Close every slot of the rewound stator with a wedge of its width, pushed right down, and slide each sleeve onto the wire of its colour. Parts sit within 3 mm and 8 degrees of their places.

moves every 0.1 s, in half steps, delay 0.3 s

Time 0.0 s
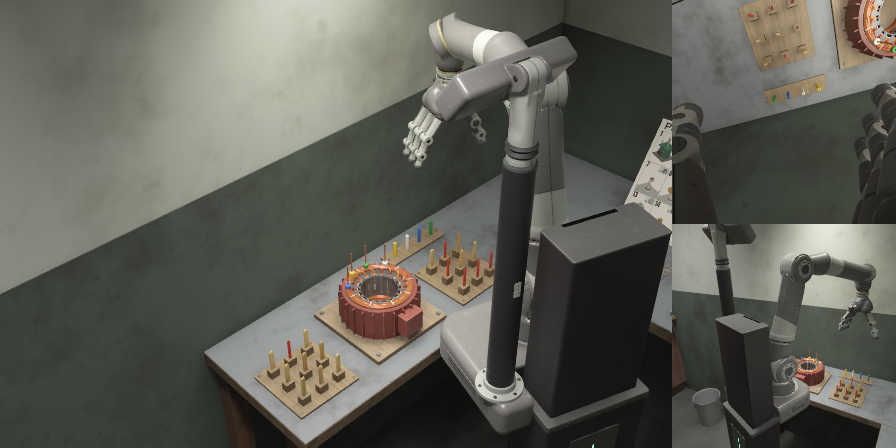C536 R555761679500600500407500462152t500408676i530590678m500590678r470590678e582676585

hold
Ri500503499r500503499
Ri500513494r500513494
Ri500520490r500520490
Ri500528482r500528482
Ri500522485r500522485
Ri500515489r500515489
Ri500508494r500508494
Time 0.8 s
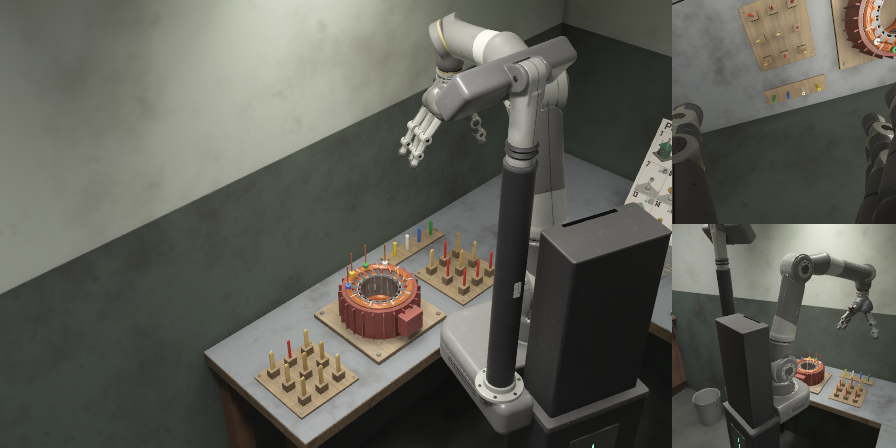C536 R555760679500600500407500462152t500408676i530609669m500590678r470609669e582676585

hold
Rt500501500m500499500
R500490500t500509500m500491500
R500476500t500512500m500488500
R500478500t500511500m500489500
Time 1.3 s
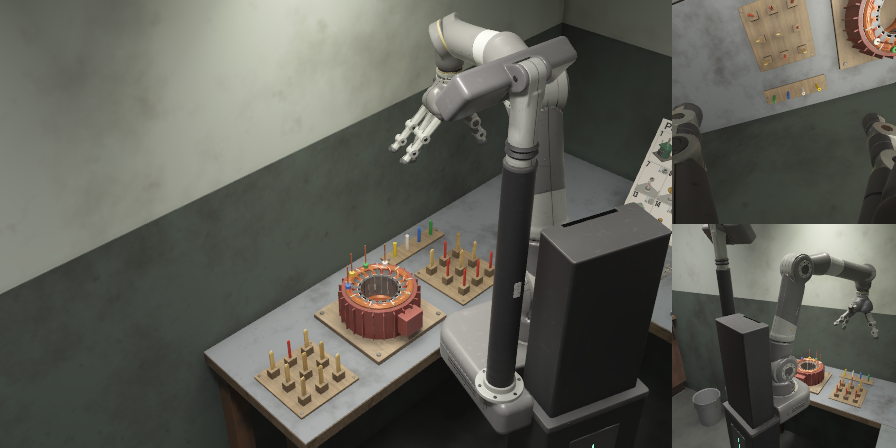C536 R555761679500600500407500462152t500407676i530624658m500590678r470624658e582676585

R500490500t500509499m500490499
Rt500508499m500489499
R500500500t500507500m500489500
Rt500507500m500488500
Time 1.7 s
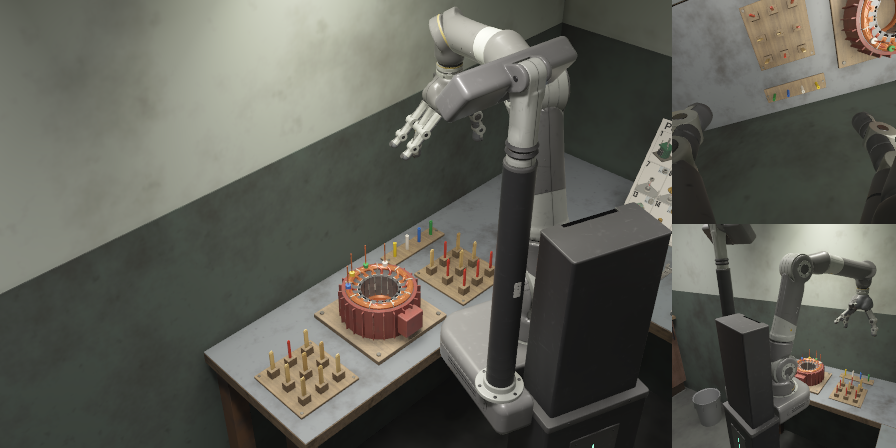C536 R555757679500600500407500462135t500419676i530623658m500577679r470623658e582676584

Rt500507500m500488500
R500494500t500508500m500488500
R500484500t500508500m500488500e500484500
R500472500t500508500m500488500e500468500
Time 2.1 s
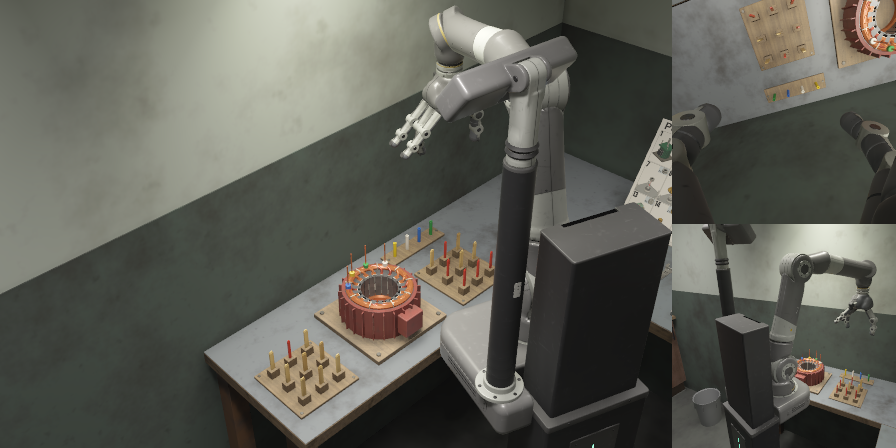C536 R555757679500600500407500462116t500426676i530623658m500566678r470623658e582676584

R500462500t500509500m500488500e500460500
R500454500t500509500m500488500e500460500
R500448500t500510500m500488500e501460498
R501454498t500510500m500488500e500460500
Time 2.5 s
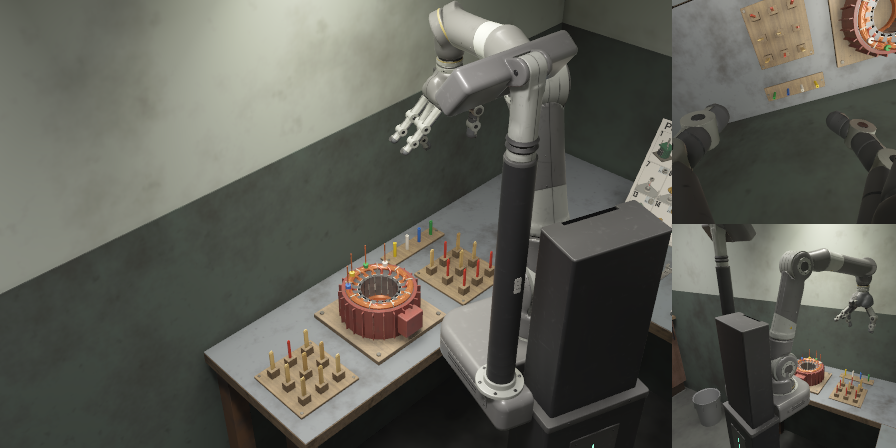C536 R555752679500600500407500462090t500436676i530623658m500549678r470623658e582670584

R500460500t500510500m500488500e500460500
R500464500t500511500m500488500e500460500
R500462500t500511500m500488500e500460500
R500460500t500512500m500488500e500460500
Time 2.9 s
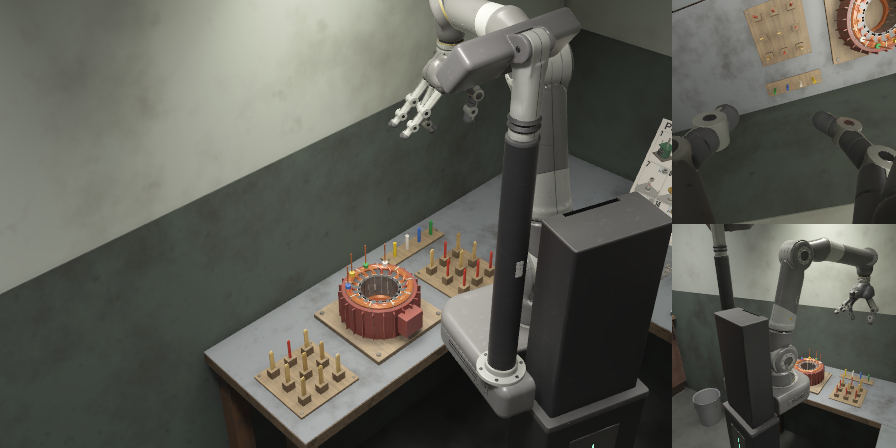C536 R555741679500600500407500462066t500446676i530623658m500535678r470623658e582661584

R500458500t500512500m500495500e500460500
R500460500t500513500m500495500e500460500
R502460501t500513500m500496500e500460500
R502462501t500513499e500460500
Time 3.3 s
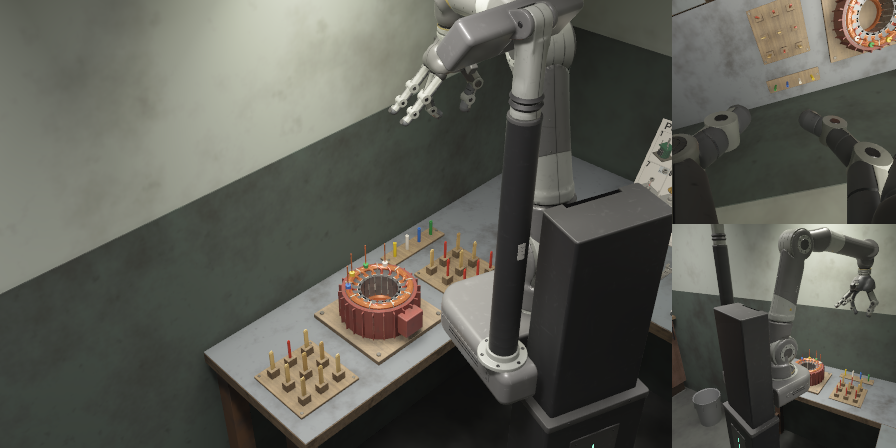C536 R555733679500600500407500462040t500458676i530623658m500522678r470623658e582652584

R500462500t500513500e500460500
R498460499t500506498i500501499m500492497r500501499e500460500
R500460500t500512495i500497502m500480491r500497502e500460500
R500464500t500502500i500501499m500499500r500501499e500460500
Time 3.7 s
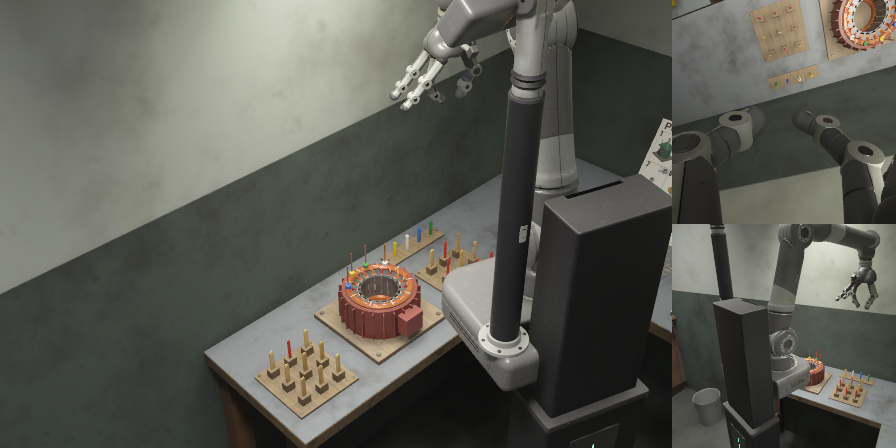C536 R555724679500600500407500462022t500472676i530623658m500517678r470623658e582643584

R500470500t500507498i500500499m500494498r500500499e500460500
R500480500t500497502i500506495m500512505r500506495e500468500
Rt500500502
Ri500503497r500503497
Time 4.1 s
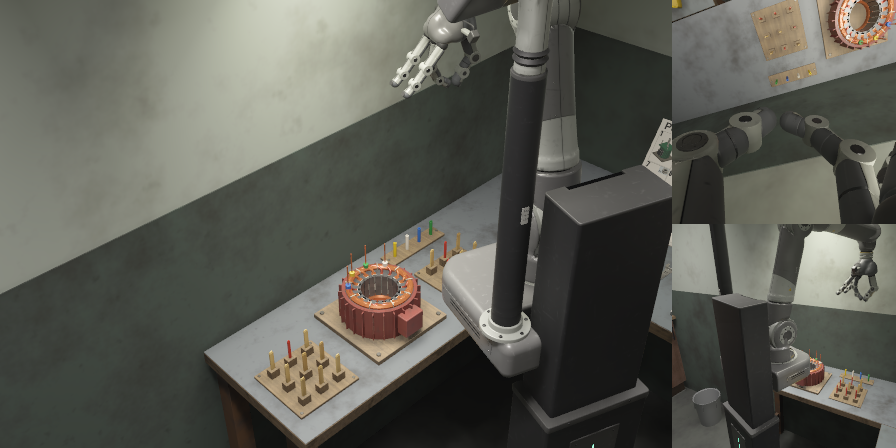C536 R555716679500600500407500462000t500481674i530619662m500505673r470619662e582637584

R500498500t500500501i500503497r500503497
Ri500503497r500503497
hold
hold
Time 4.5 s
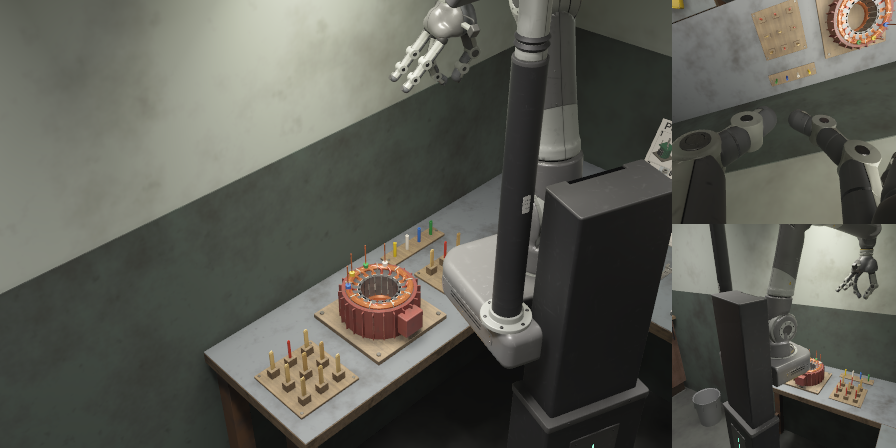C536 R555714679500600500407500462012t500481676i530621660m500516678r470621660e582633584

R495500497i500505496r500505496
R486502486500498500500
R470502470500494500500i500503498r500503498
R455504456500492500500
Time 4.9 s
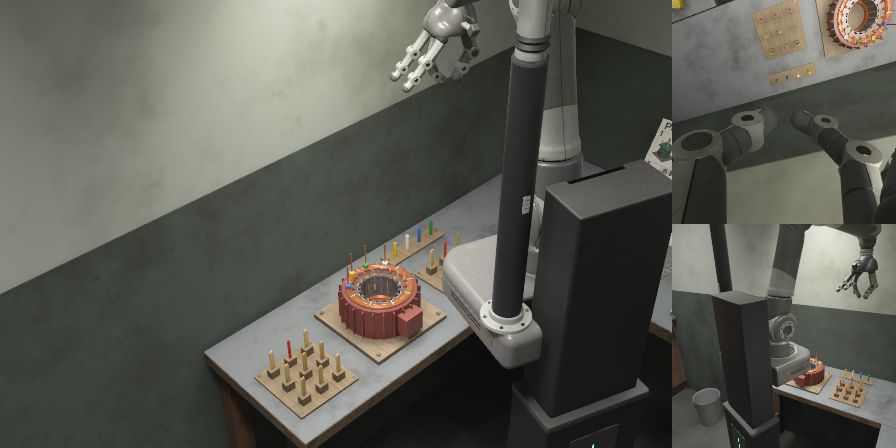C536 R555714679500600500407500462012t500481676i530622659m500516678r470622659e582633584

R443506441500490500500
R438510427499488502500i500499501r500499501
R436512416499486502500
R437514407500484500500
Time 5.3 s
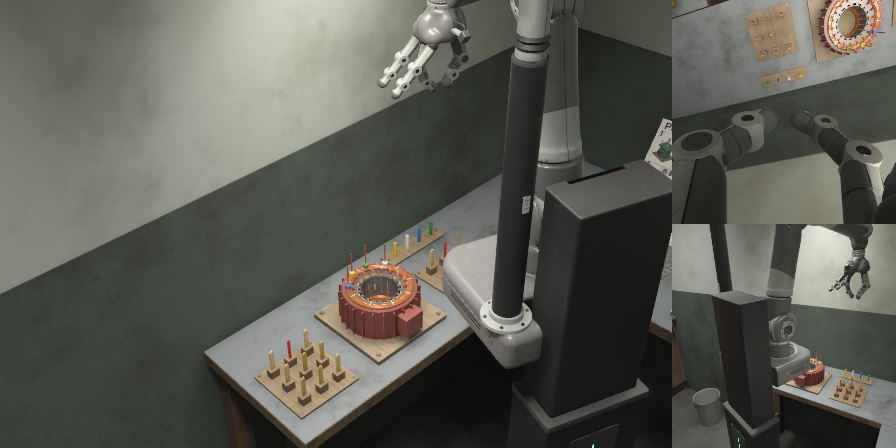C536 R546715669500600500410500457012t500481676i530625657m500516678r470625657e582631579

R441516401500484500500
R448518398497484501500
R457518402497484501500e527498460
R467518408500486500500e532500466
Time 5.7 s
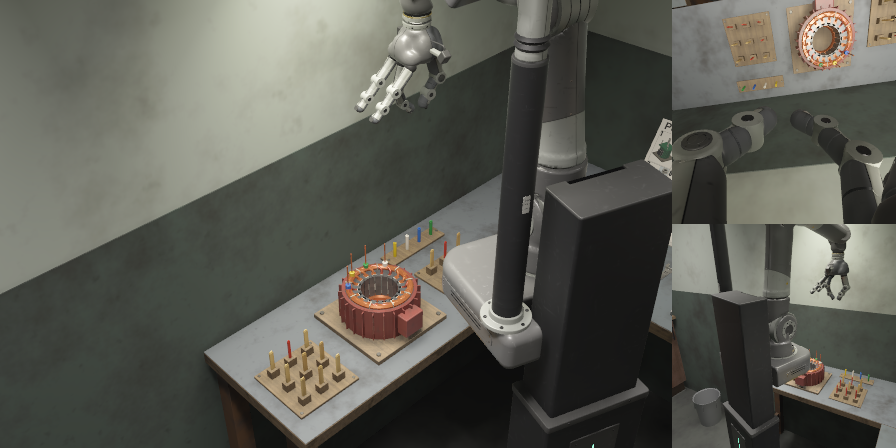C536 R533718652500600500415500448012t500481676i530624657m500516678r470624657e584630571

R473520410500486500500e534500467
R483516424500488500500e527500475
R491512446497492501500e519502482
R496508463497494501500e514502490
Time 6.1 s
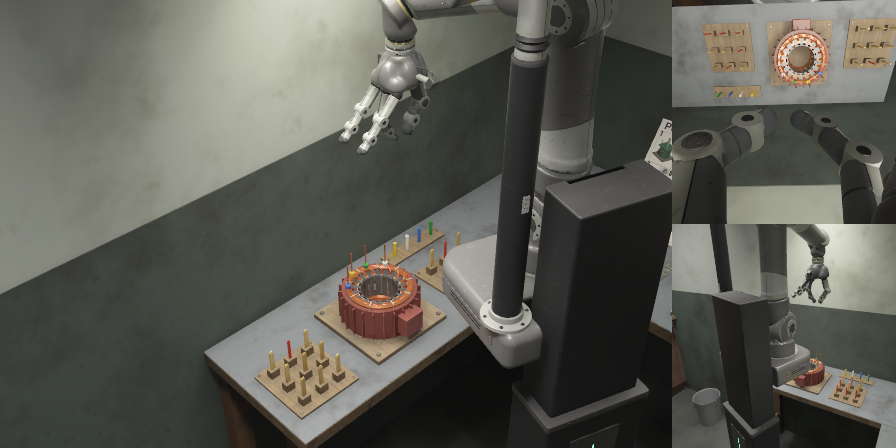C536 R524723628500600501422501438013t500481676i530625657m500517678r470625657e591630560

R499504480
hold
hold
R499500502
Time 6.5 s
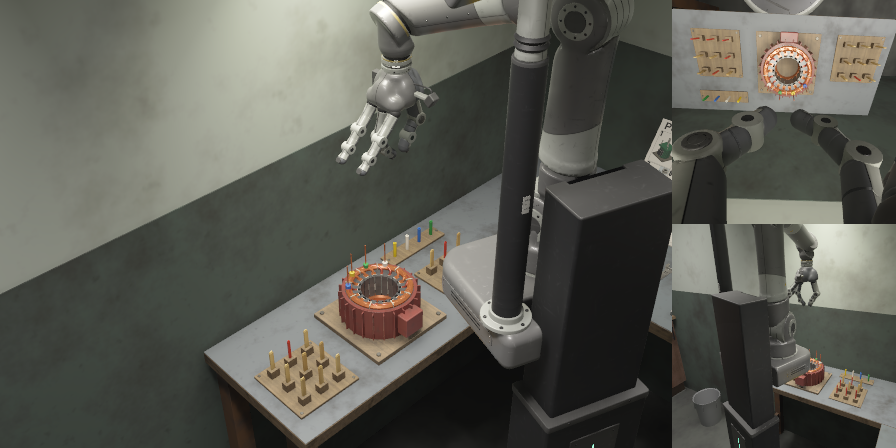C536 R523724620500600500425500434013t500481676i530625657m500517678r470625657e594630557

hold
R500502500
R499512502
R495530504
R489554509
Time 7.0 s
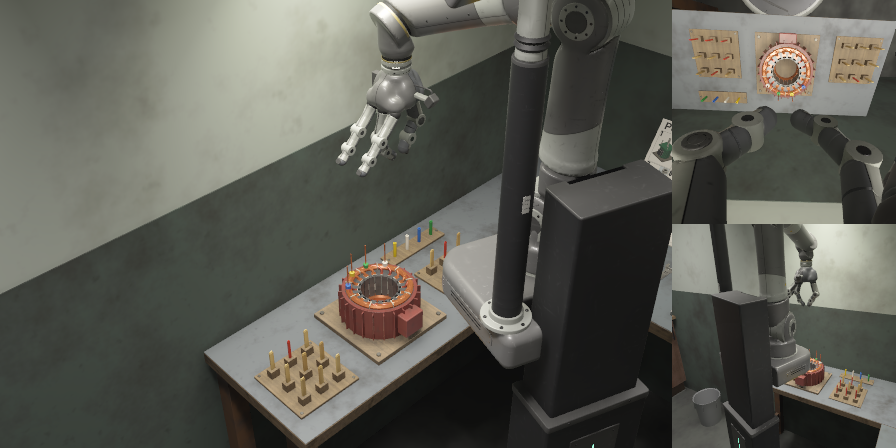C536 R522725619500600500425500434013t500481676i530625657m500517678r470625657e595630557

R484578513
R480600516
R479614517
R478620519
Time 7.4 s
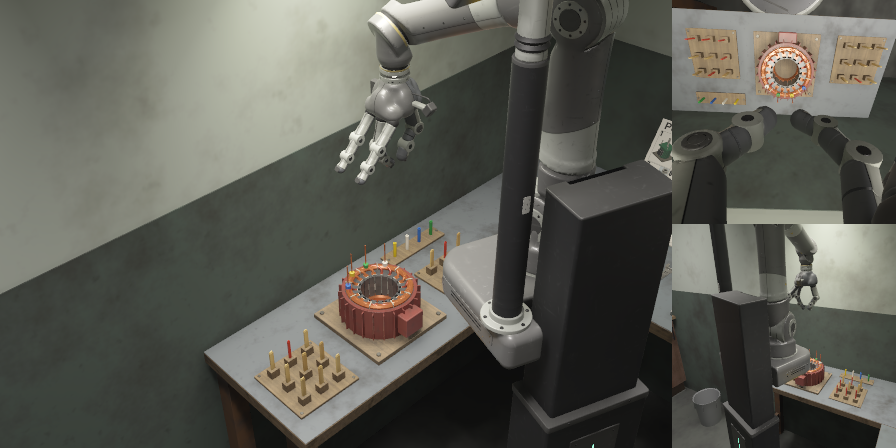C536 R521731620500600500425500434013t500481676i530625657m500517678r470625657e592630559

R478620519
R476618518
R479616517
R481604514
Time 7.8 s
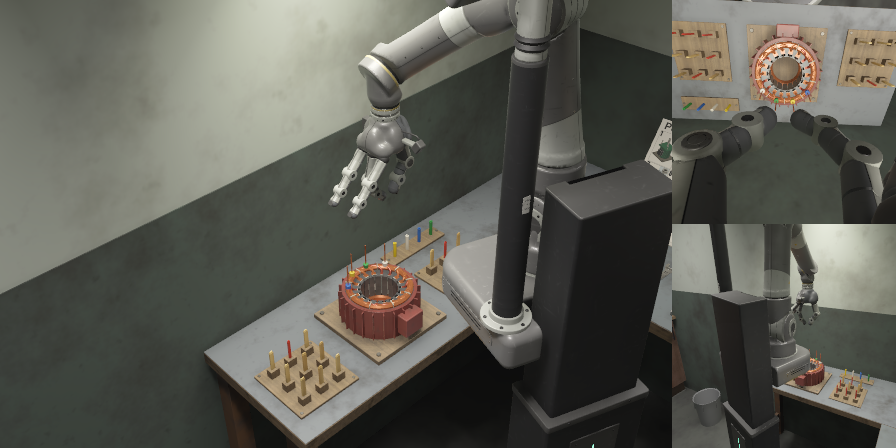C536 R517756624501600499425500434013t500481676i530625657m500517678r470625657e578631572

R485584512
R490556508
R494532506
R497512501
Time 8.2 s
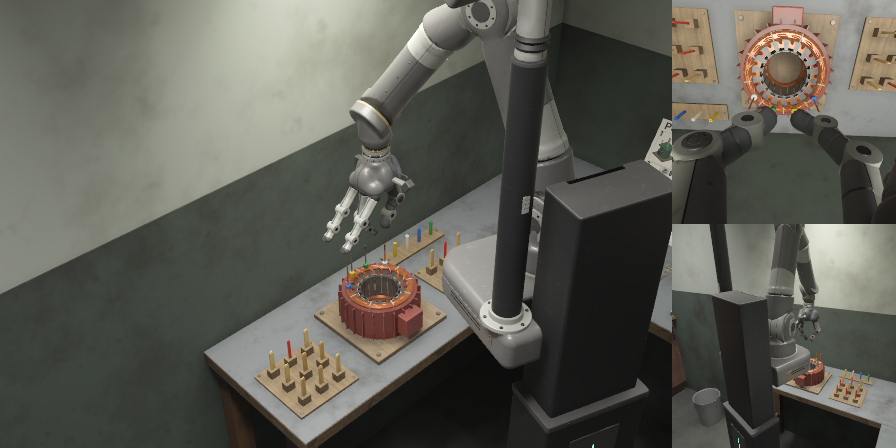C536 R511783628501600499425500434013t500481676i530625657m500517678r470625657e558639590

R498502499
hold
R500500500
hold
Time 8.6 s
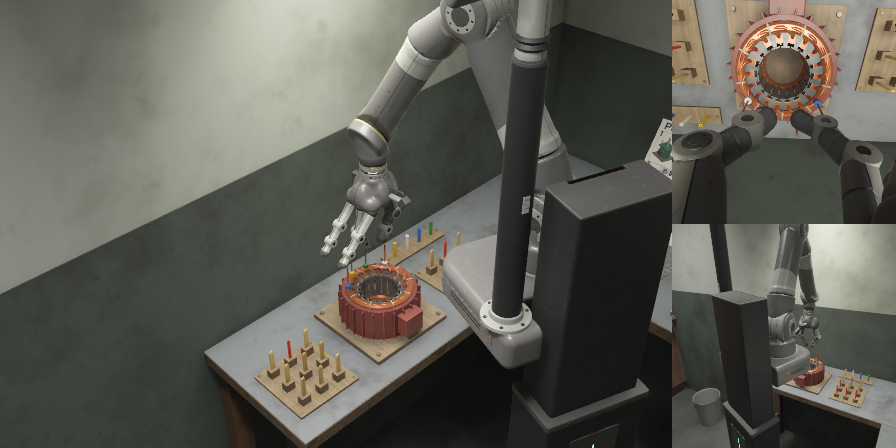C536 R510790629500600500425500434013t500481676i530625657m500517678r470625657e556641592

R498494496500502500500
R491490489500504500500
R474492471500512500500
R457494452499520502500
R440496431499534502500
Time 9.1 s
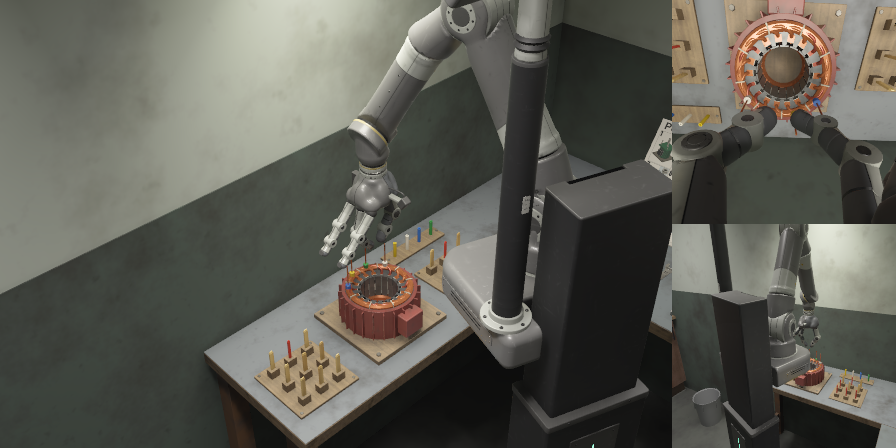C536 R510789628500600500424500435013t500481676i530625657m500517678r470625657e556640591

R427496418498546503500
R421498409498554503500
R420504408499562504500
R421514409499568504500e450514445
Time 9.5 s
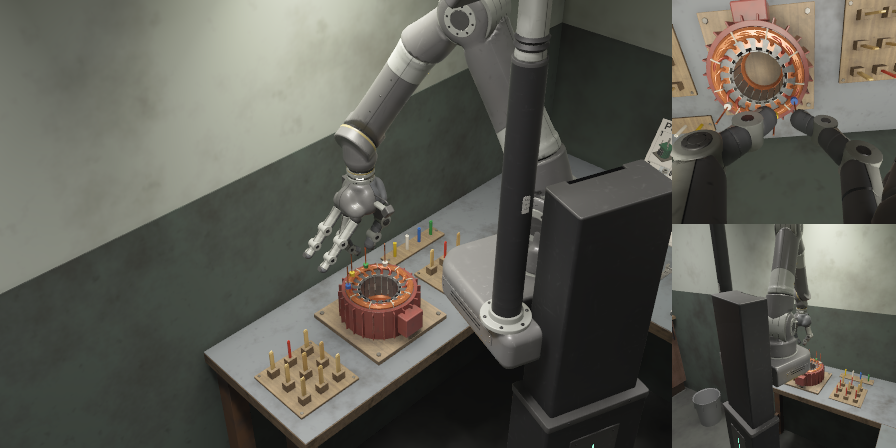C536 R499788616499600499412499452013t500481676i530625657m500517678r470625657e551640585

R423524410498570506500e444522441
R424536413500570507500
R429550416501568506500
R434566422501566506500
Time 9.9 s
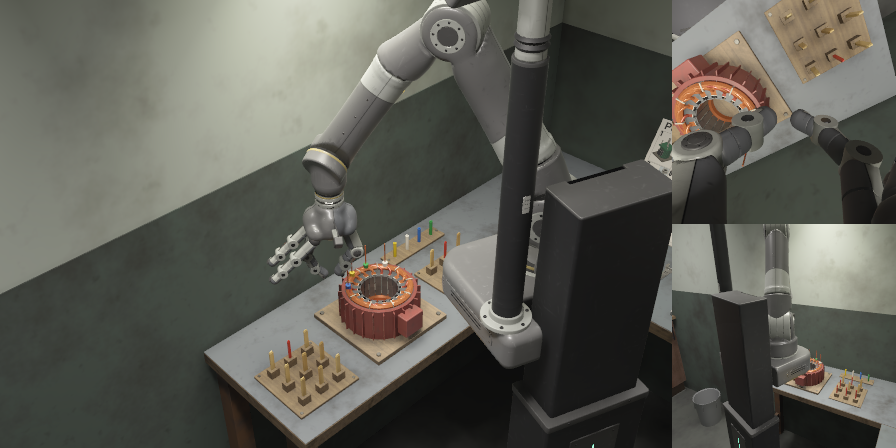C536 R483789598497600500400497493013t500481676i530625657m500517678r470625657e543643576

R440582431501562506500
R455594446502554504500
R466598461502546504500
R481588478501532506500
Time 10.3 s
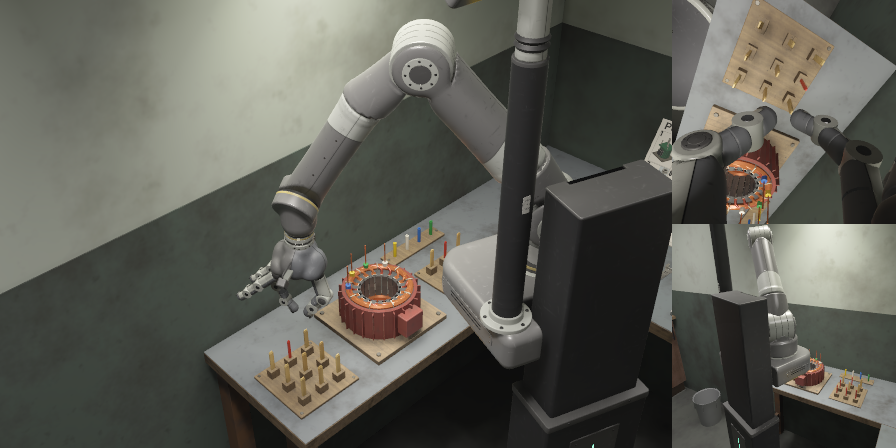C536 R465802578494600504413493549013t500481676i530625657m500517678r470625657e523655558

R493572493502518504500
R500548500501508503500
R502528501
R502514504
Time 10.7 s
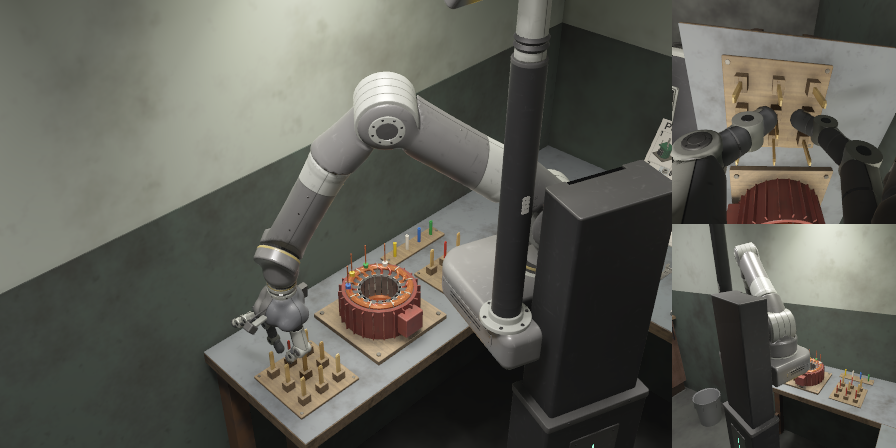C536 R459822570494600507432491573013t500481676i530625657m500517678r470625657e511670549

R503508502
hold
R500500500
hold
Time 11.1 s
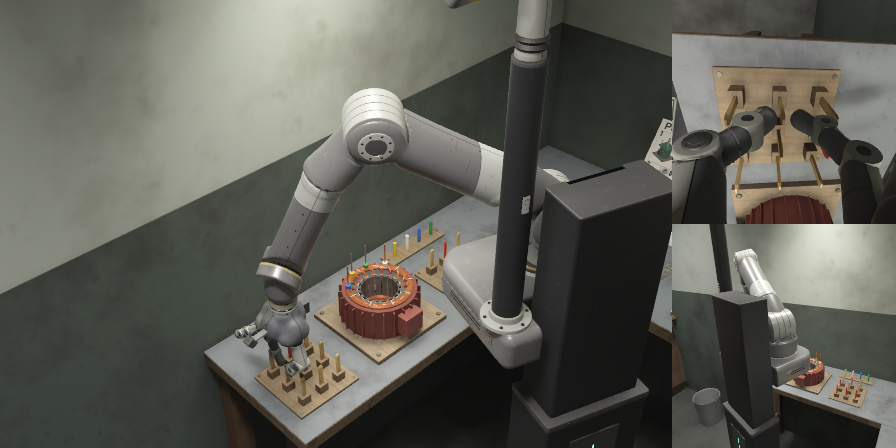C536 R459828570494600508434490574013t500481676i530625657m500517678r470625657e509673549

hold
Rt500505500m500495500
hold
Rt500505500m500495500
Rt500505500m500495500
Rt500505500m500495500
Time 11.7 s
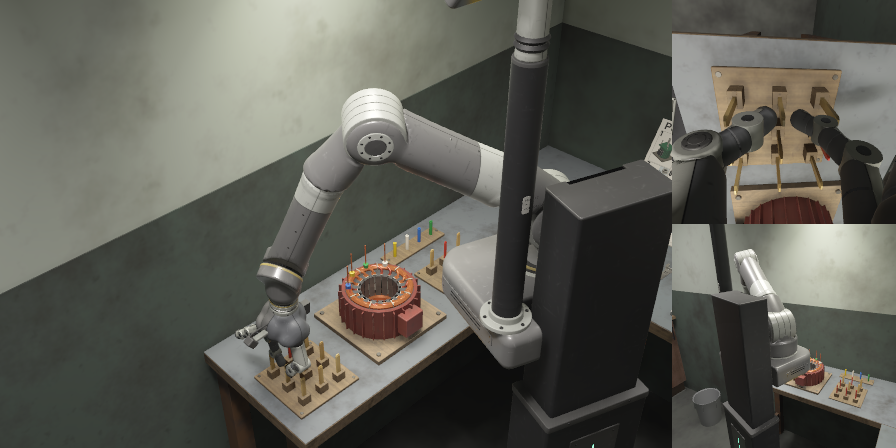C536 R459828570493600507434490574009t500482676i530625657m500515678r470625657e509673550

Rt500501500m500499500
Rt500505498i500499501m500491496r500499501
Rt500510495i500495504m500483491r500495504
R500498500t500514493i500491508m500478488r500491508
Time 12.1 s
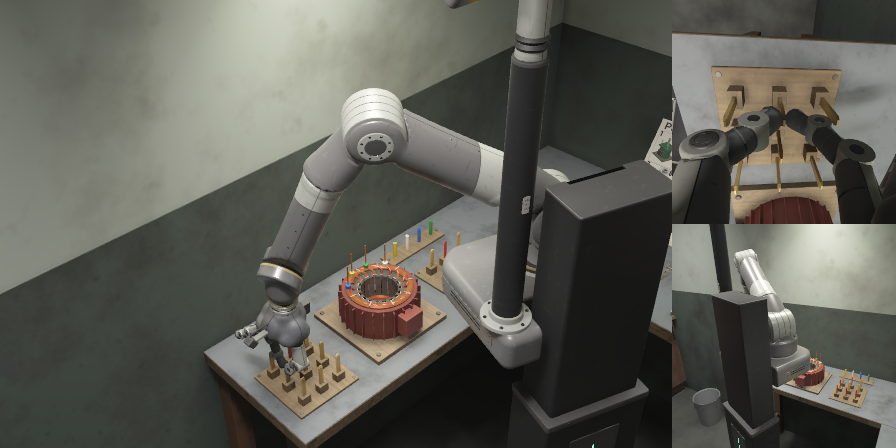C536 R459828570493600507434490574001t500487676i530625657m500511679r470625657e509673550

R500488500m500479489
R502472501500498500500i500492506m500479490r500492506
R503446502500492500500t500513494i500492506r500492506
R508426510500482500500i500492506r500492506
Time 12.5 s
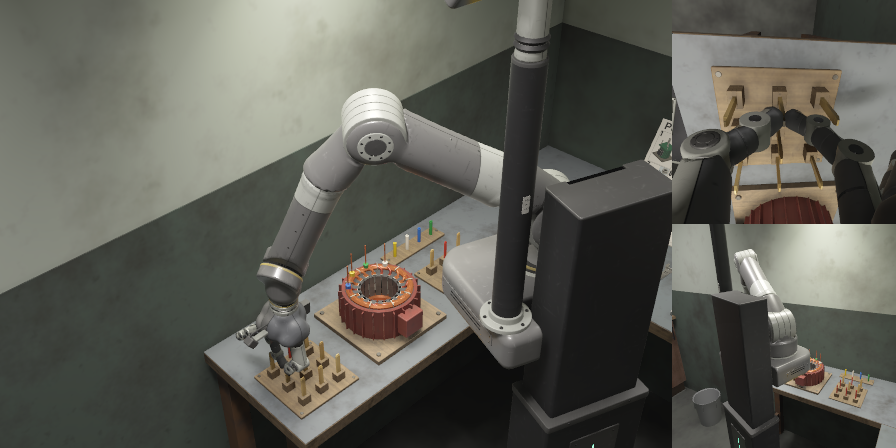C536 R459828570494600507434490574000t500488675i530619662m500509677r470619662e510672550

R524412528500466500500i500492505r500492505
R543412548501448498500i500496503r500496503
R557424562501438498500
R561442570498432499500i500498501r500498501
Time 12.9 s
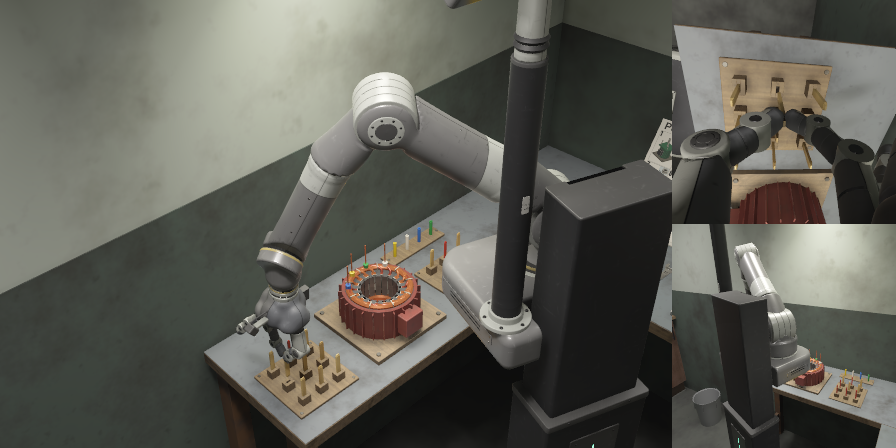C536 R459817571492599507429490569000t500488675i530611668m500509678r470611668e515665551

R561460570498434499500i500500499r500500499
R560474569499436497500
R559482566499438497500
R559490566499440497500
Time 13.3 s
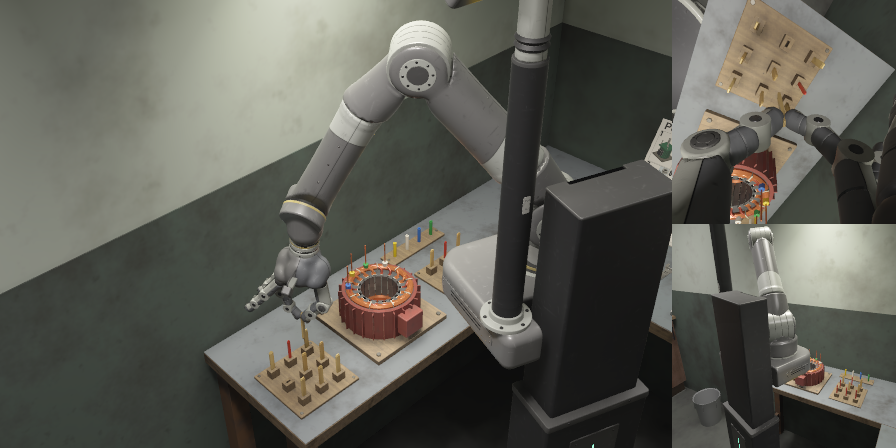C536 R472799585489599503404489525000t500488675i530605672m500509678r470605672e534647572

R560496569500442500500
R561504570500444500500e538498559
R564512574500444500500
R563520568498448499500
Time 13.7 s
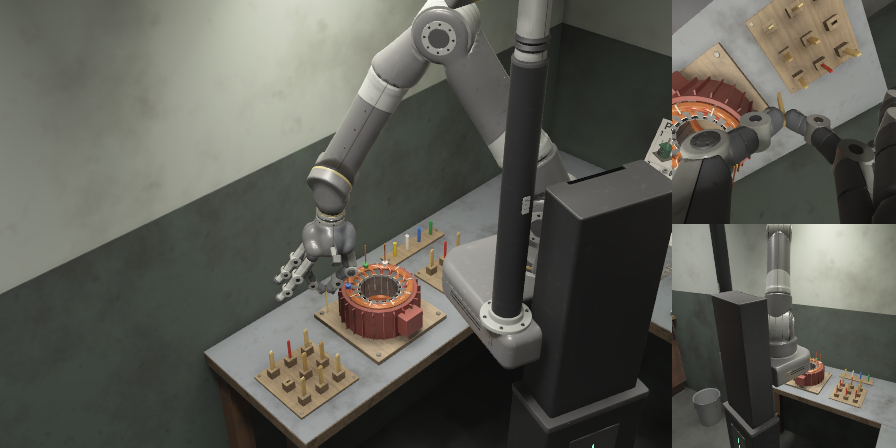C536 R486796600490599498403490477000t500488675i530602674m500509678r470602674e545644587

R552530559499460497500
R535534541501476498500
R515528517500488500500
R504518505
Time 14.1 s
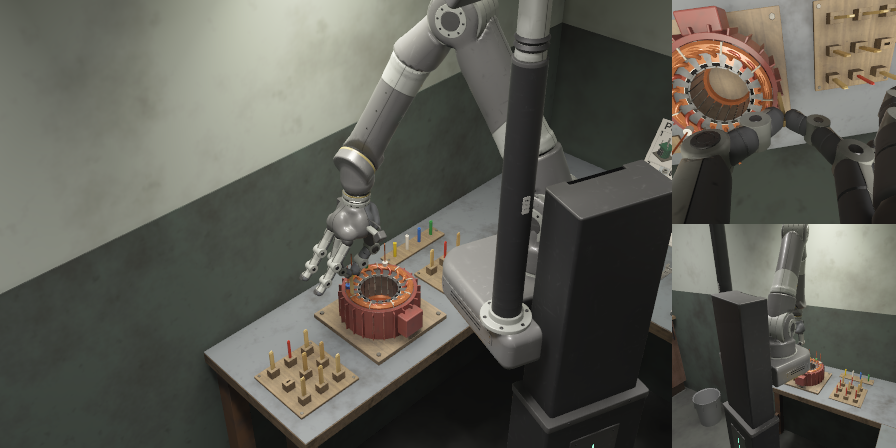C536 R499799615492599494420490441000t500488675i530602674m500509678r470602674e552646601

R502512501
R500506500503500499500
hold
hold
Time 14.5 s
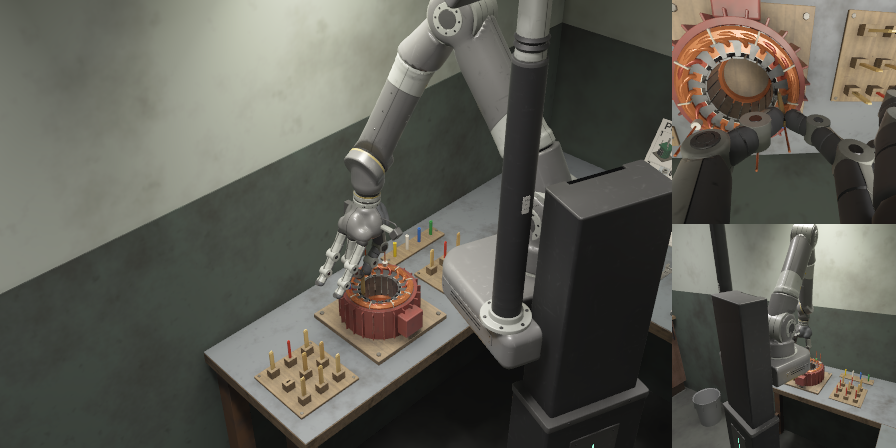C536 R503805619493599493425490434000t500488675i530602674m500509678r470602674e551649606

hold
R502502501
R502504501
R502506501
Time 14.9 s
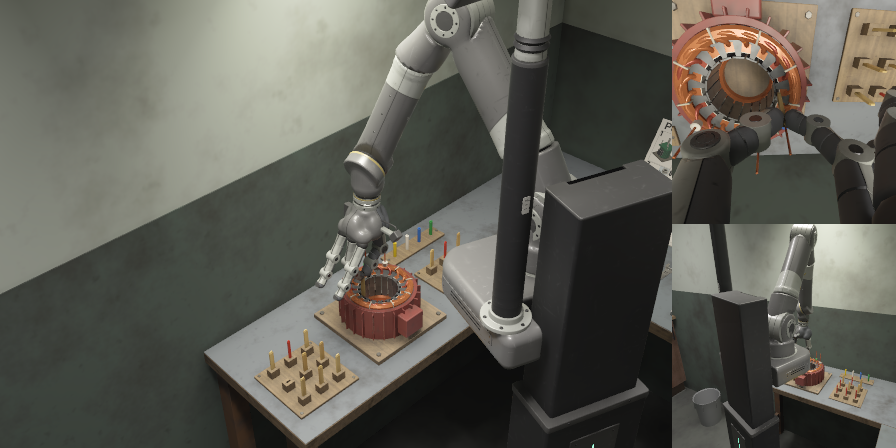C536 R503805619493600494426490434000t500488675i530602674m500509678r470602674e550649605

R500510500
R501512498
R500510500
hold
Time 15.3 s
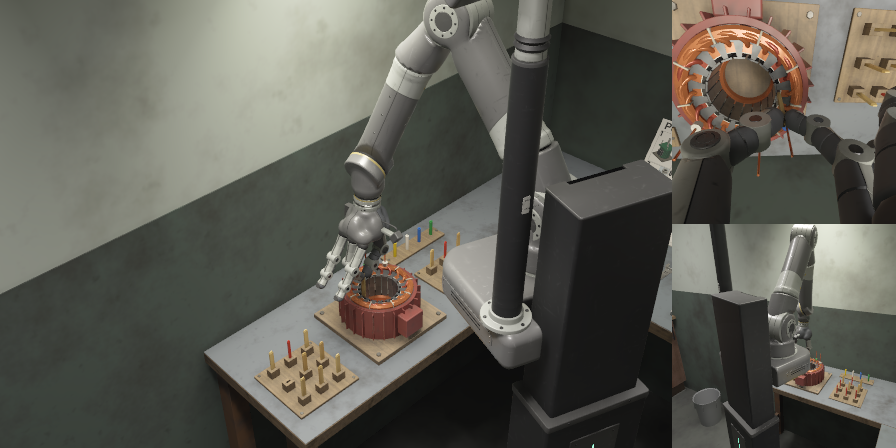C536 R503807619493600494425490434000t500488675i530602674m500509678r470602674e549650606

hold
hold
R501514498
R503528499
R502534501
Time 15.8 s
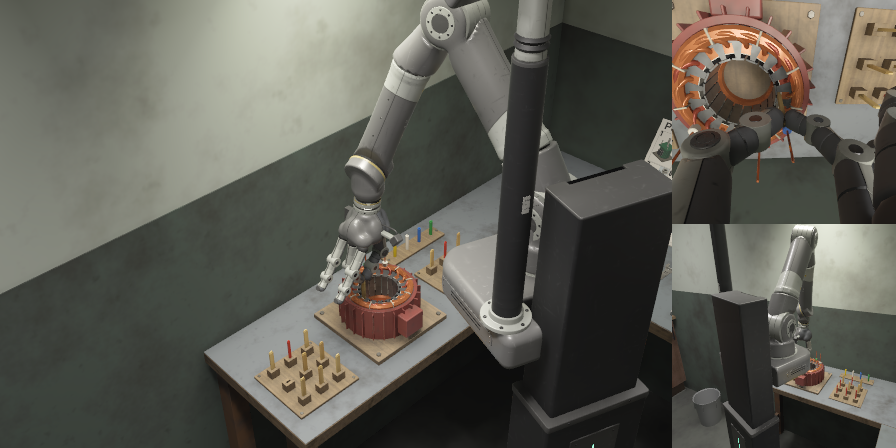C536 R503808619493600494425491434000t500488675i530602674m500509678r470602674e548651606

R500534500
R500526500
R500514500
R500506500
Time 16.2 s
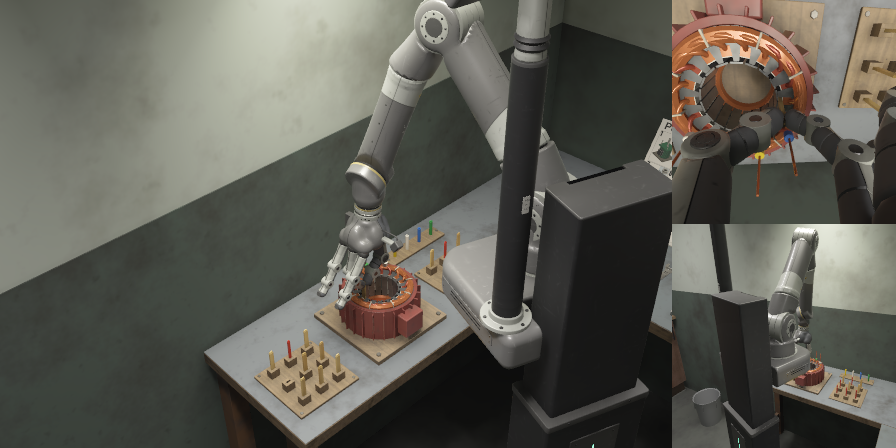C536 R503813619493600494425490434000t500488675i530602674m500509678r470602674e545654609

hold
hold
Rt500510496i500505497m500484493r500505497
Rt500503499i500502499m500494498r500502499
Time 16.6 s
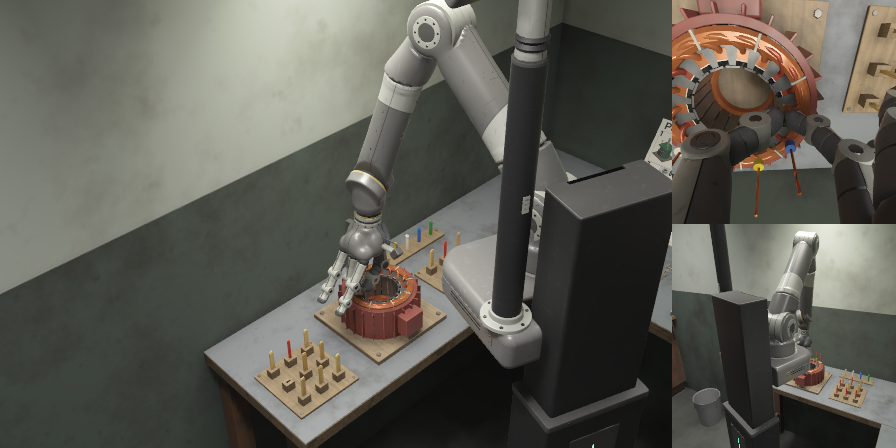C536 R503817619493600494425490434000t500488675i530602674m500509678r470602674e543657611

Rt500499500i500501500m500501500r500501500
Rt500498500i500499500m500502500r500499500
Rt500497500m500503500
Rt500496499i500498501m500504499r500498501
Rt500495500i500510494m500504500r500510494
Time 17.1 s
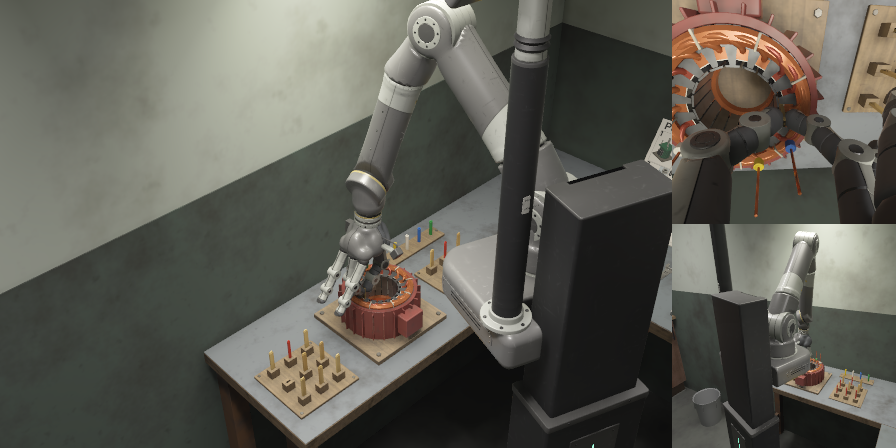C536 R503817619493600494425490434001t500487676i530602674m500511678r470602674e543657611

Ri500516489r500516489
R502500501i500517488r500517488
R507498504i500513490m500501500r500513490
R512498511i500510492m500501500r500510492
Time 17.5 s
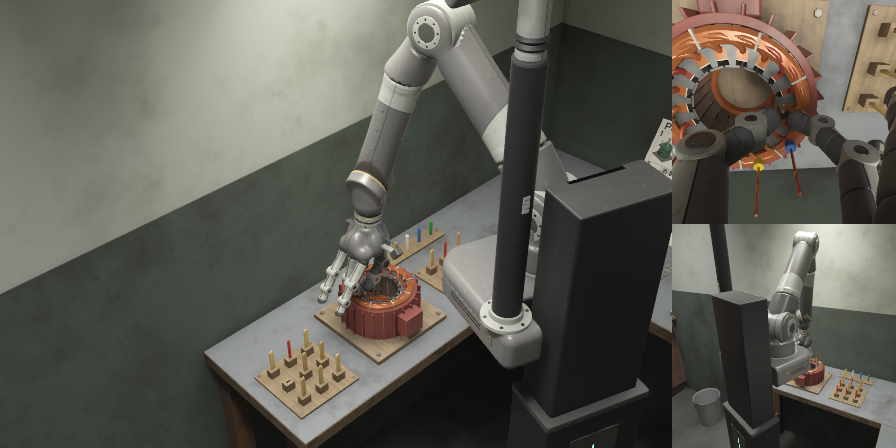C536 R503817619493600494425490434008t500484675i530603673m500514678r470603673e543657611

R514496514
R513498513r500504497
R507502507i500502498
R502508501
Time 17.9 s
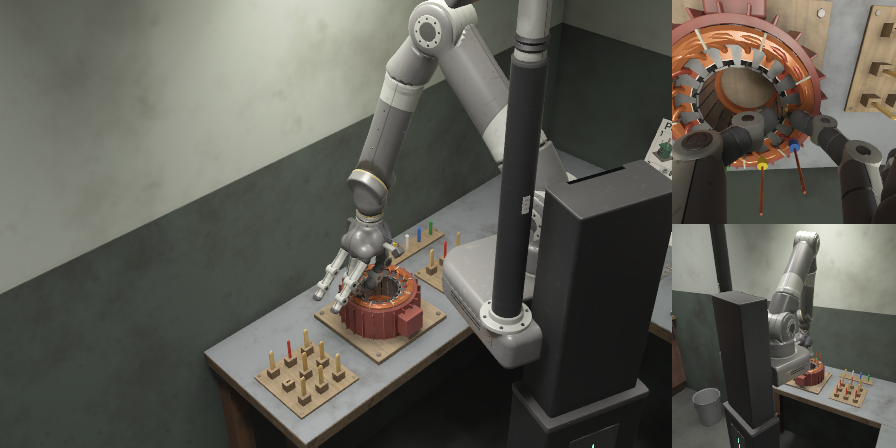C536 R505817621493600494426490434012t500481676i530622660m500516678r470622660e545656612

hold
Ri500502498
R502502501i500503497
Rm500501501
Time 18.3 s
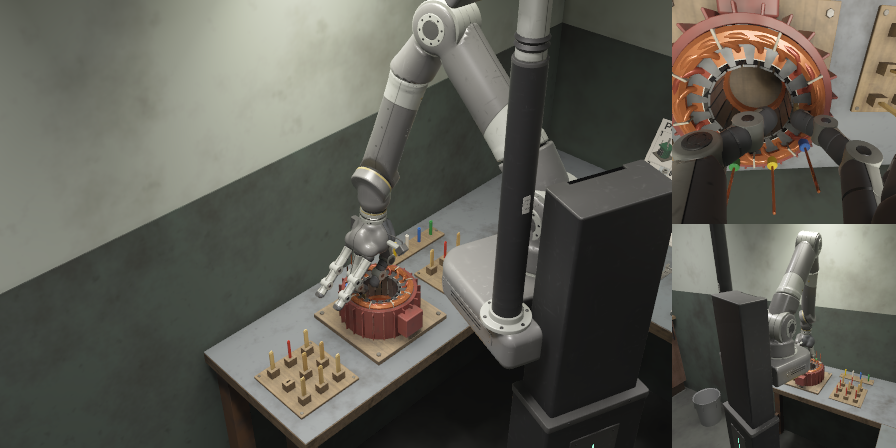C536 R506817622493600494426490434012t500481676i530623659m500516677r470623658e545657613

hold
Rm500501501
hold
R503496499
R508490498500502500500
R531490494500508500500
R555492489500516500500
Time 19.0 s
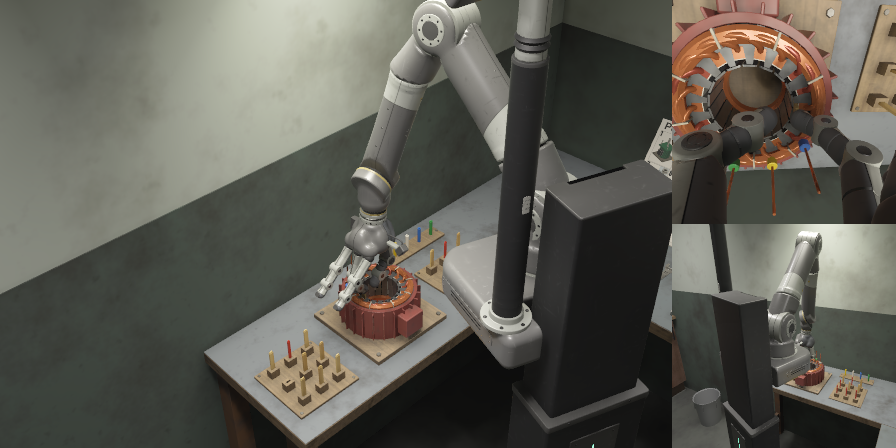C536 R506817622493600494426490434013t500481676i530622659m500517678r470623658e545656613

R585494492500530500500
R608496497500544500500
R621496509499556502500
R624498523499564502500r500502498
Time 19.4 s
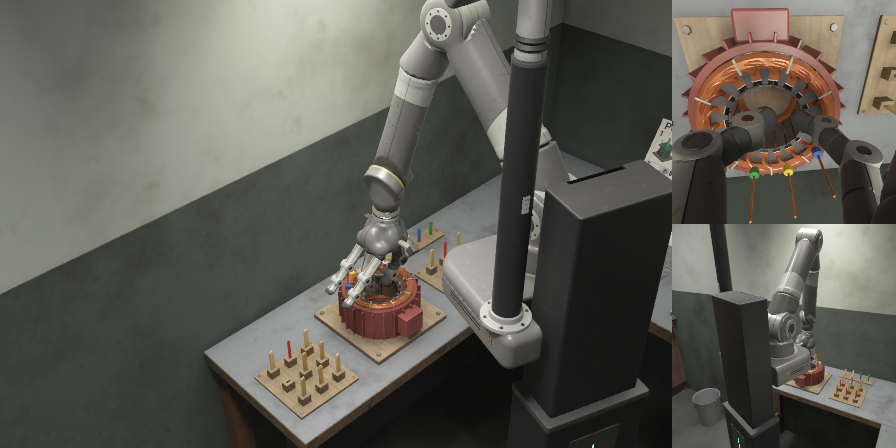C536 R518815621492600495417490445013t500481676i530622659m500517678r470623658e551652611

R620500544498568499500
R613502558499572497500
R606504571501574498500
R602508578500572500500
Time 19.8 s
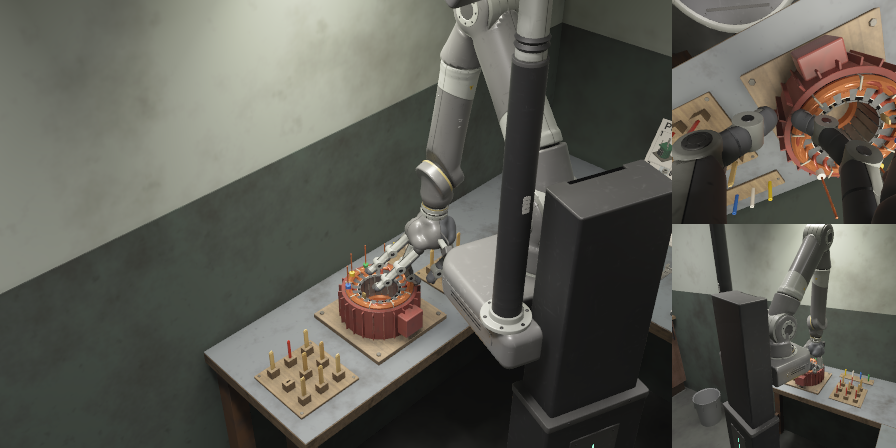C536 R545815626489599499401489489013t500481676i530622659m500517678r470623658e569649616

R596512583500568500500
R590516589499564497500
R580520589501556498500
R567524583501546498500
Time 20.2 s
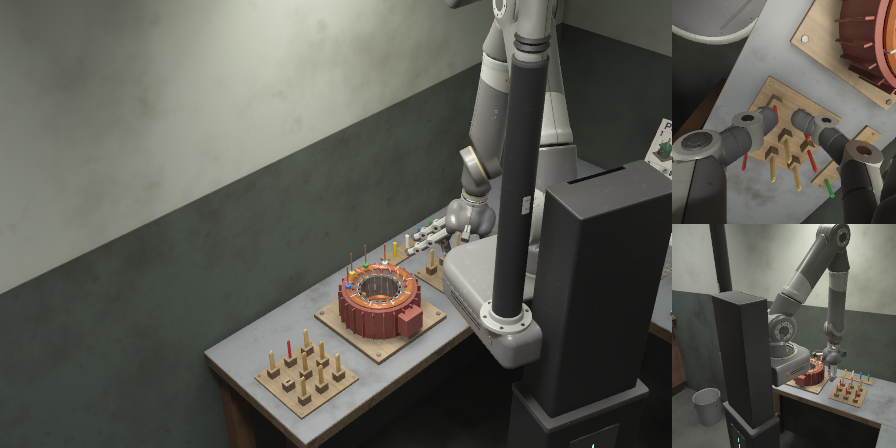C536 R567816643490599504411489543013t500481676i530622659m500517678r470623659e586651623

R549530564501530498500
R527536539501516498500
R511534517
R502526504502502501500
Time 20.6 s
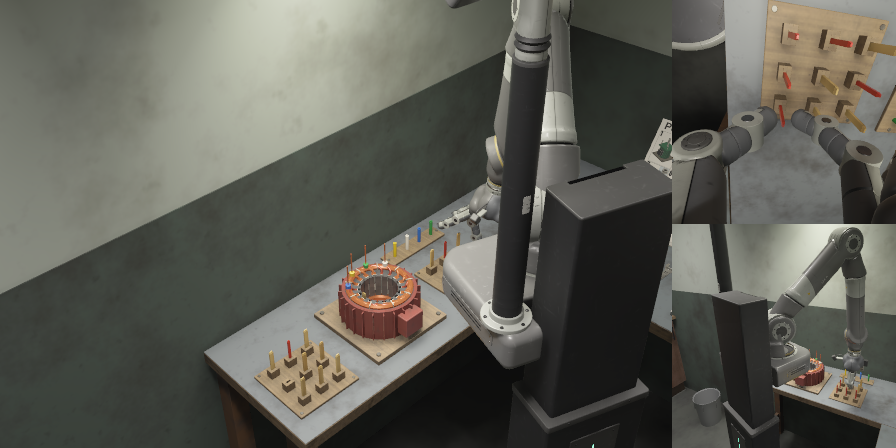C536 R582822661493600507431490572013t500481676i530622659m500517678r470623659e593658630

R500516500
R500510500
hold
hold
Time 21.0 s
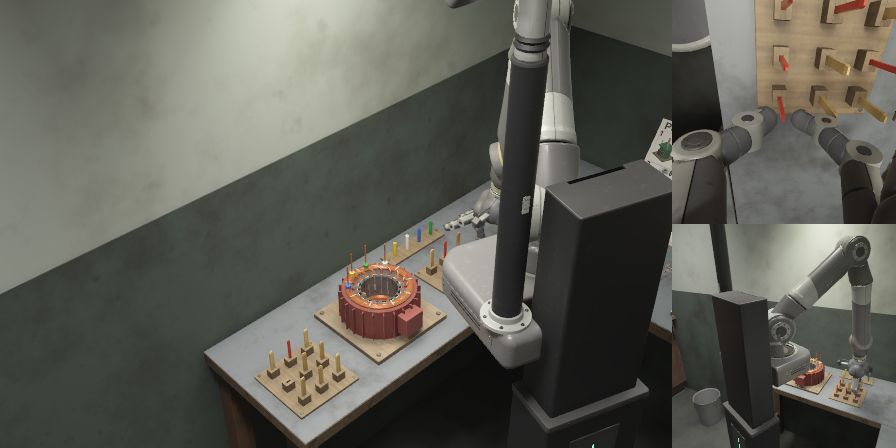C536 R584828663493599507434490574013t500481676i530622659m500517678r470623659e595663635

hold
Rt500504500i500502498m500495500r500502498
Rt500505500m500494500
hold
Rt500505500i500503497m500494499
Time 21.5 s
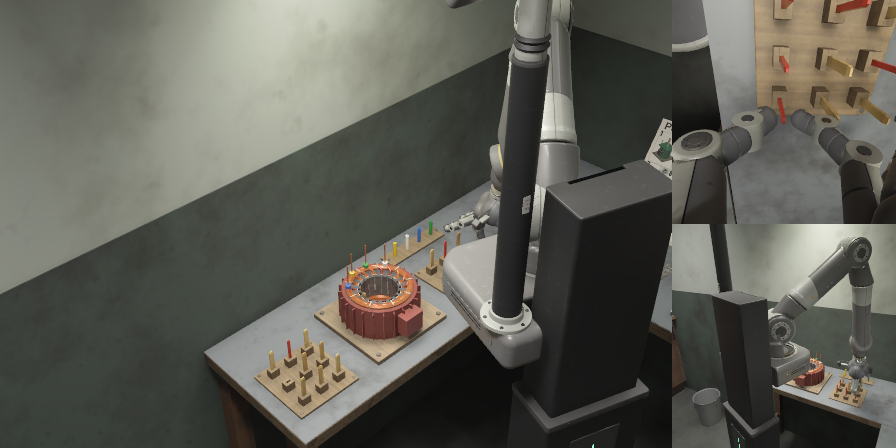C536 R584828663493599508434490574013t500481676i530622659m500517678r470623659e595663635

Rt500505500m500494499
Rt500502500m500498500
Rt500504498i500502498m500492497r500501499
Rt500509495i500499501m500484492r500498502
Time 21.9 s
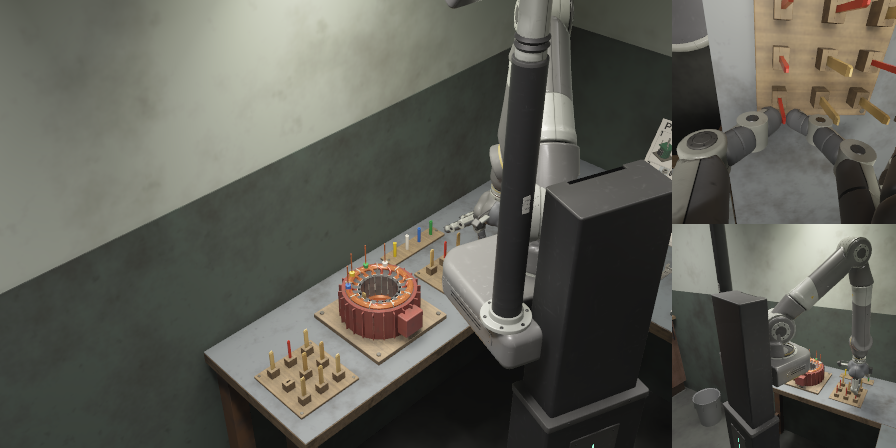C536 R584828663493599508434489574002t500486676i530621660m500511678r470622659e595663635

R500498500t500513493i500495504m500477488r500494505
R500488500i500493506m500479489r500492507
R498474499t500513494i500492506r500491507
R497450498501494498500i500493505m500479490r500493505
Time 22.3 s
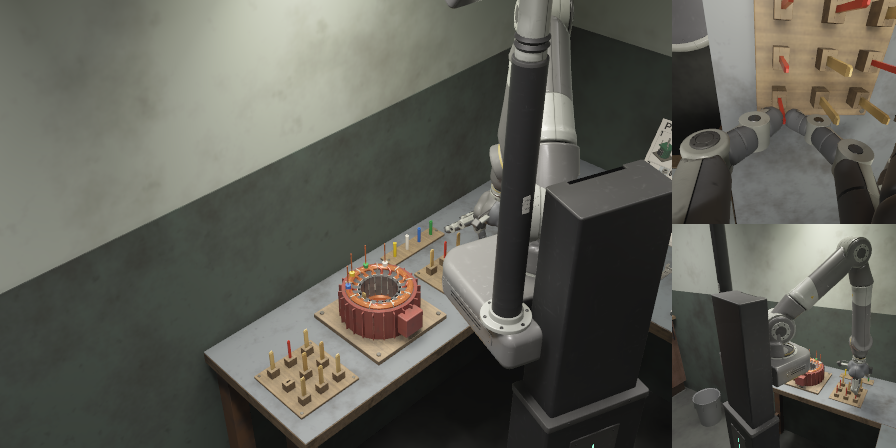C536 R584828663493599508434490574000t500487675i530619662m500509678r470620661e595663635

R492428494500486500500i500495503r500495504e477444444
R472412484500470500500e472434426
R448408470498456499500e472434416
R430418458498446499500e472444416
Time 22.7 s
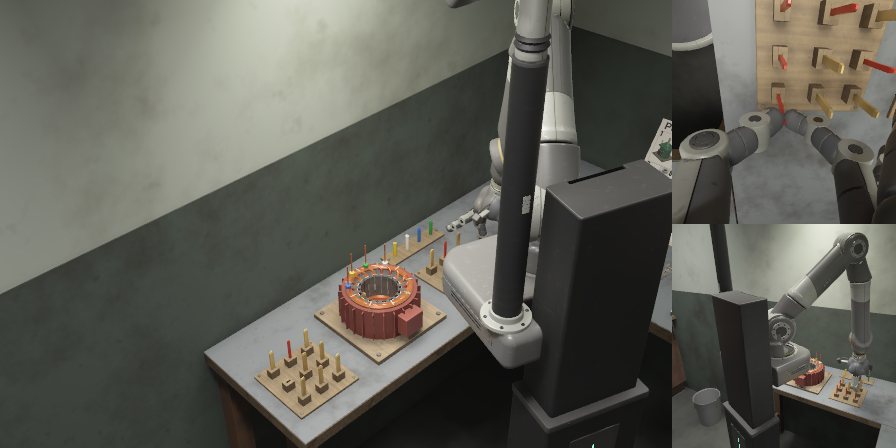C536 R583820663493599508431489572000t500488675i530608670m500509678r470611668e592655627

R415434451498438499500i500504497
R407448445498432499500
R402458442498428499500
R399470439499424502500
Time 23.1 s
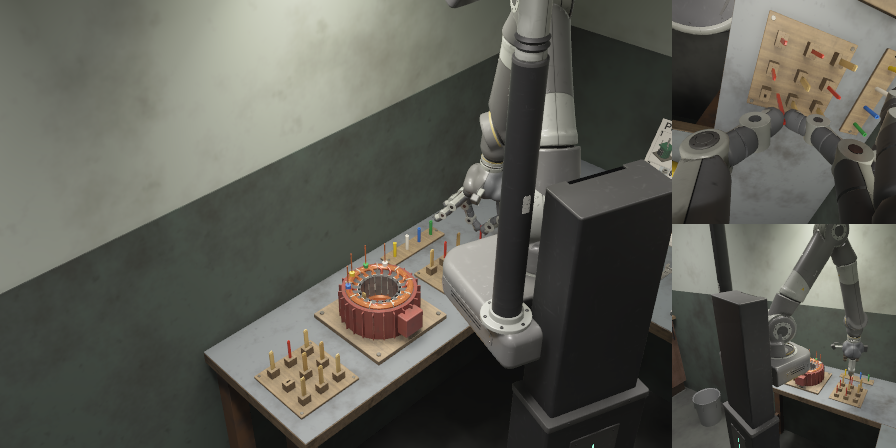C536 R571801655491599505411490543000t500488675i530603673m500509678r470606671e586642609

R396478440499422502500
R396488440497424501500
R394496439497426501500
R394504439499428502500
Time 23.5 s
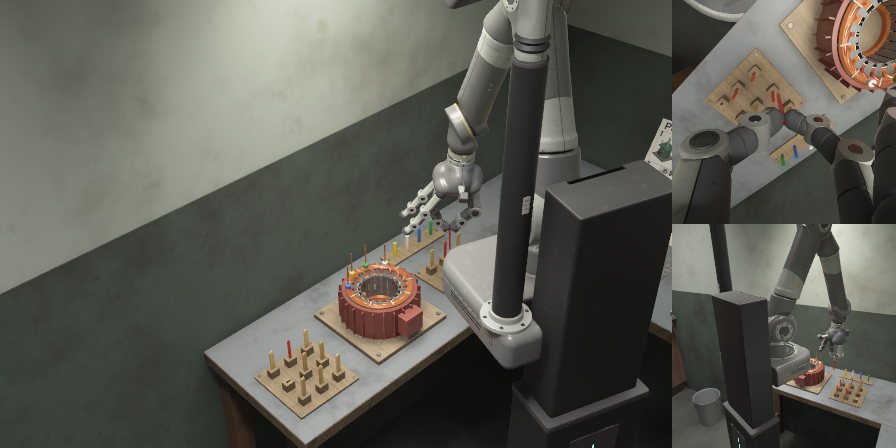C536 R549793642490600500401490489000t500488675i530601674m500509678r470606671e581638600

R396512440499432502500
R400524441499440502500
R409534446499450502500
R430542458499462502500
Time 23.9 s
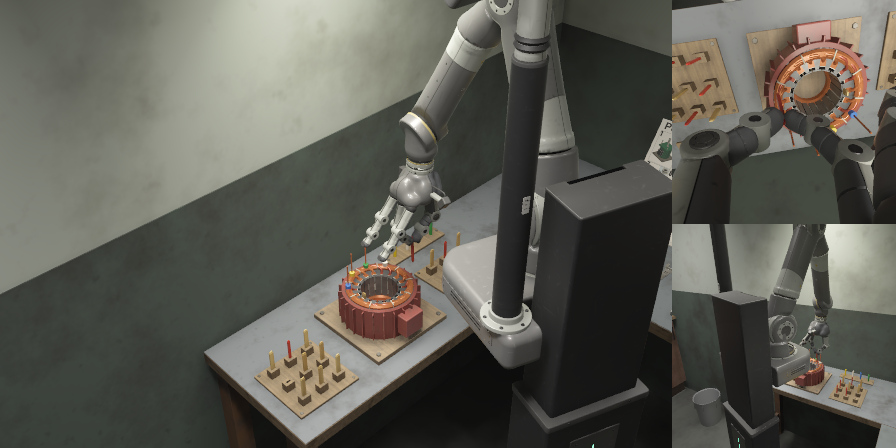C536 R526792628493600494423490437000t500488675i530601674m500509678r470606671e572640602

R451544472501474503500
R476536486501486503500
R493524496
R500514500
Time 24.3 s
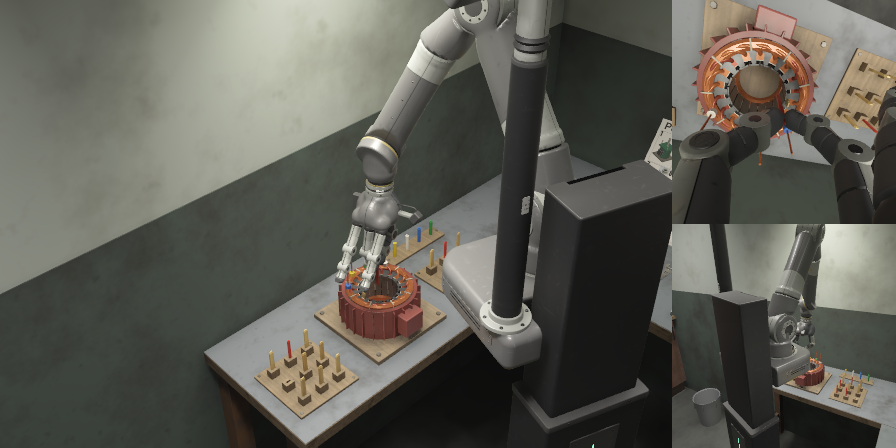C536 R508800618495600491449490414000t500488675i530601674m500509678r470606671e559648609

R502508501500500500500
hold
hold
hold
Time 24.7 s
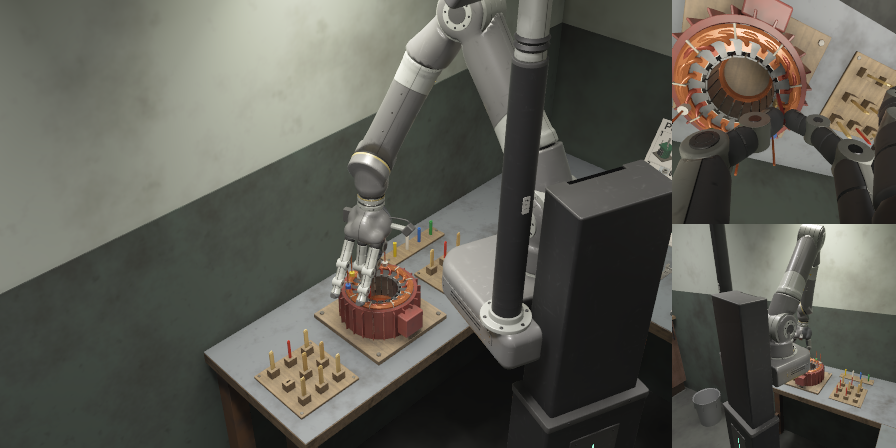C536 R506805617495599491453490412000t500488675i530601674m500509678r470606671e556650611

R501502498
R499504497
R499506497
R500508500
R500510500
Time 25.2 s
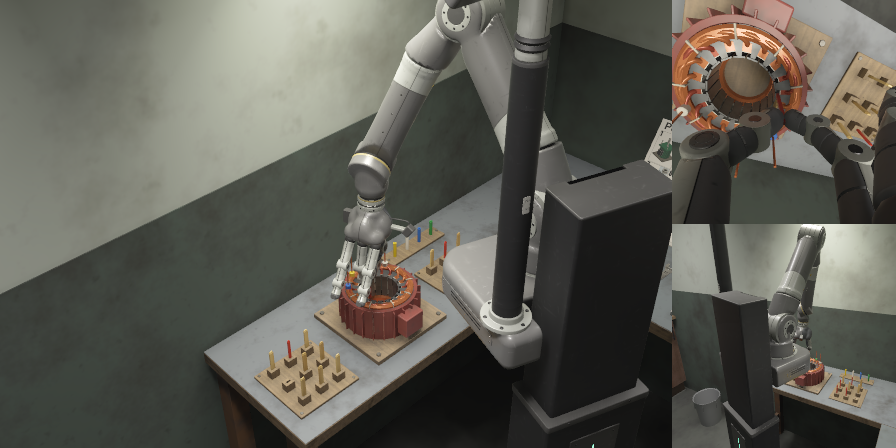C536 R506806617495599491453490412000t500488675i530601674m500509678r470606671e555650611

R500510500
hold
hold
hold
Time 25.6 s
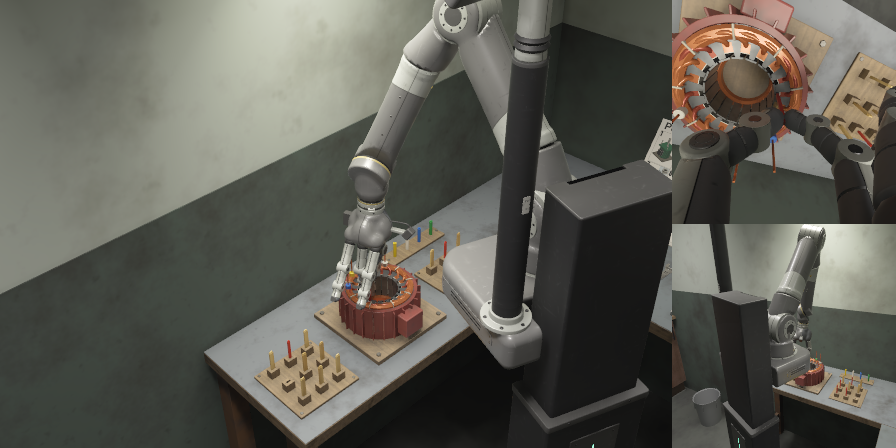C536 R506808616495599491453490412000t500488675i530601674m500509678r470606671e554652612

R502512501
R502526501
R501534503
R500534500
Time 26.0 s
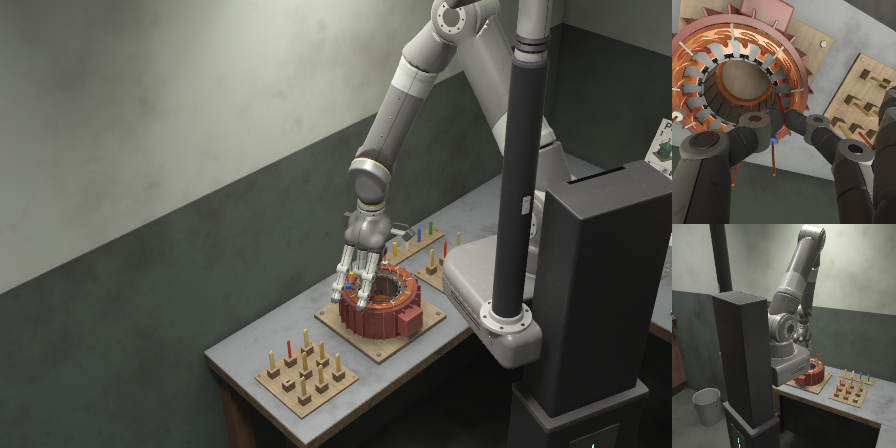C536 R506809616495599491453490412000t500488675i530601674m500509678r470606671e553652613

R500526500
R500514500
R500506500
hold
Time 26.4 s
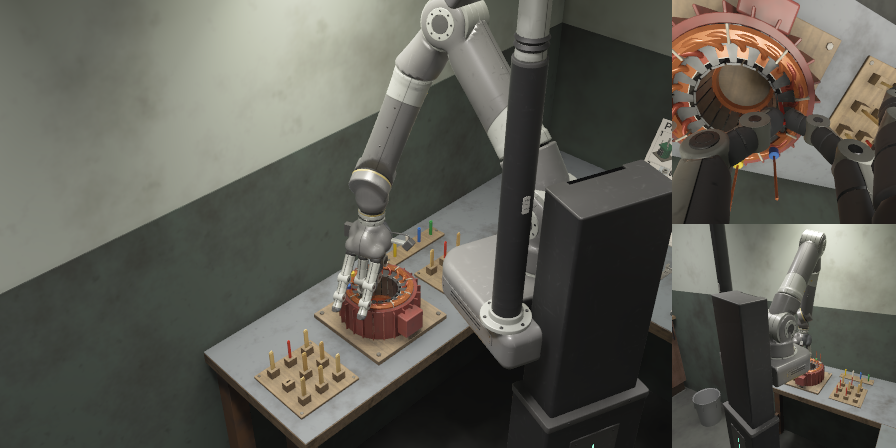C536 R506816617495599491453490412000t500488675i530601674m500509678r470606671e549657616

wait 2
Rt500506497i500503498m500489495r500501499
Rt500501500i500501500m500499500r500501500
Rt500498500m500501500
Rt500497500m500503500r500502499
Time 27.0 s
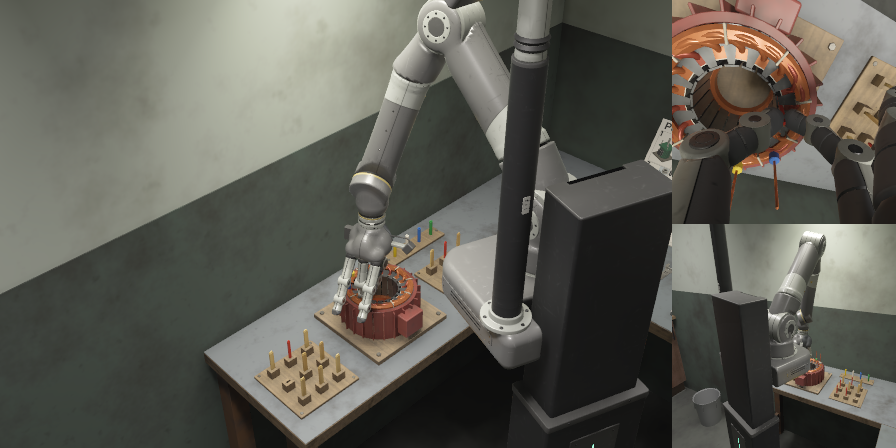C536 R506817617495599491453490412000t500488675i530601674m500509678r470606672e548657616

Rt500496499m500503499
Rt500496500m500504500
Ri500507495m500504500r500505496
Ri500513492r500510493
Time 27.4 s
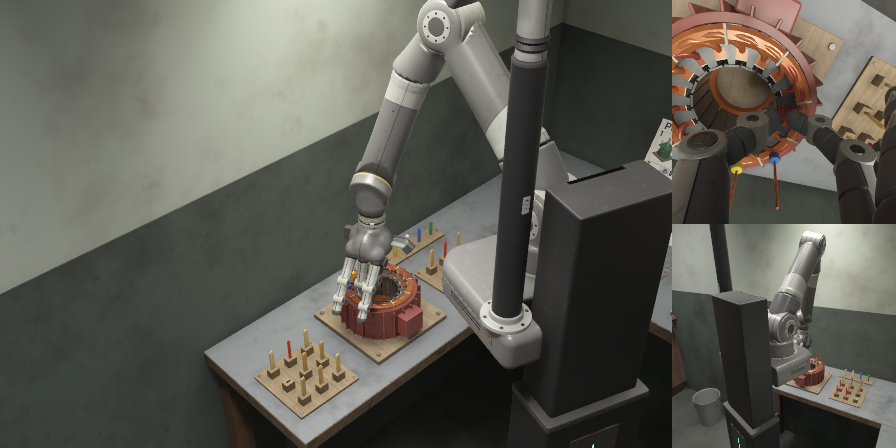C536 R506817617495599491453490412004t500485675i530602674m500512678r470607671e548657616

R501498506i500516489m500502500r500514489
R506498513t500499501i500514490r500511491
R509496516i500511491
R511496517i500507494r500505496
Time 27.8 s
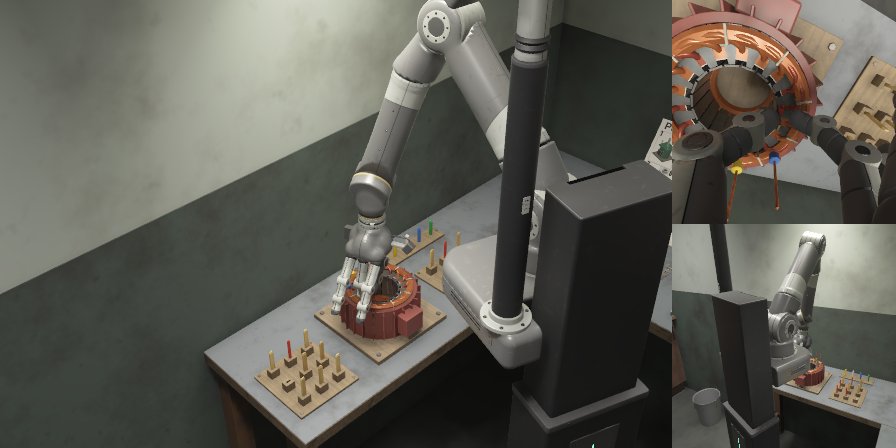C536 R506817617495599491453490412010t500482675i530612667m500516678r470616664e548657616

R506500513
R501506506i500504496
R502508501r500505495
hold
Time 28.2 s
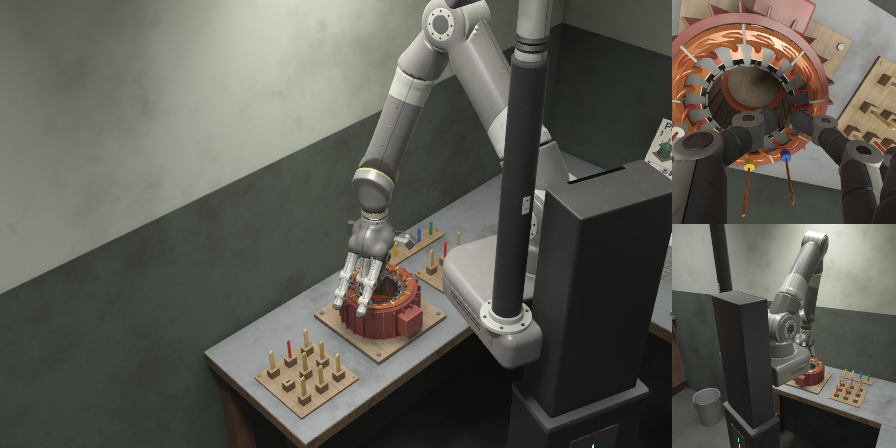C536 R508816621495599491453490412012t500481676i530622659m500516678r470619662e551657618

R500502500i500504496r500503497
Rm500501501r500503497
Ri500505496m500502501r500503497
Ri500505496r500503497
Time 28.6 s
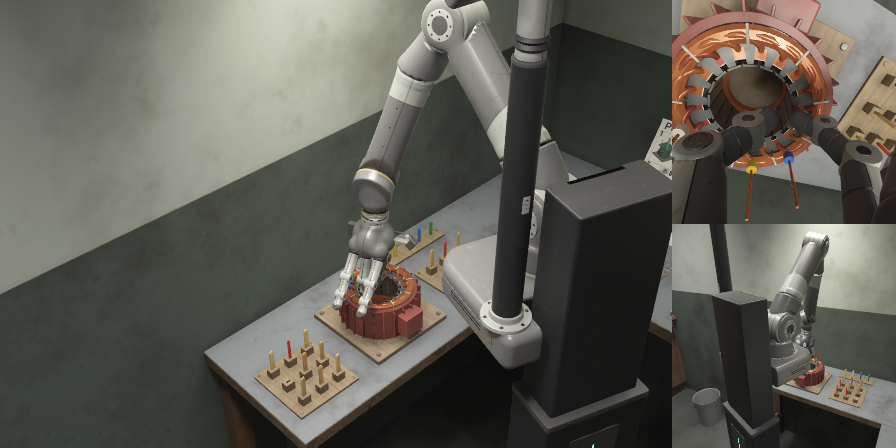C536 R508818621495599491453490412011t500481676i530621660m500516677r470620661e550658618

Ri500503497m500503501r500503497
Rr500503497
R501496498r500503497
R499490497500498500500i500503497m500504502r500503497
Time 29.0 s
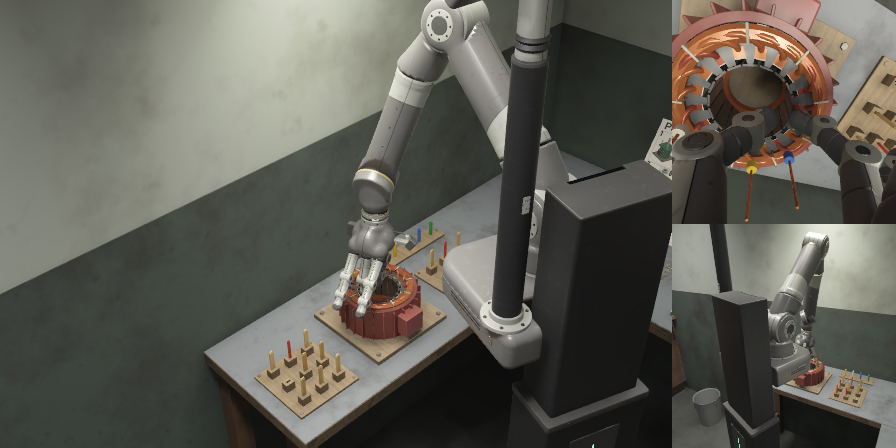C536 R508818621495599491453490412011t500481676i530625657m500515677r470619662e550658618

R493488486500494500500m500502501r500503497
R483490467500486500500m500499500
R466492446500472500500r500505496
R445494427500454500500r500506495
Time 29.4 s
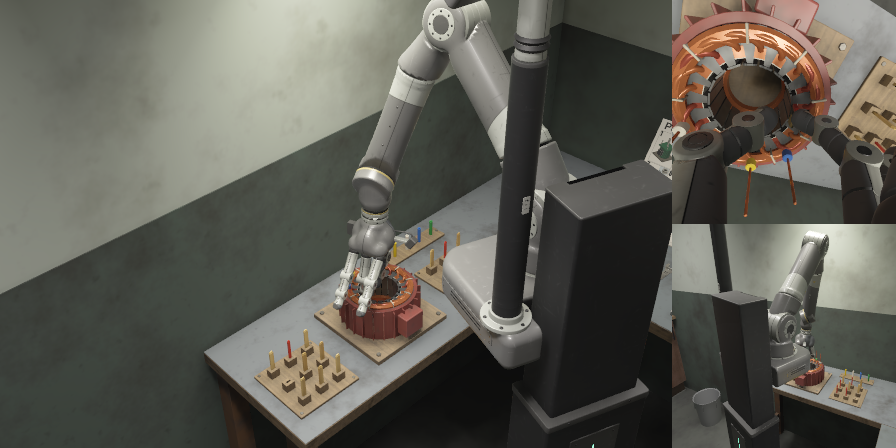C536 R508816620495599491454490412013t500481676i530622659m500518679r470617664e550657618

R424498423500438500500e445514471
R406500428500426500500r500505496e438526478
R394504436500420500500r500505496e438542492
R389510447500418500500
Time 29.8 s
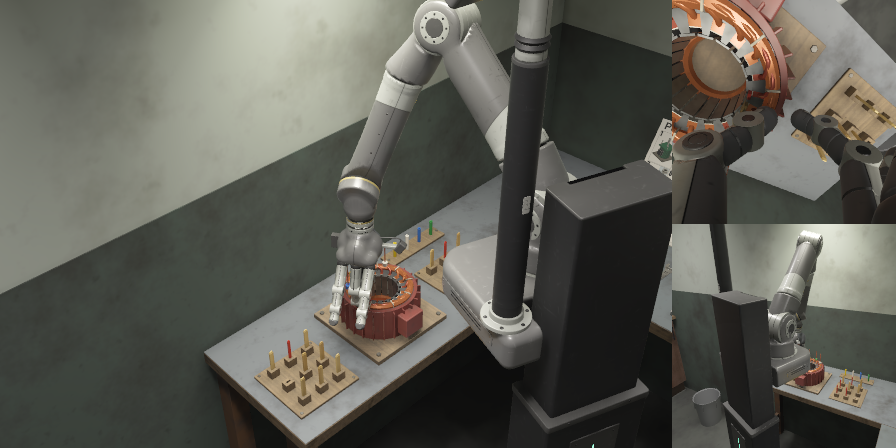C536 R498815607498599490480490403012t500481676i530622659m500517679r470618663e546657613

R390518455500426500500r500503497
R396526464501438503500r500503497
R417534476501454503500
R447540489499472502500r500504496
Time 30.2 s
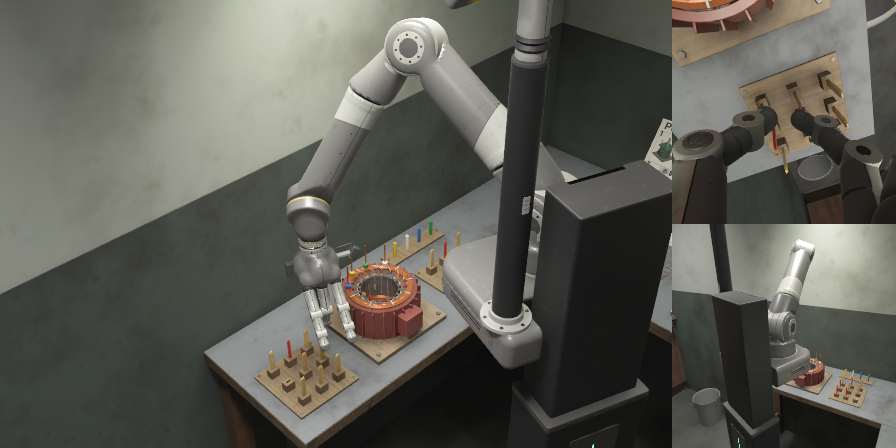C536 R472817593505599491546490412012t500481676i530622659m500517679r470622659e528670611

R474538495499486502500
R493530500
R500520500
R500512500502500501500r500503497
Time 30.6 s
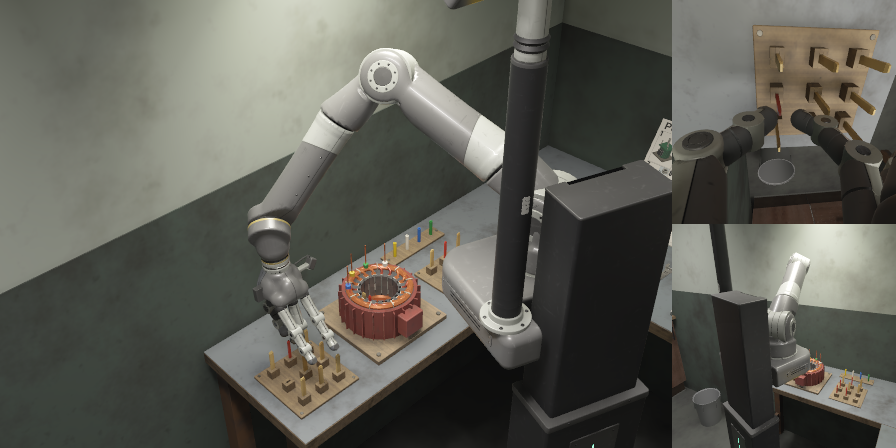C536 R459825589507599492566489426012t500481676i530622659m500517679r470622660e518682611

R500506500502500501500
hold
hold
Rr500503497
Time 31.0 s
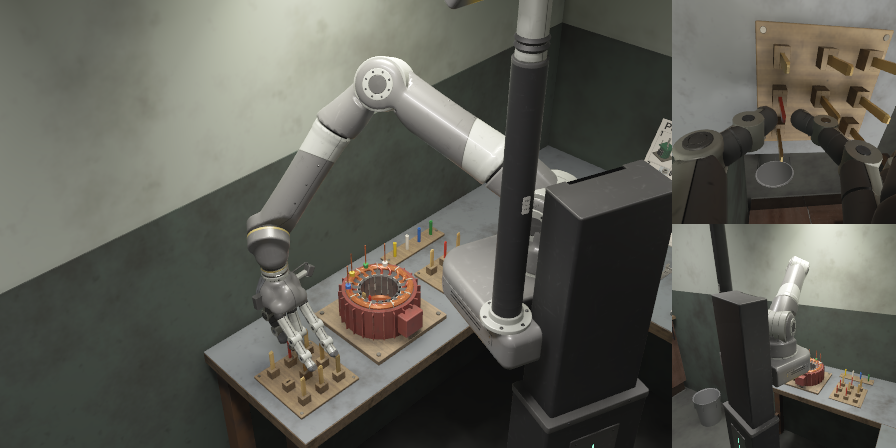C536 R459828589507599492567490426012t500481676i530622659m500517679r470621660e516684610

hold
Rt500505500i500502498m500494500r500504496
hold
Rt500506500m500494500
Rt500506500m500494500
R502494501t500506500
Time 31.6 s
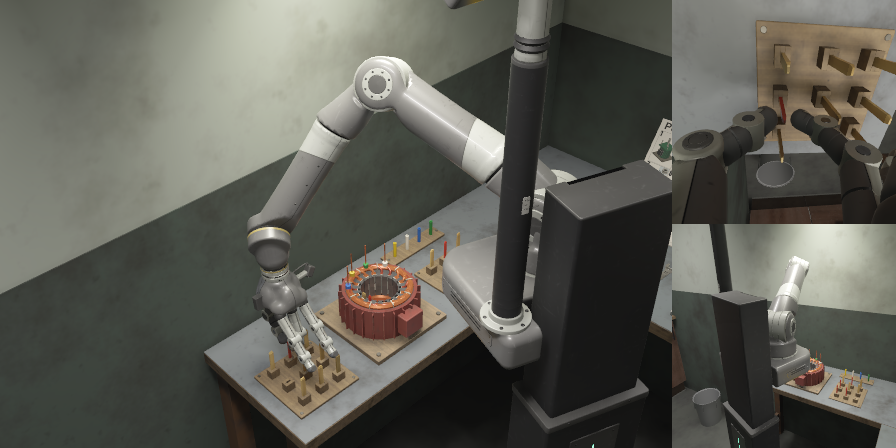C536 R459828589506600493567490426008t500483676i530622659m500515679r470620661e516684610

R502482501t500505498i500502498m500491496r500503497
R502460501500502500500t500509495i500499501m500483491r500499500
R506434502500508500500t500513493i500495504m500476487r500496503
R522418510500518500500t500513493i500492506m500478488r500494505
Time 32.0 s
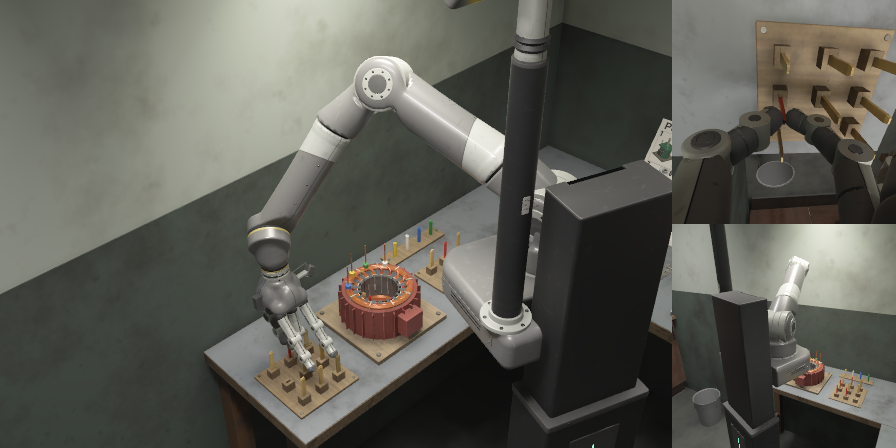C536 R459827589506600493567490426000t500488677i530621660m500511680r470620661e517683610

R550412526500532500500t500514494i500491506m500477489r500495503
R574420540498542499500t500514494i500492506r500497502
R591436547498548499500i500492505r500497502
R601458553498554499500i500492505r500493504
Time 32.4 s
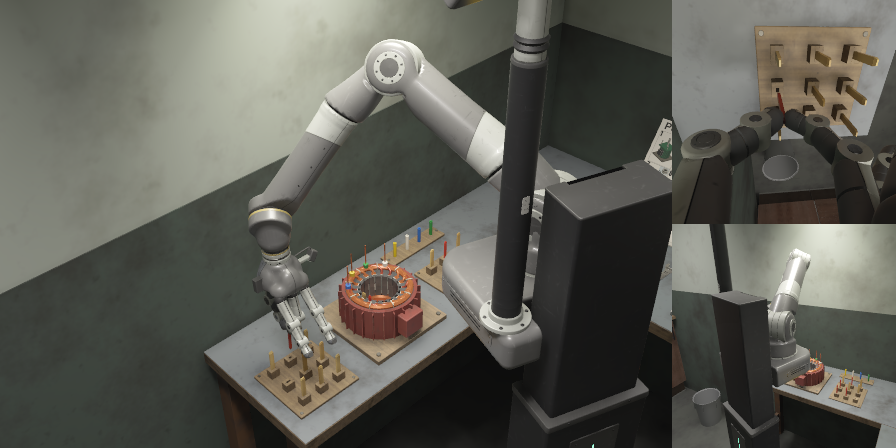C536 R462812591505600493559491419000t500488676i530615665m500509678r470612667e528669610

R608476555499556497500i500496502r500494504
R609490556499552497500i500495503
R606502554498546499500i500495503r500496502
R593510548498538499500r500498501
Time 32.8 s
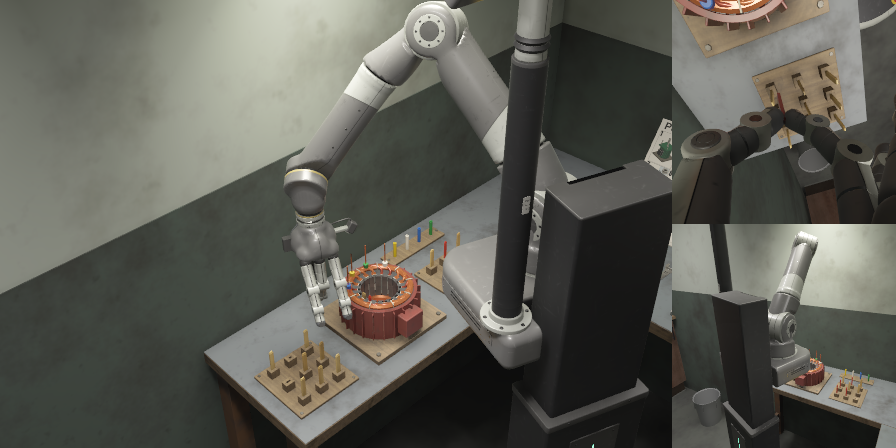C536 R483800602501600491524491403000t500488676i530605672m500509678r470607671e547653610

R574516540499526497500
R550520526499516497500i500499500r500498501
R524522511
R509518504501502498500e486506503
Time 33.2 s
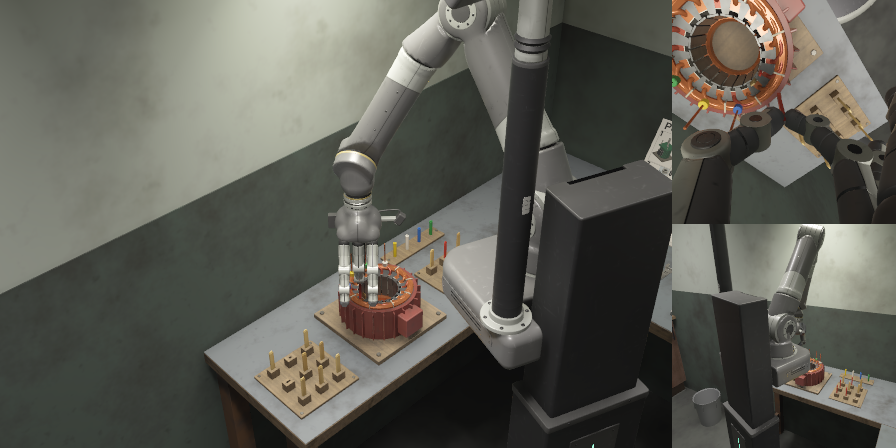C536 R503800612498600490493490401000t500488676i530601674m500509678r470602673e558649610

R502510501i500498501r500498501e487502498
R500504500e494500498
R500502500500500500500i500497501e498500499
hold
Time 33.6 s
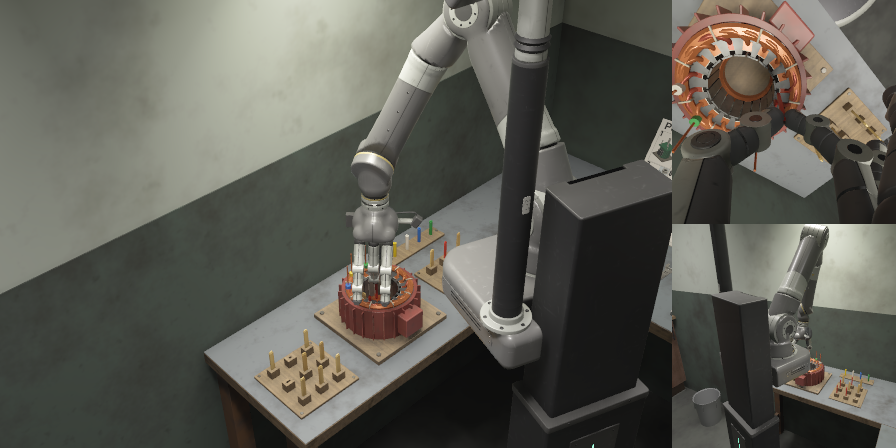C536 R510805616499600490486490402000t500488676i530599674m500509678r470601674e558650613

hold
Ri500498501r500499500
R500502500
R500506500
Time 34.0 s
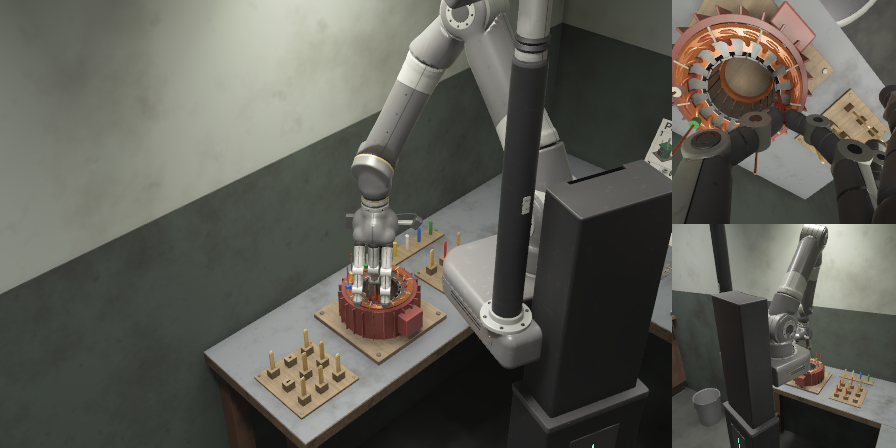C536 R510805616499600490486490402000t500488676i530596676m500509678r470600675e558650613

R501510498r500497501
R500510500
R500510500
hold
hold
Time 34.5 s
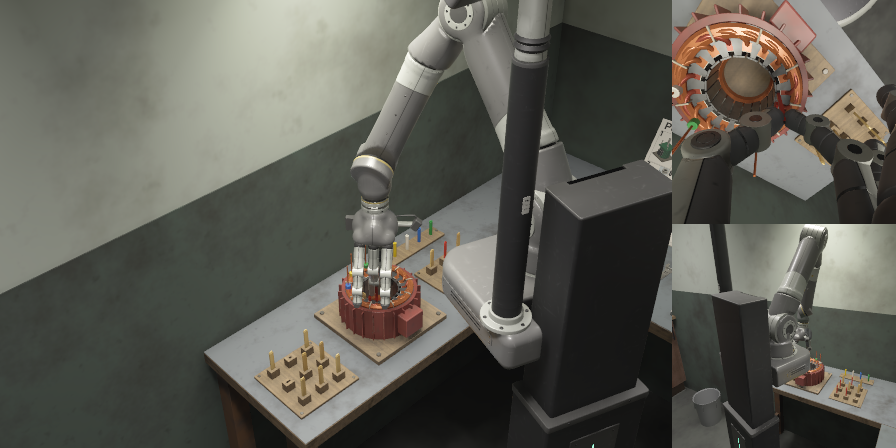C536 R510807615499600490486490402000t500488676i530594677m500509678r470597675e556651613

hold
R502514501
R502528501
R500534500
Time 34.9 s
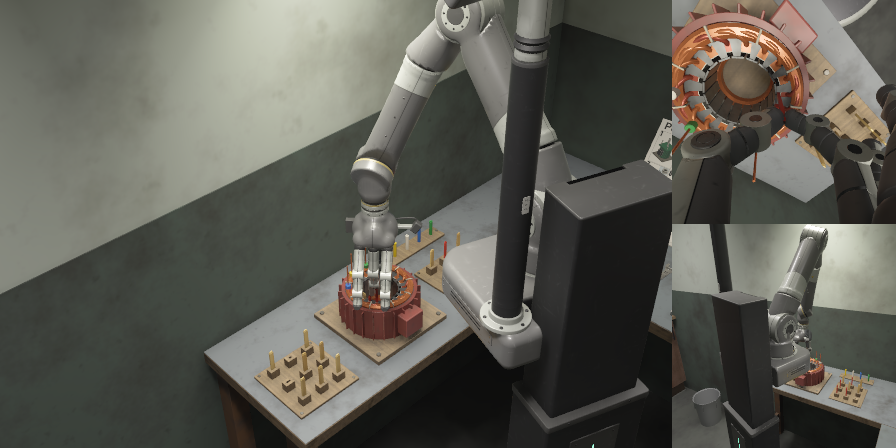C536 R510808615499600490486490402000t500488676i530594677m500509678r470596676e556652614

R500534500
R500526500
R502516501
hold
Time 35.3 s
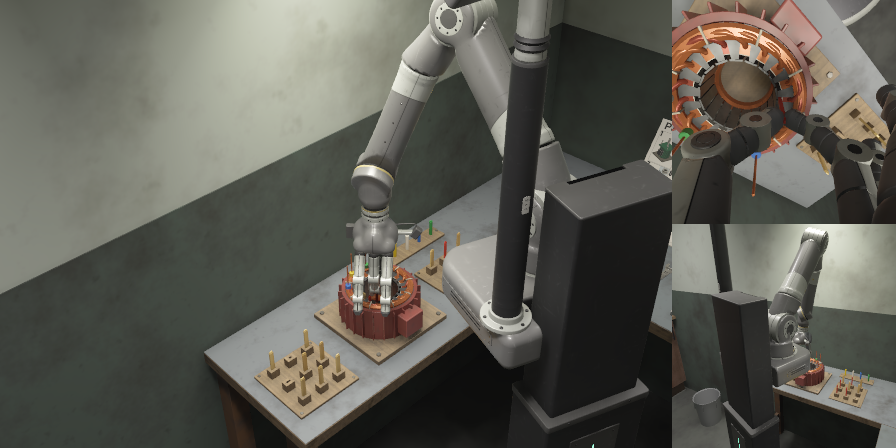C536 R510814616499599490486490402000t500488676i530594677m500509678r470596676e551656617

R500500500
hold
hold
Rt500507497m500488495
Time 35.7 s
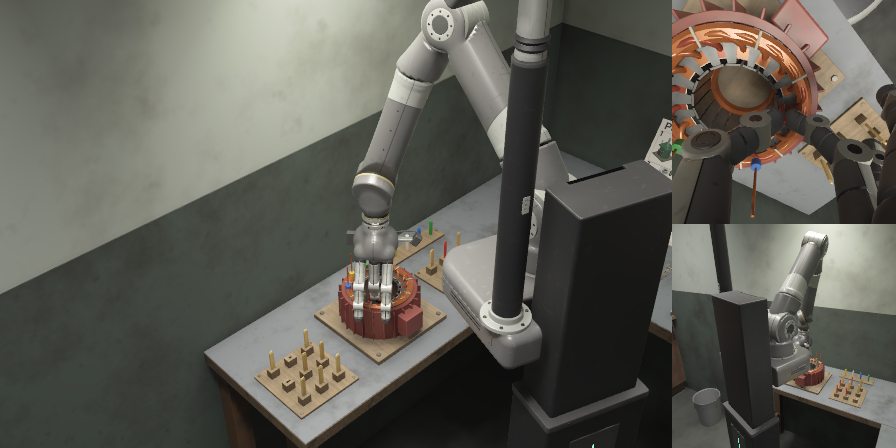C536 R510817616499600490486490402000t500488676i530594677m500509678r470596676e550658617

Rt500500499m500499500
Rt500498500m500501500
Rt500497500m500503500
Rt500497500m500504499
Rt500495500i500509496m500506499r500508496
Ri500517491r500517491
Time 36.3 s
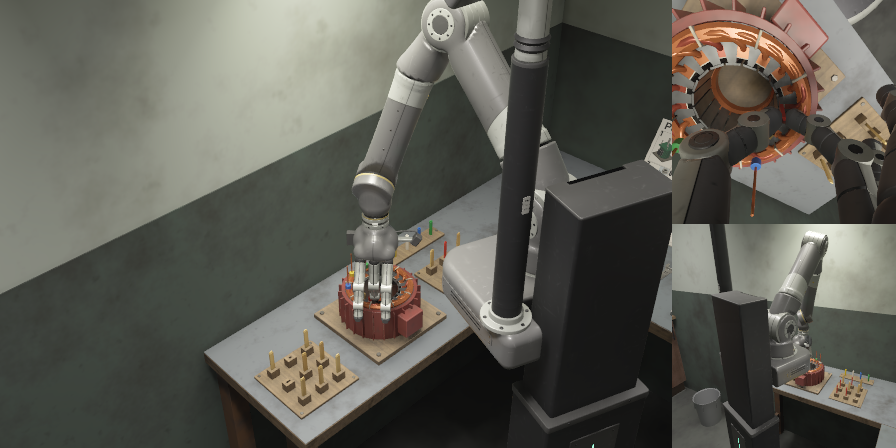C536 R510817616499600490486490402002t500486676i530594677m500511679r470596676e550657617

Rt500497500i500523486m500503500r500517490
Ri500519487r500516489
Ri500512491r500513490
R501500503i500508493r500511491
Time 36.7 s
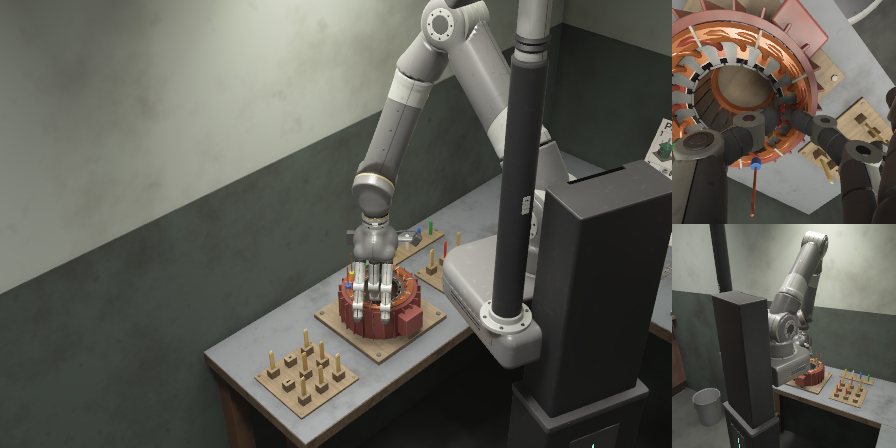C536 R510817616499600490486490402011t500482676i530606671m500516678r470607670e550657617

R502498511r500507494
R502498518i500504497r500504497
R504496519
R503500514
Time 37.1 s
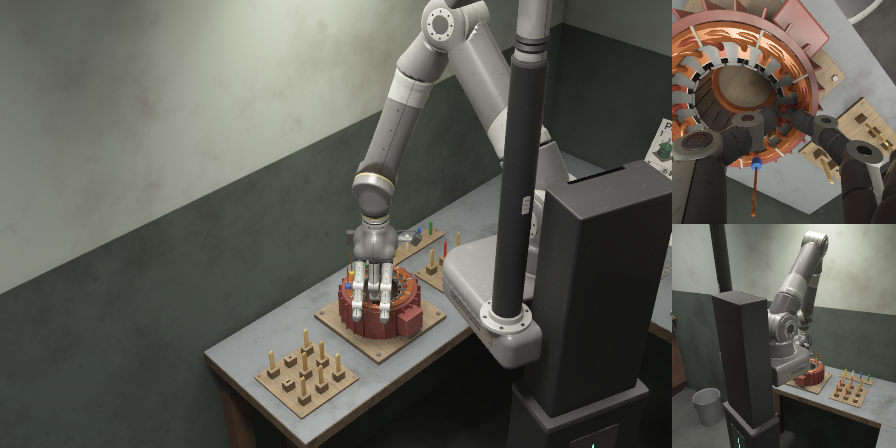C536 R510817616499600490486490402013t500481676i530622660m500517678r470622659e550657618

R500506507
R501508503
R500504500
hold
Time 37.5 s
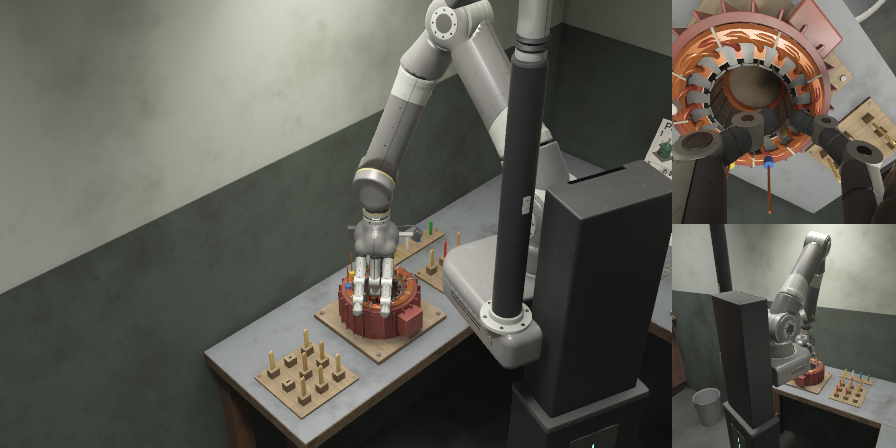C536 R510817620499600490486490402013t500481676i530625657m500517678r470625657e552658620

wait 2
R499494497m500502501
R497488493
R487488479500496500500
R471492461500488500500
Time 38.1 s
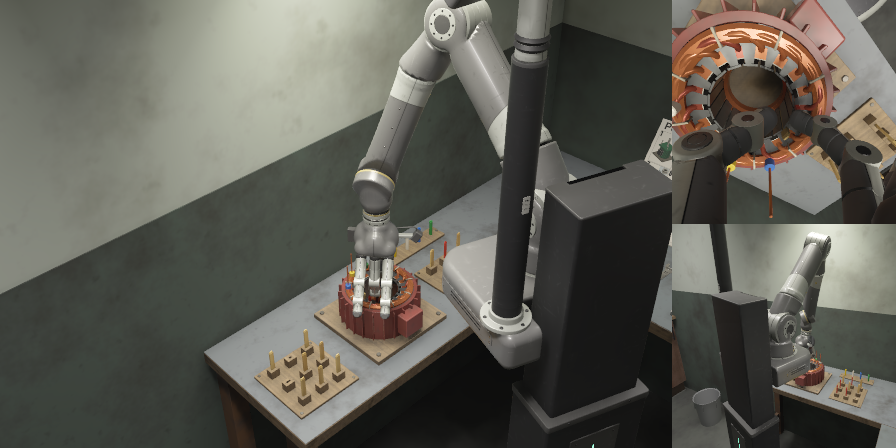C536 R510818620499600490486490402011t500481676i530625657m500516677r470625657e551659620

R455494438500478500500m500499500
R441496419500470500500
R434498408500462500500
R430500403500456500500
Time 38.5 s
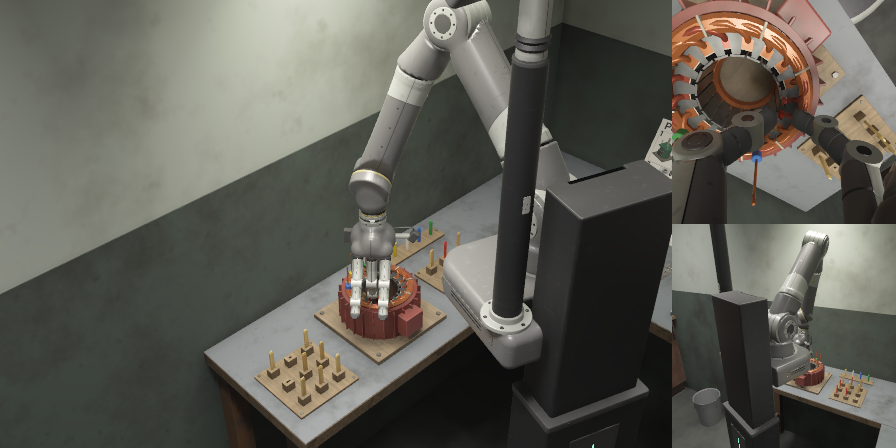C536 R506815613499600490492490401013t500481676i530625657m500517678r470625657e548657615

R427502401499452502500
R428504399499450502500m500501500e437522458
R430510400499452502500
R431516401500456500500
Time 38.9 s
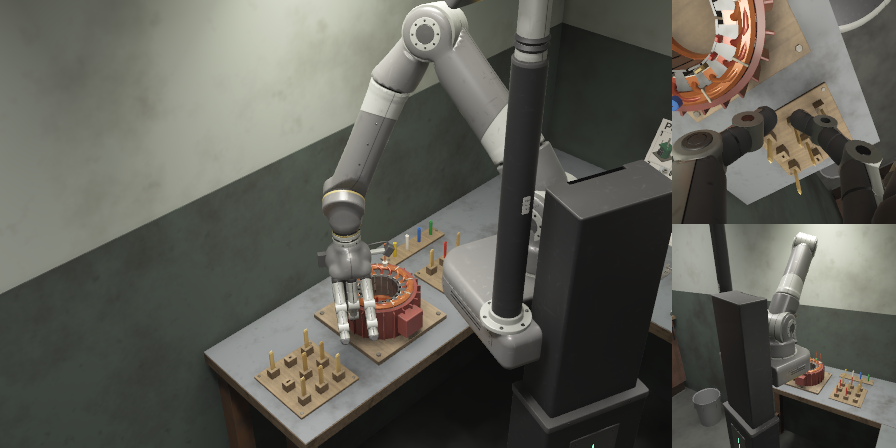C536 R493815596502600490518490402012t500481676i530625657m500516678r470625657e538659609

R436522409500462500500
R442526421499470502500
R462534446499480502500
R478538471501490503500
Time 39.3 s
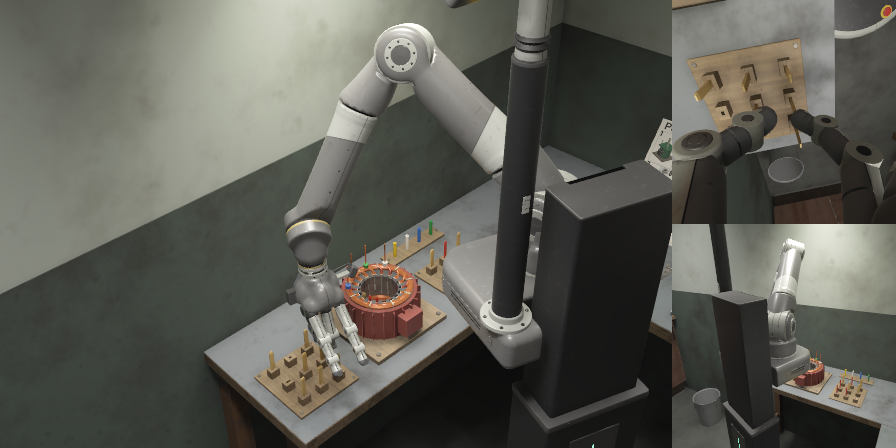C536 R476818571506599492555490417013t500481676i530625657m500517678r470625657e520668598

R492532490501496503500
R499522497
R500514500
R499508502
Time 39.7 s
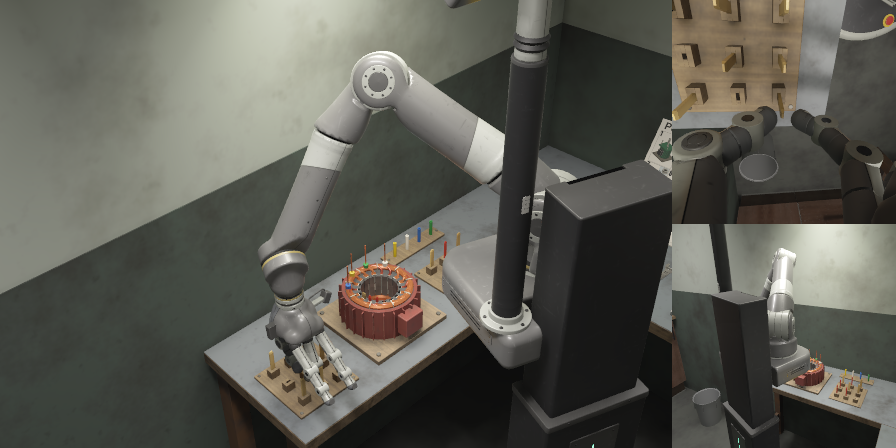C536 R468825560507599493566490426013t500481676i530625657m500517678r470625657e512676593

hold
R502500501
hold
hold
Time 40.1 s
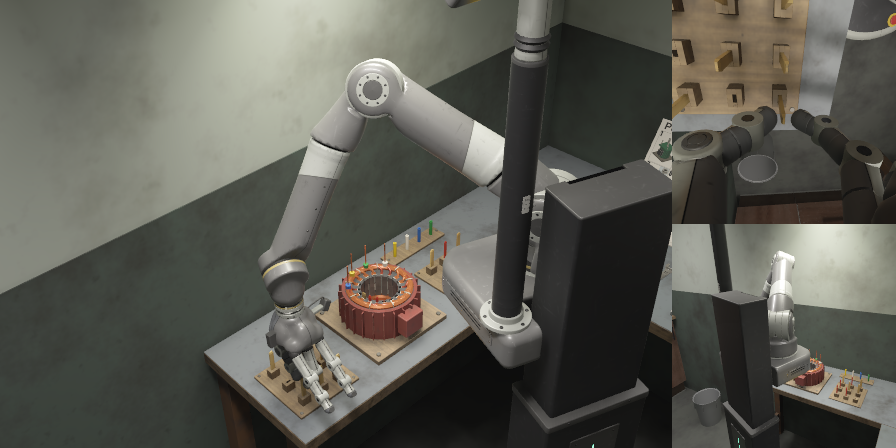C536 R468828560506600492566490426013t500481676i530625657m500517678r470625657e511677593

Rt500504500m500495500
Rt500505500
Rt500505500m500495500
Rt500505500m500494500
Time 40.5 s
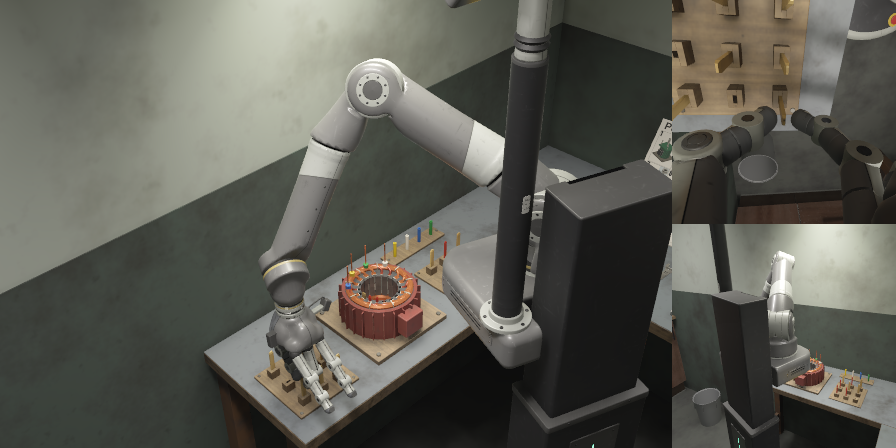C536 R468828560506600492566490426012t500481676i530625657m500517678r470625657e511677593

Rt500505500m500494500
Rt500505500
Rt500504498i500498501m500492496r500499501
Rt500509495i500494505m500484491r500495504
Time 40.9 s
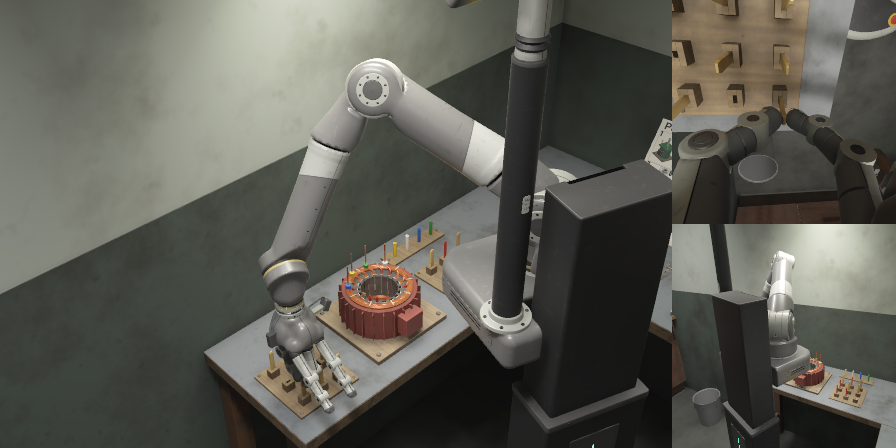C536 R468828560506600492566490426001t500487676i530625657m500511679r470625657e511677593

R500498500t500513493i500493506m500477488r500491507
R500488500i500492506m500479489r500492507
R502472501t500514494i500492506m500479490r500492506
R504446505500502500500i500492506r500492506
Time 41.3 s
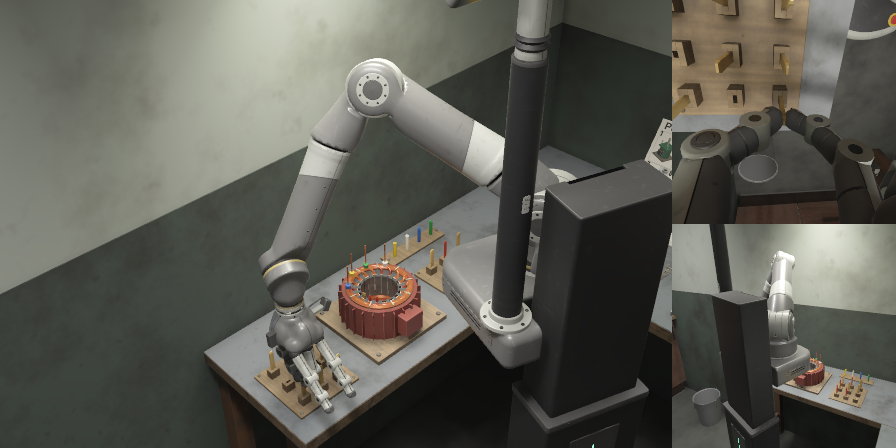C536 R468828560506600492566490426000t500488675i530620661m500509678r470620661e511677593

R509424511500506500500i500492505r500492506
R528412531498512499500i500492505m500478489r500492505
R547410553498518499500i500492505
R561422574499522497500i500492505r500497501
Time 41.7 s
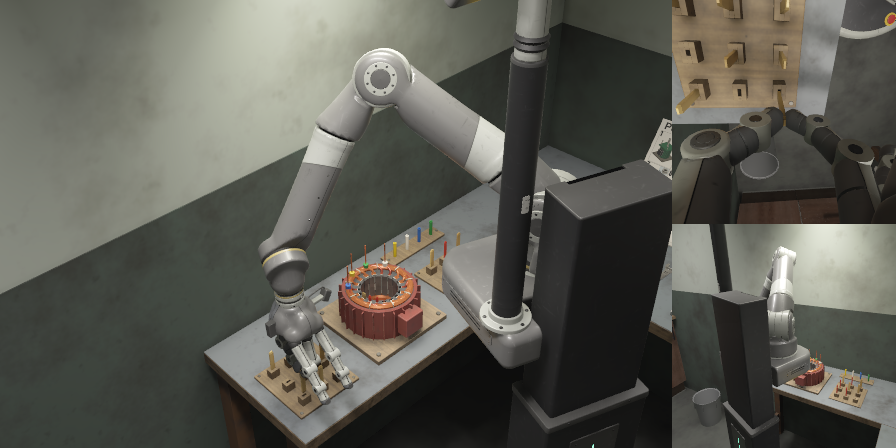C536 R469817562505600493565491424000t500488675i530611668m500510678r470611668e518669595

R570440586499524497500i500492505r500496502
R575458589498526499500r500494503
R579472594498526499500r500493504
R581486598499526497500
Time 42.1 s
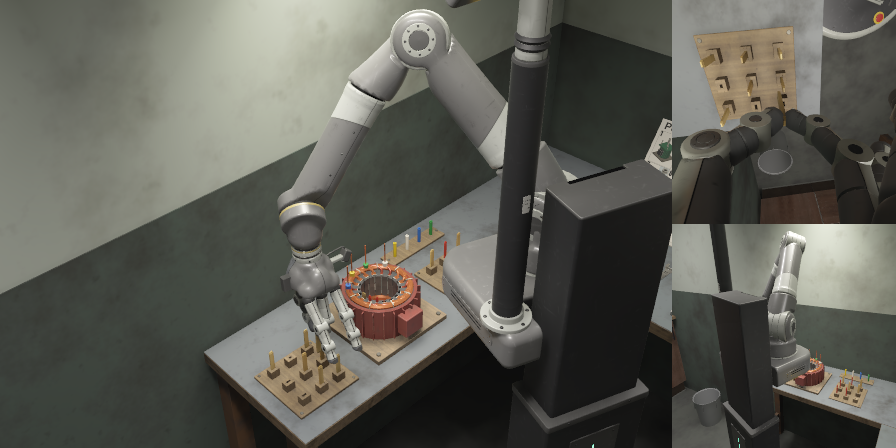C536 R481800576504600491552490415000t500488675i530601674m500509678r470605672e537654600

R581496598501526498500r500496502e563478513
R579508594501524498500e552486516
R575516589501522498500e543498526
R563526576501516498500e528508531
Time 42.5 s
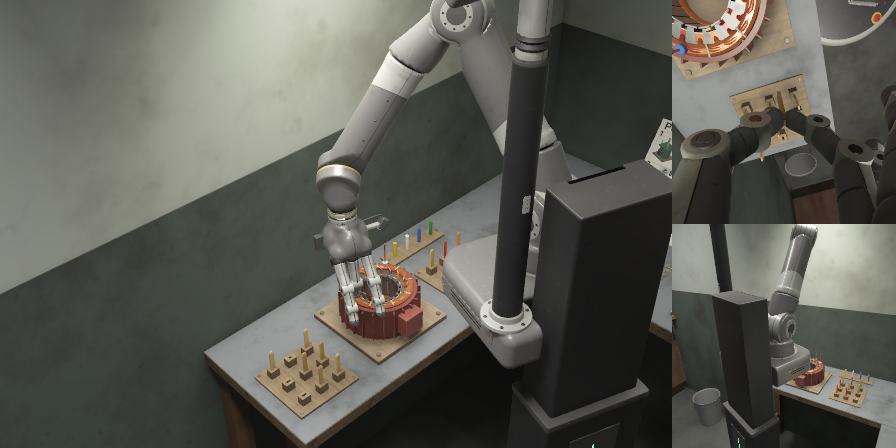C536 R499796598502600490534490406000t500488675i530598676m500509678r470598675e555647605

R547532556501510498500e512514529
R526530529501506498500e497516522
R509524511r500498500e489512512
R502516504500502500500e487508506
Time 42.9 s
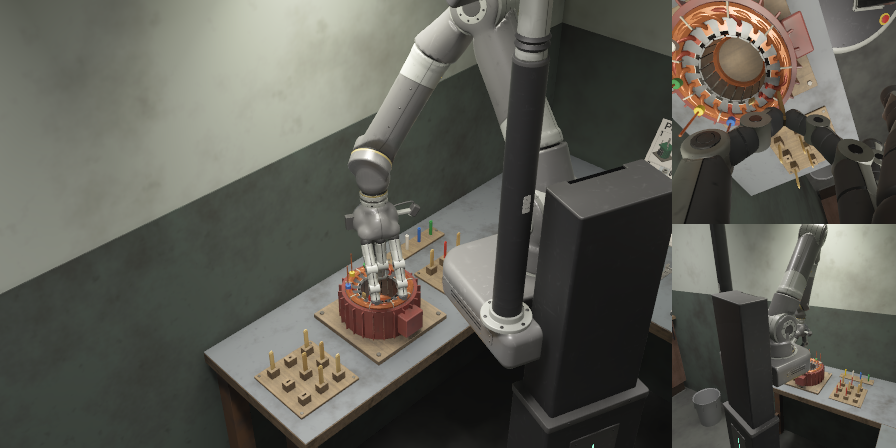C536 R513801614502599490521490403000t500488675i530598676m500509678r470597676e562648612

R500510500e492504502
Re496502499
hold
hold
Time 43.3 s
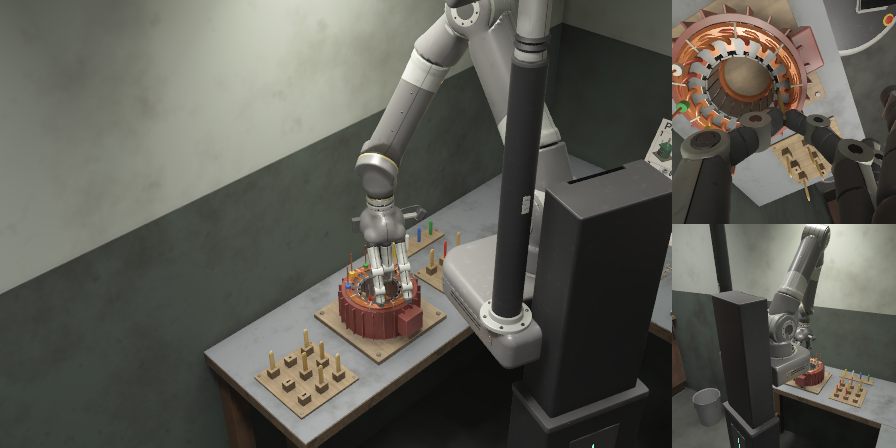C536 R514805616502599490520490403000t500488675i530598676m500509678r470594676e560650614

R500502500
hold
R500506500
R500508500
R500510500
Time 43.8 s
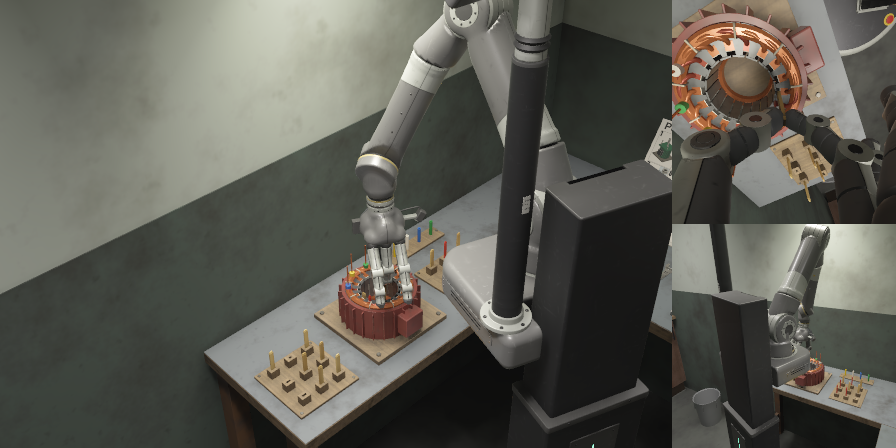C536 R514806616502599490520490403000t500488675i530598676m500509678r470594676e560650614

R500510500
hold
hold
R502500501
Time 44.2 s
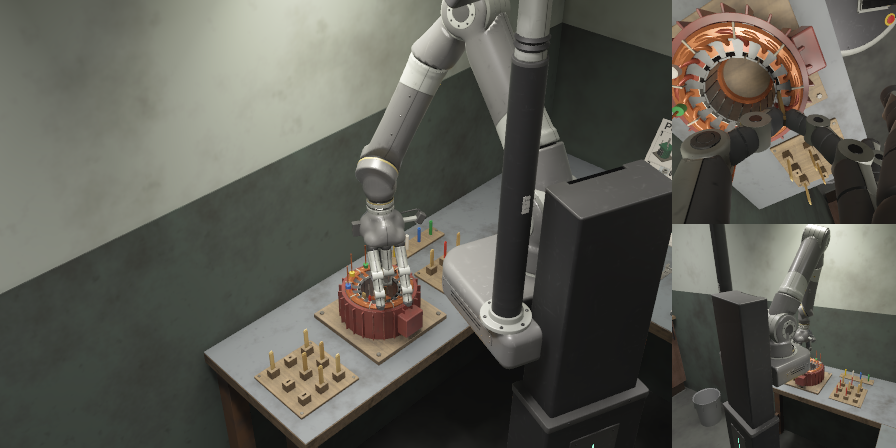C536 R514808616502599490520490403000t500488675i530598676m500509678r470594676e558651615

hold
hold
hold
R500512500
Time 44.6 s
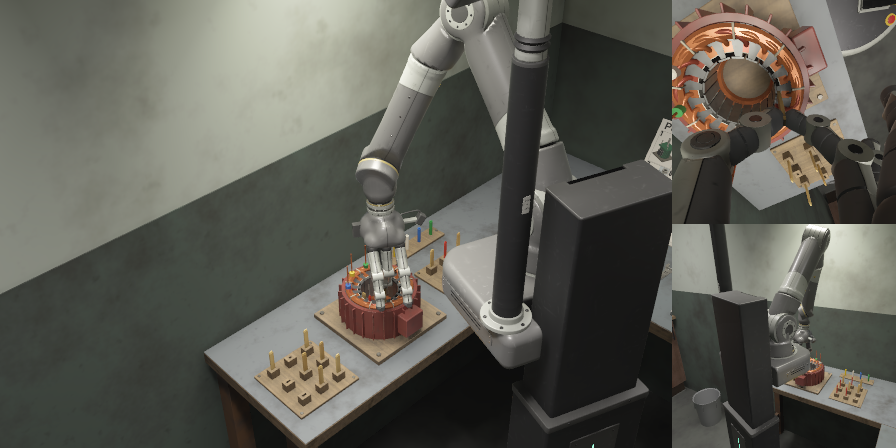C536 R514808616502599490520490403000t500488675i530598676m500509678r470594676e558652615

R500526500
R500534500
R500534500
R500526500
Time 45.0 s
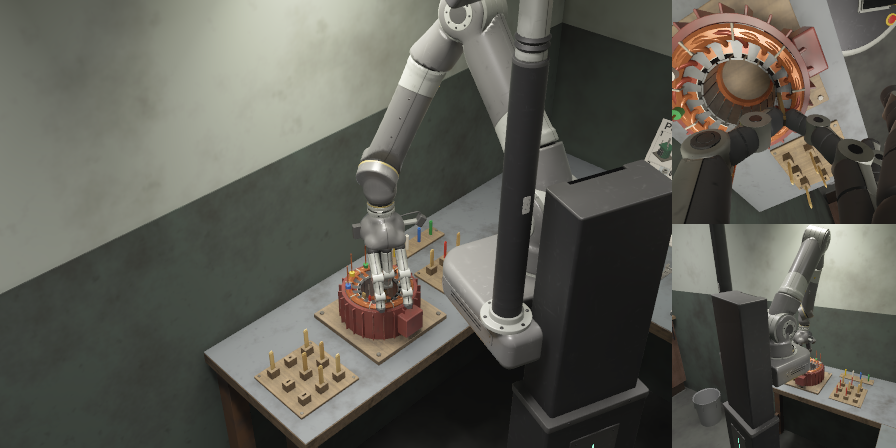C536 R514811616502599490520490403000t500488675i530598676m500509678r470594676e556653616

R500516500
hold
hold
hold
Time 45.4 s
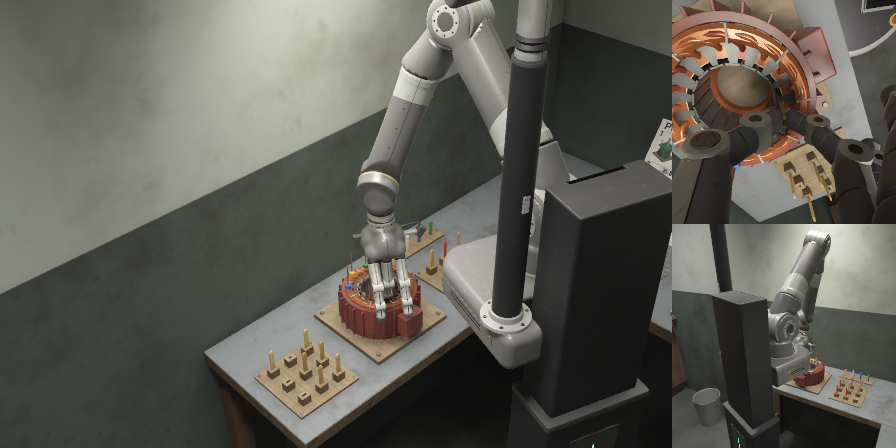C536 R514817616502599490520489403000t500488675i530598676m500509678r470594676e552657619

Rt500507497m500489495
Rt500501500m500499500
Rt500498500m500501500
Rt500497500m500502500
Rt500496499m500503499
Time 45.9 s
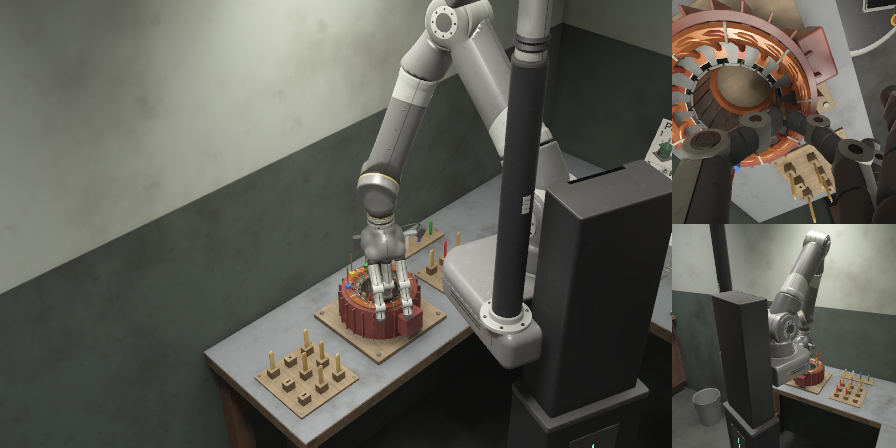C536 R514817616502599490520490403000t500488675i530598676m500510678r470594676e552657619

Rt500495500i500508496m500505500r500509496
Ri500515491m500505500r500516491
Ri500514491m500503500r500517491
Ri500511492r500516490
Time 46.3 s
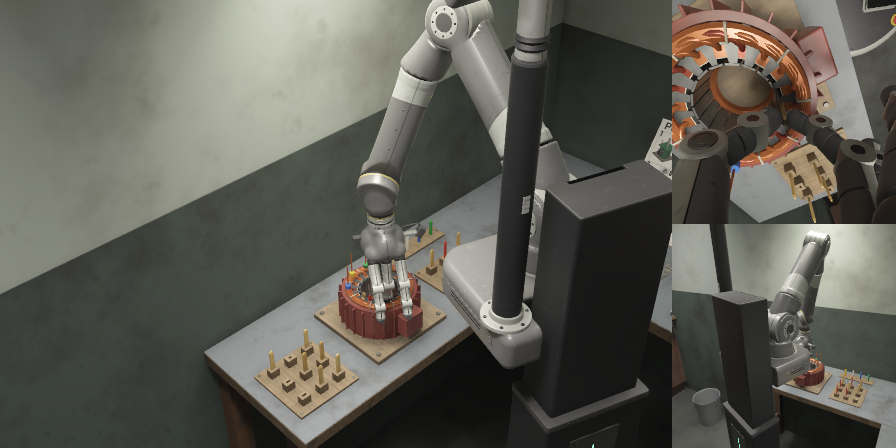C536 R514817616502599490520490403004t500485676i530598676m500512678r470594676e552657619

Ri500511491r500513491
R499500504i500512491r500512491
R498498513
R498496518r500505496
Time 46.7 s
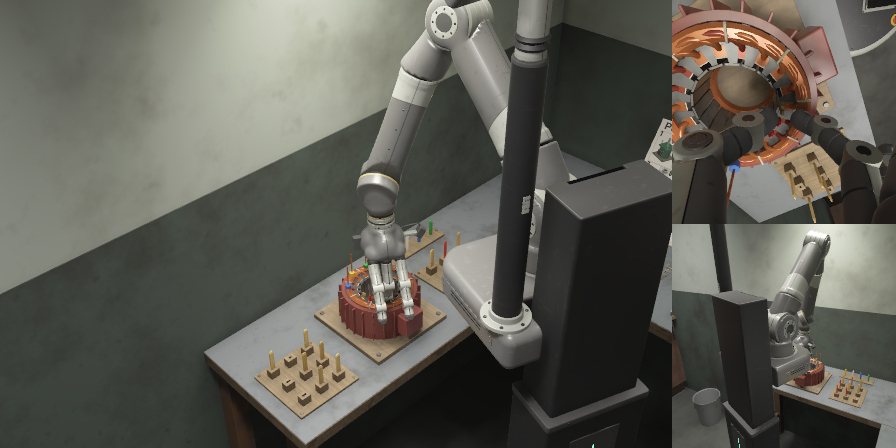C536 R514817616502599490520490403012t500482676i530612667m500517678r470612667e552657619

R497496519i500502498
R497500512
R498506506
R499508502
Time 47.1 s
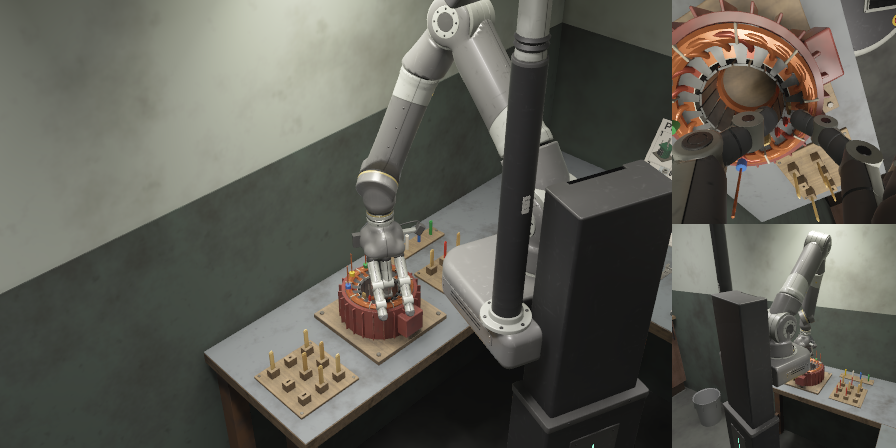C536 R514816619502599490520490403012t500482676i530624658m500517678r470624657e553658620

hold
hold
hold
R498492499t500497500m500505501
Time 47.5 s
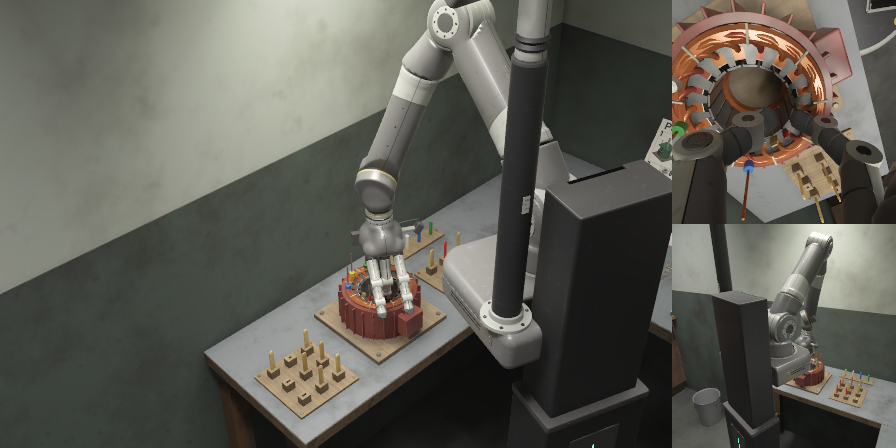C536 R513817620502599490520490403011t500482676i530625657m500516678r470625657e553659621

R493482496500504500500
R475478483500514500500m500503500
R452480471501528498500
R428486457501548498500
R410490444502566501500
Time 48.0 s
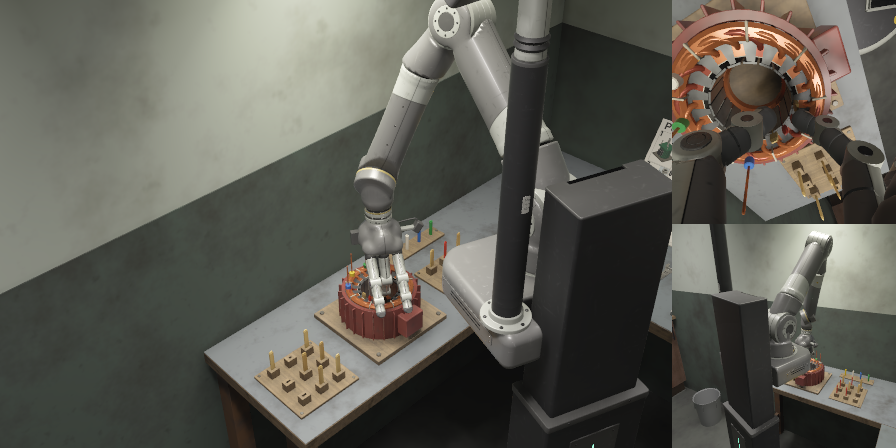C536 R512815619501599490517490402017t500479676i530625657m500520678r470625657e553657619

R404492438502576501500
R402496437501580498500
R400502438501576498500
R398508437502566501500
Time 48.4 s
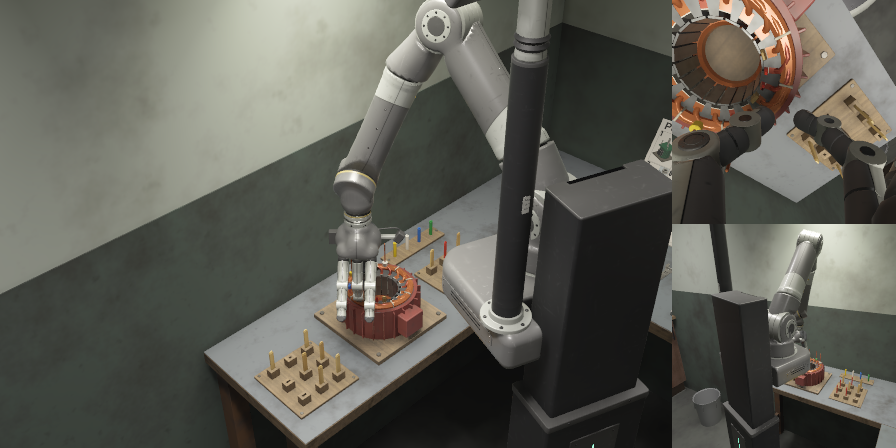C536 R498812610498600491483491402018t500479676i530625657m500520678r470625657e545656611

R399514435502544501500
R400518438499520502500
R406528442499506502500e440546457
R416536449
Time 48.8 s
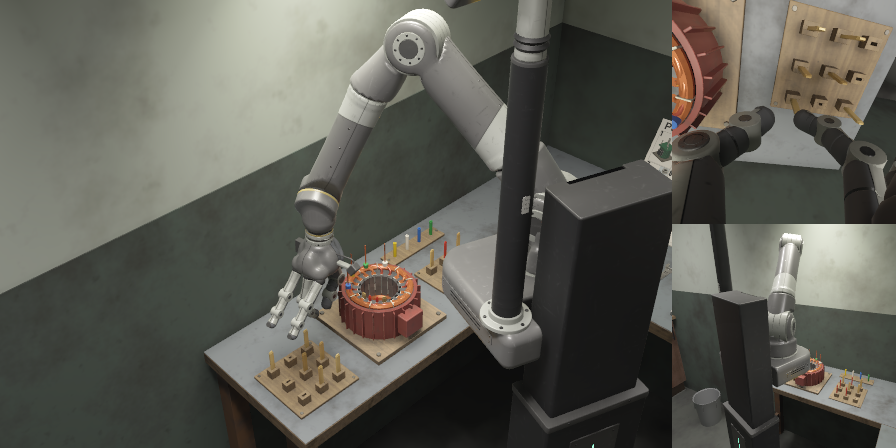C536 R475813596495600494432492427018t500479676i530625657m500520678r470625657e529658596

R441544463
R467548481
R489540495
R500526500
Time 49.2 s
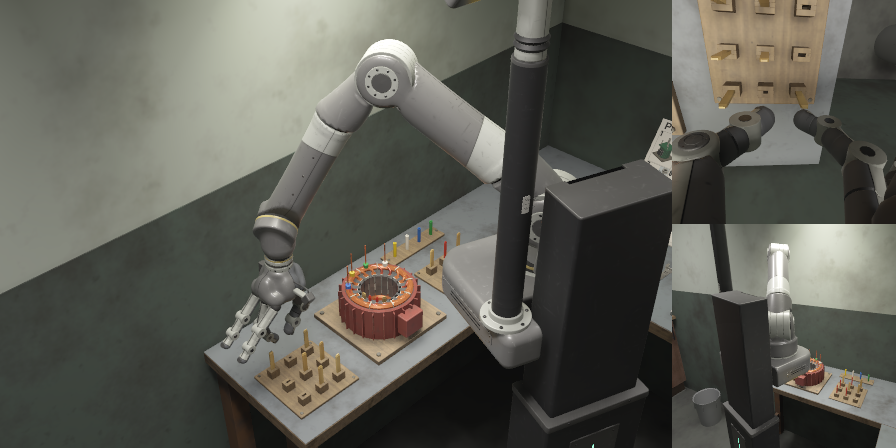C536 R454819583495600494425492434018t500479676i530625657m500520678r470625657e515669586

R502514501
R502508501
hold
hold
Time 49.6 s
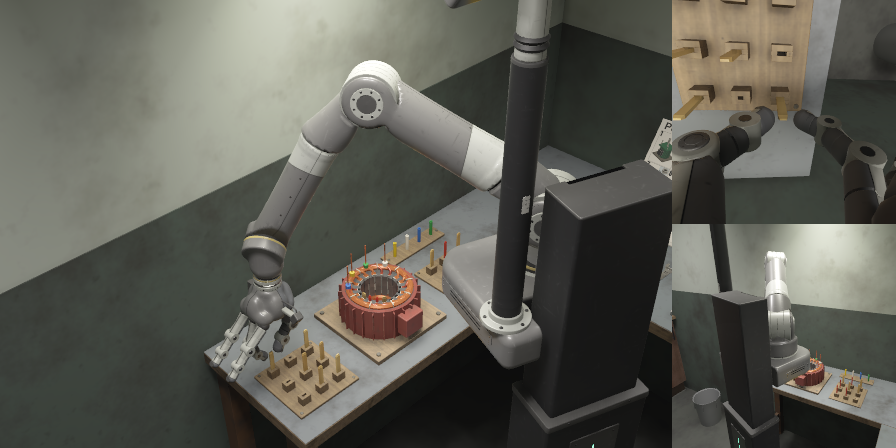C536 R450828581494600494426492434018t500479676i530625657m500520678r470625657e509677585

R500500500
hold
Rt500503500m500497500
Rt500505500m500495500
hold
Rt500505500m500495500
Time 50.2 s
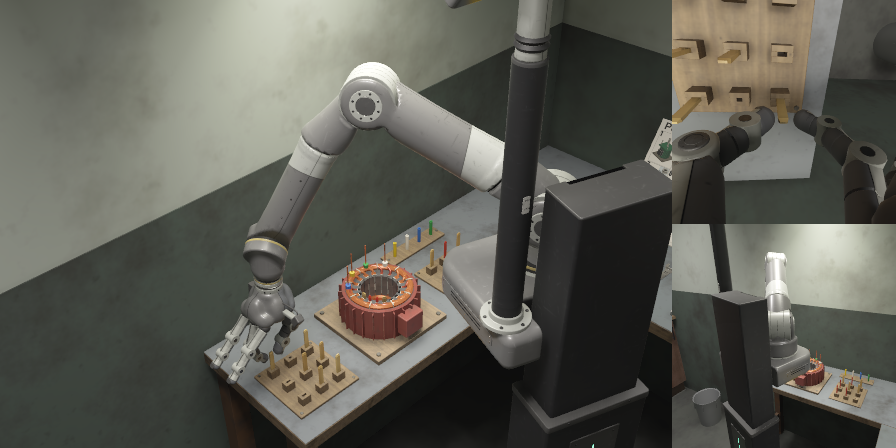C536 R450828581494600494426491434018t500479676i530625657m500520678r470625657e509677585

Rt500505500m500495500
Rt500505500m500495500
Rt500504498i500498502m500493497r500499501
Rt500508496i500493506m500485493r500496504
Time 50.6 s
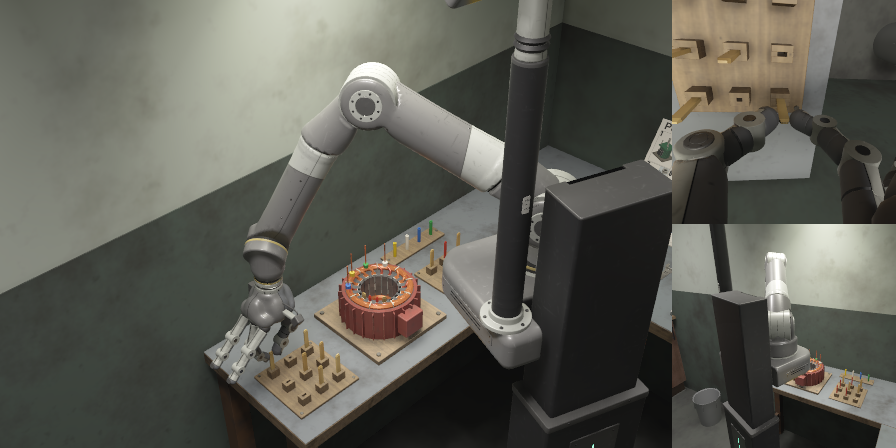C536 R450828581494600494426491434008t500483676i530625657m500515678r470625657e509677585

R500498500t500513493m500478488r500492507
R500488500i500492506m500480490r500491507
R502476501t500514494i500492506m500479490r500492506
R504454505i500492506r500492506
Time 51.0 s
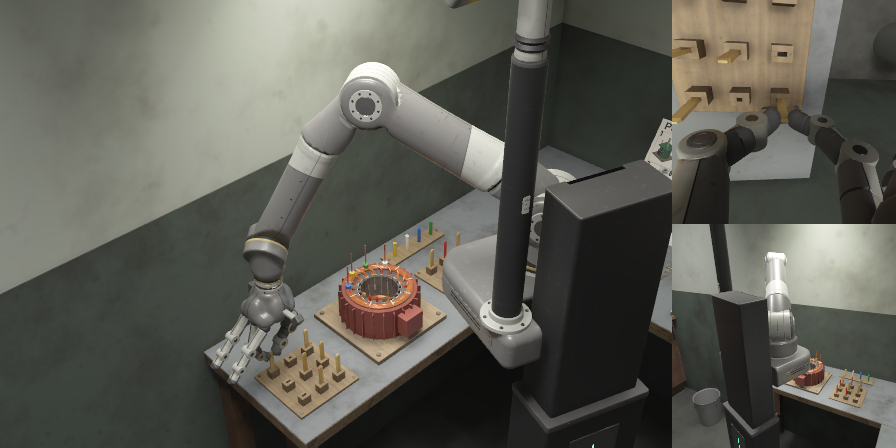C536 R450828581494600494426491434005t500485676i530621660m500513678r470622659e509677585

R507432512i500492505r500492505
R523422534500502500500i500492505r500492505
R539424560500506500500i500492505r500493504
R558436579499508497500i500492505r500492504
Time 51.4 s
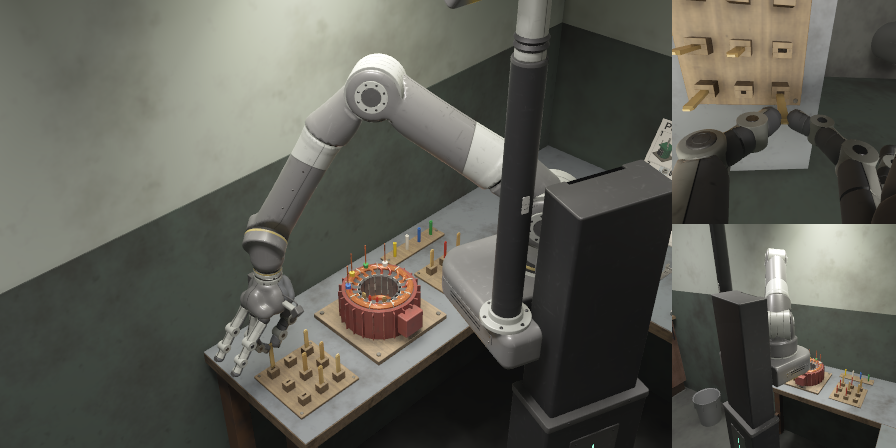C536 R451818582494600494426491434004t500485675i530611668m500513677r470611668e514670585

R568448586499506497500i500492505r500493504
R579462584500506500500i500493503r500493504
R585472581500508500500r500494503
R593482577499510497500
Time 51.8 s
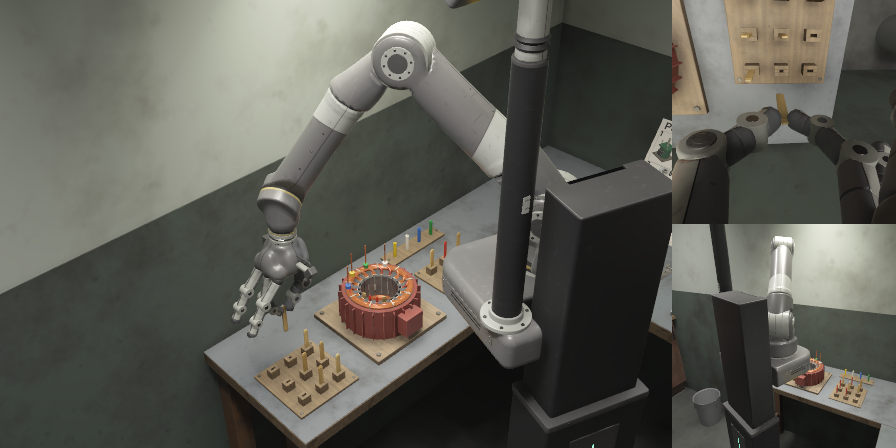C536 R462804598493600495423491437004t500485675i530601673m500513677r470601673e528658592

R598488570499508497500i500497501r500498501
R606496554500508500500i500498501r500498500
R614502538500508500500e555474508
R616506517501506498500e550476500
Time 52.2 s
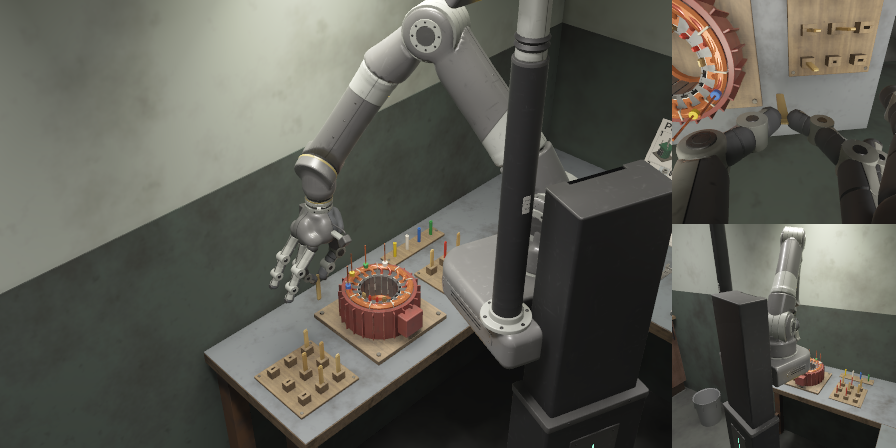C536 R480799613493600495419491441004t500485675i530597675m500513677r470596676e539652597

R611510500501506498500e546478500
R594514488
R572516486499504497500
R543518490
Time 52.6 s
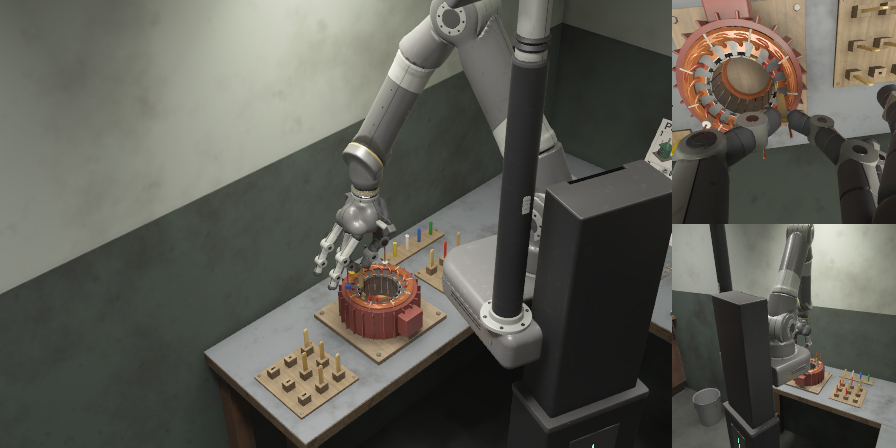C536 R505800620492600496417491446004t500485675i530595676m500513677r470594676e552646600

R518516495
R504512498500500500500
R500508500
R500504500
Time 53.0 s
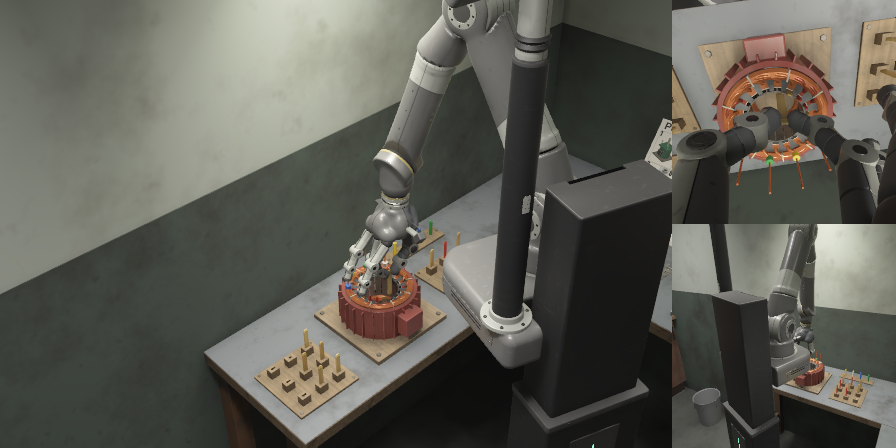C536 R518804617493600496415492448004t500485675i530595676m500513677r470594676e557644601

hold
hold
R502502501
R502504501
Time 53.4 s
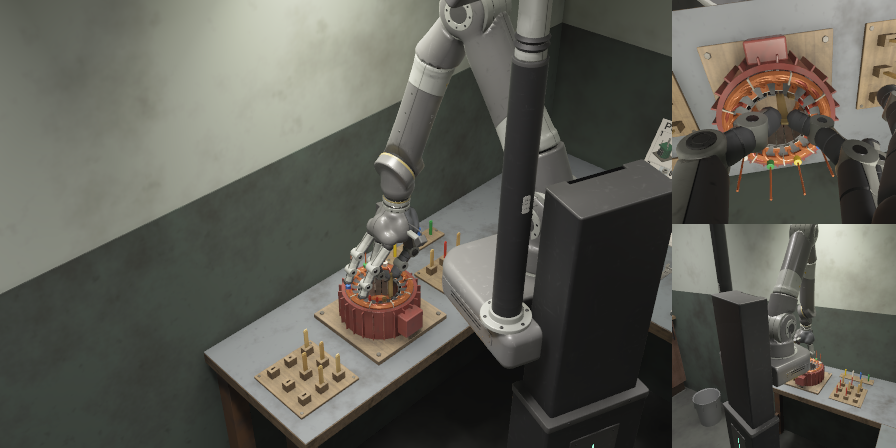C536 R518805617493600496415491448004t500485675i530595676m500513677r470594676e556645603

R502506501
R500508500
R500510500
R500510500
R500506500
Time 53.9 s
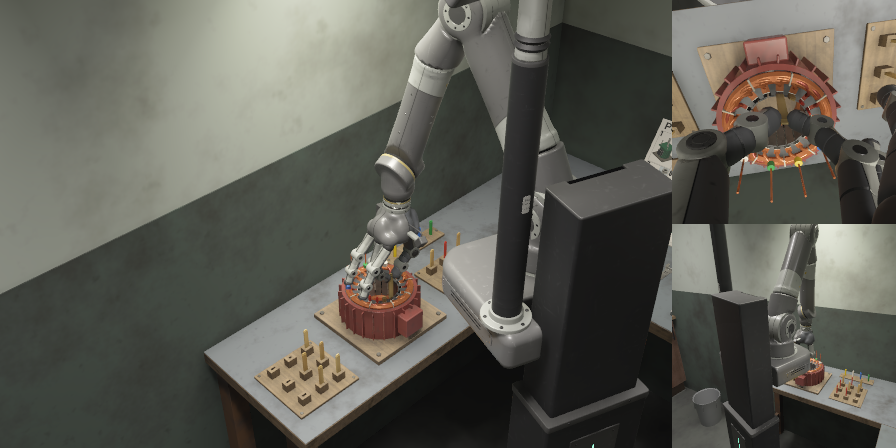C536 R519806617493600496415491448004t500485675i530595676m500513677r470594676e555646604

hold
hold
R501512498
R501524498
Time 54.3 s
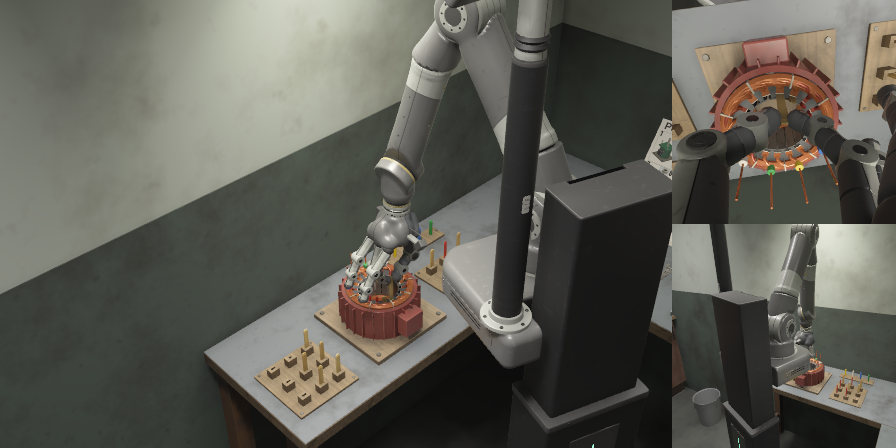C536 R518808617493600496415491448004t500485675i530595676m500513677r470594676e554647604

R500532500
R499532502
R500524500
R500512500
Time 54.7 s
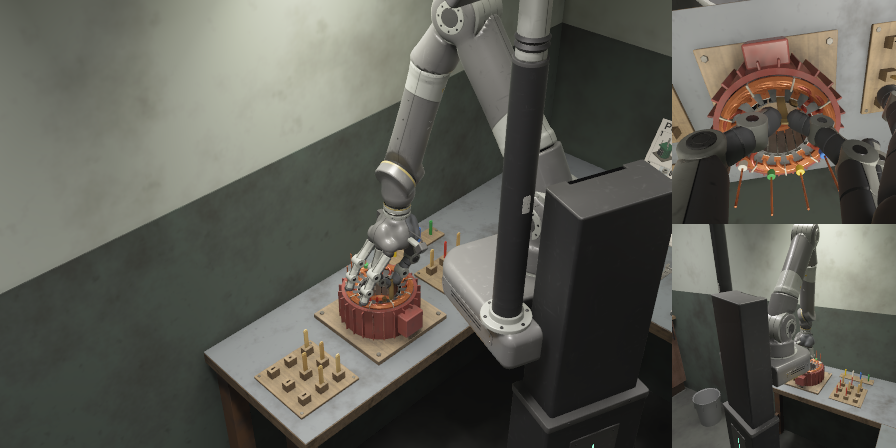C536 R519811617493600496415491448004t500485675i530595676m500513677r470594676e552648606

R501504498
hold
hold
hold
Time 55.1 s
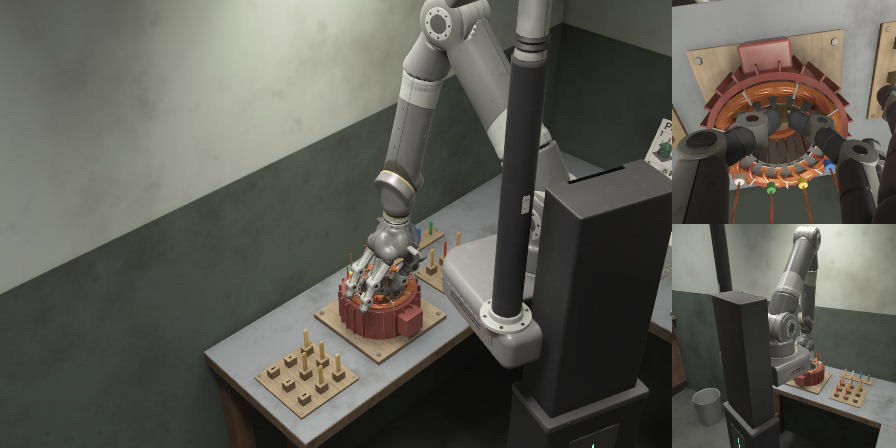C536 R518816617493600495415491448004t500485675i530595676m500513677r470594676e549652609

Rt500507498m500489496
Rt500501500m500499500
Rt500499500m500501500
Rt500497500m500503500
Rm500502499
Ri500502499r500502499
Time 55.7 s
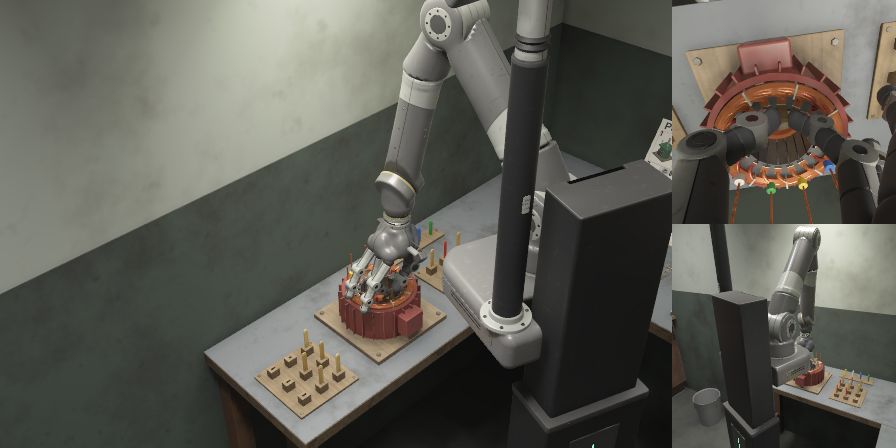C536 R519816617493600496415491448005t500485676i530595676m500513678r470594676e549652609

Ri500504498r500504498
Rt500498500i500515492m500501501r500516491
R497500498i500520488m500501501r500520489
R487498494i500520488m500501501r500517490
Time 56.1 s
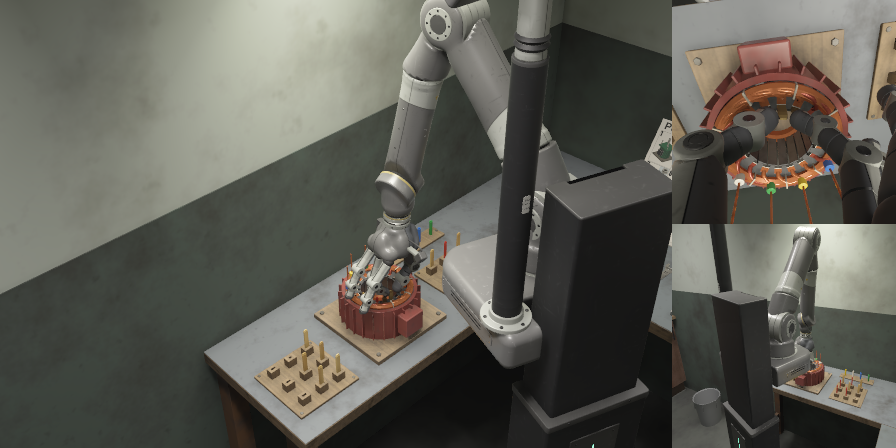C536 R519816617493600496415491448011t500482676i530595676m500516677r470595676e549652609

R481498489i500516489m500501500r500515490
R479498488i500510492r500510492
R486500493r500508494
R493504496i500503497r500504496
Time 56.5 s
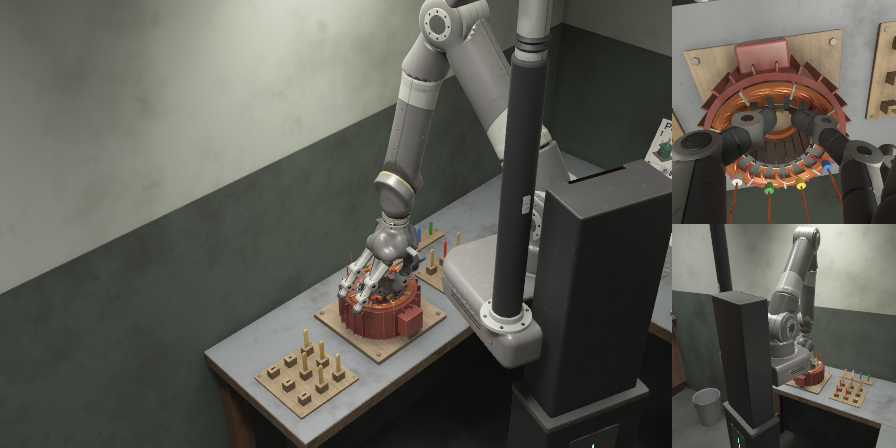C536 R517816616493600496415491448014t500480676i530617664m500517678r470614665e547652608

R498506499i500503497
Rt500499500i500503497
R500504500i500503497r500504496
Ri500503497r500505496
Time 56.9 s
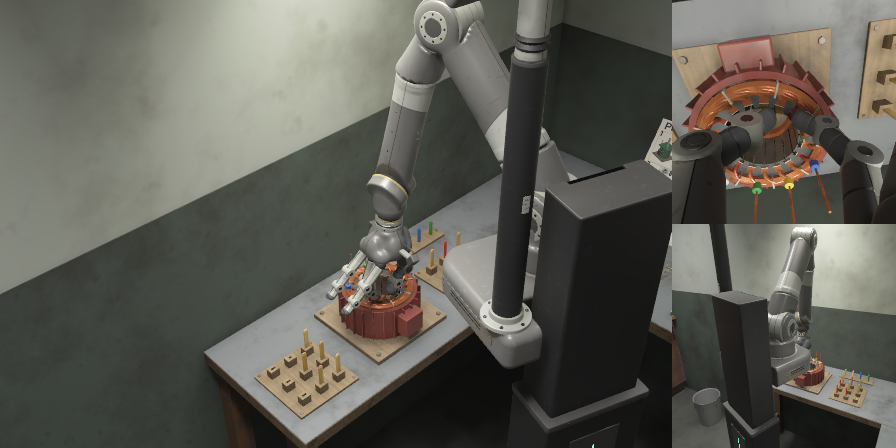C536 R514816614493600496415492448014t500481676i530620661m500518678r470625657e545653607

Rt500498501i500503497
Rr500505496
Ri500503497r500501498
R500500500t500496501i500503497m500502500
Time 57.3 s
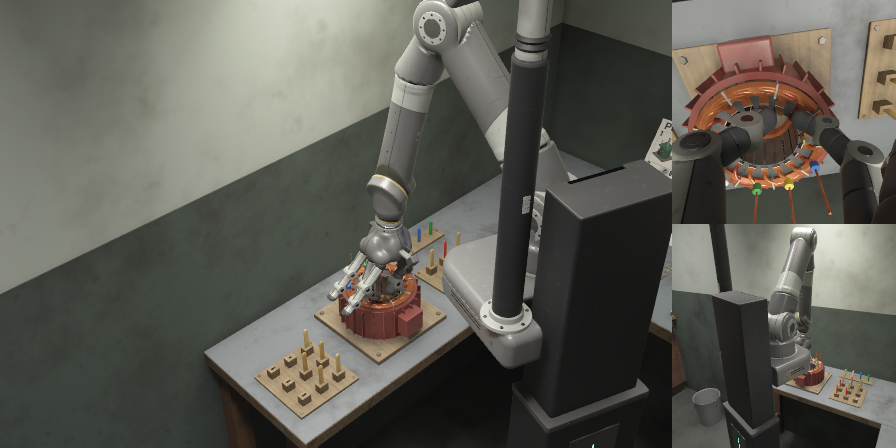C536 R514816614493600496415492448014t500481675i530619662m500518678r470621660e545653607

R497494501t500495501i500503497r500501499
R484490494r500505496
R464488486500498500500t500499500i500505496r500505496
R439492476500494500500t500501500i500506495
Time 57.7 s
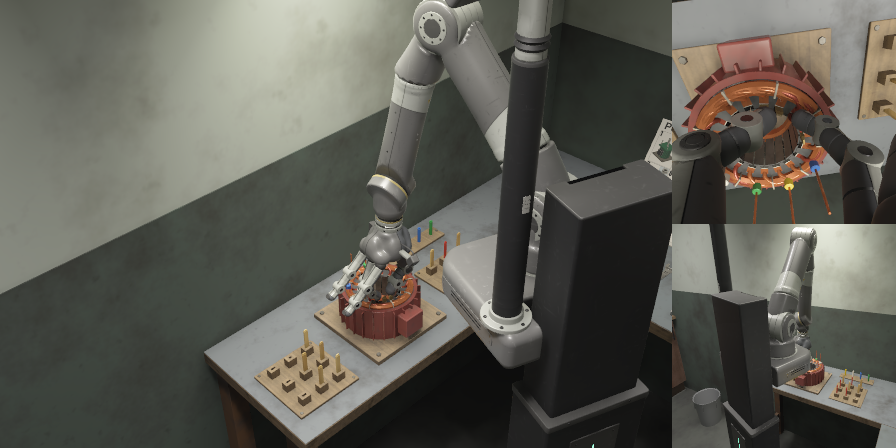C536 R514816614493600496415492448016t500479676i530616664m500519678r470621661e545652607

R413496468500490500500
R396500462500488500500i500505496
R386506458500486500500i500505496
R387516456500486500500i500505496
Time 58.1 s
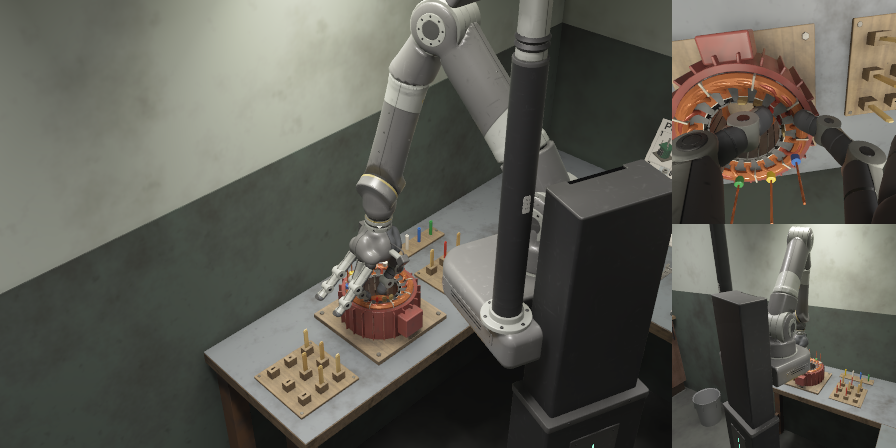C536 R504814611493600495417492445019t500477676i530618663m500520678r470624657e540653601

R394528460499488502500i500505496e434546473
R415538469499490502500e440548482
R446546481501494503500e453546495
R475544491501496503500
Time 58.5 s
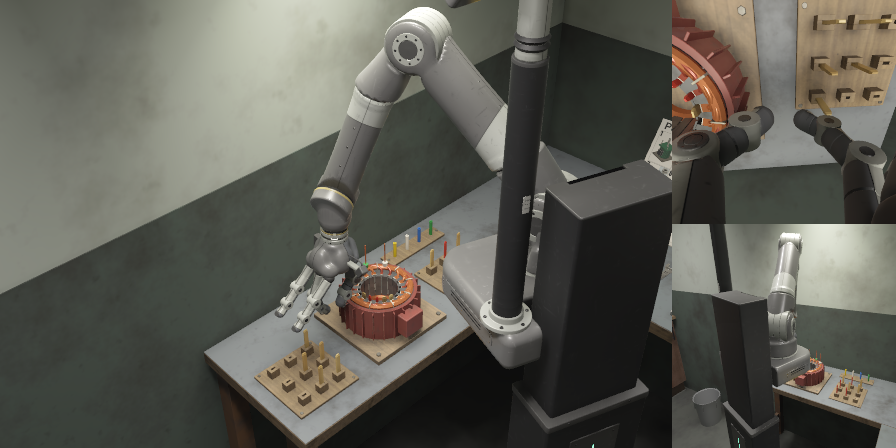C536 R479817601494600495423492437019t500478676i530622659m500520678r470624658e525661595

R494532498
R500520500
R502512501
R500506500
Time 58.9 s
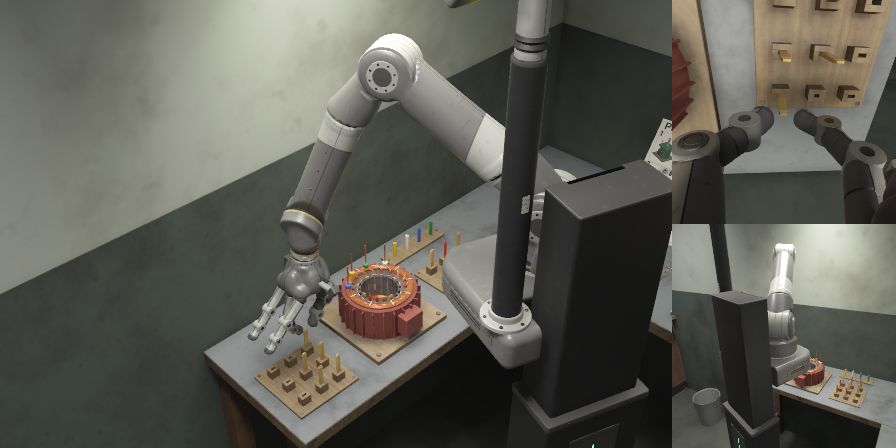C536 R468826597494600494426492433019t500478676i530625657m500520678r470624658e517670594

hold
hold
hold
Rt500505500m500495500r500501499
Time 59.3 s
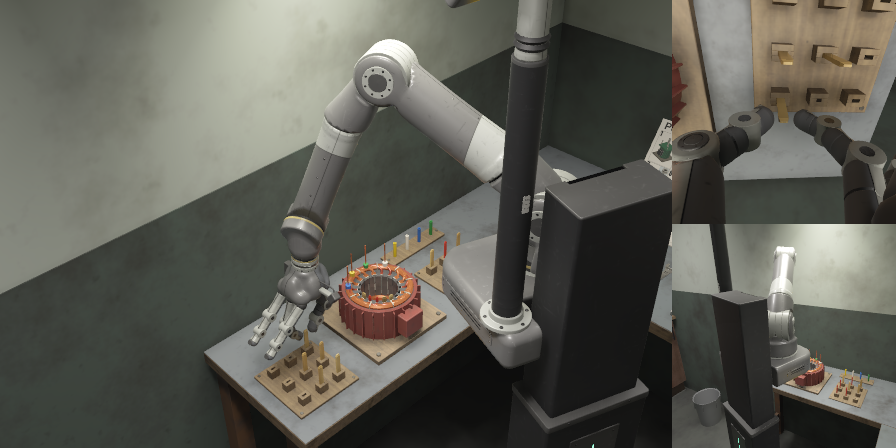C536 R468828597493600494426491433019t500478676i530625657m500520678r470624658e516671595

hold
Rt500505500m500495500
Rt500505500m500495500
Rt500505500m500495500
Rt500501500m500499500
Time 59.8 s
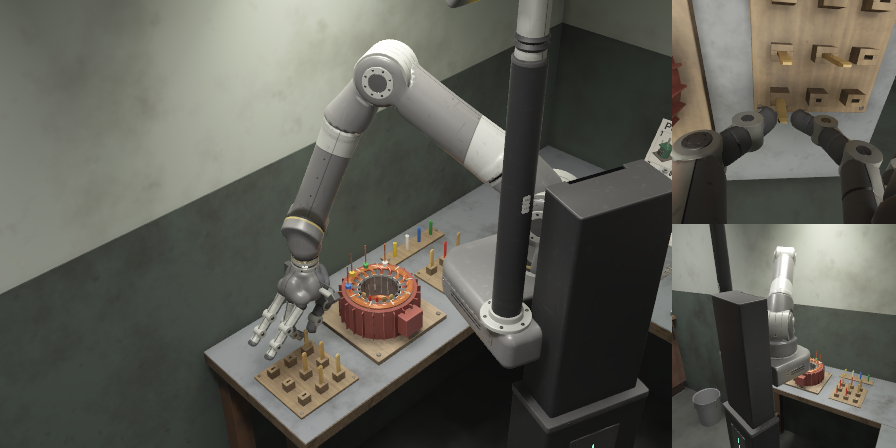C536 R468828597493600494426491433010t500482676i530625657m500515678r470623659e516671595

Rt500505498i500498502m500491496r500501499
Rt500510495i500493506m500483492r500497503
Rt500514493m500478489r500493506
Ri500492506r500491507
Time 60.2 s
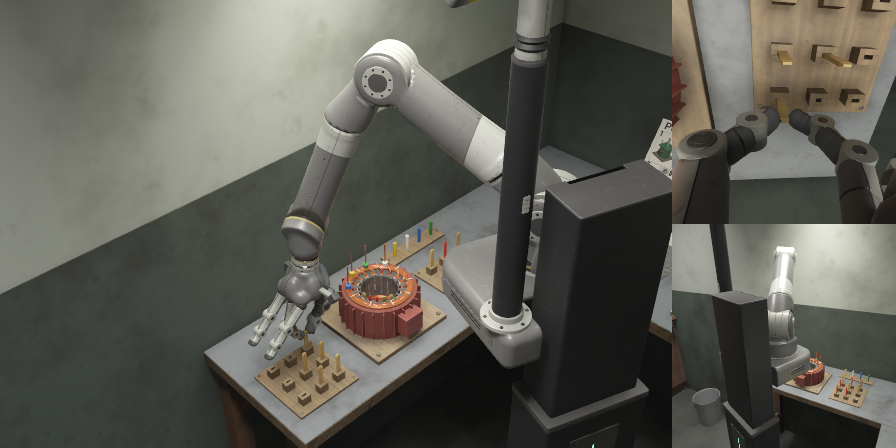C536 R468828597493600494426491433007t500484676i530625657m500514679r470623659e516671595

R502492501t500513494i500492506m500478490r500491507
R502480501i500492506r500493505
R503460502i500492505r500493504
R507434504i500492505r500496503
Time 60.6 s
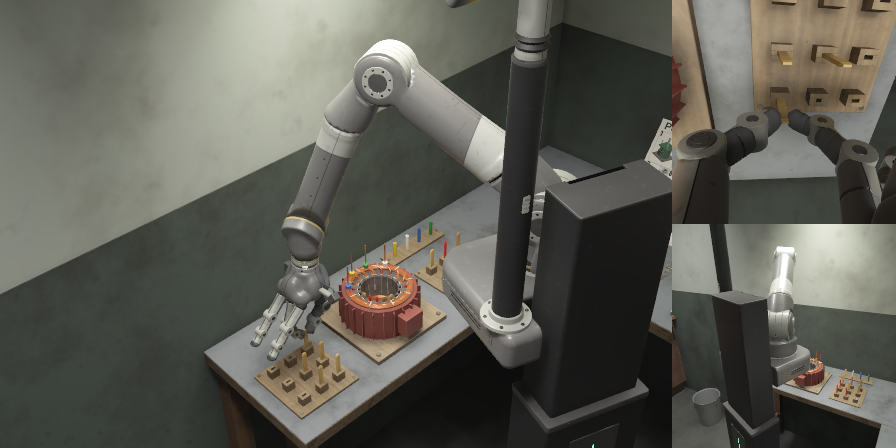C536 R468828597493600494426491433004t500486675i530616664m500513678r470615665e516671595

R521418519500496500500i500492505r500495503
R544412542500494500500i500492505r500494504
R568422560499492497500i500492504r500497501
R585438567499490497500i500495502r500498501
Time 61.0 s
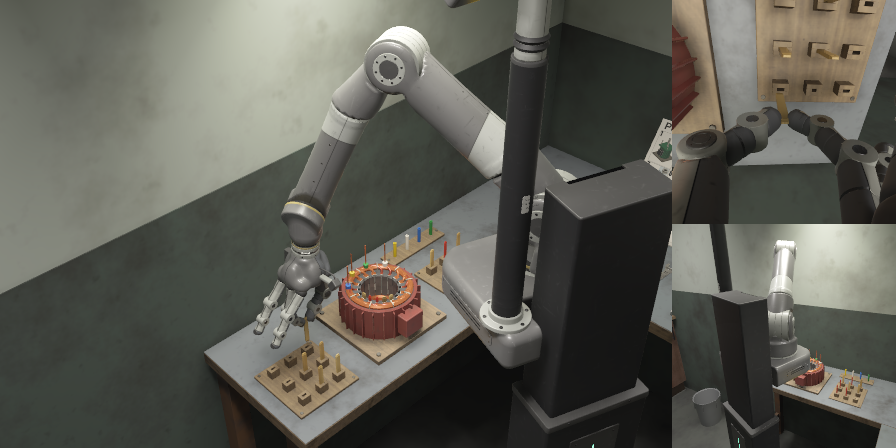C536 R469817598493600494426491433004t500486675i530607670m500513678r470609670e522664594

R598460566498490499500
R606476561498490499500i500496502r500496502
R613492551498490499500e565476517
R616504535499490497500e559480513
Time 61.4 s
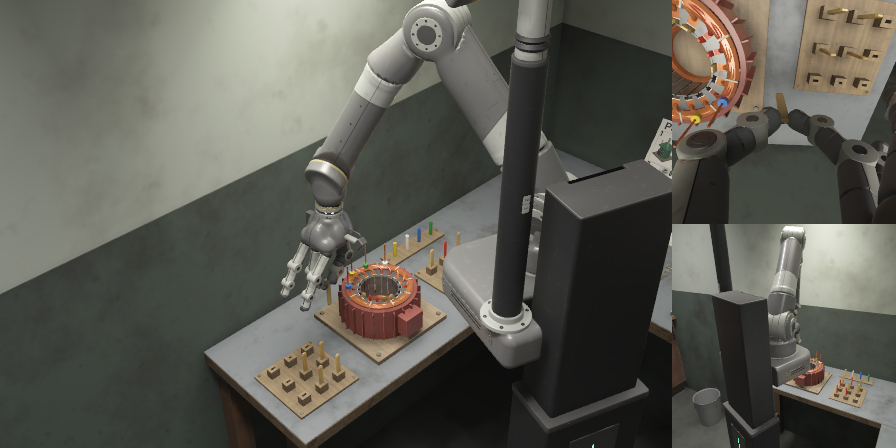C536 R488801613493600494432491428004t500486675i530598675m500513678r470604672e544649599

R607510516501492498500r500497501e550486512
R589516504r500497501
R560520497499498497500r500497501
R529520496r500496501
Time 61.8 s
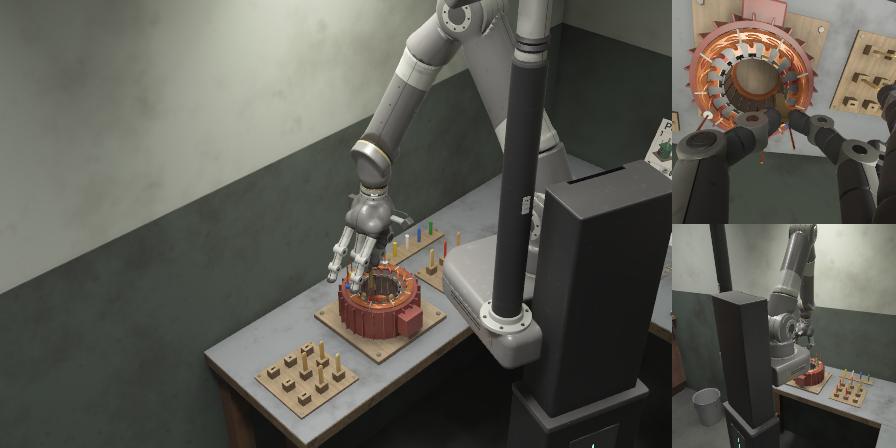C536 R513800621494600493437491423004t500486675i530595676m500513678r470600674e558644603

R511516498
R504512498500500500500
R500506500
hold
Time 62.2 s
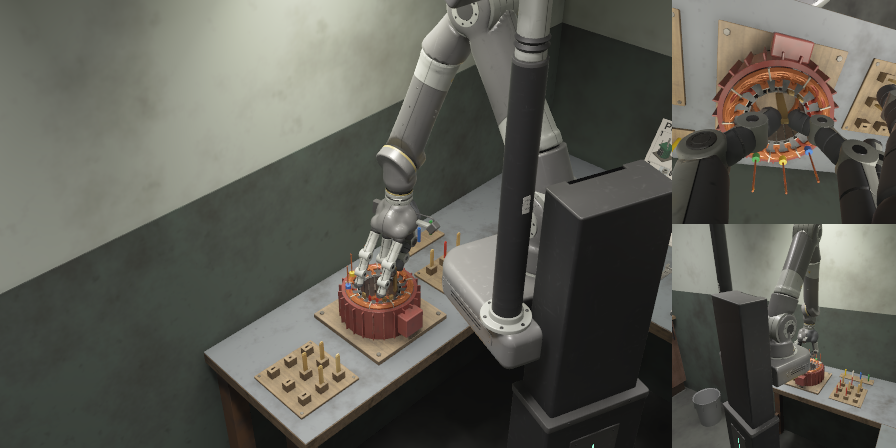C536 R521805620495600493438491422004t500486675i530595677m500513678r470595676e559645605

hold
hold
R501502498
R501504498
R501506498
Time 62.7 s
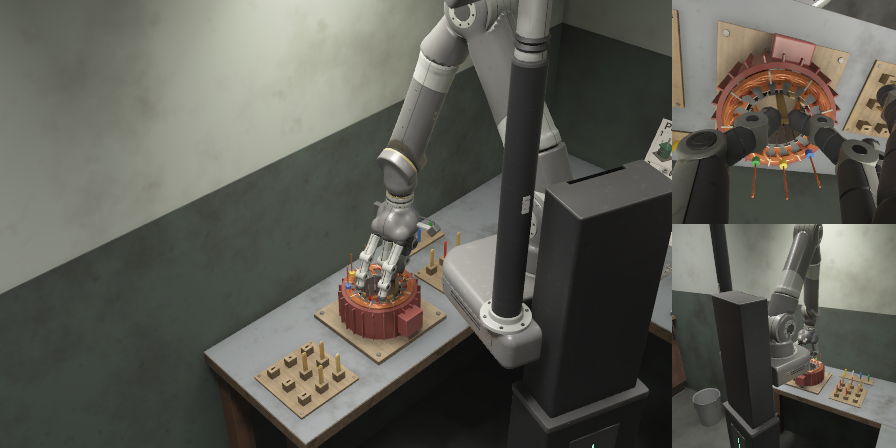C536 R521805620495600493438491422004t500486675i530595677m500513678r470594676e559646606

R500508500
R500510500
R500510500
R500506500
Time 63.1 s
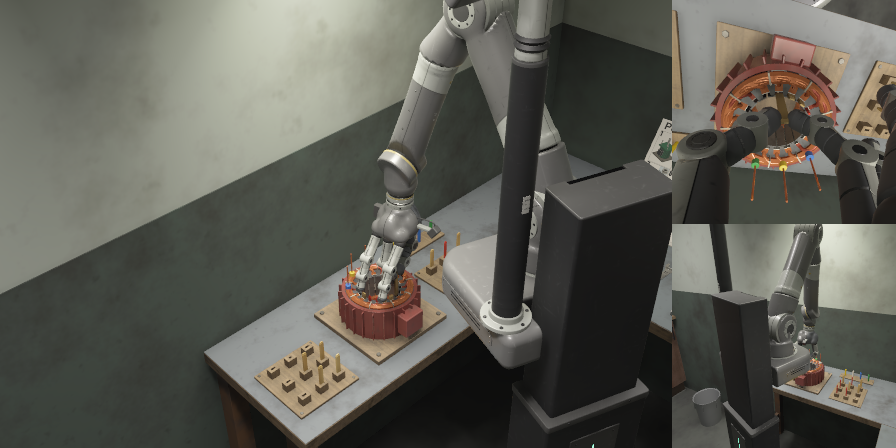C536 R521807620495600493438491422004t500486675i530595677m500513678r470594676e558646607

hold
hold
R502512501
R502524501
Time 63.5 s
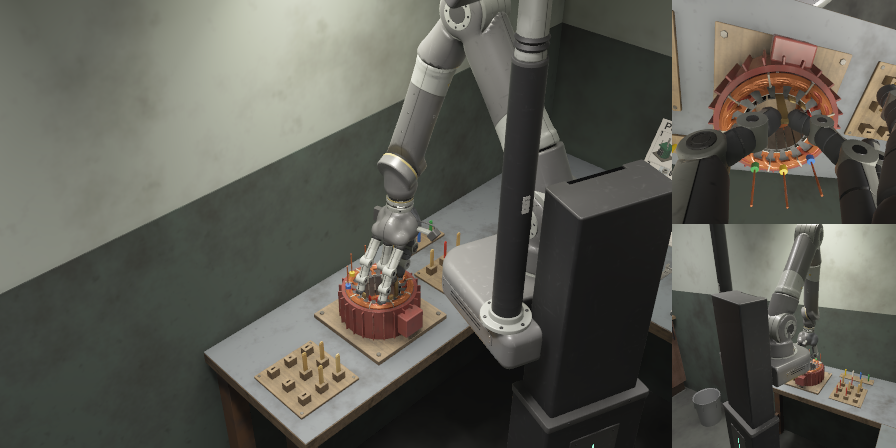C536 R521808620495600493438491422004t500486675i530595677m500513678r470594676e557647608

R499530502
R499530502
R500524500
R502514501
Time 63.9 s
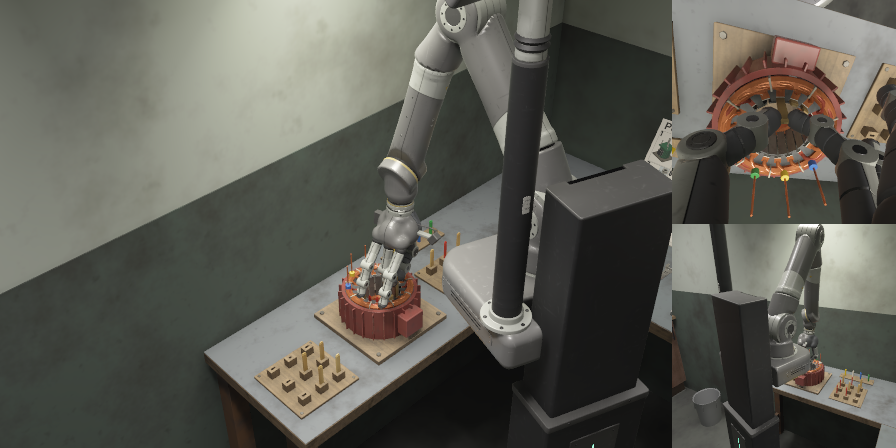C536 R521813620495600493438491422004t500486675i530595677m500513678r470594676e554650611

hold
hold
hold
Rt500507498m500489496
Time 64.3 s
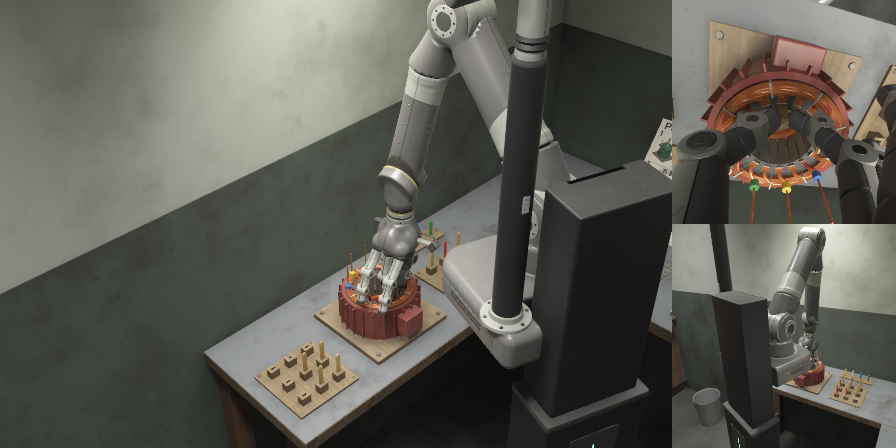C536 R522816620495600493438491422004t500486675i530595677m500513678r470594676e552653613

Rt500499500m500499500
Rt500498500m500501500
Rt500497500m500503500
hold
Rt500498500i500502499m500502500r500502499
Ri500509496m500502500r500509496
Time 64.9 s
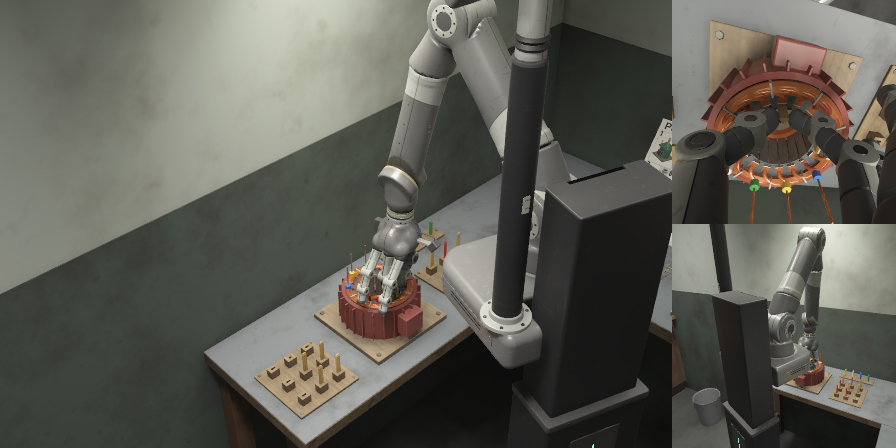C536 R522816620495600493438491422008t500483676i530595677m500514678r470594676e552653613

Ri500517491r500519490
R496500495t500499500i500521487r500518490
R492498487t500499500i500518487m500501500r500516490
R488496482t500499500i500513489r500513491
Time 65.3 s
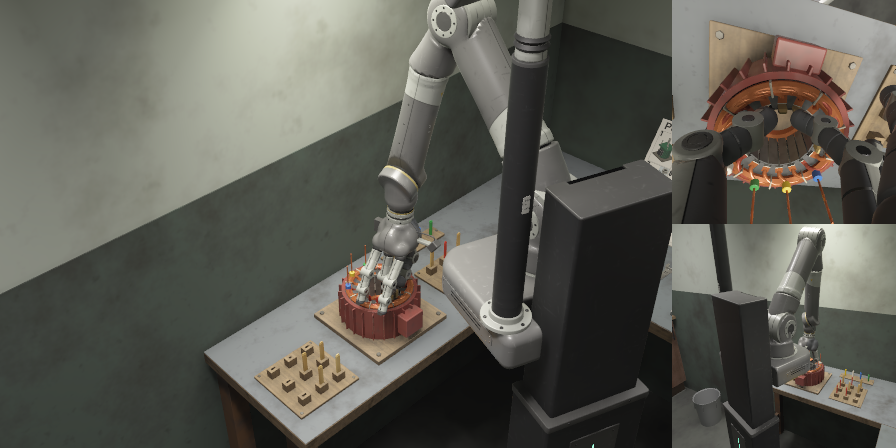C536 R522816620495600493438491422012t500481676i530600674m500517678r470599674e552653613

R486496481t500499500i500509493r500510492
R488500485r500507494
R494506494i500503498
R498508499
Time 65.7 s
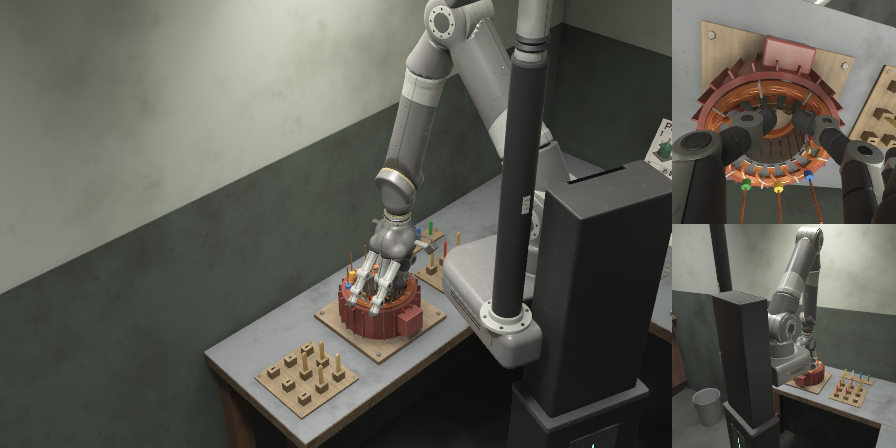C536 R519816617495600493438491422014t500480676i530621659m500518678r470621660e550652610

hold
R500504500
Rt500498501
hold
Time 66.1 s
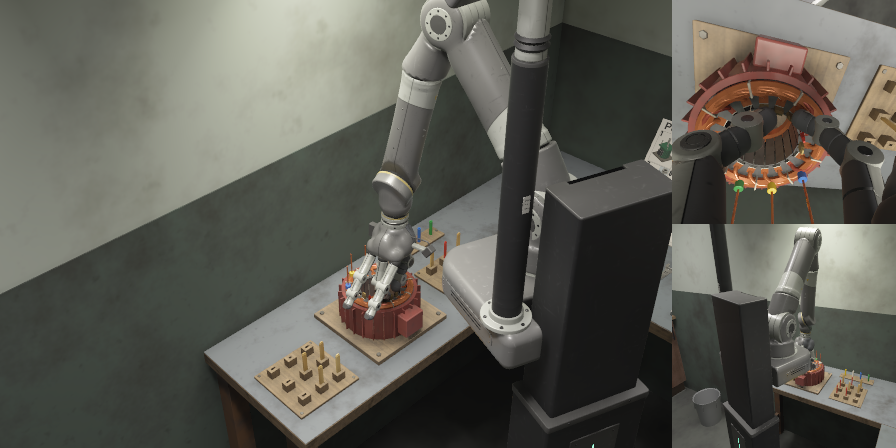C536 R518816616495600493438492422014t500481675i530625657m500518678r470624657e549653610

hold
R502496501t500495501m500502500
R506490506
R518490527t500497501
R533492548500502500500t500499500
R550494572500504500500t500501500
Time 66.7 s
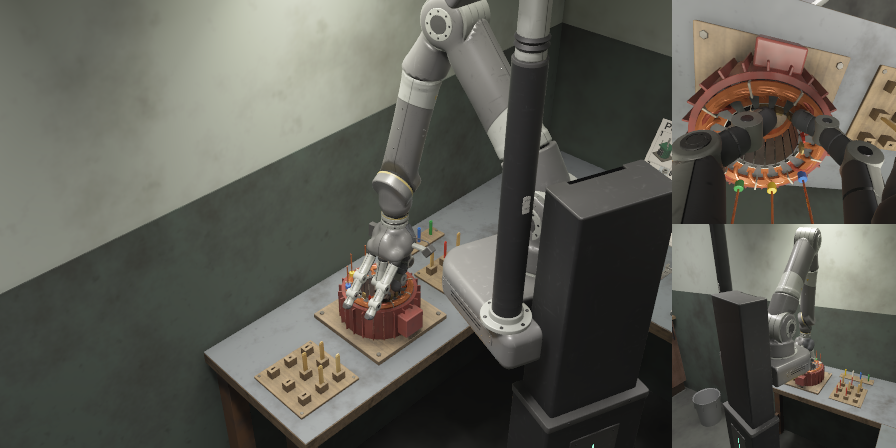C536 R519816616495600493438492422017t500479676i530624657m500519678r470624657e550652610

R566496592500506500500
R574498602500508500500
R575500608500510500500e565512543
R575502608500510500500e560516540
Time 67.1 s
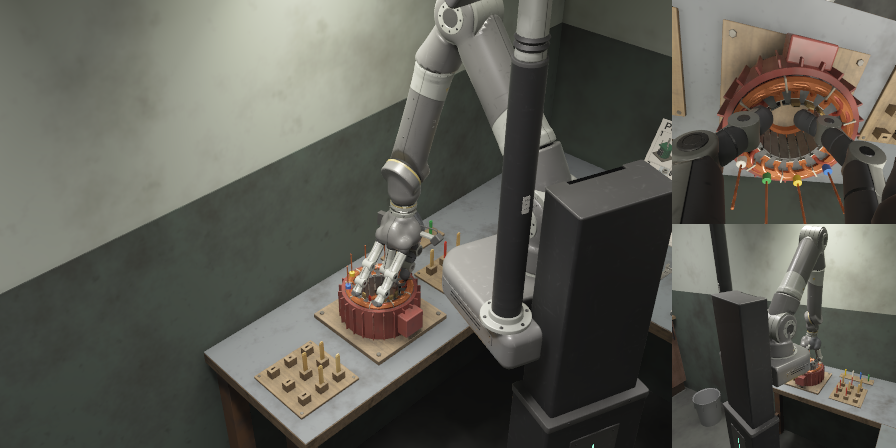C536 R525814626495600494437492423020t500477676i530624657m500520678r470624657e557652615

R574506605500510500500
R575510608501510498500
R574516605501508498500
R569522602500508500500
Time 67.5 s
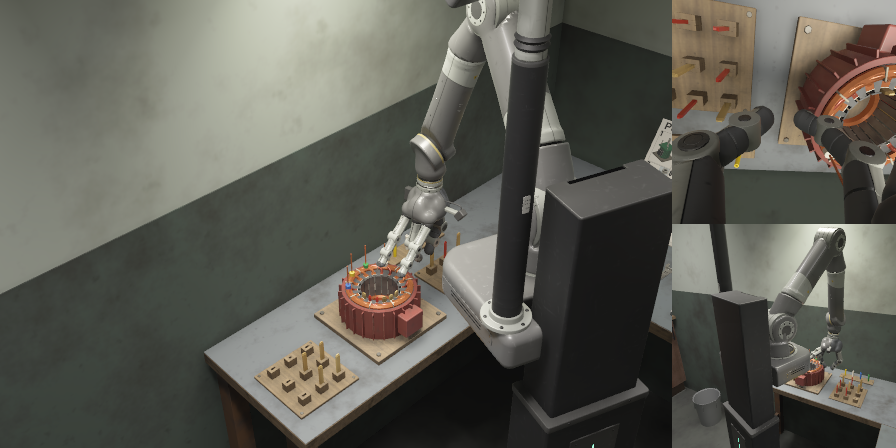C536 R544814653494600493431491428019t500478676i530624657m500520678r470624657e576656627

R565528594502506501500
R550536569503504499500
R530540542
R511536519503502499500
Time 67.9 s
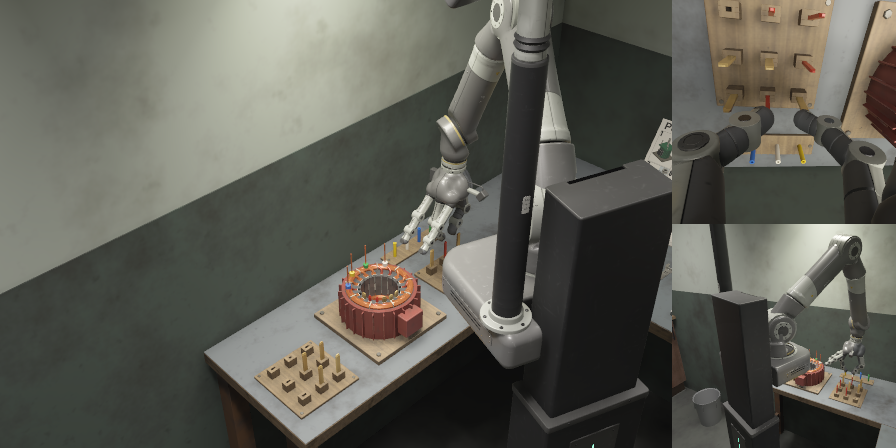C536 R560818676493600493427490432019t500478676i530624657m500520678r470624657e588665637

R504528505
R500518500
R498510499
hold
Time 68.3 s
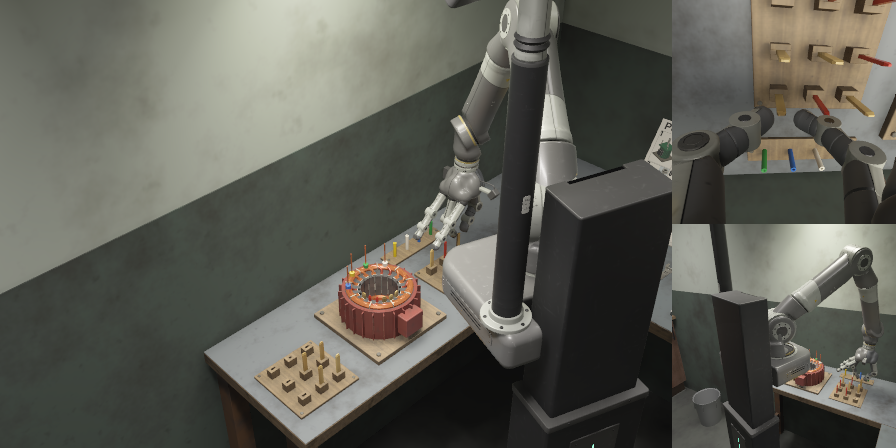C536 R566826684493600494426491433019t500478676i530624657m500520678r470624657e590671642

hold
hold
Rt500506500m500495500
hold
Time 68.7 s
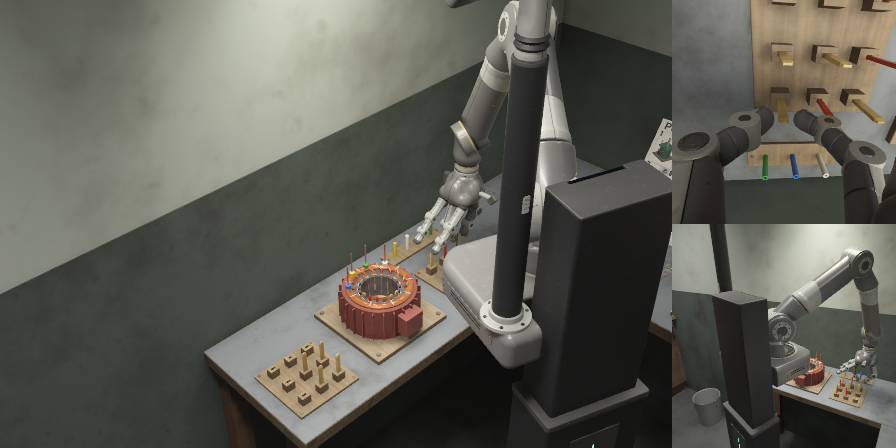C536 R566828684493600495426491434019t500478676i530624657m500520678r470624657e589673643

Rm500495500
Rt500506500m500494500
Rt500506500m500494500
Rt500502499m500496498
Rt500507496i500498502m500488494r500496504
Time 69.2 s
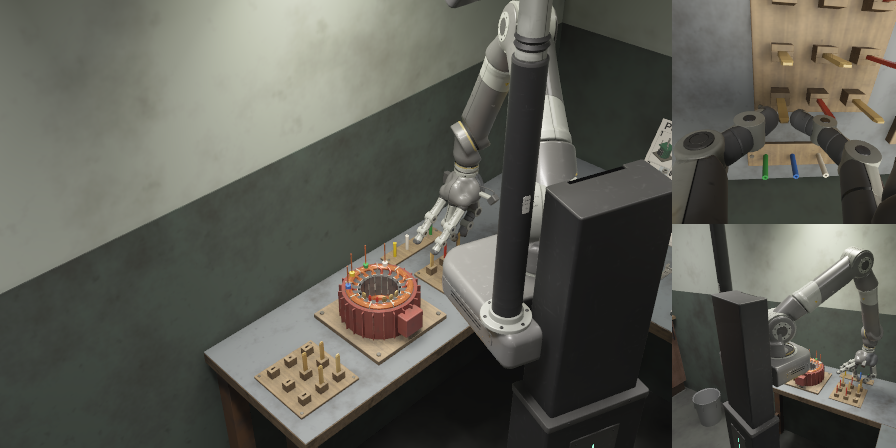C536 R566828684493600495426491434009t500483676i530624657m500515678r470624657e589673643

Rt500512494i500494505m500480490r500493506
R500494500t500514493i500491508m500478489r500493506
R500480500t500514494i500491507m500479490r500492506
R499458497500498500500i500492506r500492506
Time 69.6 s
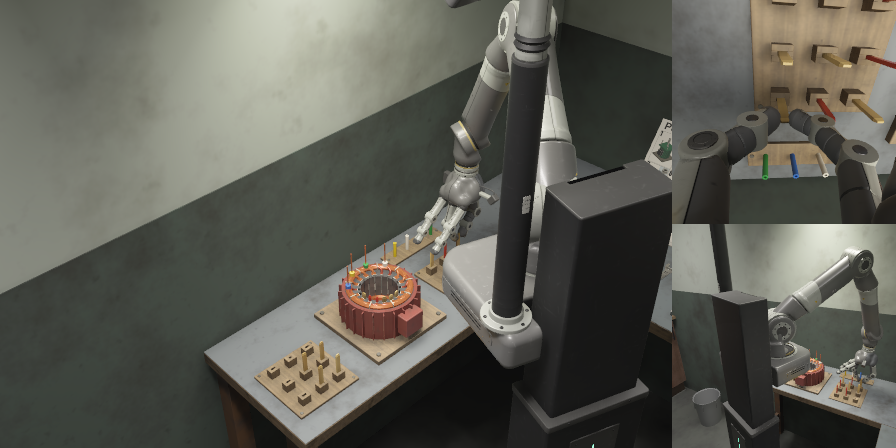C536 R566828684493600495426491434005t500485676i530624658m500513678r470623658e589673643

R496432492498496499500i500492506r500492506
R484414477498492499500i500492505r500492505e491438448
R465408452500486500500i500493505r500492505e484428434
R449418429500480500500i500496502r500493504e482430430
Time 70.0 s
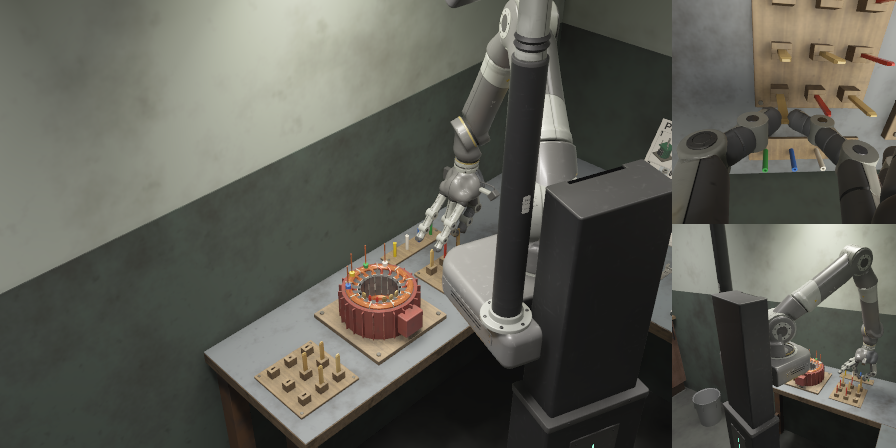C536 R566822683493600495426492433004t500486675i530613666m500513678r470613666e590667638

R440434414498476499500i500496502r500492504e478440432
R434452405497476501500i500499500e472452438
R429464402497474501500i500496502r500494503e470460444
R428478399498474499500i500495502r500494503
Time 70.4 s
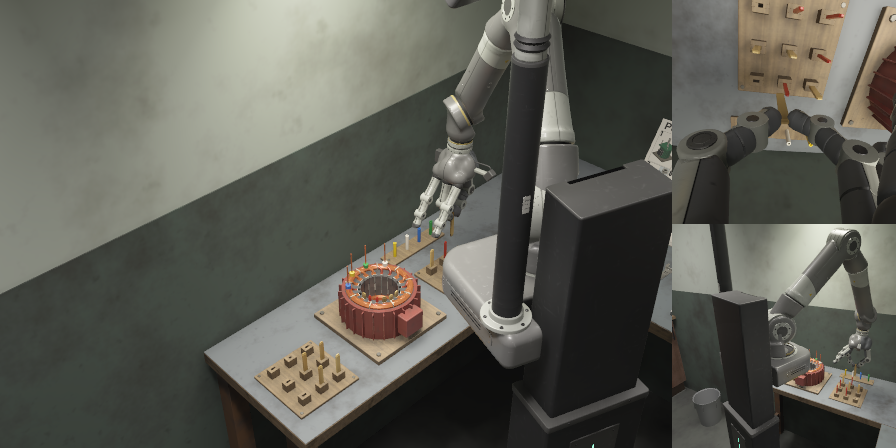C536 R557803672494600495435492424004t500486675i530606672m500513678r470605672e586651623

R427492396498474499500
R427502396497474501500i500495502
R428512399497478501500i500495502
R435522411499482502500
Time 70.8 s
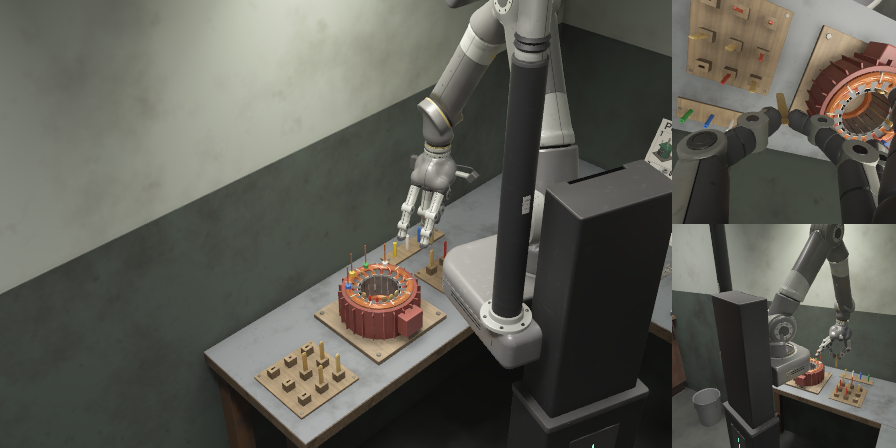C536 R544796652496600494449492414004t500486675i530602673m500513678r470598675e580645614

R449530429499486502500
R467530452497492501500
R484528477500496500500
R496522492
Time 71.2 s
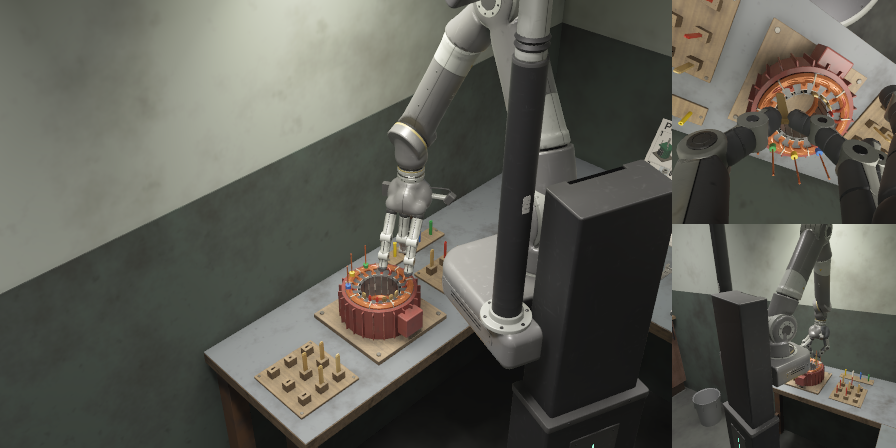C536 R527800628497600492466492406004t500486675i530595676m500513678r470595676e568644609

R499512497
R502504501499500502500
hold
hold
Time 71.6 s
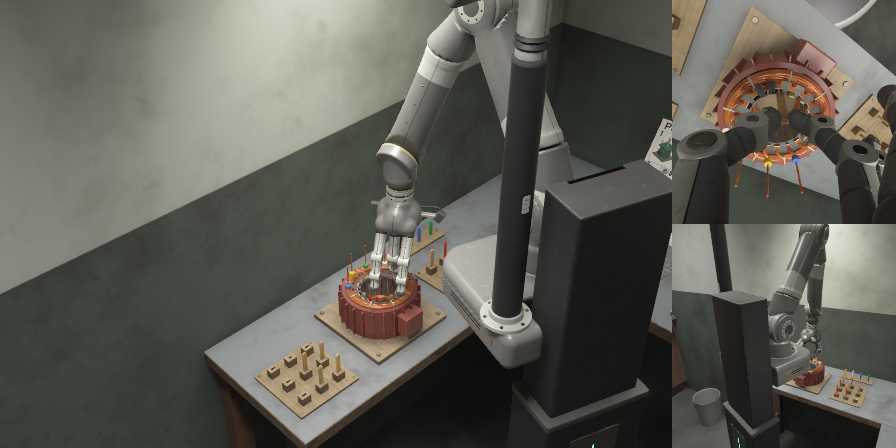C536 R523805623498600492468492405004t500486675i530595676m500513678r470595676e563647611

hold
R500502500
R502504501
R502508501
R500510500
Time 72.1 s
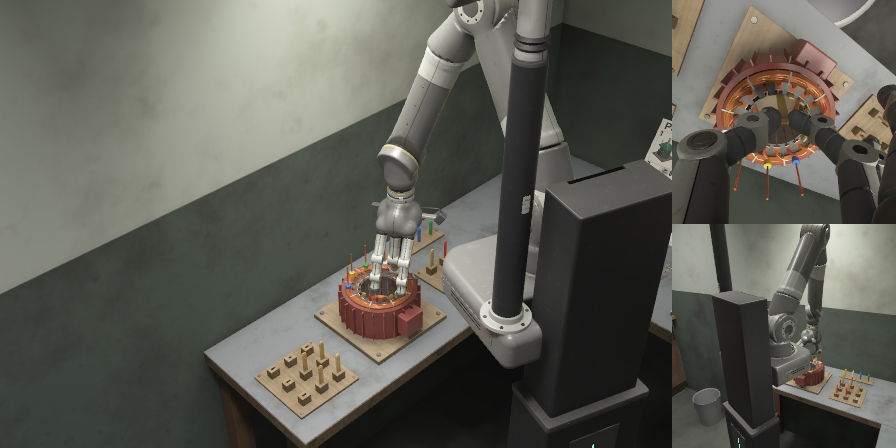C536 R523805624497600492469491405004t500486675i530595676m500513678r470595676e564647611

R500510500
R500510500
hold
hold
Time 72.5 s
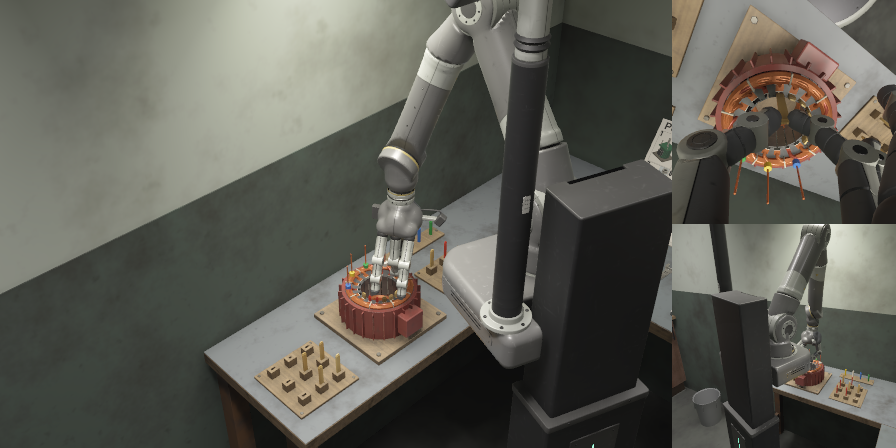C536 R523807624497600492469491405004t500486675i530595676m500513678r470595676e562648613

hold
R500512500
R500524500
R502530501
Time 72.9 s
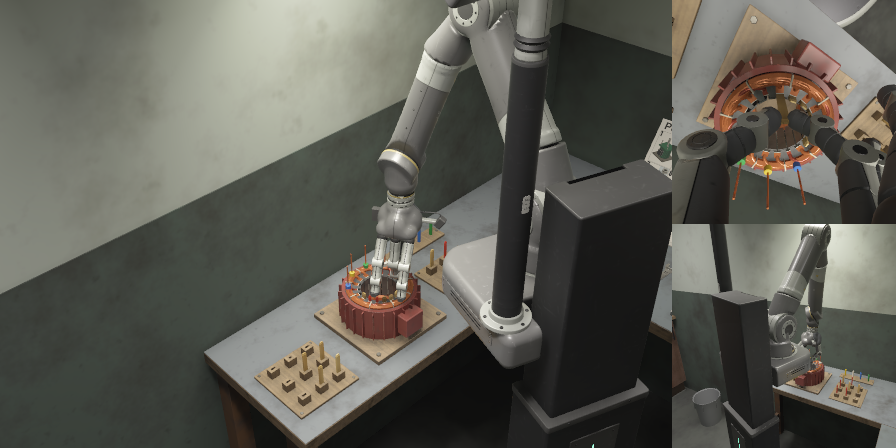C536 R523808624497600492469491405004t500486675i530595676m500513678r470595676e562649613

R500530500
R500522500
R500512500
R501506498
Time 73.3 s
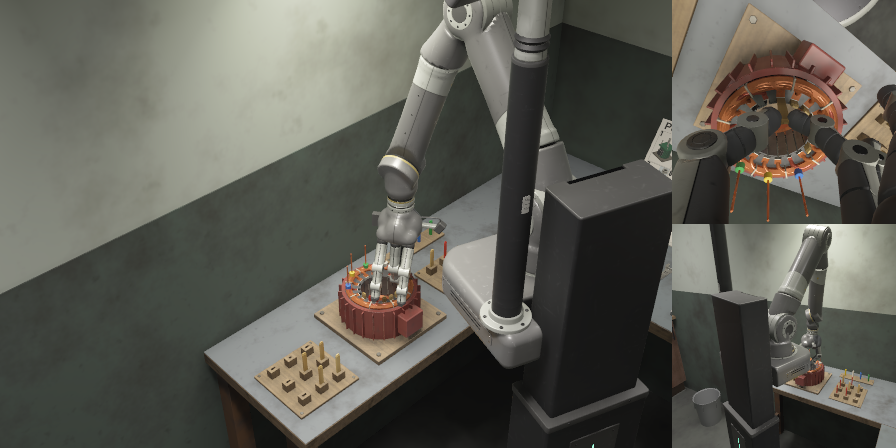C536 R524814624497600492469491405004t500486675i530595676m500513678r470595676e558653617

hold
hold
hold
Rt500507498m500489496
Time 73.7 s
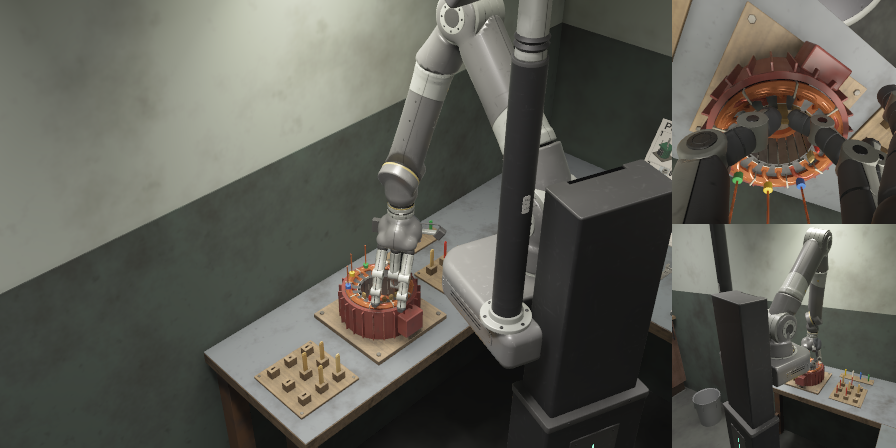C536 R524816624497600492469491405004t500486675i530595676m500513678r470595676e556654618

Rt500499500m500499500
Rt500498500m500501500
Rt500497500m500503500
Rm500503499
hold
Rt500498500i500505497m500501500r500505497
Ri500516492r500517491
R498498496t500498500i500517491m500501501r500523486
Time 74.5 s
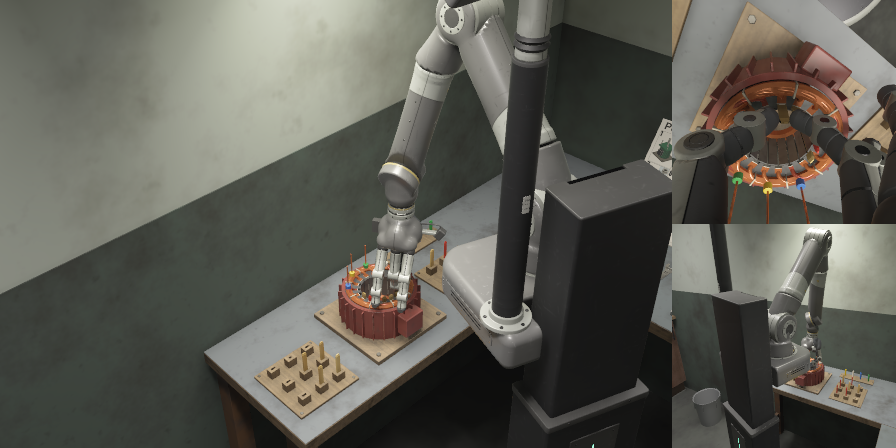C536 R524816624497600492469491405011t500482676i530595676m500516678r470595676e557654618

R494498487i500520487
R494496479i500515489r500513490
R493496478i500512491r500509493
R495500482
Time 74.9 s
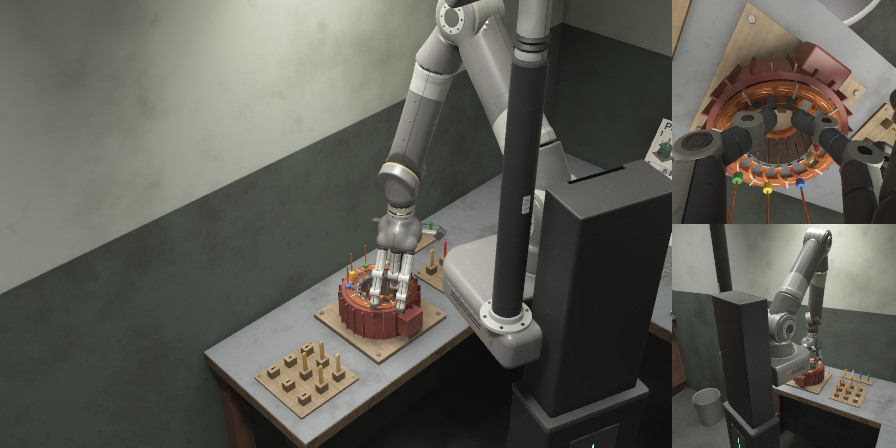C536 R523816623497600492469491405014t500481676i530610668m500517678r470612667e556654617

R498506492i500503497r500504497
R501508498
Ri500501499
R500504500i500504496
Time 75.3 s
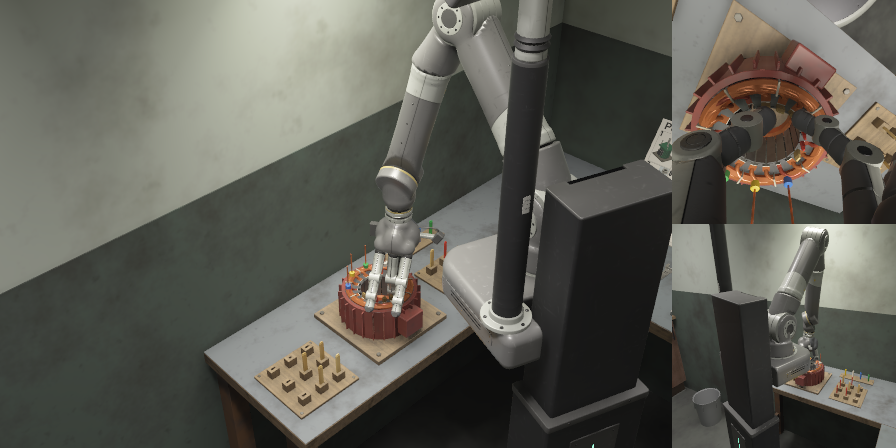C536 R522816619497600492469492405014t500480676i530624658m500518678r470623658e554653615

Rt500498501
Ri500504496r500502498
hold
Rt500497501
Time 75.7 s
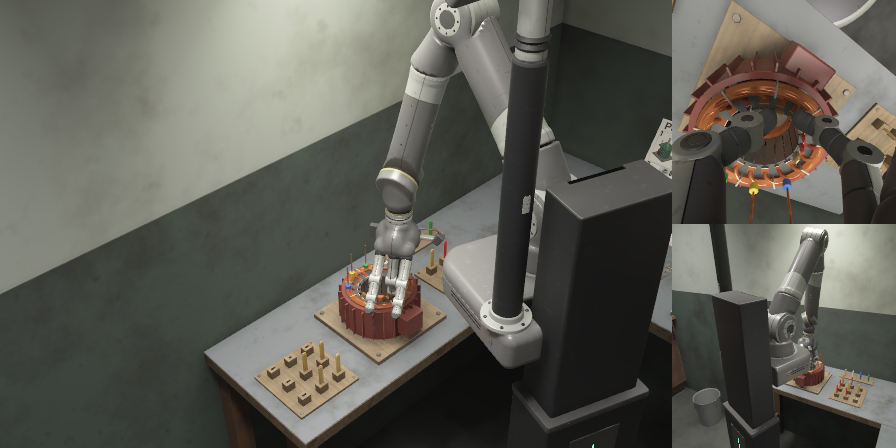C536 R522816619497600492469492405013t500481675i530622660m500518678r470623658e554654615

R503500499
R504494501
R515490510498502499500
R533490522500506500500t500500501
R557492538500512500500t500501500i500504496
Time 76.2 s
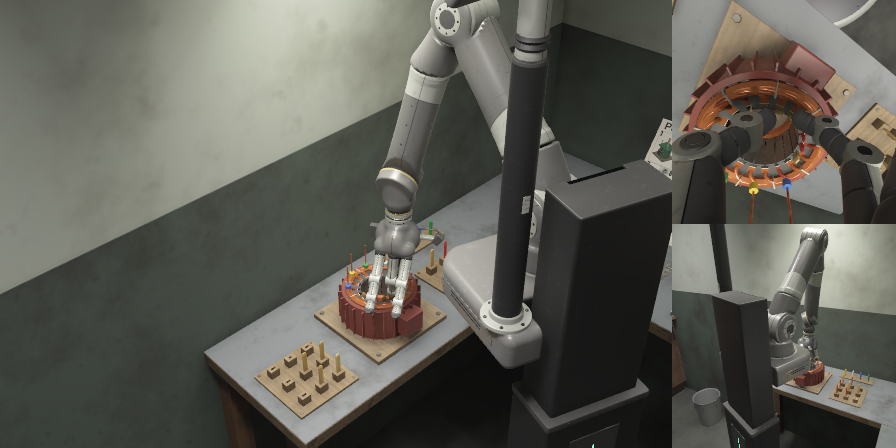C536 R522816619497600492469492405015t500479676i530622659m500518678r470623659e554653615

R577494554500520500500
R594496565500526500500
R603500569500530500500
R605506570500534500500
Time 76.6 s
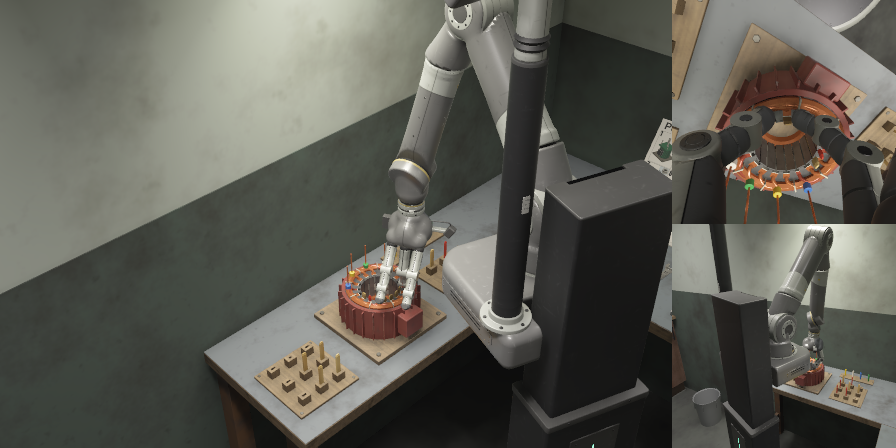C536 R534814627497600492460492409015t500479676i530622659m500518678r470623659e564651618

R605512570500534500500e572512526
R600518569500532500500
R595526566501528498500
R576534551501520498500
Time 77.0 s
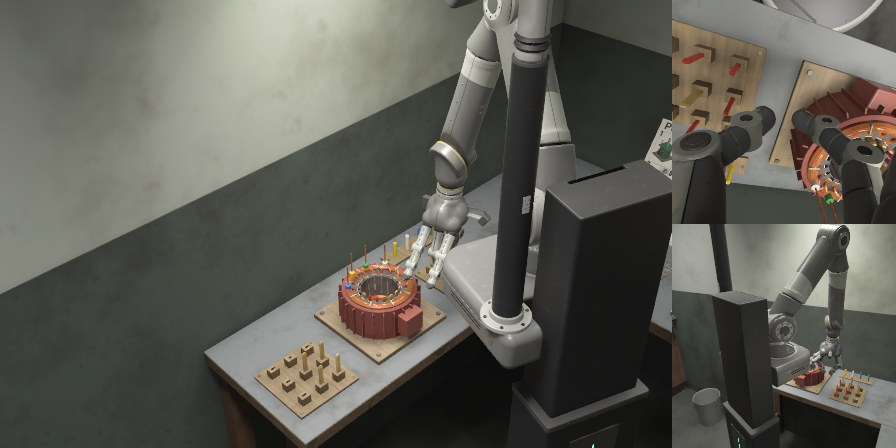C536 R557815643494600493439491422015t500479676i530622659m500518678r470623659e582653624

R550542533501514498500
R527542518
R507532507
R502520501
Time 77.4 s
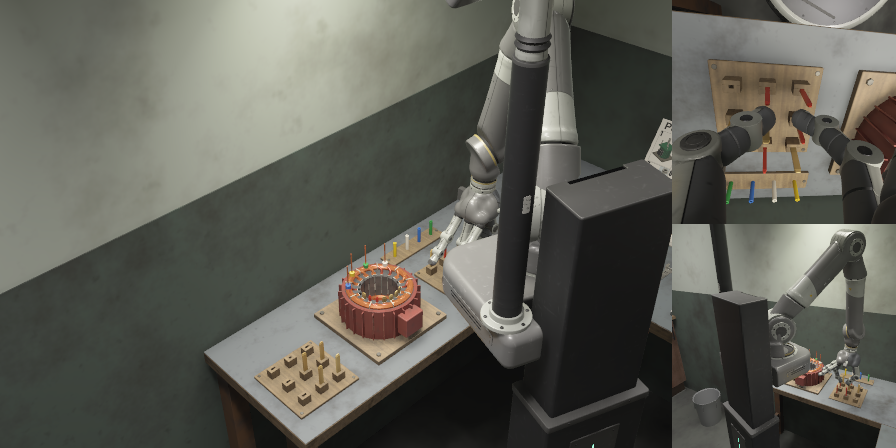C536 R574823654493600494426491433015t500479676i530622659m500518678r470623659e594660632

R498512499
R498506499
hold
hold
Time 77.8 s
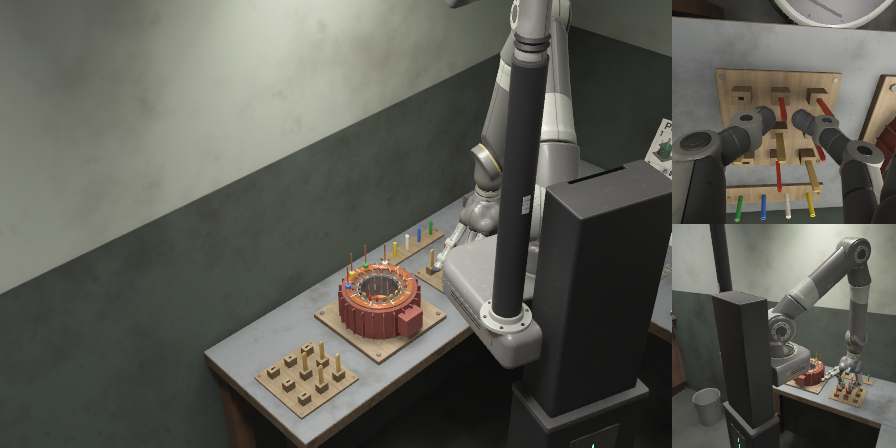C536 R575828655494600494426491433015t500479676i530622659m500518678r470623659e593664636

R500500500
hold
Rt500506500i500503497m500494500r500502498
hold
Rt500506500m500494500
Rt500506500i500503497m500494500
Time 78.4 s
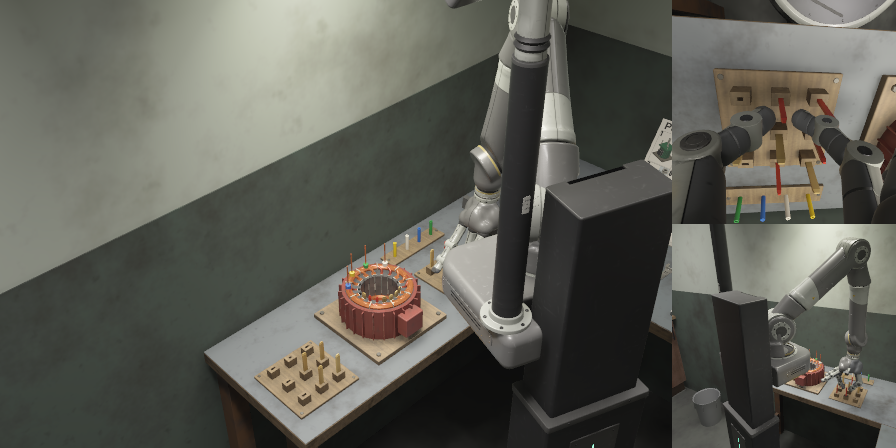C536 R575828655494600494426492433014t500480676i530622659m500517678r470623659e593664636

Rt500506500m500494500
Rt500503498i500503497m500494497
Rt500508496i500500499m500486493r500499500
Rt500512493i500497503m500479488r500495504
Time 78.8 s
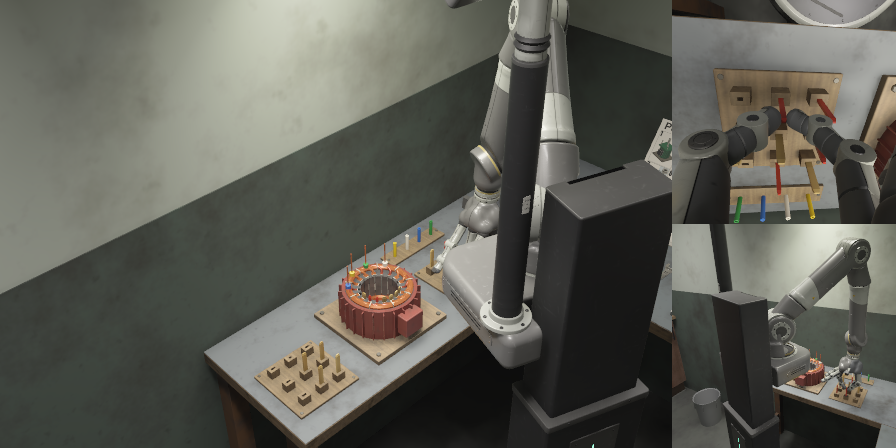C536 R575828655494600494426492433003t500486677i530621660m500512679r470622660e593664636

R500494500t500514493i500494505m500479489r500492506
R500482500t500514494i500494505m500478490r500494505
R498460499500498500500i500493505r500496503
R495436497500494500500i500494504r500498501
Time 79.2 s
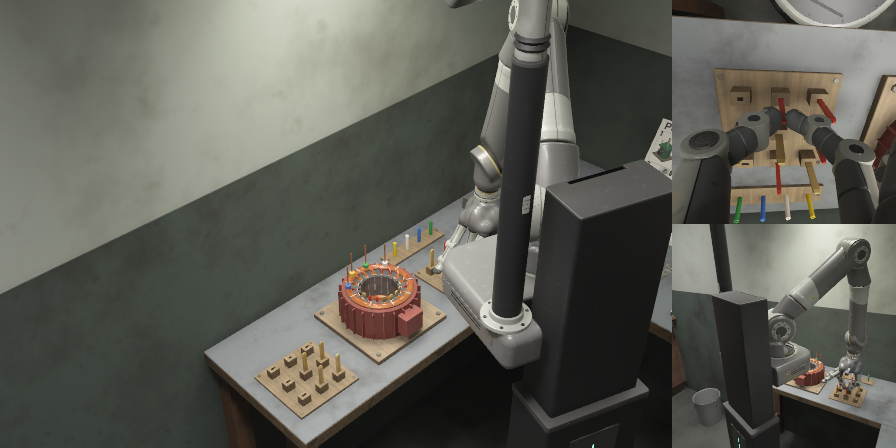C536 R575828655494600494426492433000t500487675i530617664m500510678r470614666e593664636

R477420487499482502500i500496503m500478489r500498501
R450412474499470502500i500495503r500498501
R426420463500460500500r500496503
R410438452498450499500i500498501r500495503e459460446
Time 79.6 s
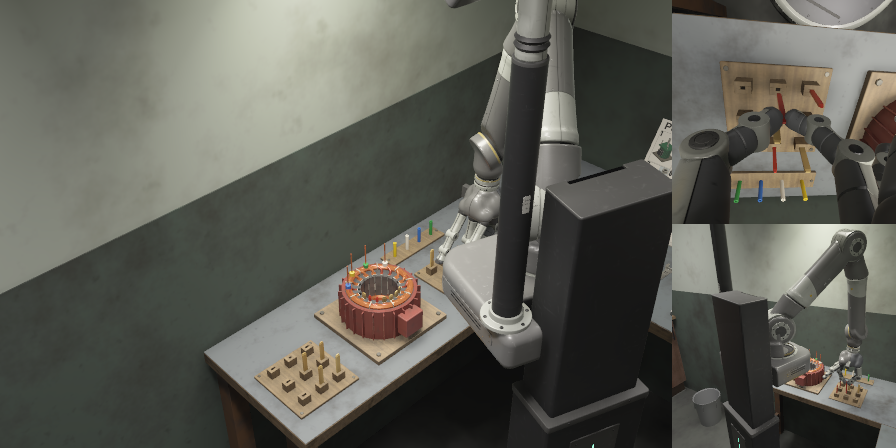C536 R574817654494600494429492430000t500487675i530610669m500510678r470609670e594657630

R397458446498446499500i500497501r500496502
R391476444497446501500i500496502r500500499
R392490442497448501500r500499500
R395502444499454502500i500495503r500496502
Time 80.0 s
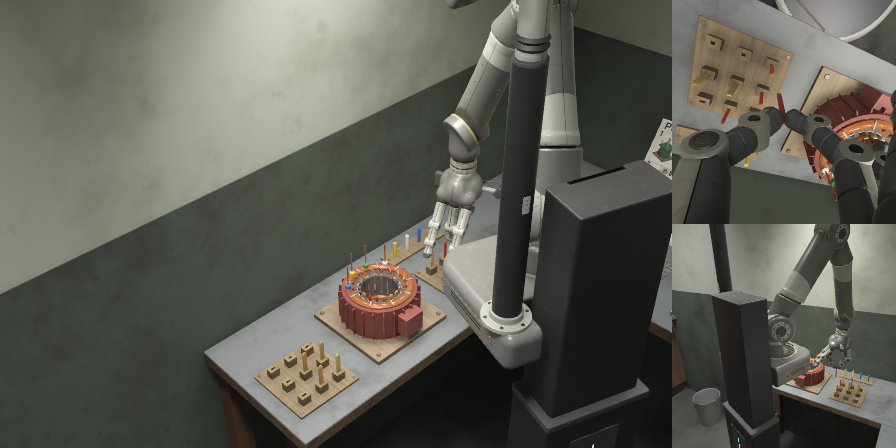C536 R557801645496600493455492411000t500487676i530606671m500510678r470605672e590646615

R406510449499462502500r500493503
R426516460499472502500
R450520474499484502500i500499500r500495502
R477520487499494502500
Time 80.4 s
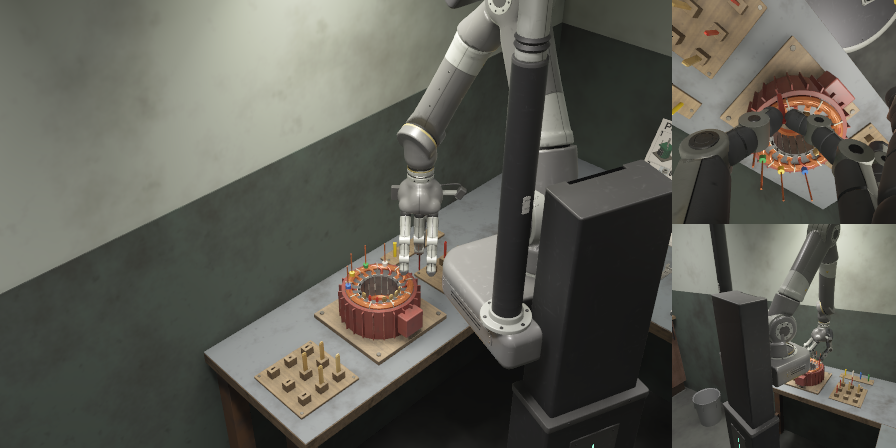C536 R531800632500600491494491401000t500487676i530600675m500510678r470601674e575646614

R493516496500498500500
R498510499i500498501r500498501
R500506500
hold
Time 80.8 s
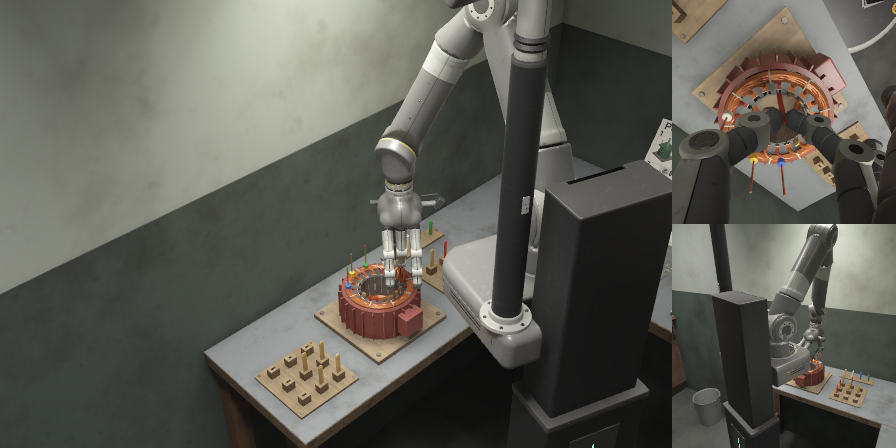C536 R524804628501600491502491400000t500487676i530598675m500510678r470596675e569649616

hold
hold
hold
R500502500
hold
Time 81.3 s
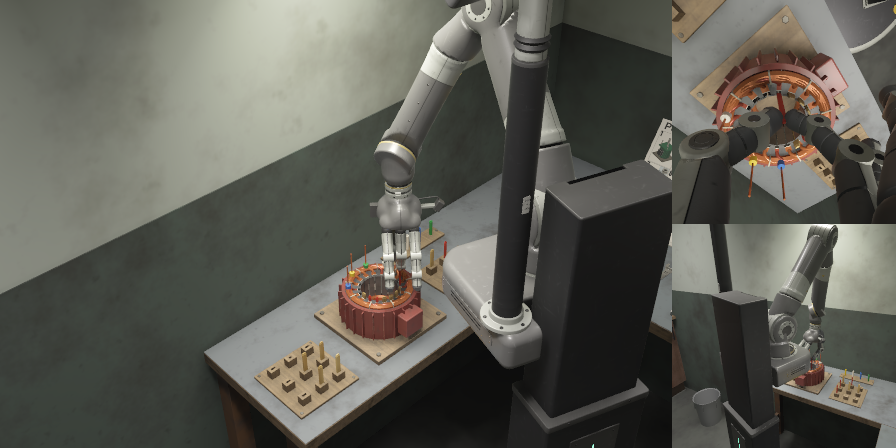C536 R524805628501600491502491400000t500487676i530596676m500510678r470595676e568650617

R500506500
R500510500
R500510500
R500508500
R500506500
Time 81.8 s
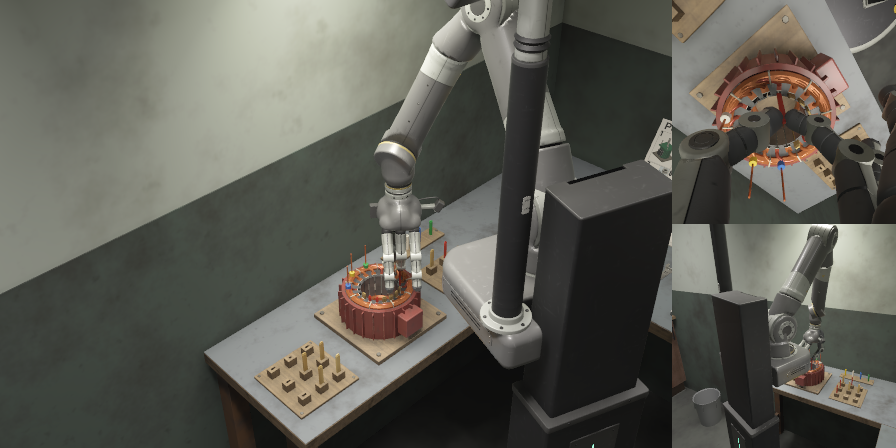C536 R524806628501600491502491400000t500487676i530596676m500510678r470595676e567651618

hold
hold
hold
R501512498
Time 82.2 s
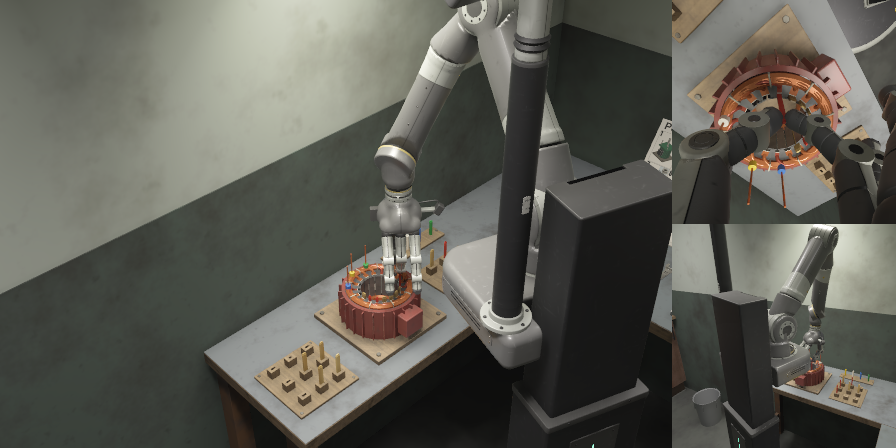C536 R524808628501600491502491400000t500487676i530596676m500510678r470595676e567651619

R503524499
R502530501
R499532502
R500524500
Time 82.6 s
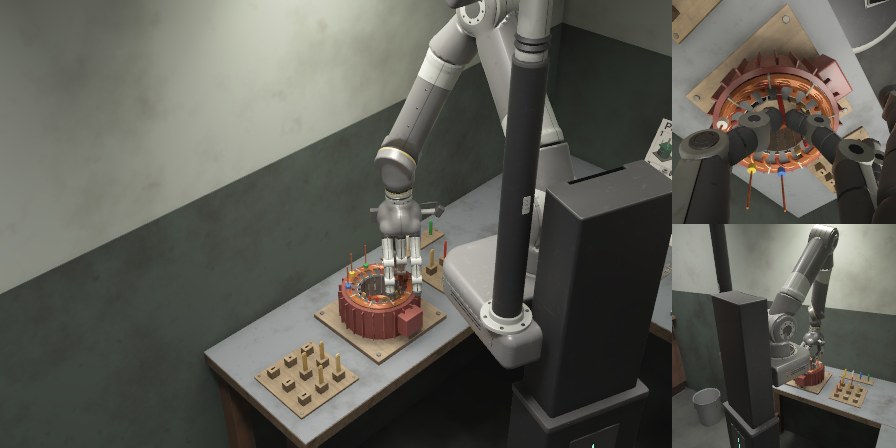C536 R524811628501600491502491400000t500487676i530596676m500510678r470595676e565653620

R500514500
hold
R500500500
hold
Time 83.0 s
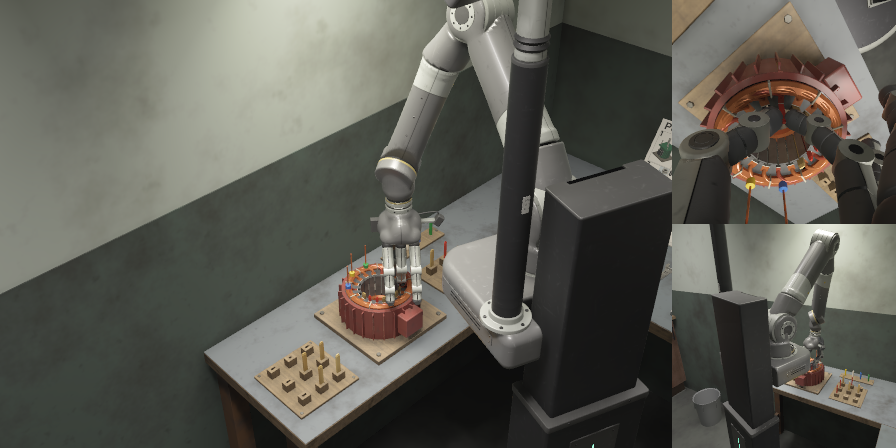C536 R524816628501600491502491400000t500487675i530596676m500510678r470595676e562657623

hold
Rt500510496i500499500m500483492
Rt500504499m500494498
Rt500499500i500501500m500501500
Rt500498500i500501500m500502500
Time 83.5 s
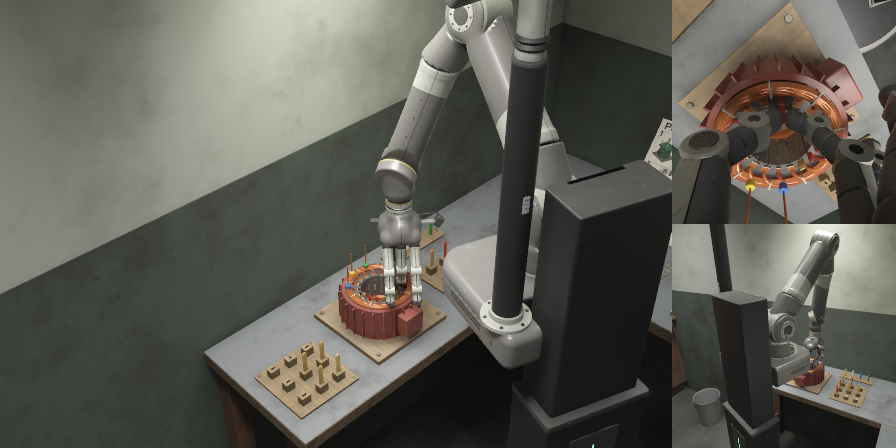C536 R524816628501600491502491400001t500487676i530595676m500510678r470595676e562657623

Rt500497500m500503500
Rt500496499m500503499
Rm500503500
Rt500498500i500510494m500503500r500511494
R499500502i500516491r500519489
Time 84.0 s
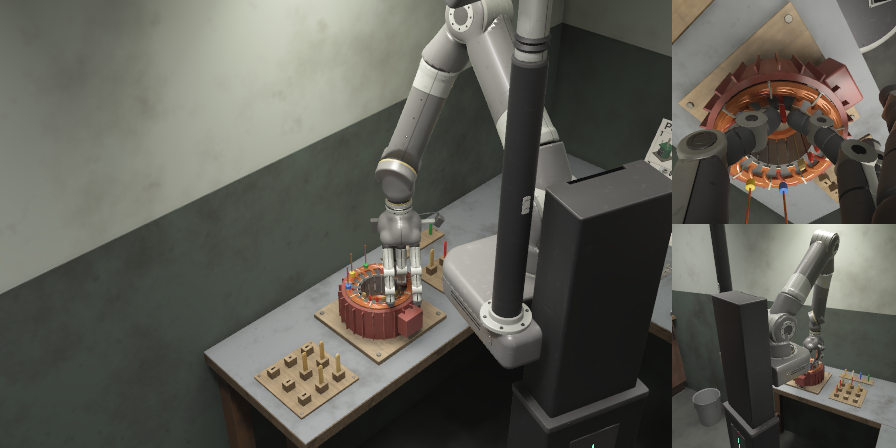C536 R524816628501600491502491400007t500484676i530597676m500514678r470595676e562657623

R499500509i500516490r500520488
R499500516t500499500i500516489r500518488
R501500520i500512491r500513491
R501502517i500511491r500509493
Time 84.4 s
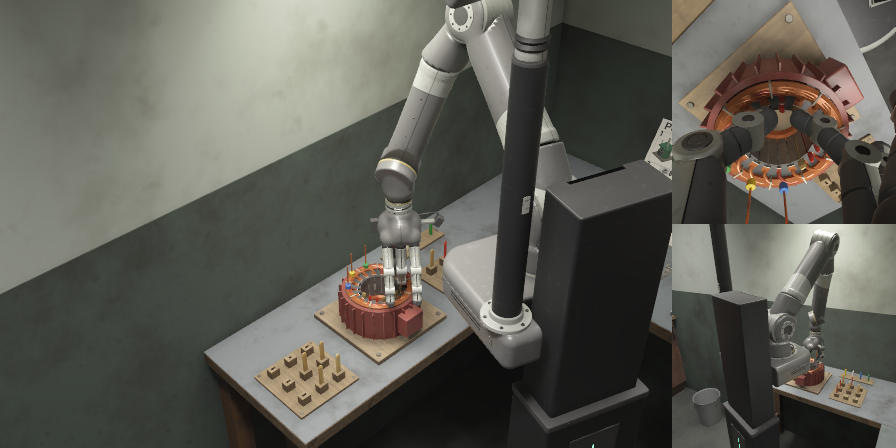C536 R524816629501600491502491400012t500482676i530610669m500516678r470610667e562657623

R501506510
R501508503
R500506500i500504497r500501499
hold
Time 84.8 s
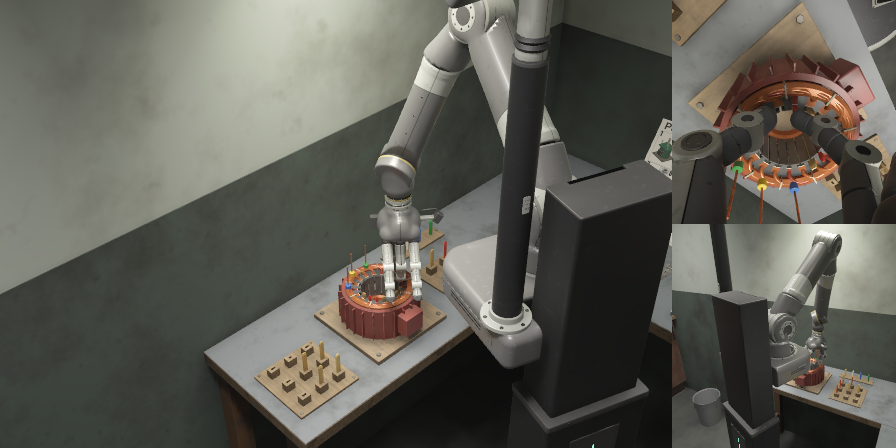C536 R524817632501600491502491400012t500481676i530622659m500517678r470623658e563658625

Ri500503497
hold
Rt500499501
hold
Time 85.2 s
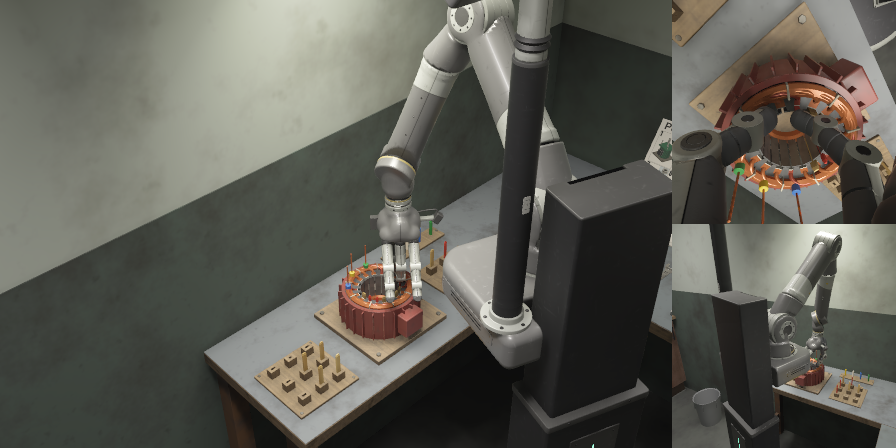C536 R524817633501600491502491400012t500481675i530625657m500516678r470624657e562658625

hold
R501496498499500502500
R507490500499504502500t500498502
R530490506500520500500t500499501
R553492511500538500500
R574494523499560502500t500501499
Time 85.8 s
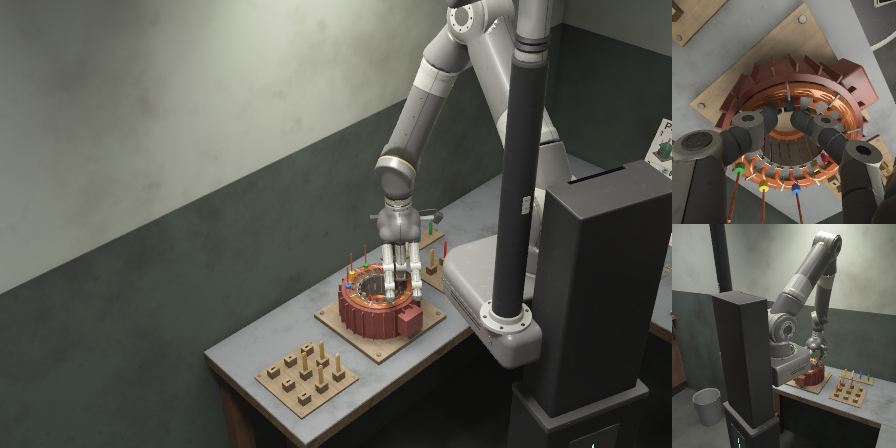C536 R524817632500600491502491400012t500481676i530625657m500517678r470624657e563658625

R584496532499582502500
R583498538500592500500
R573498542500592500500
R563500547500592500500e531496501
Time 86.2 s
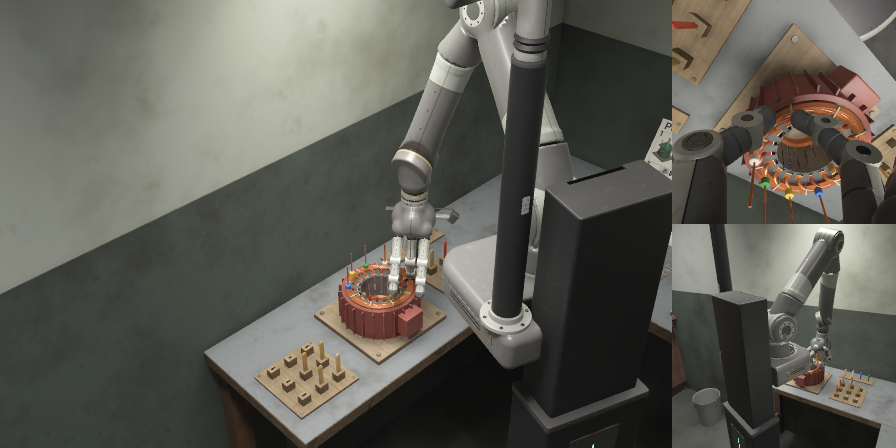C536 R537815636496600492466491407013t500481676i530625657m500517678r470624657e573654624

R559502549500592500500e521500502
R556504552500592500500e518502505
R553506554500592500500
R553508557500592500500
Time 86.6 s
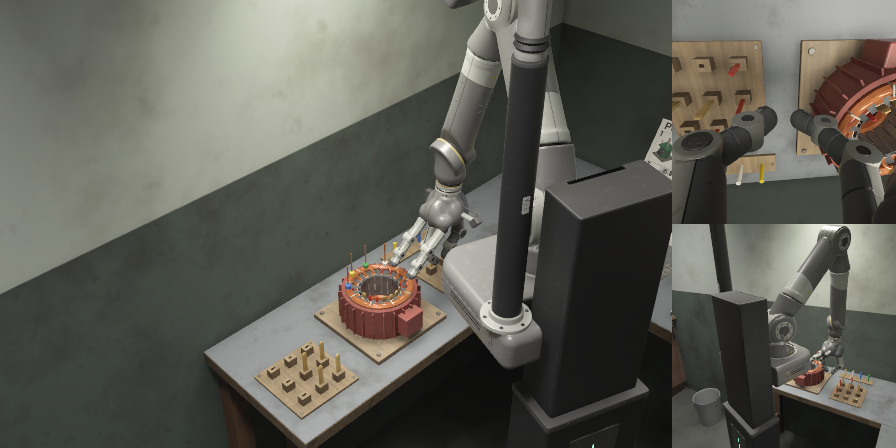C536 R553815646492600496412491453012t500481676i530625657m500517678r470624657e581653624

R551512561500590500500
R552518566500588500500
R550524569501582498500
R537534556501562498500
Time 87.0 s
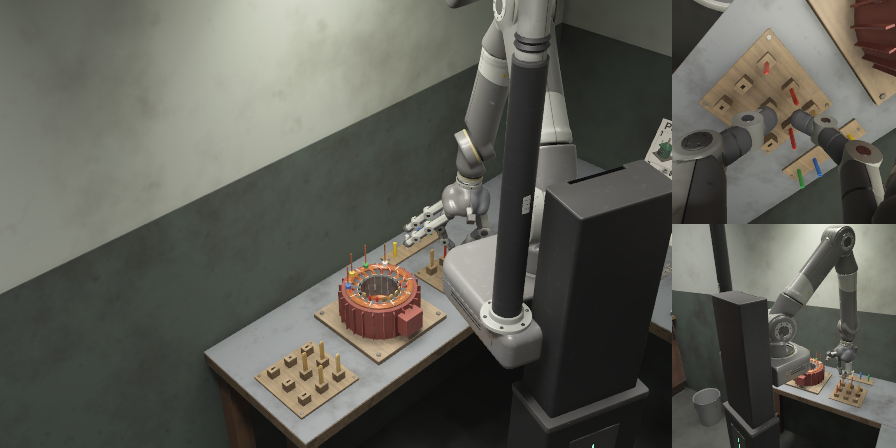C536 R565816659490600502403490523012t500481676i530625657m500517678r470624657e584655627

R523540537503540499500
R512536518503518499500
R502528504
R498518499
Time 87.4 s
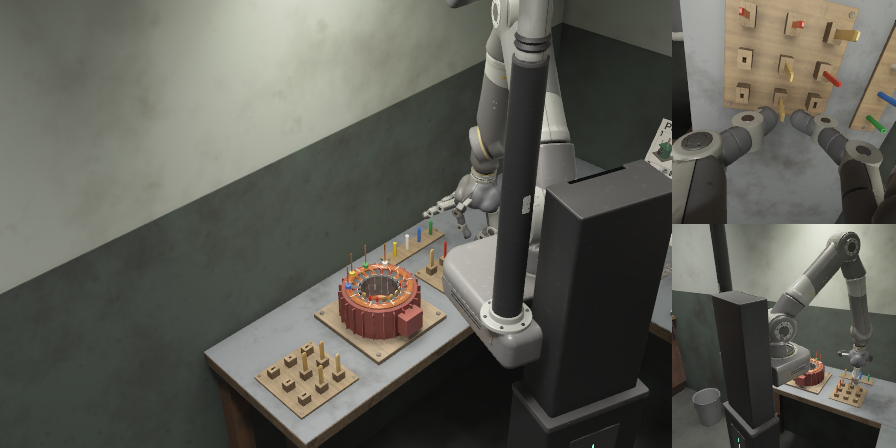C536 R574823672493600507430491571012t500481676i530625657m500517678r470624657e583662634

R498510499500500500500
hold
hold
hold
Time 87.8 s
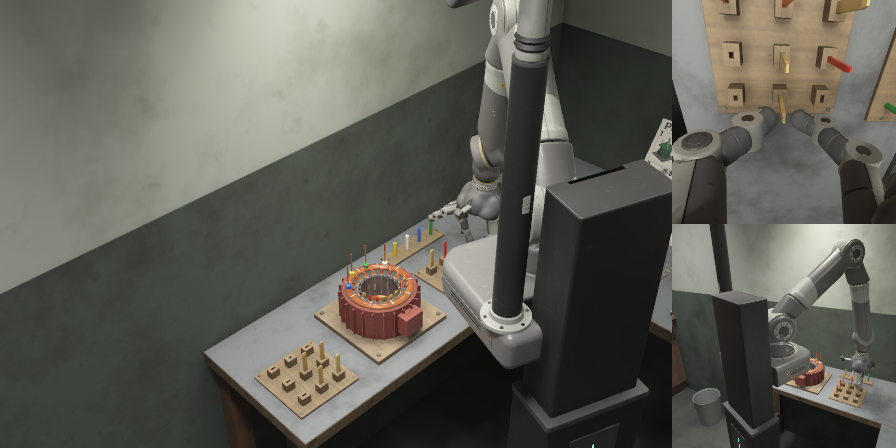C536 R575828673494600507434490574012t500481676i530625657m500517678r470624657e583666637

Rt500505500m500495500
hold
Rm500494500
Rt500505500m500494500
Rt500505500m500494500
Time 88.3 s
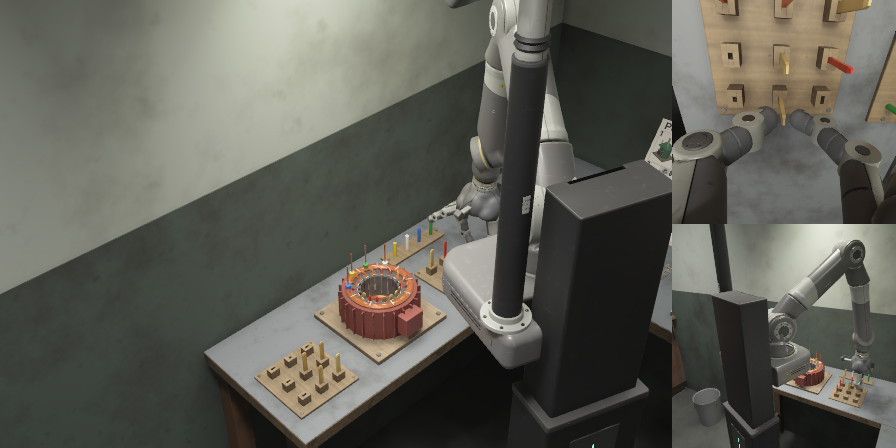C536 R575828673494600507434490574007t500484676i530625657m500514678r470624657e583666637

Rt500501500m500498499
Rt500505497i500497503m500490495r500497502
Rt500510495i500493506m500482491r500493506
Rt500514493m500478488r500493506
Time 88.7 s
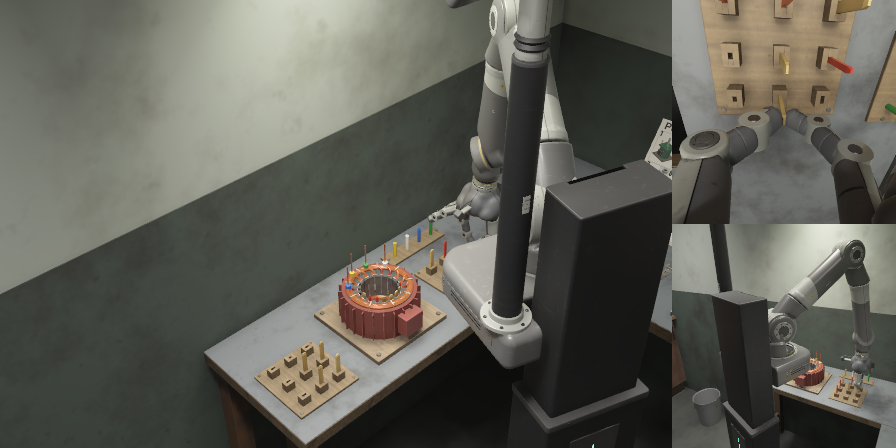C536 R575828674494600507434490574001t500487676i530625657m500511679r470624657e583666637

Rt500513494i500492506m500479489r500492506
R500492500t500513494i500492506r500492506
R500480500i500492506m500479490r500492506
R497460498500504500500i500492505r500492505
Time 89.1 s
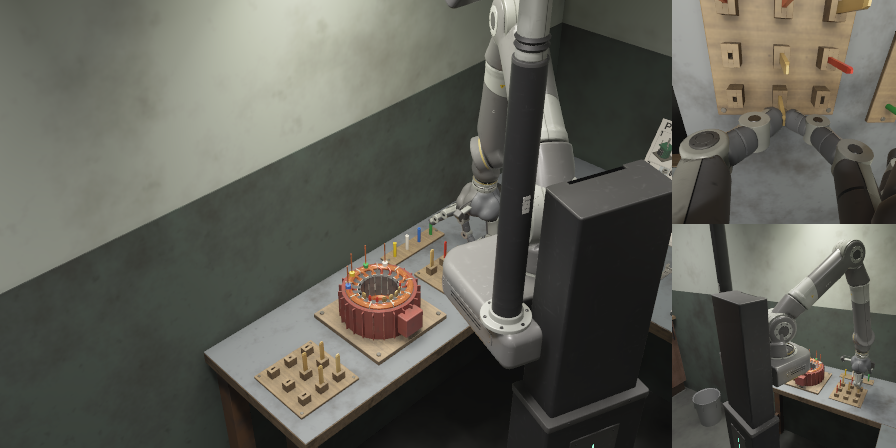C536 R575828673494600507434490574000t500488675i530618663m500509678r470617663e583666637

R494436494500514500500i500492505r500492505
R483420486500530500500i500492505r500492505
R466420472500548500500i500492505r500492505
R452426463498558499500i500492504r500492504e439446418
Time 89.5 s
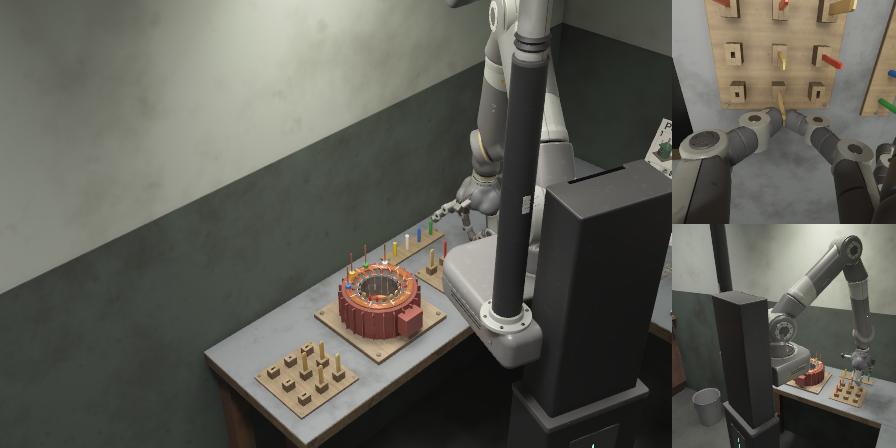C536 R574820673494599508437490577000t500488675i530608669m500509678r470607670e581659631

R448444458498560499500e450458428
R450460459498558499500e455470438
R450468459498558499500i500496502r500497501e458478443
R447474460498556499500e462482448
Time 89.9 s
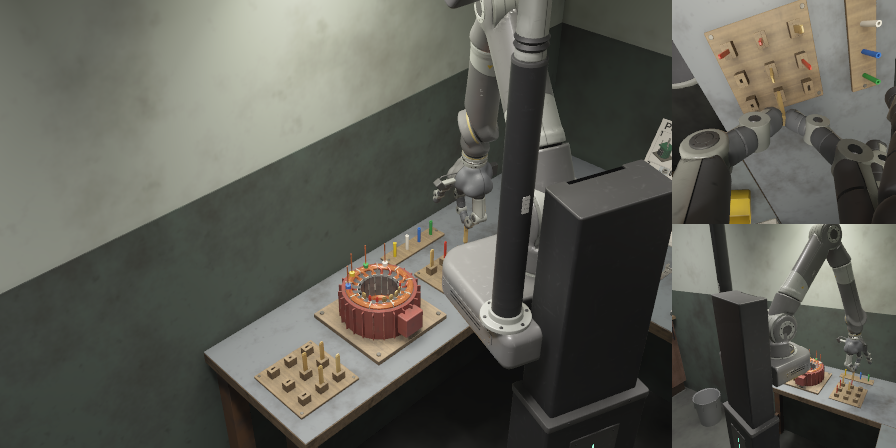C536 R567805667497599510468490594000t500488675i530600674m500509678r470599675e573649618

R448482458500556500500e459488453
R449486461500556500500e455494453
R448490458498556499500e450498452
R445494456500558500500e446502452
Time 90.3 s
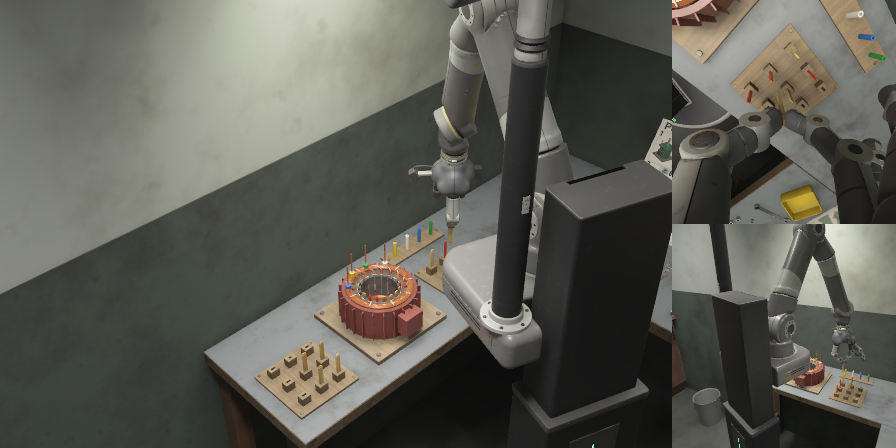C536 R554798657502599510517490598000t500488675i530595676m500509678r470595676e562643602

R443496455500558500500e446504454
R437502451500562500500e443510452
R427510444500566500500e437518451
R423518439500564500500e436524452
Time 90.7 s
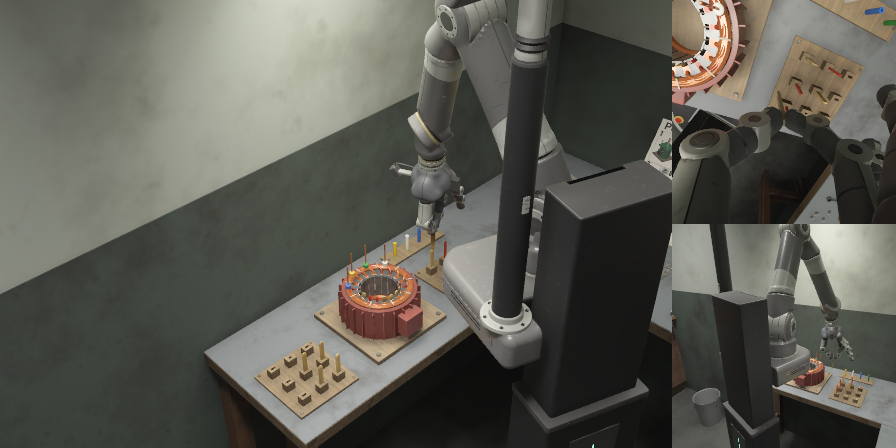C536 R544796648505599509553490584000t500488675i530595677m500509678r470595676e553643594

R435528447500552500500
R451534462500538500500
R475530481499522502500
R493524493499508502500
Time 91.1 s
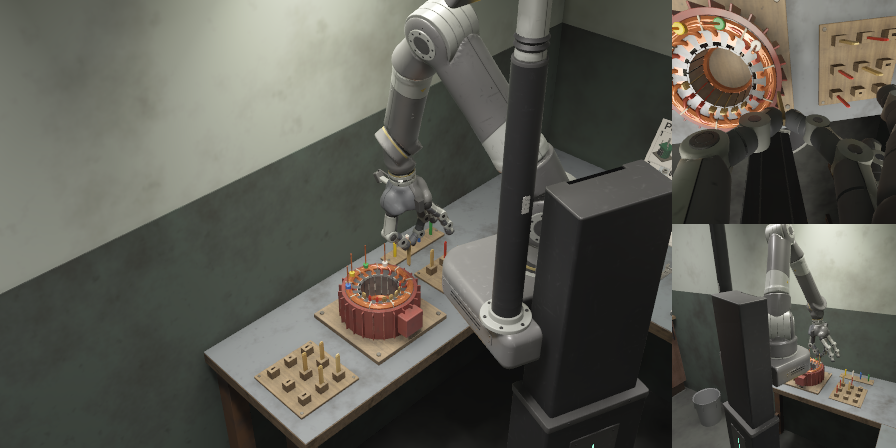C536 R527800635509599505588489546000t500488675i530595677m500509678r470595676e536647581

R500514500
R500506500
R500502500
R500500500500500500500
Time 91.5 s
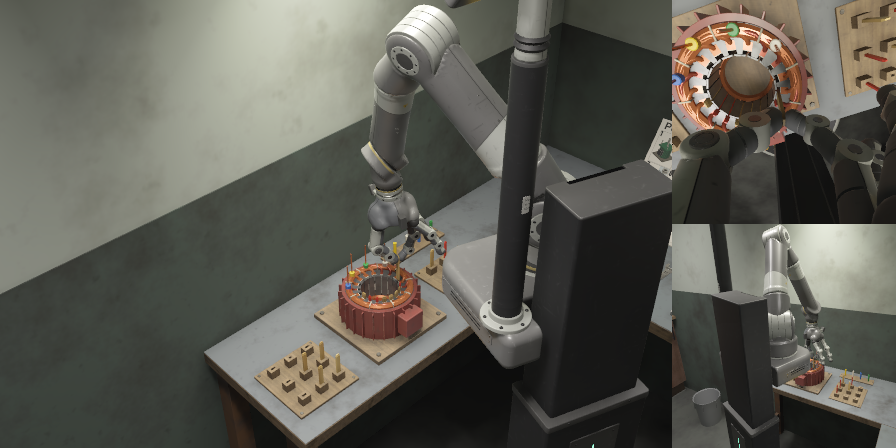C536 R523805632510599503592490537000t500488675i530595677m500509678r470595676e531651581

hold
R500500500
hold
R502502501
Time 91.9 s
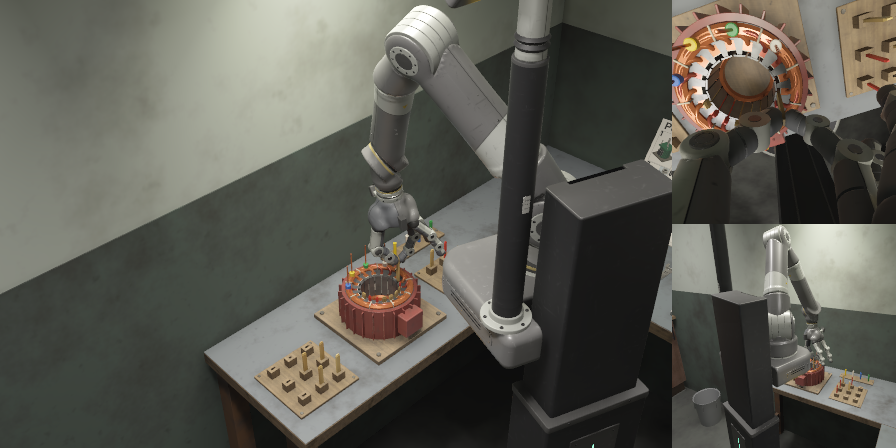C536 R523806632510599503592490537000t500488675i530595677m500509678r470595676e531651582

R502504501
R502506501
R502510501
R500510500
R500508500
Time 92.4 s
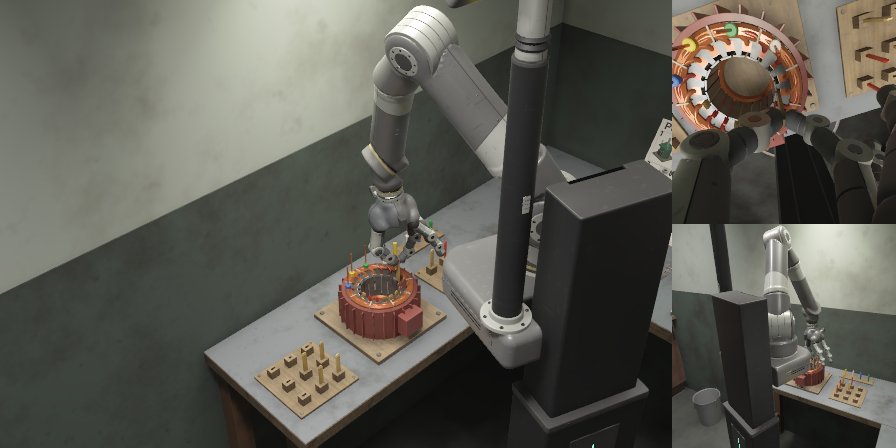C536 R523806632510599503592490537000t500488675i530595677m500509678r470595676e531652582

hold
R500502500
hold
hold
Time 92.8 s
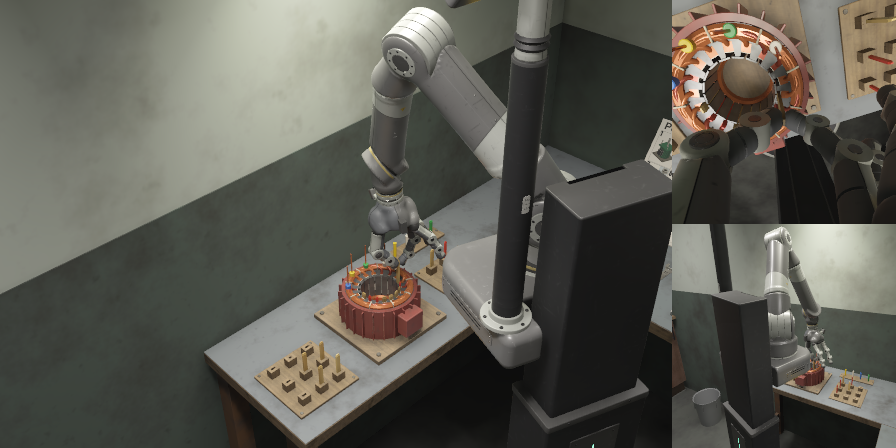C536 R523808632510599503592490537000t500488675i530595677m500509678r470595676e530653583

R500512500
R500526500
R500534500
R500534500
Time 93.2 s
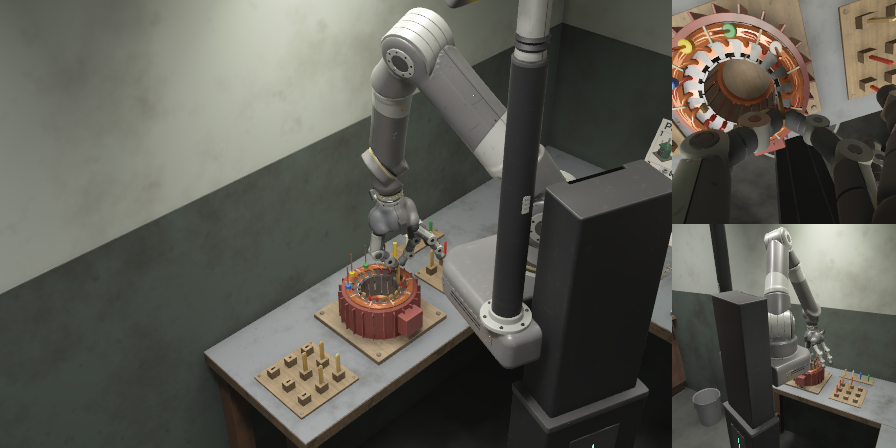C536 R523809632510599503592490537000t500488675i530595677m500509678r470595676e529654584

R501524498
R501514498
hold
hold
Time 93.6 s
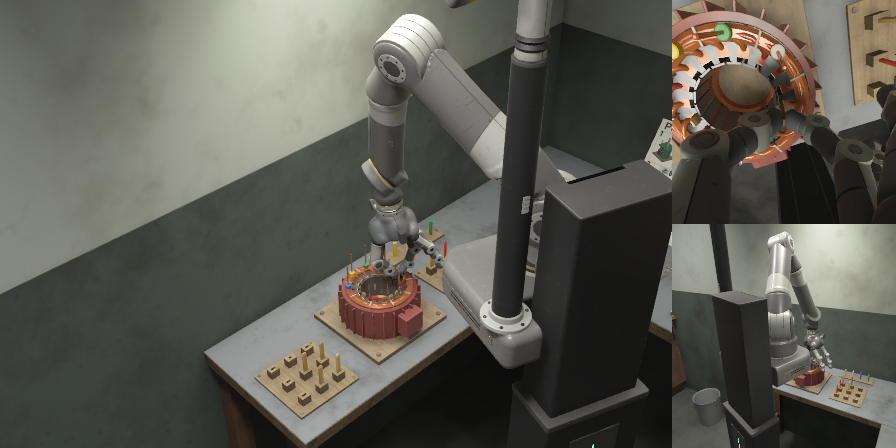C536 R523816632510599503592490537000t500488675i530595677m500509678r470595676e526658588

hold
Rt500507497m500489495
Rt500501500m500499500
Rt500498500m500501500
Rt500497500m500502500
Rt500496499m500503499
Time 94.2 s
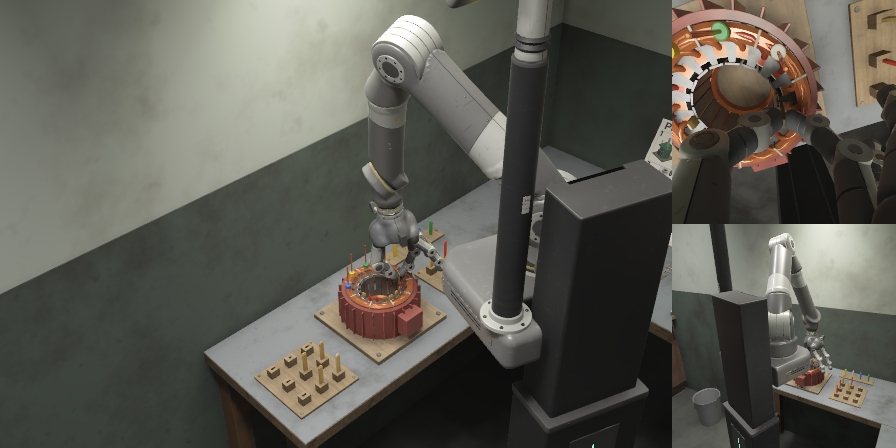C536 R523817632510599503592490537000t500488675i530595677m500509678r470595676e525658589

Rt500495500i500509496m500506500r500508496
Ri500517491m500505500r500516491
Ri500517490r500517491
R496500499i500515490r500516490
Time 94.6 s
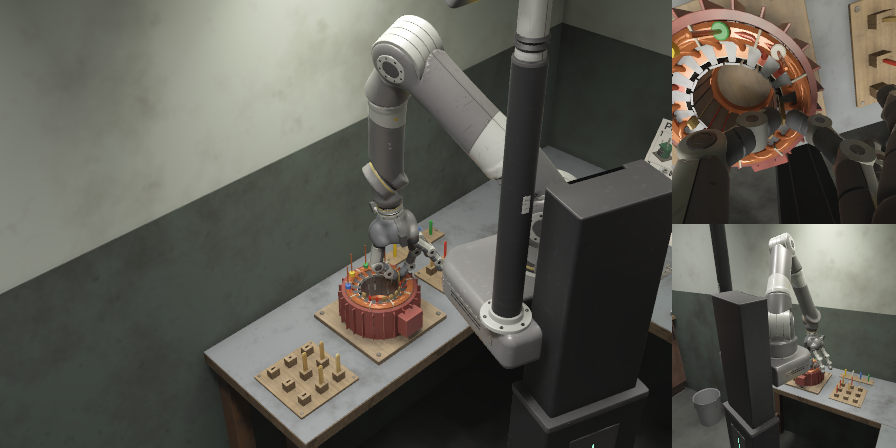C536 R523817632510599503592490537004t500485675i530595677m500512678r470595676e525658589

R488498497i500512491r500514490
R483498493i500512491r500511491
R483498493
R486500496i500505495r500504496
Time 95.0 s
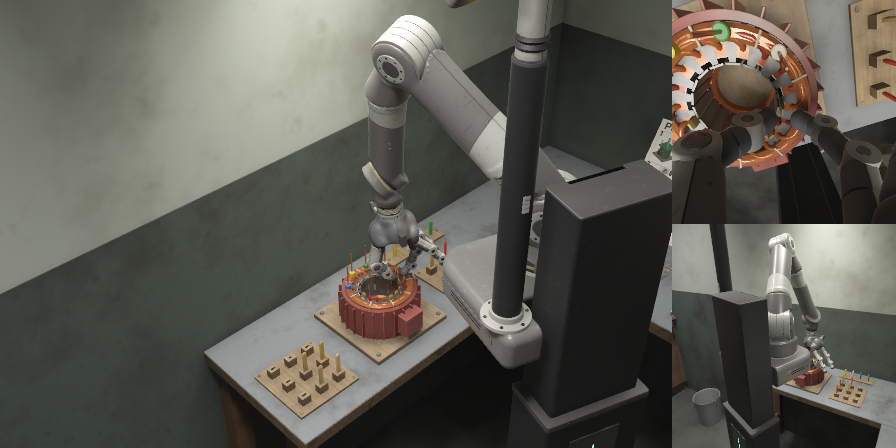C536 R523817632510599503592490537012t500481675i530614666m500517678r470614665e525659588

R494504498r500502498
R500506500
R500506500
hold
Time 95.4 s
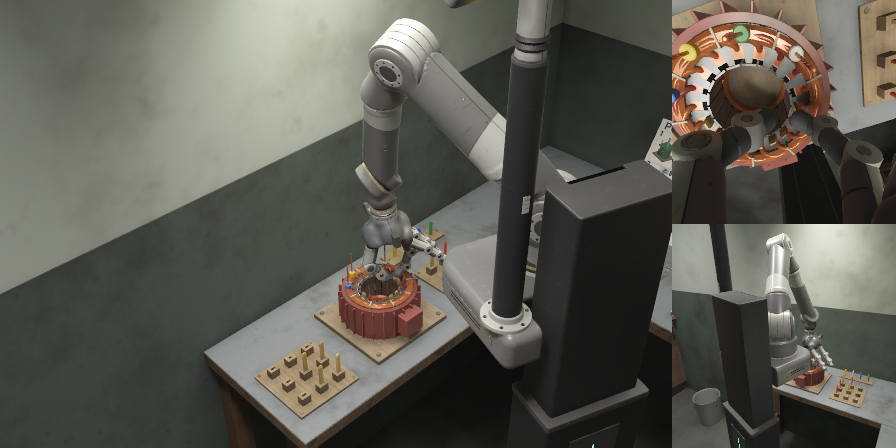C536 R519817631510599503592490537012t500481676i530623658m500517678r470623658e524659586

hold
hold
R503490502500502500500m500502501
R508482506500504500500
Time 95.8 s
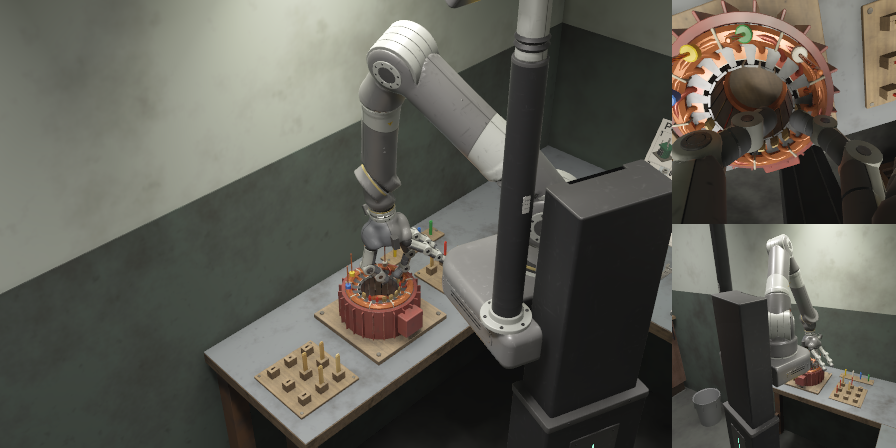C536 R519818630510599503592490537012t500481676i530624657m500516678r470624657e523660587

R523478516500512500500
R544478532500524500500m500500499
R565482551500542500500m500499500
R580490563500556500500
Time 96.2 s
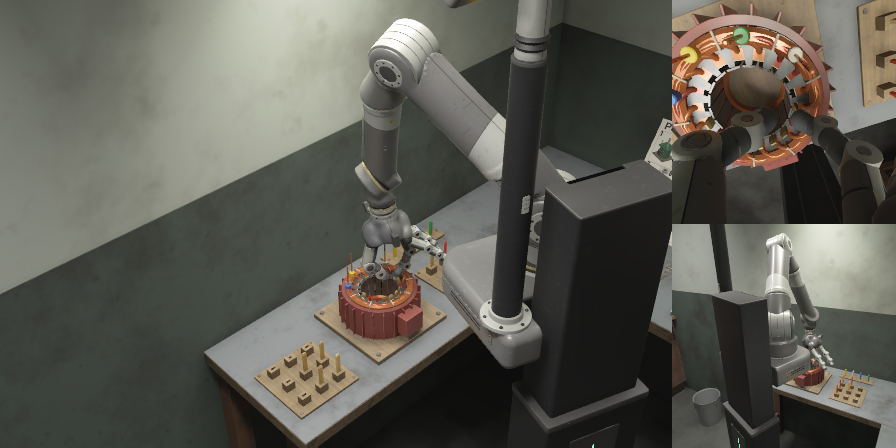C536 R520815631510599503593490534013t500481676i530624657m500517678r470624657e525658586

R590498570500568500500
R594504572500578500500
R594512572500580500500
R593520569500574500500
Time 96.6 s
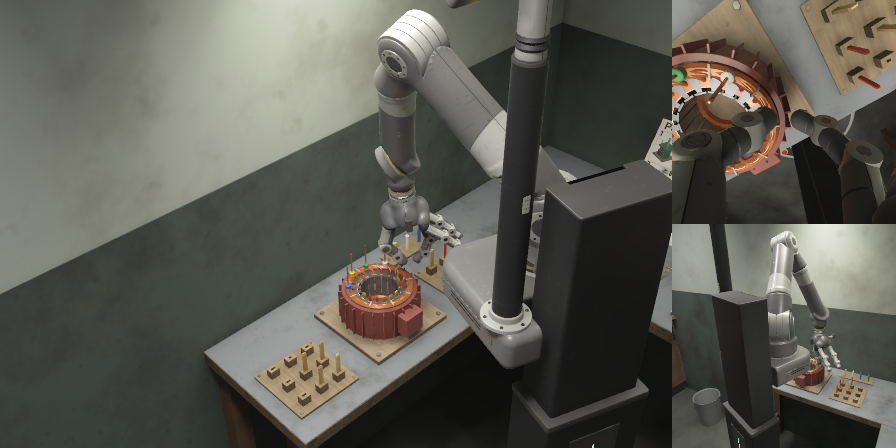C536 R533812641510599501599490506013t500481676i530624657m500517678r470624657e529657592

R585530564501564498500
R573540556501554498500
R548548537502536501500m500501500
R524550518502518501500
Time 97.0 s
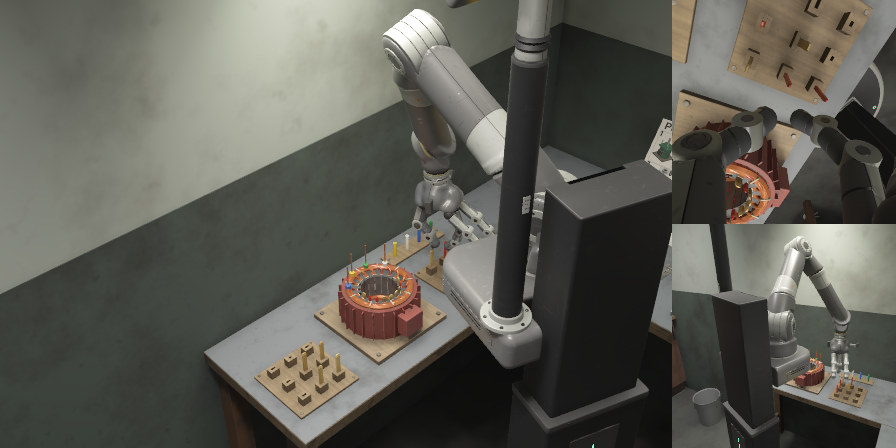C536 R554815657508599494585490449012t500481676i530624657m500516678r470624657e531664608

R508536506503506499500
R500522500
R498512499
R500508500500500500500
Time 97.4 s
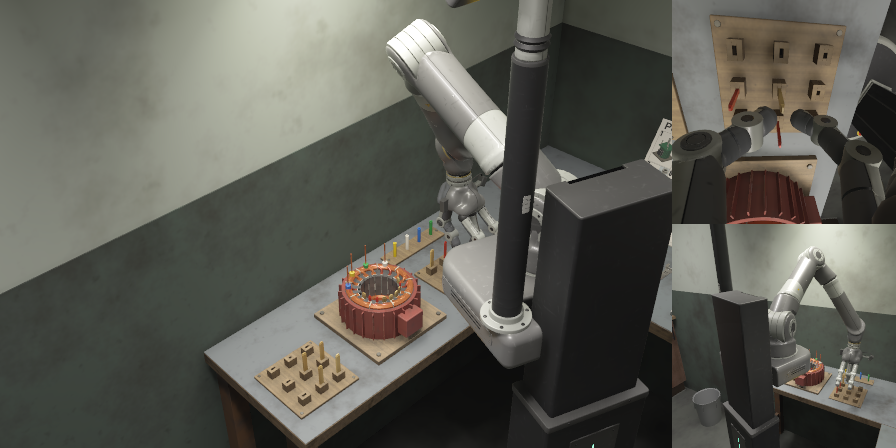C536 R566826666506599492566490426013t500481676i530624657m500517678r470624657e533676623

hold
hold
hold
Rt500503501m500495500
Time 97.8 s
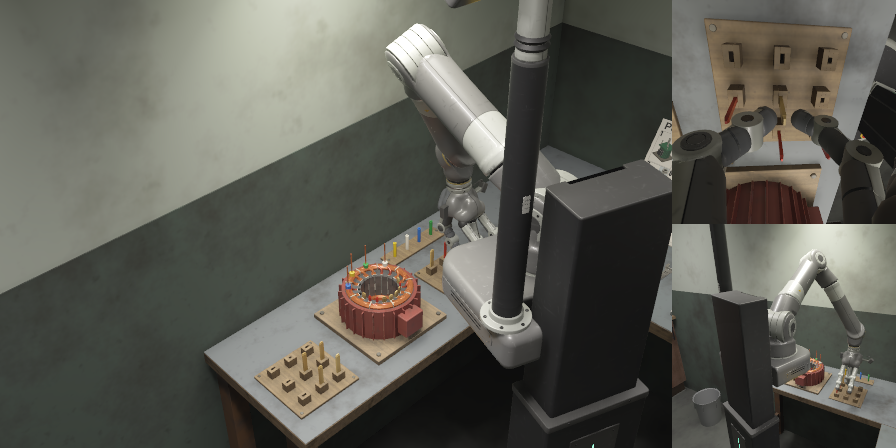C536 R565828665506600492566490426013t500481676i530624657m500517678r470624657e533677624

Rt500504501m500494500
Rt500505500
Rt500506500m500494500
Rt500506500m500494500
Rt500506500
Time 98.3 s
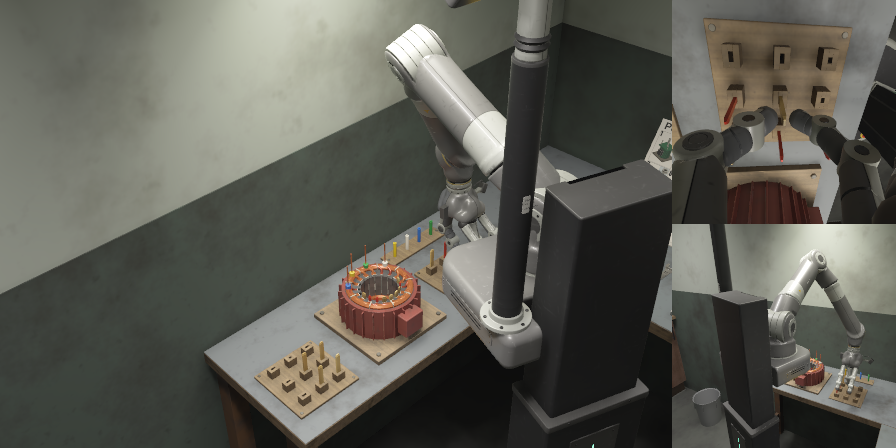C536 R565828665506600493566490426008t500482676i530624657m500514678r470624657e533677624

Rt500505498i500499501m500492496r500499501
Rt500509495i500497503m500483491r500495504
R500498500t500513493i500494505m500476487r500493506
R500488500t500513493i500492506m500478488r500492506
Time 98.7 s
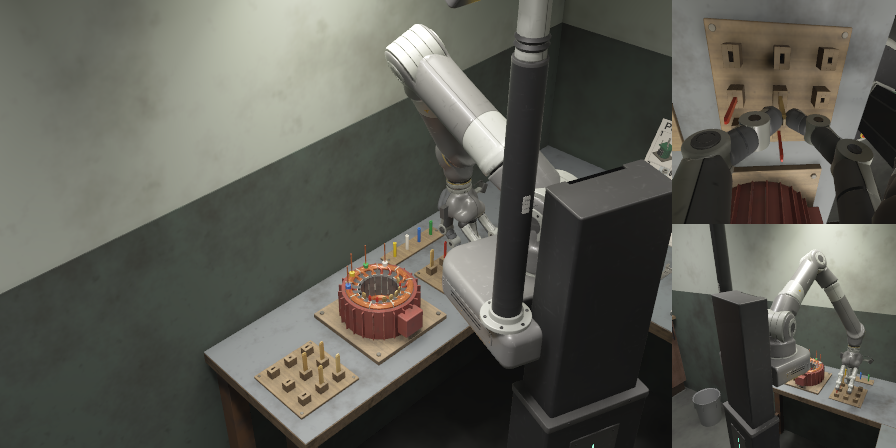C536 R565828665506600493566490426000t500487677i530624657m500511680r470624657e533677624

R500472500500498500500t500514494i500492506m500477489r500492506
R497448498500490500500t500514494i500492506r500492506
R489426491500478500500i500492505r500492505
R467414478500454500500i500492505r500492505
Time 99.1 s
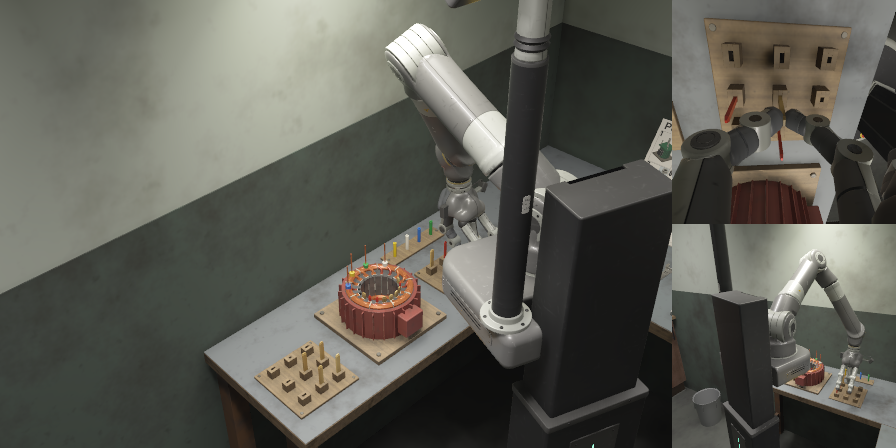C536 R565826665506600493566490426000t500488676i530618662m500509678r470617663e533675622

R443414462500430500500i500492505r500492505
R429430452499416497500i500493504r500492505
R420450444499410497500i500494504r500492504
R414470442498410499500i500494504r500492504
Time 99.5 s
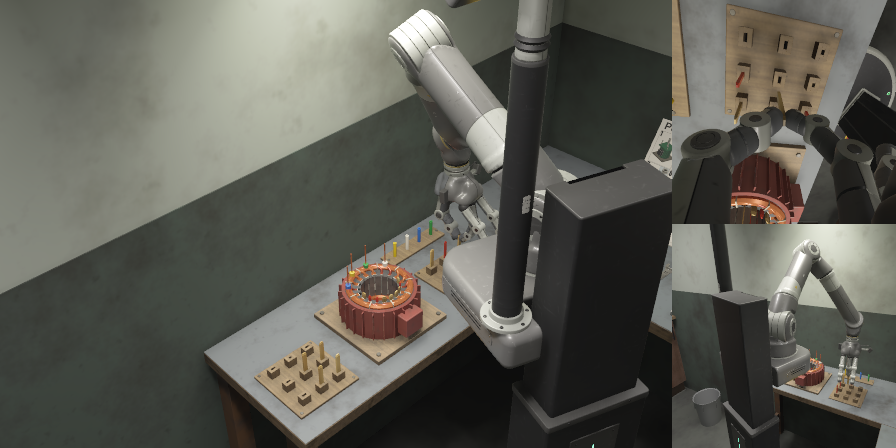C536 R562812663507600494580491440000t500488676i530609668m500509678r470609668e534664612

R412484441498412499500i500494503r500493504
R411496438498414499500i500493504
R409504439497420501500
R422514448499440502500
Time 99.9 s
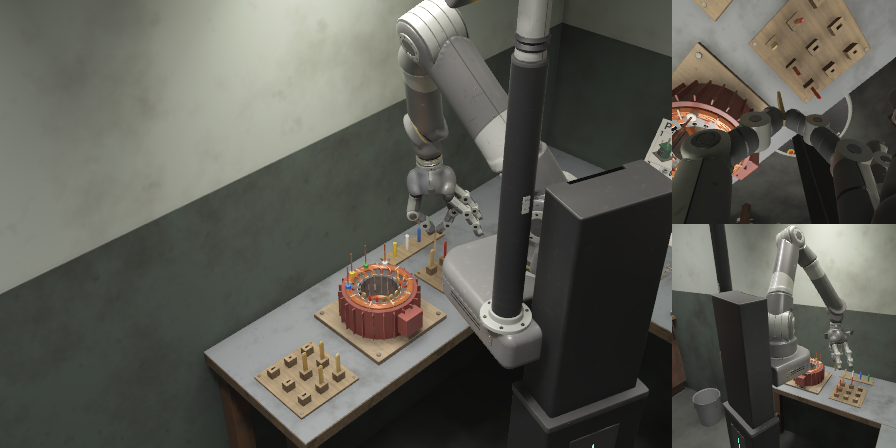C536 R542800650510600502599490511000t500488676i530601673m500509678r470598674e537650590

R442520461499460502500
R468522476499478502500
R488520489499490502500
R497514498
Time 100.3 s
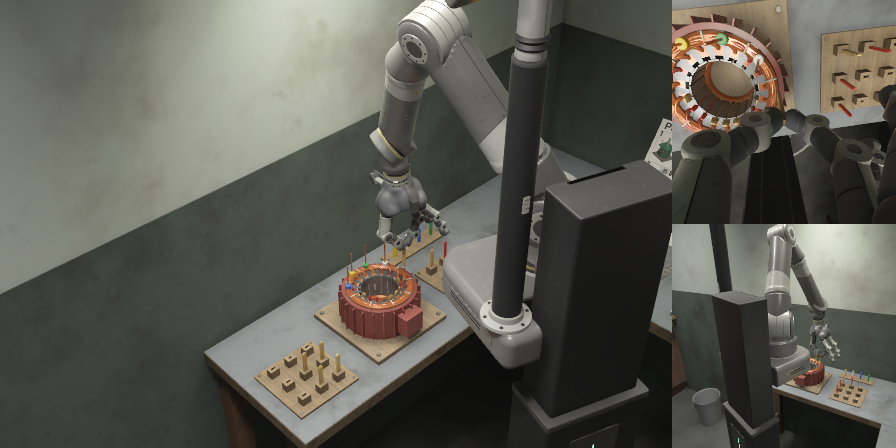C536 R524802638508599506579490560000t500488676i530596676m500509678r470595677e535649584

R500506500500500500500
R502502501
hold
hold
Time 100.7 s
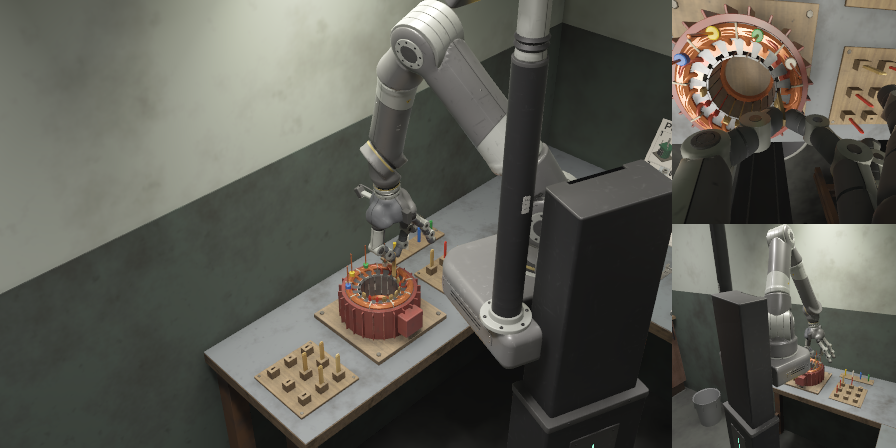C536 R521805636507600506574490566000t500488676i530595676m500509678r470595677e534651585

R502502501
R502504501
R502506501
R500508500
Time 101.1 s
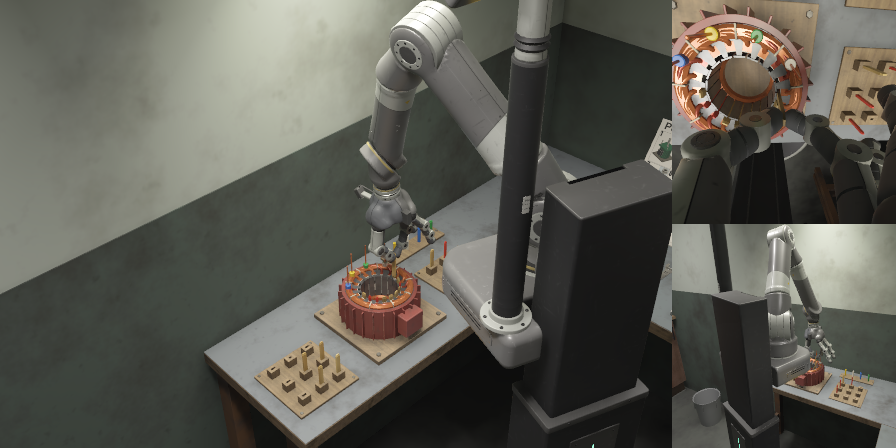C536 R521806636508600506574490566000t500488676i530595676m500509678r470595677e533651585

R500510500
R500510500
hold
hold
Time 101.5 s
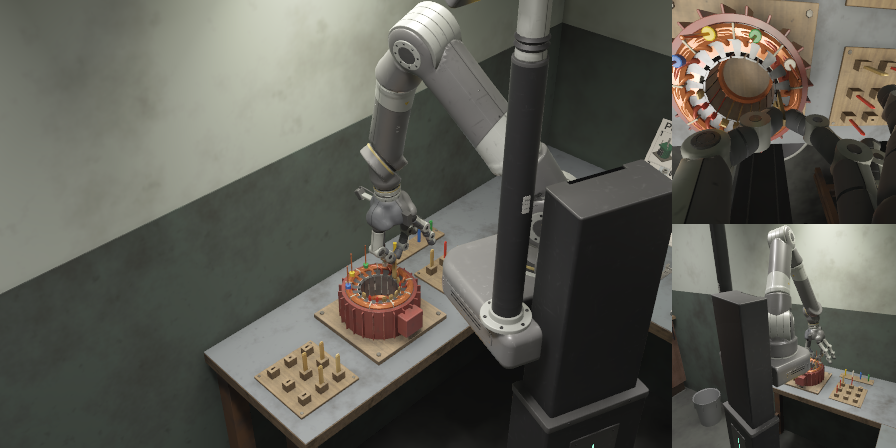C536 R521807636508600506574490566000t500488676i530595676m500509678r470595677e532652587

hold
R500512500
R498526499
R500534500
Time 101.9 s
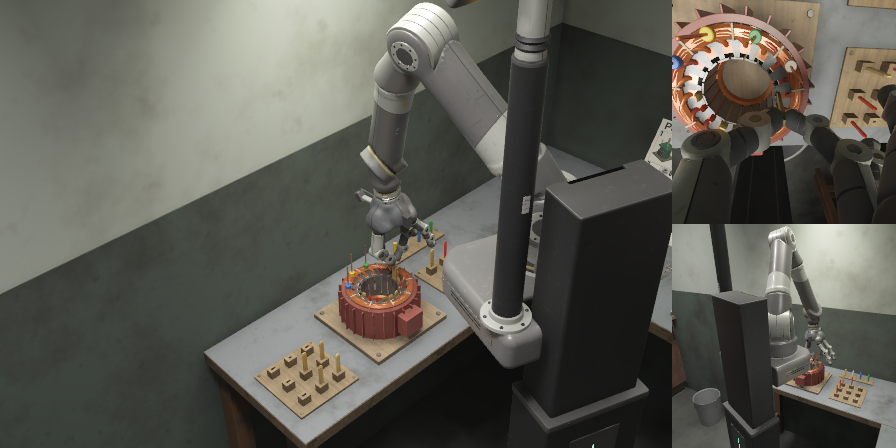C536 R521808636508600506574490566000t500488676i530595676m500509678r470595677e532652587

R500534500
R500526500
R500514500
hold
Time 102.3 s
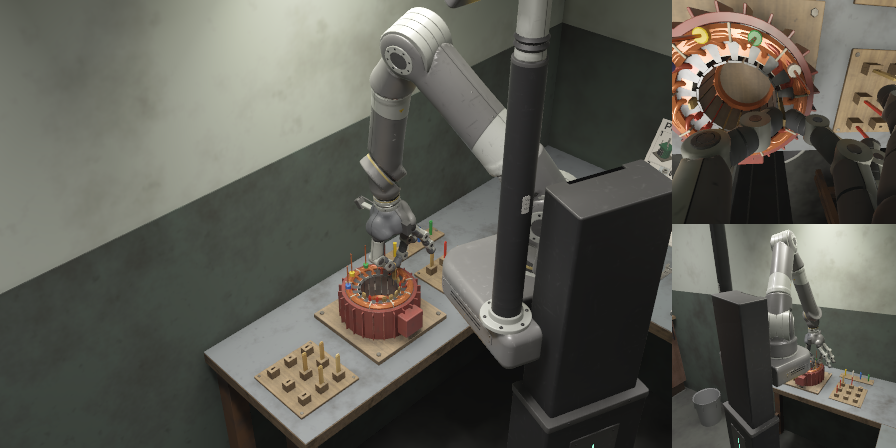C536 R521815636508599506574490566000t500488676i530595676m500509678r470595677e528657591

hold
R500500500
hold
Rt500511496i500499500m500482492
Rt500504499i500499500m500494498
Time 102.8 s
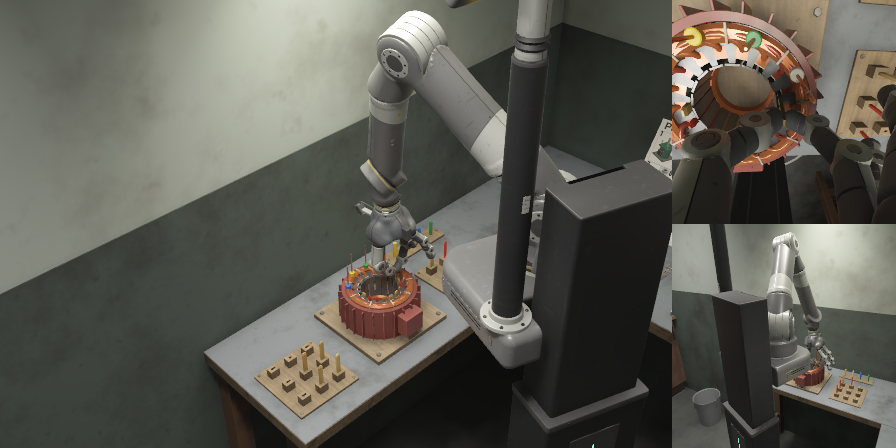C536 R521817636508600506574490566000t500488676i530595676m500509678r470595677e528658593

Rt500499500i500501500m500501500
Rt500498500i500501500m500502500
Rt500497499m500503499
Rt500496499m500503499
Rt500494499i500514492m500506499r500515492
Rt500496500i500517490m500504500r500517491
Ri500519489r500517490
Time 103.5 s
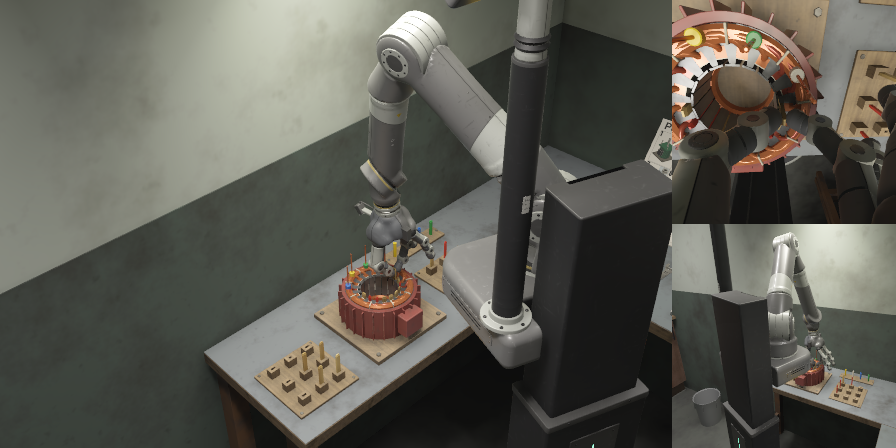C536 R521817636508600506574490566004t500485676i530596676m500512678r470595677e528658593

Ri500516489r500514490
R499500497i500512490r500510492
R494498494i500506494r500511491
R488498489i500505496
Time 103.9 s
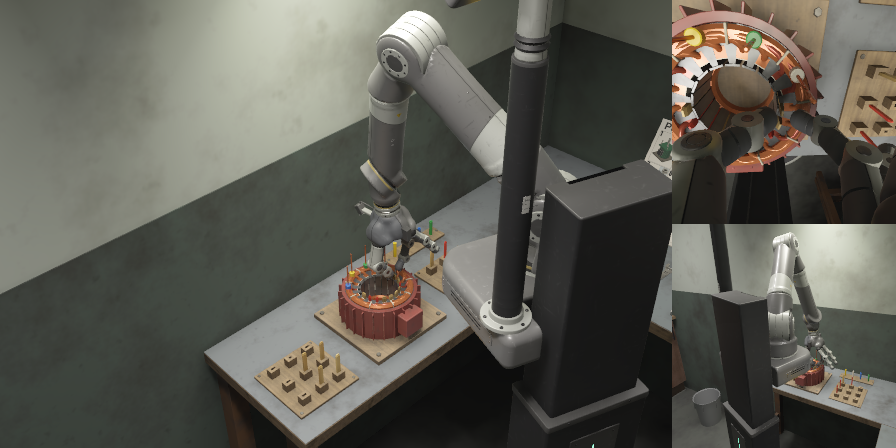C536 R521817636508600506574490566012t500481675i530617664m500516678r470613666e528658593

R484496487i500503497
R486498488i500503497
R493502493i500505496r500501499
R499508497i500505496
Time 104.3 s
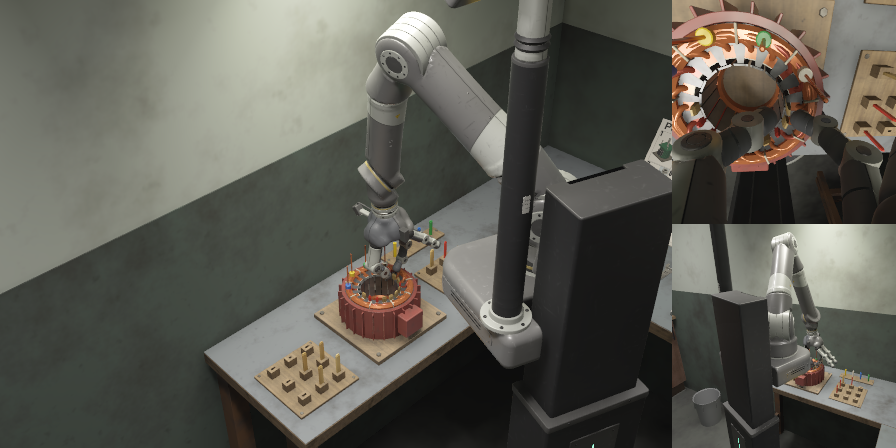C536 R519817634508600506574490566012t500481675i530620662m500516678r470624658e527658590

hold
R499502502i500505496
hold
hold
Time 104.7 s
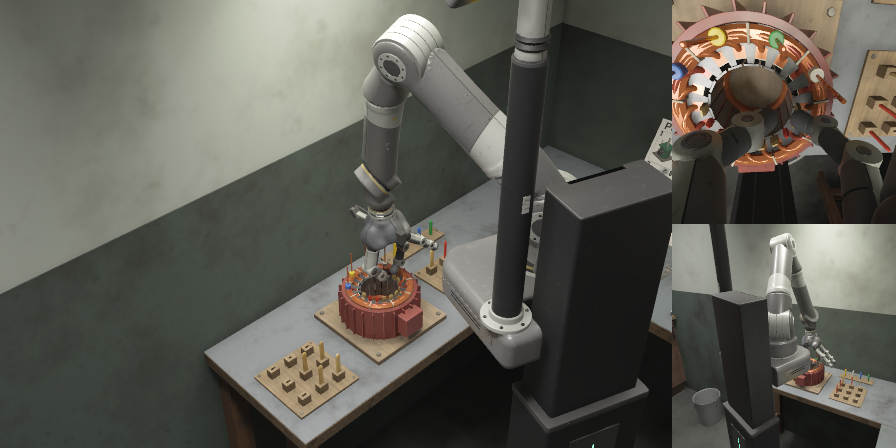C536 R518817633508600506574490566012t500481675i530622660m500516678r470625657e526658590

R503494502i500502498
R507488507500496500500m500502501
R520488521500486500500m500501500
R535492538500472500500i500503497
R549494552500454500500
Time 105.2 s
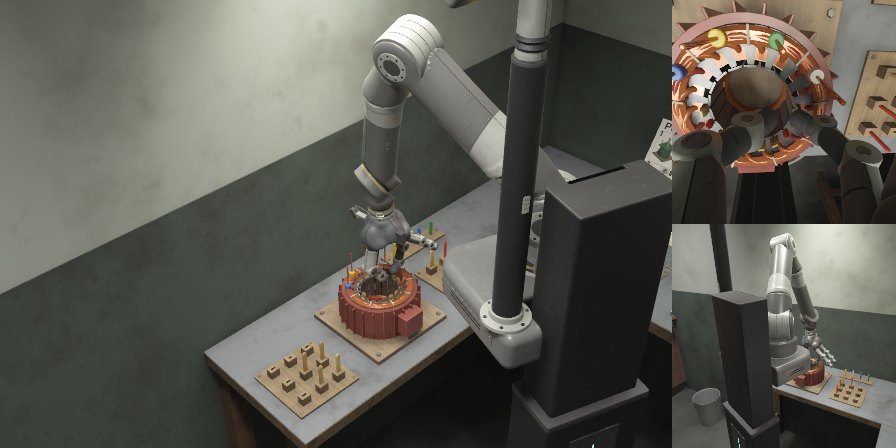C536 R518817633508600506574490567012t500481675i530623659m500516678r470625657e527658590

R557496559499440502500
R557498562499434502500
R554500560500434500500
R552500556500434500500
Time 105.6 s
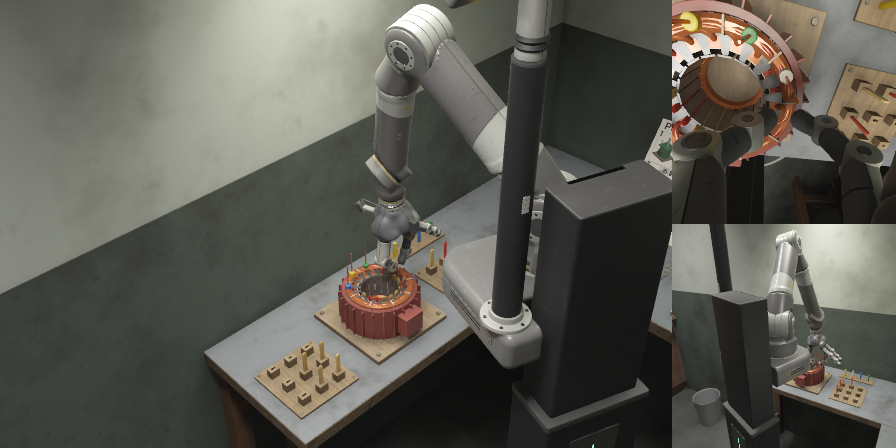C536 R525815641506599508558490581013t500481675i530623659m500517678r470625657e533656597

R551502553500432500500
R552506556502432501500
R553510557499434502500
R555516558499436502500
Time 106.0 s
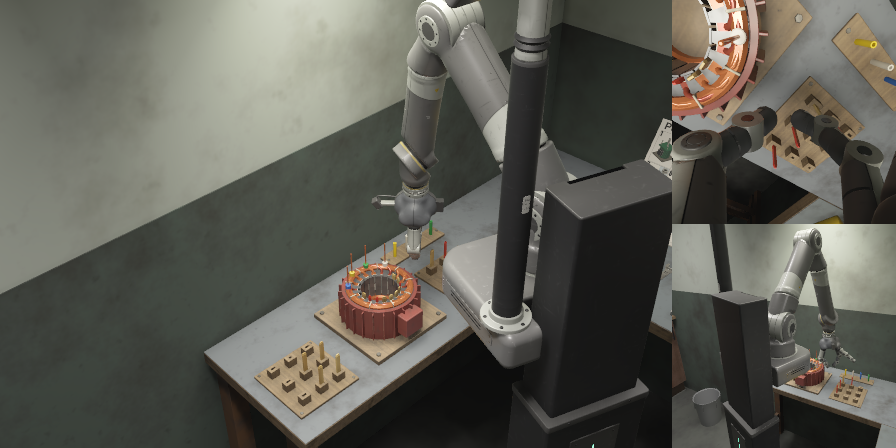C536 R538815655501600510503490599013t500481675i530622659m500517678r470625657e553655616

R557522562500438500500
R548530554500448500500
R533540537500464500500
R518540519502480501500
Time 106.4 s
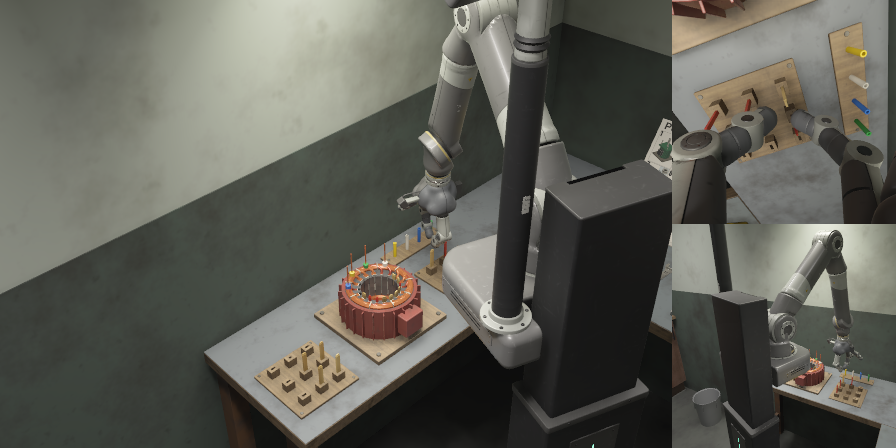C536 R548817666496600509459491591013t500481675i530622659m500517678r470625657e567657626

R507532507502492501500
R502520501
R500510500
R501506498
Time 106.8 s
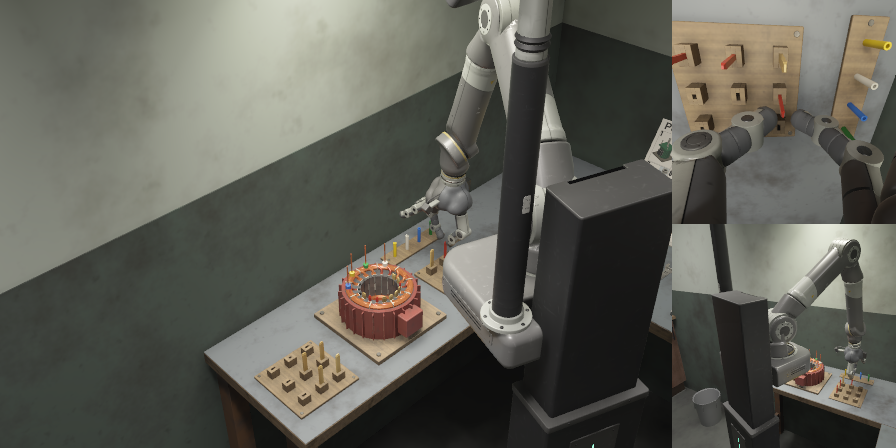C536 R556826675493600507434490574013t500481675i530622659m500517678r470625657e579666638

R501502498
hold
hold
Ri500502498
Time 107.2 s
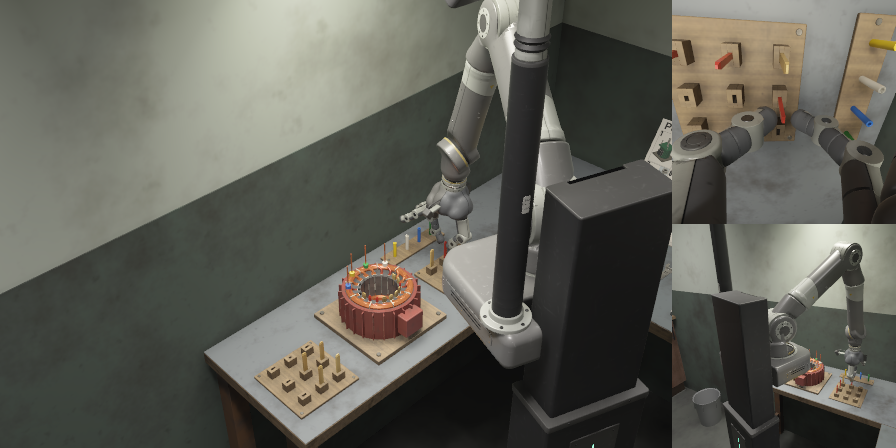C536 R557829675493600507434490574013t500481675i530622659m500517678r470625657e578668638

Rt500504500m500495500
hold
Rt500504500
Rt500504500m500495500
Rt500504500m500495500
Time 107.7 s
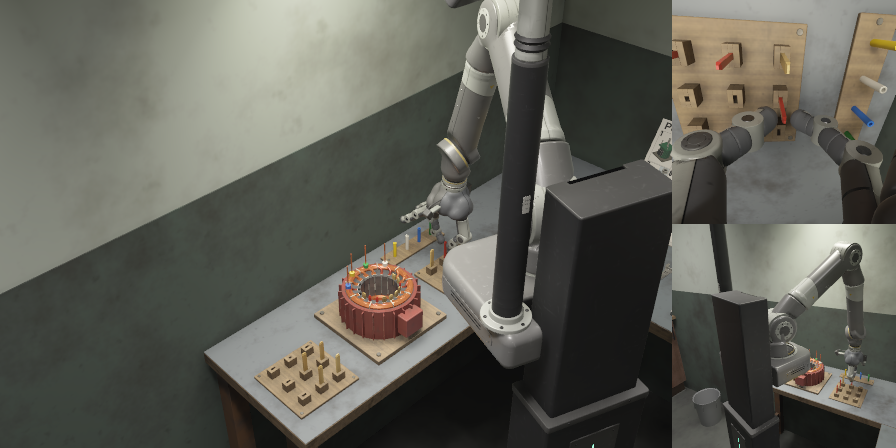C536 R557828675493600507434490574010t500482676i530622660m500515678r470625657e578668638

Rt500504500m500495500
Rt500502499m500496498
Rt500507497i500500499m500488494r500495504
Rt500512494i500496503m500481489r500493506
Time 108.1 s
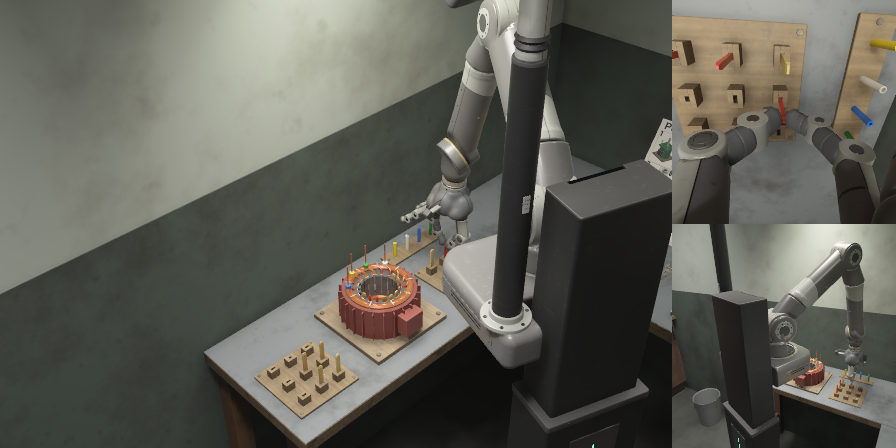C536 R556828675493600507434490574001t500486676i530621660m500511679r470625657e578668638

Rt500513494i500493506m500480490r500493506
R500492500t500513494i500494505m500480490r500492506
R500482500i500495503r500492506
R498460499500504500500i500496503r500492506
R496438495500510500500i500497502r500492505
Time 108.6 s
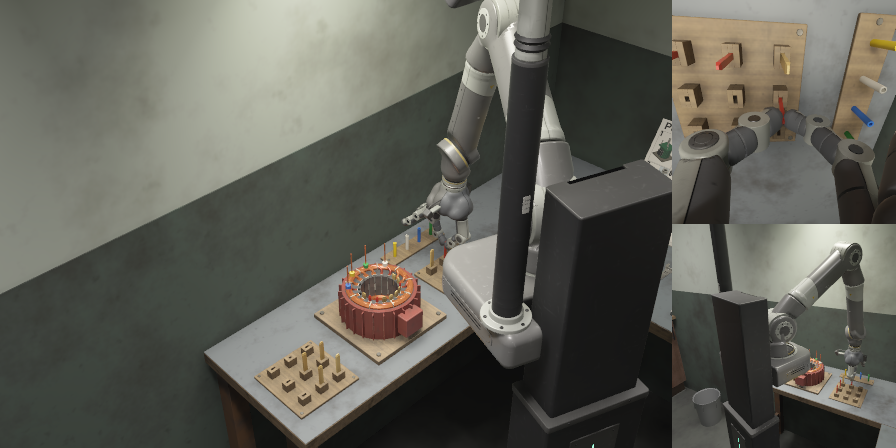C536 R557828675493600507434490574000t500487675i530614666m500509677r470618662e578667638

R482420483500526500500r500492505
R461412464500546500500r500492505
R447424450498556499500r500492505e451442419
R441446444498556499500i500499501r500493504e445458427
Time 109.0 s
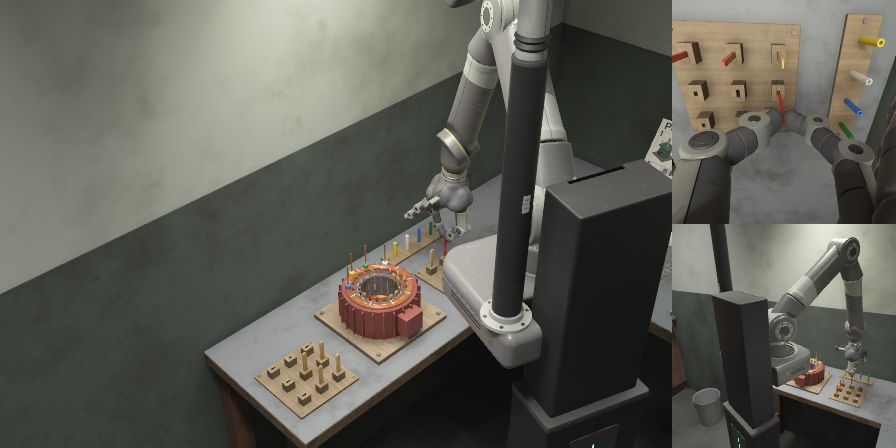C536 R556818675494599508439490578000t500487675i530608670m500509677r470608669e578657629

R443462445500558500500i500498501r500496502e439470433
R441474444500556500500e437480439
R440486443498554499500i500500499r500499500e439490444
R440492443498554499500e439496447
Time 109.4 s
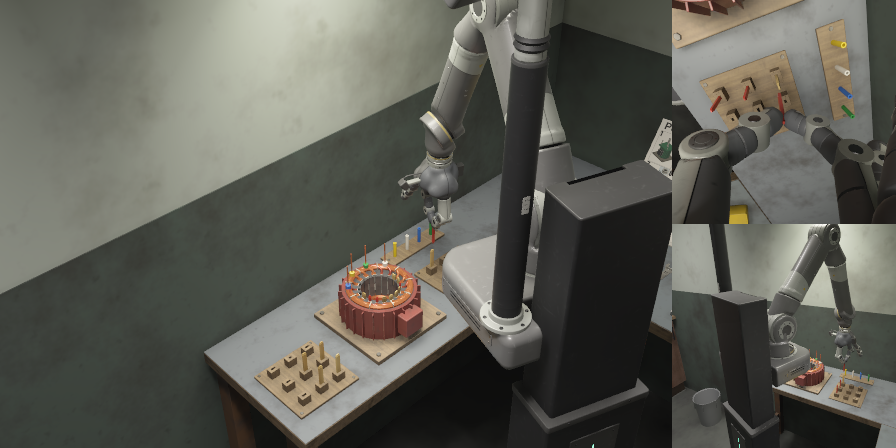C536 R544803664497599510476490596000t500487675i530608670m500509677r470600675e566647612

R436498441500552500500r500498501e439500447
R433504438500550500500r500497501e440504450
R440512443500542500500e443510459
R450518452500530500500e451514469
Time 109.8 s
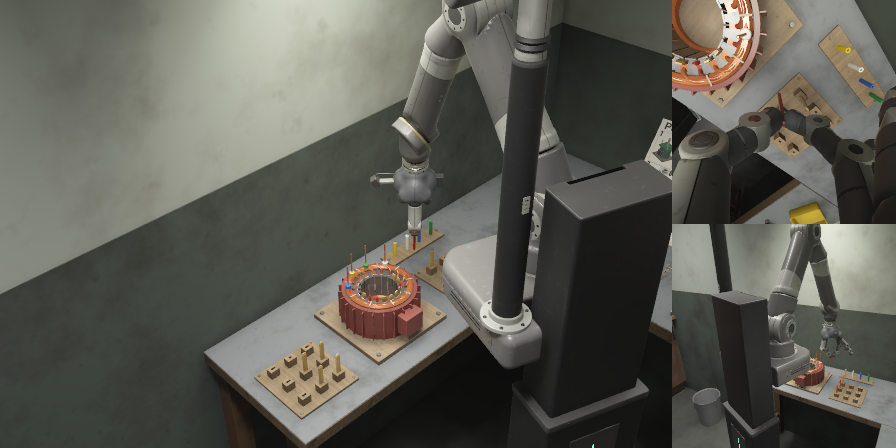C536 R531799651502599510518490598000t500487675i530602674m500509677r470598675e553645600

R468520469500518500500
R486520486499508502500
R495516497
R500510500500500500500
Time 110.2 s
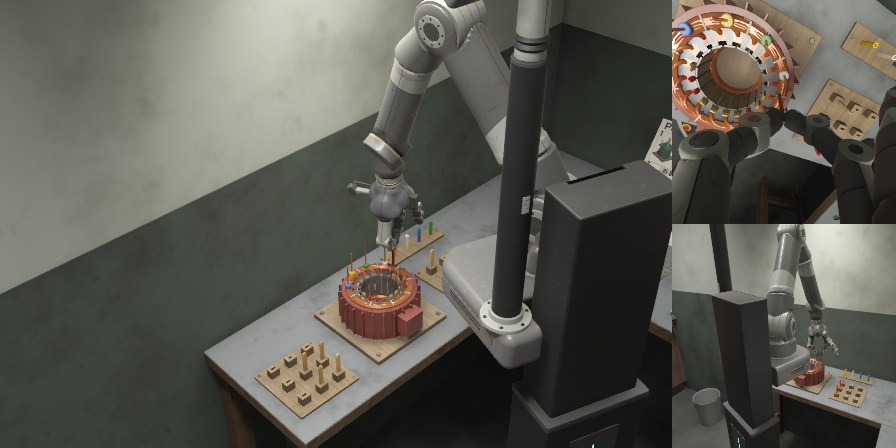C536 R519803639505599509545490589000t500487675i530602674m500509677r470595676e542648592

R500504500500500500500
hold
hold
R500502500
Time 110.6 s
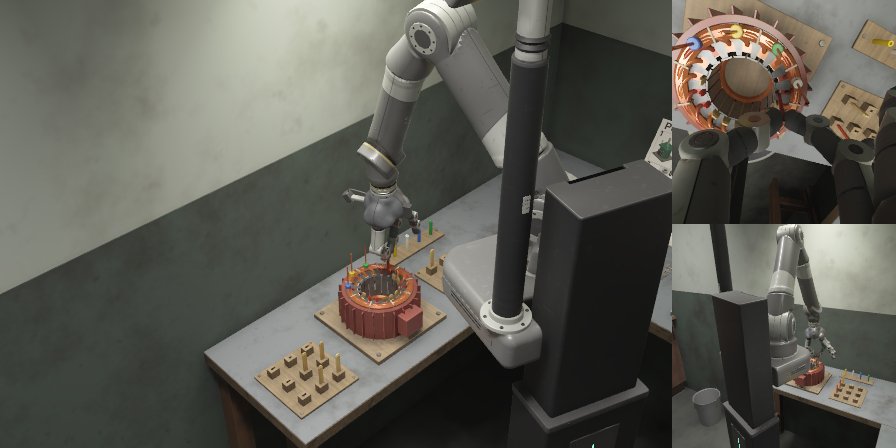C536 R518805638505599509547490587000t500487675i530602674m500509677r470595676e540649594

hold
R500506500
R500510500
R500510500
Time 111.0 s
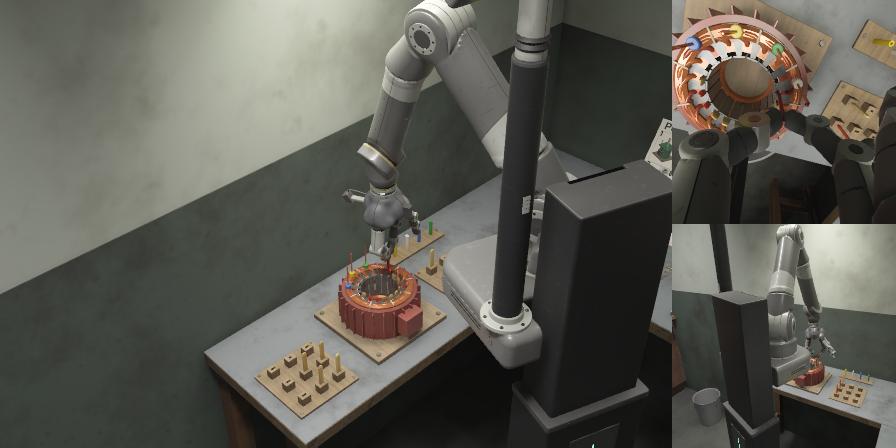C536 R518806638504600509547490587000t500487675i530602674m500509677r470595676e540649594

R500510500
hold
hold
hold
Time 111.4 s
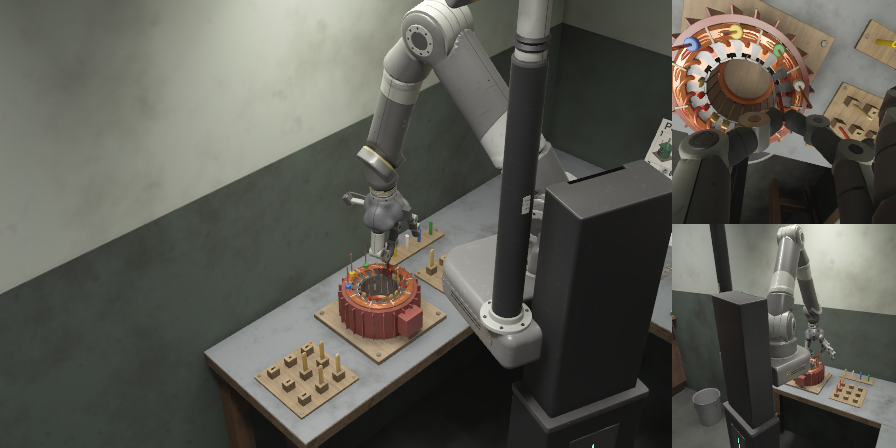C536 R518808638505600509547490588000t500487675i530602674m500509677r470595676e539650595

R503512499
R502526501
R502534501
R500534500
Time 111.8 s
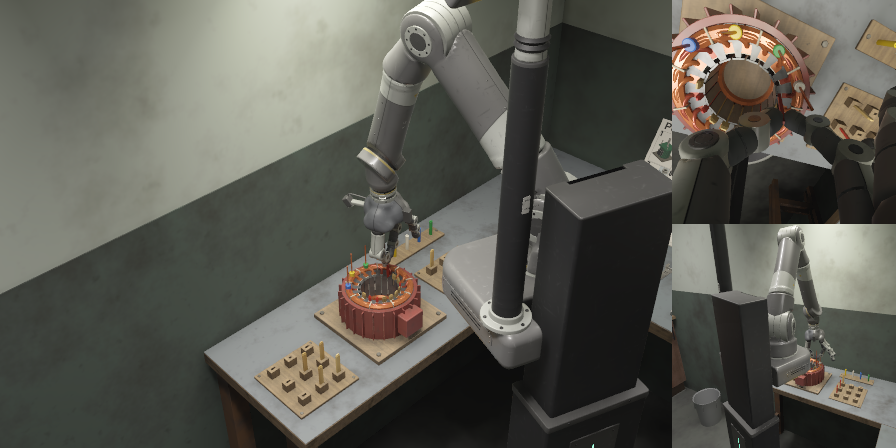C536 R518808638504600509547490588000t500487675i530602674m500509677r470595676e538651595

R500526500
R500514500
hold
R500500500
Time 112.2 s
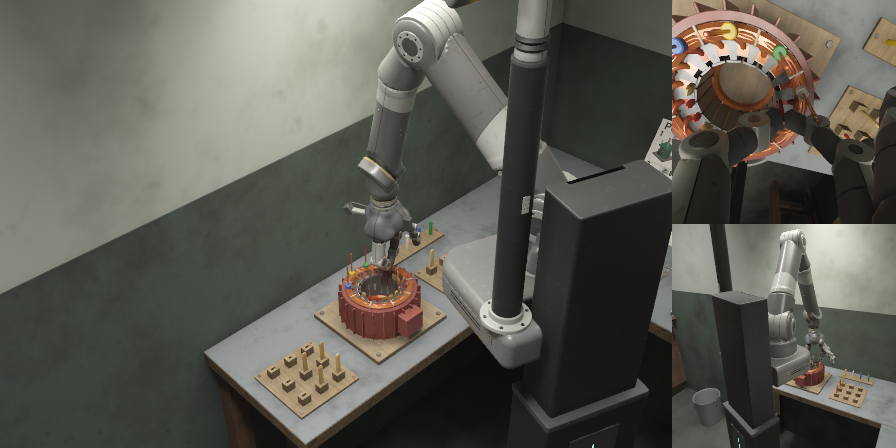C536 R518816638505600509547490588000t500487675i530602674m500509677r470595676e534656600

hold
hold
Rt500507497i500503498m500490496
Rt500501500i500501500m500499500
Rt500498500m500501500
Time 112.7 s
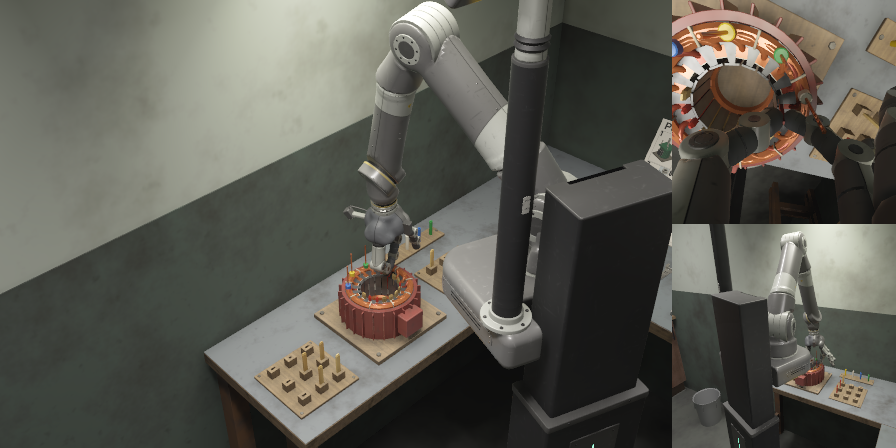C536 R518817638504600509547490588000t500487675i530602674m500509677r470595676e534657600

Rt500497500m500502500
Rt500496499m500503499
Rt500496500m500504500r500502499
Rt500497500i500505497r500507497
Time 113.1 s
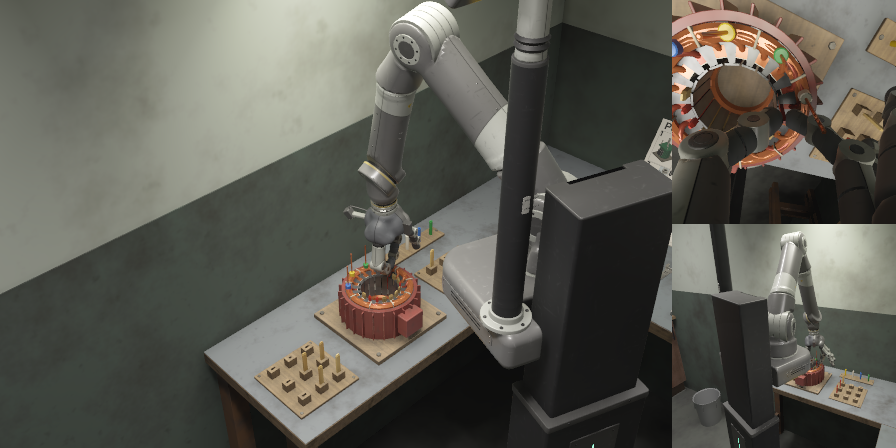C536 R518817638504600509547490588002t500486675i530602674m500511678r470595676e534657600

Ri500513491m500503500r500516491
R498500496i500511493m500502500r500517490
R493498488i500514489m500502500r500516490
R491496484t500499501i500510492r500514490
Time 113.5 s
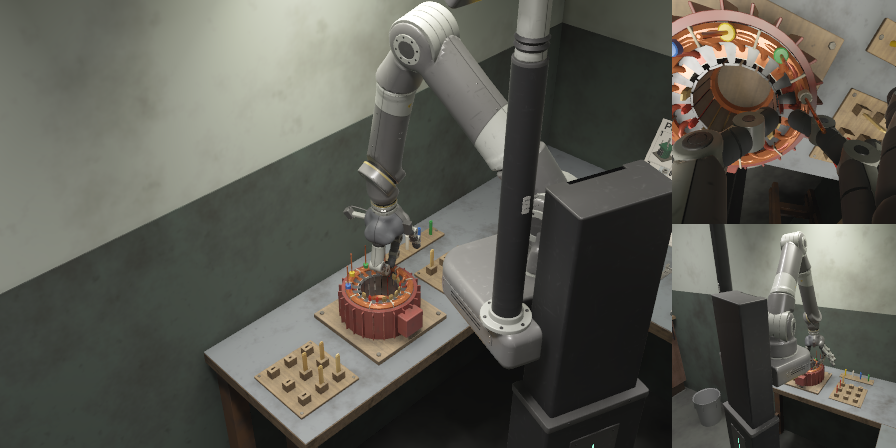C536 R518817638504600509547490588009t500482675i530607671m500515678r470602673e534657600

R491496482i500509492r500511491
R493500486i500506495r500508494
R497506493i500504496
R500508500
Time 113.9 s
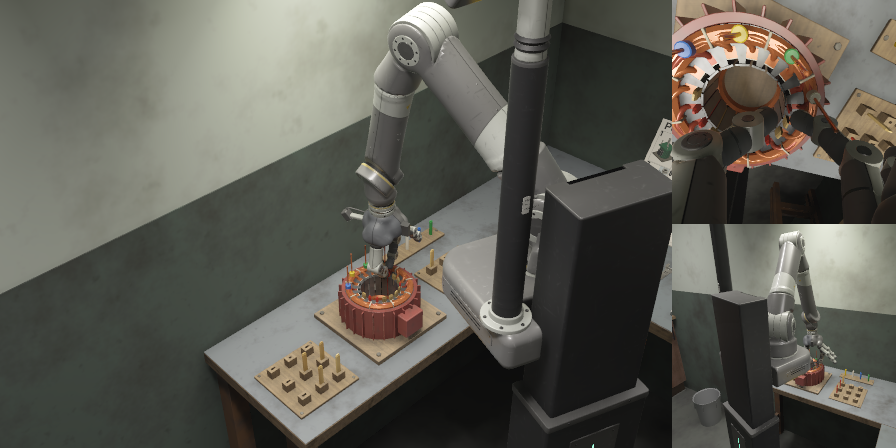C536 R516816635504600509547490587012t500481676i530620661m500517678r470620661e533656597

R500506500
hold
Rm500501501
hold
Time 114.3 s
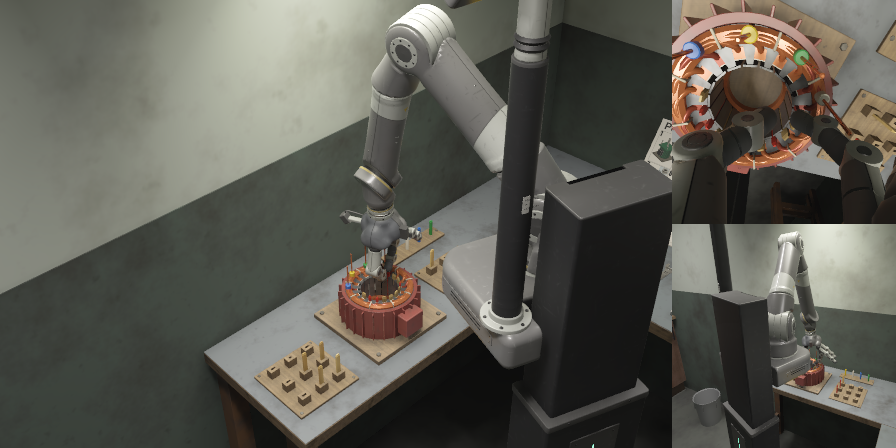C536 R516817635504600509547490588012t500481676i530624657m500516677r470624657e532657597

hold
R503494502t500499500m500503501
R508486503500502500500
R529486507498504499500
R552490513498508496500m500501500
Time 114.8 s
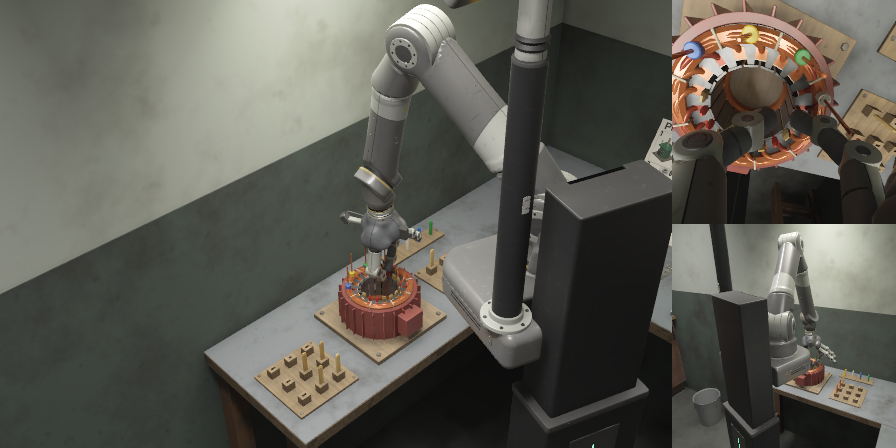C536 R516817635504600509547490588012t500481676i530624657m500516678r470624657e532656597

R579496522496514492500m500499500
R604498528491520489500m500499500
R616502532489526488500
R619508534490528486500
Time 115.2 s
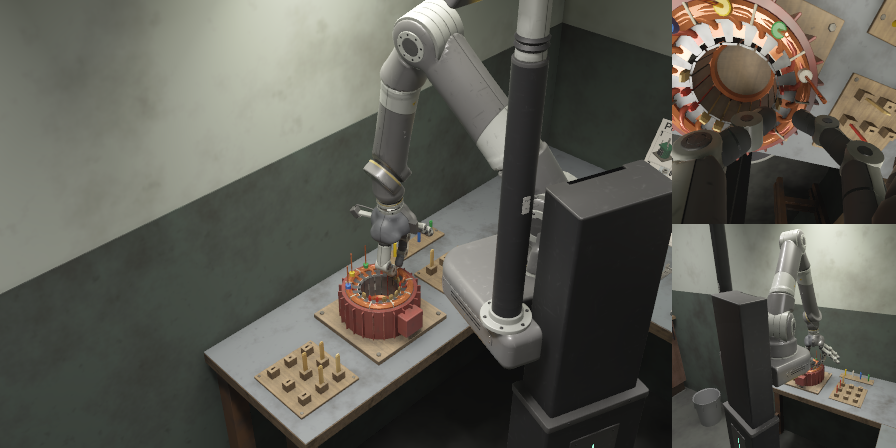C536 R524815637507599507551490585015t500480676i530624657m500518678r470624657e535654598

R616520532490526486500
R605530527489522488500
R578540521491516492500
R545544511496508495500
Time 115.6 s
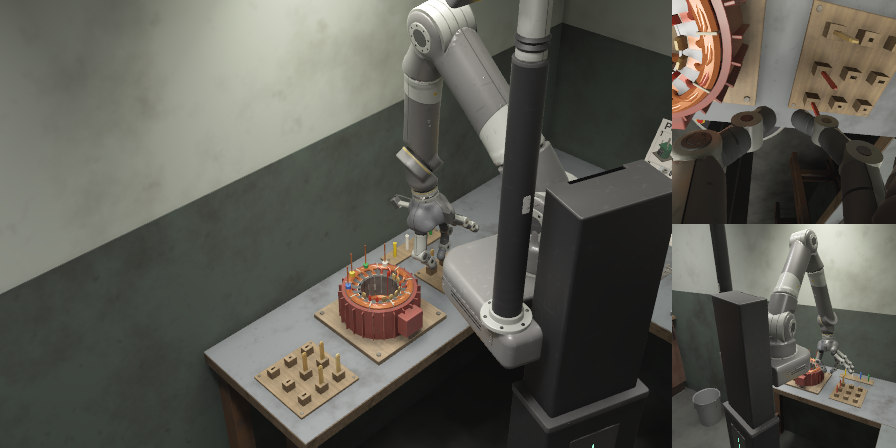C536 R553817644517598496568491573014t500480676i530624657m500517678r470624657e543657611

R518538505499504497500
R504528501
R500516500
R500508500
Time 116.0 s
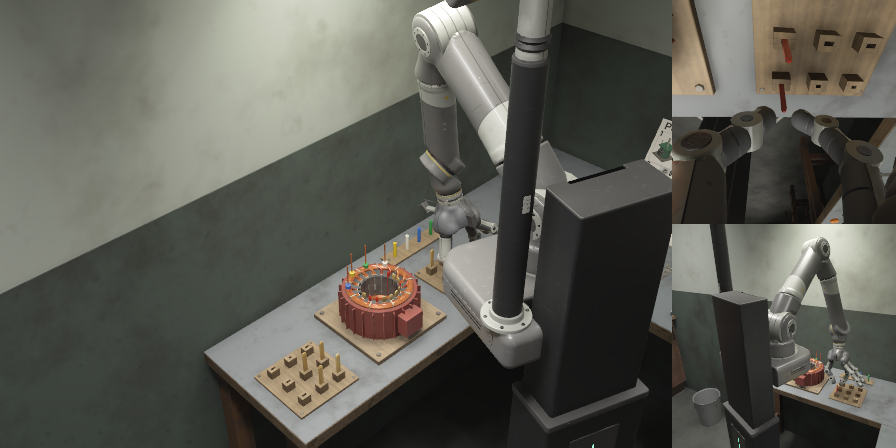C536 R565826647521597489573492567014t500480676i530624657m500517678r470624657e545665623

R500504500
hold
hold
hold
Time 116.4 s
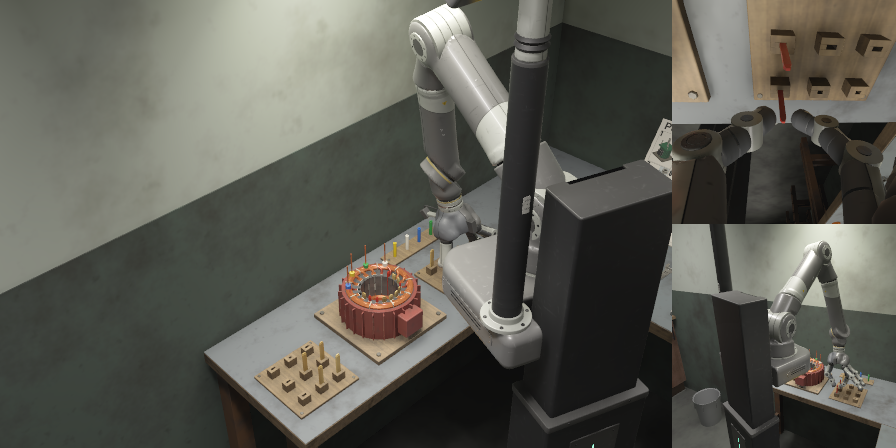C536 R565828647521597490573491567014t500480676i530624657m500517678r470624657e544667624

Rt500506500m500494500
hold
Rm500494500
Rt500506500m500494500
Rt500501499m500498499
Rt500506497i500498502m500491495r500498502
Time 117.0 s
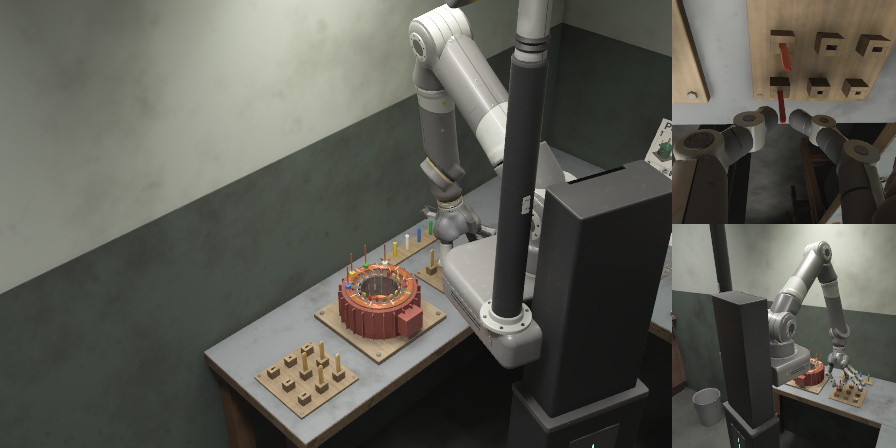C536 R565828647521597490573491567005t500484676i530624657m500513678r470624657e544667624

Rt500511495i500495504m500483491r500493506
Rt500514493i500493506m500478489
R500492500i500492506r500492506
R500480500t500513494i500492506r500492506
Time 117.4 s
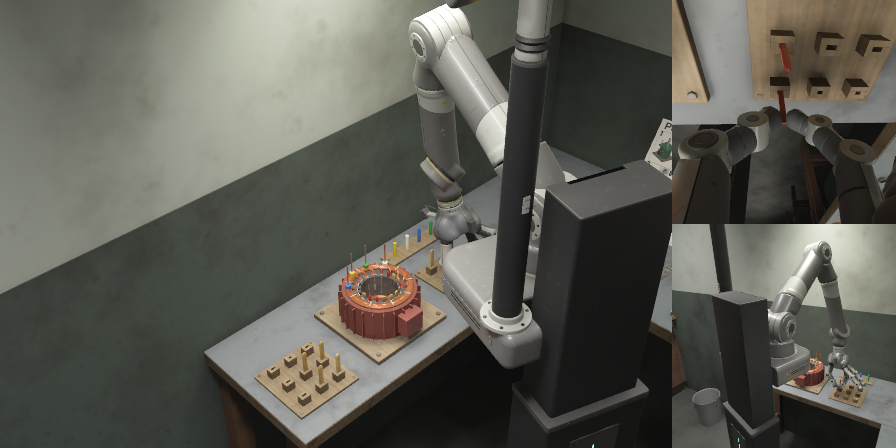C536 R565828647521597490573491567001t500486676i530623658m500511678r470623659e544667624

R498456499500490500500i500492506r500492506
R492428497500474500500i500492505r500492505
R477412494500450500500i500492505r500492505
R458412491498424499500i500492505r500492505
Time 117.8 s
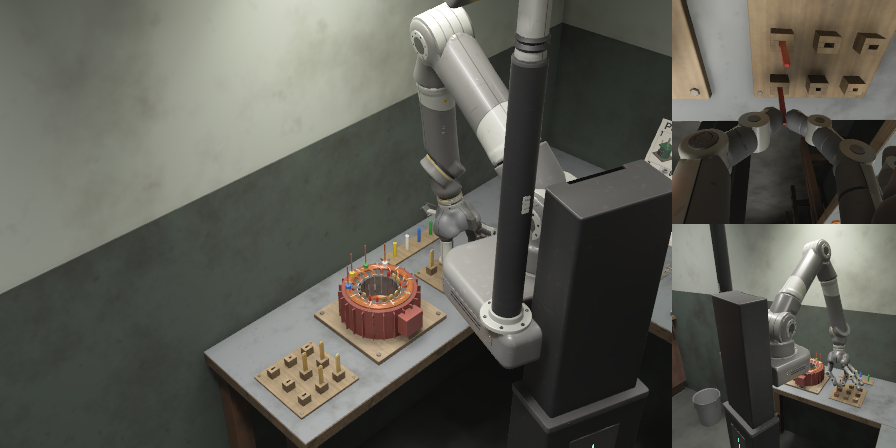C536 R565823647521597491571491570000t500487675i530613665m500510677r470613666e545663620

R443424488498410499500i500492504r500492505
R434440487499406497500i500493504r500492504
R430454489499404497500i500493504r500495502
R427466487498404499500
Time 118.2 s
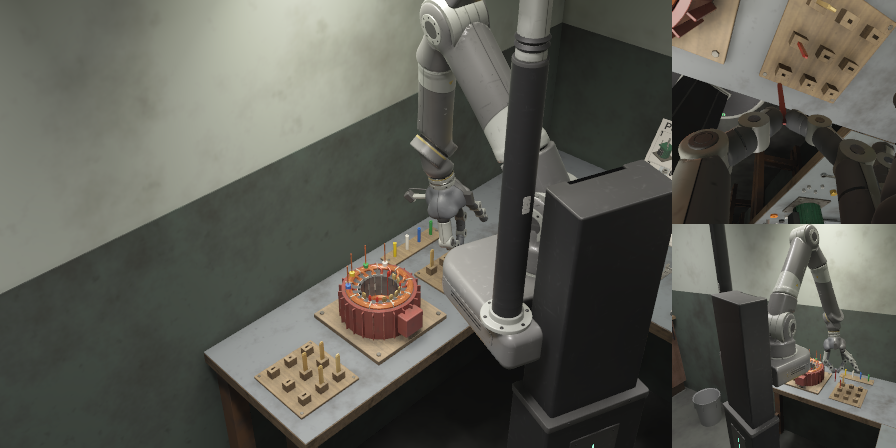C536 R556805646522597502527491596000t500487675i530604671m500510677r470604672e549648602

R427478487500404500500i500494503r500496502
R424488488500406500500
R418496489500408500500
R416506489500408500500
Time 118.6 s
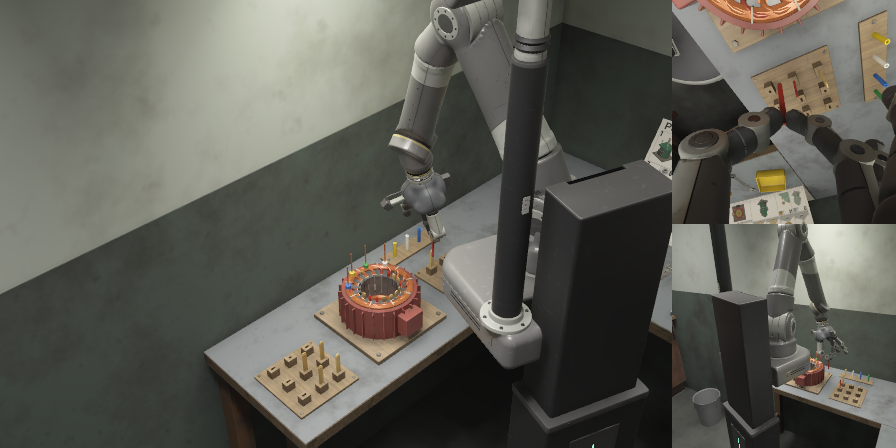C536 R540797643516597518455491589000t500487675i530597675m500510677r470598675e552642591

R417518488499414502500
R423530489499428502500
R444536494499448502500
R473534497499472502500
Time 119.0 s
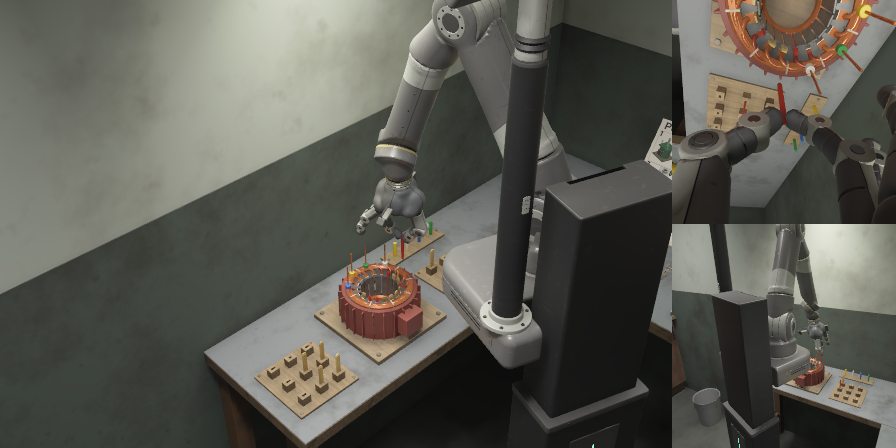C536 R524797641503597523411492545000t500487675i530595676m500510677r470595677e552642590

R494524498499490502500
R500514500
hold
R502502501
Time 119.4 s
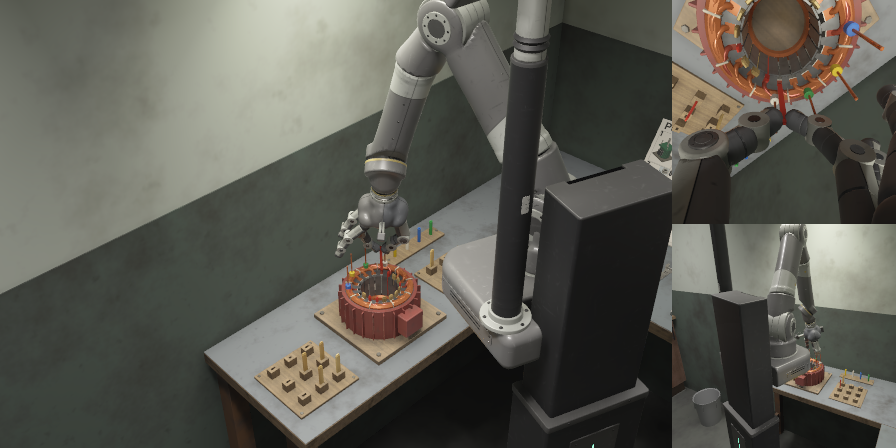C536 R514805639495597522401492512000t500487675i530595676m500510677r470595677e545647596

hold
hold
hold
hold
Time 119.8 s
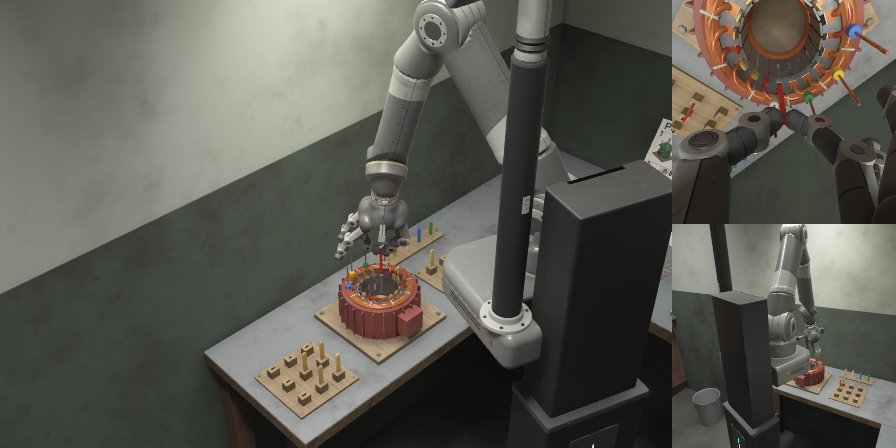C536 R514806640495597522401492513000t500487675i530595676m500510677r470595677e545647596

R498502499
R498506499
R500510500
R500512500
R500510500
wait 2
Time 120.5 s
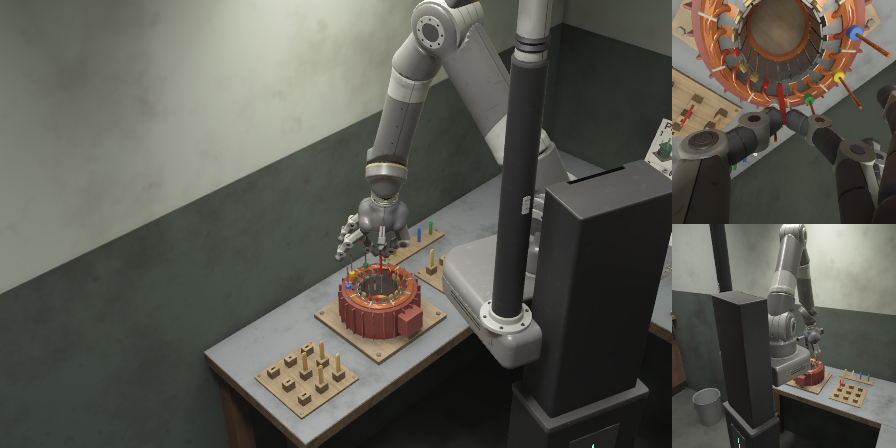C536 R513807640495597522401492513000t500487675i530595676m500510677r470595677e542649596

hold
R502512501
R503524499
R501530498
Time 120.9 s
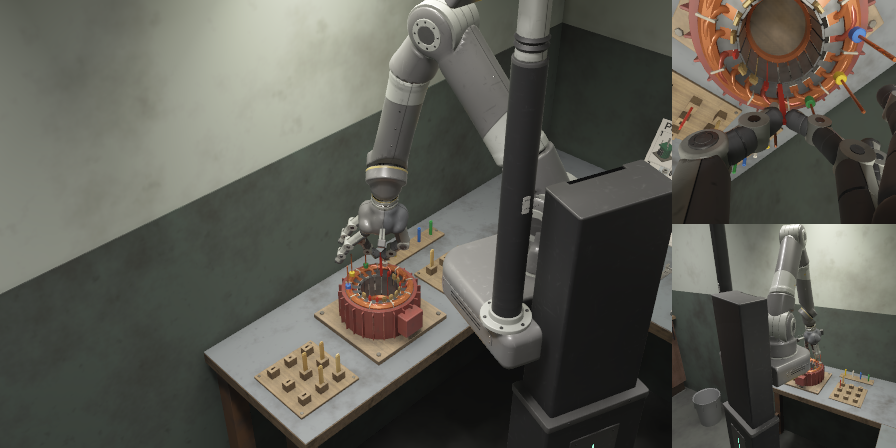C536 R513808640495597522401492513000t500487675i530595676m500510677r470595677e542649596

R500528500
R502522501
R500512500
R500504500
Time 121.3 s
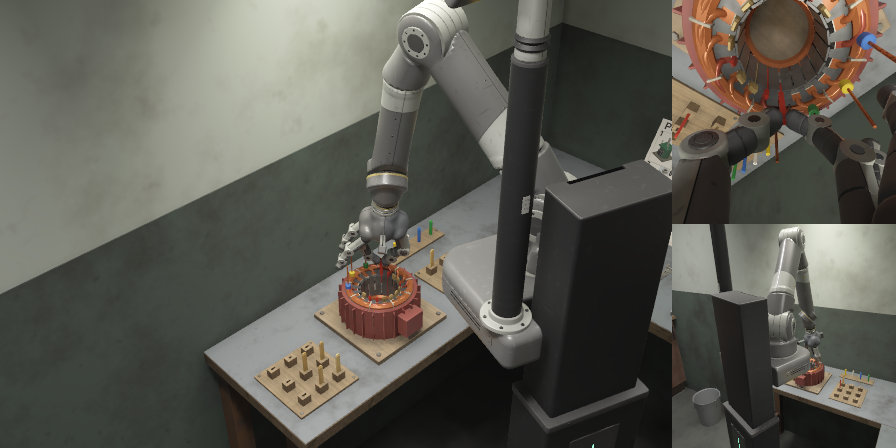C536 R514814639495597522401492513000t500487675i530594676m500510677r470595677e536654597

hold
hold
Rt500506498m500489496
Rt500499500m500499500
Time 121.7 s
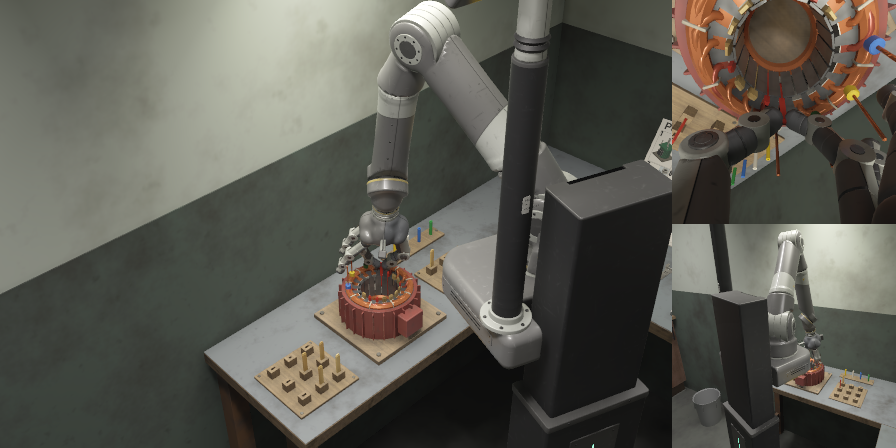C536 R514816640495597522401492513000t500487675i530595676m500510677r470595677e534655597

Rt500498500m500501500
Rt500497500m500503500
Rt500497499m500503499
hold
Rt500499500i500507497m500502500r500507497
Rt500499501i500516491m500502501r500517491
R503502499498496499500t500499501i500517491m500502501r500522486
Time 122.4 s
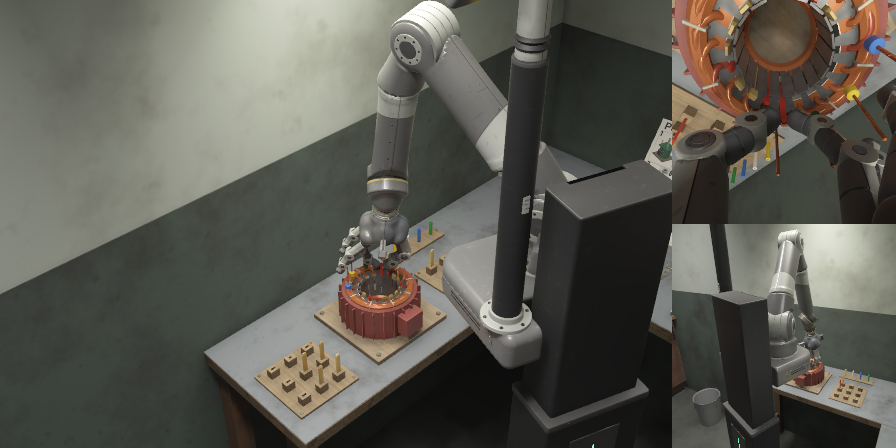C536 R514816640495597522401492513007t500484675i530595676m500514677r470595677e534655597

R507502500492492497500i500516490r500519487
R512500503487490498500t500499500i500514490r500512491
R514498504487488498500i500512491m500501500r500509493
R512500503485486497500i500509493r500506495
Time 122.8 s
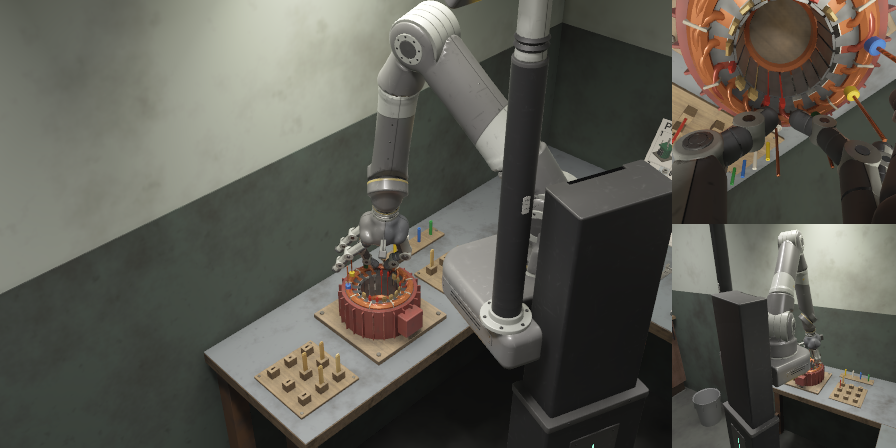C536 R514816639495598521401493511010t500482676i530610668m500516678r470612667e537655600

R511500502483484496500i500505496e569508570
R511500505485486497500e555510554
R509504501491494499500i500501499
R503508499
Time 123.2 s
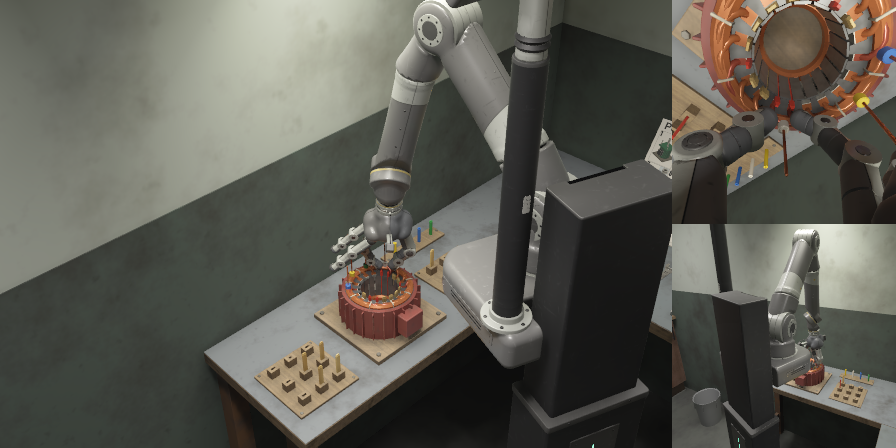C536 R516816639496599512400495503012t500481676i530623659m500516678r470623659e547655612

R498508499
hold
hold
hold
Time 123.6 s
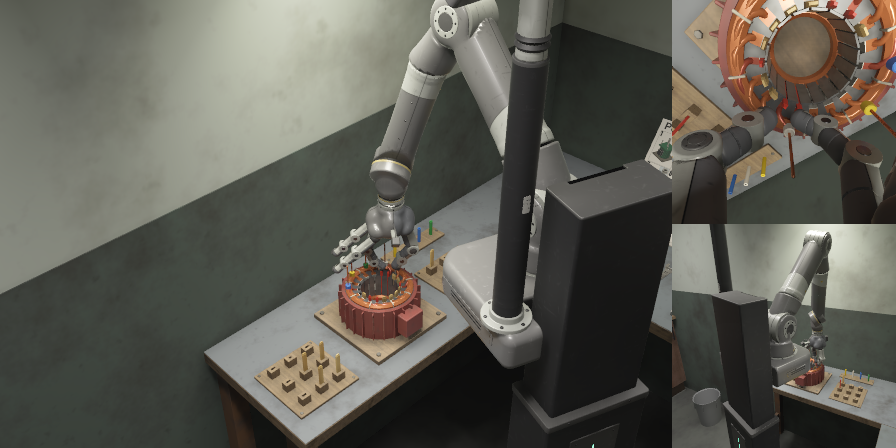C536 R518817640497600505400497497012t500481676i530624657m500516678r470624657e553657619

R500488500m500502501
R503472499
R514450500m500501500
R531432501
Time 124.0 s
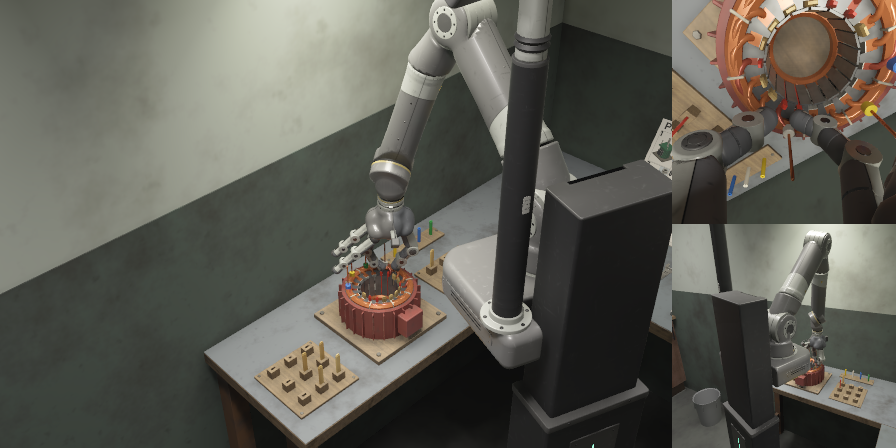C536 R518817640497600505400497497011t500482676i530624657m500516678r470624657e554656619

R555426511
R577434522497502501500
R583464546496520502500
R575498567496542502500
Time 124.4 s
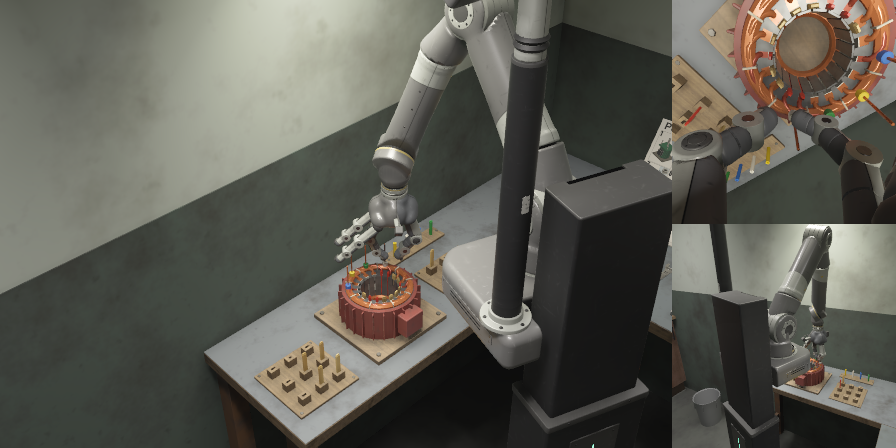C536 R523805640496600505400496497012t500482676i530625657m500517678r470624657e567647612

R564534581497562505500
R553560586498576506500
R540582573499578504500
R526594558501570506500
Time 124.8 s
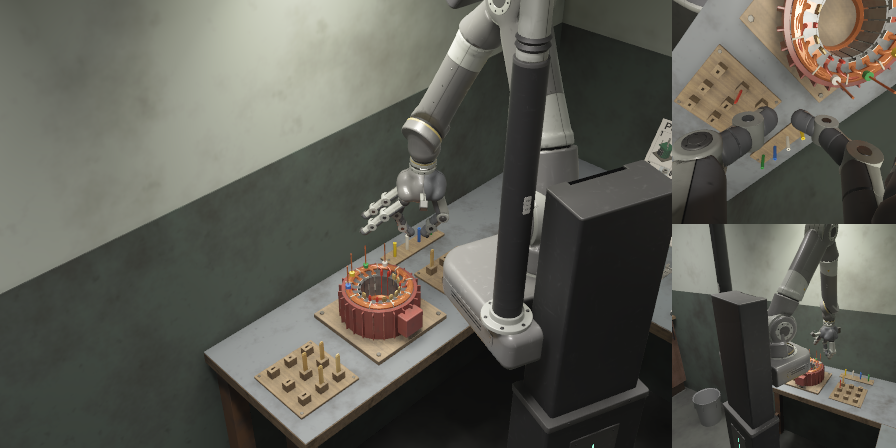C536 R539799652495600504402494519012t500482676i530625657m500517678r470624657e579646616

R511588534502550504500
R504572515503530502500
R502548504504514501500
R500530500
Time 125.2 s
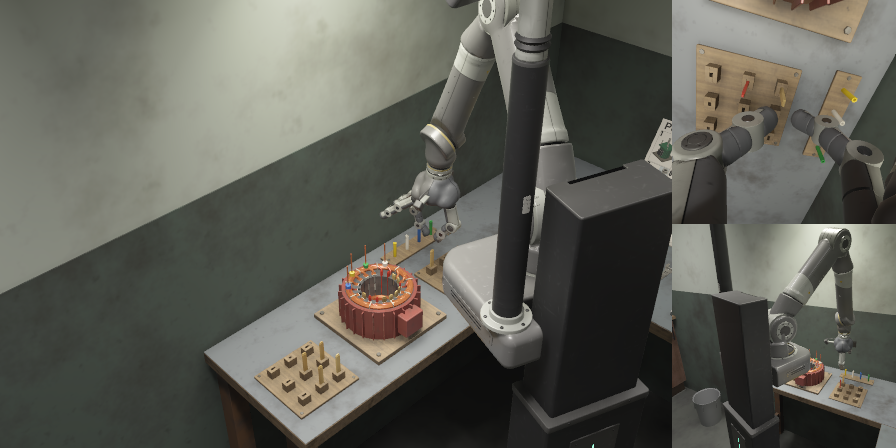C536 R547818666494600506427491568012t500482676i530625657m500517678r470624657e574660631

R498516499
R500508500
hold
hold
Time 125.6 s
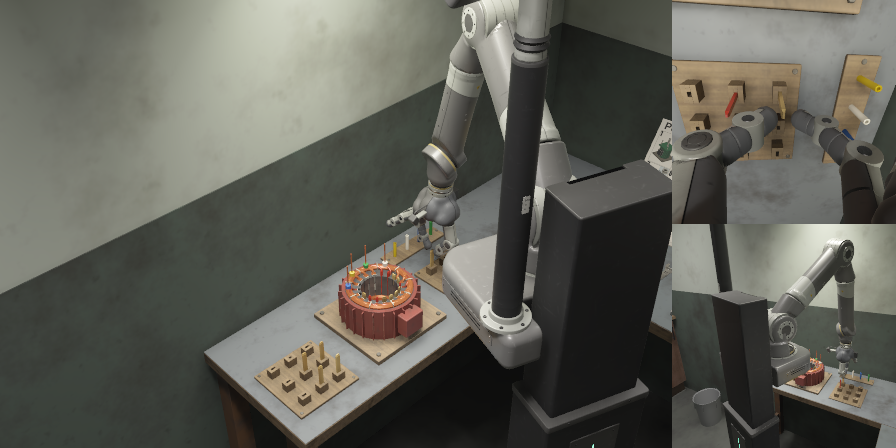C536 R548827667494600507434490574013t500482676i530625657m500517678r470624657e570665635

Rt500503500m500496500
Rt500504500m500495500
Rt500504500m500495500
Rt500504500m500495500
Rt500504500m500495500
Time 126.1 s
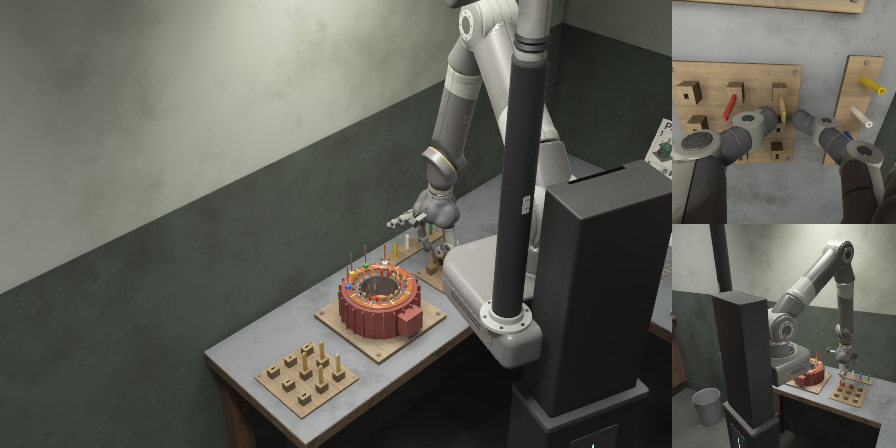C536 R548828668494599508434490574012t500482676i530625657m500517678r470624657e569666635

Rt500504500m500495500
Rt500502499m500496498
R500502500t500506497i500495504m500488494r500497503
Rt500511494i500493506m500481490r500493506
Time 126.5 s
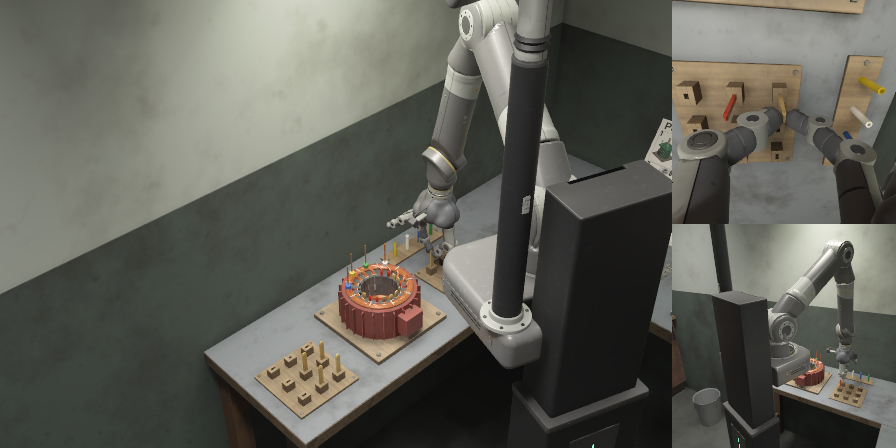C536 R547828668494599508433490574001t500487676i530625657m500511679r470624657e569666635

Rt500513494i500493506m500479490r500493506
R500498500t500513494i500492506r500492506
R500488500i500492506r500492506
R501474498i500492506m500480490r500492506
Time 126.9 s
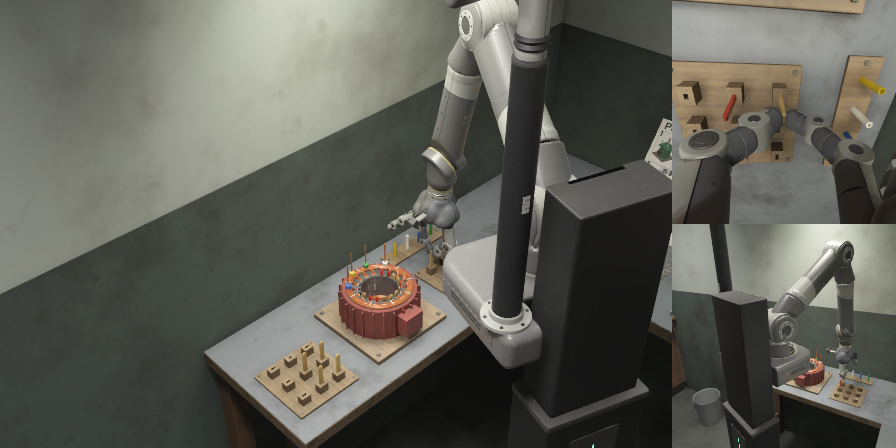C536 R547828668494599508433490574000t500488675i530619662m500509677r470619662e569666635

R499450497500502500500i500492505r500492505
R496428492500506500500i500492505r500492505
R488412475500516500500i500492505r500494504
R475406454497524501500i500492504r500493504
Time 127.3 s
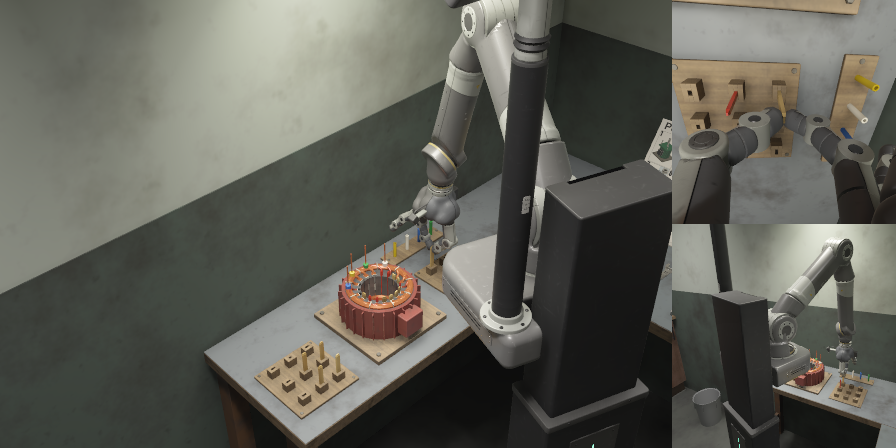C536 R547822667494599508434490574000t500488675i530610669m500509677r470610669e571661631

R458414436497528501500
R444432426498530499500i500496502r500497501
R430456424498532499500i500495502r500497501
R422476426500532500500r500497501e458482441
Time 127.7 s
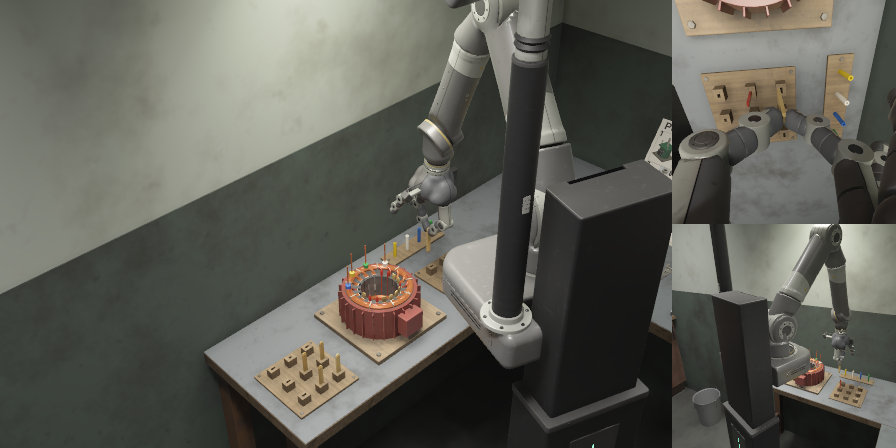C536 R543805660494599509445489583000t500488675i530601674m500509677r470603673e572650619

R412496441500528500500r500496502e445500463
R405512458498526499500r500495502
R413528475497520501500
R435536490499514502500
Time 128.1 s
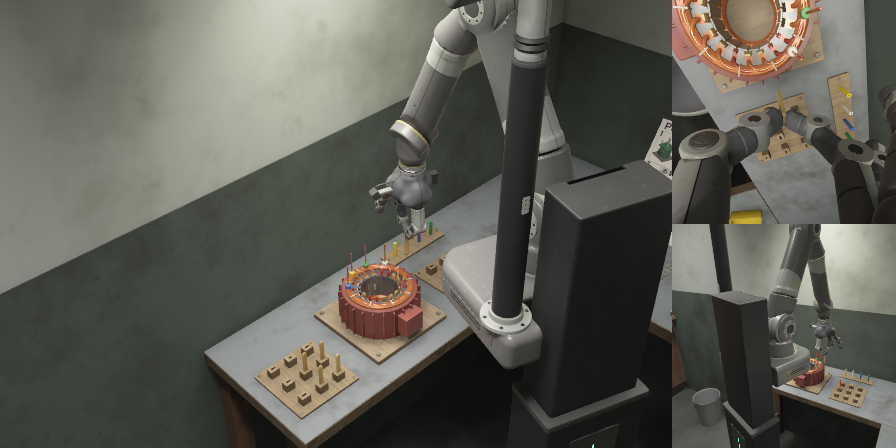C536 R525796643497599510468489594000t500488675i530595676m500509677r470598675e560642599

R465532498
R487524501500502500500
R496514502
R502508501
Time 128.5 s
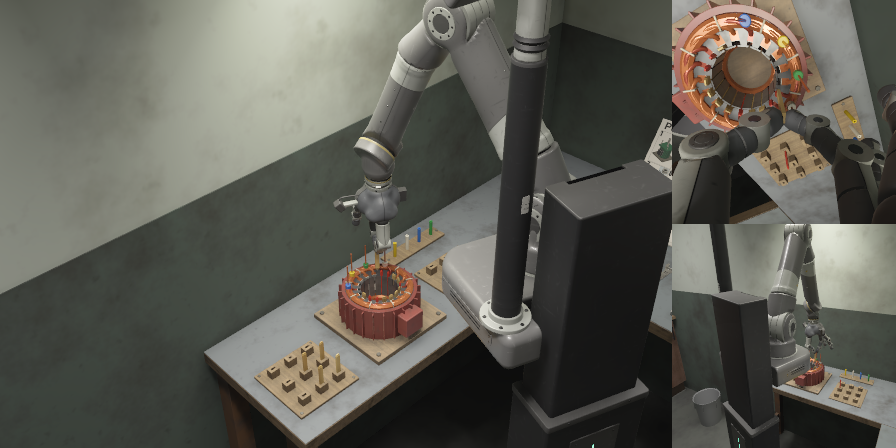C536 R511803639498600510479490597000t500488675i530595676m500509677r470594676e547648600

R503504499
hold
R500500500
hold
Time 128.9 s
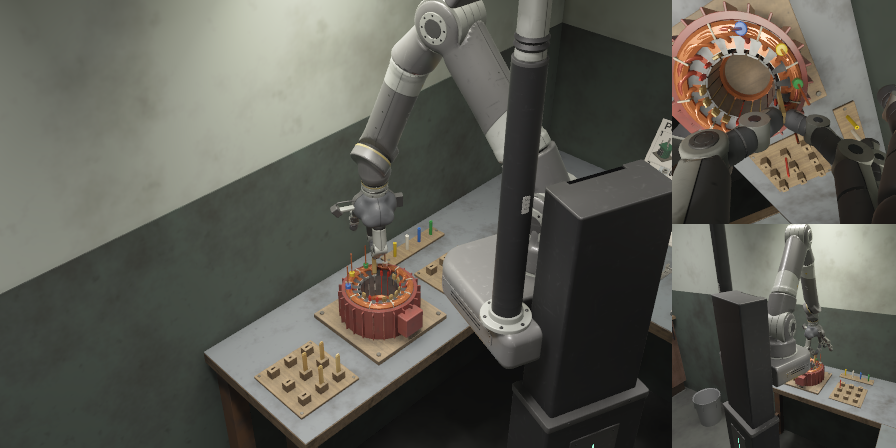C536 R510805640499600510480490597000t500488675i530595676m500509677r470594676e546649601

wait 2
R499502502
R501506503
R501510503
R500510500
R500510500
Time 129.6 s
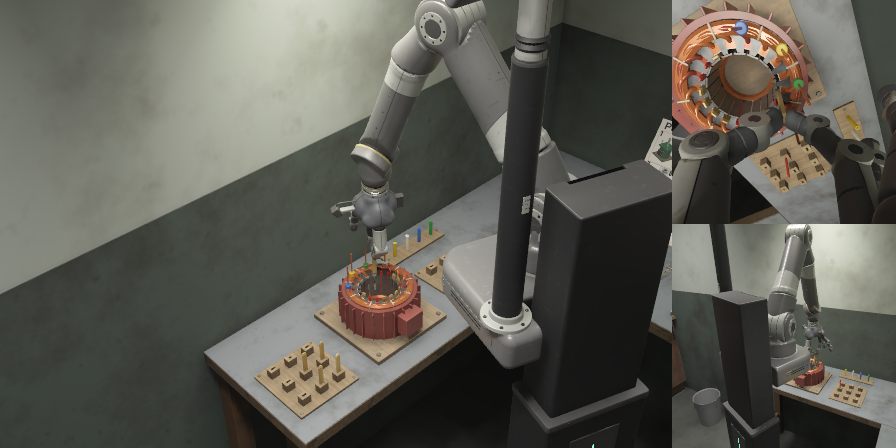C536 R510806640498600510480490597000t500488675i530595676m500509677r470594676e545650602

R500506500
R500502500
hold
hold
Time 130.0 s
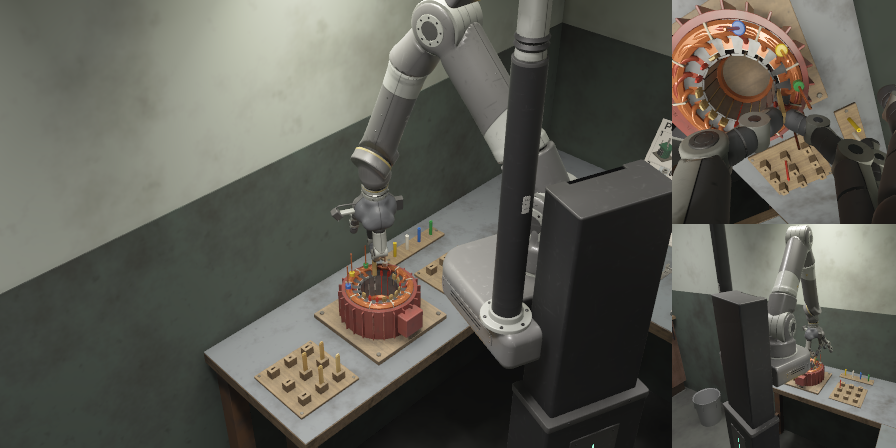C536 R510808640498600510480490597000t500488675i530595676m500509677r470594676e544651603

R501512498
R499526497
R498534499
R500534500
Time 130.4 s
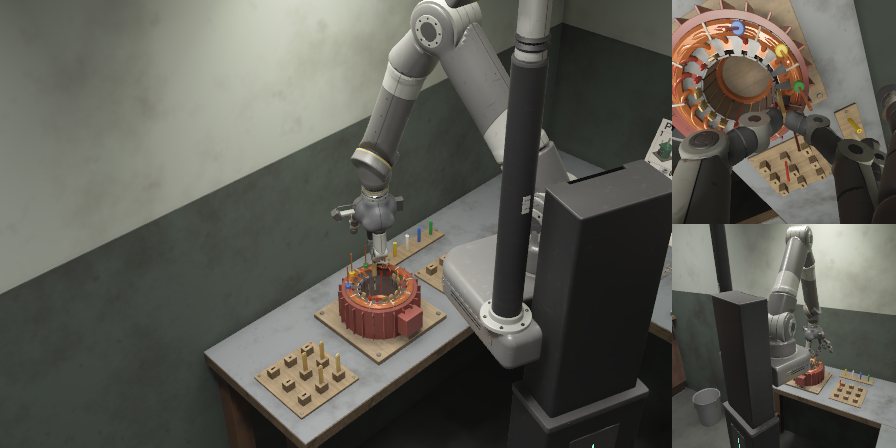C536 R510808640498600510480490597000t500488675i530595676m500509677r470594676e544651603

R501524498
R500512500
R500506500
hold
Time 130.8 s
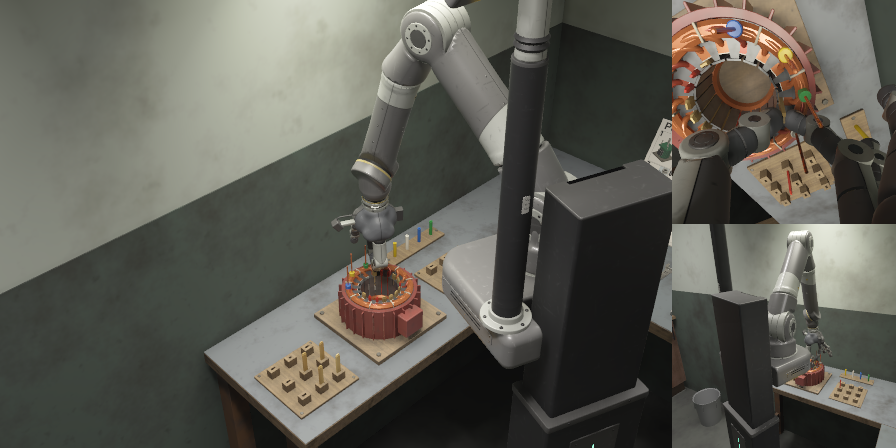C536 R510816640499600509480490597000t500488675i530595676m500509677r470594676e539656606

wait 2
Rt500506498m500490496
Rt500499500m500499500
Rt500498500m500501500
Rt500497500m500503500
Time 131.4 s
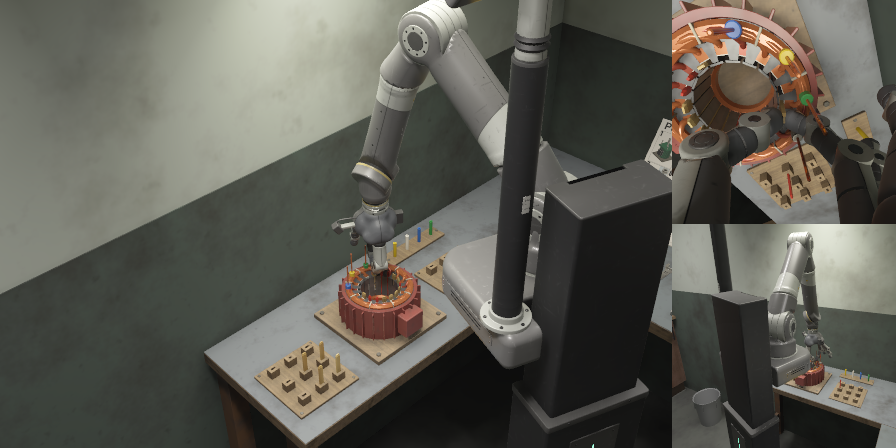C536 R510817640498600510480490597000t500487675i530595676m500509678r470594676e538657606

Rt500497499m500504499
Rt500497500
Ri500507497m500504500r500507497
Ri500518490r500518490
R501500496500506500500t500498501i500520488r500520489
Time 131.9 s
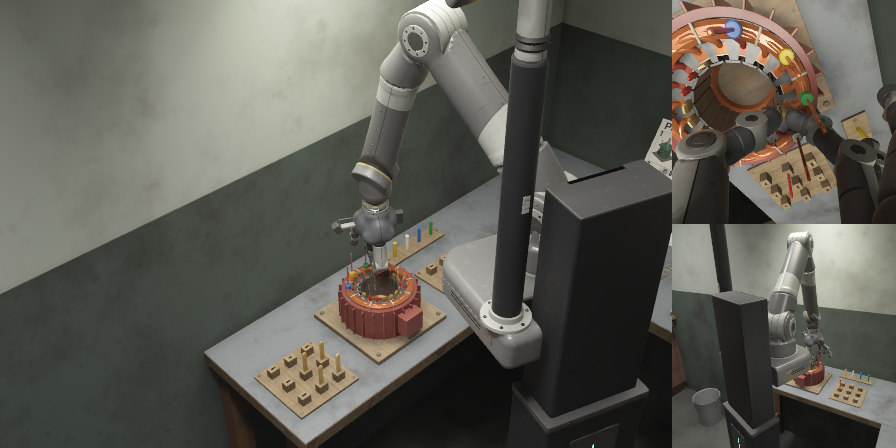C536 R510817640498600510480490597005t500484675i530595676m500513677r470594676e538657606

R499498487500516500500i500518488r500519488
R496498481502520501500i500514490r500514489
R496498478500522500500i500510492m500501500r500510492
R498502484500518500500
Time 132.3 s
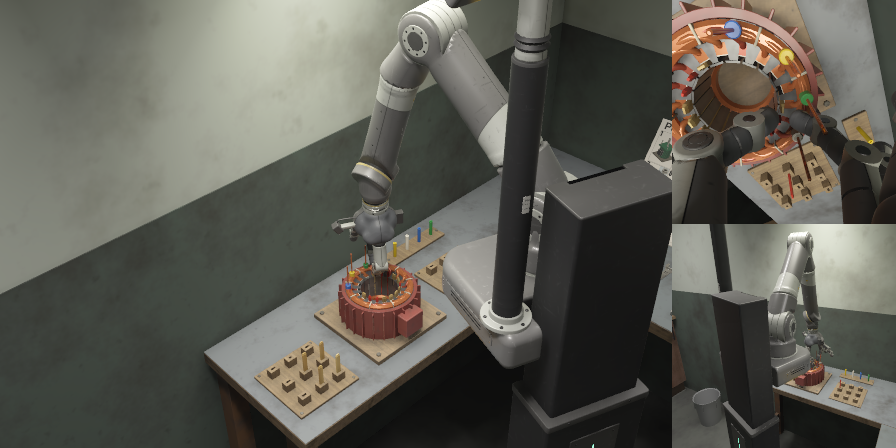C536 R510817639499600510481490598010t500483675i530609669m500516678r470608669e538657606

R500506493r500504497
R501508498i500505496
Ri500505496
hold
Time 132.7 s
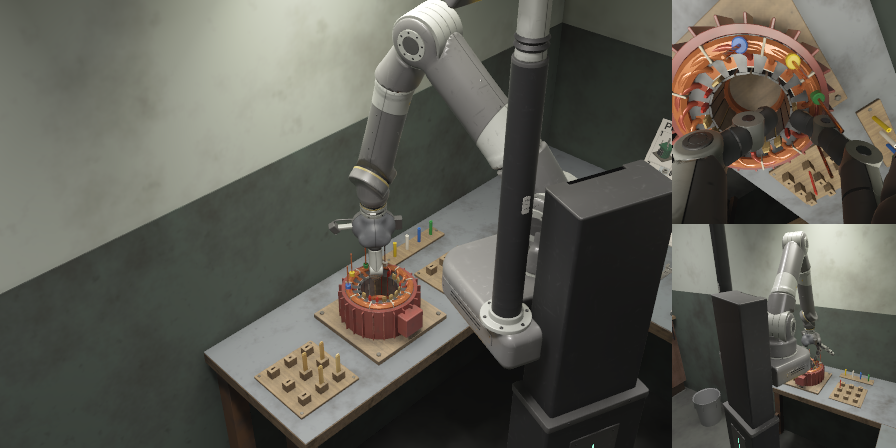C536 R509817635500599510497490599012t500482676i530621660m500516678r470624658e535656601

Rm500501501
hold
hold
R500488500500498500500t500497500m500505501
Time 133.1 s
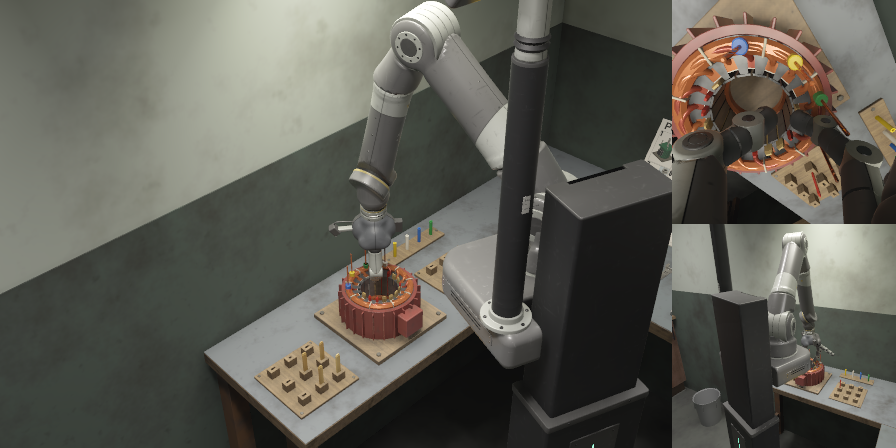C536 R509817635500599510497490599011t500482676i530624657m500516677r470625657e534657601

R501472496499492497500m500506501
R497450479499478494500t500497500m500504500
R491434460501460491500m500501500
R481430432504440486500m500499500
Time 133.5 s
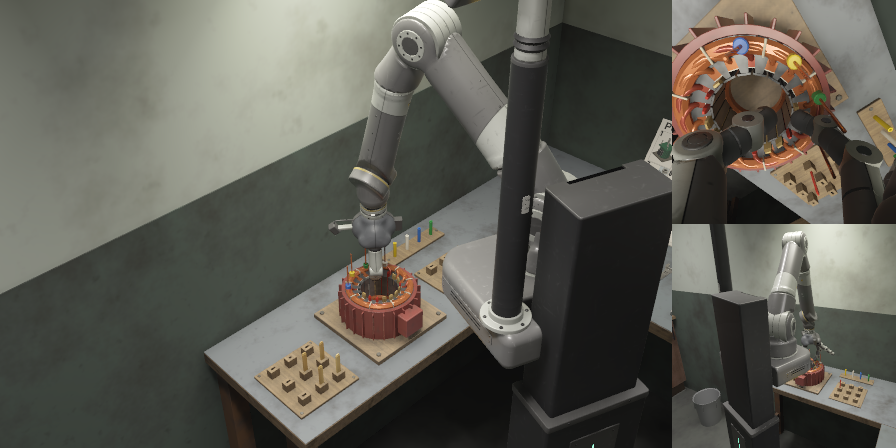C536 R509815635500599510496490599014t500481676i530625657m500518678r470625657e535656601

R471440406507424483500m500499500
R460460401511416481500
R451480405512412482500
R445496410516412484500
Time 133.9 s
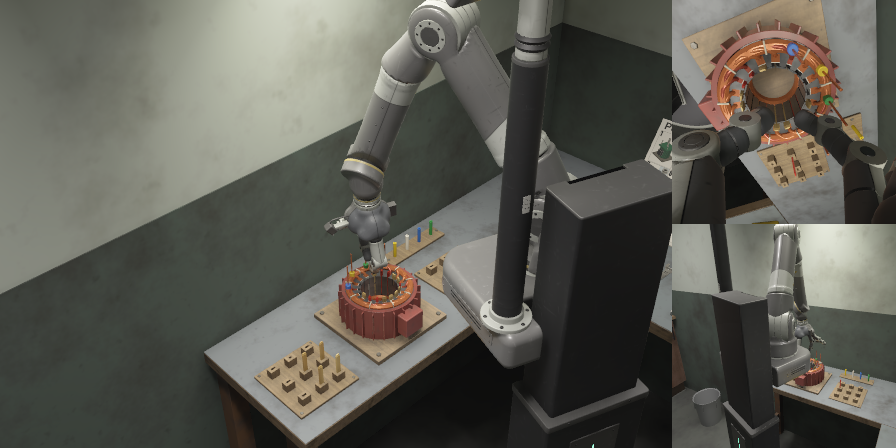C536 R506800621504599514452489587018t500478676i530625657m500520678r470625657e542645585

R440508417518414488500
R438518420517414492500
R438524427518416495500
R448526441516430498500
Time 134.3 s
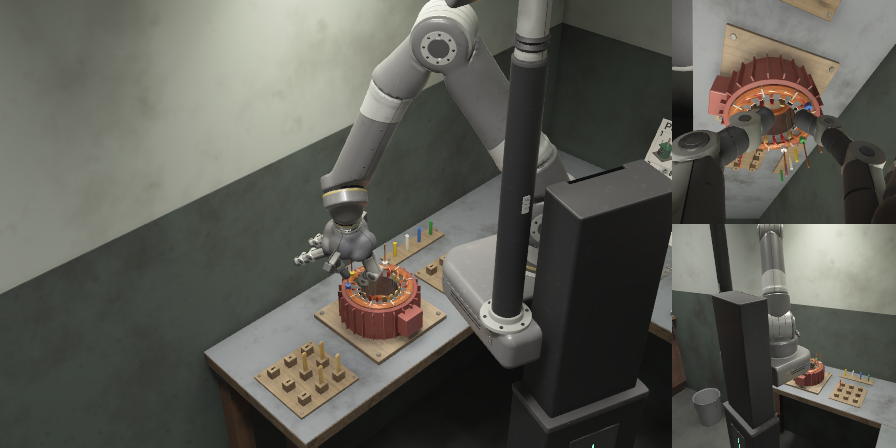C536 R494798601501596528407490536018t500478676i530625657m500520678r470624657e538645568

R458528455513446502500e473526429
R464528464511452505500e476528424
R468526469509460504500e481528425
R478522478506472502500e485528437
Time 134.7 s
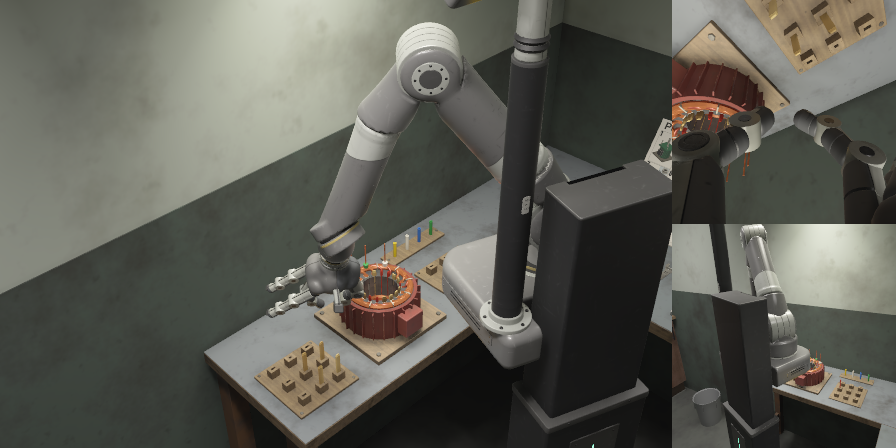C536 R482803589487593535401492486018t500478676i530625657m500520678r470624657e532648556

R484518487503480502500e488524453
R488516492502484504500e489518473
R489518491503486502500e485514497
R488518489503484502500e483510522
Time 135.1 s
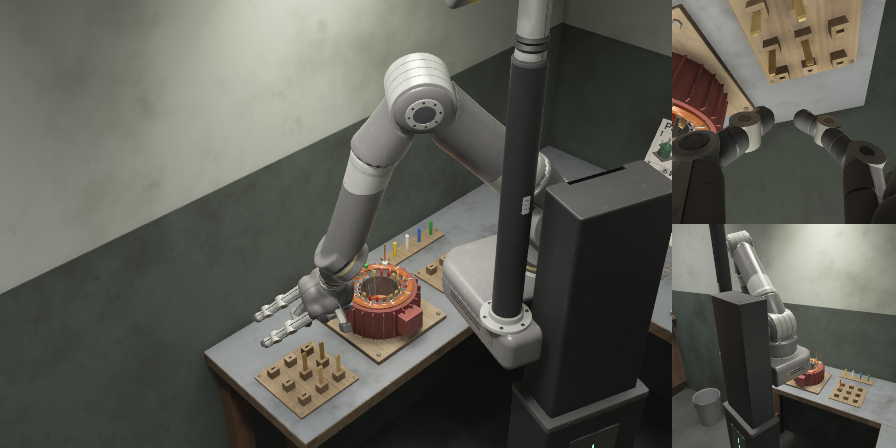C536 R476809583475590536410492458018t500478676i530625657m500520678r470624657e527656540

R487520491503484502500e481508535
R485518490503484502500e479510539
R486518488503482502500
R488526489502482504500
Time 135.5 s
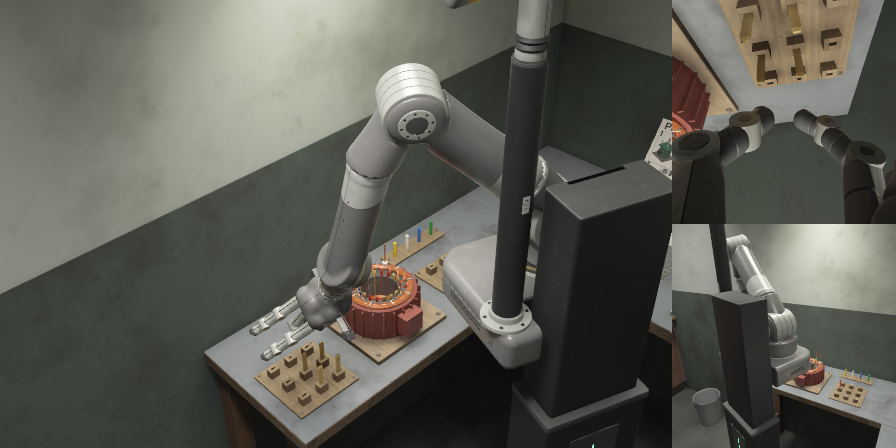C536 R473814581470589535415492447018t500478676i530625657m500520678r470624657e523659542

R488548492504478505500
R490558493504476505500
R494548494
R499528497
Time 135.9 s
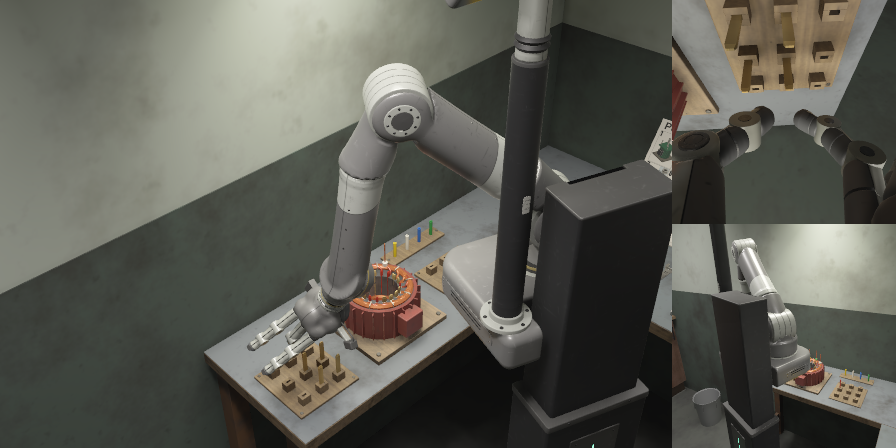C536 R470819579464587533423492437018t500478676i530625657m500520678r470624657e519661548

R502514501
R502508501
hold
hold
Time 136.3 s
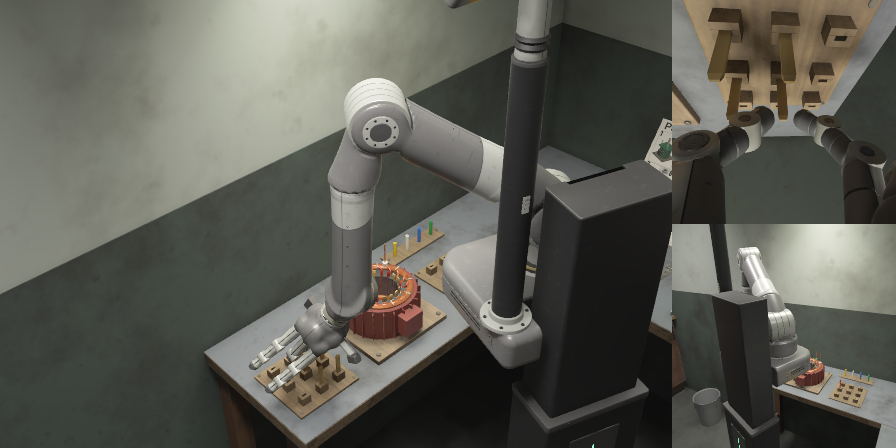C536 R469828578460586531428492431018t500478676i530625657m500520678r470624657e511670553

Rt500502500m500498500
R501500498t500505500m500494500
hold
R500498500t500505500m500494500
R502488501t500505500m500494500
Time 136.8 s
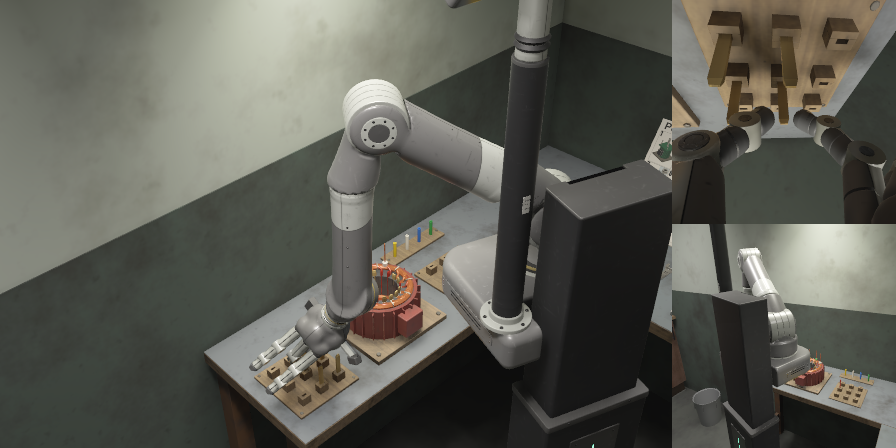C536 R469829578460586531428492431017t500479676i530625657m500519678r470624657e510671554

R502472501t500505500m500494500e520474492
R502446501t500505498i500498501m500492496r500499501e541452486
R504422505t500509496i500495505m500484492r500496504e559434487
R513402521500504500500t500514493i500493506m500477488r500492507e579420490
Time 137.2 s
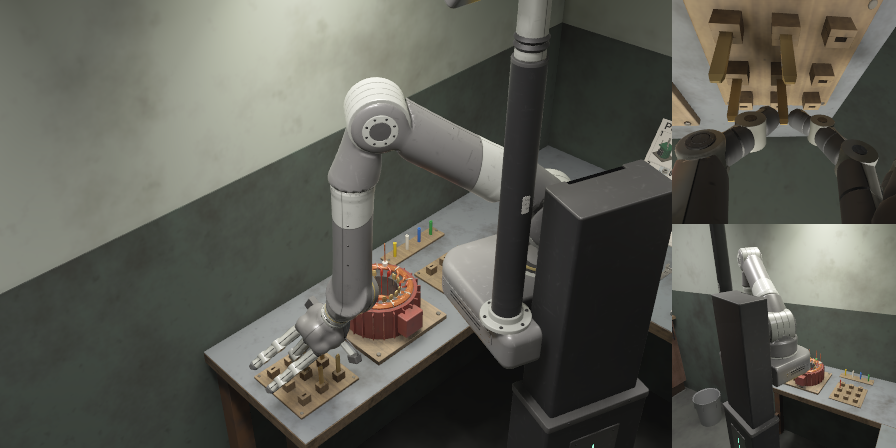C536 R469827578460586531428492431007t500484676i530625657m500514679r470624657e511670554

R525394538501506498500i500492506m500479489r500491507e591416493
R534400557501506498500t500515494i500492506m500478490r500492506e593424505
R542412571500506500500t500514494i500492506r500492506e589436514
R551428585500508500500i500492505r500492505e582448526
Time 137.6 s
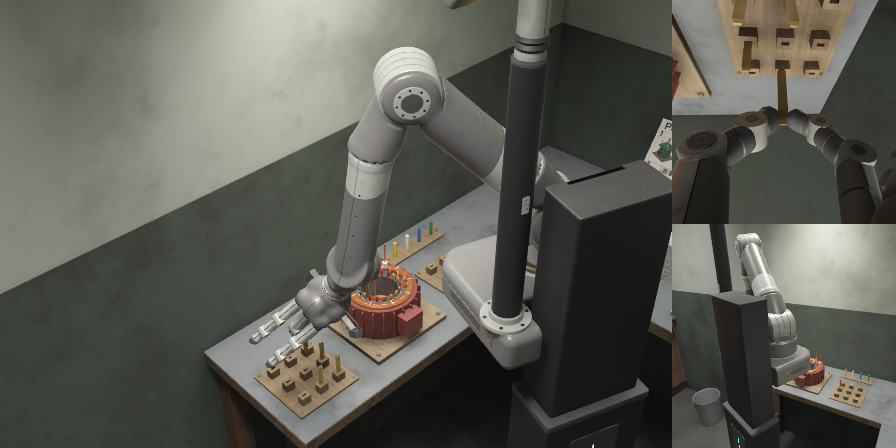C536 R472805582461586532427492432004t500485676i530618662m500512678r470618663e529652552

R558442594501510498500i500492505r500492505e569460537
R560462598501510498500i500492505r500493504e553472547
R560478598501508498500i500492505r500493504e541482554
R552494588501506498500i500492505r500493504e524492550
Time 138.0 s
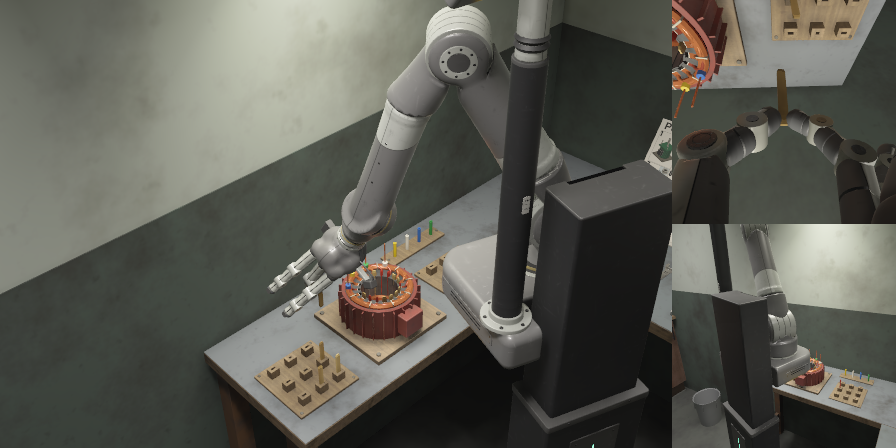C536 R483788600462586534424492436004t500485676i530608669m500512678r470608670e547639558

R543506569500506500500e508500546
R537510561502506501500i500496502r500496502
R534514554503506499500
R527520542
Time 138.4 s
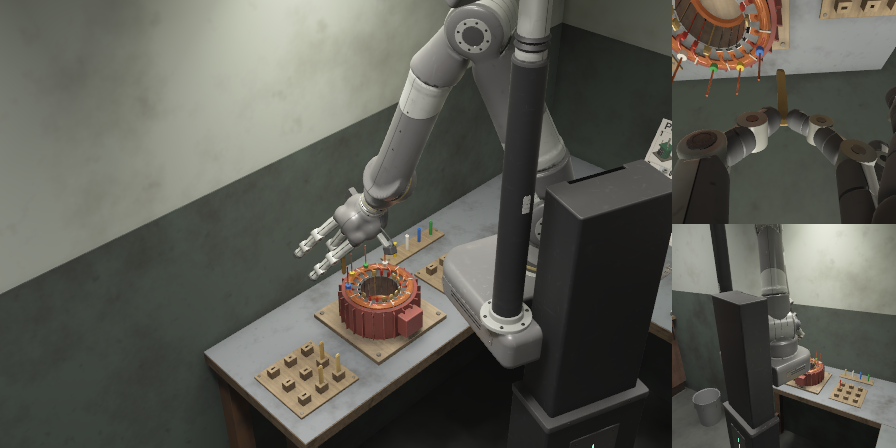C536 R495786619464587535421492440004t500485676i530600675m500512678r470600674e554637570

R521524533500502500500i500498500r500497501
R518524531500502500500
R519524532i500498501
R520526531500502500500r500498501
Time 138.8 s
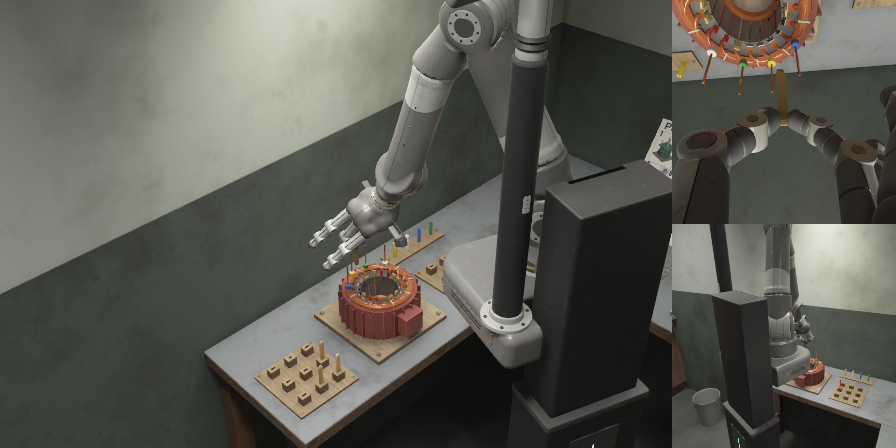C536 R501790628466586537419493442004t500485676i530597676m500512678r470598675e553639580

R517540528
R513554523500502500500e504540602
R509548516e504538587
R506532506e502528554
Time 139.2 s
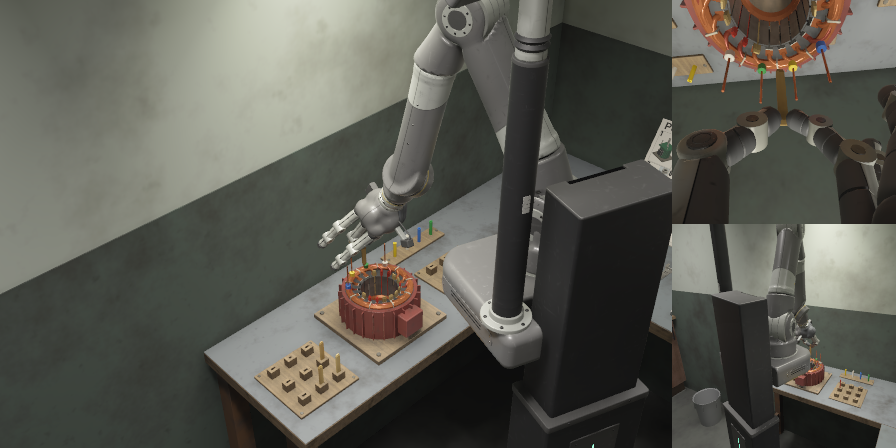C536 R505797635466586537418493443003t500485676i530595676m500512678r470595676e553643595

R501516498e500516529
R501510498
hold
hold
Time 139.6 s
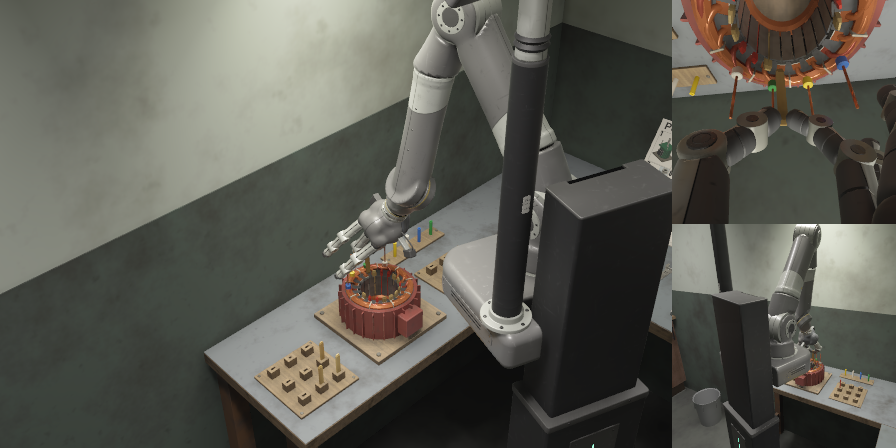C536 R506805637467586538418493444003t500485676i530595677m500512678r470594677e553649608

hold
R497500498
R497502498e504504508
Re507504514
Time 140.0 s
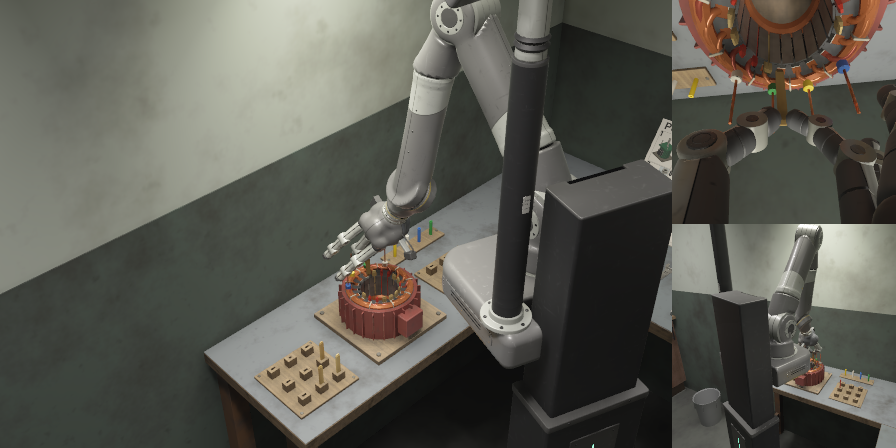C536 R506806637467586538418493444003t500485676i530595677m500512678r470594677e553650609

R500502500
R500506500e504508515
R498510499e507512519
R500510500e506512521
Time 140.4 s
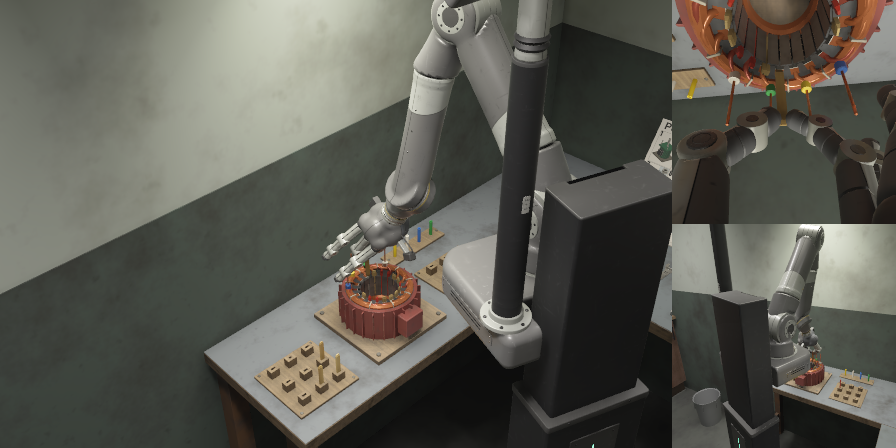C536 R506806637467586538418493444003t500485676i530595677m500511678r470594677e554651611

R500508500e504510519
Re502506511
R500502500
hold
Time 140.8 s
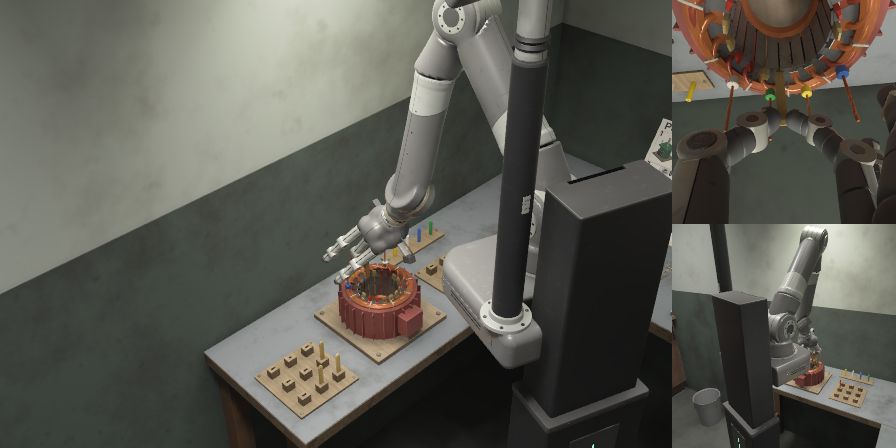C536 R506808637467586538418493444003t500485676i530595677m500511678r470594677e555653615

hold
R500512500
R503524499e499526531
R502530501e503534543
R503530502
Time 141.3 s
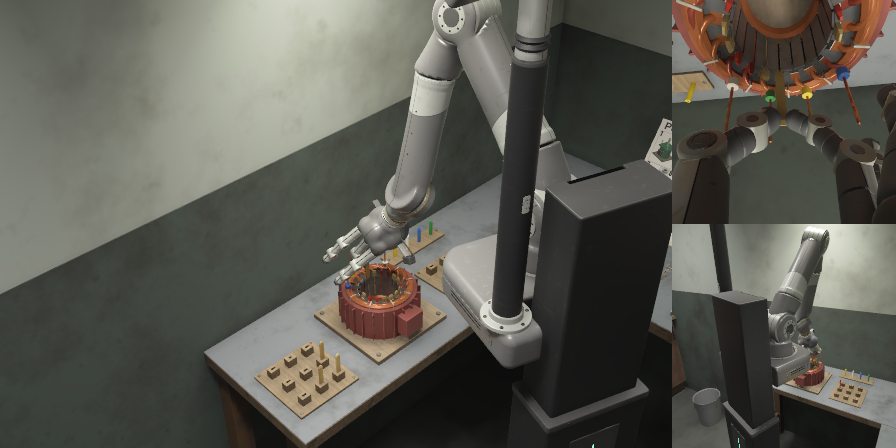C536 R505809637467586538418493444003t500485676i530595677m500511678r470594677e554654617

R503522499
R501514498
hold
hold
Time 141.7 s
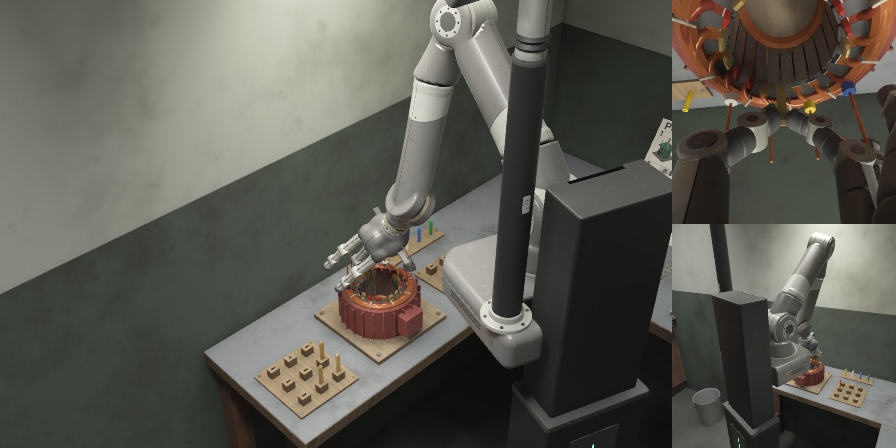C536 R506815637467587538418493444002t500485676i530595677m500511678r470594677e554661624

R500500500
hold
Rt500510495m500485493
Rt500504499m500495498
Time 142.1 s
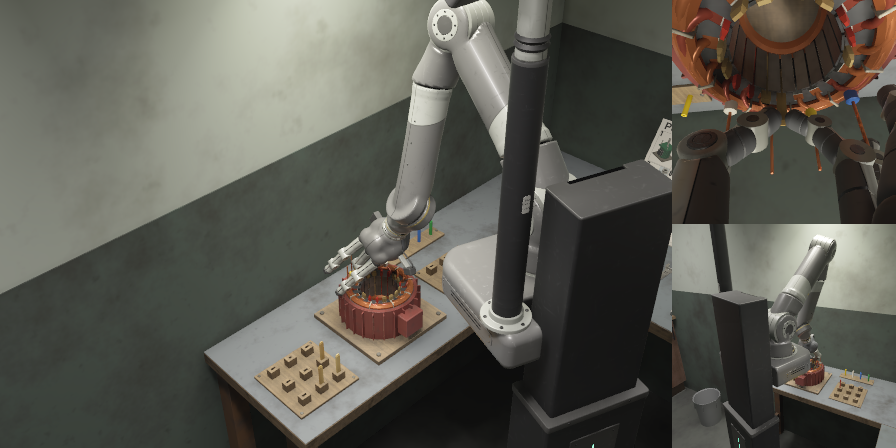C536 R506816637467586538418493444002t500486675i530595677m500511678r470594677e553662625

Rt500499500m500501500
Rt500497500m500502500
Rt500496500m500503500
Rt500496500m500504500
hold
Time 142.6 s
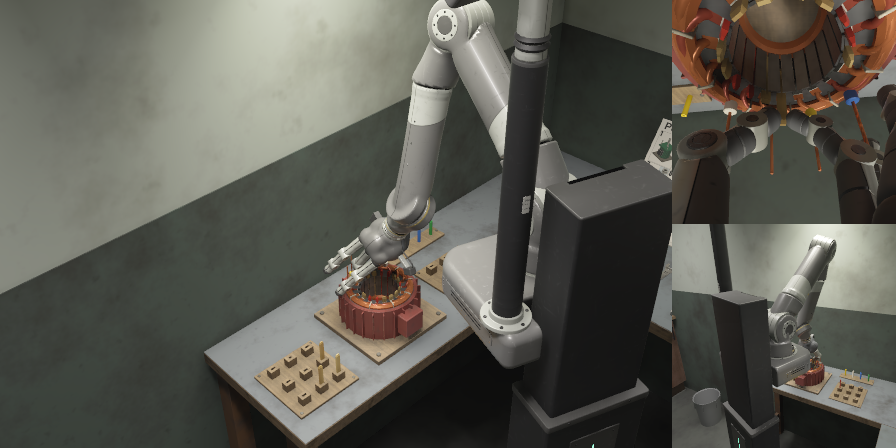C536 R506816637467586538418493444006t500484676i530595677m500513678r470594677e553662625

Ri500508496m500503500r500509496
Ri500517491r500517491
Ri500521487r500517490
Ri500519487m500501500r500515490e509504508
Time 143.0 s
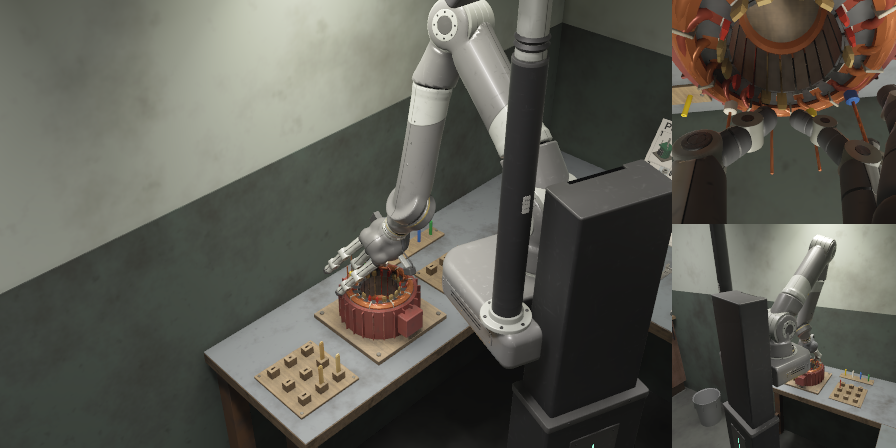C536 R506816637467586538418493444013t500481676i530596676m500516678r470596676e553662625

R499500497500496500500i500514489r500513490e525510524
R498500496502492501500r500512490e541520539
R496500495502486504500i500505496r500509493e566534559
R494500491502480504500e593552574
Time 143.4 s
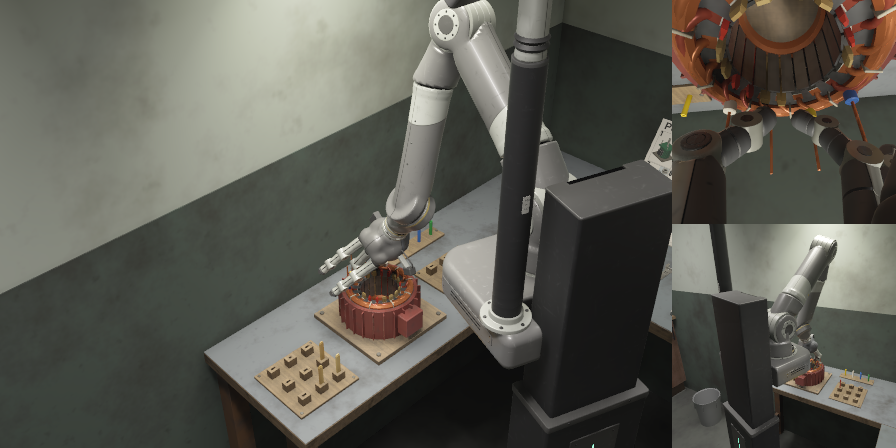C536 R506816637466587537418493443014t500480676i530619662m500518678r470615664e556663627

R494500491502478504500r500502498e610568581
R494500491502478504500i500501499e614580574
R493498493502480504500e599574554
R493498496502486504500r500505496e572558533
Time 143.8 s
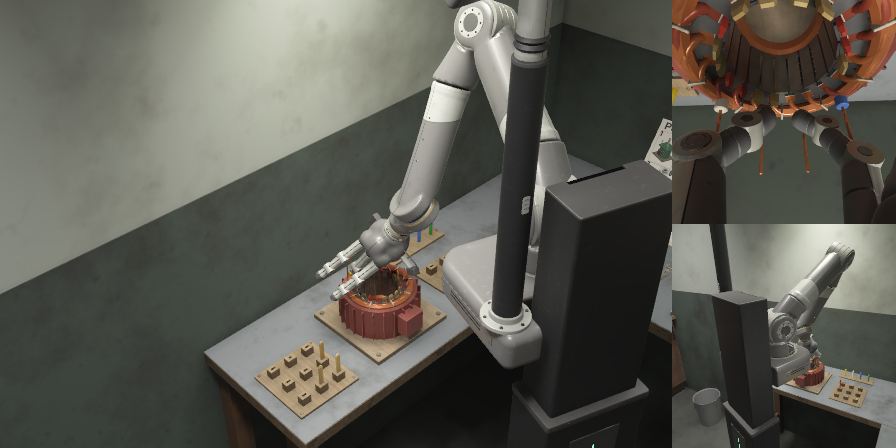C536 R504816635460585534427493432014t500480676i530623658m500518678r470625657e574673642

R495502497501492503500r500505496e548546522
R498508499e535540519
R500508500e520532513
Re512520508
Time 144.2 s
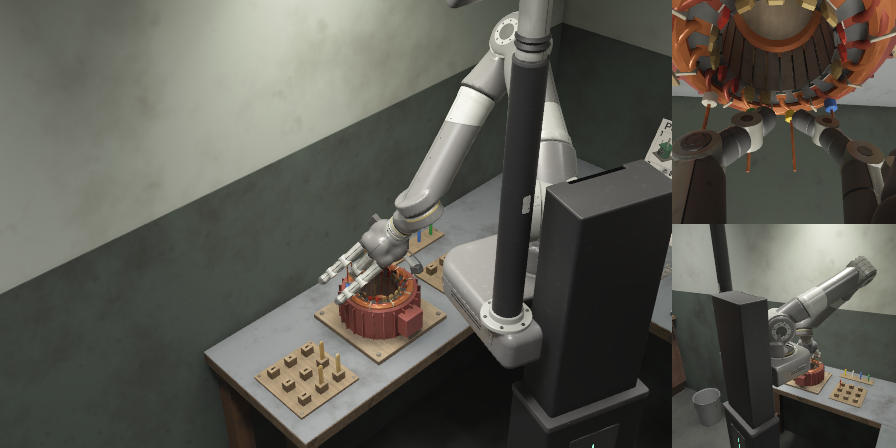C536 R503816634456584530435493425014t500480676i530623658m500518678r470622659e590686650

hold
hold
R501494498t500498500m500502500
R502488494
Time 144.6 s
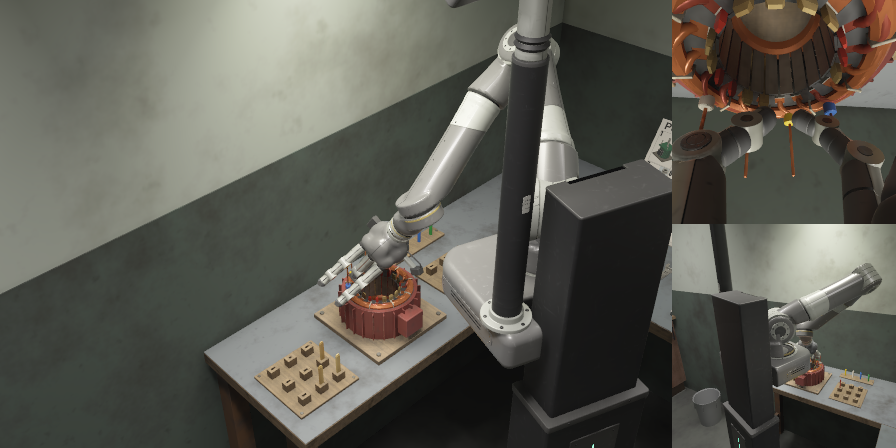C536 R503817634455584530435492425014t500480676i530623658m500518678r470625657e593690652

R503488478498502496500
R502490458494502494500
R493492431491504489500
R485494408484506484500
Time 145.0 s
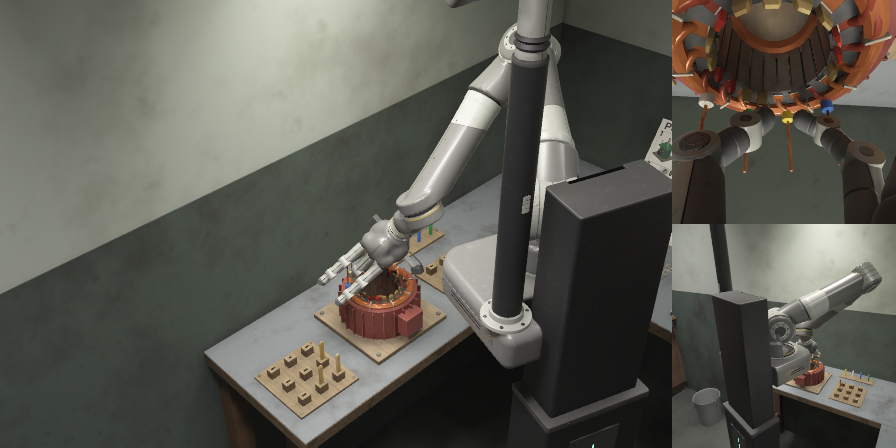C536 R503815631456585530434492425018t500479676i530623658m500519678r470625657e592688651

R464498399480508479500
R447502400478508478500e394512489
R433508402481506482500
R427514408486504488500
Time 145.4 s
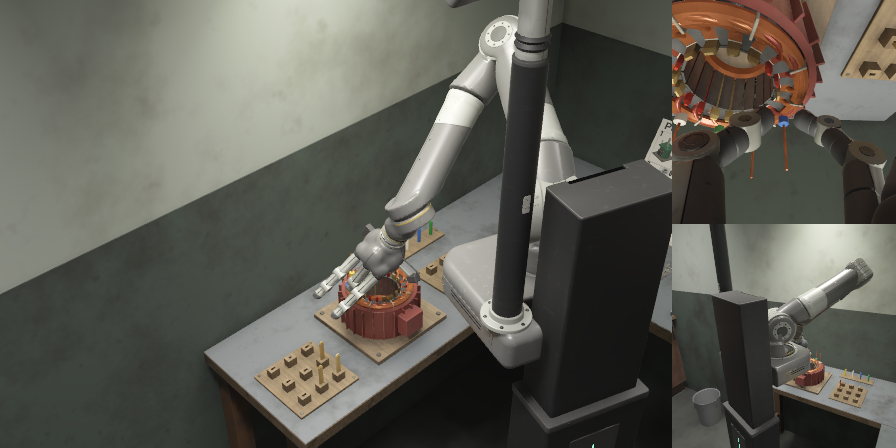C536 R501814616465591523431492428018t500478676i530623658m500520678r470625657e582686650

R429524419
R436532433
R456540458e435550485
R476544479
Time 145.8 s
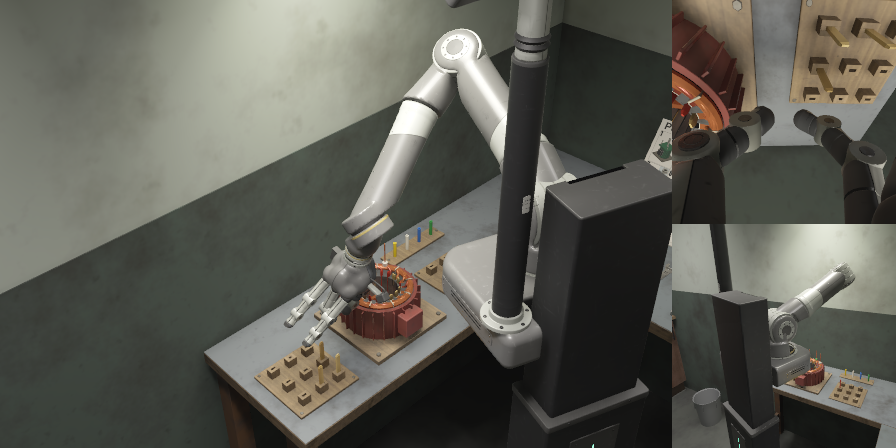C536 R487817595476596514427492432018t500478676i530623658m500520678r470625657e558690647

R492534494
R498522499
R500514500
R502508501
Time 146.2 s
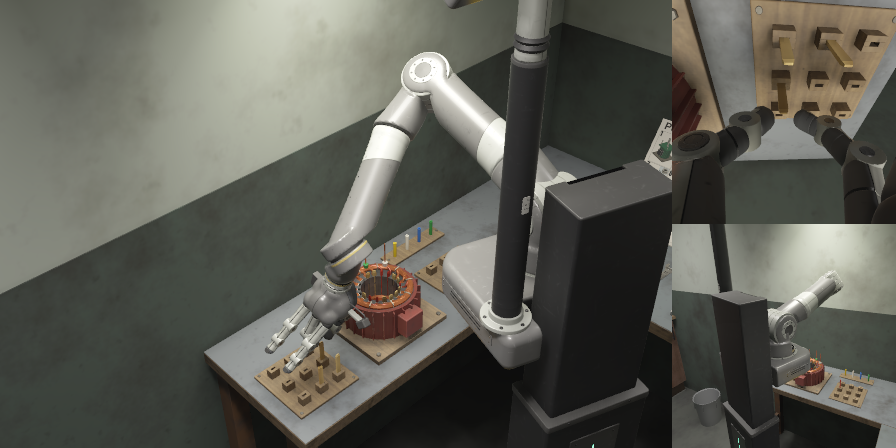C536 R478826587476596514427492432018t500478676i530623658m500520678r470625657e540702642

hold
hold
hold
Rt500505500m500495500
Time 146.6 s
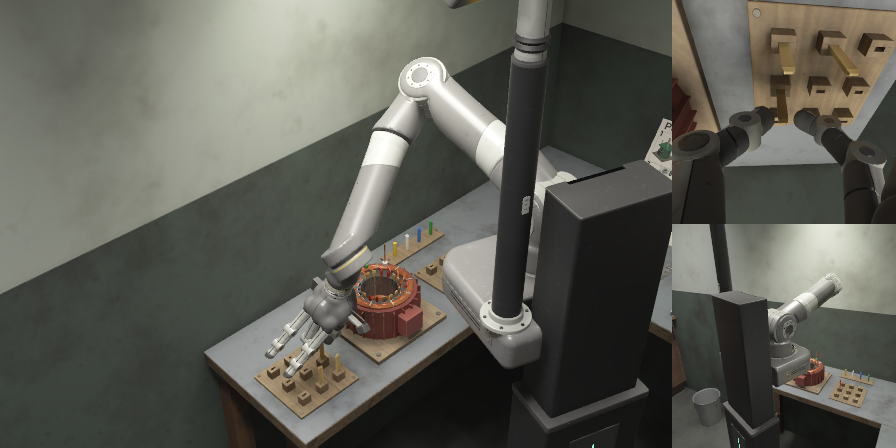C536 R478829587476596514427491432018t500478676i530623658m500520678r470625657e540703643

hold
Rt500505500m500495500
Rt500505500m500495500
Rt500505500m500495500
Rt500501500m500499500
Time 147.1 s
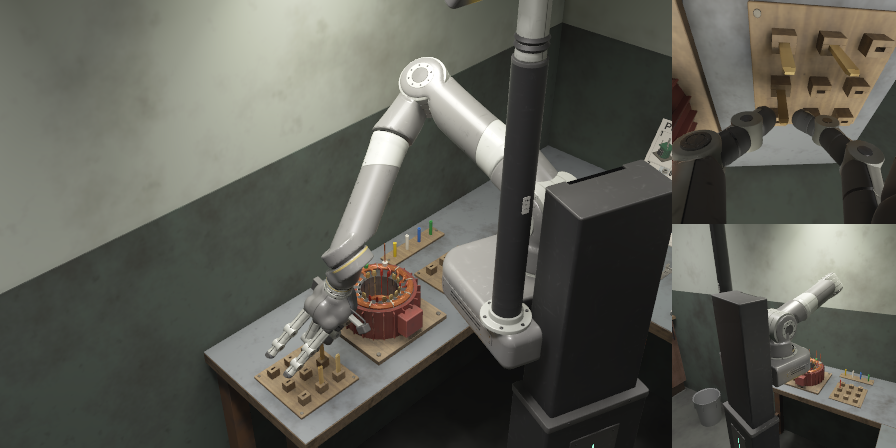C536 R478828587476596514427491432011t500482676i530623658m500516678r470625657e540703643

Rt500505498i500499500m500491496r500498501
Rt500510495i500496503m500483491r500495505
Rt500514493i500492506m500478489r500493506
Ri500493506r500492506
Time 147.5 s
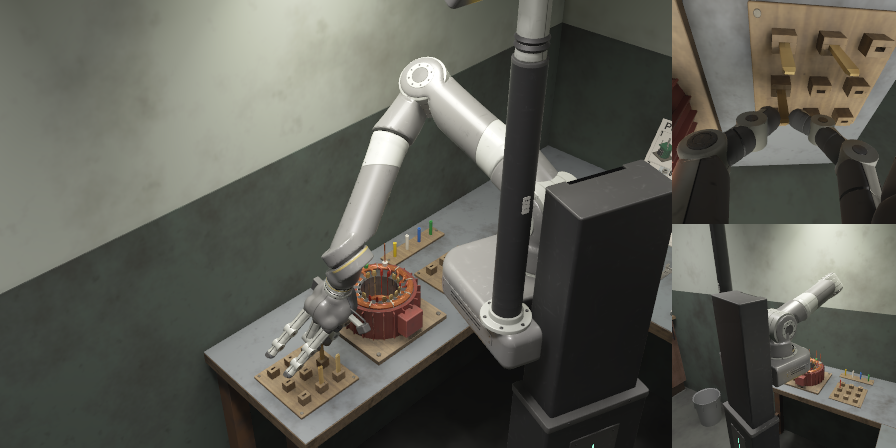C536 R478828587476596514427491432007t500484676i530623658m500515679r470625657e540703643

R500494500i500495504r500492506
R500482500i500497502m500479490r500492506
R502460501r500492505
R505436503r500492505
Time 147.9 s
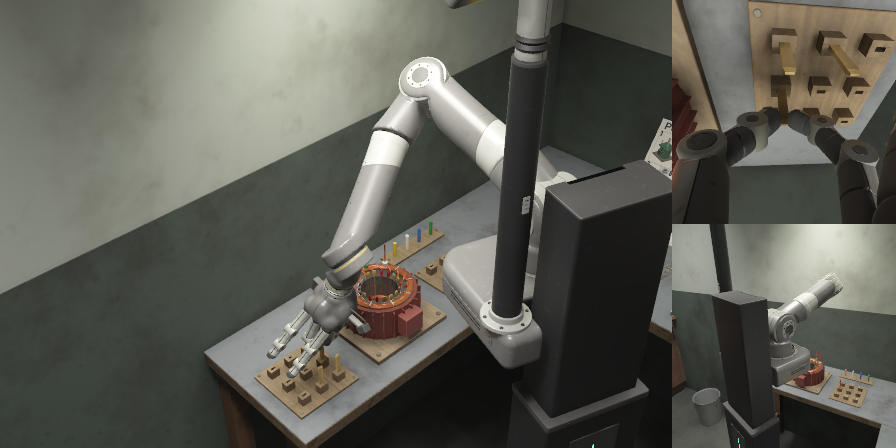C536 R478828587476596514427491432004t500486675i530612668m500513677r470616664e540703643

R521420516498496499500i500498501r500492505e556438506
R542412538498494499500i500497502r500492505e594428515
R557422559500492500500i500496502r500492505e617432516
R566440573501490498500
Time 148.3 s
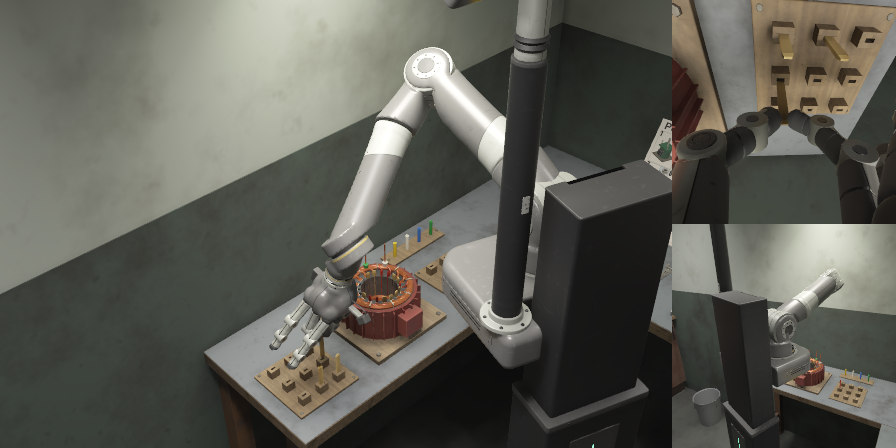C536 R479818587476596513427491432004t500486675i530609670m500513677r470607670e548692643

R568458586501490498500
R565474597498490499500i500496502e637466500
R555488604498490499500i500495503e624484498
R539502610500492500500e595496498
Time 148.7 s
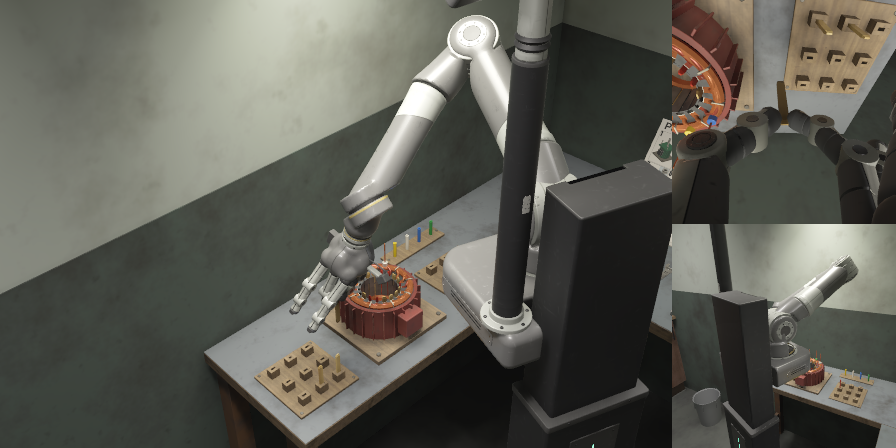C536 R492802601475596512432492427004t500486675i530604672m500513677r470599675e575678645

R522512604500494500500e562506501
R505518585501496498500e532514507
R499520559501498498500
R497518529
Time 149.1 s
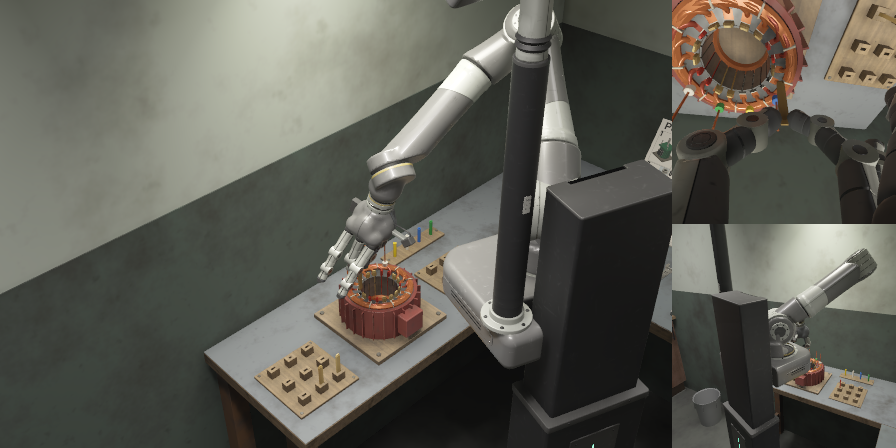C536 R503800624474596509438491422004t500486675i530600675m500513677r470598675e597677645

R499516509
R499510502
R500506500
hold
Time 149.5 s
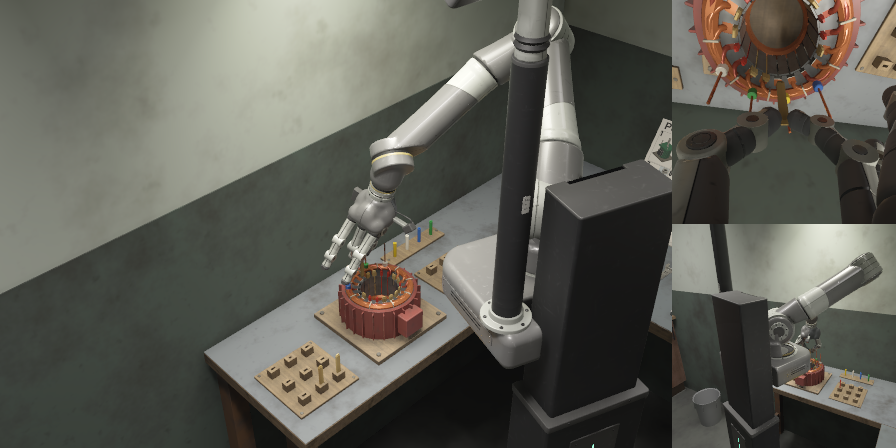C536 R503804635475596509439491421004t500486675i530599675m500513677r470598675e598680647

R500500500
R500498500500498500500
hold
hold
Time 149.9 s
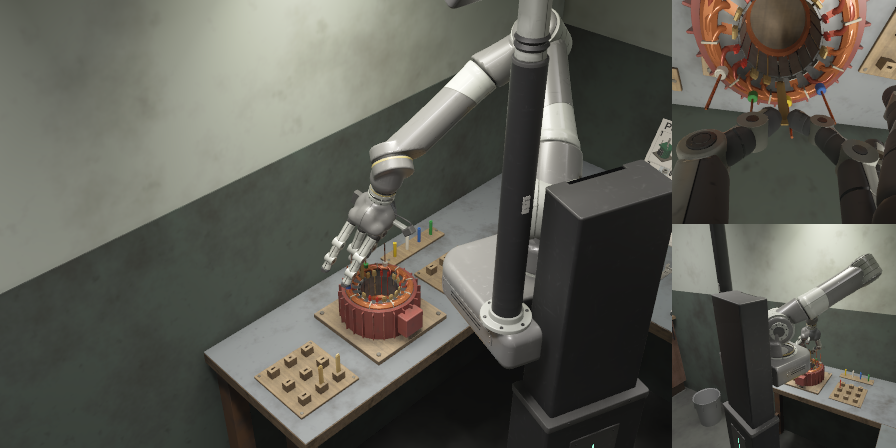C536 R503806635475596509439491421004t500486675i530599675m500513677r470598675e598681647

R500502500
R502504501
R502508501
R500510500
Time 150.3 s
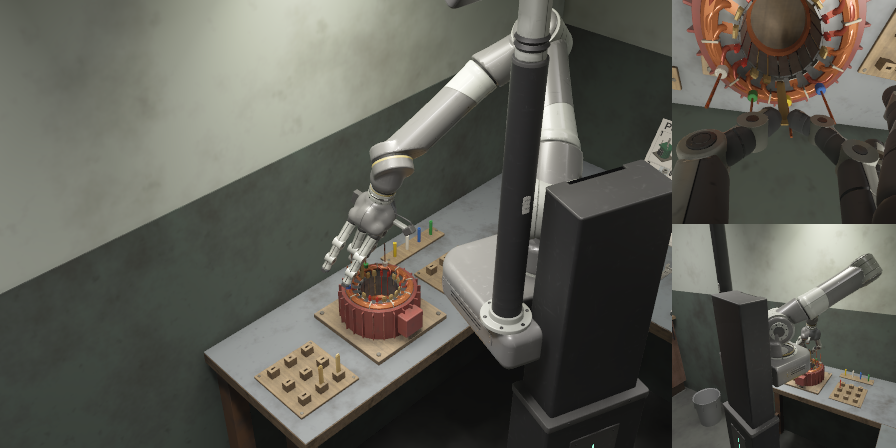C536 R503805635475596509440491421004t500486675i530599675m500513677r470598675e598681647

R498510499
R500508500
hold
R500502500
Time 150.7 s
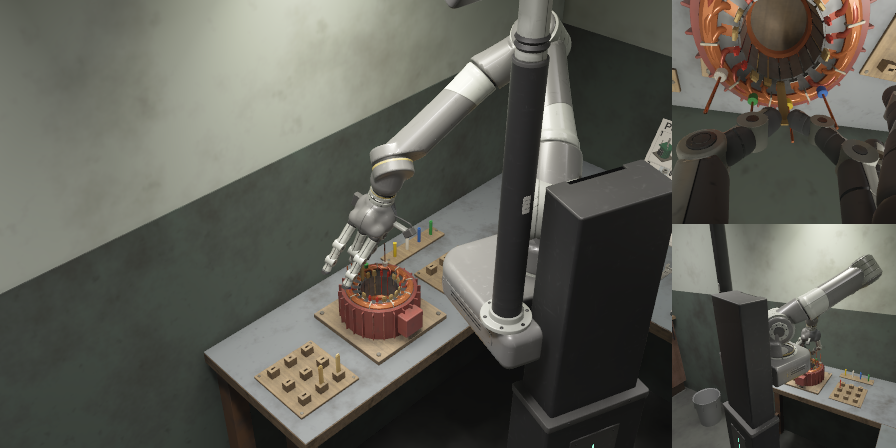C536 R503808635475596509440491421004t500486675i530599675m500513677r470598675e597682648

hold
hold
R503508499
R503516499
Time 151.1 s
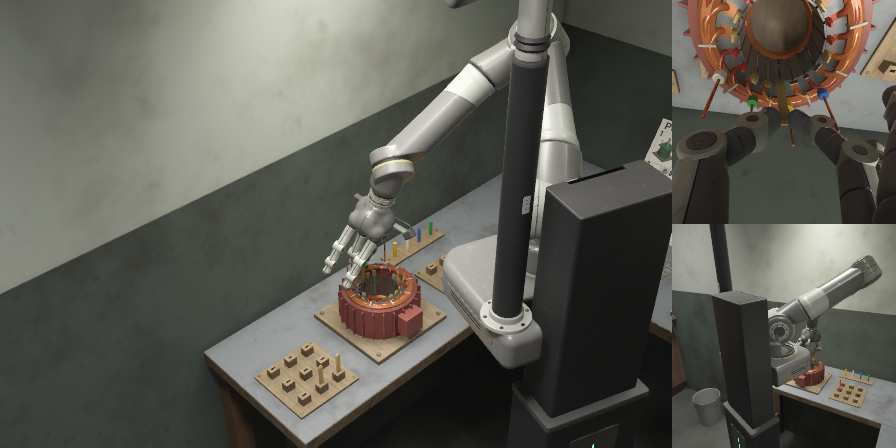C536 R503808635475596509440491421004t500486675i530599675m500513677r470598675e597682648

R500516500
R498510499
R500504500
hold
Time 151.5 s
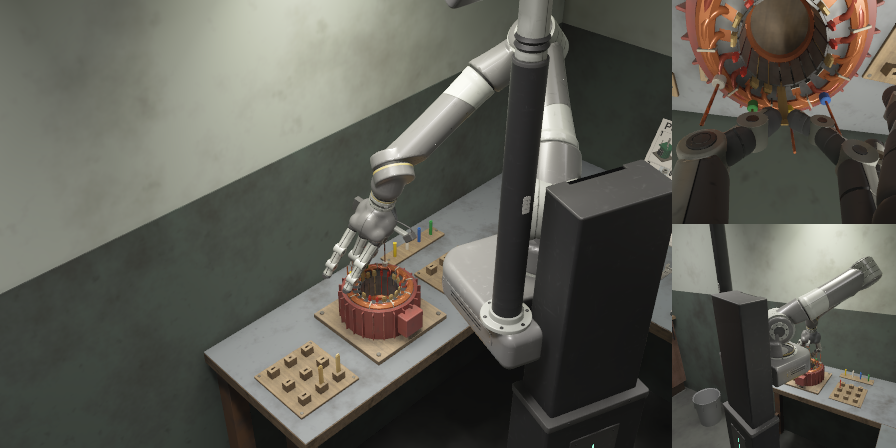C536 R503811635475596509440491421004t500486675i530599675m500513677r470598675e596683649

hold
hold
Rt500510496m500484493
Rt500503499m500494498
Rt500499500m500501500
Rt500498500m500502500
Rt500497500m500503500
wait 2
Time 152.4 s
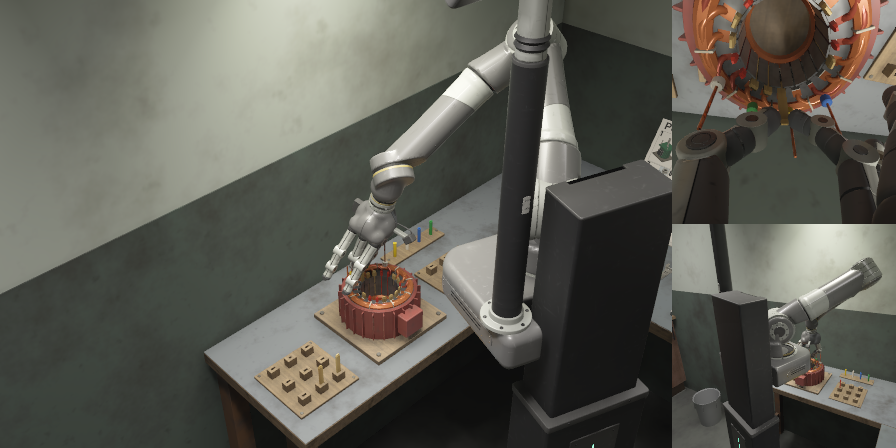C536 R503811635475596509440491421007t500484676i530599675m500515678r470598675e596684649

Rt500498500i500509494m500501500r500510494
R501500498502498501500i500514491m500501500r500515491
R499504494505490503500i500515490r500516490
R498510489507482507500t500499500i500516489m500501500r500514490
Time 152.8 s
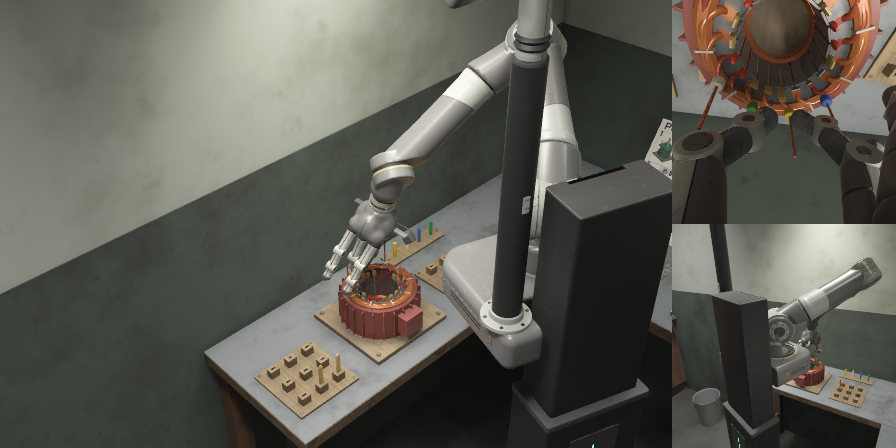C536 R503811635475596509440491421012t500482676i530601674m500517678r470600675e596684649

R498514484512472511500i500513490r500511491e513516506
R498516482514464514500r500509492
R497516483512466515500r500506494
R497512486509474511500i500504497r500504497
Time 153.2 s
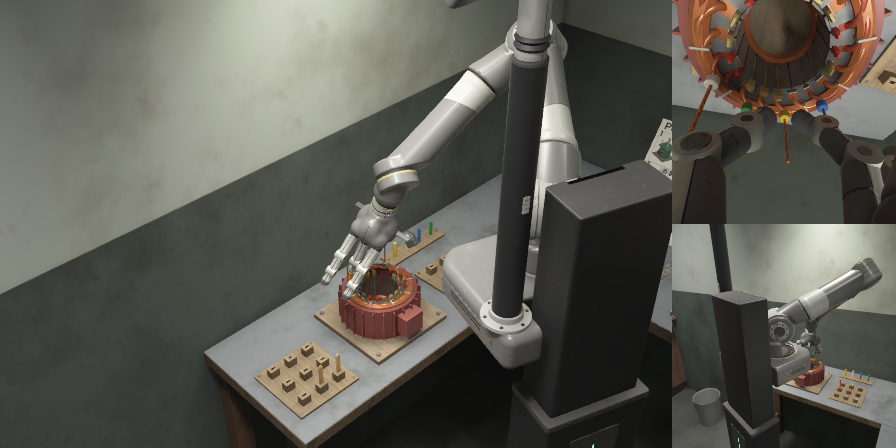C536 R502813633469594511452494413014t500480676i530621661m500518678r470618663e597686650

R500510493
R501510498501498503500i500503497
R500508500
Rt500499501
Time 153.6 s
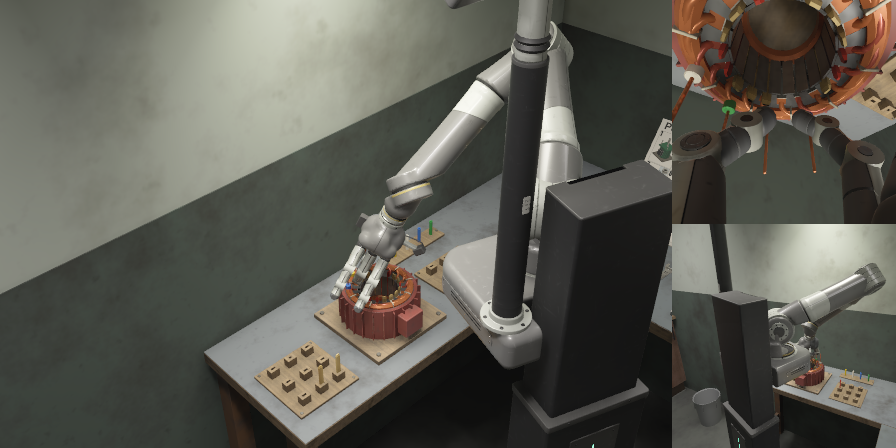C536 R502816630460591510470497405014t500480676i530624658m500518678r470625656e600690651

Rt500498501
R498506499498500499500
hold
hold
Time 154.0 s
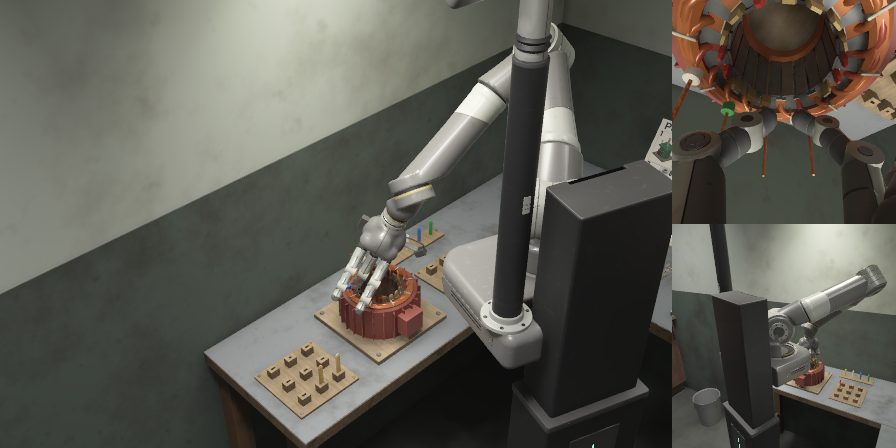C536 R502816630459590511470497405014t500481675i530625657m500518678r470625657e600690651

R499500497t500498502
R501494491498498499500
R503492471497490498500t500498501
R505490446494482494500t500499500
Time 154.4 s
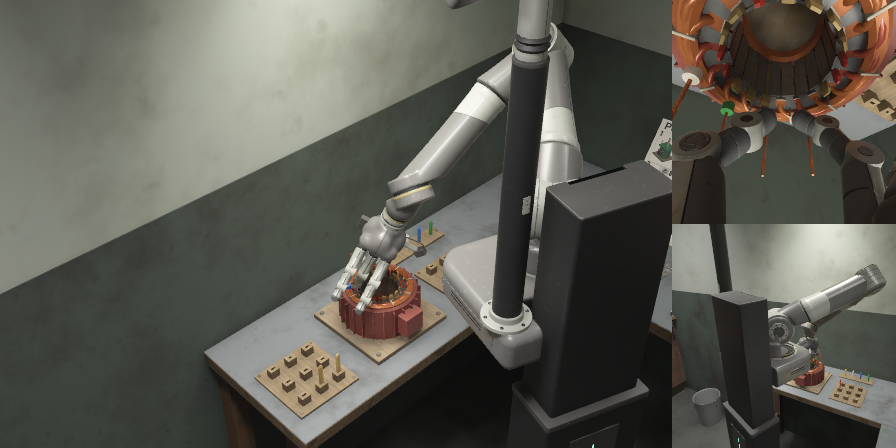C536 R502816630459591510470497405015t500480676i530625657m500518678r470625657e600690651

R498492417494468487500t500501499
R488496396496454481500e404454482
R472498390496446478500e381462476
R461498397497444476500e370474471
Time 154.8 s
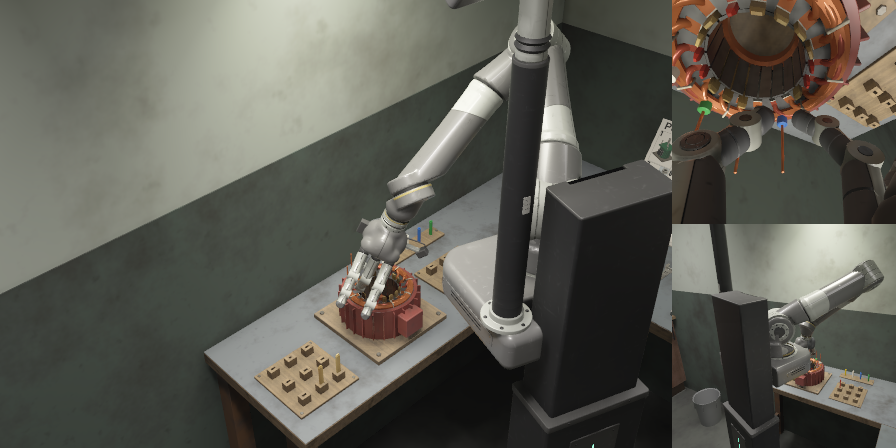C536 R502815618463593502484496401016t500478677i530625657m500518678r470625657e593684649

R452502403499444476500e375506479
R446508401502442475500e372534482
R443512402504444476500
R440520407504450479500
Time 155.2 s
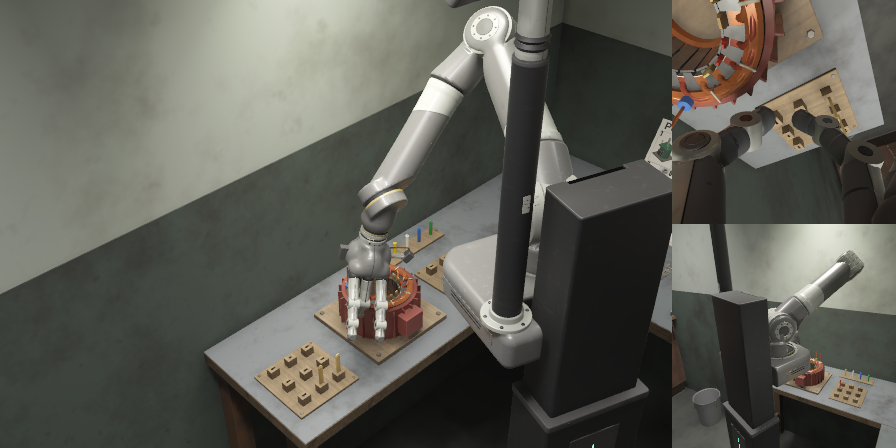C536 R496814598479597491520495402015t500479676i530625657m500518678r470625657e573678645

R440526414507456483500
R452534434506468487500
R467540459504480493500
R485538483501490498500
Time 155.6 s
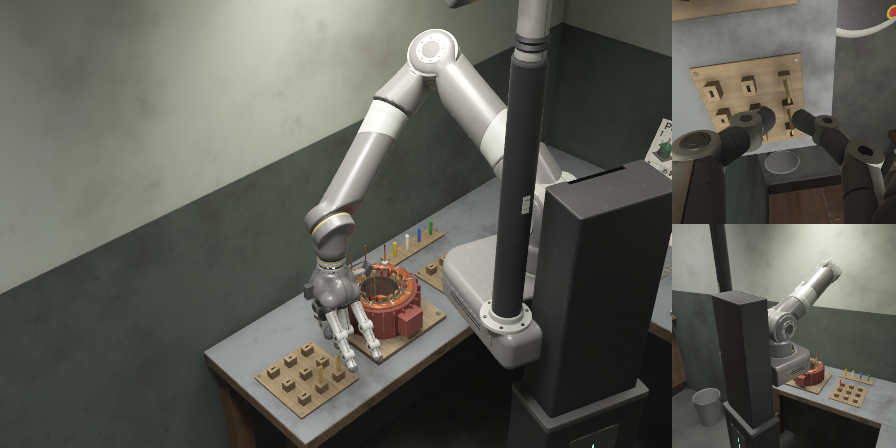C536 R482819575502599490559491420015t500479676i530625657m500518678r470625657e537688634

R496528495
R500518500e495518504
R500510500
hold
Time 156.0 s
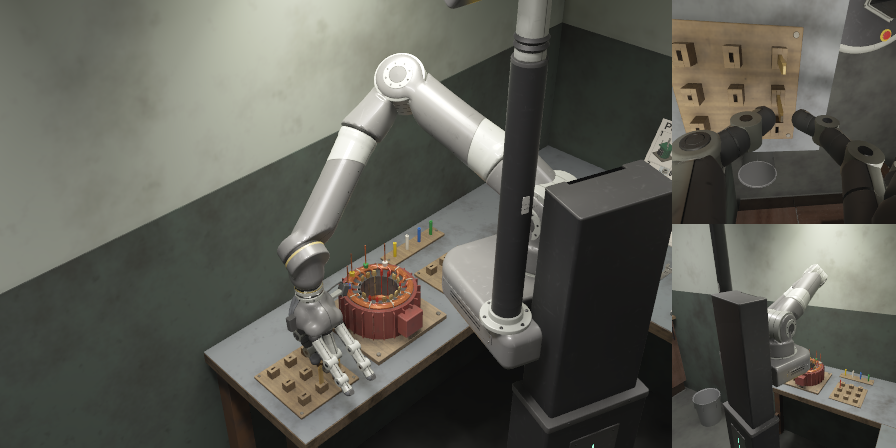C536 R478827569507599492566490426015t500479676i530625657m500518678r470625657e526695629

hold
hold
Rt500505500m500495500
hold
Rt500505500m500495500
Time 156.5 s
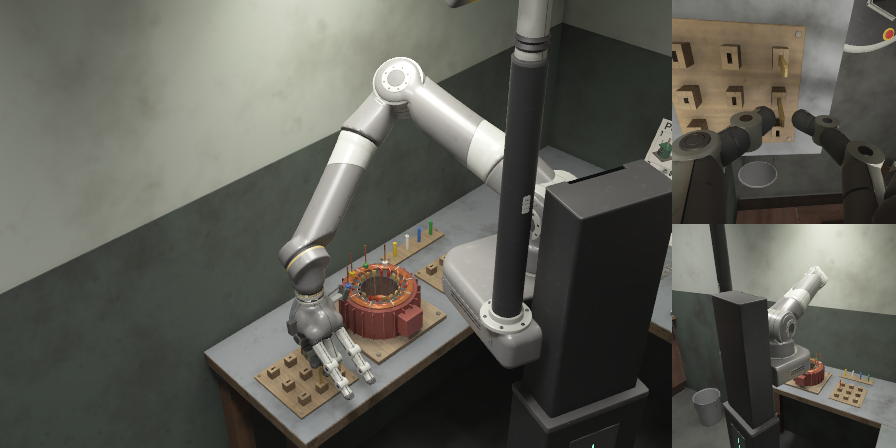C536 R478828569506600492566490426015t500479676i530625657m500518678r470625657e526696629

Rt500505500m500495500
Rt500505500m500495500
Rt500505500m500495500
Rt500501500m500499500
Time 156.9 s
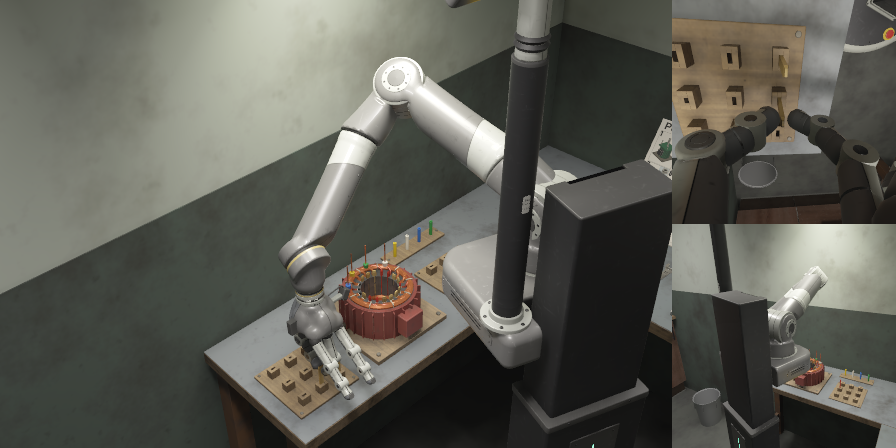C536 R478828569506600492566490426005t500485676i530625657m500513678r470625657e526696630

Rt500505498i500497502m500491496r500499501
Rt500510495i500493506m500483491r500495504
Rt500514493i500493506m500478488r500491508
R500492500i500492506m500479489
R500480500i500492506m500479490r500492506
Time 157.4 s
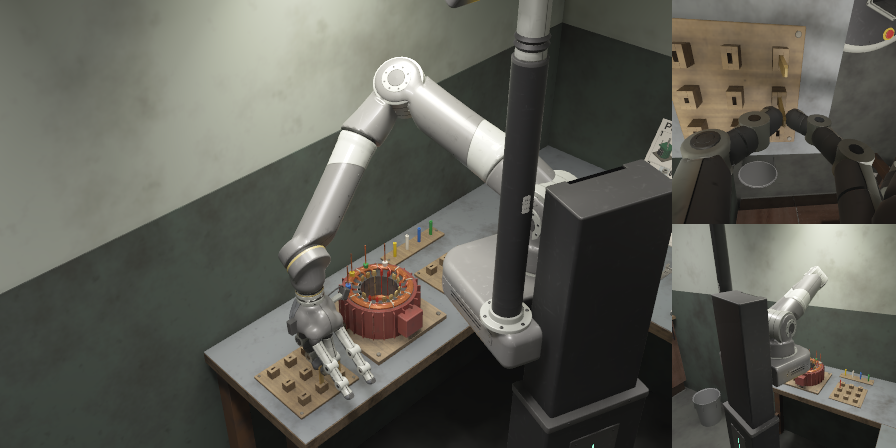C536 R478828569506600492566490426000t500487676i530623658m500510678r470624658e526696630

R502456504500508500500i500492506r500492506
R503426507500524500500i500492505r500492506
R509406523501548498500i500492505r500492505e559438516
R518402546501574498500i500492505r500496503
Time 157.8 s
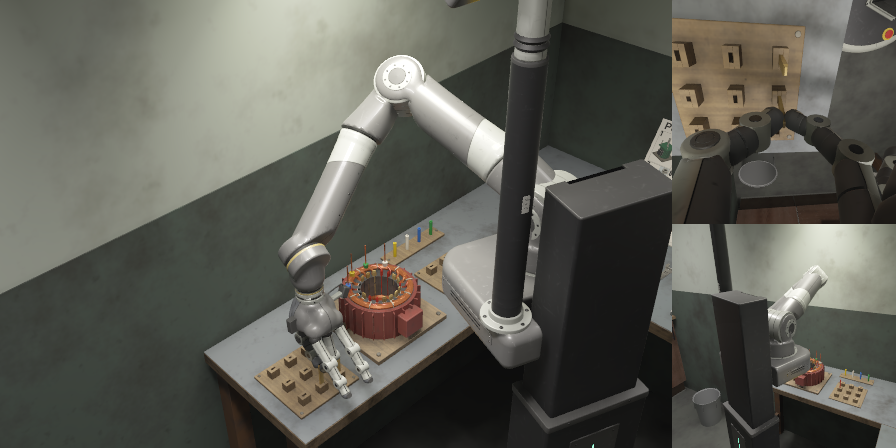C536 R478825569506600492566490425000t500488675i530614665m500509677r470614666e528693630

R524412564498590499500i500492505
R529428572498596499500i500492504r500498501
R529446575498598499500i500494503r500500499e593450512
R527460578498598499500i500495502e585458506
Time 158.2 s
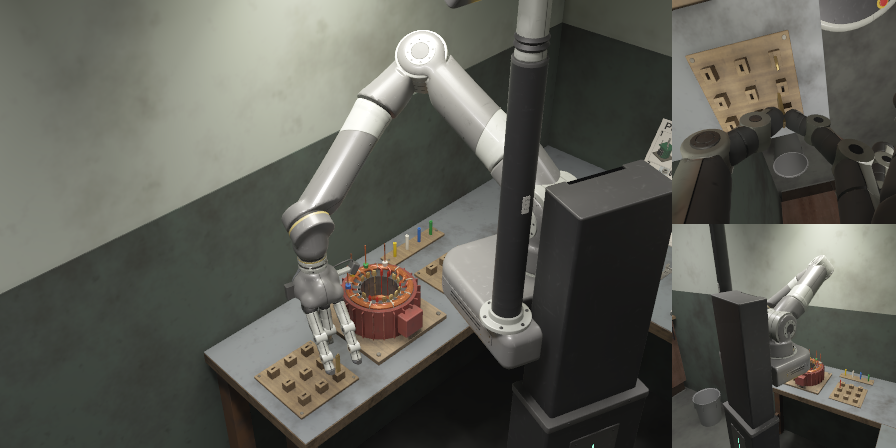C536 R480805576502600491528491404000t500488675i530605671m500509677r470607671e545677633

R529472579498596499500i500496502e576462498
R530480580499596497500e566464491
R531488583501596498500e557466487
R531496586500594500500
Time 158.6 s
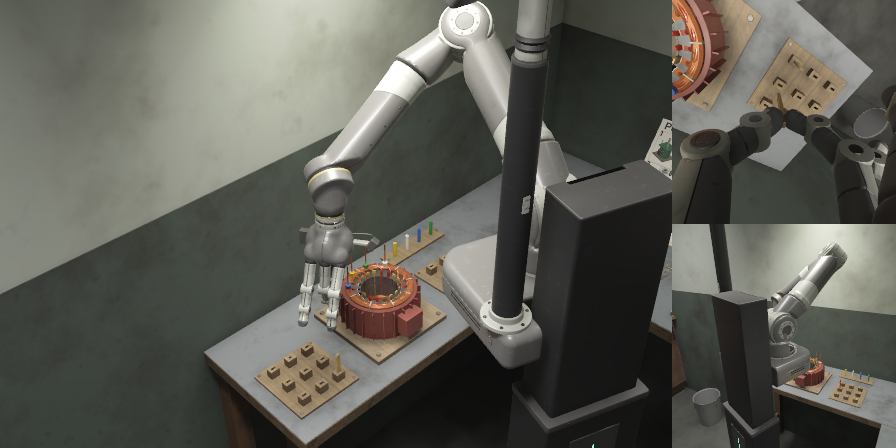C536 R486794593495599491455490411000t500488675i530597675m500509677r470602674e564666634

R532508589500594500500
R535520595501594498500
R532534589500586500500
R527548571500570500500e497512512
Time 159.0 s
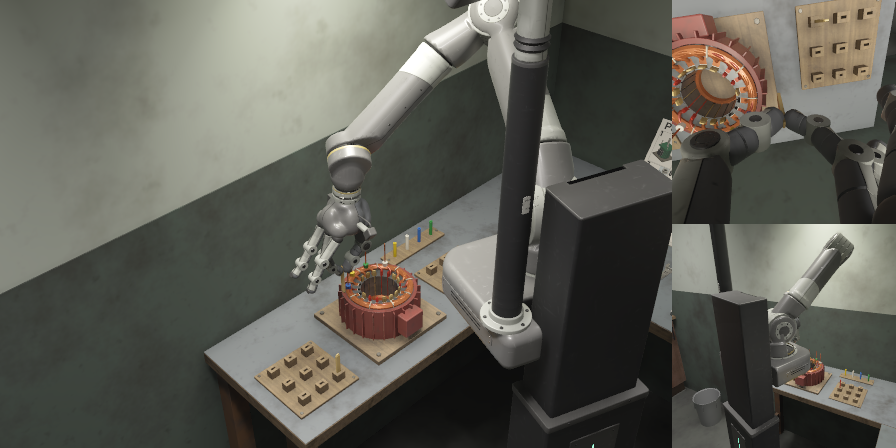C536 R492791609491599495410490457000t500488675i530595676m500509677r470602674e574661632

R518550548500548500500
R507540522503524499500
R501526503503510499500
R499514497
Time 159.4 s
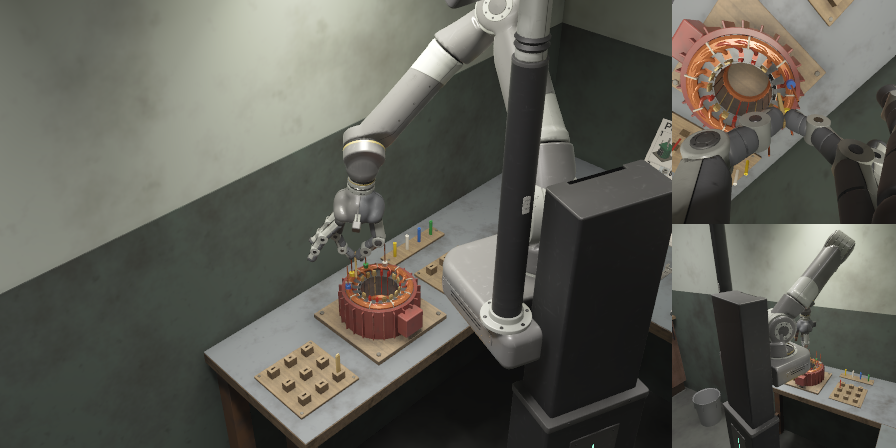C536 R500800630491600501403490524000t500488675i530595676m500509677r470602674e575662633

hold
hold
R500500500
hold
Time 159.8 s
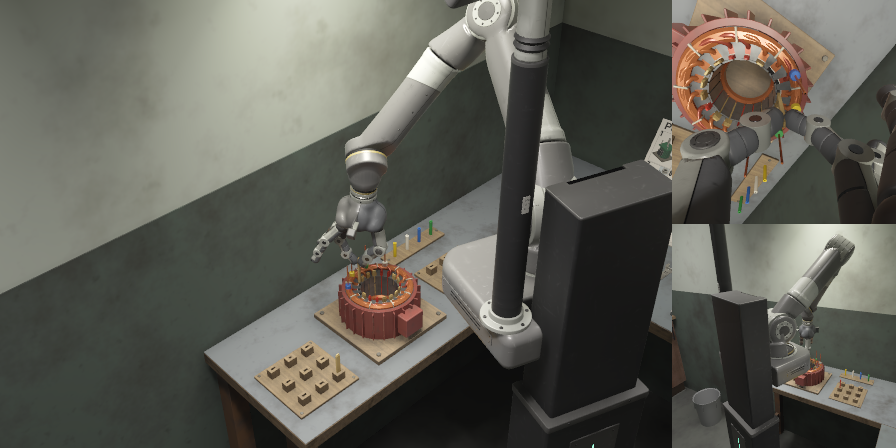C536 R500805631491600503406490532000t500488675i530595676m500509677r470602674e572663633

hold
R500502500
R498504499
R498506499
R500508500
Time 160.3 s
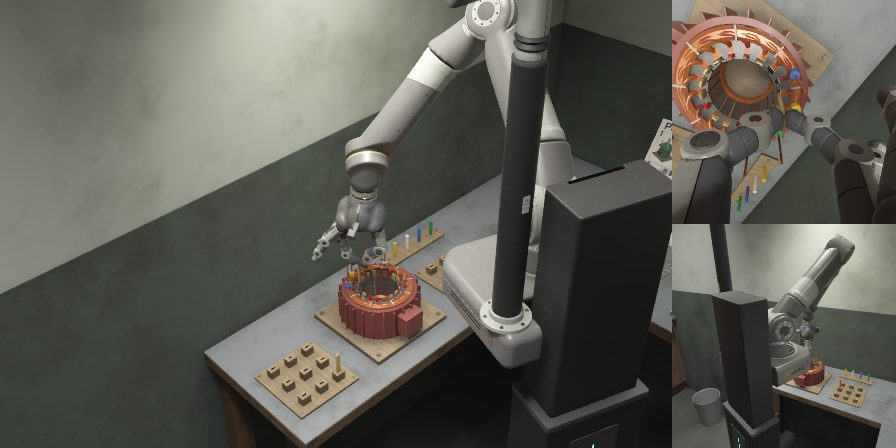C536 R500806631491600503406490532000t500488675i530595676m500509677r470602674e572663634

R500510500
R500510500
hold
hold
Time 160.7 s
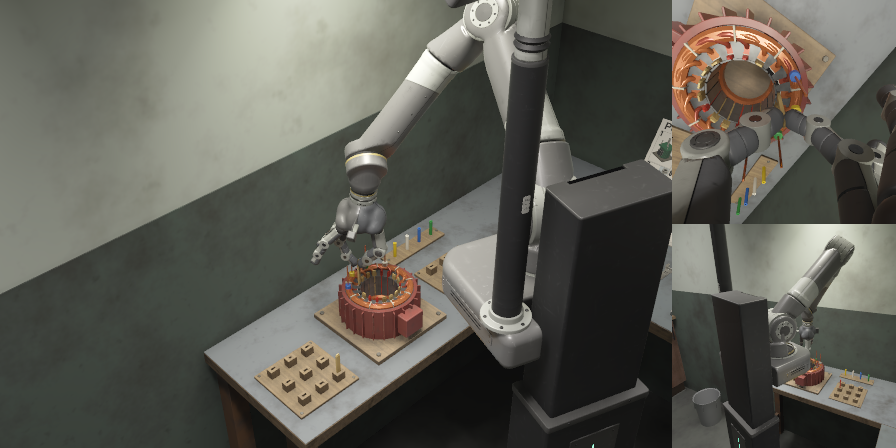C536 R500807631491600503406490532000t500488675i530595676m500509677r470602674e571664634

R500500500
hold
R500502500
R502512501
R502524501
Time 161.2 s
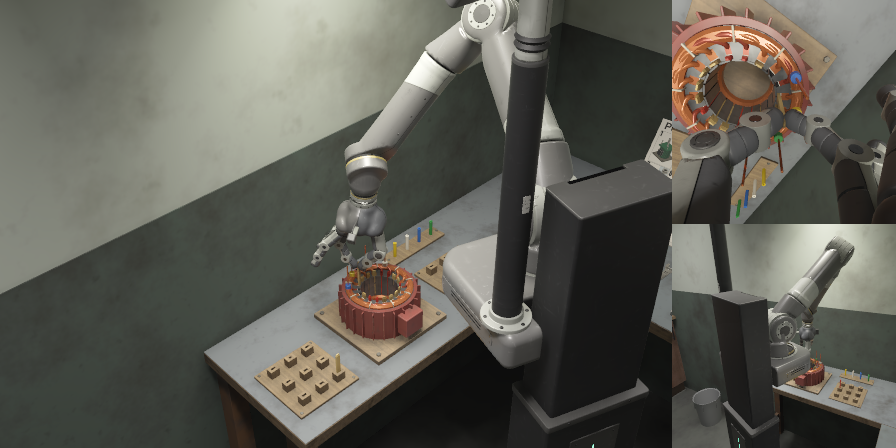C536 R500808631491600503406490532000t500488675i530595676m500509677r470602674e571664634

R500532500
R498532499
R501524498
R503514499
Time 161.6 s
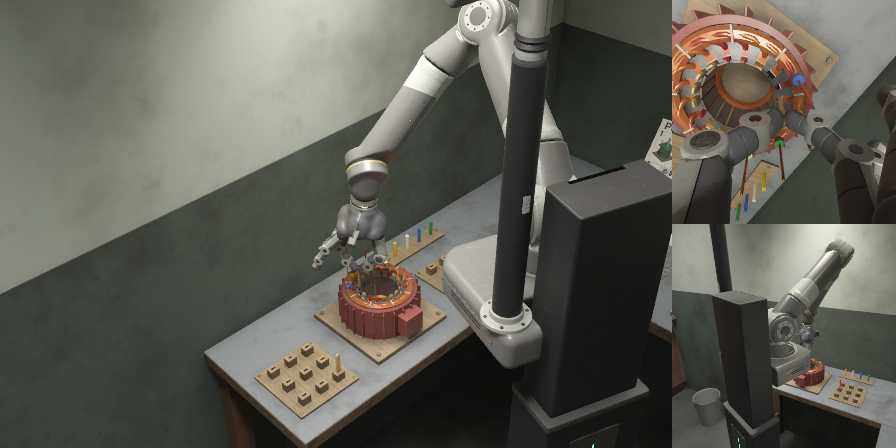C536 R500813631491600503406490531000t500488675i530595676m500509677r470602674e568667636

hold
hold
hold
R500500500t500507497m500489495r500503498
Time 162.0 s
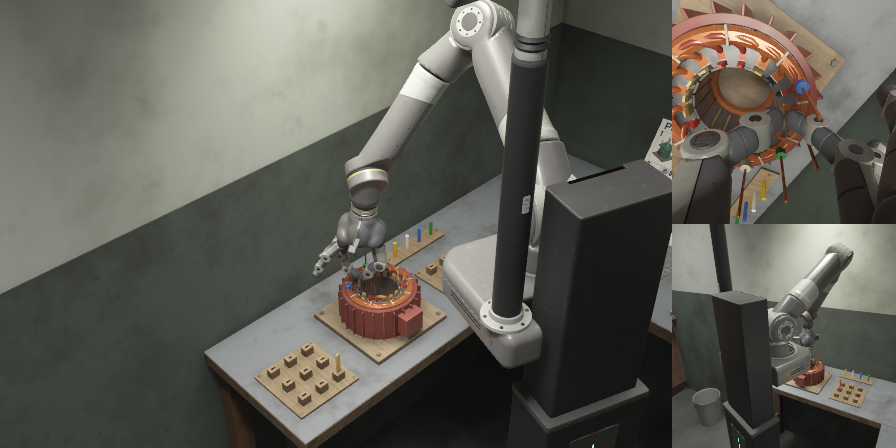C536 R500817631491600503406490532000t500488675i530595676m500509677r470602674e566669637

Rt500501500m500499500r500501500
Rt500498500m500501500
Rt500497500m500502500
Rt500496499m500503499
Rt500496500i500502499m500504500
Ri500507497m500504500r500505497
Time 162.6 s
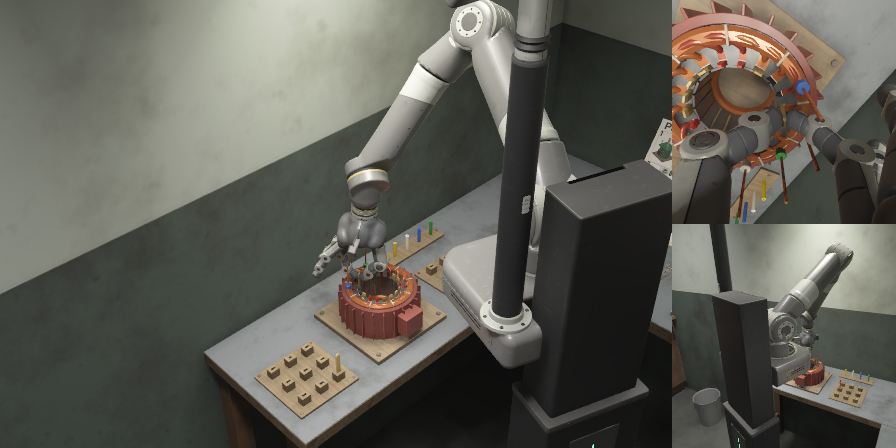C536 R500817631491600503406490532002t500486676i530595676m500512678r470602674e566669637

Ri500517491r500513491
R503500499500494500500t500498500i500517490r500515489
R513498499500486500500i500516490m500501500r500510493
R520498499500480500500t500499500i500513490r500511491e524500507
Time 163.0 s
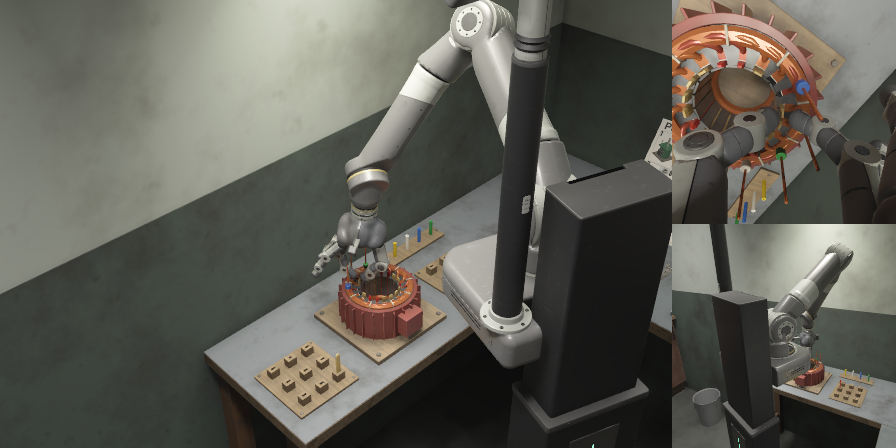C536 R500817631491600503406490532010t500483675i530602673m500516678r470606671e566669637

R520498499500478500500i500511491r500509493
R514502500500482500500
R507506500i500508493
R503508499i500508493
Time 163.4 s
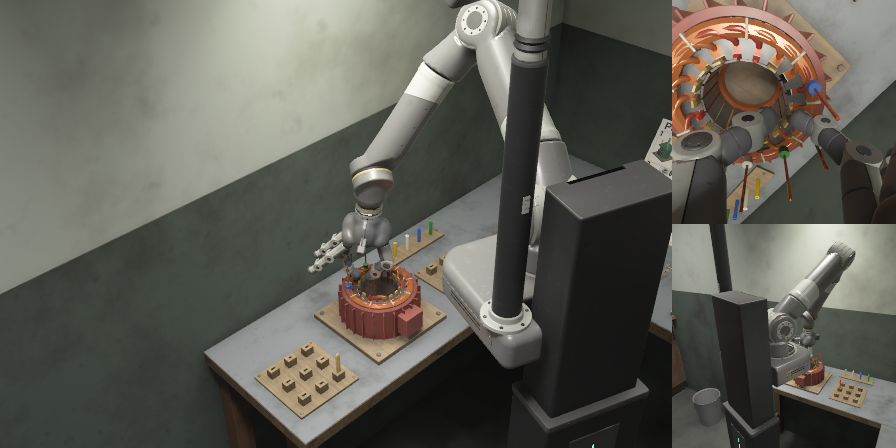C536 R503816631490600502403490520012t500482675i530618663m500516678r470619662e569669637

Ri500505496r500501499
Ri500502498r500501499
R500504500m500501501
hold
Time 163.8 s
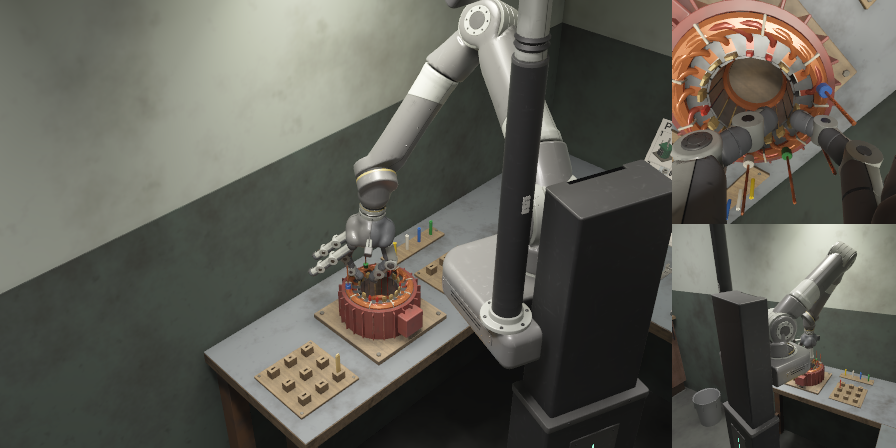C536 R504817631490599502402490514011t500481675i530625657m500516677r470624658e570669638

hold
R502492501498502499500t500499500m500503501
R504476501500508500500
R511452505503524499500
R524434511504542498500m500500501
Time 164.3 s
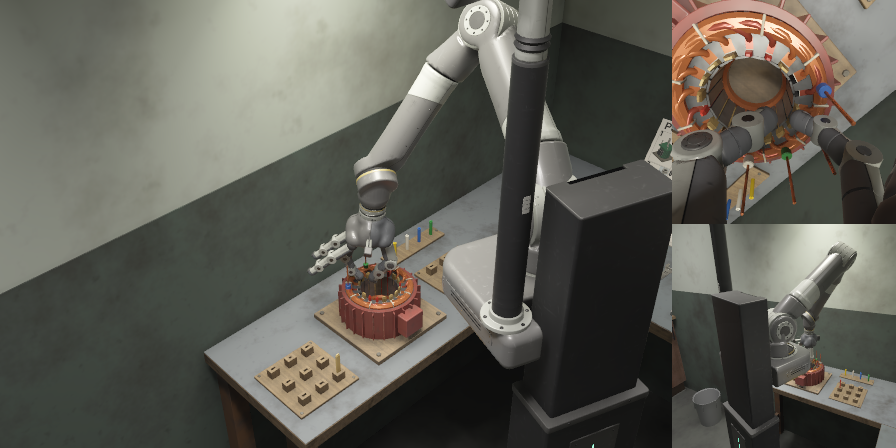C536 R504817631490599502402490515011t500481675i530625657m500516678r470625657e570669638

R546430521505562496500m500499500
R566436534508578496500e535436437
R576458537507586493500e524452449
R578480538506586492500e512470465
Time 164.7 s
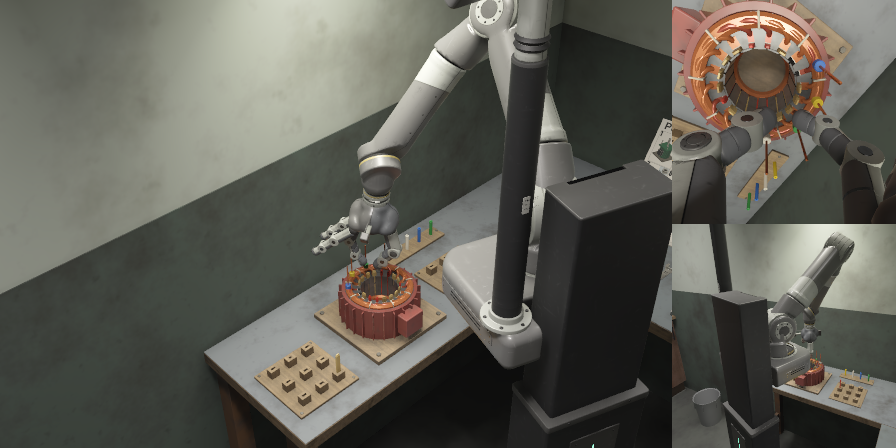C536 R510804634493599507411490544014t500481676i530625657m500518679r470625657e576657628

R574496540505586489500e501486484
R573508539503586488500
R571518541502586489500
R571528541501586488500
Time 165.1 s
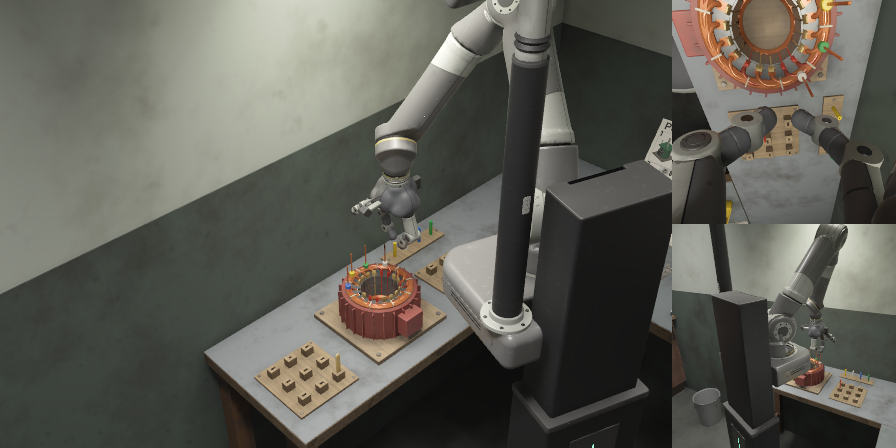C536 R525798641503599513449490586014t500481676i530625657m500518678r470625657e580650620

R572540541498586489500
R568554538498584489500e508548556
R562572537497580491500
R552584530496574492500
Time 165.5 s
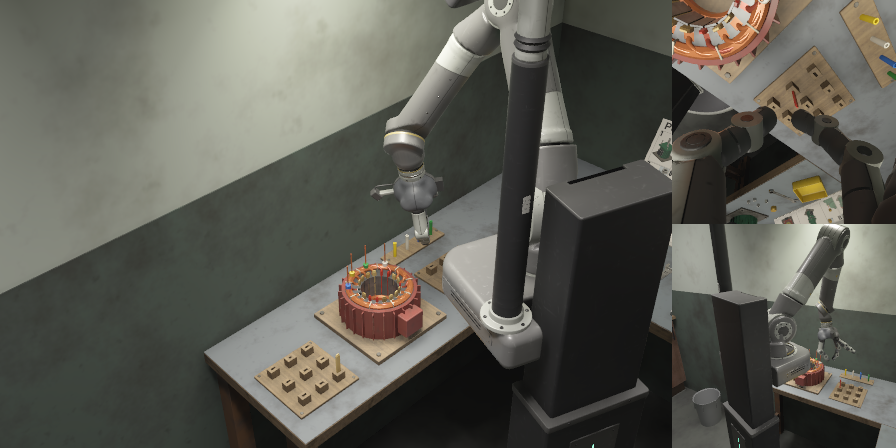C536 R544804651520598504522492597014t500481676i530625657m500518678r470625657e580654625

R531580518497552493500
R513566509499530497500
R503544502500512500500
R502526501
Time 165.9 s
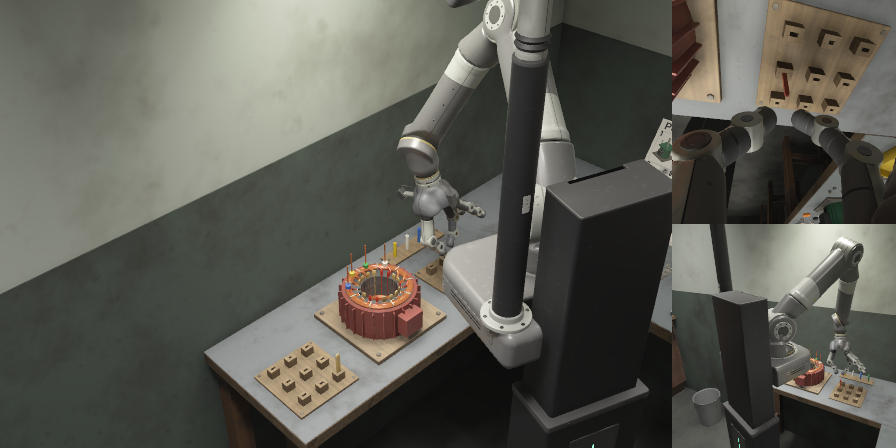C536 R555819657524596489566492574014t500481676i530625657m500518678r470625657e581665637

R500514500
R498508499
hold
R500500500
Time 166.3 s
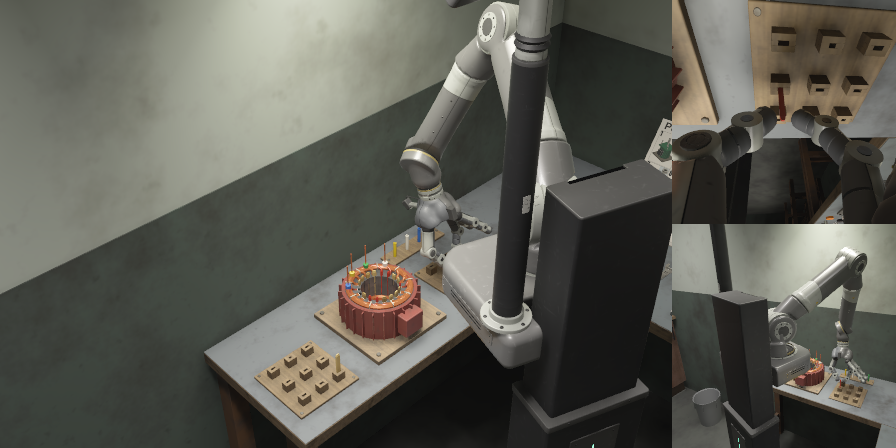C536 R556828657524596486573492568014t500481676i530625657m500517678r470625657e579674643

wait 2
Rt500504501m500494500
hold
Rt500505500
Rt500506500m500494500
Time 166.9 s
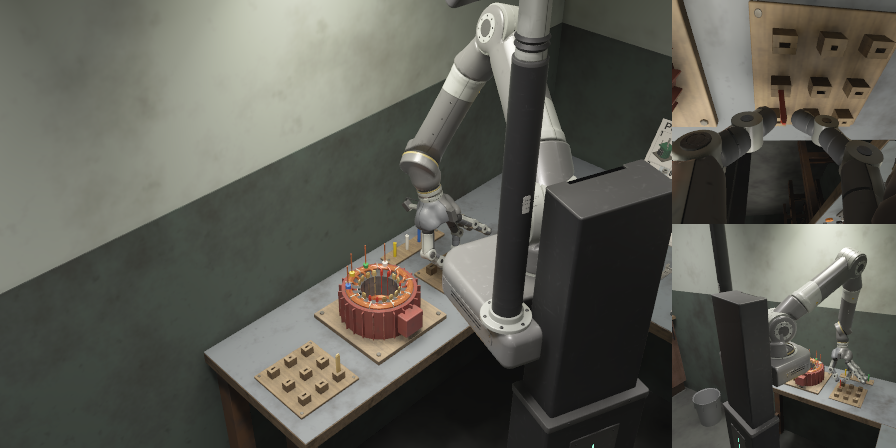C536 R555829657524596487572492569014t500481676i530625657m500517678r470625657e579675643

Rt500506500m500494500
Rt500503499m500495498
Rt500507496i500495504m500487493r500496504
Rt500512494i500493506m500479489r500493506
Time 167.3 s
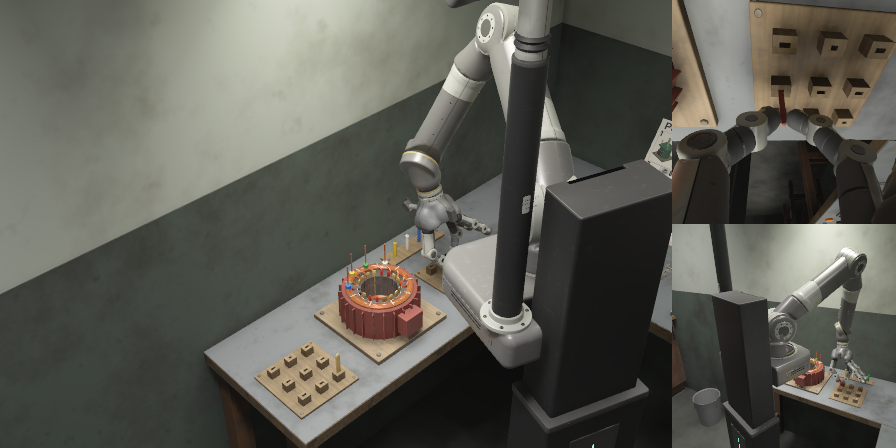C536 R555828657524596487572492569004t500485676i530625657m500512679r470625657e579675643

R500494500t500514493i500493506m500478489r500493506
R500482500t500515493i500492506r500492506e510488492
R499460497501490498500t500514494i500492506r500492506e511472481
R496436495500472500500i500492506r500492506
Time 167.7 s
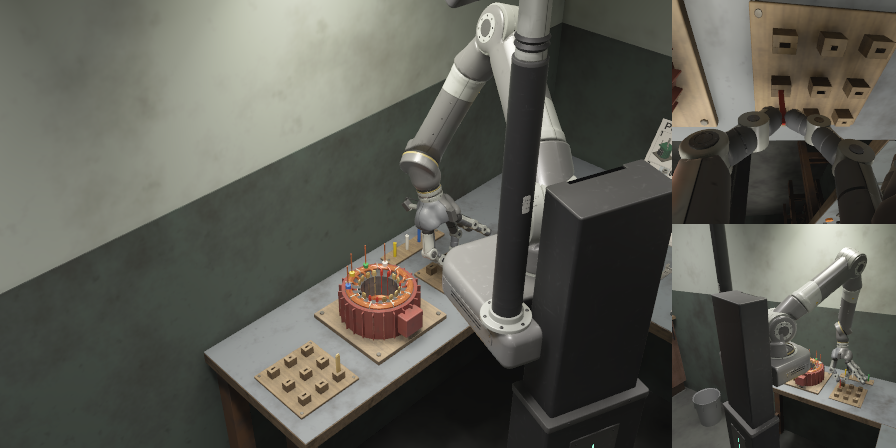C536 R555828657524596487572492569000t500486676i530620661m500510678r470620661e579674643

R484424492500448500500i500492505m500478489r500492505
R475430483500426500500i500492505r500492505
R465440477498412499500i500492505r500492505
R461450476498408499500i500492505r500492505e485456454
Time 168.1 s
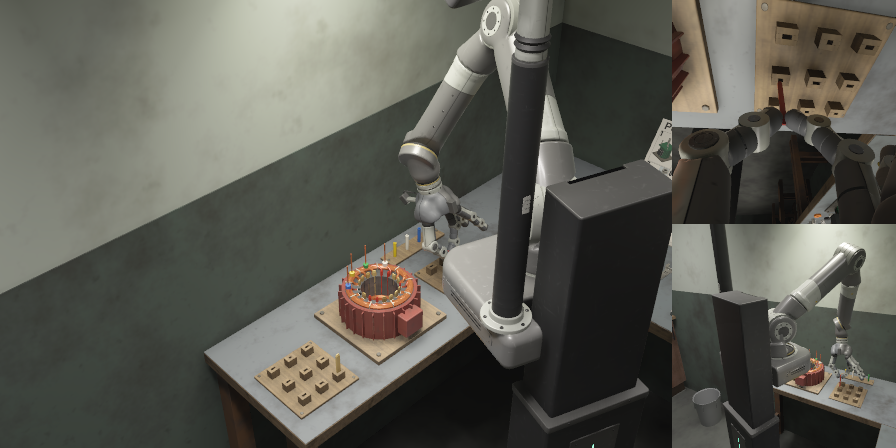C536 R555818657525596491561491579000t500487675i530611668m500510678r470612668e581664636

R461462476500410500500e489462459
R462470474500410500500e492466458
R460474473501410498500e495470461
R460476473500410500500
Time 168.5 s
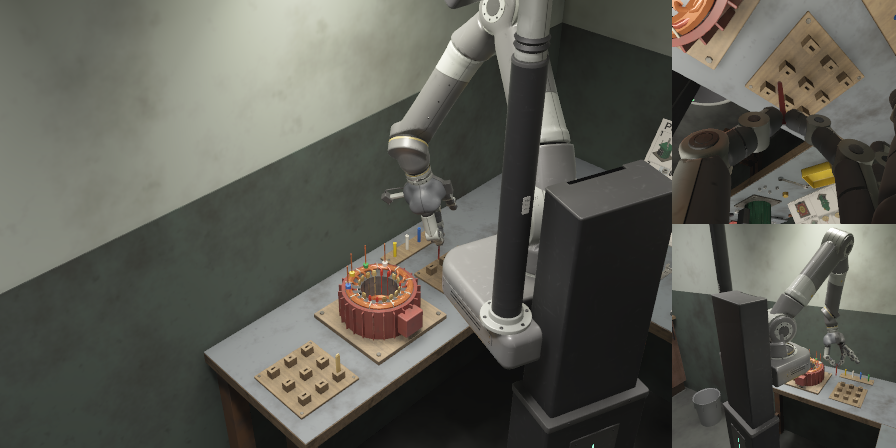C536 R548806653526596506507492599000t500487675i530603673m500510678r470603673e578656627

R461480476500412500500
R464484478500412500500
R462488477500410500500
R462490477500410500500
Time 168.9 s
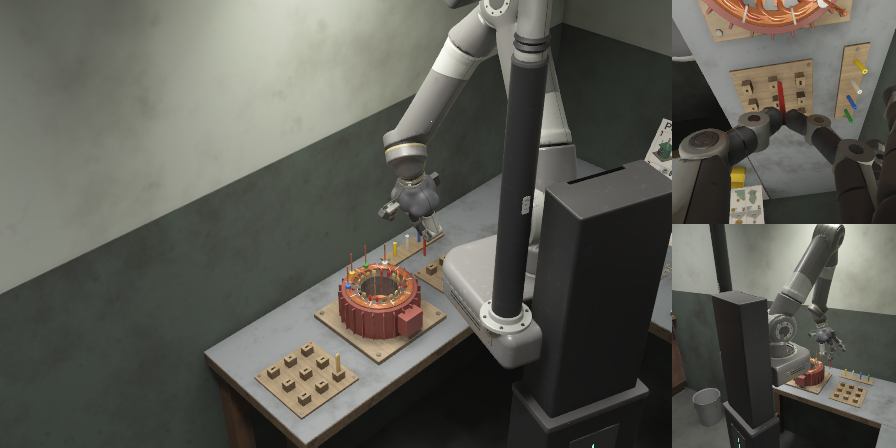C536 R539800647516596522440491580000t500487675i530599675m500510678r470600675e577648618

R461492476499412502500e519490489
R460494478499412502500
R463496480500416500500
R463498483500422500500
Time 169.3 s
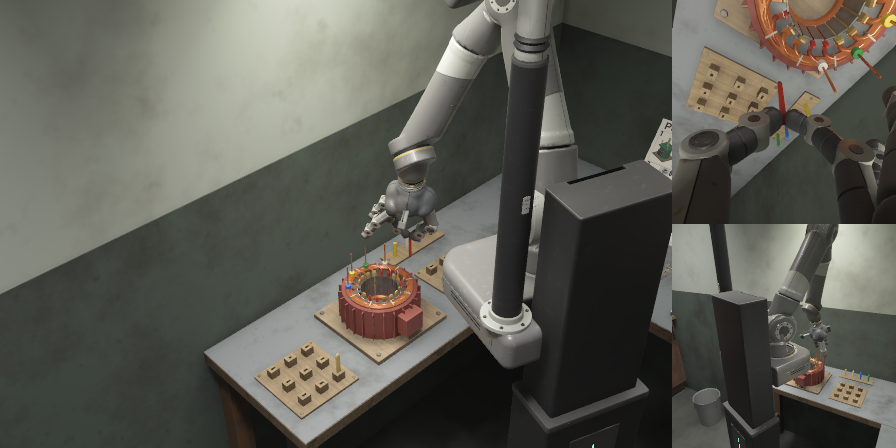C536 R530797643498596528403492523000t500487675i530599675m500510678r470600675e578644611

R465500484499428502500e530516530
R467502485499434502500e538526544
R468504486500438500500
R465504484500438500500
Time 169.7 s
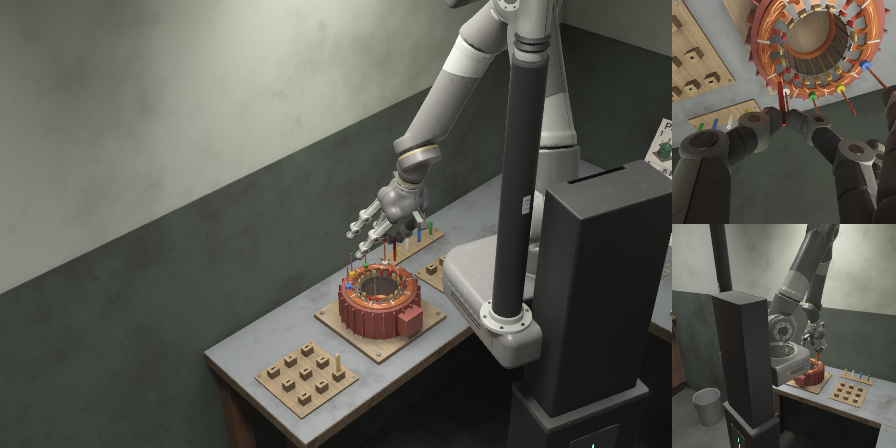C536 R520796637481596519412492453000t500487675i530599675m500510678r470600675e583645614

R461506483499436502500
R461510483497434501500
R457516481500432500500
R451528477500430500500
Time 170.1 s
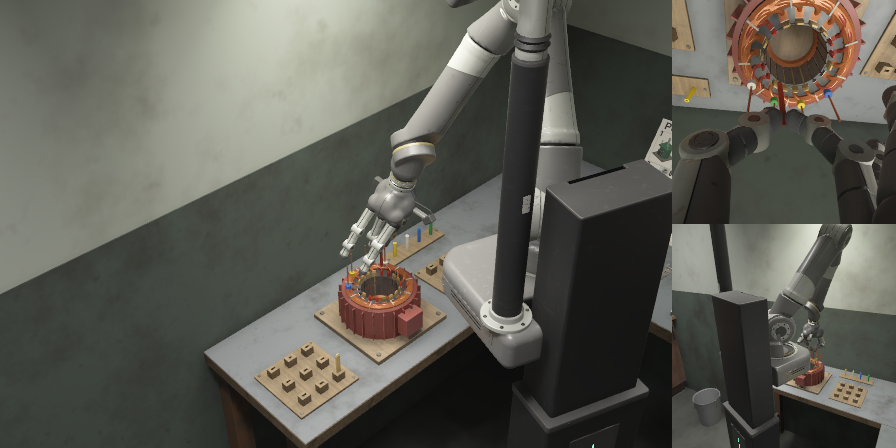C536 R512797633474596508445492417000t500487675i530599675m500510678r470600675e590652625

R456532480499442502500
R475528491499466502500
R494520498502484501500e495526518
R501512498
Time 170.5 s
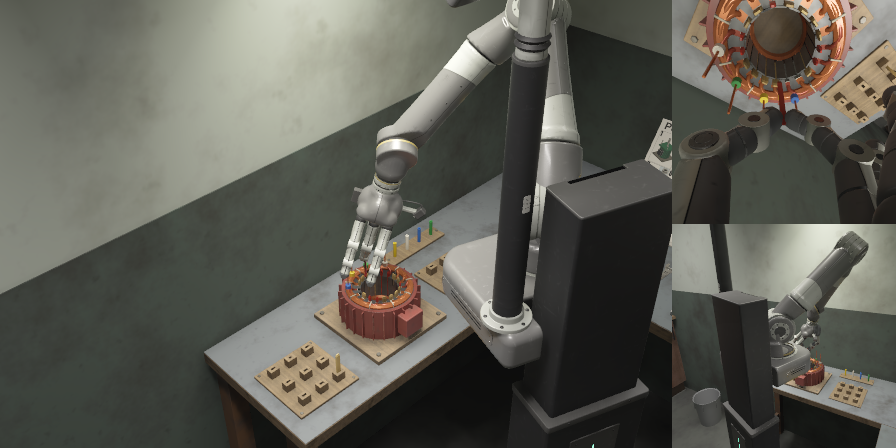C536 R502801628474596493493491401000t500487675i530599675m500510678r470600675e590668639

R500506500
hold
R500500500
hold
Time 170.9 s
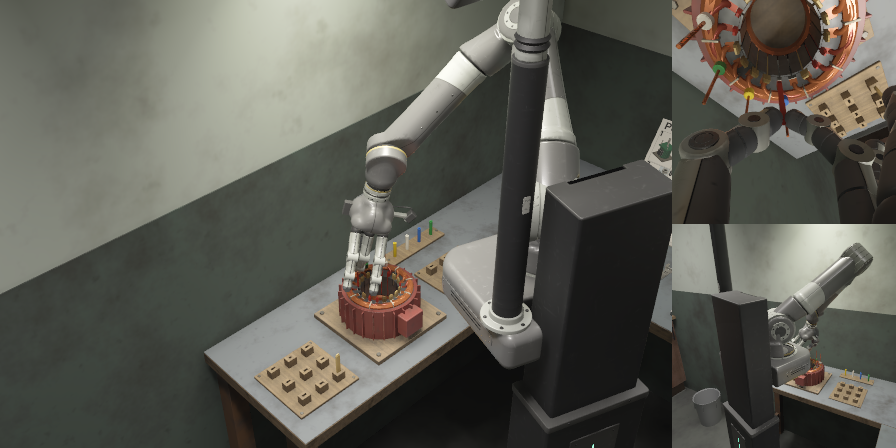C536 R500805627474596490505491400000t500487675i530599675m500510678r470600675e589672642

hold
R501502498
R501504498
R500506500
R500508500
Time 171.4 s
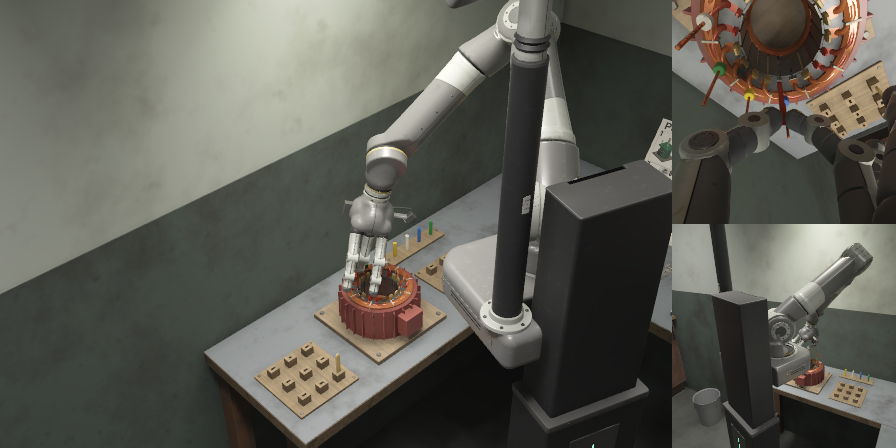C536 R500806627474596491505491400000t500487675i530599675m500510678r470600675e589671642

R500510500
R500510500
hold
hold
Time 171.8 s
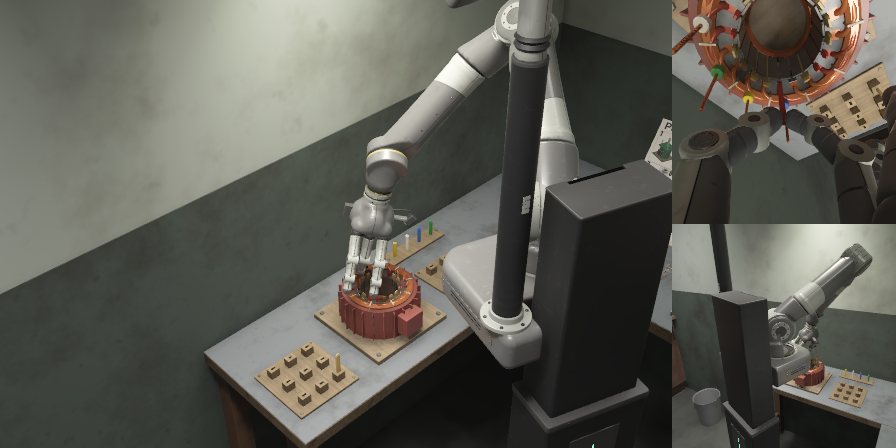C536 R500808627474596491504491400000t500487675i530599675m500510678r470600675e588672642

hold
R500506500
R500512500
R500514500
R503514499
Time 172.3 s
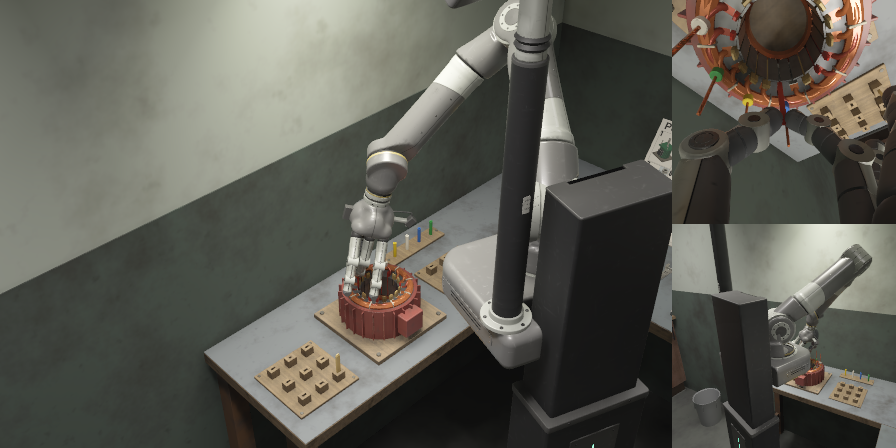C536 R500808627474596491504491400000t500487675i530599675m500510678r470600675e588673643

R502512501
R500508500
hold
hold
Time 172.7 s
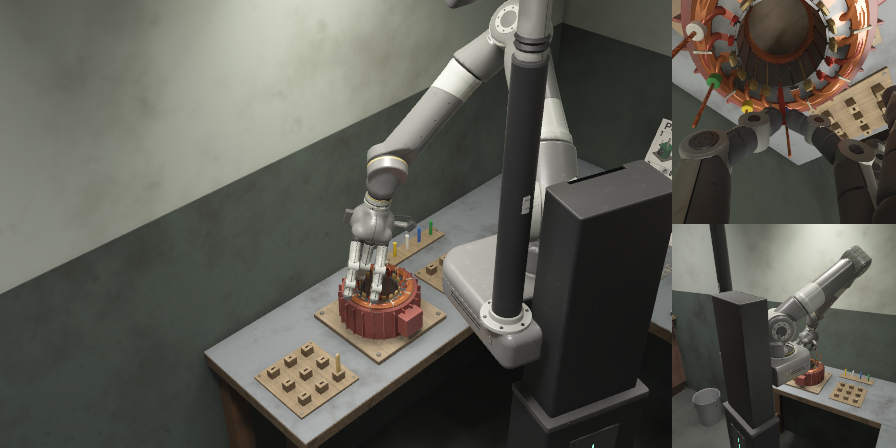C536 R500812627474596491505491400000t500487675i530599675m500510678r470600675e586674644

hold
Rt500507497m500489495
Rt500501500m500499500
Rt500498500m500501500
Rt500497500m500502500
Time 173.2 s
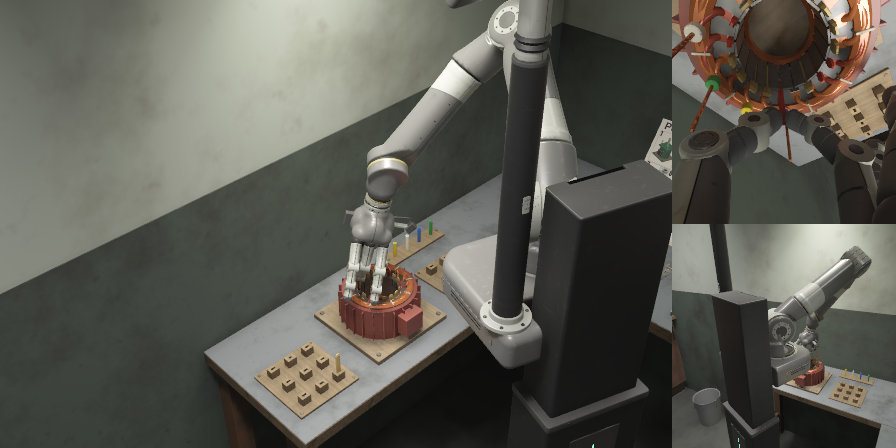C536 R500812627474596491505491400000t500487675i530599675m500510678r470600675e586674644

Rt500496499m500503499
Rt500496500m500503500
Rt500497500i500502499m500504500r500502499
Ri500513492r500513492
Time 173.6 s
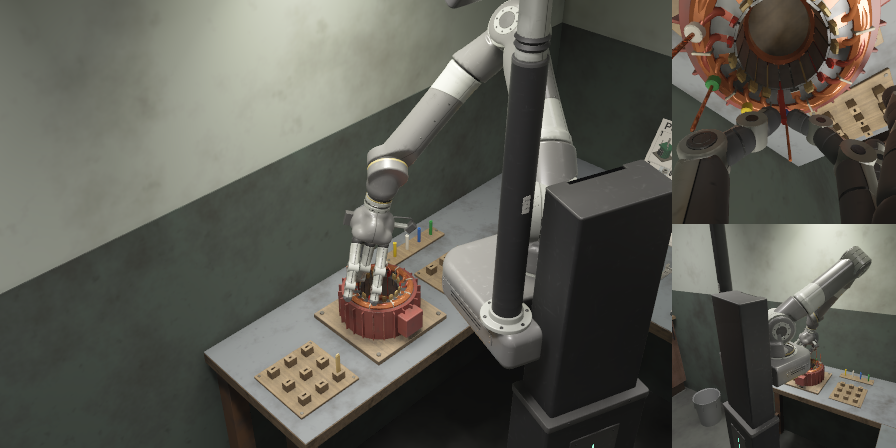C536 R500812627474596491505491400006t500484676i530599675m500513678r470600675e586674644

R501502496i500515491r500514491
R502510487i500514491r500513491
R501514481i500511491r500512491
R499514480i500507494r500512491
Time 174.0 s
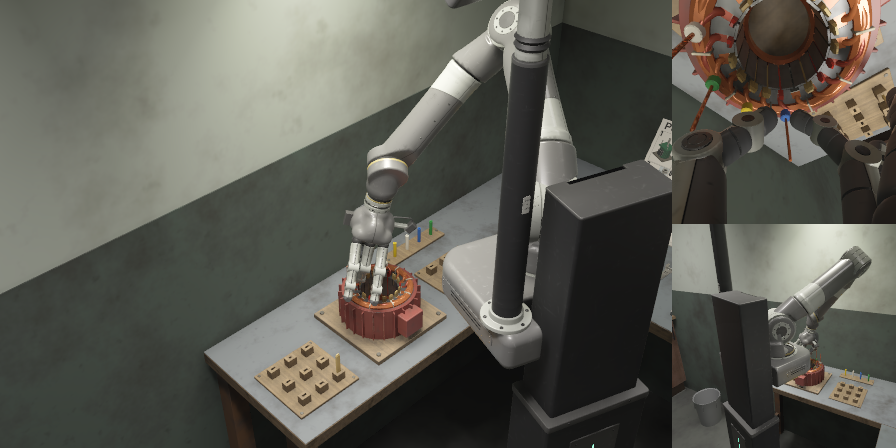C536 R500812627474596491504491400012t500481676i530609669m500517678r470609670e585674644

R501514484
R501512491r500505496
R499508497r500502498
hold
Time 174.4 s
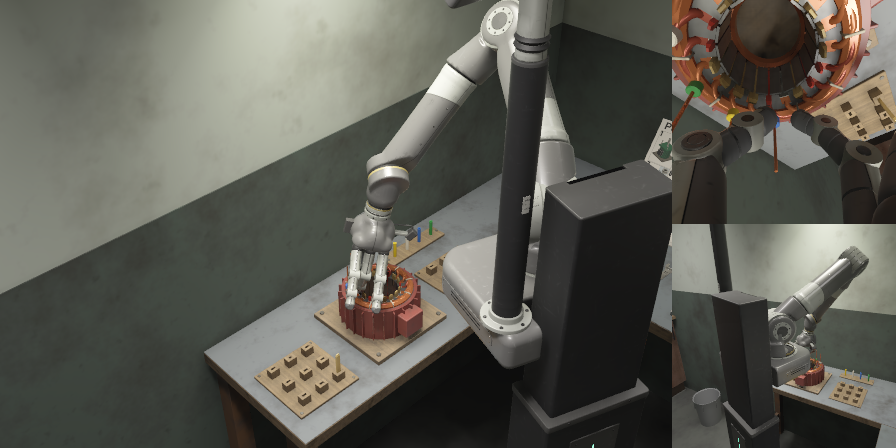C536 R500816623474596491504491400012t500481676i530616665m500517678r470623659e581674643

R500506500
Rt500499501
hold
hold
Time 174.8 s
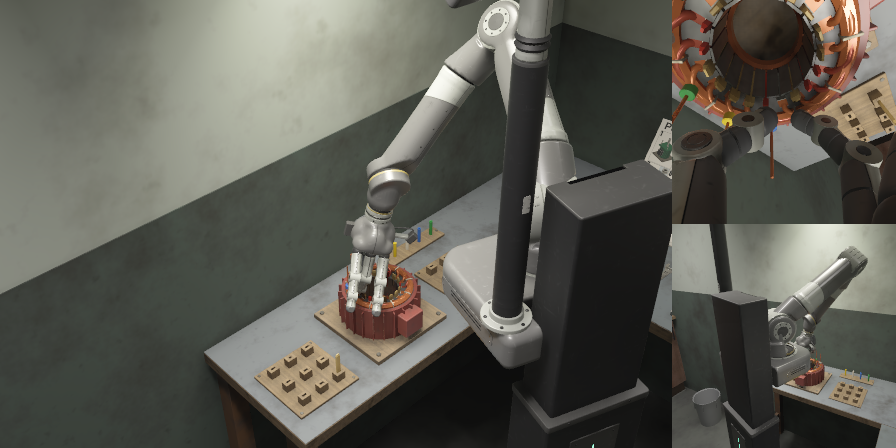C536 R500816623474596491504492400012t500482675i530616665m500517678r470624657e580674643

R501498496498498499500
R504492491t500498502
R509490472499492497500t500499501
R513490448499484494500
R506492420501472488500t500501499
R496496398503460485500e435500490
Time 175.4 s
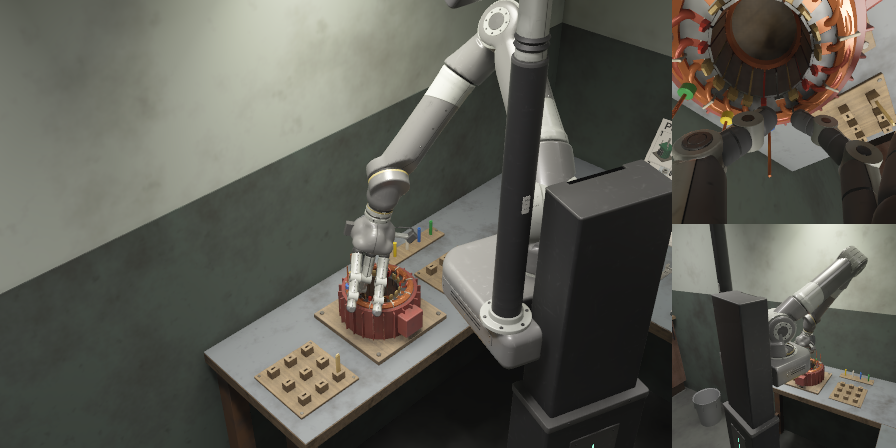C536 R501815621475596490506491401013t500481676i530616665m500517678r470625657e580673642

R477502391505450482500e409520492
R460508391506448480500e385536488
R447518400505450482500
R440526409506456484500
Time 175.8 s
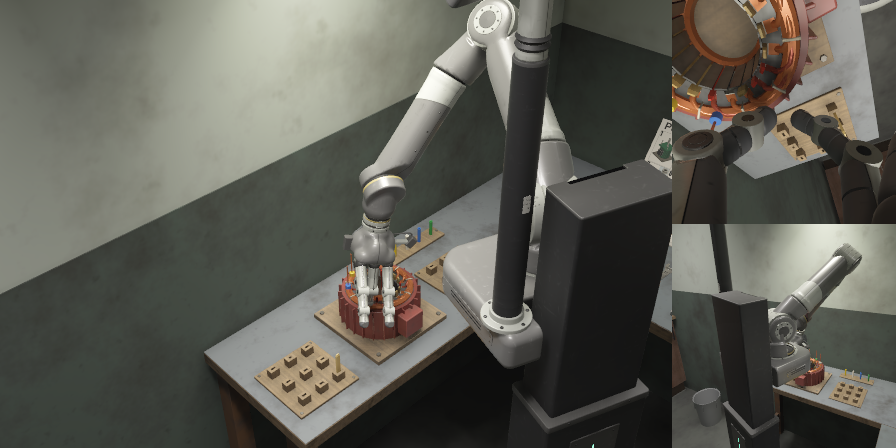C536 R502814602487598487530491405012t500481676i530616665m500517678r470625657e567673640

R449536429508466488500
R463544454506478494500
R481542478502488497500
R494532494
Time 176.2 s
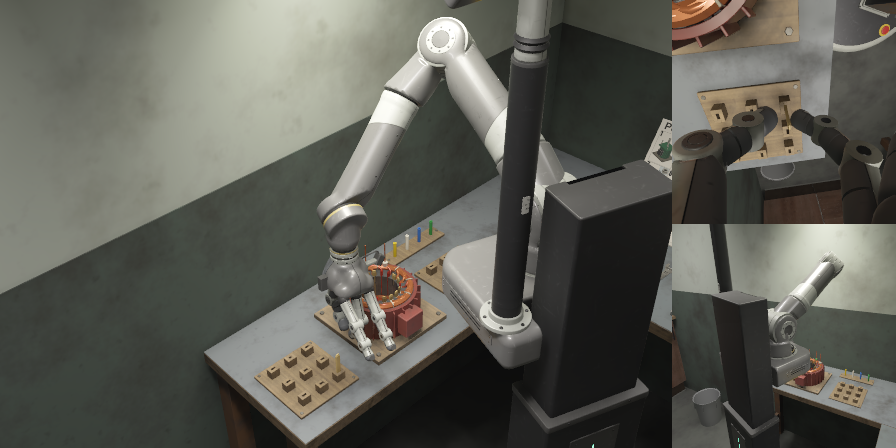C536 R492818583503599489558490419012t500481676i530616665m500517678r470625657e545680635

R500520500
R501512498
hold
R501502503
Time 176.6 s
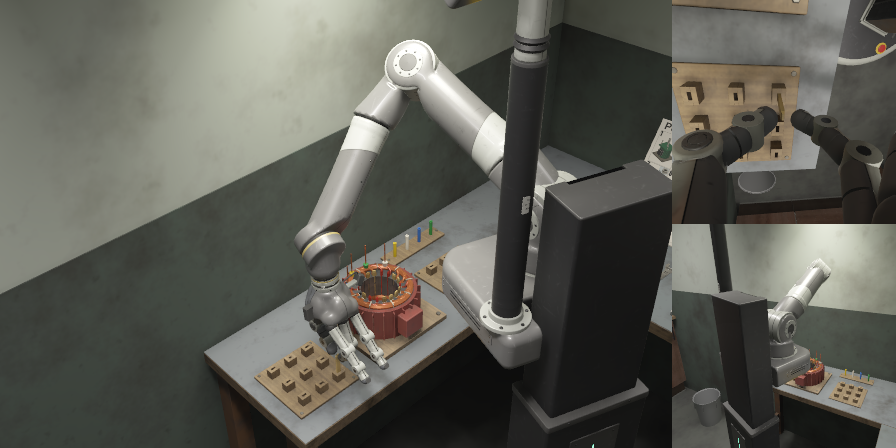C536 R487827577508599492566489426012t500481676i530616665m500517678r470625657e531689630

hold
hold
Ri500509492m500499500
Rt500505500m500495500
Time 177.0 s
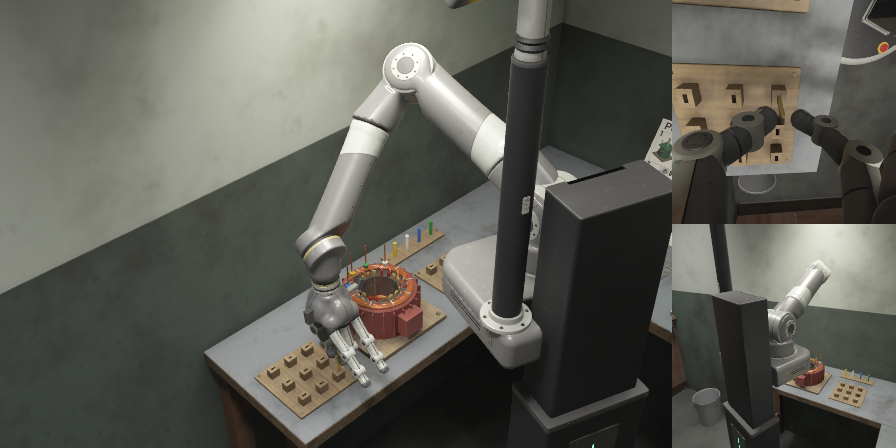C536 R487829577507599492566490426012t500481676i530616665m500517678r470625657e531689631

hold
Rm500495500
Rt500505500m500494500
Rt500505500m500494500
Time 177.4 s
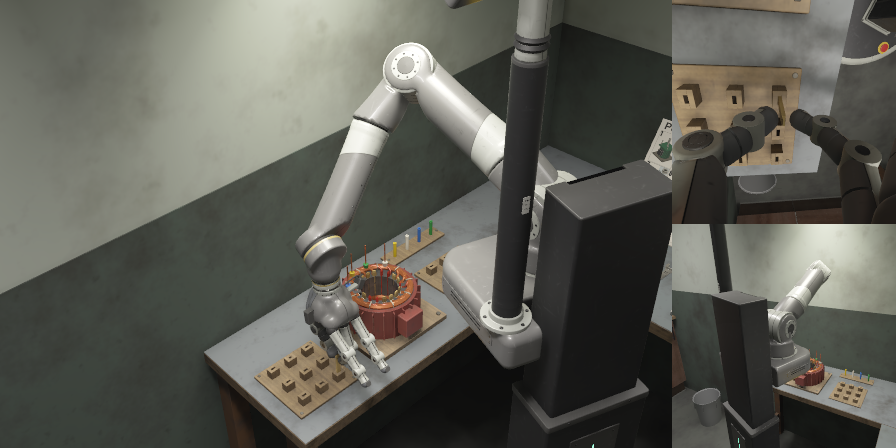C536 R487828577507599492566490426006t500484676i530620661m500514678r470625657e531689631

Rt500501500m500498499
Rt500505497i500503498m500491495r500497503
Rt500510495i500499501m500482491r500493506
Rt500513493i500494504m500478488r500493506
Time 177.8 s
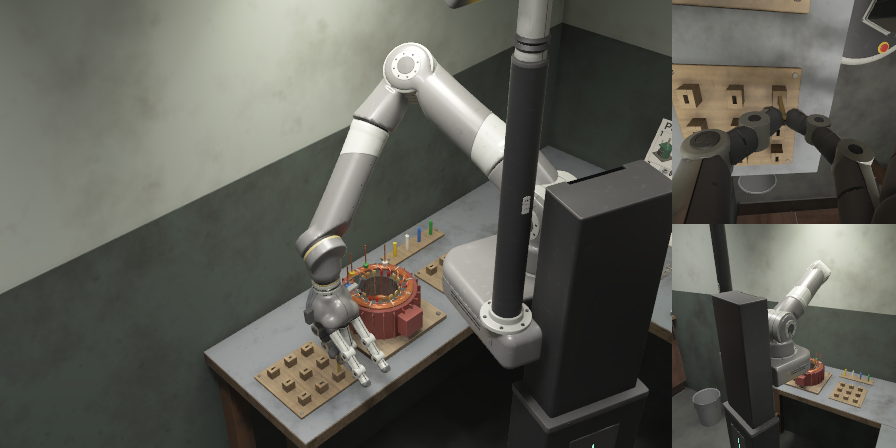C536 R487828577507599492566490426001t500487676i530620661m500511679r470625657e531689631

Ri500492506m500479490r500492506
R500492500t500513494i500492506r500492506
R500480500i500492505m500479490r500492506
R501460503500506500500i500492505r500492505e521476504
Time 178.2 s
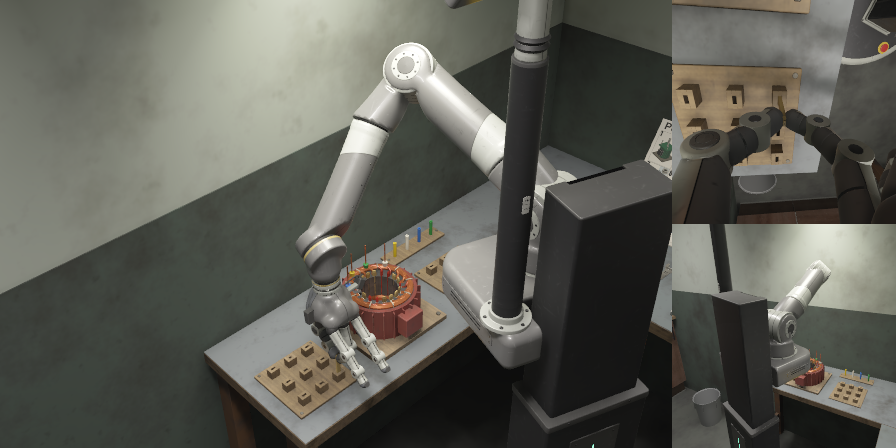C536 R487828577507599492566490426000t500488675i530616664m500509678r470618663e531689631

R499438504500516500500i500492505r500492505e534462506
R498424521500540500500i500492505r500492505e553450507
R494418544500566500500i500492505r500492505e570444511
R495426562500582500500i500493504r500493504e576448512
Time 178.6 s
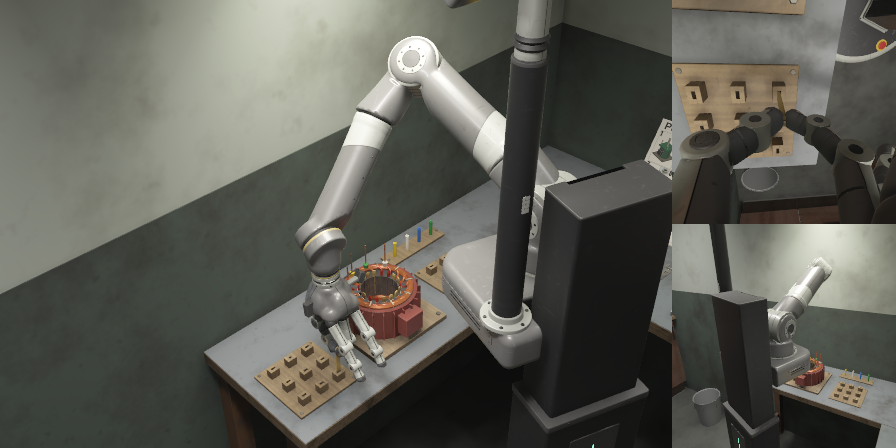C536 R487820577506599492562490422000t500488675i530607670m500509678r470608670e536683631

R498444571498586499500
R502462573498586499500
R505472575500588500500
R513480578500588500500i500498500r500498501
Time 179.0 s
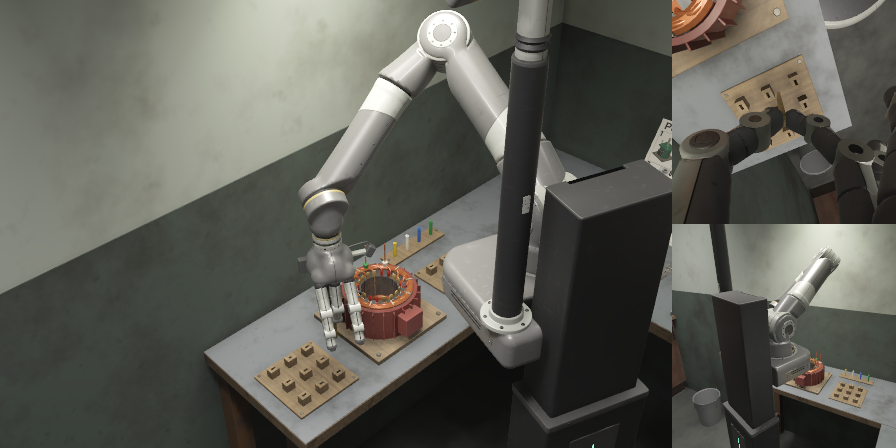C536 R486804590501599490510490401000t500488675i530599675m500509678r470600674e552672633

R519490580500586500500e547476498
R530498580500584500500e544478496
R544506578500584500500i500498501e543474490
R550512565500570500500e536478490
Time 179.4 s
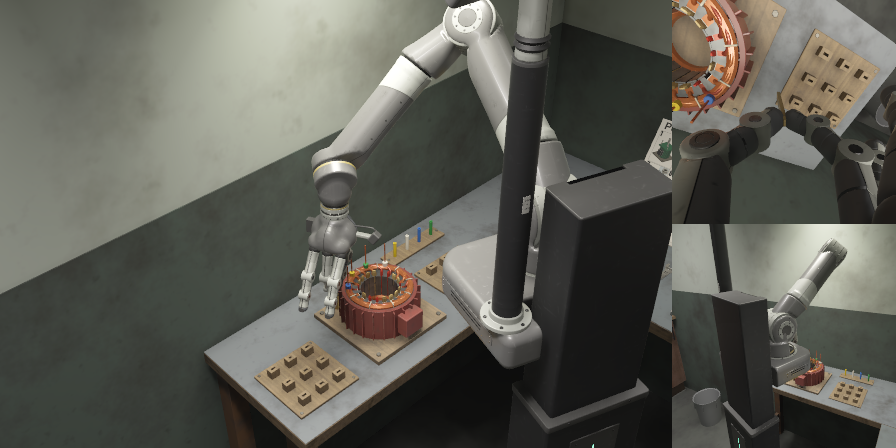C536 R488799607494599491445490417000t500488675i530596675m500509678r470598675e563665633

R550518548501552498500e526486493
R535520531501532498500
R517518514502514501500
R505514503502504501500
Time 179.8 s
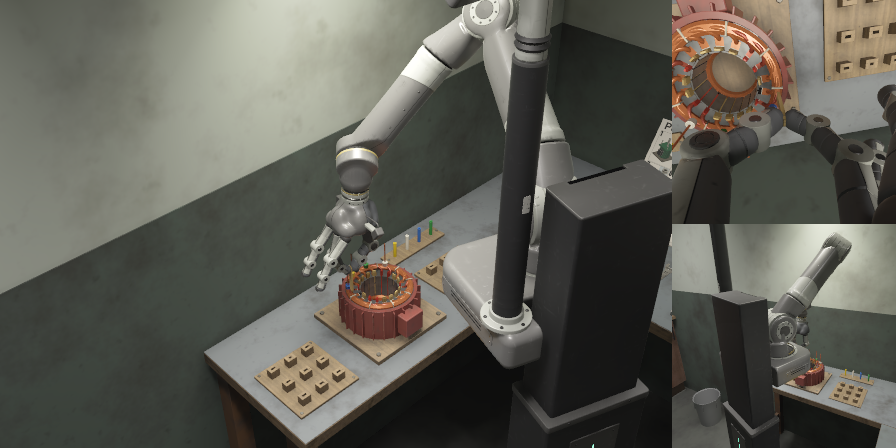C536 R498802621491600495410490457000t500488675i530595676m500509678r470598675e571661631

R501510498
hold
hold
hold
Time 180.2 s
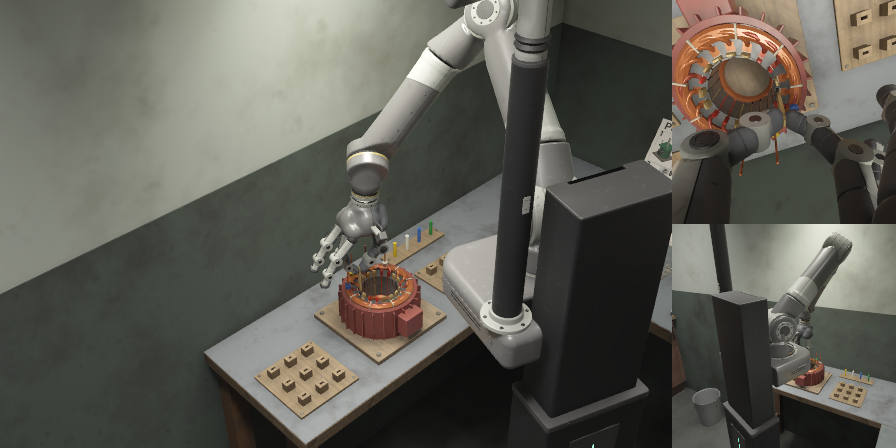C536 R500805623491599496407490463000t500488675i530594676m500509678r470598675e571661631

R498502499
R498504499
R498506499
R500508500
R500510500
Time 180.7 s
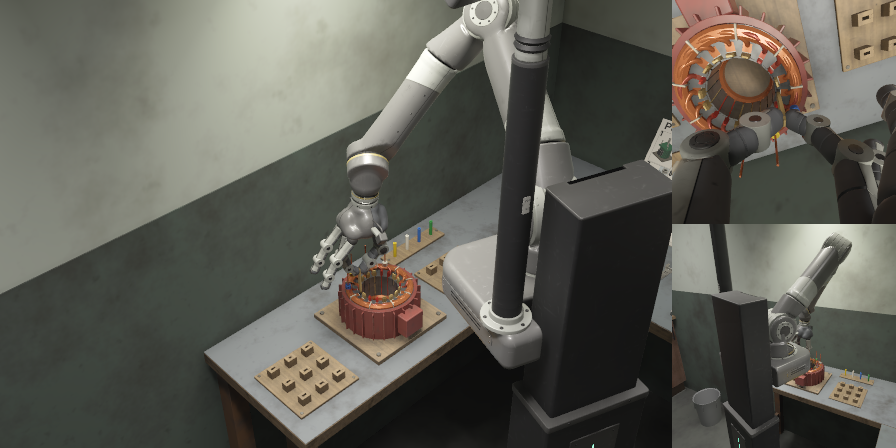C536 R500806623491599496408490463000t500488675i530594676m500509678r470598675e571661631

R500510500
R500506500
hold
hold
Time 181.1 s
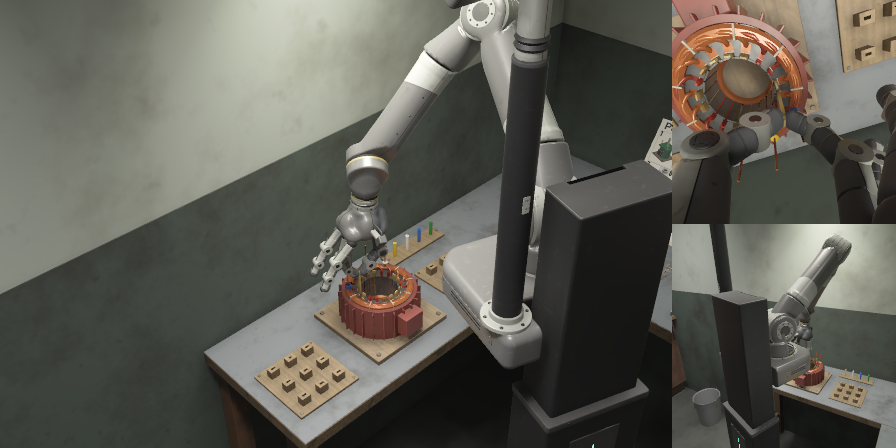C536 R500807623491599496408490463000t500488675i530594676m500509678r470598675e569662632

R502512501
R502526501
R502534501
R502534501
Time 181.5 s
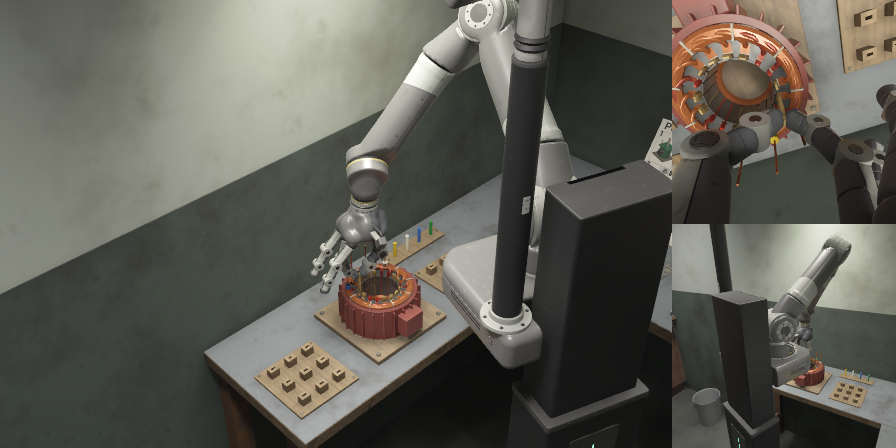C536 R500808623491599496408490463000t500488675i530594676m500509678r470598675e569663632

R500526500
R500514500
hold
R501500498
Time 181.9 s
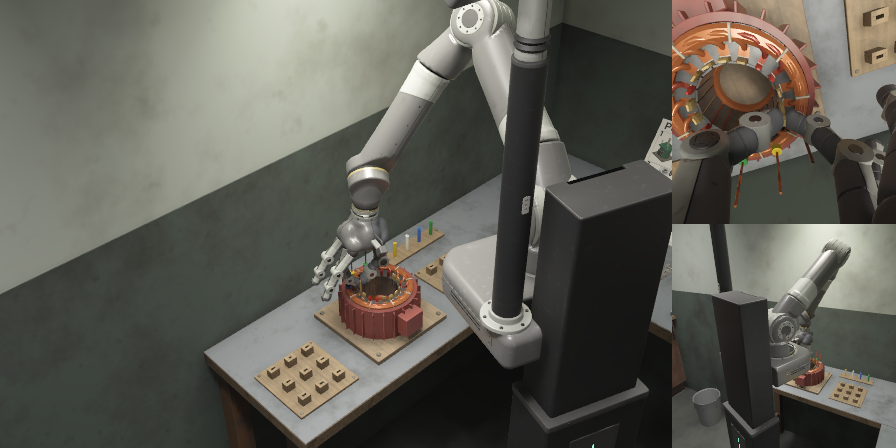C536 R500816623491599496408490463000t500488675i530594676m500509678r470598675e564667634

hold
hold
R500500500t500510496m500484493r500499500
Rt500503499m500494498
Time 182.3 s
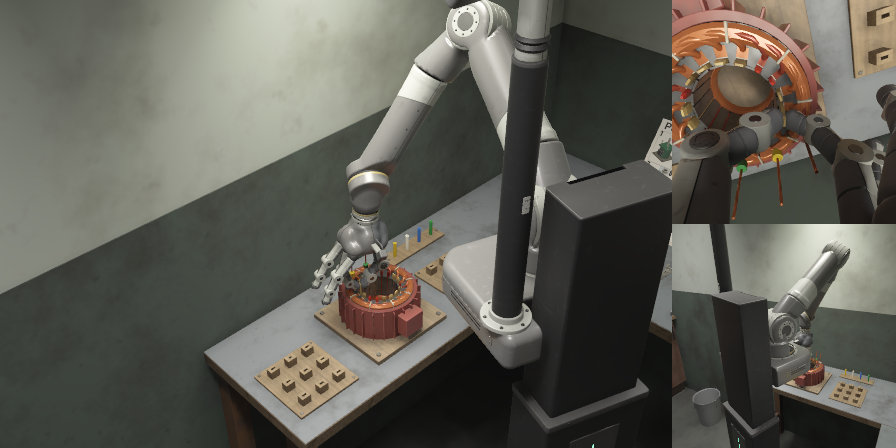C536 R501817623491599496408490463000t500488675i530594676m500509678r470598675e563667635

Rt500499500m500501500r500501500
Rt500498500m500502500r500501500
Rt500497500m500503500
Rt500496500m500503500
hold
Ri500511494m500503500r500510494
Rt500498500i500517491r500518489
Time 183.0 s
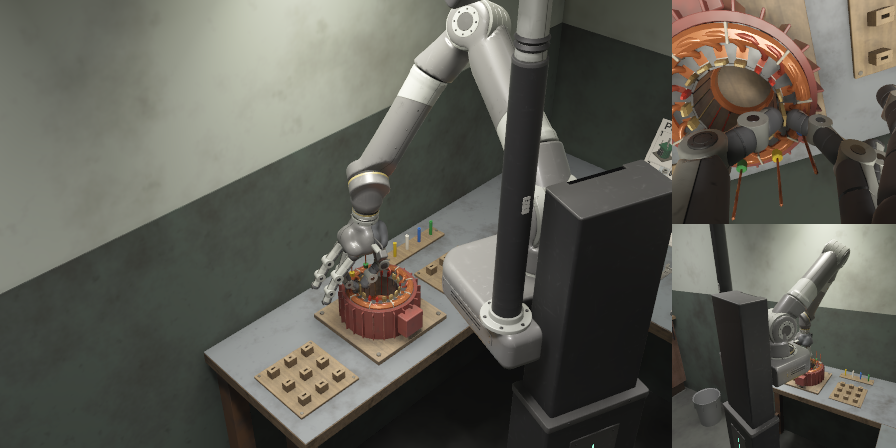C536 R501817623491599496408490463004t500485675i530594676m500513678r470598676e563667634

Ri500520488m500502500r500520487
R502500501i500516489r500514490
R508498503i500514490m500501500r500509492
R516498506i500510492r500507494
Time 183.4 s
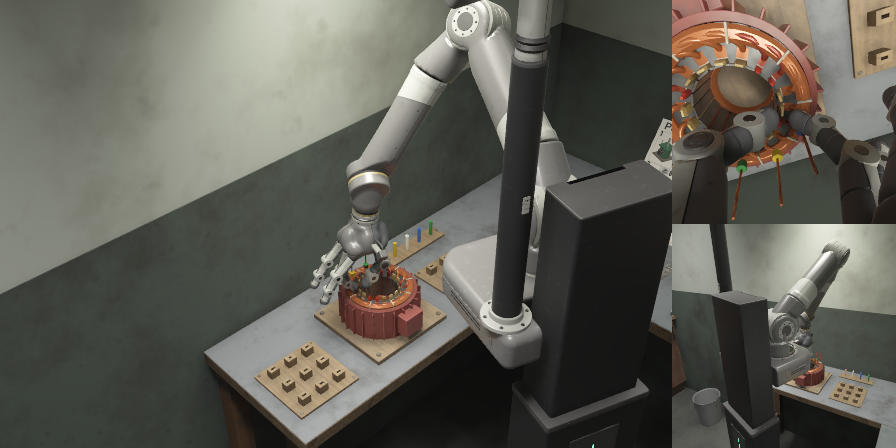C536 R501817623491599496408490463010t500482675i530606670m500515678r470610669e563667634

R519498508i500506495
R517498507
R509502504i500503497r500501499
R503506502i500503497
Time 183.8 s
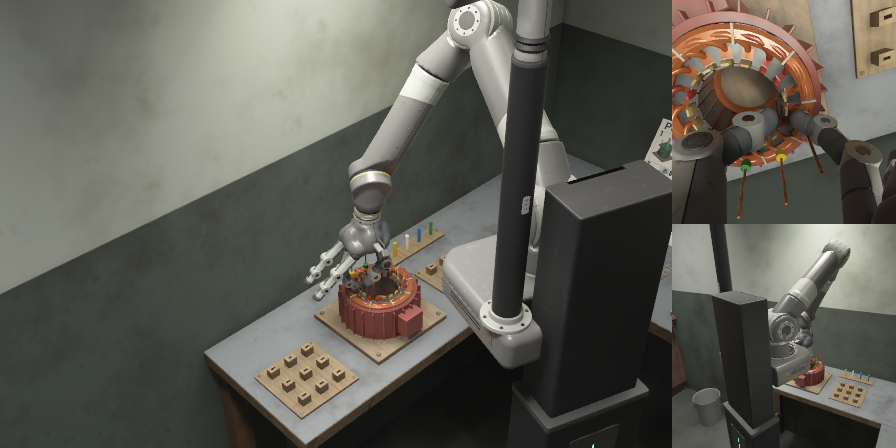C536 R503817624490599496408490463011t500482675i530623659m500516678r470622659e565667634

R500506500
R500504500t500499500
Ri500503497
Rm500501501
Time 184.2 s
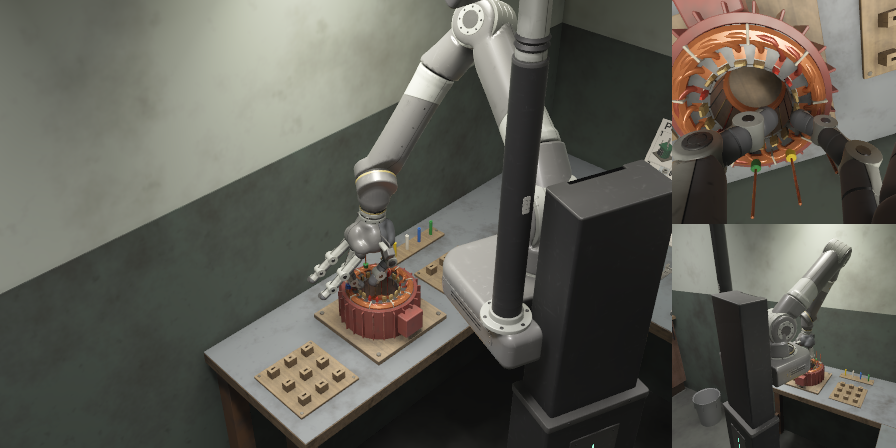C536 R504817625490599496408490463011t500482675i530620661m500516678r470624657e566667635

Ri500503497m500502501
Ri500503497
R502502501t500497500i500503497m500505501
R502490501m500506501
R503476502501498498500i500505496m500506501
R516452513501492498500i500506495m500502500
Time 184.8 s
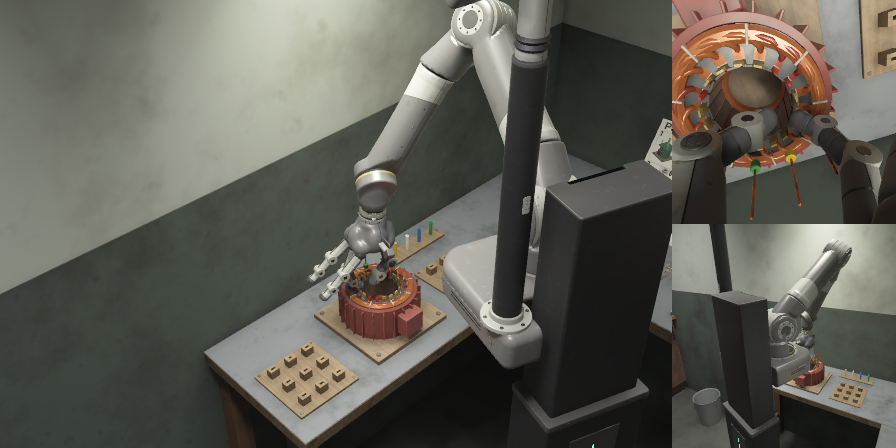C536 R504817625490599496408490463012t500481675i530617664m500516678r470624657e566667635

R531434526502484501500m500499499e575466488
R550432551503476502500i500505496e599468489
R565440575504470501500i500505496m500498500e606478489
R566458592504464501500i500505496e602498498
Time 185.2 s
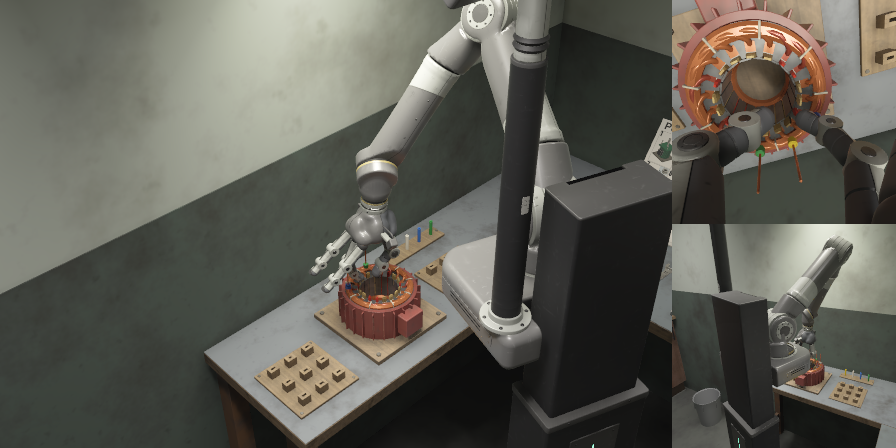C536 R507809627491600497409491459020t500478676i530618663m500521678r470624657e571663633

R561478606505460503500i500503497e590516512
R553498615505458503500e577536525
R545514619507456504500e563552535
R536530618506456506500
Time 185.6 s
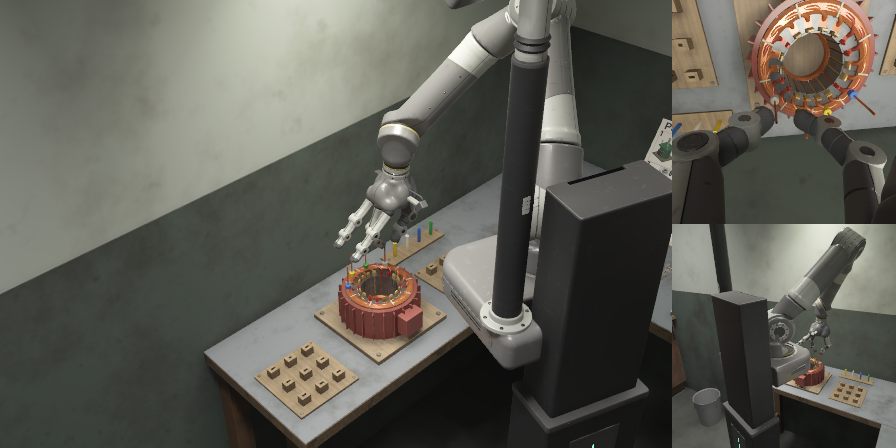C536 R520798644490599498423491437018t500478676i530623659m500520678r470624657e593658631

R530544614506458506500
R524560608507460504500
R520574600507462504500
R512588583506466506500
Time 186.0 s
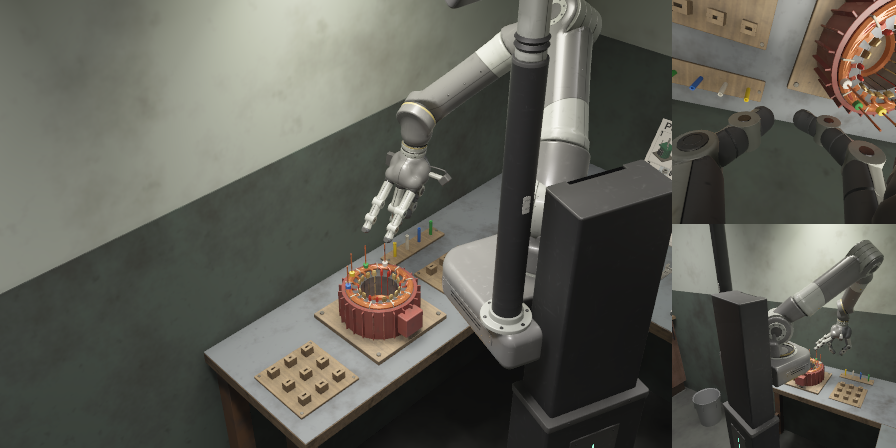C536 R529802669486599497448490415018t500478676i530624657m500519678r470624657e608669638

R510596564504472505500
R505590539503480502500e496582531
R499576516503488502500
R499552504
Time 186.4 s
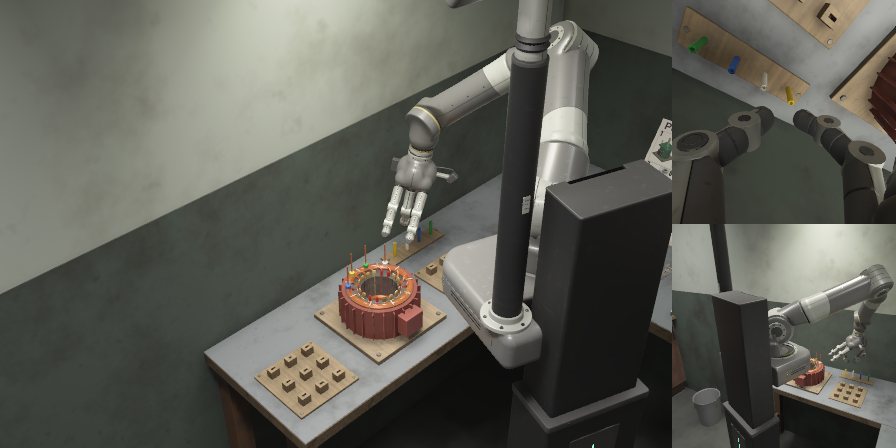C536 R533822691482598495477491403018t500478676i530624657m500519678r470624657e611695651

R500530500
R497516501503500499500
R498510499
hold
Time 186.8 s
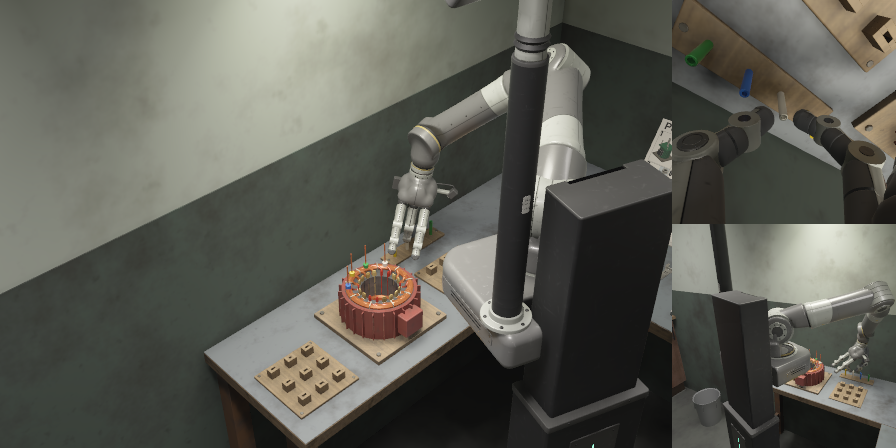C536 R534835693482598495482491402018t500478676i530624657m500519678r470624657e611705654

hold
hold
hold
Rt500504500m500495500
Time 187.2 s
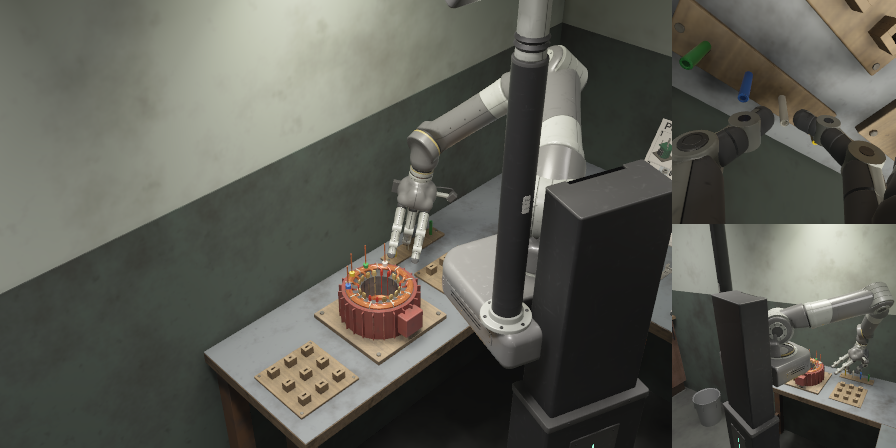C536 R533836693482598495482492402018t500478676i530624657m500519678r470624657e610705655

hold
Rt500504500m500495500
Rt500504501m500494500
Rt500504500m500495500
Rt500504500m500494500
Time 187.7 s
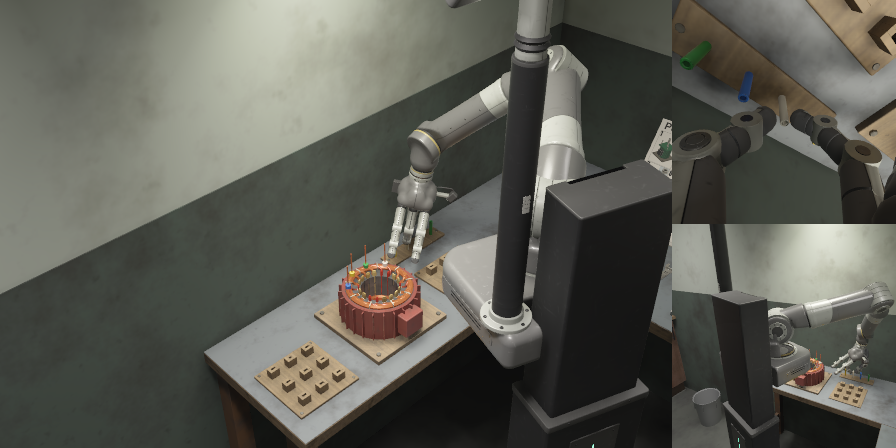C536 R533836693482598495482492402010t500481676i530624657m500515678r470624657e610705655

Rt500502499m500495498
Rt500507497i500495504m500487494r500495504
Rt500512494i500493506m500480489r500493506
Rt500514494i500492506m500479489r500493506
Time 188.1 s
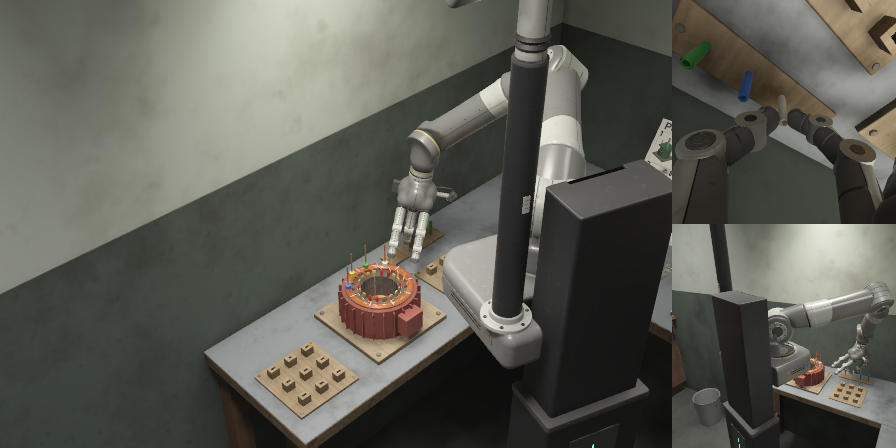C536 R533836693482598495482492402006t500484676i530624657m500512679r470624657e610705655

R500492500t500514494i500492506m500479490r500492506
R500480500i500492506r500492506
R500456500i500492505r500492506
R499428497i500492505r500492505
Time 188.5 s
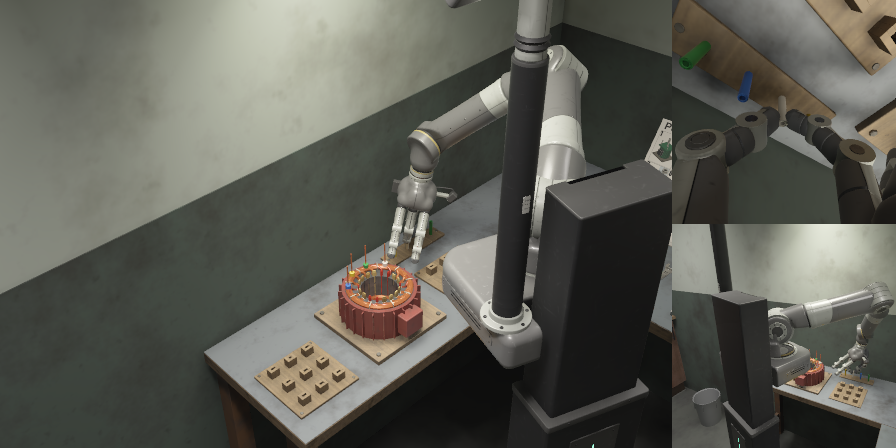C536 R533835693482598495482492402003t500485675i530616664m500510678r470617663e610705654

R496402488i500492505r500492505
R491386474i500492505r500492505e519426467
R483384457i500492505r500492505
R479392438i500491504
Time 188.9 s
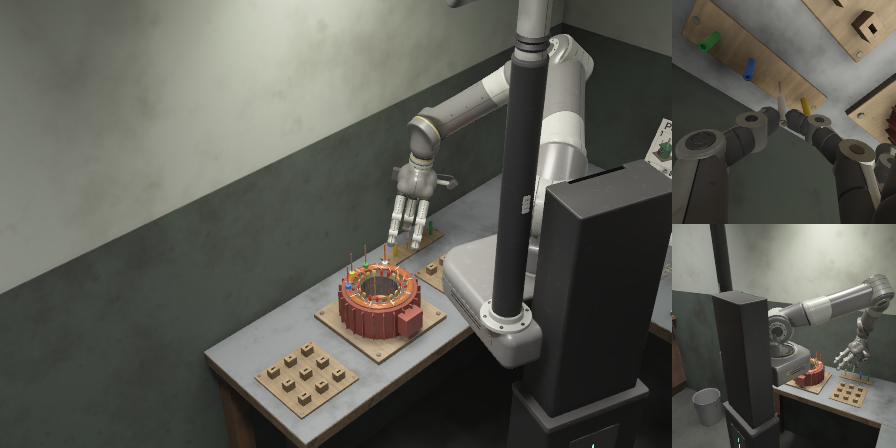C536 R533820692482598496482493402002t500485675i530607670m500510678r470607670e612694651

R471408418
R465428402
R461452390
R460478384e485460473
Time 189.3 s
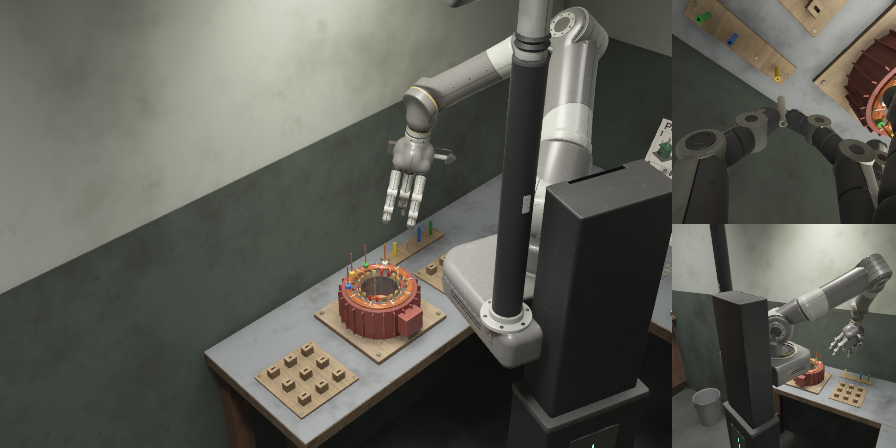C536 R528797679482598497482493402002t500485675i530596675m500510678r470599675e614676641

R462496391e479474484
R468504411499498502500e475480491
R476508438e479488496
R489512466e487498501
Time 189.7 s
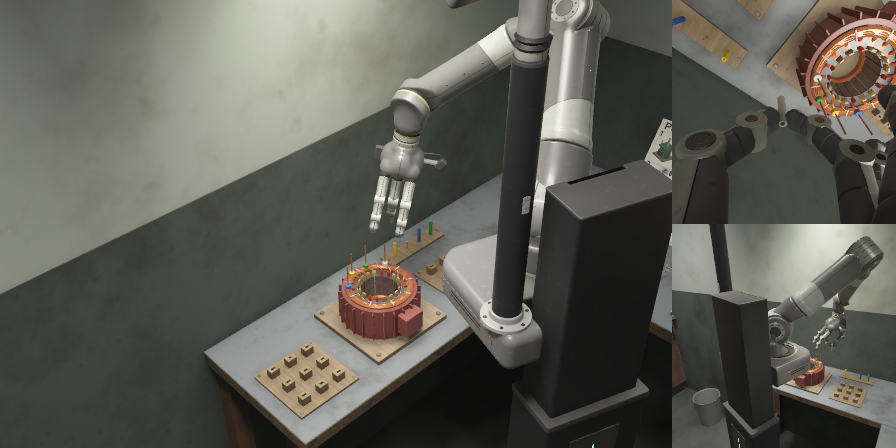C536 R520790655482598496482493402002t500485675i530595676m500510678r470599675e610665634

R497512486497500501500e494504506
R499510497
R500506500
R500502500
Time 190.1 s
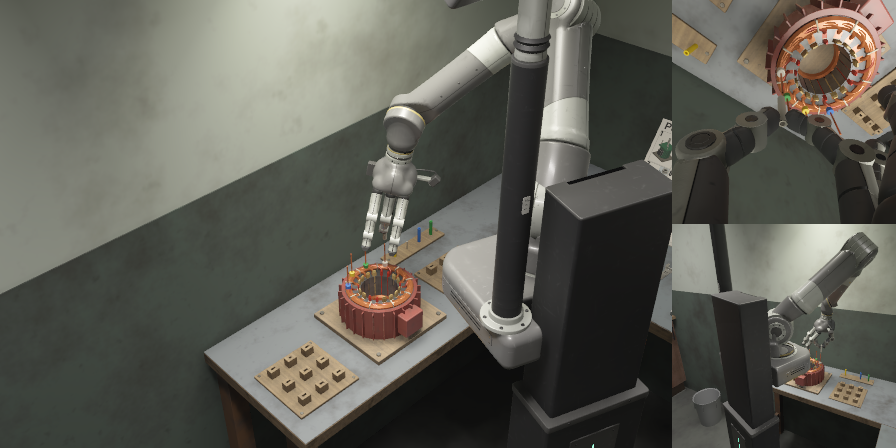C536 R517793646482598496483493402002t500485675i530595676m500510678r470599675e606663634

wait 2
R500502500
R500504500
R500506500
R500508500
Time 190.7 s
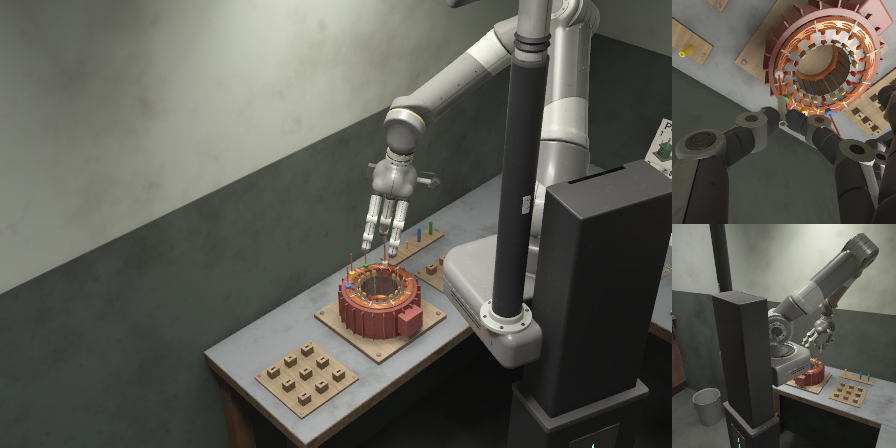C536 R517793646481598495483492402002t500485675i530595676m500510678r470599675e605664635

R500510500
R500510500
R500506500
hold
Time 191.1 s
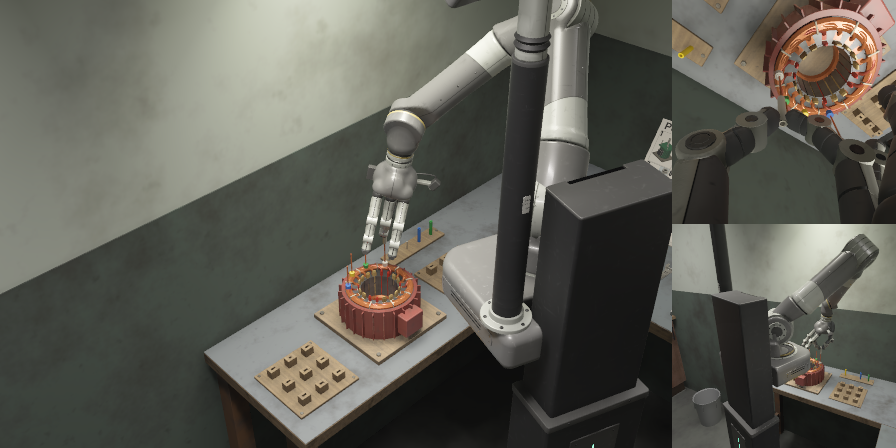C536 R517795646482598495483492402002t500485675i530595676m500510678r470599675e605665635

R501500498
hold
R500502500
R500512500
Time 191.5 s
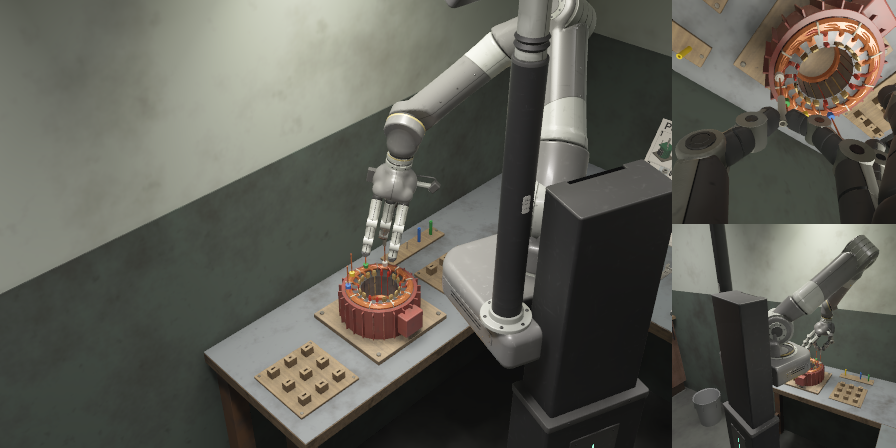C536 R517796646481598495483492402002t500485675i530595676m500510678r470599675e604665636

R500524500
R498534499
R498538499
R500538500
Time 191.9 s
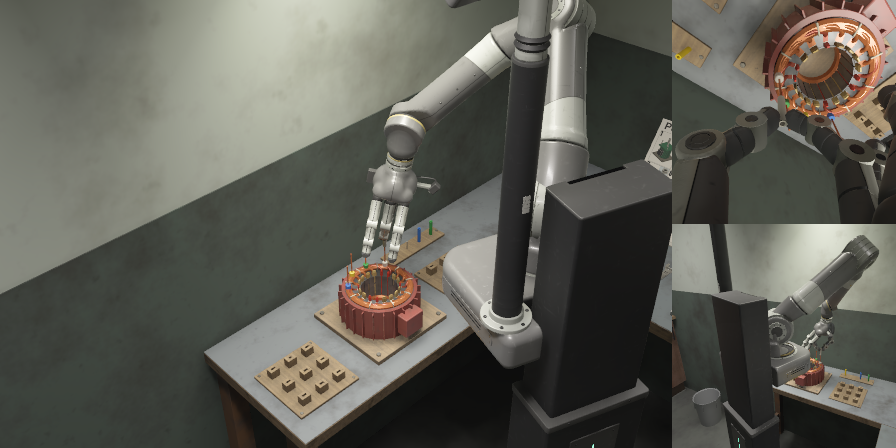C536 R517798645482598495483492402002t500485675i530595676m500510678r470599675e603667637

R500534500
R500522500
R498512499
R501504498
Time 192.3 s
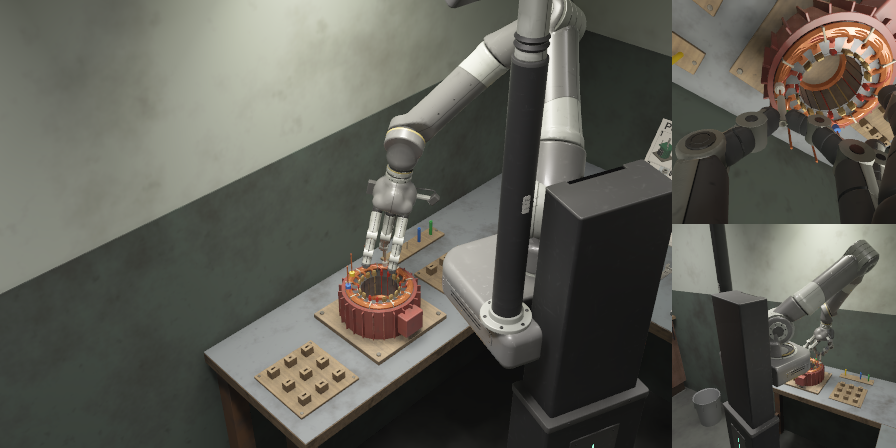C536 R516806645481598495483492402002t500485675i530595676m500510678r470599675e600670640

hold
hold
Rt500510496i500499501m500484493
Rt500503499i500499500m500494498
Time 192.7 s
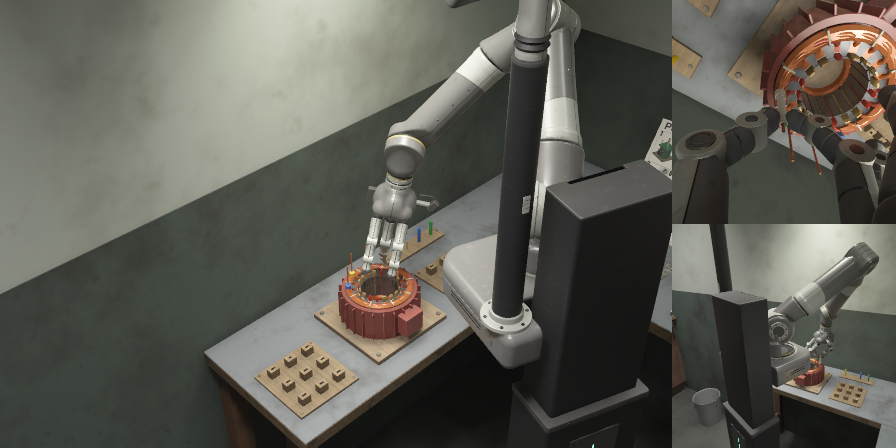C536 R516809645481598495483492402002t500485675i530595676m500510678r470599675e599671641

Rt500499500i500500499m500501500
Rt500498500i500501500m500502500
Rt500497500i500501500m500503500
Rt500496500m500504500
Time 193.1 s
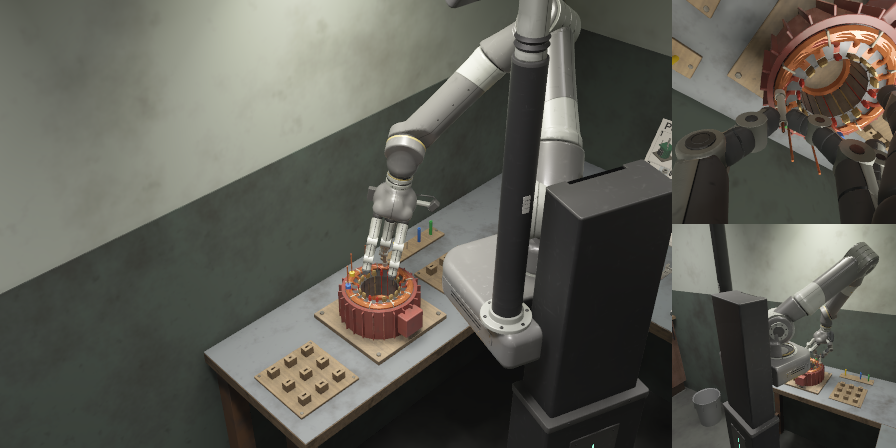C536 R516809645481598495483492402004t500484675i530594676m500511678r470599675e599671641

Rt500494500i500514493m500507500r500512492
Rt500496500i500517491m500505500r500519488
Rt500498500i500517490r500519487
Ri500515489r500514489
Ri500513490
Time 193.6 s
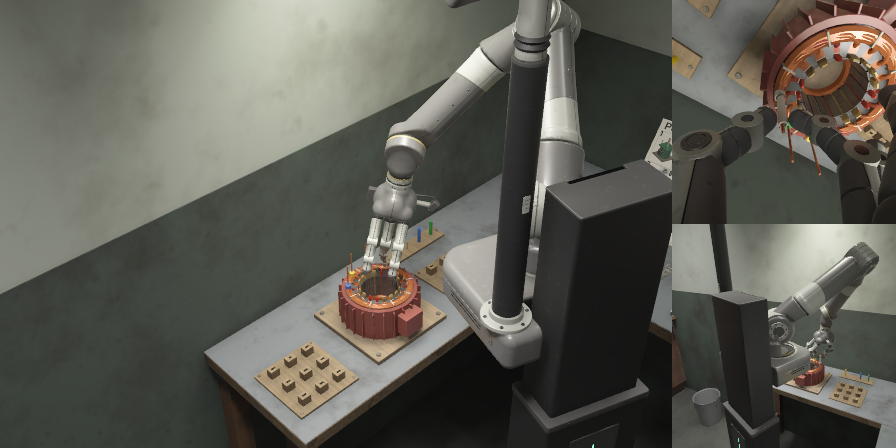C536 R516809645482598495483492402013t500480675i530598675m500516678r470601674e599671641

R500492500i500510492r500503497
R500484500
R500474500r500504497
R500466500r500506495
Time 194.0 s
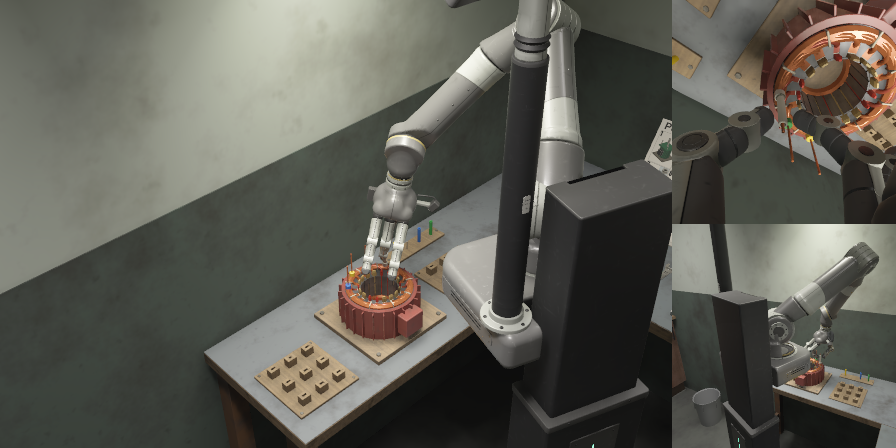C536 R516809645481598495483492402018t500478676i530621660m500519678r470617664e599671641

R500470500i500501499
R502478501r500505496
R500488500r500505496
hold
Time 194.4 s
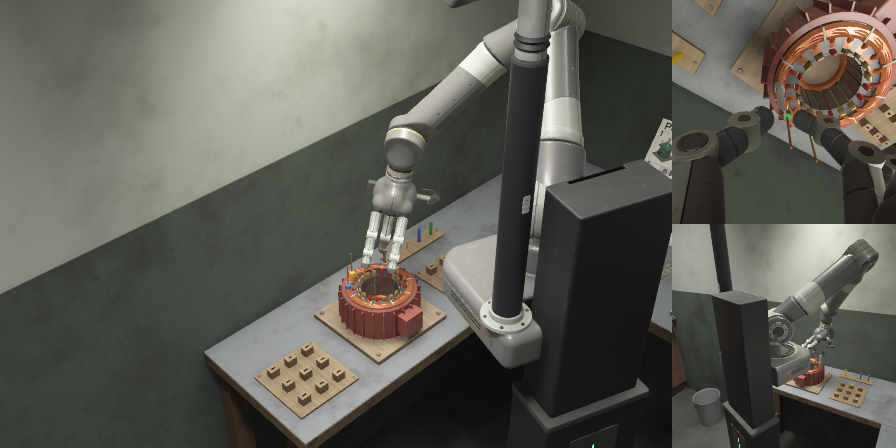C536 R516802645481598496483492402018t500478676i530624657m500519678r470618663e601667638

Rr500505496
hold
R501500503
R503496507
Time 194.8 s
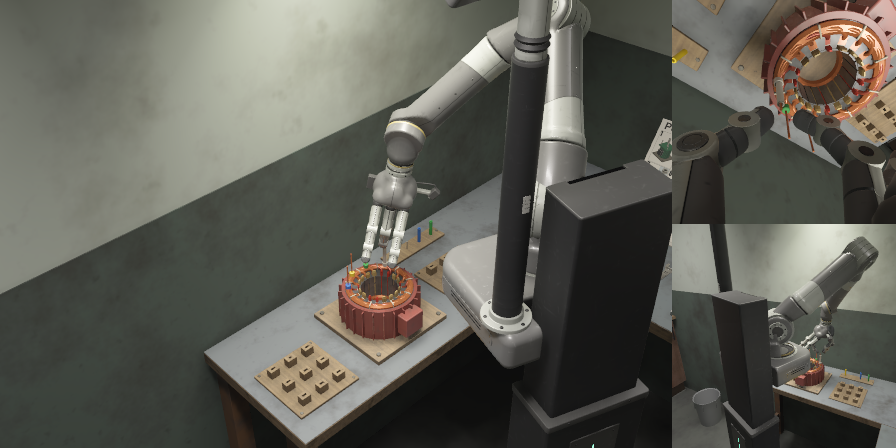C536 R516800645481598495483492402018t500478676i530625657m500519678r470623659e602666637

R507490514r500502498
R520490535500502500500
R533494558500504500500e539516502
R545496583500508500500e549524506
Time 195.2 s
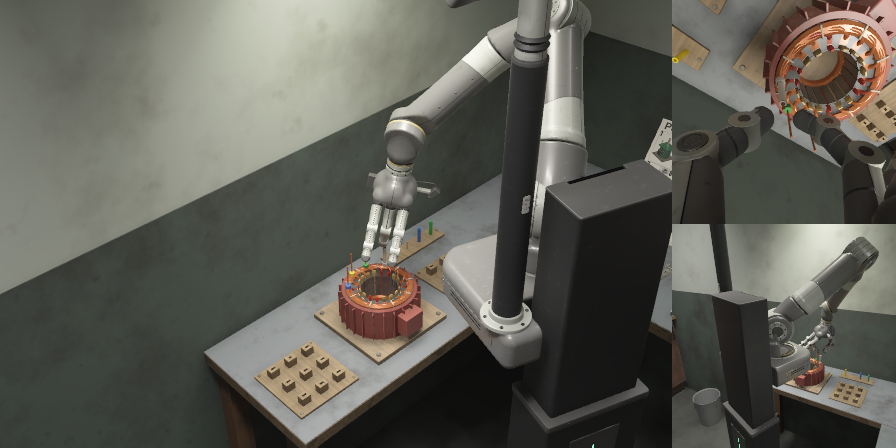C536 R517799647481598495483492402018t500478676i530625657m500519678r470623659e603666637

R555498602500510500500
R558502611500512500500
R560510612500512500500
R559522609500512500500
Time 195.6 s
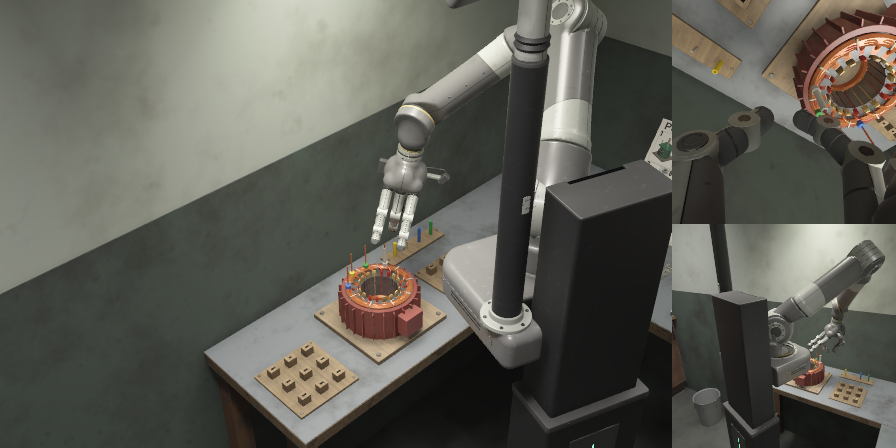C536 R527798664481598496478492403018t500478676i530625657m500519678r470623659e613671638

R559536607501514498500
R555554602503514499500
R549570593503514499500e510568531
R541588578503512499500e503580536
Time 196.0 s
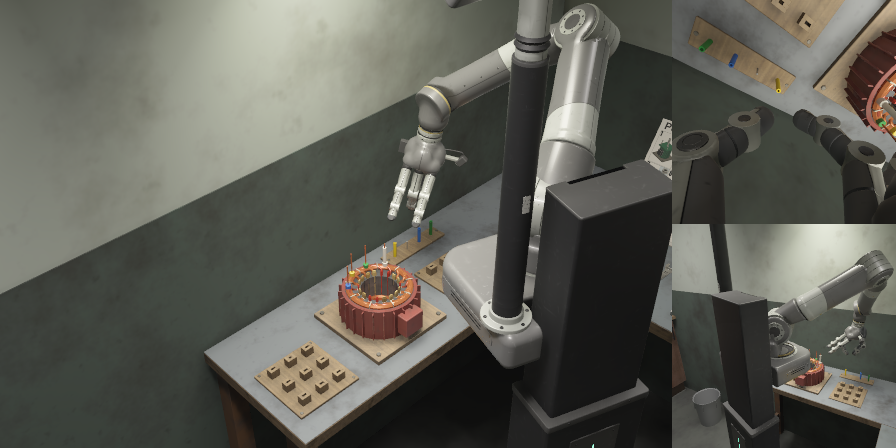C536 R540803689481598497468491406018t500478676i530625657m500519678r470623659e619680642

R532600560503510499500e498580532
R519594537503508499500
R506580516
R502554504503502499500r500503497
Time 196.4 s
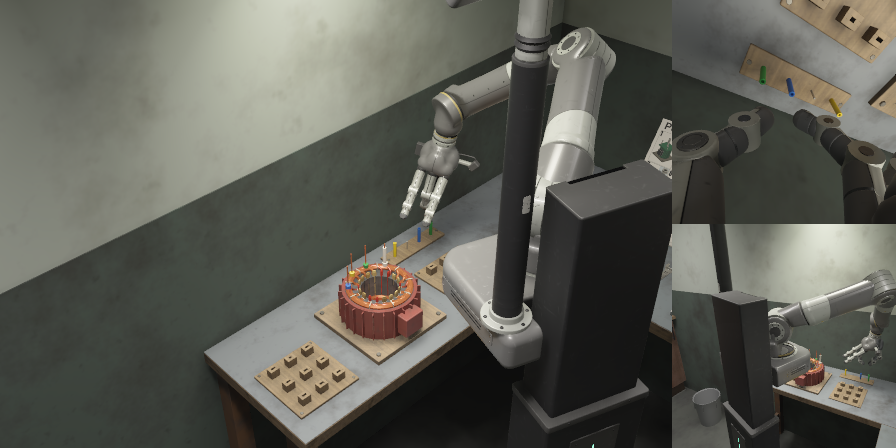C536 R550822706481598499460491409018t500478676i530625657m500519678r470623659e620698649

R498532499
R498518499
R498510499
hold
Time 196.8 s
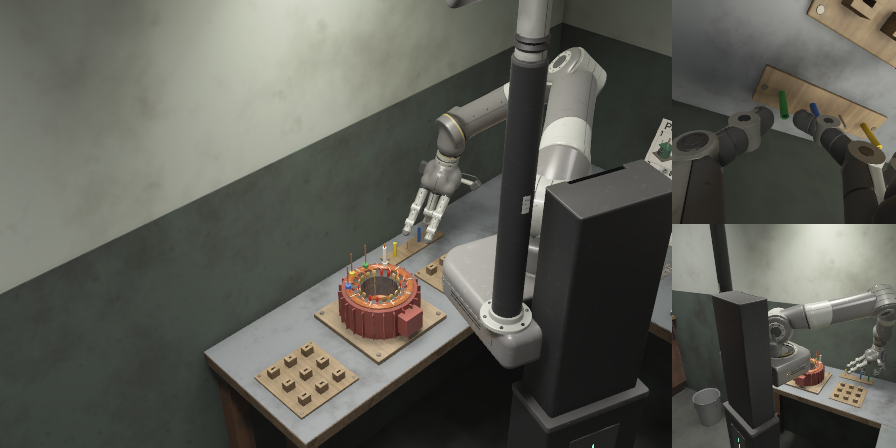C536 R551834709481598500458491410018t500478676i530625657m500519678r470623659e619706652

R500500500
hold
hold
Rt500503500m500496500r500502498
Rt500504500m500495500
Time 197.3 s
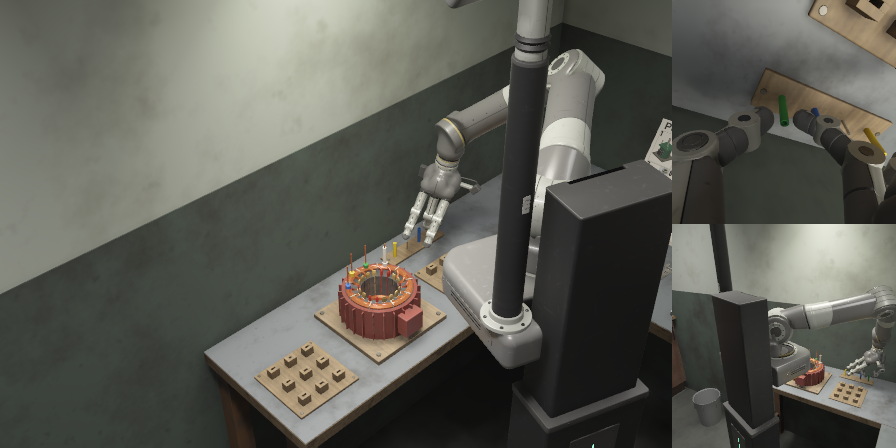C536 R551836709481598500458492410018t500478676i530625657m500519678r470622659e618707653

Rt500504500m500495500
Rt500504500m500495500r500503497
Rt500504500m500495500
Rt500504500m500495500
Rt500504500m500499499
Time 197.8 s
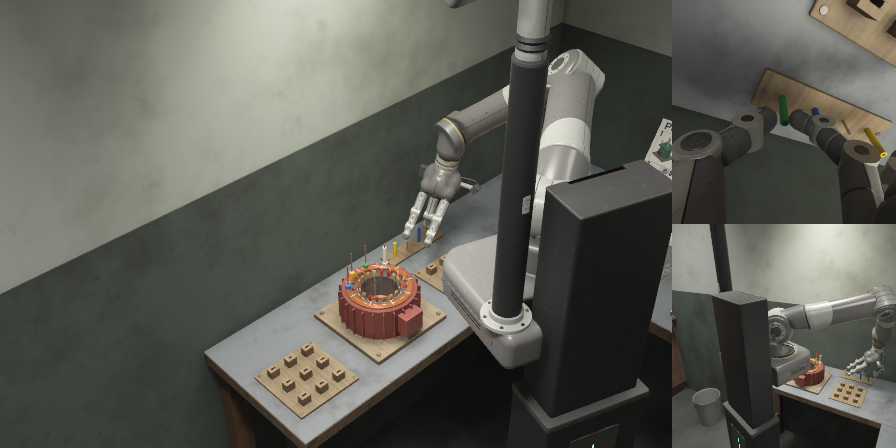C536 R551836709481598500458492410009t500482676i530625657m500514678r470621660e618707653

Rt500504498i500498502m500492496r500503498
Rt500508496i500493506m500483492r500499501
Rt500512494m500477489r500495504
R500498500i500492506r500492506
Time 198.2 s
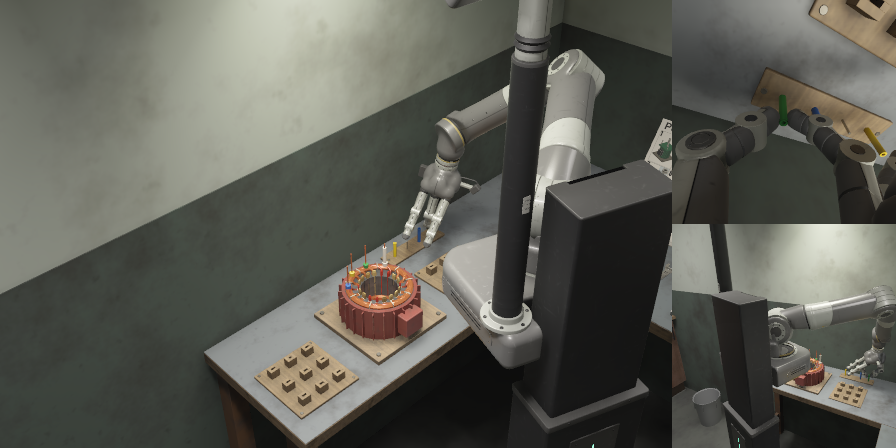C536 R551836709481598500458492410005t500484676i530625657m500513678r470621660e618707653

R500486500t500512495i500492506r500492506
R500470500i500492506r500492506
R499444497i500492505r500492505
R494420494i500492505r500492505
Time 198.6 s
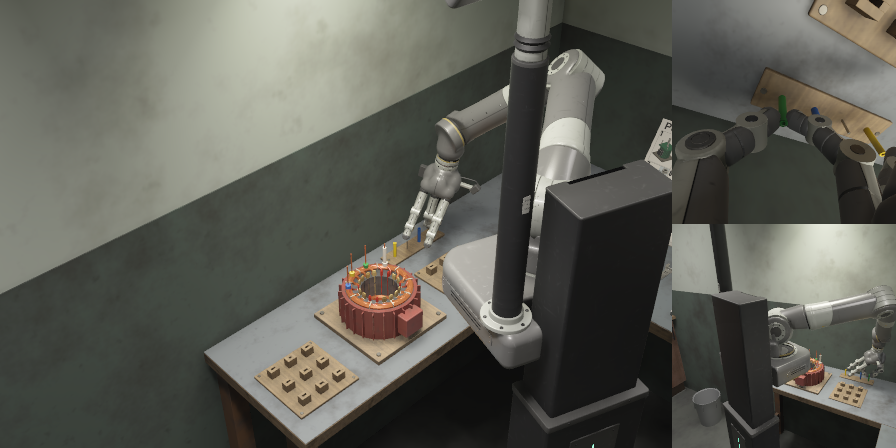C536 R550835709481598500458492410003t500485675i530616664m500511678r470615665e618706653

R484400480i500492505r500493504e509434475
R474392463i500492505r500492504
R462398446i500492505r500493504
R450410431i500493503r500494503
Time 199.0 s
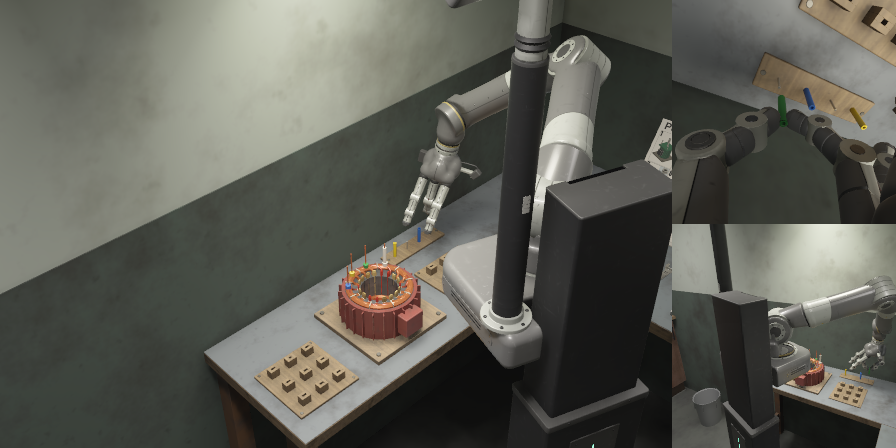C536 R549818706481598501458493410002t500485675i530606670m500511678r470606671e620695648

R441426419r500495502
R436438412
R432454404i500498501r500497501e473450475
R429470402e467460481
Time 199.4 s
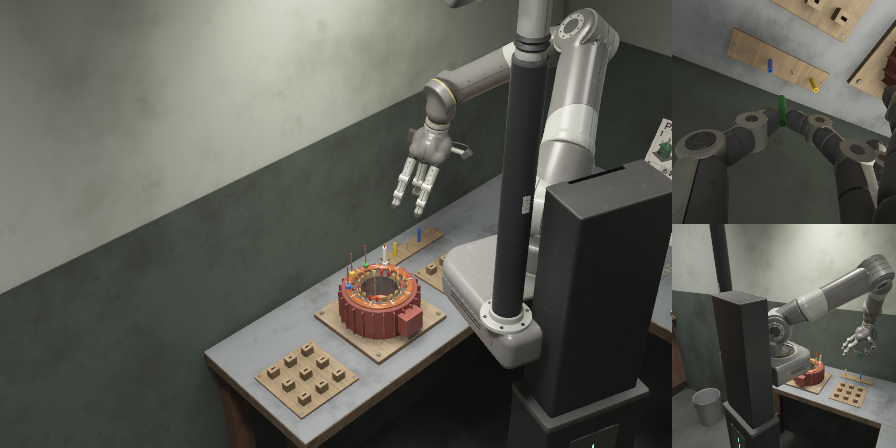C536 R539798692481598501458493410002t500485675i530597675m500511678r470598675e618677640

R426484398e457466486
R426494398
R428500399
R432502404
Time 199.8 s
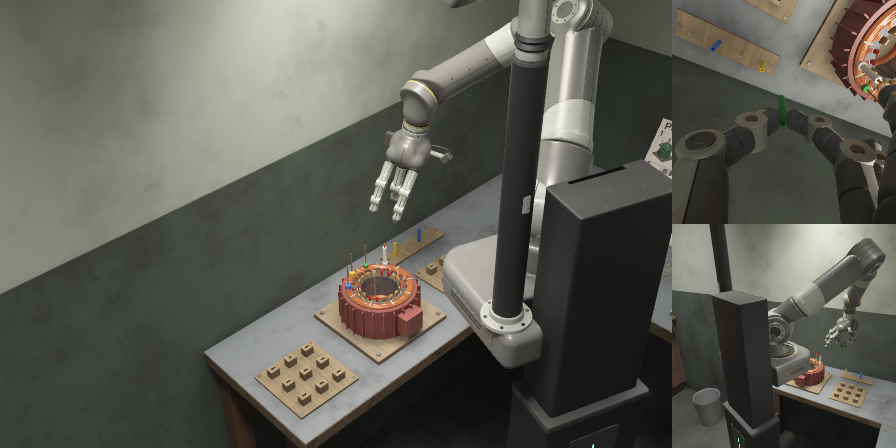C536 R523791670481598501458493410002t500485675i530595676m500511678r470595676e610666635

R442504421
R458504441
R476508464
R489510483
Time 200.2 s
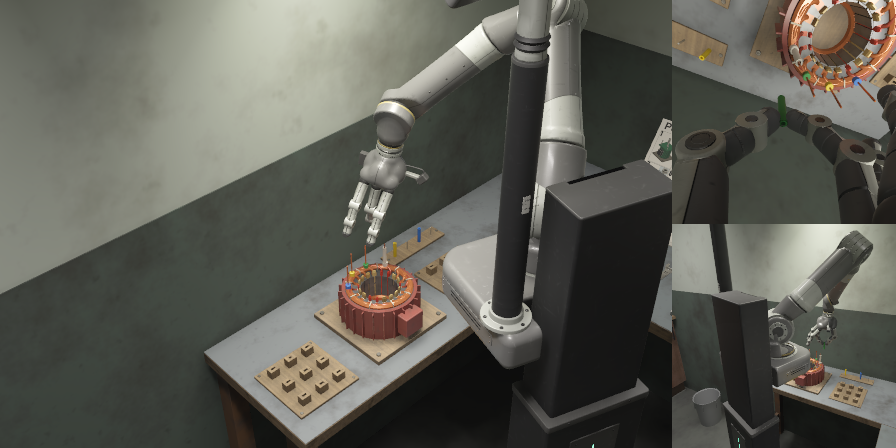C536 R508791650481598501458493410002t500485675i530595676m500511678r470595676e596661633

R497510493
R500508500
hold
hold
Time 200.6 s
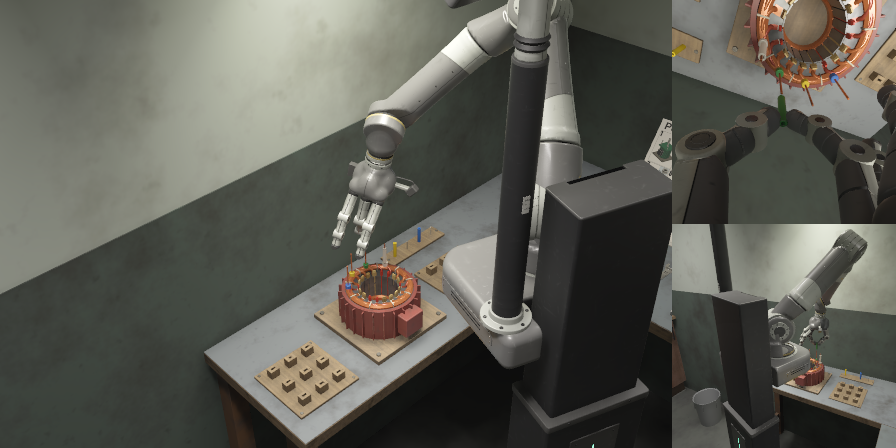C536 R505793644481598501458492410002t500485675i530595676m500511678r470595676e592660633

hold
R498502499
R498504499
R500506500
R501508498
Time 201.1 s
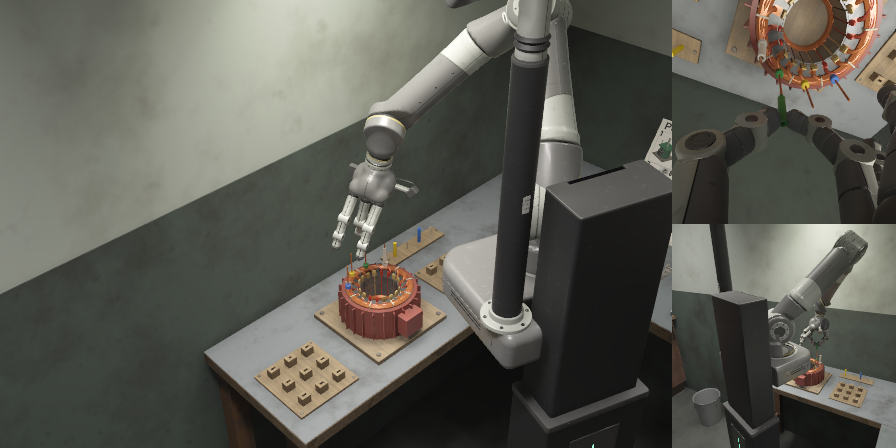C536 R505794644481598500458492410002t500485675i530595676m500511678r470595676e592661633

R501510498
R500510500
hold
hold
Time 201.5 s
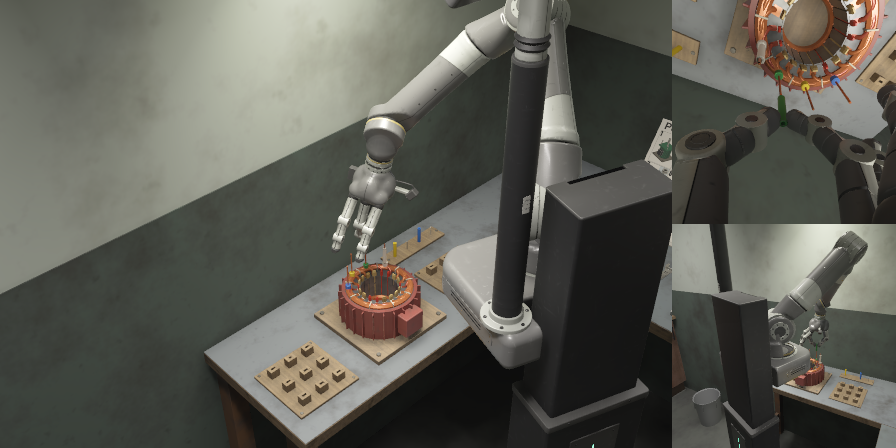C536 R505795644481598500458492410002t500485675i530595676m500511678r470595676e591662634

hold
R500512500e499510509
R500526500
R500536500
R500538500
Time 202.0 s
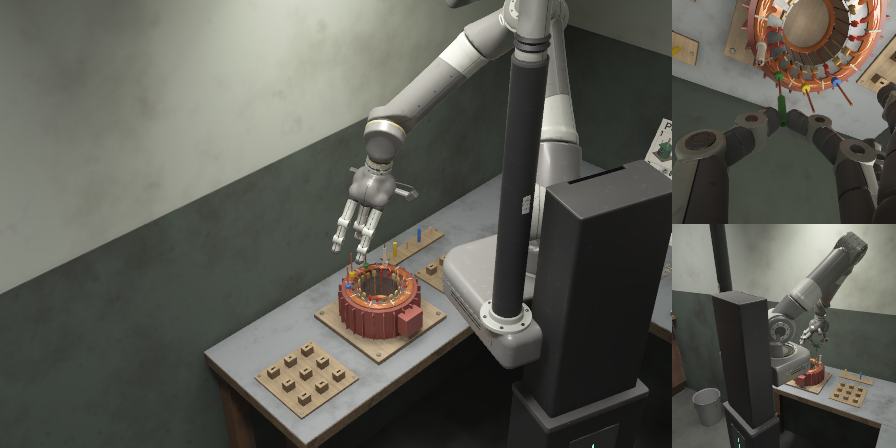C536 R505796644481598500458492410002t500485675i530595676m500511678r470595676e591662634

R500538500
R500534500
R500522500
R500510500
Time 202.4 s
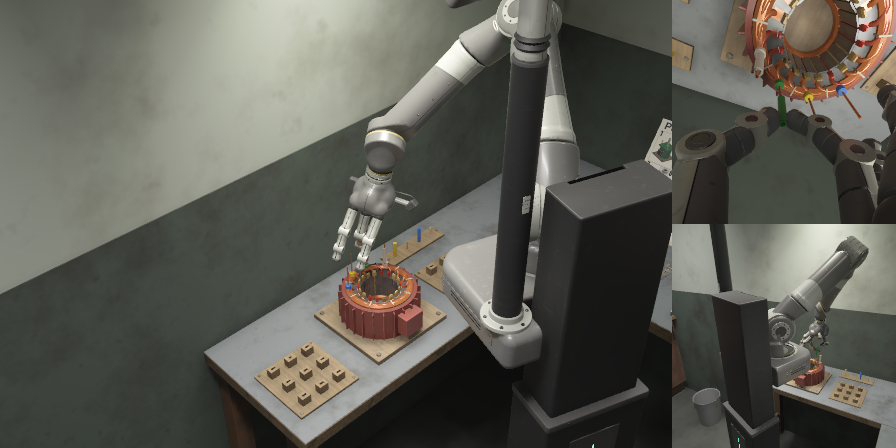C536 R505804644481598500458492410002t500485675i530595676m500511678r470595676e587667639

R501504498
hold
hold
Rt500510496m500485493
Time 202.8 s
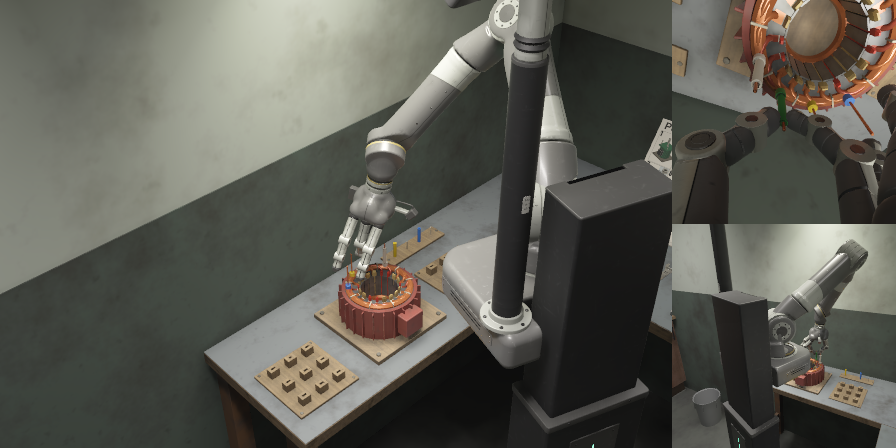C536 R505809644481598500458492410002t500485675i530595676m500511678r470595676e585668640

Rt500503499m500495498
Rt500499500m500501500
Rt500498500m500502500
Rt500496500m500503500
Rt500495500m500503500
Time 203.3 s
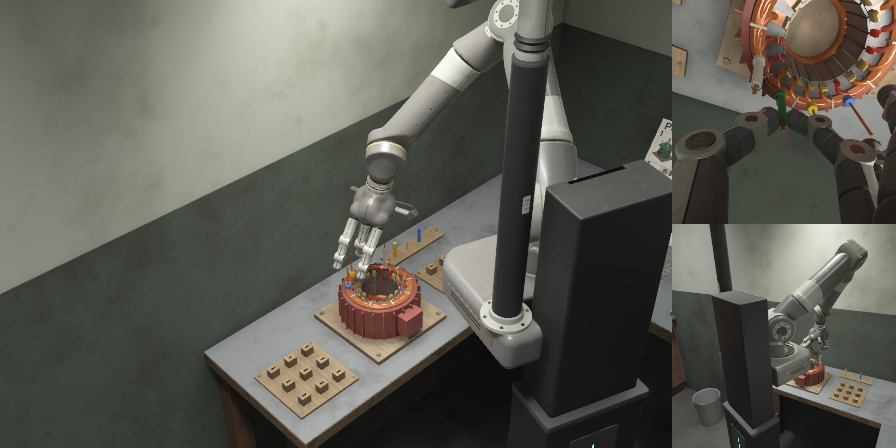C536 R505809644481598500458492410004t500485675i530595676m500512678r470595676e585668639

Rt500494500i500514492m500506500r500514493
Rt500497500i500519489r500520489
Ri500520488r500522486
Ri500517488r500515489
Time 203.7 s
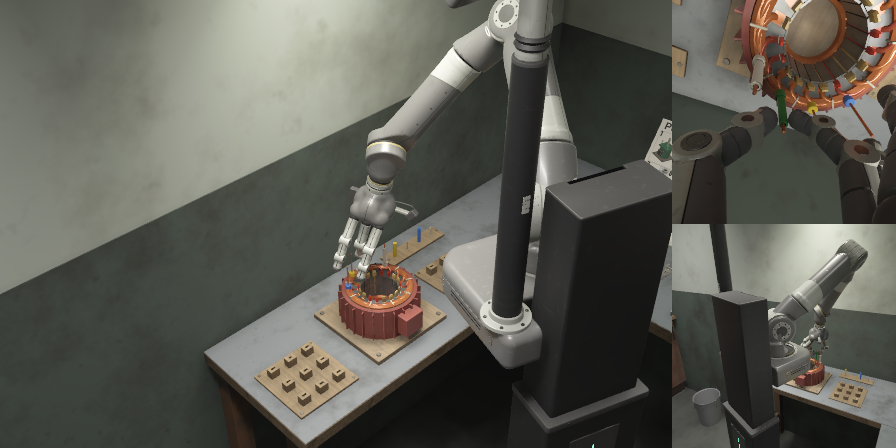C536 R505809644481598500458492410013t500480675i530597675m500516678r470597675e585668640

Rt500500501i500511491r500511491
R500492500i500508493
R500484500
R500472500i500503498r500502498
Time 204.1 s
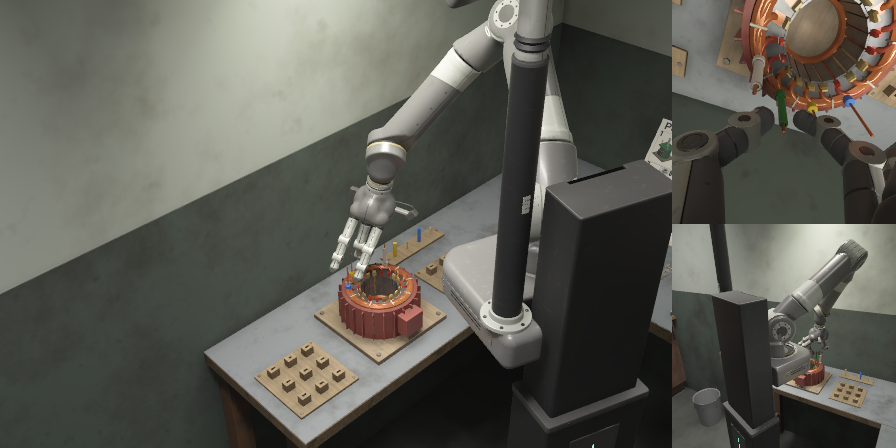C536 R505809644481598500458492410018t500478675i530618662m500519678r470619662e585668640

R500466500
R500470500r500501499
R500478500
hold
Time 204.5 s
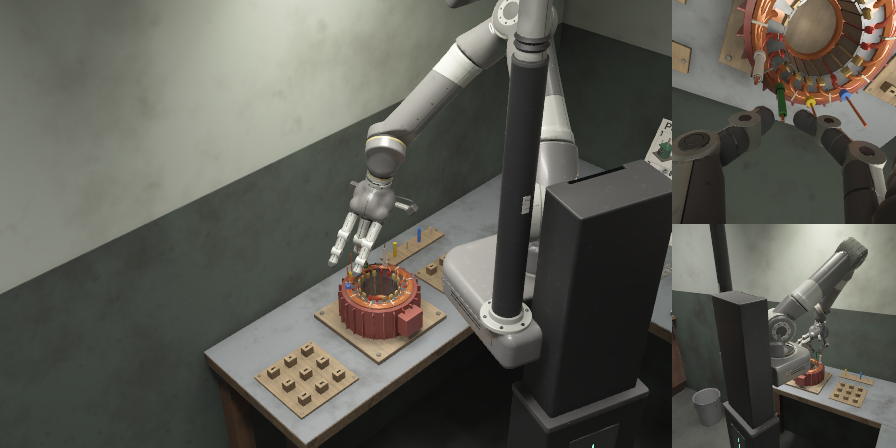C536 R505803644481598501458492409018t500478676i530625657m500519678r470624657e587665637

hold
R500500500
hold
hold
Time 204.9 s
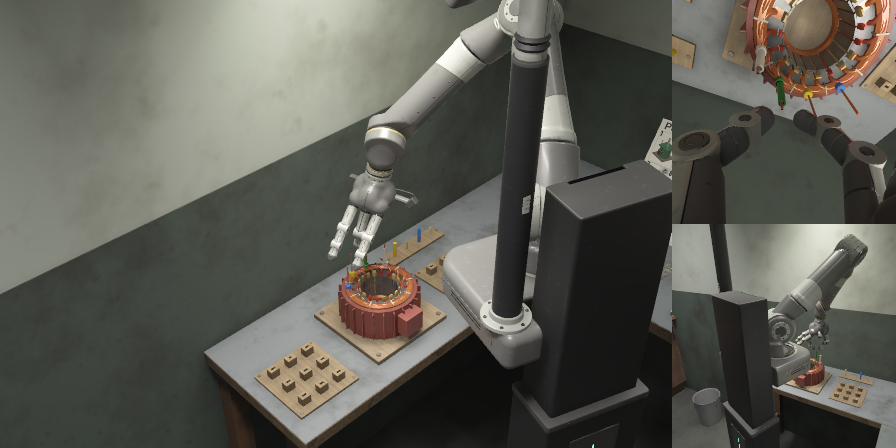C536 R505801644481598500458492410018t500478676i530625657m500519678r470624657e589664636

R502496504
R508490513500502500500
R522490532498504499500
R535494552499506497500
R550496577498510496500e545518511
R560498593496514495500e550524514
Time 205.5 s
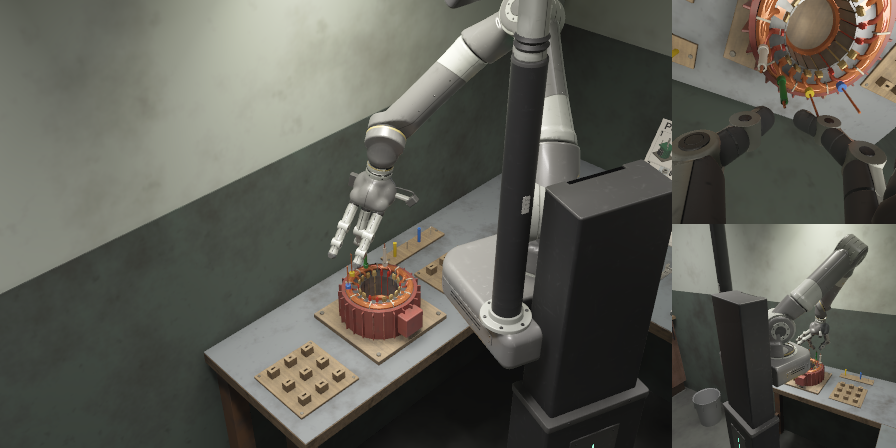C536 R506799646481598500457492410018t500478676i530625657m500519678r470624657e592664636

R566502602496518492500e543526514
R566510602496520492500
R565524601496520492500
R563538600496520492500
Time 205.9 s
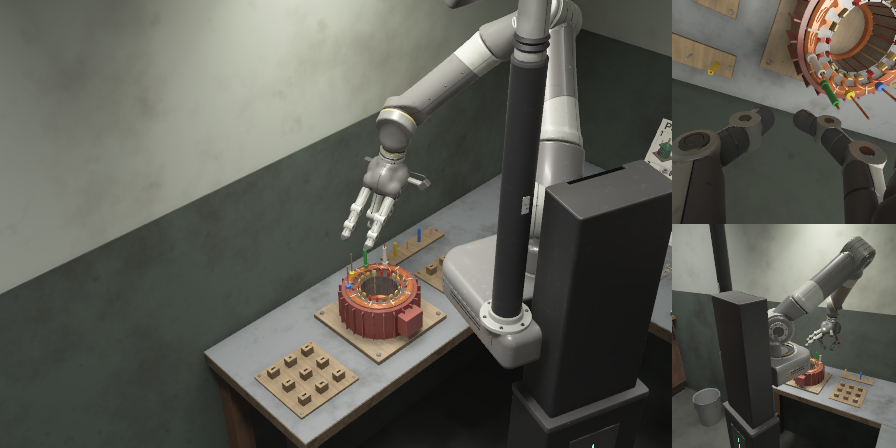C536 R516798661484599500451492413018t500478676i530625657m500519678r470624657e599667638

R559558592496520492500
R553574583496520492500
R544590568497518493500
R533598551499514494500e490578537
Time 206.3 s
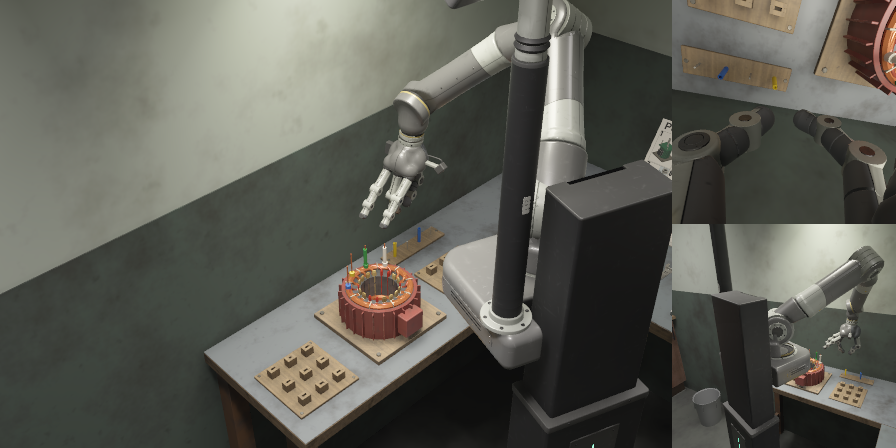C536 R532805687489599497436491423018t500478676i530625657m500519678r470624657e605679645

R519590529499510494500
R507576512499506497500
R501552503
R498530499
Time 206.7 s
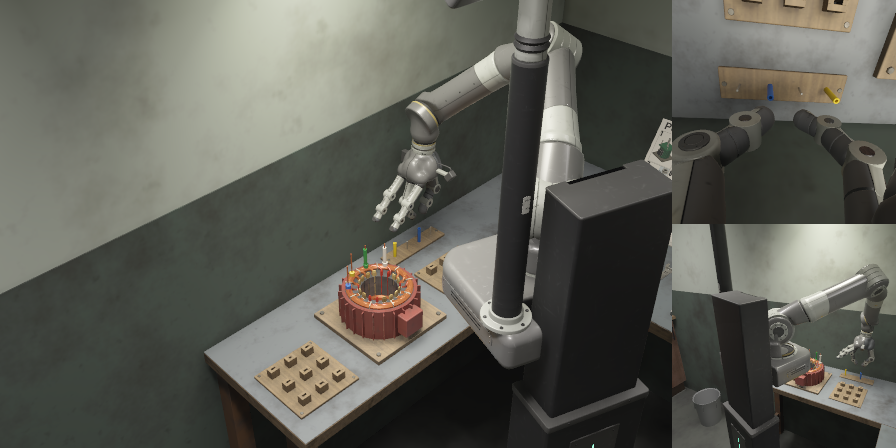C536 R541822699493600494428491431018t500478676i530625657m500519678r470624657e604692652

R498514499
R500508500
hold
hold
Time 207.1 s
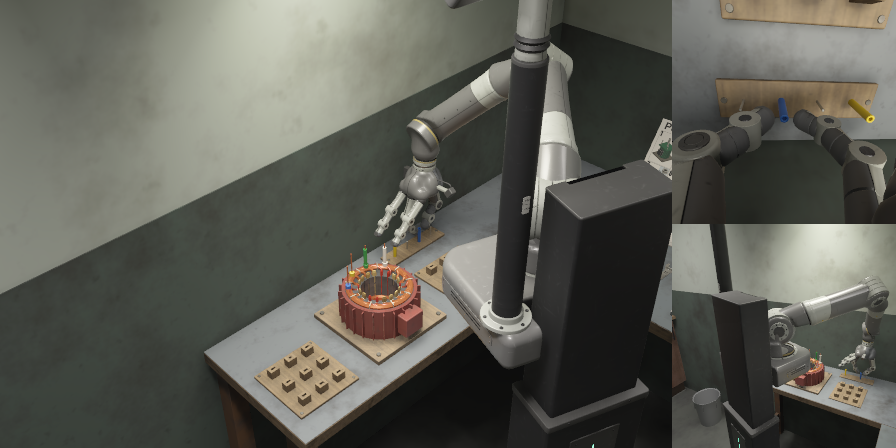C536 R542835701494600494426491433018t500478676i530625657m500519678r470624657e601701655

R500500500
hold
Rt500505500m500496500
Rt500506500m500495500
hold
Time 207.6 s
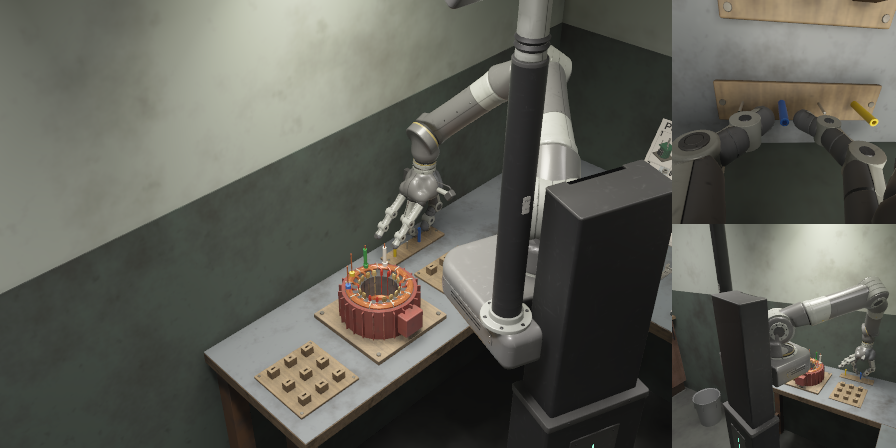C536 R542836701494600494426492433018t500478676i530625657m500519678r470624657e601702655

R500500500500502500500t500506500m500495500
Rt500506500m500495500
Rt500503500m500498500
Rt500505497i500498502m500492496r500498502
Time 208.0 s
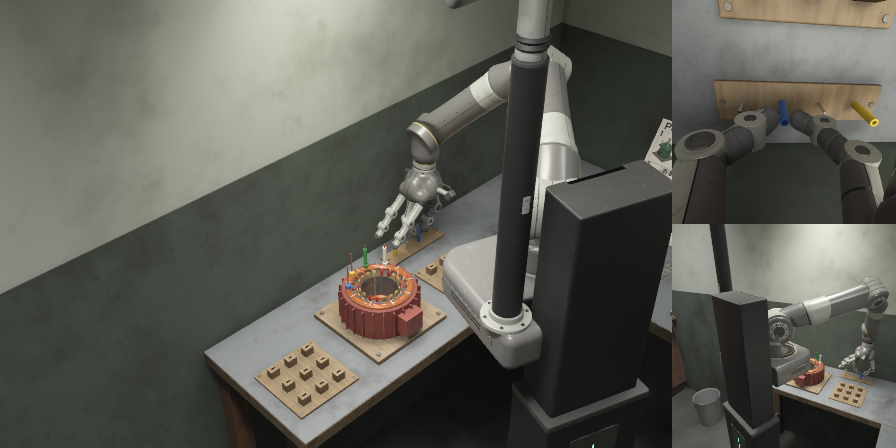C536 R542836701494600494425492434008t500484676i530625657m500515678r470624657e601702655

Rt500509495i500493506m500483492r500494505
R500498500t500514493m500477489r500493506
R500488500i500493506m500479490r500492506
R498472499i500492506r500492506
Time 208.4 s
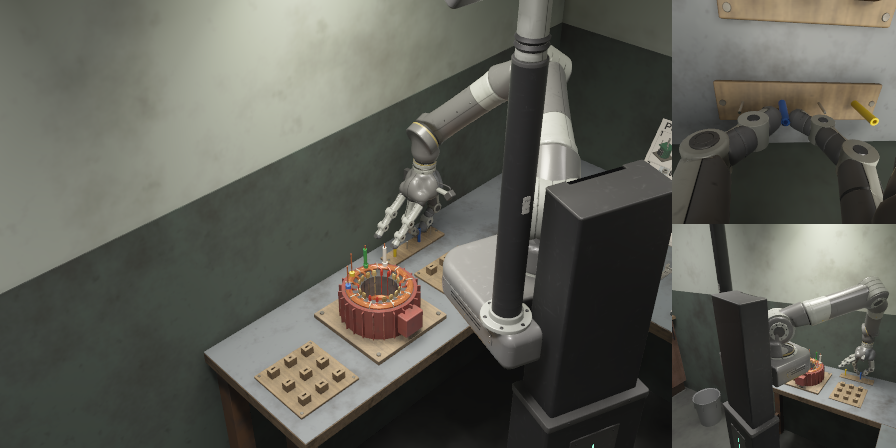C536 R542836701494600494425492434004t500486676i530623659m500513678r470623658e601702655

R498446499i500492506r500492506
R497424493i500492506r500492505
R487404479i500492505r500492505e513434473
R475396462r500492505e508426467
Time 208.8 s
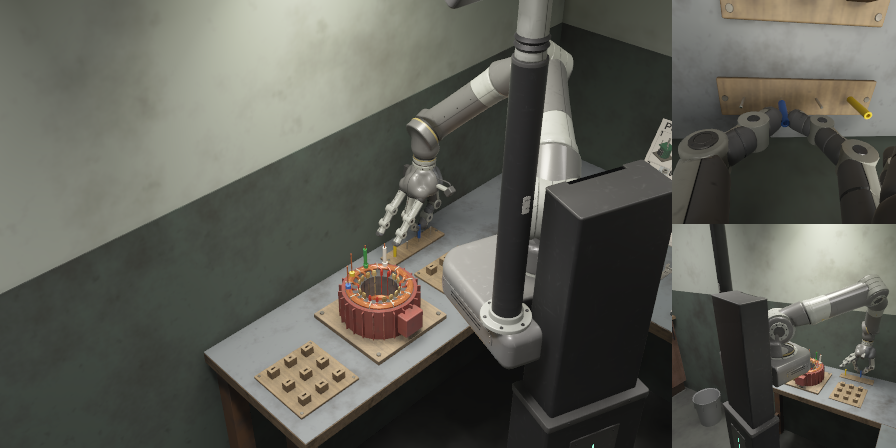C536 R542829701494600495425492434003t500486675i530613666m500513677r470613666e602697654

R463402444i500497502r500492505e498424463
R453412430i500496502r500492505
R447426417i500496502r500492504
R443440409i500498501
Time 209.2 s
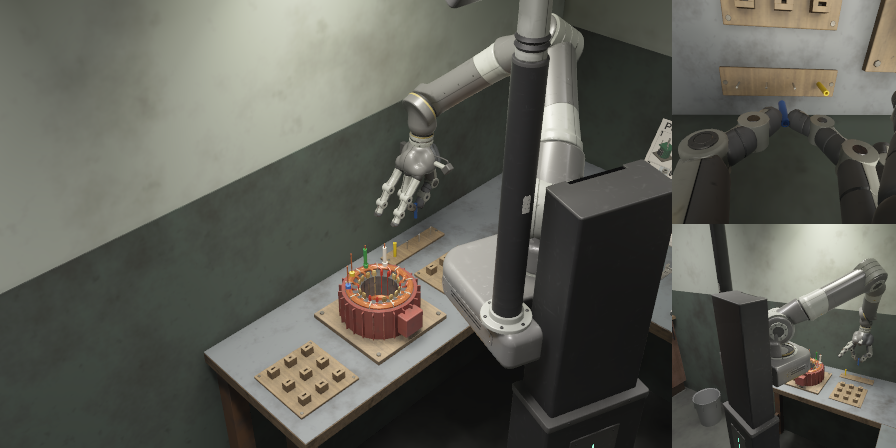C536 R537808693494600495425492434003t500486675i530606671m500513677r470604672e603681646

R439454404i500497501
R434464401i500497502r500497501
R435476399e467470478
R435484396i500496501e462476482
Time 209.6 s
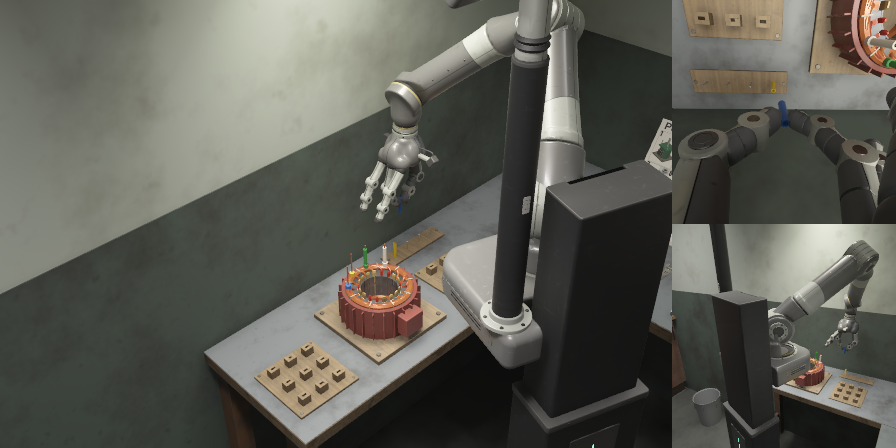C536 R526795676494600495425492434003t500486675i530603673m500513677r470596676e600669640

R435494396i500499500e453480483
R434500398e448486487
R435502399i500497501e446490488
R439502404e446492488
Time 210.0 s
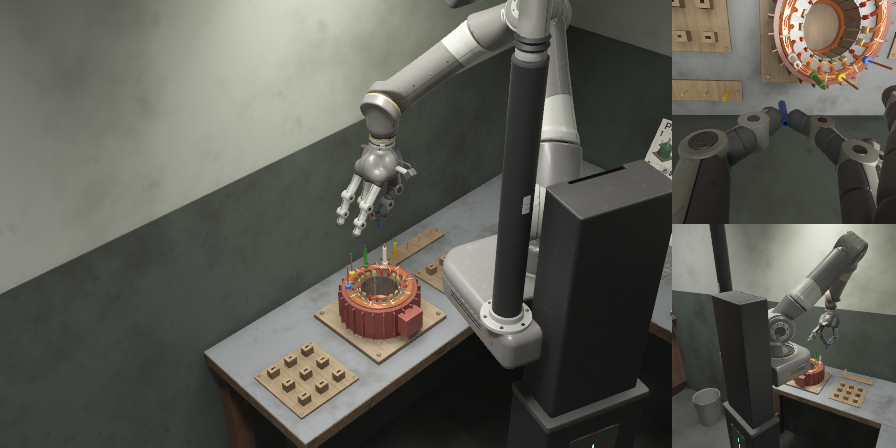C536 R510790651494600495425492434003t500486675i530597675m500513677r470594676e589660633

R451504422e453496491
R463504444e464500493
R479508467e477504499
R491510484e488506504
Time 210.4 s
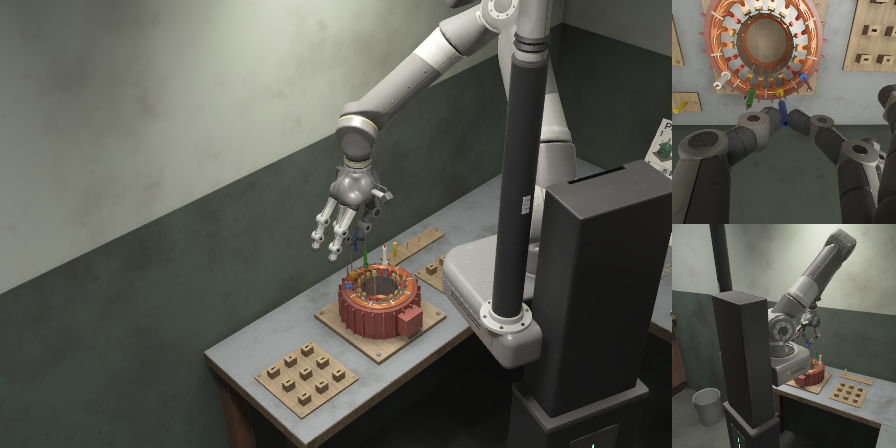C536 R496791630494600495425492434003t500486675i530595676m500513677r470594676e576658630

R498510496e497506505
R500508500e499504504
Re501502503
hold
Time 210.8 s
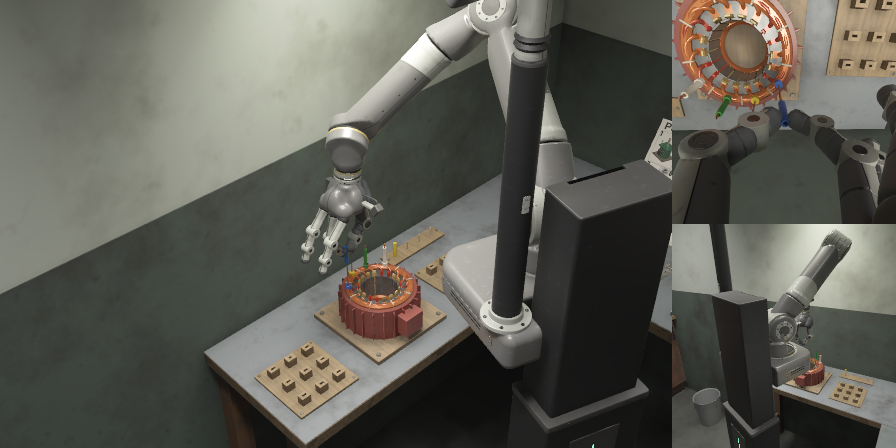C536 R493793626494600495425492434003t500486675i530595676m500513677r470594676e572659630

hold
R502502501
R502504501
R503506499
R501508498
R500510500
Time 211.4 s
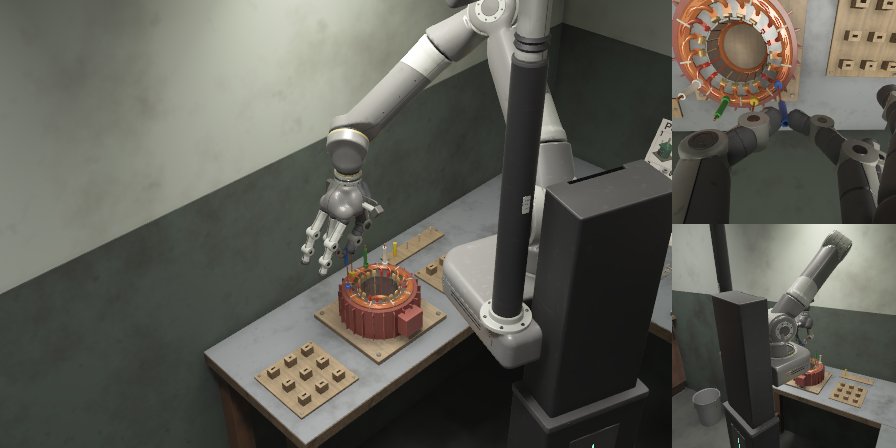C536 R494794626494600494425492434003t500486675i530595676m500513677r470594676e572660630

R500510500
R500506500
hold
hold
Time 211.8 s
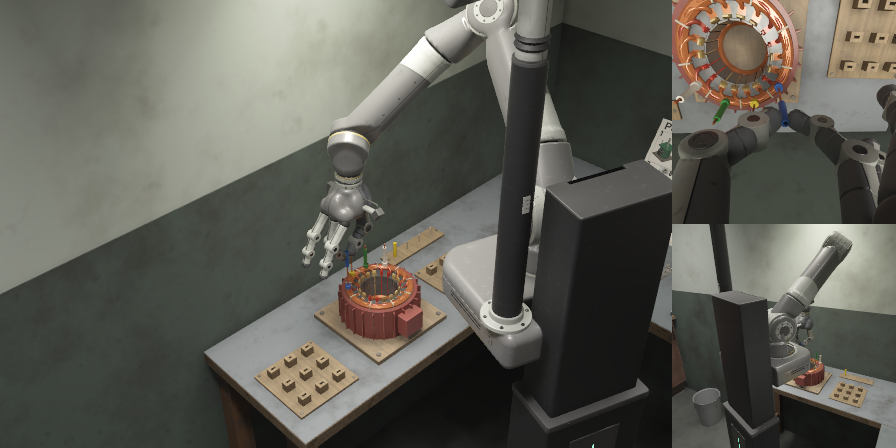C536 R494795625494600494425492434003t500486675i530595676m500513677r470594676e572660631

R500512500
R502524501
R502534501
R500540500
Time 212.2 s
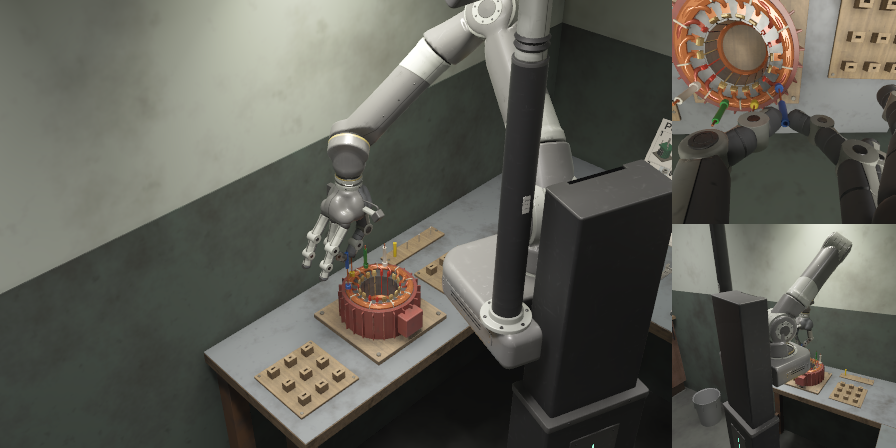C536 R494796625494600494425492434003t500486675i530595676m500513677r470594676e571661631

R498538499
R500534500
R502522501502500501500
R502512501
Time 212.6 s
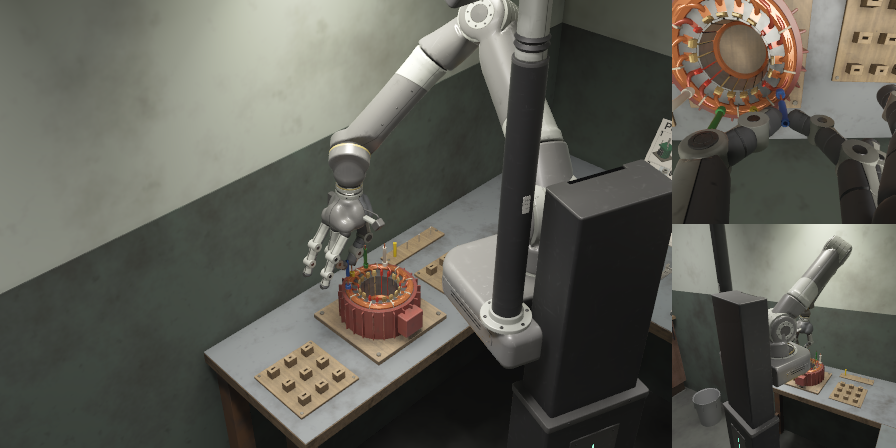C536 R494804626494600494425492434003t500486675i530595676m500513677r470594676e567666634

hold
hold
hold
Rt500507498m500489496
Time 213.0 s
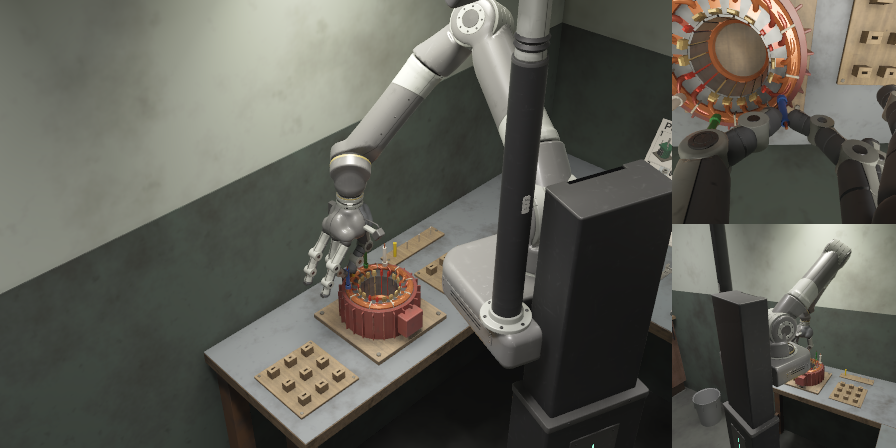C536 R494809626494600495425492434003t500486675i530595676m500513677r470594676e565667635

Rt500501500m500499500
Rt500498500m500501500
Rt500497500m500503500
Rt500496499m500503499
Rt500494500i500509496m500505500r500509496
Ri500517491m500504500r500519489
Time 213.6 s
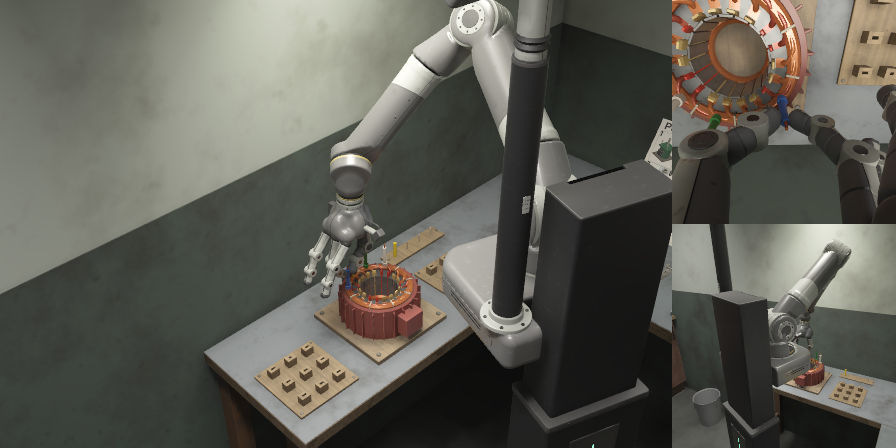C536 R494809626494600495425492434007t500485676i530595676m500515678r470594676e565667635

Ri500517491r500520489
R500496500i500516489r500519488
R500488500i500514489r500513491
R500478500i500512491r500509493
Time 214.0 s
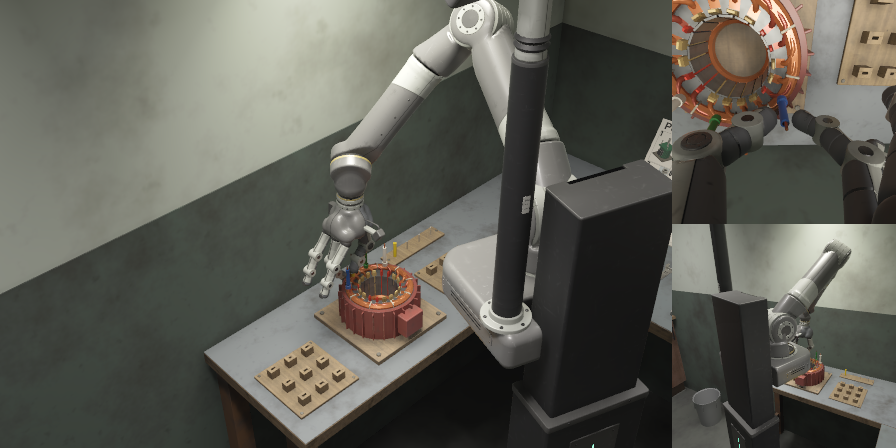C536 R494809626494600495425492434016t500480676i530606671m500519678r470606670e565667635

R500470500
R500468500i500504497r500503497
R500474500e517492497
R500484500r500503497
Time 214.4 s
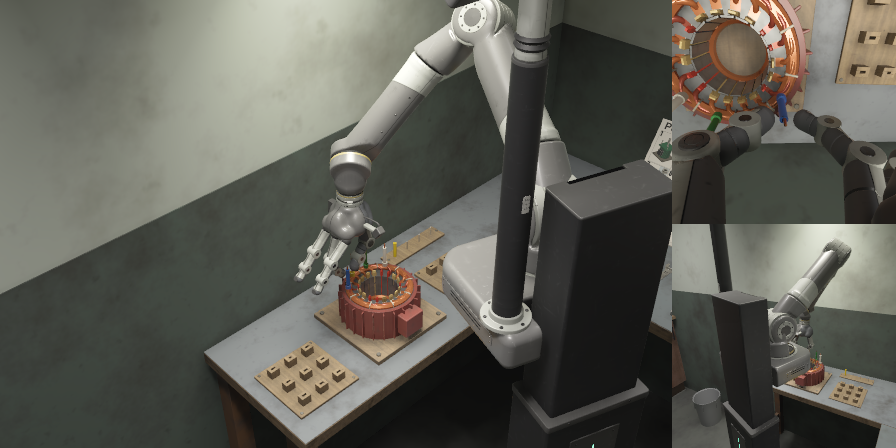C536 R494805626494600495425492434018t500479676i530622659m500520678r470622659e567664633

hold
R500498500r500504496
hold
hold
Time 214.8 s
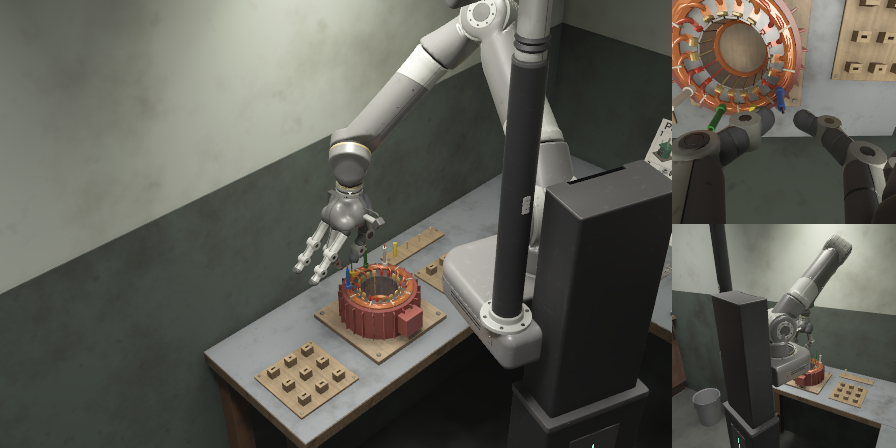C536 R494800626494600495425492434018t500479676i530625657m500520678r470622660e569663633

R499494504r500503497
R500490514
R501492539
R504494565
R514496594r500503497
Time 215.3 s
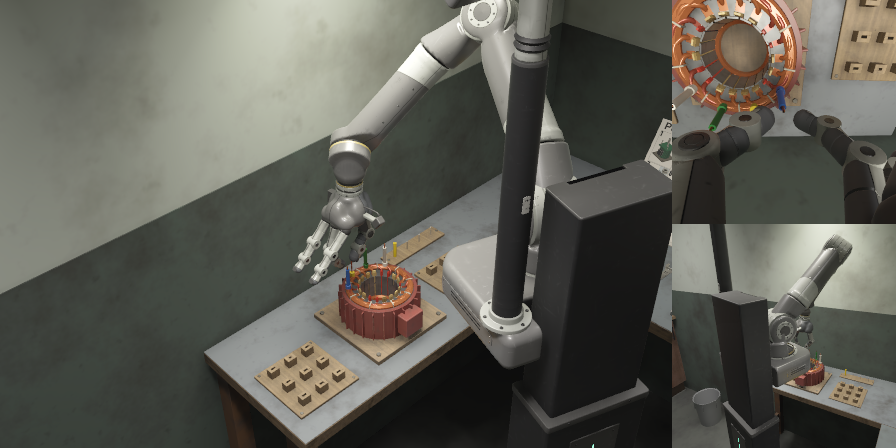C536 R494799626494600495425492434018t500479676i530625657m500520678r470621660e570663633

R525498610
R541502614
R555508612r500503497
R564522605e548534529
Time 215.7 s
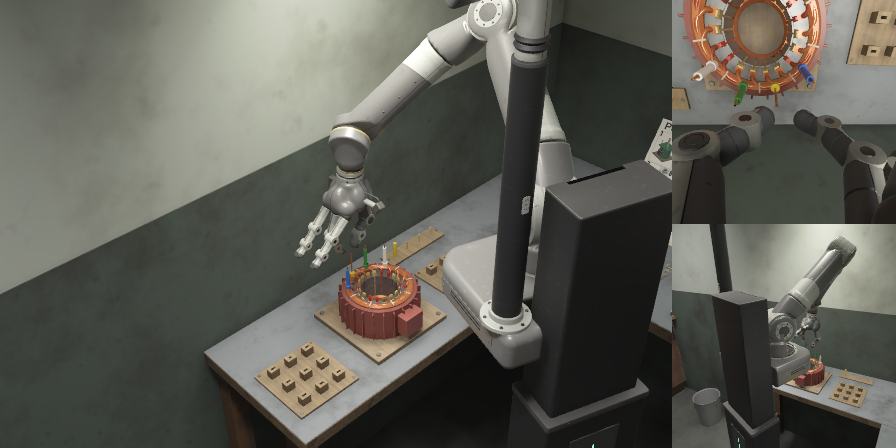C536 R496798643494600495425492434018t500479676i530625657m500520678r470620661e576667637

R567538598r500503497
R568558589r500503497
R563572578r500503497
R555588561501498498500r500503497
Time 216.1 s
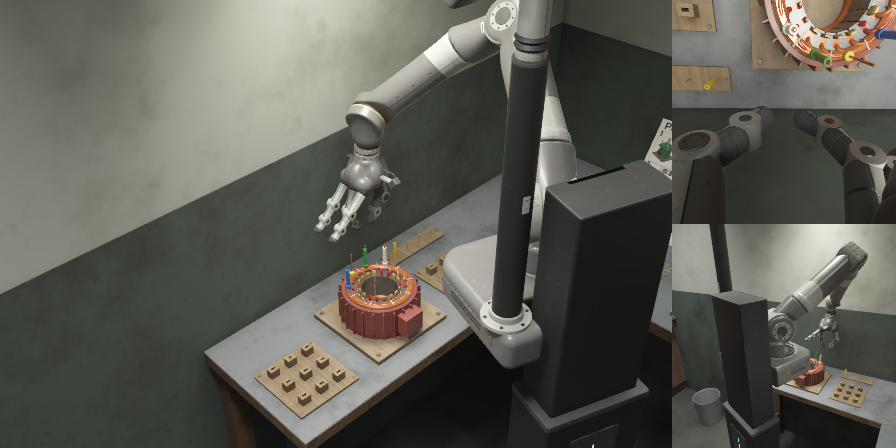C536 R508802667494600494425491434018t500479676i530625657m500520678r470619662e587674644

R544598546r500503497
R527592528e503564528
R512576511r500505496
R503554502r500506495
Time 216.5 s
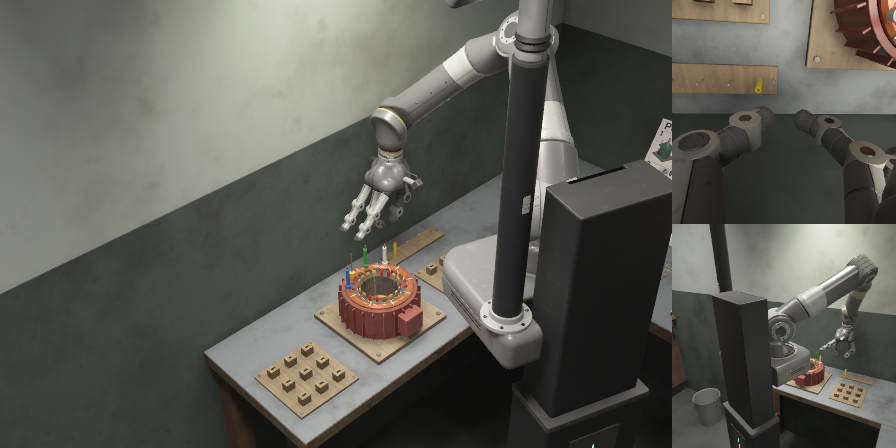C536 R521816682494600494426491433018t500479676i530625657m500520678r470617664e591684649

R498532499
R500516500r500505496
R500508500r500505496
Rr500505496
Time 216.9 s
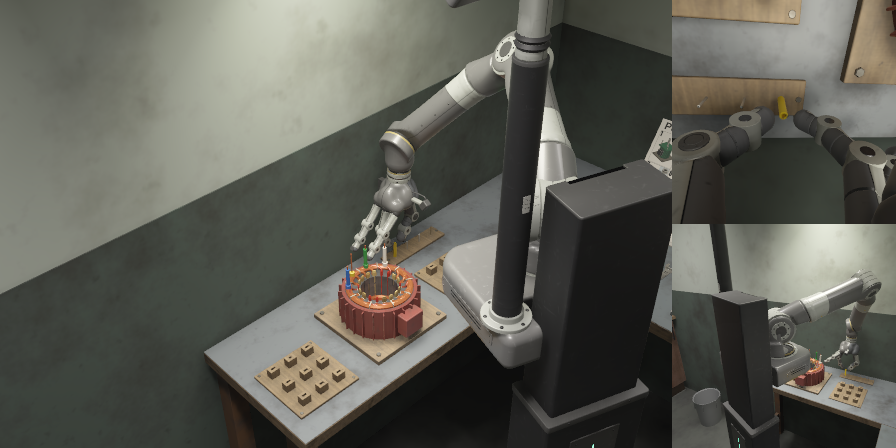C536 R525833685495600494426492433018t500479676i530625657m500520678r470618663e590696654

Rr500503497
hold
Rr500502498
Rt500504500m500496500
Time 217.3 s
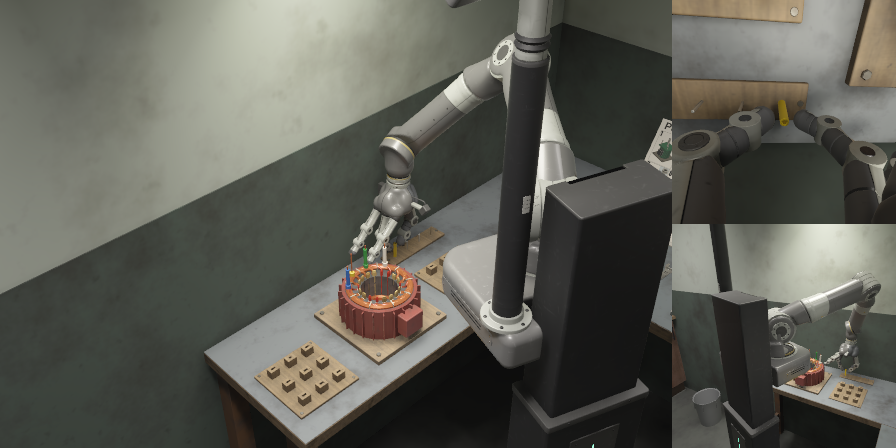C536 R524836686495600494426492433018t500479676i530625657m500520678r470623659e589698655

Rt500505500
Rt500505500m500496500
Rt500505500m500496500
Rt500505500m500496500
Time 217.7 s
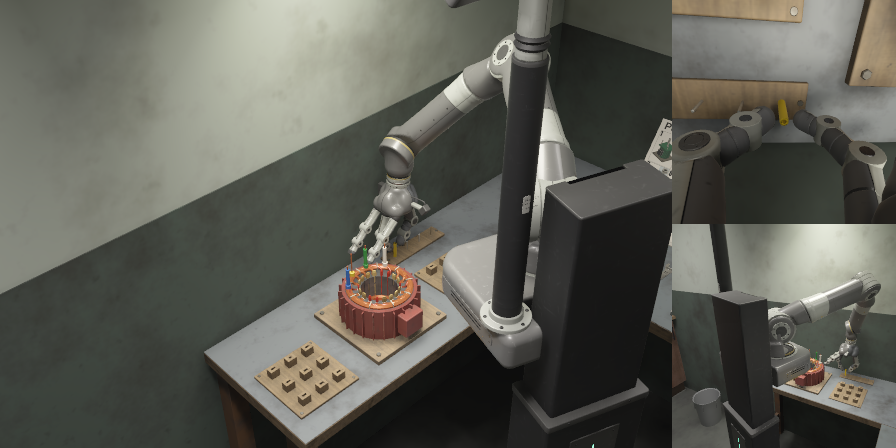C536 R524836686495600494426492433013t500481676i530625657m500517678r470625657e589697655

Rt500505500m500496500
Rt500502499m500497499
Rt500507497i500497502m500489495r500495504
Rt500511494i500493506m500481491r500493506
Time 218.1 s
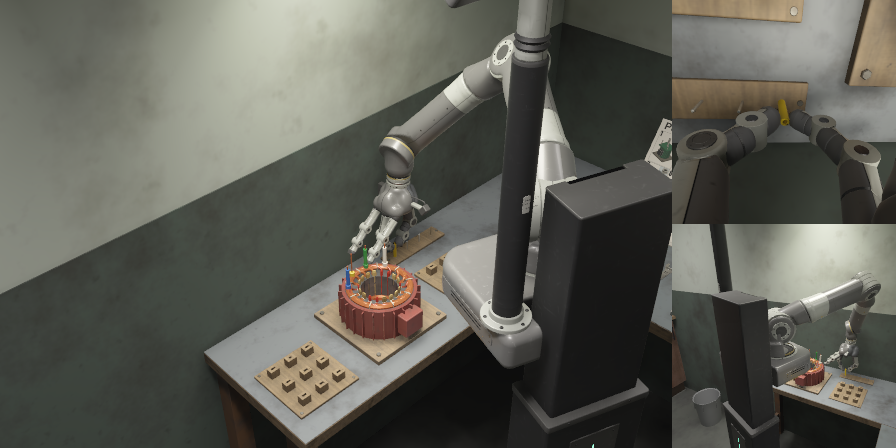C536 R524836686495600494426492433006t500485676i530625657m500515678r470625657e589697655

Rt500513494i500492506m500479490r500493506
R500498500t500514494i500492506m500479491r500492506
R500488500i500492506r500492506
R501474498i500492505r500492506
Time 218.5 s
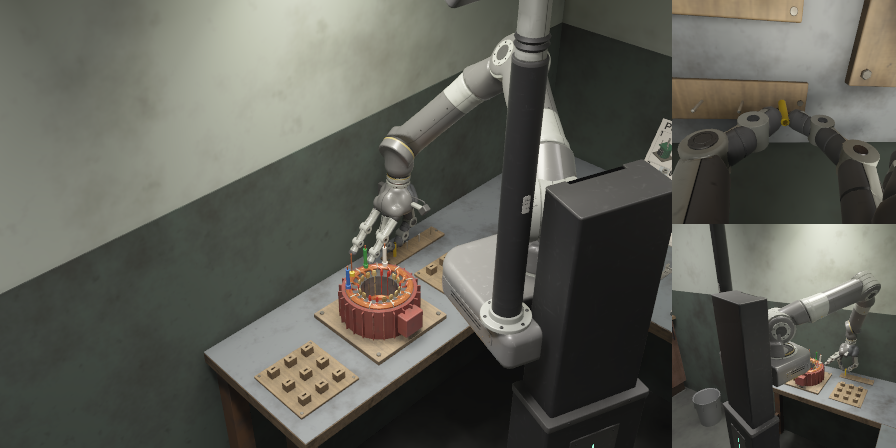C536 R524836686495600494426492433003t500487675i530619662m500513677r470619662e589697655

R501450498i500492505m500479490r500492505
R498426496i500492505r500492505
R492404487i500492505r500492505
R485392473i500492505r500492505e516430465
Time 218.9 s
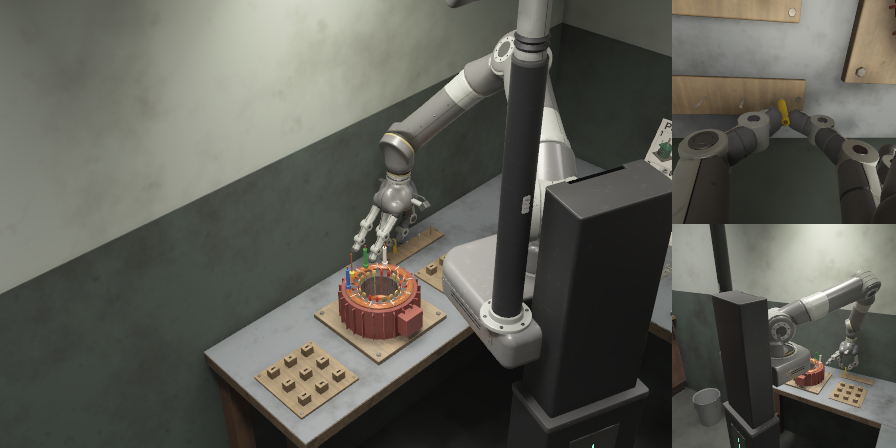C536 R524830686494600495426492433003t500487675i530609669m500513678r470610668e591693653

R476392457500504500500i500492504r500493504
R468400443497510501500
R458414429497524501500
R450432416498538499500i500497501
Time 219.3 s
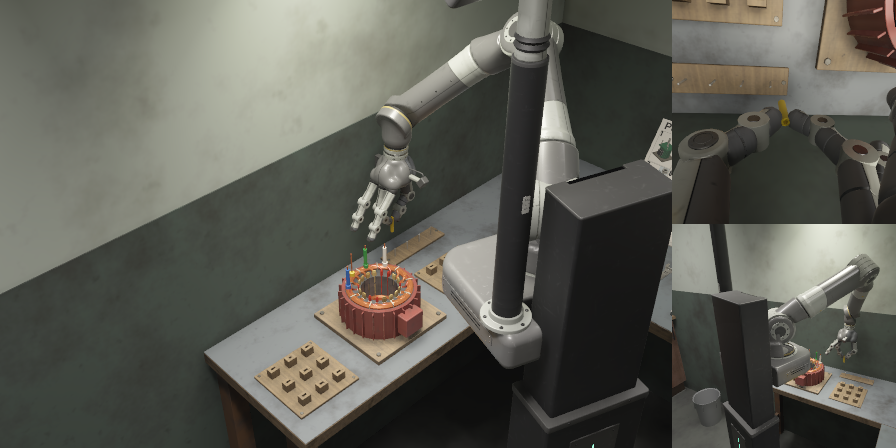C536 R522810681494600495426492433003t500487675i530601674m500513677r470602674e593681648

R444454405498548499500
R440472400500552500500
R441488401500550500500e449464461
R446498404497544501500e448476470
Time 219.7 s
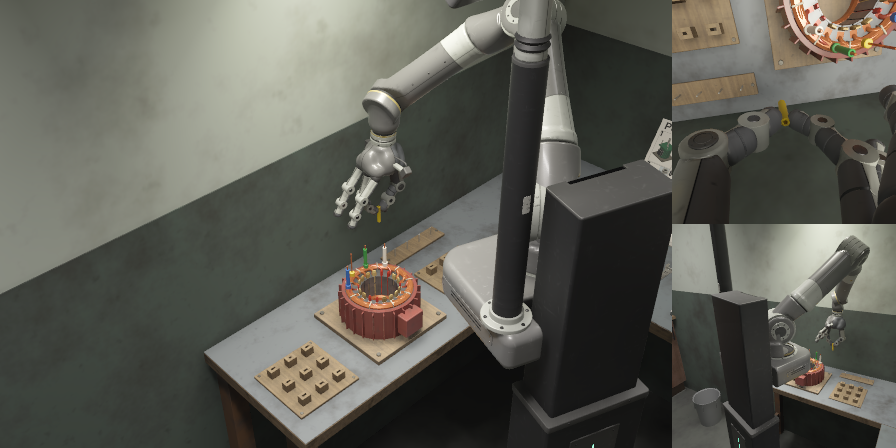C536 R510792662493600497410492456003t500487675i530595676m500513677r470598675e587662634

R456506422497532501500e453484476
R466506443499520502500e463490483
R482510466499510502500e478498493
R493512486e489504502
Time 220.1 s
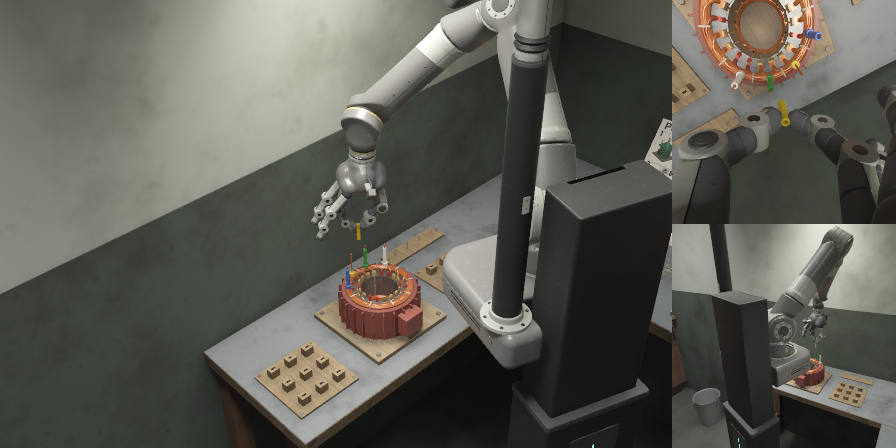C536 R500790643492600499401492486003t500487675i530595676m500513677r470598675e578656628

R498510496e497506505
R500506500e499504504
hold
hold
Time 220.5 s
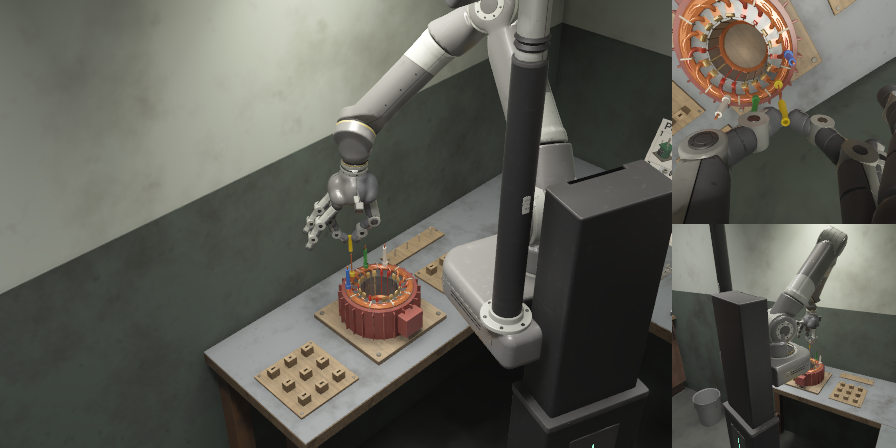C536 R496793637492600500401492492003t500487675i530595676m500513677r470598675e572655626

hold
R502502501
R502504501500502500500
R502506501
R500510500
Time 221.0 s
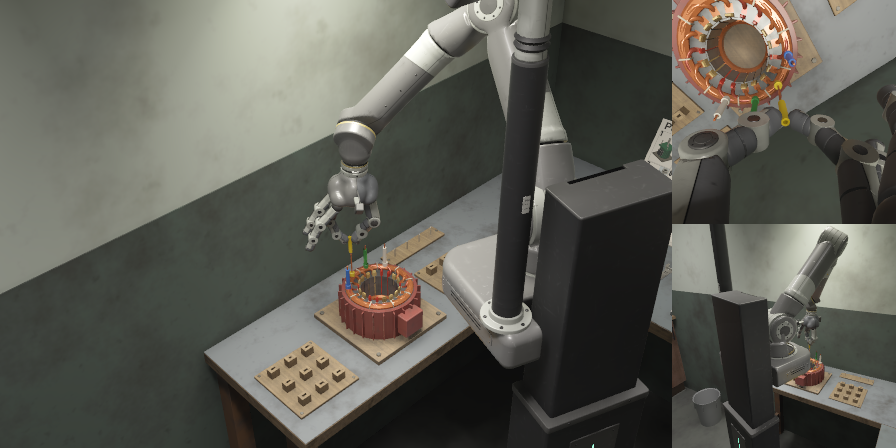C536 R496793637492600499401492492003t500487675i530595676m500513677r470598675e572656626

R500510500
R500510500
hold
hold
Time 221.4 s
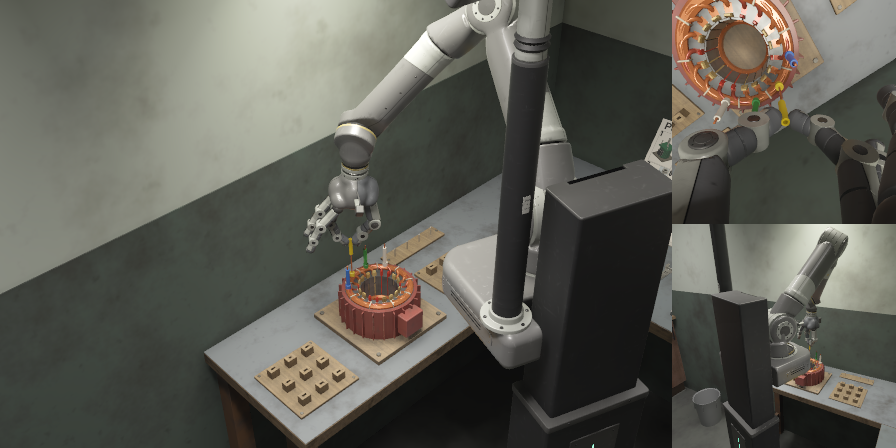C536 R496795637492600499401492493003t500487675i530595676m500513677r470598675e571656626

hold
R500512500
R500524500
R499534502
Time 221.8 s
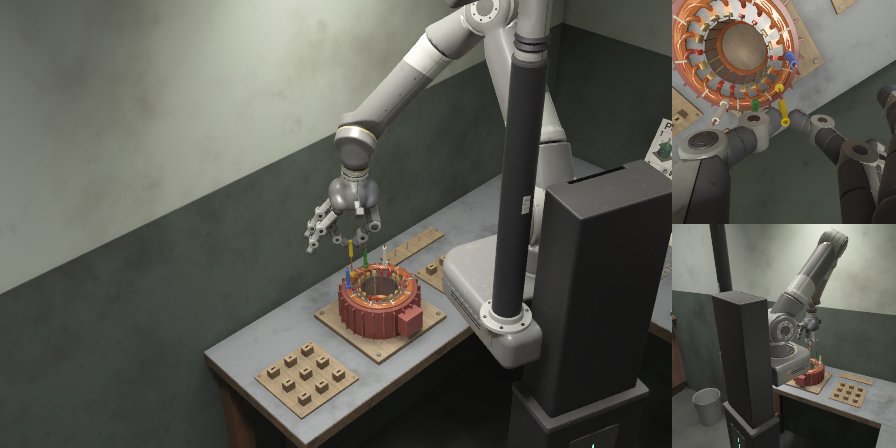C536 R496796637492600499401492493003t500487675i530595676m500513677r470598675e571657627

R499540502
R500538500
R500532500
R500522500
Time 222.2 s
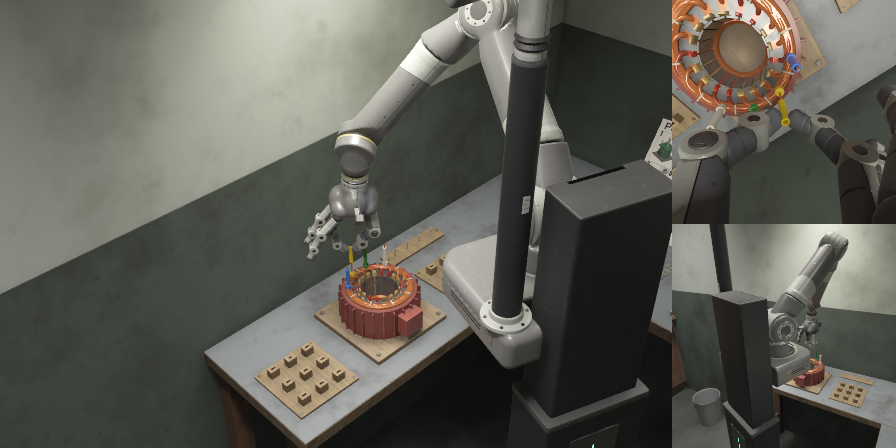C536 R496803637492600499401492493003t500487675i530595676m500513677r470598675e567661630

R500514500
hold
hold
Rt500510496m500484493r500499500
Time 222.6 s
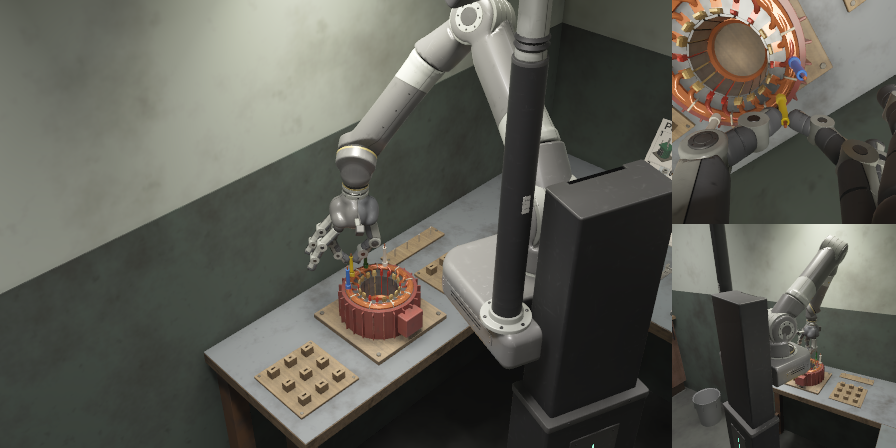C536 R496809637492600499401492493003t500487675i530595676m500513677r470598675e564663631

Rt500503499m500494498
Rt500499500m500501500r500501500
Rt500498500m500502500r500501500
Rt500497500m500503500
Rt500496500m500504500
Rt500494500i500514493m500505500r500512492
Ri500520489m500503500r500515491
Ri500522487r500516490
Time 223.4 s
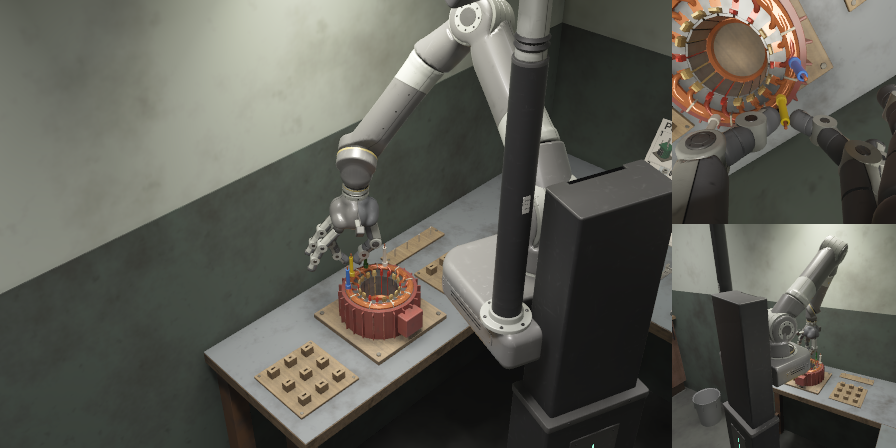C536 R496809637492600499401492493009t500484676i530595676m500516678r470599675e564663631

Ri500516489r500515489
Ri500511491r500510492
R500492500r500508493
R500482500i500504496r500505496
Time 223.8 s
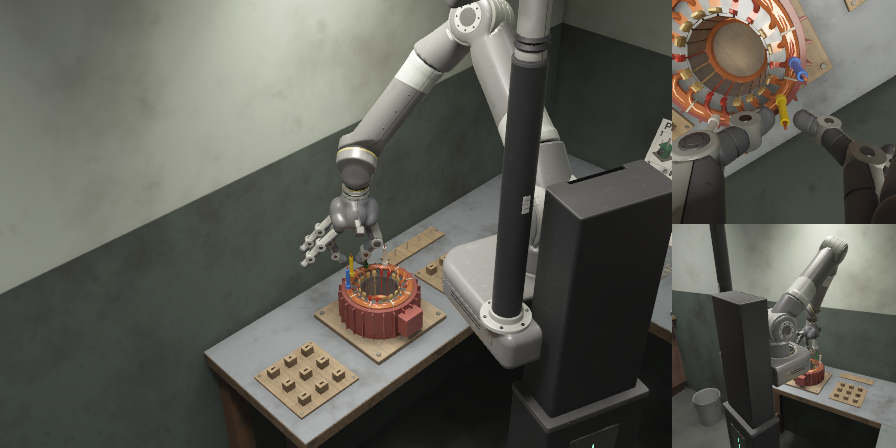C536 R496809637492600499401492493017t500479676i530618663m500519678r470616665e564663631

R501470498
R501460498
R500454500i500501499
R500456500
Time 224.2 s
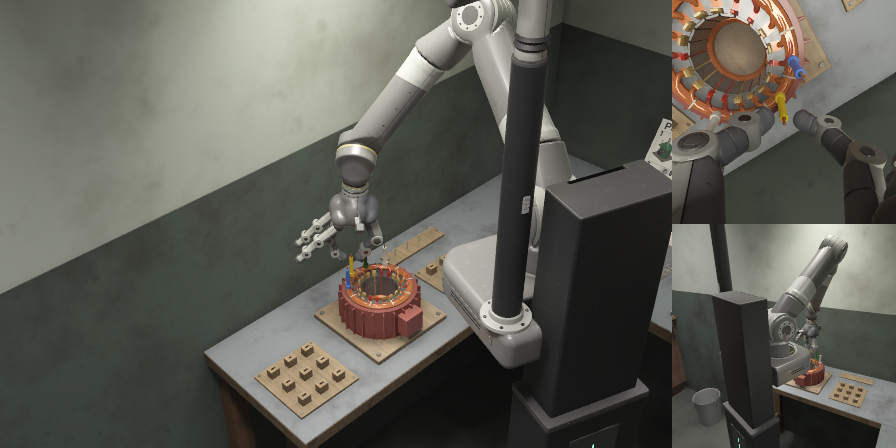C536 R496805637492600500401492493018t500478676i530624658m500519678r470624657e566661630

R499472502
hold
hold
hold
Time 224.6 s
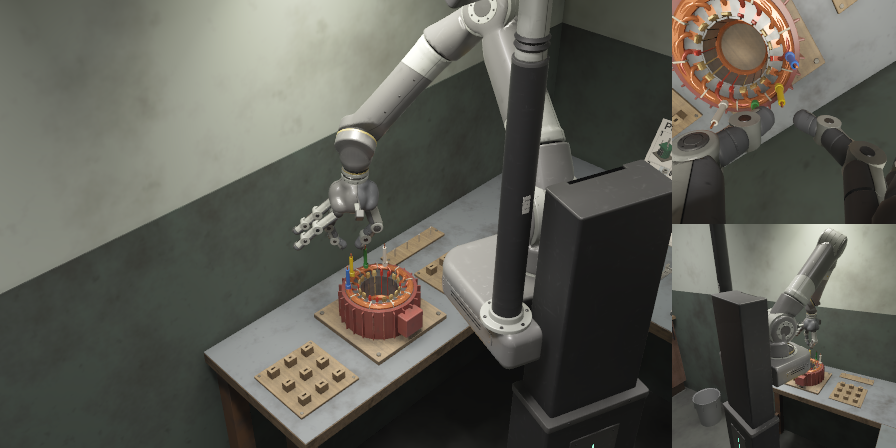C536 R496797637491600500401491493018t500478676i530624657m500519678r470625657e570657627

R503488499t500495500m500505500e510498499
R507472497t500487500m500513500
R521454494t500479500m500521500
R536440490t500474500m500526500
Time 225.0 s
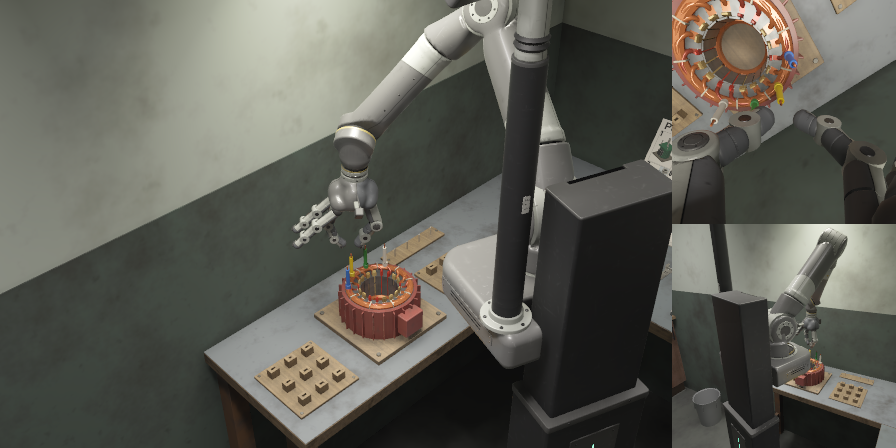C536 R496796637492600499401492493018t500478676i530624657m500519678r470624657e570657627

R553446485t500471500m500528500
R563460482t500470500m500528500
R552478484t500473500m500528500
R533492491t500470500m500528500
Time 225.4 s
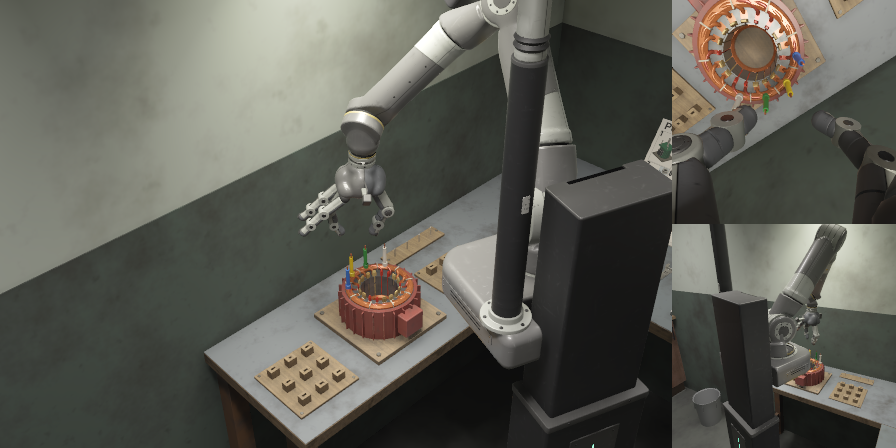C536 R504784635491600500401491493070t500453676i530625657m500546678r470624657e580648618

R515500496t500472500m500523501
Rt500482500m500518499
hold
Rt500494498
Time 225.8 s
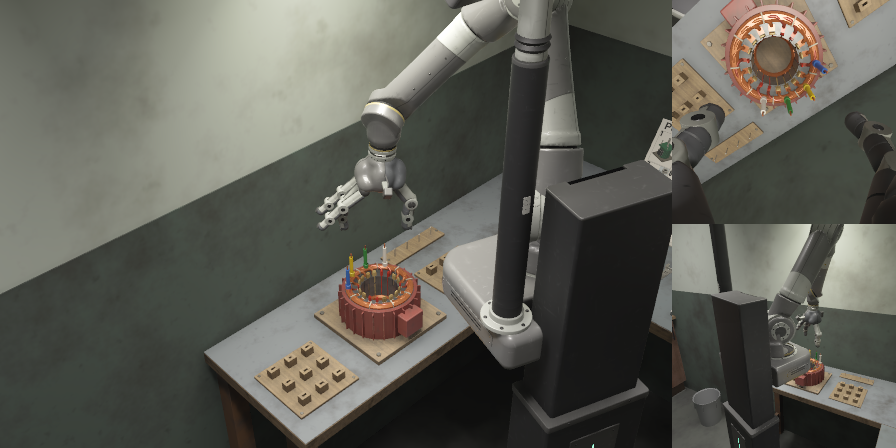C536 R512781633491600500401491493139t500419677i530625657m500581679r470624657e586644612

R502500501t500496499
Rm500501500
hold
hold
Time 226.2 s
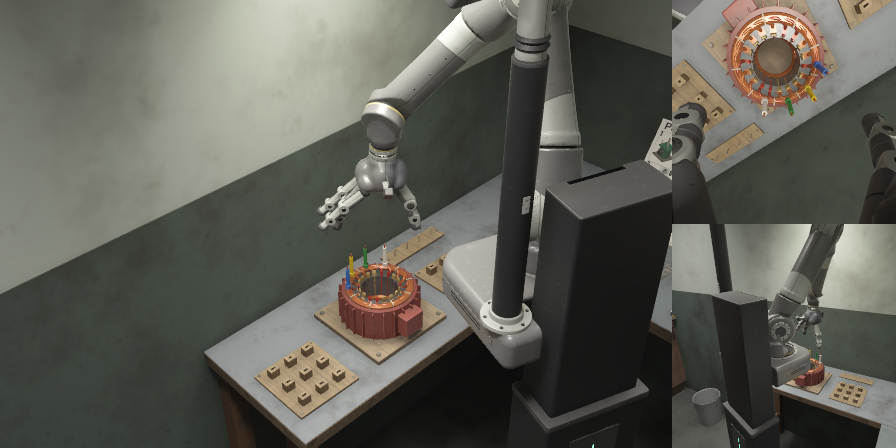C536 R512781633492600500401492493152t500409676i530625657m500590678r470624657e586644612

hold
hold
hold
hold
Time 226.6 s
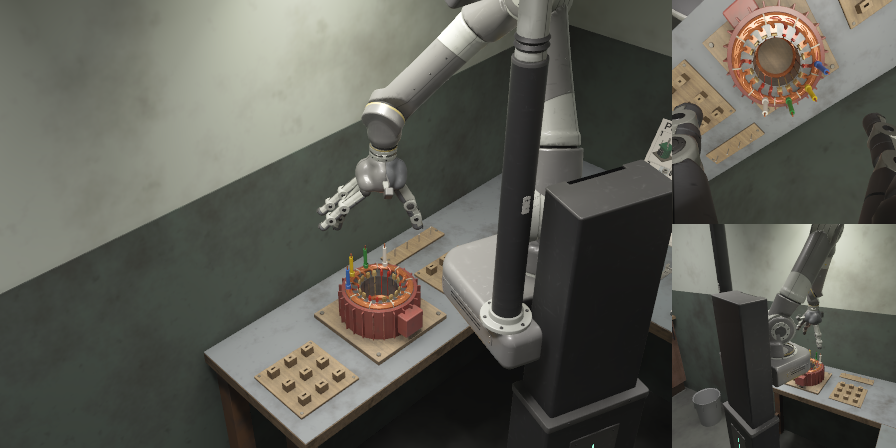C536 R512781633492600499401492493152t500407676i530625657m500591678r470624657e586644612

hold
hold
hold
hold
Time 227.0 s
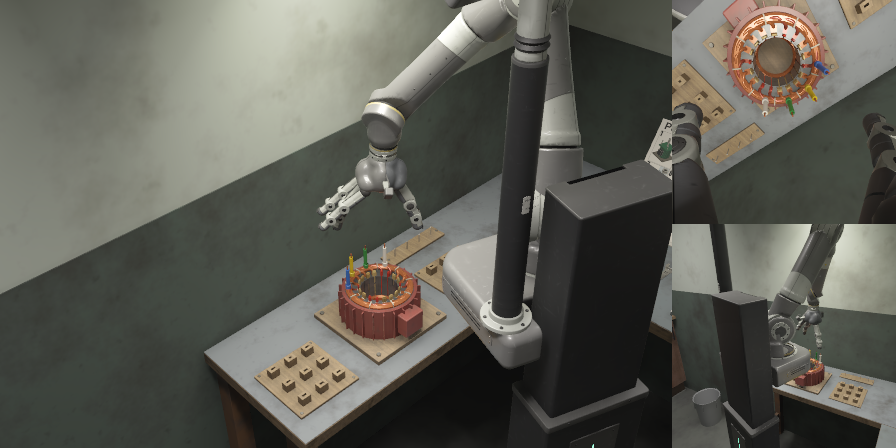C536 R512781633492600499401492493152t500407676i530625657m500591678r470624657e586644612

done
